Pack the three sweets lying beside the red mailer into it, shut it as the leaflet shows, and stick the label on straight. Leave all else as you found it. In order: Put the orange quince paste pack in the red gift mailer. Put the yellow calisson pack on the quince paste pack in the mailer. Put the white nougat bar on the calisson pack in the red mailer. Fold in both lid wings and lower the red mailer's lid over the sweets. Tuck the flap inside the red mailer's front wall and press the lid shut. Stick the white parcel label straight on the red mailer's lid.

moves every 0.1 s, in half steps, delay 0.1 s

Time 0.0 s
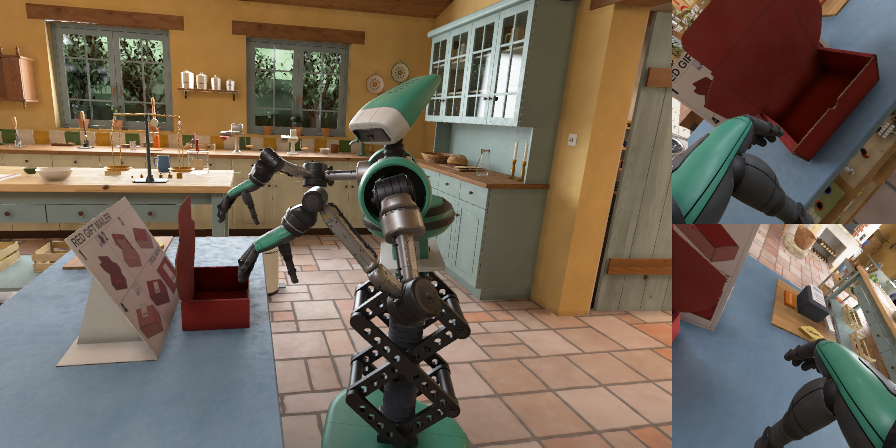C514 R426584591500600501401500510096t515488623i521606624m504606625r487607622l472604602e483556665 L465593493500600500600500490096t515512623i521394624m504394625r487393622l472396602e550602486

hold
B500499502
B500497507
B500493515
B499489523
B499485531
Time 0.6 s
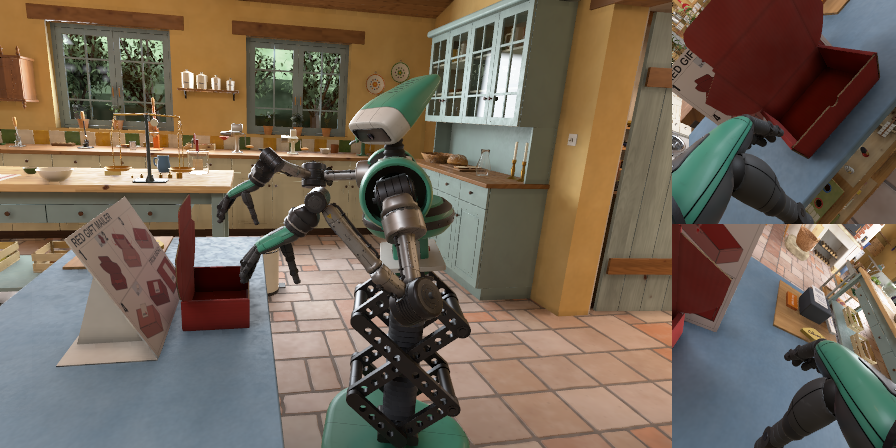C514 R426584589500600501400500508096t515488623i521606624m504606625r487607622l472604602e481556665 L468594492501600500600499492096t515512623i521394624m504394625r487393622l472396602e552602487

B499482538
B499478546
B499475552
B500472558
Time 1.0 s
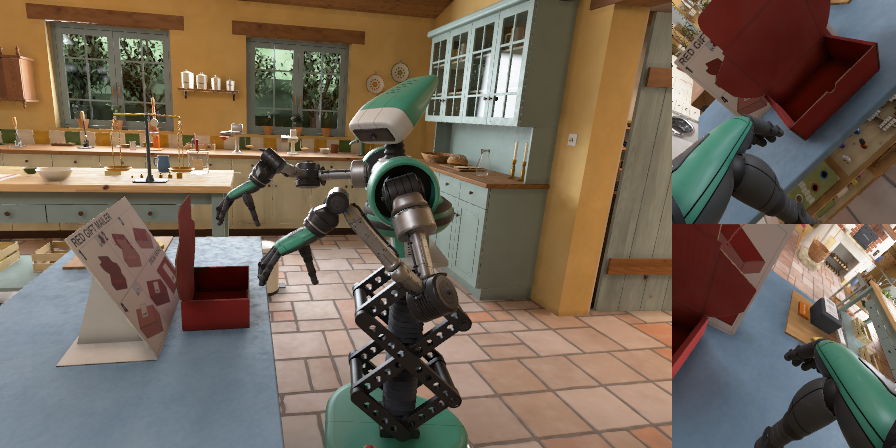C514 R428584583500600501400500498096t515488623i521606624m504606625r487607622l472604602e475556663 L479593490501600500600499503096t515512623i521394624m504394625r487393622l472396602e564602494

B500470564
B499467570
B499465574
B500463578
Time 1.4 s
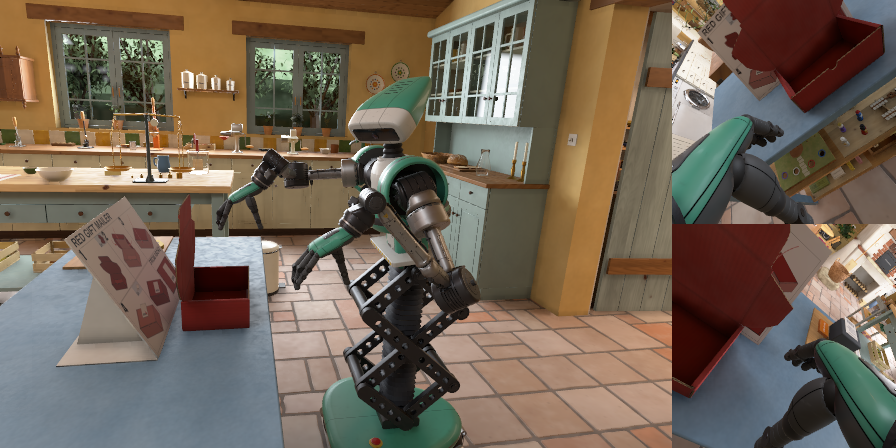C514 R433584572500600501402500480096t515488623i521606624m504606625r487607622l472604602e464556659 L500593490501600500598499521096t515512623i521394624m504394625r487393622l472396602e582602509

B500461582
B500460585
R498500501 B500459586
B501459587
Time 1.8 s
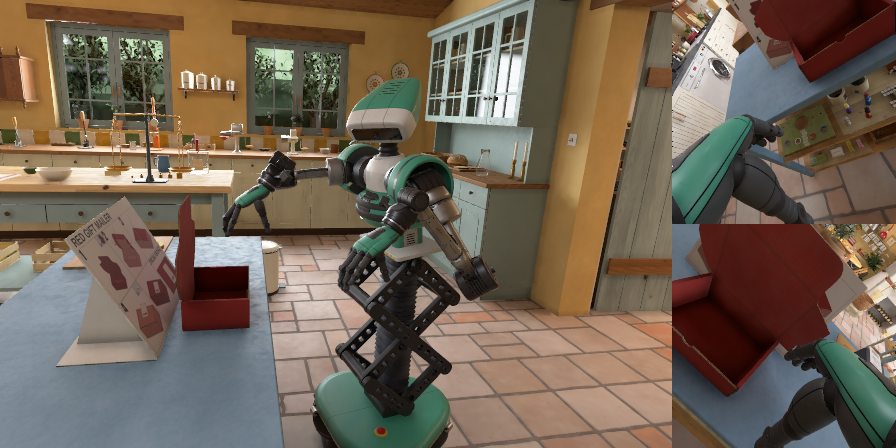C514 R441584559500600501409500458096t515488623i521606624m504606625r487607622l472604602e451556651 L525593495500600500590500543096t515512623i521394624m504394625r487393622l472396602e601602532

B500458588
B500458589
B500459587
B500460585
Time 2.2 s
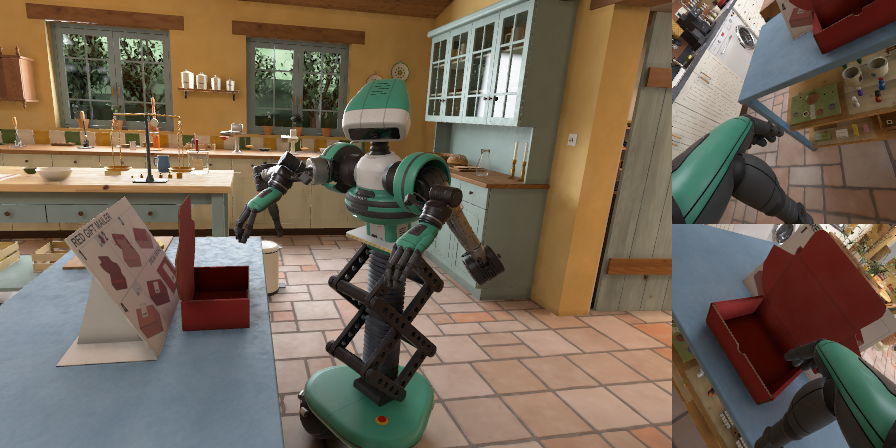C514 R454584547500600501423500436096t515488623i521606624m504606625r487607622l472604602e440556639 L551594506500600500577500564096t515512623i521394624m504394625r487393622l472396602e615602562

B500461583
B500462580
B500464576
B500466572
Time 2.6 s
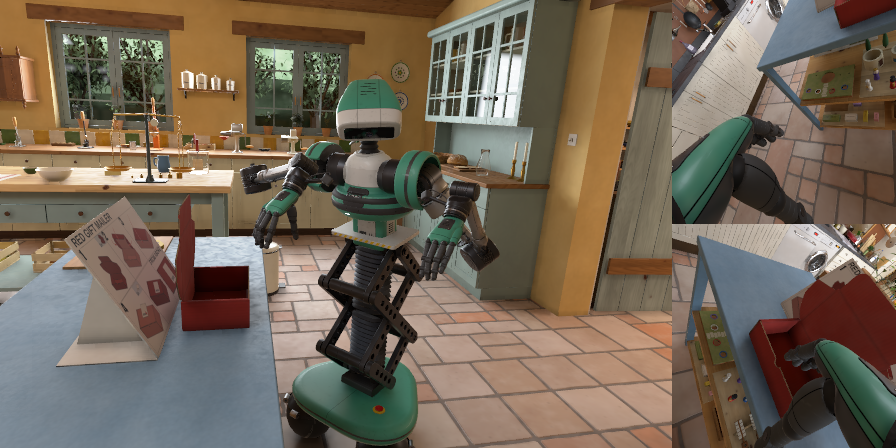C514 R468584539499600501440500420096t515488623i521606624m504606625r487607622l472604602e433556625 L572593523500600500559500581096t515512623i521394624m504394625r487393622l472396602e621602592

B500468567
B499471561
B499474555
B499477549
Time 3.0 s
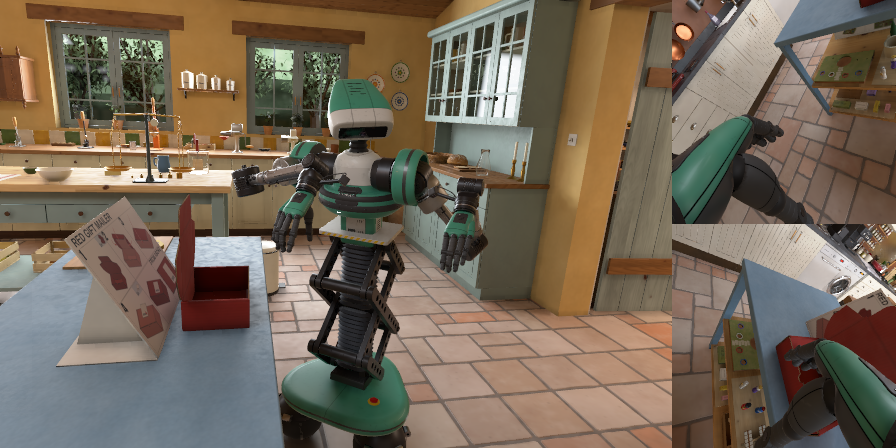C514 R480584536499600501457500410096t515488623i521606624m504606625r487607622l472604602e429556613 L585593540500600500542500591096t515512623i521394624m504394625r487393622l472396602e620602617

B499480542
B499484534
B500487527
B500491519
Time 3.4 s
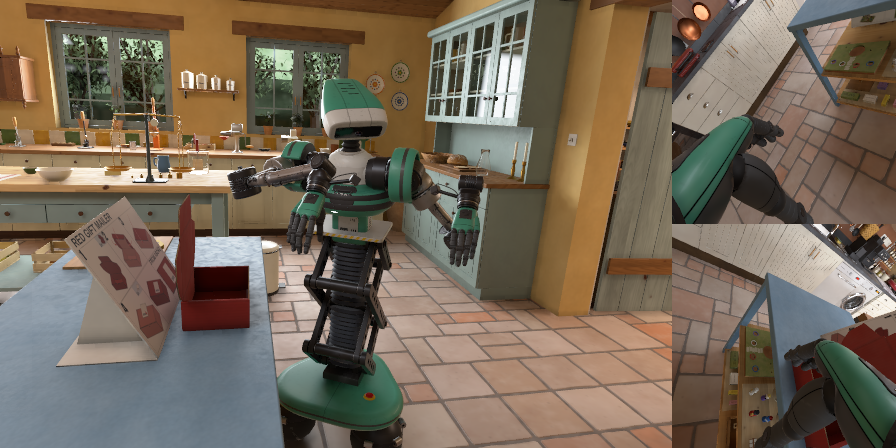C514 R488584535499600501469500405096t515488623i521606624m504606625r487607622l472604602e428556605 L592593552500600500531500595096t515512623i521394624m504394625r487393622l472396602e617602633

B500495511
hold
hold
hold
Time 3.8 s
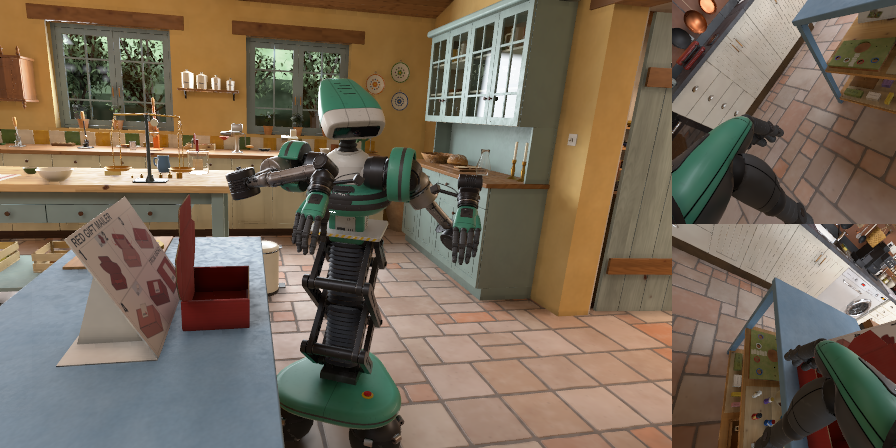C514 R491584534499600501473500404096t515488623i521606624m504606625r487607622l472604602e428556603 L594593556500600500527500596096t515512623i521394624m504394625r487393622l472396602e616602638

hold
hold
R479494511500504500500
R457488522501508502500
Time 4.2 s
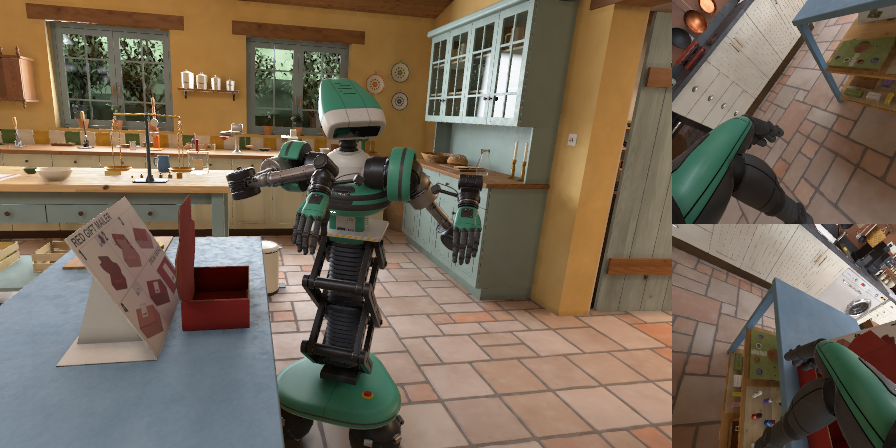C514 R491584534499600501472500404096t515488623i521606624m504606625r487607622l472604602e428556603 L594593556500600500527499596096t515512623i521394624m504394625r487393622l472396602e616602638

R432480533501512502500
R416476542503514501500
R407474546504516503500
R402472546504516503500
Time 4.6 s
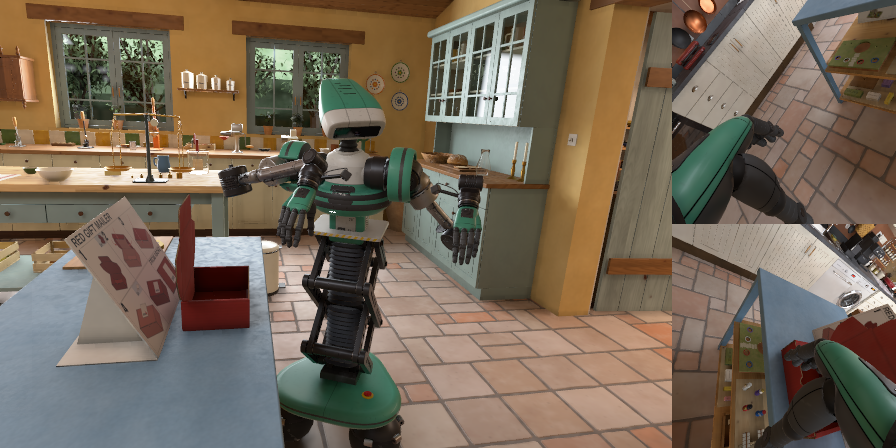C514 R478581541499600501465500406096t515488623i521606624m504606625r487607622l472604602e418555608 L594594556500600500527499596096t515512623i521394624m504394625r487393622l472396602e616602638

R401472547504518503500e435472557
R402472549504518503500
R402472549505518504500e442466566
R402472549505516504500e447468571
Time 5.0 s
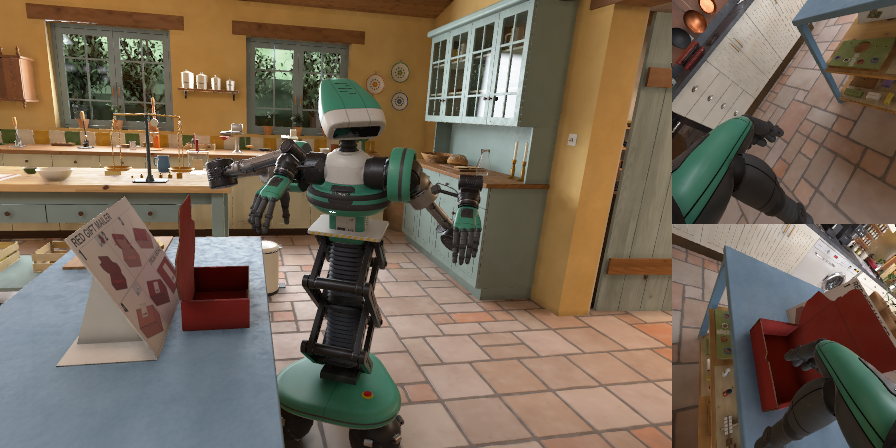C514 R458575550497600503454501411096t515488623i521606624m504606625r487607622l472604602e405551620 L594594556500600501527499596096t515512623i521394624m504394625r487393622l472396602e616602637

R401472547504516503500e452476572
R402474549505518502500
R401472547504518503500
R401472547504518503500
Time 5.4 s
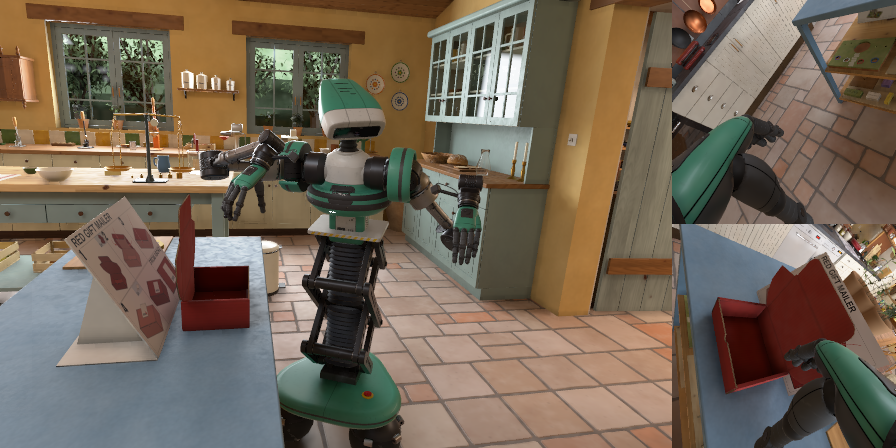C514 R438570560496600506443502418096t515488623i521606624m504606625r487607622l472604602e395546634 L594594556500600501527499596096t515512623i521394624m504394625r487393622l472396602e616602637

R402474549504516503500
R402474549504516503500
R401484545502514504500
R401494540502512504500
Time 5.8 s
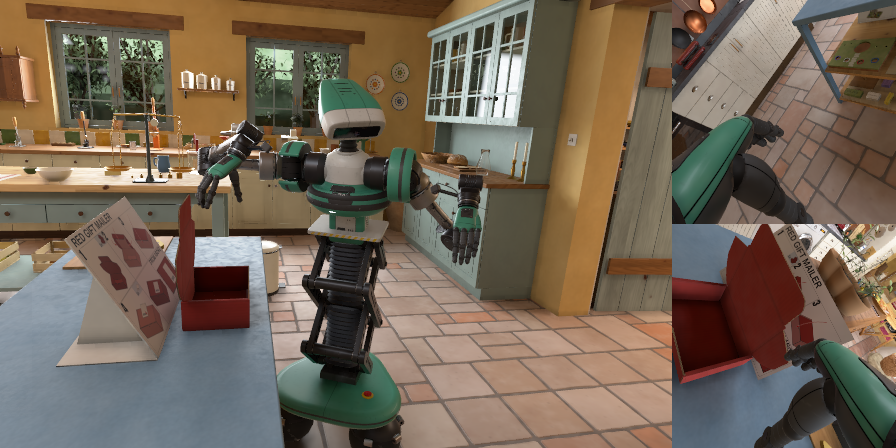C514 R417564570495600508434503425096t515488623i521606624m504606625r487607622l472604602e389545650 L594593556500600500527500596096t515512623i521394624m504394625r487393622l472396602e616602637

R401512536
R401528531
R402542529
R401546527
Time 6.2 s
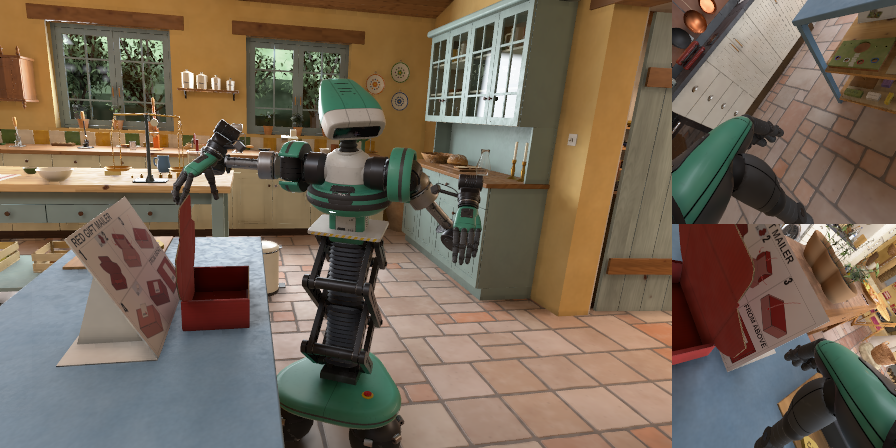C514 R397566578495599509430503429096t515488623i521606624m504606625r487607622l472604602e386546666 L594593556500600500527500596096t515512623i521394624m504394625r487393622l472396602e616602637

R400548525500502500500
R400546525501506502500
R400546525502514504500
R400544525502520504500
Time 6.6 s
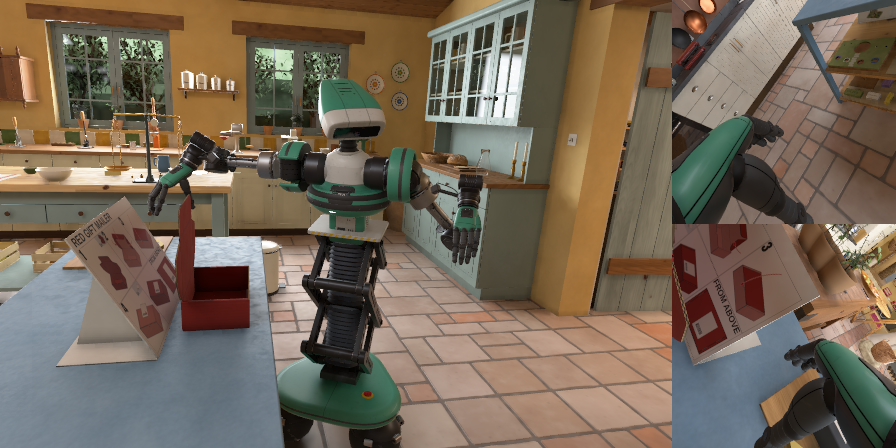C514 R376576583495599510429504430096t515488623i521606624m504606625r487607622l472604602e387547678 L594593556500600500527500596096t515512623i521394624m504394625r487393622l472396602e616602637

R400544525502524504500
R399542523503526505500
R399542523503526505500
R399542523503526505500
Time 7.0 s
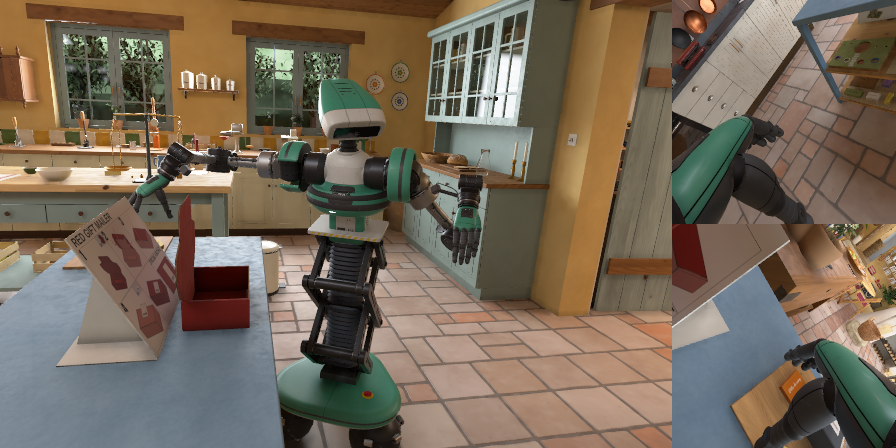C514 R355585588494599513419503442096t515488623i521606624m504606625r487607622l472604602e387547681 L594593556500600500527500596096t515512623i521394624m504394625r487393622l472396602e616602637

R400544525503528505500
R402544524505528504500
R403540521505526504500
R409538520503524505500
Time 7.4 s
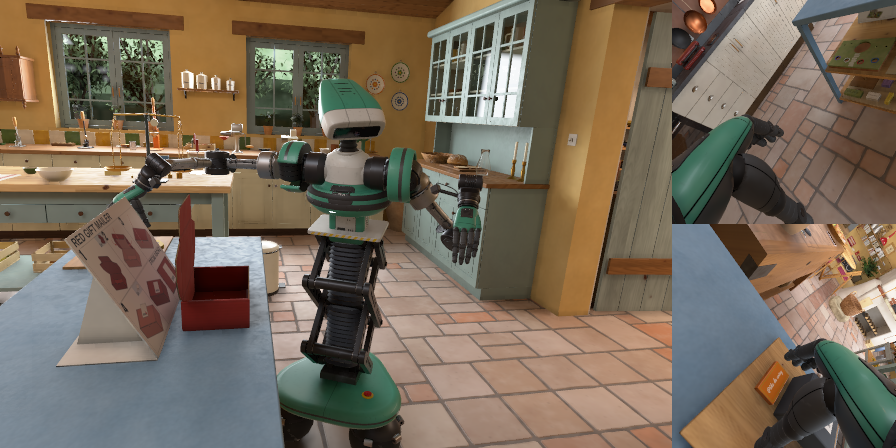C514 R334594594495598517409502459096t515488623i521606624m504606625r487607622l472604602e387549677 L594593556500600500527500596096t515512623i521394624m504394625r487393622l472396602e616602637

R423532517503520505500
R441524513503516505500
R469514505
R491504500499504503500
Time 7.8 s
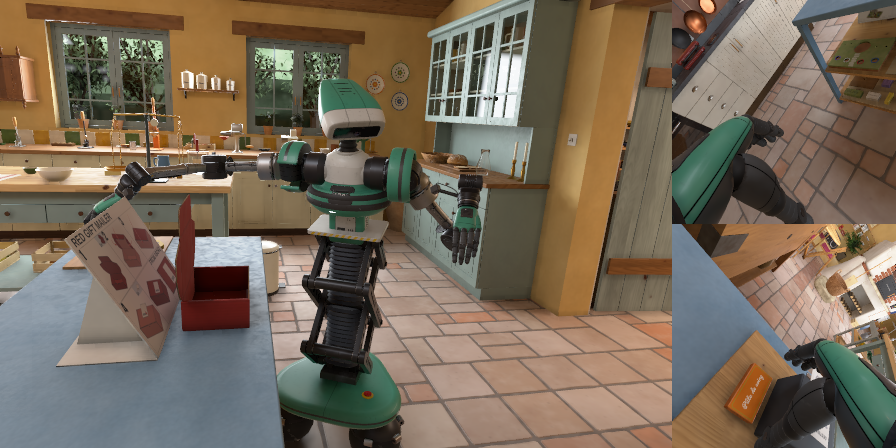C514 R318601598495598520404501472096t515488623i521606624m504606625r487607622l472604602e386552669 L594593556500600500527500596096t515512623i521394624m504394625r487393622l472396602e616602637

hold
hold
hold
hold
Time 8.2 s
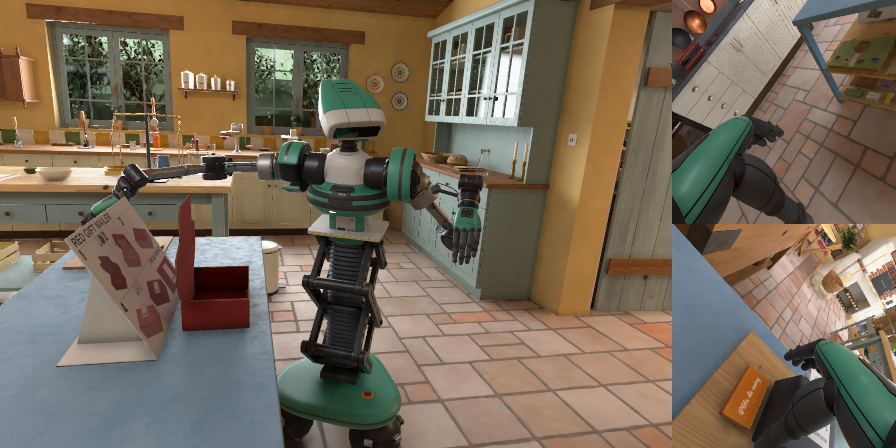C514 R316601598494598520403500474096t515488623i521606624m504606625r487607622l472604602e386553668 L594593556500600500527500596096t515512623i521394624m504394625r487393622l472396602e616602637

hold
R501500497
hold
hold
hold
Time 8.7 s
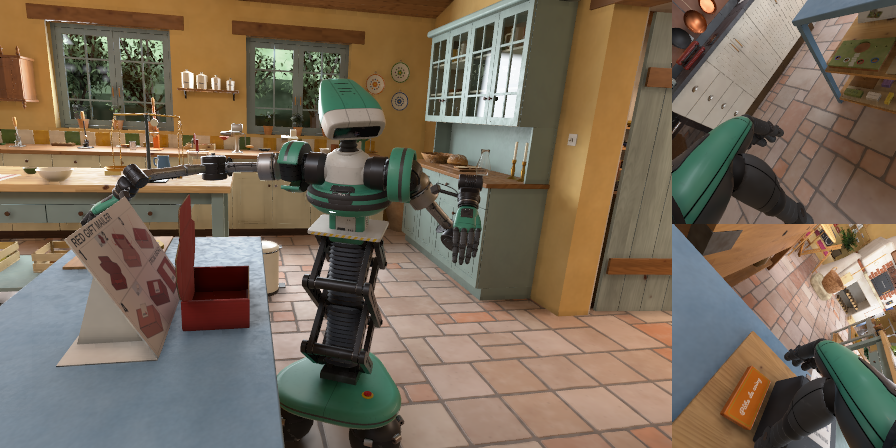C514 R316601597494598520403500474096t515488623i521606624m504606625r487607622l472604602e386553668 L594593556500600500527499596096t515512623i521394624m504394625r487393622l472396602e616602637

R503514496e500498496
R503530494e500496496
R505542493e500506491
R503548494e501512493
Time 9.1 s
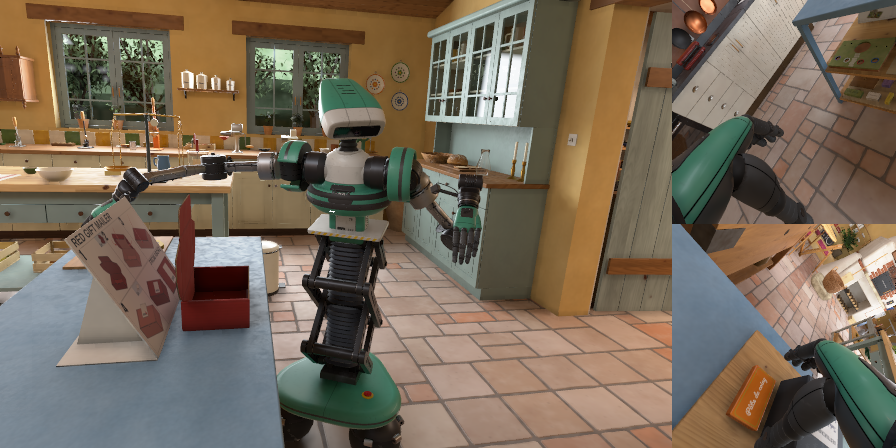C514 R317606597494598520403500474096t515488623i521606624m504606625r487607622l472604602e386552667 L594594556500600500527499596096t515512623i521394624m504394625r487393622l472396602e616601638

R503548494
R503544496
R502536499
R500526500
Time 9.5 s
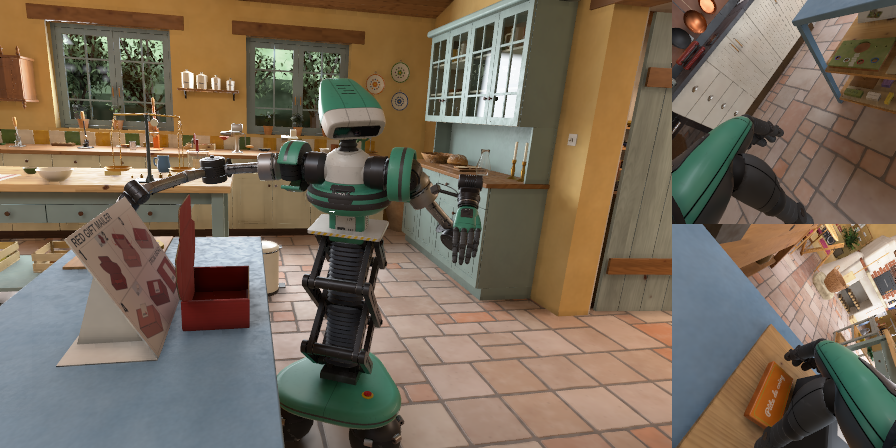C514 R318615596495598520403500474096t515488623i521606624m504606625r487607622l472604602e387555665 L594593556500600500527499596096t515512623i521394624m504394625r487393622l472396602e616602638

R500512500
R500504500
hold
hold
hold
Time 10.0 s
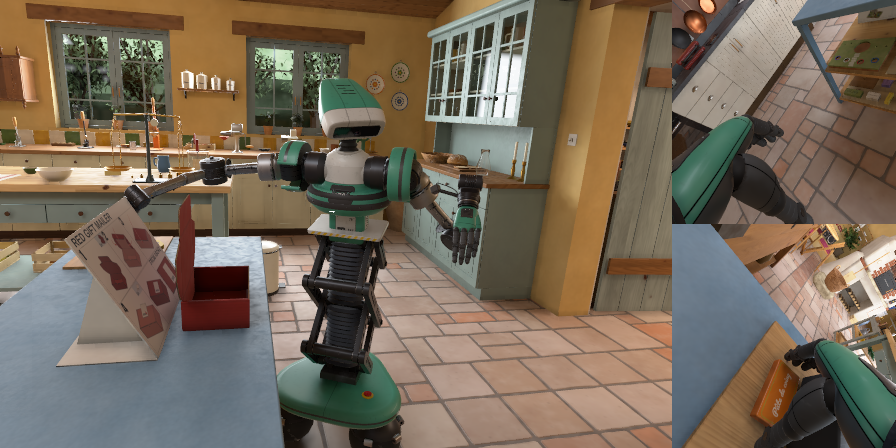C514 R318618595494598520403500474096t515488623i521606624m504606625r487607622l472604602e387556665 L594593556500600500527499596096t515512623i521394624m504394625r487393622l472396602e616601638

hold
R501498502
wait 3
R500502500
R500506500
R500510500
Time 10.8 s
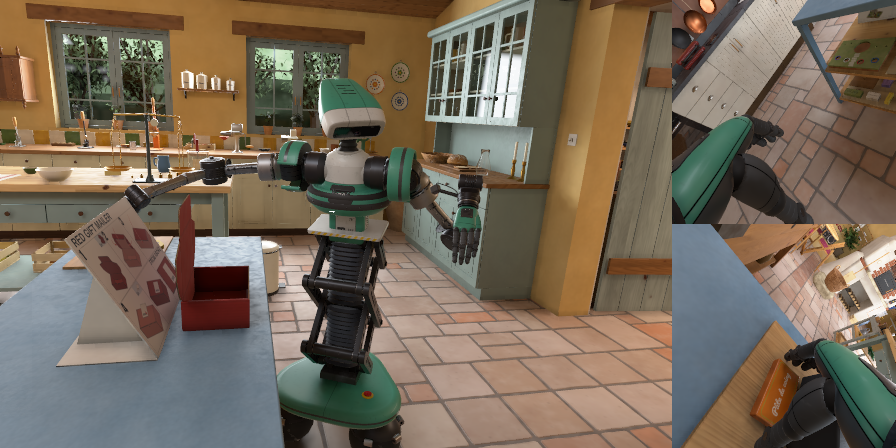C514 R318618596494598520403500474096t515488623i521606624m504606625r487607622l472604602e387555665 L594593556500600500527499596096t515512623i521394624m504394625r487393622l472396602e616601638

R500512500
R500512500
R500512500
R500510500
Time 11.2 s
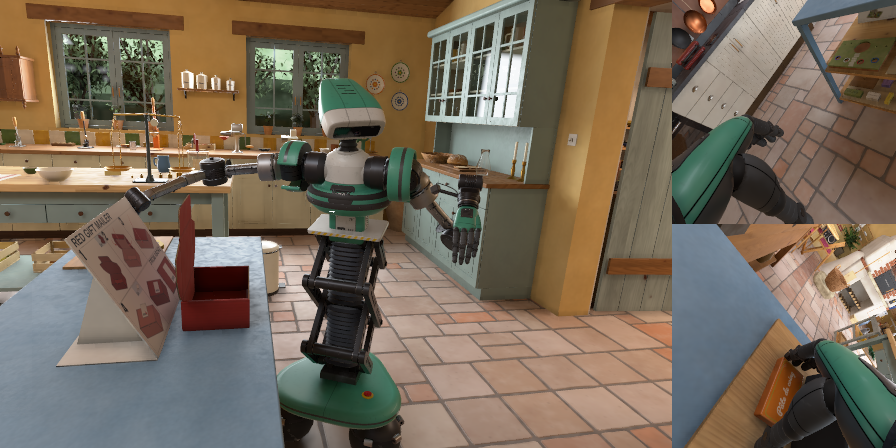C514 R318620596495598520403500474096t515488623i521606624m504606625r487607622l472604602e387556665 L594593556500600500527499596096t515512623i521394624m504394625r487393622l472396602e616601638

R500510500
R500500500
R500498500
hold
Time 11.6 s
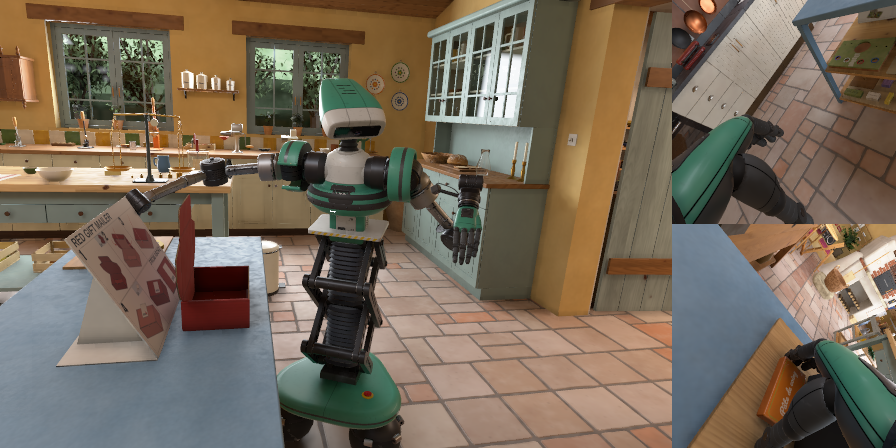C514 R318621596494598520403499474096t515488623i521606624m504606625r487607622l472604602e387556664 L594594556500600500527500596096t515512623i521394624m504394625r487393622l472396602e616601638

hold
hold
hold
Rt500504501i500496501m500496500r500496500l500497502
Rt500509501i500491501m500490500r500491500l500493504
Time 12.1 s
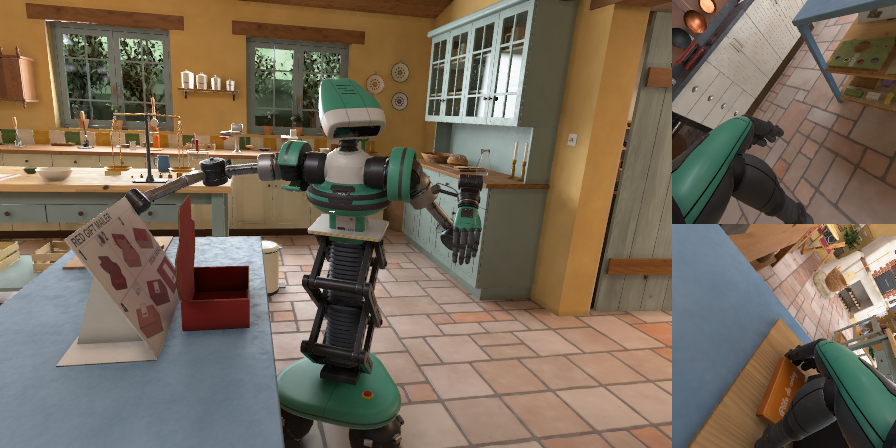C514 R318621596494598520403500474096t515488623i521606624m504606625r487607622l472604602e387556665 L594593556500600500527499596096t515512623i521394624m504394625r487393622l472396602e616602638

Rt500511501i500488501m500488500r500488500l500491504
Rt500513500i500486500m500488500r500488500l501491504
Rt500505501i500496501m500499500r500494500l500496502
Rt500510501i500496501m500499500r500499500l500498501
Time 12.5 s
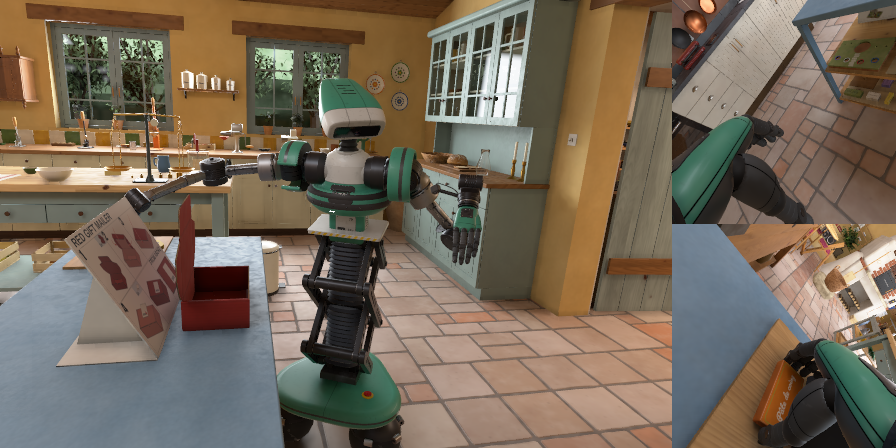C514 R317620596494598520403499474082t515498624i521595625m504595625r487594622l472594607e387556665 L594593556500600500527500596096t515512623i521394624m504394625r487393622l472396602e616601638

Rt500517501i500494501m500498500r500498500
Rt499518501m500496500
Rt500518501i500491501m500494500l500499501
hold
hold
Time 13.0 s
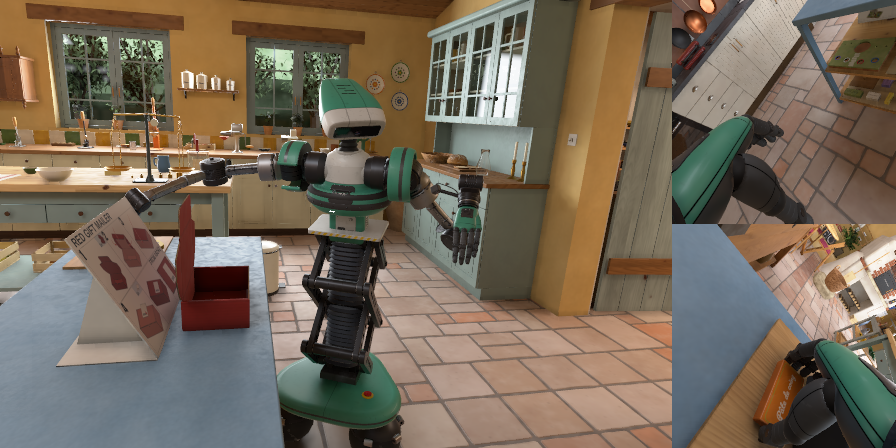C514 R318620596494598520403500474081t515500625i520595625m504595625r487594621l472593608e387556665 L594594556500600500527500596096t515512623i521394624m504394625r487393622l472396602e616601638

R497488499
R494470497
R490446494
R491432491
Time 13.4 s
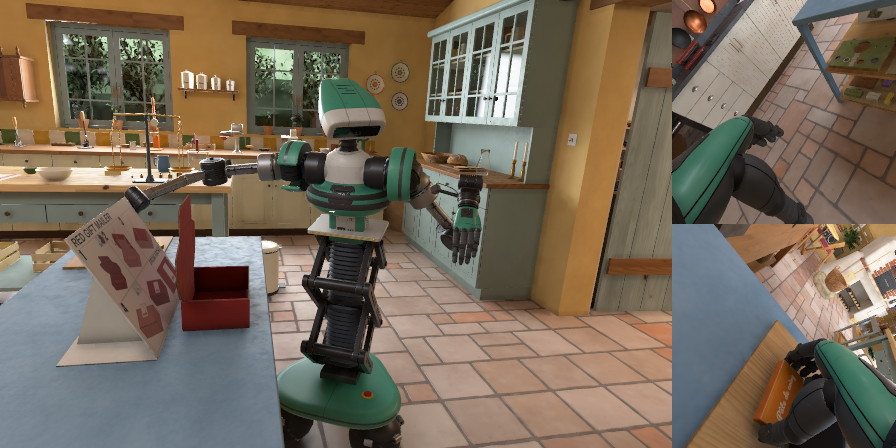C514 R317618595494598520403500474080t516500625i520595625m504595625r487594621l472590609e387556664 L594593556500600500527499596096t515512623i521394624m504394625r487393622l472396602e616602638

R495422491
R503418492t499517500r501497500
R521420493500496500500
R544424493500494500500
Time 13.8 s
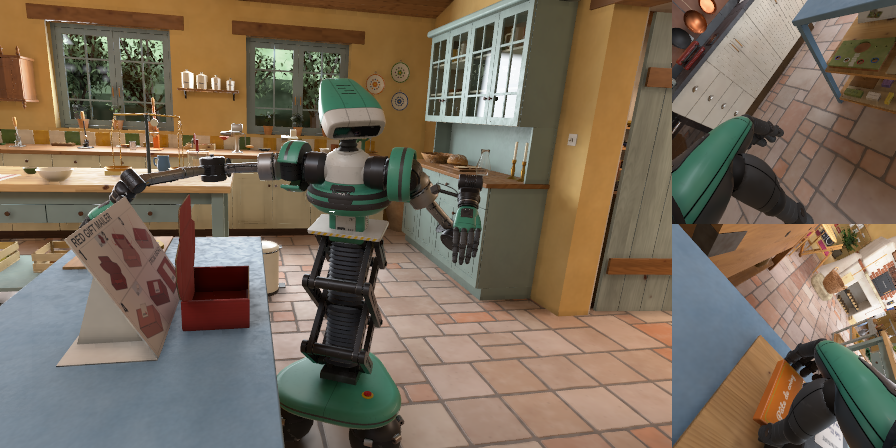C514 R316603593494598520403500474080t516500625i520595625m504595625r487594621l472590609e387553664 L594593556500600500527499596096t515512623i521394624m504394625r487393622l472396602e616601638

R571432493500490500500
R589438490502488499500
R600444488502488499500
R603448489501488497500
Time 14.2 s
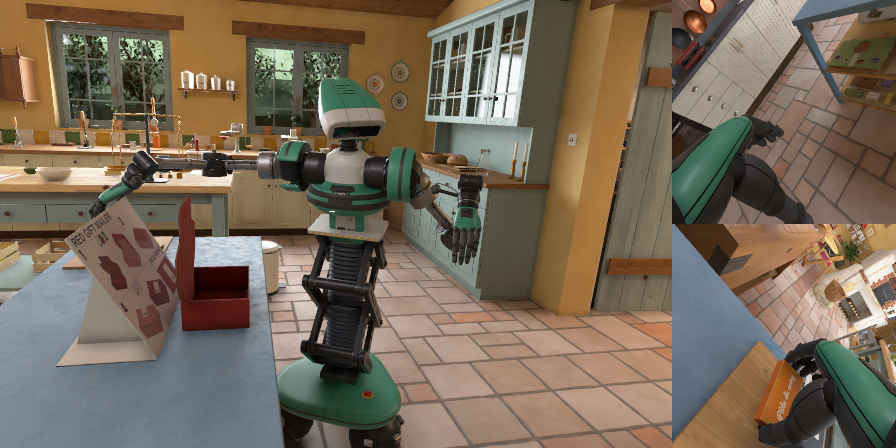C514 R329589592493598519405499468080t515500624i520595625m504595625r488594621l472590609e386550670 L594593556500600500527499596096t515512623i521394624m504394625r487393622l472396602e616601638

R604448488499488498500
R604448488501488497500
R604448488502486499500
R604448488502486499500
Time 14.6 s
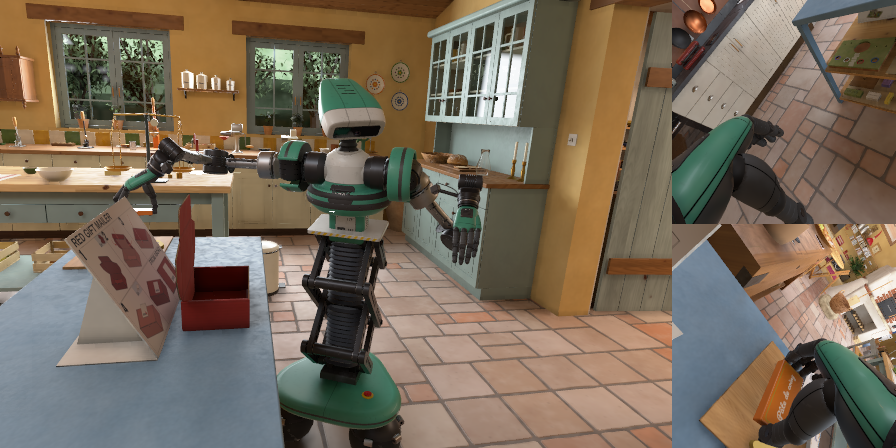C514 R350578589491598519408499460080t515500624i520595625m504595625r488594621l472590609e387548674 L594593556500600500527499596096t515512623i521394624m504394625r487393622l472396602e616601638

R604448488501488497500
R605448486501488497500
R606452483501484497500
R604458479502482499500e499488460
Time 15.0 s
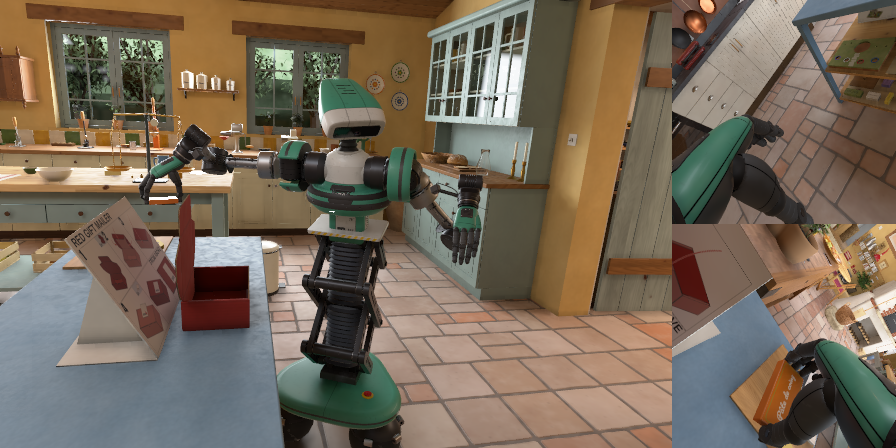C514 R371567587489598518412499452080t515500624i520595625m504595625r488594621l472590609e386547671 L594593556500600500527499596096t515512623i521394624m504394625r487393622l472396602e616601638

R604472470502476499500
R603484460500470500500
R599498448499464498500t498517500i501491501r500497501
R598506442501458497500
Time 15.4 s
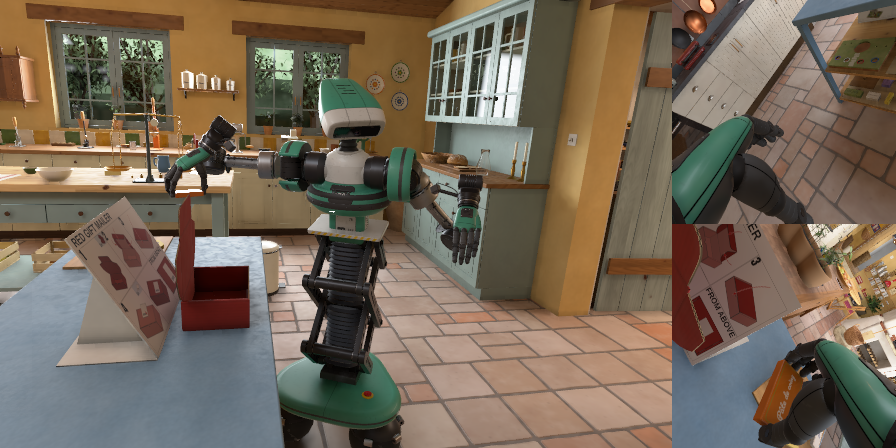C514 R392561581486598516422499438080t515500624i520595625m504595625r488594621l472590609e387545662 L594593556500600500527499596096t515512623i521394624m504394625r487393622l472396602e616601638

R599510439501456497500
R596512438500456500500
R591516437500456500500
R583522434499458498500
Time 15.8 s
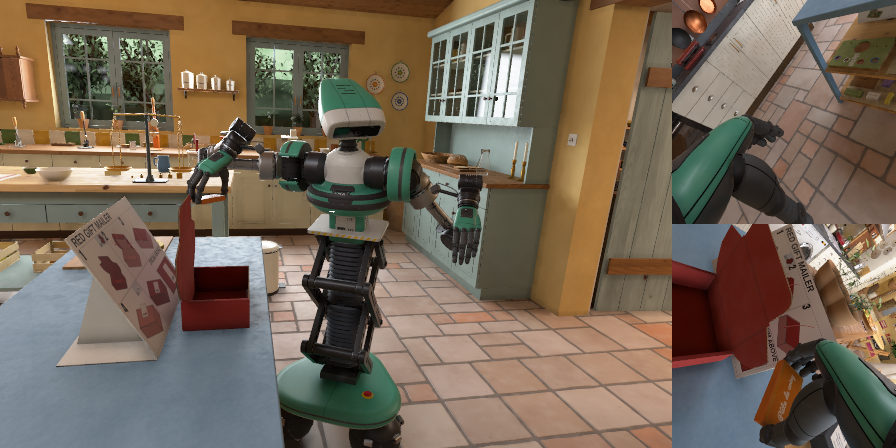C514 R412563569483598512444500417080t514500624i521595625m504595625r488594622l472590609e389546649 L594593556500600500527499596096t515512623i521394624m504394625r487393622l472396602e616601638

R565534430499460498500t500517501i500491501r500498500
R546548424497460499500
R530562419497460499500
R519570416497462499500
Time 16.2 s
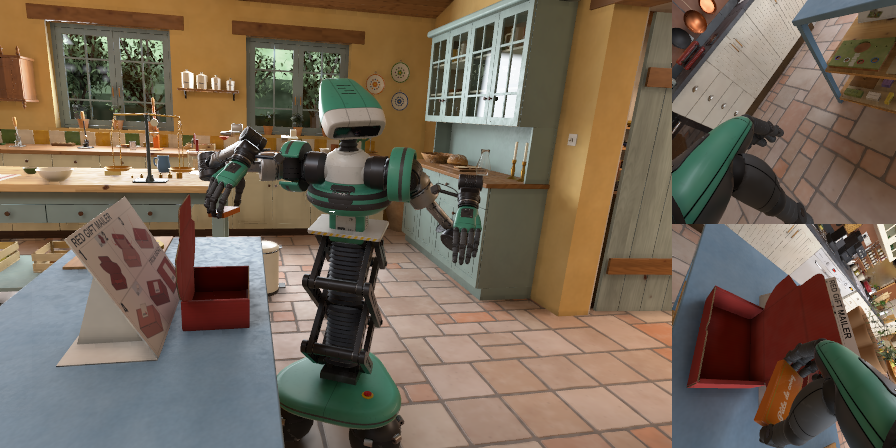C514 R427570554480598507471501404080t514500624i521595625m504595625r488594622l472590609e393549638 L594593556500600500527499596096t515512623i521394624m504394625r487393622l472396602e616601638

R514574414498464501500t501517501
R512574415498464501500
R511572418497464499500
R509568423497466499500
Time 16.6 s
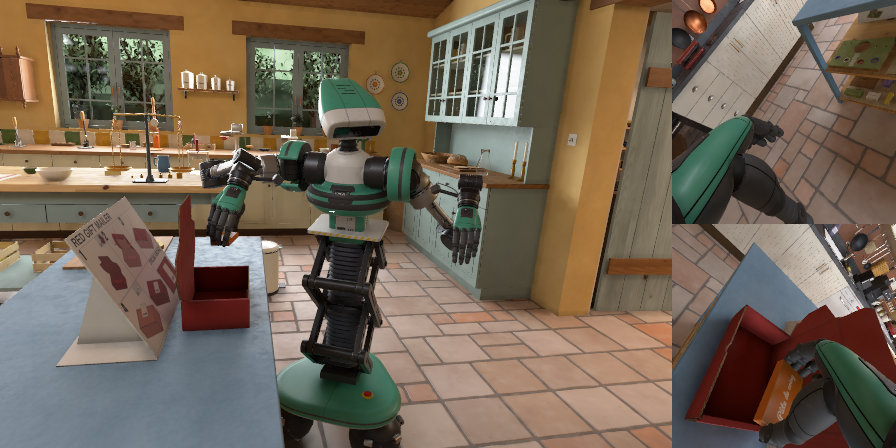C514 R431584536479598502498501400080t515500625i521595625m504595625r488594622l472590609e397554631 L594593556500600500527500596096t515512623i521394624m504394625r487393622l472396602e616602638

R506558434497472499500
R505544450497478499500
R501524472497488499500
R499508489498496501500
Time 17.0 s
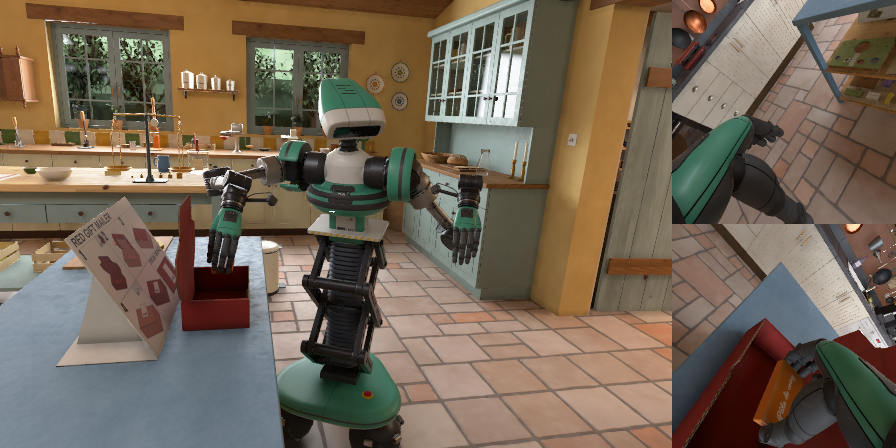C514 R433596522480598497519501402080t515500625i521595625m504595625r488594622l472590609e403559624 L594594556500600500527499596096t515512623i521394624m504394625r487393622l472396602e616602638

hold
hold
hold
hold
R498500501
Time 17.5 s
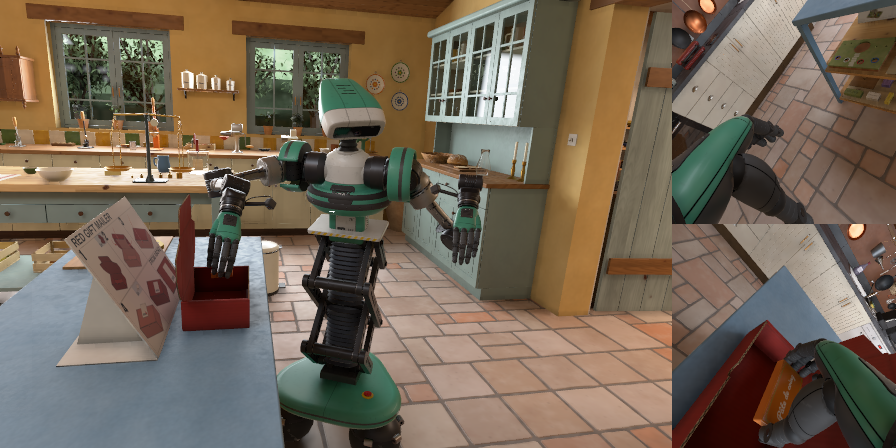C514 R433598521480598496520500402080t515500625i521595625m504595625r488594622l472590609e403559623 L594594556500600500527499596096t515512623i521394624m504394625r487393622l472396602e616601638

Rt501517500i499491501r499497500
R499498503
R499498503
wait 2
R494516501
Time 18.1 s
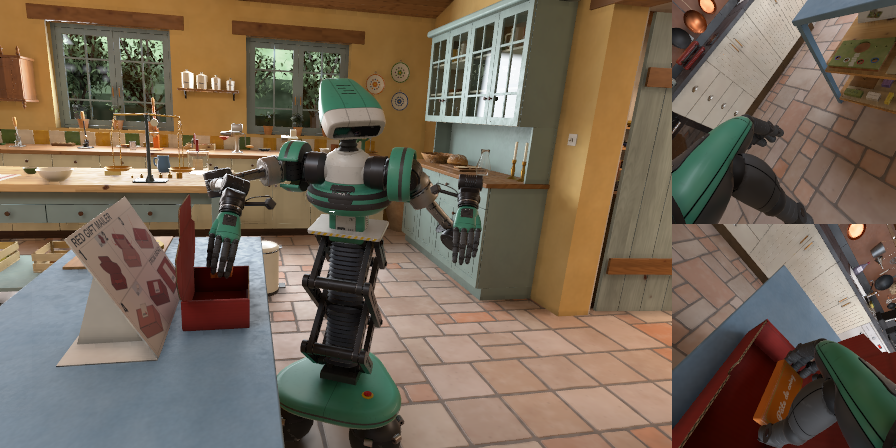C514 R433598521480598496520500402080t516500624i520595625m504595625r487593621l472590609e403559623 L594593556500600500527499596096t515512623i521394624m504394625r487393622l472396602e616601638

R489536501
R487556500
R488564499
R494566501
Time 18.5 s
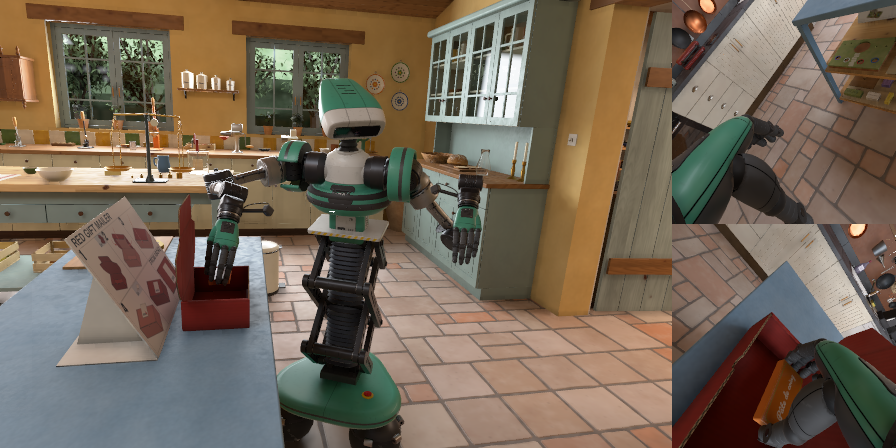C514 R431604521480598496520500402080t516500624i520595625m504595625r487593621l472590609e403562624 L594593556500600500527499596096t515512623i521394624m504394625r487393622l472396602e616601638

R498560501
R501546502t499517501m501494500r501497501
R501532502
R500514500
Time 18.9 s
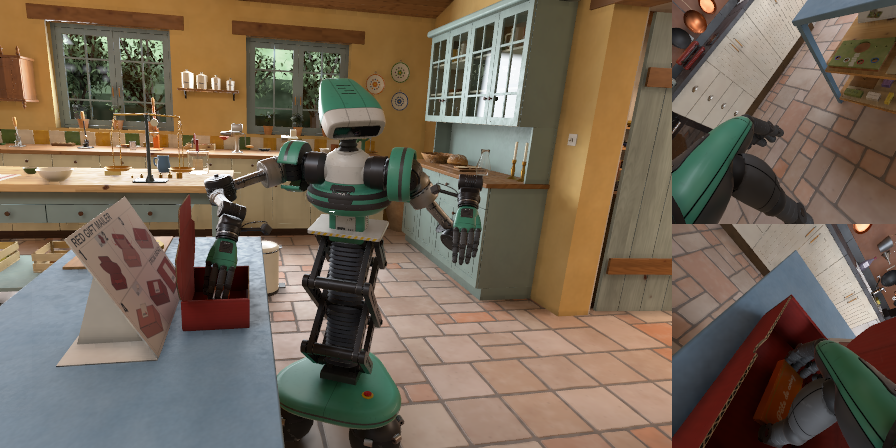C514 R430617521480598496520500402080t516500624i520595625m504595625r487593622l472590609e403566625 L594594556500600500527499596096t515512623i521394624m504394625r487393622l472396602e616602638

R500506500t499517500r500499500
hold
hold
hold
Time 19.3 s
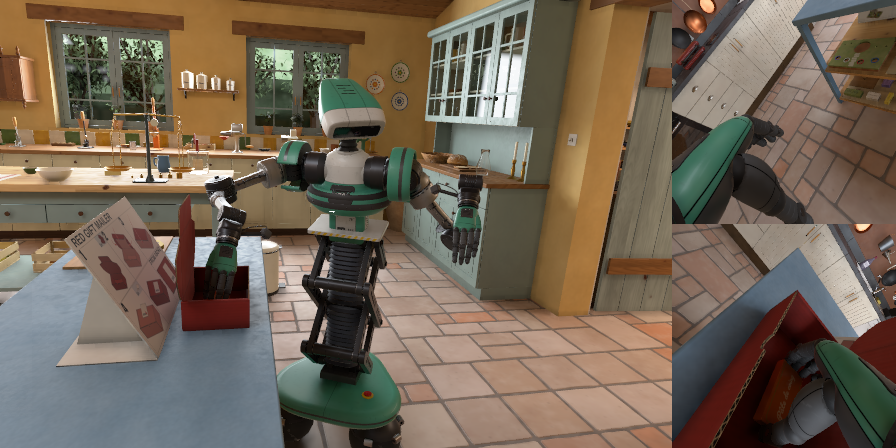C514 R430619521480598496520500402080t515500625i521595625m504595625r487593622l472590609e404567625 L594593556500600500527499596096t515512623i521394624m504394625r487393622l472396602e616601638

R500502500
R500506500
R501508502
R501508502
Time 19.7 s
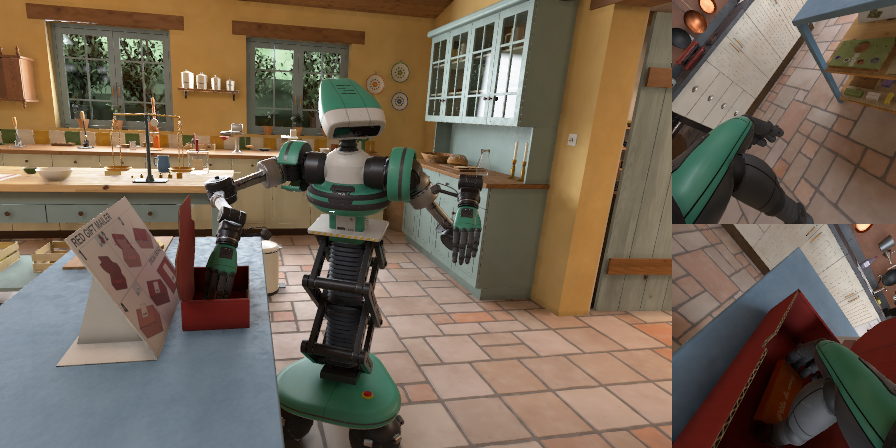C514 R430620521480598496520500402080t515500624i521595625m504595625r487593622l472590609e404567625 L594593556500600500527499596096t515512623i521394624m504394625r487393622l472396602e616601638

R500508500
R500508500
R500508500
R500508500
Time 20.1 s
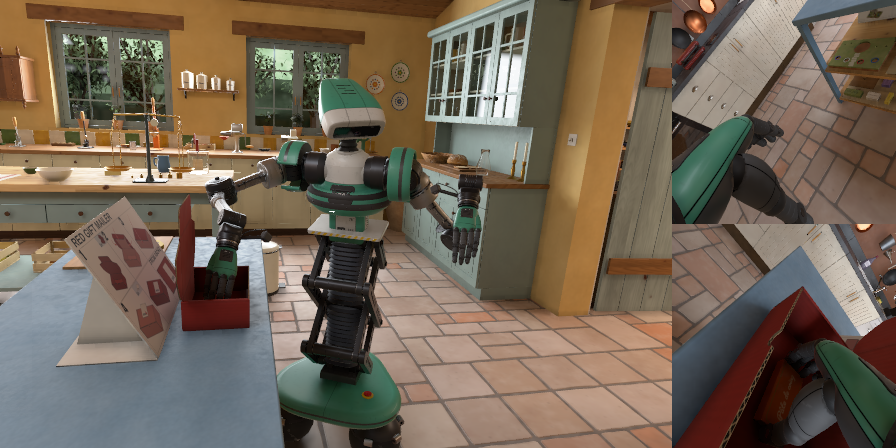C514 R430622521480598496520500402080t515500624i521595625m504595625r487594622l472590609e404568625 L594593556500600500527499596096t515512623i521394624m504394625r487393622l472396602e616601638

hold
R500498500
hold
hold
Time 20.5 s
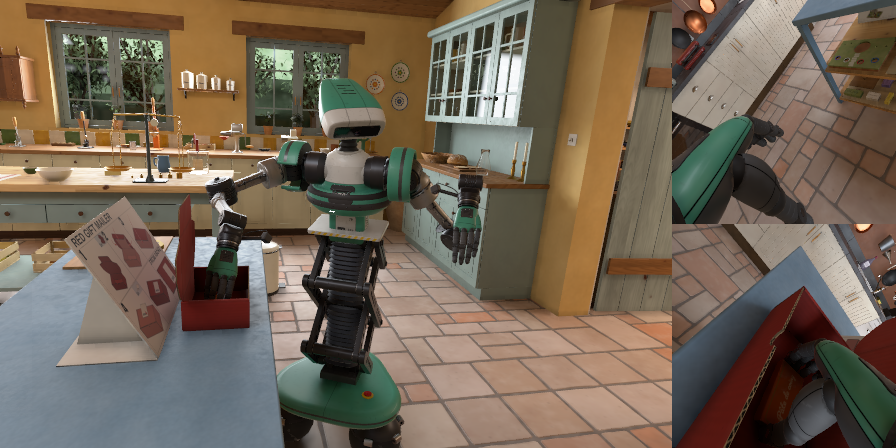C514 R430622521480598496520500402080t515500624i521595625m504595625r487594622l472590609e404568625 L594593556500600500527500596096t515512623i521394624m504394625r487393622l472396602e616601638

hold
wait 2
Rt500510501i500495501m500496500r501498500l500501500
Rt500502500i500499500m500499500r500499500l500501500
Rt500499500i500501500m500501500r500501500
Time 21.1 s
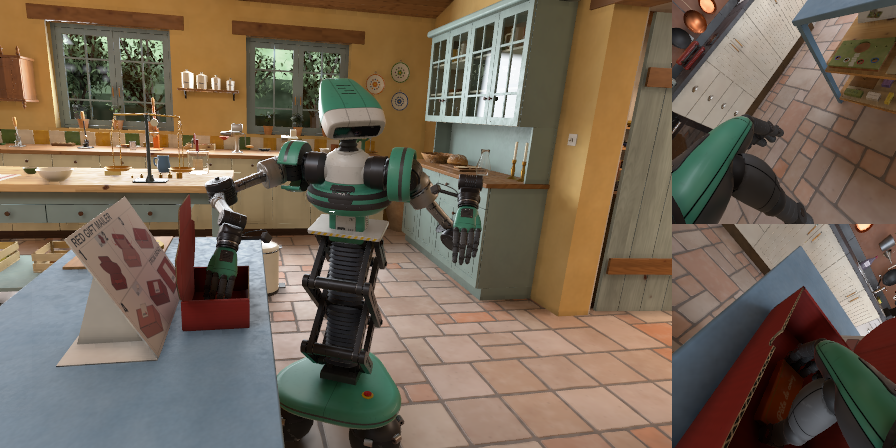C514 R430622521480598496520500402081t515499624i521595625m504595625r487594622l472591609e404568625 L594593556500600500527499596096t515512623i521394624m504394625r487393622l472396602e616602638

Rt500499500i500502500m500502500r500502500l500501500
Rt500499500i500502500m500502500r500503500l500502499
Rt500498500i500502500m500503500r500503500l500503499
Rt500493500i500502501m500507500r500507500l500509496
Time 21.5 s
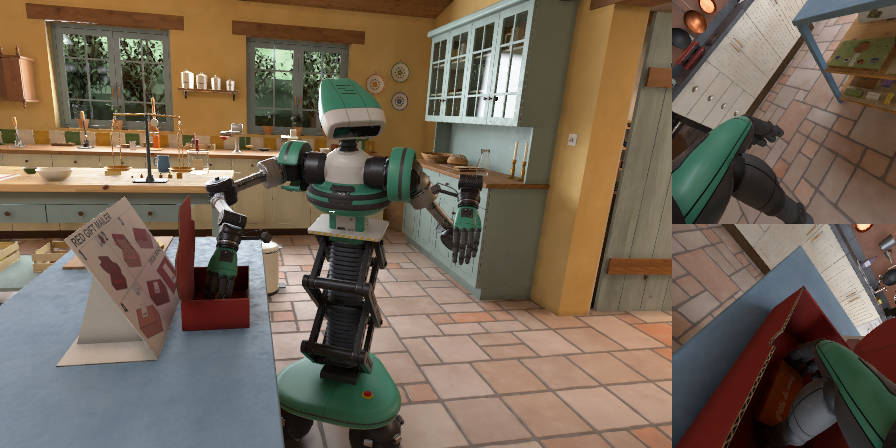C514 R430622521480598496520500402085t515497624i521598625m504598625r487596622l472592608e404568625 L594593556500600500527499596096t515512623i521394624m504394625r487393622l472396602e616602638

Ri500502501m500505500l500510496
Ri500503500
hold
Rr500501500
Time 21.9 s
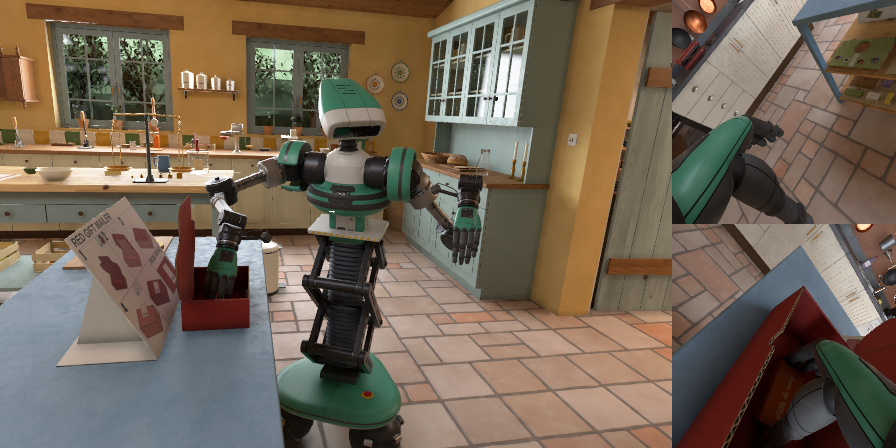C514 R430622521480598496520500402096t515491624i521601626m504603625r487603622l472601604e404568625 L594593556500600500527499596096t515512623i521394624m504394625r487393622l472396602e616601638

hold
R498500501
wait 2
R501474502t500506500i500495500m500496500r500496500
R501448502m500495500r500495500l500495503
R500422504500502500500t500506500i500496500m500495500r500495500l500494503
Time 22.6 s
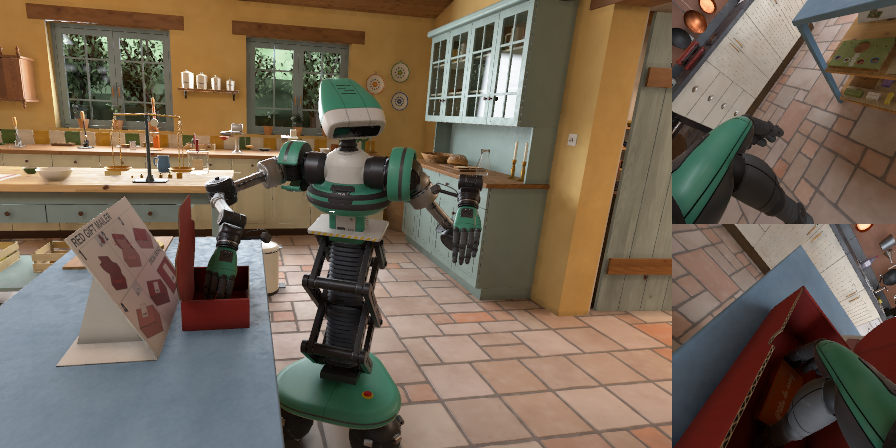C514 R430621522480598496520500402094t515492624i521601626m504602625r487602622l472602603e404568625 L594594556500600500527499596096t515512623i521394624m504394625r487393622l472396602e616602638

R501414511500504500500t500504500i500496500m500495500r500495500
R503412528499512498500i500499500m499500500r500496500
R504426550498520496500t500508501i500496500m500499500
R503442575498530496500t500502500i501500500
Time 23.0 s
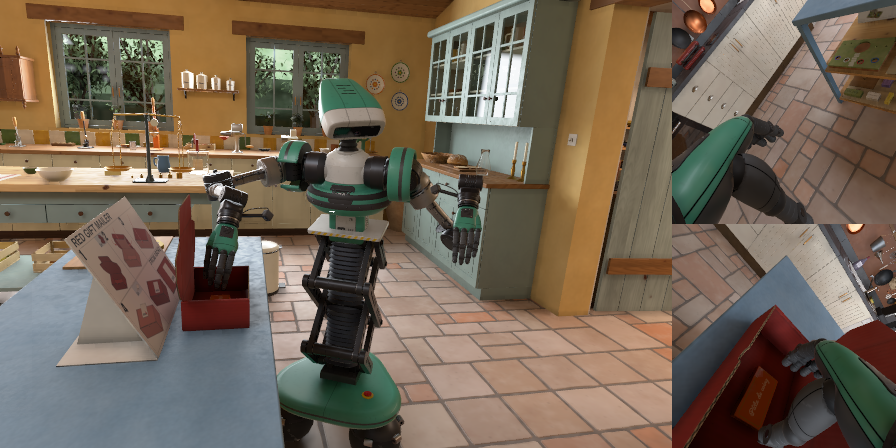C514 R430604524480598496516499401081t515499624i521595626m504596625r487596622l472596606e401562627 L594594556500600500527499596096t515512623i521394624m504394625r487393622l472396602e616601638

R503456593497538495500t500499500i500499500m500497500l500499501
R506466603499542494500
R506470607499544494500l500499500
R506470607499544494500
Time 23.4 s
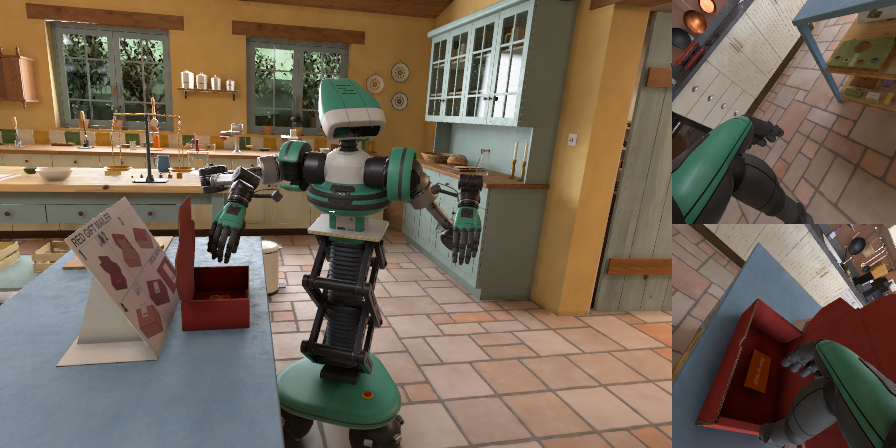C514 R431594542483598498492497400079t515501625i521594626m504595625r487595622l472595607e394558637 L594593556500600500527499596096t515512623i521394624m504394625r487393622l472396602e616601638

R503472609498544492500
R492476601498546492500
R475484594501548493500
R450494582501548493500
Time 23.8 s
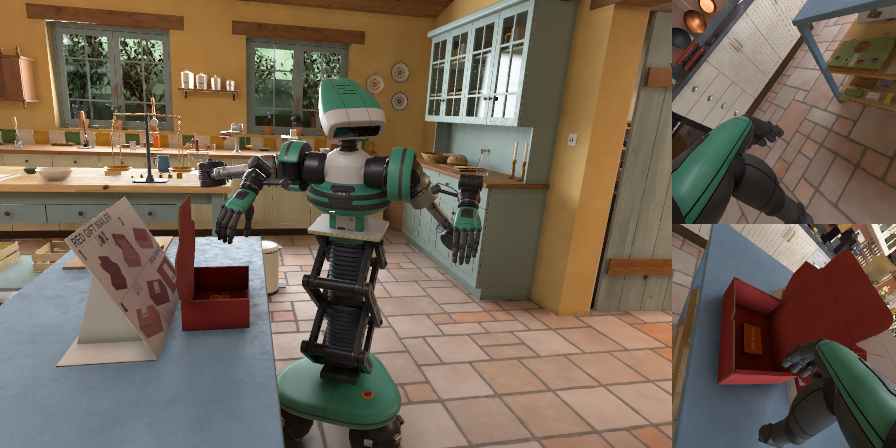C514 R431588564487599500461495408079t515500625i521594626m504594625r487595622l473592608e390556649 L594593556500600500527499596096t515512623i521394624m504394625r487393622l472396602e616601638

R430504573499548494500
R414510565498548492500
R406512562499546494500
R403514560499540494500
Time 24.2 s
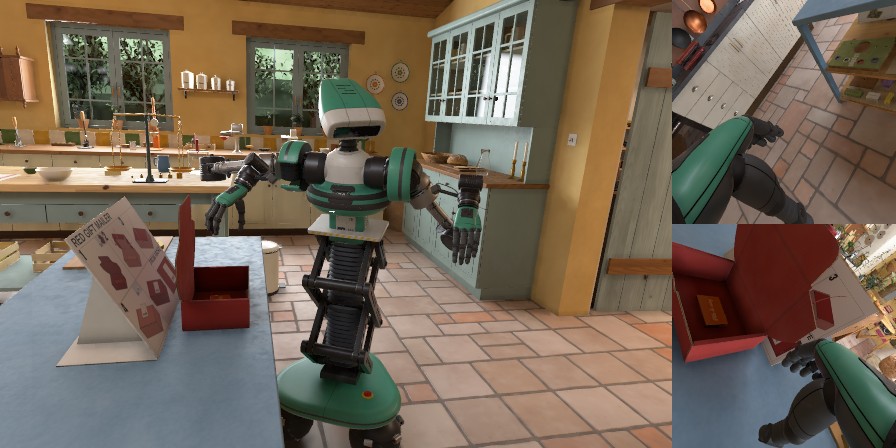C514 R419588579493600501432496427079t515500625i521594626m504594625r487595622l473592608e387553664 L594594556500600500527499596096t515512623i521394624m504394625r487393622l472396602e616602638

R404514559498532496500
R405514561499524498500
R406516562499518498500
R404516563499514498500
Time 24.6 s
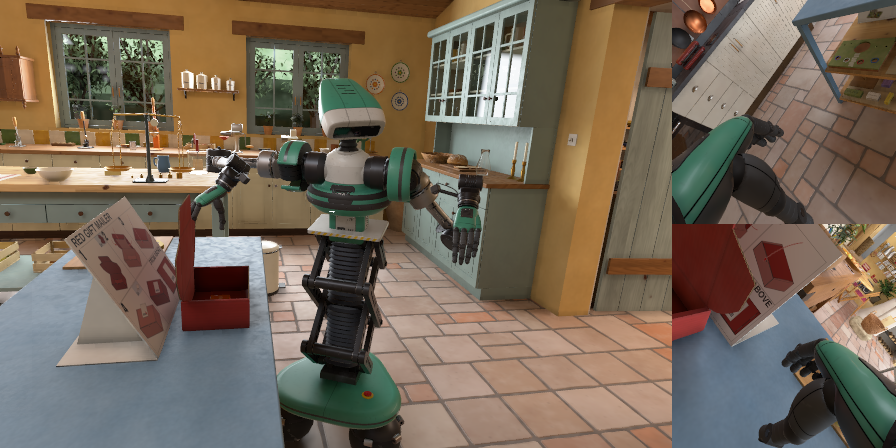C514 R399591592496600501416498445079t515500625i521594626m504594625r487595622l473592608e388547684 L594593556500600500527499596096t515512623i521394624m504394625r487393622l472396602e616602638

R406516562500510500500e533474580
R406516562500510500500
R405516561499512498500
R406516562499512498500
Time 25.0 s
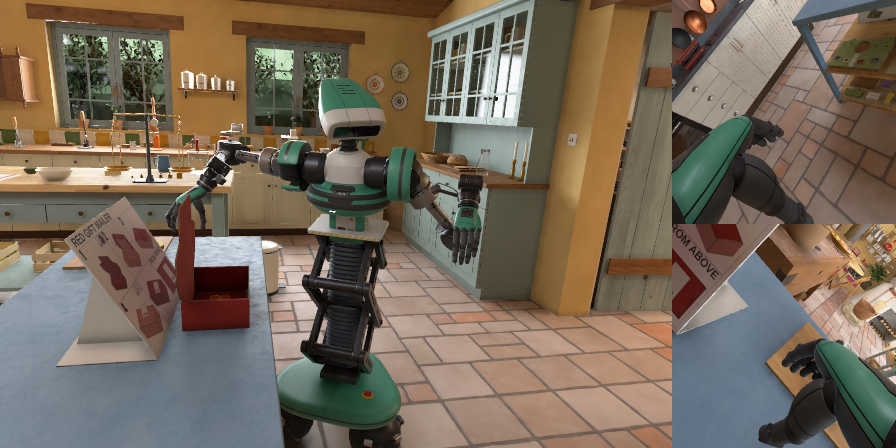C514 R380594604498600501412499453079t515500625i521594626m504594625r487595622l473592608e394540701 L594593556500600500527500596096t515512623i521394624m504394625r487393622l472396602e616601638

R406514562500510500500
R406516562500510500500
R408516562499512498500e517496525
R410514561497512499500e515500519
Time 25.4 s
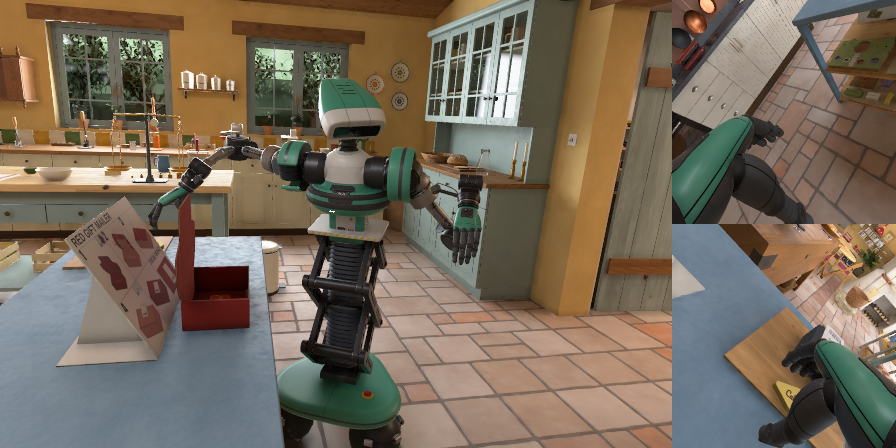C514 R360598617499600501409500460079t515500625i521594626m504594625r487595622l473592608e400536710 L594593556500600500527500596096t515512623i521394624m504394625r487393622l472396602e616601638

R414514556498510501500e509502513
R428512549500508500500
R446508535500508500500
R472506519
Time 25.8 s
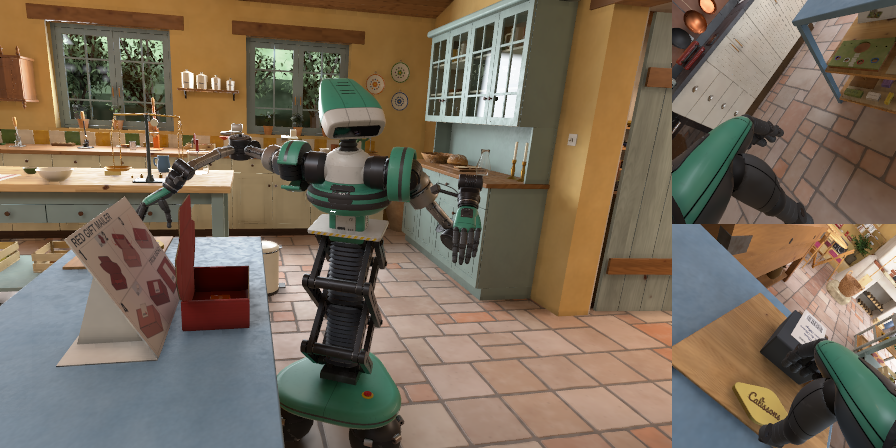C514 R343601628501600500406501466079t515500625i521594626m504594625r487595622l473592608e402536712 L594593556500600500527500596096t515512623i521394624m504394625r487393622l472396602e616601638

R490502507
hold
hold
hold
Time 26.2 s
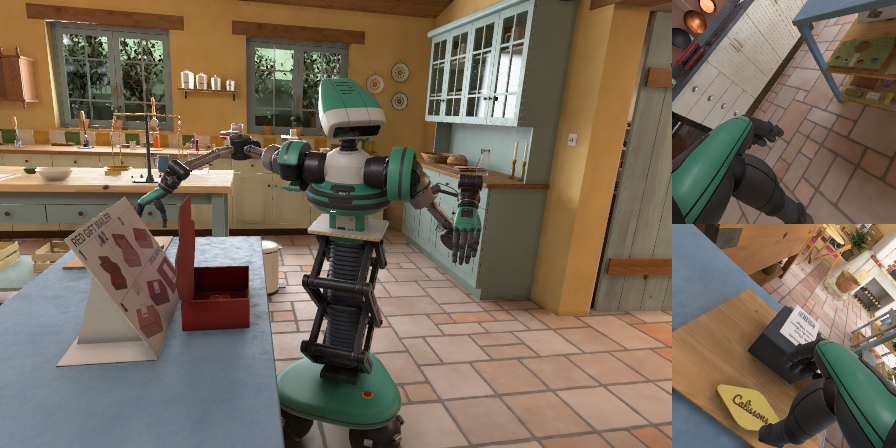C514 R339602631500600500405500468079t515500625i521594626m504594625r487595622l473592608e402536712 L594593556500600500527499596096t515512623i521394624m504394625r487393622l472396602e616601638

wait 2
R501498497
hold
R502500499
hold
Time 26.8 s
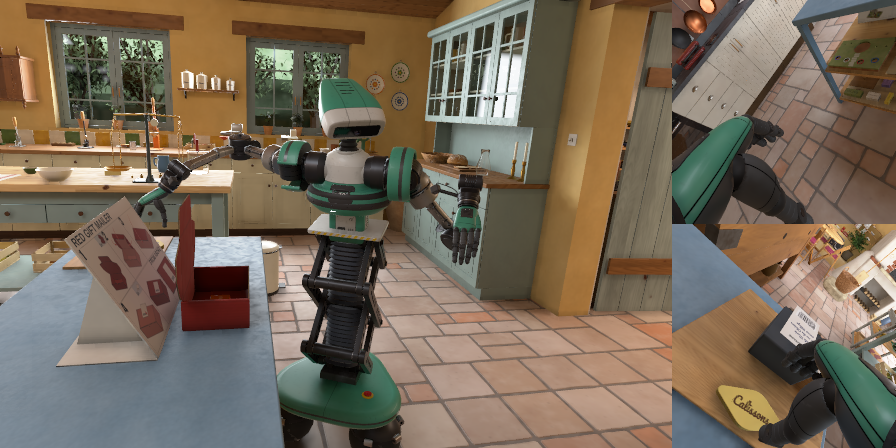C514 R339602631500600500405500468079t515500625i521594626m504594625r487595622l473592608e402536712 L594593556500600500527499596096t515512623i521394624m504394625r487393622l472396602e616601638

hold
R509512500500502500500
R516528501500504500500
R521540501500506500500
R521546501500506500500
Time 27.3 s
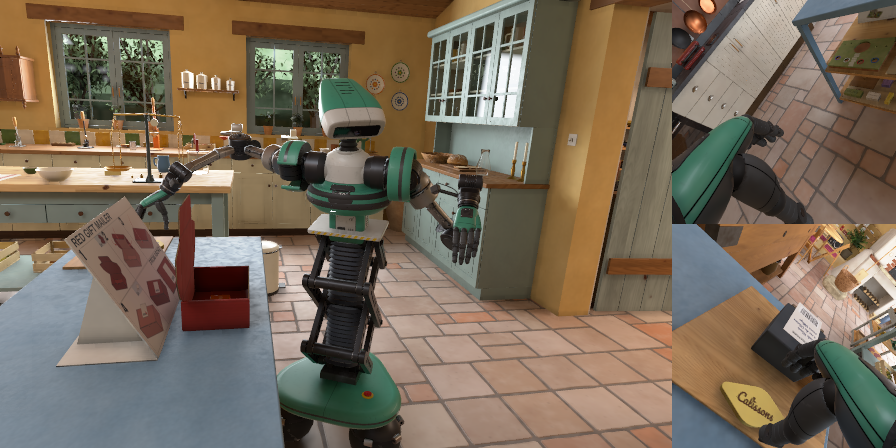C514 R341604631500600500405500470079t515500625i521594626m504594625r487595622l473592608e402536712 L594593556500600500527500596096t515512623i521394624m504394625r487393622l472396602e616601638

R516548501500504500500
R512544501
R507536501500502500500
R503526501
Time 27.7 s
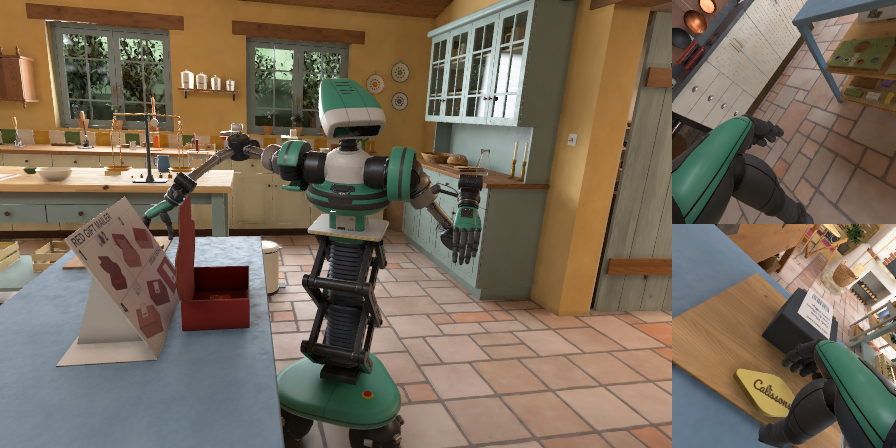C514 R344614631500600500404500473079t515500625i521594626m504594625r487595622l473592608e401536711 L594593556500600500527499596096t515512623i521394624m504394625r487393622l472396602e616601638

R500514500
hold
R500500500
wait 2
R500504500
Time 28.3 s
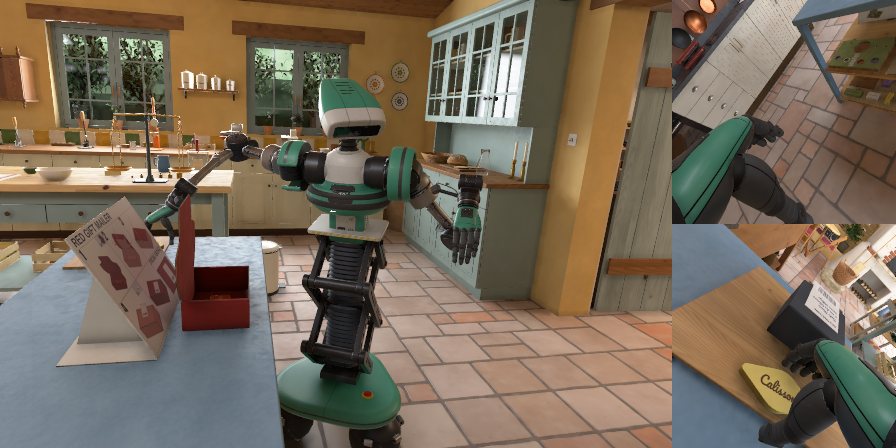C514 R344618631500600500404500473079t515500625i521594626m504594625r487595622l473592608e400536710 L594593556500600500527500596096t515512623i521394624m504394625r487393622l472396602e616601638

R500508500e500506500
R500512500e498512501
R500512500e497510499
R498510501e498498496
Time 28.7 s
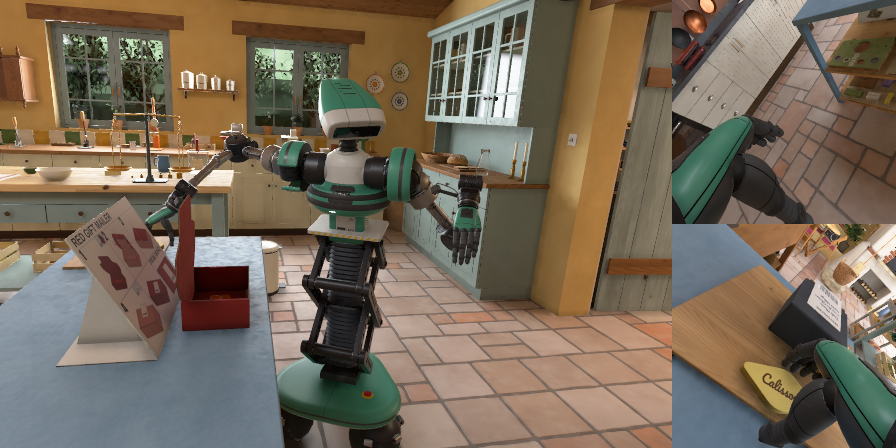C514 R345619631500600500404500473079t515500625i521594626m504594625r487595622l473592608e400538710 L594594556500600501527499596096t515512623i521394624m504394625r487393622l472396602e616602638

R501514502e497500495
R500510500
R500498500
hold
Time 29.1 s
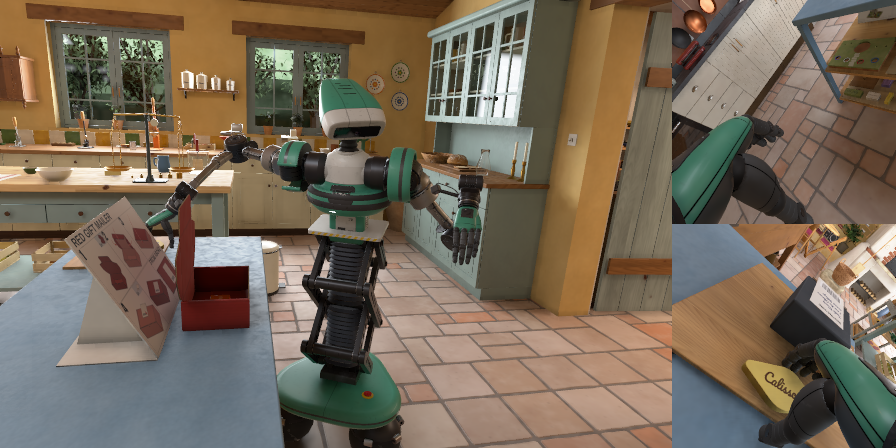C514 R344621631499600500404499473079t515500625i521594626m504594625r487595622l473592608e400538709 L594593556500600500527500596096t515512623i521394624m504394625r487393622l472396602e616602638

hold
L500500500
hold
hold
R500498500
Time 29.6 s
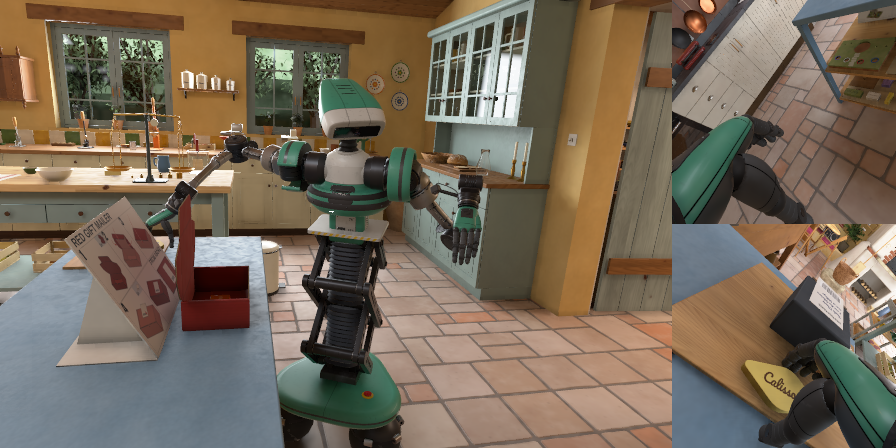C514 R344620631500600500404500473079t515500625i521594626m504594625r487595622l473592608e400538709 L594594556500600500527500596096t515512623i521394624m504394625r487393622l472396602e616602638

R500496500
hold
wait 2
Rt500505500i500495500m500494500r500495500l500494501
Rt500511500i500490500m500489500r500489500l500488501
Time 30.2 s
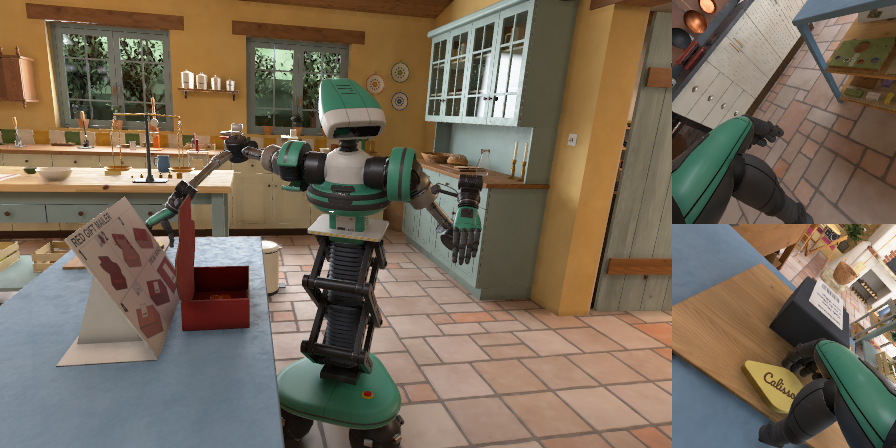C514 R344620631500600500404500473079t515500625i521594626m504594625r487595622l473592608e400537709 L594594556500600500527499596096t515512623i521394624m504394625r487393622l472396602e616602638

Rt500511500i500489500m500488500r500488500l499490500
Rt500511500i500489500m500488500r500488500l499494499
Rt500510500i500489500m500489500r500489500l499500499
Rt500508500i500495500m500495500r500495500l500497500
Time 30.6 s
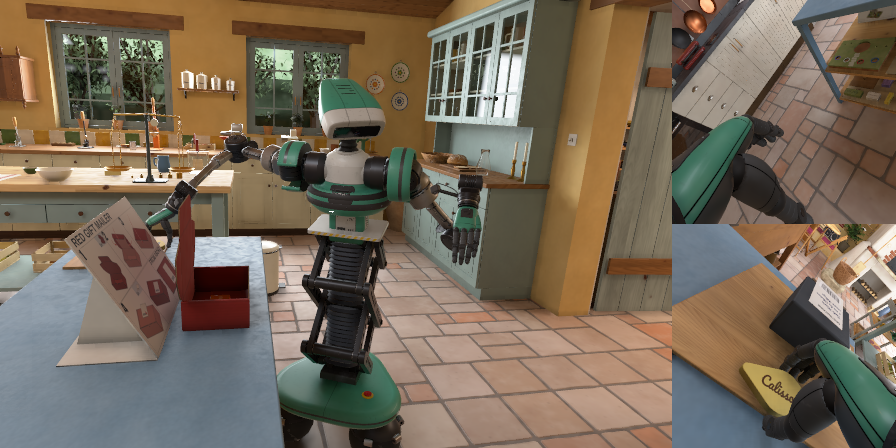C514 R344620631500600500404500473054t515512625i521581626m504581626r487581622l472579609e400537709 L594594556500600500527499596096t515512623i521394624m504394625r487393622l472396602e616602638

Rt500501500i500499500m500500499r500496500
Rt500508499i500497499m500499499
Rt501514498i500493499m500497499
Rt501515498m500496499
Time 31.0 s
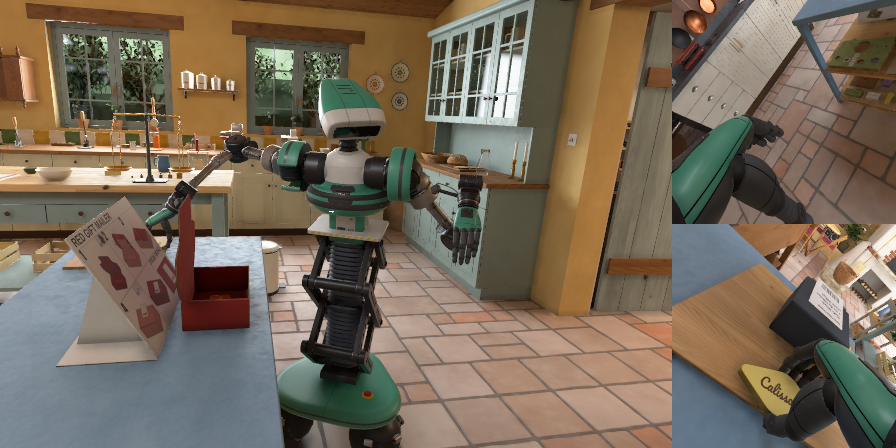C514 R344620631500600500404500473051t515513625i521579626m504579625r487574622l472576609e400537709 L594594556500600500527499596096t515512623i521394624m504394625r487393622l472396602e616602638

Rt501516498i500490499m500493499r500498500l500498500
Ri500489499m500492499r500497500l500497500
hold
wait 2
R500482500m501494499r500498499
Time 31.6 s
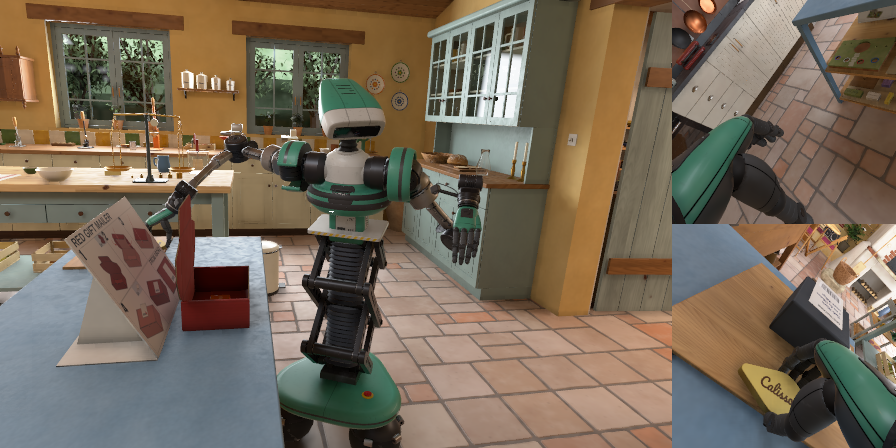C514 R344620631500600500404500473049t516514625i521578626m504578626r487572622l472573609e400537709 L594594556500600500527499596096t515512623i521394624m504394625r487393622l472396602e616602638

R502466499
R505456488t500517497
R513458473500496500500
R521472449500494500500
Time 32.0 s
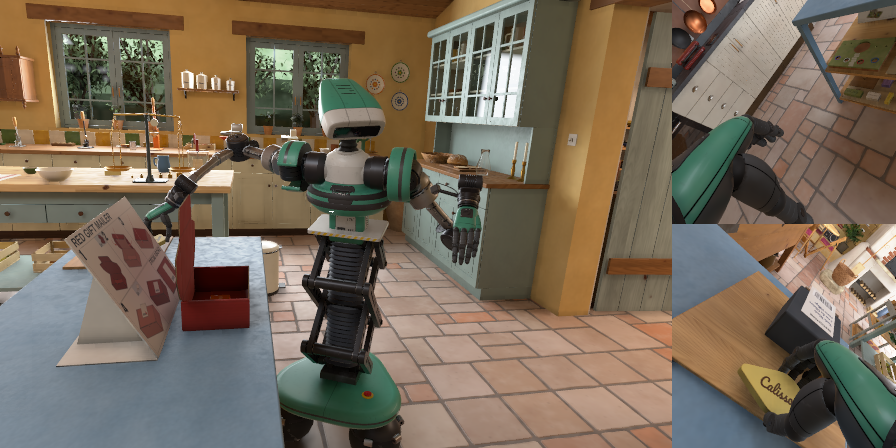C514 R345613630500600500404500473049t516514625i521578626m504578626r487572621l472573609e401536710 L594594556500600500527500596096t515512623i521394624m504394625r487393622l472396602e616602638

R527488427500494500500
R536504409500492500500
R544510403500492500500
R557504410500492500500
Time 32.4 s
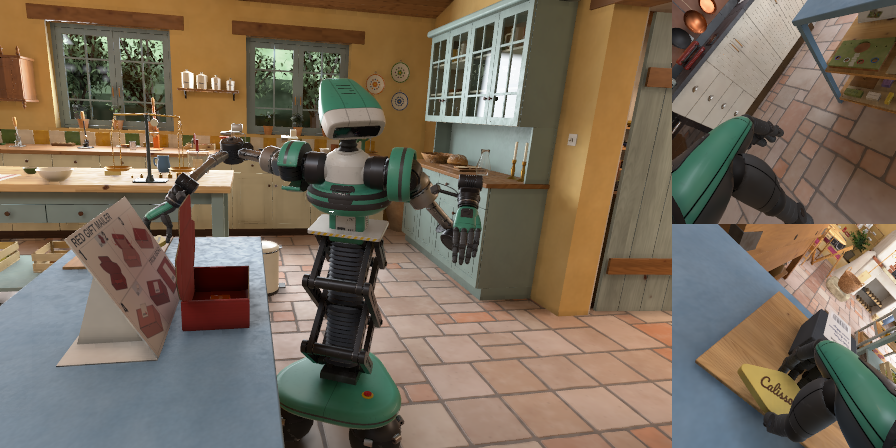C514 R351612614500600500405500468049t516514624i521578626m504578626r487572621l472573609e396539704 L594594556500600500527499596096t515512623i521394624m504394625r487393622l472396602e616602638

R568494419500494500500
R581482431500494500500
R592474438
R597468445500496500500
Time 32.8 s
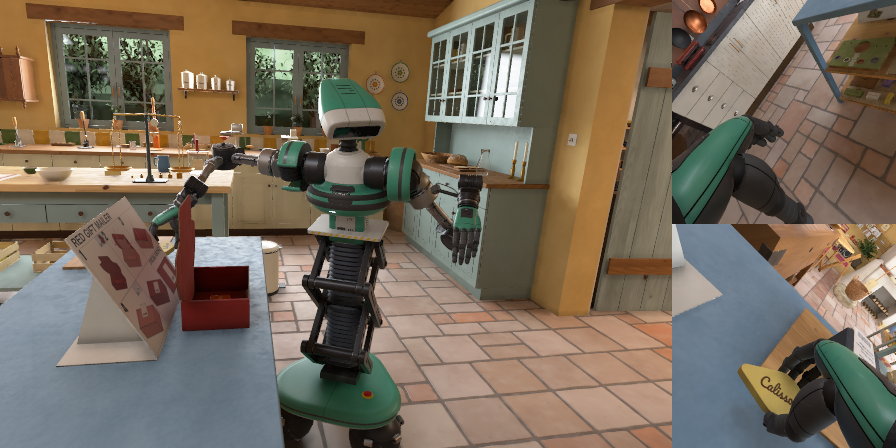C514 R366610598500600500407500464049t516514624i521578626m504578626r487572621l472573609e390544692 L594594556500600500527499596096t515512623i521394624m504394625r487393622l472396602e616602638

R598466446499496498500
R598468446499496498500
R598468446500496500500
R598468446500496500500e491524419
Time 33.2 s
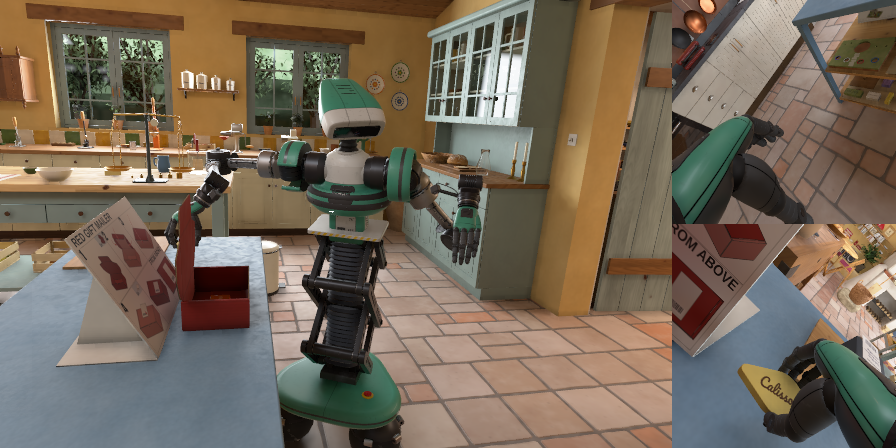C514 R386603587500600500408500462049t516514624i521578626m504578626r487572621l472573609e387549681 L594594556500600500527499596096t515512623i521394624m504394625r487393622l472396602e616602638

R598466446500496500500e496516410
R598466446500496500500e503514402
R598468446502496499500
R598468446501496497500
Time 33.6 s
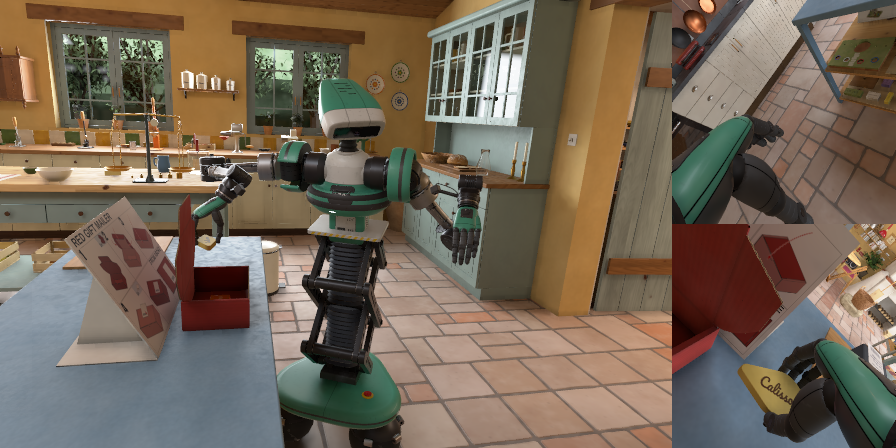C514 R407596576499600500409499459049t516514624i521578626m504578626r487572621l472573609e387553663 L594594556500600501527499596096t515512623i521394624m504394625r487393622l472396602e616602638

R595470444499496498500
R582476437500496500500
R565486426500494500500e539488405
R542498413500494500500e537484420
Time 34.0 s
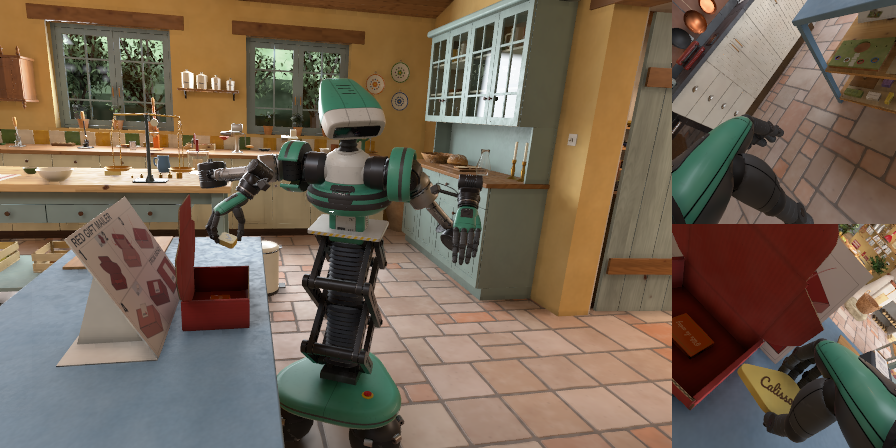C514 R425591564500600500410500457049t516514624i521578626m504578626r487572621l472573609e392556641 L594594556500600500527500596096t515512623i521394624m504394625r487393622l472396602e616602638

R522506400500492500500
R509514392500492500500
R503518388497492499500
R499518390497492499500r501499500
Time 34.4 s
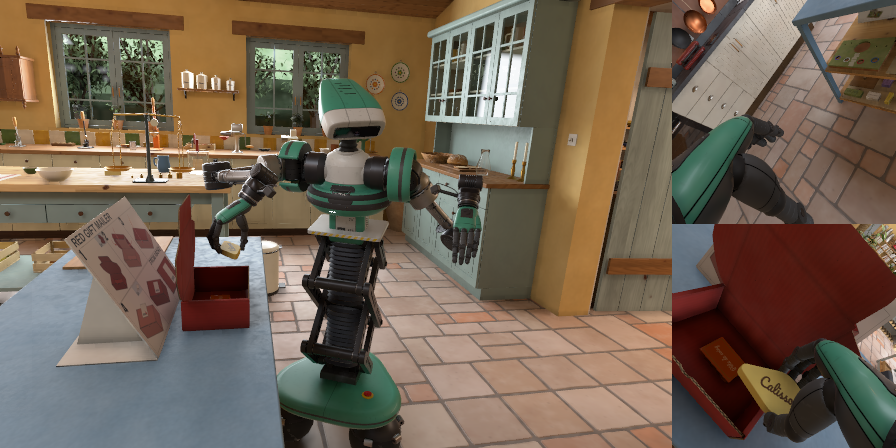C514 R430593543500600501412501452049t516514624i521578626m504578626r487572621l472573609e401554625 L594594556500600500527499596096t515512623i521394624m504394625r487393622l472396602e616602638

R500516396498492501500
R499514412496494502500
R499512433496494500500
R497506463
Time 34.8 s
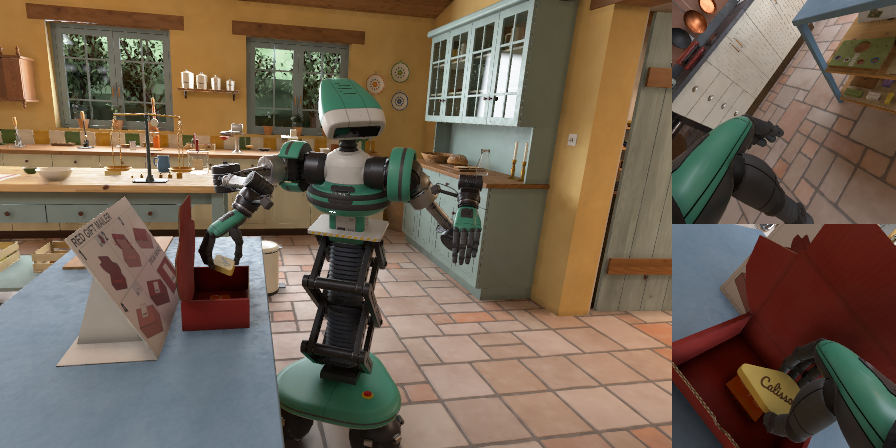C514 R430596523500600501415500448049t516514624i521578626m504578626r488572622l472573609e412553613 L594594556500600500527499596096t515512623i521394624m504394625r487393622l472396602e616602638

hold
R496500500498500501500
hold
R500504500
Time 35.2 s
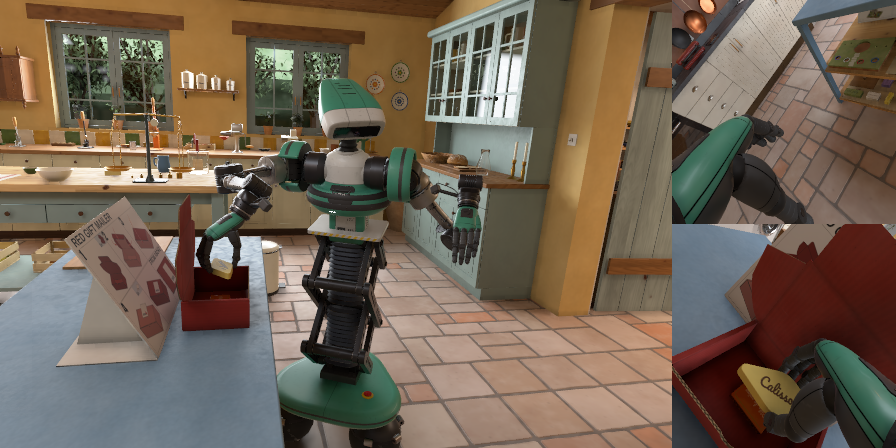C514 R430597520500600500415500447049t516514624i521578626m504578626r488572622l472573609e415553610 L594594556500600500527500596096t515512623i521394624m504394625r487393622l472396602e616602638

R502516504
R504532507
R503548510
R502556508
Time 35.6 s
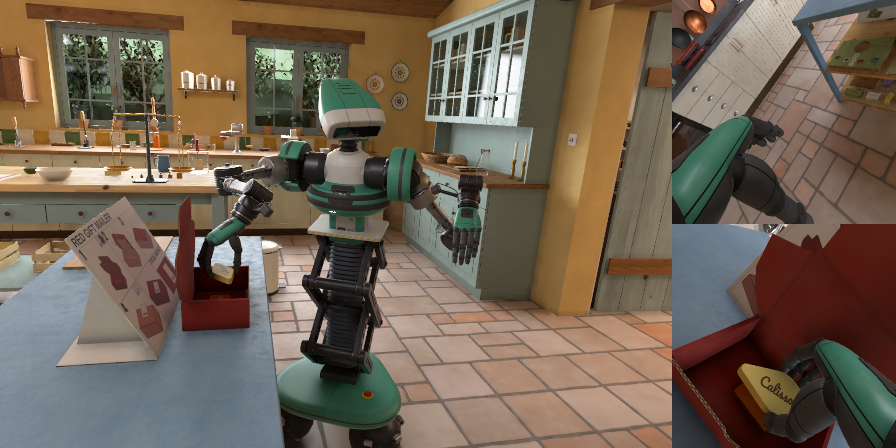C514 R431601520500600500415500447049t516514624i521578626m504578626r488572622l472573609e415555611 L594594556500600500527499596096t515512623i521394624m504394625r487393622l472396602e616602638

R503558505
R501552502
R501540502
R500528500
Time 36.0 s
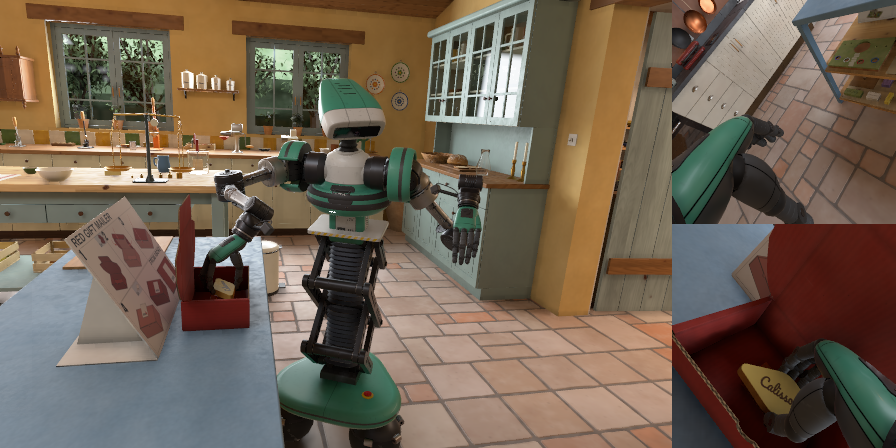C514 R431613521500600500415500447049t516514624i521578626m504578626r488572622l472573609e415560612 L594594556500600500527499596096t515512623i521394624m504394625r487393622l472396602e616602638

R501514502500502500500
hold
R500498500
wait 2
R500502500
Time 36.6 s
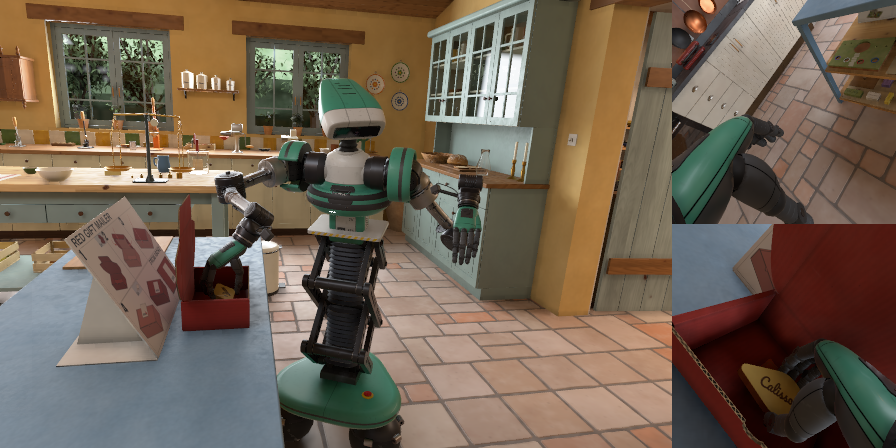C514 R431616521500600500415500448049t516514624i521578626m504578626r488572622l472573609e415561612 L594594556500600500527499596096t515512623i521394624m504394625r487393622l472396602e616602638

R500506500
R500510500
R500508500
R500508500
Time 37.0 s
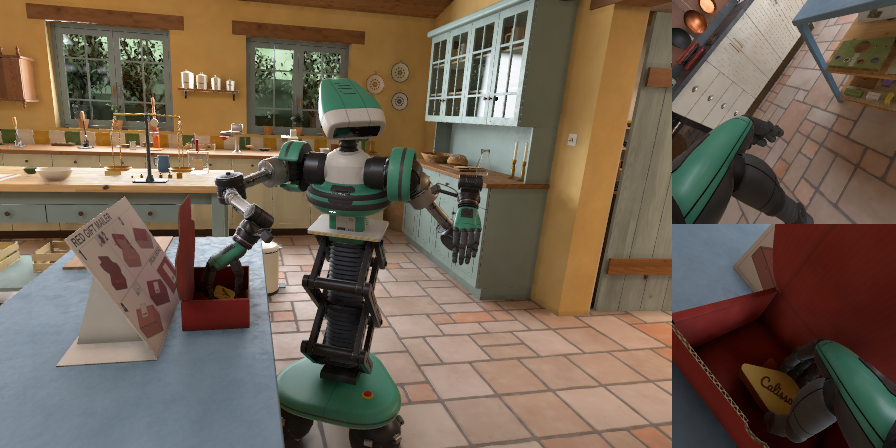C514 R431617521500600500415500448049t516514624i521578626m504578626r488572622l472573609e415562612 L594594556500600500527499596096t515512623i521394624m504394625r487393622l472396602e616602638

R501508502
R501510502
R500498500
R500498500t501516497i499490498m500493498r500499500
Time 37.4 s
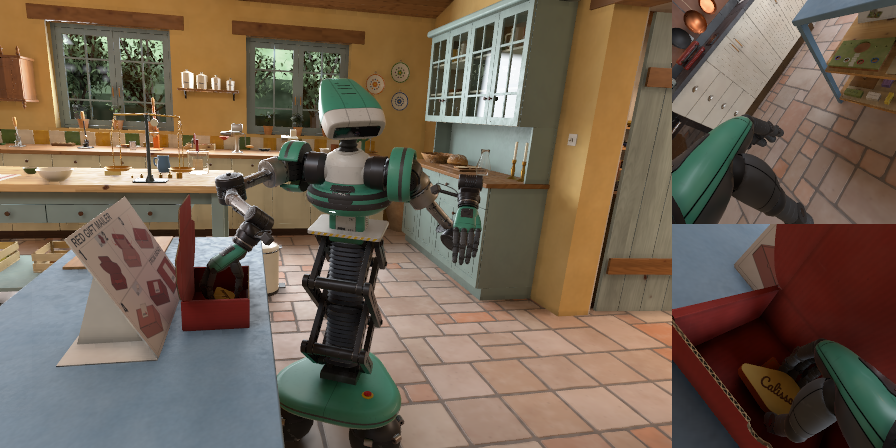C514 R431618521500600500415499448049t516514624i521578626m504578626r488572622l472573609e415562612 L594593556500600500527500596096t515512623i521394624m504394625r487393622l472396602e616602638

hold
hold
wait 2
Rt501514499i499493499m500495499
Rt500505500i500497500m500498500
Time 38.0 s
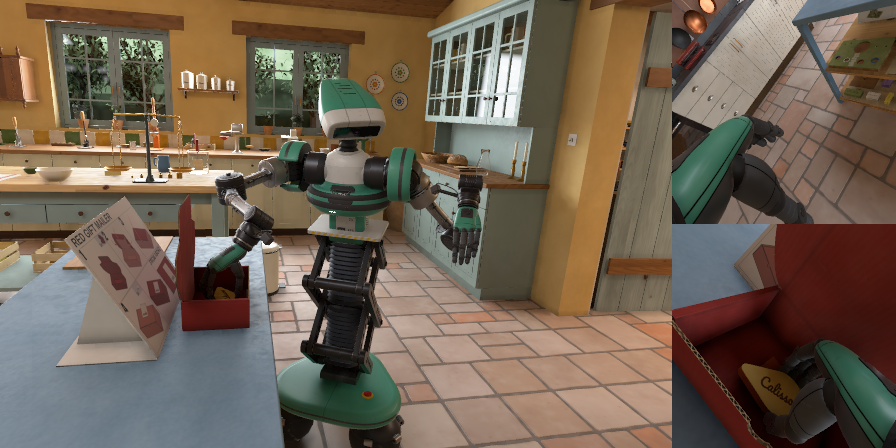C514 R431618521500600500415500448049t516514624i521577625m504577625r488572622l472573609e416562612 L594594556500600500527499596096t515512623i521394624m504394625r487393622l472396602e616602638

Rt500499500i500501500m500501500r500501500
Rt500499500r500502500l500502500
Rt500499500i500502500m500502500r500503500l500503500
Rt500498500i500502500m500502500r500503500l500503500
Rt500496500i500505500m500506500r500506500l500506500
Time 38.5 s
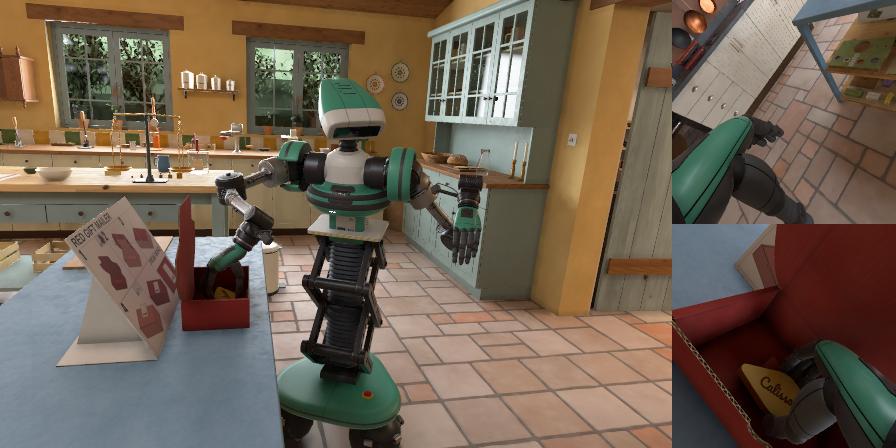C514 R431618521500600500415500448053t516511624i521579625m504579625r488573622l472575609e416562612 L594594556500600500527499596096t515512623i521394624m504394625r487393622l472396602e616602638

Rt499493500i500508500m500508500r500513500l500514500
Rt499496500m500507500r500512500
hold
hold
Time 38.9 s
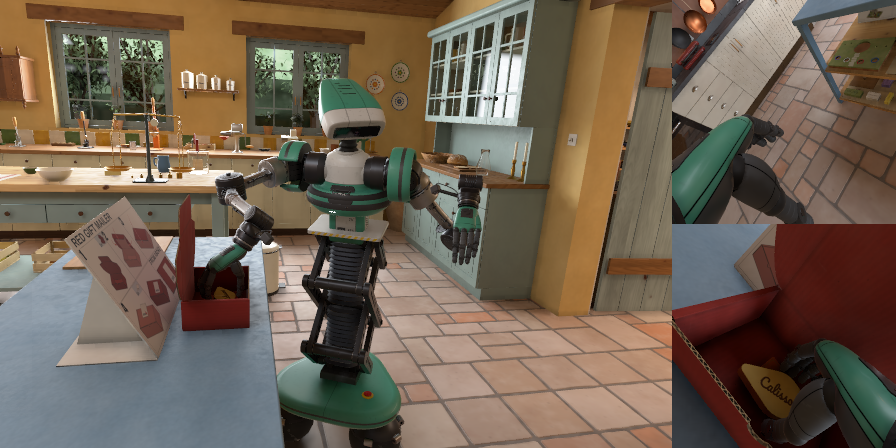C514 R431618521500600500415500448066t515506624i521587625m504587625r488586622l472589609e416562612 L594594556500600500527499596096t515512623i521394624m504394625r487393622l472396602e616602638

hold
R499476503t500502500i500499500r500497500l500499500
R499450503t500507500i500497500m500498500
R498426510t500503500i500498500r500498500l500501499
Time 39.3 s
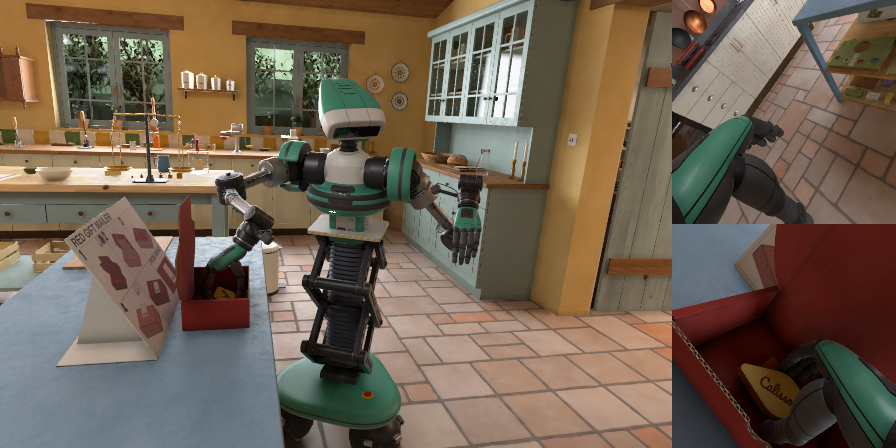C514 R431617521500600500415500448067t515506624i521588625m504588625r488587622l473587610e415562612 L594594556500600500527499596096t515512623i521394624m504394625r487393622l472396602e616602638

R499420523500504500500t500504500i500498500r500499500l499502499
R496426545500510500500t500499500m500498500
R498442569500514500500
R495458590498520501500t500499500
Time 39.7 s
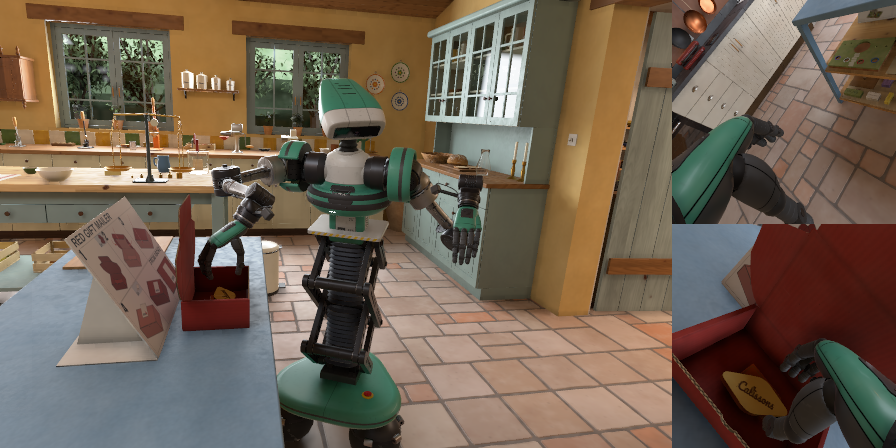C514 R431601526500600499413499450060t515510624i521585625m504586625r488585622l473584611e411556614 L594594556500600500527499596096t515512623i521394624m504394625r487393622l472396602e616602638

R495468607498524501500e451486553
R496474613498524501500e454468554
R495476611498524501500e455450557
R486476607500524500500e461446559
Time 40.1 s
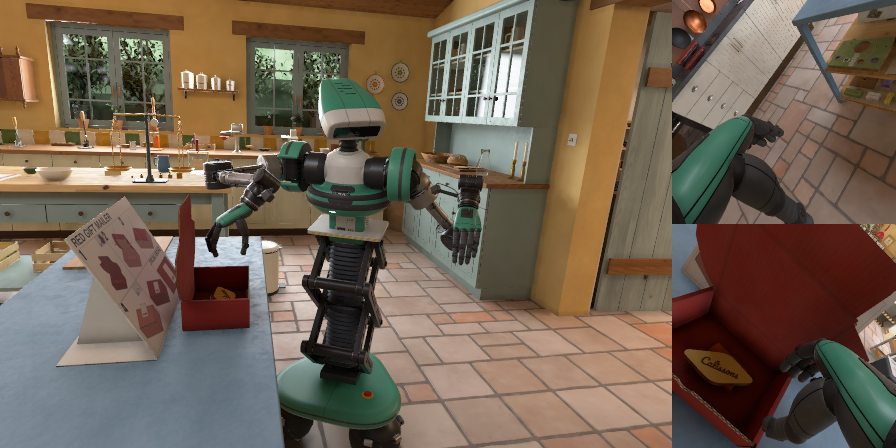C514 R430594546498600496407497464060t515510624i521585625m504585625r488585622l473583611e401552624 L594594556500600501527499596096t515512623i521394624m504394625r487393622l472396602e616602638

R472476598500524500500e465444563
R450476582500522500500e469444570
R430476566500522500500e471462574
R411476553500522500500e473482577
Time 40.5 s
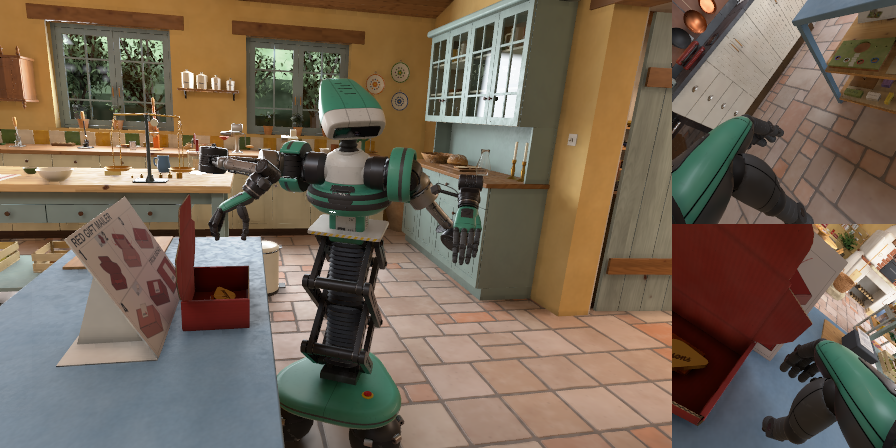C514 R424589566497600494402496479060t515510624i521585625m504585625r488585622l473583611e394540637 L594594556500600500527499596096t515512623i521394624m504394625r487393622l472396602e616602638

R399478544500522500500
R394474539500520500500
R394476539498520501500
R394474539498520501500
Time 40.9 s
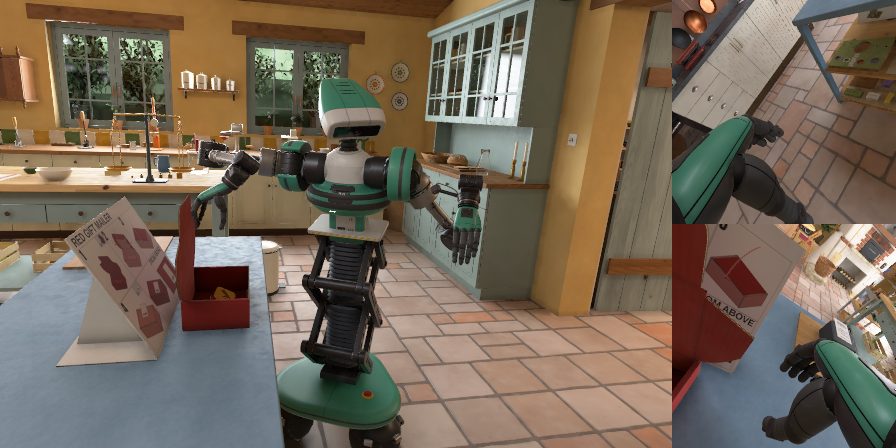C514 R404584576497600494400496494060t515510624i521585625m504585625r488585622l473583611e388539653 L594594556500600500527499596096t515512623i521394624m504394625r487393622l472396602e616601638

R393474538499520503500
R395476537497520504500
R396476538496520502500
R394476539496520502500
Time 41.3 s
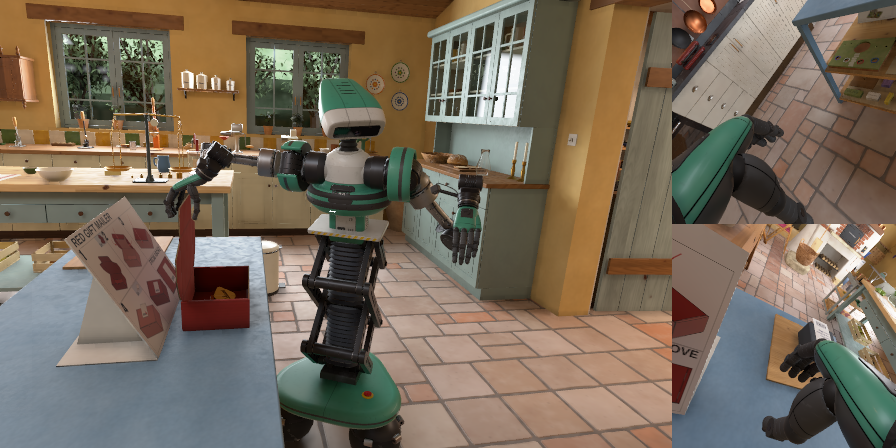C514 R382579583495600493400496509060t515510624i521585625m504585625r488585622l473583611e387542666 L594594556500600500527500596096t515512623i521394624m504394625r487393622l472396602e616601638

R394474539498520501500
R396476538499520503500
R397478540497522504500
R402488546496524502500
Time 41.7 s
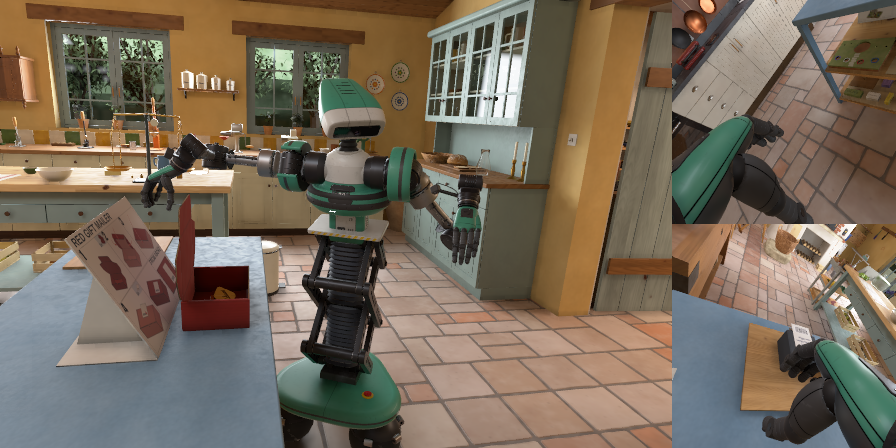C514 R360574591494600492403496523060t515510624i521585625m504585625r488585622l473583611e387543673 L594594556500600500527500596096t515512623i521394624m504394625r487393622l472396602e616601638

R408498553496524502500
R417514561497528504500
R424528571496532505500
R430536577495534503500
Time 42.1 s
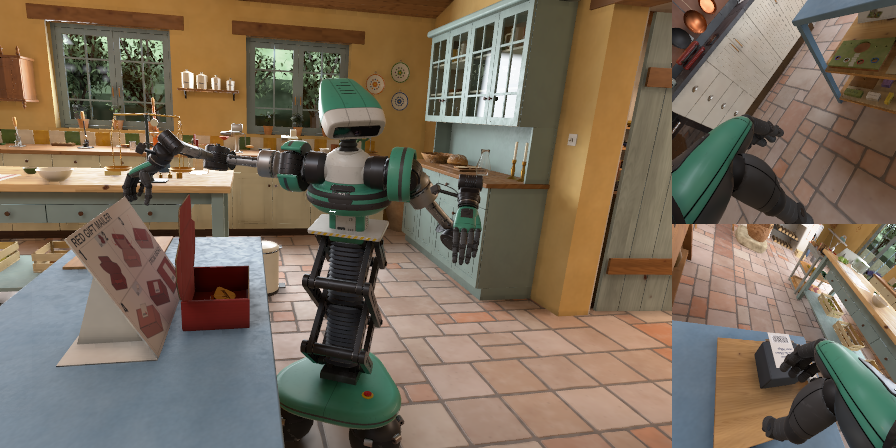C514 R341573602492599492408496540060t515510624i521585625m504585625r488585622l473583611e387545677 L594594556500600500527500596096t515512623i521394624m504394625r487393622l472396602e616601638

R432542581495536503500
R433544580496536502500
R433544580496536502500
R433544580496536502500
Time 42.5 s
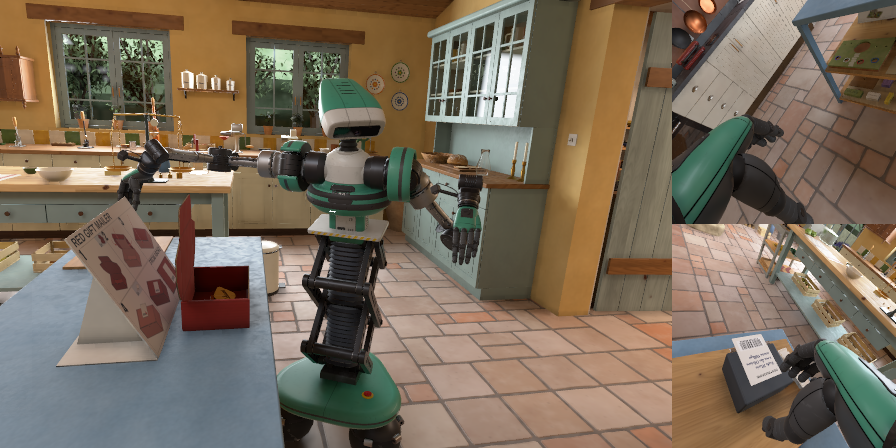C514 R326582618488599491421496562060t515510624i521585625m504585625r488585622l473583611e388547684 L594594556500600500527500596096t515512623i521394624m504394625r487393622l472396602e616601638

R433544580495536503500
R433544580495536503500
R433544580495534503500
R435542579496534502500
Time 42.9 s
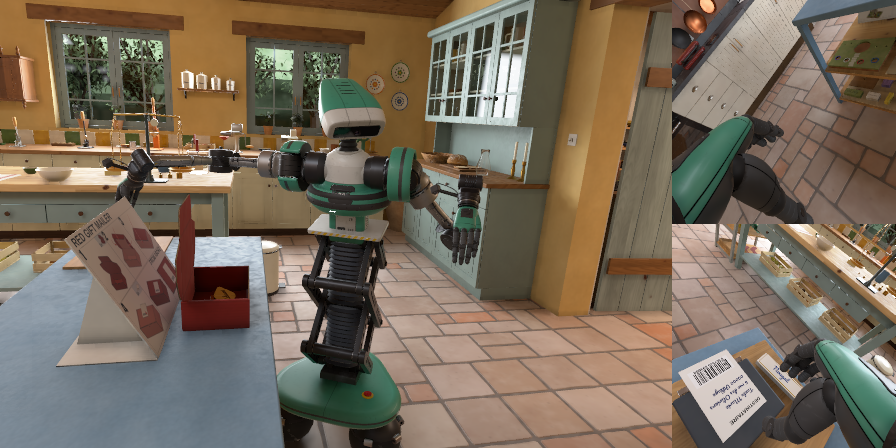C514 R312591635484598491440498580060t515510624i521585625m504585625r488585622l473583611e388548685 L594594556500600500527500596096t515512623i521394624m504394625r487393622l472396602e616601638

R440540574496532502500
R450532560496528502500
R462524544497520504500
R478512523499512503500
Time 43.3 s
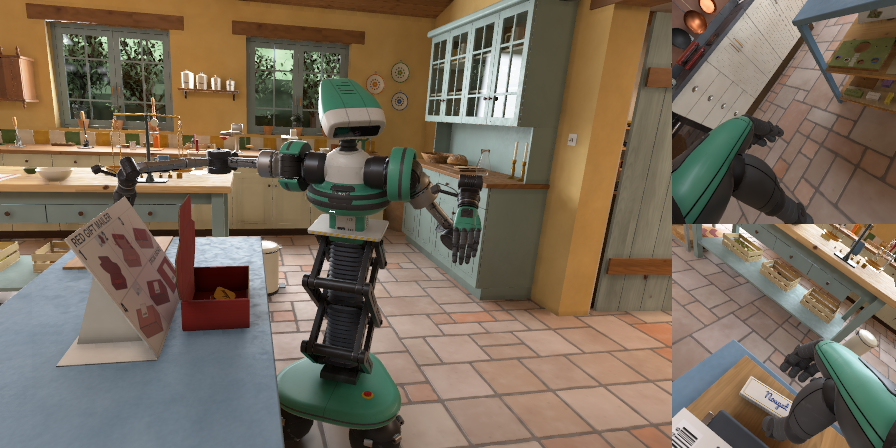C514 R299599650482598492460500591060t515510624i521585625m504585625r488585622l473583611e387548681 L594594556500600500527500596096t515512623i521394624m504394625r487393622l472396602e616601638

R493504508
hold
hold
R508502503503500489500
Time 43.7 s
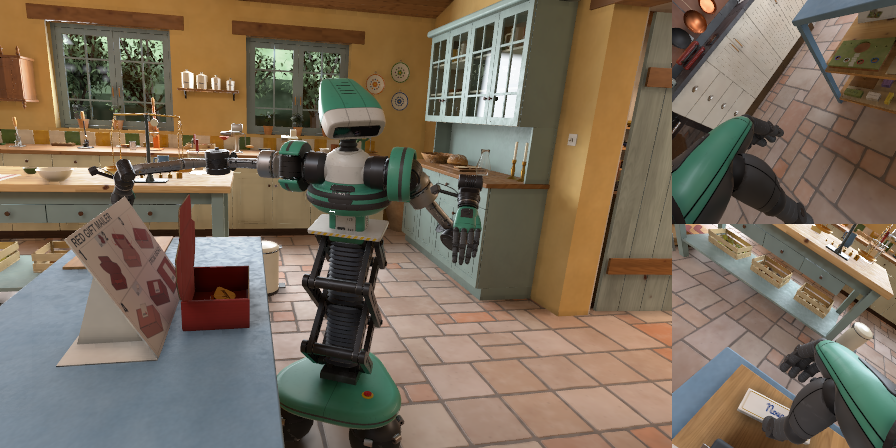C514 R297601653480598492464500593060t515510624i521585625m504585625r488585622l473583611e387548679 L594594556500600500527499596096t515512623i521394624m504394625r487393622l472396602e616601638

R516508505508500480500
R522524502510500477500
R521542498509500477500
R516558496507500483500
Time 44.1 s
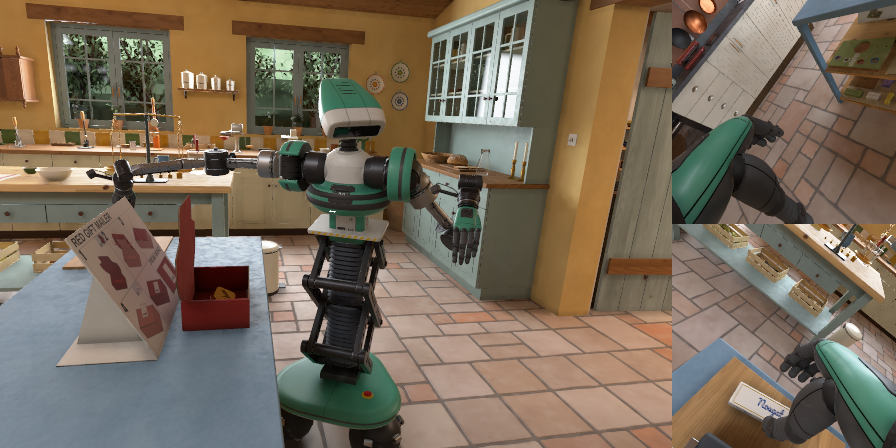C514 R300603654491600497465500594060t515510624i521585625m504585625r488585622l473583611e387548675 L594594556500600500527500596096t515512623i521394624m504394625r487393622l472396602e616601638

R508562494503500489500
R503552496
R502536499
R502518499
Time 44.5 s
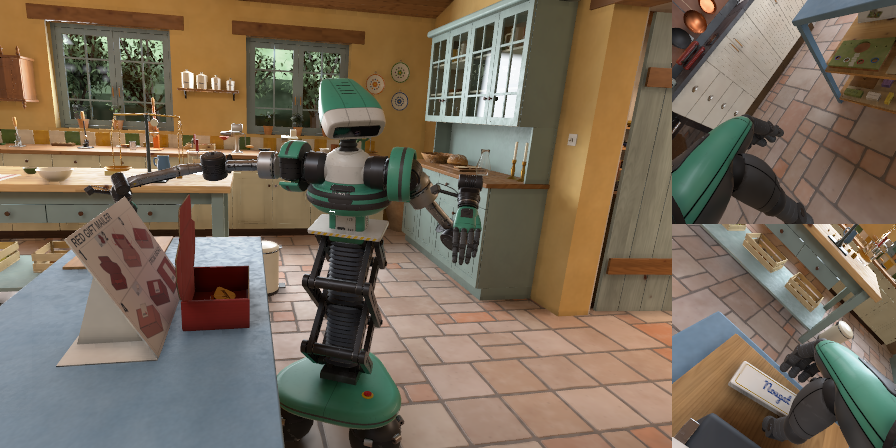C514 R302615653500600500465500594060t515510624i521585625m504585625r488585622l473583611e386551668 L594594556500600500527499596096t515512623i521394624m504394625r487393622l472396602e616601638

R500506500
hold
hold
hold
R500504500
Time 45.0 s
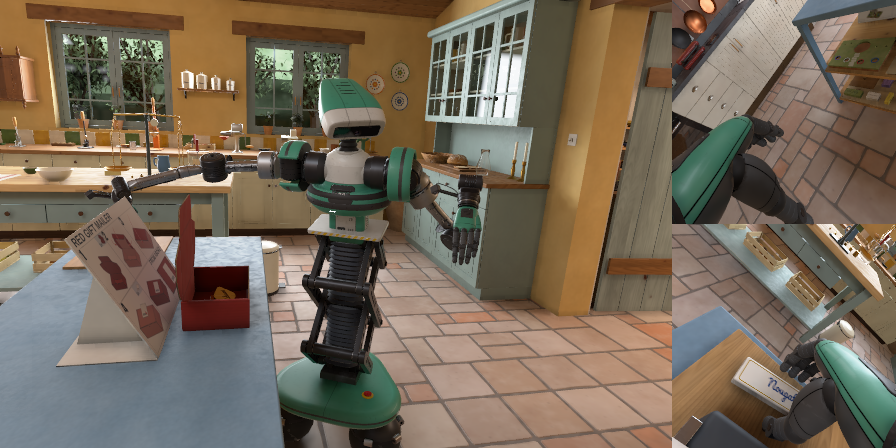C514 R302618653500600500465500594060t515510624i521585625m504585625r488585622l473583611e387552667 L594594556500600500527499596096t515512623i521394624m504394625r487393622l472396602e616601638

R500508500
R500512500
R500512500
R502512499
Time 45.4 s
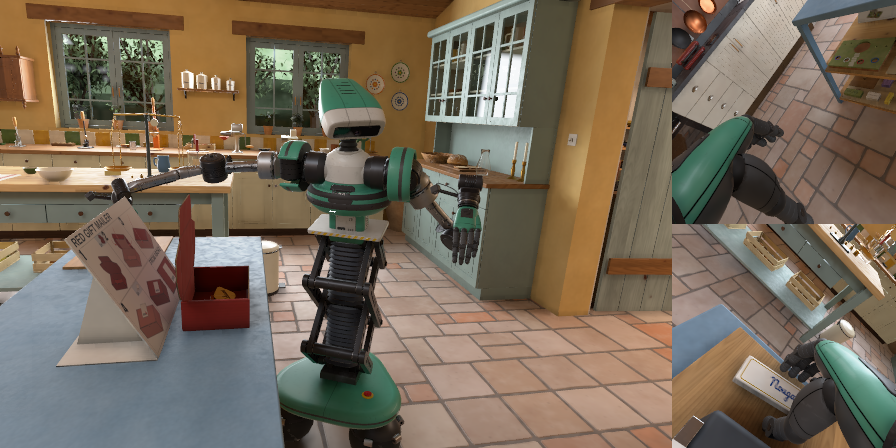C514 R302620653500600500465500594060t515510624i521585625m504585625r488585622l473583611e387553667 L594594556500600500527499596096t515512623i521394624m504394625r487393622l472396602e616601638

R502510499
R500498500
hold
hold
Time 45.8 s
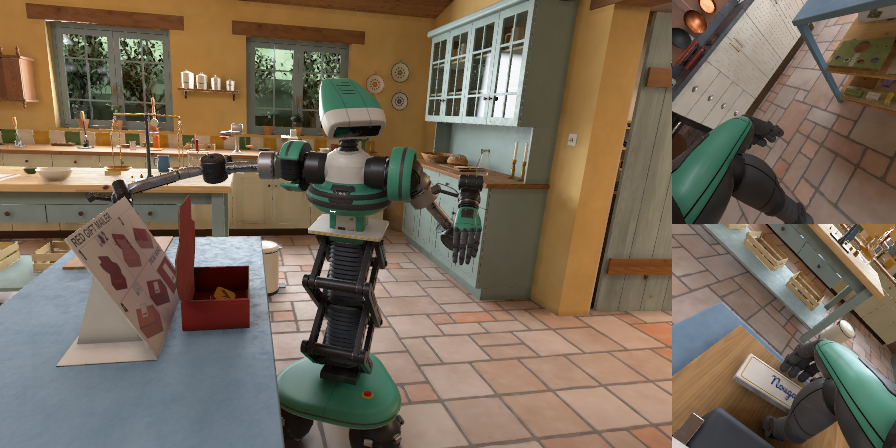C514 R302620653499600500465500594060t515510624i521585625m504585625r488585622l473583611e387553666 L594594556500600500527499596096t515512623i521394624m504394625r487393622l472396602e616601638

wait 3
R500498500
R500496500
hold
hold
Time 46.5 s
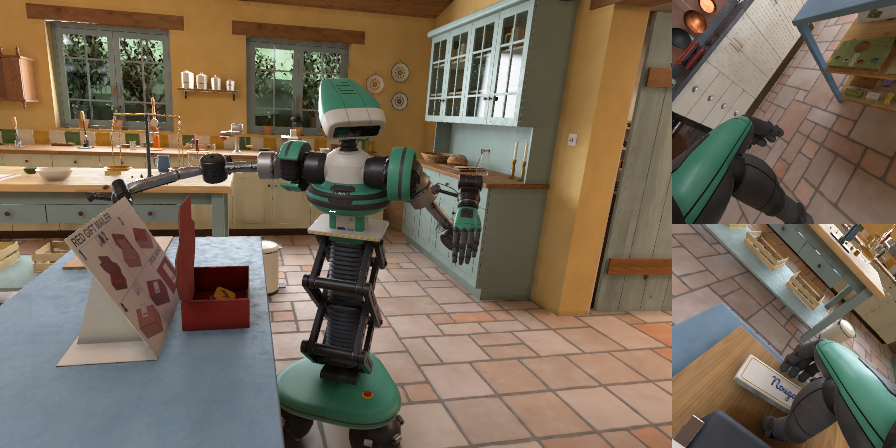C514 R302620653500600500465500594060t515510624i521585625m504584625r488585622l473583611e387553667 L594594556500600500527499596096t515512623i521394624m504394625r487393622l472396602e616601638

hold
Rt500506500i500494500m500494500r500495500l499502498
Rt500511500i500489500m500489500r500489500l499496498
Rt500512500i500488500m500488500r500488500l500494499
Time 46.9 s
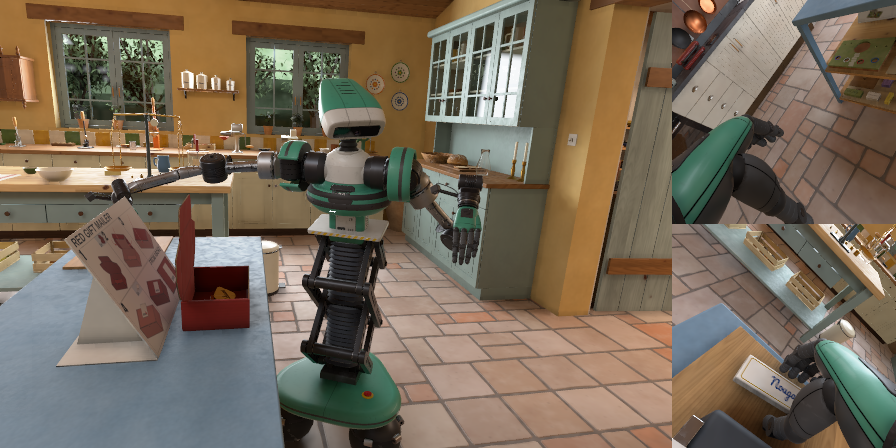C514 R302620653500600500465500594054t515513624i521581625m504581625r488582622l473584610e387553667 L594594556500600500527499596096t515512623i521394624m504394625r487393622l472396602e616601638

Rt500511500i500488500m500488500r500488500l500491499
Rt500510500i500489500m500489500r500489500l500488500
Rt500501500i500498500m500498500r500495500l500489500
Rt500505499i500499499m500500499r500499500l500494500
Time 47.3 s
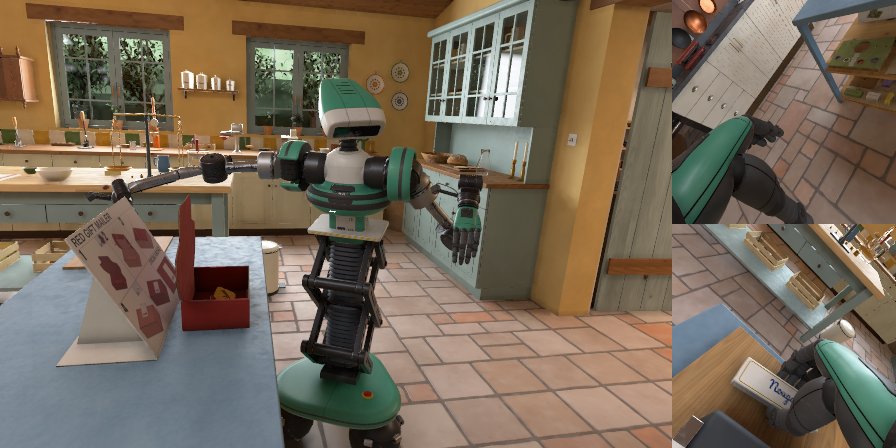C514 R302620653500600500465500594033t515521625i521569626m504568626r488568622l472571609e387553667 L594594556500600500527500596096t515512623i521394624m504394625r487393622l472396602e616601638

Rt500512497i500497499m500500499r500498499
Rt501517495i500493498m500497498
Rt500515496
Rt500516497i500490498m500494499l500498500
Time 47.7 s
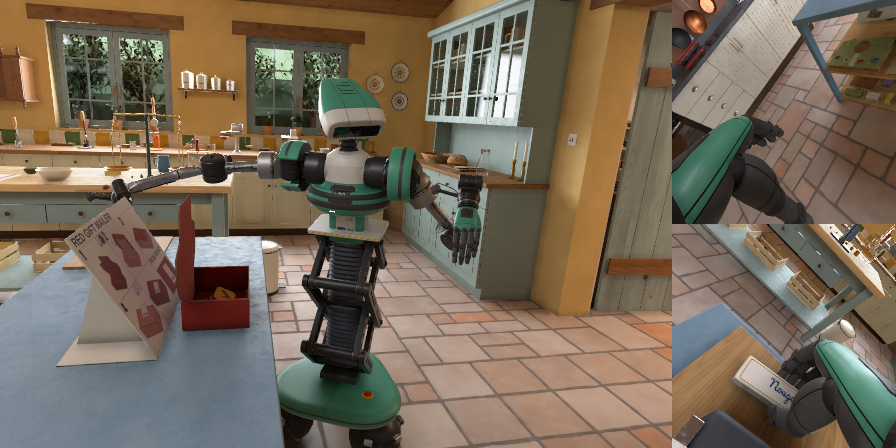C514 R302620653500600500465500594032t516523624i521570625m504570625r487569622l472567609e387553667 L594594556500600500527499596096t515512623i521394624m504394625r487393622l472396602e616601638

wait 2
Rt500516496
hold
R500490500
R500476500
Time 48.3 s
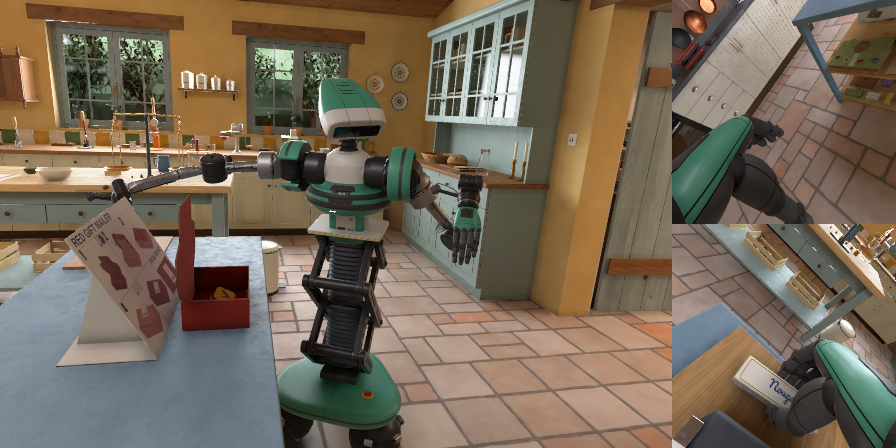C514 R302620653500600500465500594031t516523625i521569626m503569626r487568622l472565609e387553667 L594594556500600500527499596096t515512623i521394624m504394625r487393622l472396602e616601638

R502454499
R504434495500496500500
R512420489500490500500
R522414482502482499500
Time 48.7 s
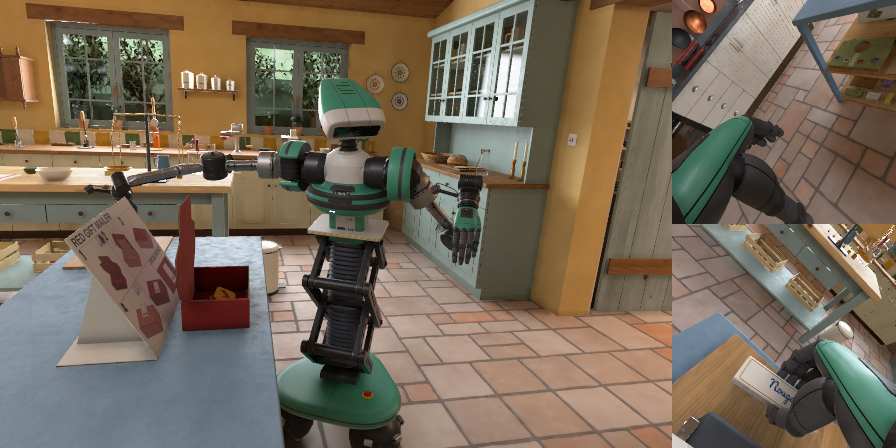C514 R302611652500600500464500593031t516523624i521569626m503569626r487568622l472565609e386550670 L594594556500600500527499596096t515512623i521394624m504394625r487393622l472396602e616601638

R535416473502474499500
R553426463500468500500
R571444454500464500500t499516496m501495498
R586462448500458500500
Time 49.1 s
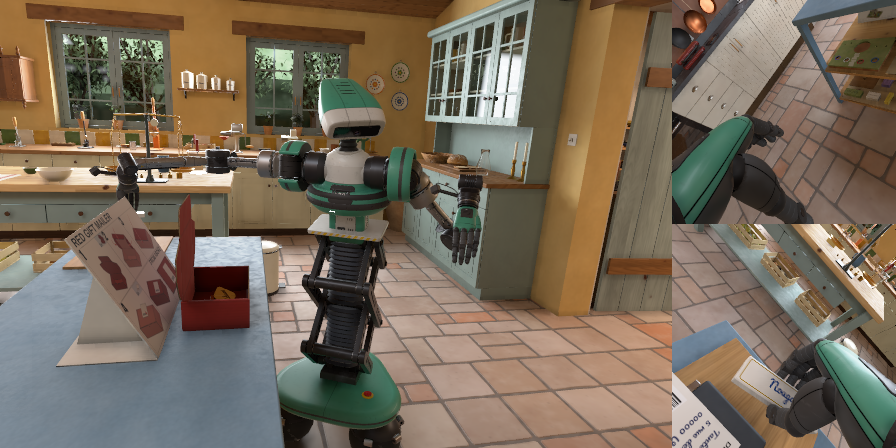C514 R309595647500600500448500586031t516523624i521569626m503569626r487568622l472565609e387548681 L594594556500600500527499596096t515512623i521394624m504394625r487393622l472396602e616601638

R591476441499454498500
R592488434501452497500
R591496428501450497500
R589504424501448497500e504506516
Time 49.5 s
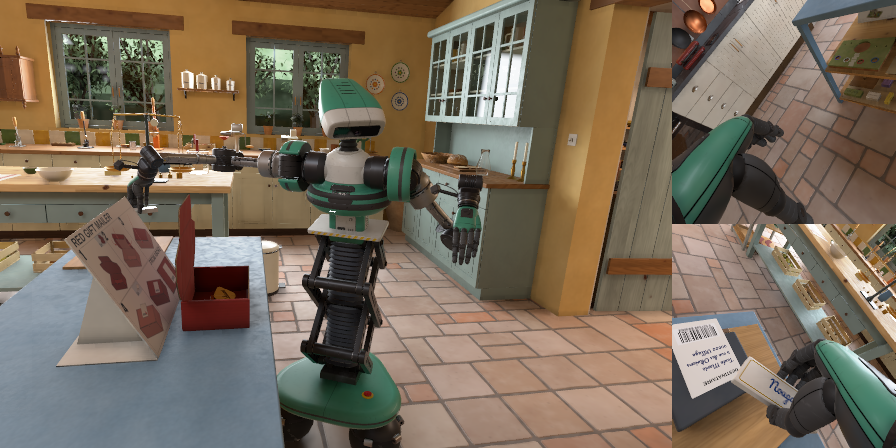C514 R327589635499600500425499566031t516523624i521569626m504569625r487568622l472565609e390548692 L594594556500600500527499596096t515512623i521394624m504394625r487393622l472396602e616601638

R588506422499446498500e501508511
R588506422499446498500
R587504425499446498500
R584506427501448497500
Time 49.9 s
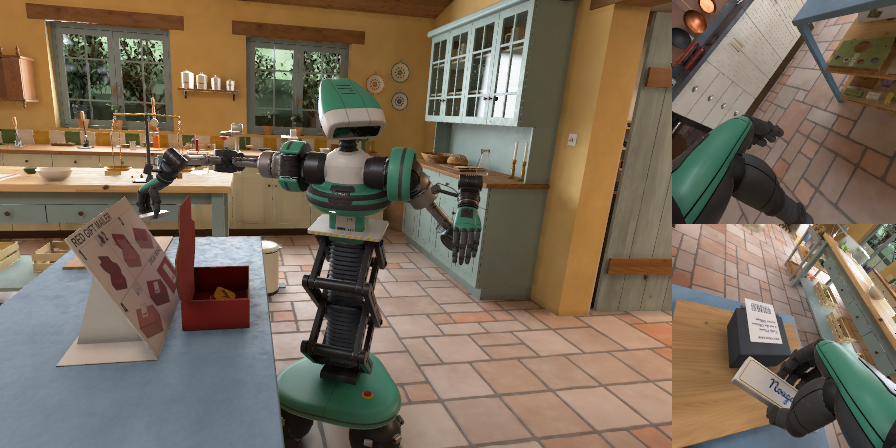C514 R345589620499600500406499534031t516523624i521569626m504569625r487568622l472565609e391549694 L594593556500600500527500596096t515512623i521394624m504394625r487393622l472396602e616602638

R574504434499454498500
R563504447499464498500
R542502464500476500500
R519500484500488500500
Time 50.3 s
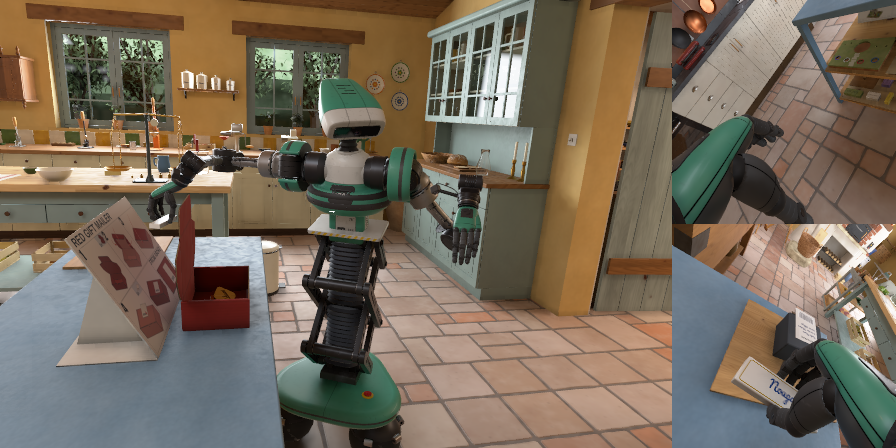C514 R361590607500600500400500502031t516523624i521569626m504569625r487568622l472565609e390548692 L594594556500600500527499596096t515512623i521394624m504394625r487393622l472396602e616602638

hold
R499498503499500498500
hold
R500498500
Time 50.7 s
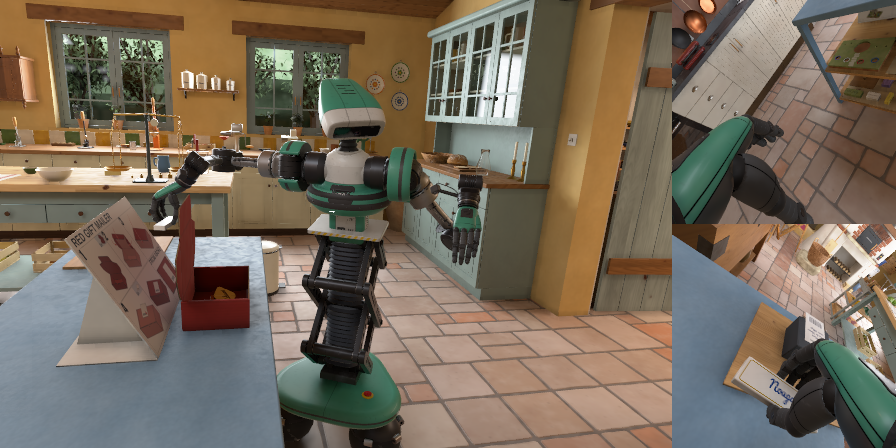C514 R363591605500600500400500497031t516523624i521569626m504569625r487568622l472565609e390548691 L594594556500600500527499596096t515512623i521394624m504394625r487393622l472396602e616602638

B500502498
B501507492
B503514484
B505522475
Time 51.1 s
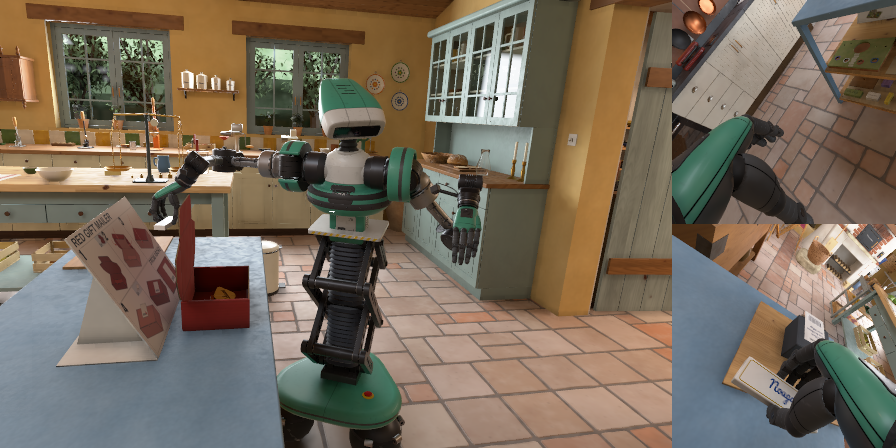C514 R363591606500600500400500498031t516523624i521569626m504569625r487568622l472565609e391548692 L594593555501600500528500596096t515512623i521394624m504394625r487393622l472396602e617602636

B507530466
B509537458
B510543450
B512549443
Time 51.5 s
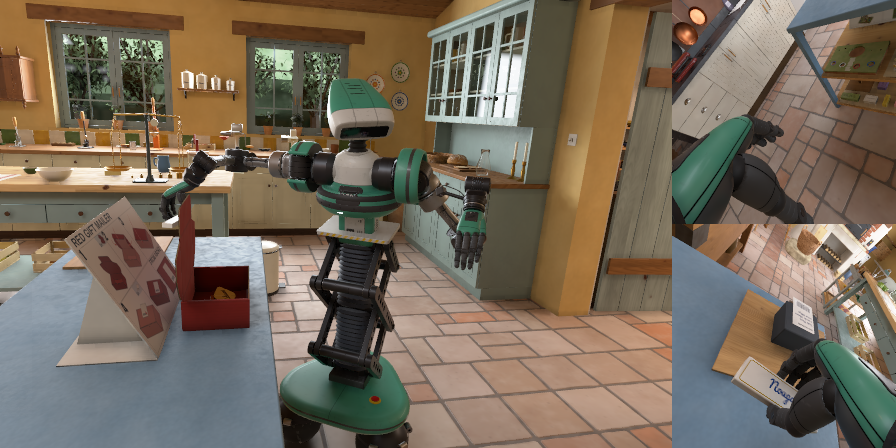C514 R369591614500600500400500507031t516523624i521569626m504569625r487568622l472565609e405548697 L594593542500600500537500593096t515512623i521394624m504394625r487393622l472396602e624602621

B514555436
B515560431
B516564426
B518567423
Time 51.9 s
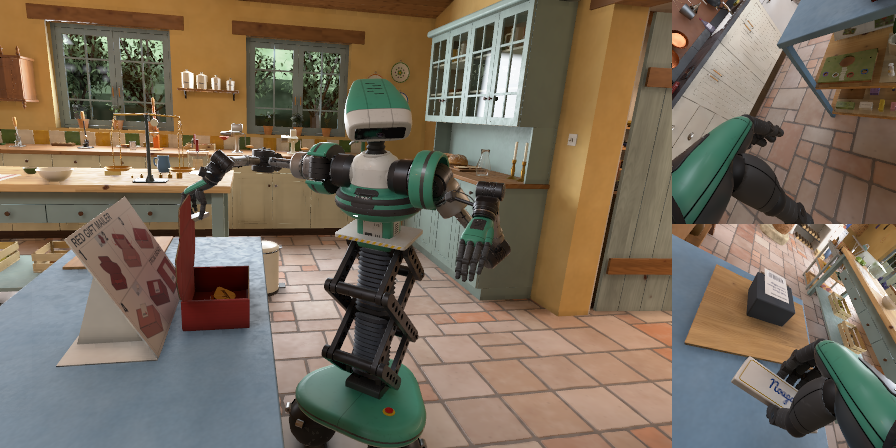C514 R382591629500600500403500525031t516523624i521569626m504569625r487568622l472565609e432548705 L590593518501600500553500585096t515512623i521394624m504394625r487393622l472396602e634602591

B519569420
B519571418
B519572416
B520572416
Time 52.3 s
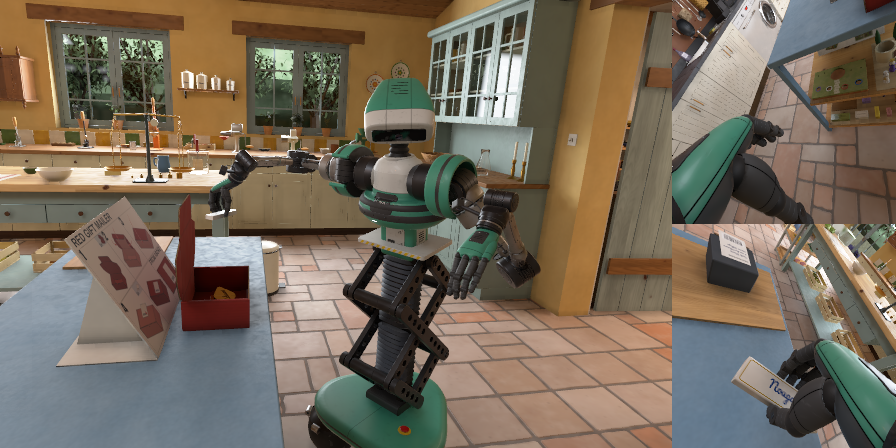C514 R402590644500600500411500546031t516523624i521569626m504569625r487568622l472565609e467548707 L580593489500600500571500571096t515512623i521394624m504394625r487393622l472396602e638602550

B519570418
B518569420
Rt498516496i499491498r501497499 B517566423
B517563427
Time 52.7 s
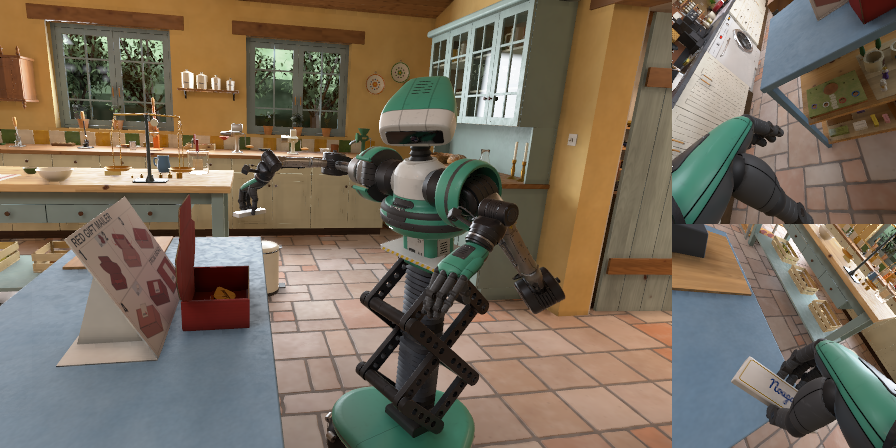C514 R426590655500600500424500566031t516523624i521569626m504569625r487568622l472565609e504548700 L562594462500600500585499552096t515512623i521394624m504394625r487393622l472396602e633602507

B515558433
B514554438
B512548444
B510542451
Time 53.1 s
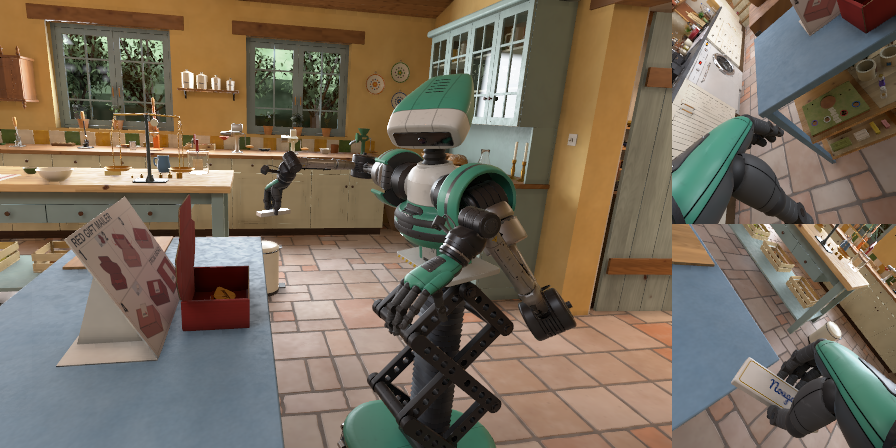C514 R447590659500600500439500579031t515523624i521569625m504569625r488568622l472565609e532548688 L542594443501600500594499534096t515512623i521394624m504394625r487393622l472396602e621602474

B508535460
B506528468
B504520477
B502513486
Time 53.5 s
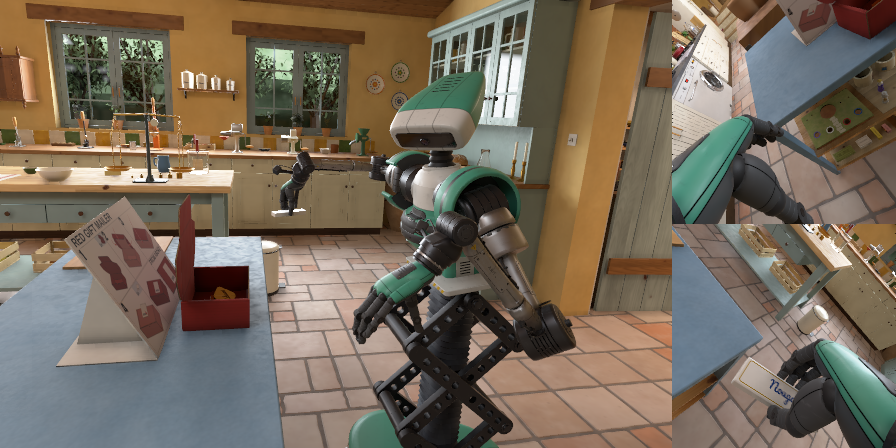C514 R460590660500600500449500586031t515523624i521569625m504569625r488568622l472565609e548548678 L528594434501600500597499523096t515512623i521394624m504394625r487393622l472396602e610602454

B501506494
hold
Rt500516496r500498499
hold
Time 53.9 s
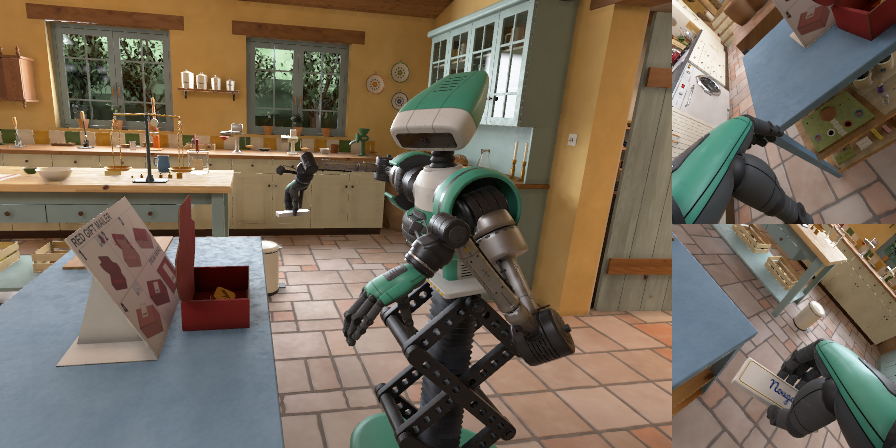C514 R463590660500600500451500587031t515523624i521569625m504569625r488568622l472565609e552548676 L525594432501600500598499520096t515512623i521394624m504394625r487393622l472396602e608602450

hold
R499498494
R494498476500496500500
R488500452500490500500
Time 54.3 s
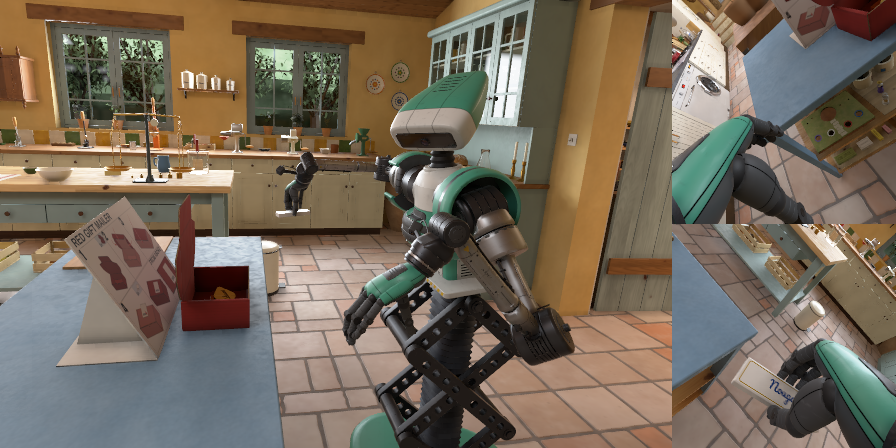C514 R463590660500600500451500587031t515523624i521569625m504569625r488569621l472565609e552548676 L525594432501600500598499520096t515512623i521394624m504394625r487393622l472396602e608602450

R483500423500484500500
R477500404500482500500
R473498392500480500500t501517496r500498500
R472498386500478500500
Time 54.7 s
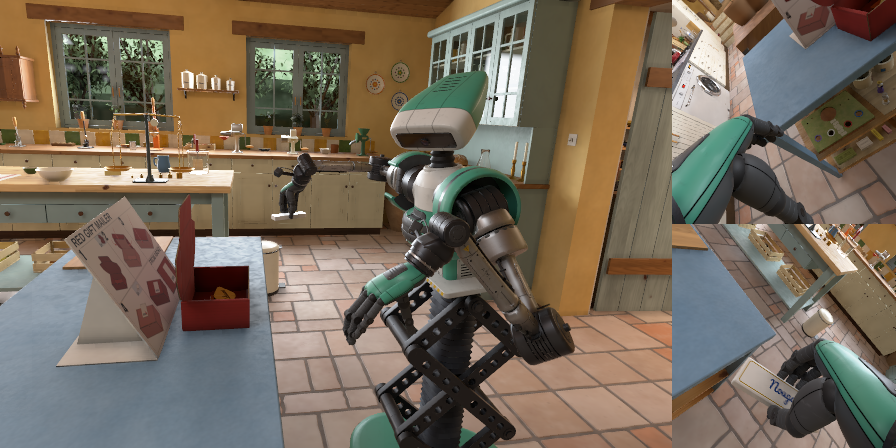C514 R459591646500600500443500582031t515523624i521569625m504569625r488569621l472565609e544547674 L525593432501600500598500520096t515512623i521394624m504394625r487393622l472396602e608602450

R472498386500478500500
R473500388500478500500
R473500388500476500500e427492459
R475500387498476501500e428492452
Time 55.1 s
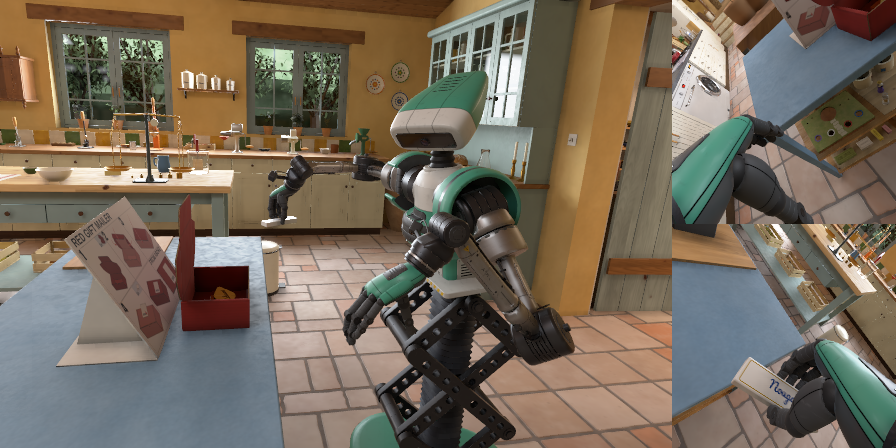C514 R453591622500600500431500572031t515523624i521569626m504569625r488569622l472565609e528547668 L525594432501600500598499520096t515512623i521394624m504394625r487393622l472396602e608602450

R475498387498476501500e429492447
R475500387500474500500e432496443
R473498388500474500500e437492440
R473500388498474501500
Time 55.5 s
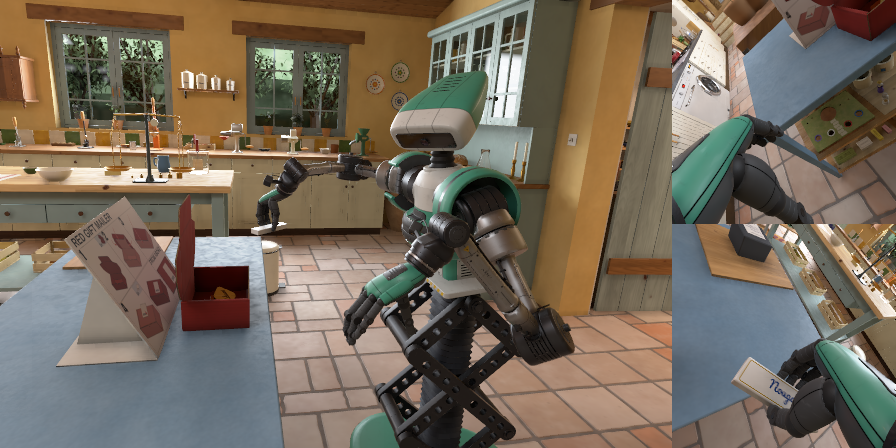C514 R448591599500600500419500559031t515523624i521569626m504569625r488569622l472565609e513546657 L525594432501600500598499520096t515512623i521394624m504394625r487393622l472396602e608602450

R473500388498474501500
R475502387500474500500
R475500387500474500500
R475502387498472501500
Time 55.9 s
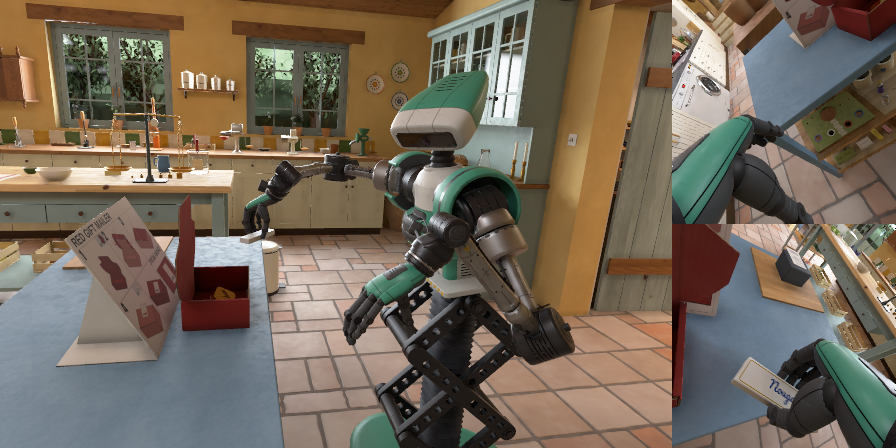C514 R442591576500600500410500543031t515523624i521569626m504569625r488569622l472565609e501545642 L525594432501600500598499520096t515512623i521394624m504394625r487393622l472396602e608601451

R477506388498468501500
R478508389499464503500
R480512389499460503500
R480514389498456501500
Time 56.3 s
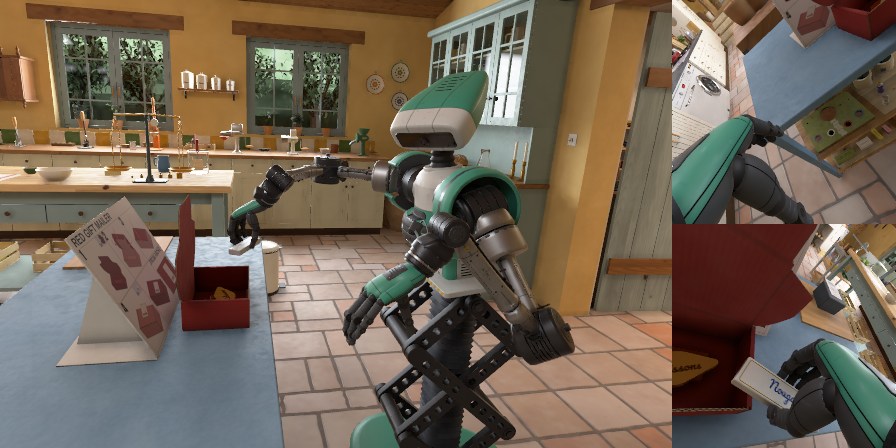C514 R438592552501600501402501522031t515523624i521569626m504569625r488569622l472565609e494545626 L525594432501600500598499520096t515512623i521394624m504394625r487393622l472396602e608601451

R481514390498456501500
R483514398499460503500
R485512415499466503500
R489508436498474501500
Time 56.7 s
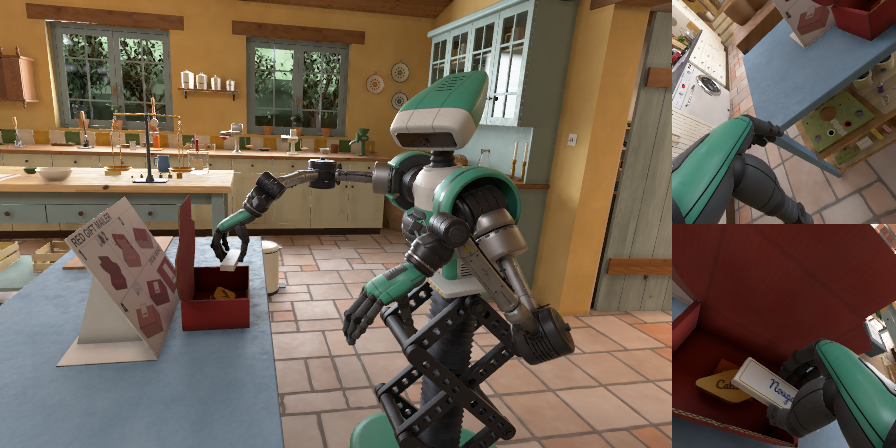C514 R434596529501600501400501492031t515523624i521569626m504569625r488569622l472565609e491547611 L525594432501600500598499520096t515512623i521394624m504394625r487393622l472396602e608601451

R493504465498486501500
hold
hold
R499498503
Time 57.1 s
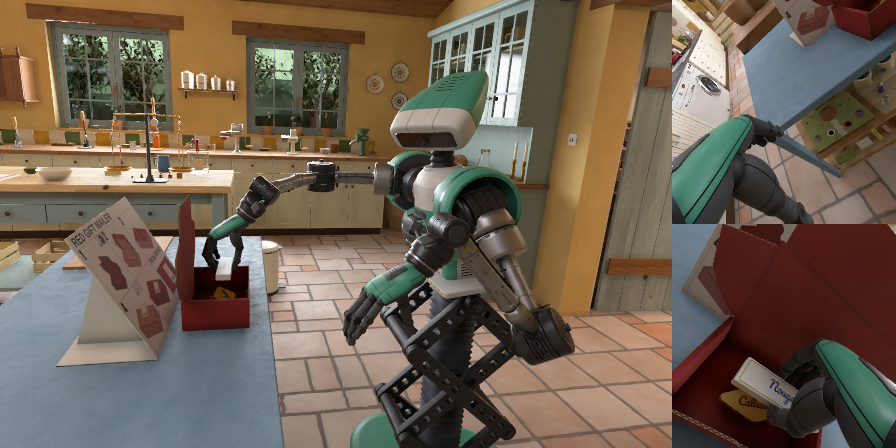C514 R432597520500600500402501480031t515523624i521569626m504569625r488569622l472565609e490548604 L525594432501600500598499520096t515512623i521394624m504394625r487393622l472396602e608601450

R498502501
R498518501
R499538503
R499552503
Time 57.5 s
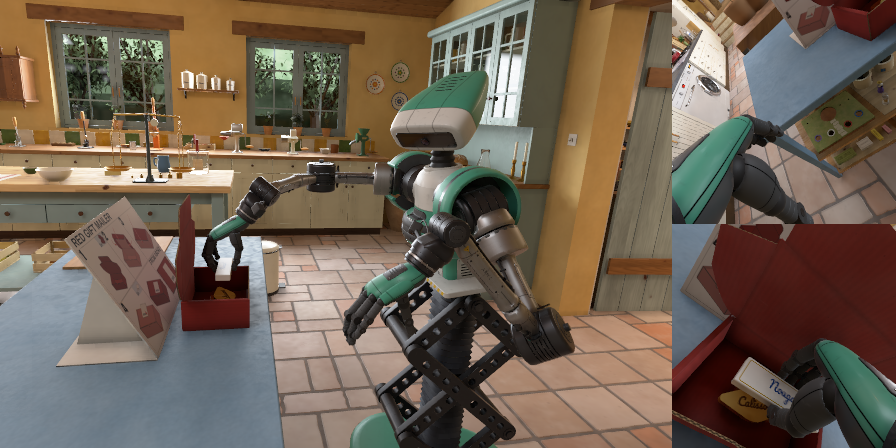C514 R432598521500600500402500480031t515523624i521569626m504569625r488569622l472565609e490548604 L525594432501600500598499520096t515512623i521394624m504394625r487393622l472396602e608601451

R499556503
R499548503t502517496m500496499
R501534502
R500518500
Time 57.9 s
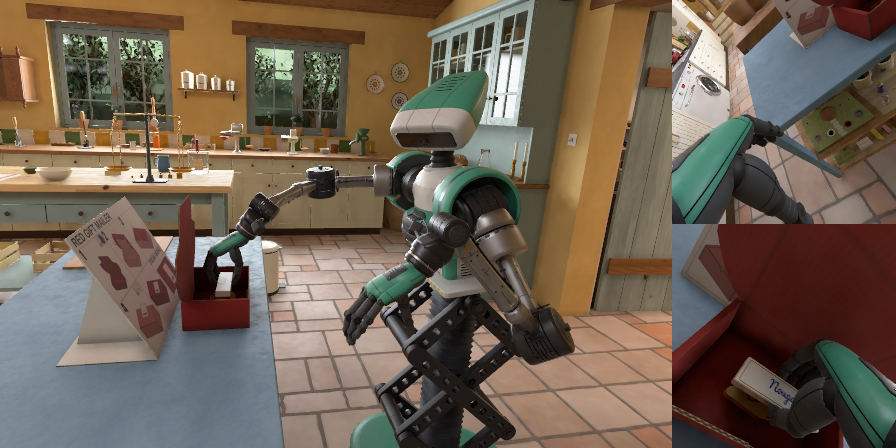C514 R432609521500600500402500480031t515523624i521569626m504569625r488569622l472565609e490553604 L525594432501600500598499520096t515512623i521394624m504394625r487393622l472396602e608601451

hold
hold
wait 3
R501496502
hold
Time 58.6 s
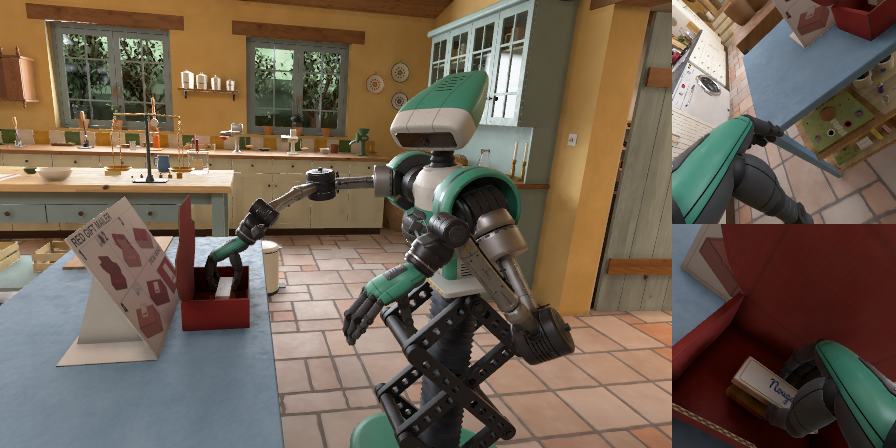C514 R432612521500600500402500480031t516523624i521569626m504569626r488569622l472565609e491554604 L525594432501600500598499520096t515512623i521394624m504394625r487393622l472396602e608601451

R501498502
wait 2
R500500500
R500504500t500516496r500498499
R500508500
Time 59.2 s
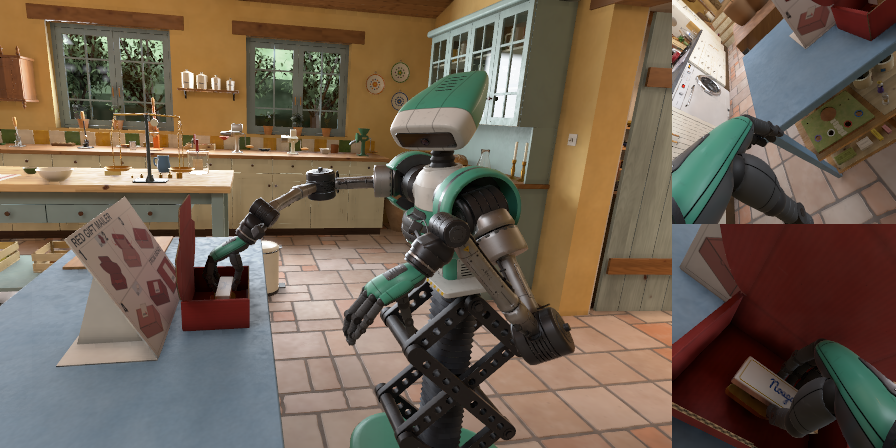C514 R432612521500600500402500480031t516523624i521569626m504569626r488569622l472565609e491554604 L525594432501600500598499520096t515512623i521394624m504394625r487393622l472396602e608601451

R500510500
R500508500
R503508501
R503508501
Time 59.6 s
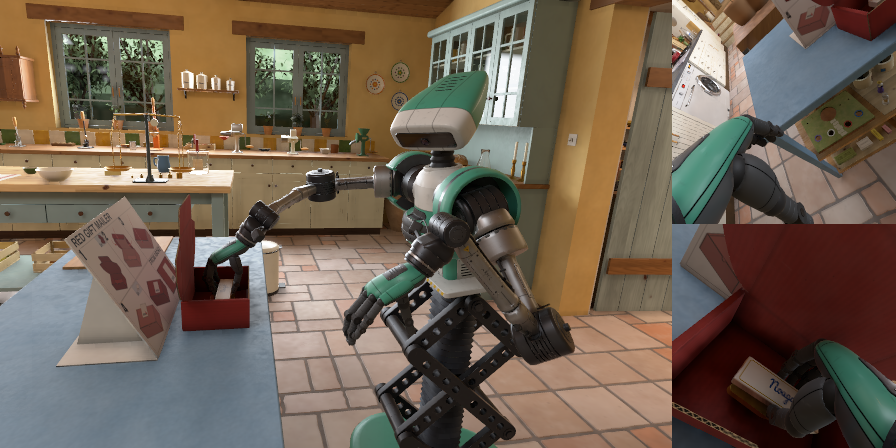C514 R432614521500600500402500480031t516523624i521569626m504569626r488568621l472565609e491555604 L525594432501600500598499520096t515512623i521394624m504394625r487393622l472396602e608601451

R501510502
R500498500
hold
hold
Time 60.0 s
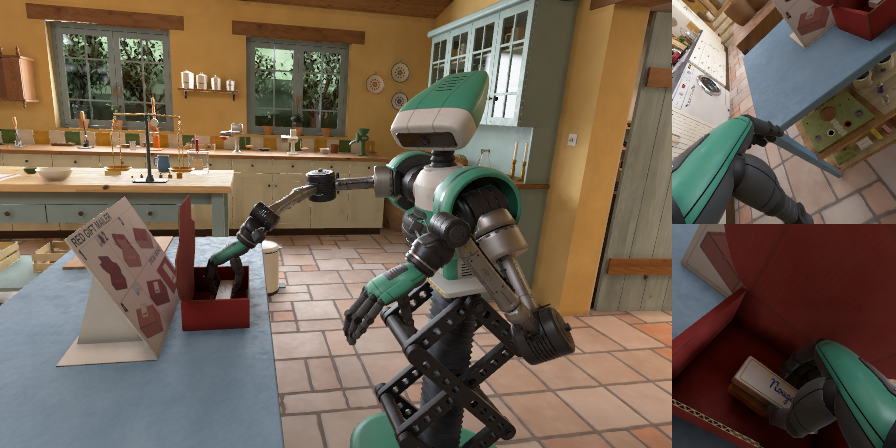C514 R432614521500600500402500480031t516523624i521569626m504569626r488569621l472565609e491555604 L525594432500600500598500520096t515512623i521394624m504394625r487393622l472396602e608601451

hold
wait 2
Rt499511497i500493498m500497499r500499500
R499500503t500503500i500498500m500499500
Rt500499500i500501500m500501500r500501500l500501500
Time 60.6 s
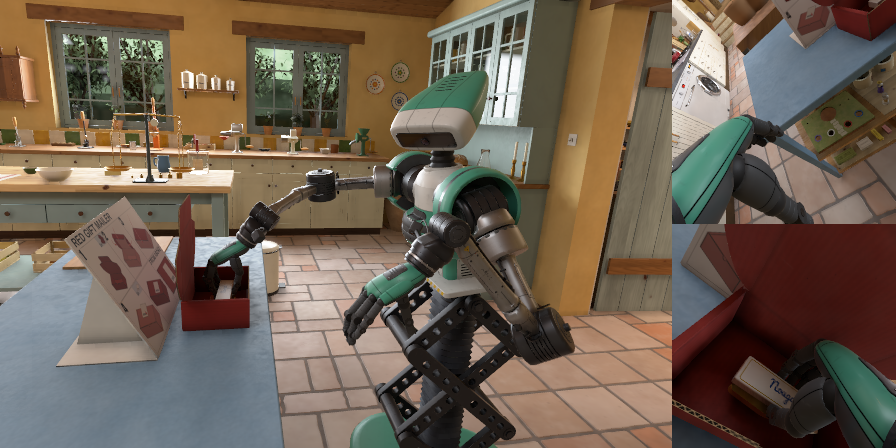C514 R432614521500600500402500480031t516523624i521569626m504569626r488569621l472565609e491555604 L525594432501600500598499520096t515512623i521394624m504394625r487393622l472396602e608601451

Rt500499500i500502500m500502500r500502500l500502500
Rt500499500i500502500m500502500r500503500l500503500
R500500500t500498500i500502500m500503500r500503500l500503500
Rt500495500i500506500m500507500r500506500l500508500
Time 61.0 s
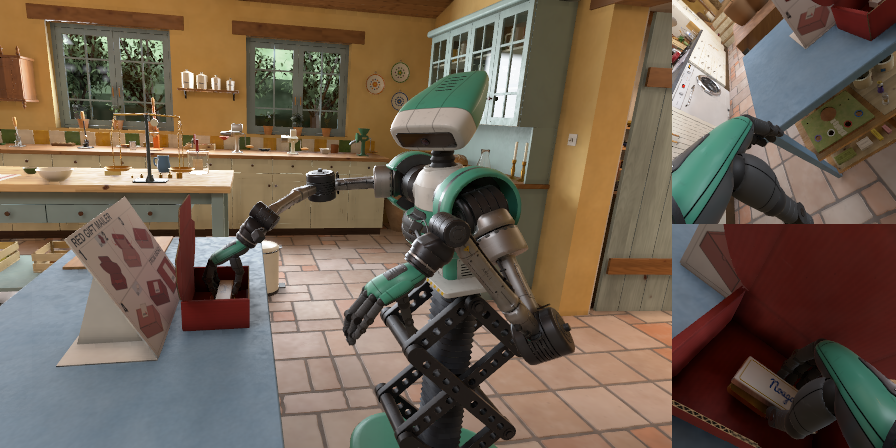C514 R432614521500600500402500480036t516520624i521571626m504571626r488571622l472567609e491555604 L525594432501600500598499520096t515512623i521394624m504394625r487393622l472396602e608601451

Rt500494500i500507500m500507500r500507500l500512500
Rt500496500l500510500
Rl500506500
hold
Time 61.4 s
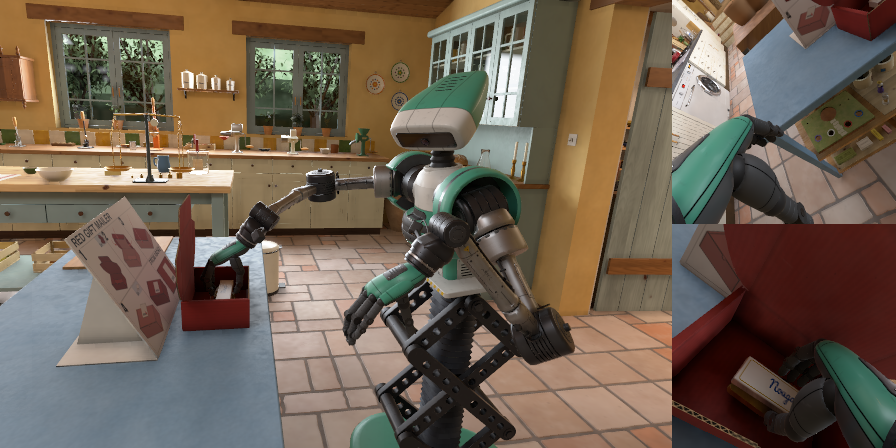C514 R432614521500600500402500480049t515515624i521578626m504579626r488578622l472580609e491555604 L525594432501600500598499520096t515512623i521394624m504394625r487393622l472396602e608601451

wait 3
R500476500t500498500i500503500m500502500r500503500l500503500 L484494513t500497501i500503501m500503500r500503500l500502501
R502452504t500492500i500508500m500508500r500509500l500509500 L464486526t500492501i500508501m500509500r500509500l500506503
R505432513498498505500t500487500i500513500m500513500r500513500l501510499 L444478540t500488501i500511501m500512500r500512500l500508504
R509426527496494509500 L431474549t500488500i500512500m500512500r500512500
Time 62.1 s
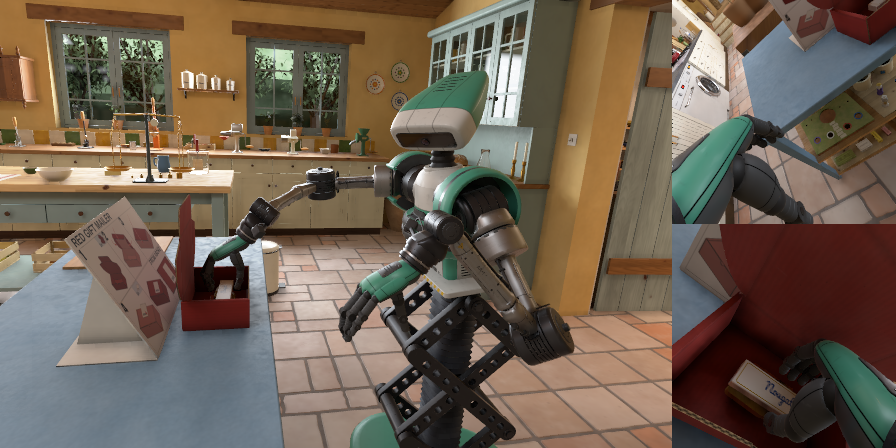C514 R432610522500600500402500480055t515512625i521582626m504582626r488582622l472585610e490553605 L522592435501600500598499520095t515508624i521399625m504398625r488397622l472398604e606600448

R515426546492488515500l500504498 L423470556t500489500i500511500m500512500r500512500l501505502
R523430562490484519500 L420468558t500488500i500511500m500512500r500512500l501507503
R531436576487480523500 L420466562t500487500i500511500m500512500r500512500l500512503
R535442585488478524500 L422466563501502506500t500488500i500511500m500512500r500511500l500515502
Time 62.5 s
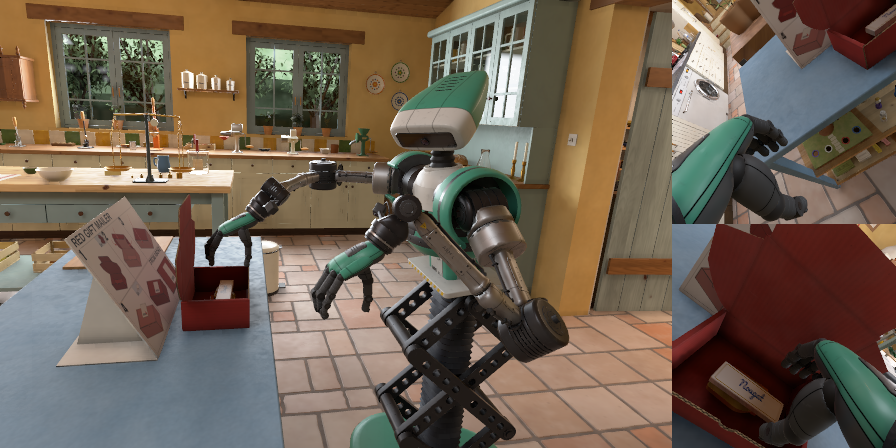C514 R435595530490599495404489473075t515502624i521592626m504592626r488592622l473591609e492548620 L506587445501600500598499520064t515493624i521414626m504414625r488414622l472407607e594590435

R538448591488478524500 L430466568500504513500t500497500i500501500m500501500r500505500l500510500e434454473
R539452592489480522500 L437466574501508520500t501488498i500506499m500503499r500504500l500506499e437480492
R540460594489480522500 L445464581502512526500t500499500i500503500m500503500l500500499
R541464596489480522500 L452462586502514530500t500498500i500503500m500502500l500501500
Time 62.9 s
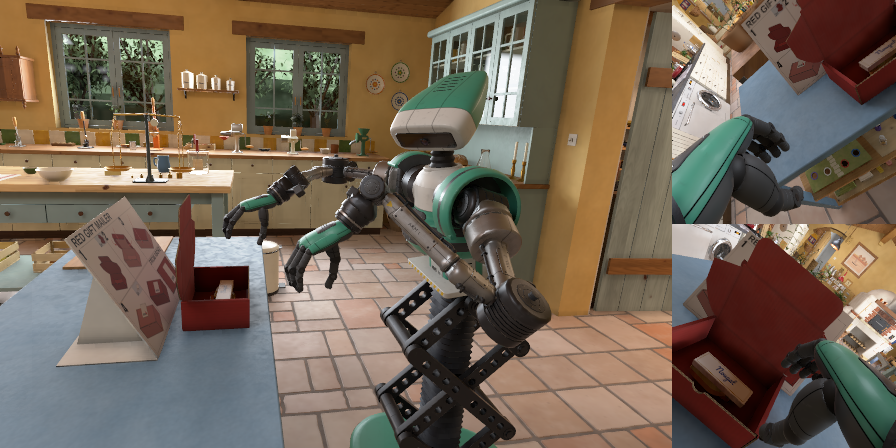C514 R442584547474595483413470461076t515501624i521592626m504592626r488592622l473590609e504547646 L491580459494600499598506517045t515482624i521422625m504422625r488423622l473422609e580579429

R541472600488478524500 L457460590502516535500t500488498i500508499m500505499
R541476600485476528500 L457460590501516536500t500501500i500501500m500501500
R542482598484474529500 L459460589502516538500l500501500
R539486592485474528500 L460460588502518538500
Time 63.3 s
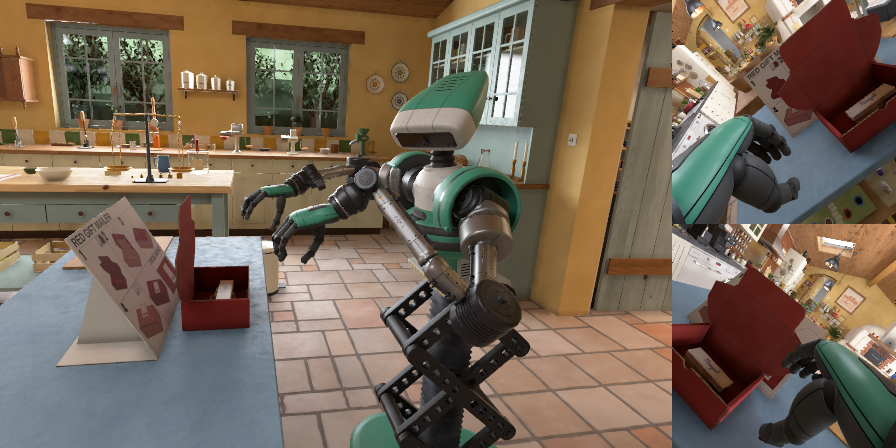C514 R449577567461587470427451453076t515501624i521592626m504592626r488592622l473590609e527548667 L480572477472596501596527507030t516473623i521429625m504427625r488425622l472423609e569582432

R534490577487476523500 L464458586501518540500
R523490558488482520500 L463458585501518540500i500499500
R509492534 L464460582502518538500
R500498513497498504500 L466464577501516536500
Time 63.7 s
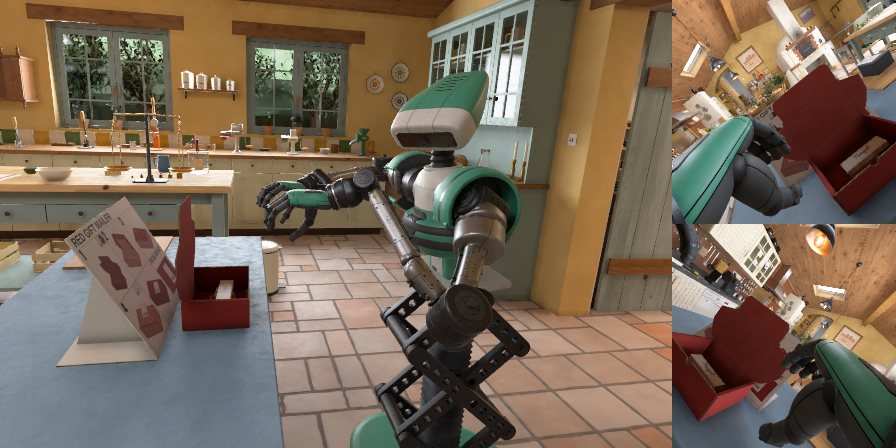C514 R456573582453576455445435448076t515501624i521592626m504592626r488592622l473590609e551547676 L471563495448585506585552496040t515481624i521426625m504426625r488425622l472423609e559587438

L472470562501514531500
L479478547501510524500
L489486526502506512500
L497494511
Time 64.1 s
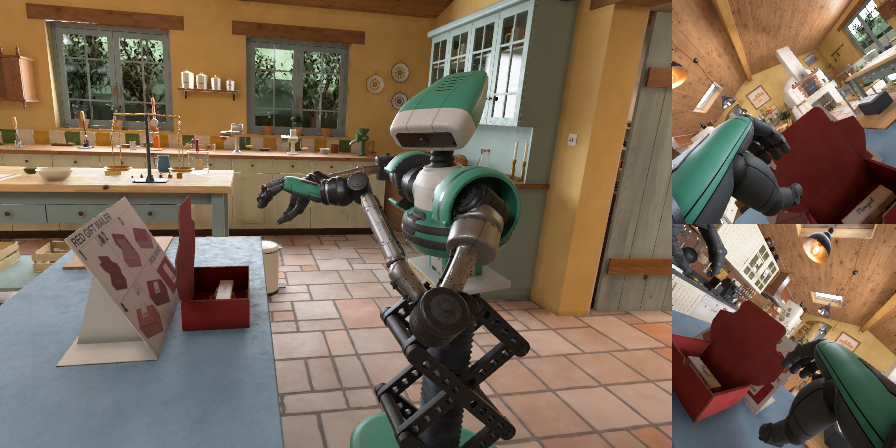C514 R456573584452574454447433448076t515501624i521592626m504592626r488592622l473590609e553546676 L464556509432572512571569488040t515481624i521426625m504426625r488425622l472423609e553591445

hold
hold
hold
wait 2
R502498499496500497500
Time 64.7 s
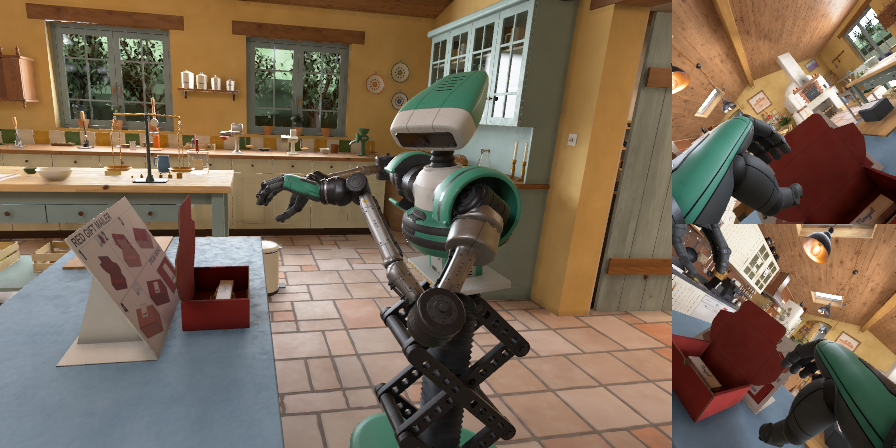C514 R456573584452574454447433448076t515501624i521592626m504592626r488592622l473590609e553546676 L464556510431571513570571487040t515481624i521426625m504426625r488425622l472423609e553592446

R503496496488502490500
R504496495480504483500
R507494492474504475500
R508490489465506467500
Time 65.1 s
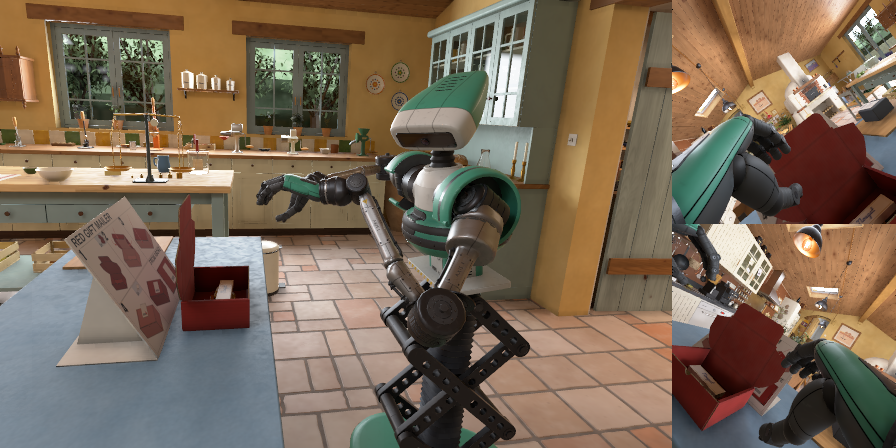C514 R457573583457573447440433456076t515501624i521592626m504592626r488592622l473590609e553546676 L464556510431571513570570487040t515481624i521426625m504426625r488425622l472423609e553592446

R510486488458508459500
R510482488450510452500
R508478489443510446500
R505474488437512440500
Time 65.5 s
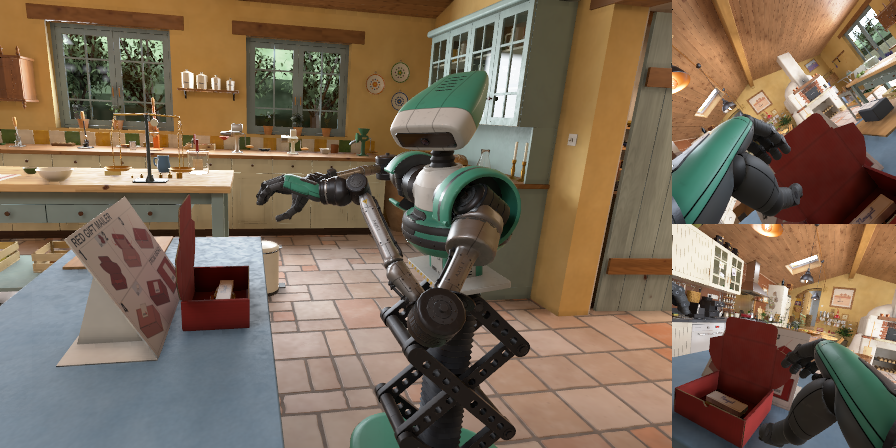C514 R460569579475564427419445480076t515501624i521592626m504592626r488592622l473590609e553546676 L464556510431571513570570487040t515481624i521426625m504426625r488425622l472423609e553592446

R503470492431512432500
R499468494425514426500
R495466498421516422500
R491466505416516417500
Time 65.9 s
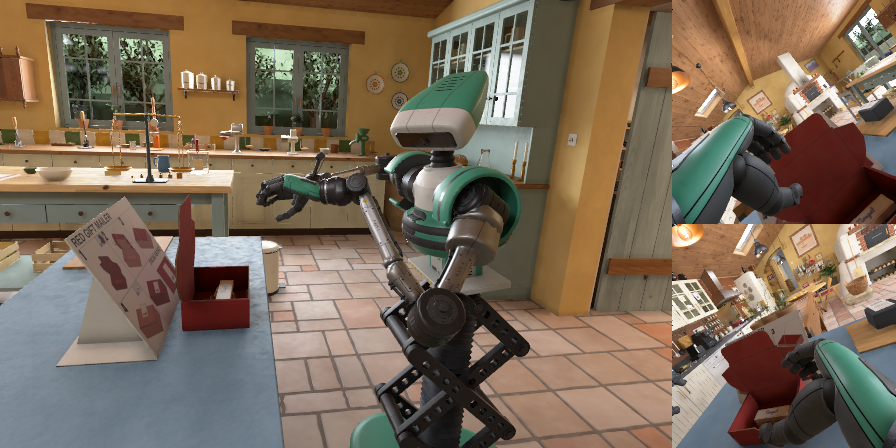C514 R461562577491528404401489507076t515501624i521592626m504592626r488592622l473590609e553546676 L464556510431571513570570487040t515481624i521426625m504426625r488425622l472423609e553592446

R485468510412516413500
R479470516407518409500
R474480520405518405500
R473488526403518401500
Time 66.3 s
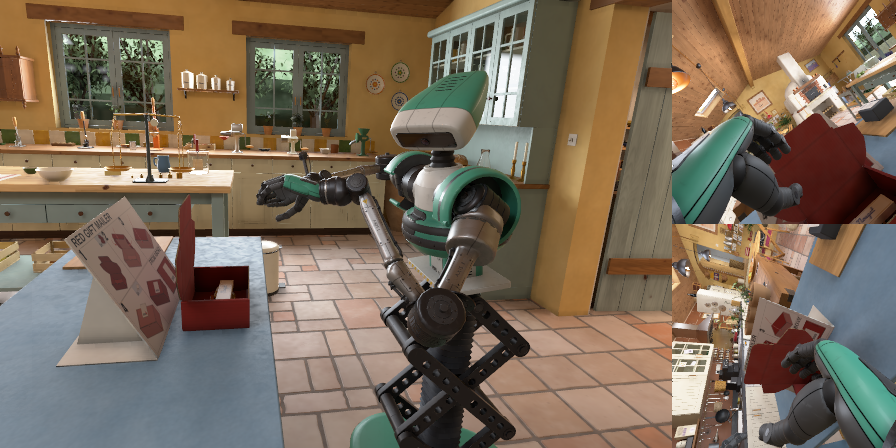C514 R457553579478474406417556504076t515501624i521592626m504592626r488592622l473590609e552546676 L464556510431571513570570487040t515481624i521426625m504426625r488425622l472423609e553592446

R474496527401518401500
R475506529401518401500
R475516526401518401500
R479526525401518401500
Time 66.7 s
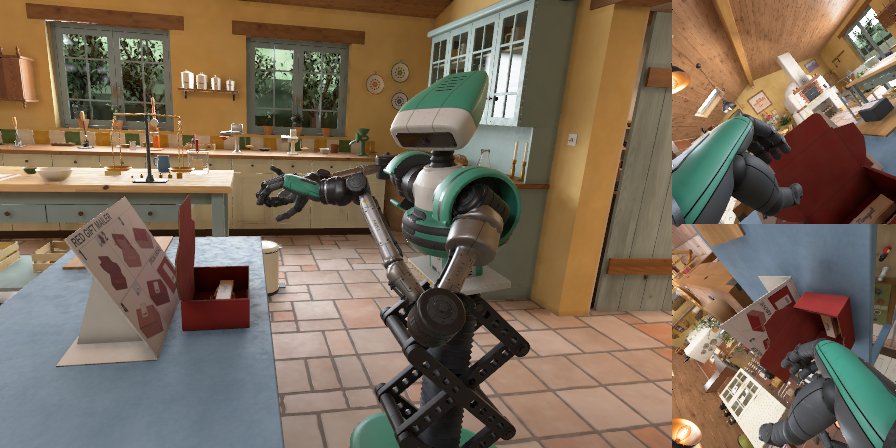C514 R449552586436449442470586458076t515501624i521592626m504592626r488592622l473590609e553545676 L464556510431571513570570487040t515481624i521426625m504426625r488425622l472423609e553592446

R487532518401518401500
R494534514402518402500
R500536509405518405500
R505536502410518409500
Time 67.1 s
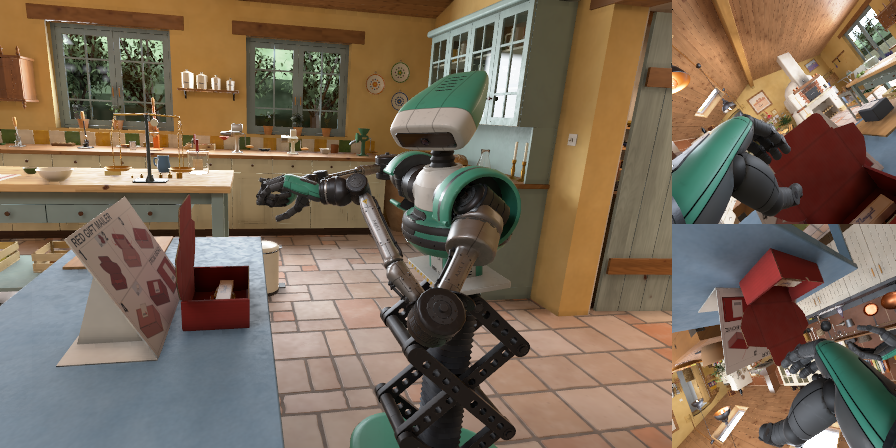C514 R446560591404482480510542410076t515501624i521592626m504592626r488592622l473590609e553545676 L464556510431571513570570487040t515481624i521426625m504426625r488425622l472423609e553592446

R512534496414518412500
R515528490417516415500
R517524489423516421500
R518520486428516427500
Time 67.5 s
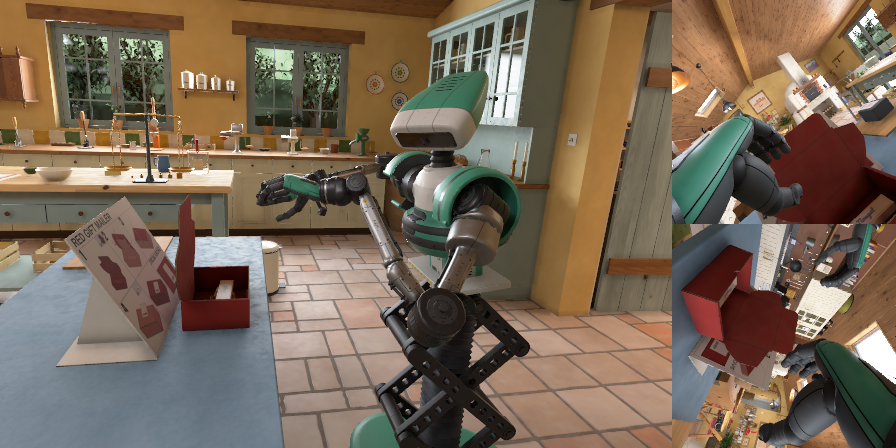C514 R448569591407536488504477403076t515501624i521592626m504592626r488592622l473590609e552545676 L464556510431571513570570487040t515481624i521426625m504426625r488425622l472423609e553592446

R519512484434514433500
R519508484438512438500
R516504487446512445500
R514502488454510452500
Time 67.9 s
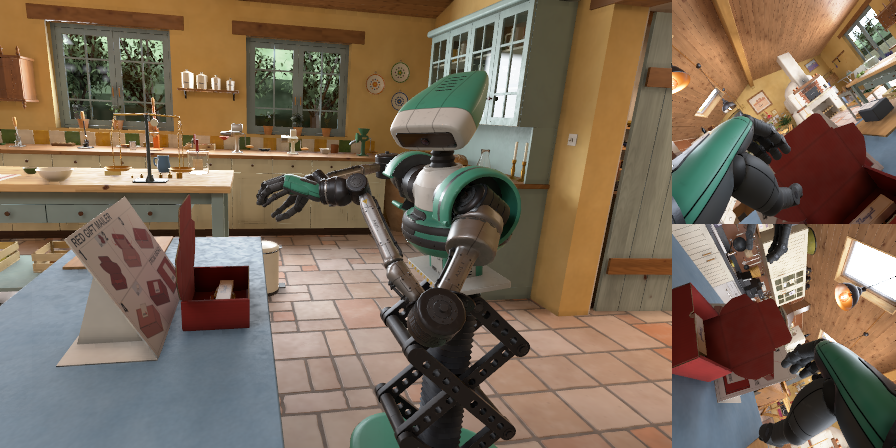C514 R453573587431566472474440424076t515501624i521592626m504592626r488592622l473590609e552544676 L464556510431571513570570487040t515481624i521426625m504426625r488425622l472423609e553592446

R512500489461508460500e501506502
R509498491467508467500
R507496492476506476500
R506500495485504483500
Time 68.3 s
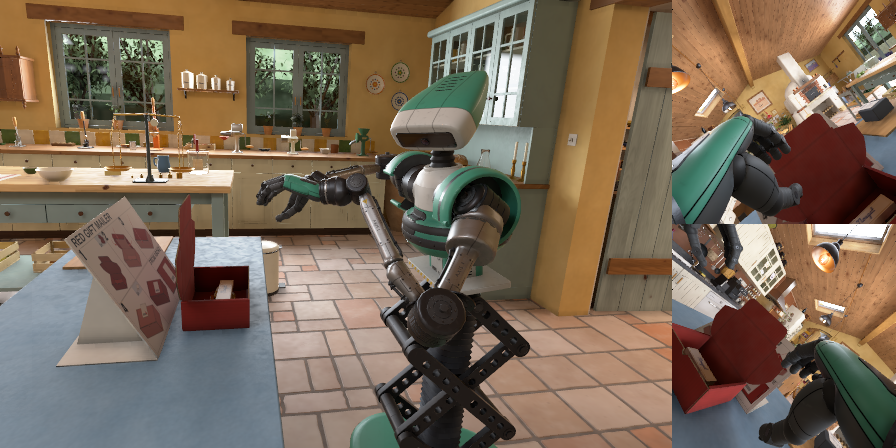C514 R455573584448574457452433444076t515501624i521592626m504592626r488592622l473590609e552545676 L464556510431571513570570487040t515481624i521426625m504426625r488425622l472423609e553592446

R504500498491502491500
hold
hold
L478494500499500503500
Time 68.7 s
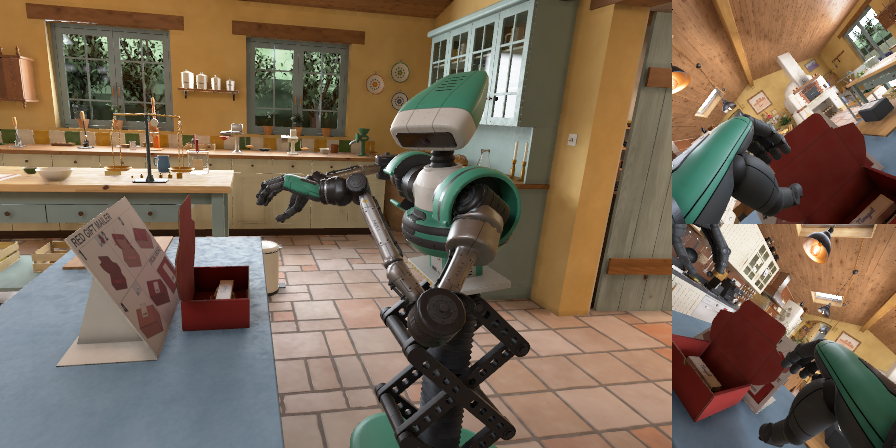C514 R456573584452574453447433448076t515501624i521592626m504592626r488592622l473590609e553545676 L464556510431571513570570487040t515481624i521426625m504426625r488425622l472423609e553592446

L454490502
L428484504502500504500
L411482506503500505500
L402478506501500506500
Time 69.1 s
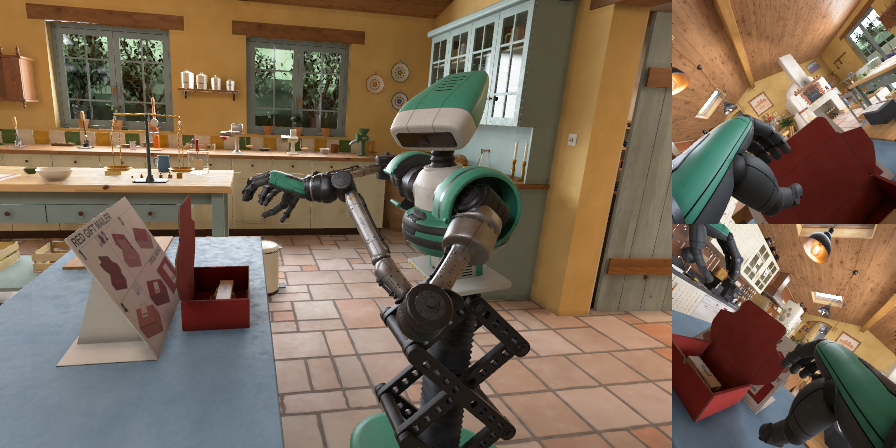C514 R456573584452574453447433448076t515501624i521592626m504592626r488592622l473590609e553545676 L453553511429570513568572488040t515481624i521426625m504426625r488425622l472423609e547591449

L397476506501500506500
L395476505501500506500
L395478505502500508500e449468536
L401486504
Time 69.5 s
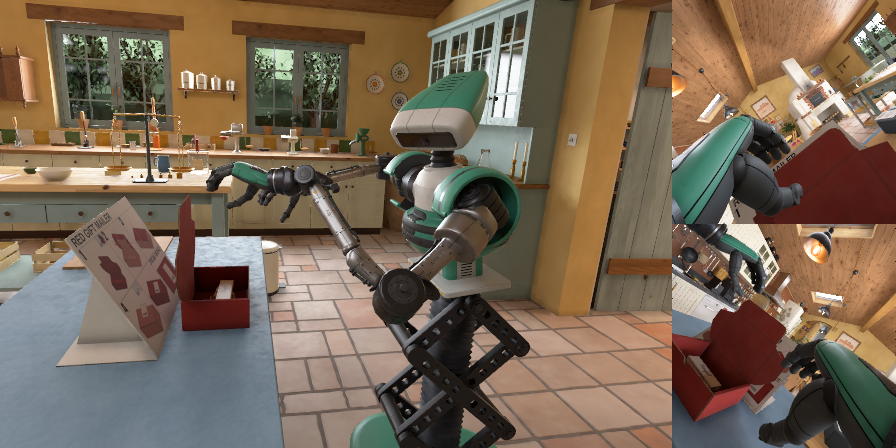C514 R456573584452574453447433448076t515501624i521592626m504592626r488592622l473590609e553545676 L431549512427567514566574488040t515481624i521426625m504426625r488425622l472423609e536586457

L411496503501500506500
L428514501
L445530499500500504500
L465546498502500504500
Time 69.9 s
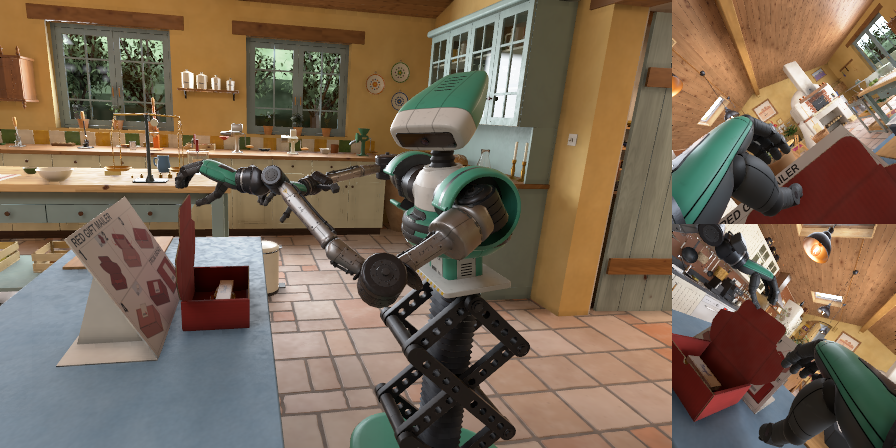C514 R456573584452574453447433448076t515501624i521592626m504592626r488592622l473590609e553545676 L414550513426565514564576488040t515481624i521426625m504426625r488425622l472423609e527580463

L478554498
L487554498
L493548499
L496540500
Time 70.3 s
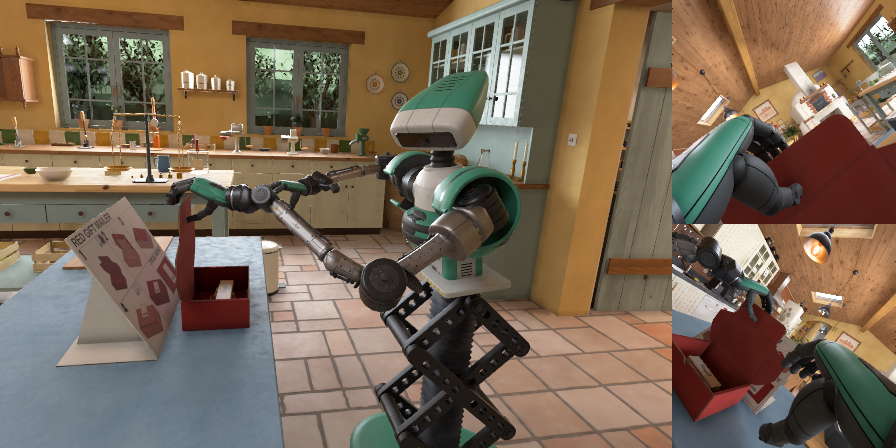C514 R456573584452574453447433448076t515501624i521592626m504592626r488592622l473590609e553545676 L409561512425564515563577488040t515481624i521426625m504426625r488425622l472423609e528584466

L497530499
L499516498
L499508498
Lt499500500
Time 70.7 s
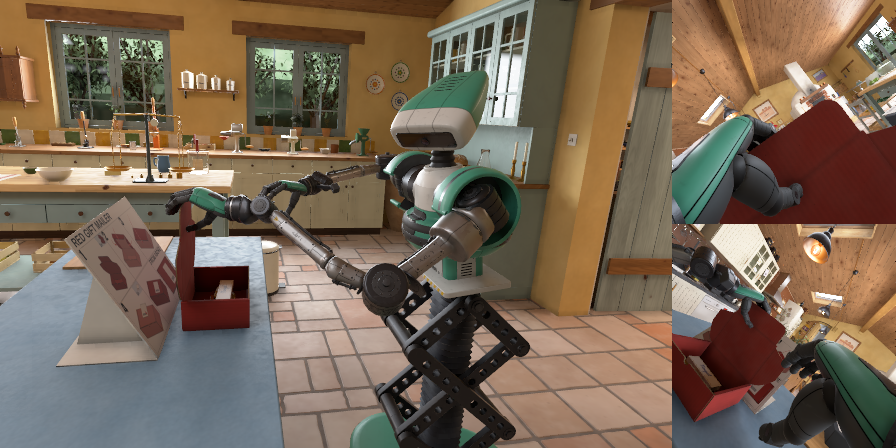C514 R456573584452574453447433448076t515501624i521592626m504592626r488592622l473590609e553545676 L409566512425564515563577488041t516481624i521425625m504426625r488425622l472423609e530587467

Li500502500
hold
L502502499502500508500
L504502498504500516500i500502500
L505502497504500525500t499499501i500502500
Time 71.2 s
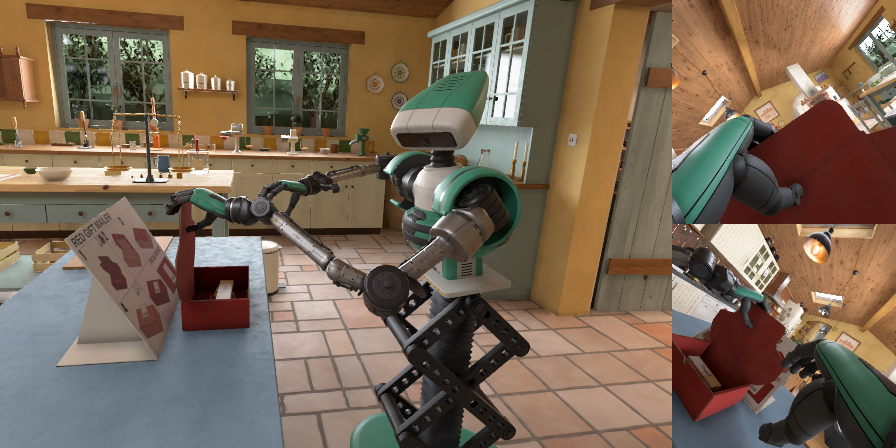C514 R456573584452574453447433448076t515501624i521592626m504592626r488592622l473590609e553545676 L409566512423561515560579489041t515481624i521425625m504426625r488425622l472423609e530588467

L507500496505500531500
L510500497507500535500
L510502497508500537500i500503500
L509502495509500538500t498497499
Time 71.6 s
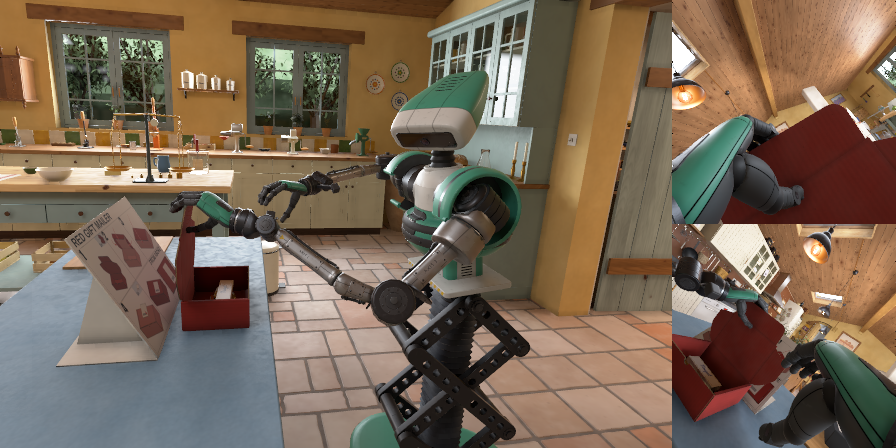C514 R456573584452574453447433448076t515501624i521592626m504592626r488592622l473590609e553545676 L411565512412544517543590492043t515483625i521425626m504426625r488425622l472423609e535596472

L509504495507498539500t499495499
L509506495506498537500
L511508499507500535500t499494499i500503499
L518508500505500527500t499493499
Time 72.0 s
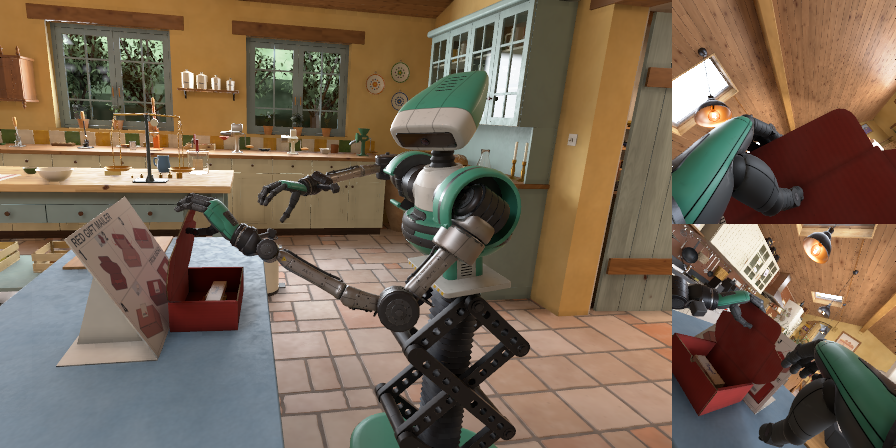C514 R456573584452574453447433448076t515501624i521592626m504592626r488592622l473590609e553545676 L413565512404520518520598496043t515484625i521425626m504426625r488425622l472423609e541605485

L522512500503500519500t500493499i500503499
L527514500502500508500t500493499
R499500498 L529518503500500500500t500494499
L530524502499500494500t500496499
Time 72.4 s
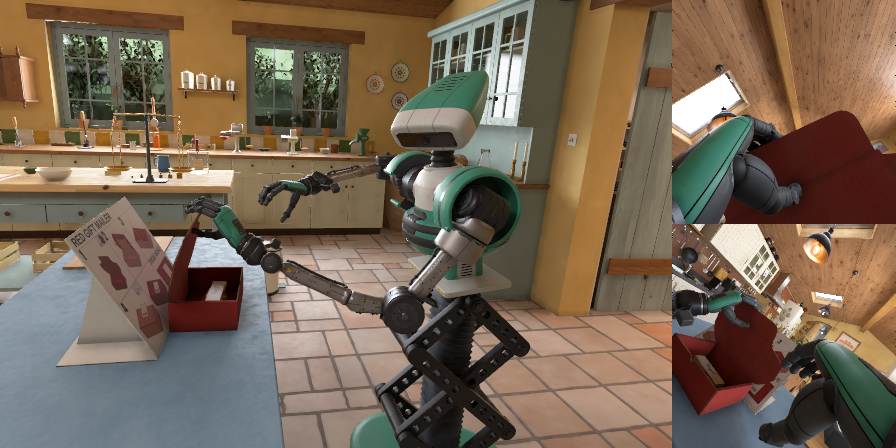C514 R456573584452574453447433448076t515501624i521592626m504592626r488592622l473590609e553545676 L418567512402511519510599498038t514479624i521426625m504426625r488425622l473422609e545609491

L529530503500500491500i499502500l500502501
L524536503500500487500t501503500l500503501
L519540501500500482500t501504501i499503501
L512544501499500480500l500505501
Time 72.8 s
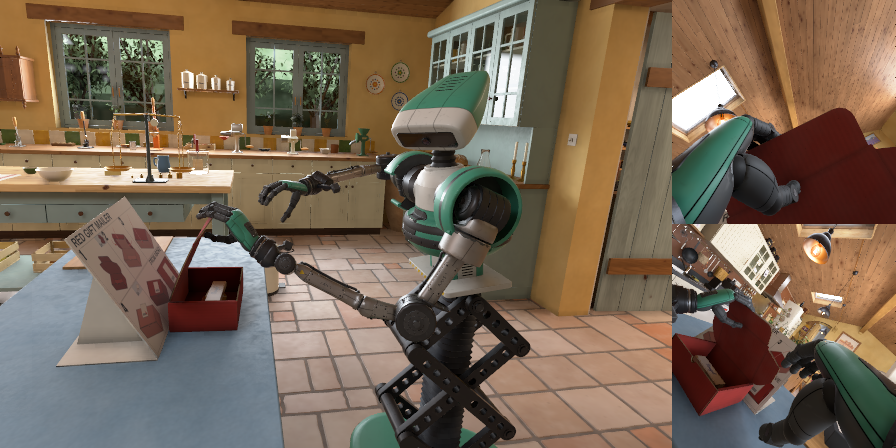C514 R457573584452574453447433448076t515501624i521592626m504592626r488592622l473590609e552545676 L425570513403517518517598496038t515478623i521424625m504426625r488425622l473420609e551613489

L503548501499500480500t500502501i500505500l500506501
L497542499501502484500
L497530499501502488500i501502500l500505500
L497518499i501499500
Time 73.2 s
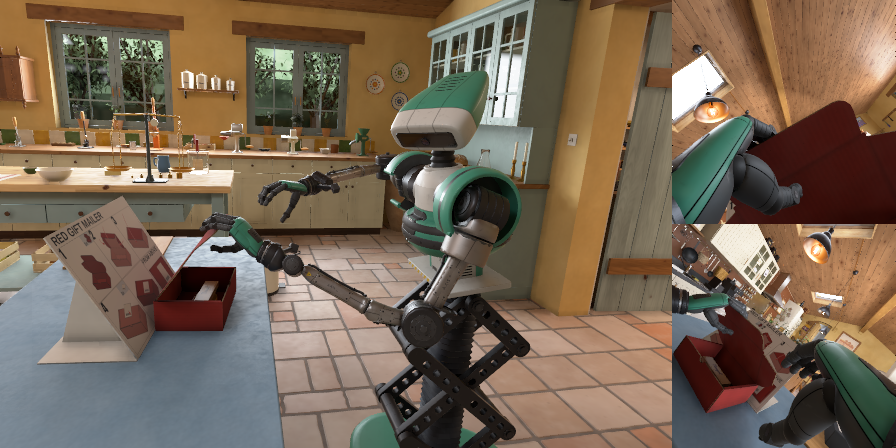C514 R456573584452574453447433448076t515501624i521592626m504592626r488592622l473590609e552545676 L426578513406529517528596494039t515481625i520428625m504426625r488425622l473424610e555614485

Li500498500
Li500497500l499501500
Ll499500500
L497504499501500497500t500502500i500497500m500498500r500498500l499498500
L505494502t500508500i500492500m500492500r500493500l499495500
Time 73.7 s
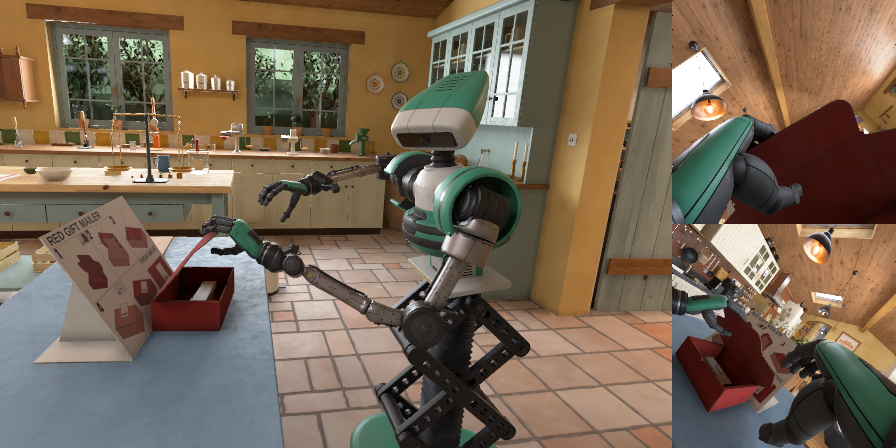C514 R456573584452574453447433448076t515501624i521592626m504592626r488592622l473590609e553545676 L427579513406530517529595494040t515481625i521426626m504426625r488425622l472425609e555614484

L516478501502502495500t500513500i500487500m500487500r500487500l498485499
L532460497500504491500t500515500i500485500m500485500r500485500l500484498
L545446488498504488500l502488497
L553442472496506484500l503496499
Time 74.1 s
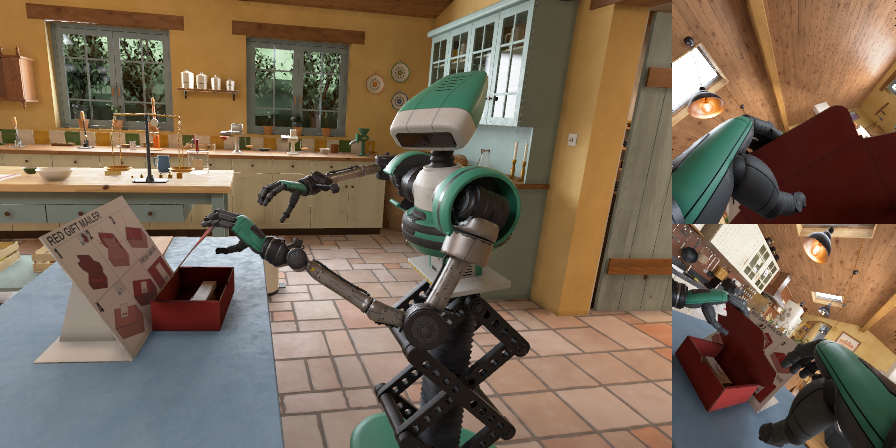C514 R456573584452574453447433448076t515501624i521592626m504592626r488592622l473590609e552545676 L430575513408534518534594494065t515493625i521412626m504413625r488412622l471410609e556613479

L553444454494508480500l501501501
L543454435494510476500l500502501
R496500497 L527466418492512472500l499500500
R482500491 L510482407491514471500
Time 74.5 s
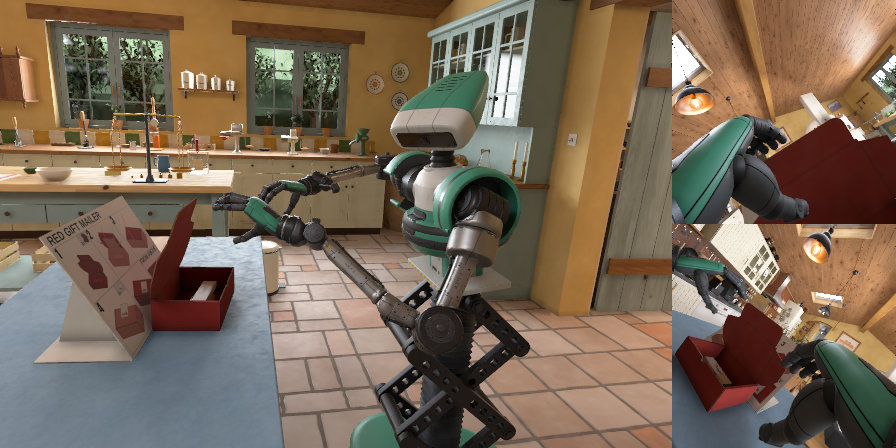C514 R456573584452574453447433448076t515501624i521592626m504592626r488592622l473590609e553545676 L440565505414547521545588489075t515498625i521408626m504408625r488408622l473407608e558603455

R463502485 L497496400491514471500
R443504478500498500500 L480514402493512474500
R427504473 L465528408492512477500
R418504468500498500500 L455542418494510480500
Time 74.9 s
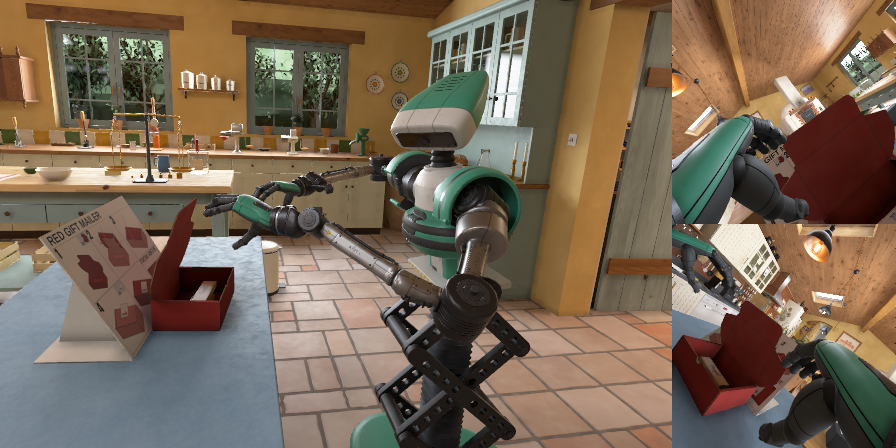C514 R450574581452574453447433448076t515501624i521592626m504592626r488592622l473590609e545548674 L441564485427564525560577479075t515498625i521408626m504408625r488407622l473408608e562577432

R413504467500498500500 L450544425495508487500
R410504466500498500500 L454542443497508490500
R410504466 L464530458498508492500e469504514
R414504468501498502500 L482518478e484502508
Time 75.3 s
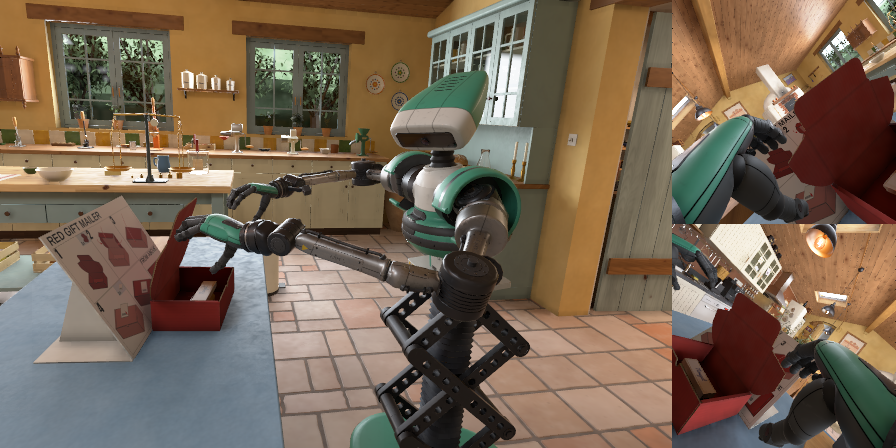C514 R432575573454575452448433447076t515501624i521592626m504592626r488592622l473590609e527552667 L431573470436572527567569472075t515498625i521408626m504408625r488407622l473408608e558568430

R422504471 Le495500503
R436504477
R451502483498500501500
R471502492
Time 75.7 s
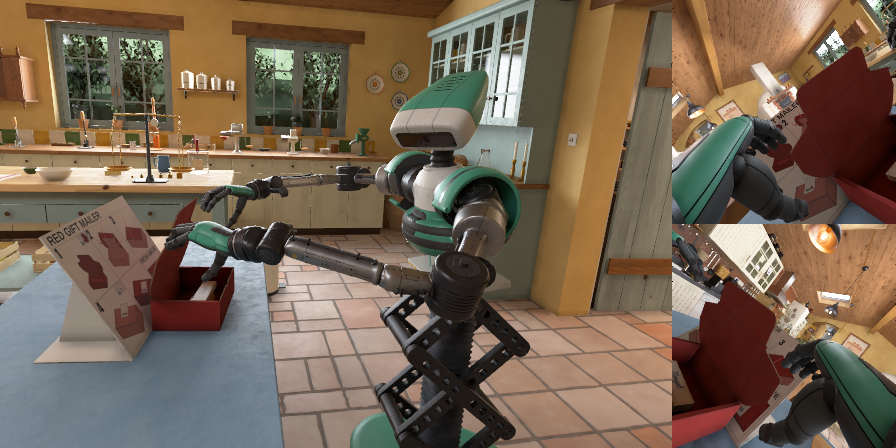C514 R416576566454575452449434446076t515501624i521592626m504592626r488592622l473590609e514556657 L429576467439574528568567470075t515498625i521408626m504408625r488407622l473408608e556568431

hold
hold
hold
hold
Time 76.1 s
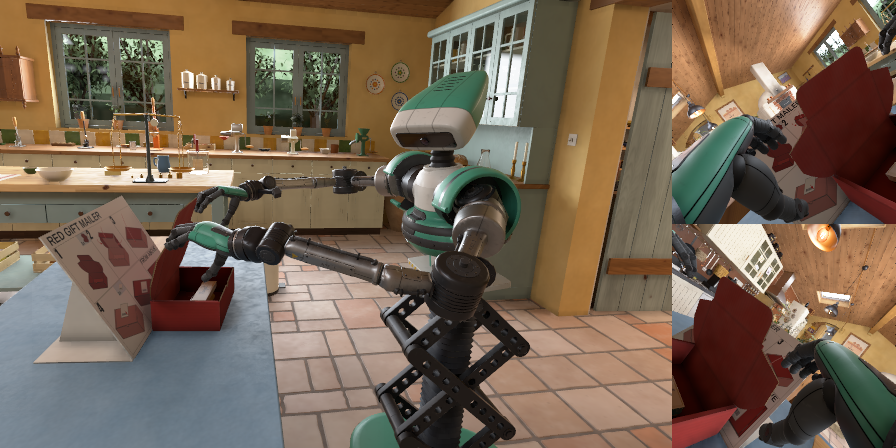C514 R412576565454574451449433446076t515501624i521592626m504592626r488592622l473590609e511558654 L429576467439574527568567470075t515498625i521408626m504408625r488407622l473408608e556568431

hold
Rt500506500i500496500m500495500r500494500l500495500 L504512521498496496500t500496500i500505500m500506500r500505500l500506501
Rt500511500i500490500m500489500r500489500l500489500 L509526543496494493500t500490500i500510500m500511500r500511500l500512501
Rt500512500i500490500m500488500r500488500l500489500 L515540567496492488500t500489500i500511500m500512500r500512500l500511500
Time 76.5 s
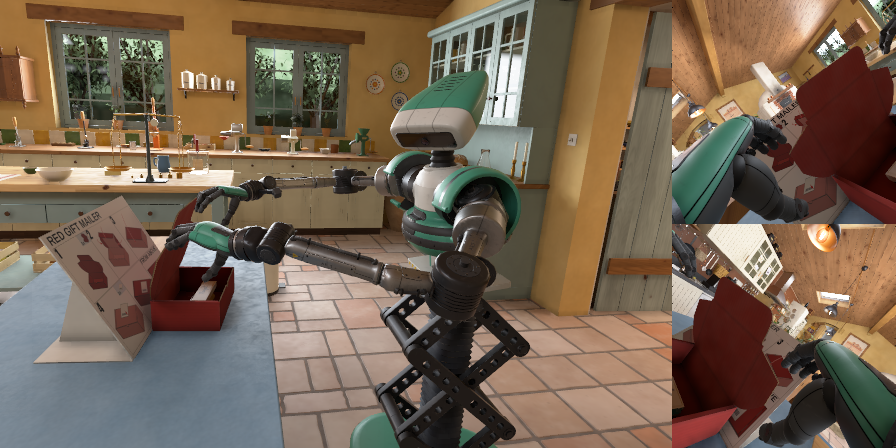C514 R412576565454574451449433446074t515503624i521591626m504591626r488591622l473590609e512558654 L429577468439575527569567471073t515498625i521409626m504409625r488409622l473410609e556568431

Rt500511500i500490500m500488500r500489500l499496500 L515548580496488488500t500490500i500511500m500512500r500512500l499506499e490522512
Rt500508500m500494500r500495500l500497500 L516552591495486487500t500491500i500505500m500505500r500505500l499500499e482548525
R502500499502500499500t499503500i500495500m500495500r500496500 L516554595495486487500t500498500i500505500m500504500r500504500l500502500
R514508502504498498500t499503500i500496500l500498500 L517554593495486487500t500497500i500503500r500502500l500502500
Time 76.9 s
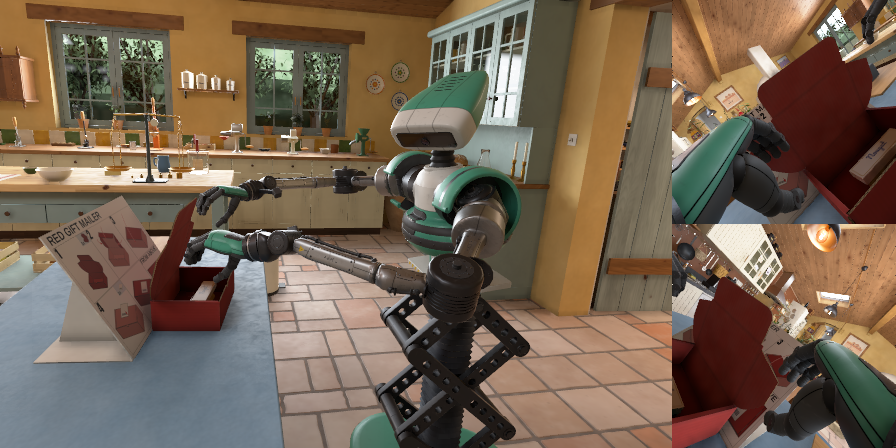C514 R412576565454574451449433446046t516517625i521578626m504576626r488577622l472579609e512558654 L433586484444580520576560474047t515485625i521422626m504424625r488423622l472421609e554572433

R530520502506496495500t500502499i500497499m500498499 L517554588496486488500
R547532505510494493500t500501500i500498500 L514554574495488491500t501490498i500505499m500503499
R558538503512494489500 L509554556496492493500t500498500i500501500m500501500
R564544502514494488500m500501500 L506554533497496495500
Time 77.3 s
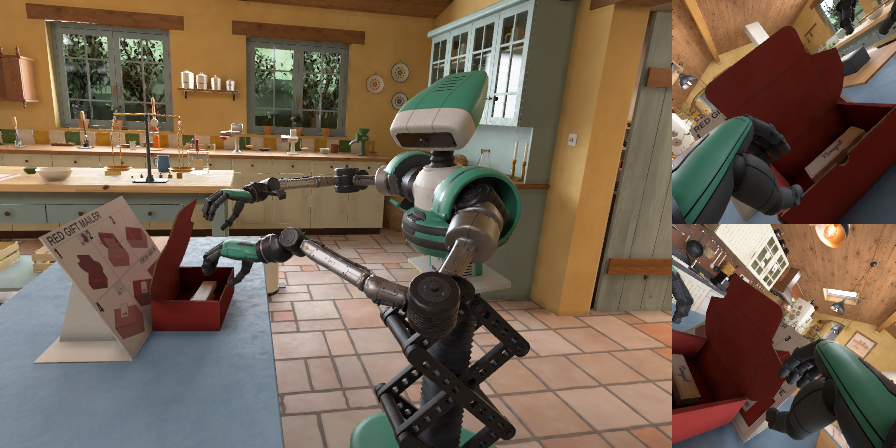C514 R418580566458578453448437442040t515519624i521574625m504574625r488575622l472577609e514557657 L436598502449585513583552480039t515480624i521426625m504426625r488425622l472423609e549583442

R564542501514492488500 L503552514
R556538500512492489500 L505546504m500499500
R546530501509494491500 L510538502
R528516501506498495500 L517524502
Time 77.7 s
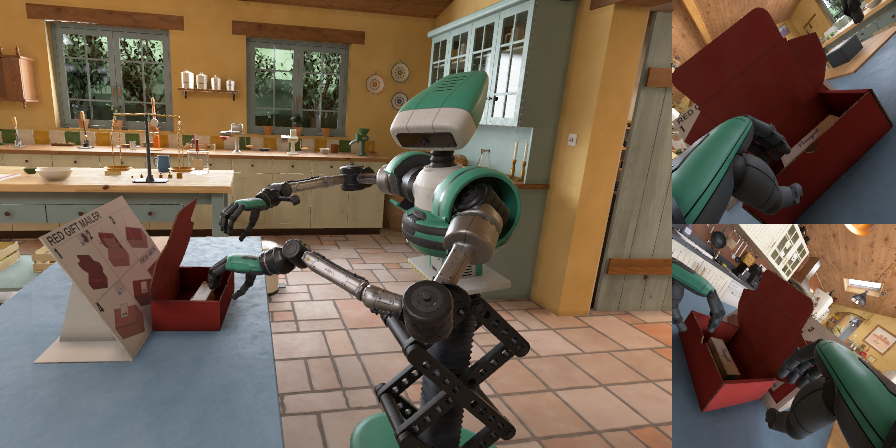C514 R431589567466585459447447434041t515519625i521574626m504574625r488575622l472577609e519556661 L437609506451587511585550481039t515480625i521426626m504426625r488425622l472423609e549589446

R510506502 L525514505
L535506507
L543502509
L546500510
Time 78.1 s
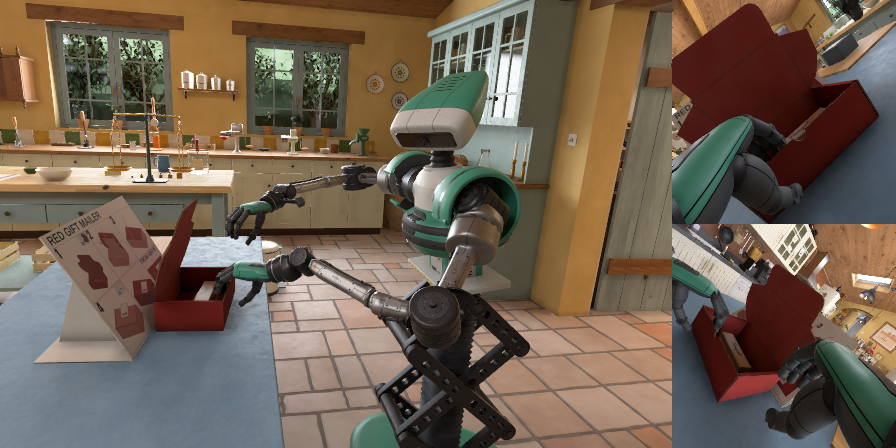C514 R434592567469587461446450432041t515519625i521574626m504574625r488575622l472577609e520555662 L442612507451587511584550481041t515481625i521425626m504425625r488425622l472423609e553591445

L545500508e525500487
L535496507i500502499e519496488
L524490503e511496490
L511476503e499492494
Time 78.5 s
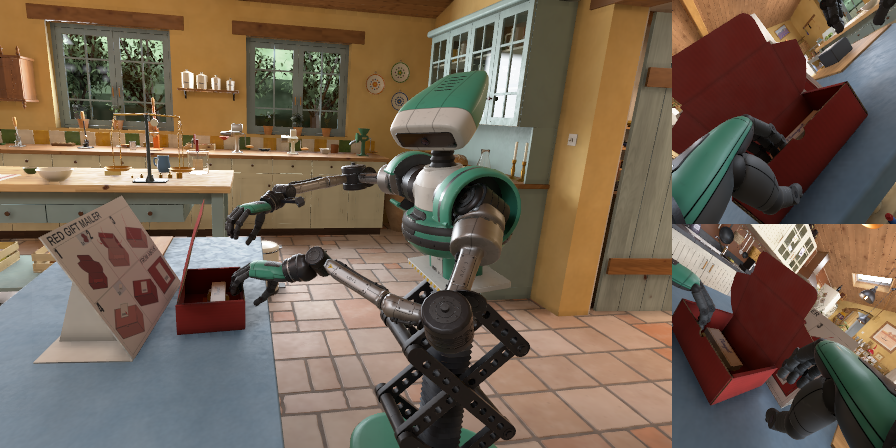C514 R434592567469587461446450432041t515519625i521574626m504574625r488575622l472577609e520555662 L450612509451586511584550481040t515481625i521425626m504425625r488425622l472423609e558592443

L504460503500500500500e490486494
L502436499501500502500e486478491
L504422500500500504500e486478490
L510408502501498511500i500499500e489478488
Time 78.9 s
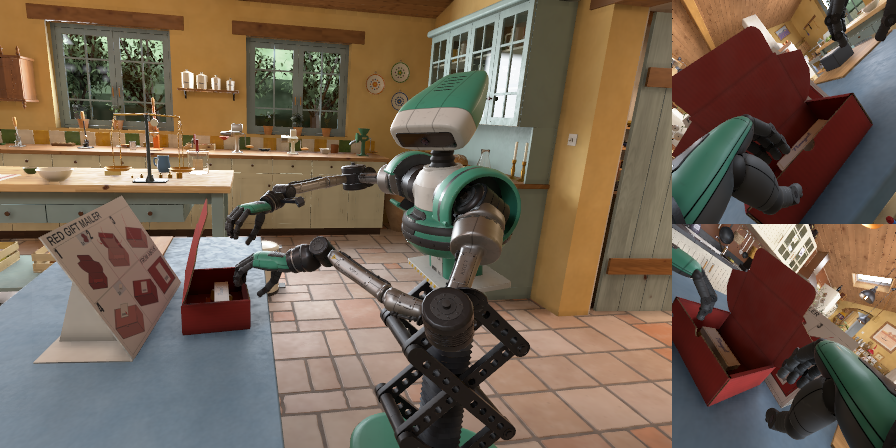C514 R434592567469587461446450432041t515519625i521574626m504574625r488575622l472577609e520555662 L452604510451586511584551481040t515481625i521426625m504425625r488425622l472423609e557589441

L517400502503498514500i500499501
L522394502506498520500
L524392503505498522500
L524394503506498524500
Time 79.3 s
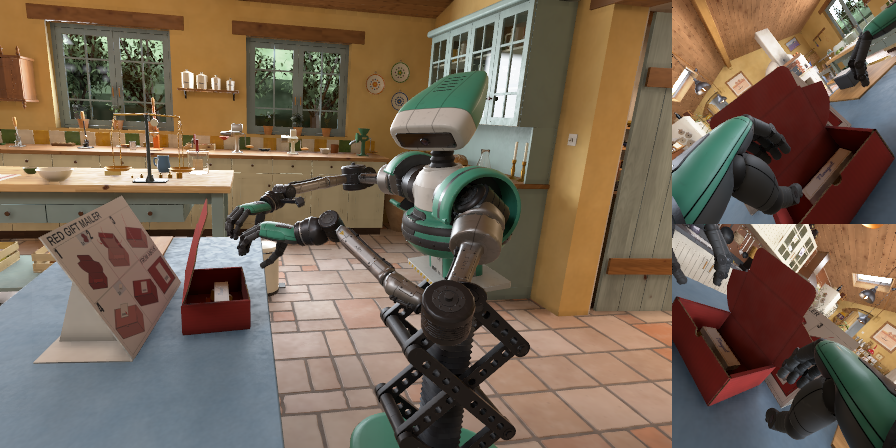C514 R434592567469587461446450432041t515519625i521574626m504574625r488575622l472577609e520555662 L454584510442581512579559484040t515481625i521425626m504425625r488425622l472423609e556585439

L524398503505498522500
L520414503504500521500
L515434503504500516500e493486495
L510462502e495490496
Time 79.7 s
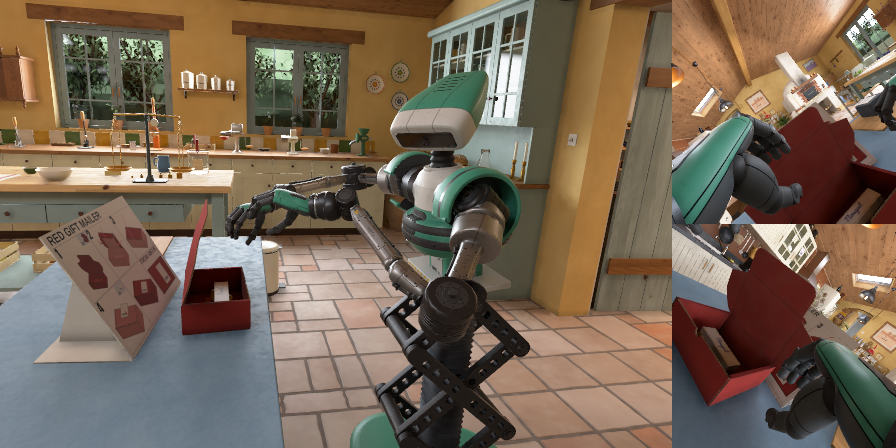C514 R434592567469587461446450432041t515519625i521574626m504574625r488575622l472577609e520555662 L459563510430570514569572487040t515481625i521425626m504425625r488425622l472423609e555583438

Le499496498
L500498500499500503500
hold
L500500500500500500500
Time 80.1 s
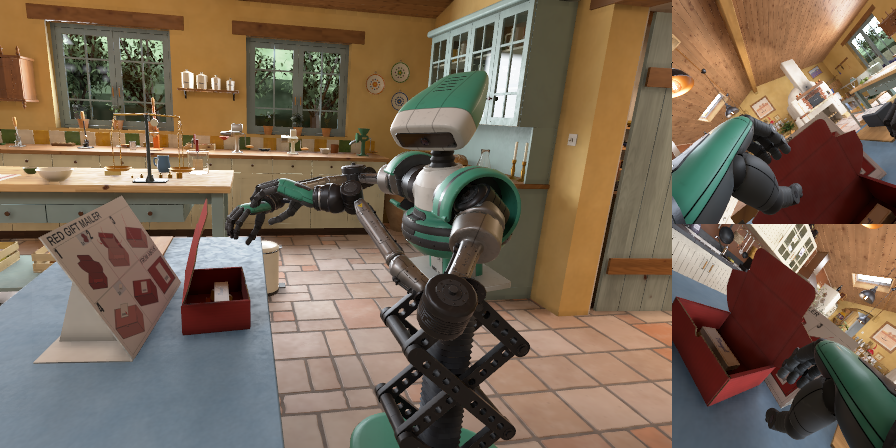C514 R434592567469587461446450432041t515519625i521574626m504574625r488575622l472577609e520555662 L460558511427567514566574487040t515481625i521425626m504425625r488425622l472423609e555582437

hold
hold
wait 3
R502500499
hold
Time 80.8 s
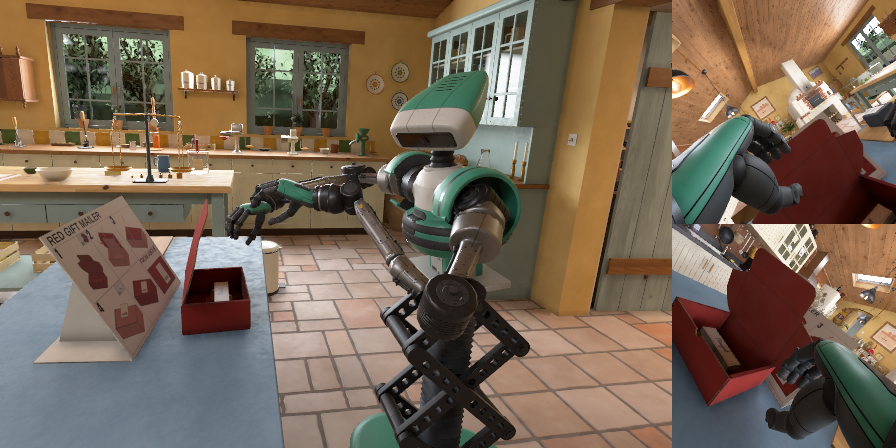C514 R434592567469587461446450432041t515519625i521574626m504574625r488575622l472577609e520555662 L459558511427567514566574487040t515481625i521425626m504425625r488425622l472423609e555582437

hold
hold
R494508489499496498500
R491518478499494498500
R488528468500492500500
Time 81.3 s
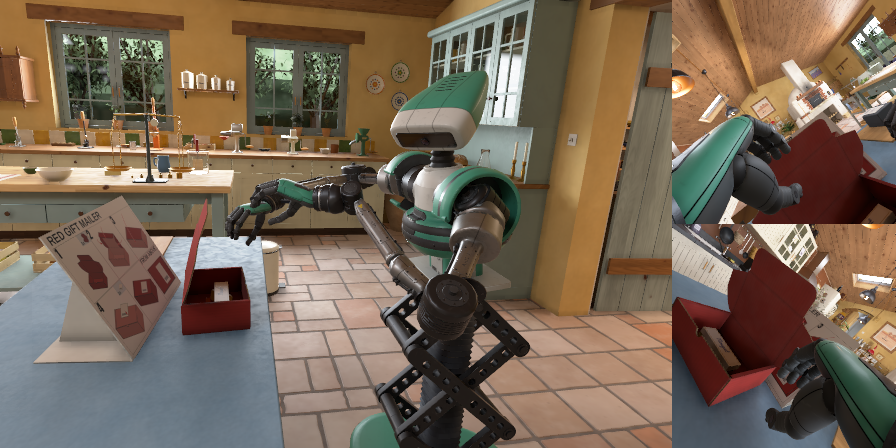C514 R434592566469587461446450432041t515519625i521574626m504574625r488575622l472577609e520556661 L460558511427567514566574487040t515481625i521425626m504425625r488425622l472423609e555582437

R487534462501492502500
R488536459500492500500
R489536461500492500500
R494532467500494500500
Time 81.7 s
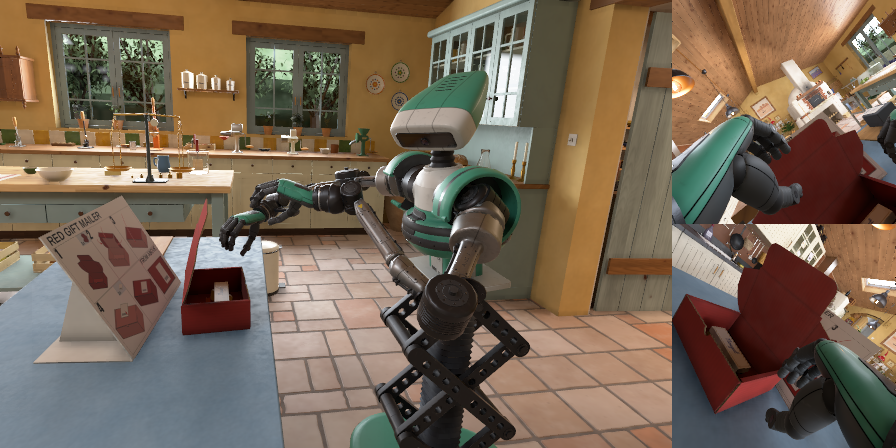C514 R432599559472587459450451429041t515519625i521574626m504574625r488575622l472577609e514560656 L459558511427567514566574487040t515481625i521425626m504425625r488425622l472423609e555582437

R498528474e484508481
R501522481e489502488
R501518488e494502492
R503516494
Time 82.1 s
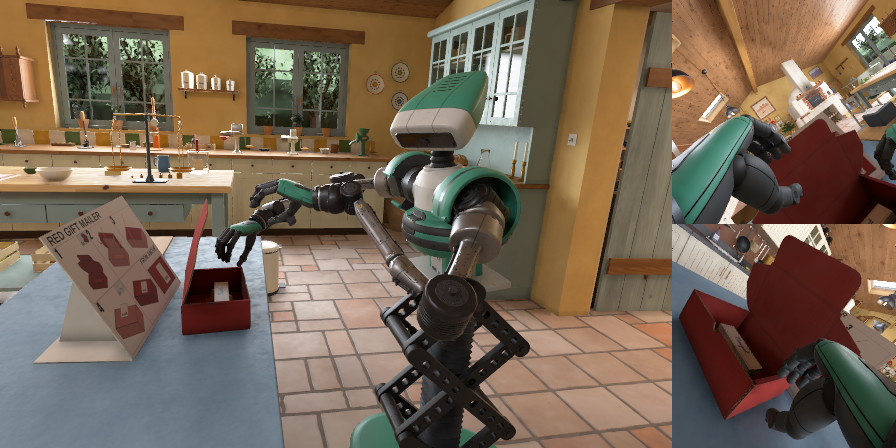C514 R431605553473587459452451427041t515519625i521574626m504574625r488575622l472577609e510562652 L459558511427567514566574487040t515481625i521425626m504425625r488425622l472423609e555582437

R502512499
hold
hold
hold
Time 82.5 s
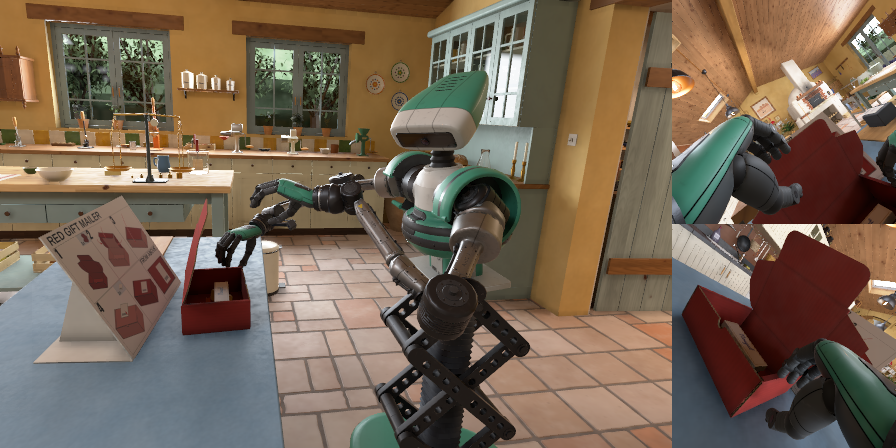C514 R431608552473587459452451427041t515519625i521574626m504574625r488575622l472577609e510563651 L459558511427567514566574487040t515481625i521425626m504425625r488425622l472423609e555582437

R500500500
R500504500
R500508500
R502512499500498500500
R502514499
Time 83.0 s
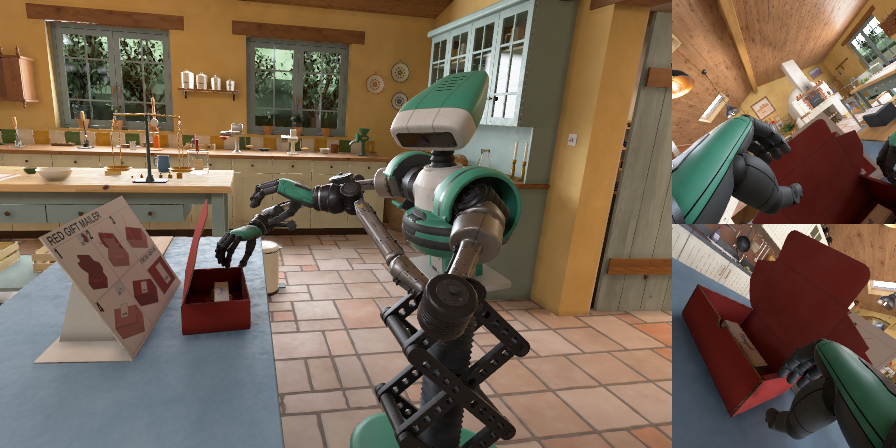C514 R431608552473587458452450427041t515519625i521575626m504574625r488575622l472577609e510564651 L460558511427567514566574487040t515481625i521425626m504425625r488425622l472423609e555582437

Ri500499499
R499512498502500499500
R499514498i501497499
hold
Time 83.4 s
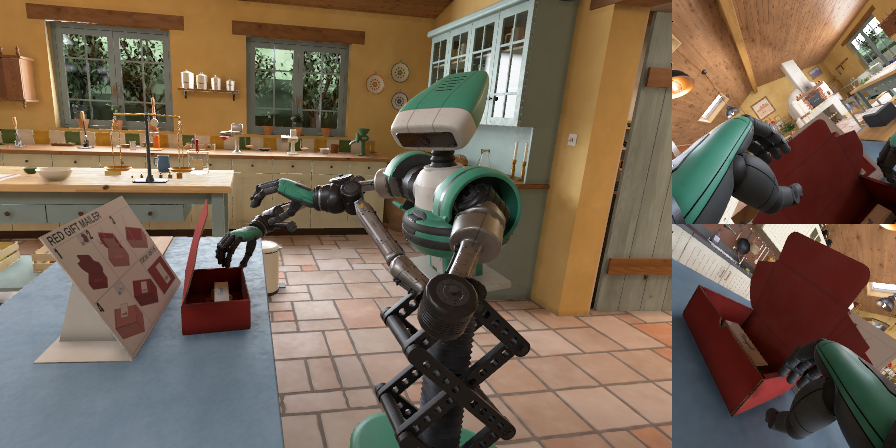C514 R431608552472586458453449428042t515519625i521576625m504574625r488575622l472577609e510565651 L460558511427567514566574487040t515481625i521425626m504425625r488425622l472423609e555582438

Ri500497500
Ri500496501
Ri500495501
hold
L496500500
R500516500i500495500 L476496501498498505500
L452490503498496513500
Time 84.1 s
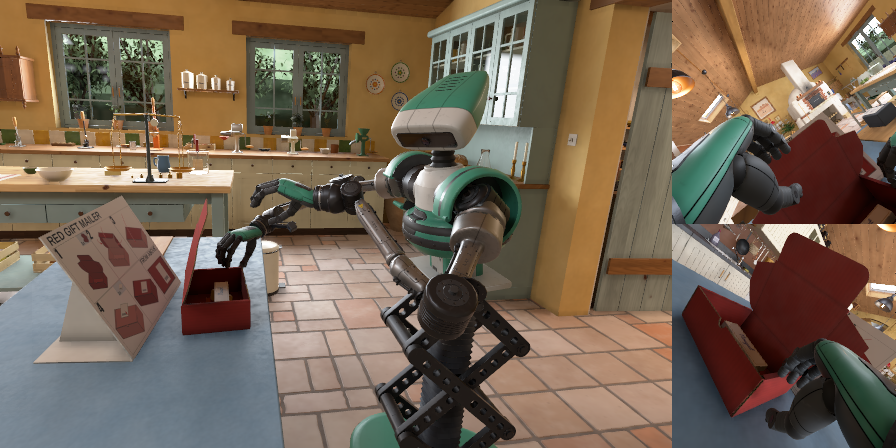C514 R431608552472586457453449428041t515519625i521575626m504574625r488575622l472577609e510565651 L459558511427567514565575487040t515481625i521425626m504425625r488425622l472423609e555582438

L426484505498494522500
R499516498i500494499 L409482507496492527500
L401484509495492530500e453522552
L400488507494492528500
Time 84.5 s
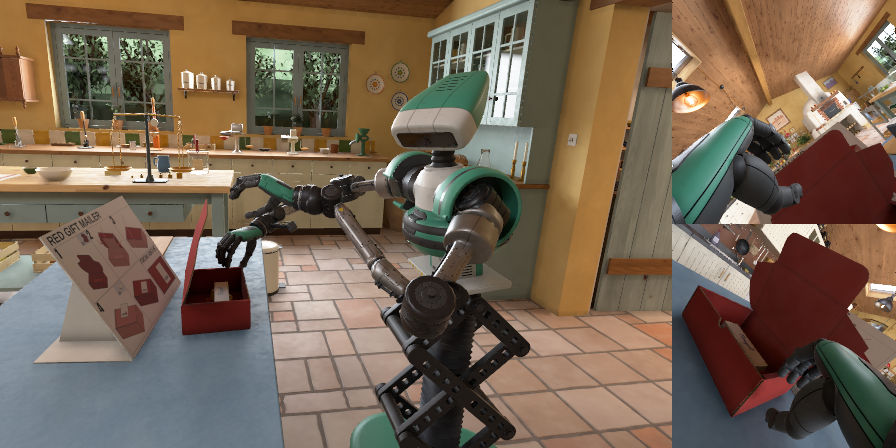C514 R431608552472586457453449428041t515519625i521575626m504574625r488575622l472577609e511565651 L443554512417555509554583488040t515481625i521425626m504425625r488425622l472423609e547586445

Ri501494499 L411502502496494522500
L424518497498496517500
L441536495
Ri500493500 L456548494500498504500
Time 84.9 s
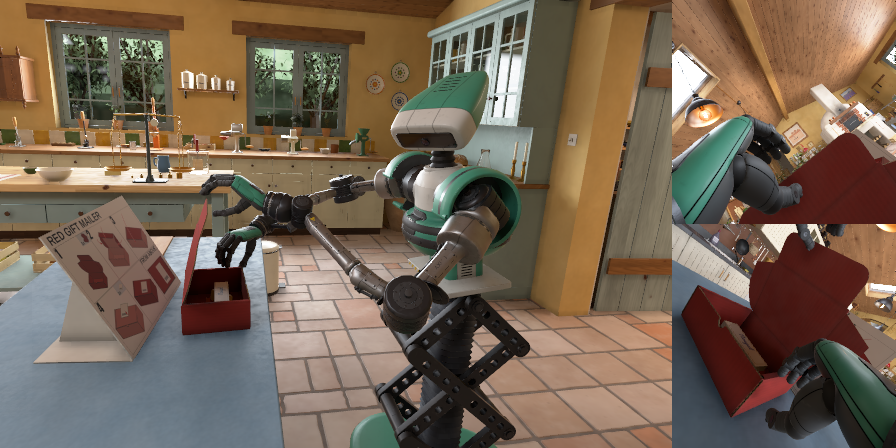C514 R431608552472586457453449428041t515519625i522575625m504574625r488575622l472577609e510565651 L426555512410543504542590486040t515481625i521425626m504425625r488425622l472423609e540590455

L469550492
L476550492e507520519
Ri500493499 L480542492e506514515
Ri500492499 L484534495e505512513
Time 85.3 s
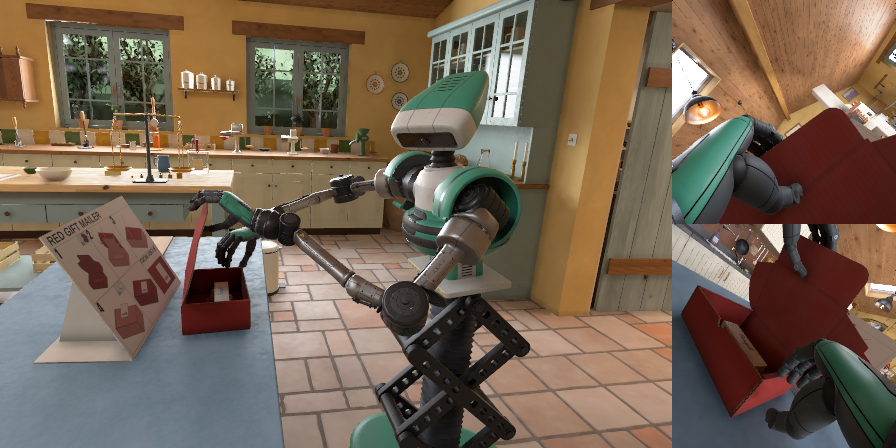C514 R431608552472586457453449428041t515519625i521575626m504574625r488575622l472577609e510565651 L420565511409542504541590487040t515481625i521425626m504425625r488425622l472423609e540594460

L489518497
L495510498
Ri500492499 Li500503499
hold
R500518500 Lt500500499i500504499
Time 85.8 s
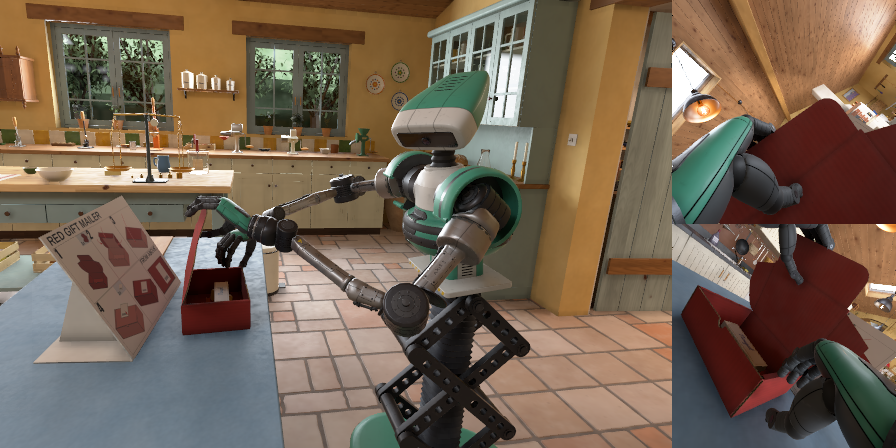C514 R431608552472586457453449428041t515519625i521575626m504574625r488575622l472577609e510565651 L419568510409542504541590487041t515481625i521424625m504425625r488425622l472423609e541596462

Li500503500e496490488
Li500503500e493476474
Ri500491499 Li500501500r500501500l500501500e490466467
Lt500495500i500502500m500501500r500505500l500505500e491464469
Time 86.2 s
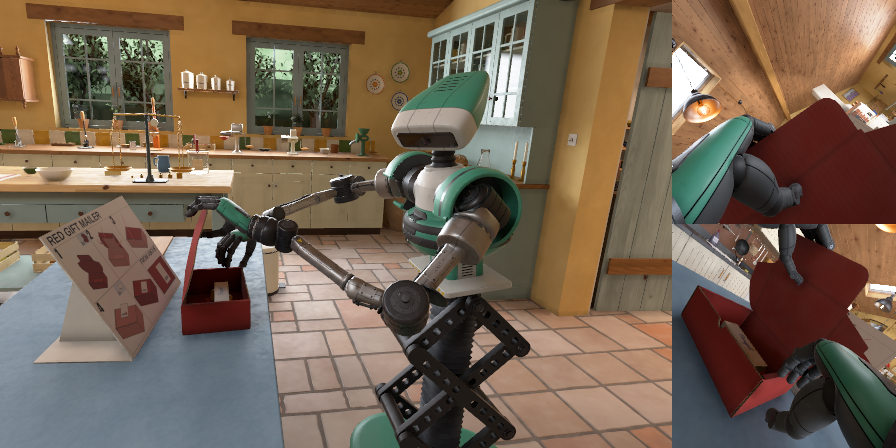C514 R431608552472586457453448428041t515519625i521575626m504574625r488575622l472577609e510565651 L419568510409542504541590487041t515481624i521425625m504425625r488425622l472423609e540594459

L491506496505500504500t500491499i500504500m500502500e496484488
Ri499491498 L486506494509500509500t501490499i500505500m500503500
L481504490512502514500t500494499i500504500m500501500
R500518500 L477504487513502520500t500498500i500502500e507544544
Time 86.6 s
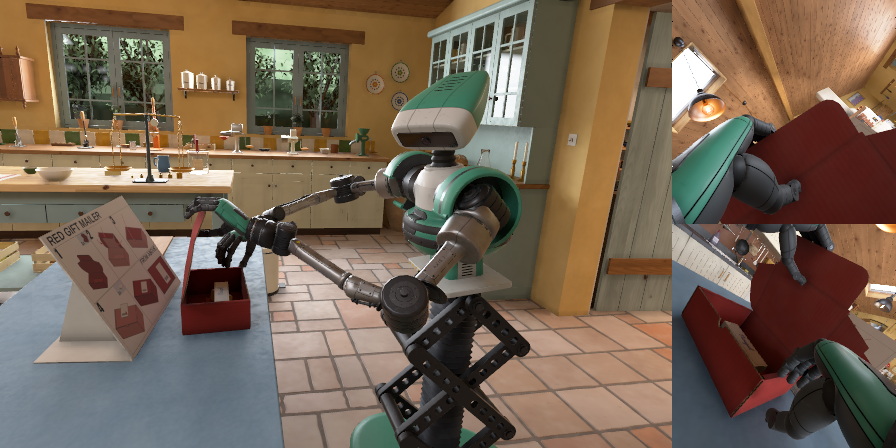C514 R431608552472586457453449428041t515519625i521575625m504574625r488575622l472577609e510565651 L418567510408538506537592490034t516476624i521425625m504428625r488430622l472428609e539590457

Ri500490499 L478504484513502525500t500501500i500501500m500499500e507548557
L478508484512500528500t500499500i500501500m500501500r500502500l500501500e504538552
Ri501490499 L479512486510500528500m500501500l500501500e494510528
L481514490510500528500t499498500l499501500e483486502
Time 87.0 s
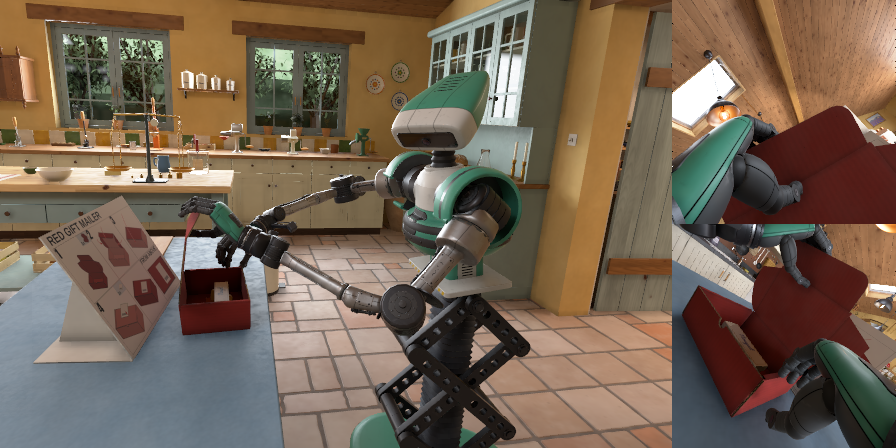C514 R431608552472586457453449428041t515519625i520575626m504574625r488575622l472577609e510565651 L414567508403521508521598496036t516478624i521427625m504428625r488431622l474425609e540598466

Ri501489498 L483514489508502525500t499501500m500498500r500494500l499499500e480476492
R499518498 L487512489507502521500
Ri500488498 L491510491506502515500t499503500i500499500l499502501
Lt499503500m500499500l498503501
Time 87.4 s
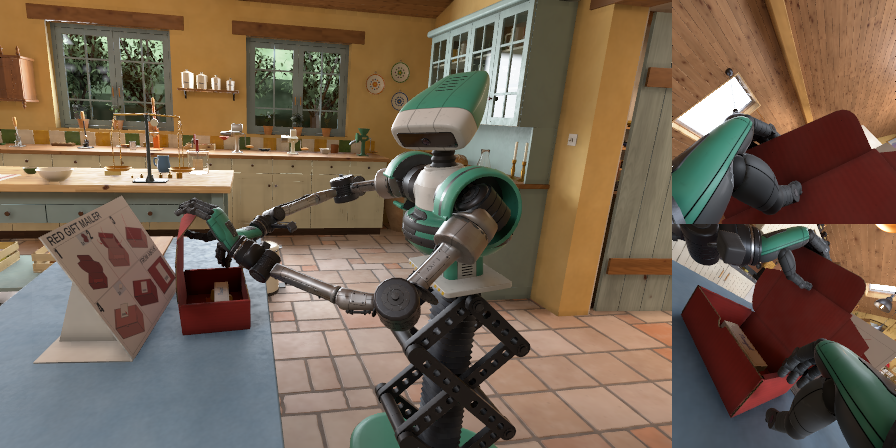C514 R431608552472586457453448428041t515519625i521575625m504574625r488575622l472577609e510565651 L412566507401506509506600497037t516478624i521427625m504426625r488426622l474420608e537595466

R500520500 Ll498504501
Lt499502500l498505501
Ll498505501
Ri500488498 L501514497505502497500l498505501
L508516498504502495500l498505501
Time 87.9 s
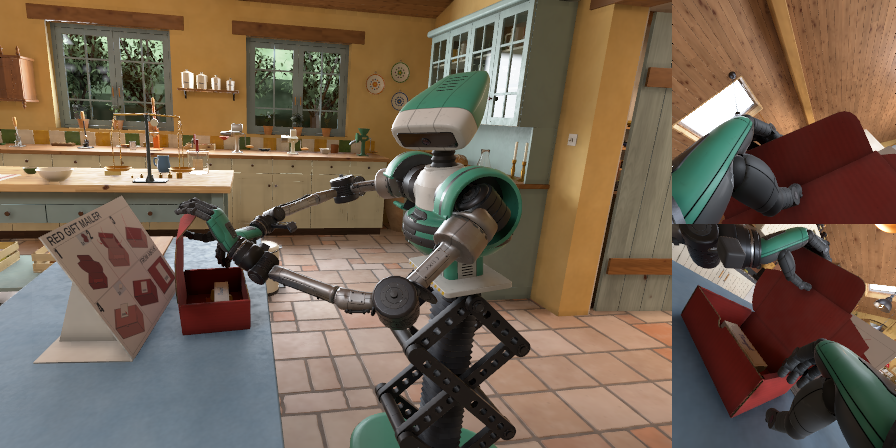C514 R431608552471586457453448428041t515519625i521575625m504574625r488575622l472577609e510565651 L412566507401504509504600497040t515481624i521426625m504426625r488425622l473421609e536594466

L518518500503500494500l498505501
L524520503504500491500l498505500
L528524506503502489500t500499500
L527526504502502487500
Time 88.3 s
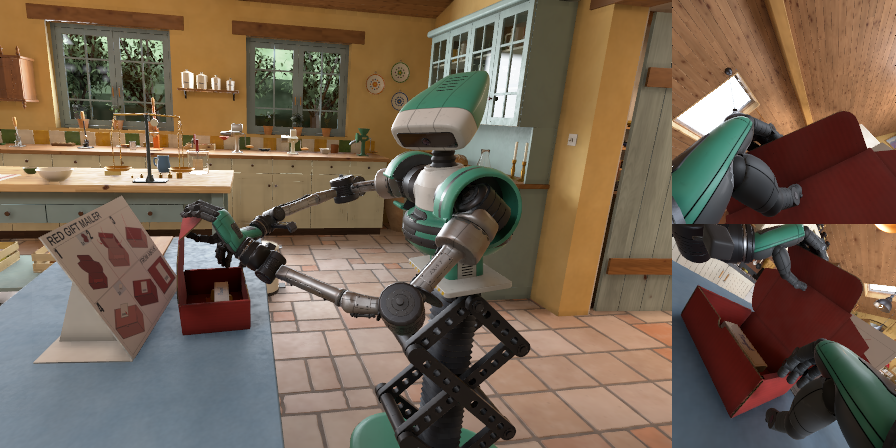C514 R431608552472586457453448428041t515519625i521575625m504574625r488575622l472577609e510565651 L416568508401509509509600497040t515481624i521426625m504426625r488425622l472424609e540598466

Ri500487498 L524530503503500485500
L522534502502500483500
L517536502502502483500l498502501
L512536501502502483500
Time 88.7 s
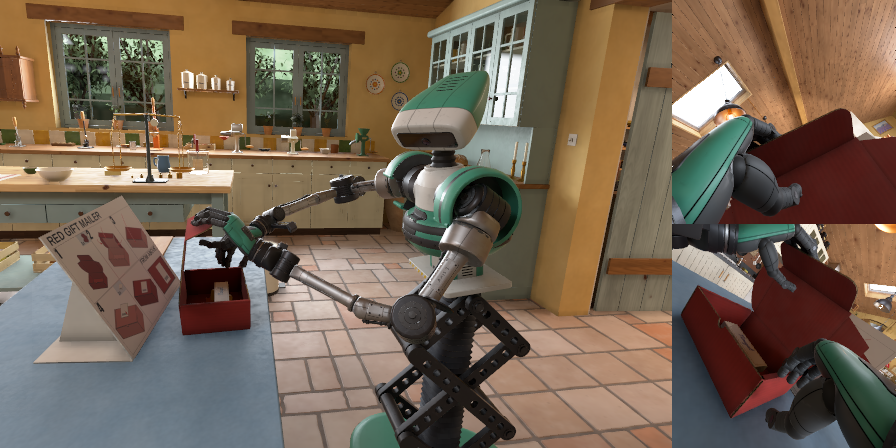C514 R431608552471586457453448428041t515519625i521575625m504574625r488575622l472577609e510565651 L422573510402520509520598497041t515480624i521424625m504426625r488425622l472425609e547604467

L504536500501500484500
L499530498500500487500i500504500m500502500l499500500
L496524497i500505500l500499500
L495520498502502495500i500507500m500505499l501499500
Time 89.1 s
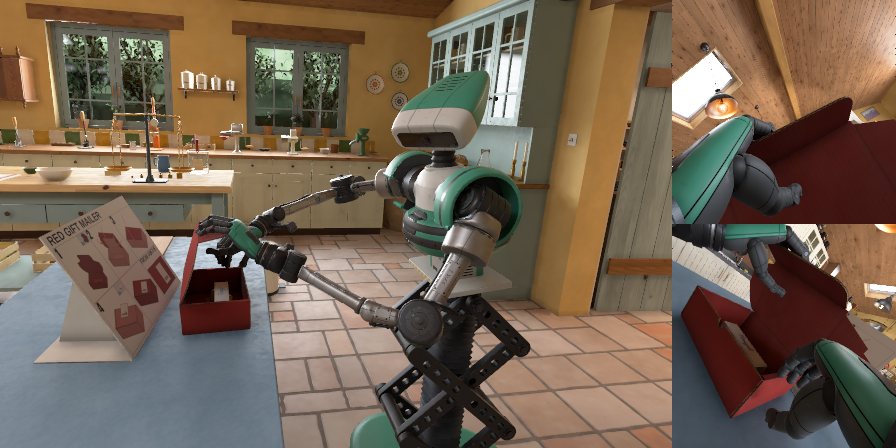C514 R431608552471586457453448428041t515519625i521574625m504574625r488575622l472577609e510565651 L425578510405529509529596497044t515480624i521421625m504422626r488424622l470426610e550605466

Li500508500m500506499l502499500
L489518497i499509499m500507499r500503499
R500520500 Li499510499m500507499l502499499
Li499511499m500508499r500504499l502499499
Ri500486498 Li500511499m500508499
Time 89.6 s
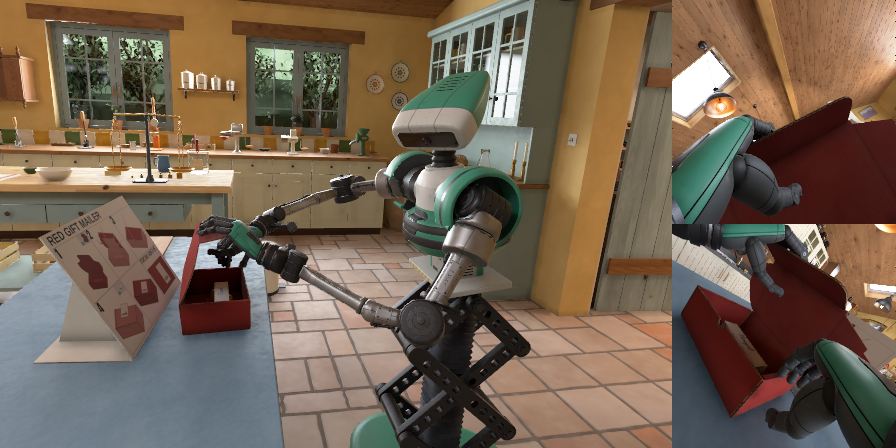C514 R431608552471586457453448428041t515519625i521575626m504574625r488575622l472577609e510565651 L425579510405529509529596497044t515480624i521421626m504422626r487424621l472425610e551605466

Li500512499m500508499l501499500
Li500512498m500508498
Ri500486497 Li500512498r500503500l500499500
Li500513498m500508498
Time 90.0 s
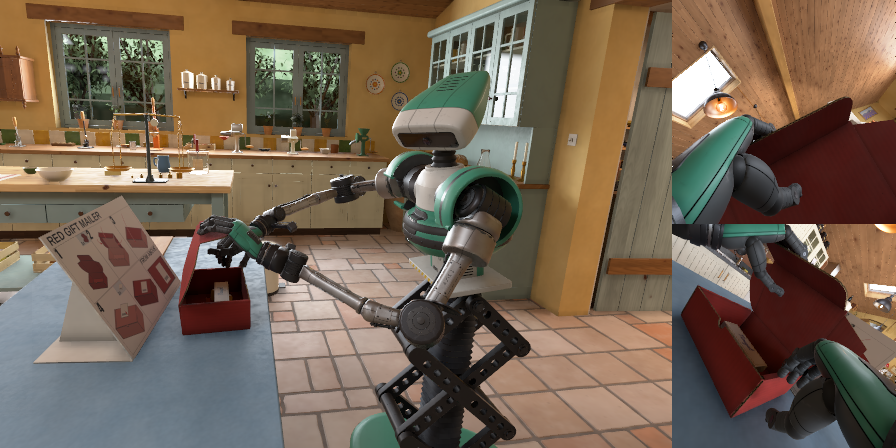C514 R431608552471586457453448428041t515519625i521575626m504574625r488575622l472577609e510565651 L425578510405529509529596497042t515480624i521423626m504424625r487425621l474423609e551605466

Lm500508499
Li499513498
Ll499500500
Rt500496500i500493498m500505500r500505500l500505500 L492516497501500493500t500506500i499507499m500501499r500495500l500494500
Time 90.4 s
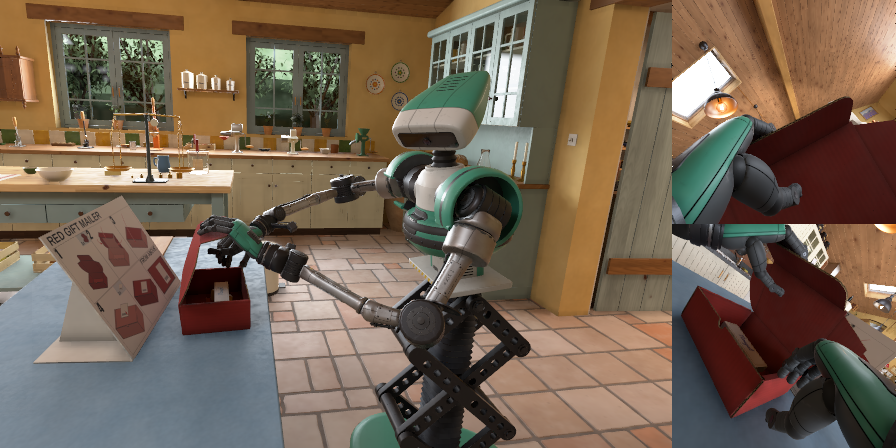C514 R431608552471586457453448428041t515519625i521574625m504574625r488575622l472577609e510565651 L426578510405529509529596497041t515480624i521424626m504425625r487426621l473423609e551605466

Rt500490500i500500499m500511500r500511500l500510500 L501504497502500490500t500512500i499500499m501495499r500492501l501487499
Rt500485500i500508500m500515500r500514500l500514499 L512488494500502487500t500516500i499492500m501492500r500484501l501483497
Rt500487500i500511501m500512500r500512500l500511498 L528466490501504484500t500513500i499489500m500485500r500485500l502486496
R496512502i500511501 L543450480499506480500i500487500r500491499l502491496
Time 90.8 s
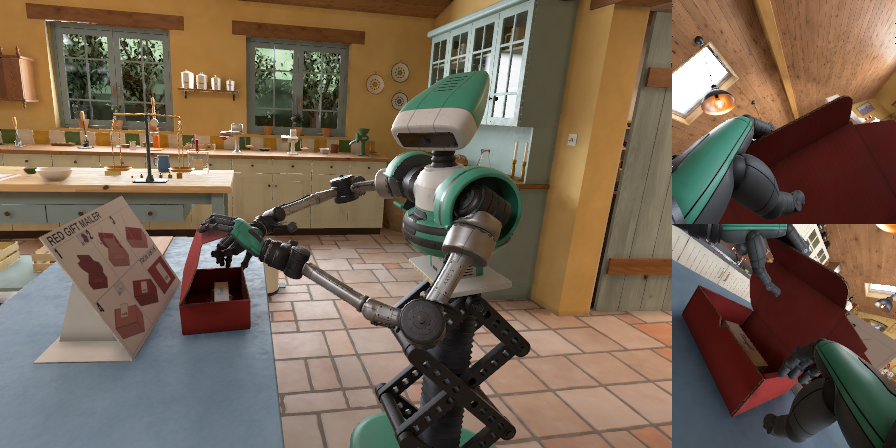C514 R431609552472586457453449428057t515510625i521577625m504585625r488585622l472588609e511565651 L427577510406534509533594497055t515491624i520422625m505421625r487417622l473410608e551603462

R497498506i500509500 L552448466497508477500l500496498
R493482517i500507500 L554454447496510475500i501496500m500497500l499500500
R489464526498502501500 L547464430495512473500i501498500l499503502
R486450534493504504500i500501500 L533476417494512471500l499504502
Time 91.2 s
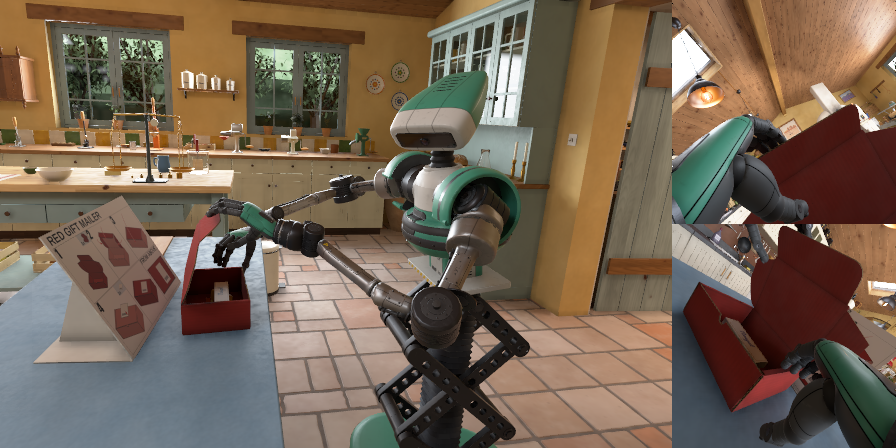C514 R430608554473587458453450427075t515502625i521591625m504591625r488592622l473591609e511565651 L437568503413547513547588494075t515499624i520409625m504409625r488408621l474402605e554589443

R484438538489506508500 L521490410494514471500l499504502
R476428537485508510500i500499500 L506508407496514471500
R467422531483510511500 L491524410496512475500l500502501
R456428519485508510500 L479538416496510479500
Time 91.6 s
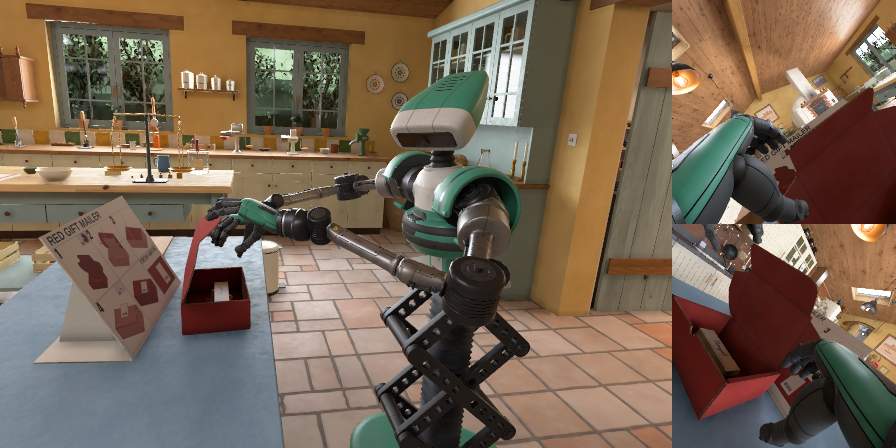C514 R426596561467582453453443433075t515502625i521592625m504591625r488592622l473591609e515564656 L442566486425564518562577485076t515499624i521408625m504408625r488408621l472406607e564567428

R446438505489506508500e482498482 L470548425497510481500l500500501
R446452496494502505500 L469546440499508485500l500499500e487438496
R456466494 L477532456500506491500e484446499
R470480491 L487526475499506494500
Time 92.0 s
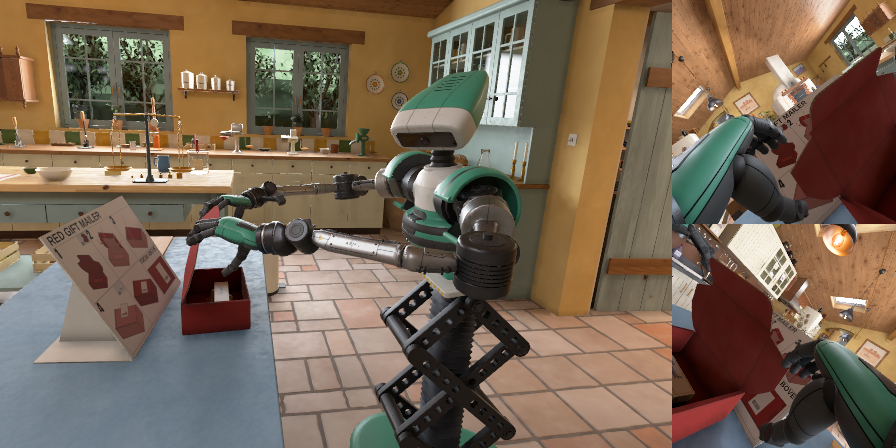C514 R416582563460576448454435440075t515502625i521592625m504591625r488592622l473591609e512563653 L437575470435573521570568479076t515499624i521408625m504408625r487408621l472407608e564555425

R477482491 L491520482499504494500e483450502
R484490495 L493510483498500496500e486460503
L496504488e494478501
Le498494501
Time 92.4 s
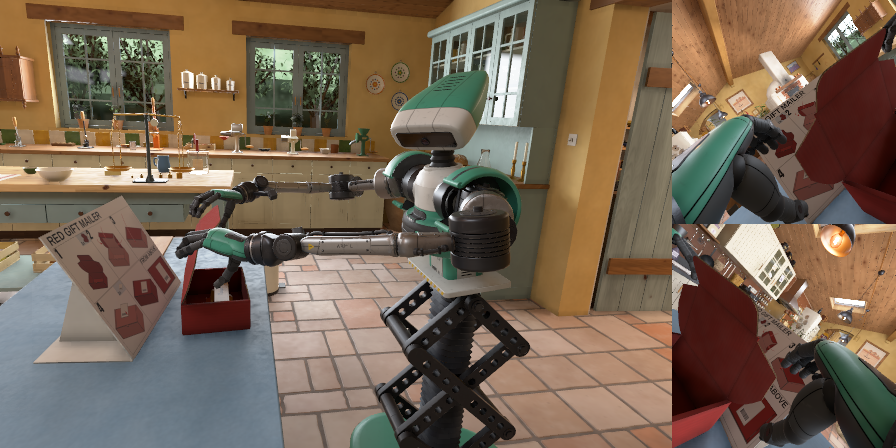C514 R411578561460576448454435440075t515502625i521592625m504591625r488592622l473591609e508563649 L435578466438575522571566477076t515499624i521408625m504408625r487408621l472406608e562545425

hold
hold
R492500493497502506500e502500499 L489498510497502508500e494532501
R483500484494500514500e494530480 L479500511495502516500e489564506
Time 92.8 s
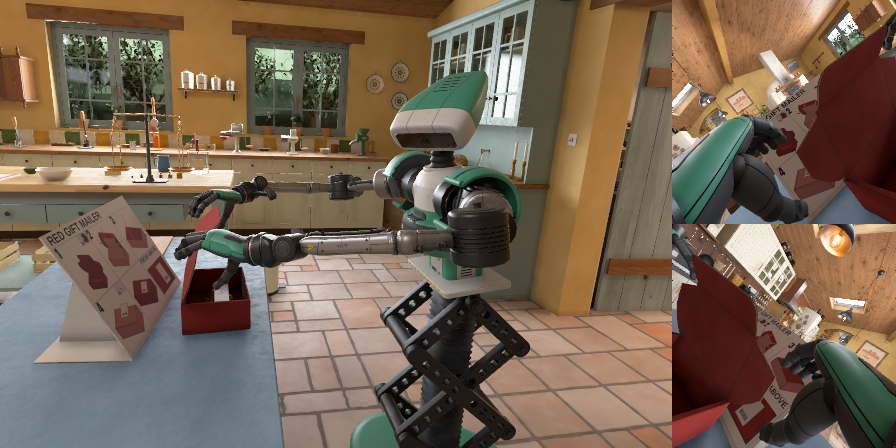C514 R410579561460576448454434440075t515502625i521592625m504591625r488592622l473591609e508563649 L435579465438575522572566477076t515499624i521408625m504408625r487408621l472406608e561544426

R471502475491498523500e490554463 L466506509493500522500e483582511
R464504469492500527500e488564447 L458502506492500529500
R457502466491502525500e485560436 L453502509494500528500
R458500463491500521500e482550431 L448498513494500523500e458542527
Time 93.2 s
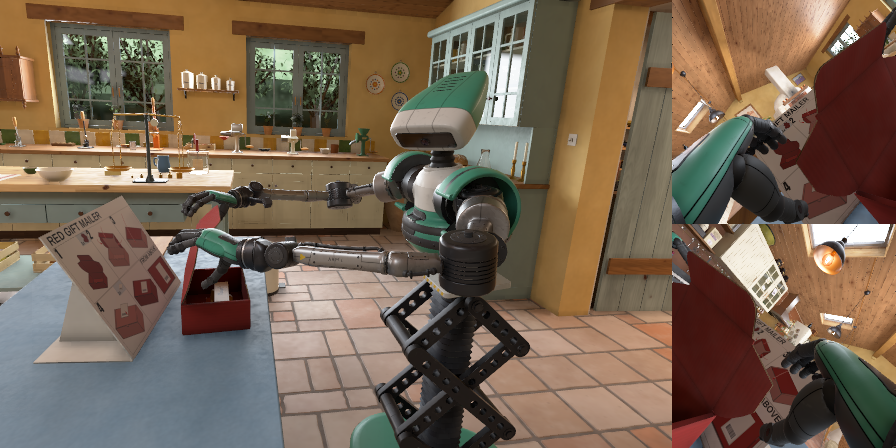C514 R405578556450566444464426444075t515502625i521592625m504591625r488592622l473591609e506572642 L428579467428567519561574473076t515499624i521408625m504408625r487408621l472406608e558558428

R465496459494500514500 L451492519497500515500e458526527
R477496460497500508500 L460496523497500508500e463520524
R497494463 L476494528498500505500e477526521
R513498468499502503500 L493500533
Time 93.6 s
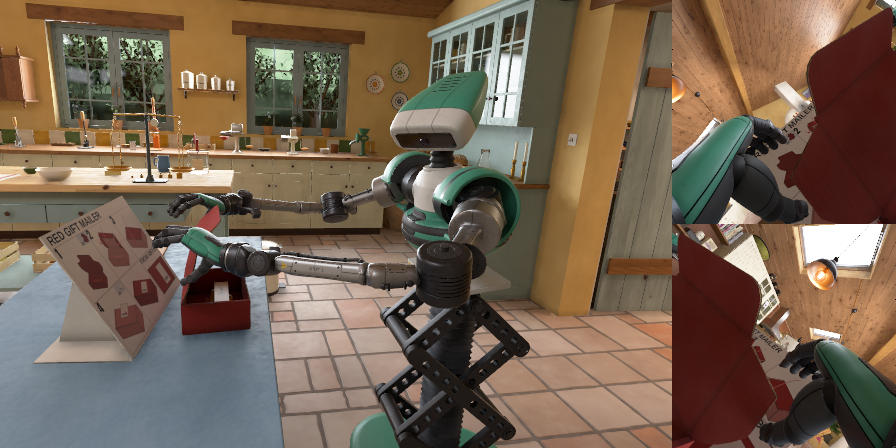C514 R397578548443558442472420447075t515502625i521592625m504591625r488592622l473591609e502578629 L418578471421558518552580470076t515499624i521408625m504408625r487408621l472406608e550564433

R527502474 L510504537
R538508478 L521506541t503498501e511562517
R544508477t507504501 L525508539t505497501e515560517
R547510473t512506502 L523508540t507497501e513564525
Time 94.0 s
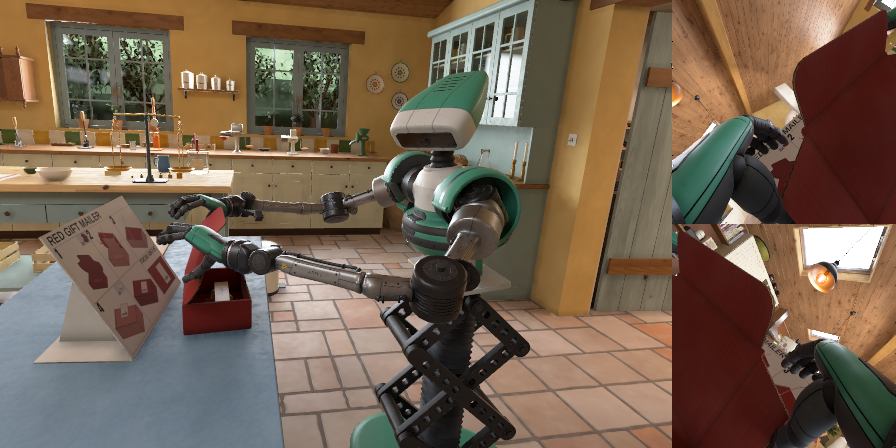C514 R401578544442557443473420447080t506497623i521592625m504591625r488592622l473591609e503579631 L419579477420558517552580469078t510501623i521408625m504408625r487408621l472406608e550573436

R544512477t512507502 L522512538t506496501e513568529
R541512479t509506501 L522512538t505497501e513560529
R538510473t507506501 L520512542e507552530
R532506474t505504500 L512506541e503544532
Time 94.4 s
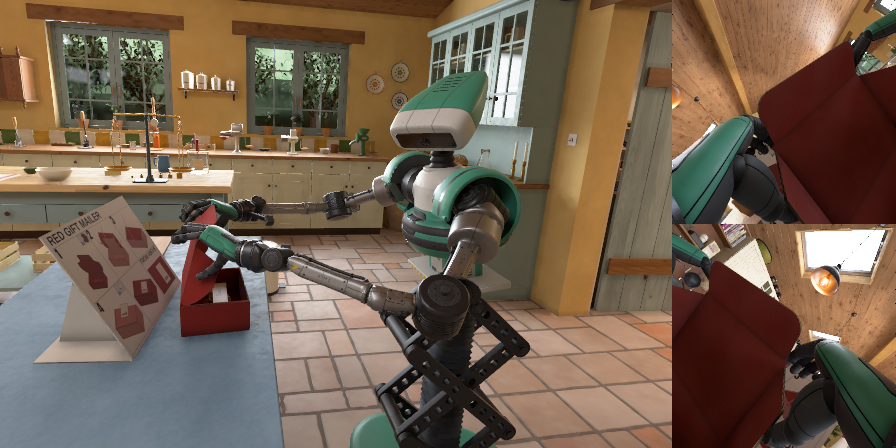C514 R409580540442557442473419447075t516502624i521592625m504591625r488592622l473591609e505578636 L424581484420558517552580470076t514499624i521408625m504408625r487408621l472406608e553584440

R527506474 L509506538e499534528
R520506478 L506506533e499528523
R514504484 L502504521t508495500e498518517
Rt503505501 L500502518t508496500e498512513
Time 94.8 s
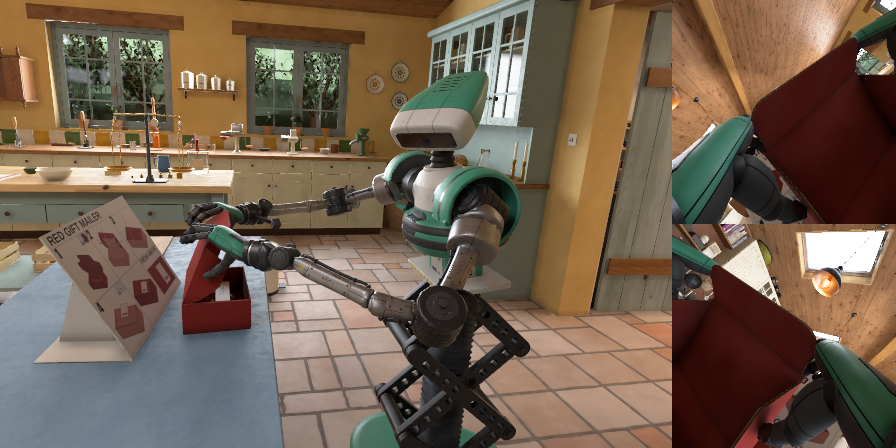C514 R414581536442557442473419448076t517501624i521592625m504591625r488592622l473591609e505575638 L426582490420558517552580470076t513499624i521408625m504408625r487408621l472406608e553590444

L501500511500500500500e497510511
hold
Rt502505500 L501498506t506496501
hold
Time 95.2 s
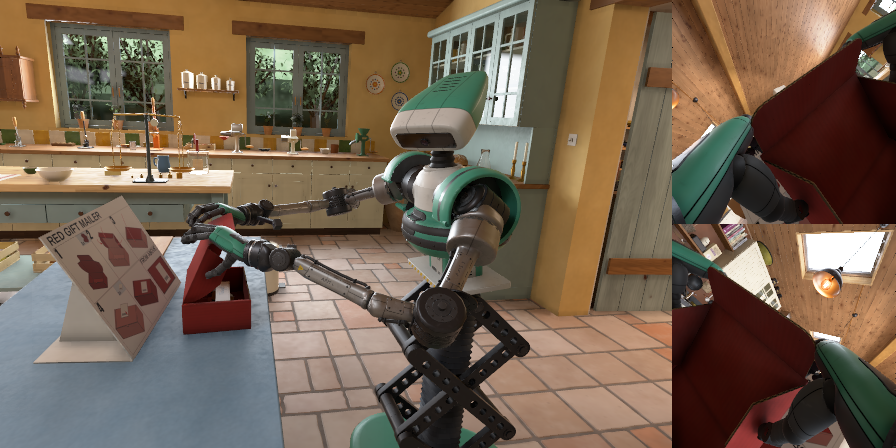C514 R415581535443557441473419448076t517501625i521592625m504591625r488592622l473591609e505575638 L426582491420558518551580470076t515499624i521408625m504408625r487408621l472406608e553591445

Rt501505500
hold
Rt501505501 Lt505496500
Rt501505501
R510506497500500504500 L507502510499500503500t504496500
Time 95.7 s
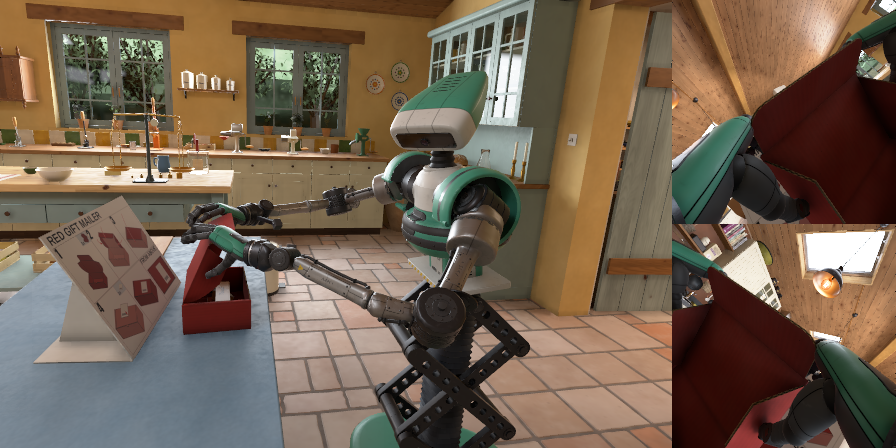C514 R415581535443557441473419448075t516502624i521592625m504591625r488592622l473591608e505575638 L426582491420558518551580470076t516499625i521408625m504408625r487408621l472406608e553591445

R518512500499500507500t500505500 L517508511499500507500
R529518503497500511500 L530514514498500513500
R535522507496500513500t501503500 L536520513497500515500t504496501
R537528515498498513500 L540524508498502513500
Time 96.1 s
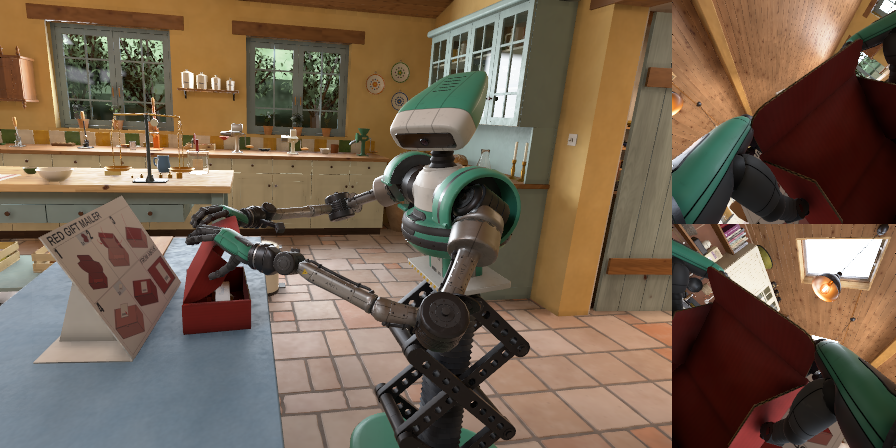C514 R418583536441554441476418449073t514503624i521592625m504591625r488592622l473591608e508581638 L429584492418554517548582469075t516498624i521408625m504408625r487408621l472406608e556595446

R536528522497496508500 L541526506499506507500
R530528527502492499500t503501500 L540526499501510497500t502498500
R526528529504488491500t503500500 L537526494502514487500t501500500
R520528530507484483500t502499500 L534526491503516480500
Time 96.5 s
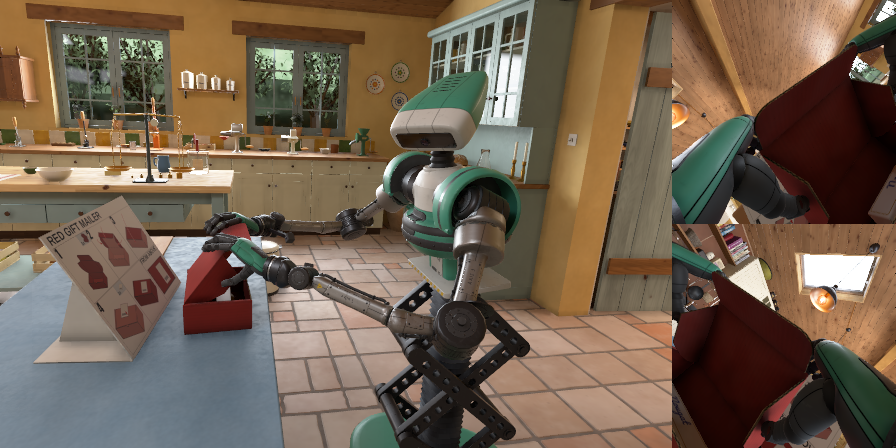C514 R425588539440550438482416449072t515505624i521592625m504591625r488592622l473591608e519595637 L437589493416551519543584466072t518495625i521408625m504408625r487408621l472406608e565597444

R518530527509482477500t502498500 L528528490503520476500t500501500
R513528525510482477500t499497500 L523528488502518474500t499502500
R510528520511482478500i500497500 L519528484502516474500t498502499
R508528516511484478500 L516528487503514476500t498502499
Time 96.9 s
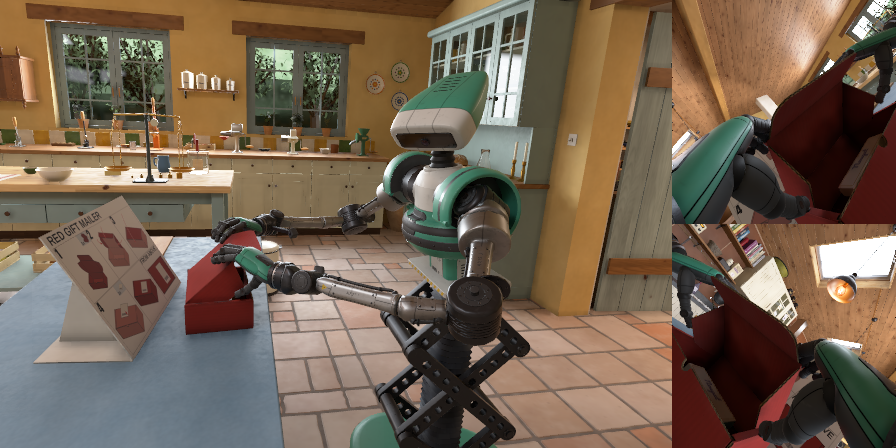C514 R429594545455561435478422442075t517503624i521595625m504591625r488592622l473592608e519591643 L443595491427562530550578462073t518496625i521408625m504408625r487408621l472406608e565578431

R506530515513486477500i500495500 L514530484502512474500e477404482
R507532514513486477500 L512534489501512472500t499501500e474422493
R506530511512488480500i500494501 L510530493500512475500
R504524507510492486500 L507524496500508482500
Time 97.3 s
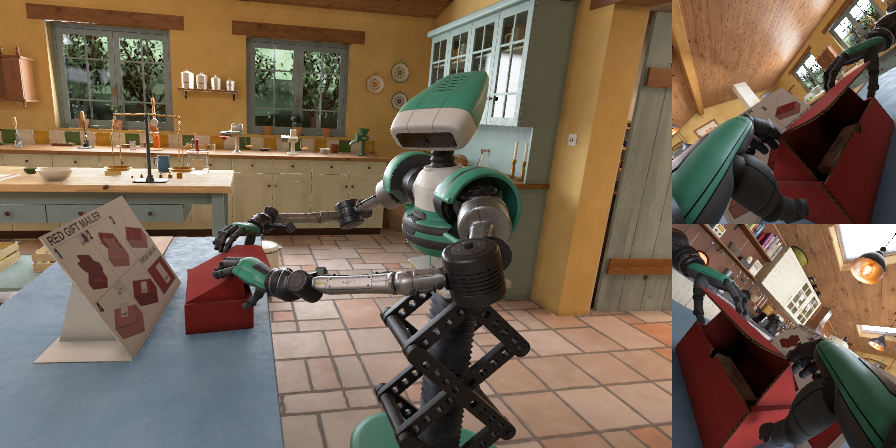C514 R432601548472573437473431433076t516502624i521594625m504591625r488592622l473592608e516587644 L447601489443573538559569458075t516498624i521408625m504408625r487408621l472406608e561558426

R500512504505498493500i499494501 L504512498
Ri499494501
L501500502499500498500
hold
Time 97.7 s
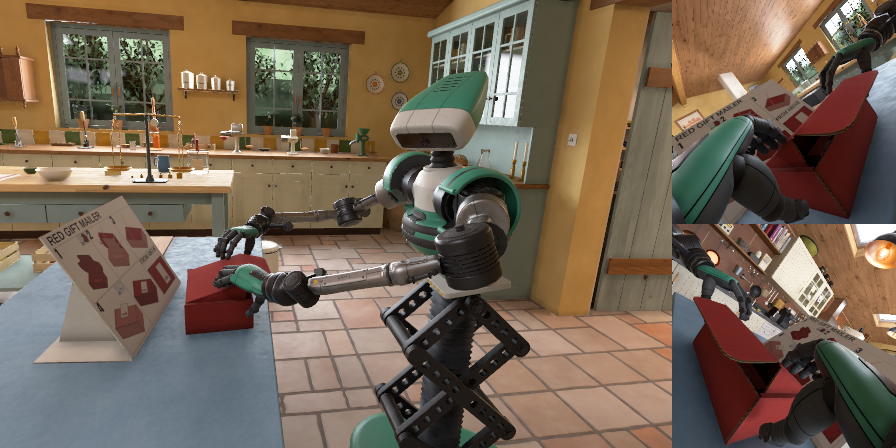C514 R432604549480577439471436429075t516502624i521593625m504591625r488592622l473592608e515585644 L448604488450577540563564456076t515498624i521408625m504408625r487408621l472406608e558553427

hold
hold
R498490505t499501500i499497500m500499500r500499500l500498501 L503478496t500498500i500502500m500501500r500501500l500501500
R497478511t499506500i500499500m500493500r500494500l500493501e497484511 L508452494t500492500i500507500m500507500r500507500l500506502
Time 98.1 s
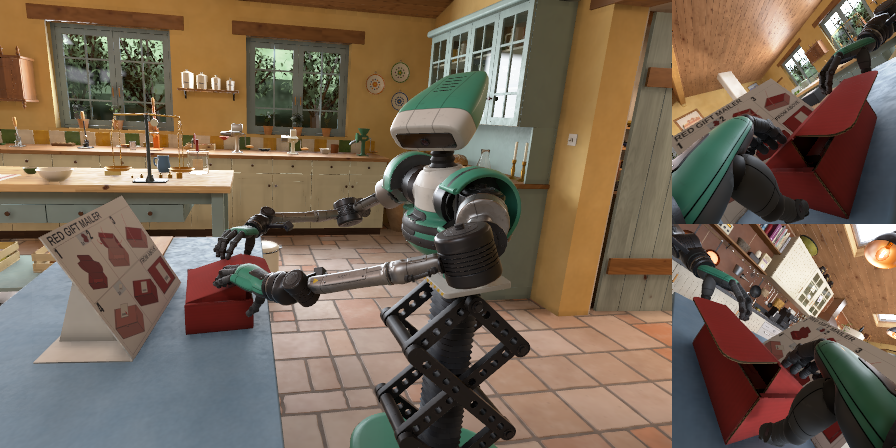C514 R432604549480577439471436429075t516502624i521592626m504591625r488592622l473592608e515585644 L448604489450577539563563456076t515498624i521408625m504408625r487408621l472406608e558553427

R495466516t500512500i500501500m500488500r500488500l500488501 L514426493498494501500t500488500i500512500m500512500r500512500l500508501
R495462521502502499500t500511500m500488500r500488500l500489500 L521418496497486499500t500495500i500503500m500501500r500506500l500506501
R495462525506508499500t500511500m500499500r500489500l500497500 L526414502495476496500t500485499i500507500m500503500r500505500l500506500
R494462528510512497500t500499500i500498500m500502500r500501500l500505500 L528420515495470494500t499497500i500503500m500504500l500503500
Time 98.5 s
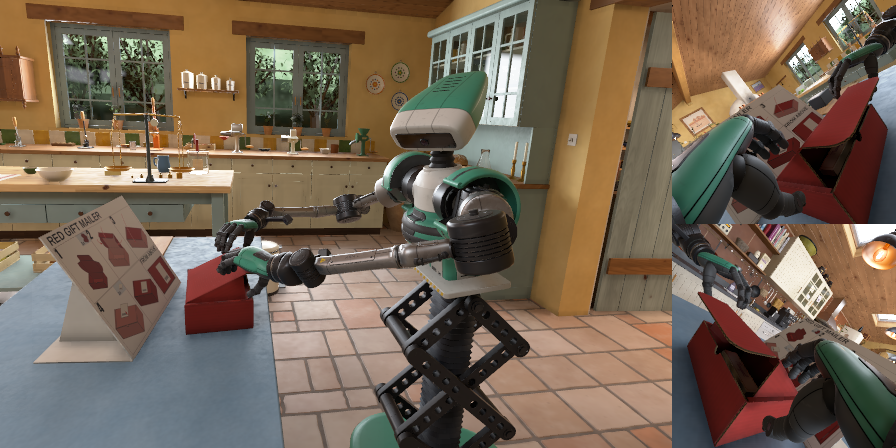C514 R431599552479577440470437429060t515512625i521593625m504581625r488581622l473580610e514582646 L451592487449578536565563458057t516489624i521417625m504416625r488417621l473415609e563546425

R495470530513516495500t500502500i500495501m500501500 L525434539493466495500t500493500i500506500m500504500
R494476528518520495500t500505499i500492500m500495499r500502500l500500499 L517452559493464495500t501484497i500511499m500508499
R494482523516522496500t501508499 L504466581495468496500t500503500i500499500m500502500e443492516
R494486519512518496500t500502500i500500499m500497500r500495500l500497500 L494476596499472498500i500496500e413484532
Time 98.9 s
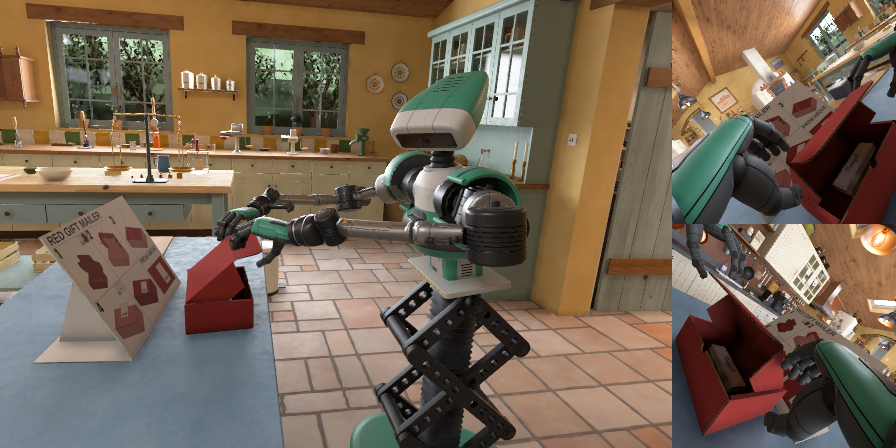C514 R430593558475583450460444427053t515516624i521588626m504580625r488581622l473583609e515573652 L455578493445581520576559472041t515478624i521424625m504420625r488419622l473418609e566543424

R498494513507510496500t500500501i500497500m500496501r500495500l500495500 L488484606499474498500e393480549
Ri500491500 L486486611497476499500t500505500e382482568
Rt500502500i500498500m500501500r500499500l500498500 L485488609497476499500t501502500e384482581
Rt500510498i500497499m500498499r500499500l500499500 L487490604498478501500e394484591
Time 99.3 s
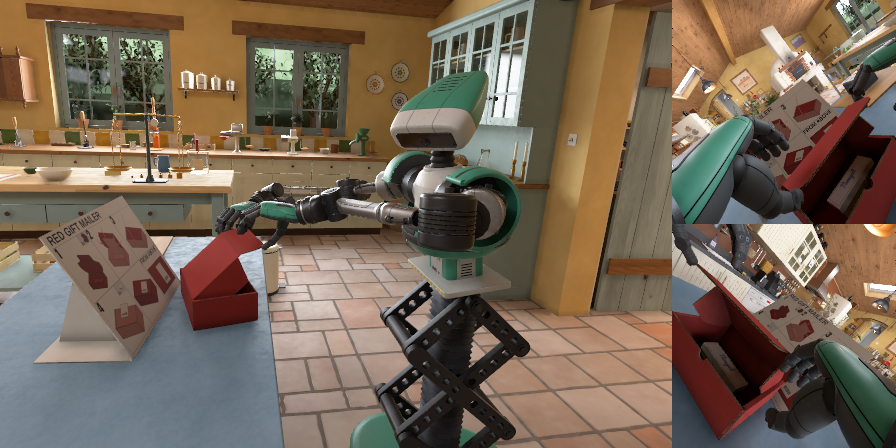C514 R429591561473586457453450428045t515519625i521582626m504575625r488576622l473577609e515568654 L453573514443582509581558487051t514487624i521420625m504421625r488419622l473418609e546539433

Rt501515497i500495499m500496499 L488490585500480500500t501499500e417486584
Rt501514497i500493500m500495500 L492492563500486500500
Rt500492502i500496501m500501501 L497494533500492500500
L499498512
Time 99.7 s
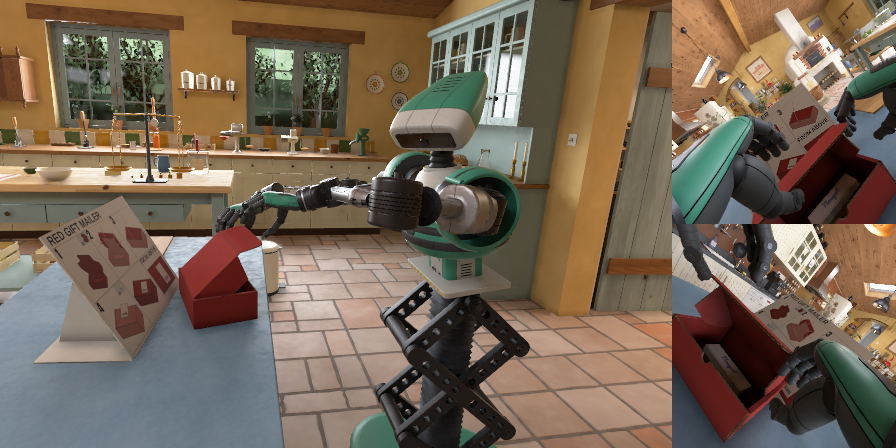C514 R429591561473586457453450428026t516533622i521576625m504572625r488575622l473577609e515568654 L450571532443582501582557498051t515487624i521420625m504421625r488419622l473418609e528536450

Rt499488502
hold
R499500503
R497506511
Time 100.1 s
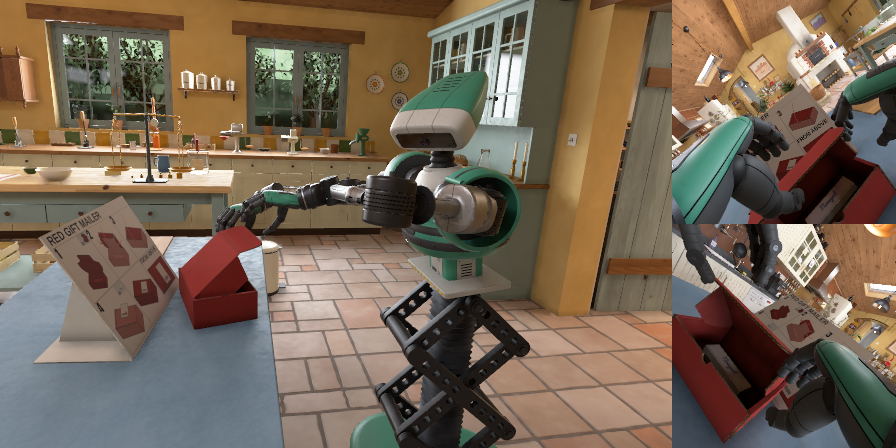C514 R429591561473586457453450428040t515520625i521574626m504574626r488575622l473577609e515568654 L450571533443582501582557500051t515486624i521420625m504421625r488419622l473418609e527536452

R491512521500498500500
R482522523500494500500
R474528520500488500500
R471534509500484500500
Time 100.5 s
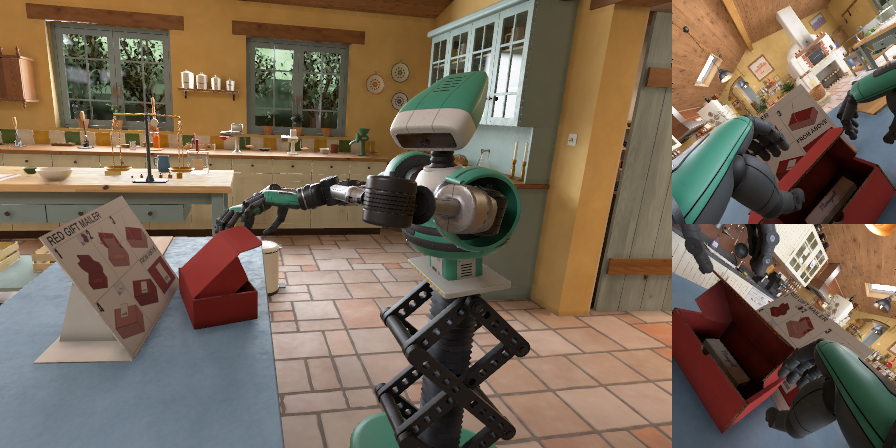C514 R427594565474586457454450427040t515520625i521574626m504574626r488575622l473577609e515570654 L450571533443582501582557499051t515486624i521420625m504421625r488419622l473418609e527536452

R472536494500480500500
R482534482500482500500e475518461
R492530480501488502500
R501524484501494502500
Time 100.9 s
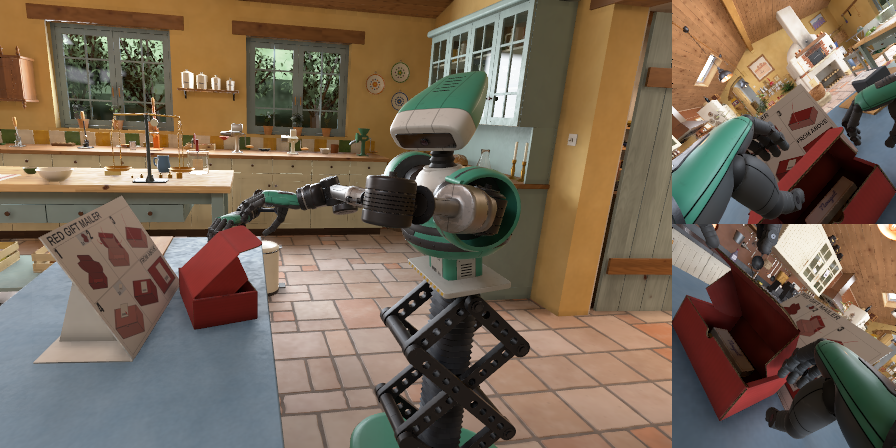C514 R422601564480586454464450422040t515520625i521574626m504574626r488575622l473577609e511575646 L450571533443582501582557499051t515486624i521420625m504421625r488419622l473418609e527536452

R505522488
R503516494
R503514496
hold
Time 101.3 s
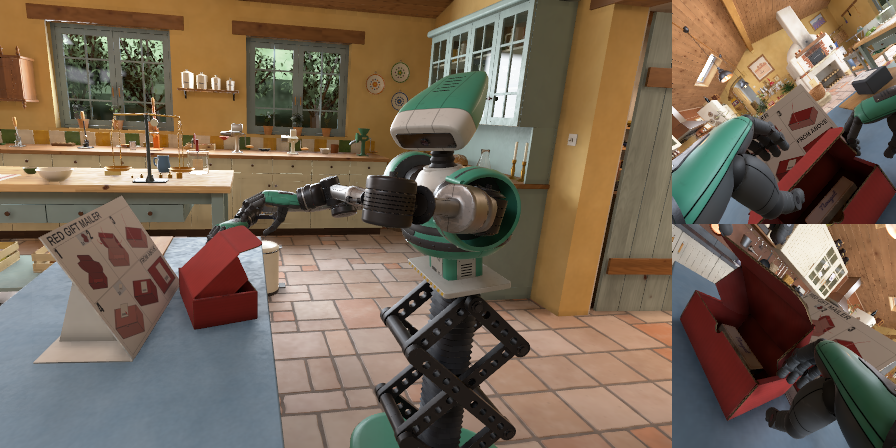C514 R422606561481586453467449420040t515520625i521574626m504574626r488575622l473577609e510577644 L450571533443582501582557499051t515486624i521420625m504421625r488419622l473418609e527536452

hold
R500498500
hold
R500500500
R500504500
R500510500
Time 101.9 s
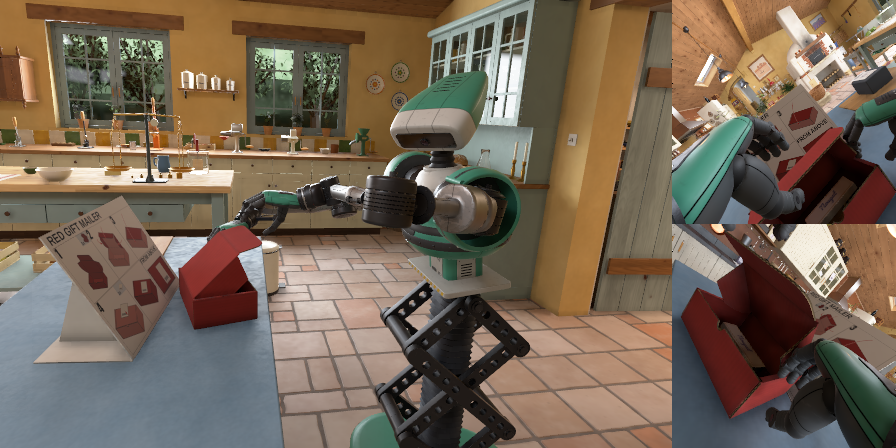C514 R422607561480586453467450420040t515520625i521574626m504574626r488575622l473577609e510578644 L450571533443582501582557499051t515486624i521420625m504421625r488419622l473418609e527536452

R500514500
R500514500
R502516499
R501516497
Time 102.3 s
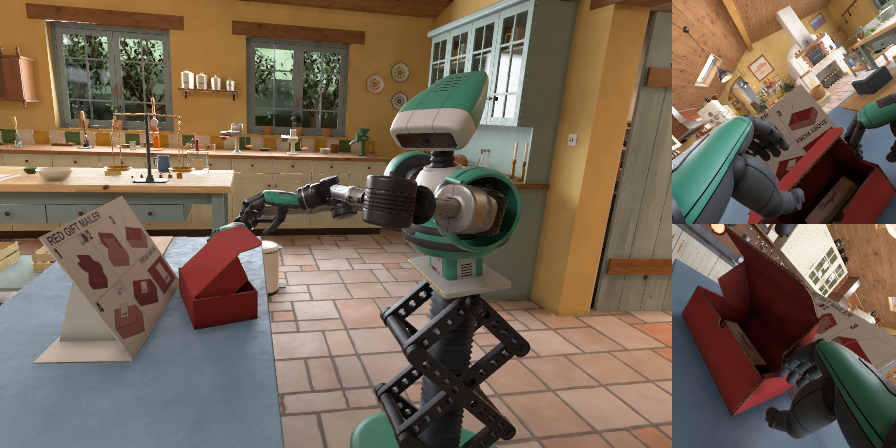C514 R422608561480586453467449421041t515520625i521576626m504574626r488575622l473577609e510579643 L450571533443582501582557499051t515486624i521420625m504421625r488419622l473418609e527536452

R499516498i500497500
hold
Ri500496500
Ri500495499
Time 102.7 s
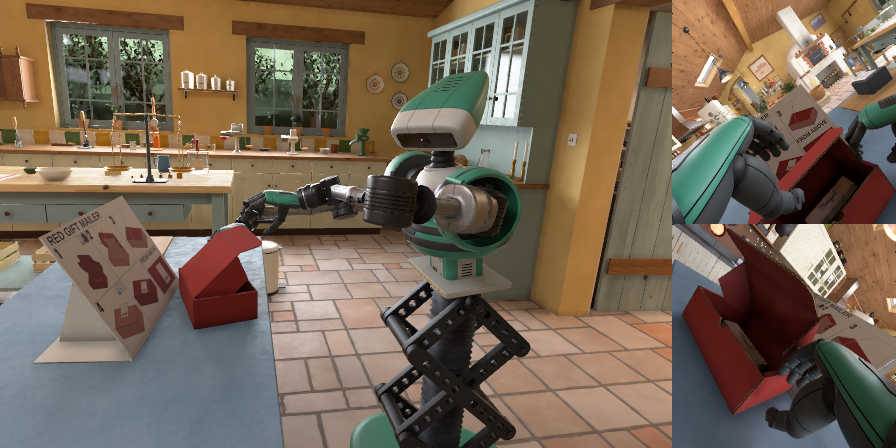C514 R423608561480585452467448421041t515520625i521577626m504574626r488575622l473577609e511579643 L451571533443582501582557499051t515486624i521420625m504421625r488419622l473418609e527536452

Ri500494499
hold
Ri500493500 L496500500
R499516498 L484502508500494500500
R499518498 L466504518500490500500
Ri500493499 L448506525500484500500
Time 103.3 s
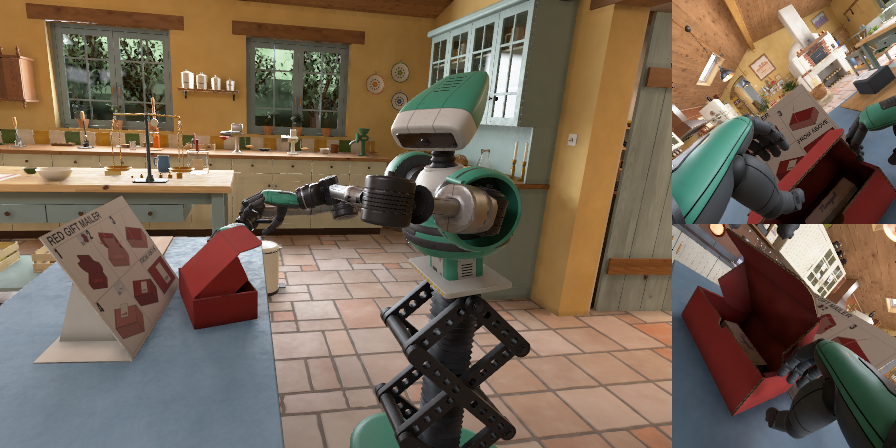C514 R422608561480585452467448421041t515519625i521576626m504574626r488575622l473577609e511579643 L449571534443582499582557501051t515486624i521420625m504421625r488419622l473418609e526537453

Ri500492499 L436506529500480500500e462500570
L441512529500480500500
Ri500491499 L450518526498484501500
L465528516498488501500
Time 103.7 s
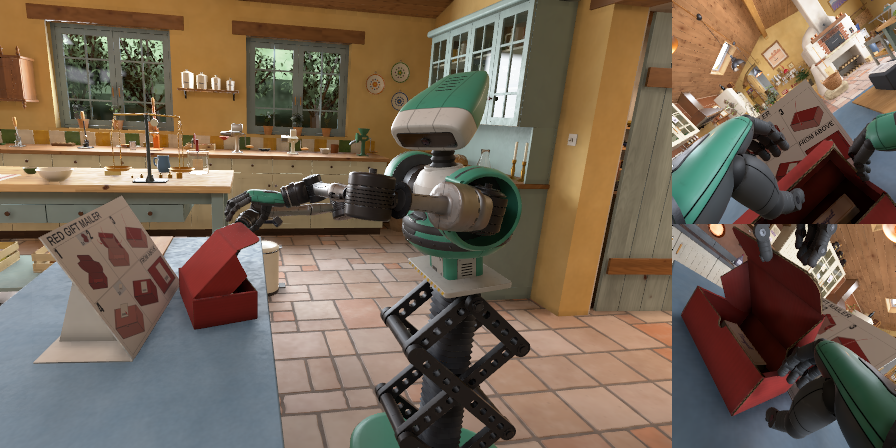C514 R422608561480585452467448422041t515519625i521576625m504574626r488575622l473577609e511579643 L437573540444582492581557512051t515486624i521420625m504421625r488419622l473418609e519537466

Ri500490499 L476532506
R501518497 L486536498
Ri499490499 L487536496
Ri499489499 L486532494
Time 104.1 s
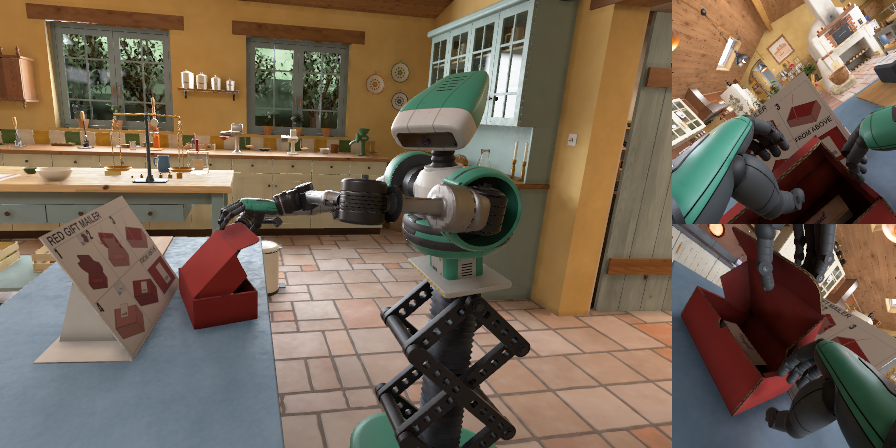C514 R422608561480585452467448422041t515519625i521576625m504574626r488575622l473577609e511579643 L433580541444582489581557515051t515486624i521420625m504421625r488419622l473418609e516541472

L482530491e497510504
L481524490e497508504
Ri500489498 L480520492502500499500i500501500e500506500
L483516493i500502500
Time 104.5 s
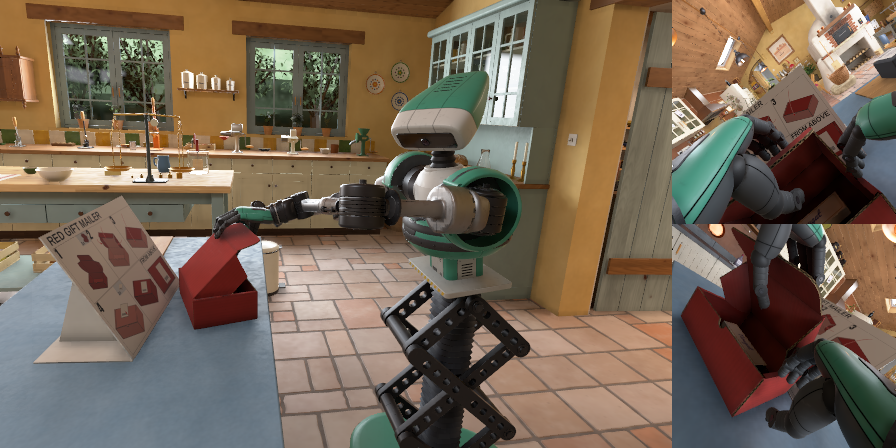C514 R422608561480585452467448422041t515519625i521575626m504574626r488575622l473577609e511579643 L430585539444582489581557515051t515486624i521419625m504421625r488419622l473418609e515544472

L486512494
Ri500489498 L491508496
L494504497
Lt499499500
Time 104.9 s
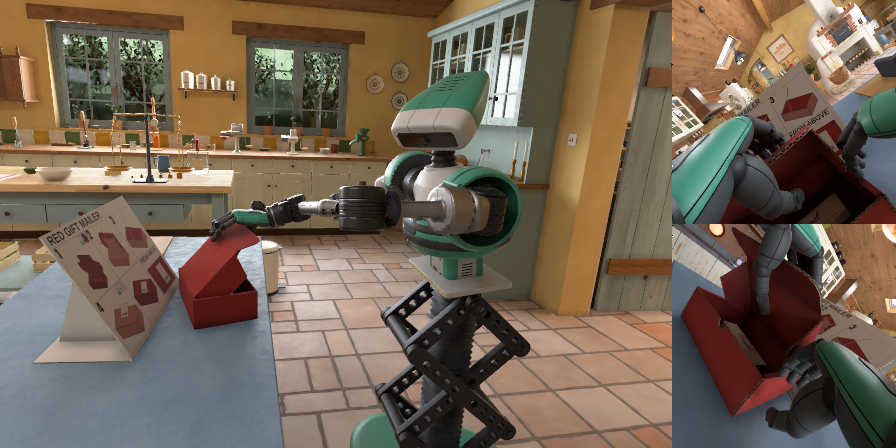C514 R422608561479585452467448422041t515519625i521575625m504574626r488575622l473577609e511579643 L428587539444582490581557515051t515486624i521420625m504421625r488419622l473418609e515545473

hold
L496504497
L503498501
Ri501488499 L512492505i500502500
L524486512
Ri500488498 L534480518i500503500
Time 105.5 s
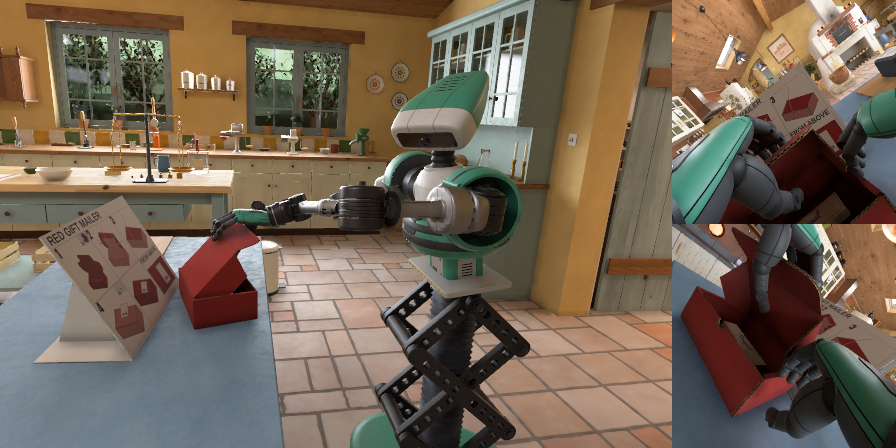C514 R422608561480585452467448422040t515519625i521575625m504574626r488575622l473577609e511579643 L429586539444582489581557515051t515486624i521419625m504421625r488419622l473418609e515545472

L542474523499498498500e500480504
L548470527500496496500e498476510
L553466533502494487500i499500500e496480518
Ri500488498 L555466537505490479500i500499500e494482528
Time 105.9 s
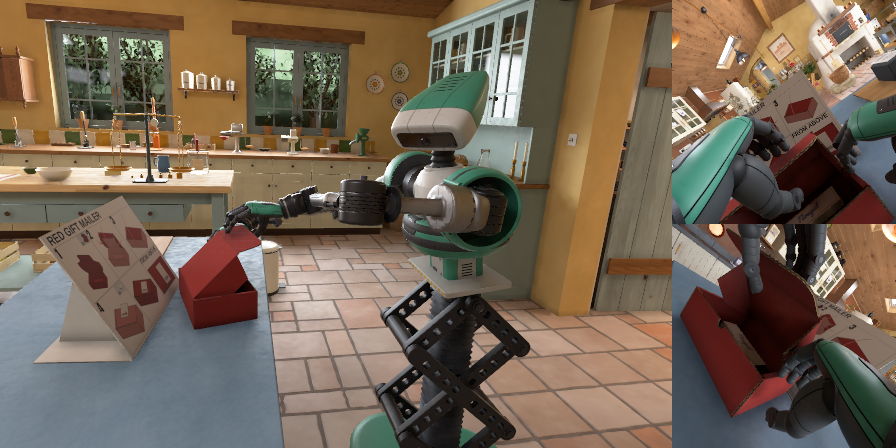C514 R422608561480585452467448422040t515519625i521575625m504574626r488575622l473577609e511579643 L438581543445583489581556516049t515486624i521422625m504421625r488419622l473418609e515541473

L551468537507486469500e493482538
L544478533510484463500
L533494528512484458500
L520506521514484457500
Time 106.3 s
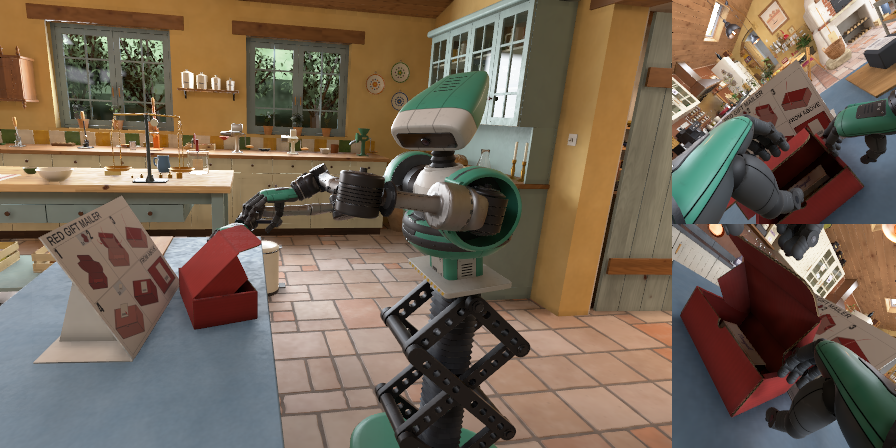C514 R422608561480585452467448422040t515519625i521575625m504574626r488575622l473577609e511579643 L450575551462592490588539526050t515486624i521421625m504421625r488420622l473418609e514538479

Ri500487498 L510516515514486459500
L506518511514488461500
L504518507510490468500
L503514505509492475500
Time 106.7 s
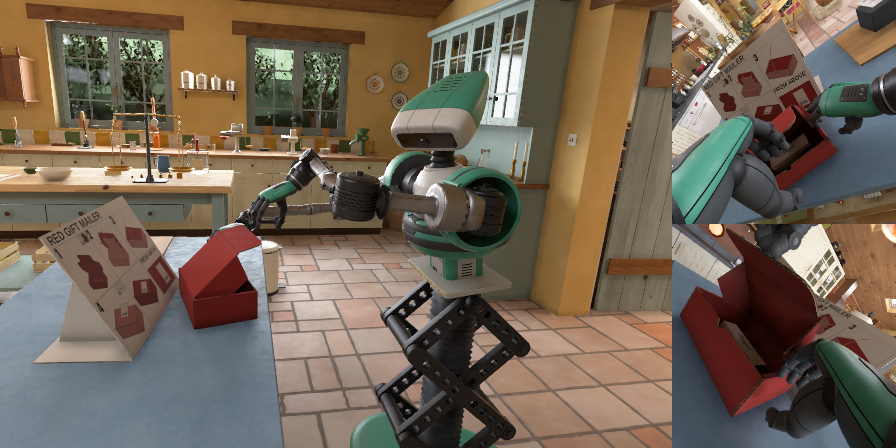C514 R422608561480585452467448422040t515519625i521575625m504574626r488575622l473577609e511579643 L454578554492600497592509538050t515486624i521421625m504421625r488420622l473418609e513541486

hold
L498502501502498495500
L498502501
L498502501500500500500
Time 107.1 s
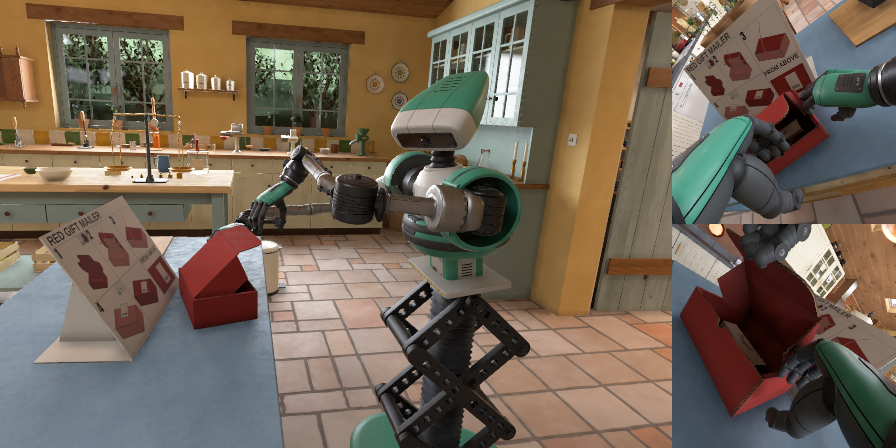C514 R422608561479585452467448422040t515519625i521575626m504574626r488575622l473577609e511579643 L456580555503600501591496542050t515486624i521421625m504421625r488420622l473418609e512543488

Ri499487497 L496502500
L491502496
L485504492
L479508491e501496497
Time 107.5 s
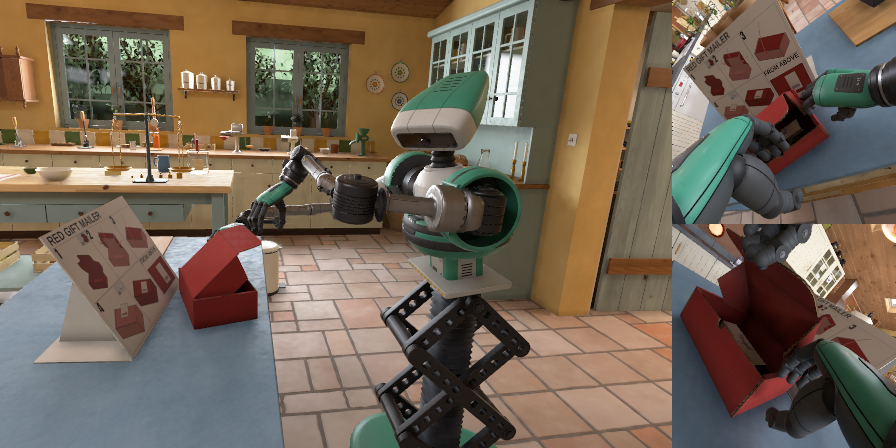C514 R422608561480585452467448422040t515519625i521574625m504574626r488575622l473577609e511579643 L455580555503600501591496542050t515486624i521421625m504421625r488420622l473418609e512543488

Ri500487498 L479512491
L483516493
L488524495m500498500
L492530497m500497500
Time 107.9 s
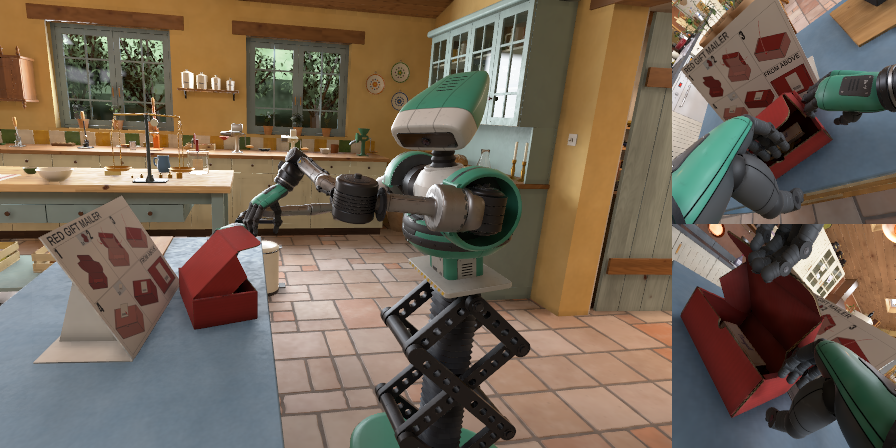C514 R422608561479585452467448422040t515519625i520575625m504574626r488575622l473577609e511579643 L452582553503600501591497542049t515486624i521421625m504423625r488420622l473418609e512543487

L496534500m500496500
L497534499m500495501
Ri501486498 L497534499m500495501
L494534497m500495501
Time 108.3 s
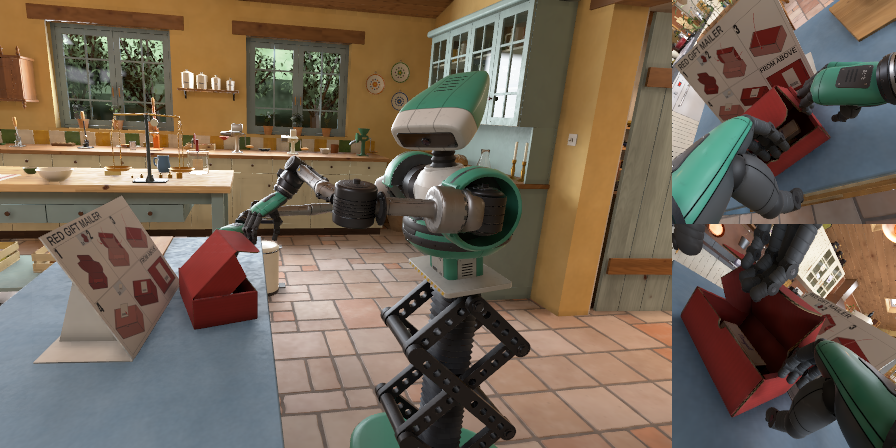C514 R422608561479585452467448422040t515519625i520574625m504574626r488575622l473577609e511579643 L452588553503600501591497542049t515486624i521421625m504422625r488420622l473418609e512546487

L489536497
Ri500486497 L486534494
L485532492
L482528491
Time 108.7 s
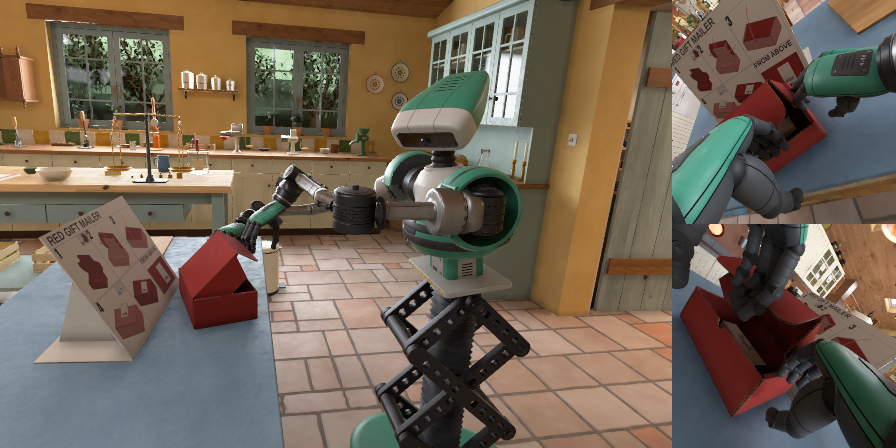C514 R422608561479585452467448422040t515519625i521575626m504574626r488575622l473577609e511579643 L451594553503600501591497542050t515486624i521421625m504420626r488420622l473418609e512549487

L481526490
L479522491
L479520491e500502500
L483516493
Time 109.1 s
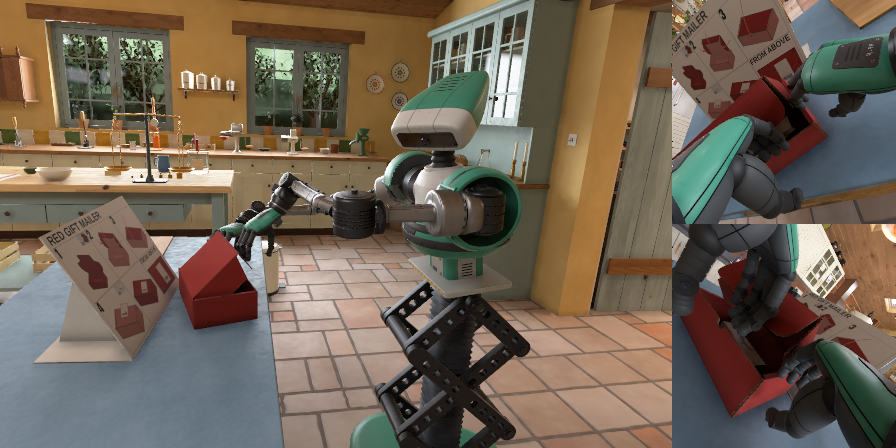C514 R422608561479585452467448422040t515519625i521574625m504574626r488575622l473577609e511579643 L447599551503600501591497542050t515486624i521421625m504420626r488420622l473418609e512552487

L486510494
hold
L495504498m499498500
hold
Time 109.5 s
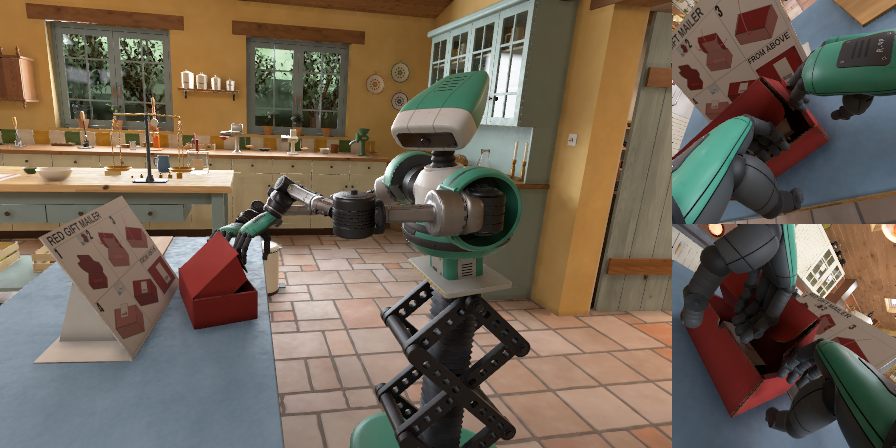C514 R422608561479585452467448422040t515519625i521574625m504574626r488575622l473577609e511579643 L445601550503600501591497542050t515486624i521421625m504420626r488420622l473418609e512552487

Lm500499500
L497502499
L504494503
L512486505
L516474510499500503500
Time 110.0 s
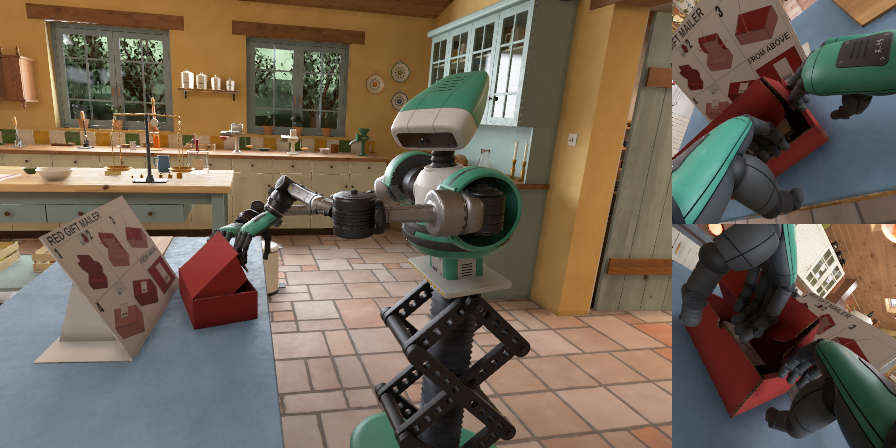C514 R422608561479585452467448422040t515519625i521574625m504574626r488575622l473577609e511579643 L446600550503600501591497542050t515486624i521421625m504420625r488420622l473418609e512551487

L518464509498502505500
L516454505496506513500
L509450500492508520500
L502448495490512528500e503466480
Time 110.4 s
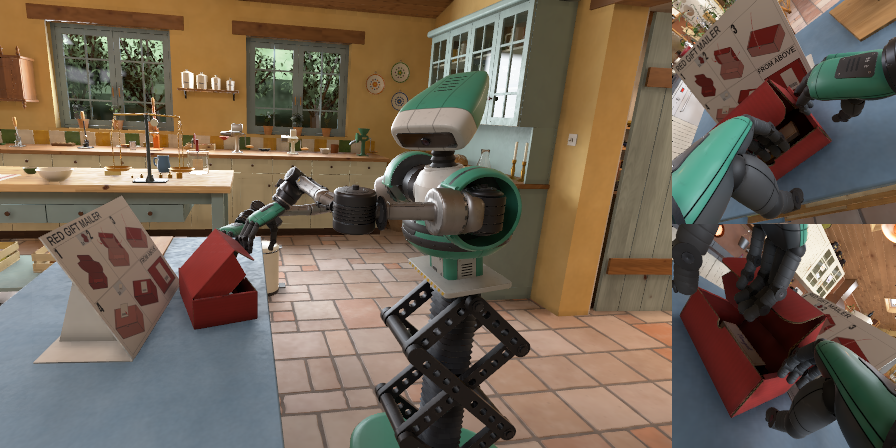C514 R422608561479585452467447422040t515519625i521574625m504574626r488575622l473577609e511579643 L449592552496600499592505539050t515486624i521421625m504420625r488420622l473418609e512549485

L492450489486514534500m500500499
L482456482486514539500
L473464478487516540500
L466476475489516540500
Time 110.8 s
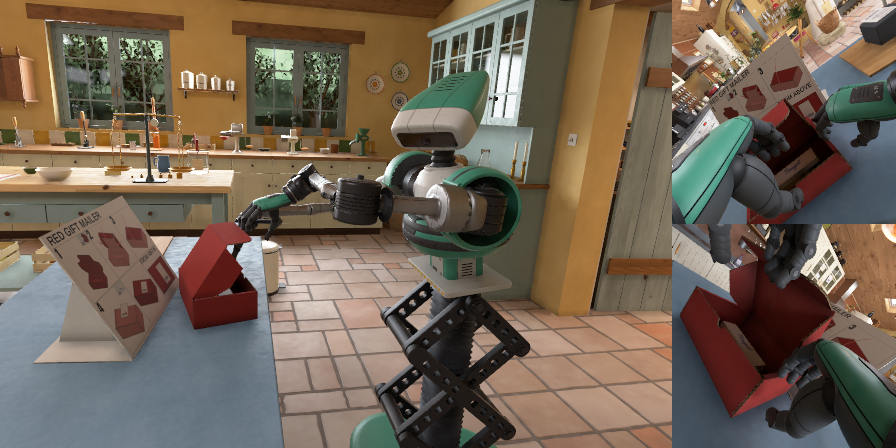C514 R422608561479585452467448422040t515519625i521574625m504574626r488575622l473577609e511579643 L446582549470595491591531529050t515486624i521421625m504420625r488420622l473418609e513542480

L462488475490516537500m500500501
L466496477492512529500e507498474
L472498481494510523500e507496478
L484498490
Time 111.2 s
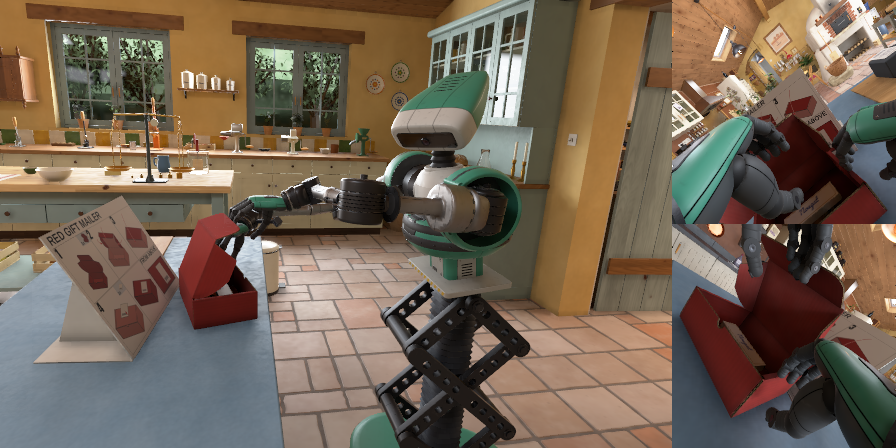C514 R422608561479585452467447422040t515519625i521574625m504574626r488575622l473577609e511579643 L439578544447584489583554517050t515486624i521421625m504420625r488420621l473418609e515541474

Ri500487498
L498502501500500500500
hold
hold
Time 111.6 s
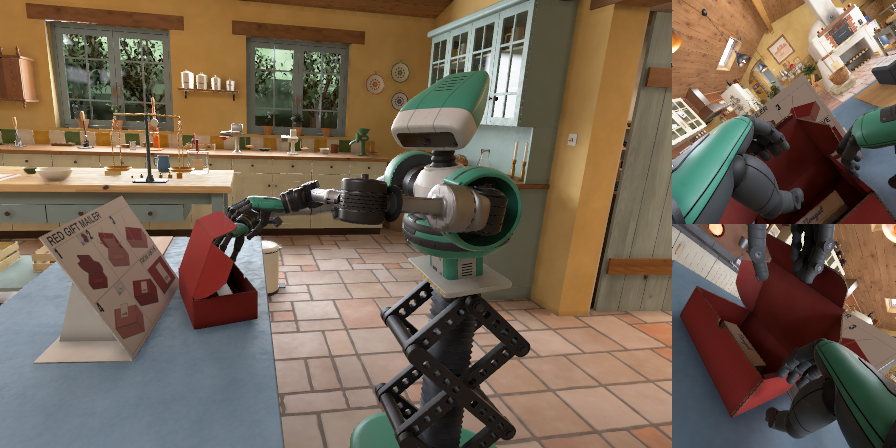C514 R422608561479585452467448422040t515519625i521574626m504574626r488575622l473577609e511579643 L438578543444582489581557515050t515486624i521421625m504420625r488420621l473418609e516541472

hold
L496502502e498528496
Le499562494
L497502499500500500500e502584495
L497500499e506584499
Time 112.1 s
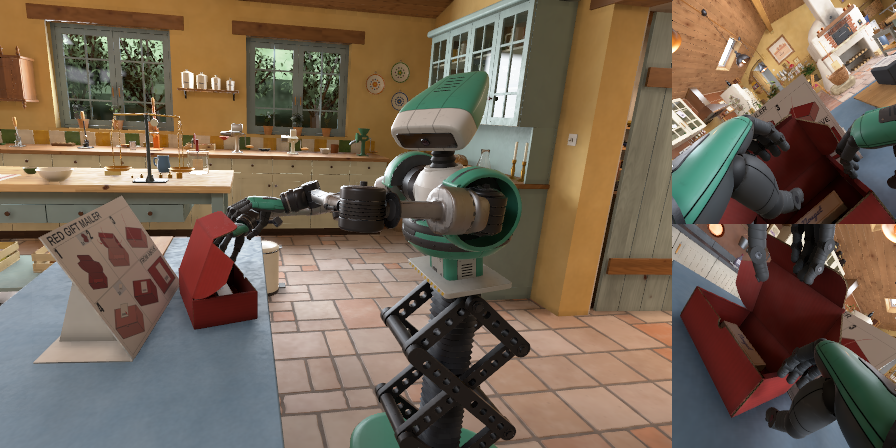C514 R422608561479585452467448422040t515519625i521575626m504574626r488575622l473577609e511580643 L437578543444582489581557515050t515486624i521421625m504420625r488420621l473418609e515547472

L498502501e508586507
Ri499487497 Le511584512
Le515584519
Le519582524
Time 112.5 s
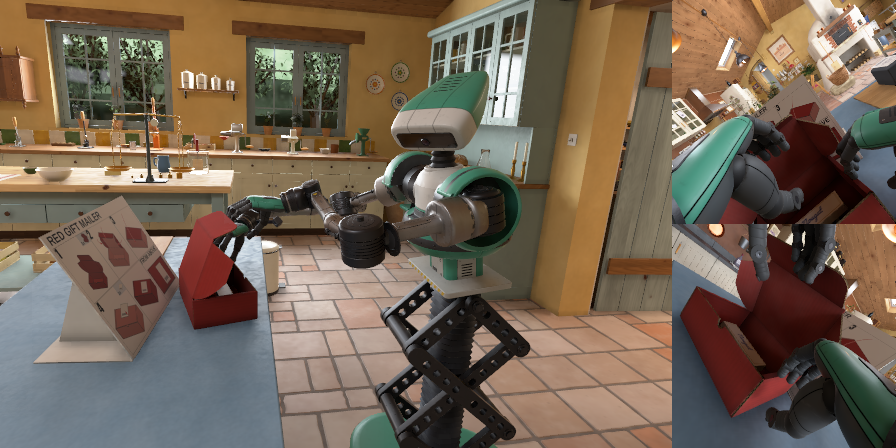C514 R422608561480585452467448422040t515519625i521574626m504574626r488575622l473577609e511579643 L437578543444582489581557515050t515486624i521421625m504420625r488420621l473418609e517564473

L496500502501500502500e522578529
L496500502e526576536
R498516505t500495500i501493499m500505500r500505500l500505500 L505502502t500506500i500494500m500495500r500495500l500495500e523562531
R495506512505500497500t500489500i501500500m500511500r500511500l500510500 L520504503t500511500i500488500m500489500r500489500l500490499e516536514
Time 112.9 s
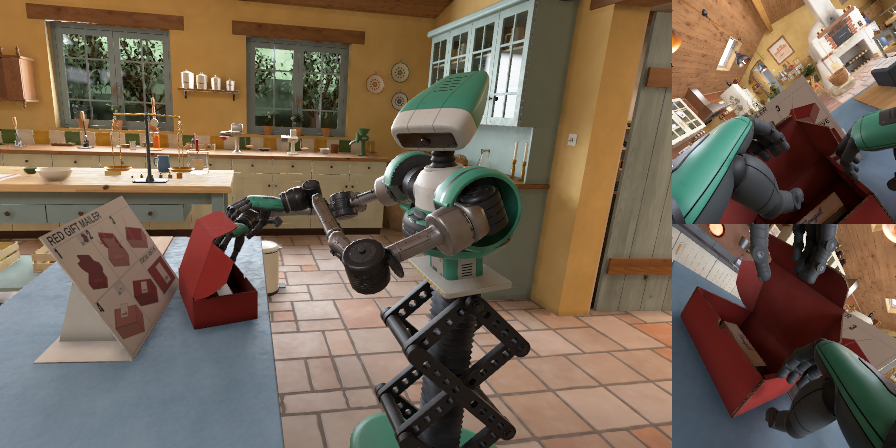C514 R422608561480585452467448422040t515519625i520574625m504574626r488575622l473577609e511579643 L437578543444582489581557515050t515486624i521421625m504420625r488420621l473418609e521580479

R491492521505498497500t500484500i501508501m500515500r500514500l500515499 L533500503500502500500t501512500i500488500m500489500r500489500l500491498
R488472529t500487500i500511501m500512500r500512500l500512498 L542490498500506500500i500493500
R493450535498496496500i500513500 L546472489501512502500l500499499
R503436544493494495500i499509499 L543450478503518501500t500501500
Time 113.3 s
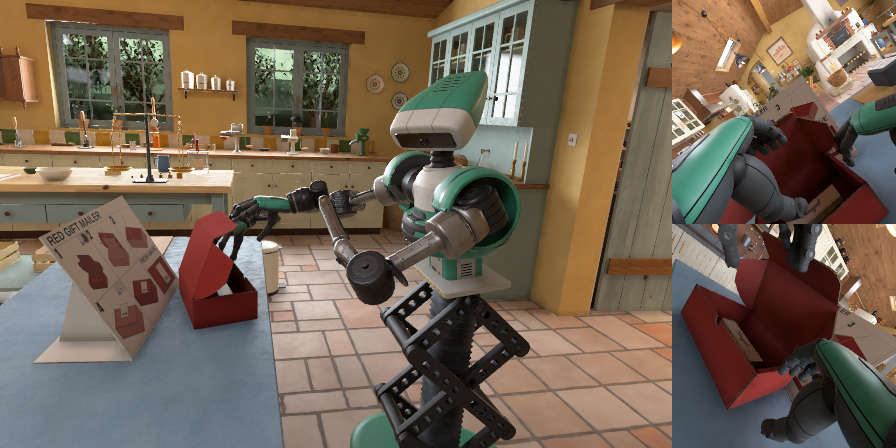C514 R421606565481586453467450420066t515505625i522582626m504589626r488589622l472593608e510578644 L443578543444582491581557514074t515497624i521409625m504409626r487408622l473409609e524586479

R513428547484490495500i499505499 L532436463504522500500
R522422543478484496500 L523426450504526500500e513480434
R525428534475482495500i500501500l499503499 L512434437503526501500
R522440520477484494500 L506450425503524501500
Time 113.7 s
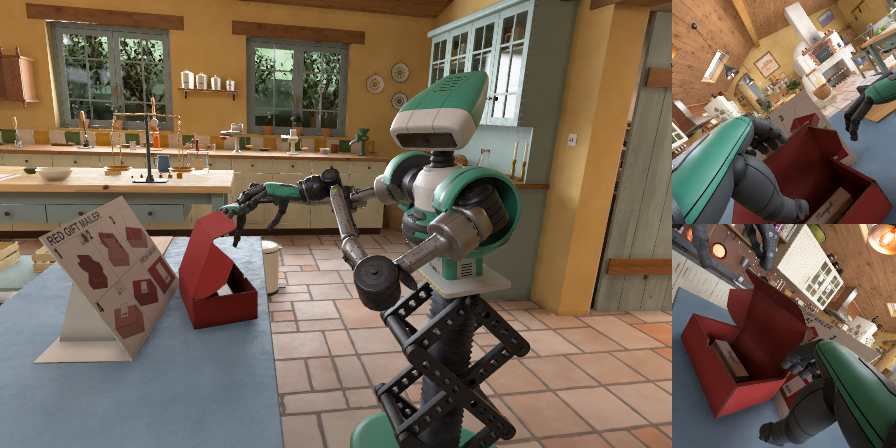C514 R423592573487582444471443423075t515502625i521591625m504592626r488592622l473591609e511575647 L450565537442582501581558503076t515499624i521408625m504408625r487408622l473410609e527584469

R516460510481490494500e499494503 L499472412503520501500
L492488403503516501500
R503494501497498499500 L489504397503514501500
L488514398504516500500
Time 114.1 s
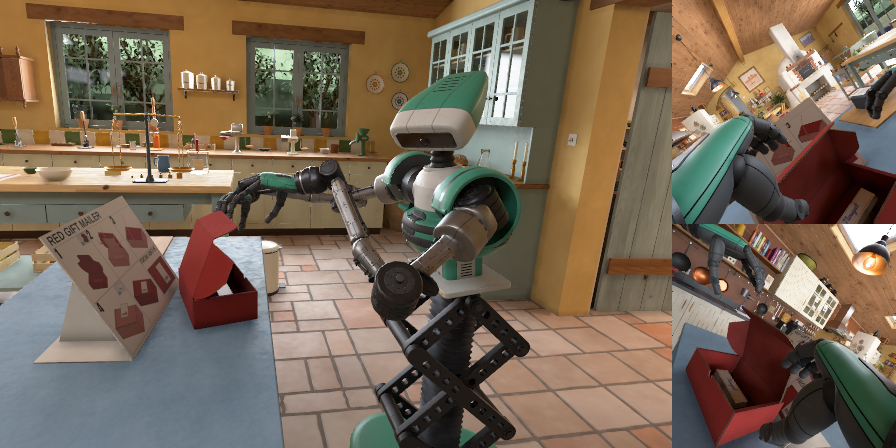C514 R427582576494574433474434429075t515502625i521592625m504592626r488592622l472593608e511574648 L450558520442581511581559492075t515499624i521408625m504408625r487408622l473410609e536582453

L488522403505522502500
L488528407505530502500e582482432
L490536415505538502500
L492542421507542501500
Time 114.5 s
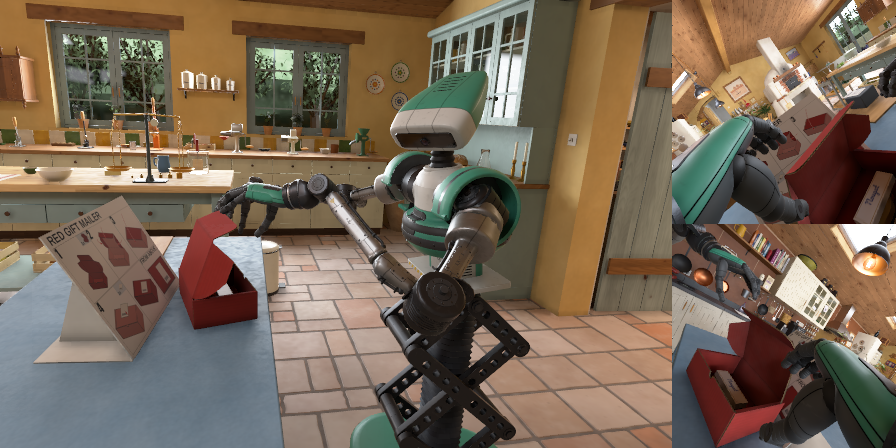C514 R427582576495574433475434429075t515502625i521592625m504592626r488592622l472593608e511574648 L448562500444580522578560481075t515499624i521408625m504408625r488408622l473410609e551581439

L492544423510544502500e537496481
L487544423511546503500e509518504
L487544428509546504500e481530524
L489542431507546505500e460526532
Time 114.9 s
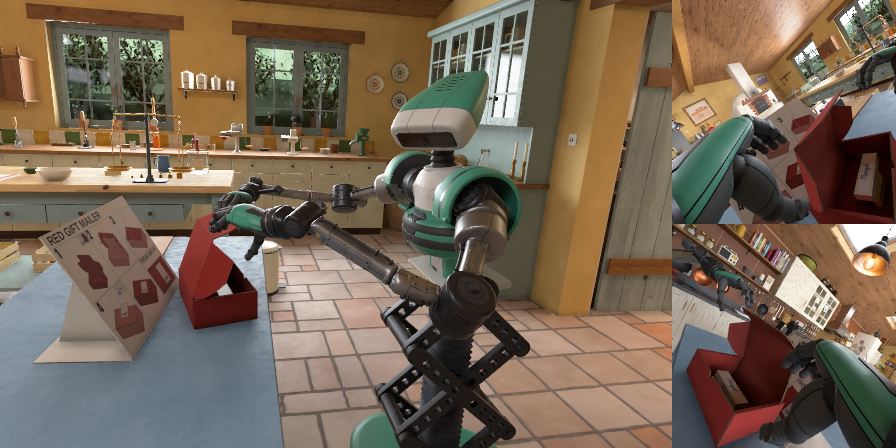C514 R427582576495574433475434429075t515502625i521592625m504592626r488592622l472593608e511574648 L447571484453578542568562461075t515499624i521408625m504408625r487408622l473410609e560579434

R500500500 L493538438506544503500e448512534
L494532449506536503500e447498528
L495520464504526503500
L498512483
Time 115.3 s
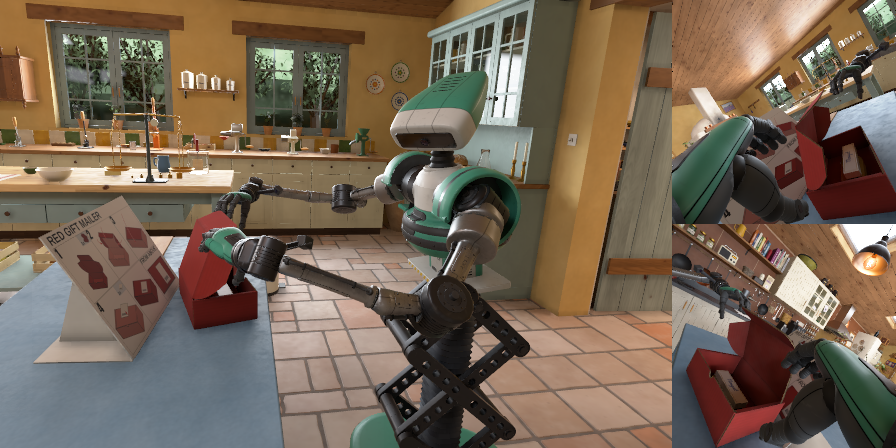C514 R427582576495574433475434429075t515502625i521592625m504592626r488592622l472593608e511574648 L445579471466574558553566447075t515499624i521408625m504408625r487408622l473410609e551582440

L500502496500504500500
hold
L501498502
hold
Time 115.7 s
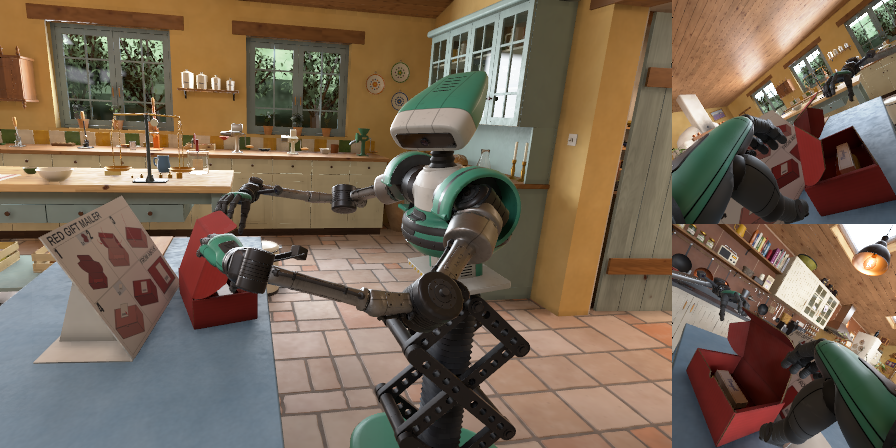C514 R427582576495574433475434429075t515502625i521592625m504592626r488592622l472593608e511574648 L445581469469573561549567445075t515499624i521408625m504408625r487408622l473410609e548582441

hold
B501494505
B502483514
B505469526
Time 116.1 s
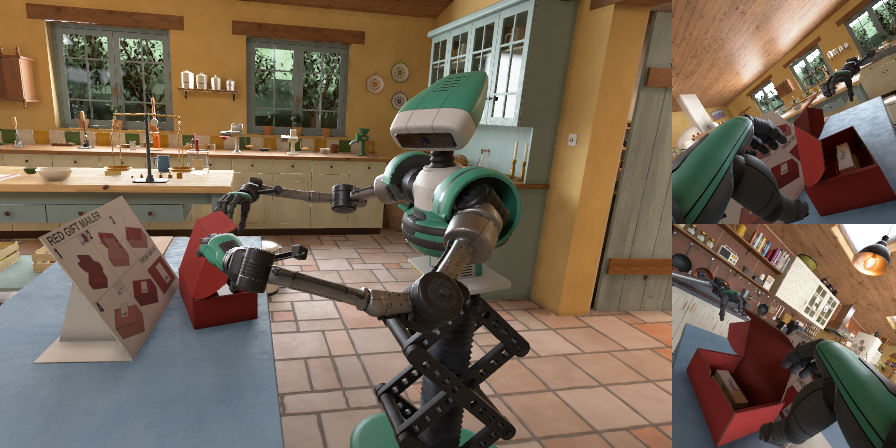C514 R426582575495574433475434429075t515502625i521592625m504592626r488592622l472593608e511574648 L445581469469573561549567445075t515499624i521408625m504408625r487408622l473410609e548582442

B507456536
B509446544
B510441549
B511440550
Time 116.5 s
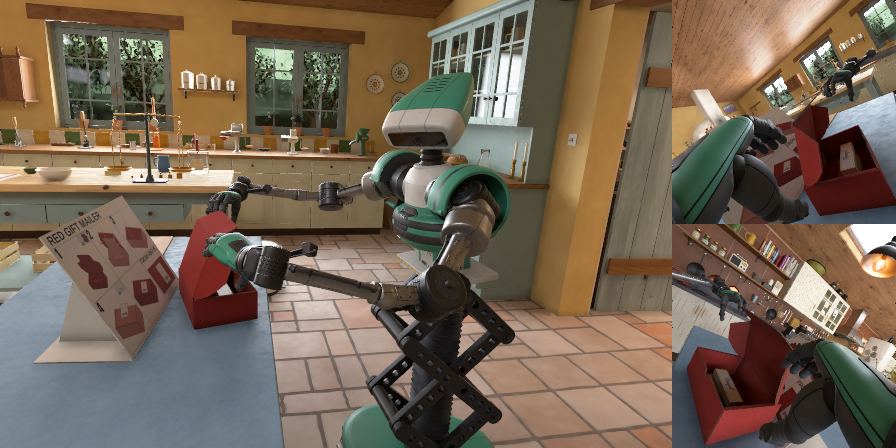C514 R419582576501574433482434427075t515502625i521592625m504592626r488592622l472593608e496574656 L448581472463573558555567450075t515499624i521408625m504408625r487408622l473410609e553582454

B510443548
B508450543
B506460534
B504472523
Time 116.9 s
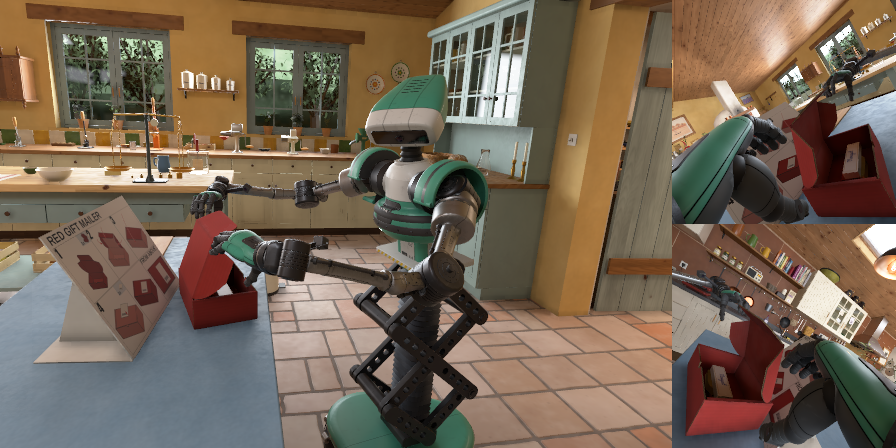C514 R408583575511574434492434425075t515502625i521592625m504592626r488592622l472593608e473574665 L450581476456573552561567458075t515499624i521408625m504408625r487408622l473410609e557582473

B502486511
hold
hold
hold
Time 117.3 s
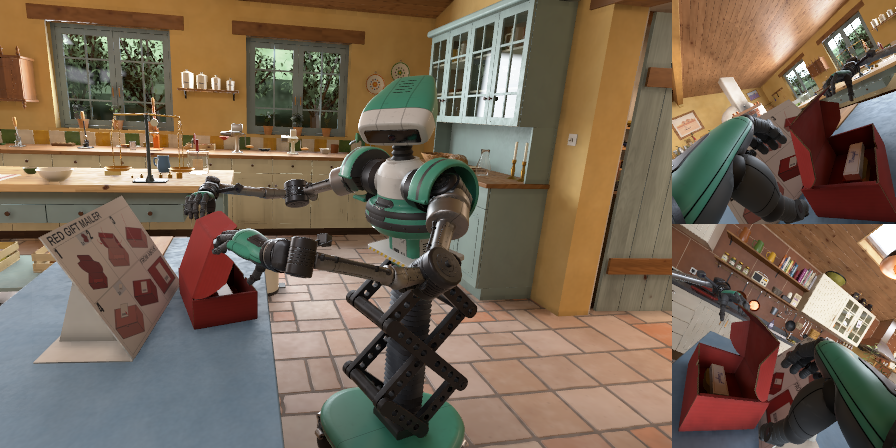C514 R404583575514574434495434425075t515502625i521592625m504592626r488592622l472593608e466574667 L451581478454573550563567460075t515499624i521408625m504408625r488408622l473410609e558582478

hold
hold
hold
hold
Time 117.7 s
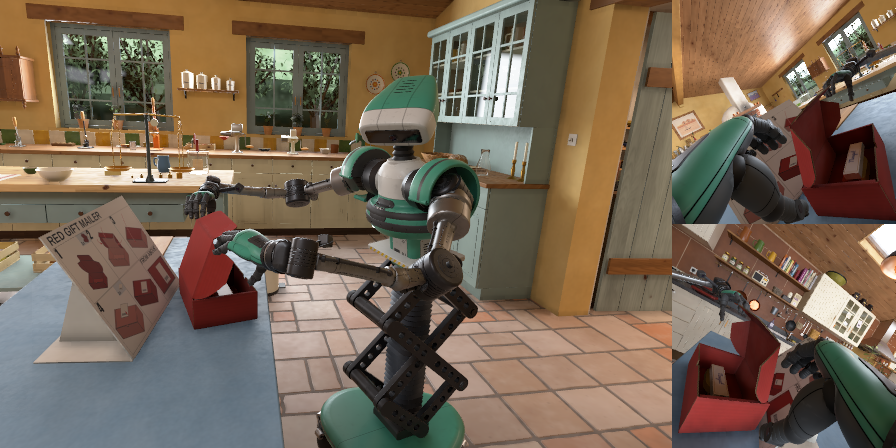C514 R404582575513574434495434425075t515502625i521592625m504592626r488592622l472593608e466574667 L451581477454573550563567460075t515499624i521408625m504408625r487408622l473410609e558582478

hold
hold
hold
R487496484 L479498499
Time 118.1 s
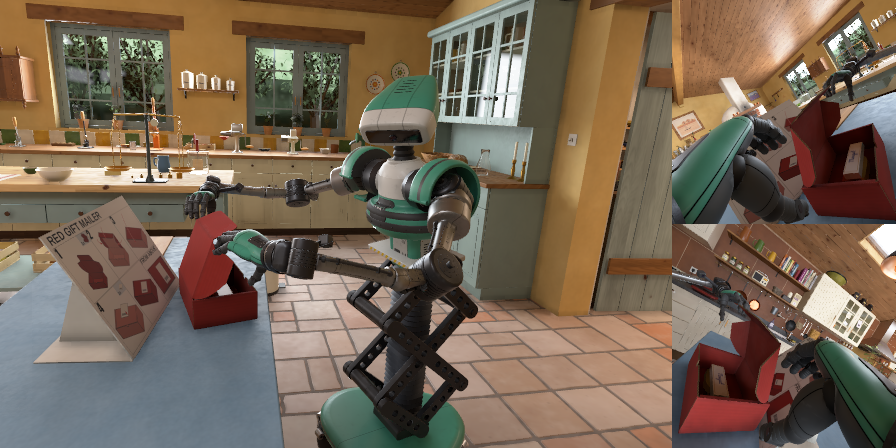C514 R405582574513574434495434425075t515502625i521592625m504592626r488592622l472593608e466574667 L452581477454573550563567460075t515499624i521408625m504408625r487408622l473410609e558582478

R474490464498500501500 L456498498
R470488443 L440500506500498500500
R476490436 L439502516
R494492436498502501500 L447498532
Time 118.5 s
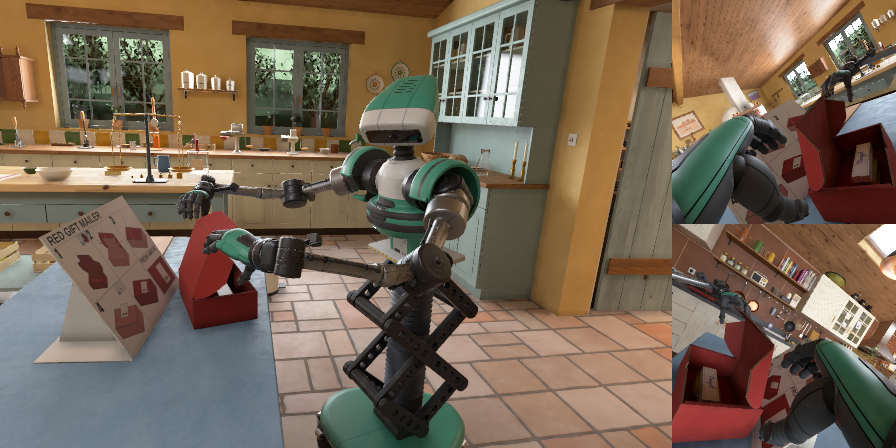C514 R401581568513574434495434425075t515502625i521592625m504592626r488592622l472593608e463573659 L444581477454573550563567460075t515499624i521408625m504408625r487408622l473410609e551579480

R513494439498502501500 L459496546
R524496442 L467498553
R526498446e497502486 L471498553
R524498451 L476500549
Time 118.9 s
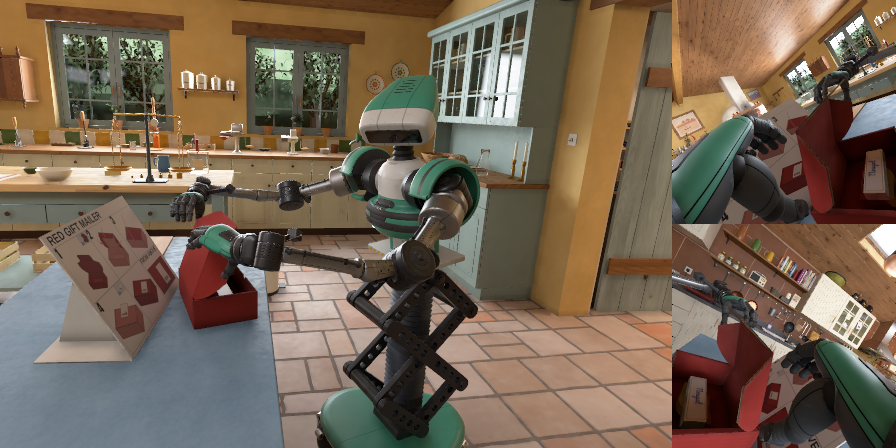C514 R401580555513573433495433426075t515502625i521592625m504592626r488592622l472593608e461574651 L434581486453573550563567461075t515499624i521408625m504408625r487408622l473410609e544579484

R523498457 L478500545
R523498461 L483500541
R521500467 L485500537
R521502475499502503500 L493502533499498503500e507508501
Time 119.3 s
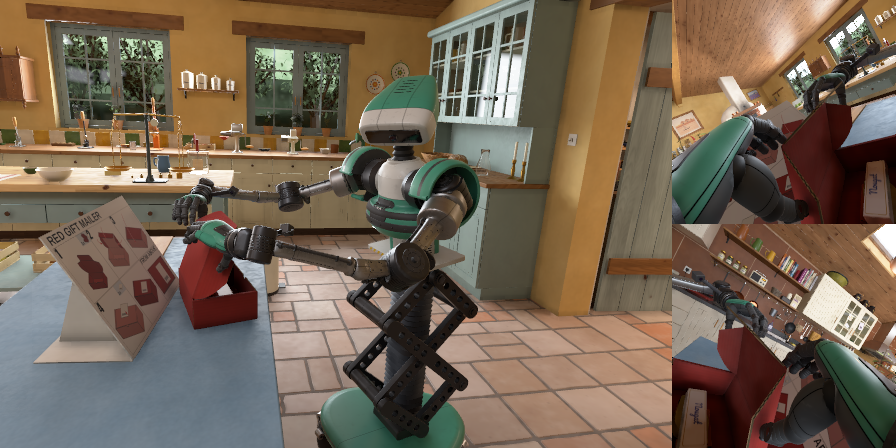C514 R406580545513573433495433426075t515502625i521592625m504592626r488592622l472593608e461574648 L430581495453573550563567461076t515499624i521408625m504408625r488408622l473410609e542581486

R526506484 L501506531497496504500t501498501
R529510496498504505500 L514510527497496504500t501497501
R531512504497504508500t501502500 L523512526497496506500t501496501
R530510509497504508500 L525512521497496506500
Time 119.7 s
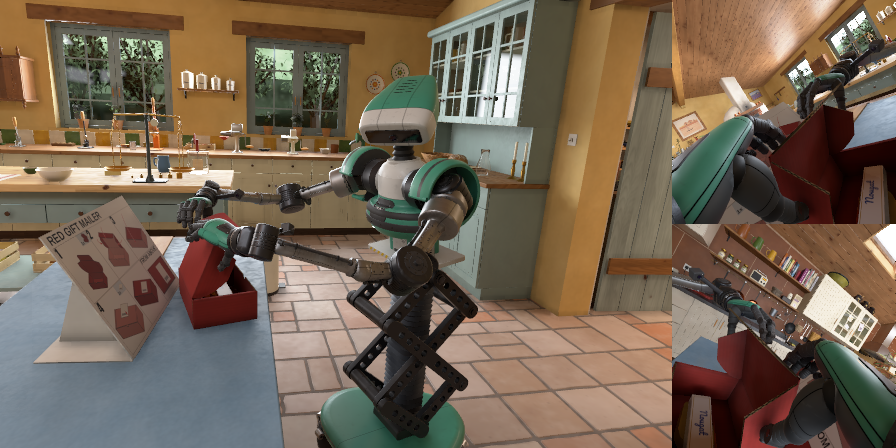C514 R411581542510573433495433426077t514500624i521592625m504592626r488592622l472593608e462576650 L430582501451573547563567461078t514501624i521408625m504408625r488408622l473410609e545583486

R525508509498504505500t502503500 L522510516496496505500t502496501
R514504506t502504500 L514506509t503496500
hold
Lt503497500
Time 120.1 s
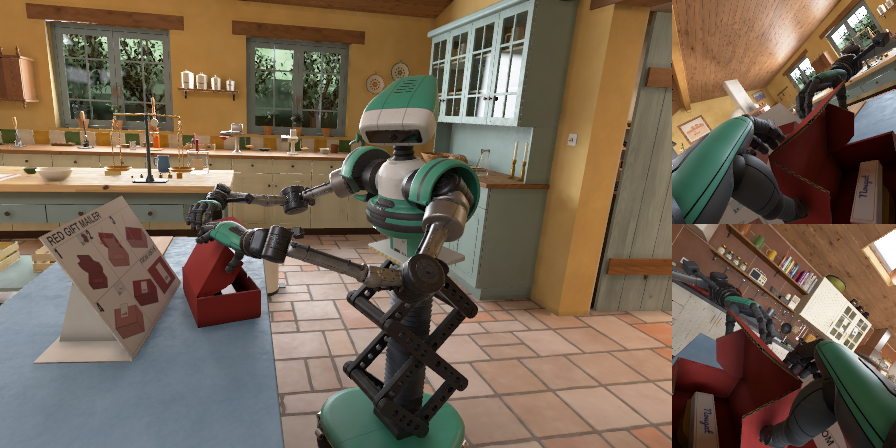C514 R416583544505573432496432427076t514500624i521592625m504592626r488592622l472593608e464579656 L434584504448573544562568460075t514498625i521408625m504408625r487408622l473410609e551587485

Rt503504500
Lt503498500
hold
R506502503t502504501 L505502506
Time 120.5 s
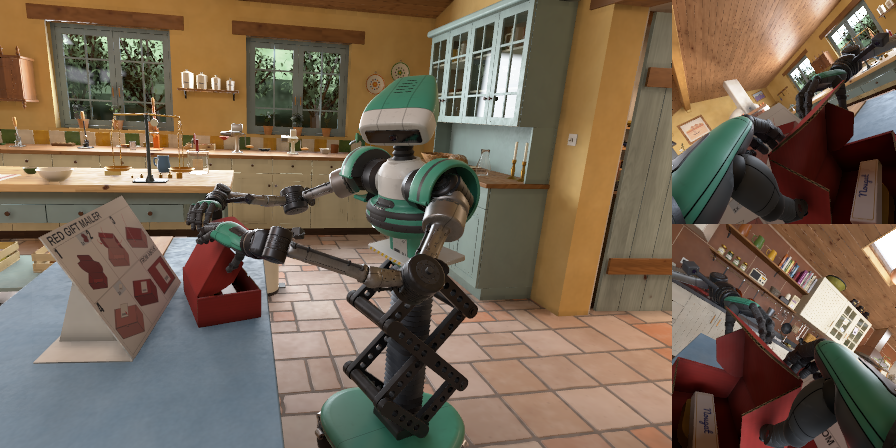C514 R416583544505573432496432427075t515501624i521592625m504592626r488592622l472593608e464579656 L434584504448573544562568460074t514498624i521408625m504408625r487408622l473410609e551587485

R513508511501500502500 L511508512500502500500
R520514517501498502500e508502525 L519514515498504501500
R526518520502496504500e509502527 L525518518496506502500t503499501
R526518520507492505500e506496524 L527518517492508497500
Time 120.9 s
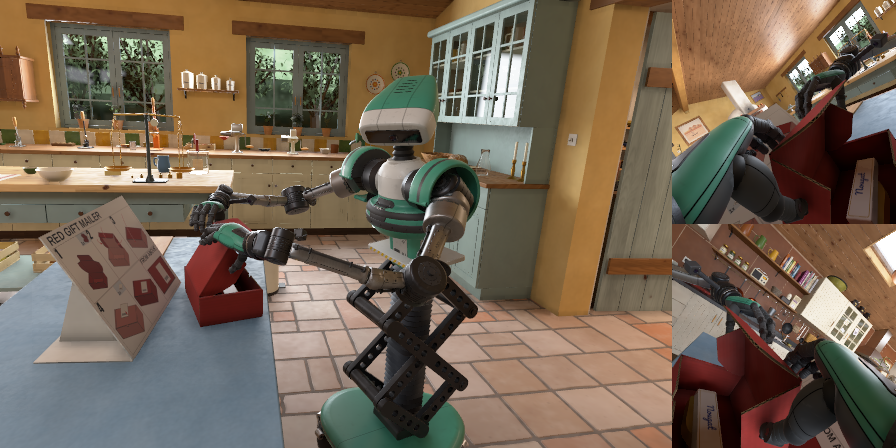C514 R418585545505573432497432427074t515503624i521592625m504592626r488592622l472593608e465579659 L436586506448573544561568459074t515497624i521408625m504408625r487408622l473410609e553589485

R525514518516490505500 L528516515488508490500
R524514517525492505500t501501500 L526514511482508482500
R525512514531494504500 L526514511476508476500
R525516514534496505500 L526516511474504475500t501500500
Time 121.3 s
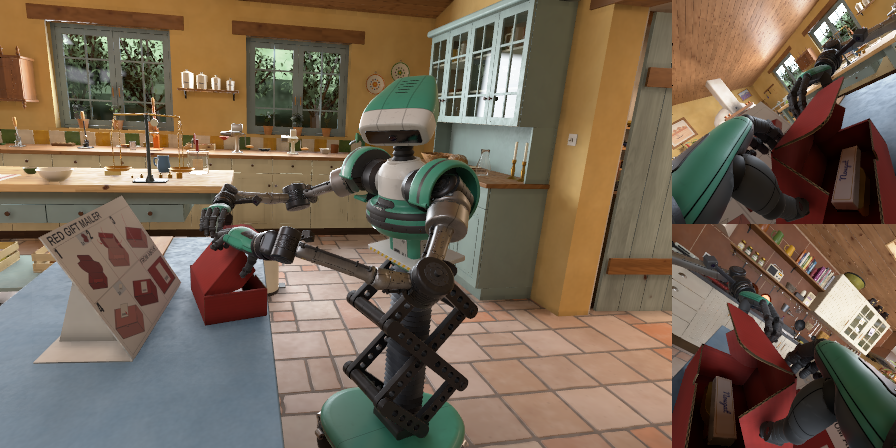C514 R423589550506580440504440420073t516504625i521592625m504592626r488592622l472593608e466576664 L441590509455580540562560450074t516497625i521408625m504408625r487408622l473410609e556588483

R524520515532496506500t499498500 L528522510476502476500t499501500
R524528515528498506500 L526528511481500481500t498501500
R522532511522500504500 L523532510484500486500
R519532510516500501500 L518532509488500490500
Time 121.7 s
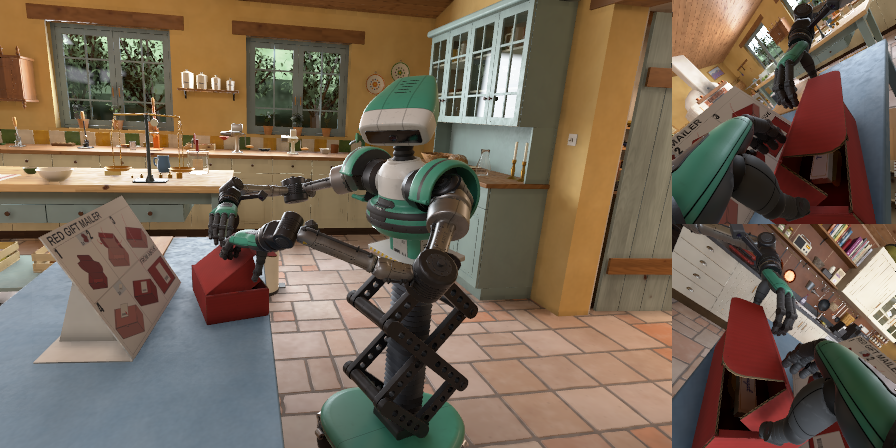C514 R428593553504591459508459409074t516503625i521593625m504592626r488592622l472593608e464570665 L447594511470591527569540440075t516498625i521407625m504408625r487408622l473410609e557583479

R514526506510500502500 L514528506494500492500t499500499i500502500
R508516503505500502500 L508518503497500495500
R503506501 L503508501
hold
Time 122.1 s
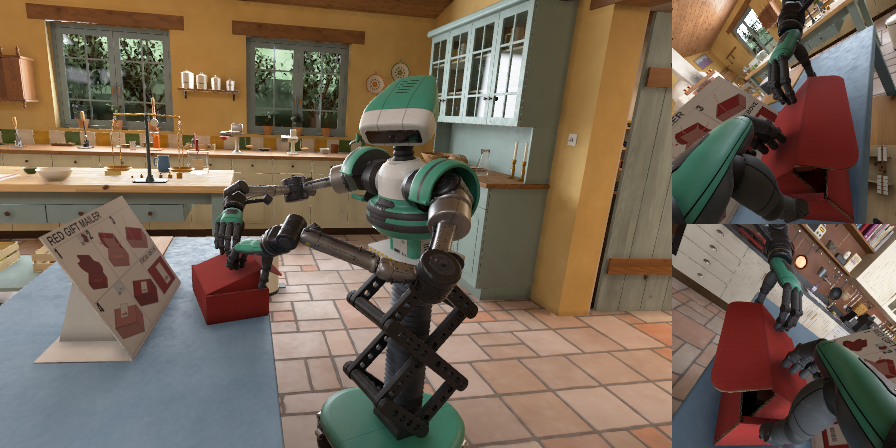C514 R431599555502594467508467406075t516502625i521593625m504592626r488592622l472593608e464570666 L450600512475594522571533438075t515498624i521407625m504408625r487408622l473410609e558583479

hold
Ri500498501 Li500503501
R498496501 L497500499i500504501
R495488498i501498500 L496492497
R490476498 L493478495i499504500
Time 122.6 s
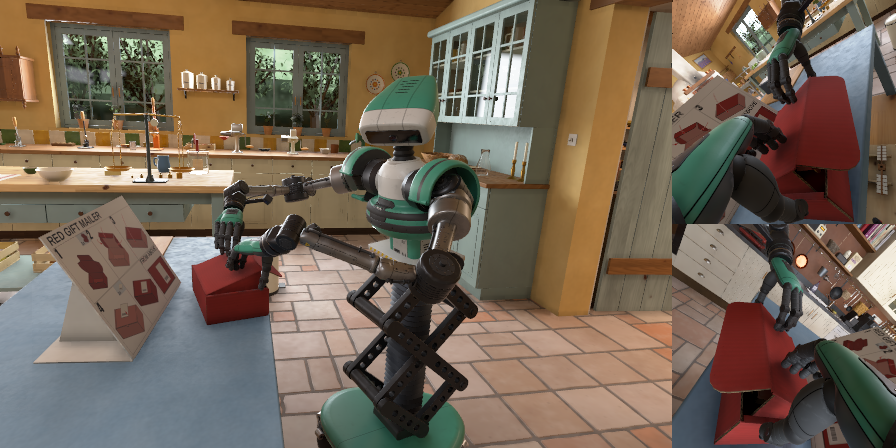C514 R431599555502594467508467406074t515502625i521591626m504592626r488592622l472593608e464570666 L450600512475594522571533438075t515498624i521408626m504408625r487408622l473410609e558583479

R486458498i500501500e491480491 L490458489e484476495
R481444503i499501500 L490442485
R480438510497504499500 L496430484499496503500i500500499
R484444522496512500500 L504426491502490504500i501498500
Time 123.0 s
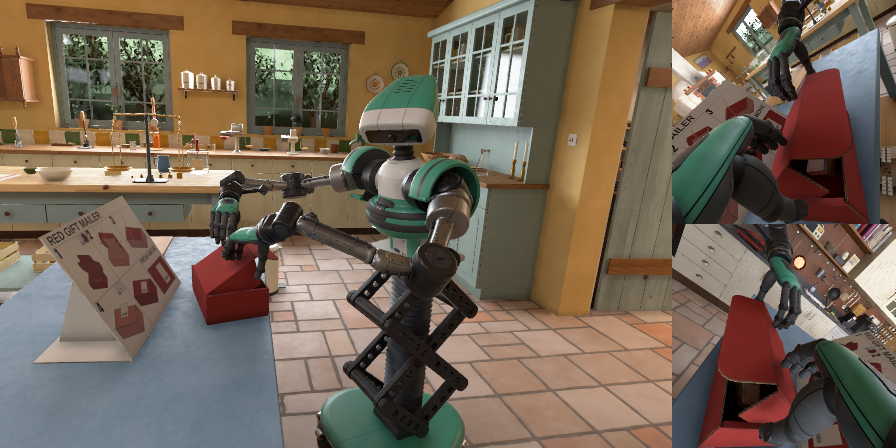C514 R427590555502594467508467406074t515502625i521591626m504592626r488592622l472593608e463567665 L448591509475594522571533438073t515498624i520411626m504408625r487408622l473410609e555579478

R491458539494522501500 L519424501504478507500
R498472553490530503500 L531426516505466509500i500498500
R506486564486540503500 L543432530506458512500i500499500
R512496570481544503500 L545438542507454514500
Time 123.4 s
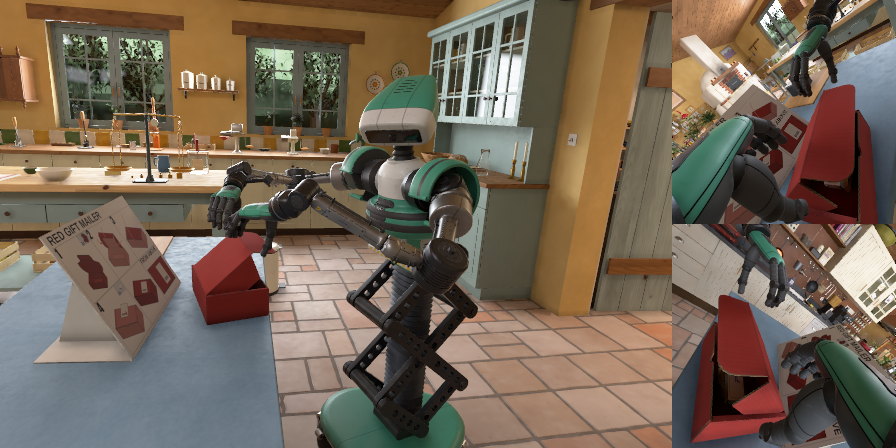C514 R425582563495592462492462408074t515502625i521591626m504592626r488592622l472593608e466563673 L452575510467592518580538453075t515498624i521409625m504408625r488408622l473410609e560575475

R513508568483542502500 L534454561507454514500
R508518559486534503500 L516470578505454513500
R503532544491524500500 L496490592504456512500
R498544530496516500500 L481498602502458512500
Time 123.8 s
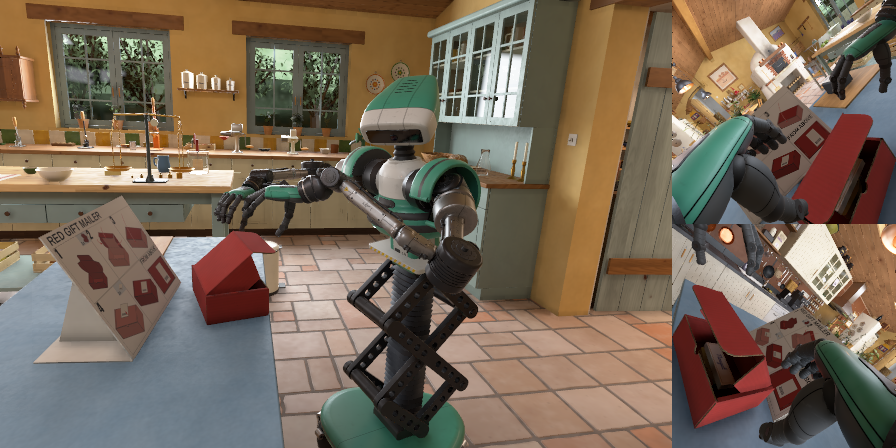C514 R427584577481587455469451419074t515502625i521591626m504592626r488592622l472593608e479557692 L457567523453588508586548482075t515498624i521408625m504408625r488408622l473410609e566573473

R497546520 L474504606502458512500
R497540511 L474504606502460512500
R498522505500500500500 L479504590501468511500
L484504569499476507500
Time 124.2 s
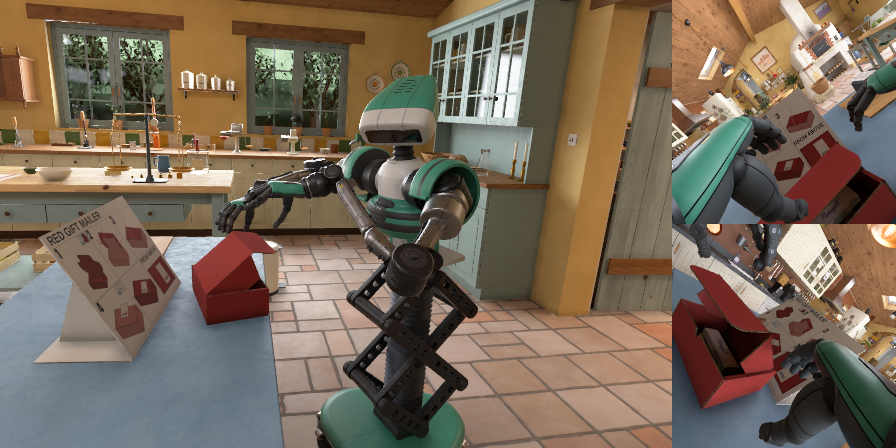C514 R426592580480587455465450421074t515502625i521591626m504592626r488592622l472593608e483555695 L452567544445583496583556507075t515498624i521408625m504408625r488408622l473410609e545581484

R502500499 L493504538497486504500
L498502514498494501500
hold
hold
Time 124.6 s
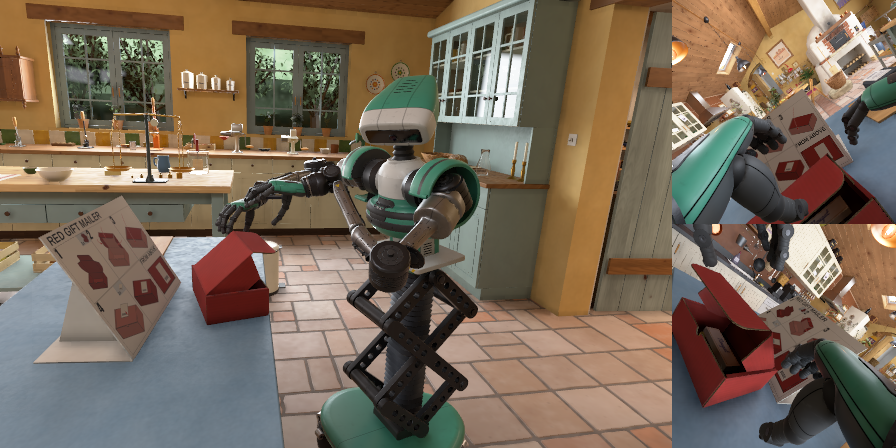C514 R427593580479587454465450421074t515502625i521591626m504592626r488592622l472593608e483555695 L451567551443582490580558514075t515498624i521408625m504408625r488408622l473410609e535583493

R501502497t500502500i500499500m500497500r500498500l500497501 L495504498t500495500i500503500m500503500r500503500l500502501
R501506493t500508500i500493500m500492500r500493500l500492501 L491508496t500490500i500508500m500508500r500509500l500505500
R501510488t500511500i500489500m500488500r500489500l500488501 L487510493t500493500i500512500m500512500r500512500
R503514485t499511500i500490500m500488500r500489500l500489500 L486512491t500494500i500505500m500505500r500505500l499503500
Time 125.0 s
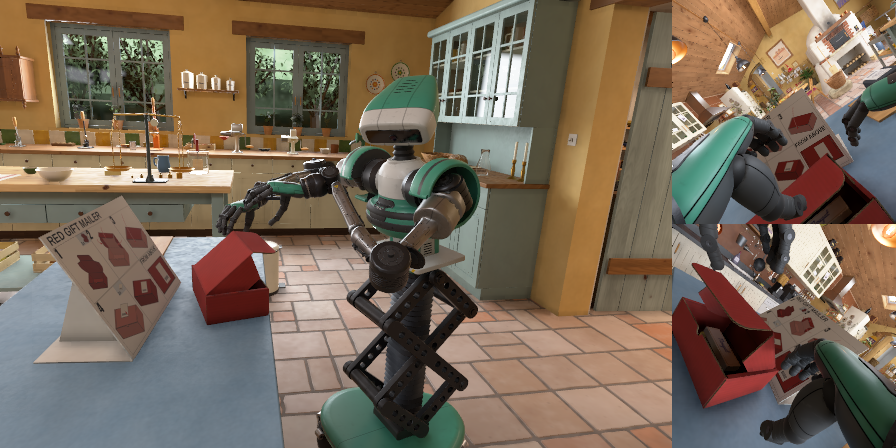C514 R427593579479587454465450421065t516507625i521587626m504586626r488587622l473586610e482556695 L449569550443582490581558514063t515491624i521414625m504414626r488414622l473414610e535583493

R504516482t499510500i500490500m500495500r500490500l500496500 L485512492t500496500i500505500m500505500r500504500l499503500
R504516482t500503500i500495500m500495500r500495500l500496500 L487510493t500493500m500502500
R502514483t500502500i500496500r500496500 Lt500499500i500502500l500501500
R502514483m500499500l500498500 Lt500495500i500503500m500502500l500501500
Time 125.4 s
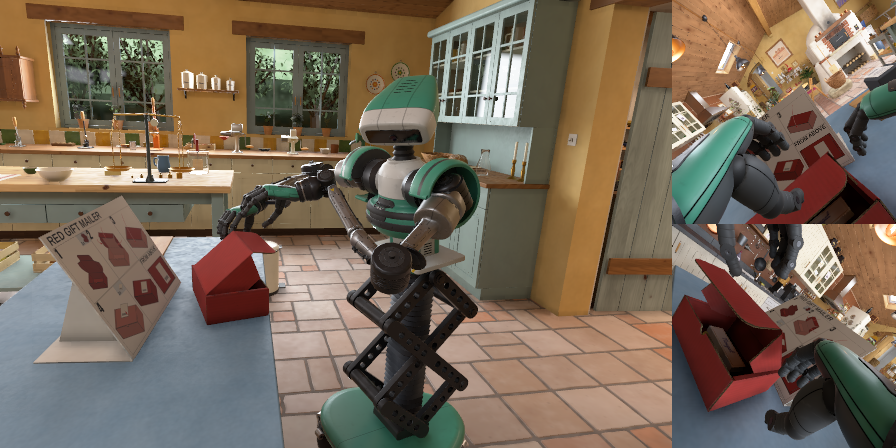C514 R427597575480587455465450421045t515517625i521576626m504577626r488576622l472578609e480559693 L447571549443582490581557514050t515485624i521420625m504420626r488420622l472418609e536584493

R504514482t500506499i500495499m500498499 Lt500501500i500501500m500501500
R504516482t500501500i500499500
R504516482t500501500m500499500 Li500499500m500499500
R507518483e490506489
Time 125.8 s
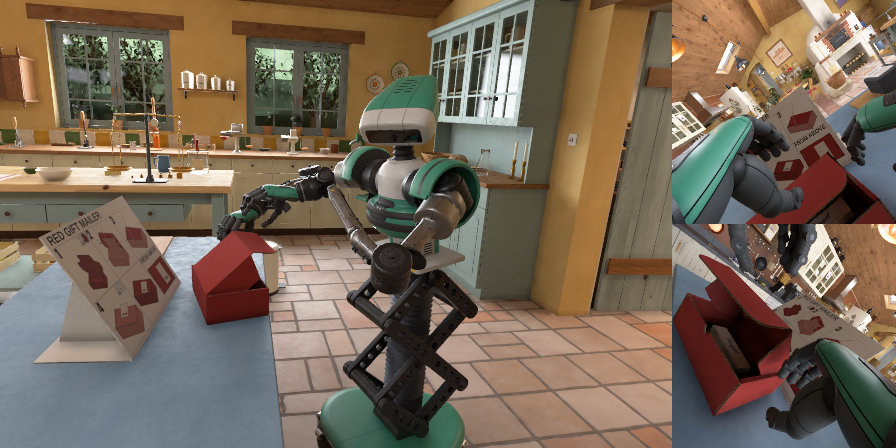C514 R428600572480587455465450421039t515519624i521573625m504574625r488575622l472577609e479562690 L447571549443582490581558514049t515485624i521422625m504421626r488420622l472418609e536584493

R508518485e493508490 Le500494496
R508518485
R507518487
R504518491
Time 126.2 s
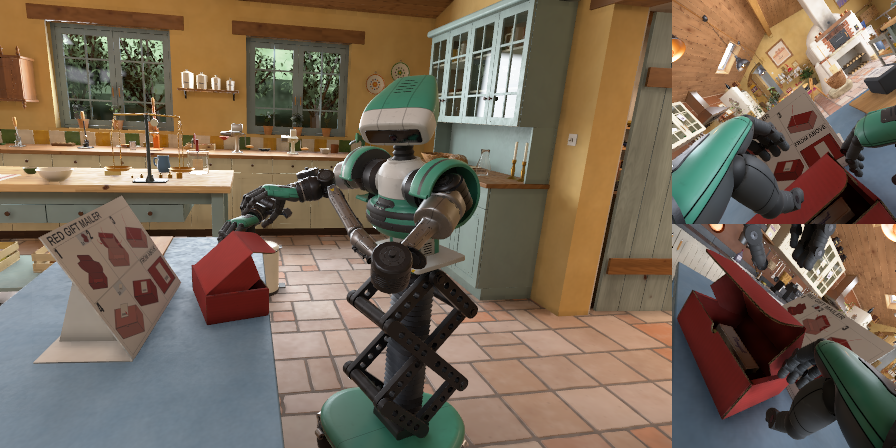C514 R429604569480587455465450421040t515519624i521574626m504574625r488575622l472577609e477564688 L447571549443582490581558514050t515486624i521421625m504420626r488420622l472418609e536583492

R502514495
R501512497
hold
hold
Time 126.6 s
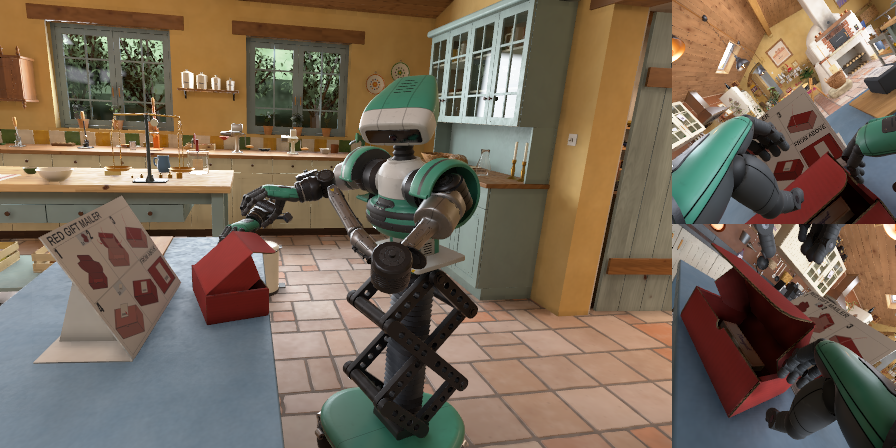C514 R430607567480587455465450421040t515519624i521574626m504574625r488575622l472577609e477567687 L447571549443582490581557514050t515486624i521421625m504420626r488420622l472418609e536583492

R501500502
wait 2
R500504500
R500510500
R500514500
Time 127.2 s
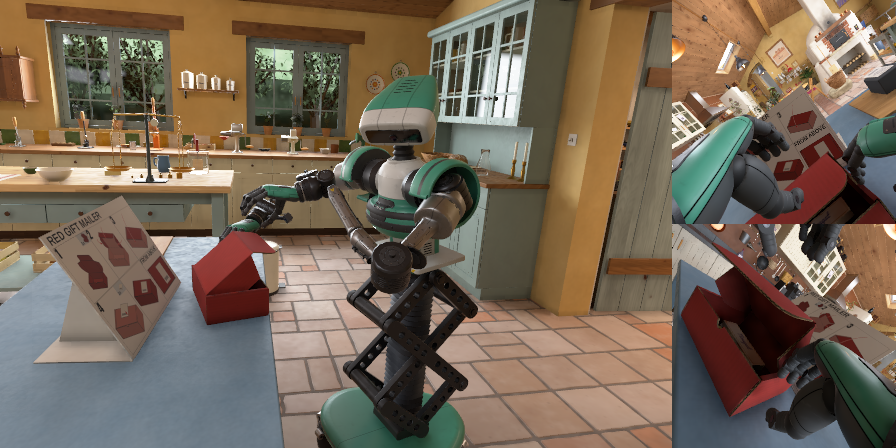C514 R430607568479587454465450421040t515519624i521574626m504574625r488575622l472577609e477567687 L447571549443582490581558514050t515486624i521421625m504420626r488420622l472418609e536583492

R500514500
R500516500i501500500
R499516498
Ri501497500
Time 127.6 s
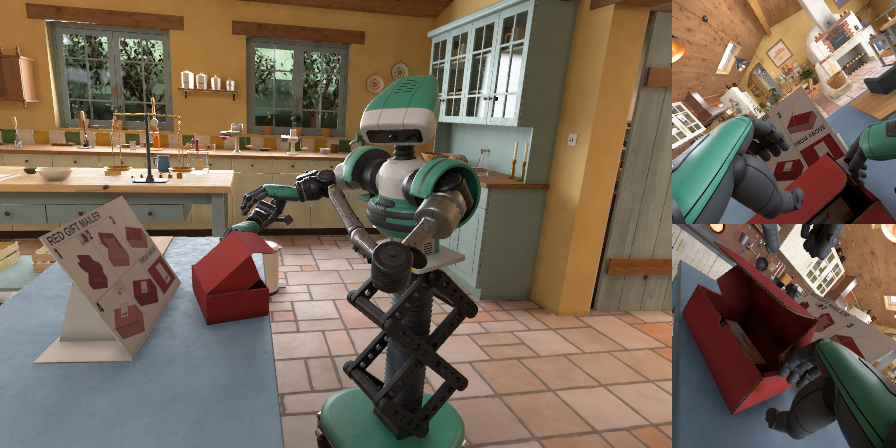C514 R430608568479586453465449421042t515519624i521576626m504574625r488575622l472577609e477568687 L447571549443582490581558514050t515486624i521421625m504420626r488420622l472418609e536583493

hold
Ri500496500
hold
Ri500495499
hold
Ri500495499 L496502497
R499516498i500494500 L490508494
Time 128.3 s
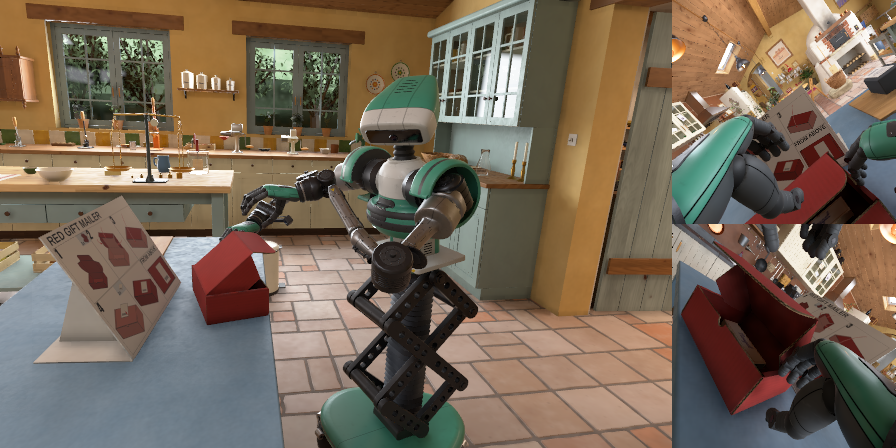C514 R430608568479586453465448422041t515519624i521576625m504574625r488575622l472577609e477568687 L447571549443582490581558514050t515486624i521421625m504420626r488420622l472418609e536583492

L482516491
Ri500494500 L478526489
Ri500493500 L478532489
L482536491
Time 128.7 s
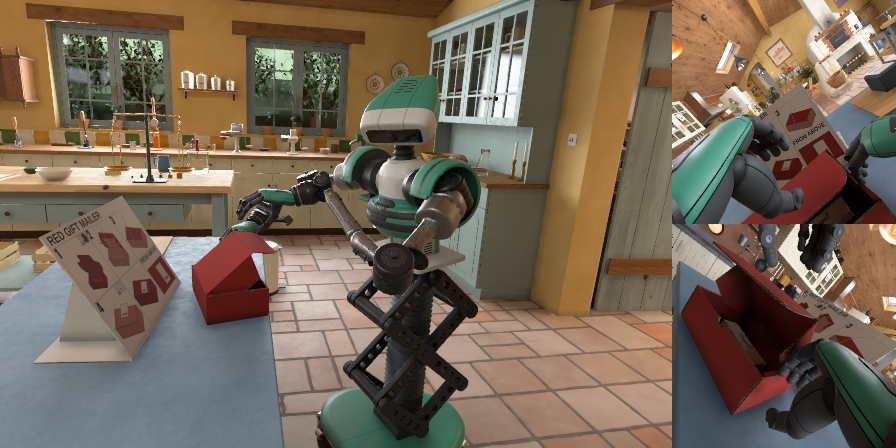C514 R430608568479585452465448422041t515519624i521576625m504574625r488575622l472577609e477568687 L444575547443582490581557514050t515486624i521421625m504420626r488420622l472418609e537584492

L486534494
L487534493
Ri500493499 L484530490
Ri500492499 L481528490
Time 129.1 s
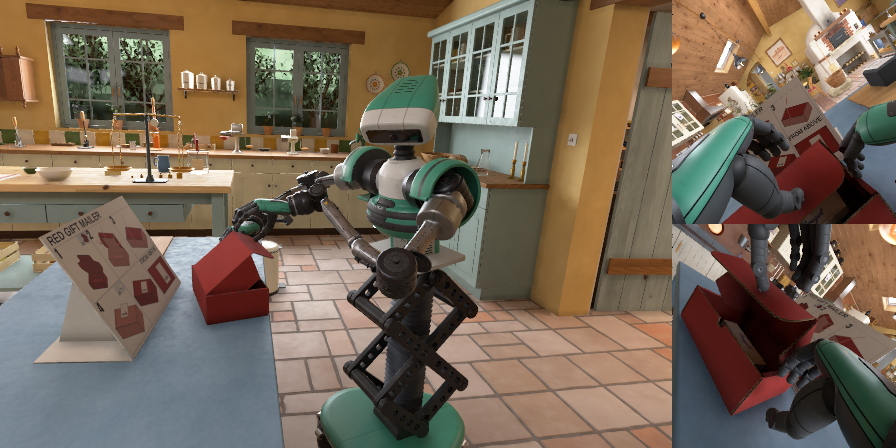C514 R430608568479585452465448422041t515519624i521576626m504574625r488575622l472577609e477568687 L441581546443582490581558514050t515486624i521421625m504420626r488420622l472418609e539587493

L478524489
L478520489
L478514489t499499501
Ri500492499 L481510490
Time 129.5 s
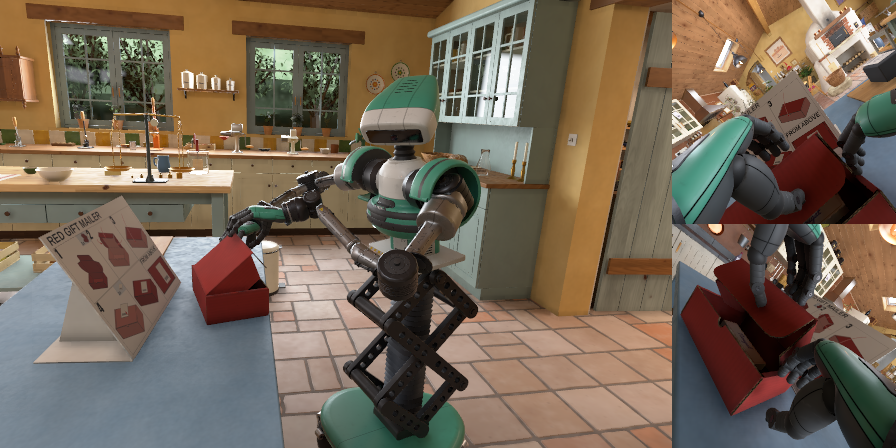C514 R430608568479585452465448422041t515519624i521575625m504574625r488575622l472577609e477568687 L438586544444582490581557514052t516487624i521421625m504420626r488420622l472418609e540588493

Ri500491499 L485508492t499497501
L488506495t498497500
Lt498496500
Lt498496499
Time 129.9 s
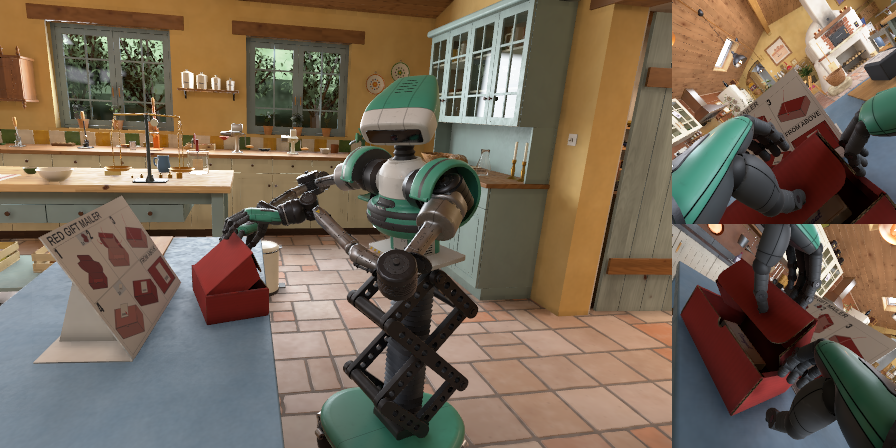C514 R430608568479585452465448422041t515519624i521575625m504574625r488575622l472577609e477568687 L436587544444582490581557514052t516488625i521421625m504420626r488420622l472418609e540588493

hold
Ri500490499
L496506497e502496495
L496512497502502499500t498496500
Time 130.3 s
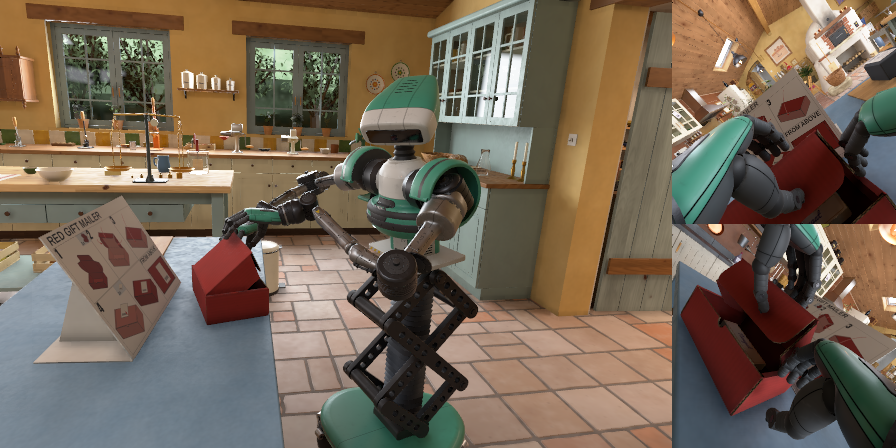C514 R430608568479585452465448422041t515519624i521575626m504574625r488575622l472577609e477568687 L436587544444582490581557514051t515486624i521421625m504420626r488420622l472418609e540588493

L497520499
L499526498501500497500
L499528498500500496500
R500518500i500490498 L496530497501500493500t499499500
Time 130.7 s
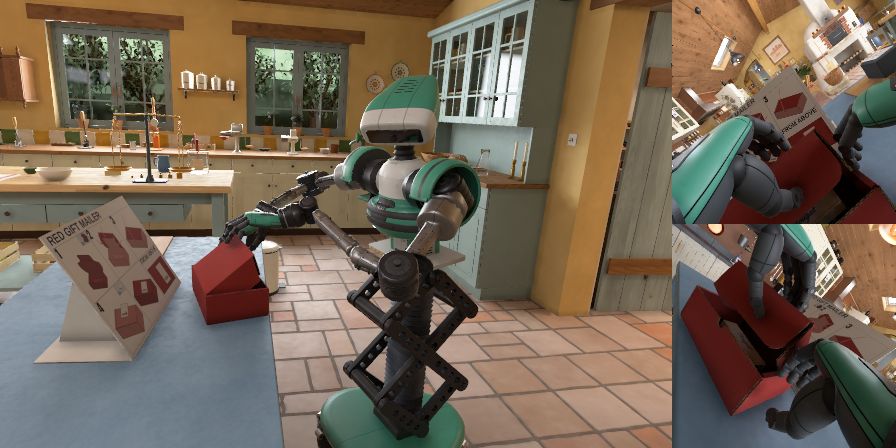C514 R430608567479585452465448422041t515519624i521575626m504574625r488575622l472577609e477568687 L436590544445583491582556514049t514484624i521421625m504420626r488420622l472418609e541589493

Ri500489498 L495530498501500488500
L495530498502500483500
L496526500504500478500t499500500
L497524499504500473500
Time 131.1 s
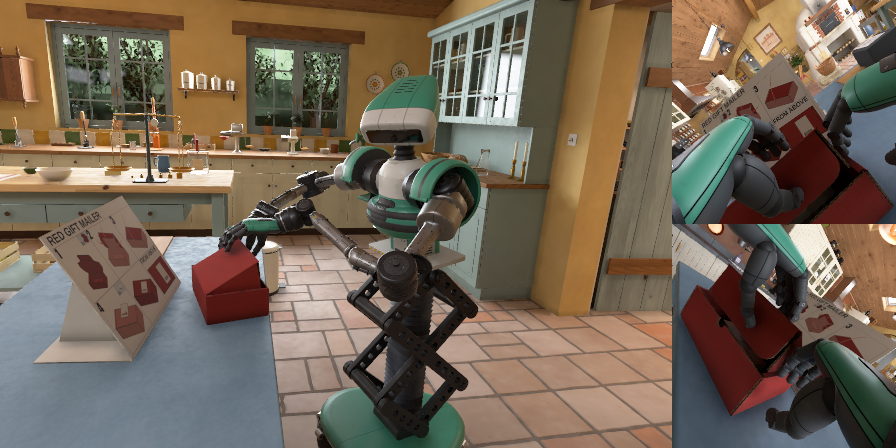C514 R430608567479585452465448422041t515519624i521575625m504574625r488575622l472577609e477568687 L436596544453588492587548514049t515485625i521421625m504420626r488420622l472418609e540589494

L499520503505500470500t499499499
L501520502504500469500
Ri500488498 L501516502503500471500t500496500r500502500l500501500
L501512502503500476500t501494500i500503500m500503500r500505500l500505500e479484507
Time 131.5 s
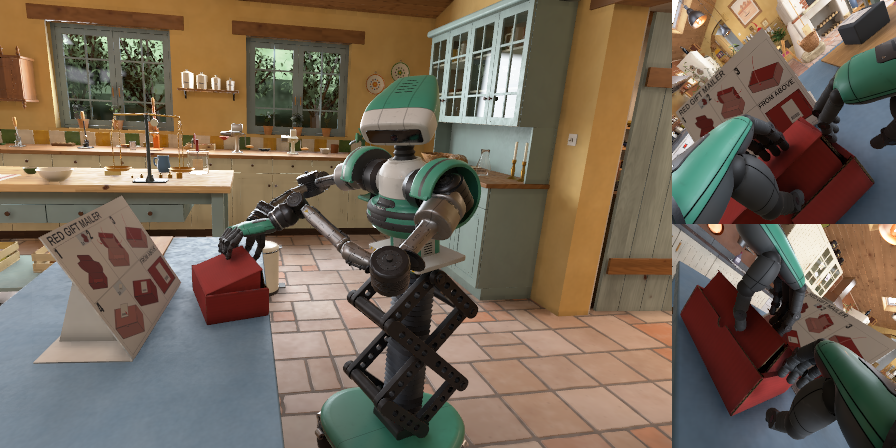C514 R430608567479585453465448422041t515519624i521575625m504574625r488575622l472577609e477568687 L437600545471596495594529516052t514487624i521420625m504419625r488420622l472418609e536587496

L501508502t501493500i500504500r500505500
Lt501493499m500504499r500504500l500504500
L500504500501500497500t500495500r500503500l500502500
Lt500497500l500502500
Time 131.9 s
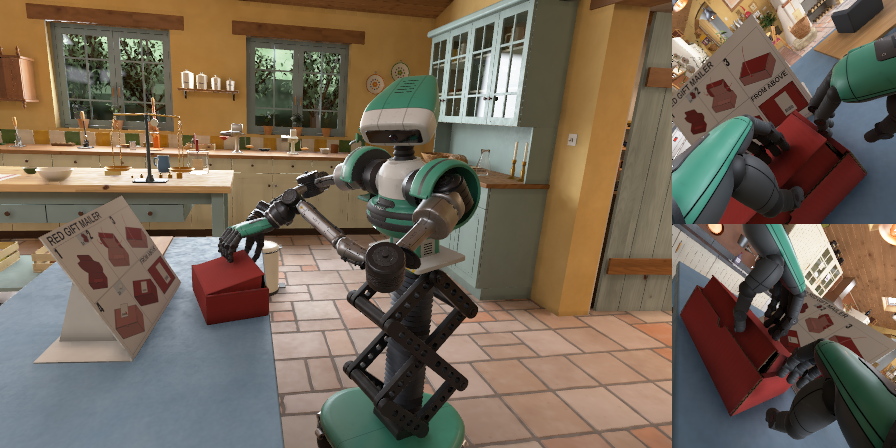C514 R430608567479585452465448422041t515519624i521575625m504574625r488575622l472577609e477568687 L438600545478598496596522516048t515484624i521421626m504420625r488426622l472424609e533585497

Lt500499500i500503500m500502500
Ri499488498 Li500502500
L504504498t500501500i500501500m500500501r500497500l500497500
R500516500 L506504495500500496500t500504500i500498500m500497500r500492500l501495500
R498508505 L511504490501500493500t500506500i500495500m500496500r500489500l501492500
R494500510505498497500 L511504487501500493500m500496500
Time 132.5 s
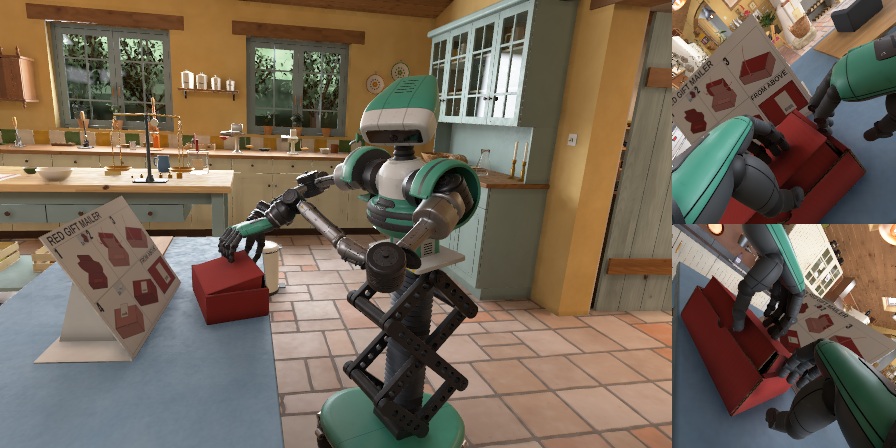C514 R430608567479585452465448422040t515519624i520574625m504574625r488575622l472577609e477568687 L439600545480598497596521516051t515485624i521420626m504419626r488424622l472422609e533585496

R488484520505498497500i500488498 L514506488502500495500i500497500l500496500
R482470530505500497500 L515508490502500495500l500496500
R481456537504500500500i501506501 L513510495500500496500
R480454540i501510502 L512512498l500498500
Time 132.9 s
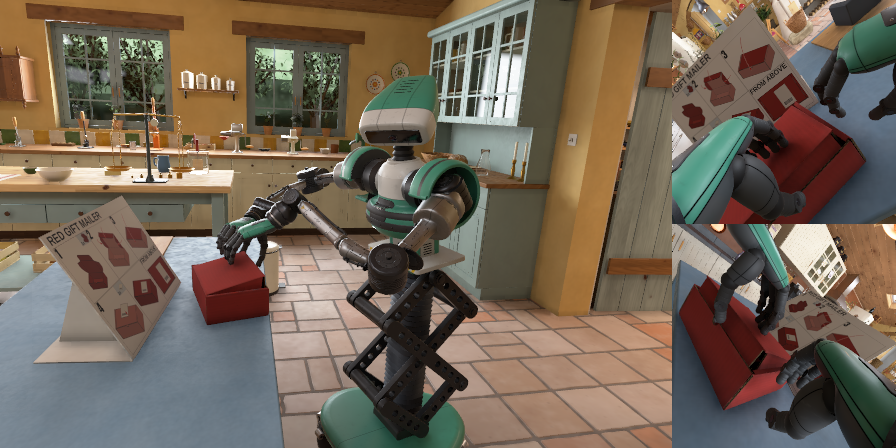C514 R428605571480587455465451421035t515519624i520563623m504574625r488574622l472577609e477563689 L441601542483599497597517516061t515490624i521414626m504413626r488416622l473415609e535585495

R482460539i500509502 L510512502i499501499m499503499
R482468534 L505510502m499504499
R489482522i500502500 L504508503i499502499
Li500501500m500504500
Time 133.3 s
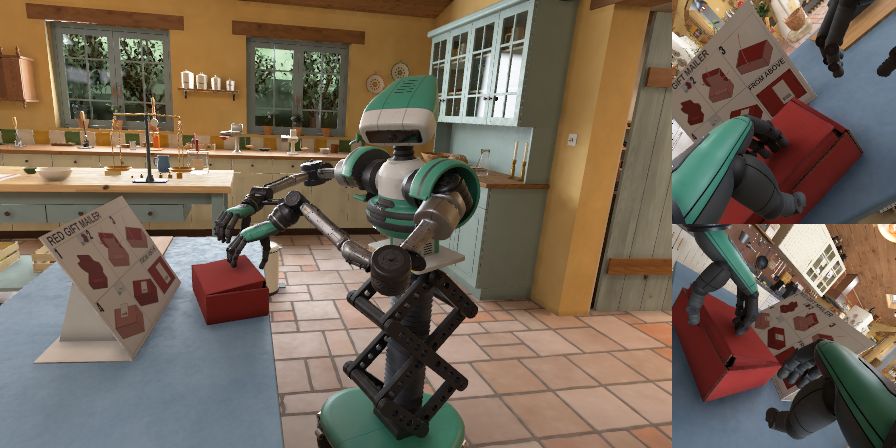C514 R424597579480587456465451420040t515519624i521573626m504574625r488574622l472577609e480557693 L443603542484599497597516516062t515490624i521415625m504413625r488416622l473413609e536586494

R500498500 Lm501505500
Li501501501
hold
Lm500505500
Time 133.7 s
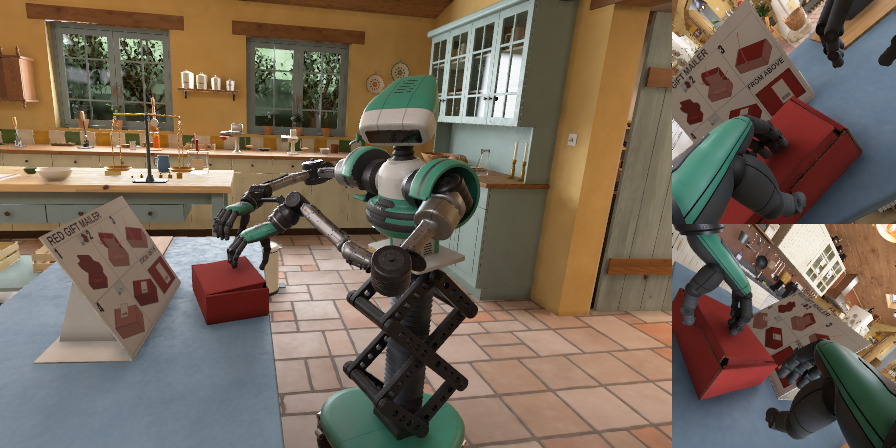C514 R423596580480587456465451420040t515519624i521574625m504574625r488574622l472577609e481556694 L443603542484599497597516516060t515490624i521416625m504415625r488416622l473413609e537586494

L501508502
L501512502
L500514500m500503501
L502514499i500499500m501502501
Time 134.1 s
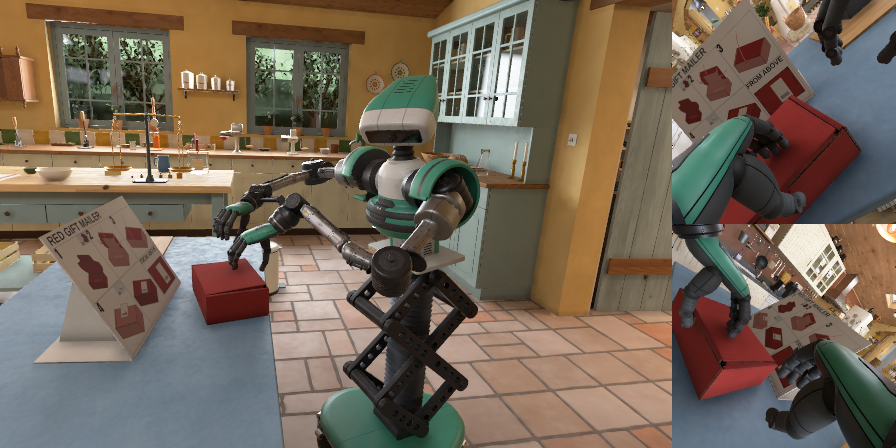C514 R423596580480587456465451420040t515519624i521574625m504574625r488574622l472577609e481556694 L443605542484599497597516516059t515490624i521416626m504417625r488416622l473413609e537587494

L502514499
L500512500m500501500
L500510500m500501500
L501514502m499500500
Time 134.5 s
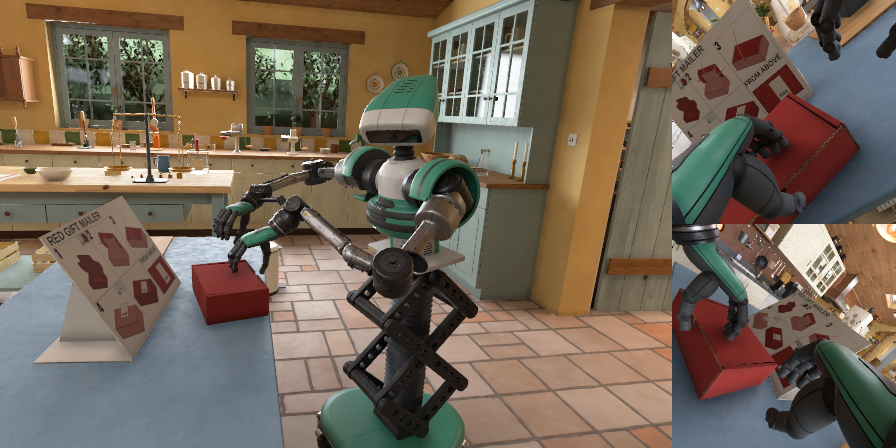C514 R423596580480587456465451420040t515519624i521574625m504574625r488574622l472577609e481556694 L443606542484599497597517516059t515490624i521416626m504418625r488416622l473413609e538587494

L500516500501500497500
L499500498500500500500m500499501
L500498500501500497500
hold
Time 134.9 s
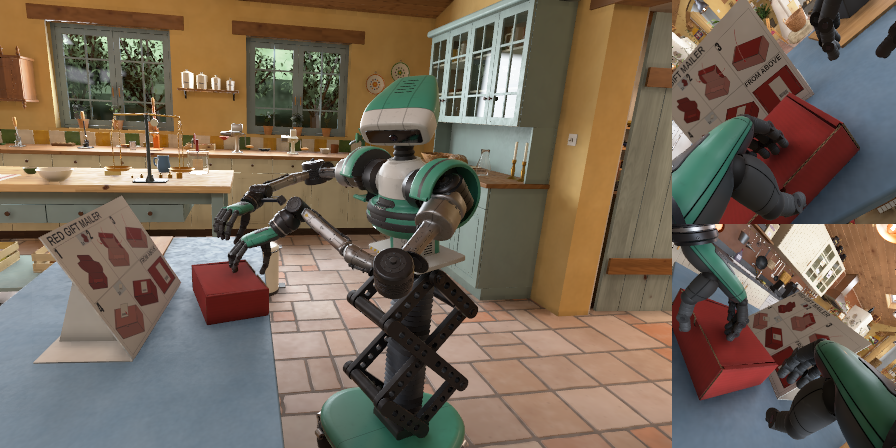C514 R423596580480587456465451420040t515519624i521574625m504574625r488574622l472577609e481556694 L443607542483598497597518516059t515490624i521415626m504417625r488416622l473413609e538588494

hold
L500502500m500498501
hold
R499498498t500503500i500498500m500497500r500497500l500498500 L500500500
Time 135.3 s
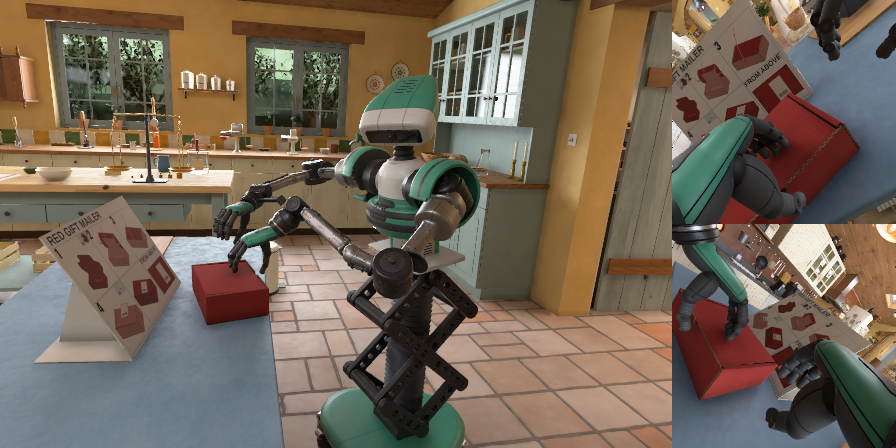C514 R423596580480587456465451420040t515519624i521574625m504574625r488574622l472577609e481556693 L443606542484599497597517516059t515490624i521415626m504417625r488416622l473413609e538588494

R491488496496494500500t500502500i500499500m500499500r500495500l500495500 L500490500501500497500
R485474492489486501500t500507499i500496499m500498499 L500476500
R476458488482480500500t500503500i500496500m500497500 L498456501m500499499
R468446483476474501500t500505499i500497500m500498500 L500444500m500500499
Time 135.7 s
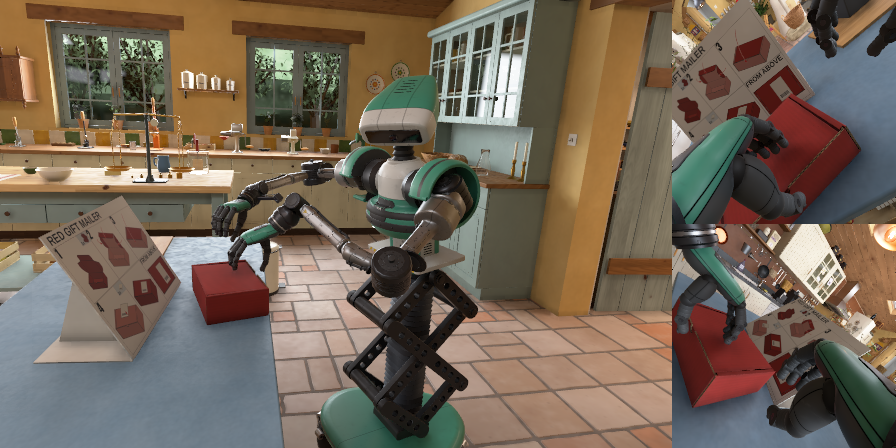C514 R421592579483585450470448420033t515524624i521571625m504572625r488570622l472572609e480557693 L443603542485599497597515517060t515490624i521415626m504415626r488416622l473413609e537587494

R465440480474472502500t500499500i500500501 L504434495501498502500
R466442482474472502500t500502500i500499500m500499500 L507428487499496503500
R471448484476476501500t500499501 L512422480499494503500
R477460487480480501500i500499500 L517418473498494505500e493464483
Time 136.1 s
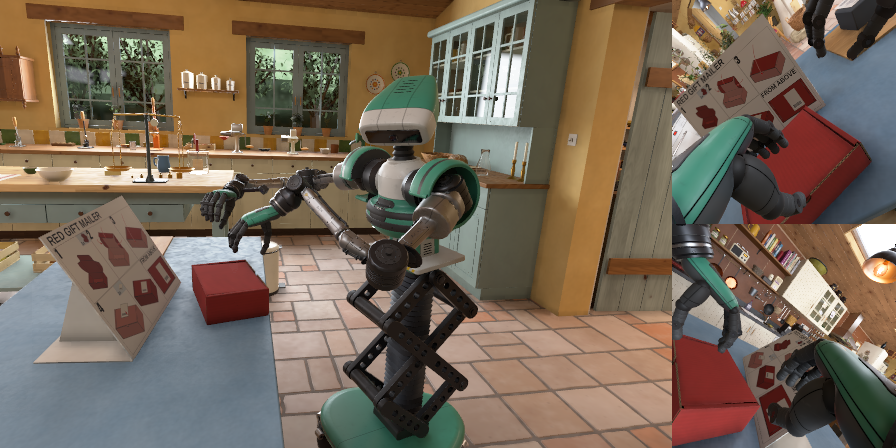C514 R414580574493575434486434426029t515526624i521569625m504570625r488570622l472572609e475564686 L444590541484599497597517518060t515490624i521415626m504415625r488416622l473413609e534582494

R488476490489488501500 L521414467499492507500
L524412463497490508500
L524416463498490505500
L523422466498490505500
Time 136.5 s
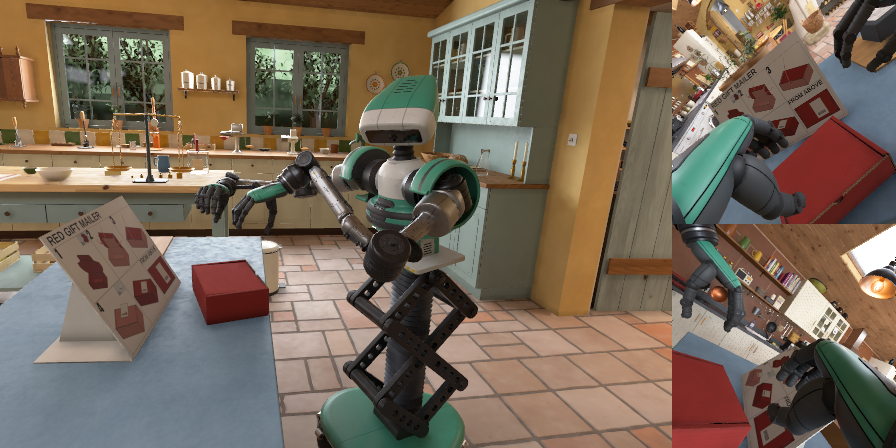C514 R412576572498570429491429430030t515525625i521569626m504570625r488570622l472572609e472568680 L448572534479598495595522524060t515490624i521415626m504415625r488416622l473413609e533576490

L517434473498492505500
L514448479497494504500
L509470486
hold
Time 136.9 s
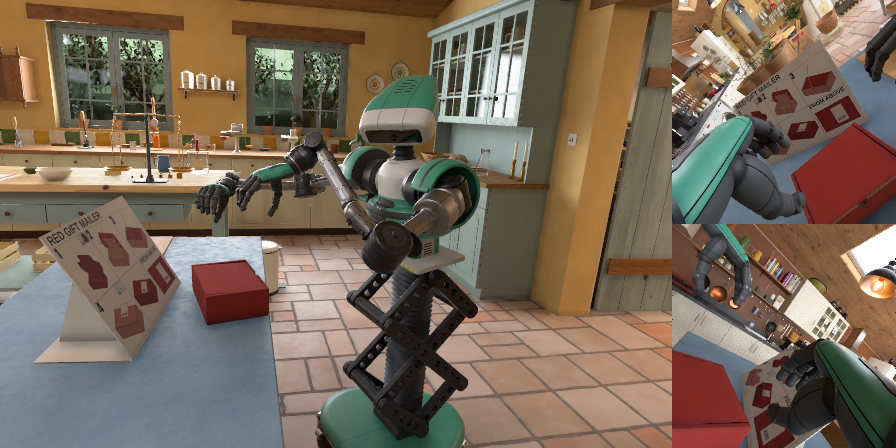C514 R412576572498570429491429430030t515525625i521569626m504570625r488570622l472572609e472568681 L452559528476597493592525529060t515490624i521415626m504415625r488416622l473413609e532570488

hold
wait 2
B499498501
B498494503
B496491505
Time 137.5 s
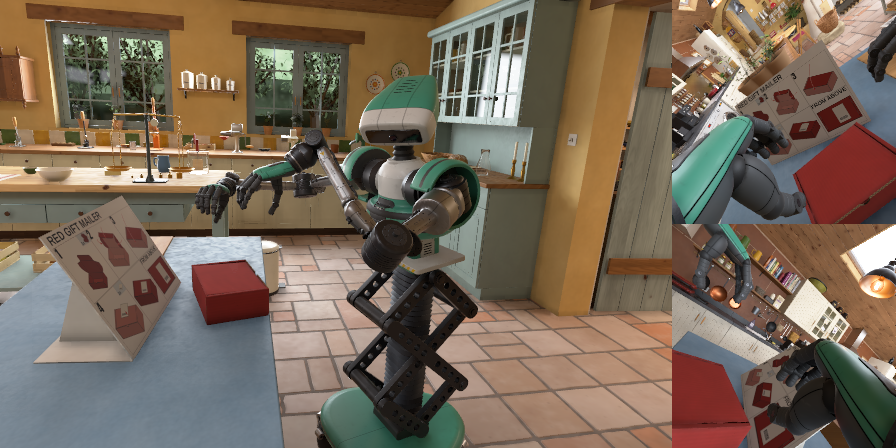C514 R412576572498570429491429430030t515525625i521569626m504570625r488570622l472572609e472568681 L452559528476597492592525529060t515490624i521415626m504415625r488416622l473413609e532569488

B495488506
B494485507
L501498502 B493481509
B492478511
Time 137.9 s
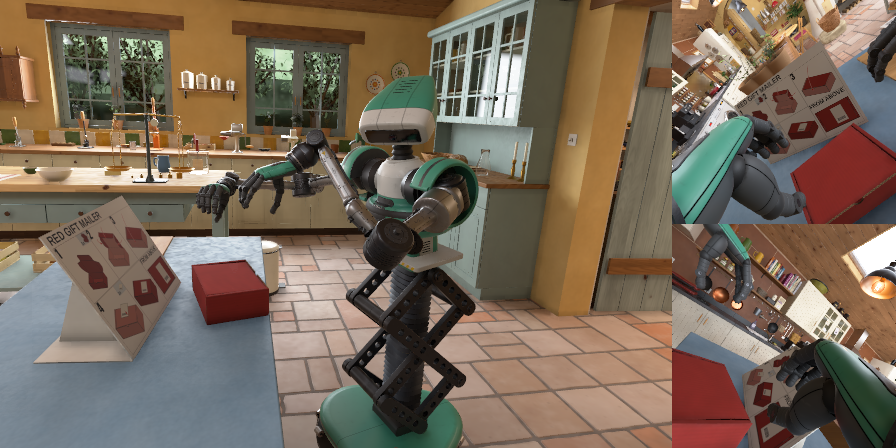C514 R412576575499570429492429430030t515525625i521569626m504570625r488570622l472572609e470568684 L453559531476597492592525530060t515490624i521415626m504415625r488416622l473413609e533569493

R499500503 B491475513
B490473514
B489470515
B488467516
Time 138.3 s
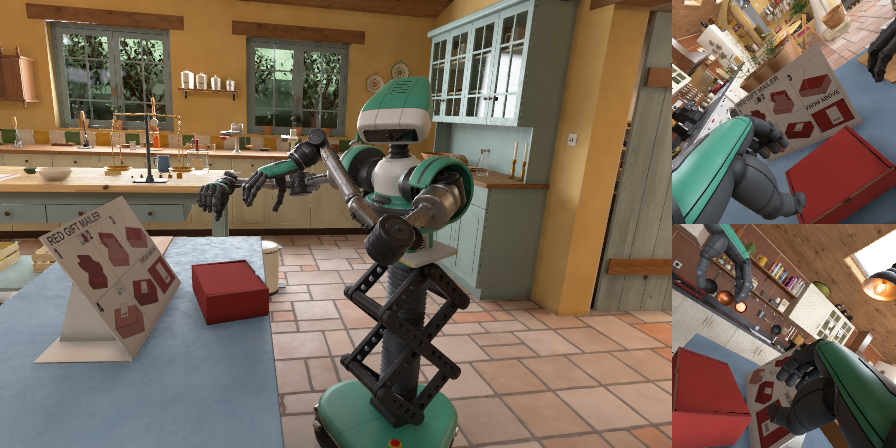C514 R411576580502570429495429430030t515525625i521569626m504570625r488570622l472572609e466568692 L453559538477597491591525534060t515490624i521415626m504415625r488416622l473413609e536569502

B487464518
B486461519
B485459520
B484457522
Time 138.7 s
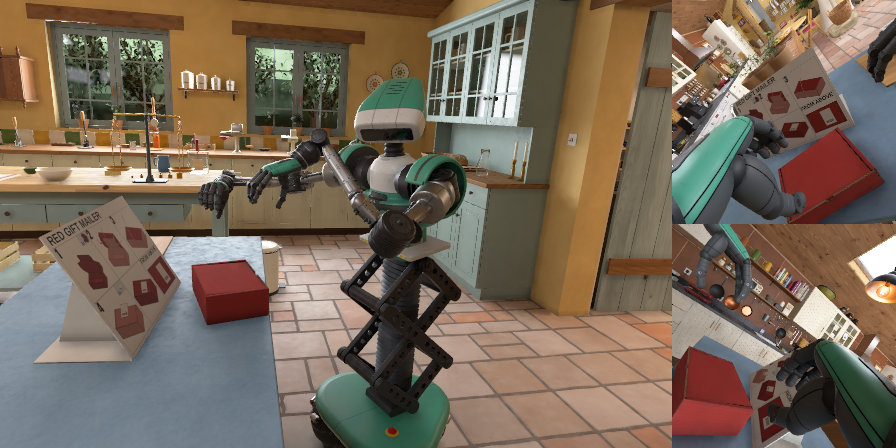C514 R410576588505570429498429430030t515525625i521569626m504570625r488570622l472572609e459568702 L454559548477597490589525538060t515490624i521415626m504415625r488416622l473413609e538569516

B484455523
B483453523
B482452524
B482450525
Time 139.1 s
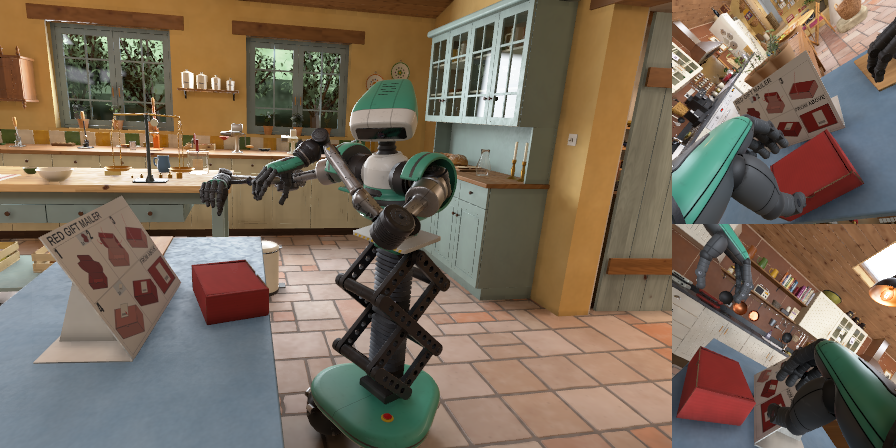C514 R408576598510570429503429430030t515525625i521569626m504570625r488570622l472572609e450568714 L455559560478597489586525544060t515490624i521415626m504415625r488416622l473413609e541569534

B482449526
B481448526
B480446527
B480445527
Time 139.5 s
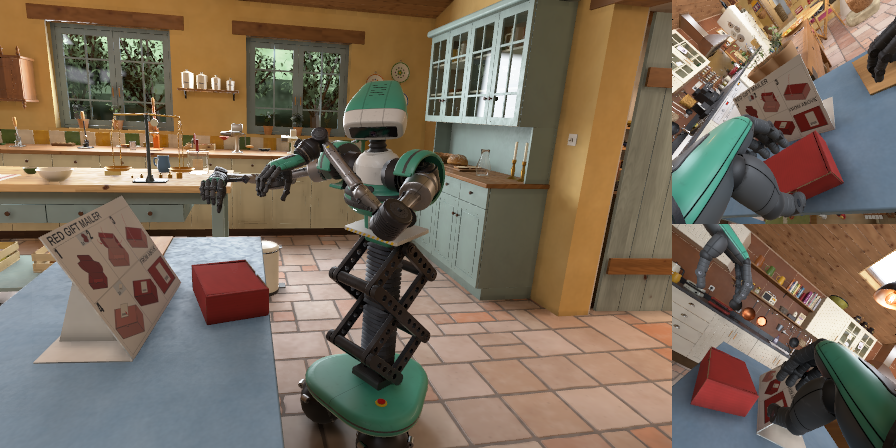C514 R406576608515570430508429430030t515525625i521569626m504570625r488570622l472572609e438568728 L455559574479597487583525550060t515490624i521415626m504415625r488416622l473413609e542569555

B480445527
B481445527
B481444528
B480444528
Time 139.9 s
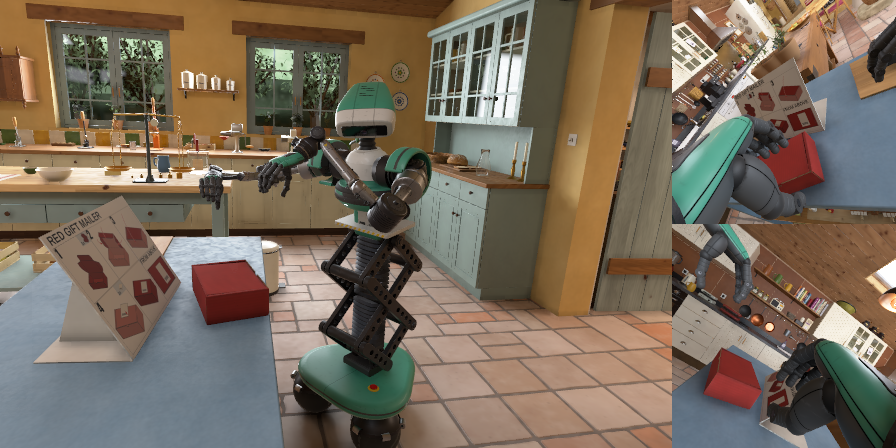C514 R402576620520570432514429431030t515525625i521569626m504570625r488570622l472572609e424568741 L453559590480597485579525556060t515490624i521415626m504415625r488416622l473413609e542569577

B480445528
B480445528
B480445527
B480446527
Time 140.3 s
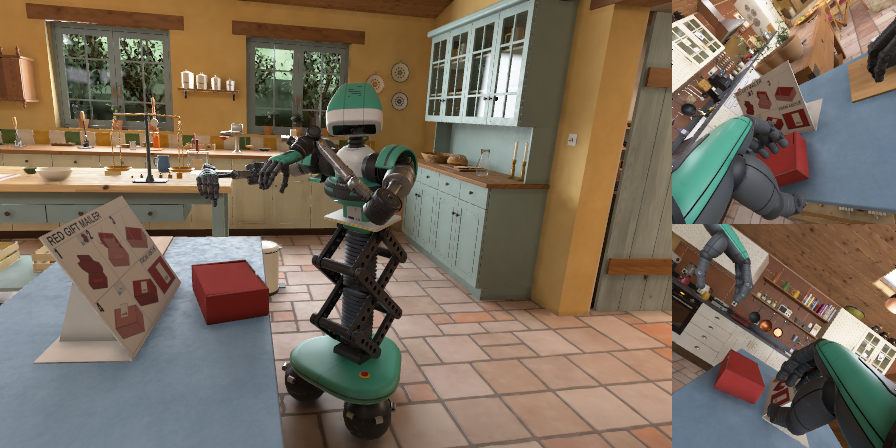C514 R397576631526570434519429432030t515525625i521569626m504570625r488570622l472572609e410568754 L451559605481597484574525563060t515490624i521415626m504415625r488416622l473413609e540569600

B481447526
B482448526
B482450525
B482452524
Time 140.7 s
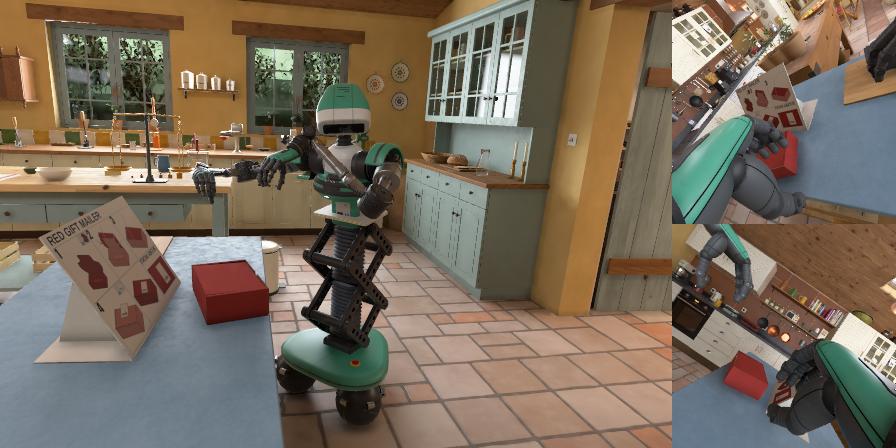C514 R391576641531570436524429434030t515525625i521569626m504570625r488570622l472572609e394568765 L447559620482597482569525568060t515490624i521415626m504415625r488416622l473413609e536569621

B483453523
B484454523
B484456522
B485459521
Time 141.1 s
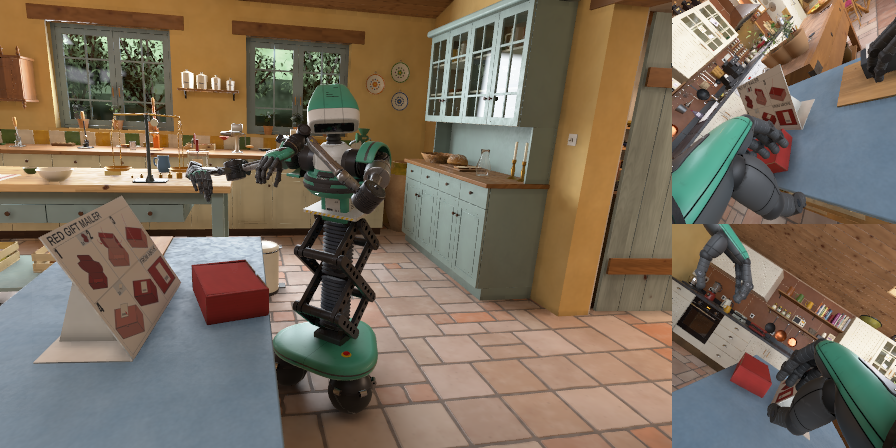C514 R385576650535570438529429436030t515525625i521569626m504570625r488570622l472572609e380568773 L442559632484597481564525573060t515490624i521415626m504415625r488416622l473413609e531569640

B486461519
B487464518
B487466517
B488469516
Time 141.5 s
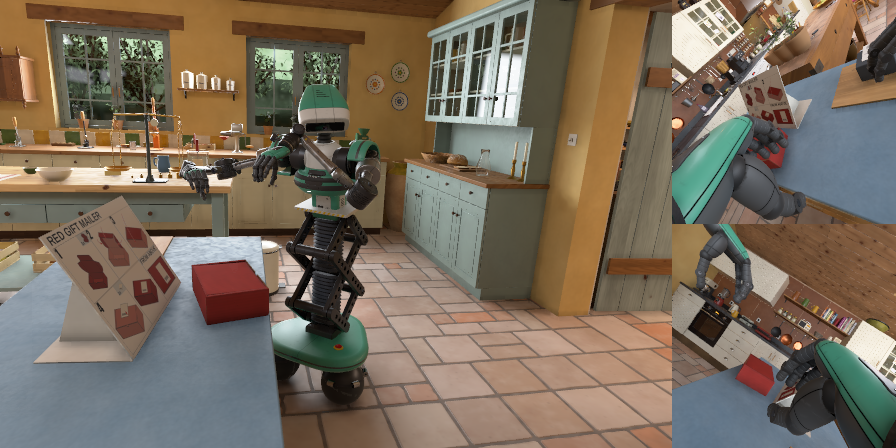C514 R380576657539570440532429438030t515525625i521569626m504570625r488570622l472572609e368568780 L438559642485597480560525576060t515490624i521415626m504415625r488416622l473413609e527569655

B489472514
B491475512
B492477511
B493480510
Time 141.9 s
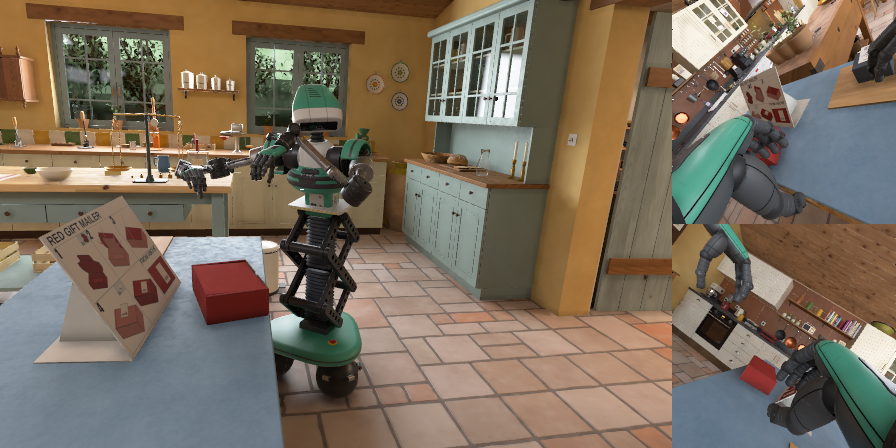C514 R376576662541570442535429439030t515525625i521569626m504570625r488570622l472572609e359568784 L434559650486597480557525578060t515490624i521415626m504415625r488416622l473413609e523569666

B494484508
B495487507
B496491505
B497494503
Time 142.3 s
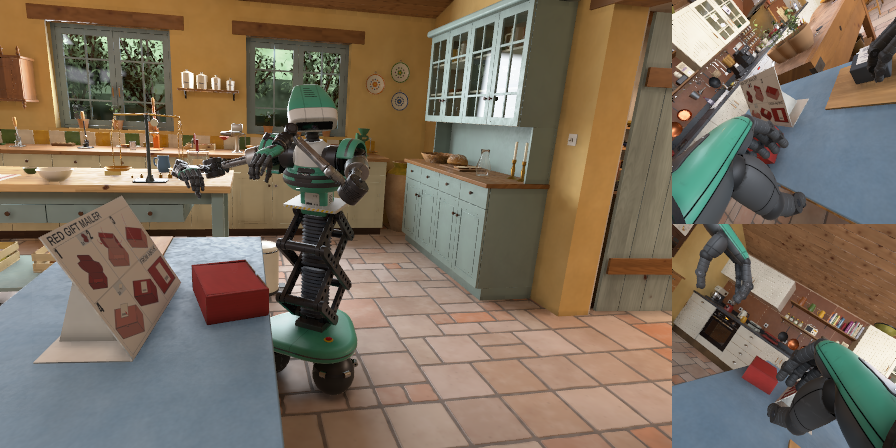C514 R373576665543570443536429440030t515525625i521569626m504570625r488570622l472572609e354568786 L432559654486597479555525580060t515490624i521415626m504415625r488416622l473413609e520569673

hold
B500497502
B502494503
B503488506
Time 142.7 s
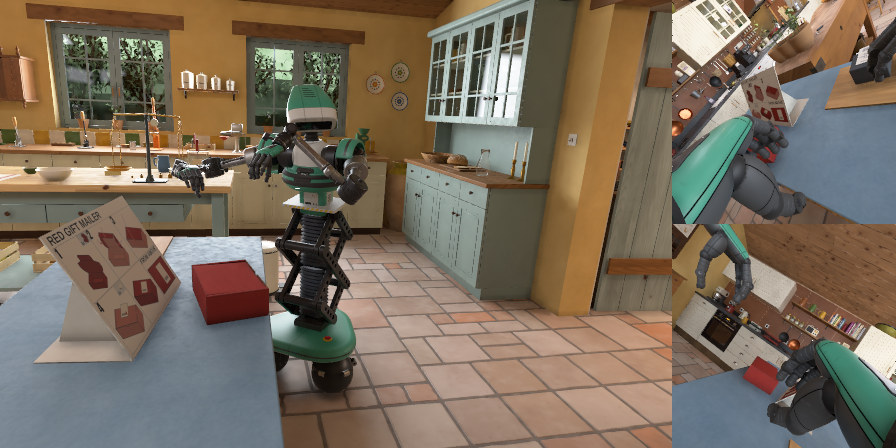C514 R373576665543570443537429440030t515525625i521569626m504570625r488570622l472572609e352568787 L432559655486597479554525580060t515490624i521415626m504415625r488416622l473413609e519569674

B505483508
L495500503500500500500 B506477511
B508471513
B510466516
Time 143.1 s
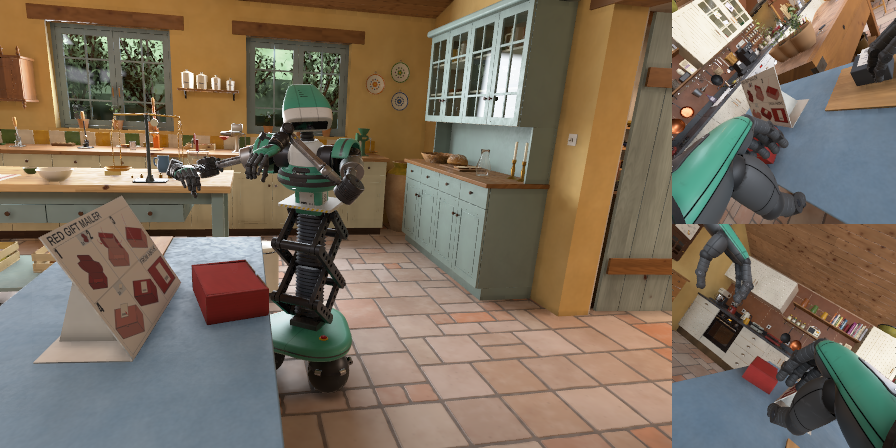C514 R369576664544570444538429441030t515525625i521569626m504570625r488570622l472572609e345568785 L428559655486597479552525581060t515490624i521415626m504415625r488416622l473413609e515569676

B511461518
B512456521
B514451523
B516447525
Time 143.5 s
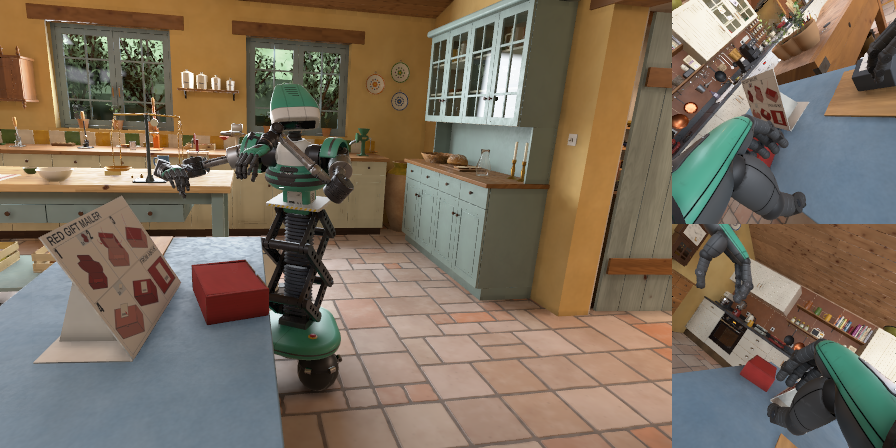C514 R359576660547570447541429443030t515525625i521569626m504570625r488570622l472572609e329568781 L418559655487597478548525584060t515490624i521415626m504415625r488416622l473413609e504569681

B517444527
B518440529
B518436530
B519433532
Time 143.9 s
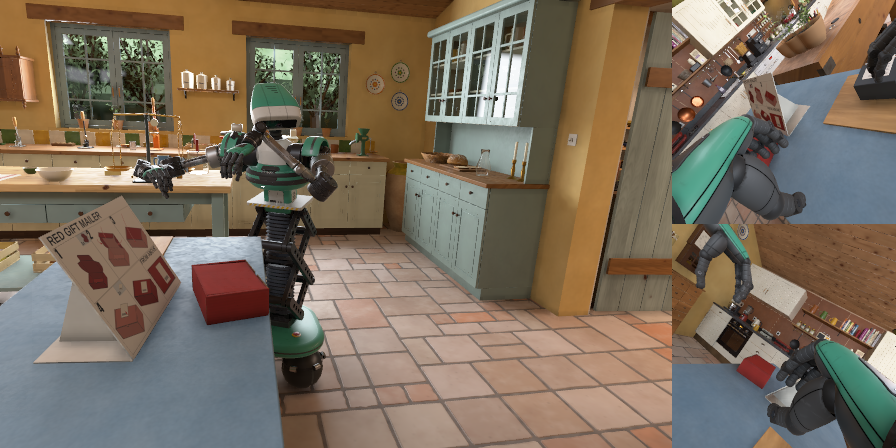C514 R344576655551570450545429446030t515525625i521569626m504570625r488570622l472572609e305568772 L404559654489597477541525588060t515490624i521415626m504415625r488416622l473413609e487569686

B520431533
L499500498 B521429534
B522428534
B523427535
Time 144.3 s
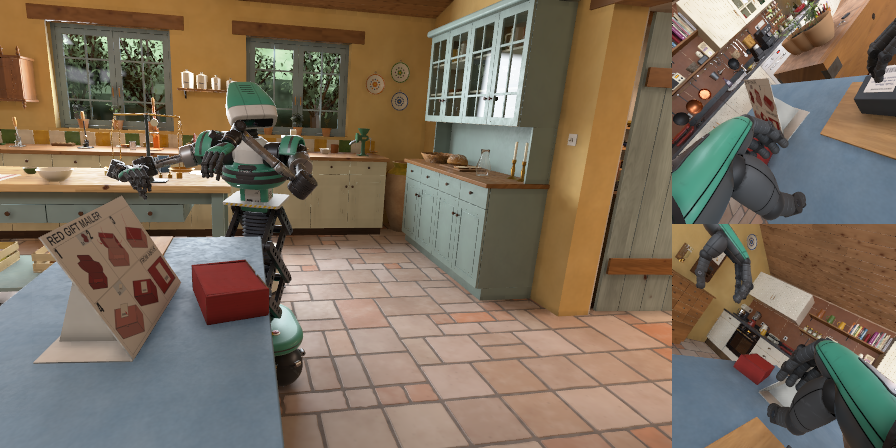C514 R327576646555570455550429451030t515525625i521569626m504570625r488570622l472572609e277568759 L386559651491597476533525591060t515490624i521415626m504415625r488416622l473413609e467569691

B522426535
B522425536
B522425536
B522426535
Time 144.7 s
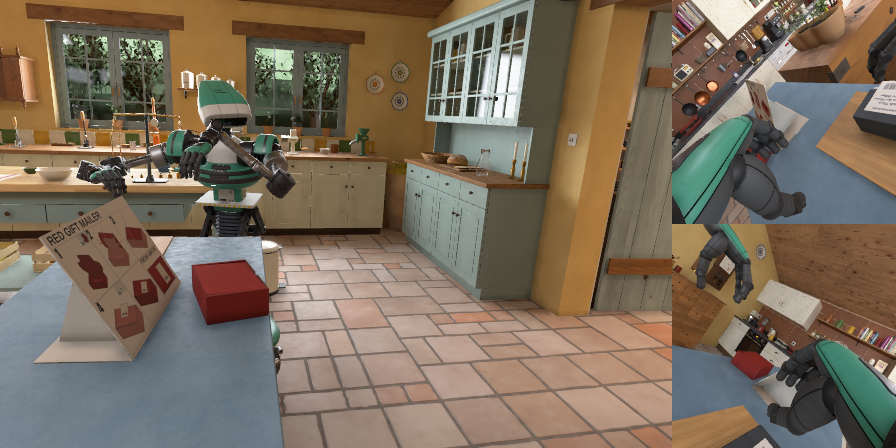C514 R309576635560570461555429456030t515525625i521569626m504570625r488570622l472572609e248568742 L368559645494597476524525594060t515490624i521415626m504415625r488416622l473413609e444569693

B522427534
B522429534
B521431534
B519433532
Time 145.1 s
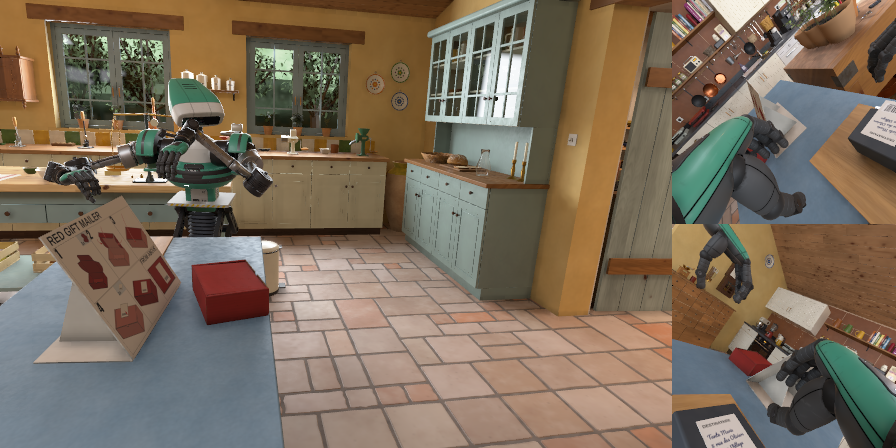C514 R293576622563570467559429462030t515525625i521569626m504570625r488570622l472572609e221568723 L350559639496597475514525596060t515490624i521415626m504415625r488416622l473413609e421569694

B519435530
B518439529
B517442528
B515446526
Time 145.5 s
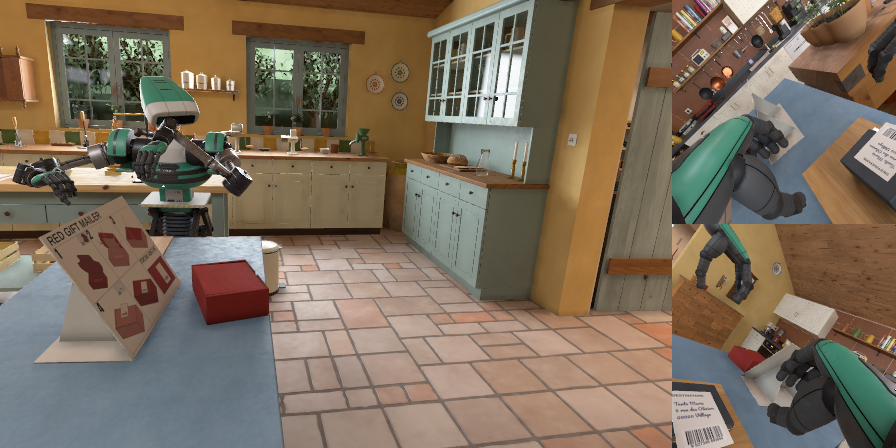C514 R279576610566570473562429467030t515525625i521569626m504570625r488570622l472572609e199568704 L335559631499597475505525597060t515490624i521415626m504415625r488416622l473413609e401569692

B514450523
B513455521
B512460519
B510465517
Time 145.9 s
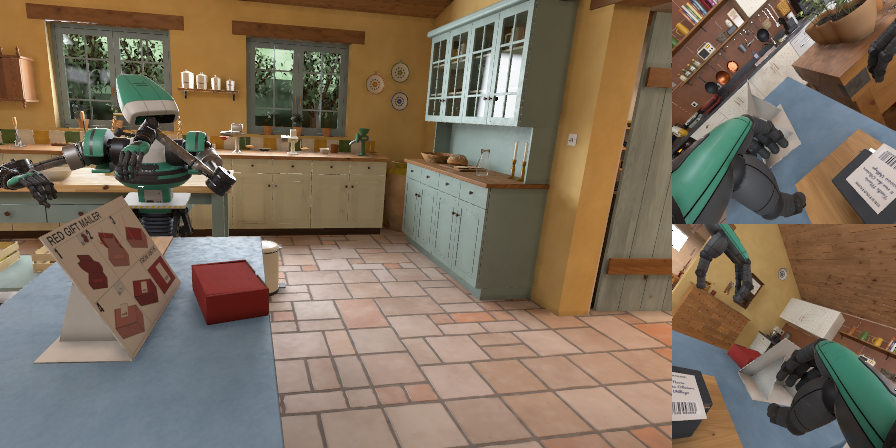C514 R270576599568570478564429472030t515525625i521569626m504570625r488570622l472572609e184568687 L324559624500597475499525597060t515490624i521415626m504415625r488416622l473413609e385569690

B508470514
B507475512
B505481509
B503487506
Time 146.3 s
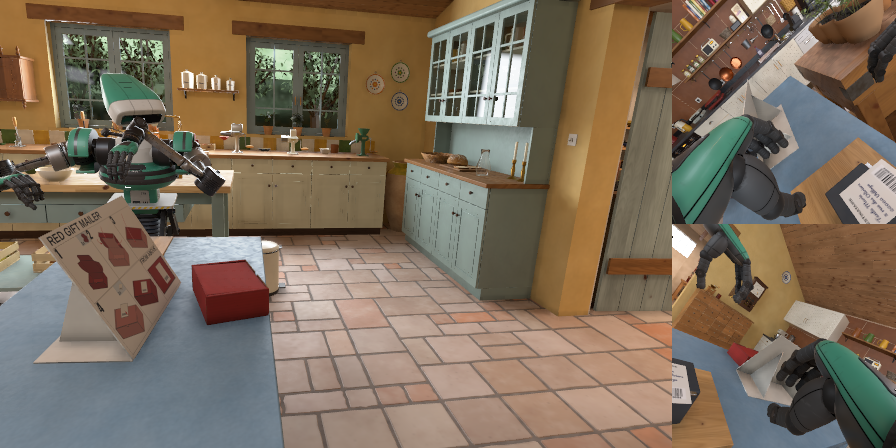C514 R265576592569570481565429474030t515525625i521569626m504570625r488570622l472572609e174568677 L317559620501597475495525597060t515490624i521415626m504415625r488416622l473413609e376569688

B502493503
hold
hold
hold
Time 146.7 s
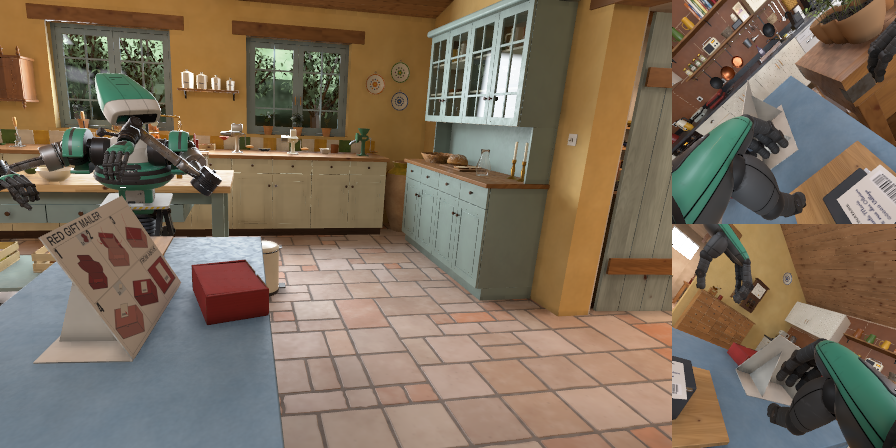C514 R263576590569570482566429475030t515525625i521569626m504570625r488570622l472572609e172568673 L316559618502597475493525597060t515490624i521415626m504415625r488416622l473413609e373569687

hold
hold
R507508505497494495500
R518516513496488488500e520542499
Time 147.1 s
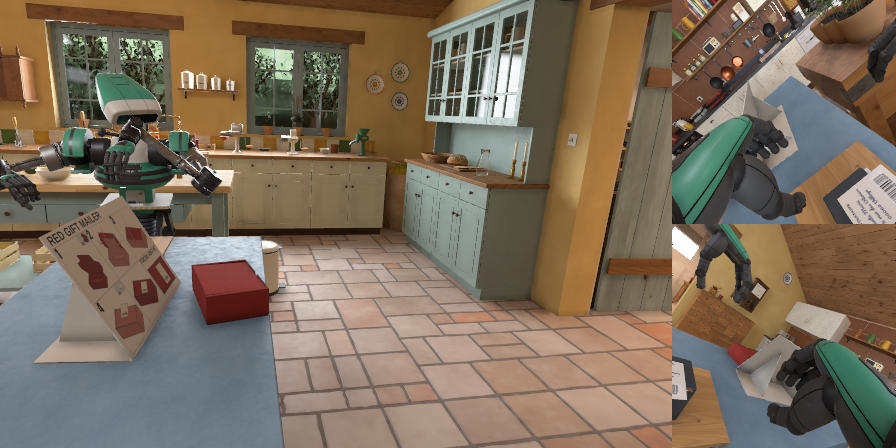C514 R263576590569570482566429475030t515525625i521569626m504570625r488570622l472572609e172568674 L316559618502597475493525597060t515490624i521415626m504415625r488416622l473413609e373569687

R528526519494480480500e535564498
R532530522492478477500e546574497
R534532523492476475500e555574496
R535532524492476477500e559568496
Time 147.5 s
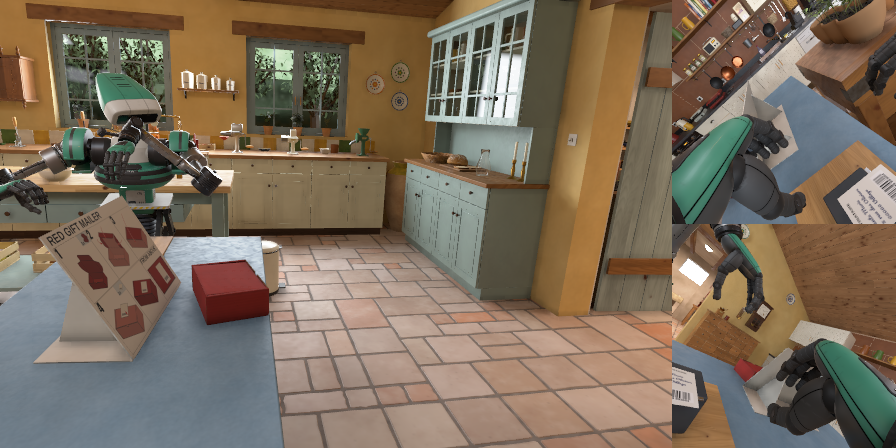C514 R269580594579561488559421486030t515525625i521569626m504570625r488570622l472572609e178579673 L316559618502597475493525597060t515490624i521415626m504415625r488416622l473413609e373569687

R531526520493478479500e558556495
R524522517494484485500e550544496
R514514509498490492500e530526498
R505504504e511508499
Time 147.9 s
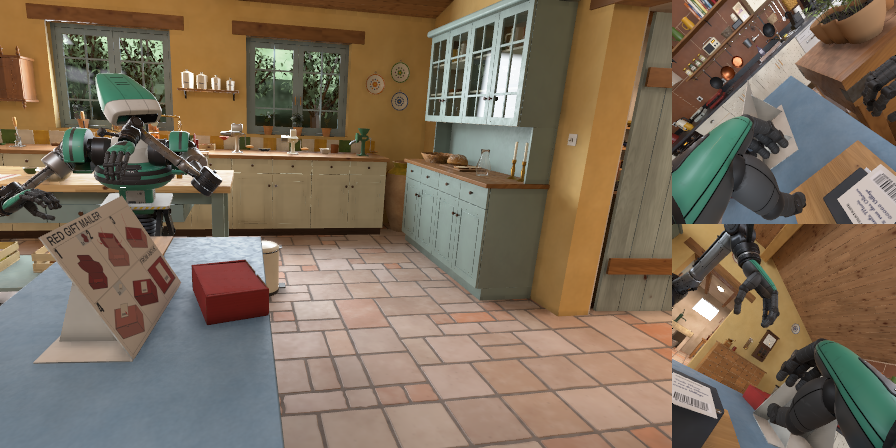C514 R275585598588548497548412498030t515525625i521569626m504570625r488570622l472572609e189592672 L316559618502597475493525597060t515490624i521415626m504415625r488416622l473413609e373569687

hold
hold
R498516514e501514515
R499534528e502528530
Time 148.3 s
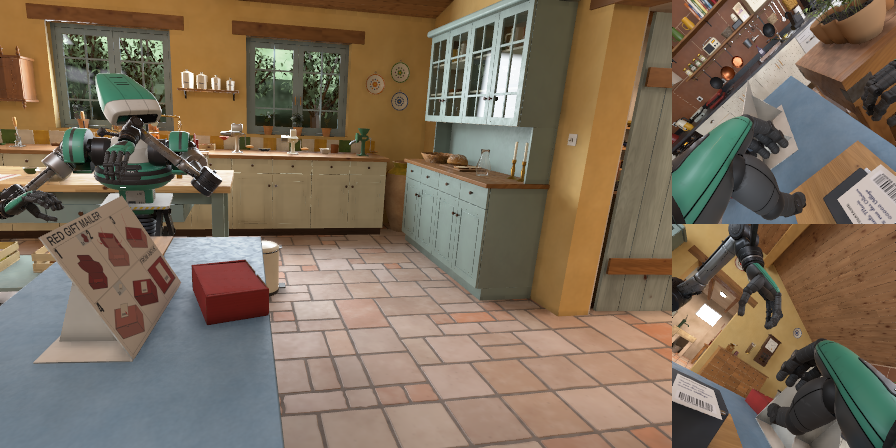C514 R276586599588547499547412499030t515525625i521569626m504570625r488570622l472572609e191593672 L316559618502597475493525597060t515490624i521415626m504415625r488416622l473413609e373569687

R498554544
R500562552
R503560557
R509550556
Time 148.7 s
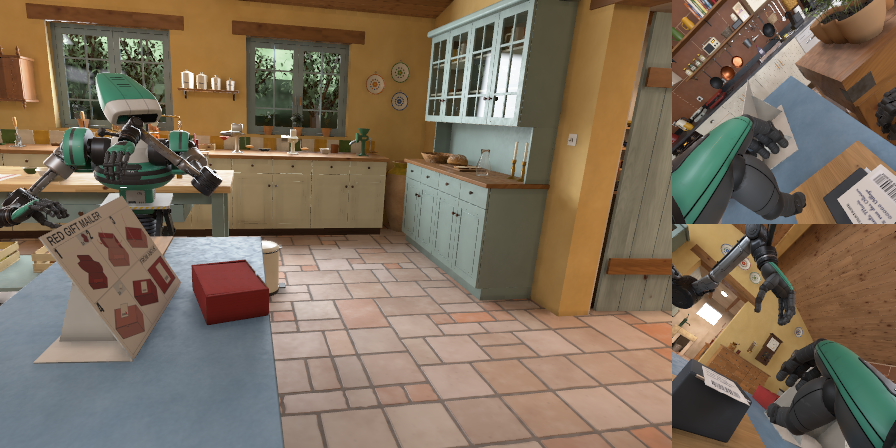C514 R275596607588547499547412499030t515525625i521569626m504570625r488570622l472572609e190599680 L316559618502597475493525597060t515490624i521415626m504415625r488416622l473413609e373569687

R516534548500500500500
R524522537
R527510522
R529506512e504504500
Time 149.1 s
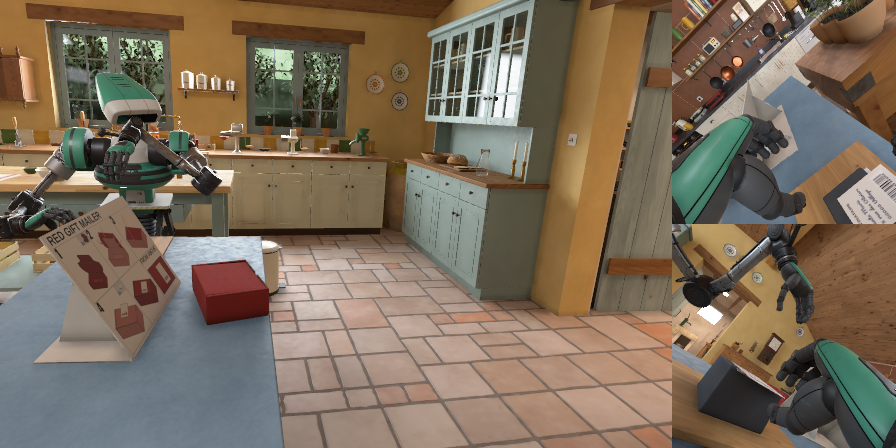C514 R278603617588547498547412499030t515525625i521569626m504570625r488570622l472572609e188603688 L316559618502597475493525597060t515490624i521415626m504415625r488416622l473413609e373569687

R529502503
R528500501
R522500500
R516500501
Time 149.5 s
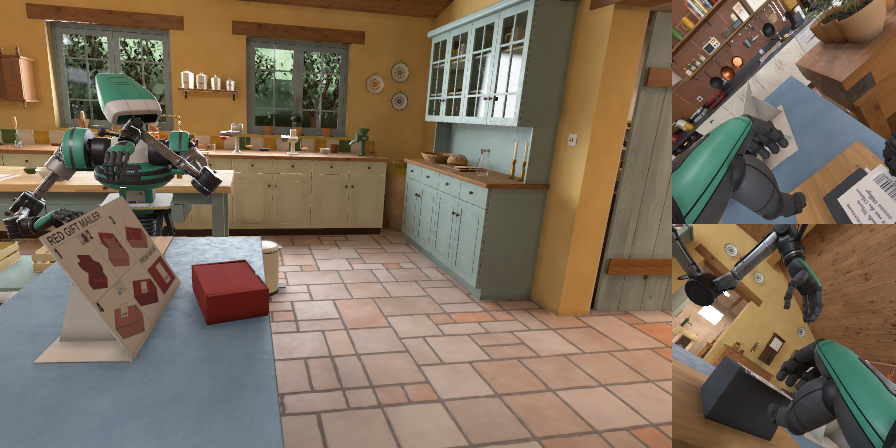C514 R284604618588547499547412499030t515525625i521569626m504570625r488570622l472572609e190604688 L316559618502597475493525597060t515490624i521415626m504415625r488416622l473413609e373569687

R509500500
hold
hold
hold
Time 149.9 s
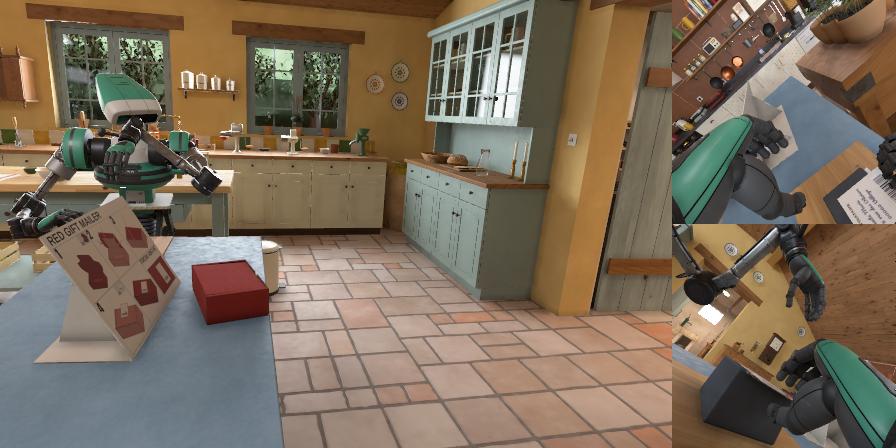C514 R287605618588547499547412499030t515525625i521569626m504570625r488570622l472572609e191604687 L316559618502597475493525597060t515490624i521415626m504415625r488416622l473413609e373569687

Rt500506500i500494500m500495500r500494500l500495500
hold
Rt500506500i500494500m500495500r500494500l500495500
Rt500505500i500494500m500495500r500494500l500495500
Rt500505500i500494500m500495500r500494500l500494500
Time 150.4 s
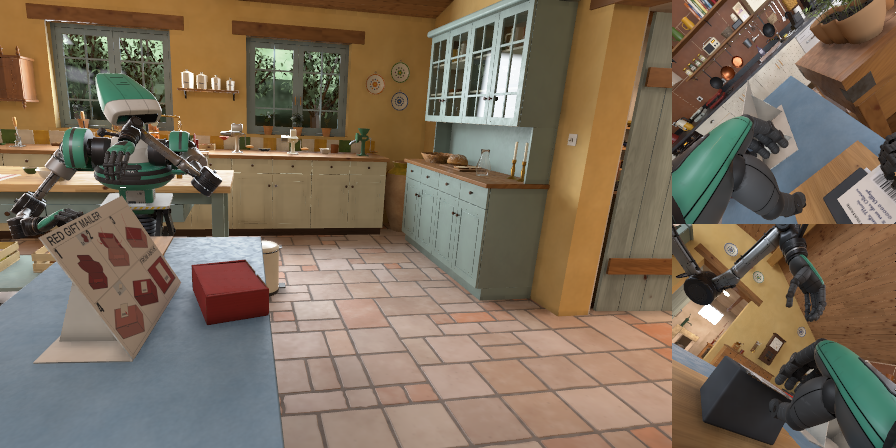C514 R286605618588547499547412499018t515531625i521562626m504564625r488563622l472566609e191604687 L316559618502597475493525597060t515490624i521415626m504415625r488416622l473413609e373569687

Rt500505500i500494500m500495500r500494499l500494500
Rt500506500i500493500m500495500r500494499l500494500
Rt500506500i500493500m500495500r500494500l500494500
Rt500506500i500498499m500495500l500494500
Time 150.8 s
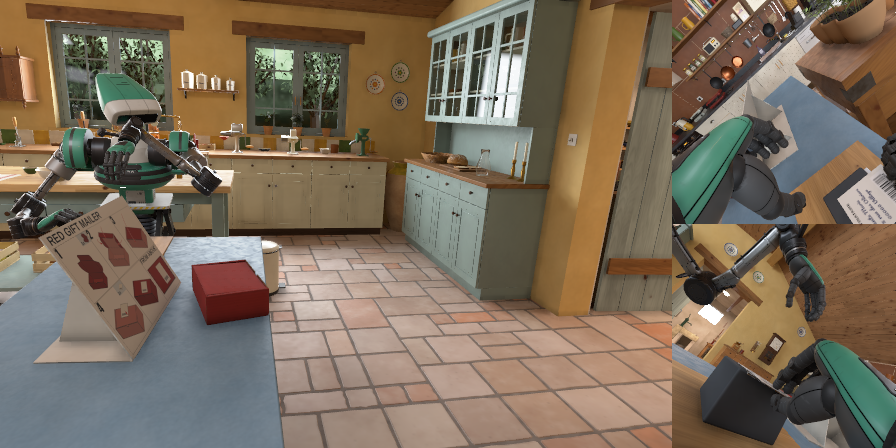C514 R286604618588547499547412499004t515537625i521556626m504558625r488555621l472559609e191604687 L316559618502597475493525597060t515490624i521415626m504415625r488416622l473413609e373569687

Rt500505500i500499499m500495500r500497500l501495500
Rt500504499i500496499m500499500r500497500l501496500
Rt501510496i500491497m500499498r500495500l500495500
Rt501516494i499488496m500497498r500498499
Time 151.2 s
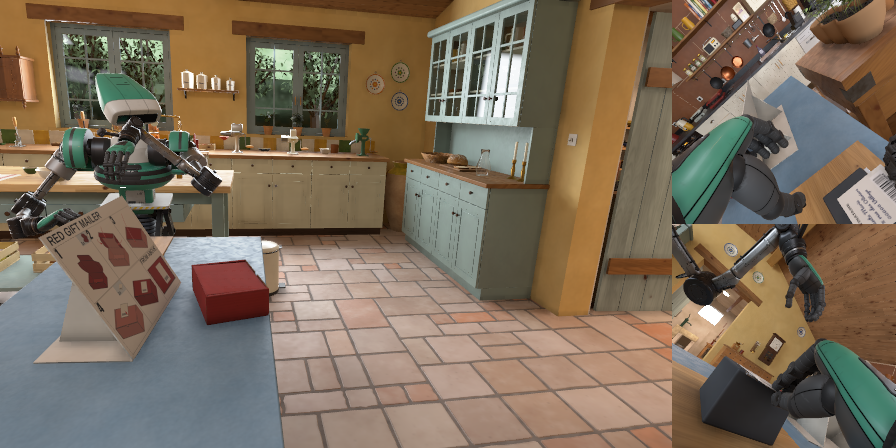C514 R286604618588547499547412499000t515539626i521554627m504555626r487551622l473552610e191604687 L316559618502597475493525597060t515490624i521415626m504415625r488416622l473413609e373569687

Rt501511496i499492497m500499499r500498499
hold
R500496500i499492498
R497486499t501512496
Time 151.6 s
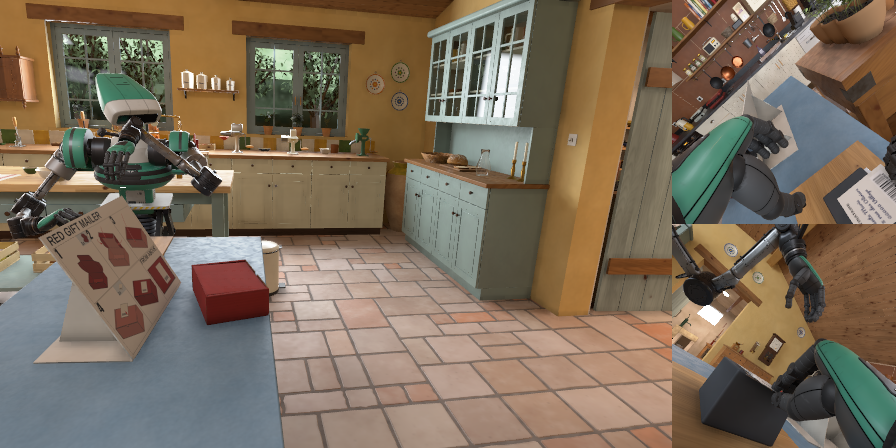C514 R286604618588547499547412499000t515539625i521551626m504553624r487550622l472549610e191604687 L316559618502597475493525597060t515490624i521415626m504415625r488416622l473413609e373569687

R492470497t501514496i499492497m500499500
R487454496
R479438495t501514495i499490496m500498499e475476491
R478426496i499489496m501496498e473472487
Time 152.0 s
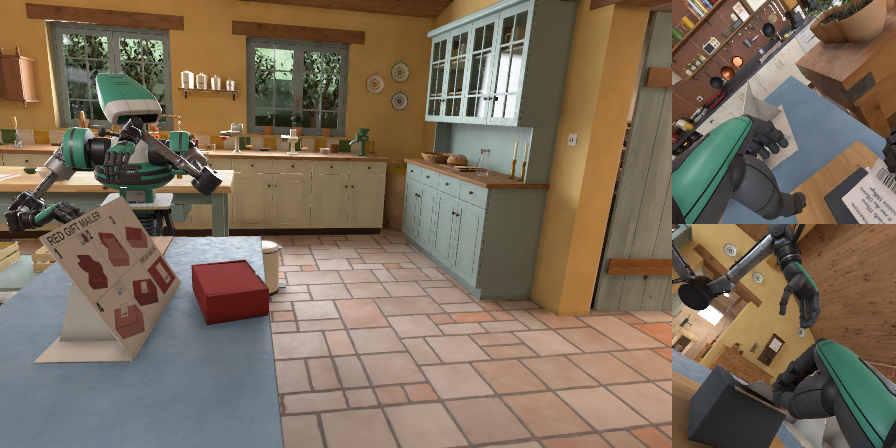C514 R285597618588547499547412499000t515542625i521552626m504554625r487549621l472549610e190603686 L316559618502597475493525597060t515490624i521415626m504415625r488416622l473413609e373569687

R477418491500502500500t502514495r500499500e472470485
R476414483499506498500t502515494i499488495m500495497e475470486
R471420470497514499500t502516493
R467426454498522501500r501499499
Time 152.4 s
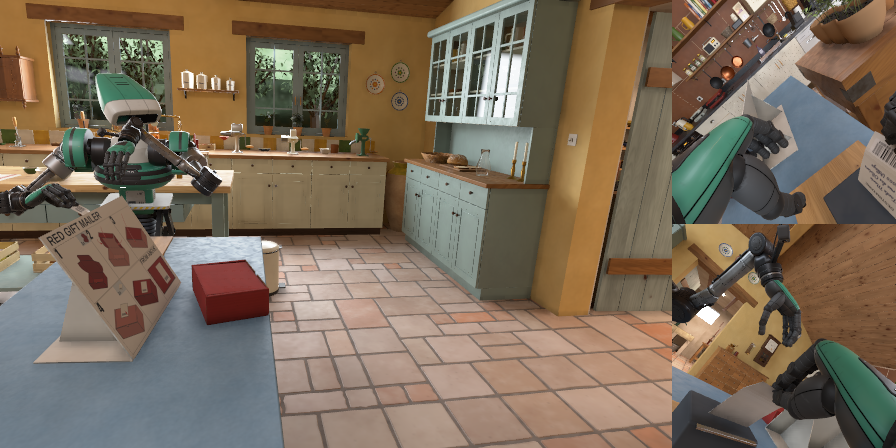C514 R280581615588547496547412498000t515542625i522551626m504554625r487548621l472549610e184597684 L316559618502597475493525597060t515490624i521415626m504415625r488416622l473413609e373569687

R470440439498532501500
R476454424497540499500
R492468421496546500500e492482489
R514474423496550502500e493474481
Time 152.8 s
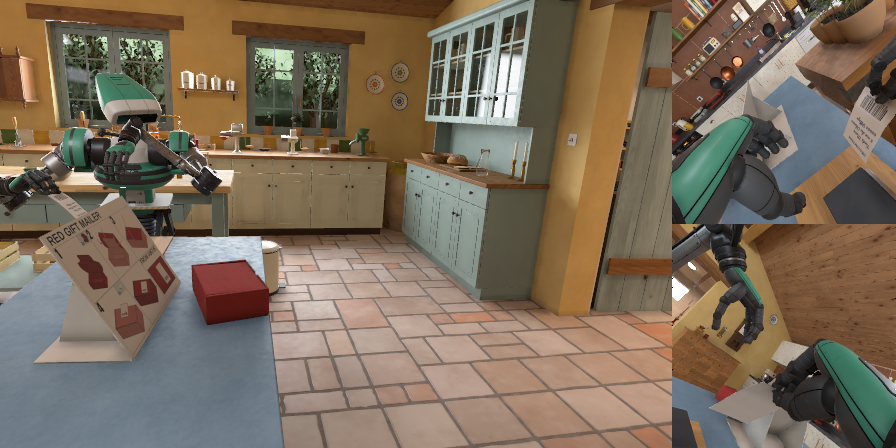C514 R274569601584547474546412488000t515541624i522550626m504554624r488547620l472549610e181592681 L316559618502597475493525597060t515490624i521415626m504415625r488416622l473413609e373569687

R527478439496544502500e492468477
R528480463496534500500
R525484478497524499500
R526482484497520499500
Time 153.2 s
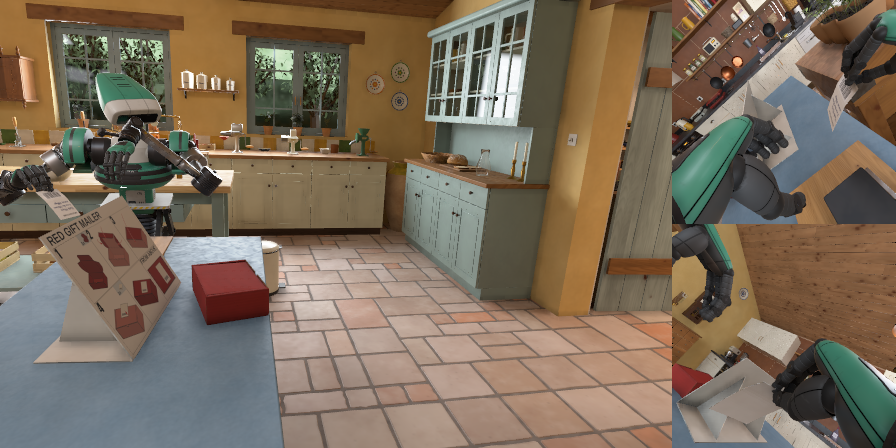C514 R279565589574547451542412478000t515541624i522550626m504554624r488547620l472549610e179585677 L316559618502597475493525597060t515490624i521415626m504415625r488416622l473413609e373569687

R529480487498518501500
R528480488496518502500
R521480484496520500500
R518482482497522499500
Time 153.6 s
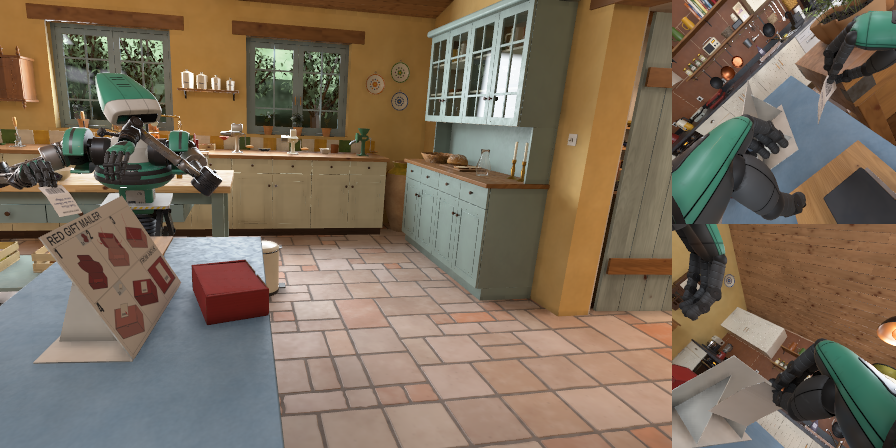C514 R284561585567546441539411475000t515541624i522550626m504554624r488547620l472549610e176570670 L316559618502597475493525597060t515490624i521415626m504415625r488416622l473413609e373569687

R515488485501516502500
R508496494501508502500
Rt502516494m501494498r500501501
hold
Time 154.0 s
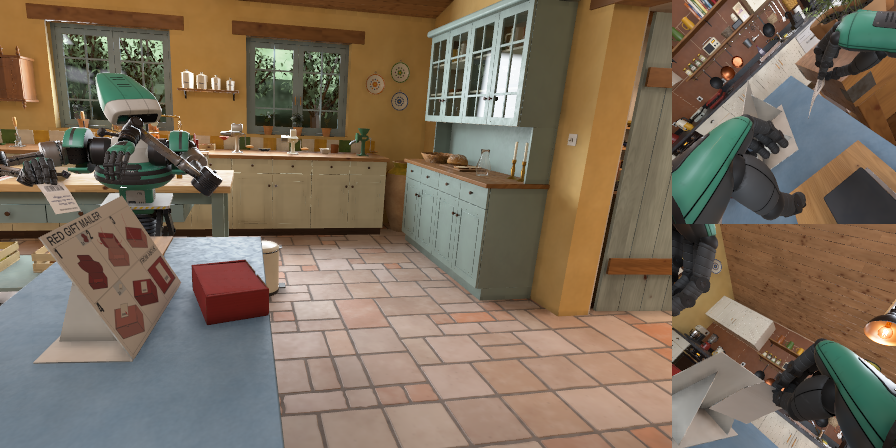C514 R286559582561546435536411471000t515541624i522550626m504554624r488547620l472549610e177559666 L316559618502597475493525597060t515490624i521415626m504415625r488416622l473413609e373569687

hold
hold
B499503499
B498507497
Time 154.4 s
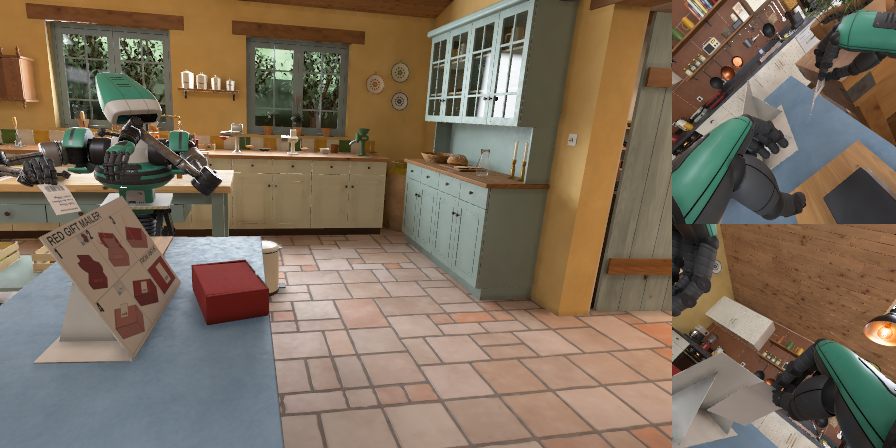C514 R286559582561546435536411471000t515541624i522550626m504554625r488548621l472549610e177559666 L316559618502597475493525597060t515490624i521415626m504415625r488416622l473413609e373569687

B497512494
B495515492
B494519491
R501498502 B493523489
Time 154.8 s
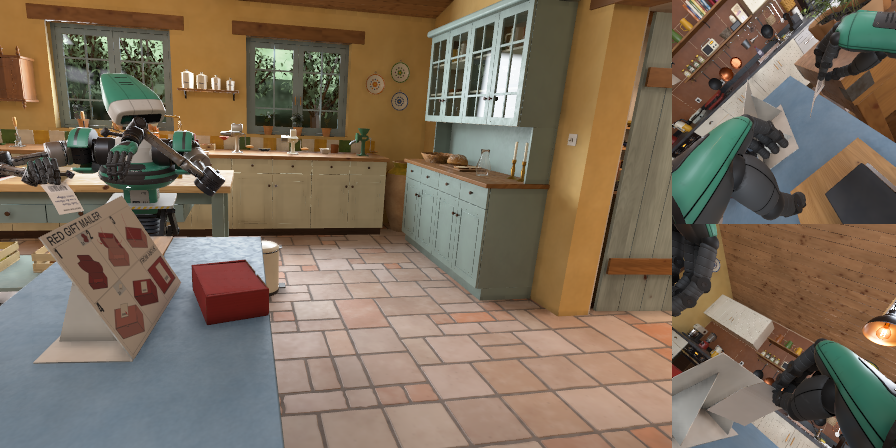C514 R288559585560546434535411471000t515541624i522550626m504554625r488548621l472549610e179559669 L318559620501597475495525597060t515490624i521415626m504415625r488416622l473413609e376569688

B492527487
B491530485
Rt503516494m500494496 B490534484
B489537482
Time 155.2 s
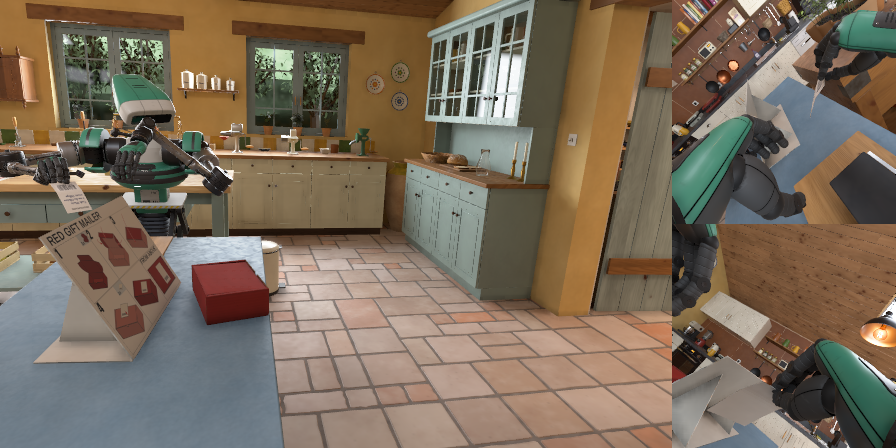C514 R292559591557546432534411469000t515541624i522550626m504554625r488548621l472549610e186559678 L324559625500597475499525597060t515490624i521415626m504415625r488416622l473413609e384569690

B488540481
B488543479
B487547478
B486549476
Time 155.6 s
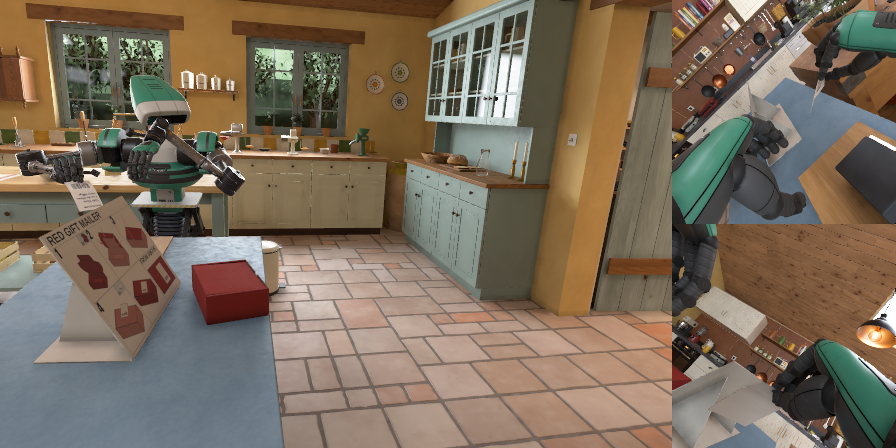C514 R298559599553546429532411467000t515541624i522550626m504553624r488548621l472549610e198559692 L332559631499597475504525597060t515490624i521415626m504415625r488416622l473413609e396569693

B485551475
B485553474
B484556474
B484558473
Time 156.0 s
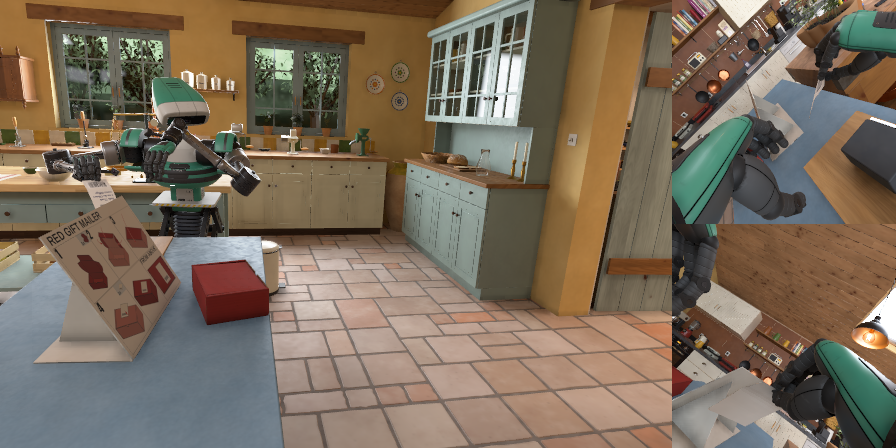C514 R307559609548545425530411465000t515541624i522550626m504553624r488548621l472549610e214559708 L344559638497597475511525596060t515490624i521415626m504415625r488416622l473413609e411569695

B483559472
B483560471
B483561470
B483562470
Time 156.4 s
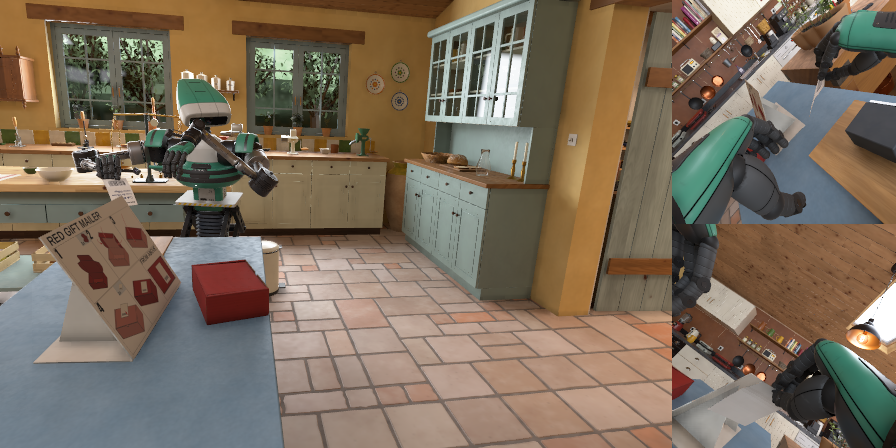C514 R319559619542546421527411463000t515541624i522550626m504553624r488548621l472549610e233559726 L357559645495597475519525595060t515490624i521415626m504415625r488416622l473413609e429569697

B482562470
B482563470
B483563470
B483563470
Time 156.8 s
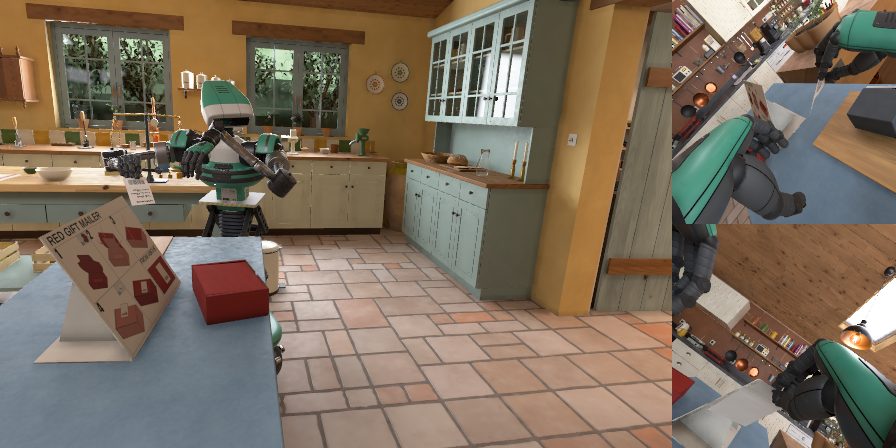C514 R331559628535546418524411461000t515541624i522550626m504553624r488548621l472549610e255559742 L372559652493597476527525593060t515490624i521415626m504415625r488416622l473413609e448569697

B483562470
B483561470
B483560471
B483559472
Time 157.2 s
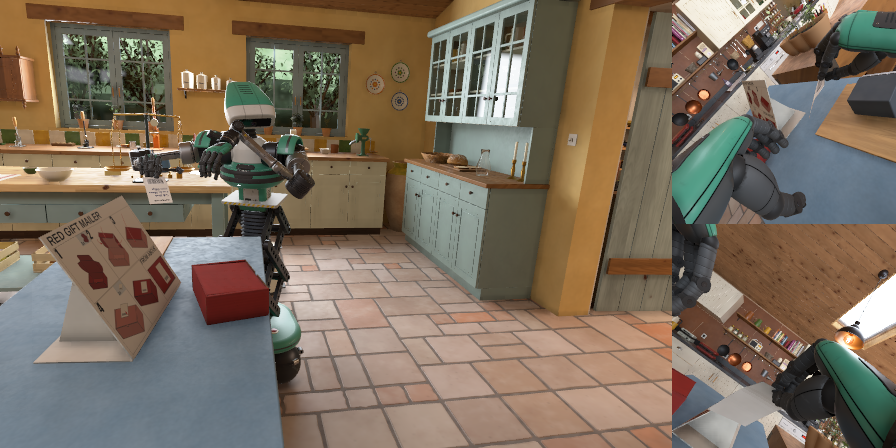C514 R345559637527546415520411459000t515541624i522550626m504553624r488548621l472549610e279559757 L387559656491597477535525590060t515490624i521415626m504415625r488416622l473413609e466569694

B483558472
B484556473
B485553474
B486551476
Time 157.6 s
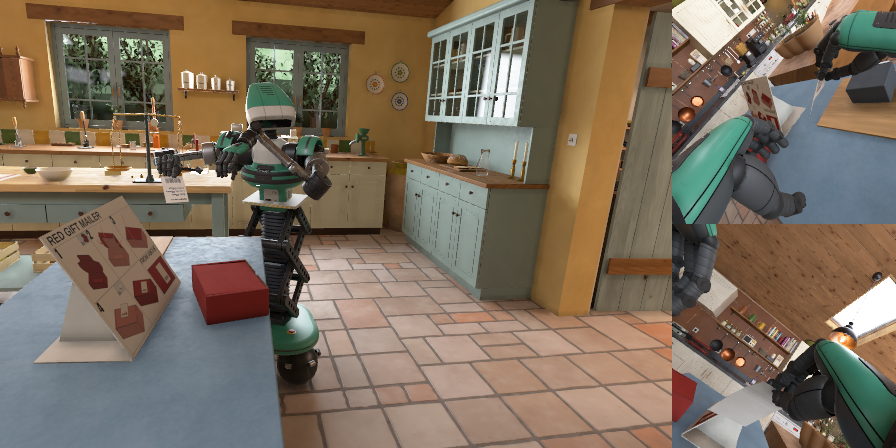C514 R358559644521546413517411457000t515541624i522550626m504553624r488548621l472549610e302559769 L402559660489597477542525587060t515490624i521415626m504415625r488416622l473413609e484569692

B486549476
B486546478
B487543479
B488541481
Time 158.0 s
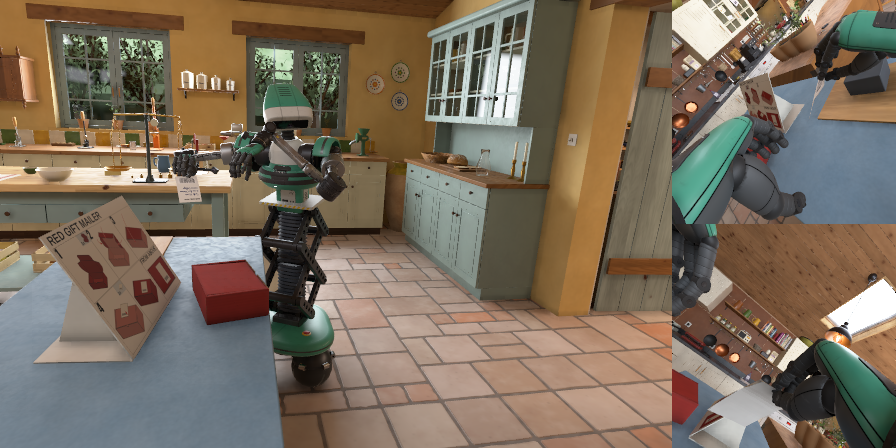C514 R369559648515546412514411456000t515541624i522550626m504553624r488548621l472549610e322559777 L414559662487597478548525584060t515490624i521415626m504415625r488416622l473413609e498569688

B490538482
B490534484
B491530485
B492527487
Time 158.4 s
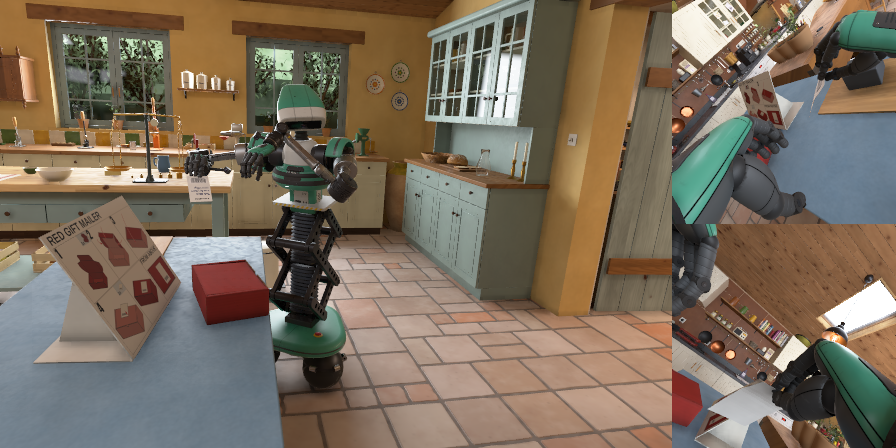C514 R378559651510546412512411455000t515541624i522550626m504553624r488548621l472549610e338559783 L424559662486597479552525582060t515490624i521415626m504415625r488416622l473413609e509569684

B493523489
B494519490
B495515492
B497512494
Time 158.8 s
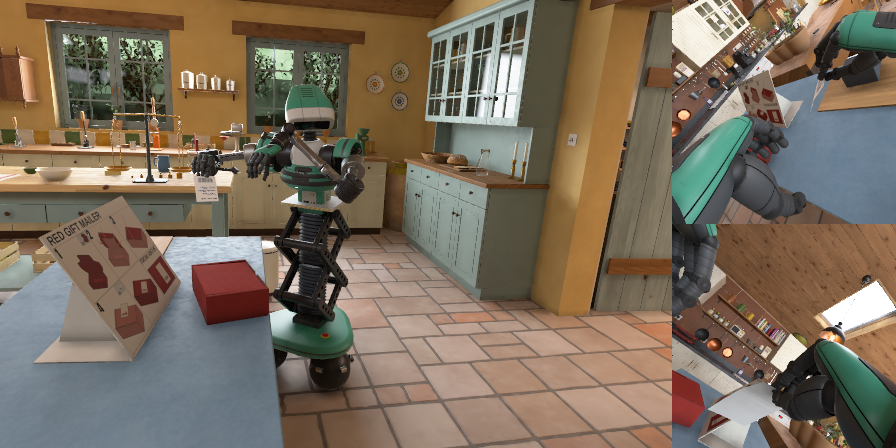C514 R383559653507546411510411455000t515541624i522550626m504553624r488548621l472549610e348559786 L429559663486597479555525580060t515490624i521415626m504415625r488416622l473413609e516569682

B498508497
hold
B500503499
B502506497
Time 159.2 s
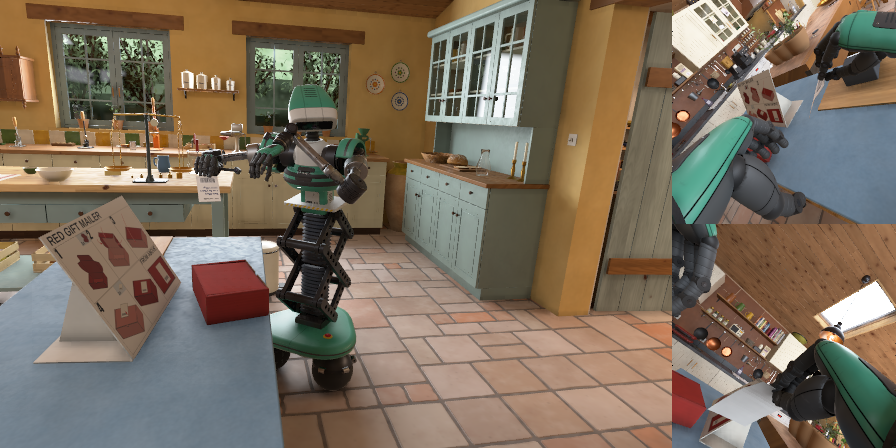C514 R385559654507546411510411455000t515541624i522550626m504553624r488548621l472549610e352559787 L431559663485597480555525579060t515490624i521415626m504415625r488416622l473413609e519569681

B505511494
B507517491
B510523488
B512528486
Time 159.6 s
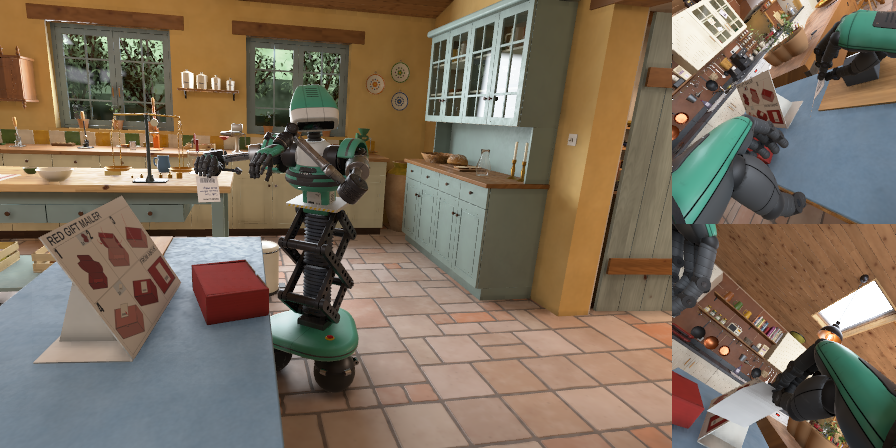C514 R385559652505545411509411455000t515541624i522550626m504553624r488548621l472549610e355559786 L432559660485597480557525578060t515490624i521415626m504415625r488416622l473413609e520569677

B514533483
B515538481
B518542478
B520547476
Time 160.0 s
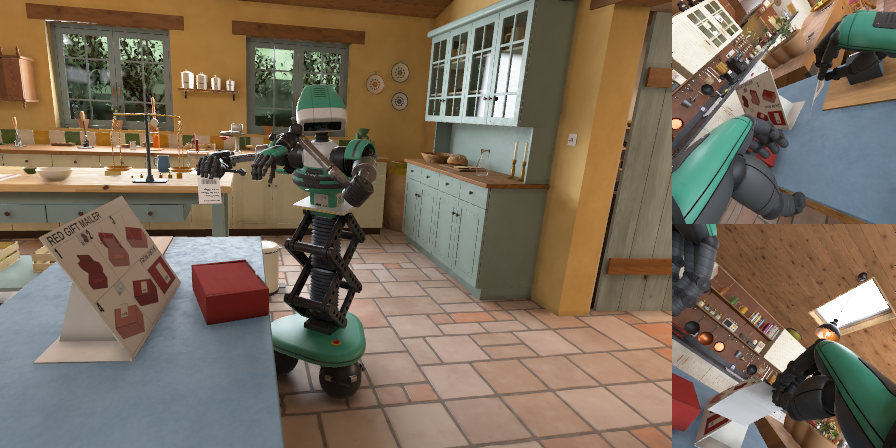C514 R389559645501545411507411455000t515541624i522550626m504553624r488548621l472549610e365559781 L436559651484597480561525575060t515490624i521415626m504415625r488416622l473413609e525569664

Rt502515494i498488495m501493496 B522551474
B523555472
B525558470
B526561469
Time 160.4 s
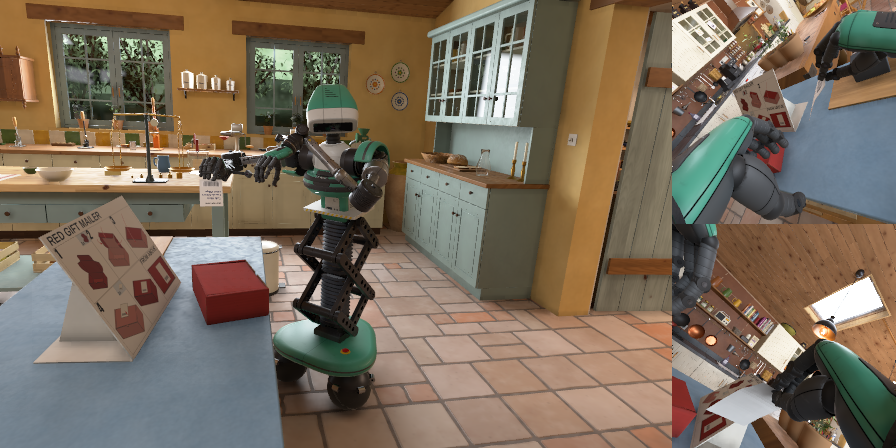C514 R394559634494546411503411454000t516541624i523550625m504552623r488548621l472549610e380559772 L441559637483597482567525570060t515490624i521415626m504415625r488416622l473413609e530569644

Rt502516494m500496498 B528563468
B529566466
B530568465
B530570464
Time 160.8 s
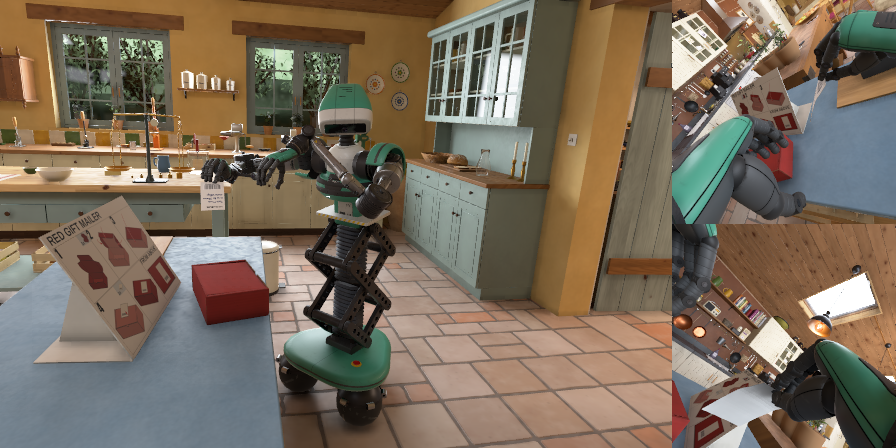C514 R399559621485546412499411454000t516540624i523550625m504551622r488548621l472549610e397559760 L446559619481597484573525564060t515490624i521415626m504415625r488416622l473413609e535569618

B531571464
B531571463
B531571463
B531571463
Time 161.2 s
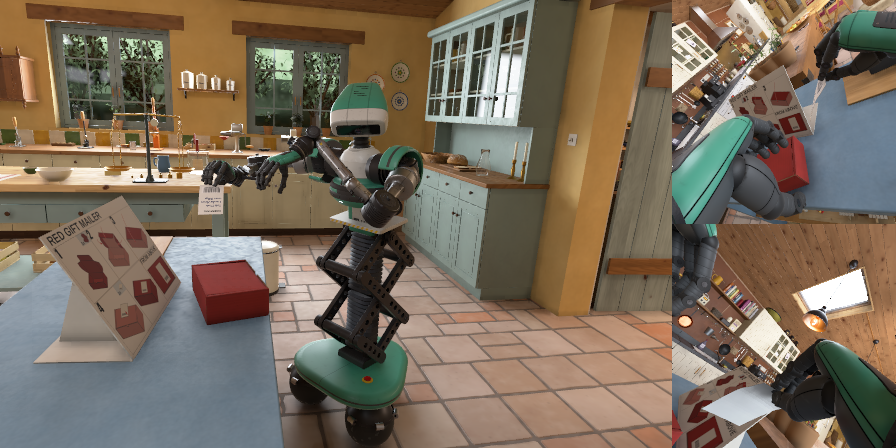C514 R403559606476546414494411454000t516540624i523550625m504551622r488548621l472549610e416559744 L450559598479597486579525556060t515490624i521415626m504415625r488416622l473413609e538569589

B531571464
B530569465
B529568465
B529566466
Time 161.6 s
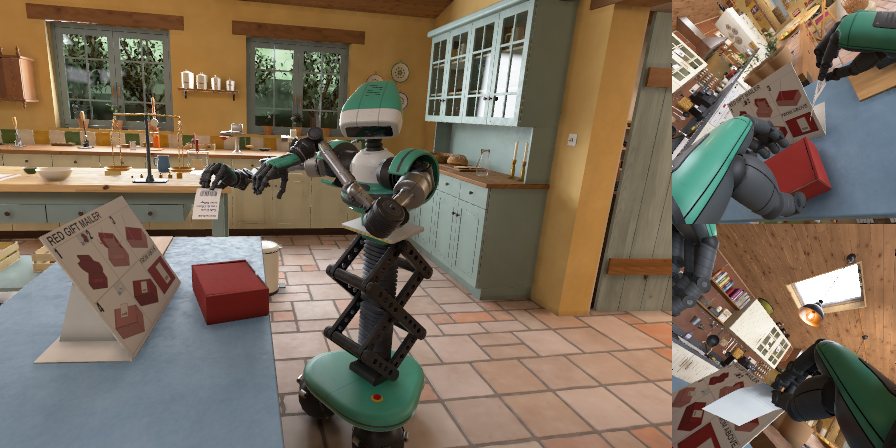C514 R405559590467546417489411455000t516540624i523550625m504551622r488548621l472549610e432559727 L451559578478597488585525547060t515490624i521415626m504415625r488416622l473413609e538569559

B528564467
B526561469
B525558471
B523554472
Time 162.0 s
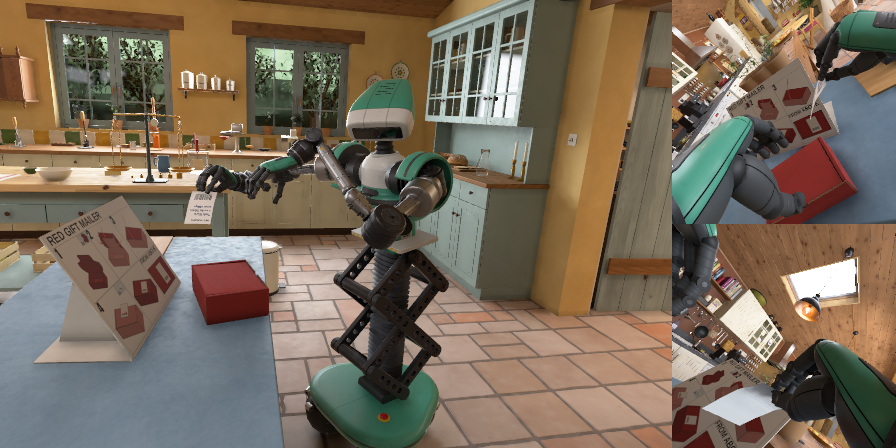C514 R406559576460546421485411456000t516540624i523550625m504551622r488548621l472549610e446559709 L450559560477597490589525539060t515490624i521415626m504415625r488416622l473413609e535569533

B522551474
B520547476
B518542479
Rt502517494i497488495m500497499 B515537481
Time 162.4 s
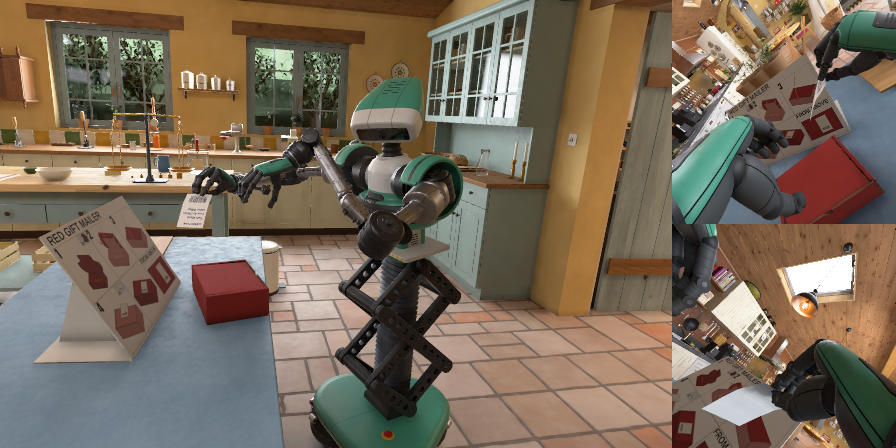C514 R405559565454546424482411458000t516540624i523550625m504551622r488548621l472549610e455559694 L448559546476597492591525532060t515490624i521415626m504415625r488416622l473413609e531569511

B513533483
B512528485
B510523489
B507517492
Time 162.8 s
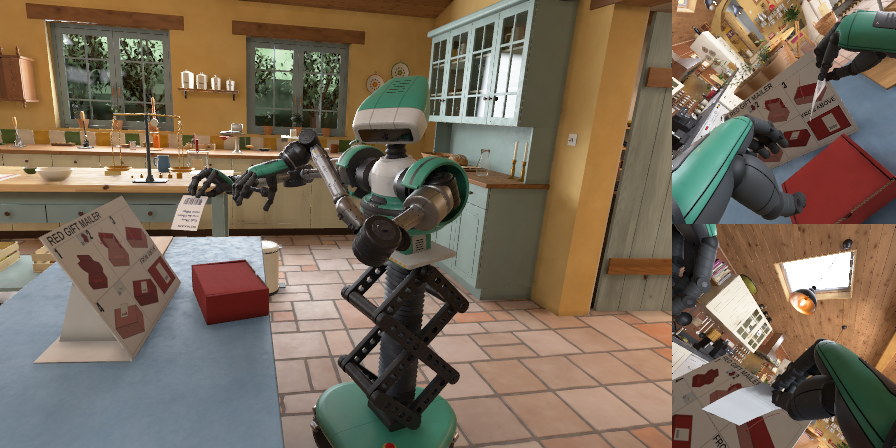C514 R405559558450546426480411459000t515540625i522550625m504552623r488548621l472549610e461559684 L447559537476597493593525528060t515490624i521415626m504415625r488416622l473413609e527569498

B504512494
hold
hold
hold
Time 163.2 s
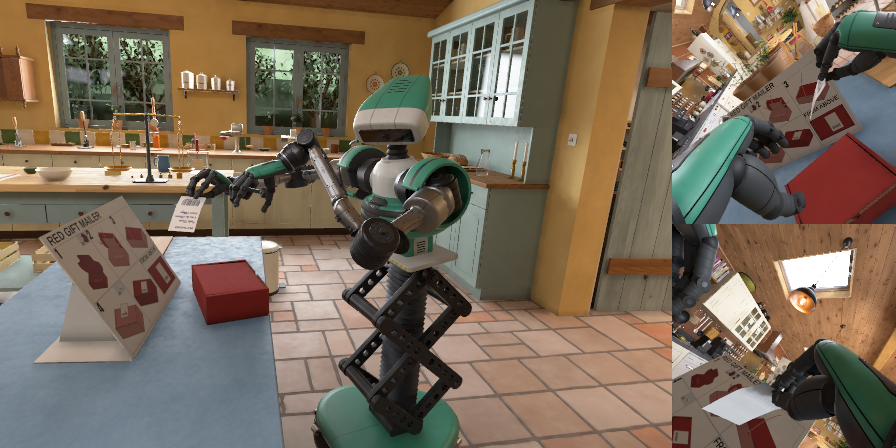C514 R405559556449546427480411459000t515541625i522550625m504552623r488548621l472549610e463559680 L446559534476597493593525527060t515490624i521415626m504415625r488416622l473413609e526569493

hold
hold
hold
hold
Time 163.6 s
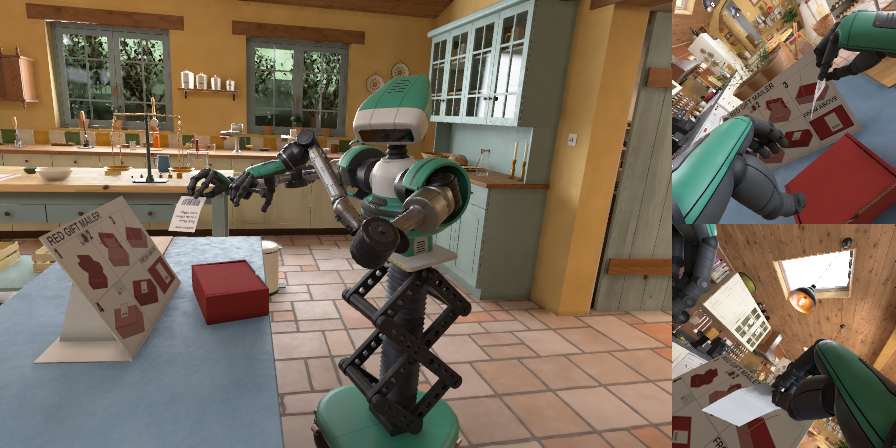C514 R404559556449546427479411459000t515541625i522550625m504552623r488548621l472549610e463559680 L446559534476597493593525527060t515490624i521415626m504415625r488416622l473413609e526569493

hold
R504500498500502500500 L499502498500502500500r500501500
R520508487498510501500 L496512484499510498500t500494500i500506500m500506500r500506500l500506500
R542520472499522503500 L494524467501520497500t500488500i500511500m500512500r500512500l500511500
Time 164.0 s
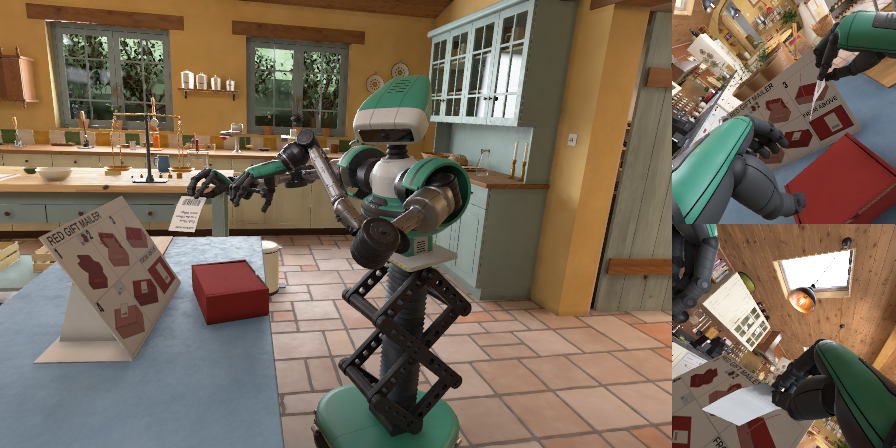C514 R405559556448545427479411459000t515541625i522550625m504552623r488548621l472549610e463558680 L446559534476597493593525526060t515490624i521416626m504416625r488416622l473413609e526569493

R563534456502536504500 L490540446500532496500t500488500i500512500m500512500r500512500l500510500
R576544447502546504500 L486550435500542496500t500489500i500512500m500512500r500512500l500510500
R587550441502550504500 L483556428499548494500t500490500i500513500m500512500r500512500l500511500
R590552439500552504500 L481558424499550494500t500490500i500513500m500512500r500511500l500511500
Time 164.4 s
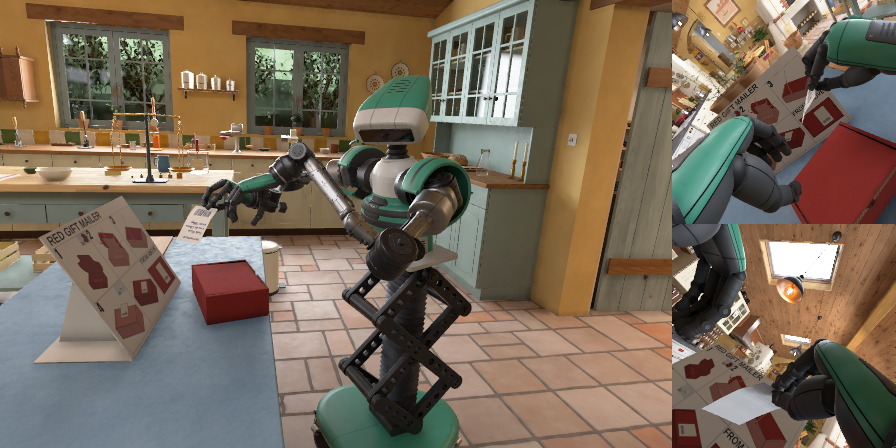C514 R417566548430544443471410466000t515541625i522550625m504552623r488548621l472549610e459560672 L444568523479598498598521502031t515476625i521431626m504431625r488432622l473428610e535574488

R588550440500552504500 L480558423500550496500t500490500i500507500m500506500r500506500
R583548443500550504500 L480558423500550496500t500496500i500504500m500504500r500504500l500506500
R572538451502544504500e530572363 L482556426500548496500t500498500m500501500
R556530464501534502500e540566396 L483552432500546496500t500496498i500504498m500503499
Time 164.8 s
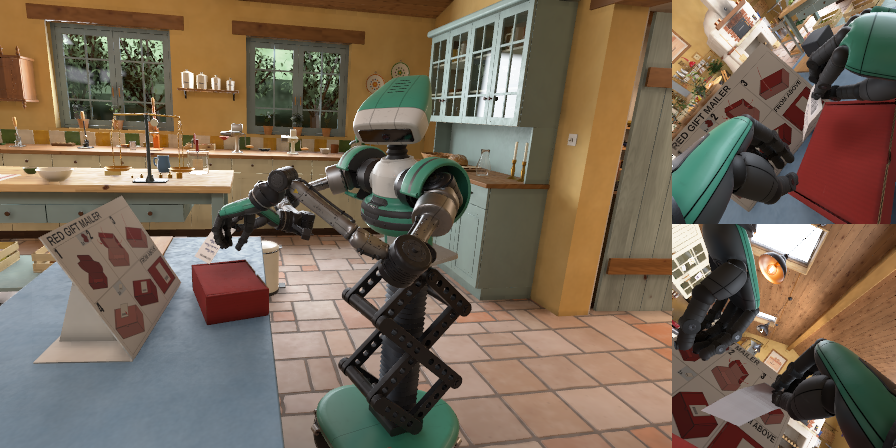C514 R434576538414542471464410477000t515541625i522550625m504552623r488548621l472549610e456573642 L440581508484599505593517467012t515467625i521441626m504440626r488440622l473438610e542576484

R531518482500520500500e529540442 L485542445500538496500t500498500i500501500m500501500
Re511514478 L488532459498528496500
L492518477497516499500
hold
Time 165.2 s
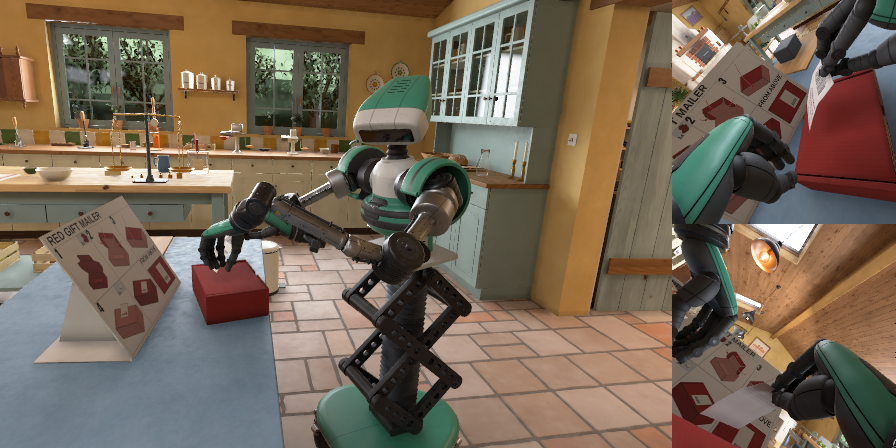C514 R439579534411541482462410481000t515541625i522550625m504552623r488548621l472549610e462582628 L437589497489599508583514445008t515465624i521442626m504441625r488441622l473439610e538575486

hold
hold
hold
hold
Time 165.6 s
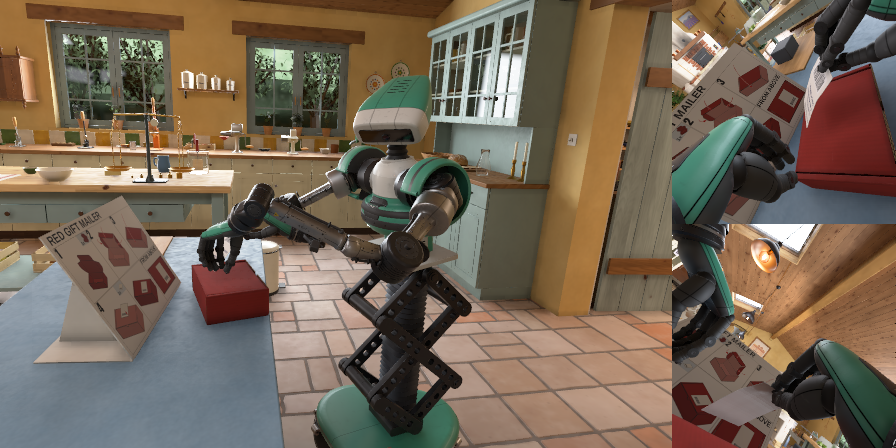C514 R439579534411541482462409481000t515541625i522550625m504552623r488548621l472549610e462582628 L437589497488599508582514444008t515465625i521442626m504441626r488441622l473439610e538575486

R501504497498506501500t501517493i497487494m501497499
R502512495497514499500e520522474
R504518491498520496500e533536465
R503518489498522496500t504517494i501489496m500498500e539538462
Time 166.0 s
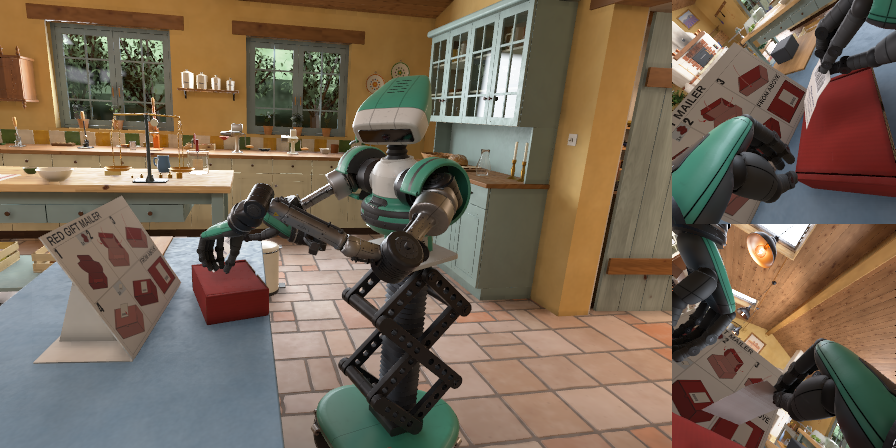C514 R439581534410542487460409485000t514540624i519550625m505552623r488548621l472549610e464583626 L437589497488599508582514444008t515465625i521442626m504441626r488441622l473439610e538575486

R502516490497520499500e537530463
R501516493497518499500e529522469
Rt502517494i498488495m500496498e518512482
R502502499500504500500
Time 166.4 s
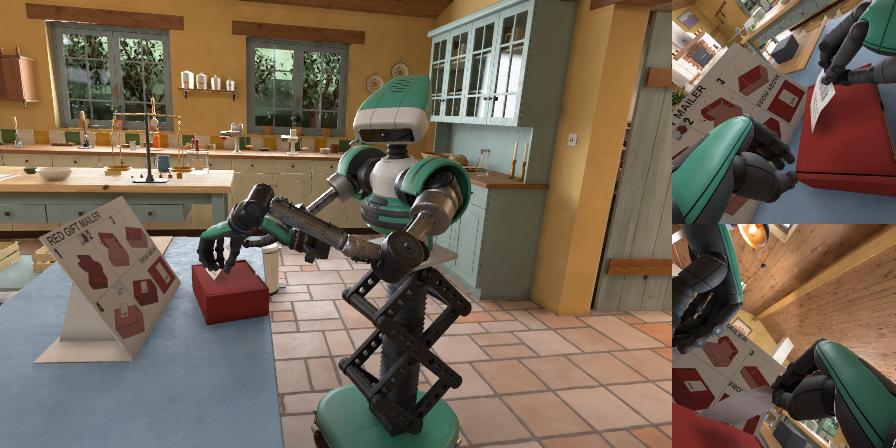C514 R440584532410543498457410492000t515541625i522549625m504553624r488548621l472549610e471590618 L437590497488599508582514444008t515465625i521442626m504441626r488441622l473439610e538575486

hold
hold
R495502498497502499500
R491506496496506497500e513512491
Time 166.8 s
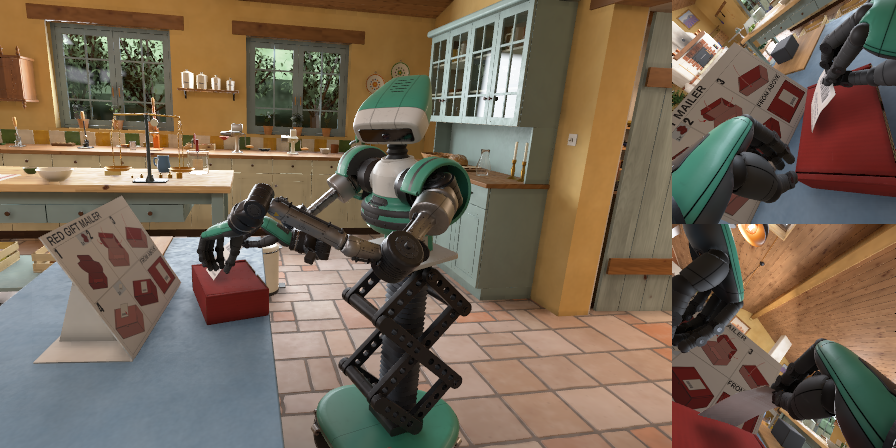C514 R440584533410543499458410492000t515540625i522549625m504553624r488548621l472549610e472590617 L437589497488599508582514444008t515465625i521442626m504441626r488441622l473439610e538575486

R488510495494508497500e520518487
R491512496494508497500e520518487
R496514497
R503516501
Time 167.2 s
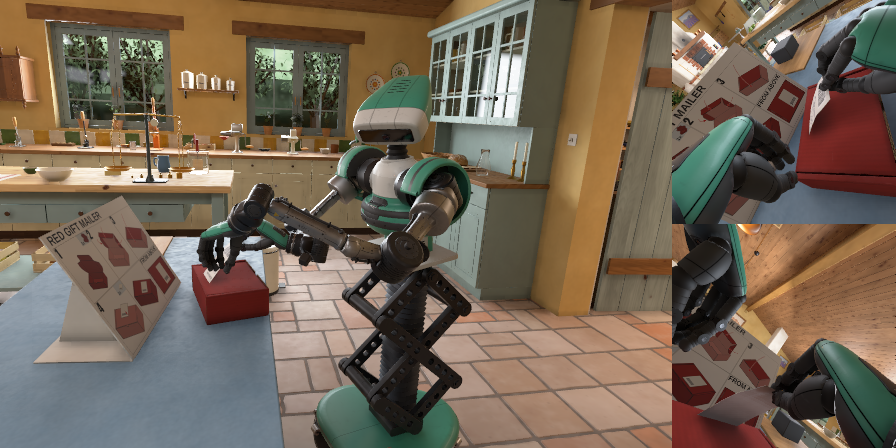C514 R438586532411545502455411498000t515540625i522549625m504553624r488548621l472549610e475593615 L437590497488599508582514444008t515465625i521442626m504441626r488441622l473439610e538575486

R507518505
R510516506e516516505
R513516507e521522505
R514516506e518520504 L499500503
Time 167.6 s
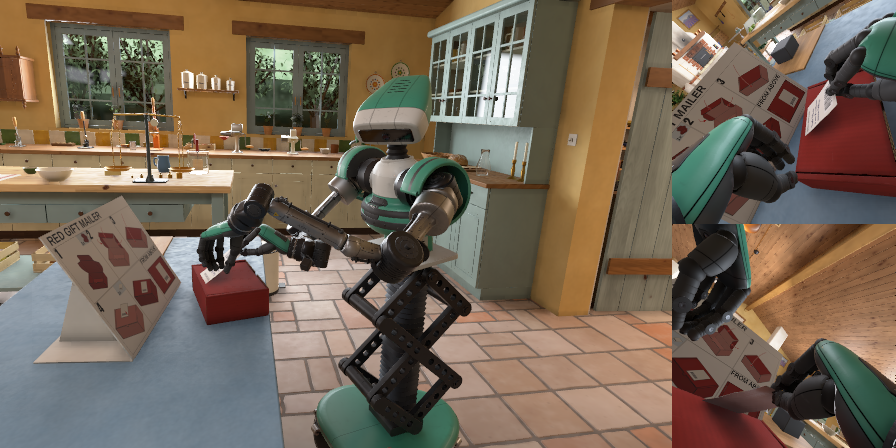C514 R439590532411545502455411498000t515540625i522549625m504553624r488548621l472549610e477596615 L437589497488599508582514444008t515465625i521442626m504441626r488441622l473439610e538575486

R514518506 L491502518499500498500
R512516505 L478502536498500496500
R510518506 L463506555
R510518506 L456508568498500496500
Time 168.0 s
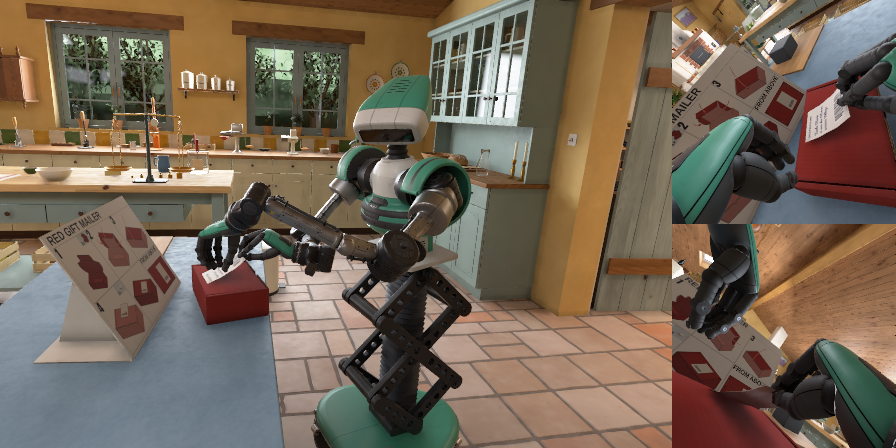C514 R442594533411545502455411498000t515540625i522549625m504553624r488548621l472549610e480599617 L434590501490599507582512444008t515465625i521442626m504441626r488441622l473439610e536575487

R510520506500502500500t503517493 L455510573496500497500
R509520504e516516505 L457512572496500497500
R508520503e521518505 L462518565
R506518503e519518506 L468522555499500498500
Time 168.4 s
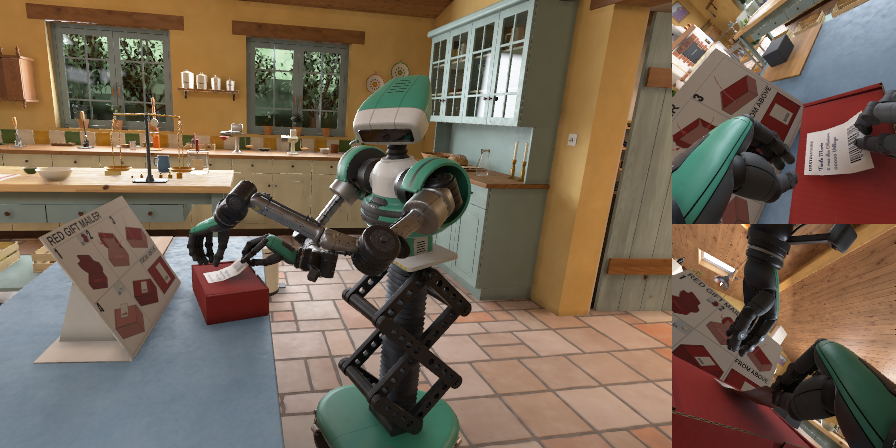C514 R444598534411545503455411498000t515540625i522549625m504553624r488548621l472549610e482601617 L425593516492600505582509444008t515465625i521442626m504441626r488441622l473439610e527574494

R506514503 L476524544
R506510503 L484526533
R505504502 L491524521
L494518514
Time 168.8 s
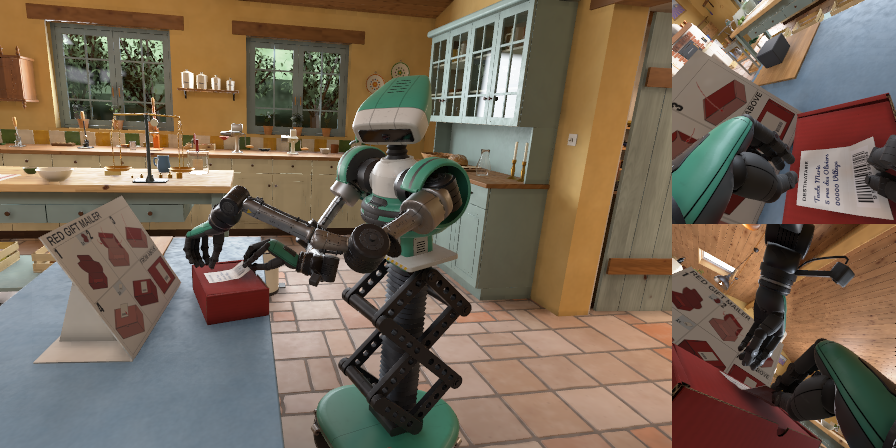C514 R445601535411545503455411499000t515540625i522549625m504552624r488548621l472549610e485604618 L420598524493600505582508444008t515465625i521442626m504441626r488441622l473439610e522575500

L497514508
L500512504
hold
hold
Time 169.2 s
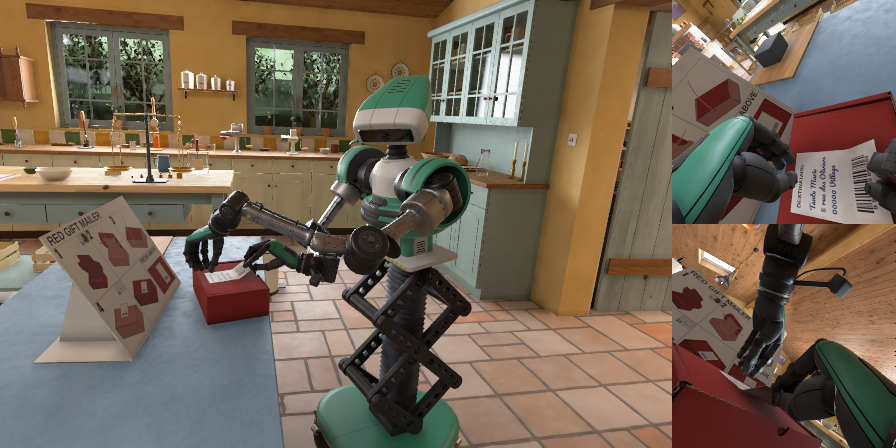C514 R445601535411545503455411499000t515540625i522549625m504552624r488548621l472549610e485604618 L420601526493600505582509444008t515465625i521442626m504441626r488441622l473439610e522576501

L500498500
hold
R500500500
L500504500
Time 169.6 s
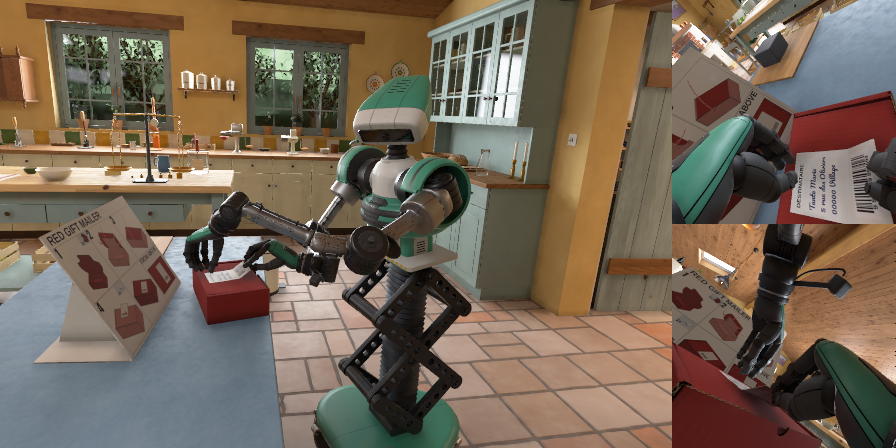C514 R445601535411545503455411499000t515540625i522549625m504552624r488548621l472549610e485604618 L420601526493600505582509444008t515465625i521442626m504441626r488441622l473439610e522576501

L500508500
L501510502
L501508502
L500506500
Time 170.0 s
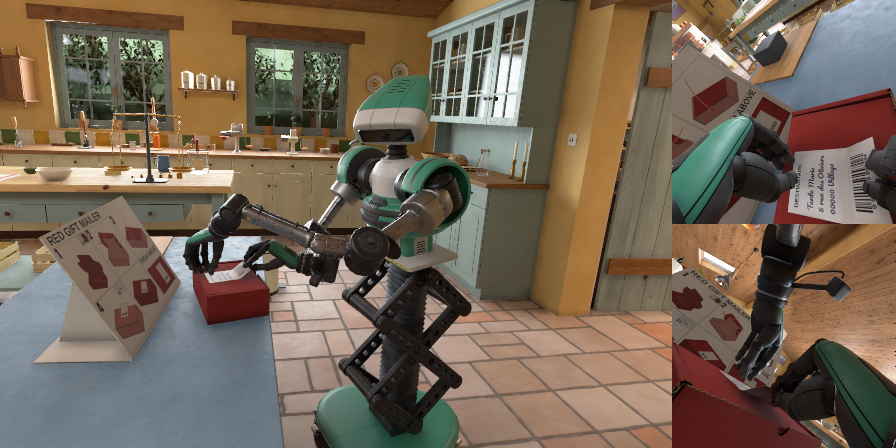C514 R445601535411545503455411499000t515540625i522549625m504552624r488548621l472549610e485604618 L420603526493600505582509444008t515465625i521442626m504441626r488441622l473439610e522577501

hold
hold
hold
L503500501
L503504501
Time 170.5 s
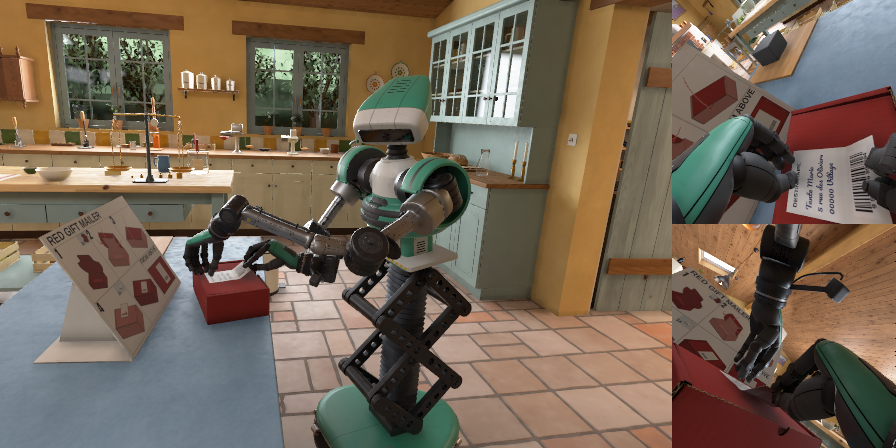C514 R445601535411545503455411499000t515540625i522549625m504552624r488548621l472549610e485604618 L419603526493600505582509444008t515465625i521442626m504441626r488441622l473439610e522577501

L500506500
L500508500
L500508500
Rt504518493i497489495m500495497 L500510500
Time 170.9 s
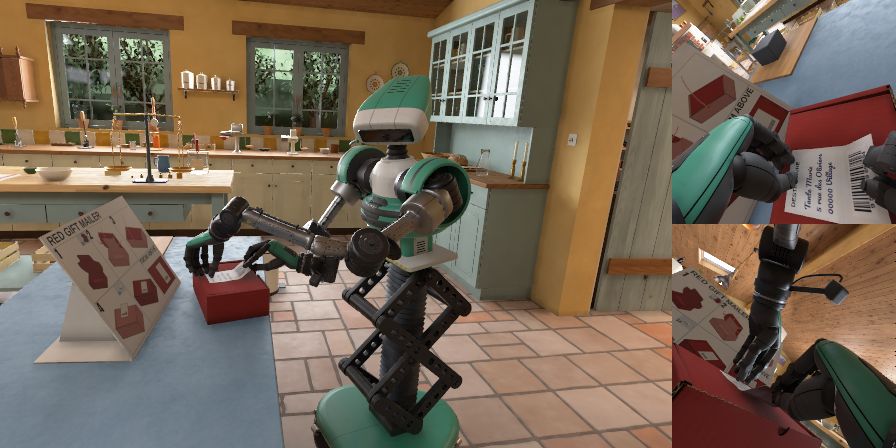C514 R445601535411545503455411498000t515540625i522549625m504552624r488548621l472549610e485604618 L420604526493600505582509444008t515465625i521442626m504441626r488441622l473439610e522578501

Lt499500500
Ri498490496
Ri501491496
hold
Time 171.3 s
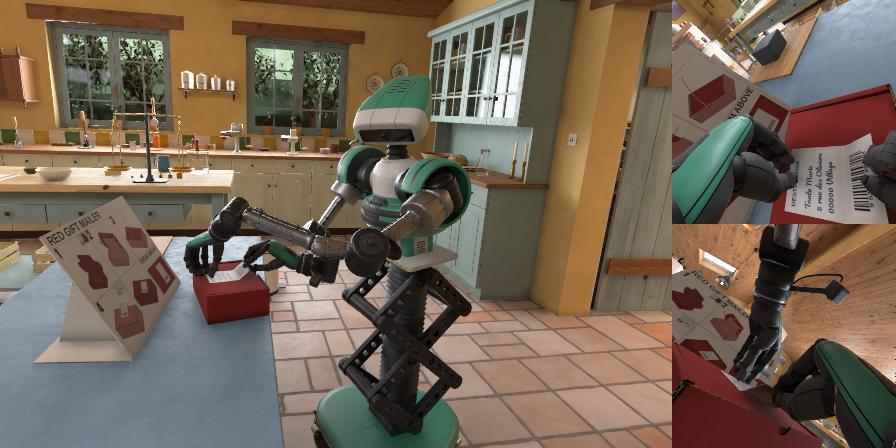C514 R445601535411545503455411498000t515540625i519549625m504553624r488548621l472549610e485604618 L420605526493600505582509444008t516464624i521442626m504441626r488441622l473439610e522578501

hold
Lt498501500
hold
hold
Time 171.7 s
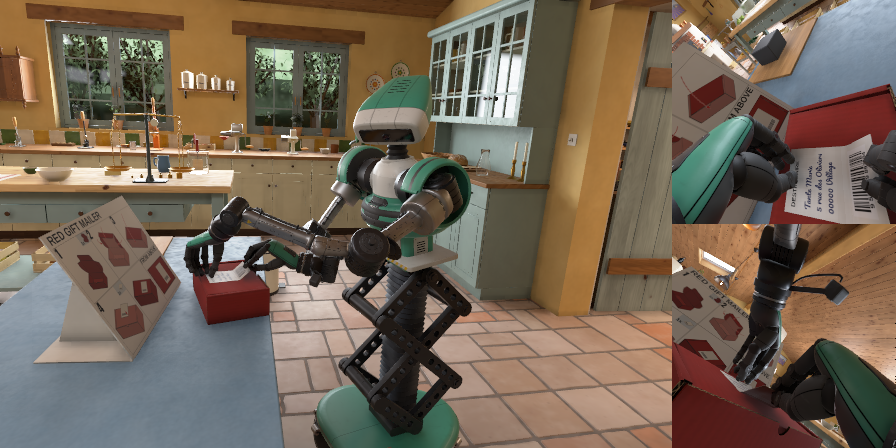C514 R445601535411545503455411498000t516539625i522548625m504552623r488548621l472549610e485604618 L420605526493600505582509444008t516465624i521442626m504441626r488441622l473439610e522578501

Rt501509497i499496498m500498499
Rt499500500i500501500m500500501
Rt500499500m500501500r500501500l500501500
Rt500499500i500502501m500503500r500502500l500502500
Rt501499499i500504501m500503499r500503500l500503500
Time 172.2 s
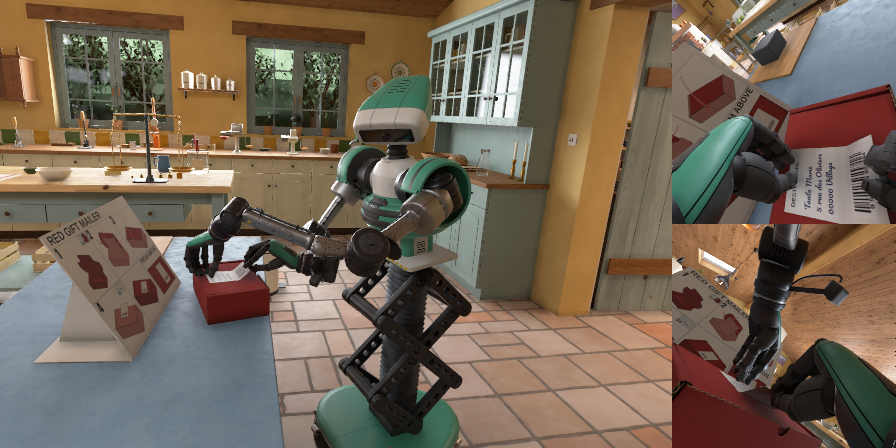C514 R445601535411545503455411499000t515537625i522548625m504552623r488548621l472549610e485604618 L420605526493600505582509444008t515465624i521442626m504441626r488441622l473439610e522578501

Rt501499499i500505501m500504500r500504500l500504500
Rt500494499i500513501m500510501r500507500l500510500
Rt500490499i500517501m500513502r500511500l500513500 Lt498500500
Rt500490499m500509502l500509500
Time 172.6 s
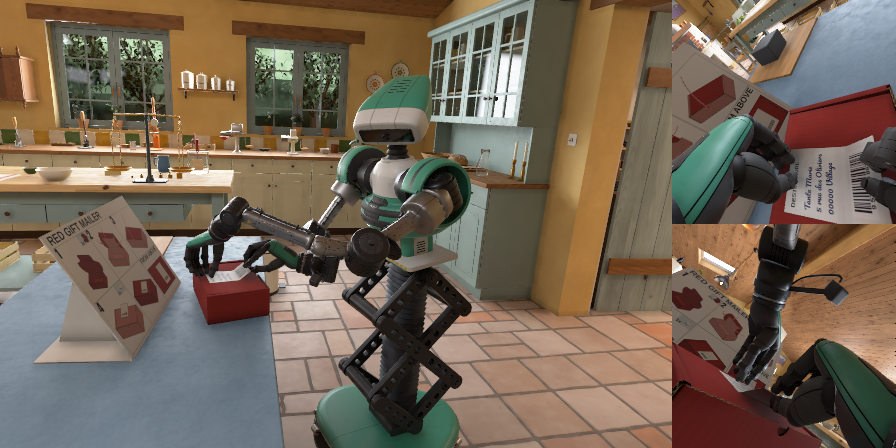C514 R445601535411545503455411499007t515533625i521552626m504558623r488553621l472555609e485604618 L420605526493600505582509444008t515465624i521442626m504441626r488441622l473439610e522578501

Rm500503501r499509501l501507500
Rl500505500
Rm500499500
R504500498
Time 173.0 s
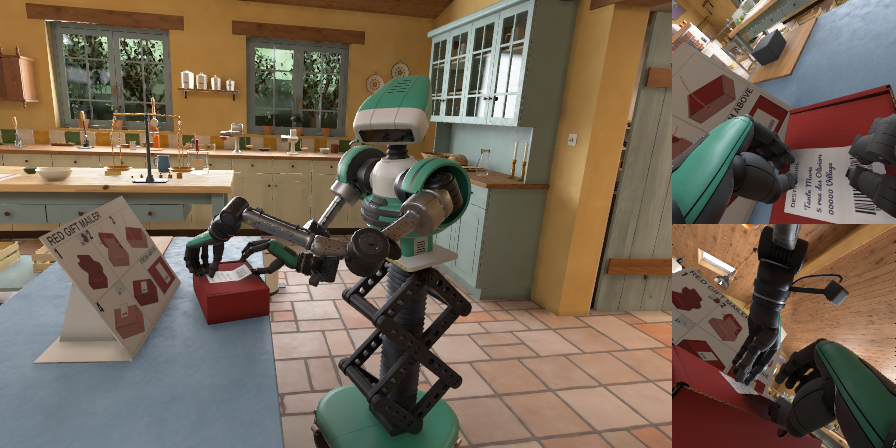C514 R445601535410545503455410499025t515526624i521565626m504566625r488565622l473567610e485604618 L420605526493600505582509444009t515465624i521442626m504441626r488441622l473439610e522578501

hold
Rt501498500
R502500499
R504500500
R510500502t501499501
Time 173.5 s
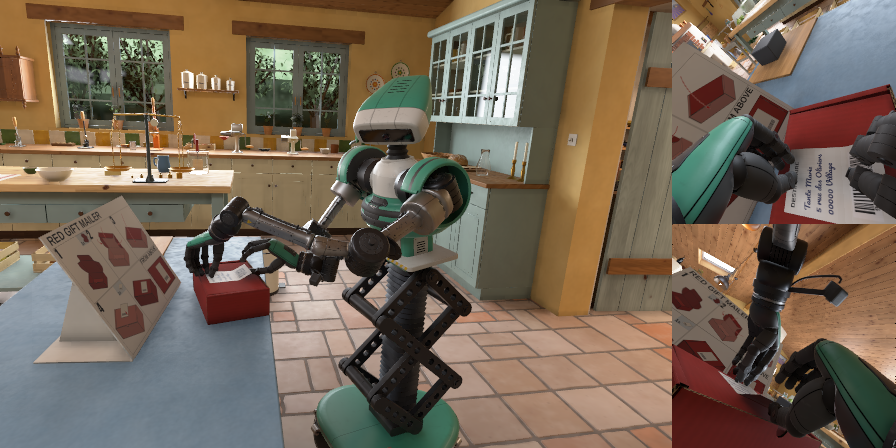C514 R445600535411545503455411499025t515526624i521565626m504565625r487566622l472568610e485604618 L420605526493600505582509444008t515465624i521442626m504441626r488441622l473439610e522578501

R517500507
R525500509t500500501
R525500514499496498500t499503500e518518518
R526502516499490498500e518522531
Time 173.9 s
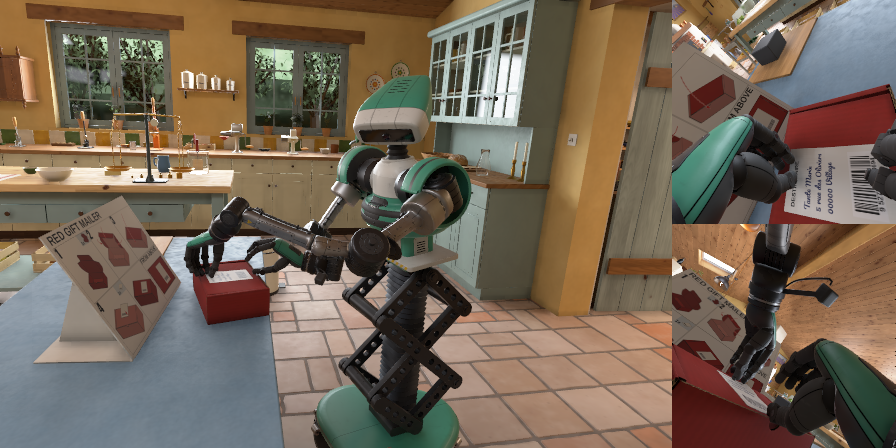C514 R449600537411545502455411499025t516525625i521565626m504565625r487566622l472568610e486605619 L420605526493600505582509444008t515464624i521442626m504441626r488441622l473439610e522578501

R524506519499484498500
R522506520499476498500
R520508521501470497500 L499510498
R518508522501466497500
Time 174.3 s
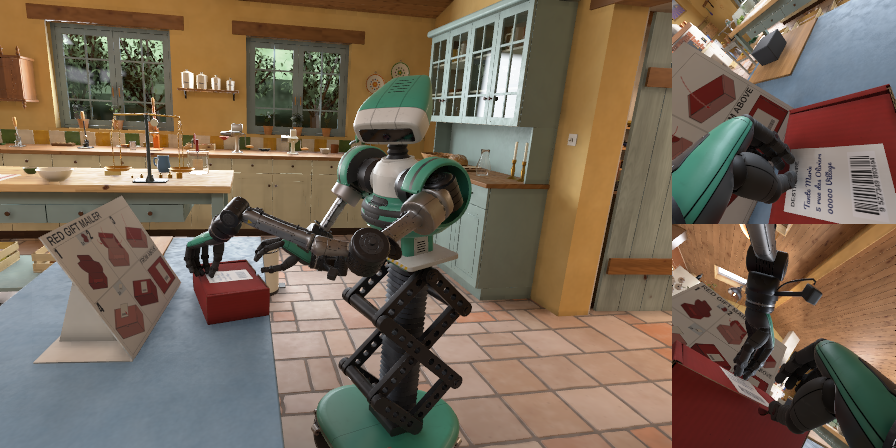C514 R454601540412546490454411493023t515528624i521565626m504565625r487566622l472568610e487608628 L420605526493600505582509444008t515464624i521442626m504441626r488441622l473439610e522578501

R517510520501464497500
R517510520498464496500
R517512520498464496500e474482575 Lt498501501
R515512519500466496500
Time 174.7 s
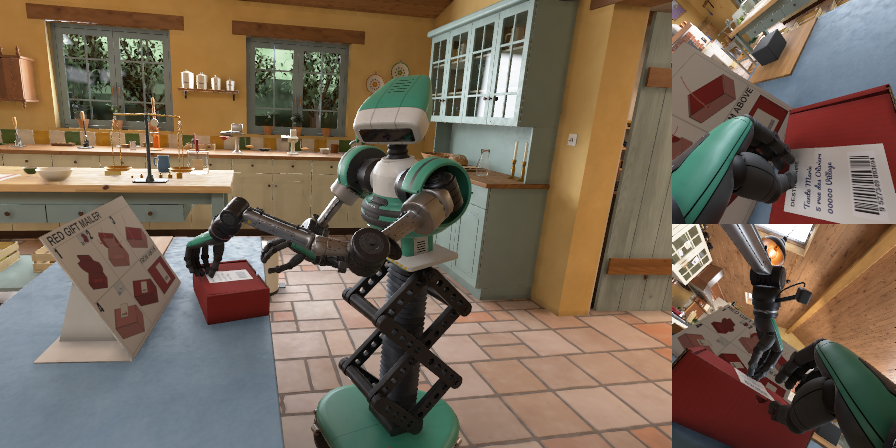C514 R459603544419548468456412481023t515528624i521565626m504565625r487566622l472568610e483608644 L420605526493600505582509444008t515464624i521442626m504441626r488441622l473439610e522578501

R510520515501472497500
R506530511499480498500 Lt498502500
R500540504499486498500
R495544498
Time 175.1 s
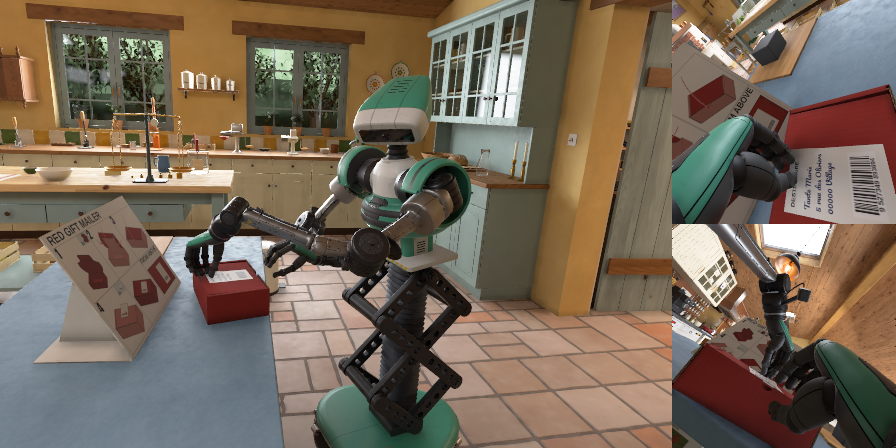C514 R461608546427550453458413473023t515528624i521565626m504565625r487566622l472568610e479604656 L420604526493600505582509444008t515464625i521442626m504441626r488441622l473439610e522578501

R488540495
R486532494
R483520493
R485512492
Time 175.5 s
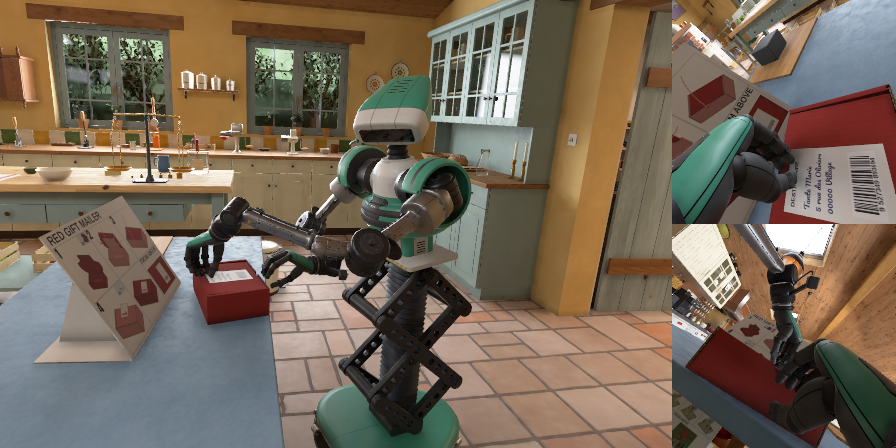C514 R459615545428550452459413473023t515528624i521565626m504565625r487566622l472568610e480604657 L420605526493600505582509444008t515464624i521442626m504441626r488441622l473439610e522578501

R488504495
Lt499502501
hold
hold
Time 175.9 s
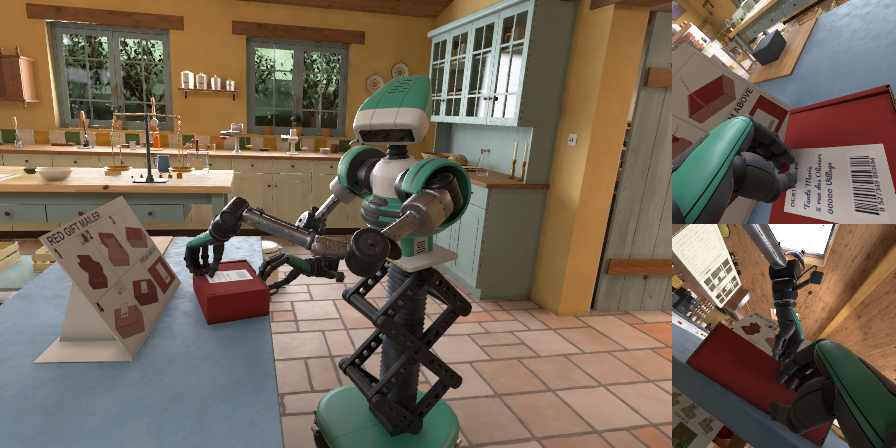C514 R457616545428550452458413473023t515528624i521565626m504565625r487566622l472568610e480604656 L420605526493600505582509444008t515464624i521442626m504441626r488441622l473439610e522578501

Lt499503500
hold
R496502497
hold
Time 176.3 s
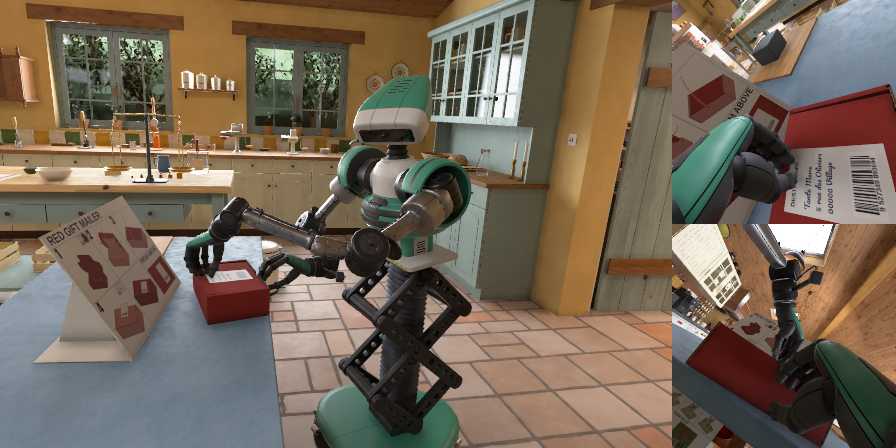C514 R457616545428550452458413473023t515528624i521565626m504565625r487566622l472568610e480604656 L420605526493600505582509444008t515465624i521442626m504441626r488441622l473439610e522578501

hold
hold
L503510501
L511510503t498503501
L520510508t499503501
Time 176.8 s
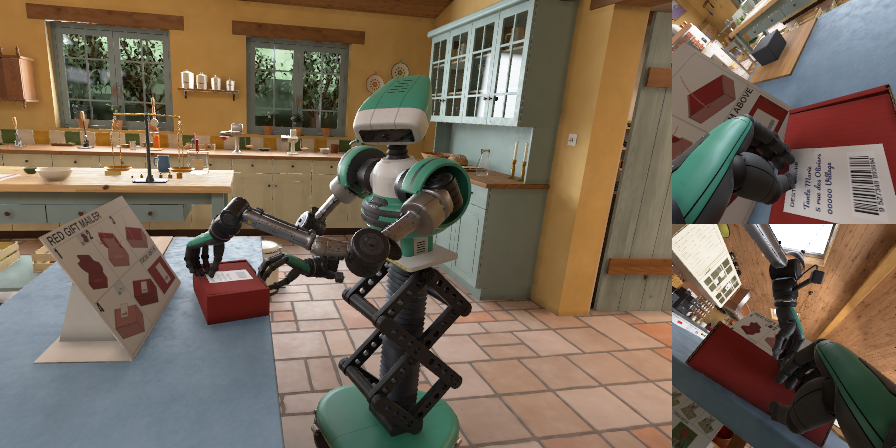C514 R457616544428550452458413473023t515528624i521565626m504565625r487566622l472568610e480604656 L420605526493600505582509444008t514464624i521442626m504441626r488441622l473439610e522578501

L529508512
L533508516t503506502
L535508515
L536508517t504506502
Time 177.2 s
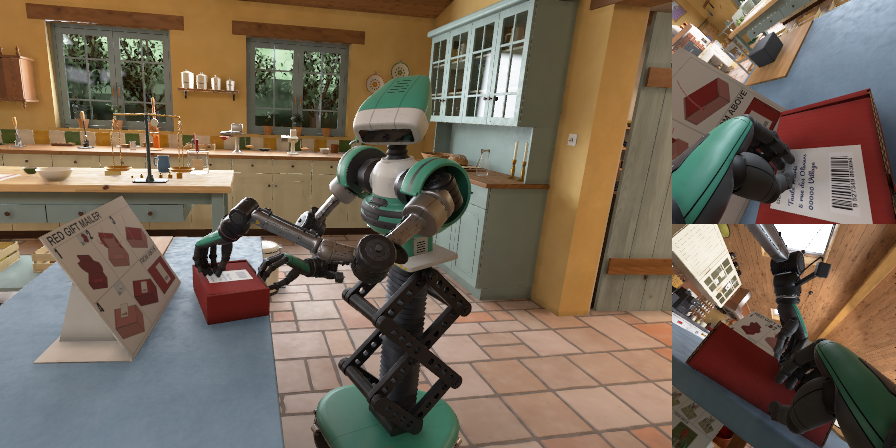C514 R457616544428550452458413473023t515528624i521565626m504565625r487566622l472568610e480604656 L425605529492600505582509444007t512463624i521442626m504441626r488441622l473439610e526581499

L538508516t504506502
L538508516
L537508515t504505502
L536508517
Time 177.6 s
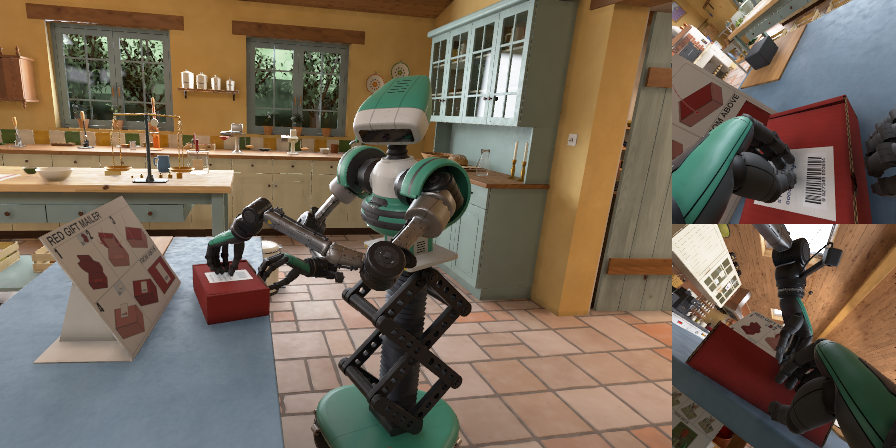C514 R457616544428550452458413473023t515528624i521565626m504565625r487566622l472568610e480604656 L432605532492600505582509444008t514465625i521442626m504441626r488441622l473439610e531584496

L535508515t504505501
L532508515
L526508511
L517508507t502504501
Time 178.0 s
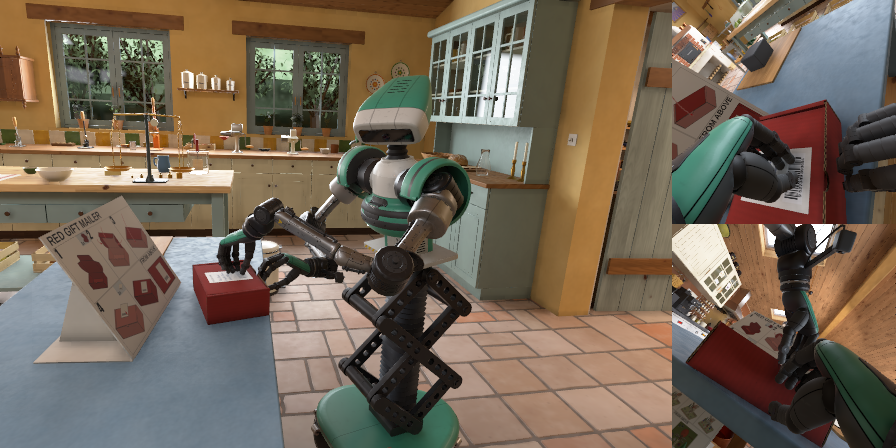C514 R457616544428550452458413473023t515528624i521565626m504565625r487566622l472568610e480604656 L439605535492600505582509444009t516465625i521442626m504441626r488441622l473439610e536586494

L509506504
hold
hold
hold
R507494505t500495500i500506499m500505500r500506500l500505500 L502492499t501509501i500495500m500495500r500495500l500495500
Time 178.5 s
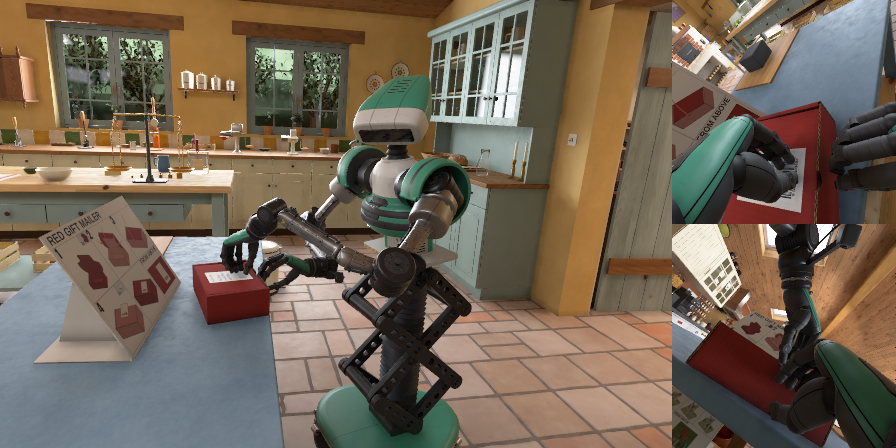C514 R457616544428550452458413473023t515528624i521565626m504565625r487566622l472568610e480604656 L440605536492600505582509444009t516465625i521442626m504441626r488441622l473439610e537587494

R514488513t500489500i500511499m500511500r500510500l500511500 L503478496t501516500i500489500m500490500r500492500l501493500
R512480528t500485500i500516500m500514500r500513500l501514500e494488523 L506462486t500518499i500485500m500485500r500487500l499487500
R507474544t500486500i500514500m500514500r500511500l500513500 L511456474t499514499i500483500m500484500r500485500l500487500
R495470559r500510500 L518454452t498513500i500483500m500483500r500482500l500482500
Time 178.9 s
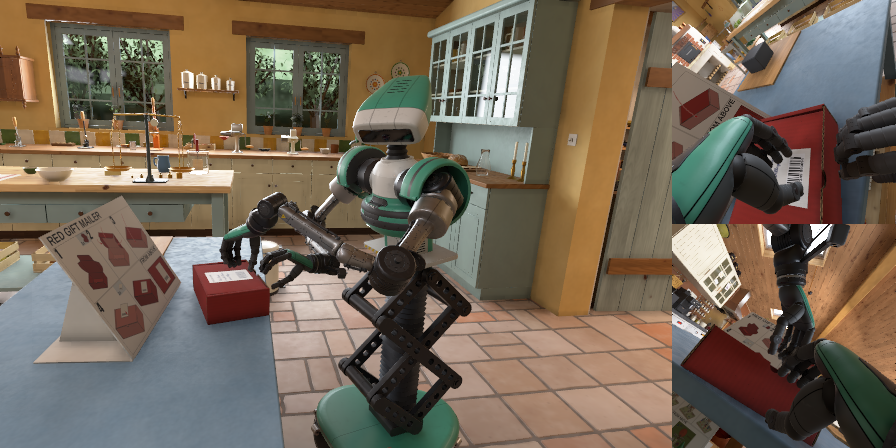C514 R459613548428550452458413473048t515515624i521579625m504578625r487577622l472581610e480603659 L441600534493600505582509444039t517482625i521429626m504429626r488430622l472429610e537585493

R484468574t500496500 L525458435501502502500t499512500i500484500m500485500r500486500l500483499
R473466582 L531464421t499508500r500488500
R463466585 L533468413501500502500i500496499l500495499
R457468586e496422588 L534468410503500501500
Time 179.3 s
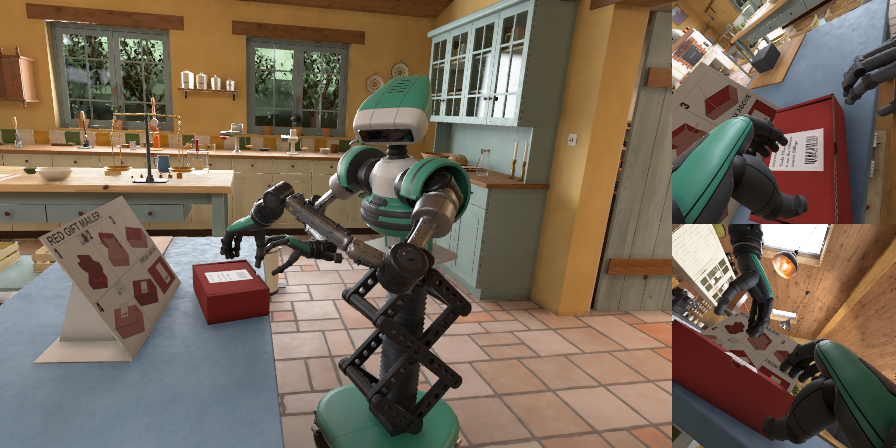C514 R455607564428550452458413473060t515509624i521585625m504584625r487585622l472587610e478596673 L446592520491599506582510444069t515495625i521411626m504412626r487412622l472409609e542582488

R455468587e501414585 L536468409503500501500
R455470582 L533470413501500502500
R458476576 L530474419501500502500
R465480563 L524476433
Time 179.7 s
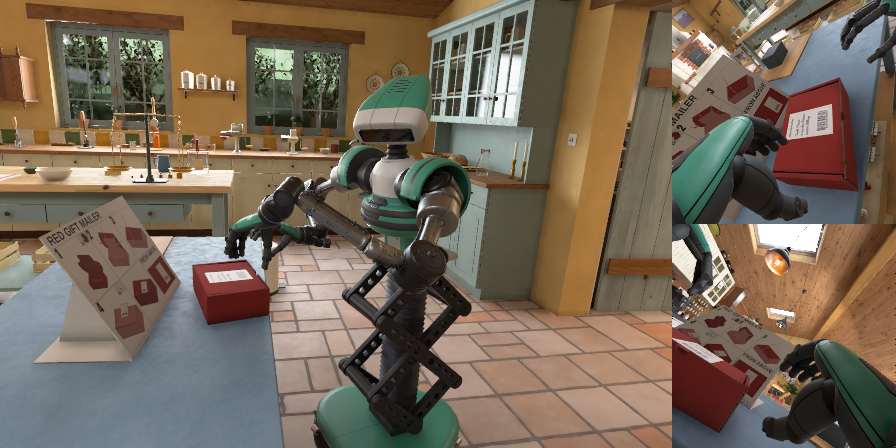C514 R446600581428550452458413473061t515509624i521585625m504584625r487585622l472587610e479579691 L454585502490599507582512444070t515496625i521411625m504411626r487410622l473410609e550578482

R474484550 L520482447
R485490528 L512490471500500500500
L503496489
hold
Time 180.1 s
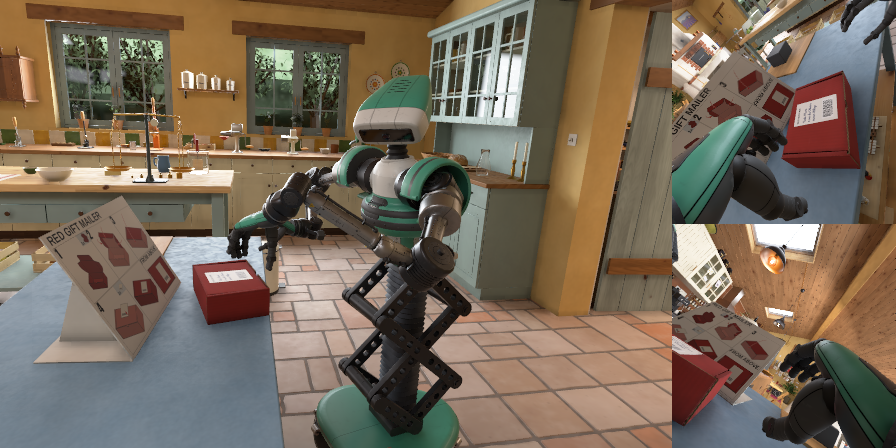C514 R441598589428550452458413473061t515509624i521585625m504584625r487585622l472587610e482567700 L457582493489599508582513444070t515496625i521411625m504411626r487410622l473410609e553576480

hold
hold
R500500500
hold
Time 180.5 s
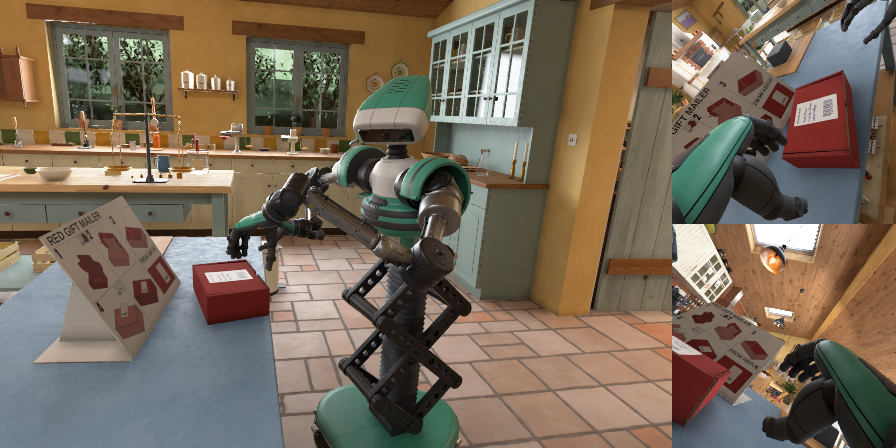C514 R441598589428550452458413473061t515509624i521585625m504584625r487585622l472587610e482567700 L457582493489599508582513444070t515496625i521411625m504411626r487410622l473410609e553576480

hold
hold
hold
hold
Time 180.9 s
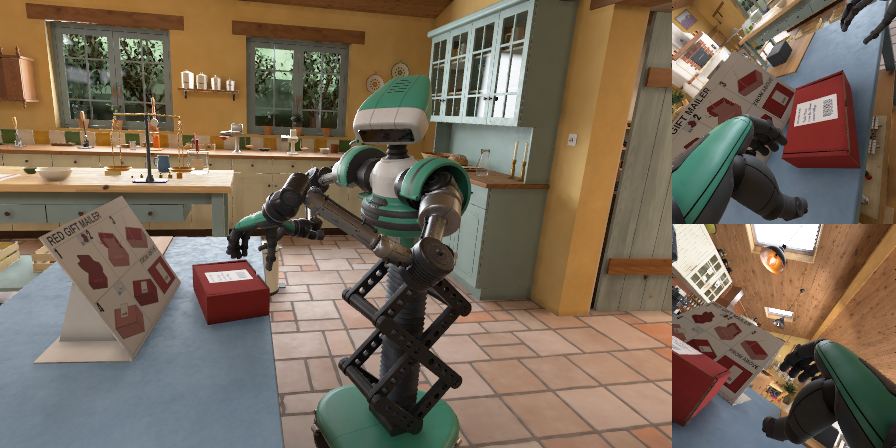C514 R441598589428550452458413473061t515509624i521585625m504584625r487585622l472587610e482567700 L457582493489599508582513444070t515496625i521411625m504411626r487410622l473410609e553576480

hold
hold
hold
hold
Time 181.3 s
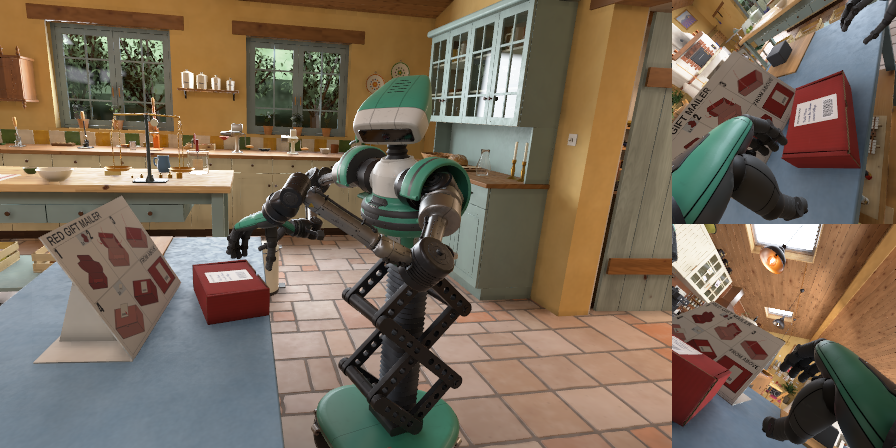C514 R441598589428550452458413473061t515509624i521585625m504584625r487585622l472587610e482567700 L457582493489599508582513444070t515496625i521411625m504411626r487410622l473410609e553576480

done
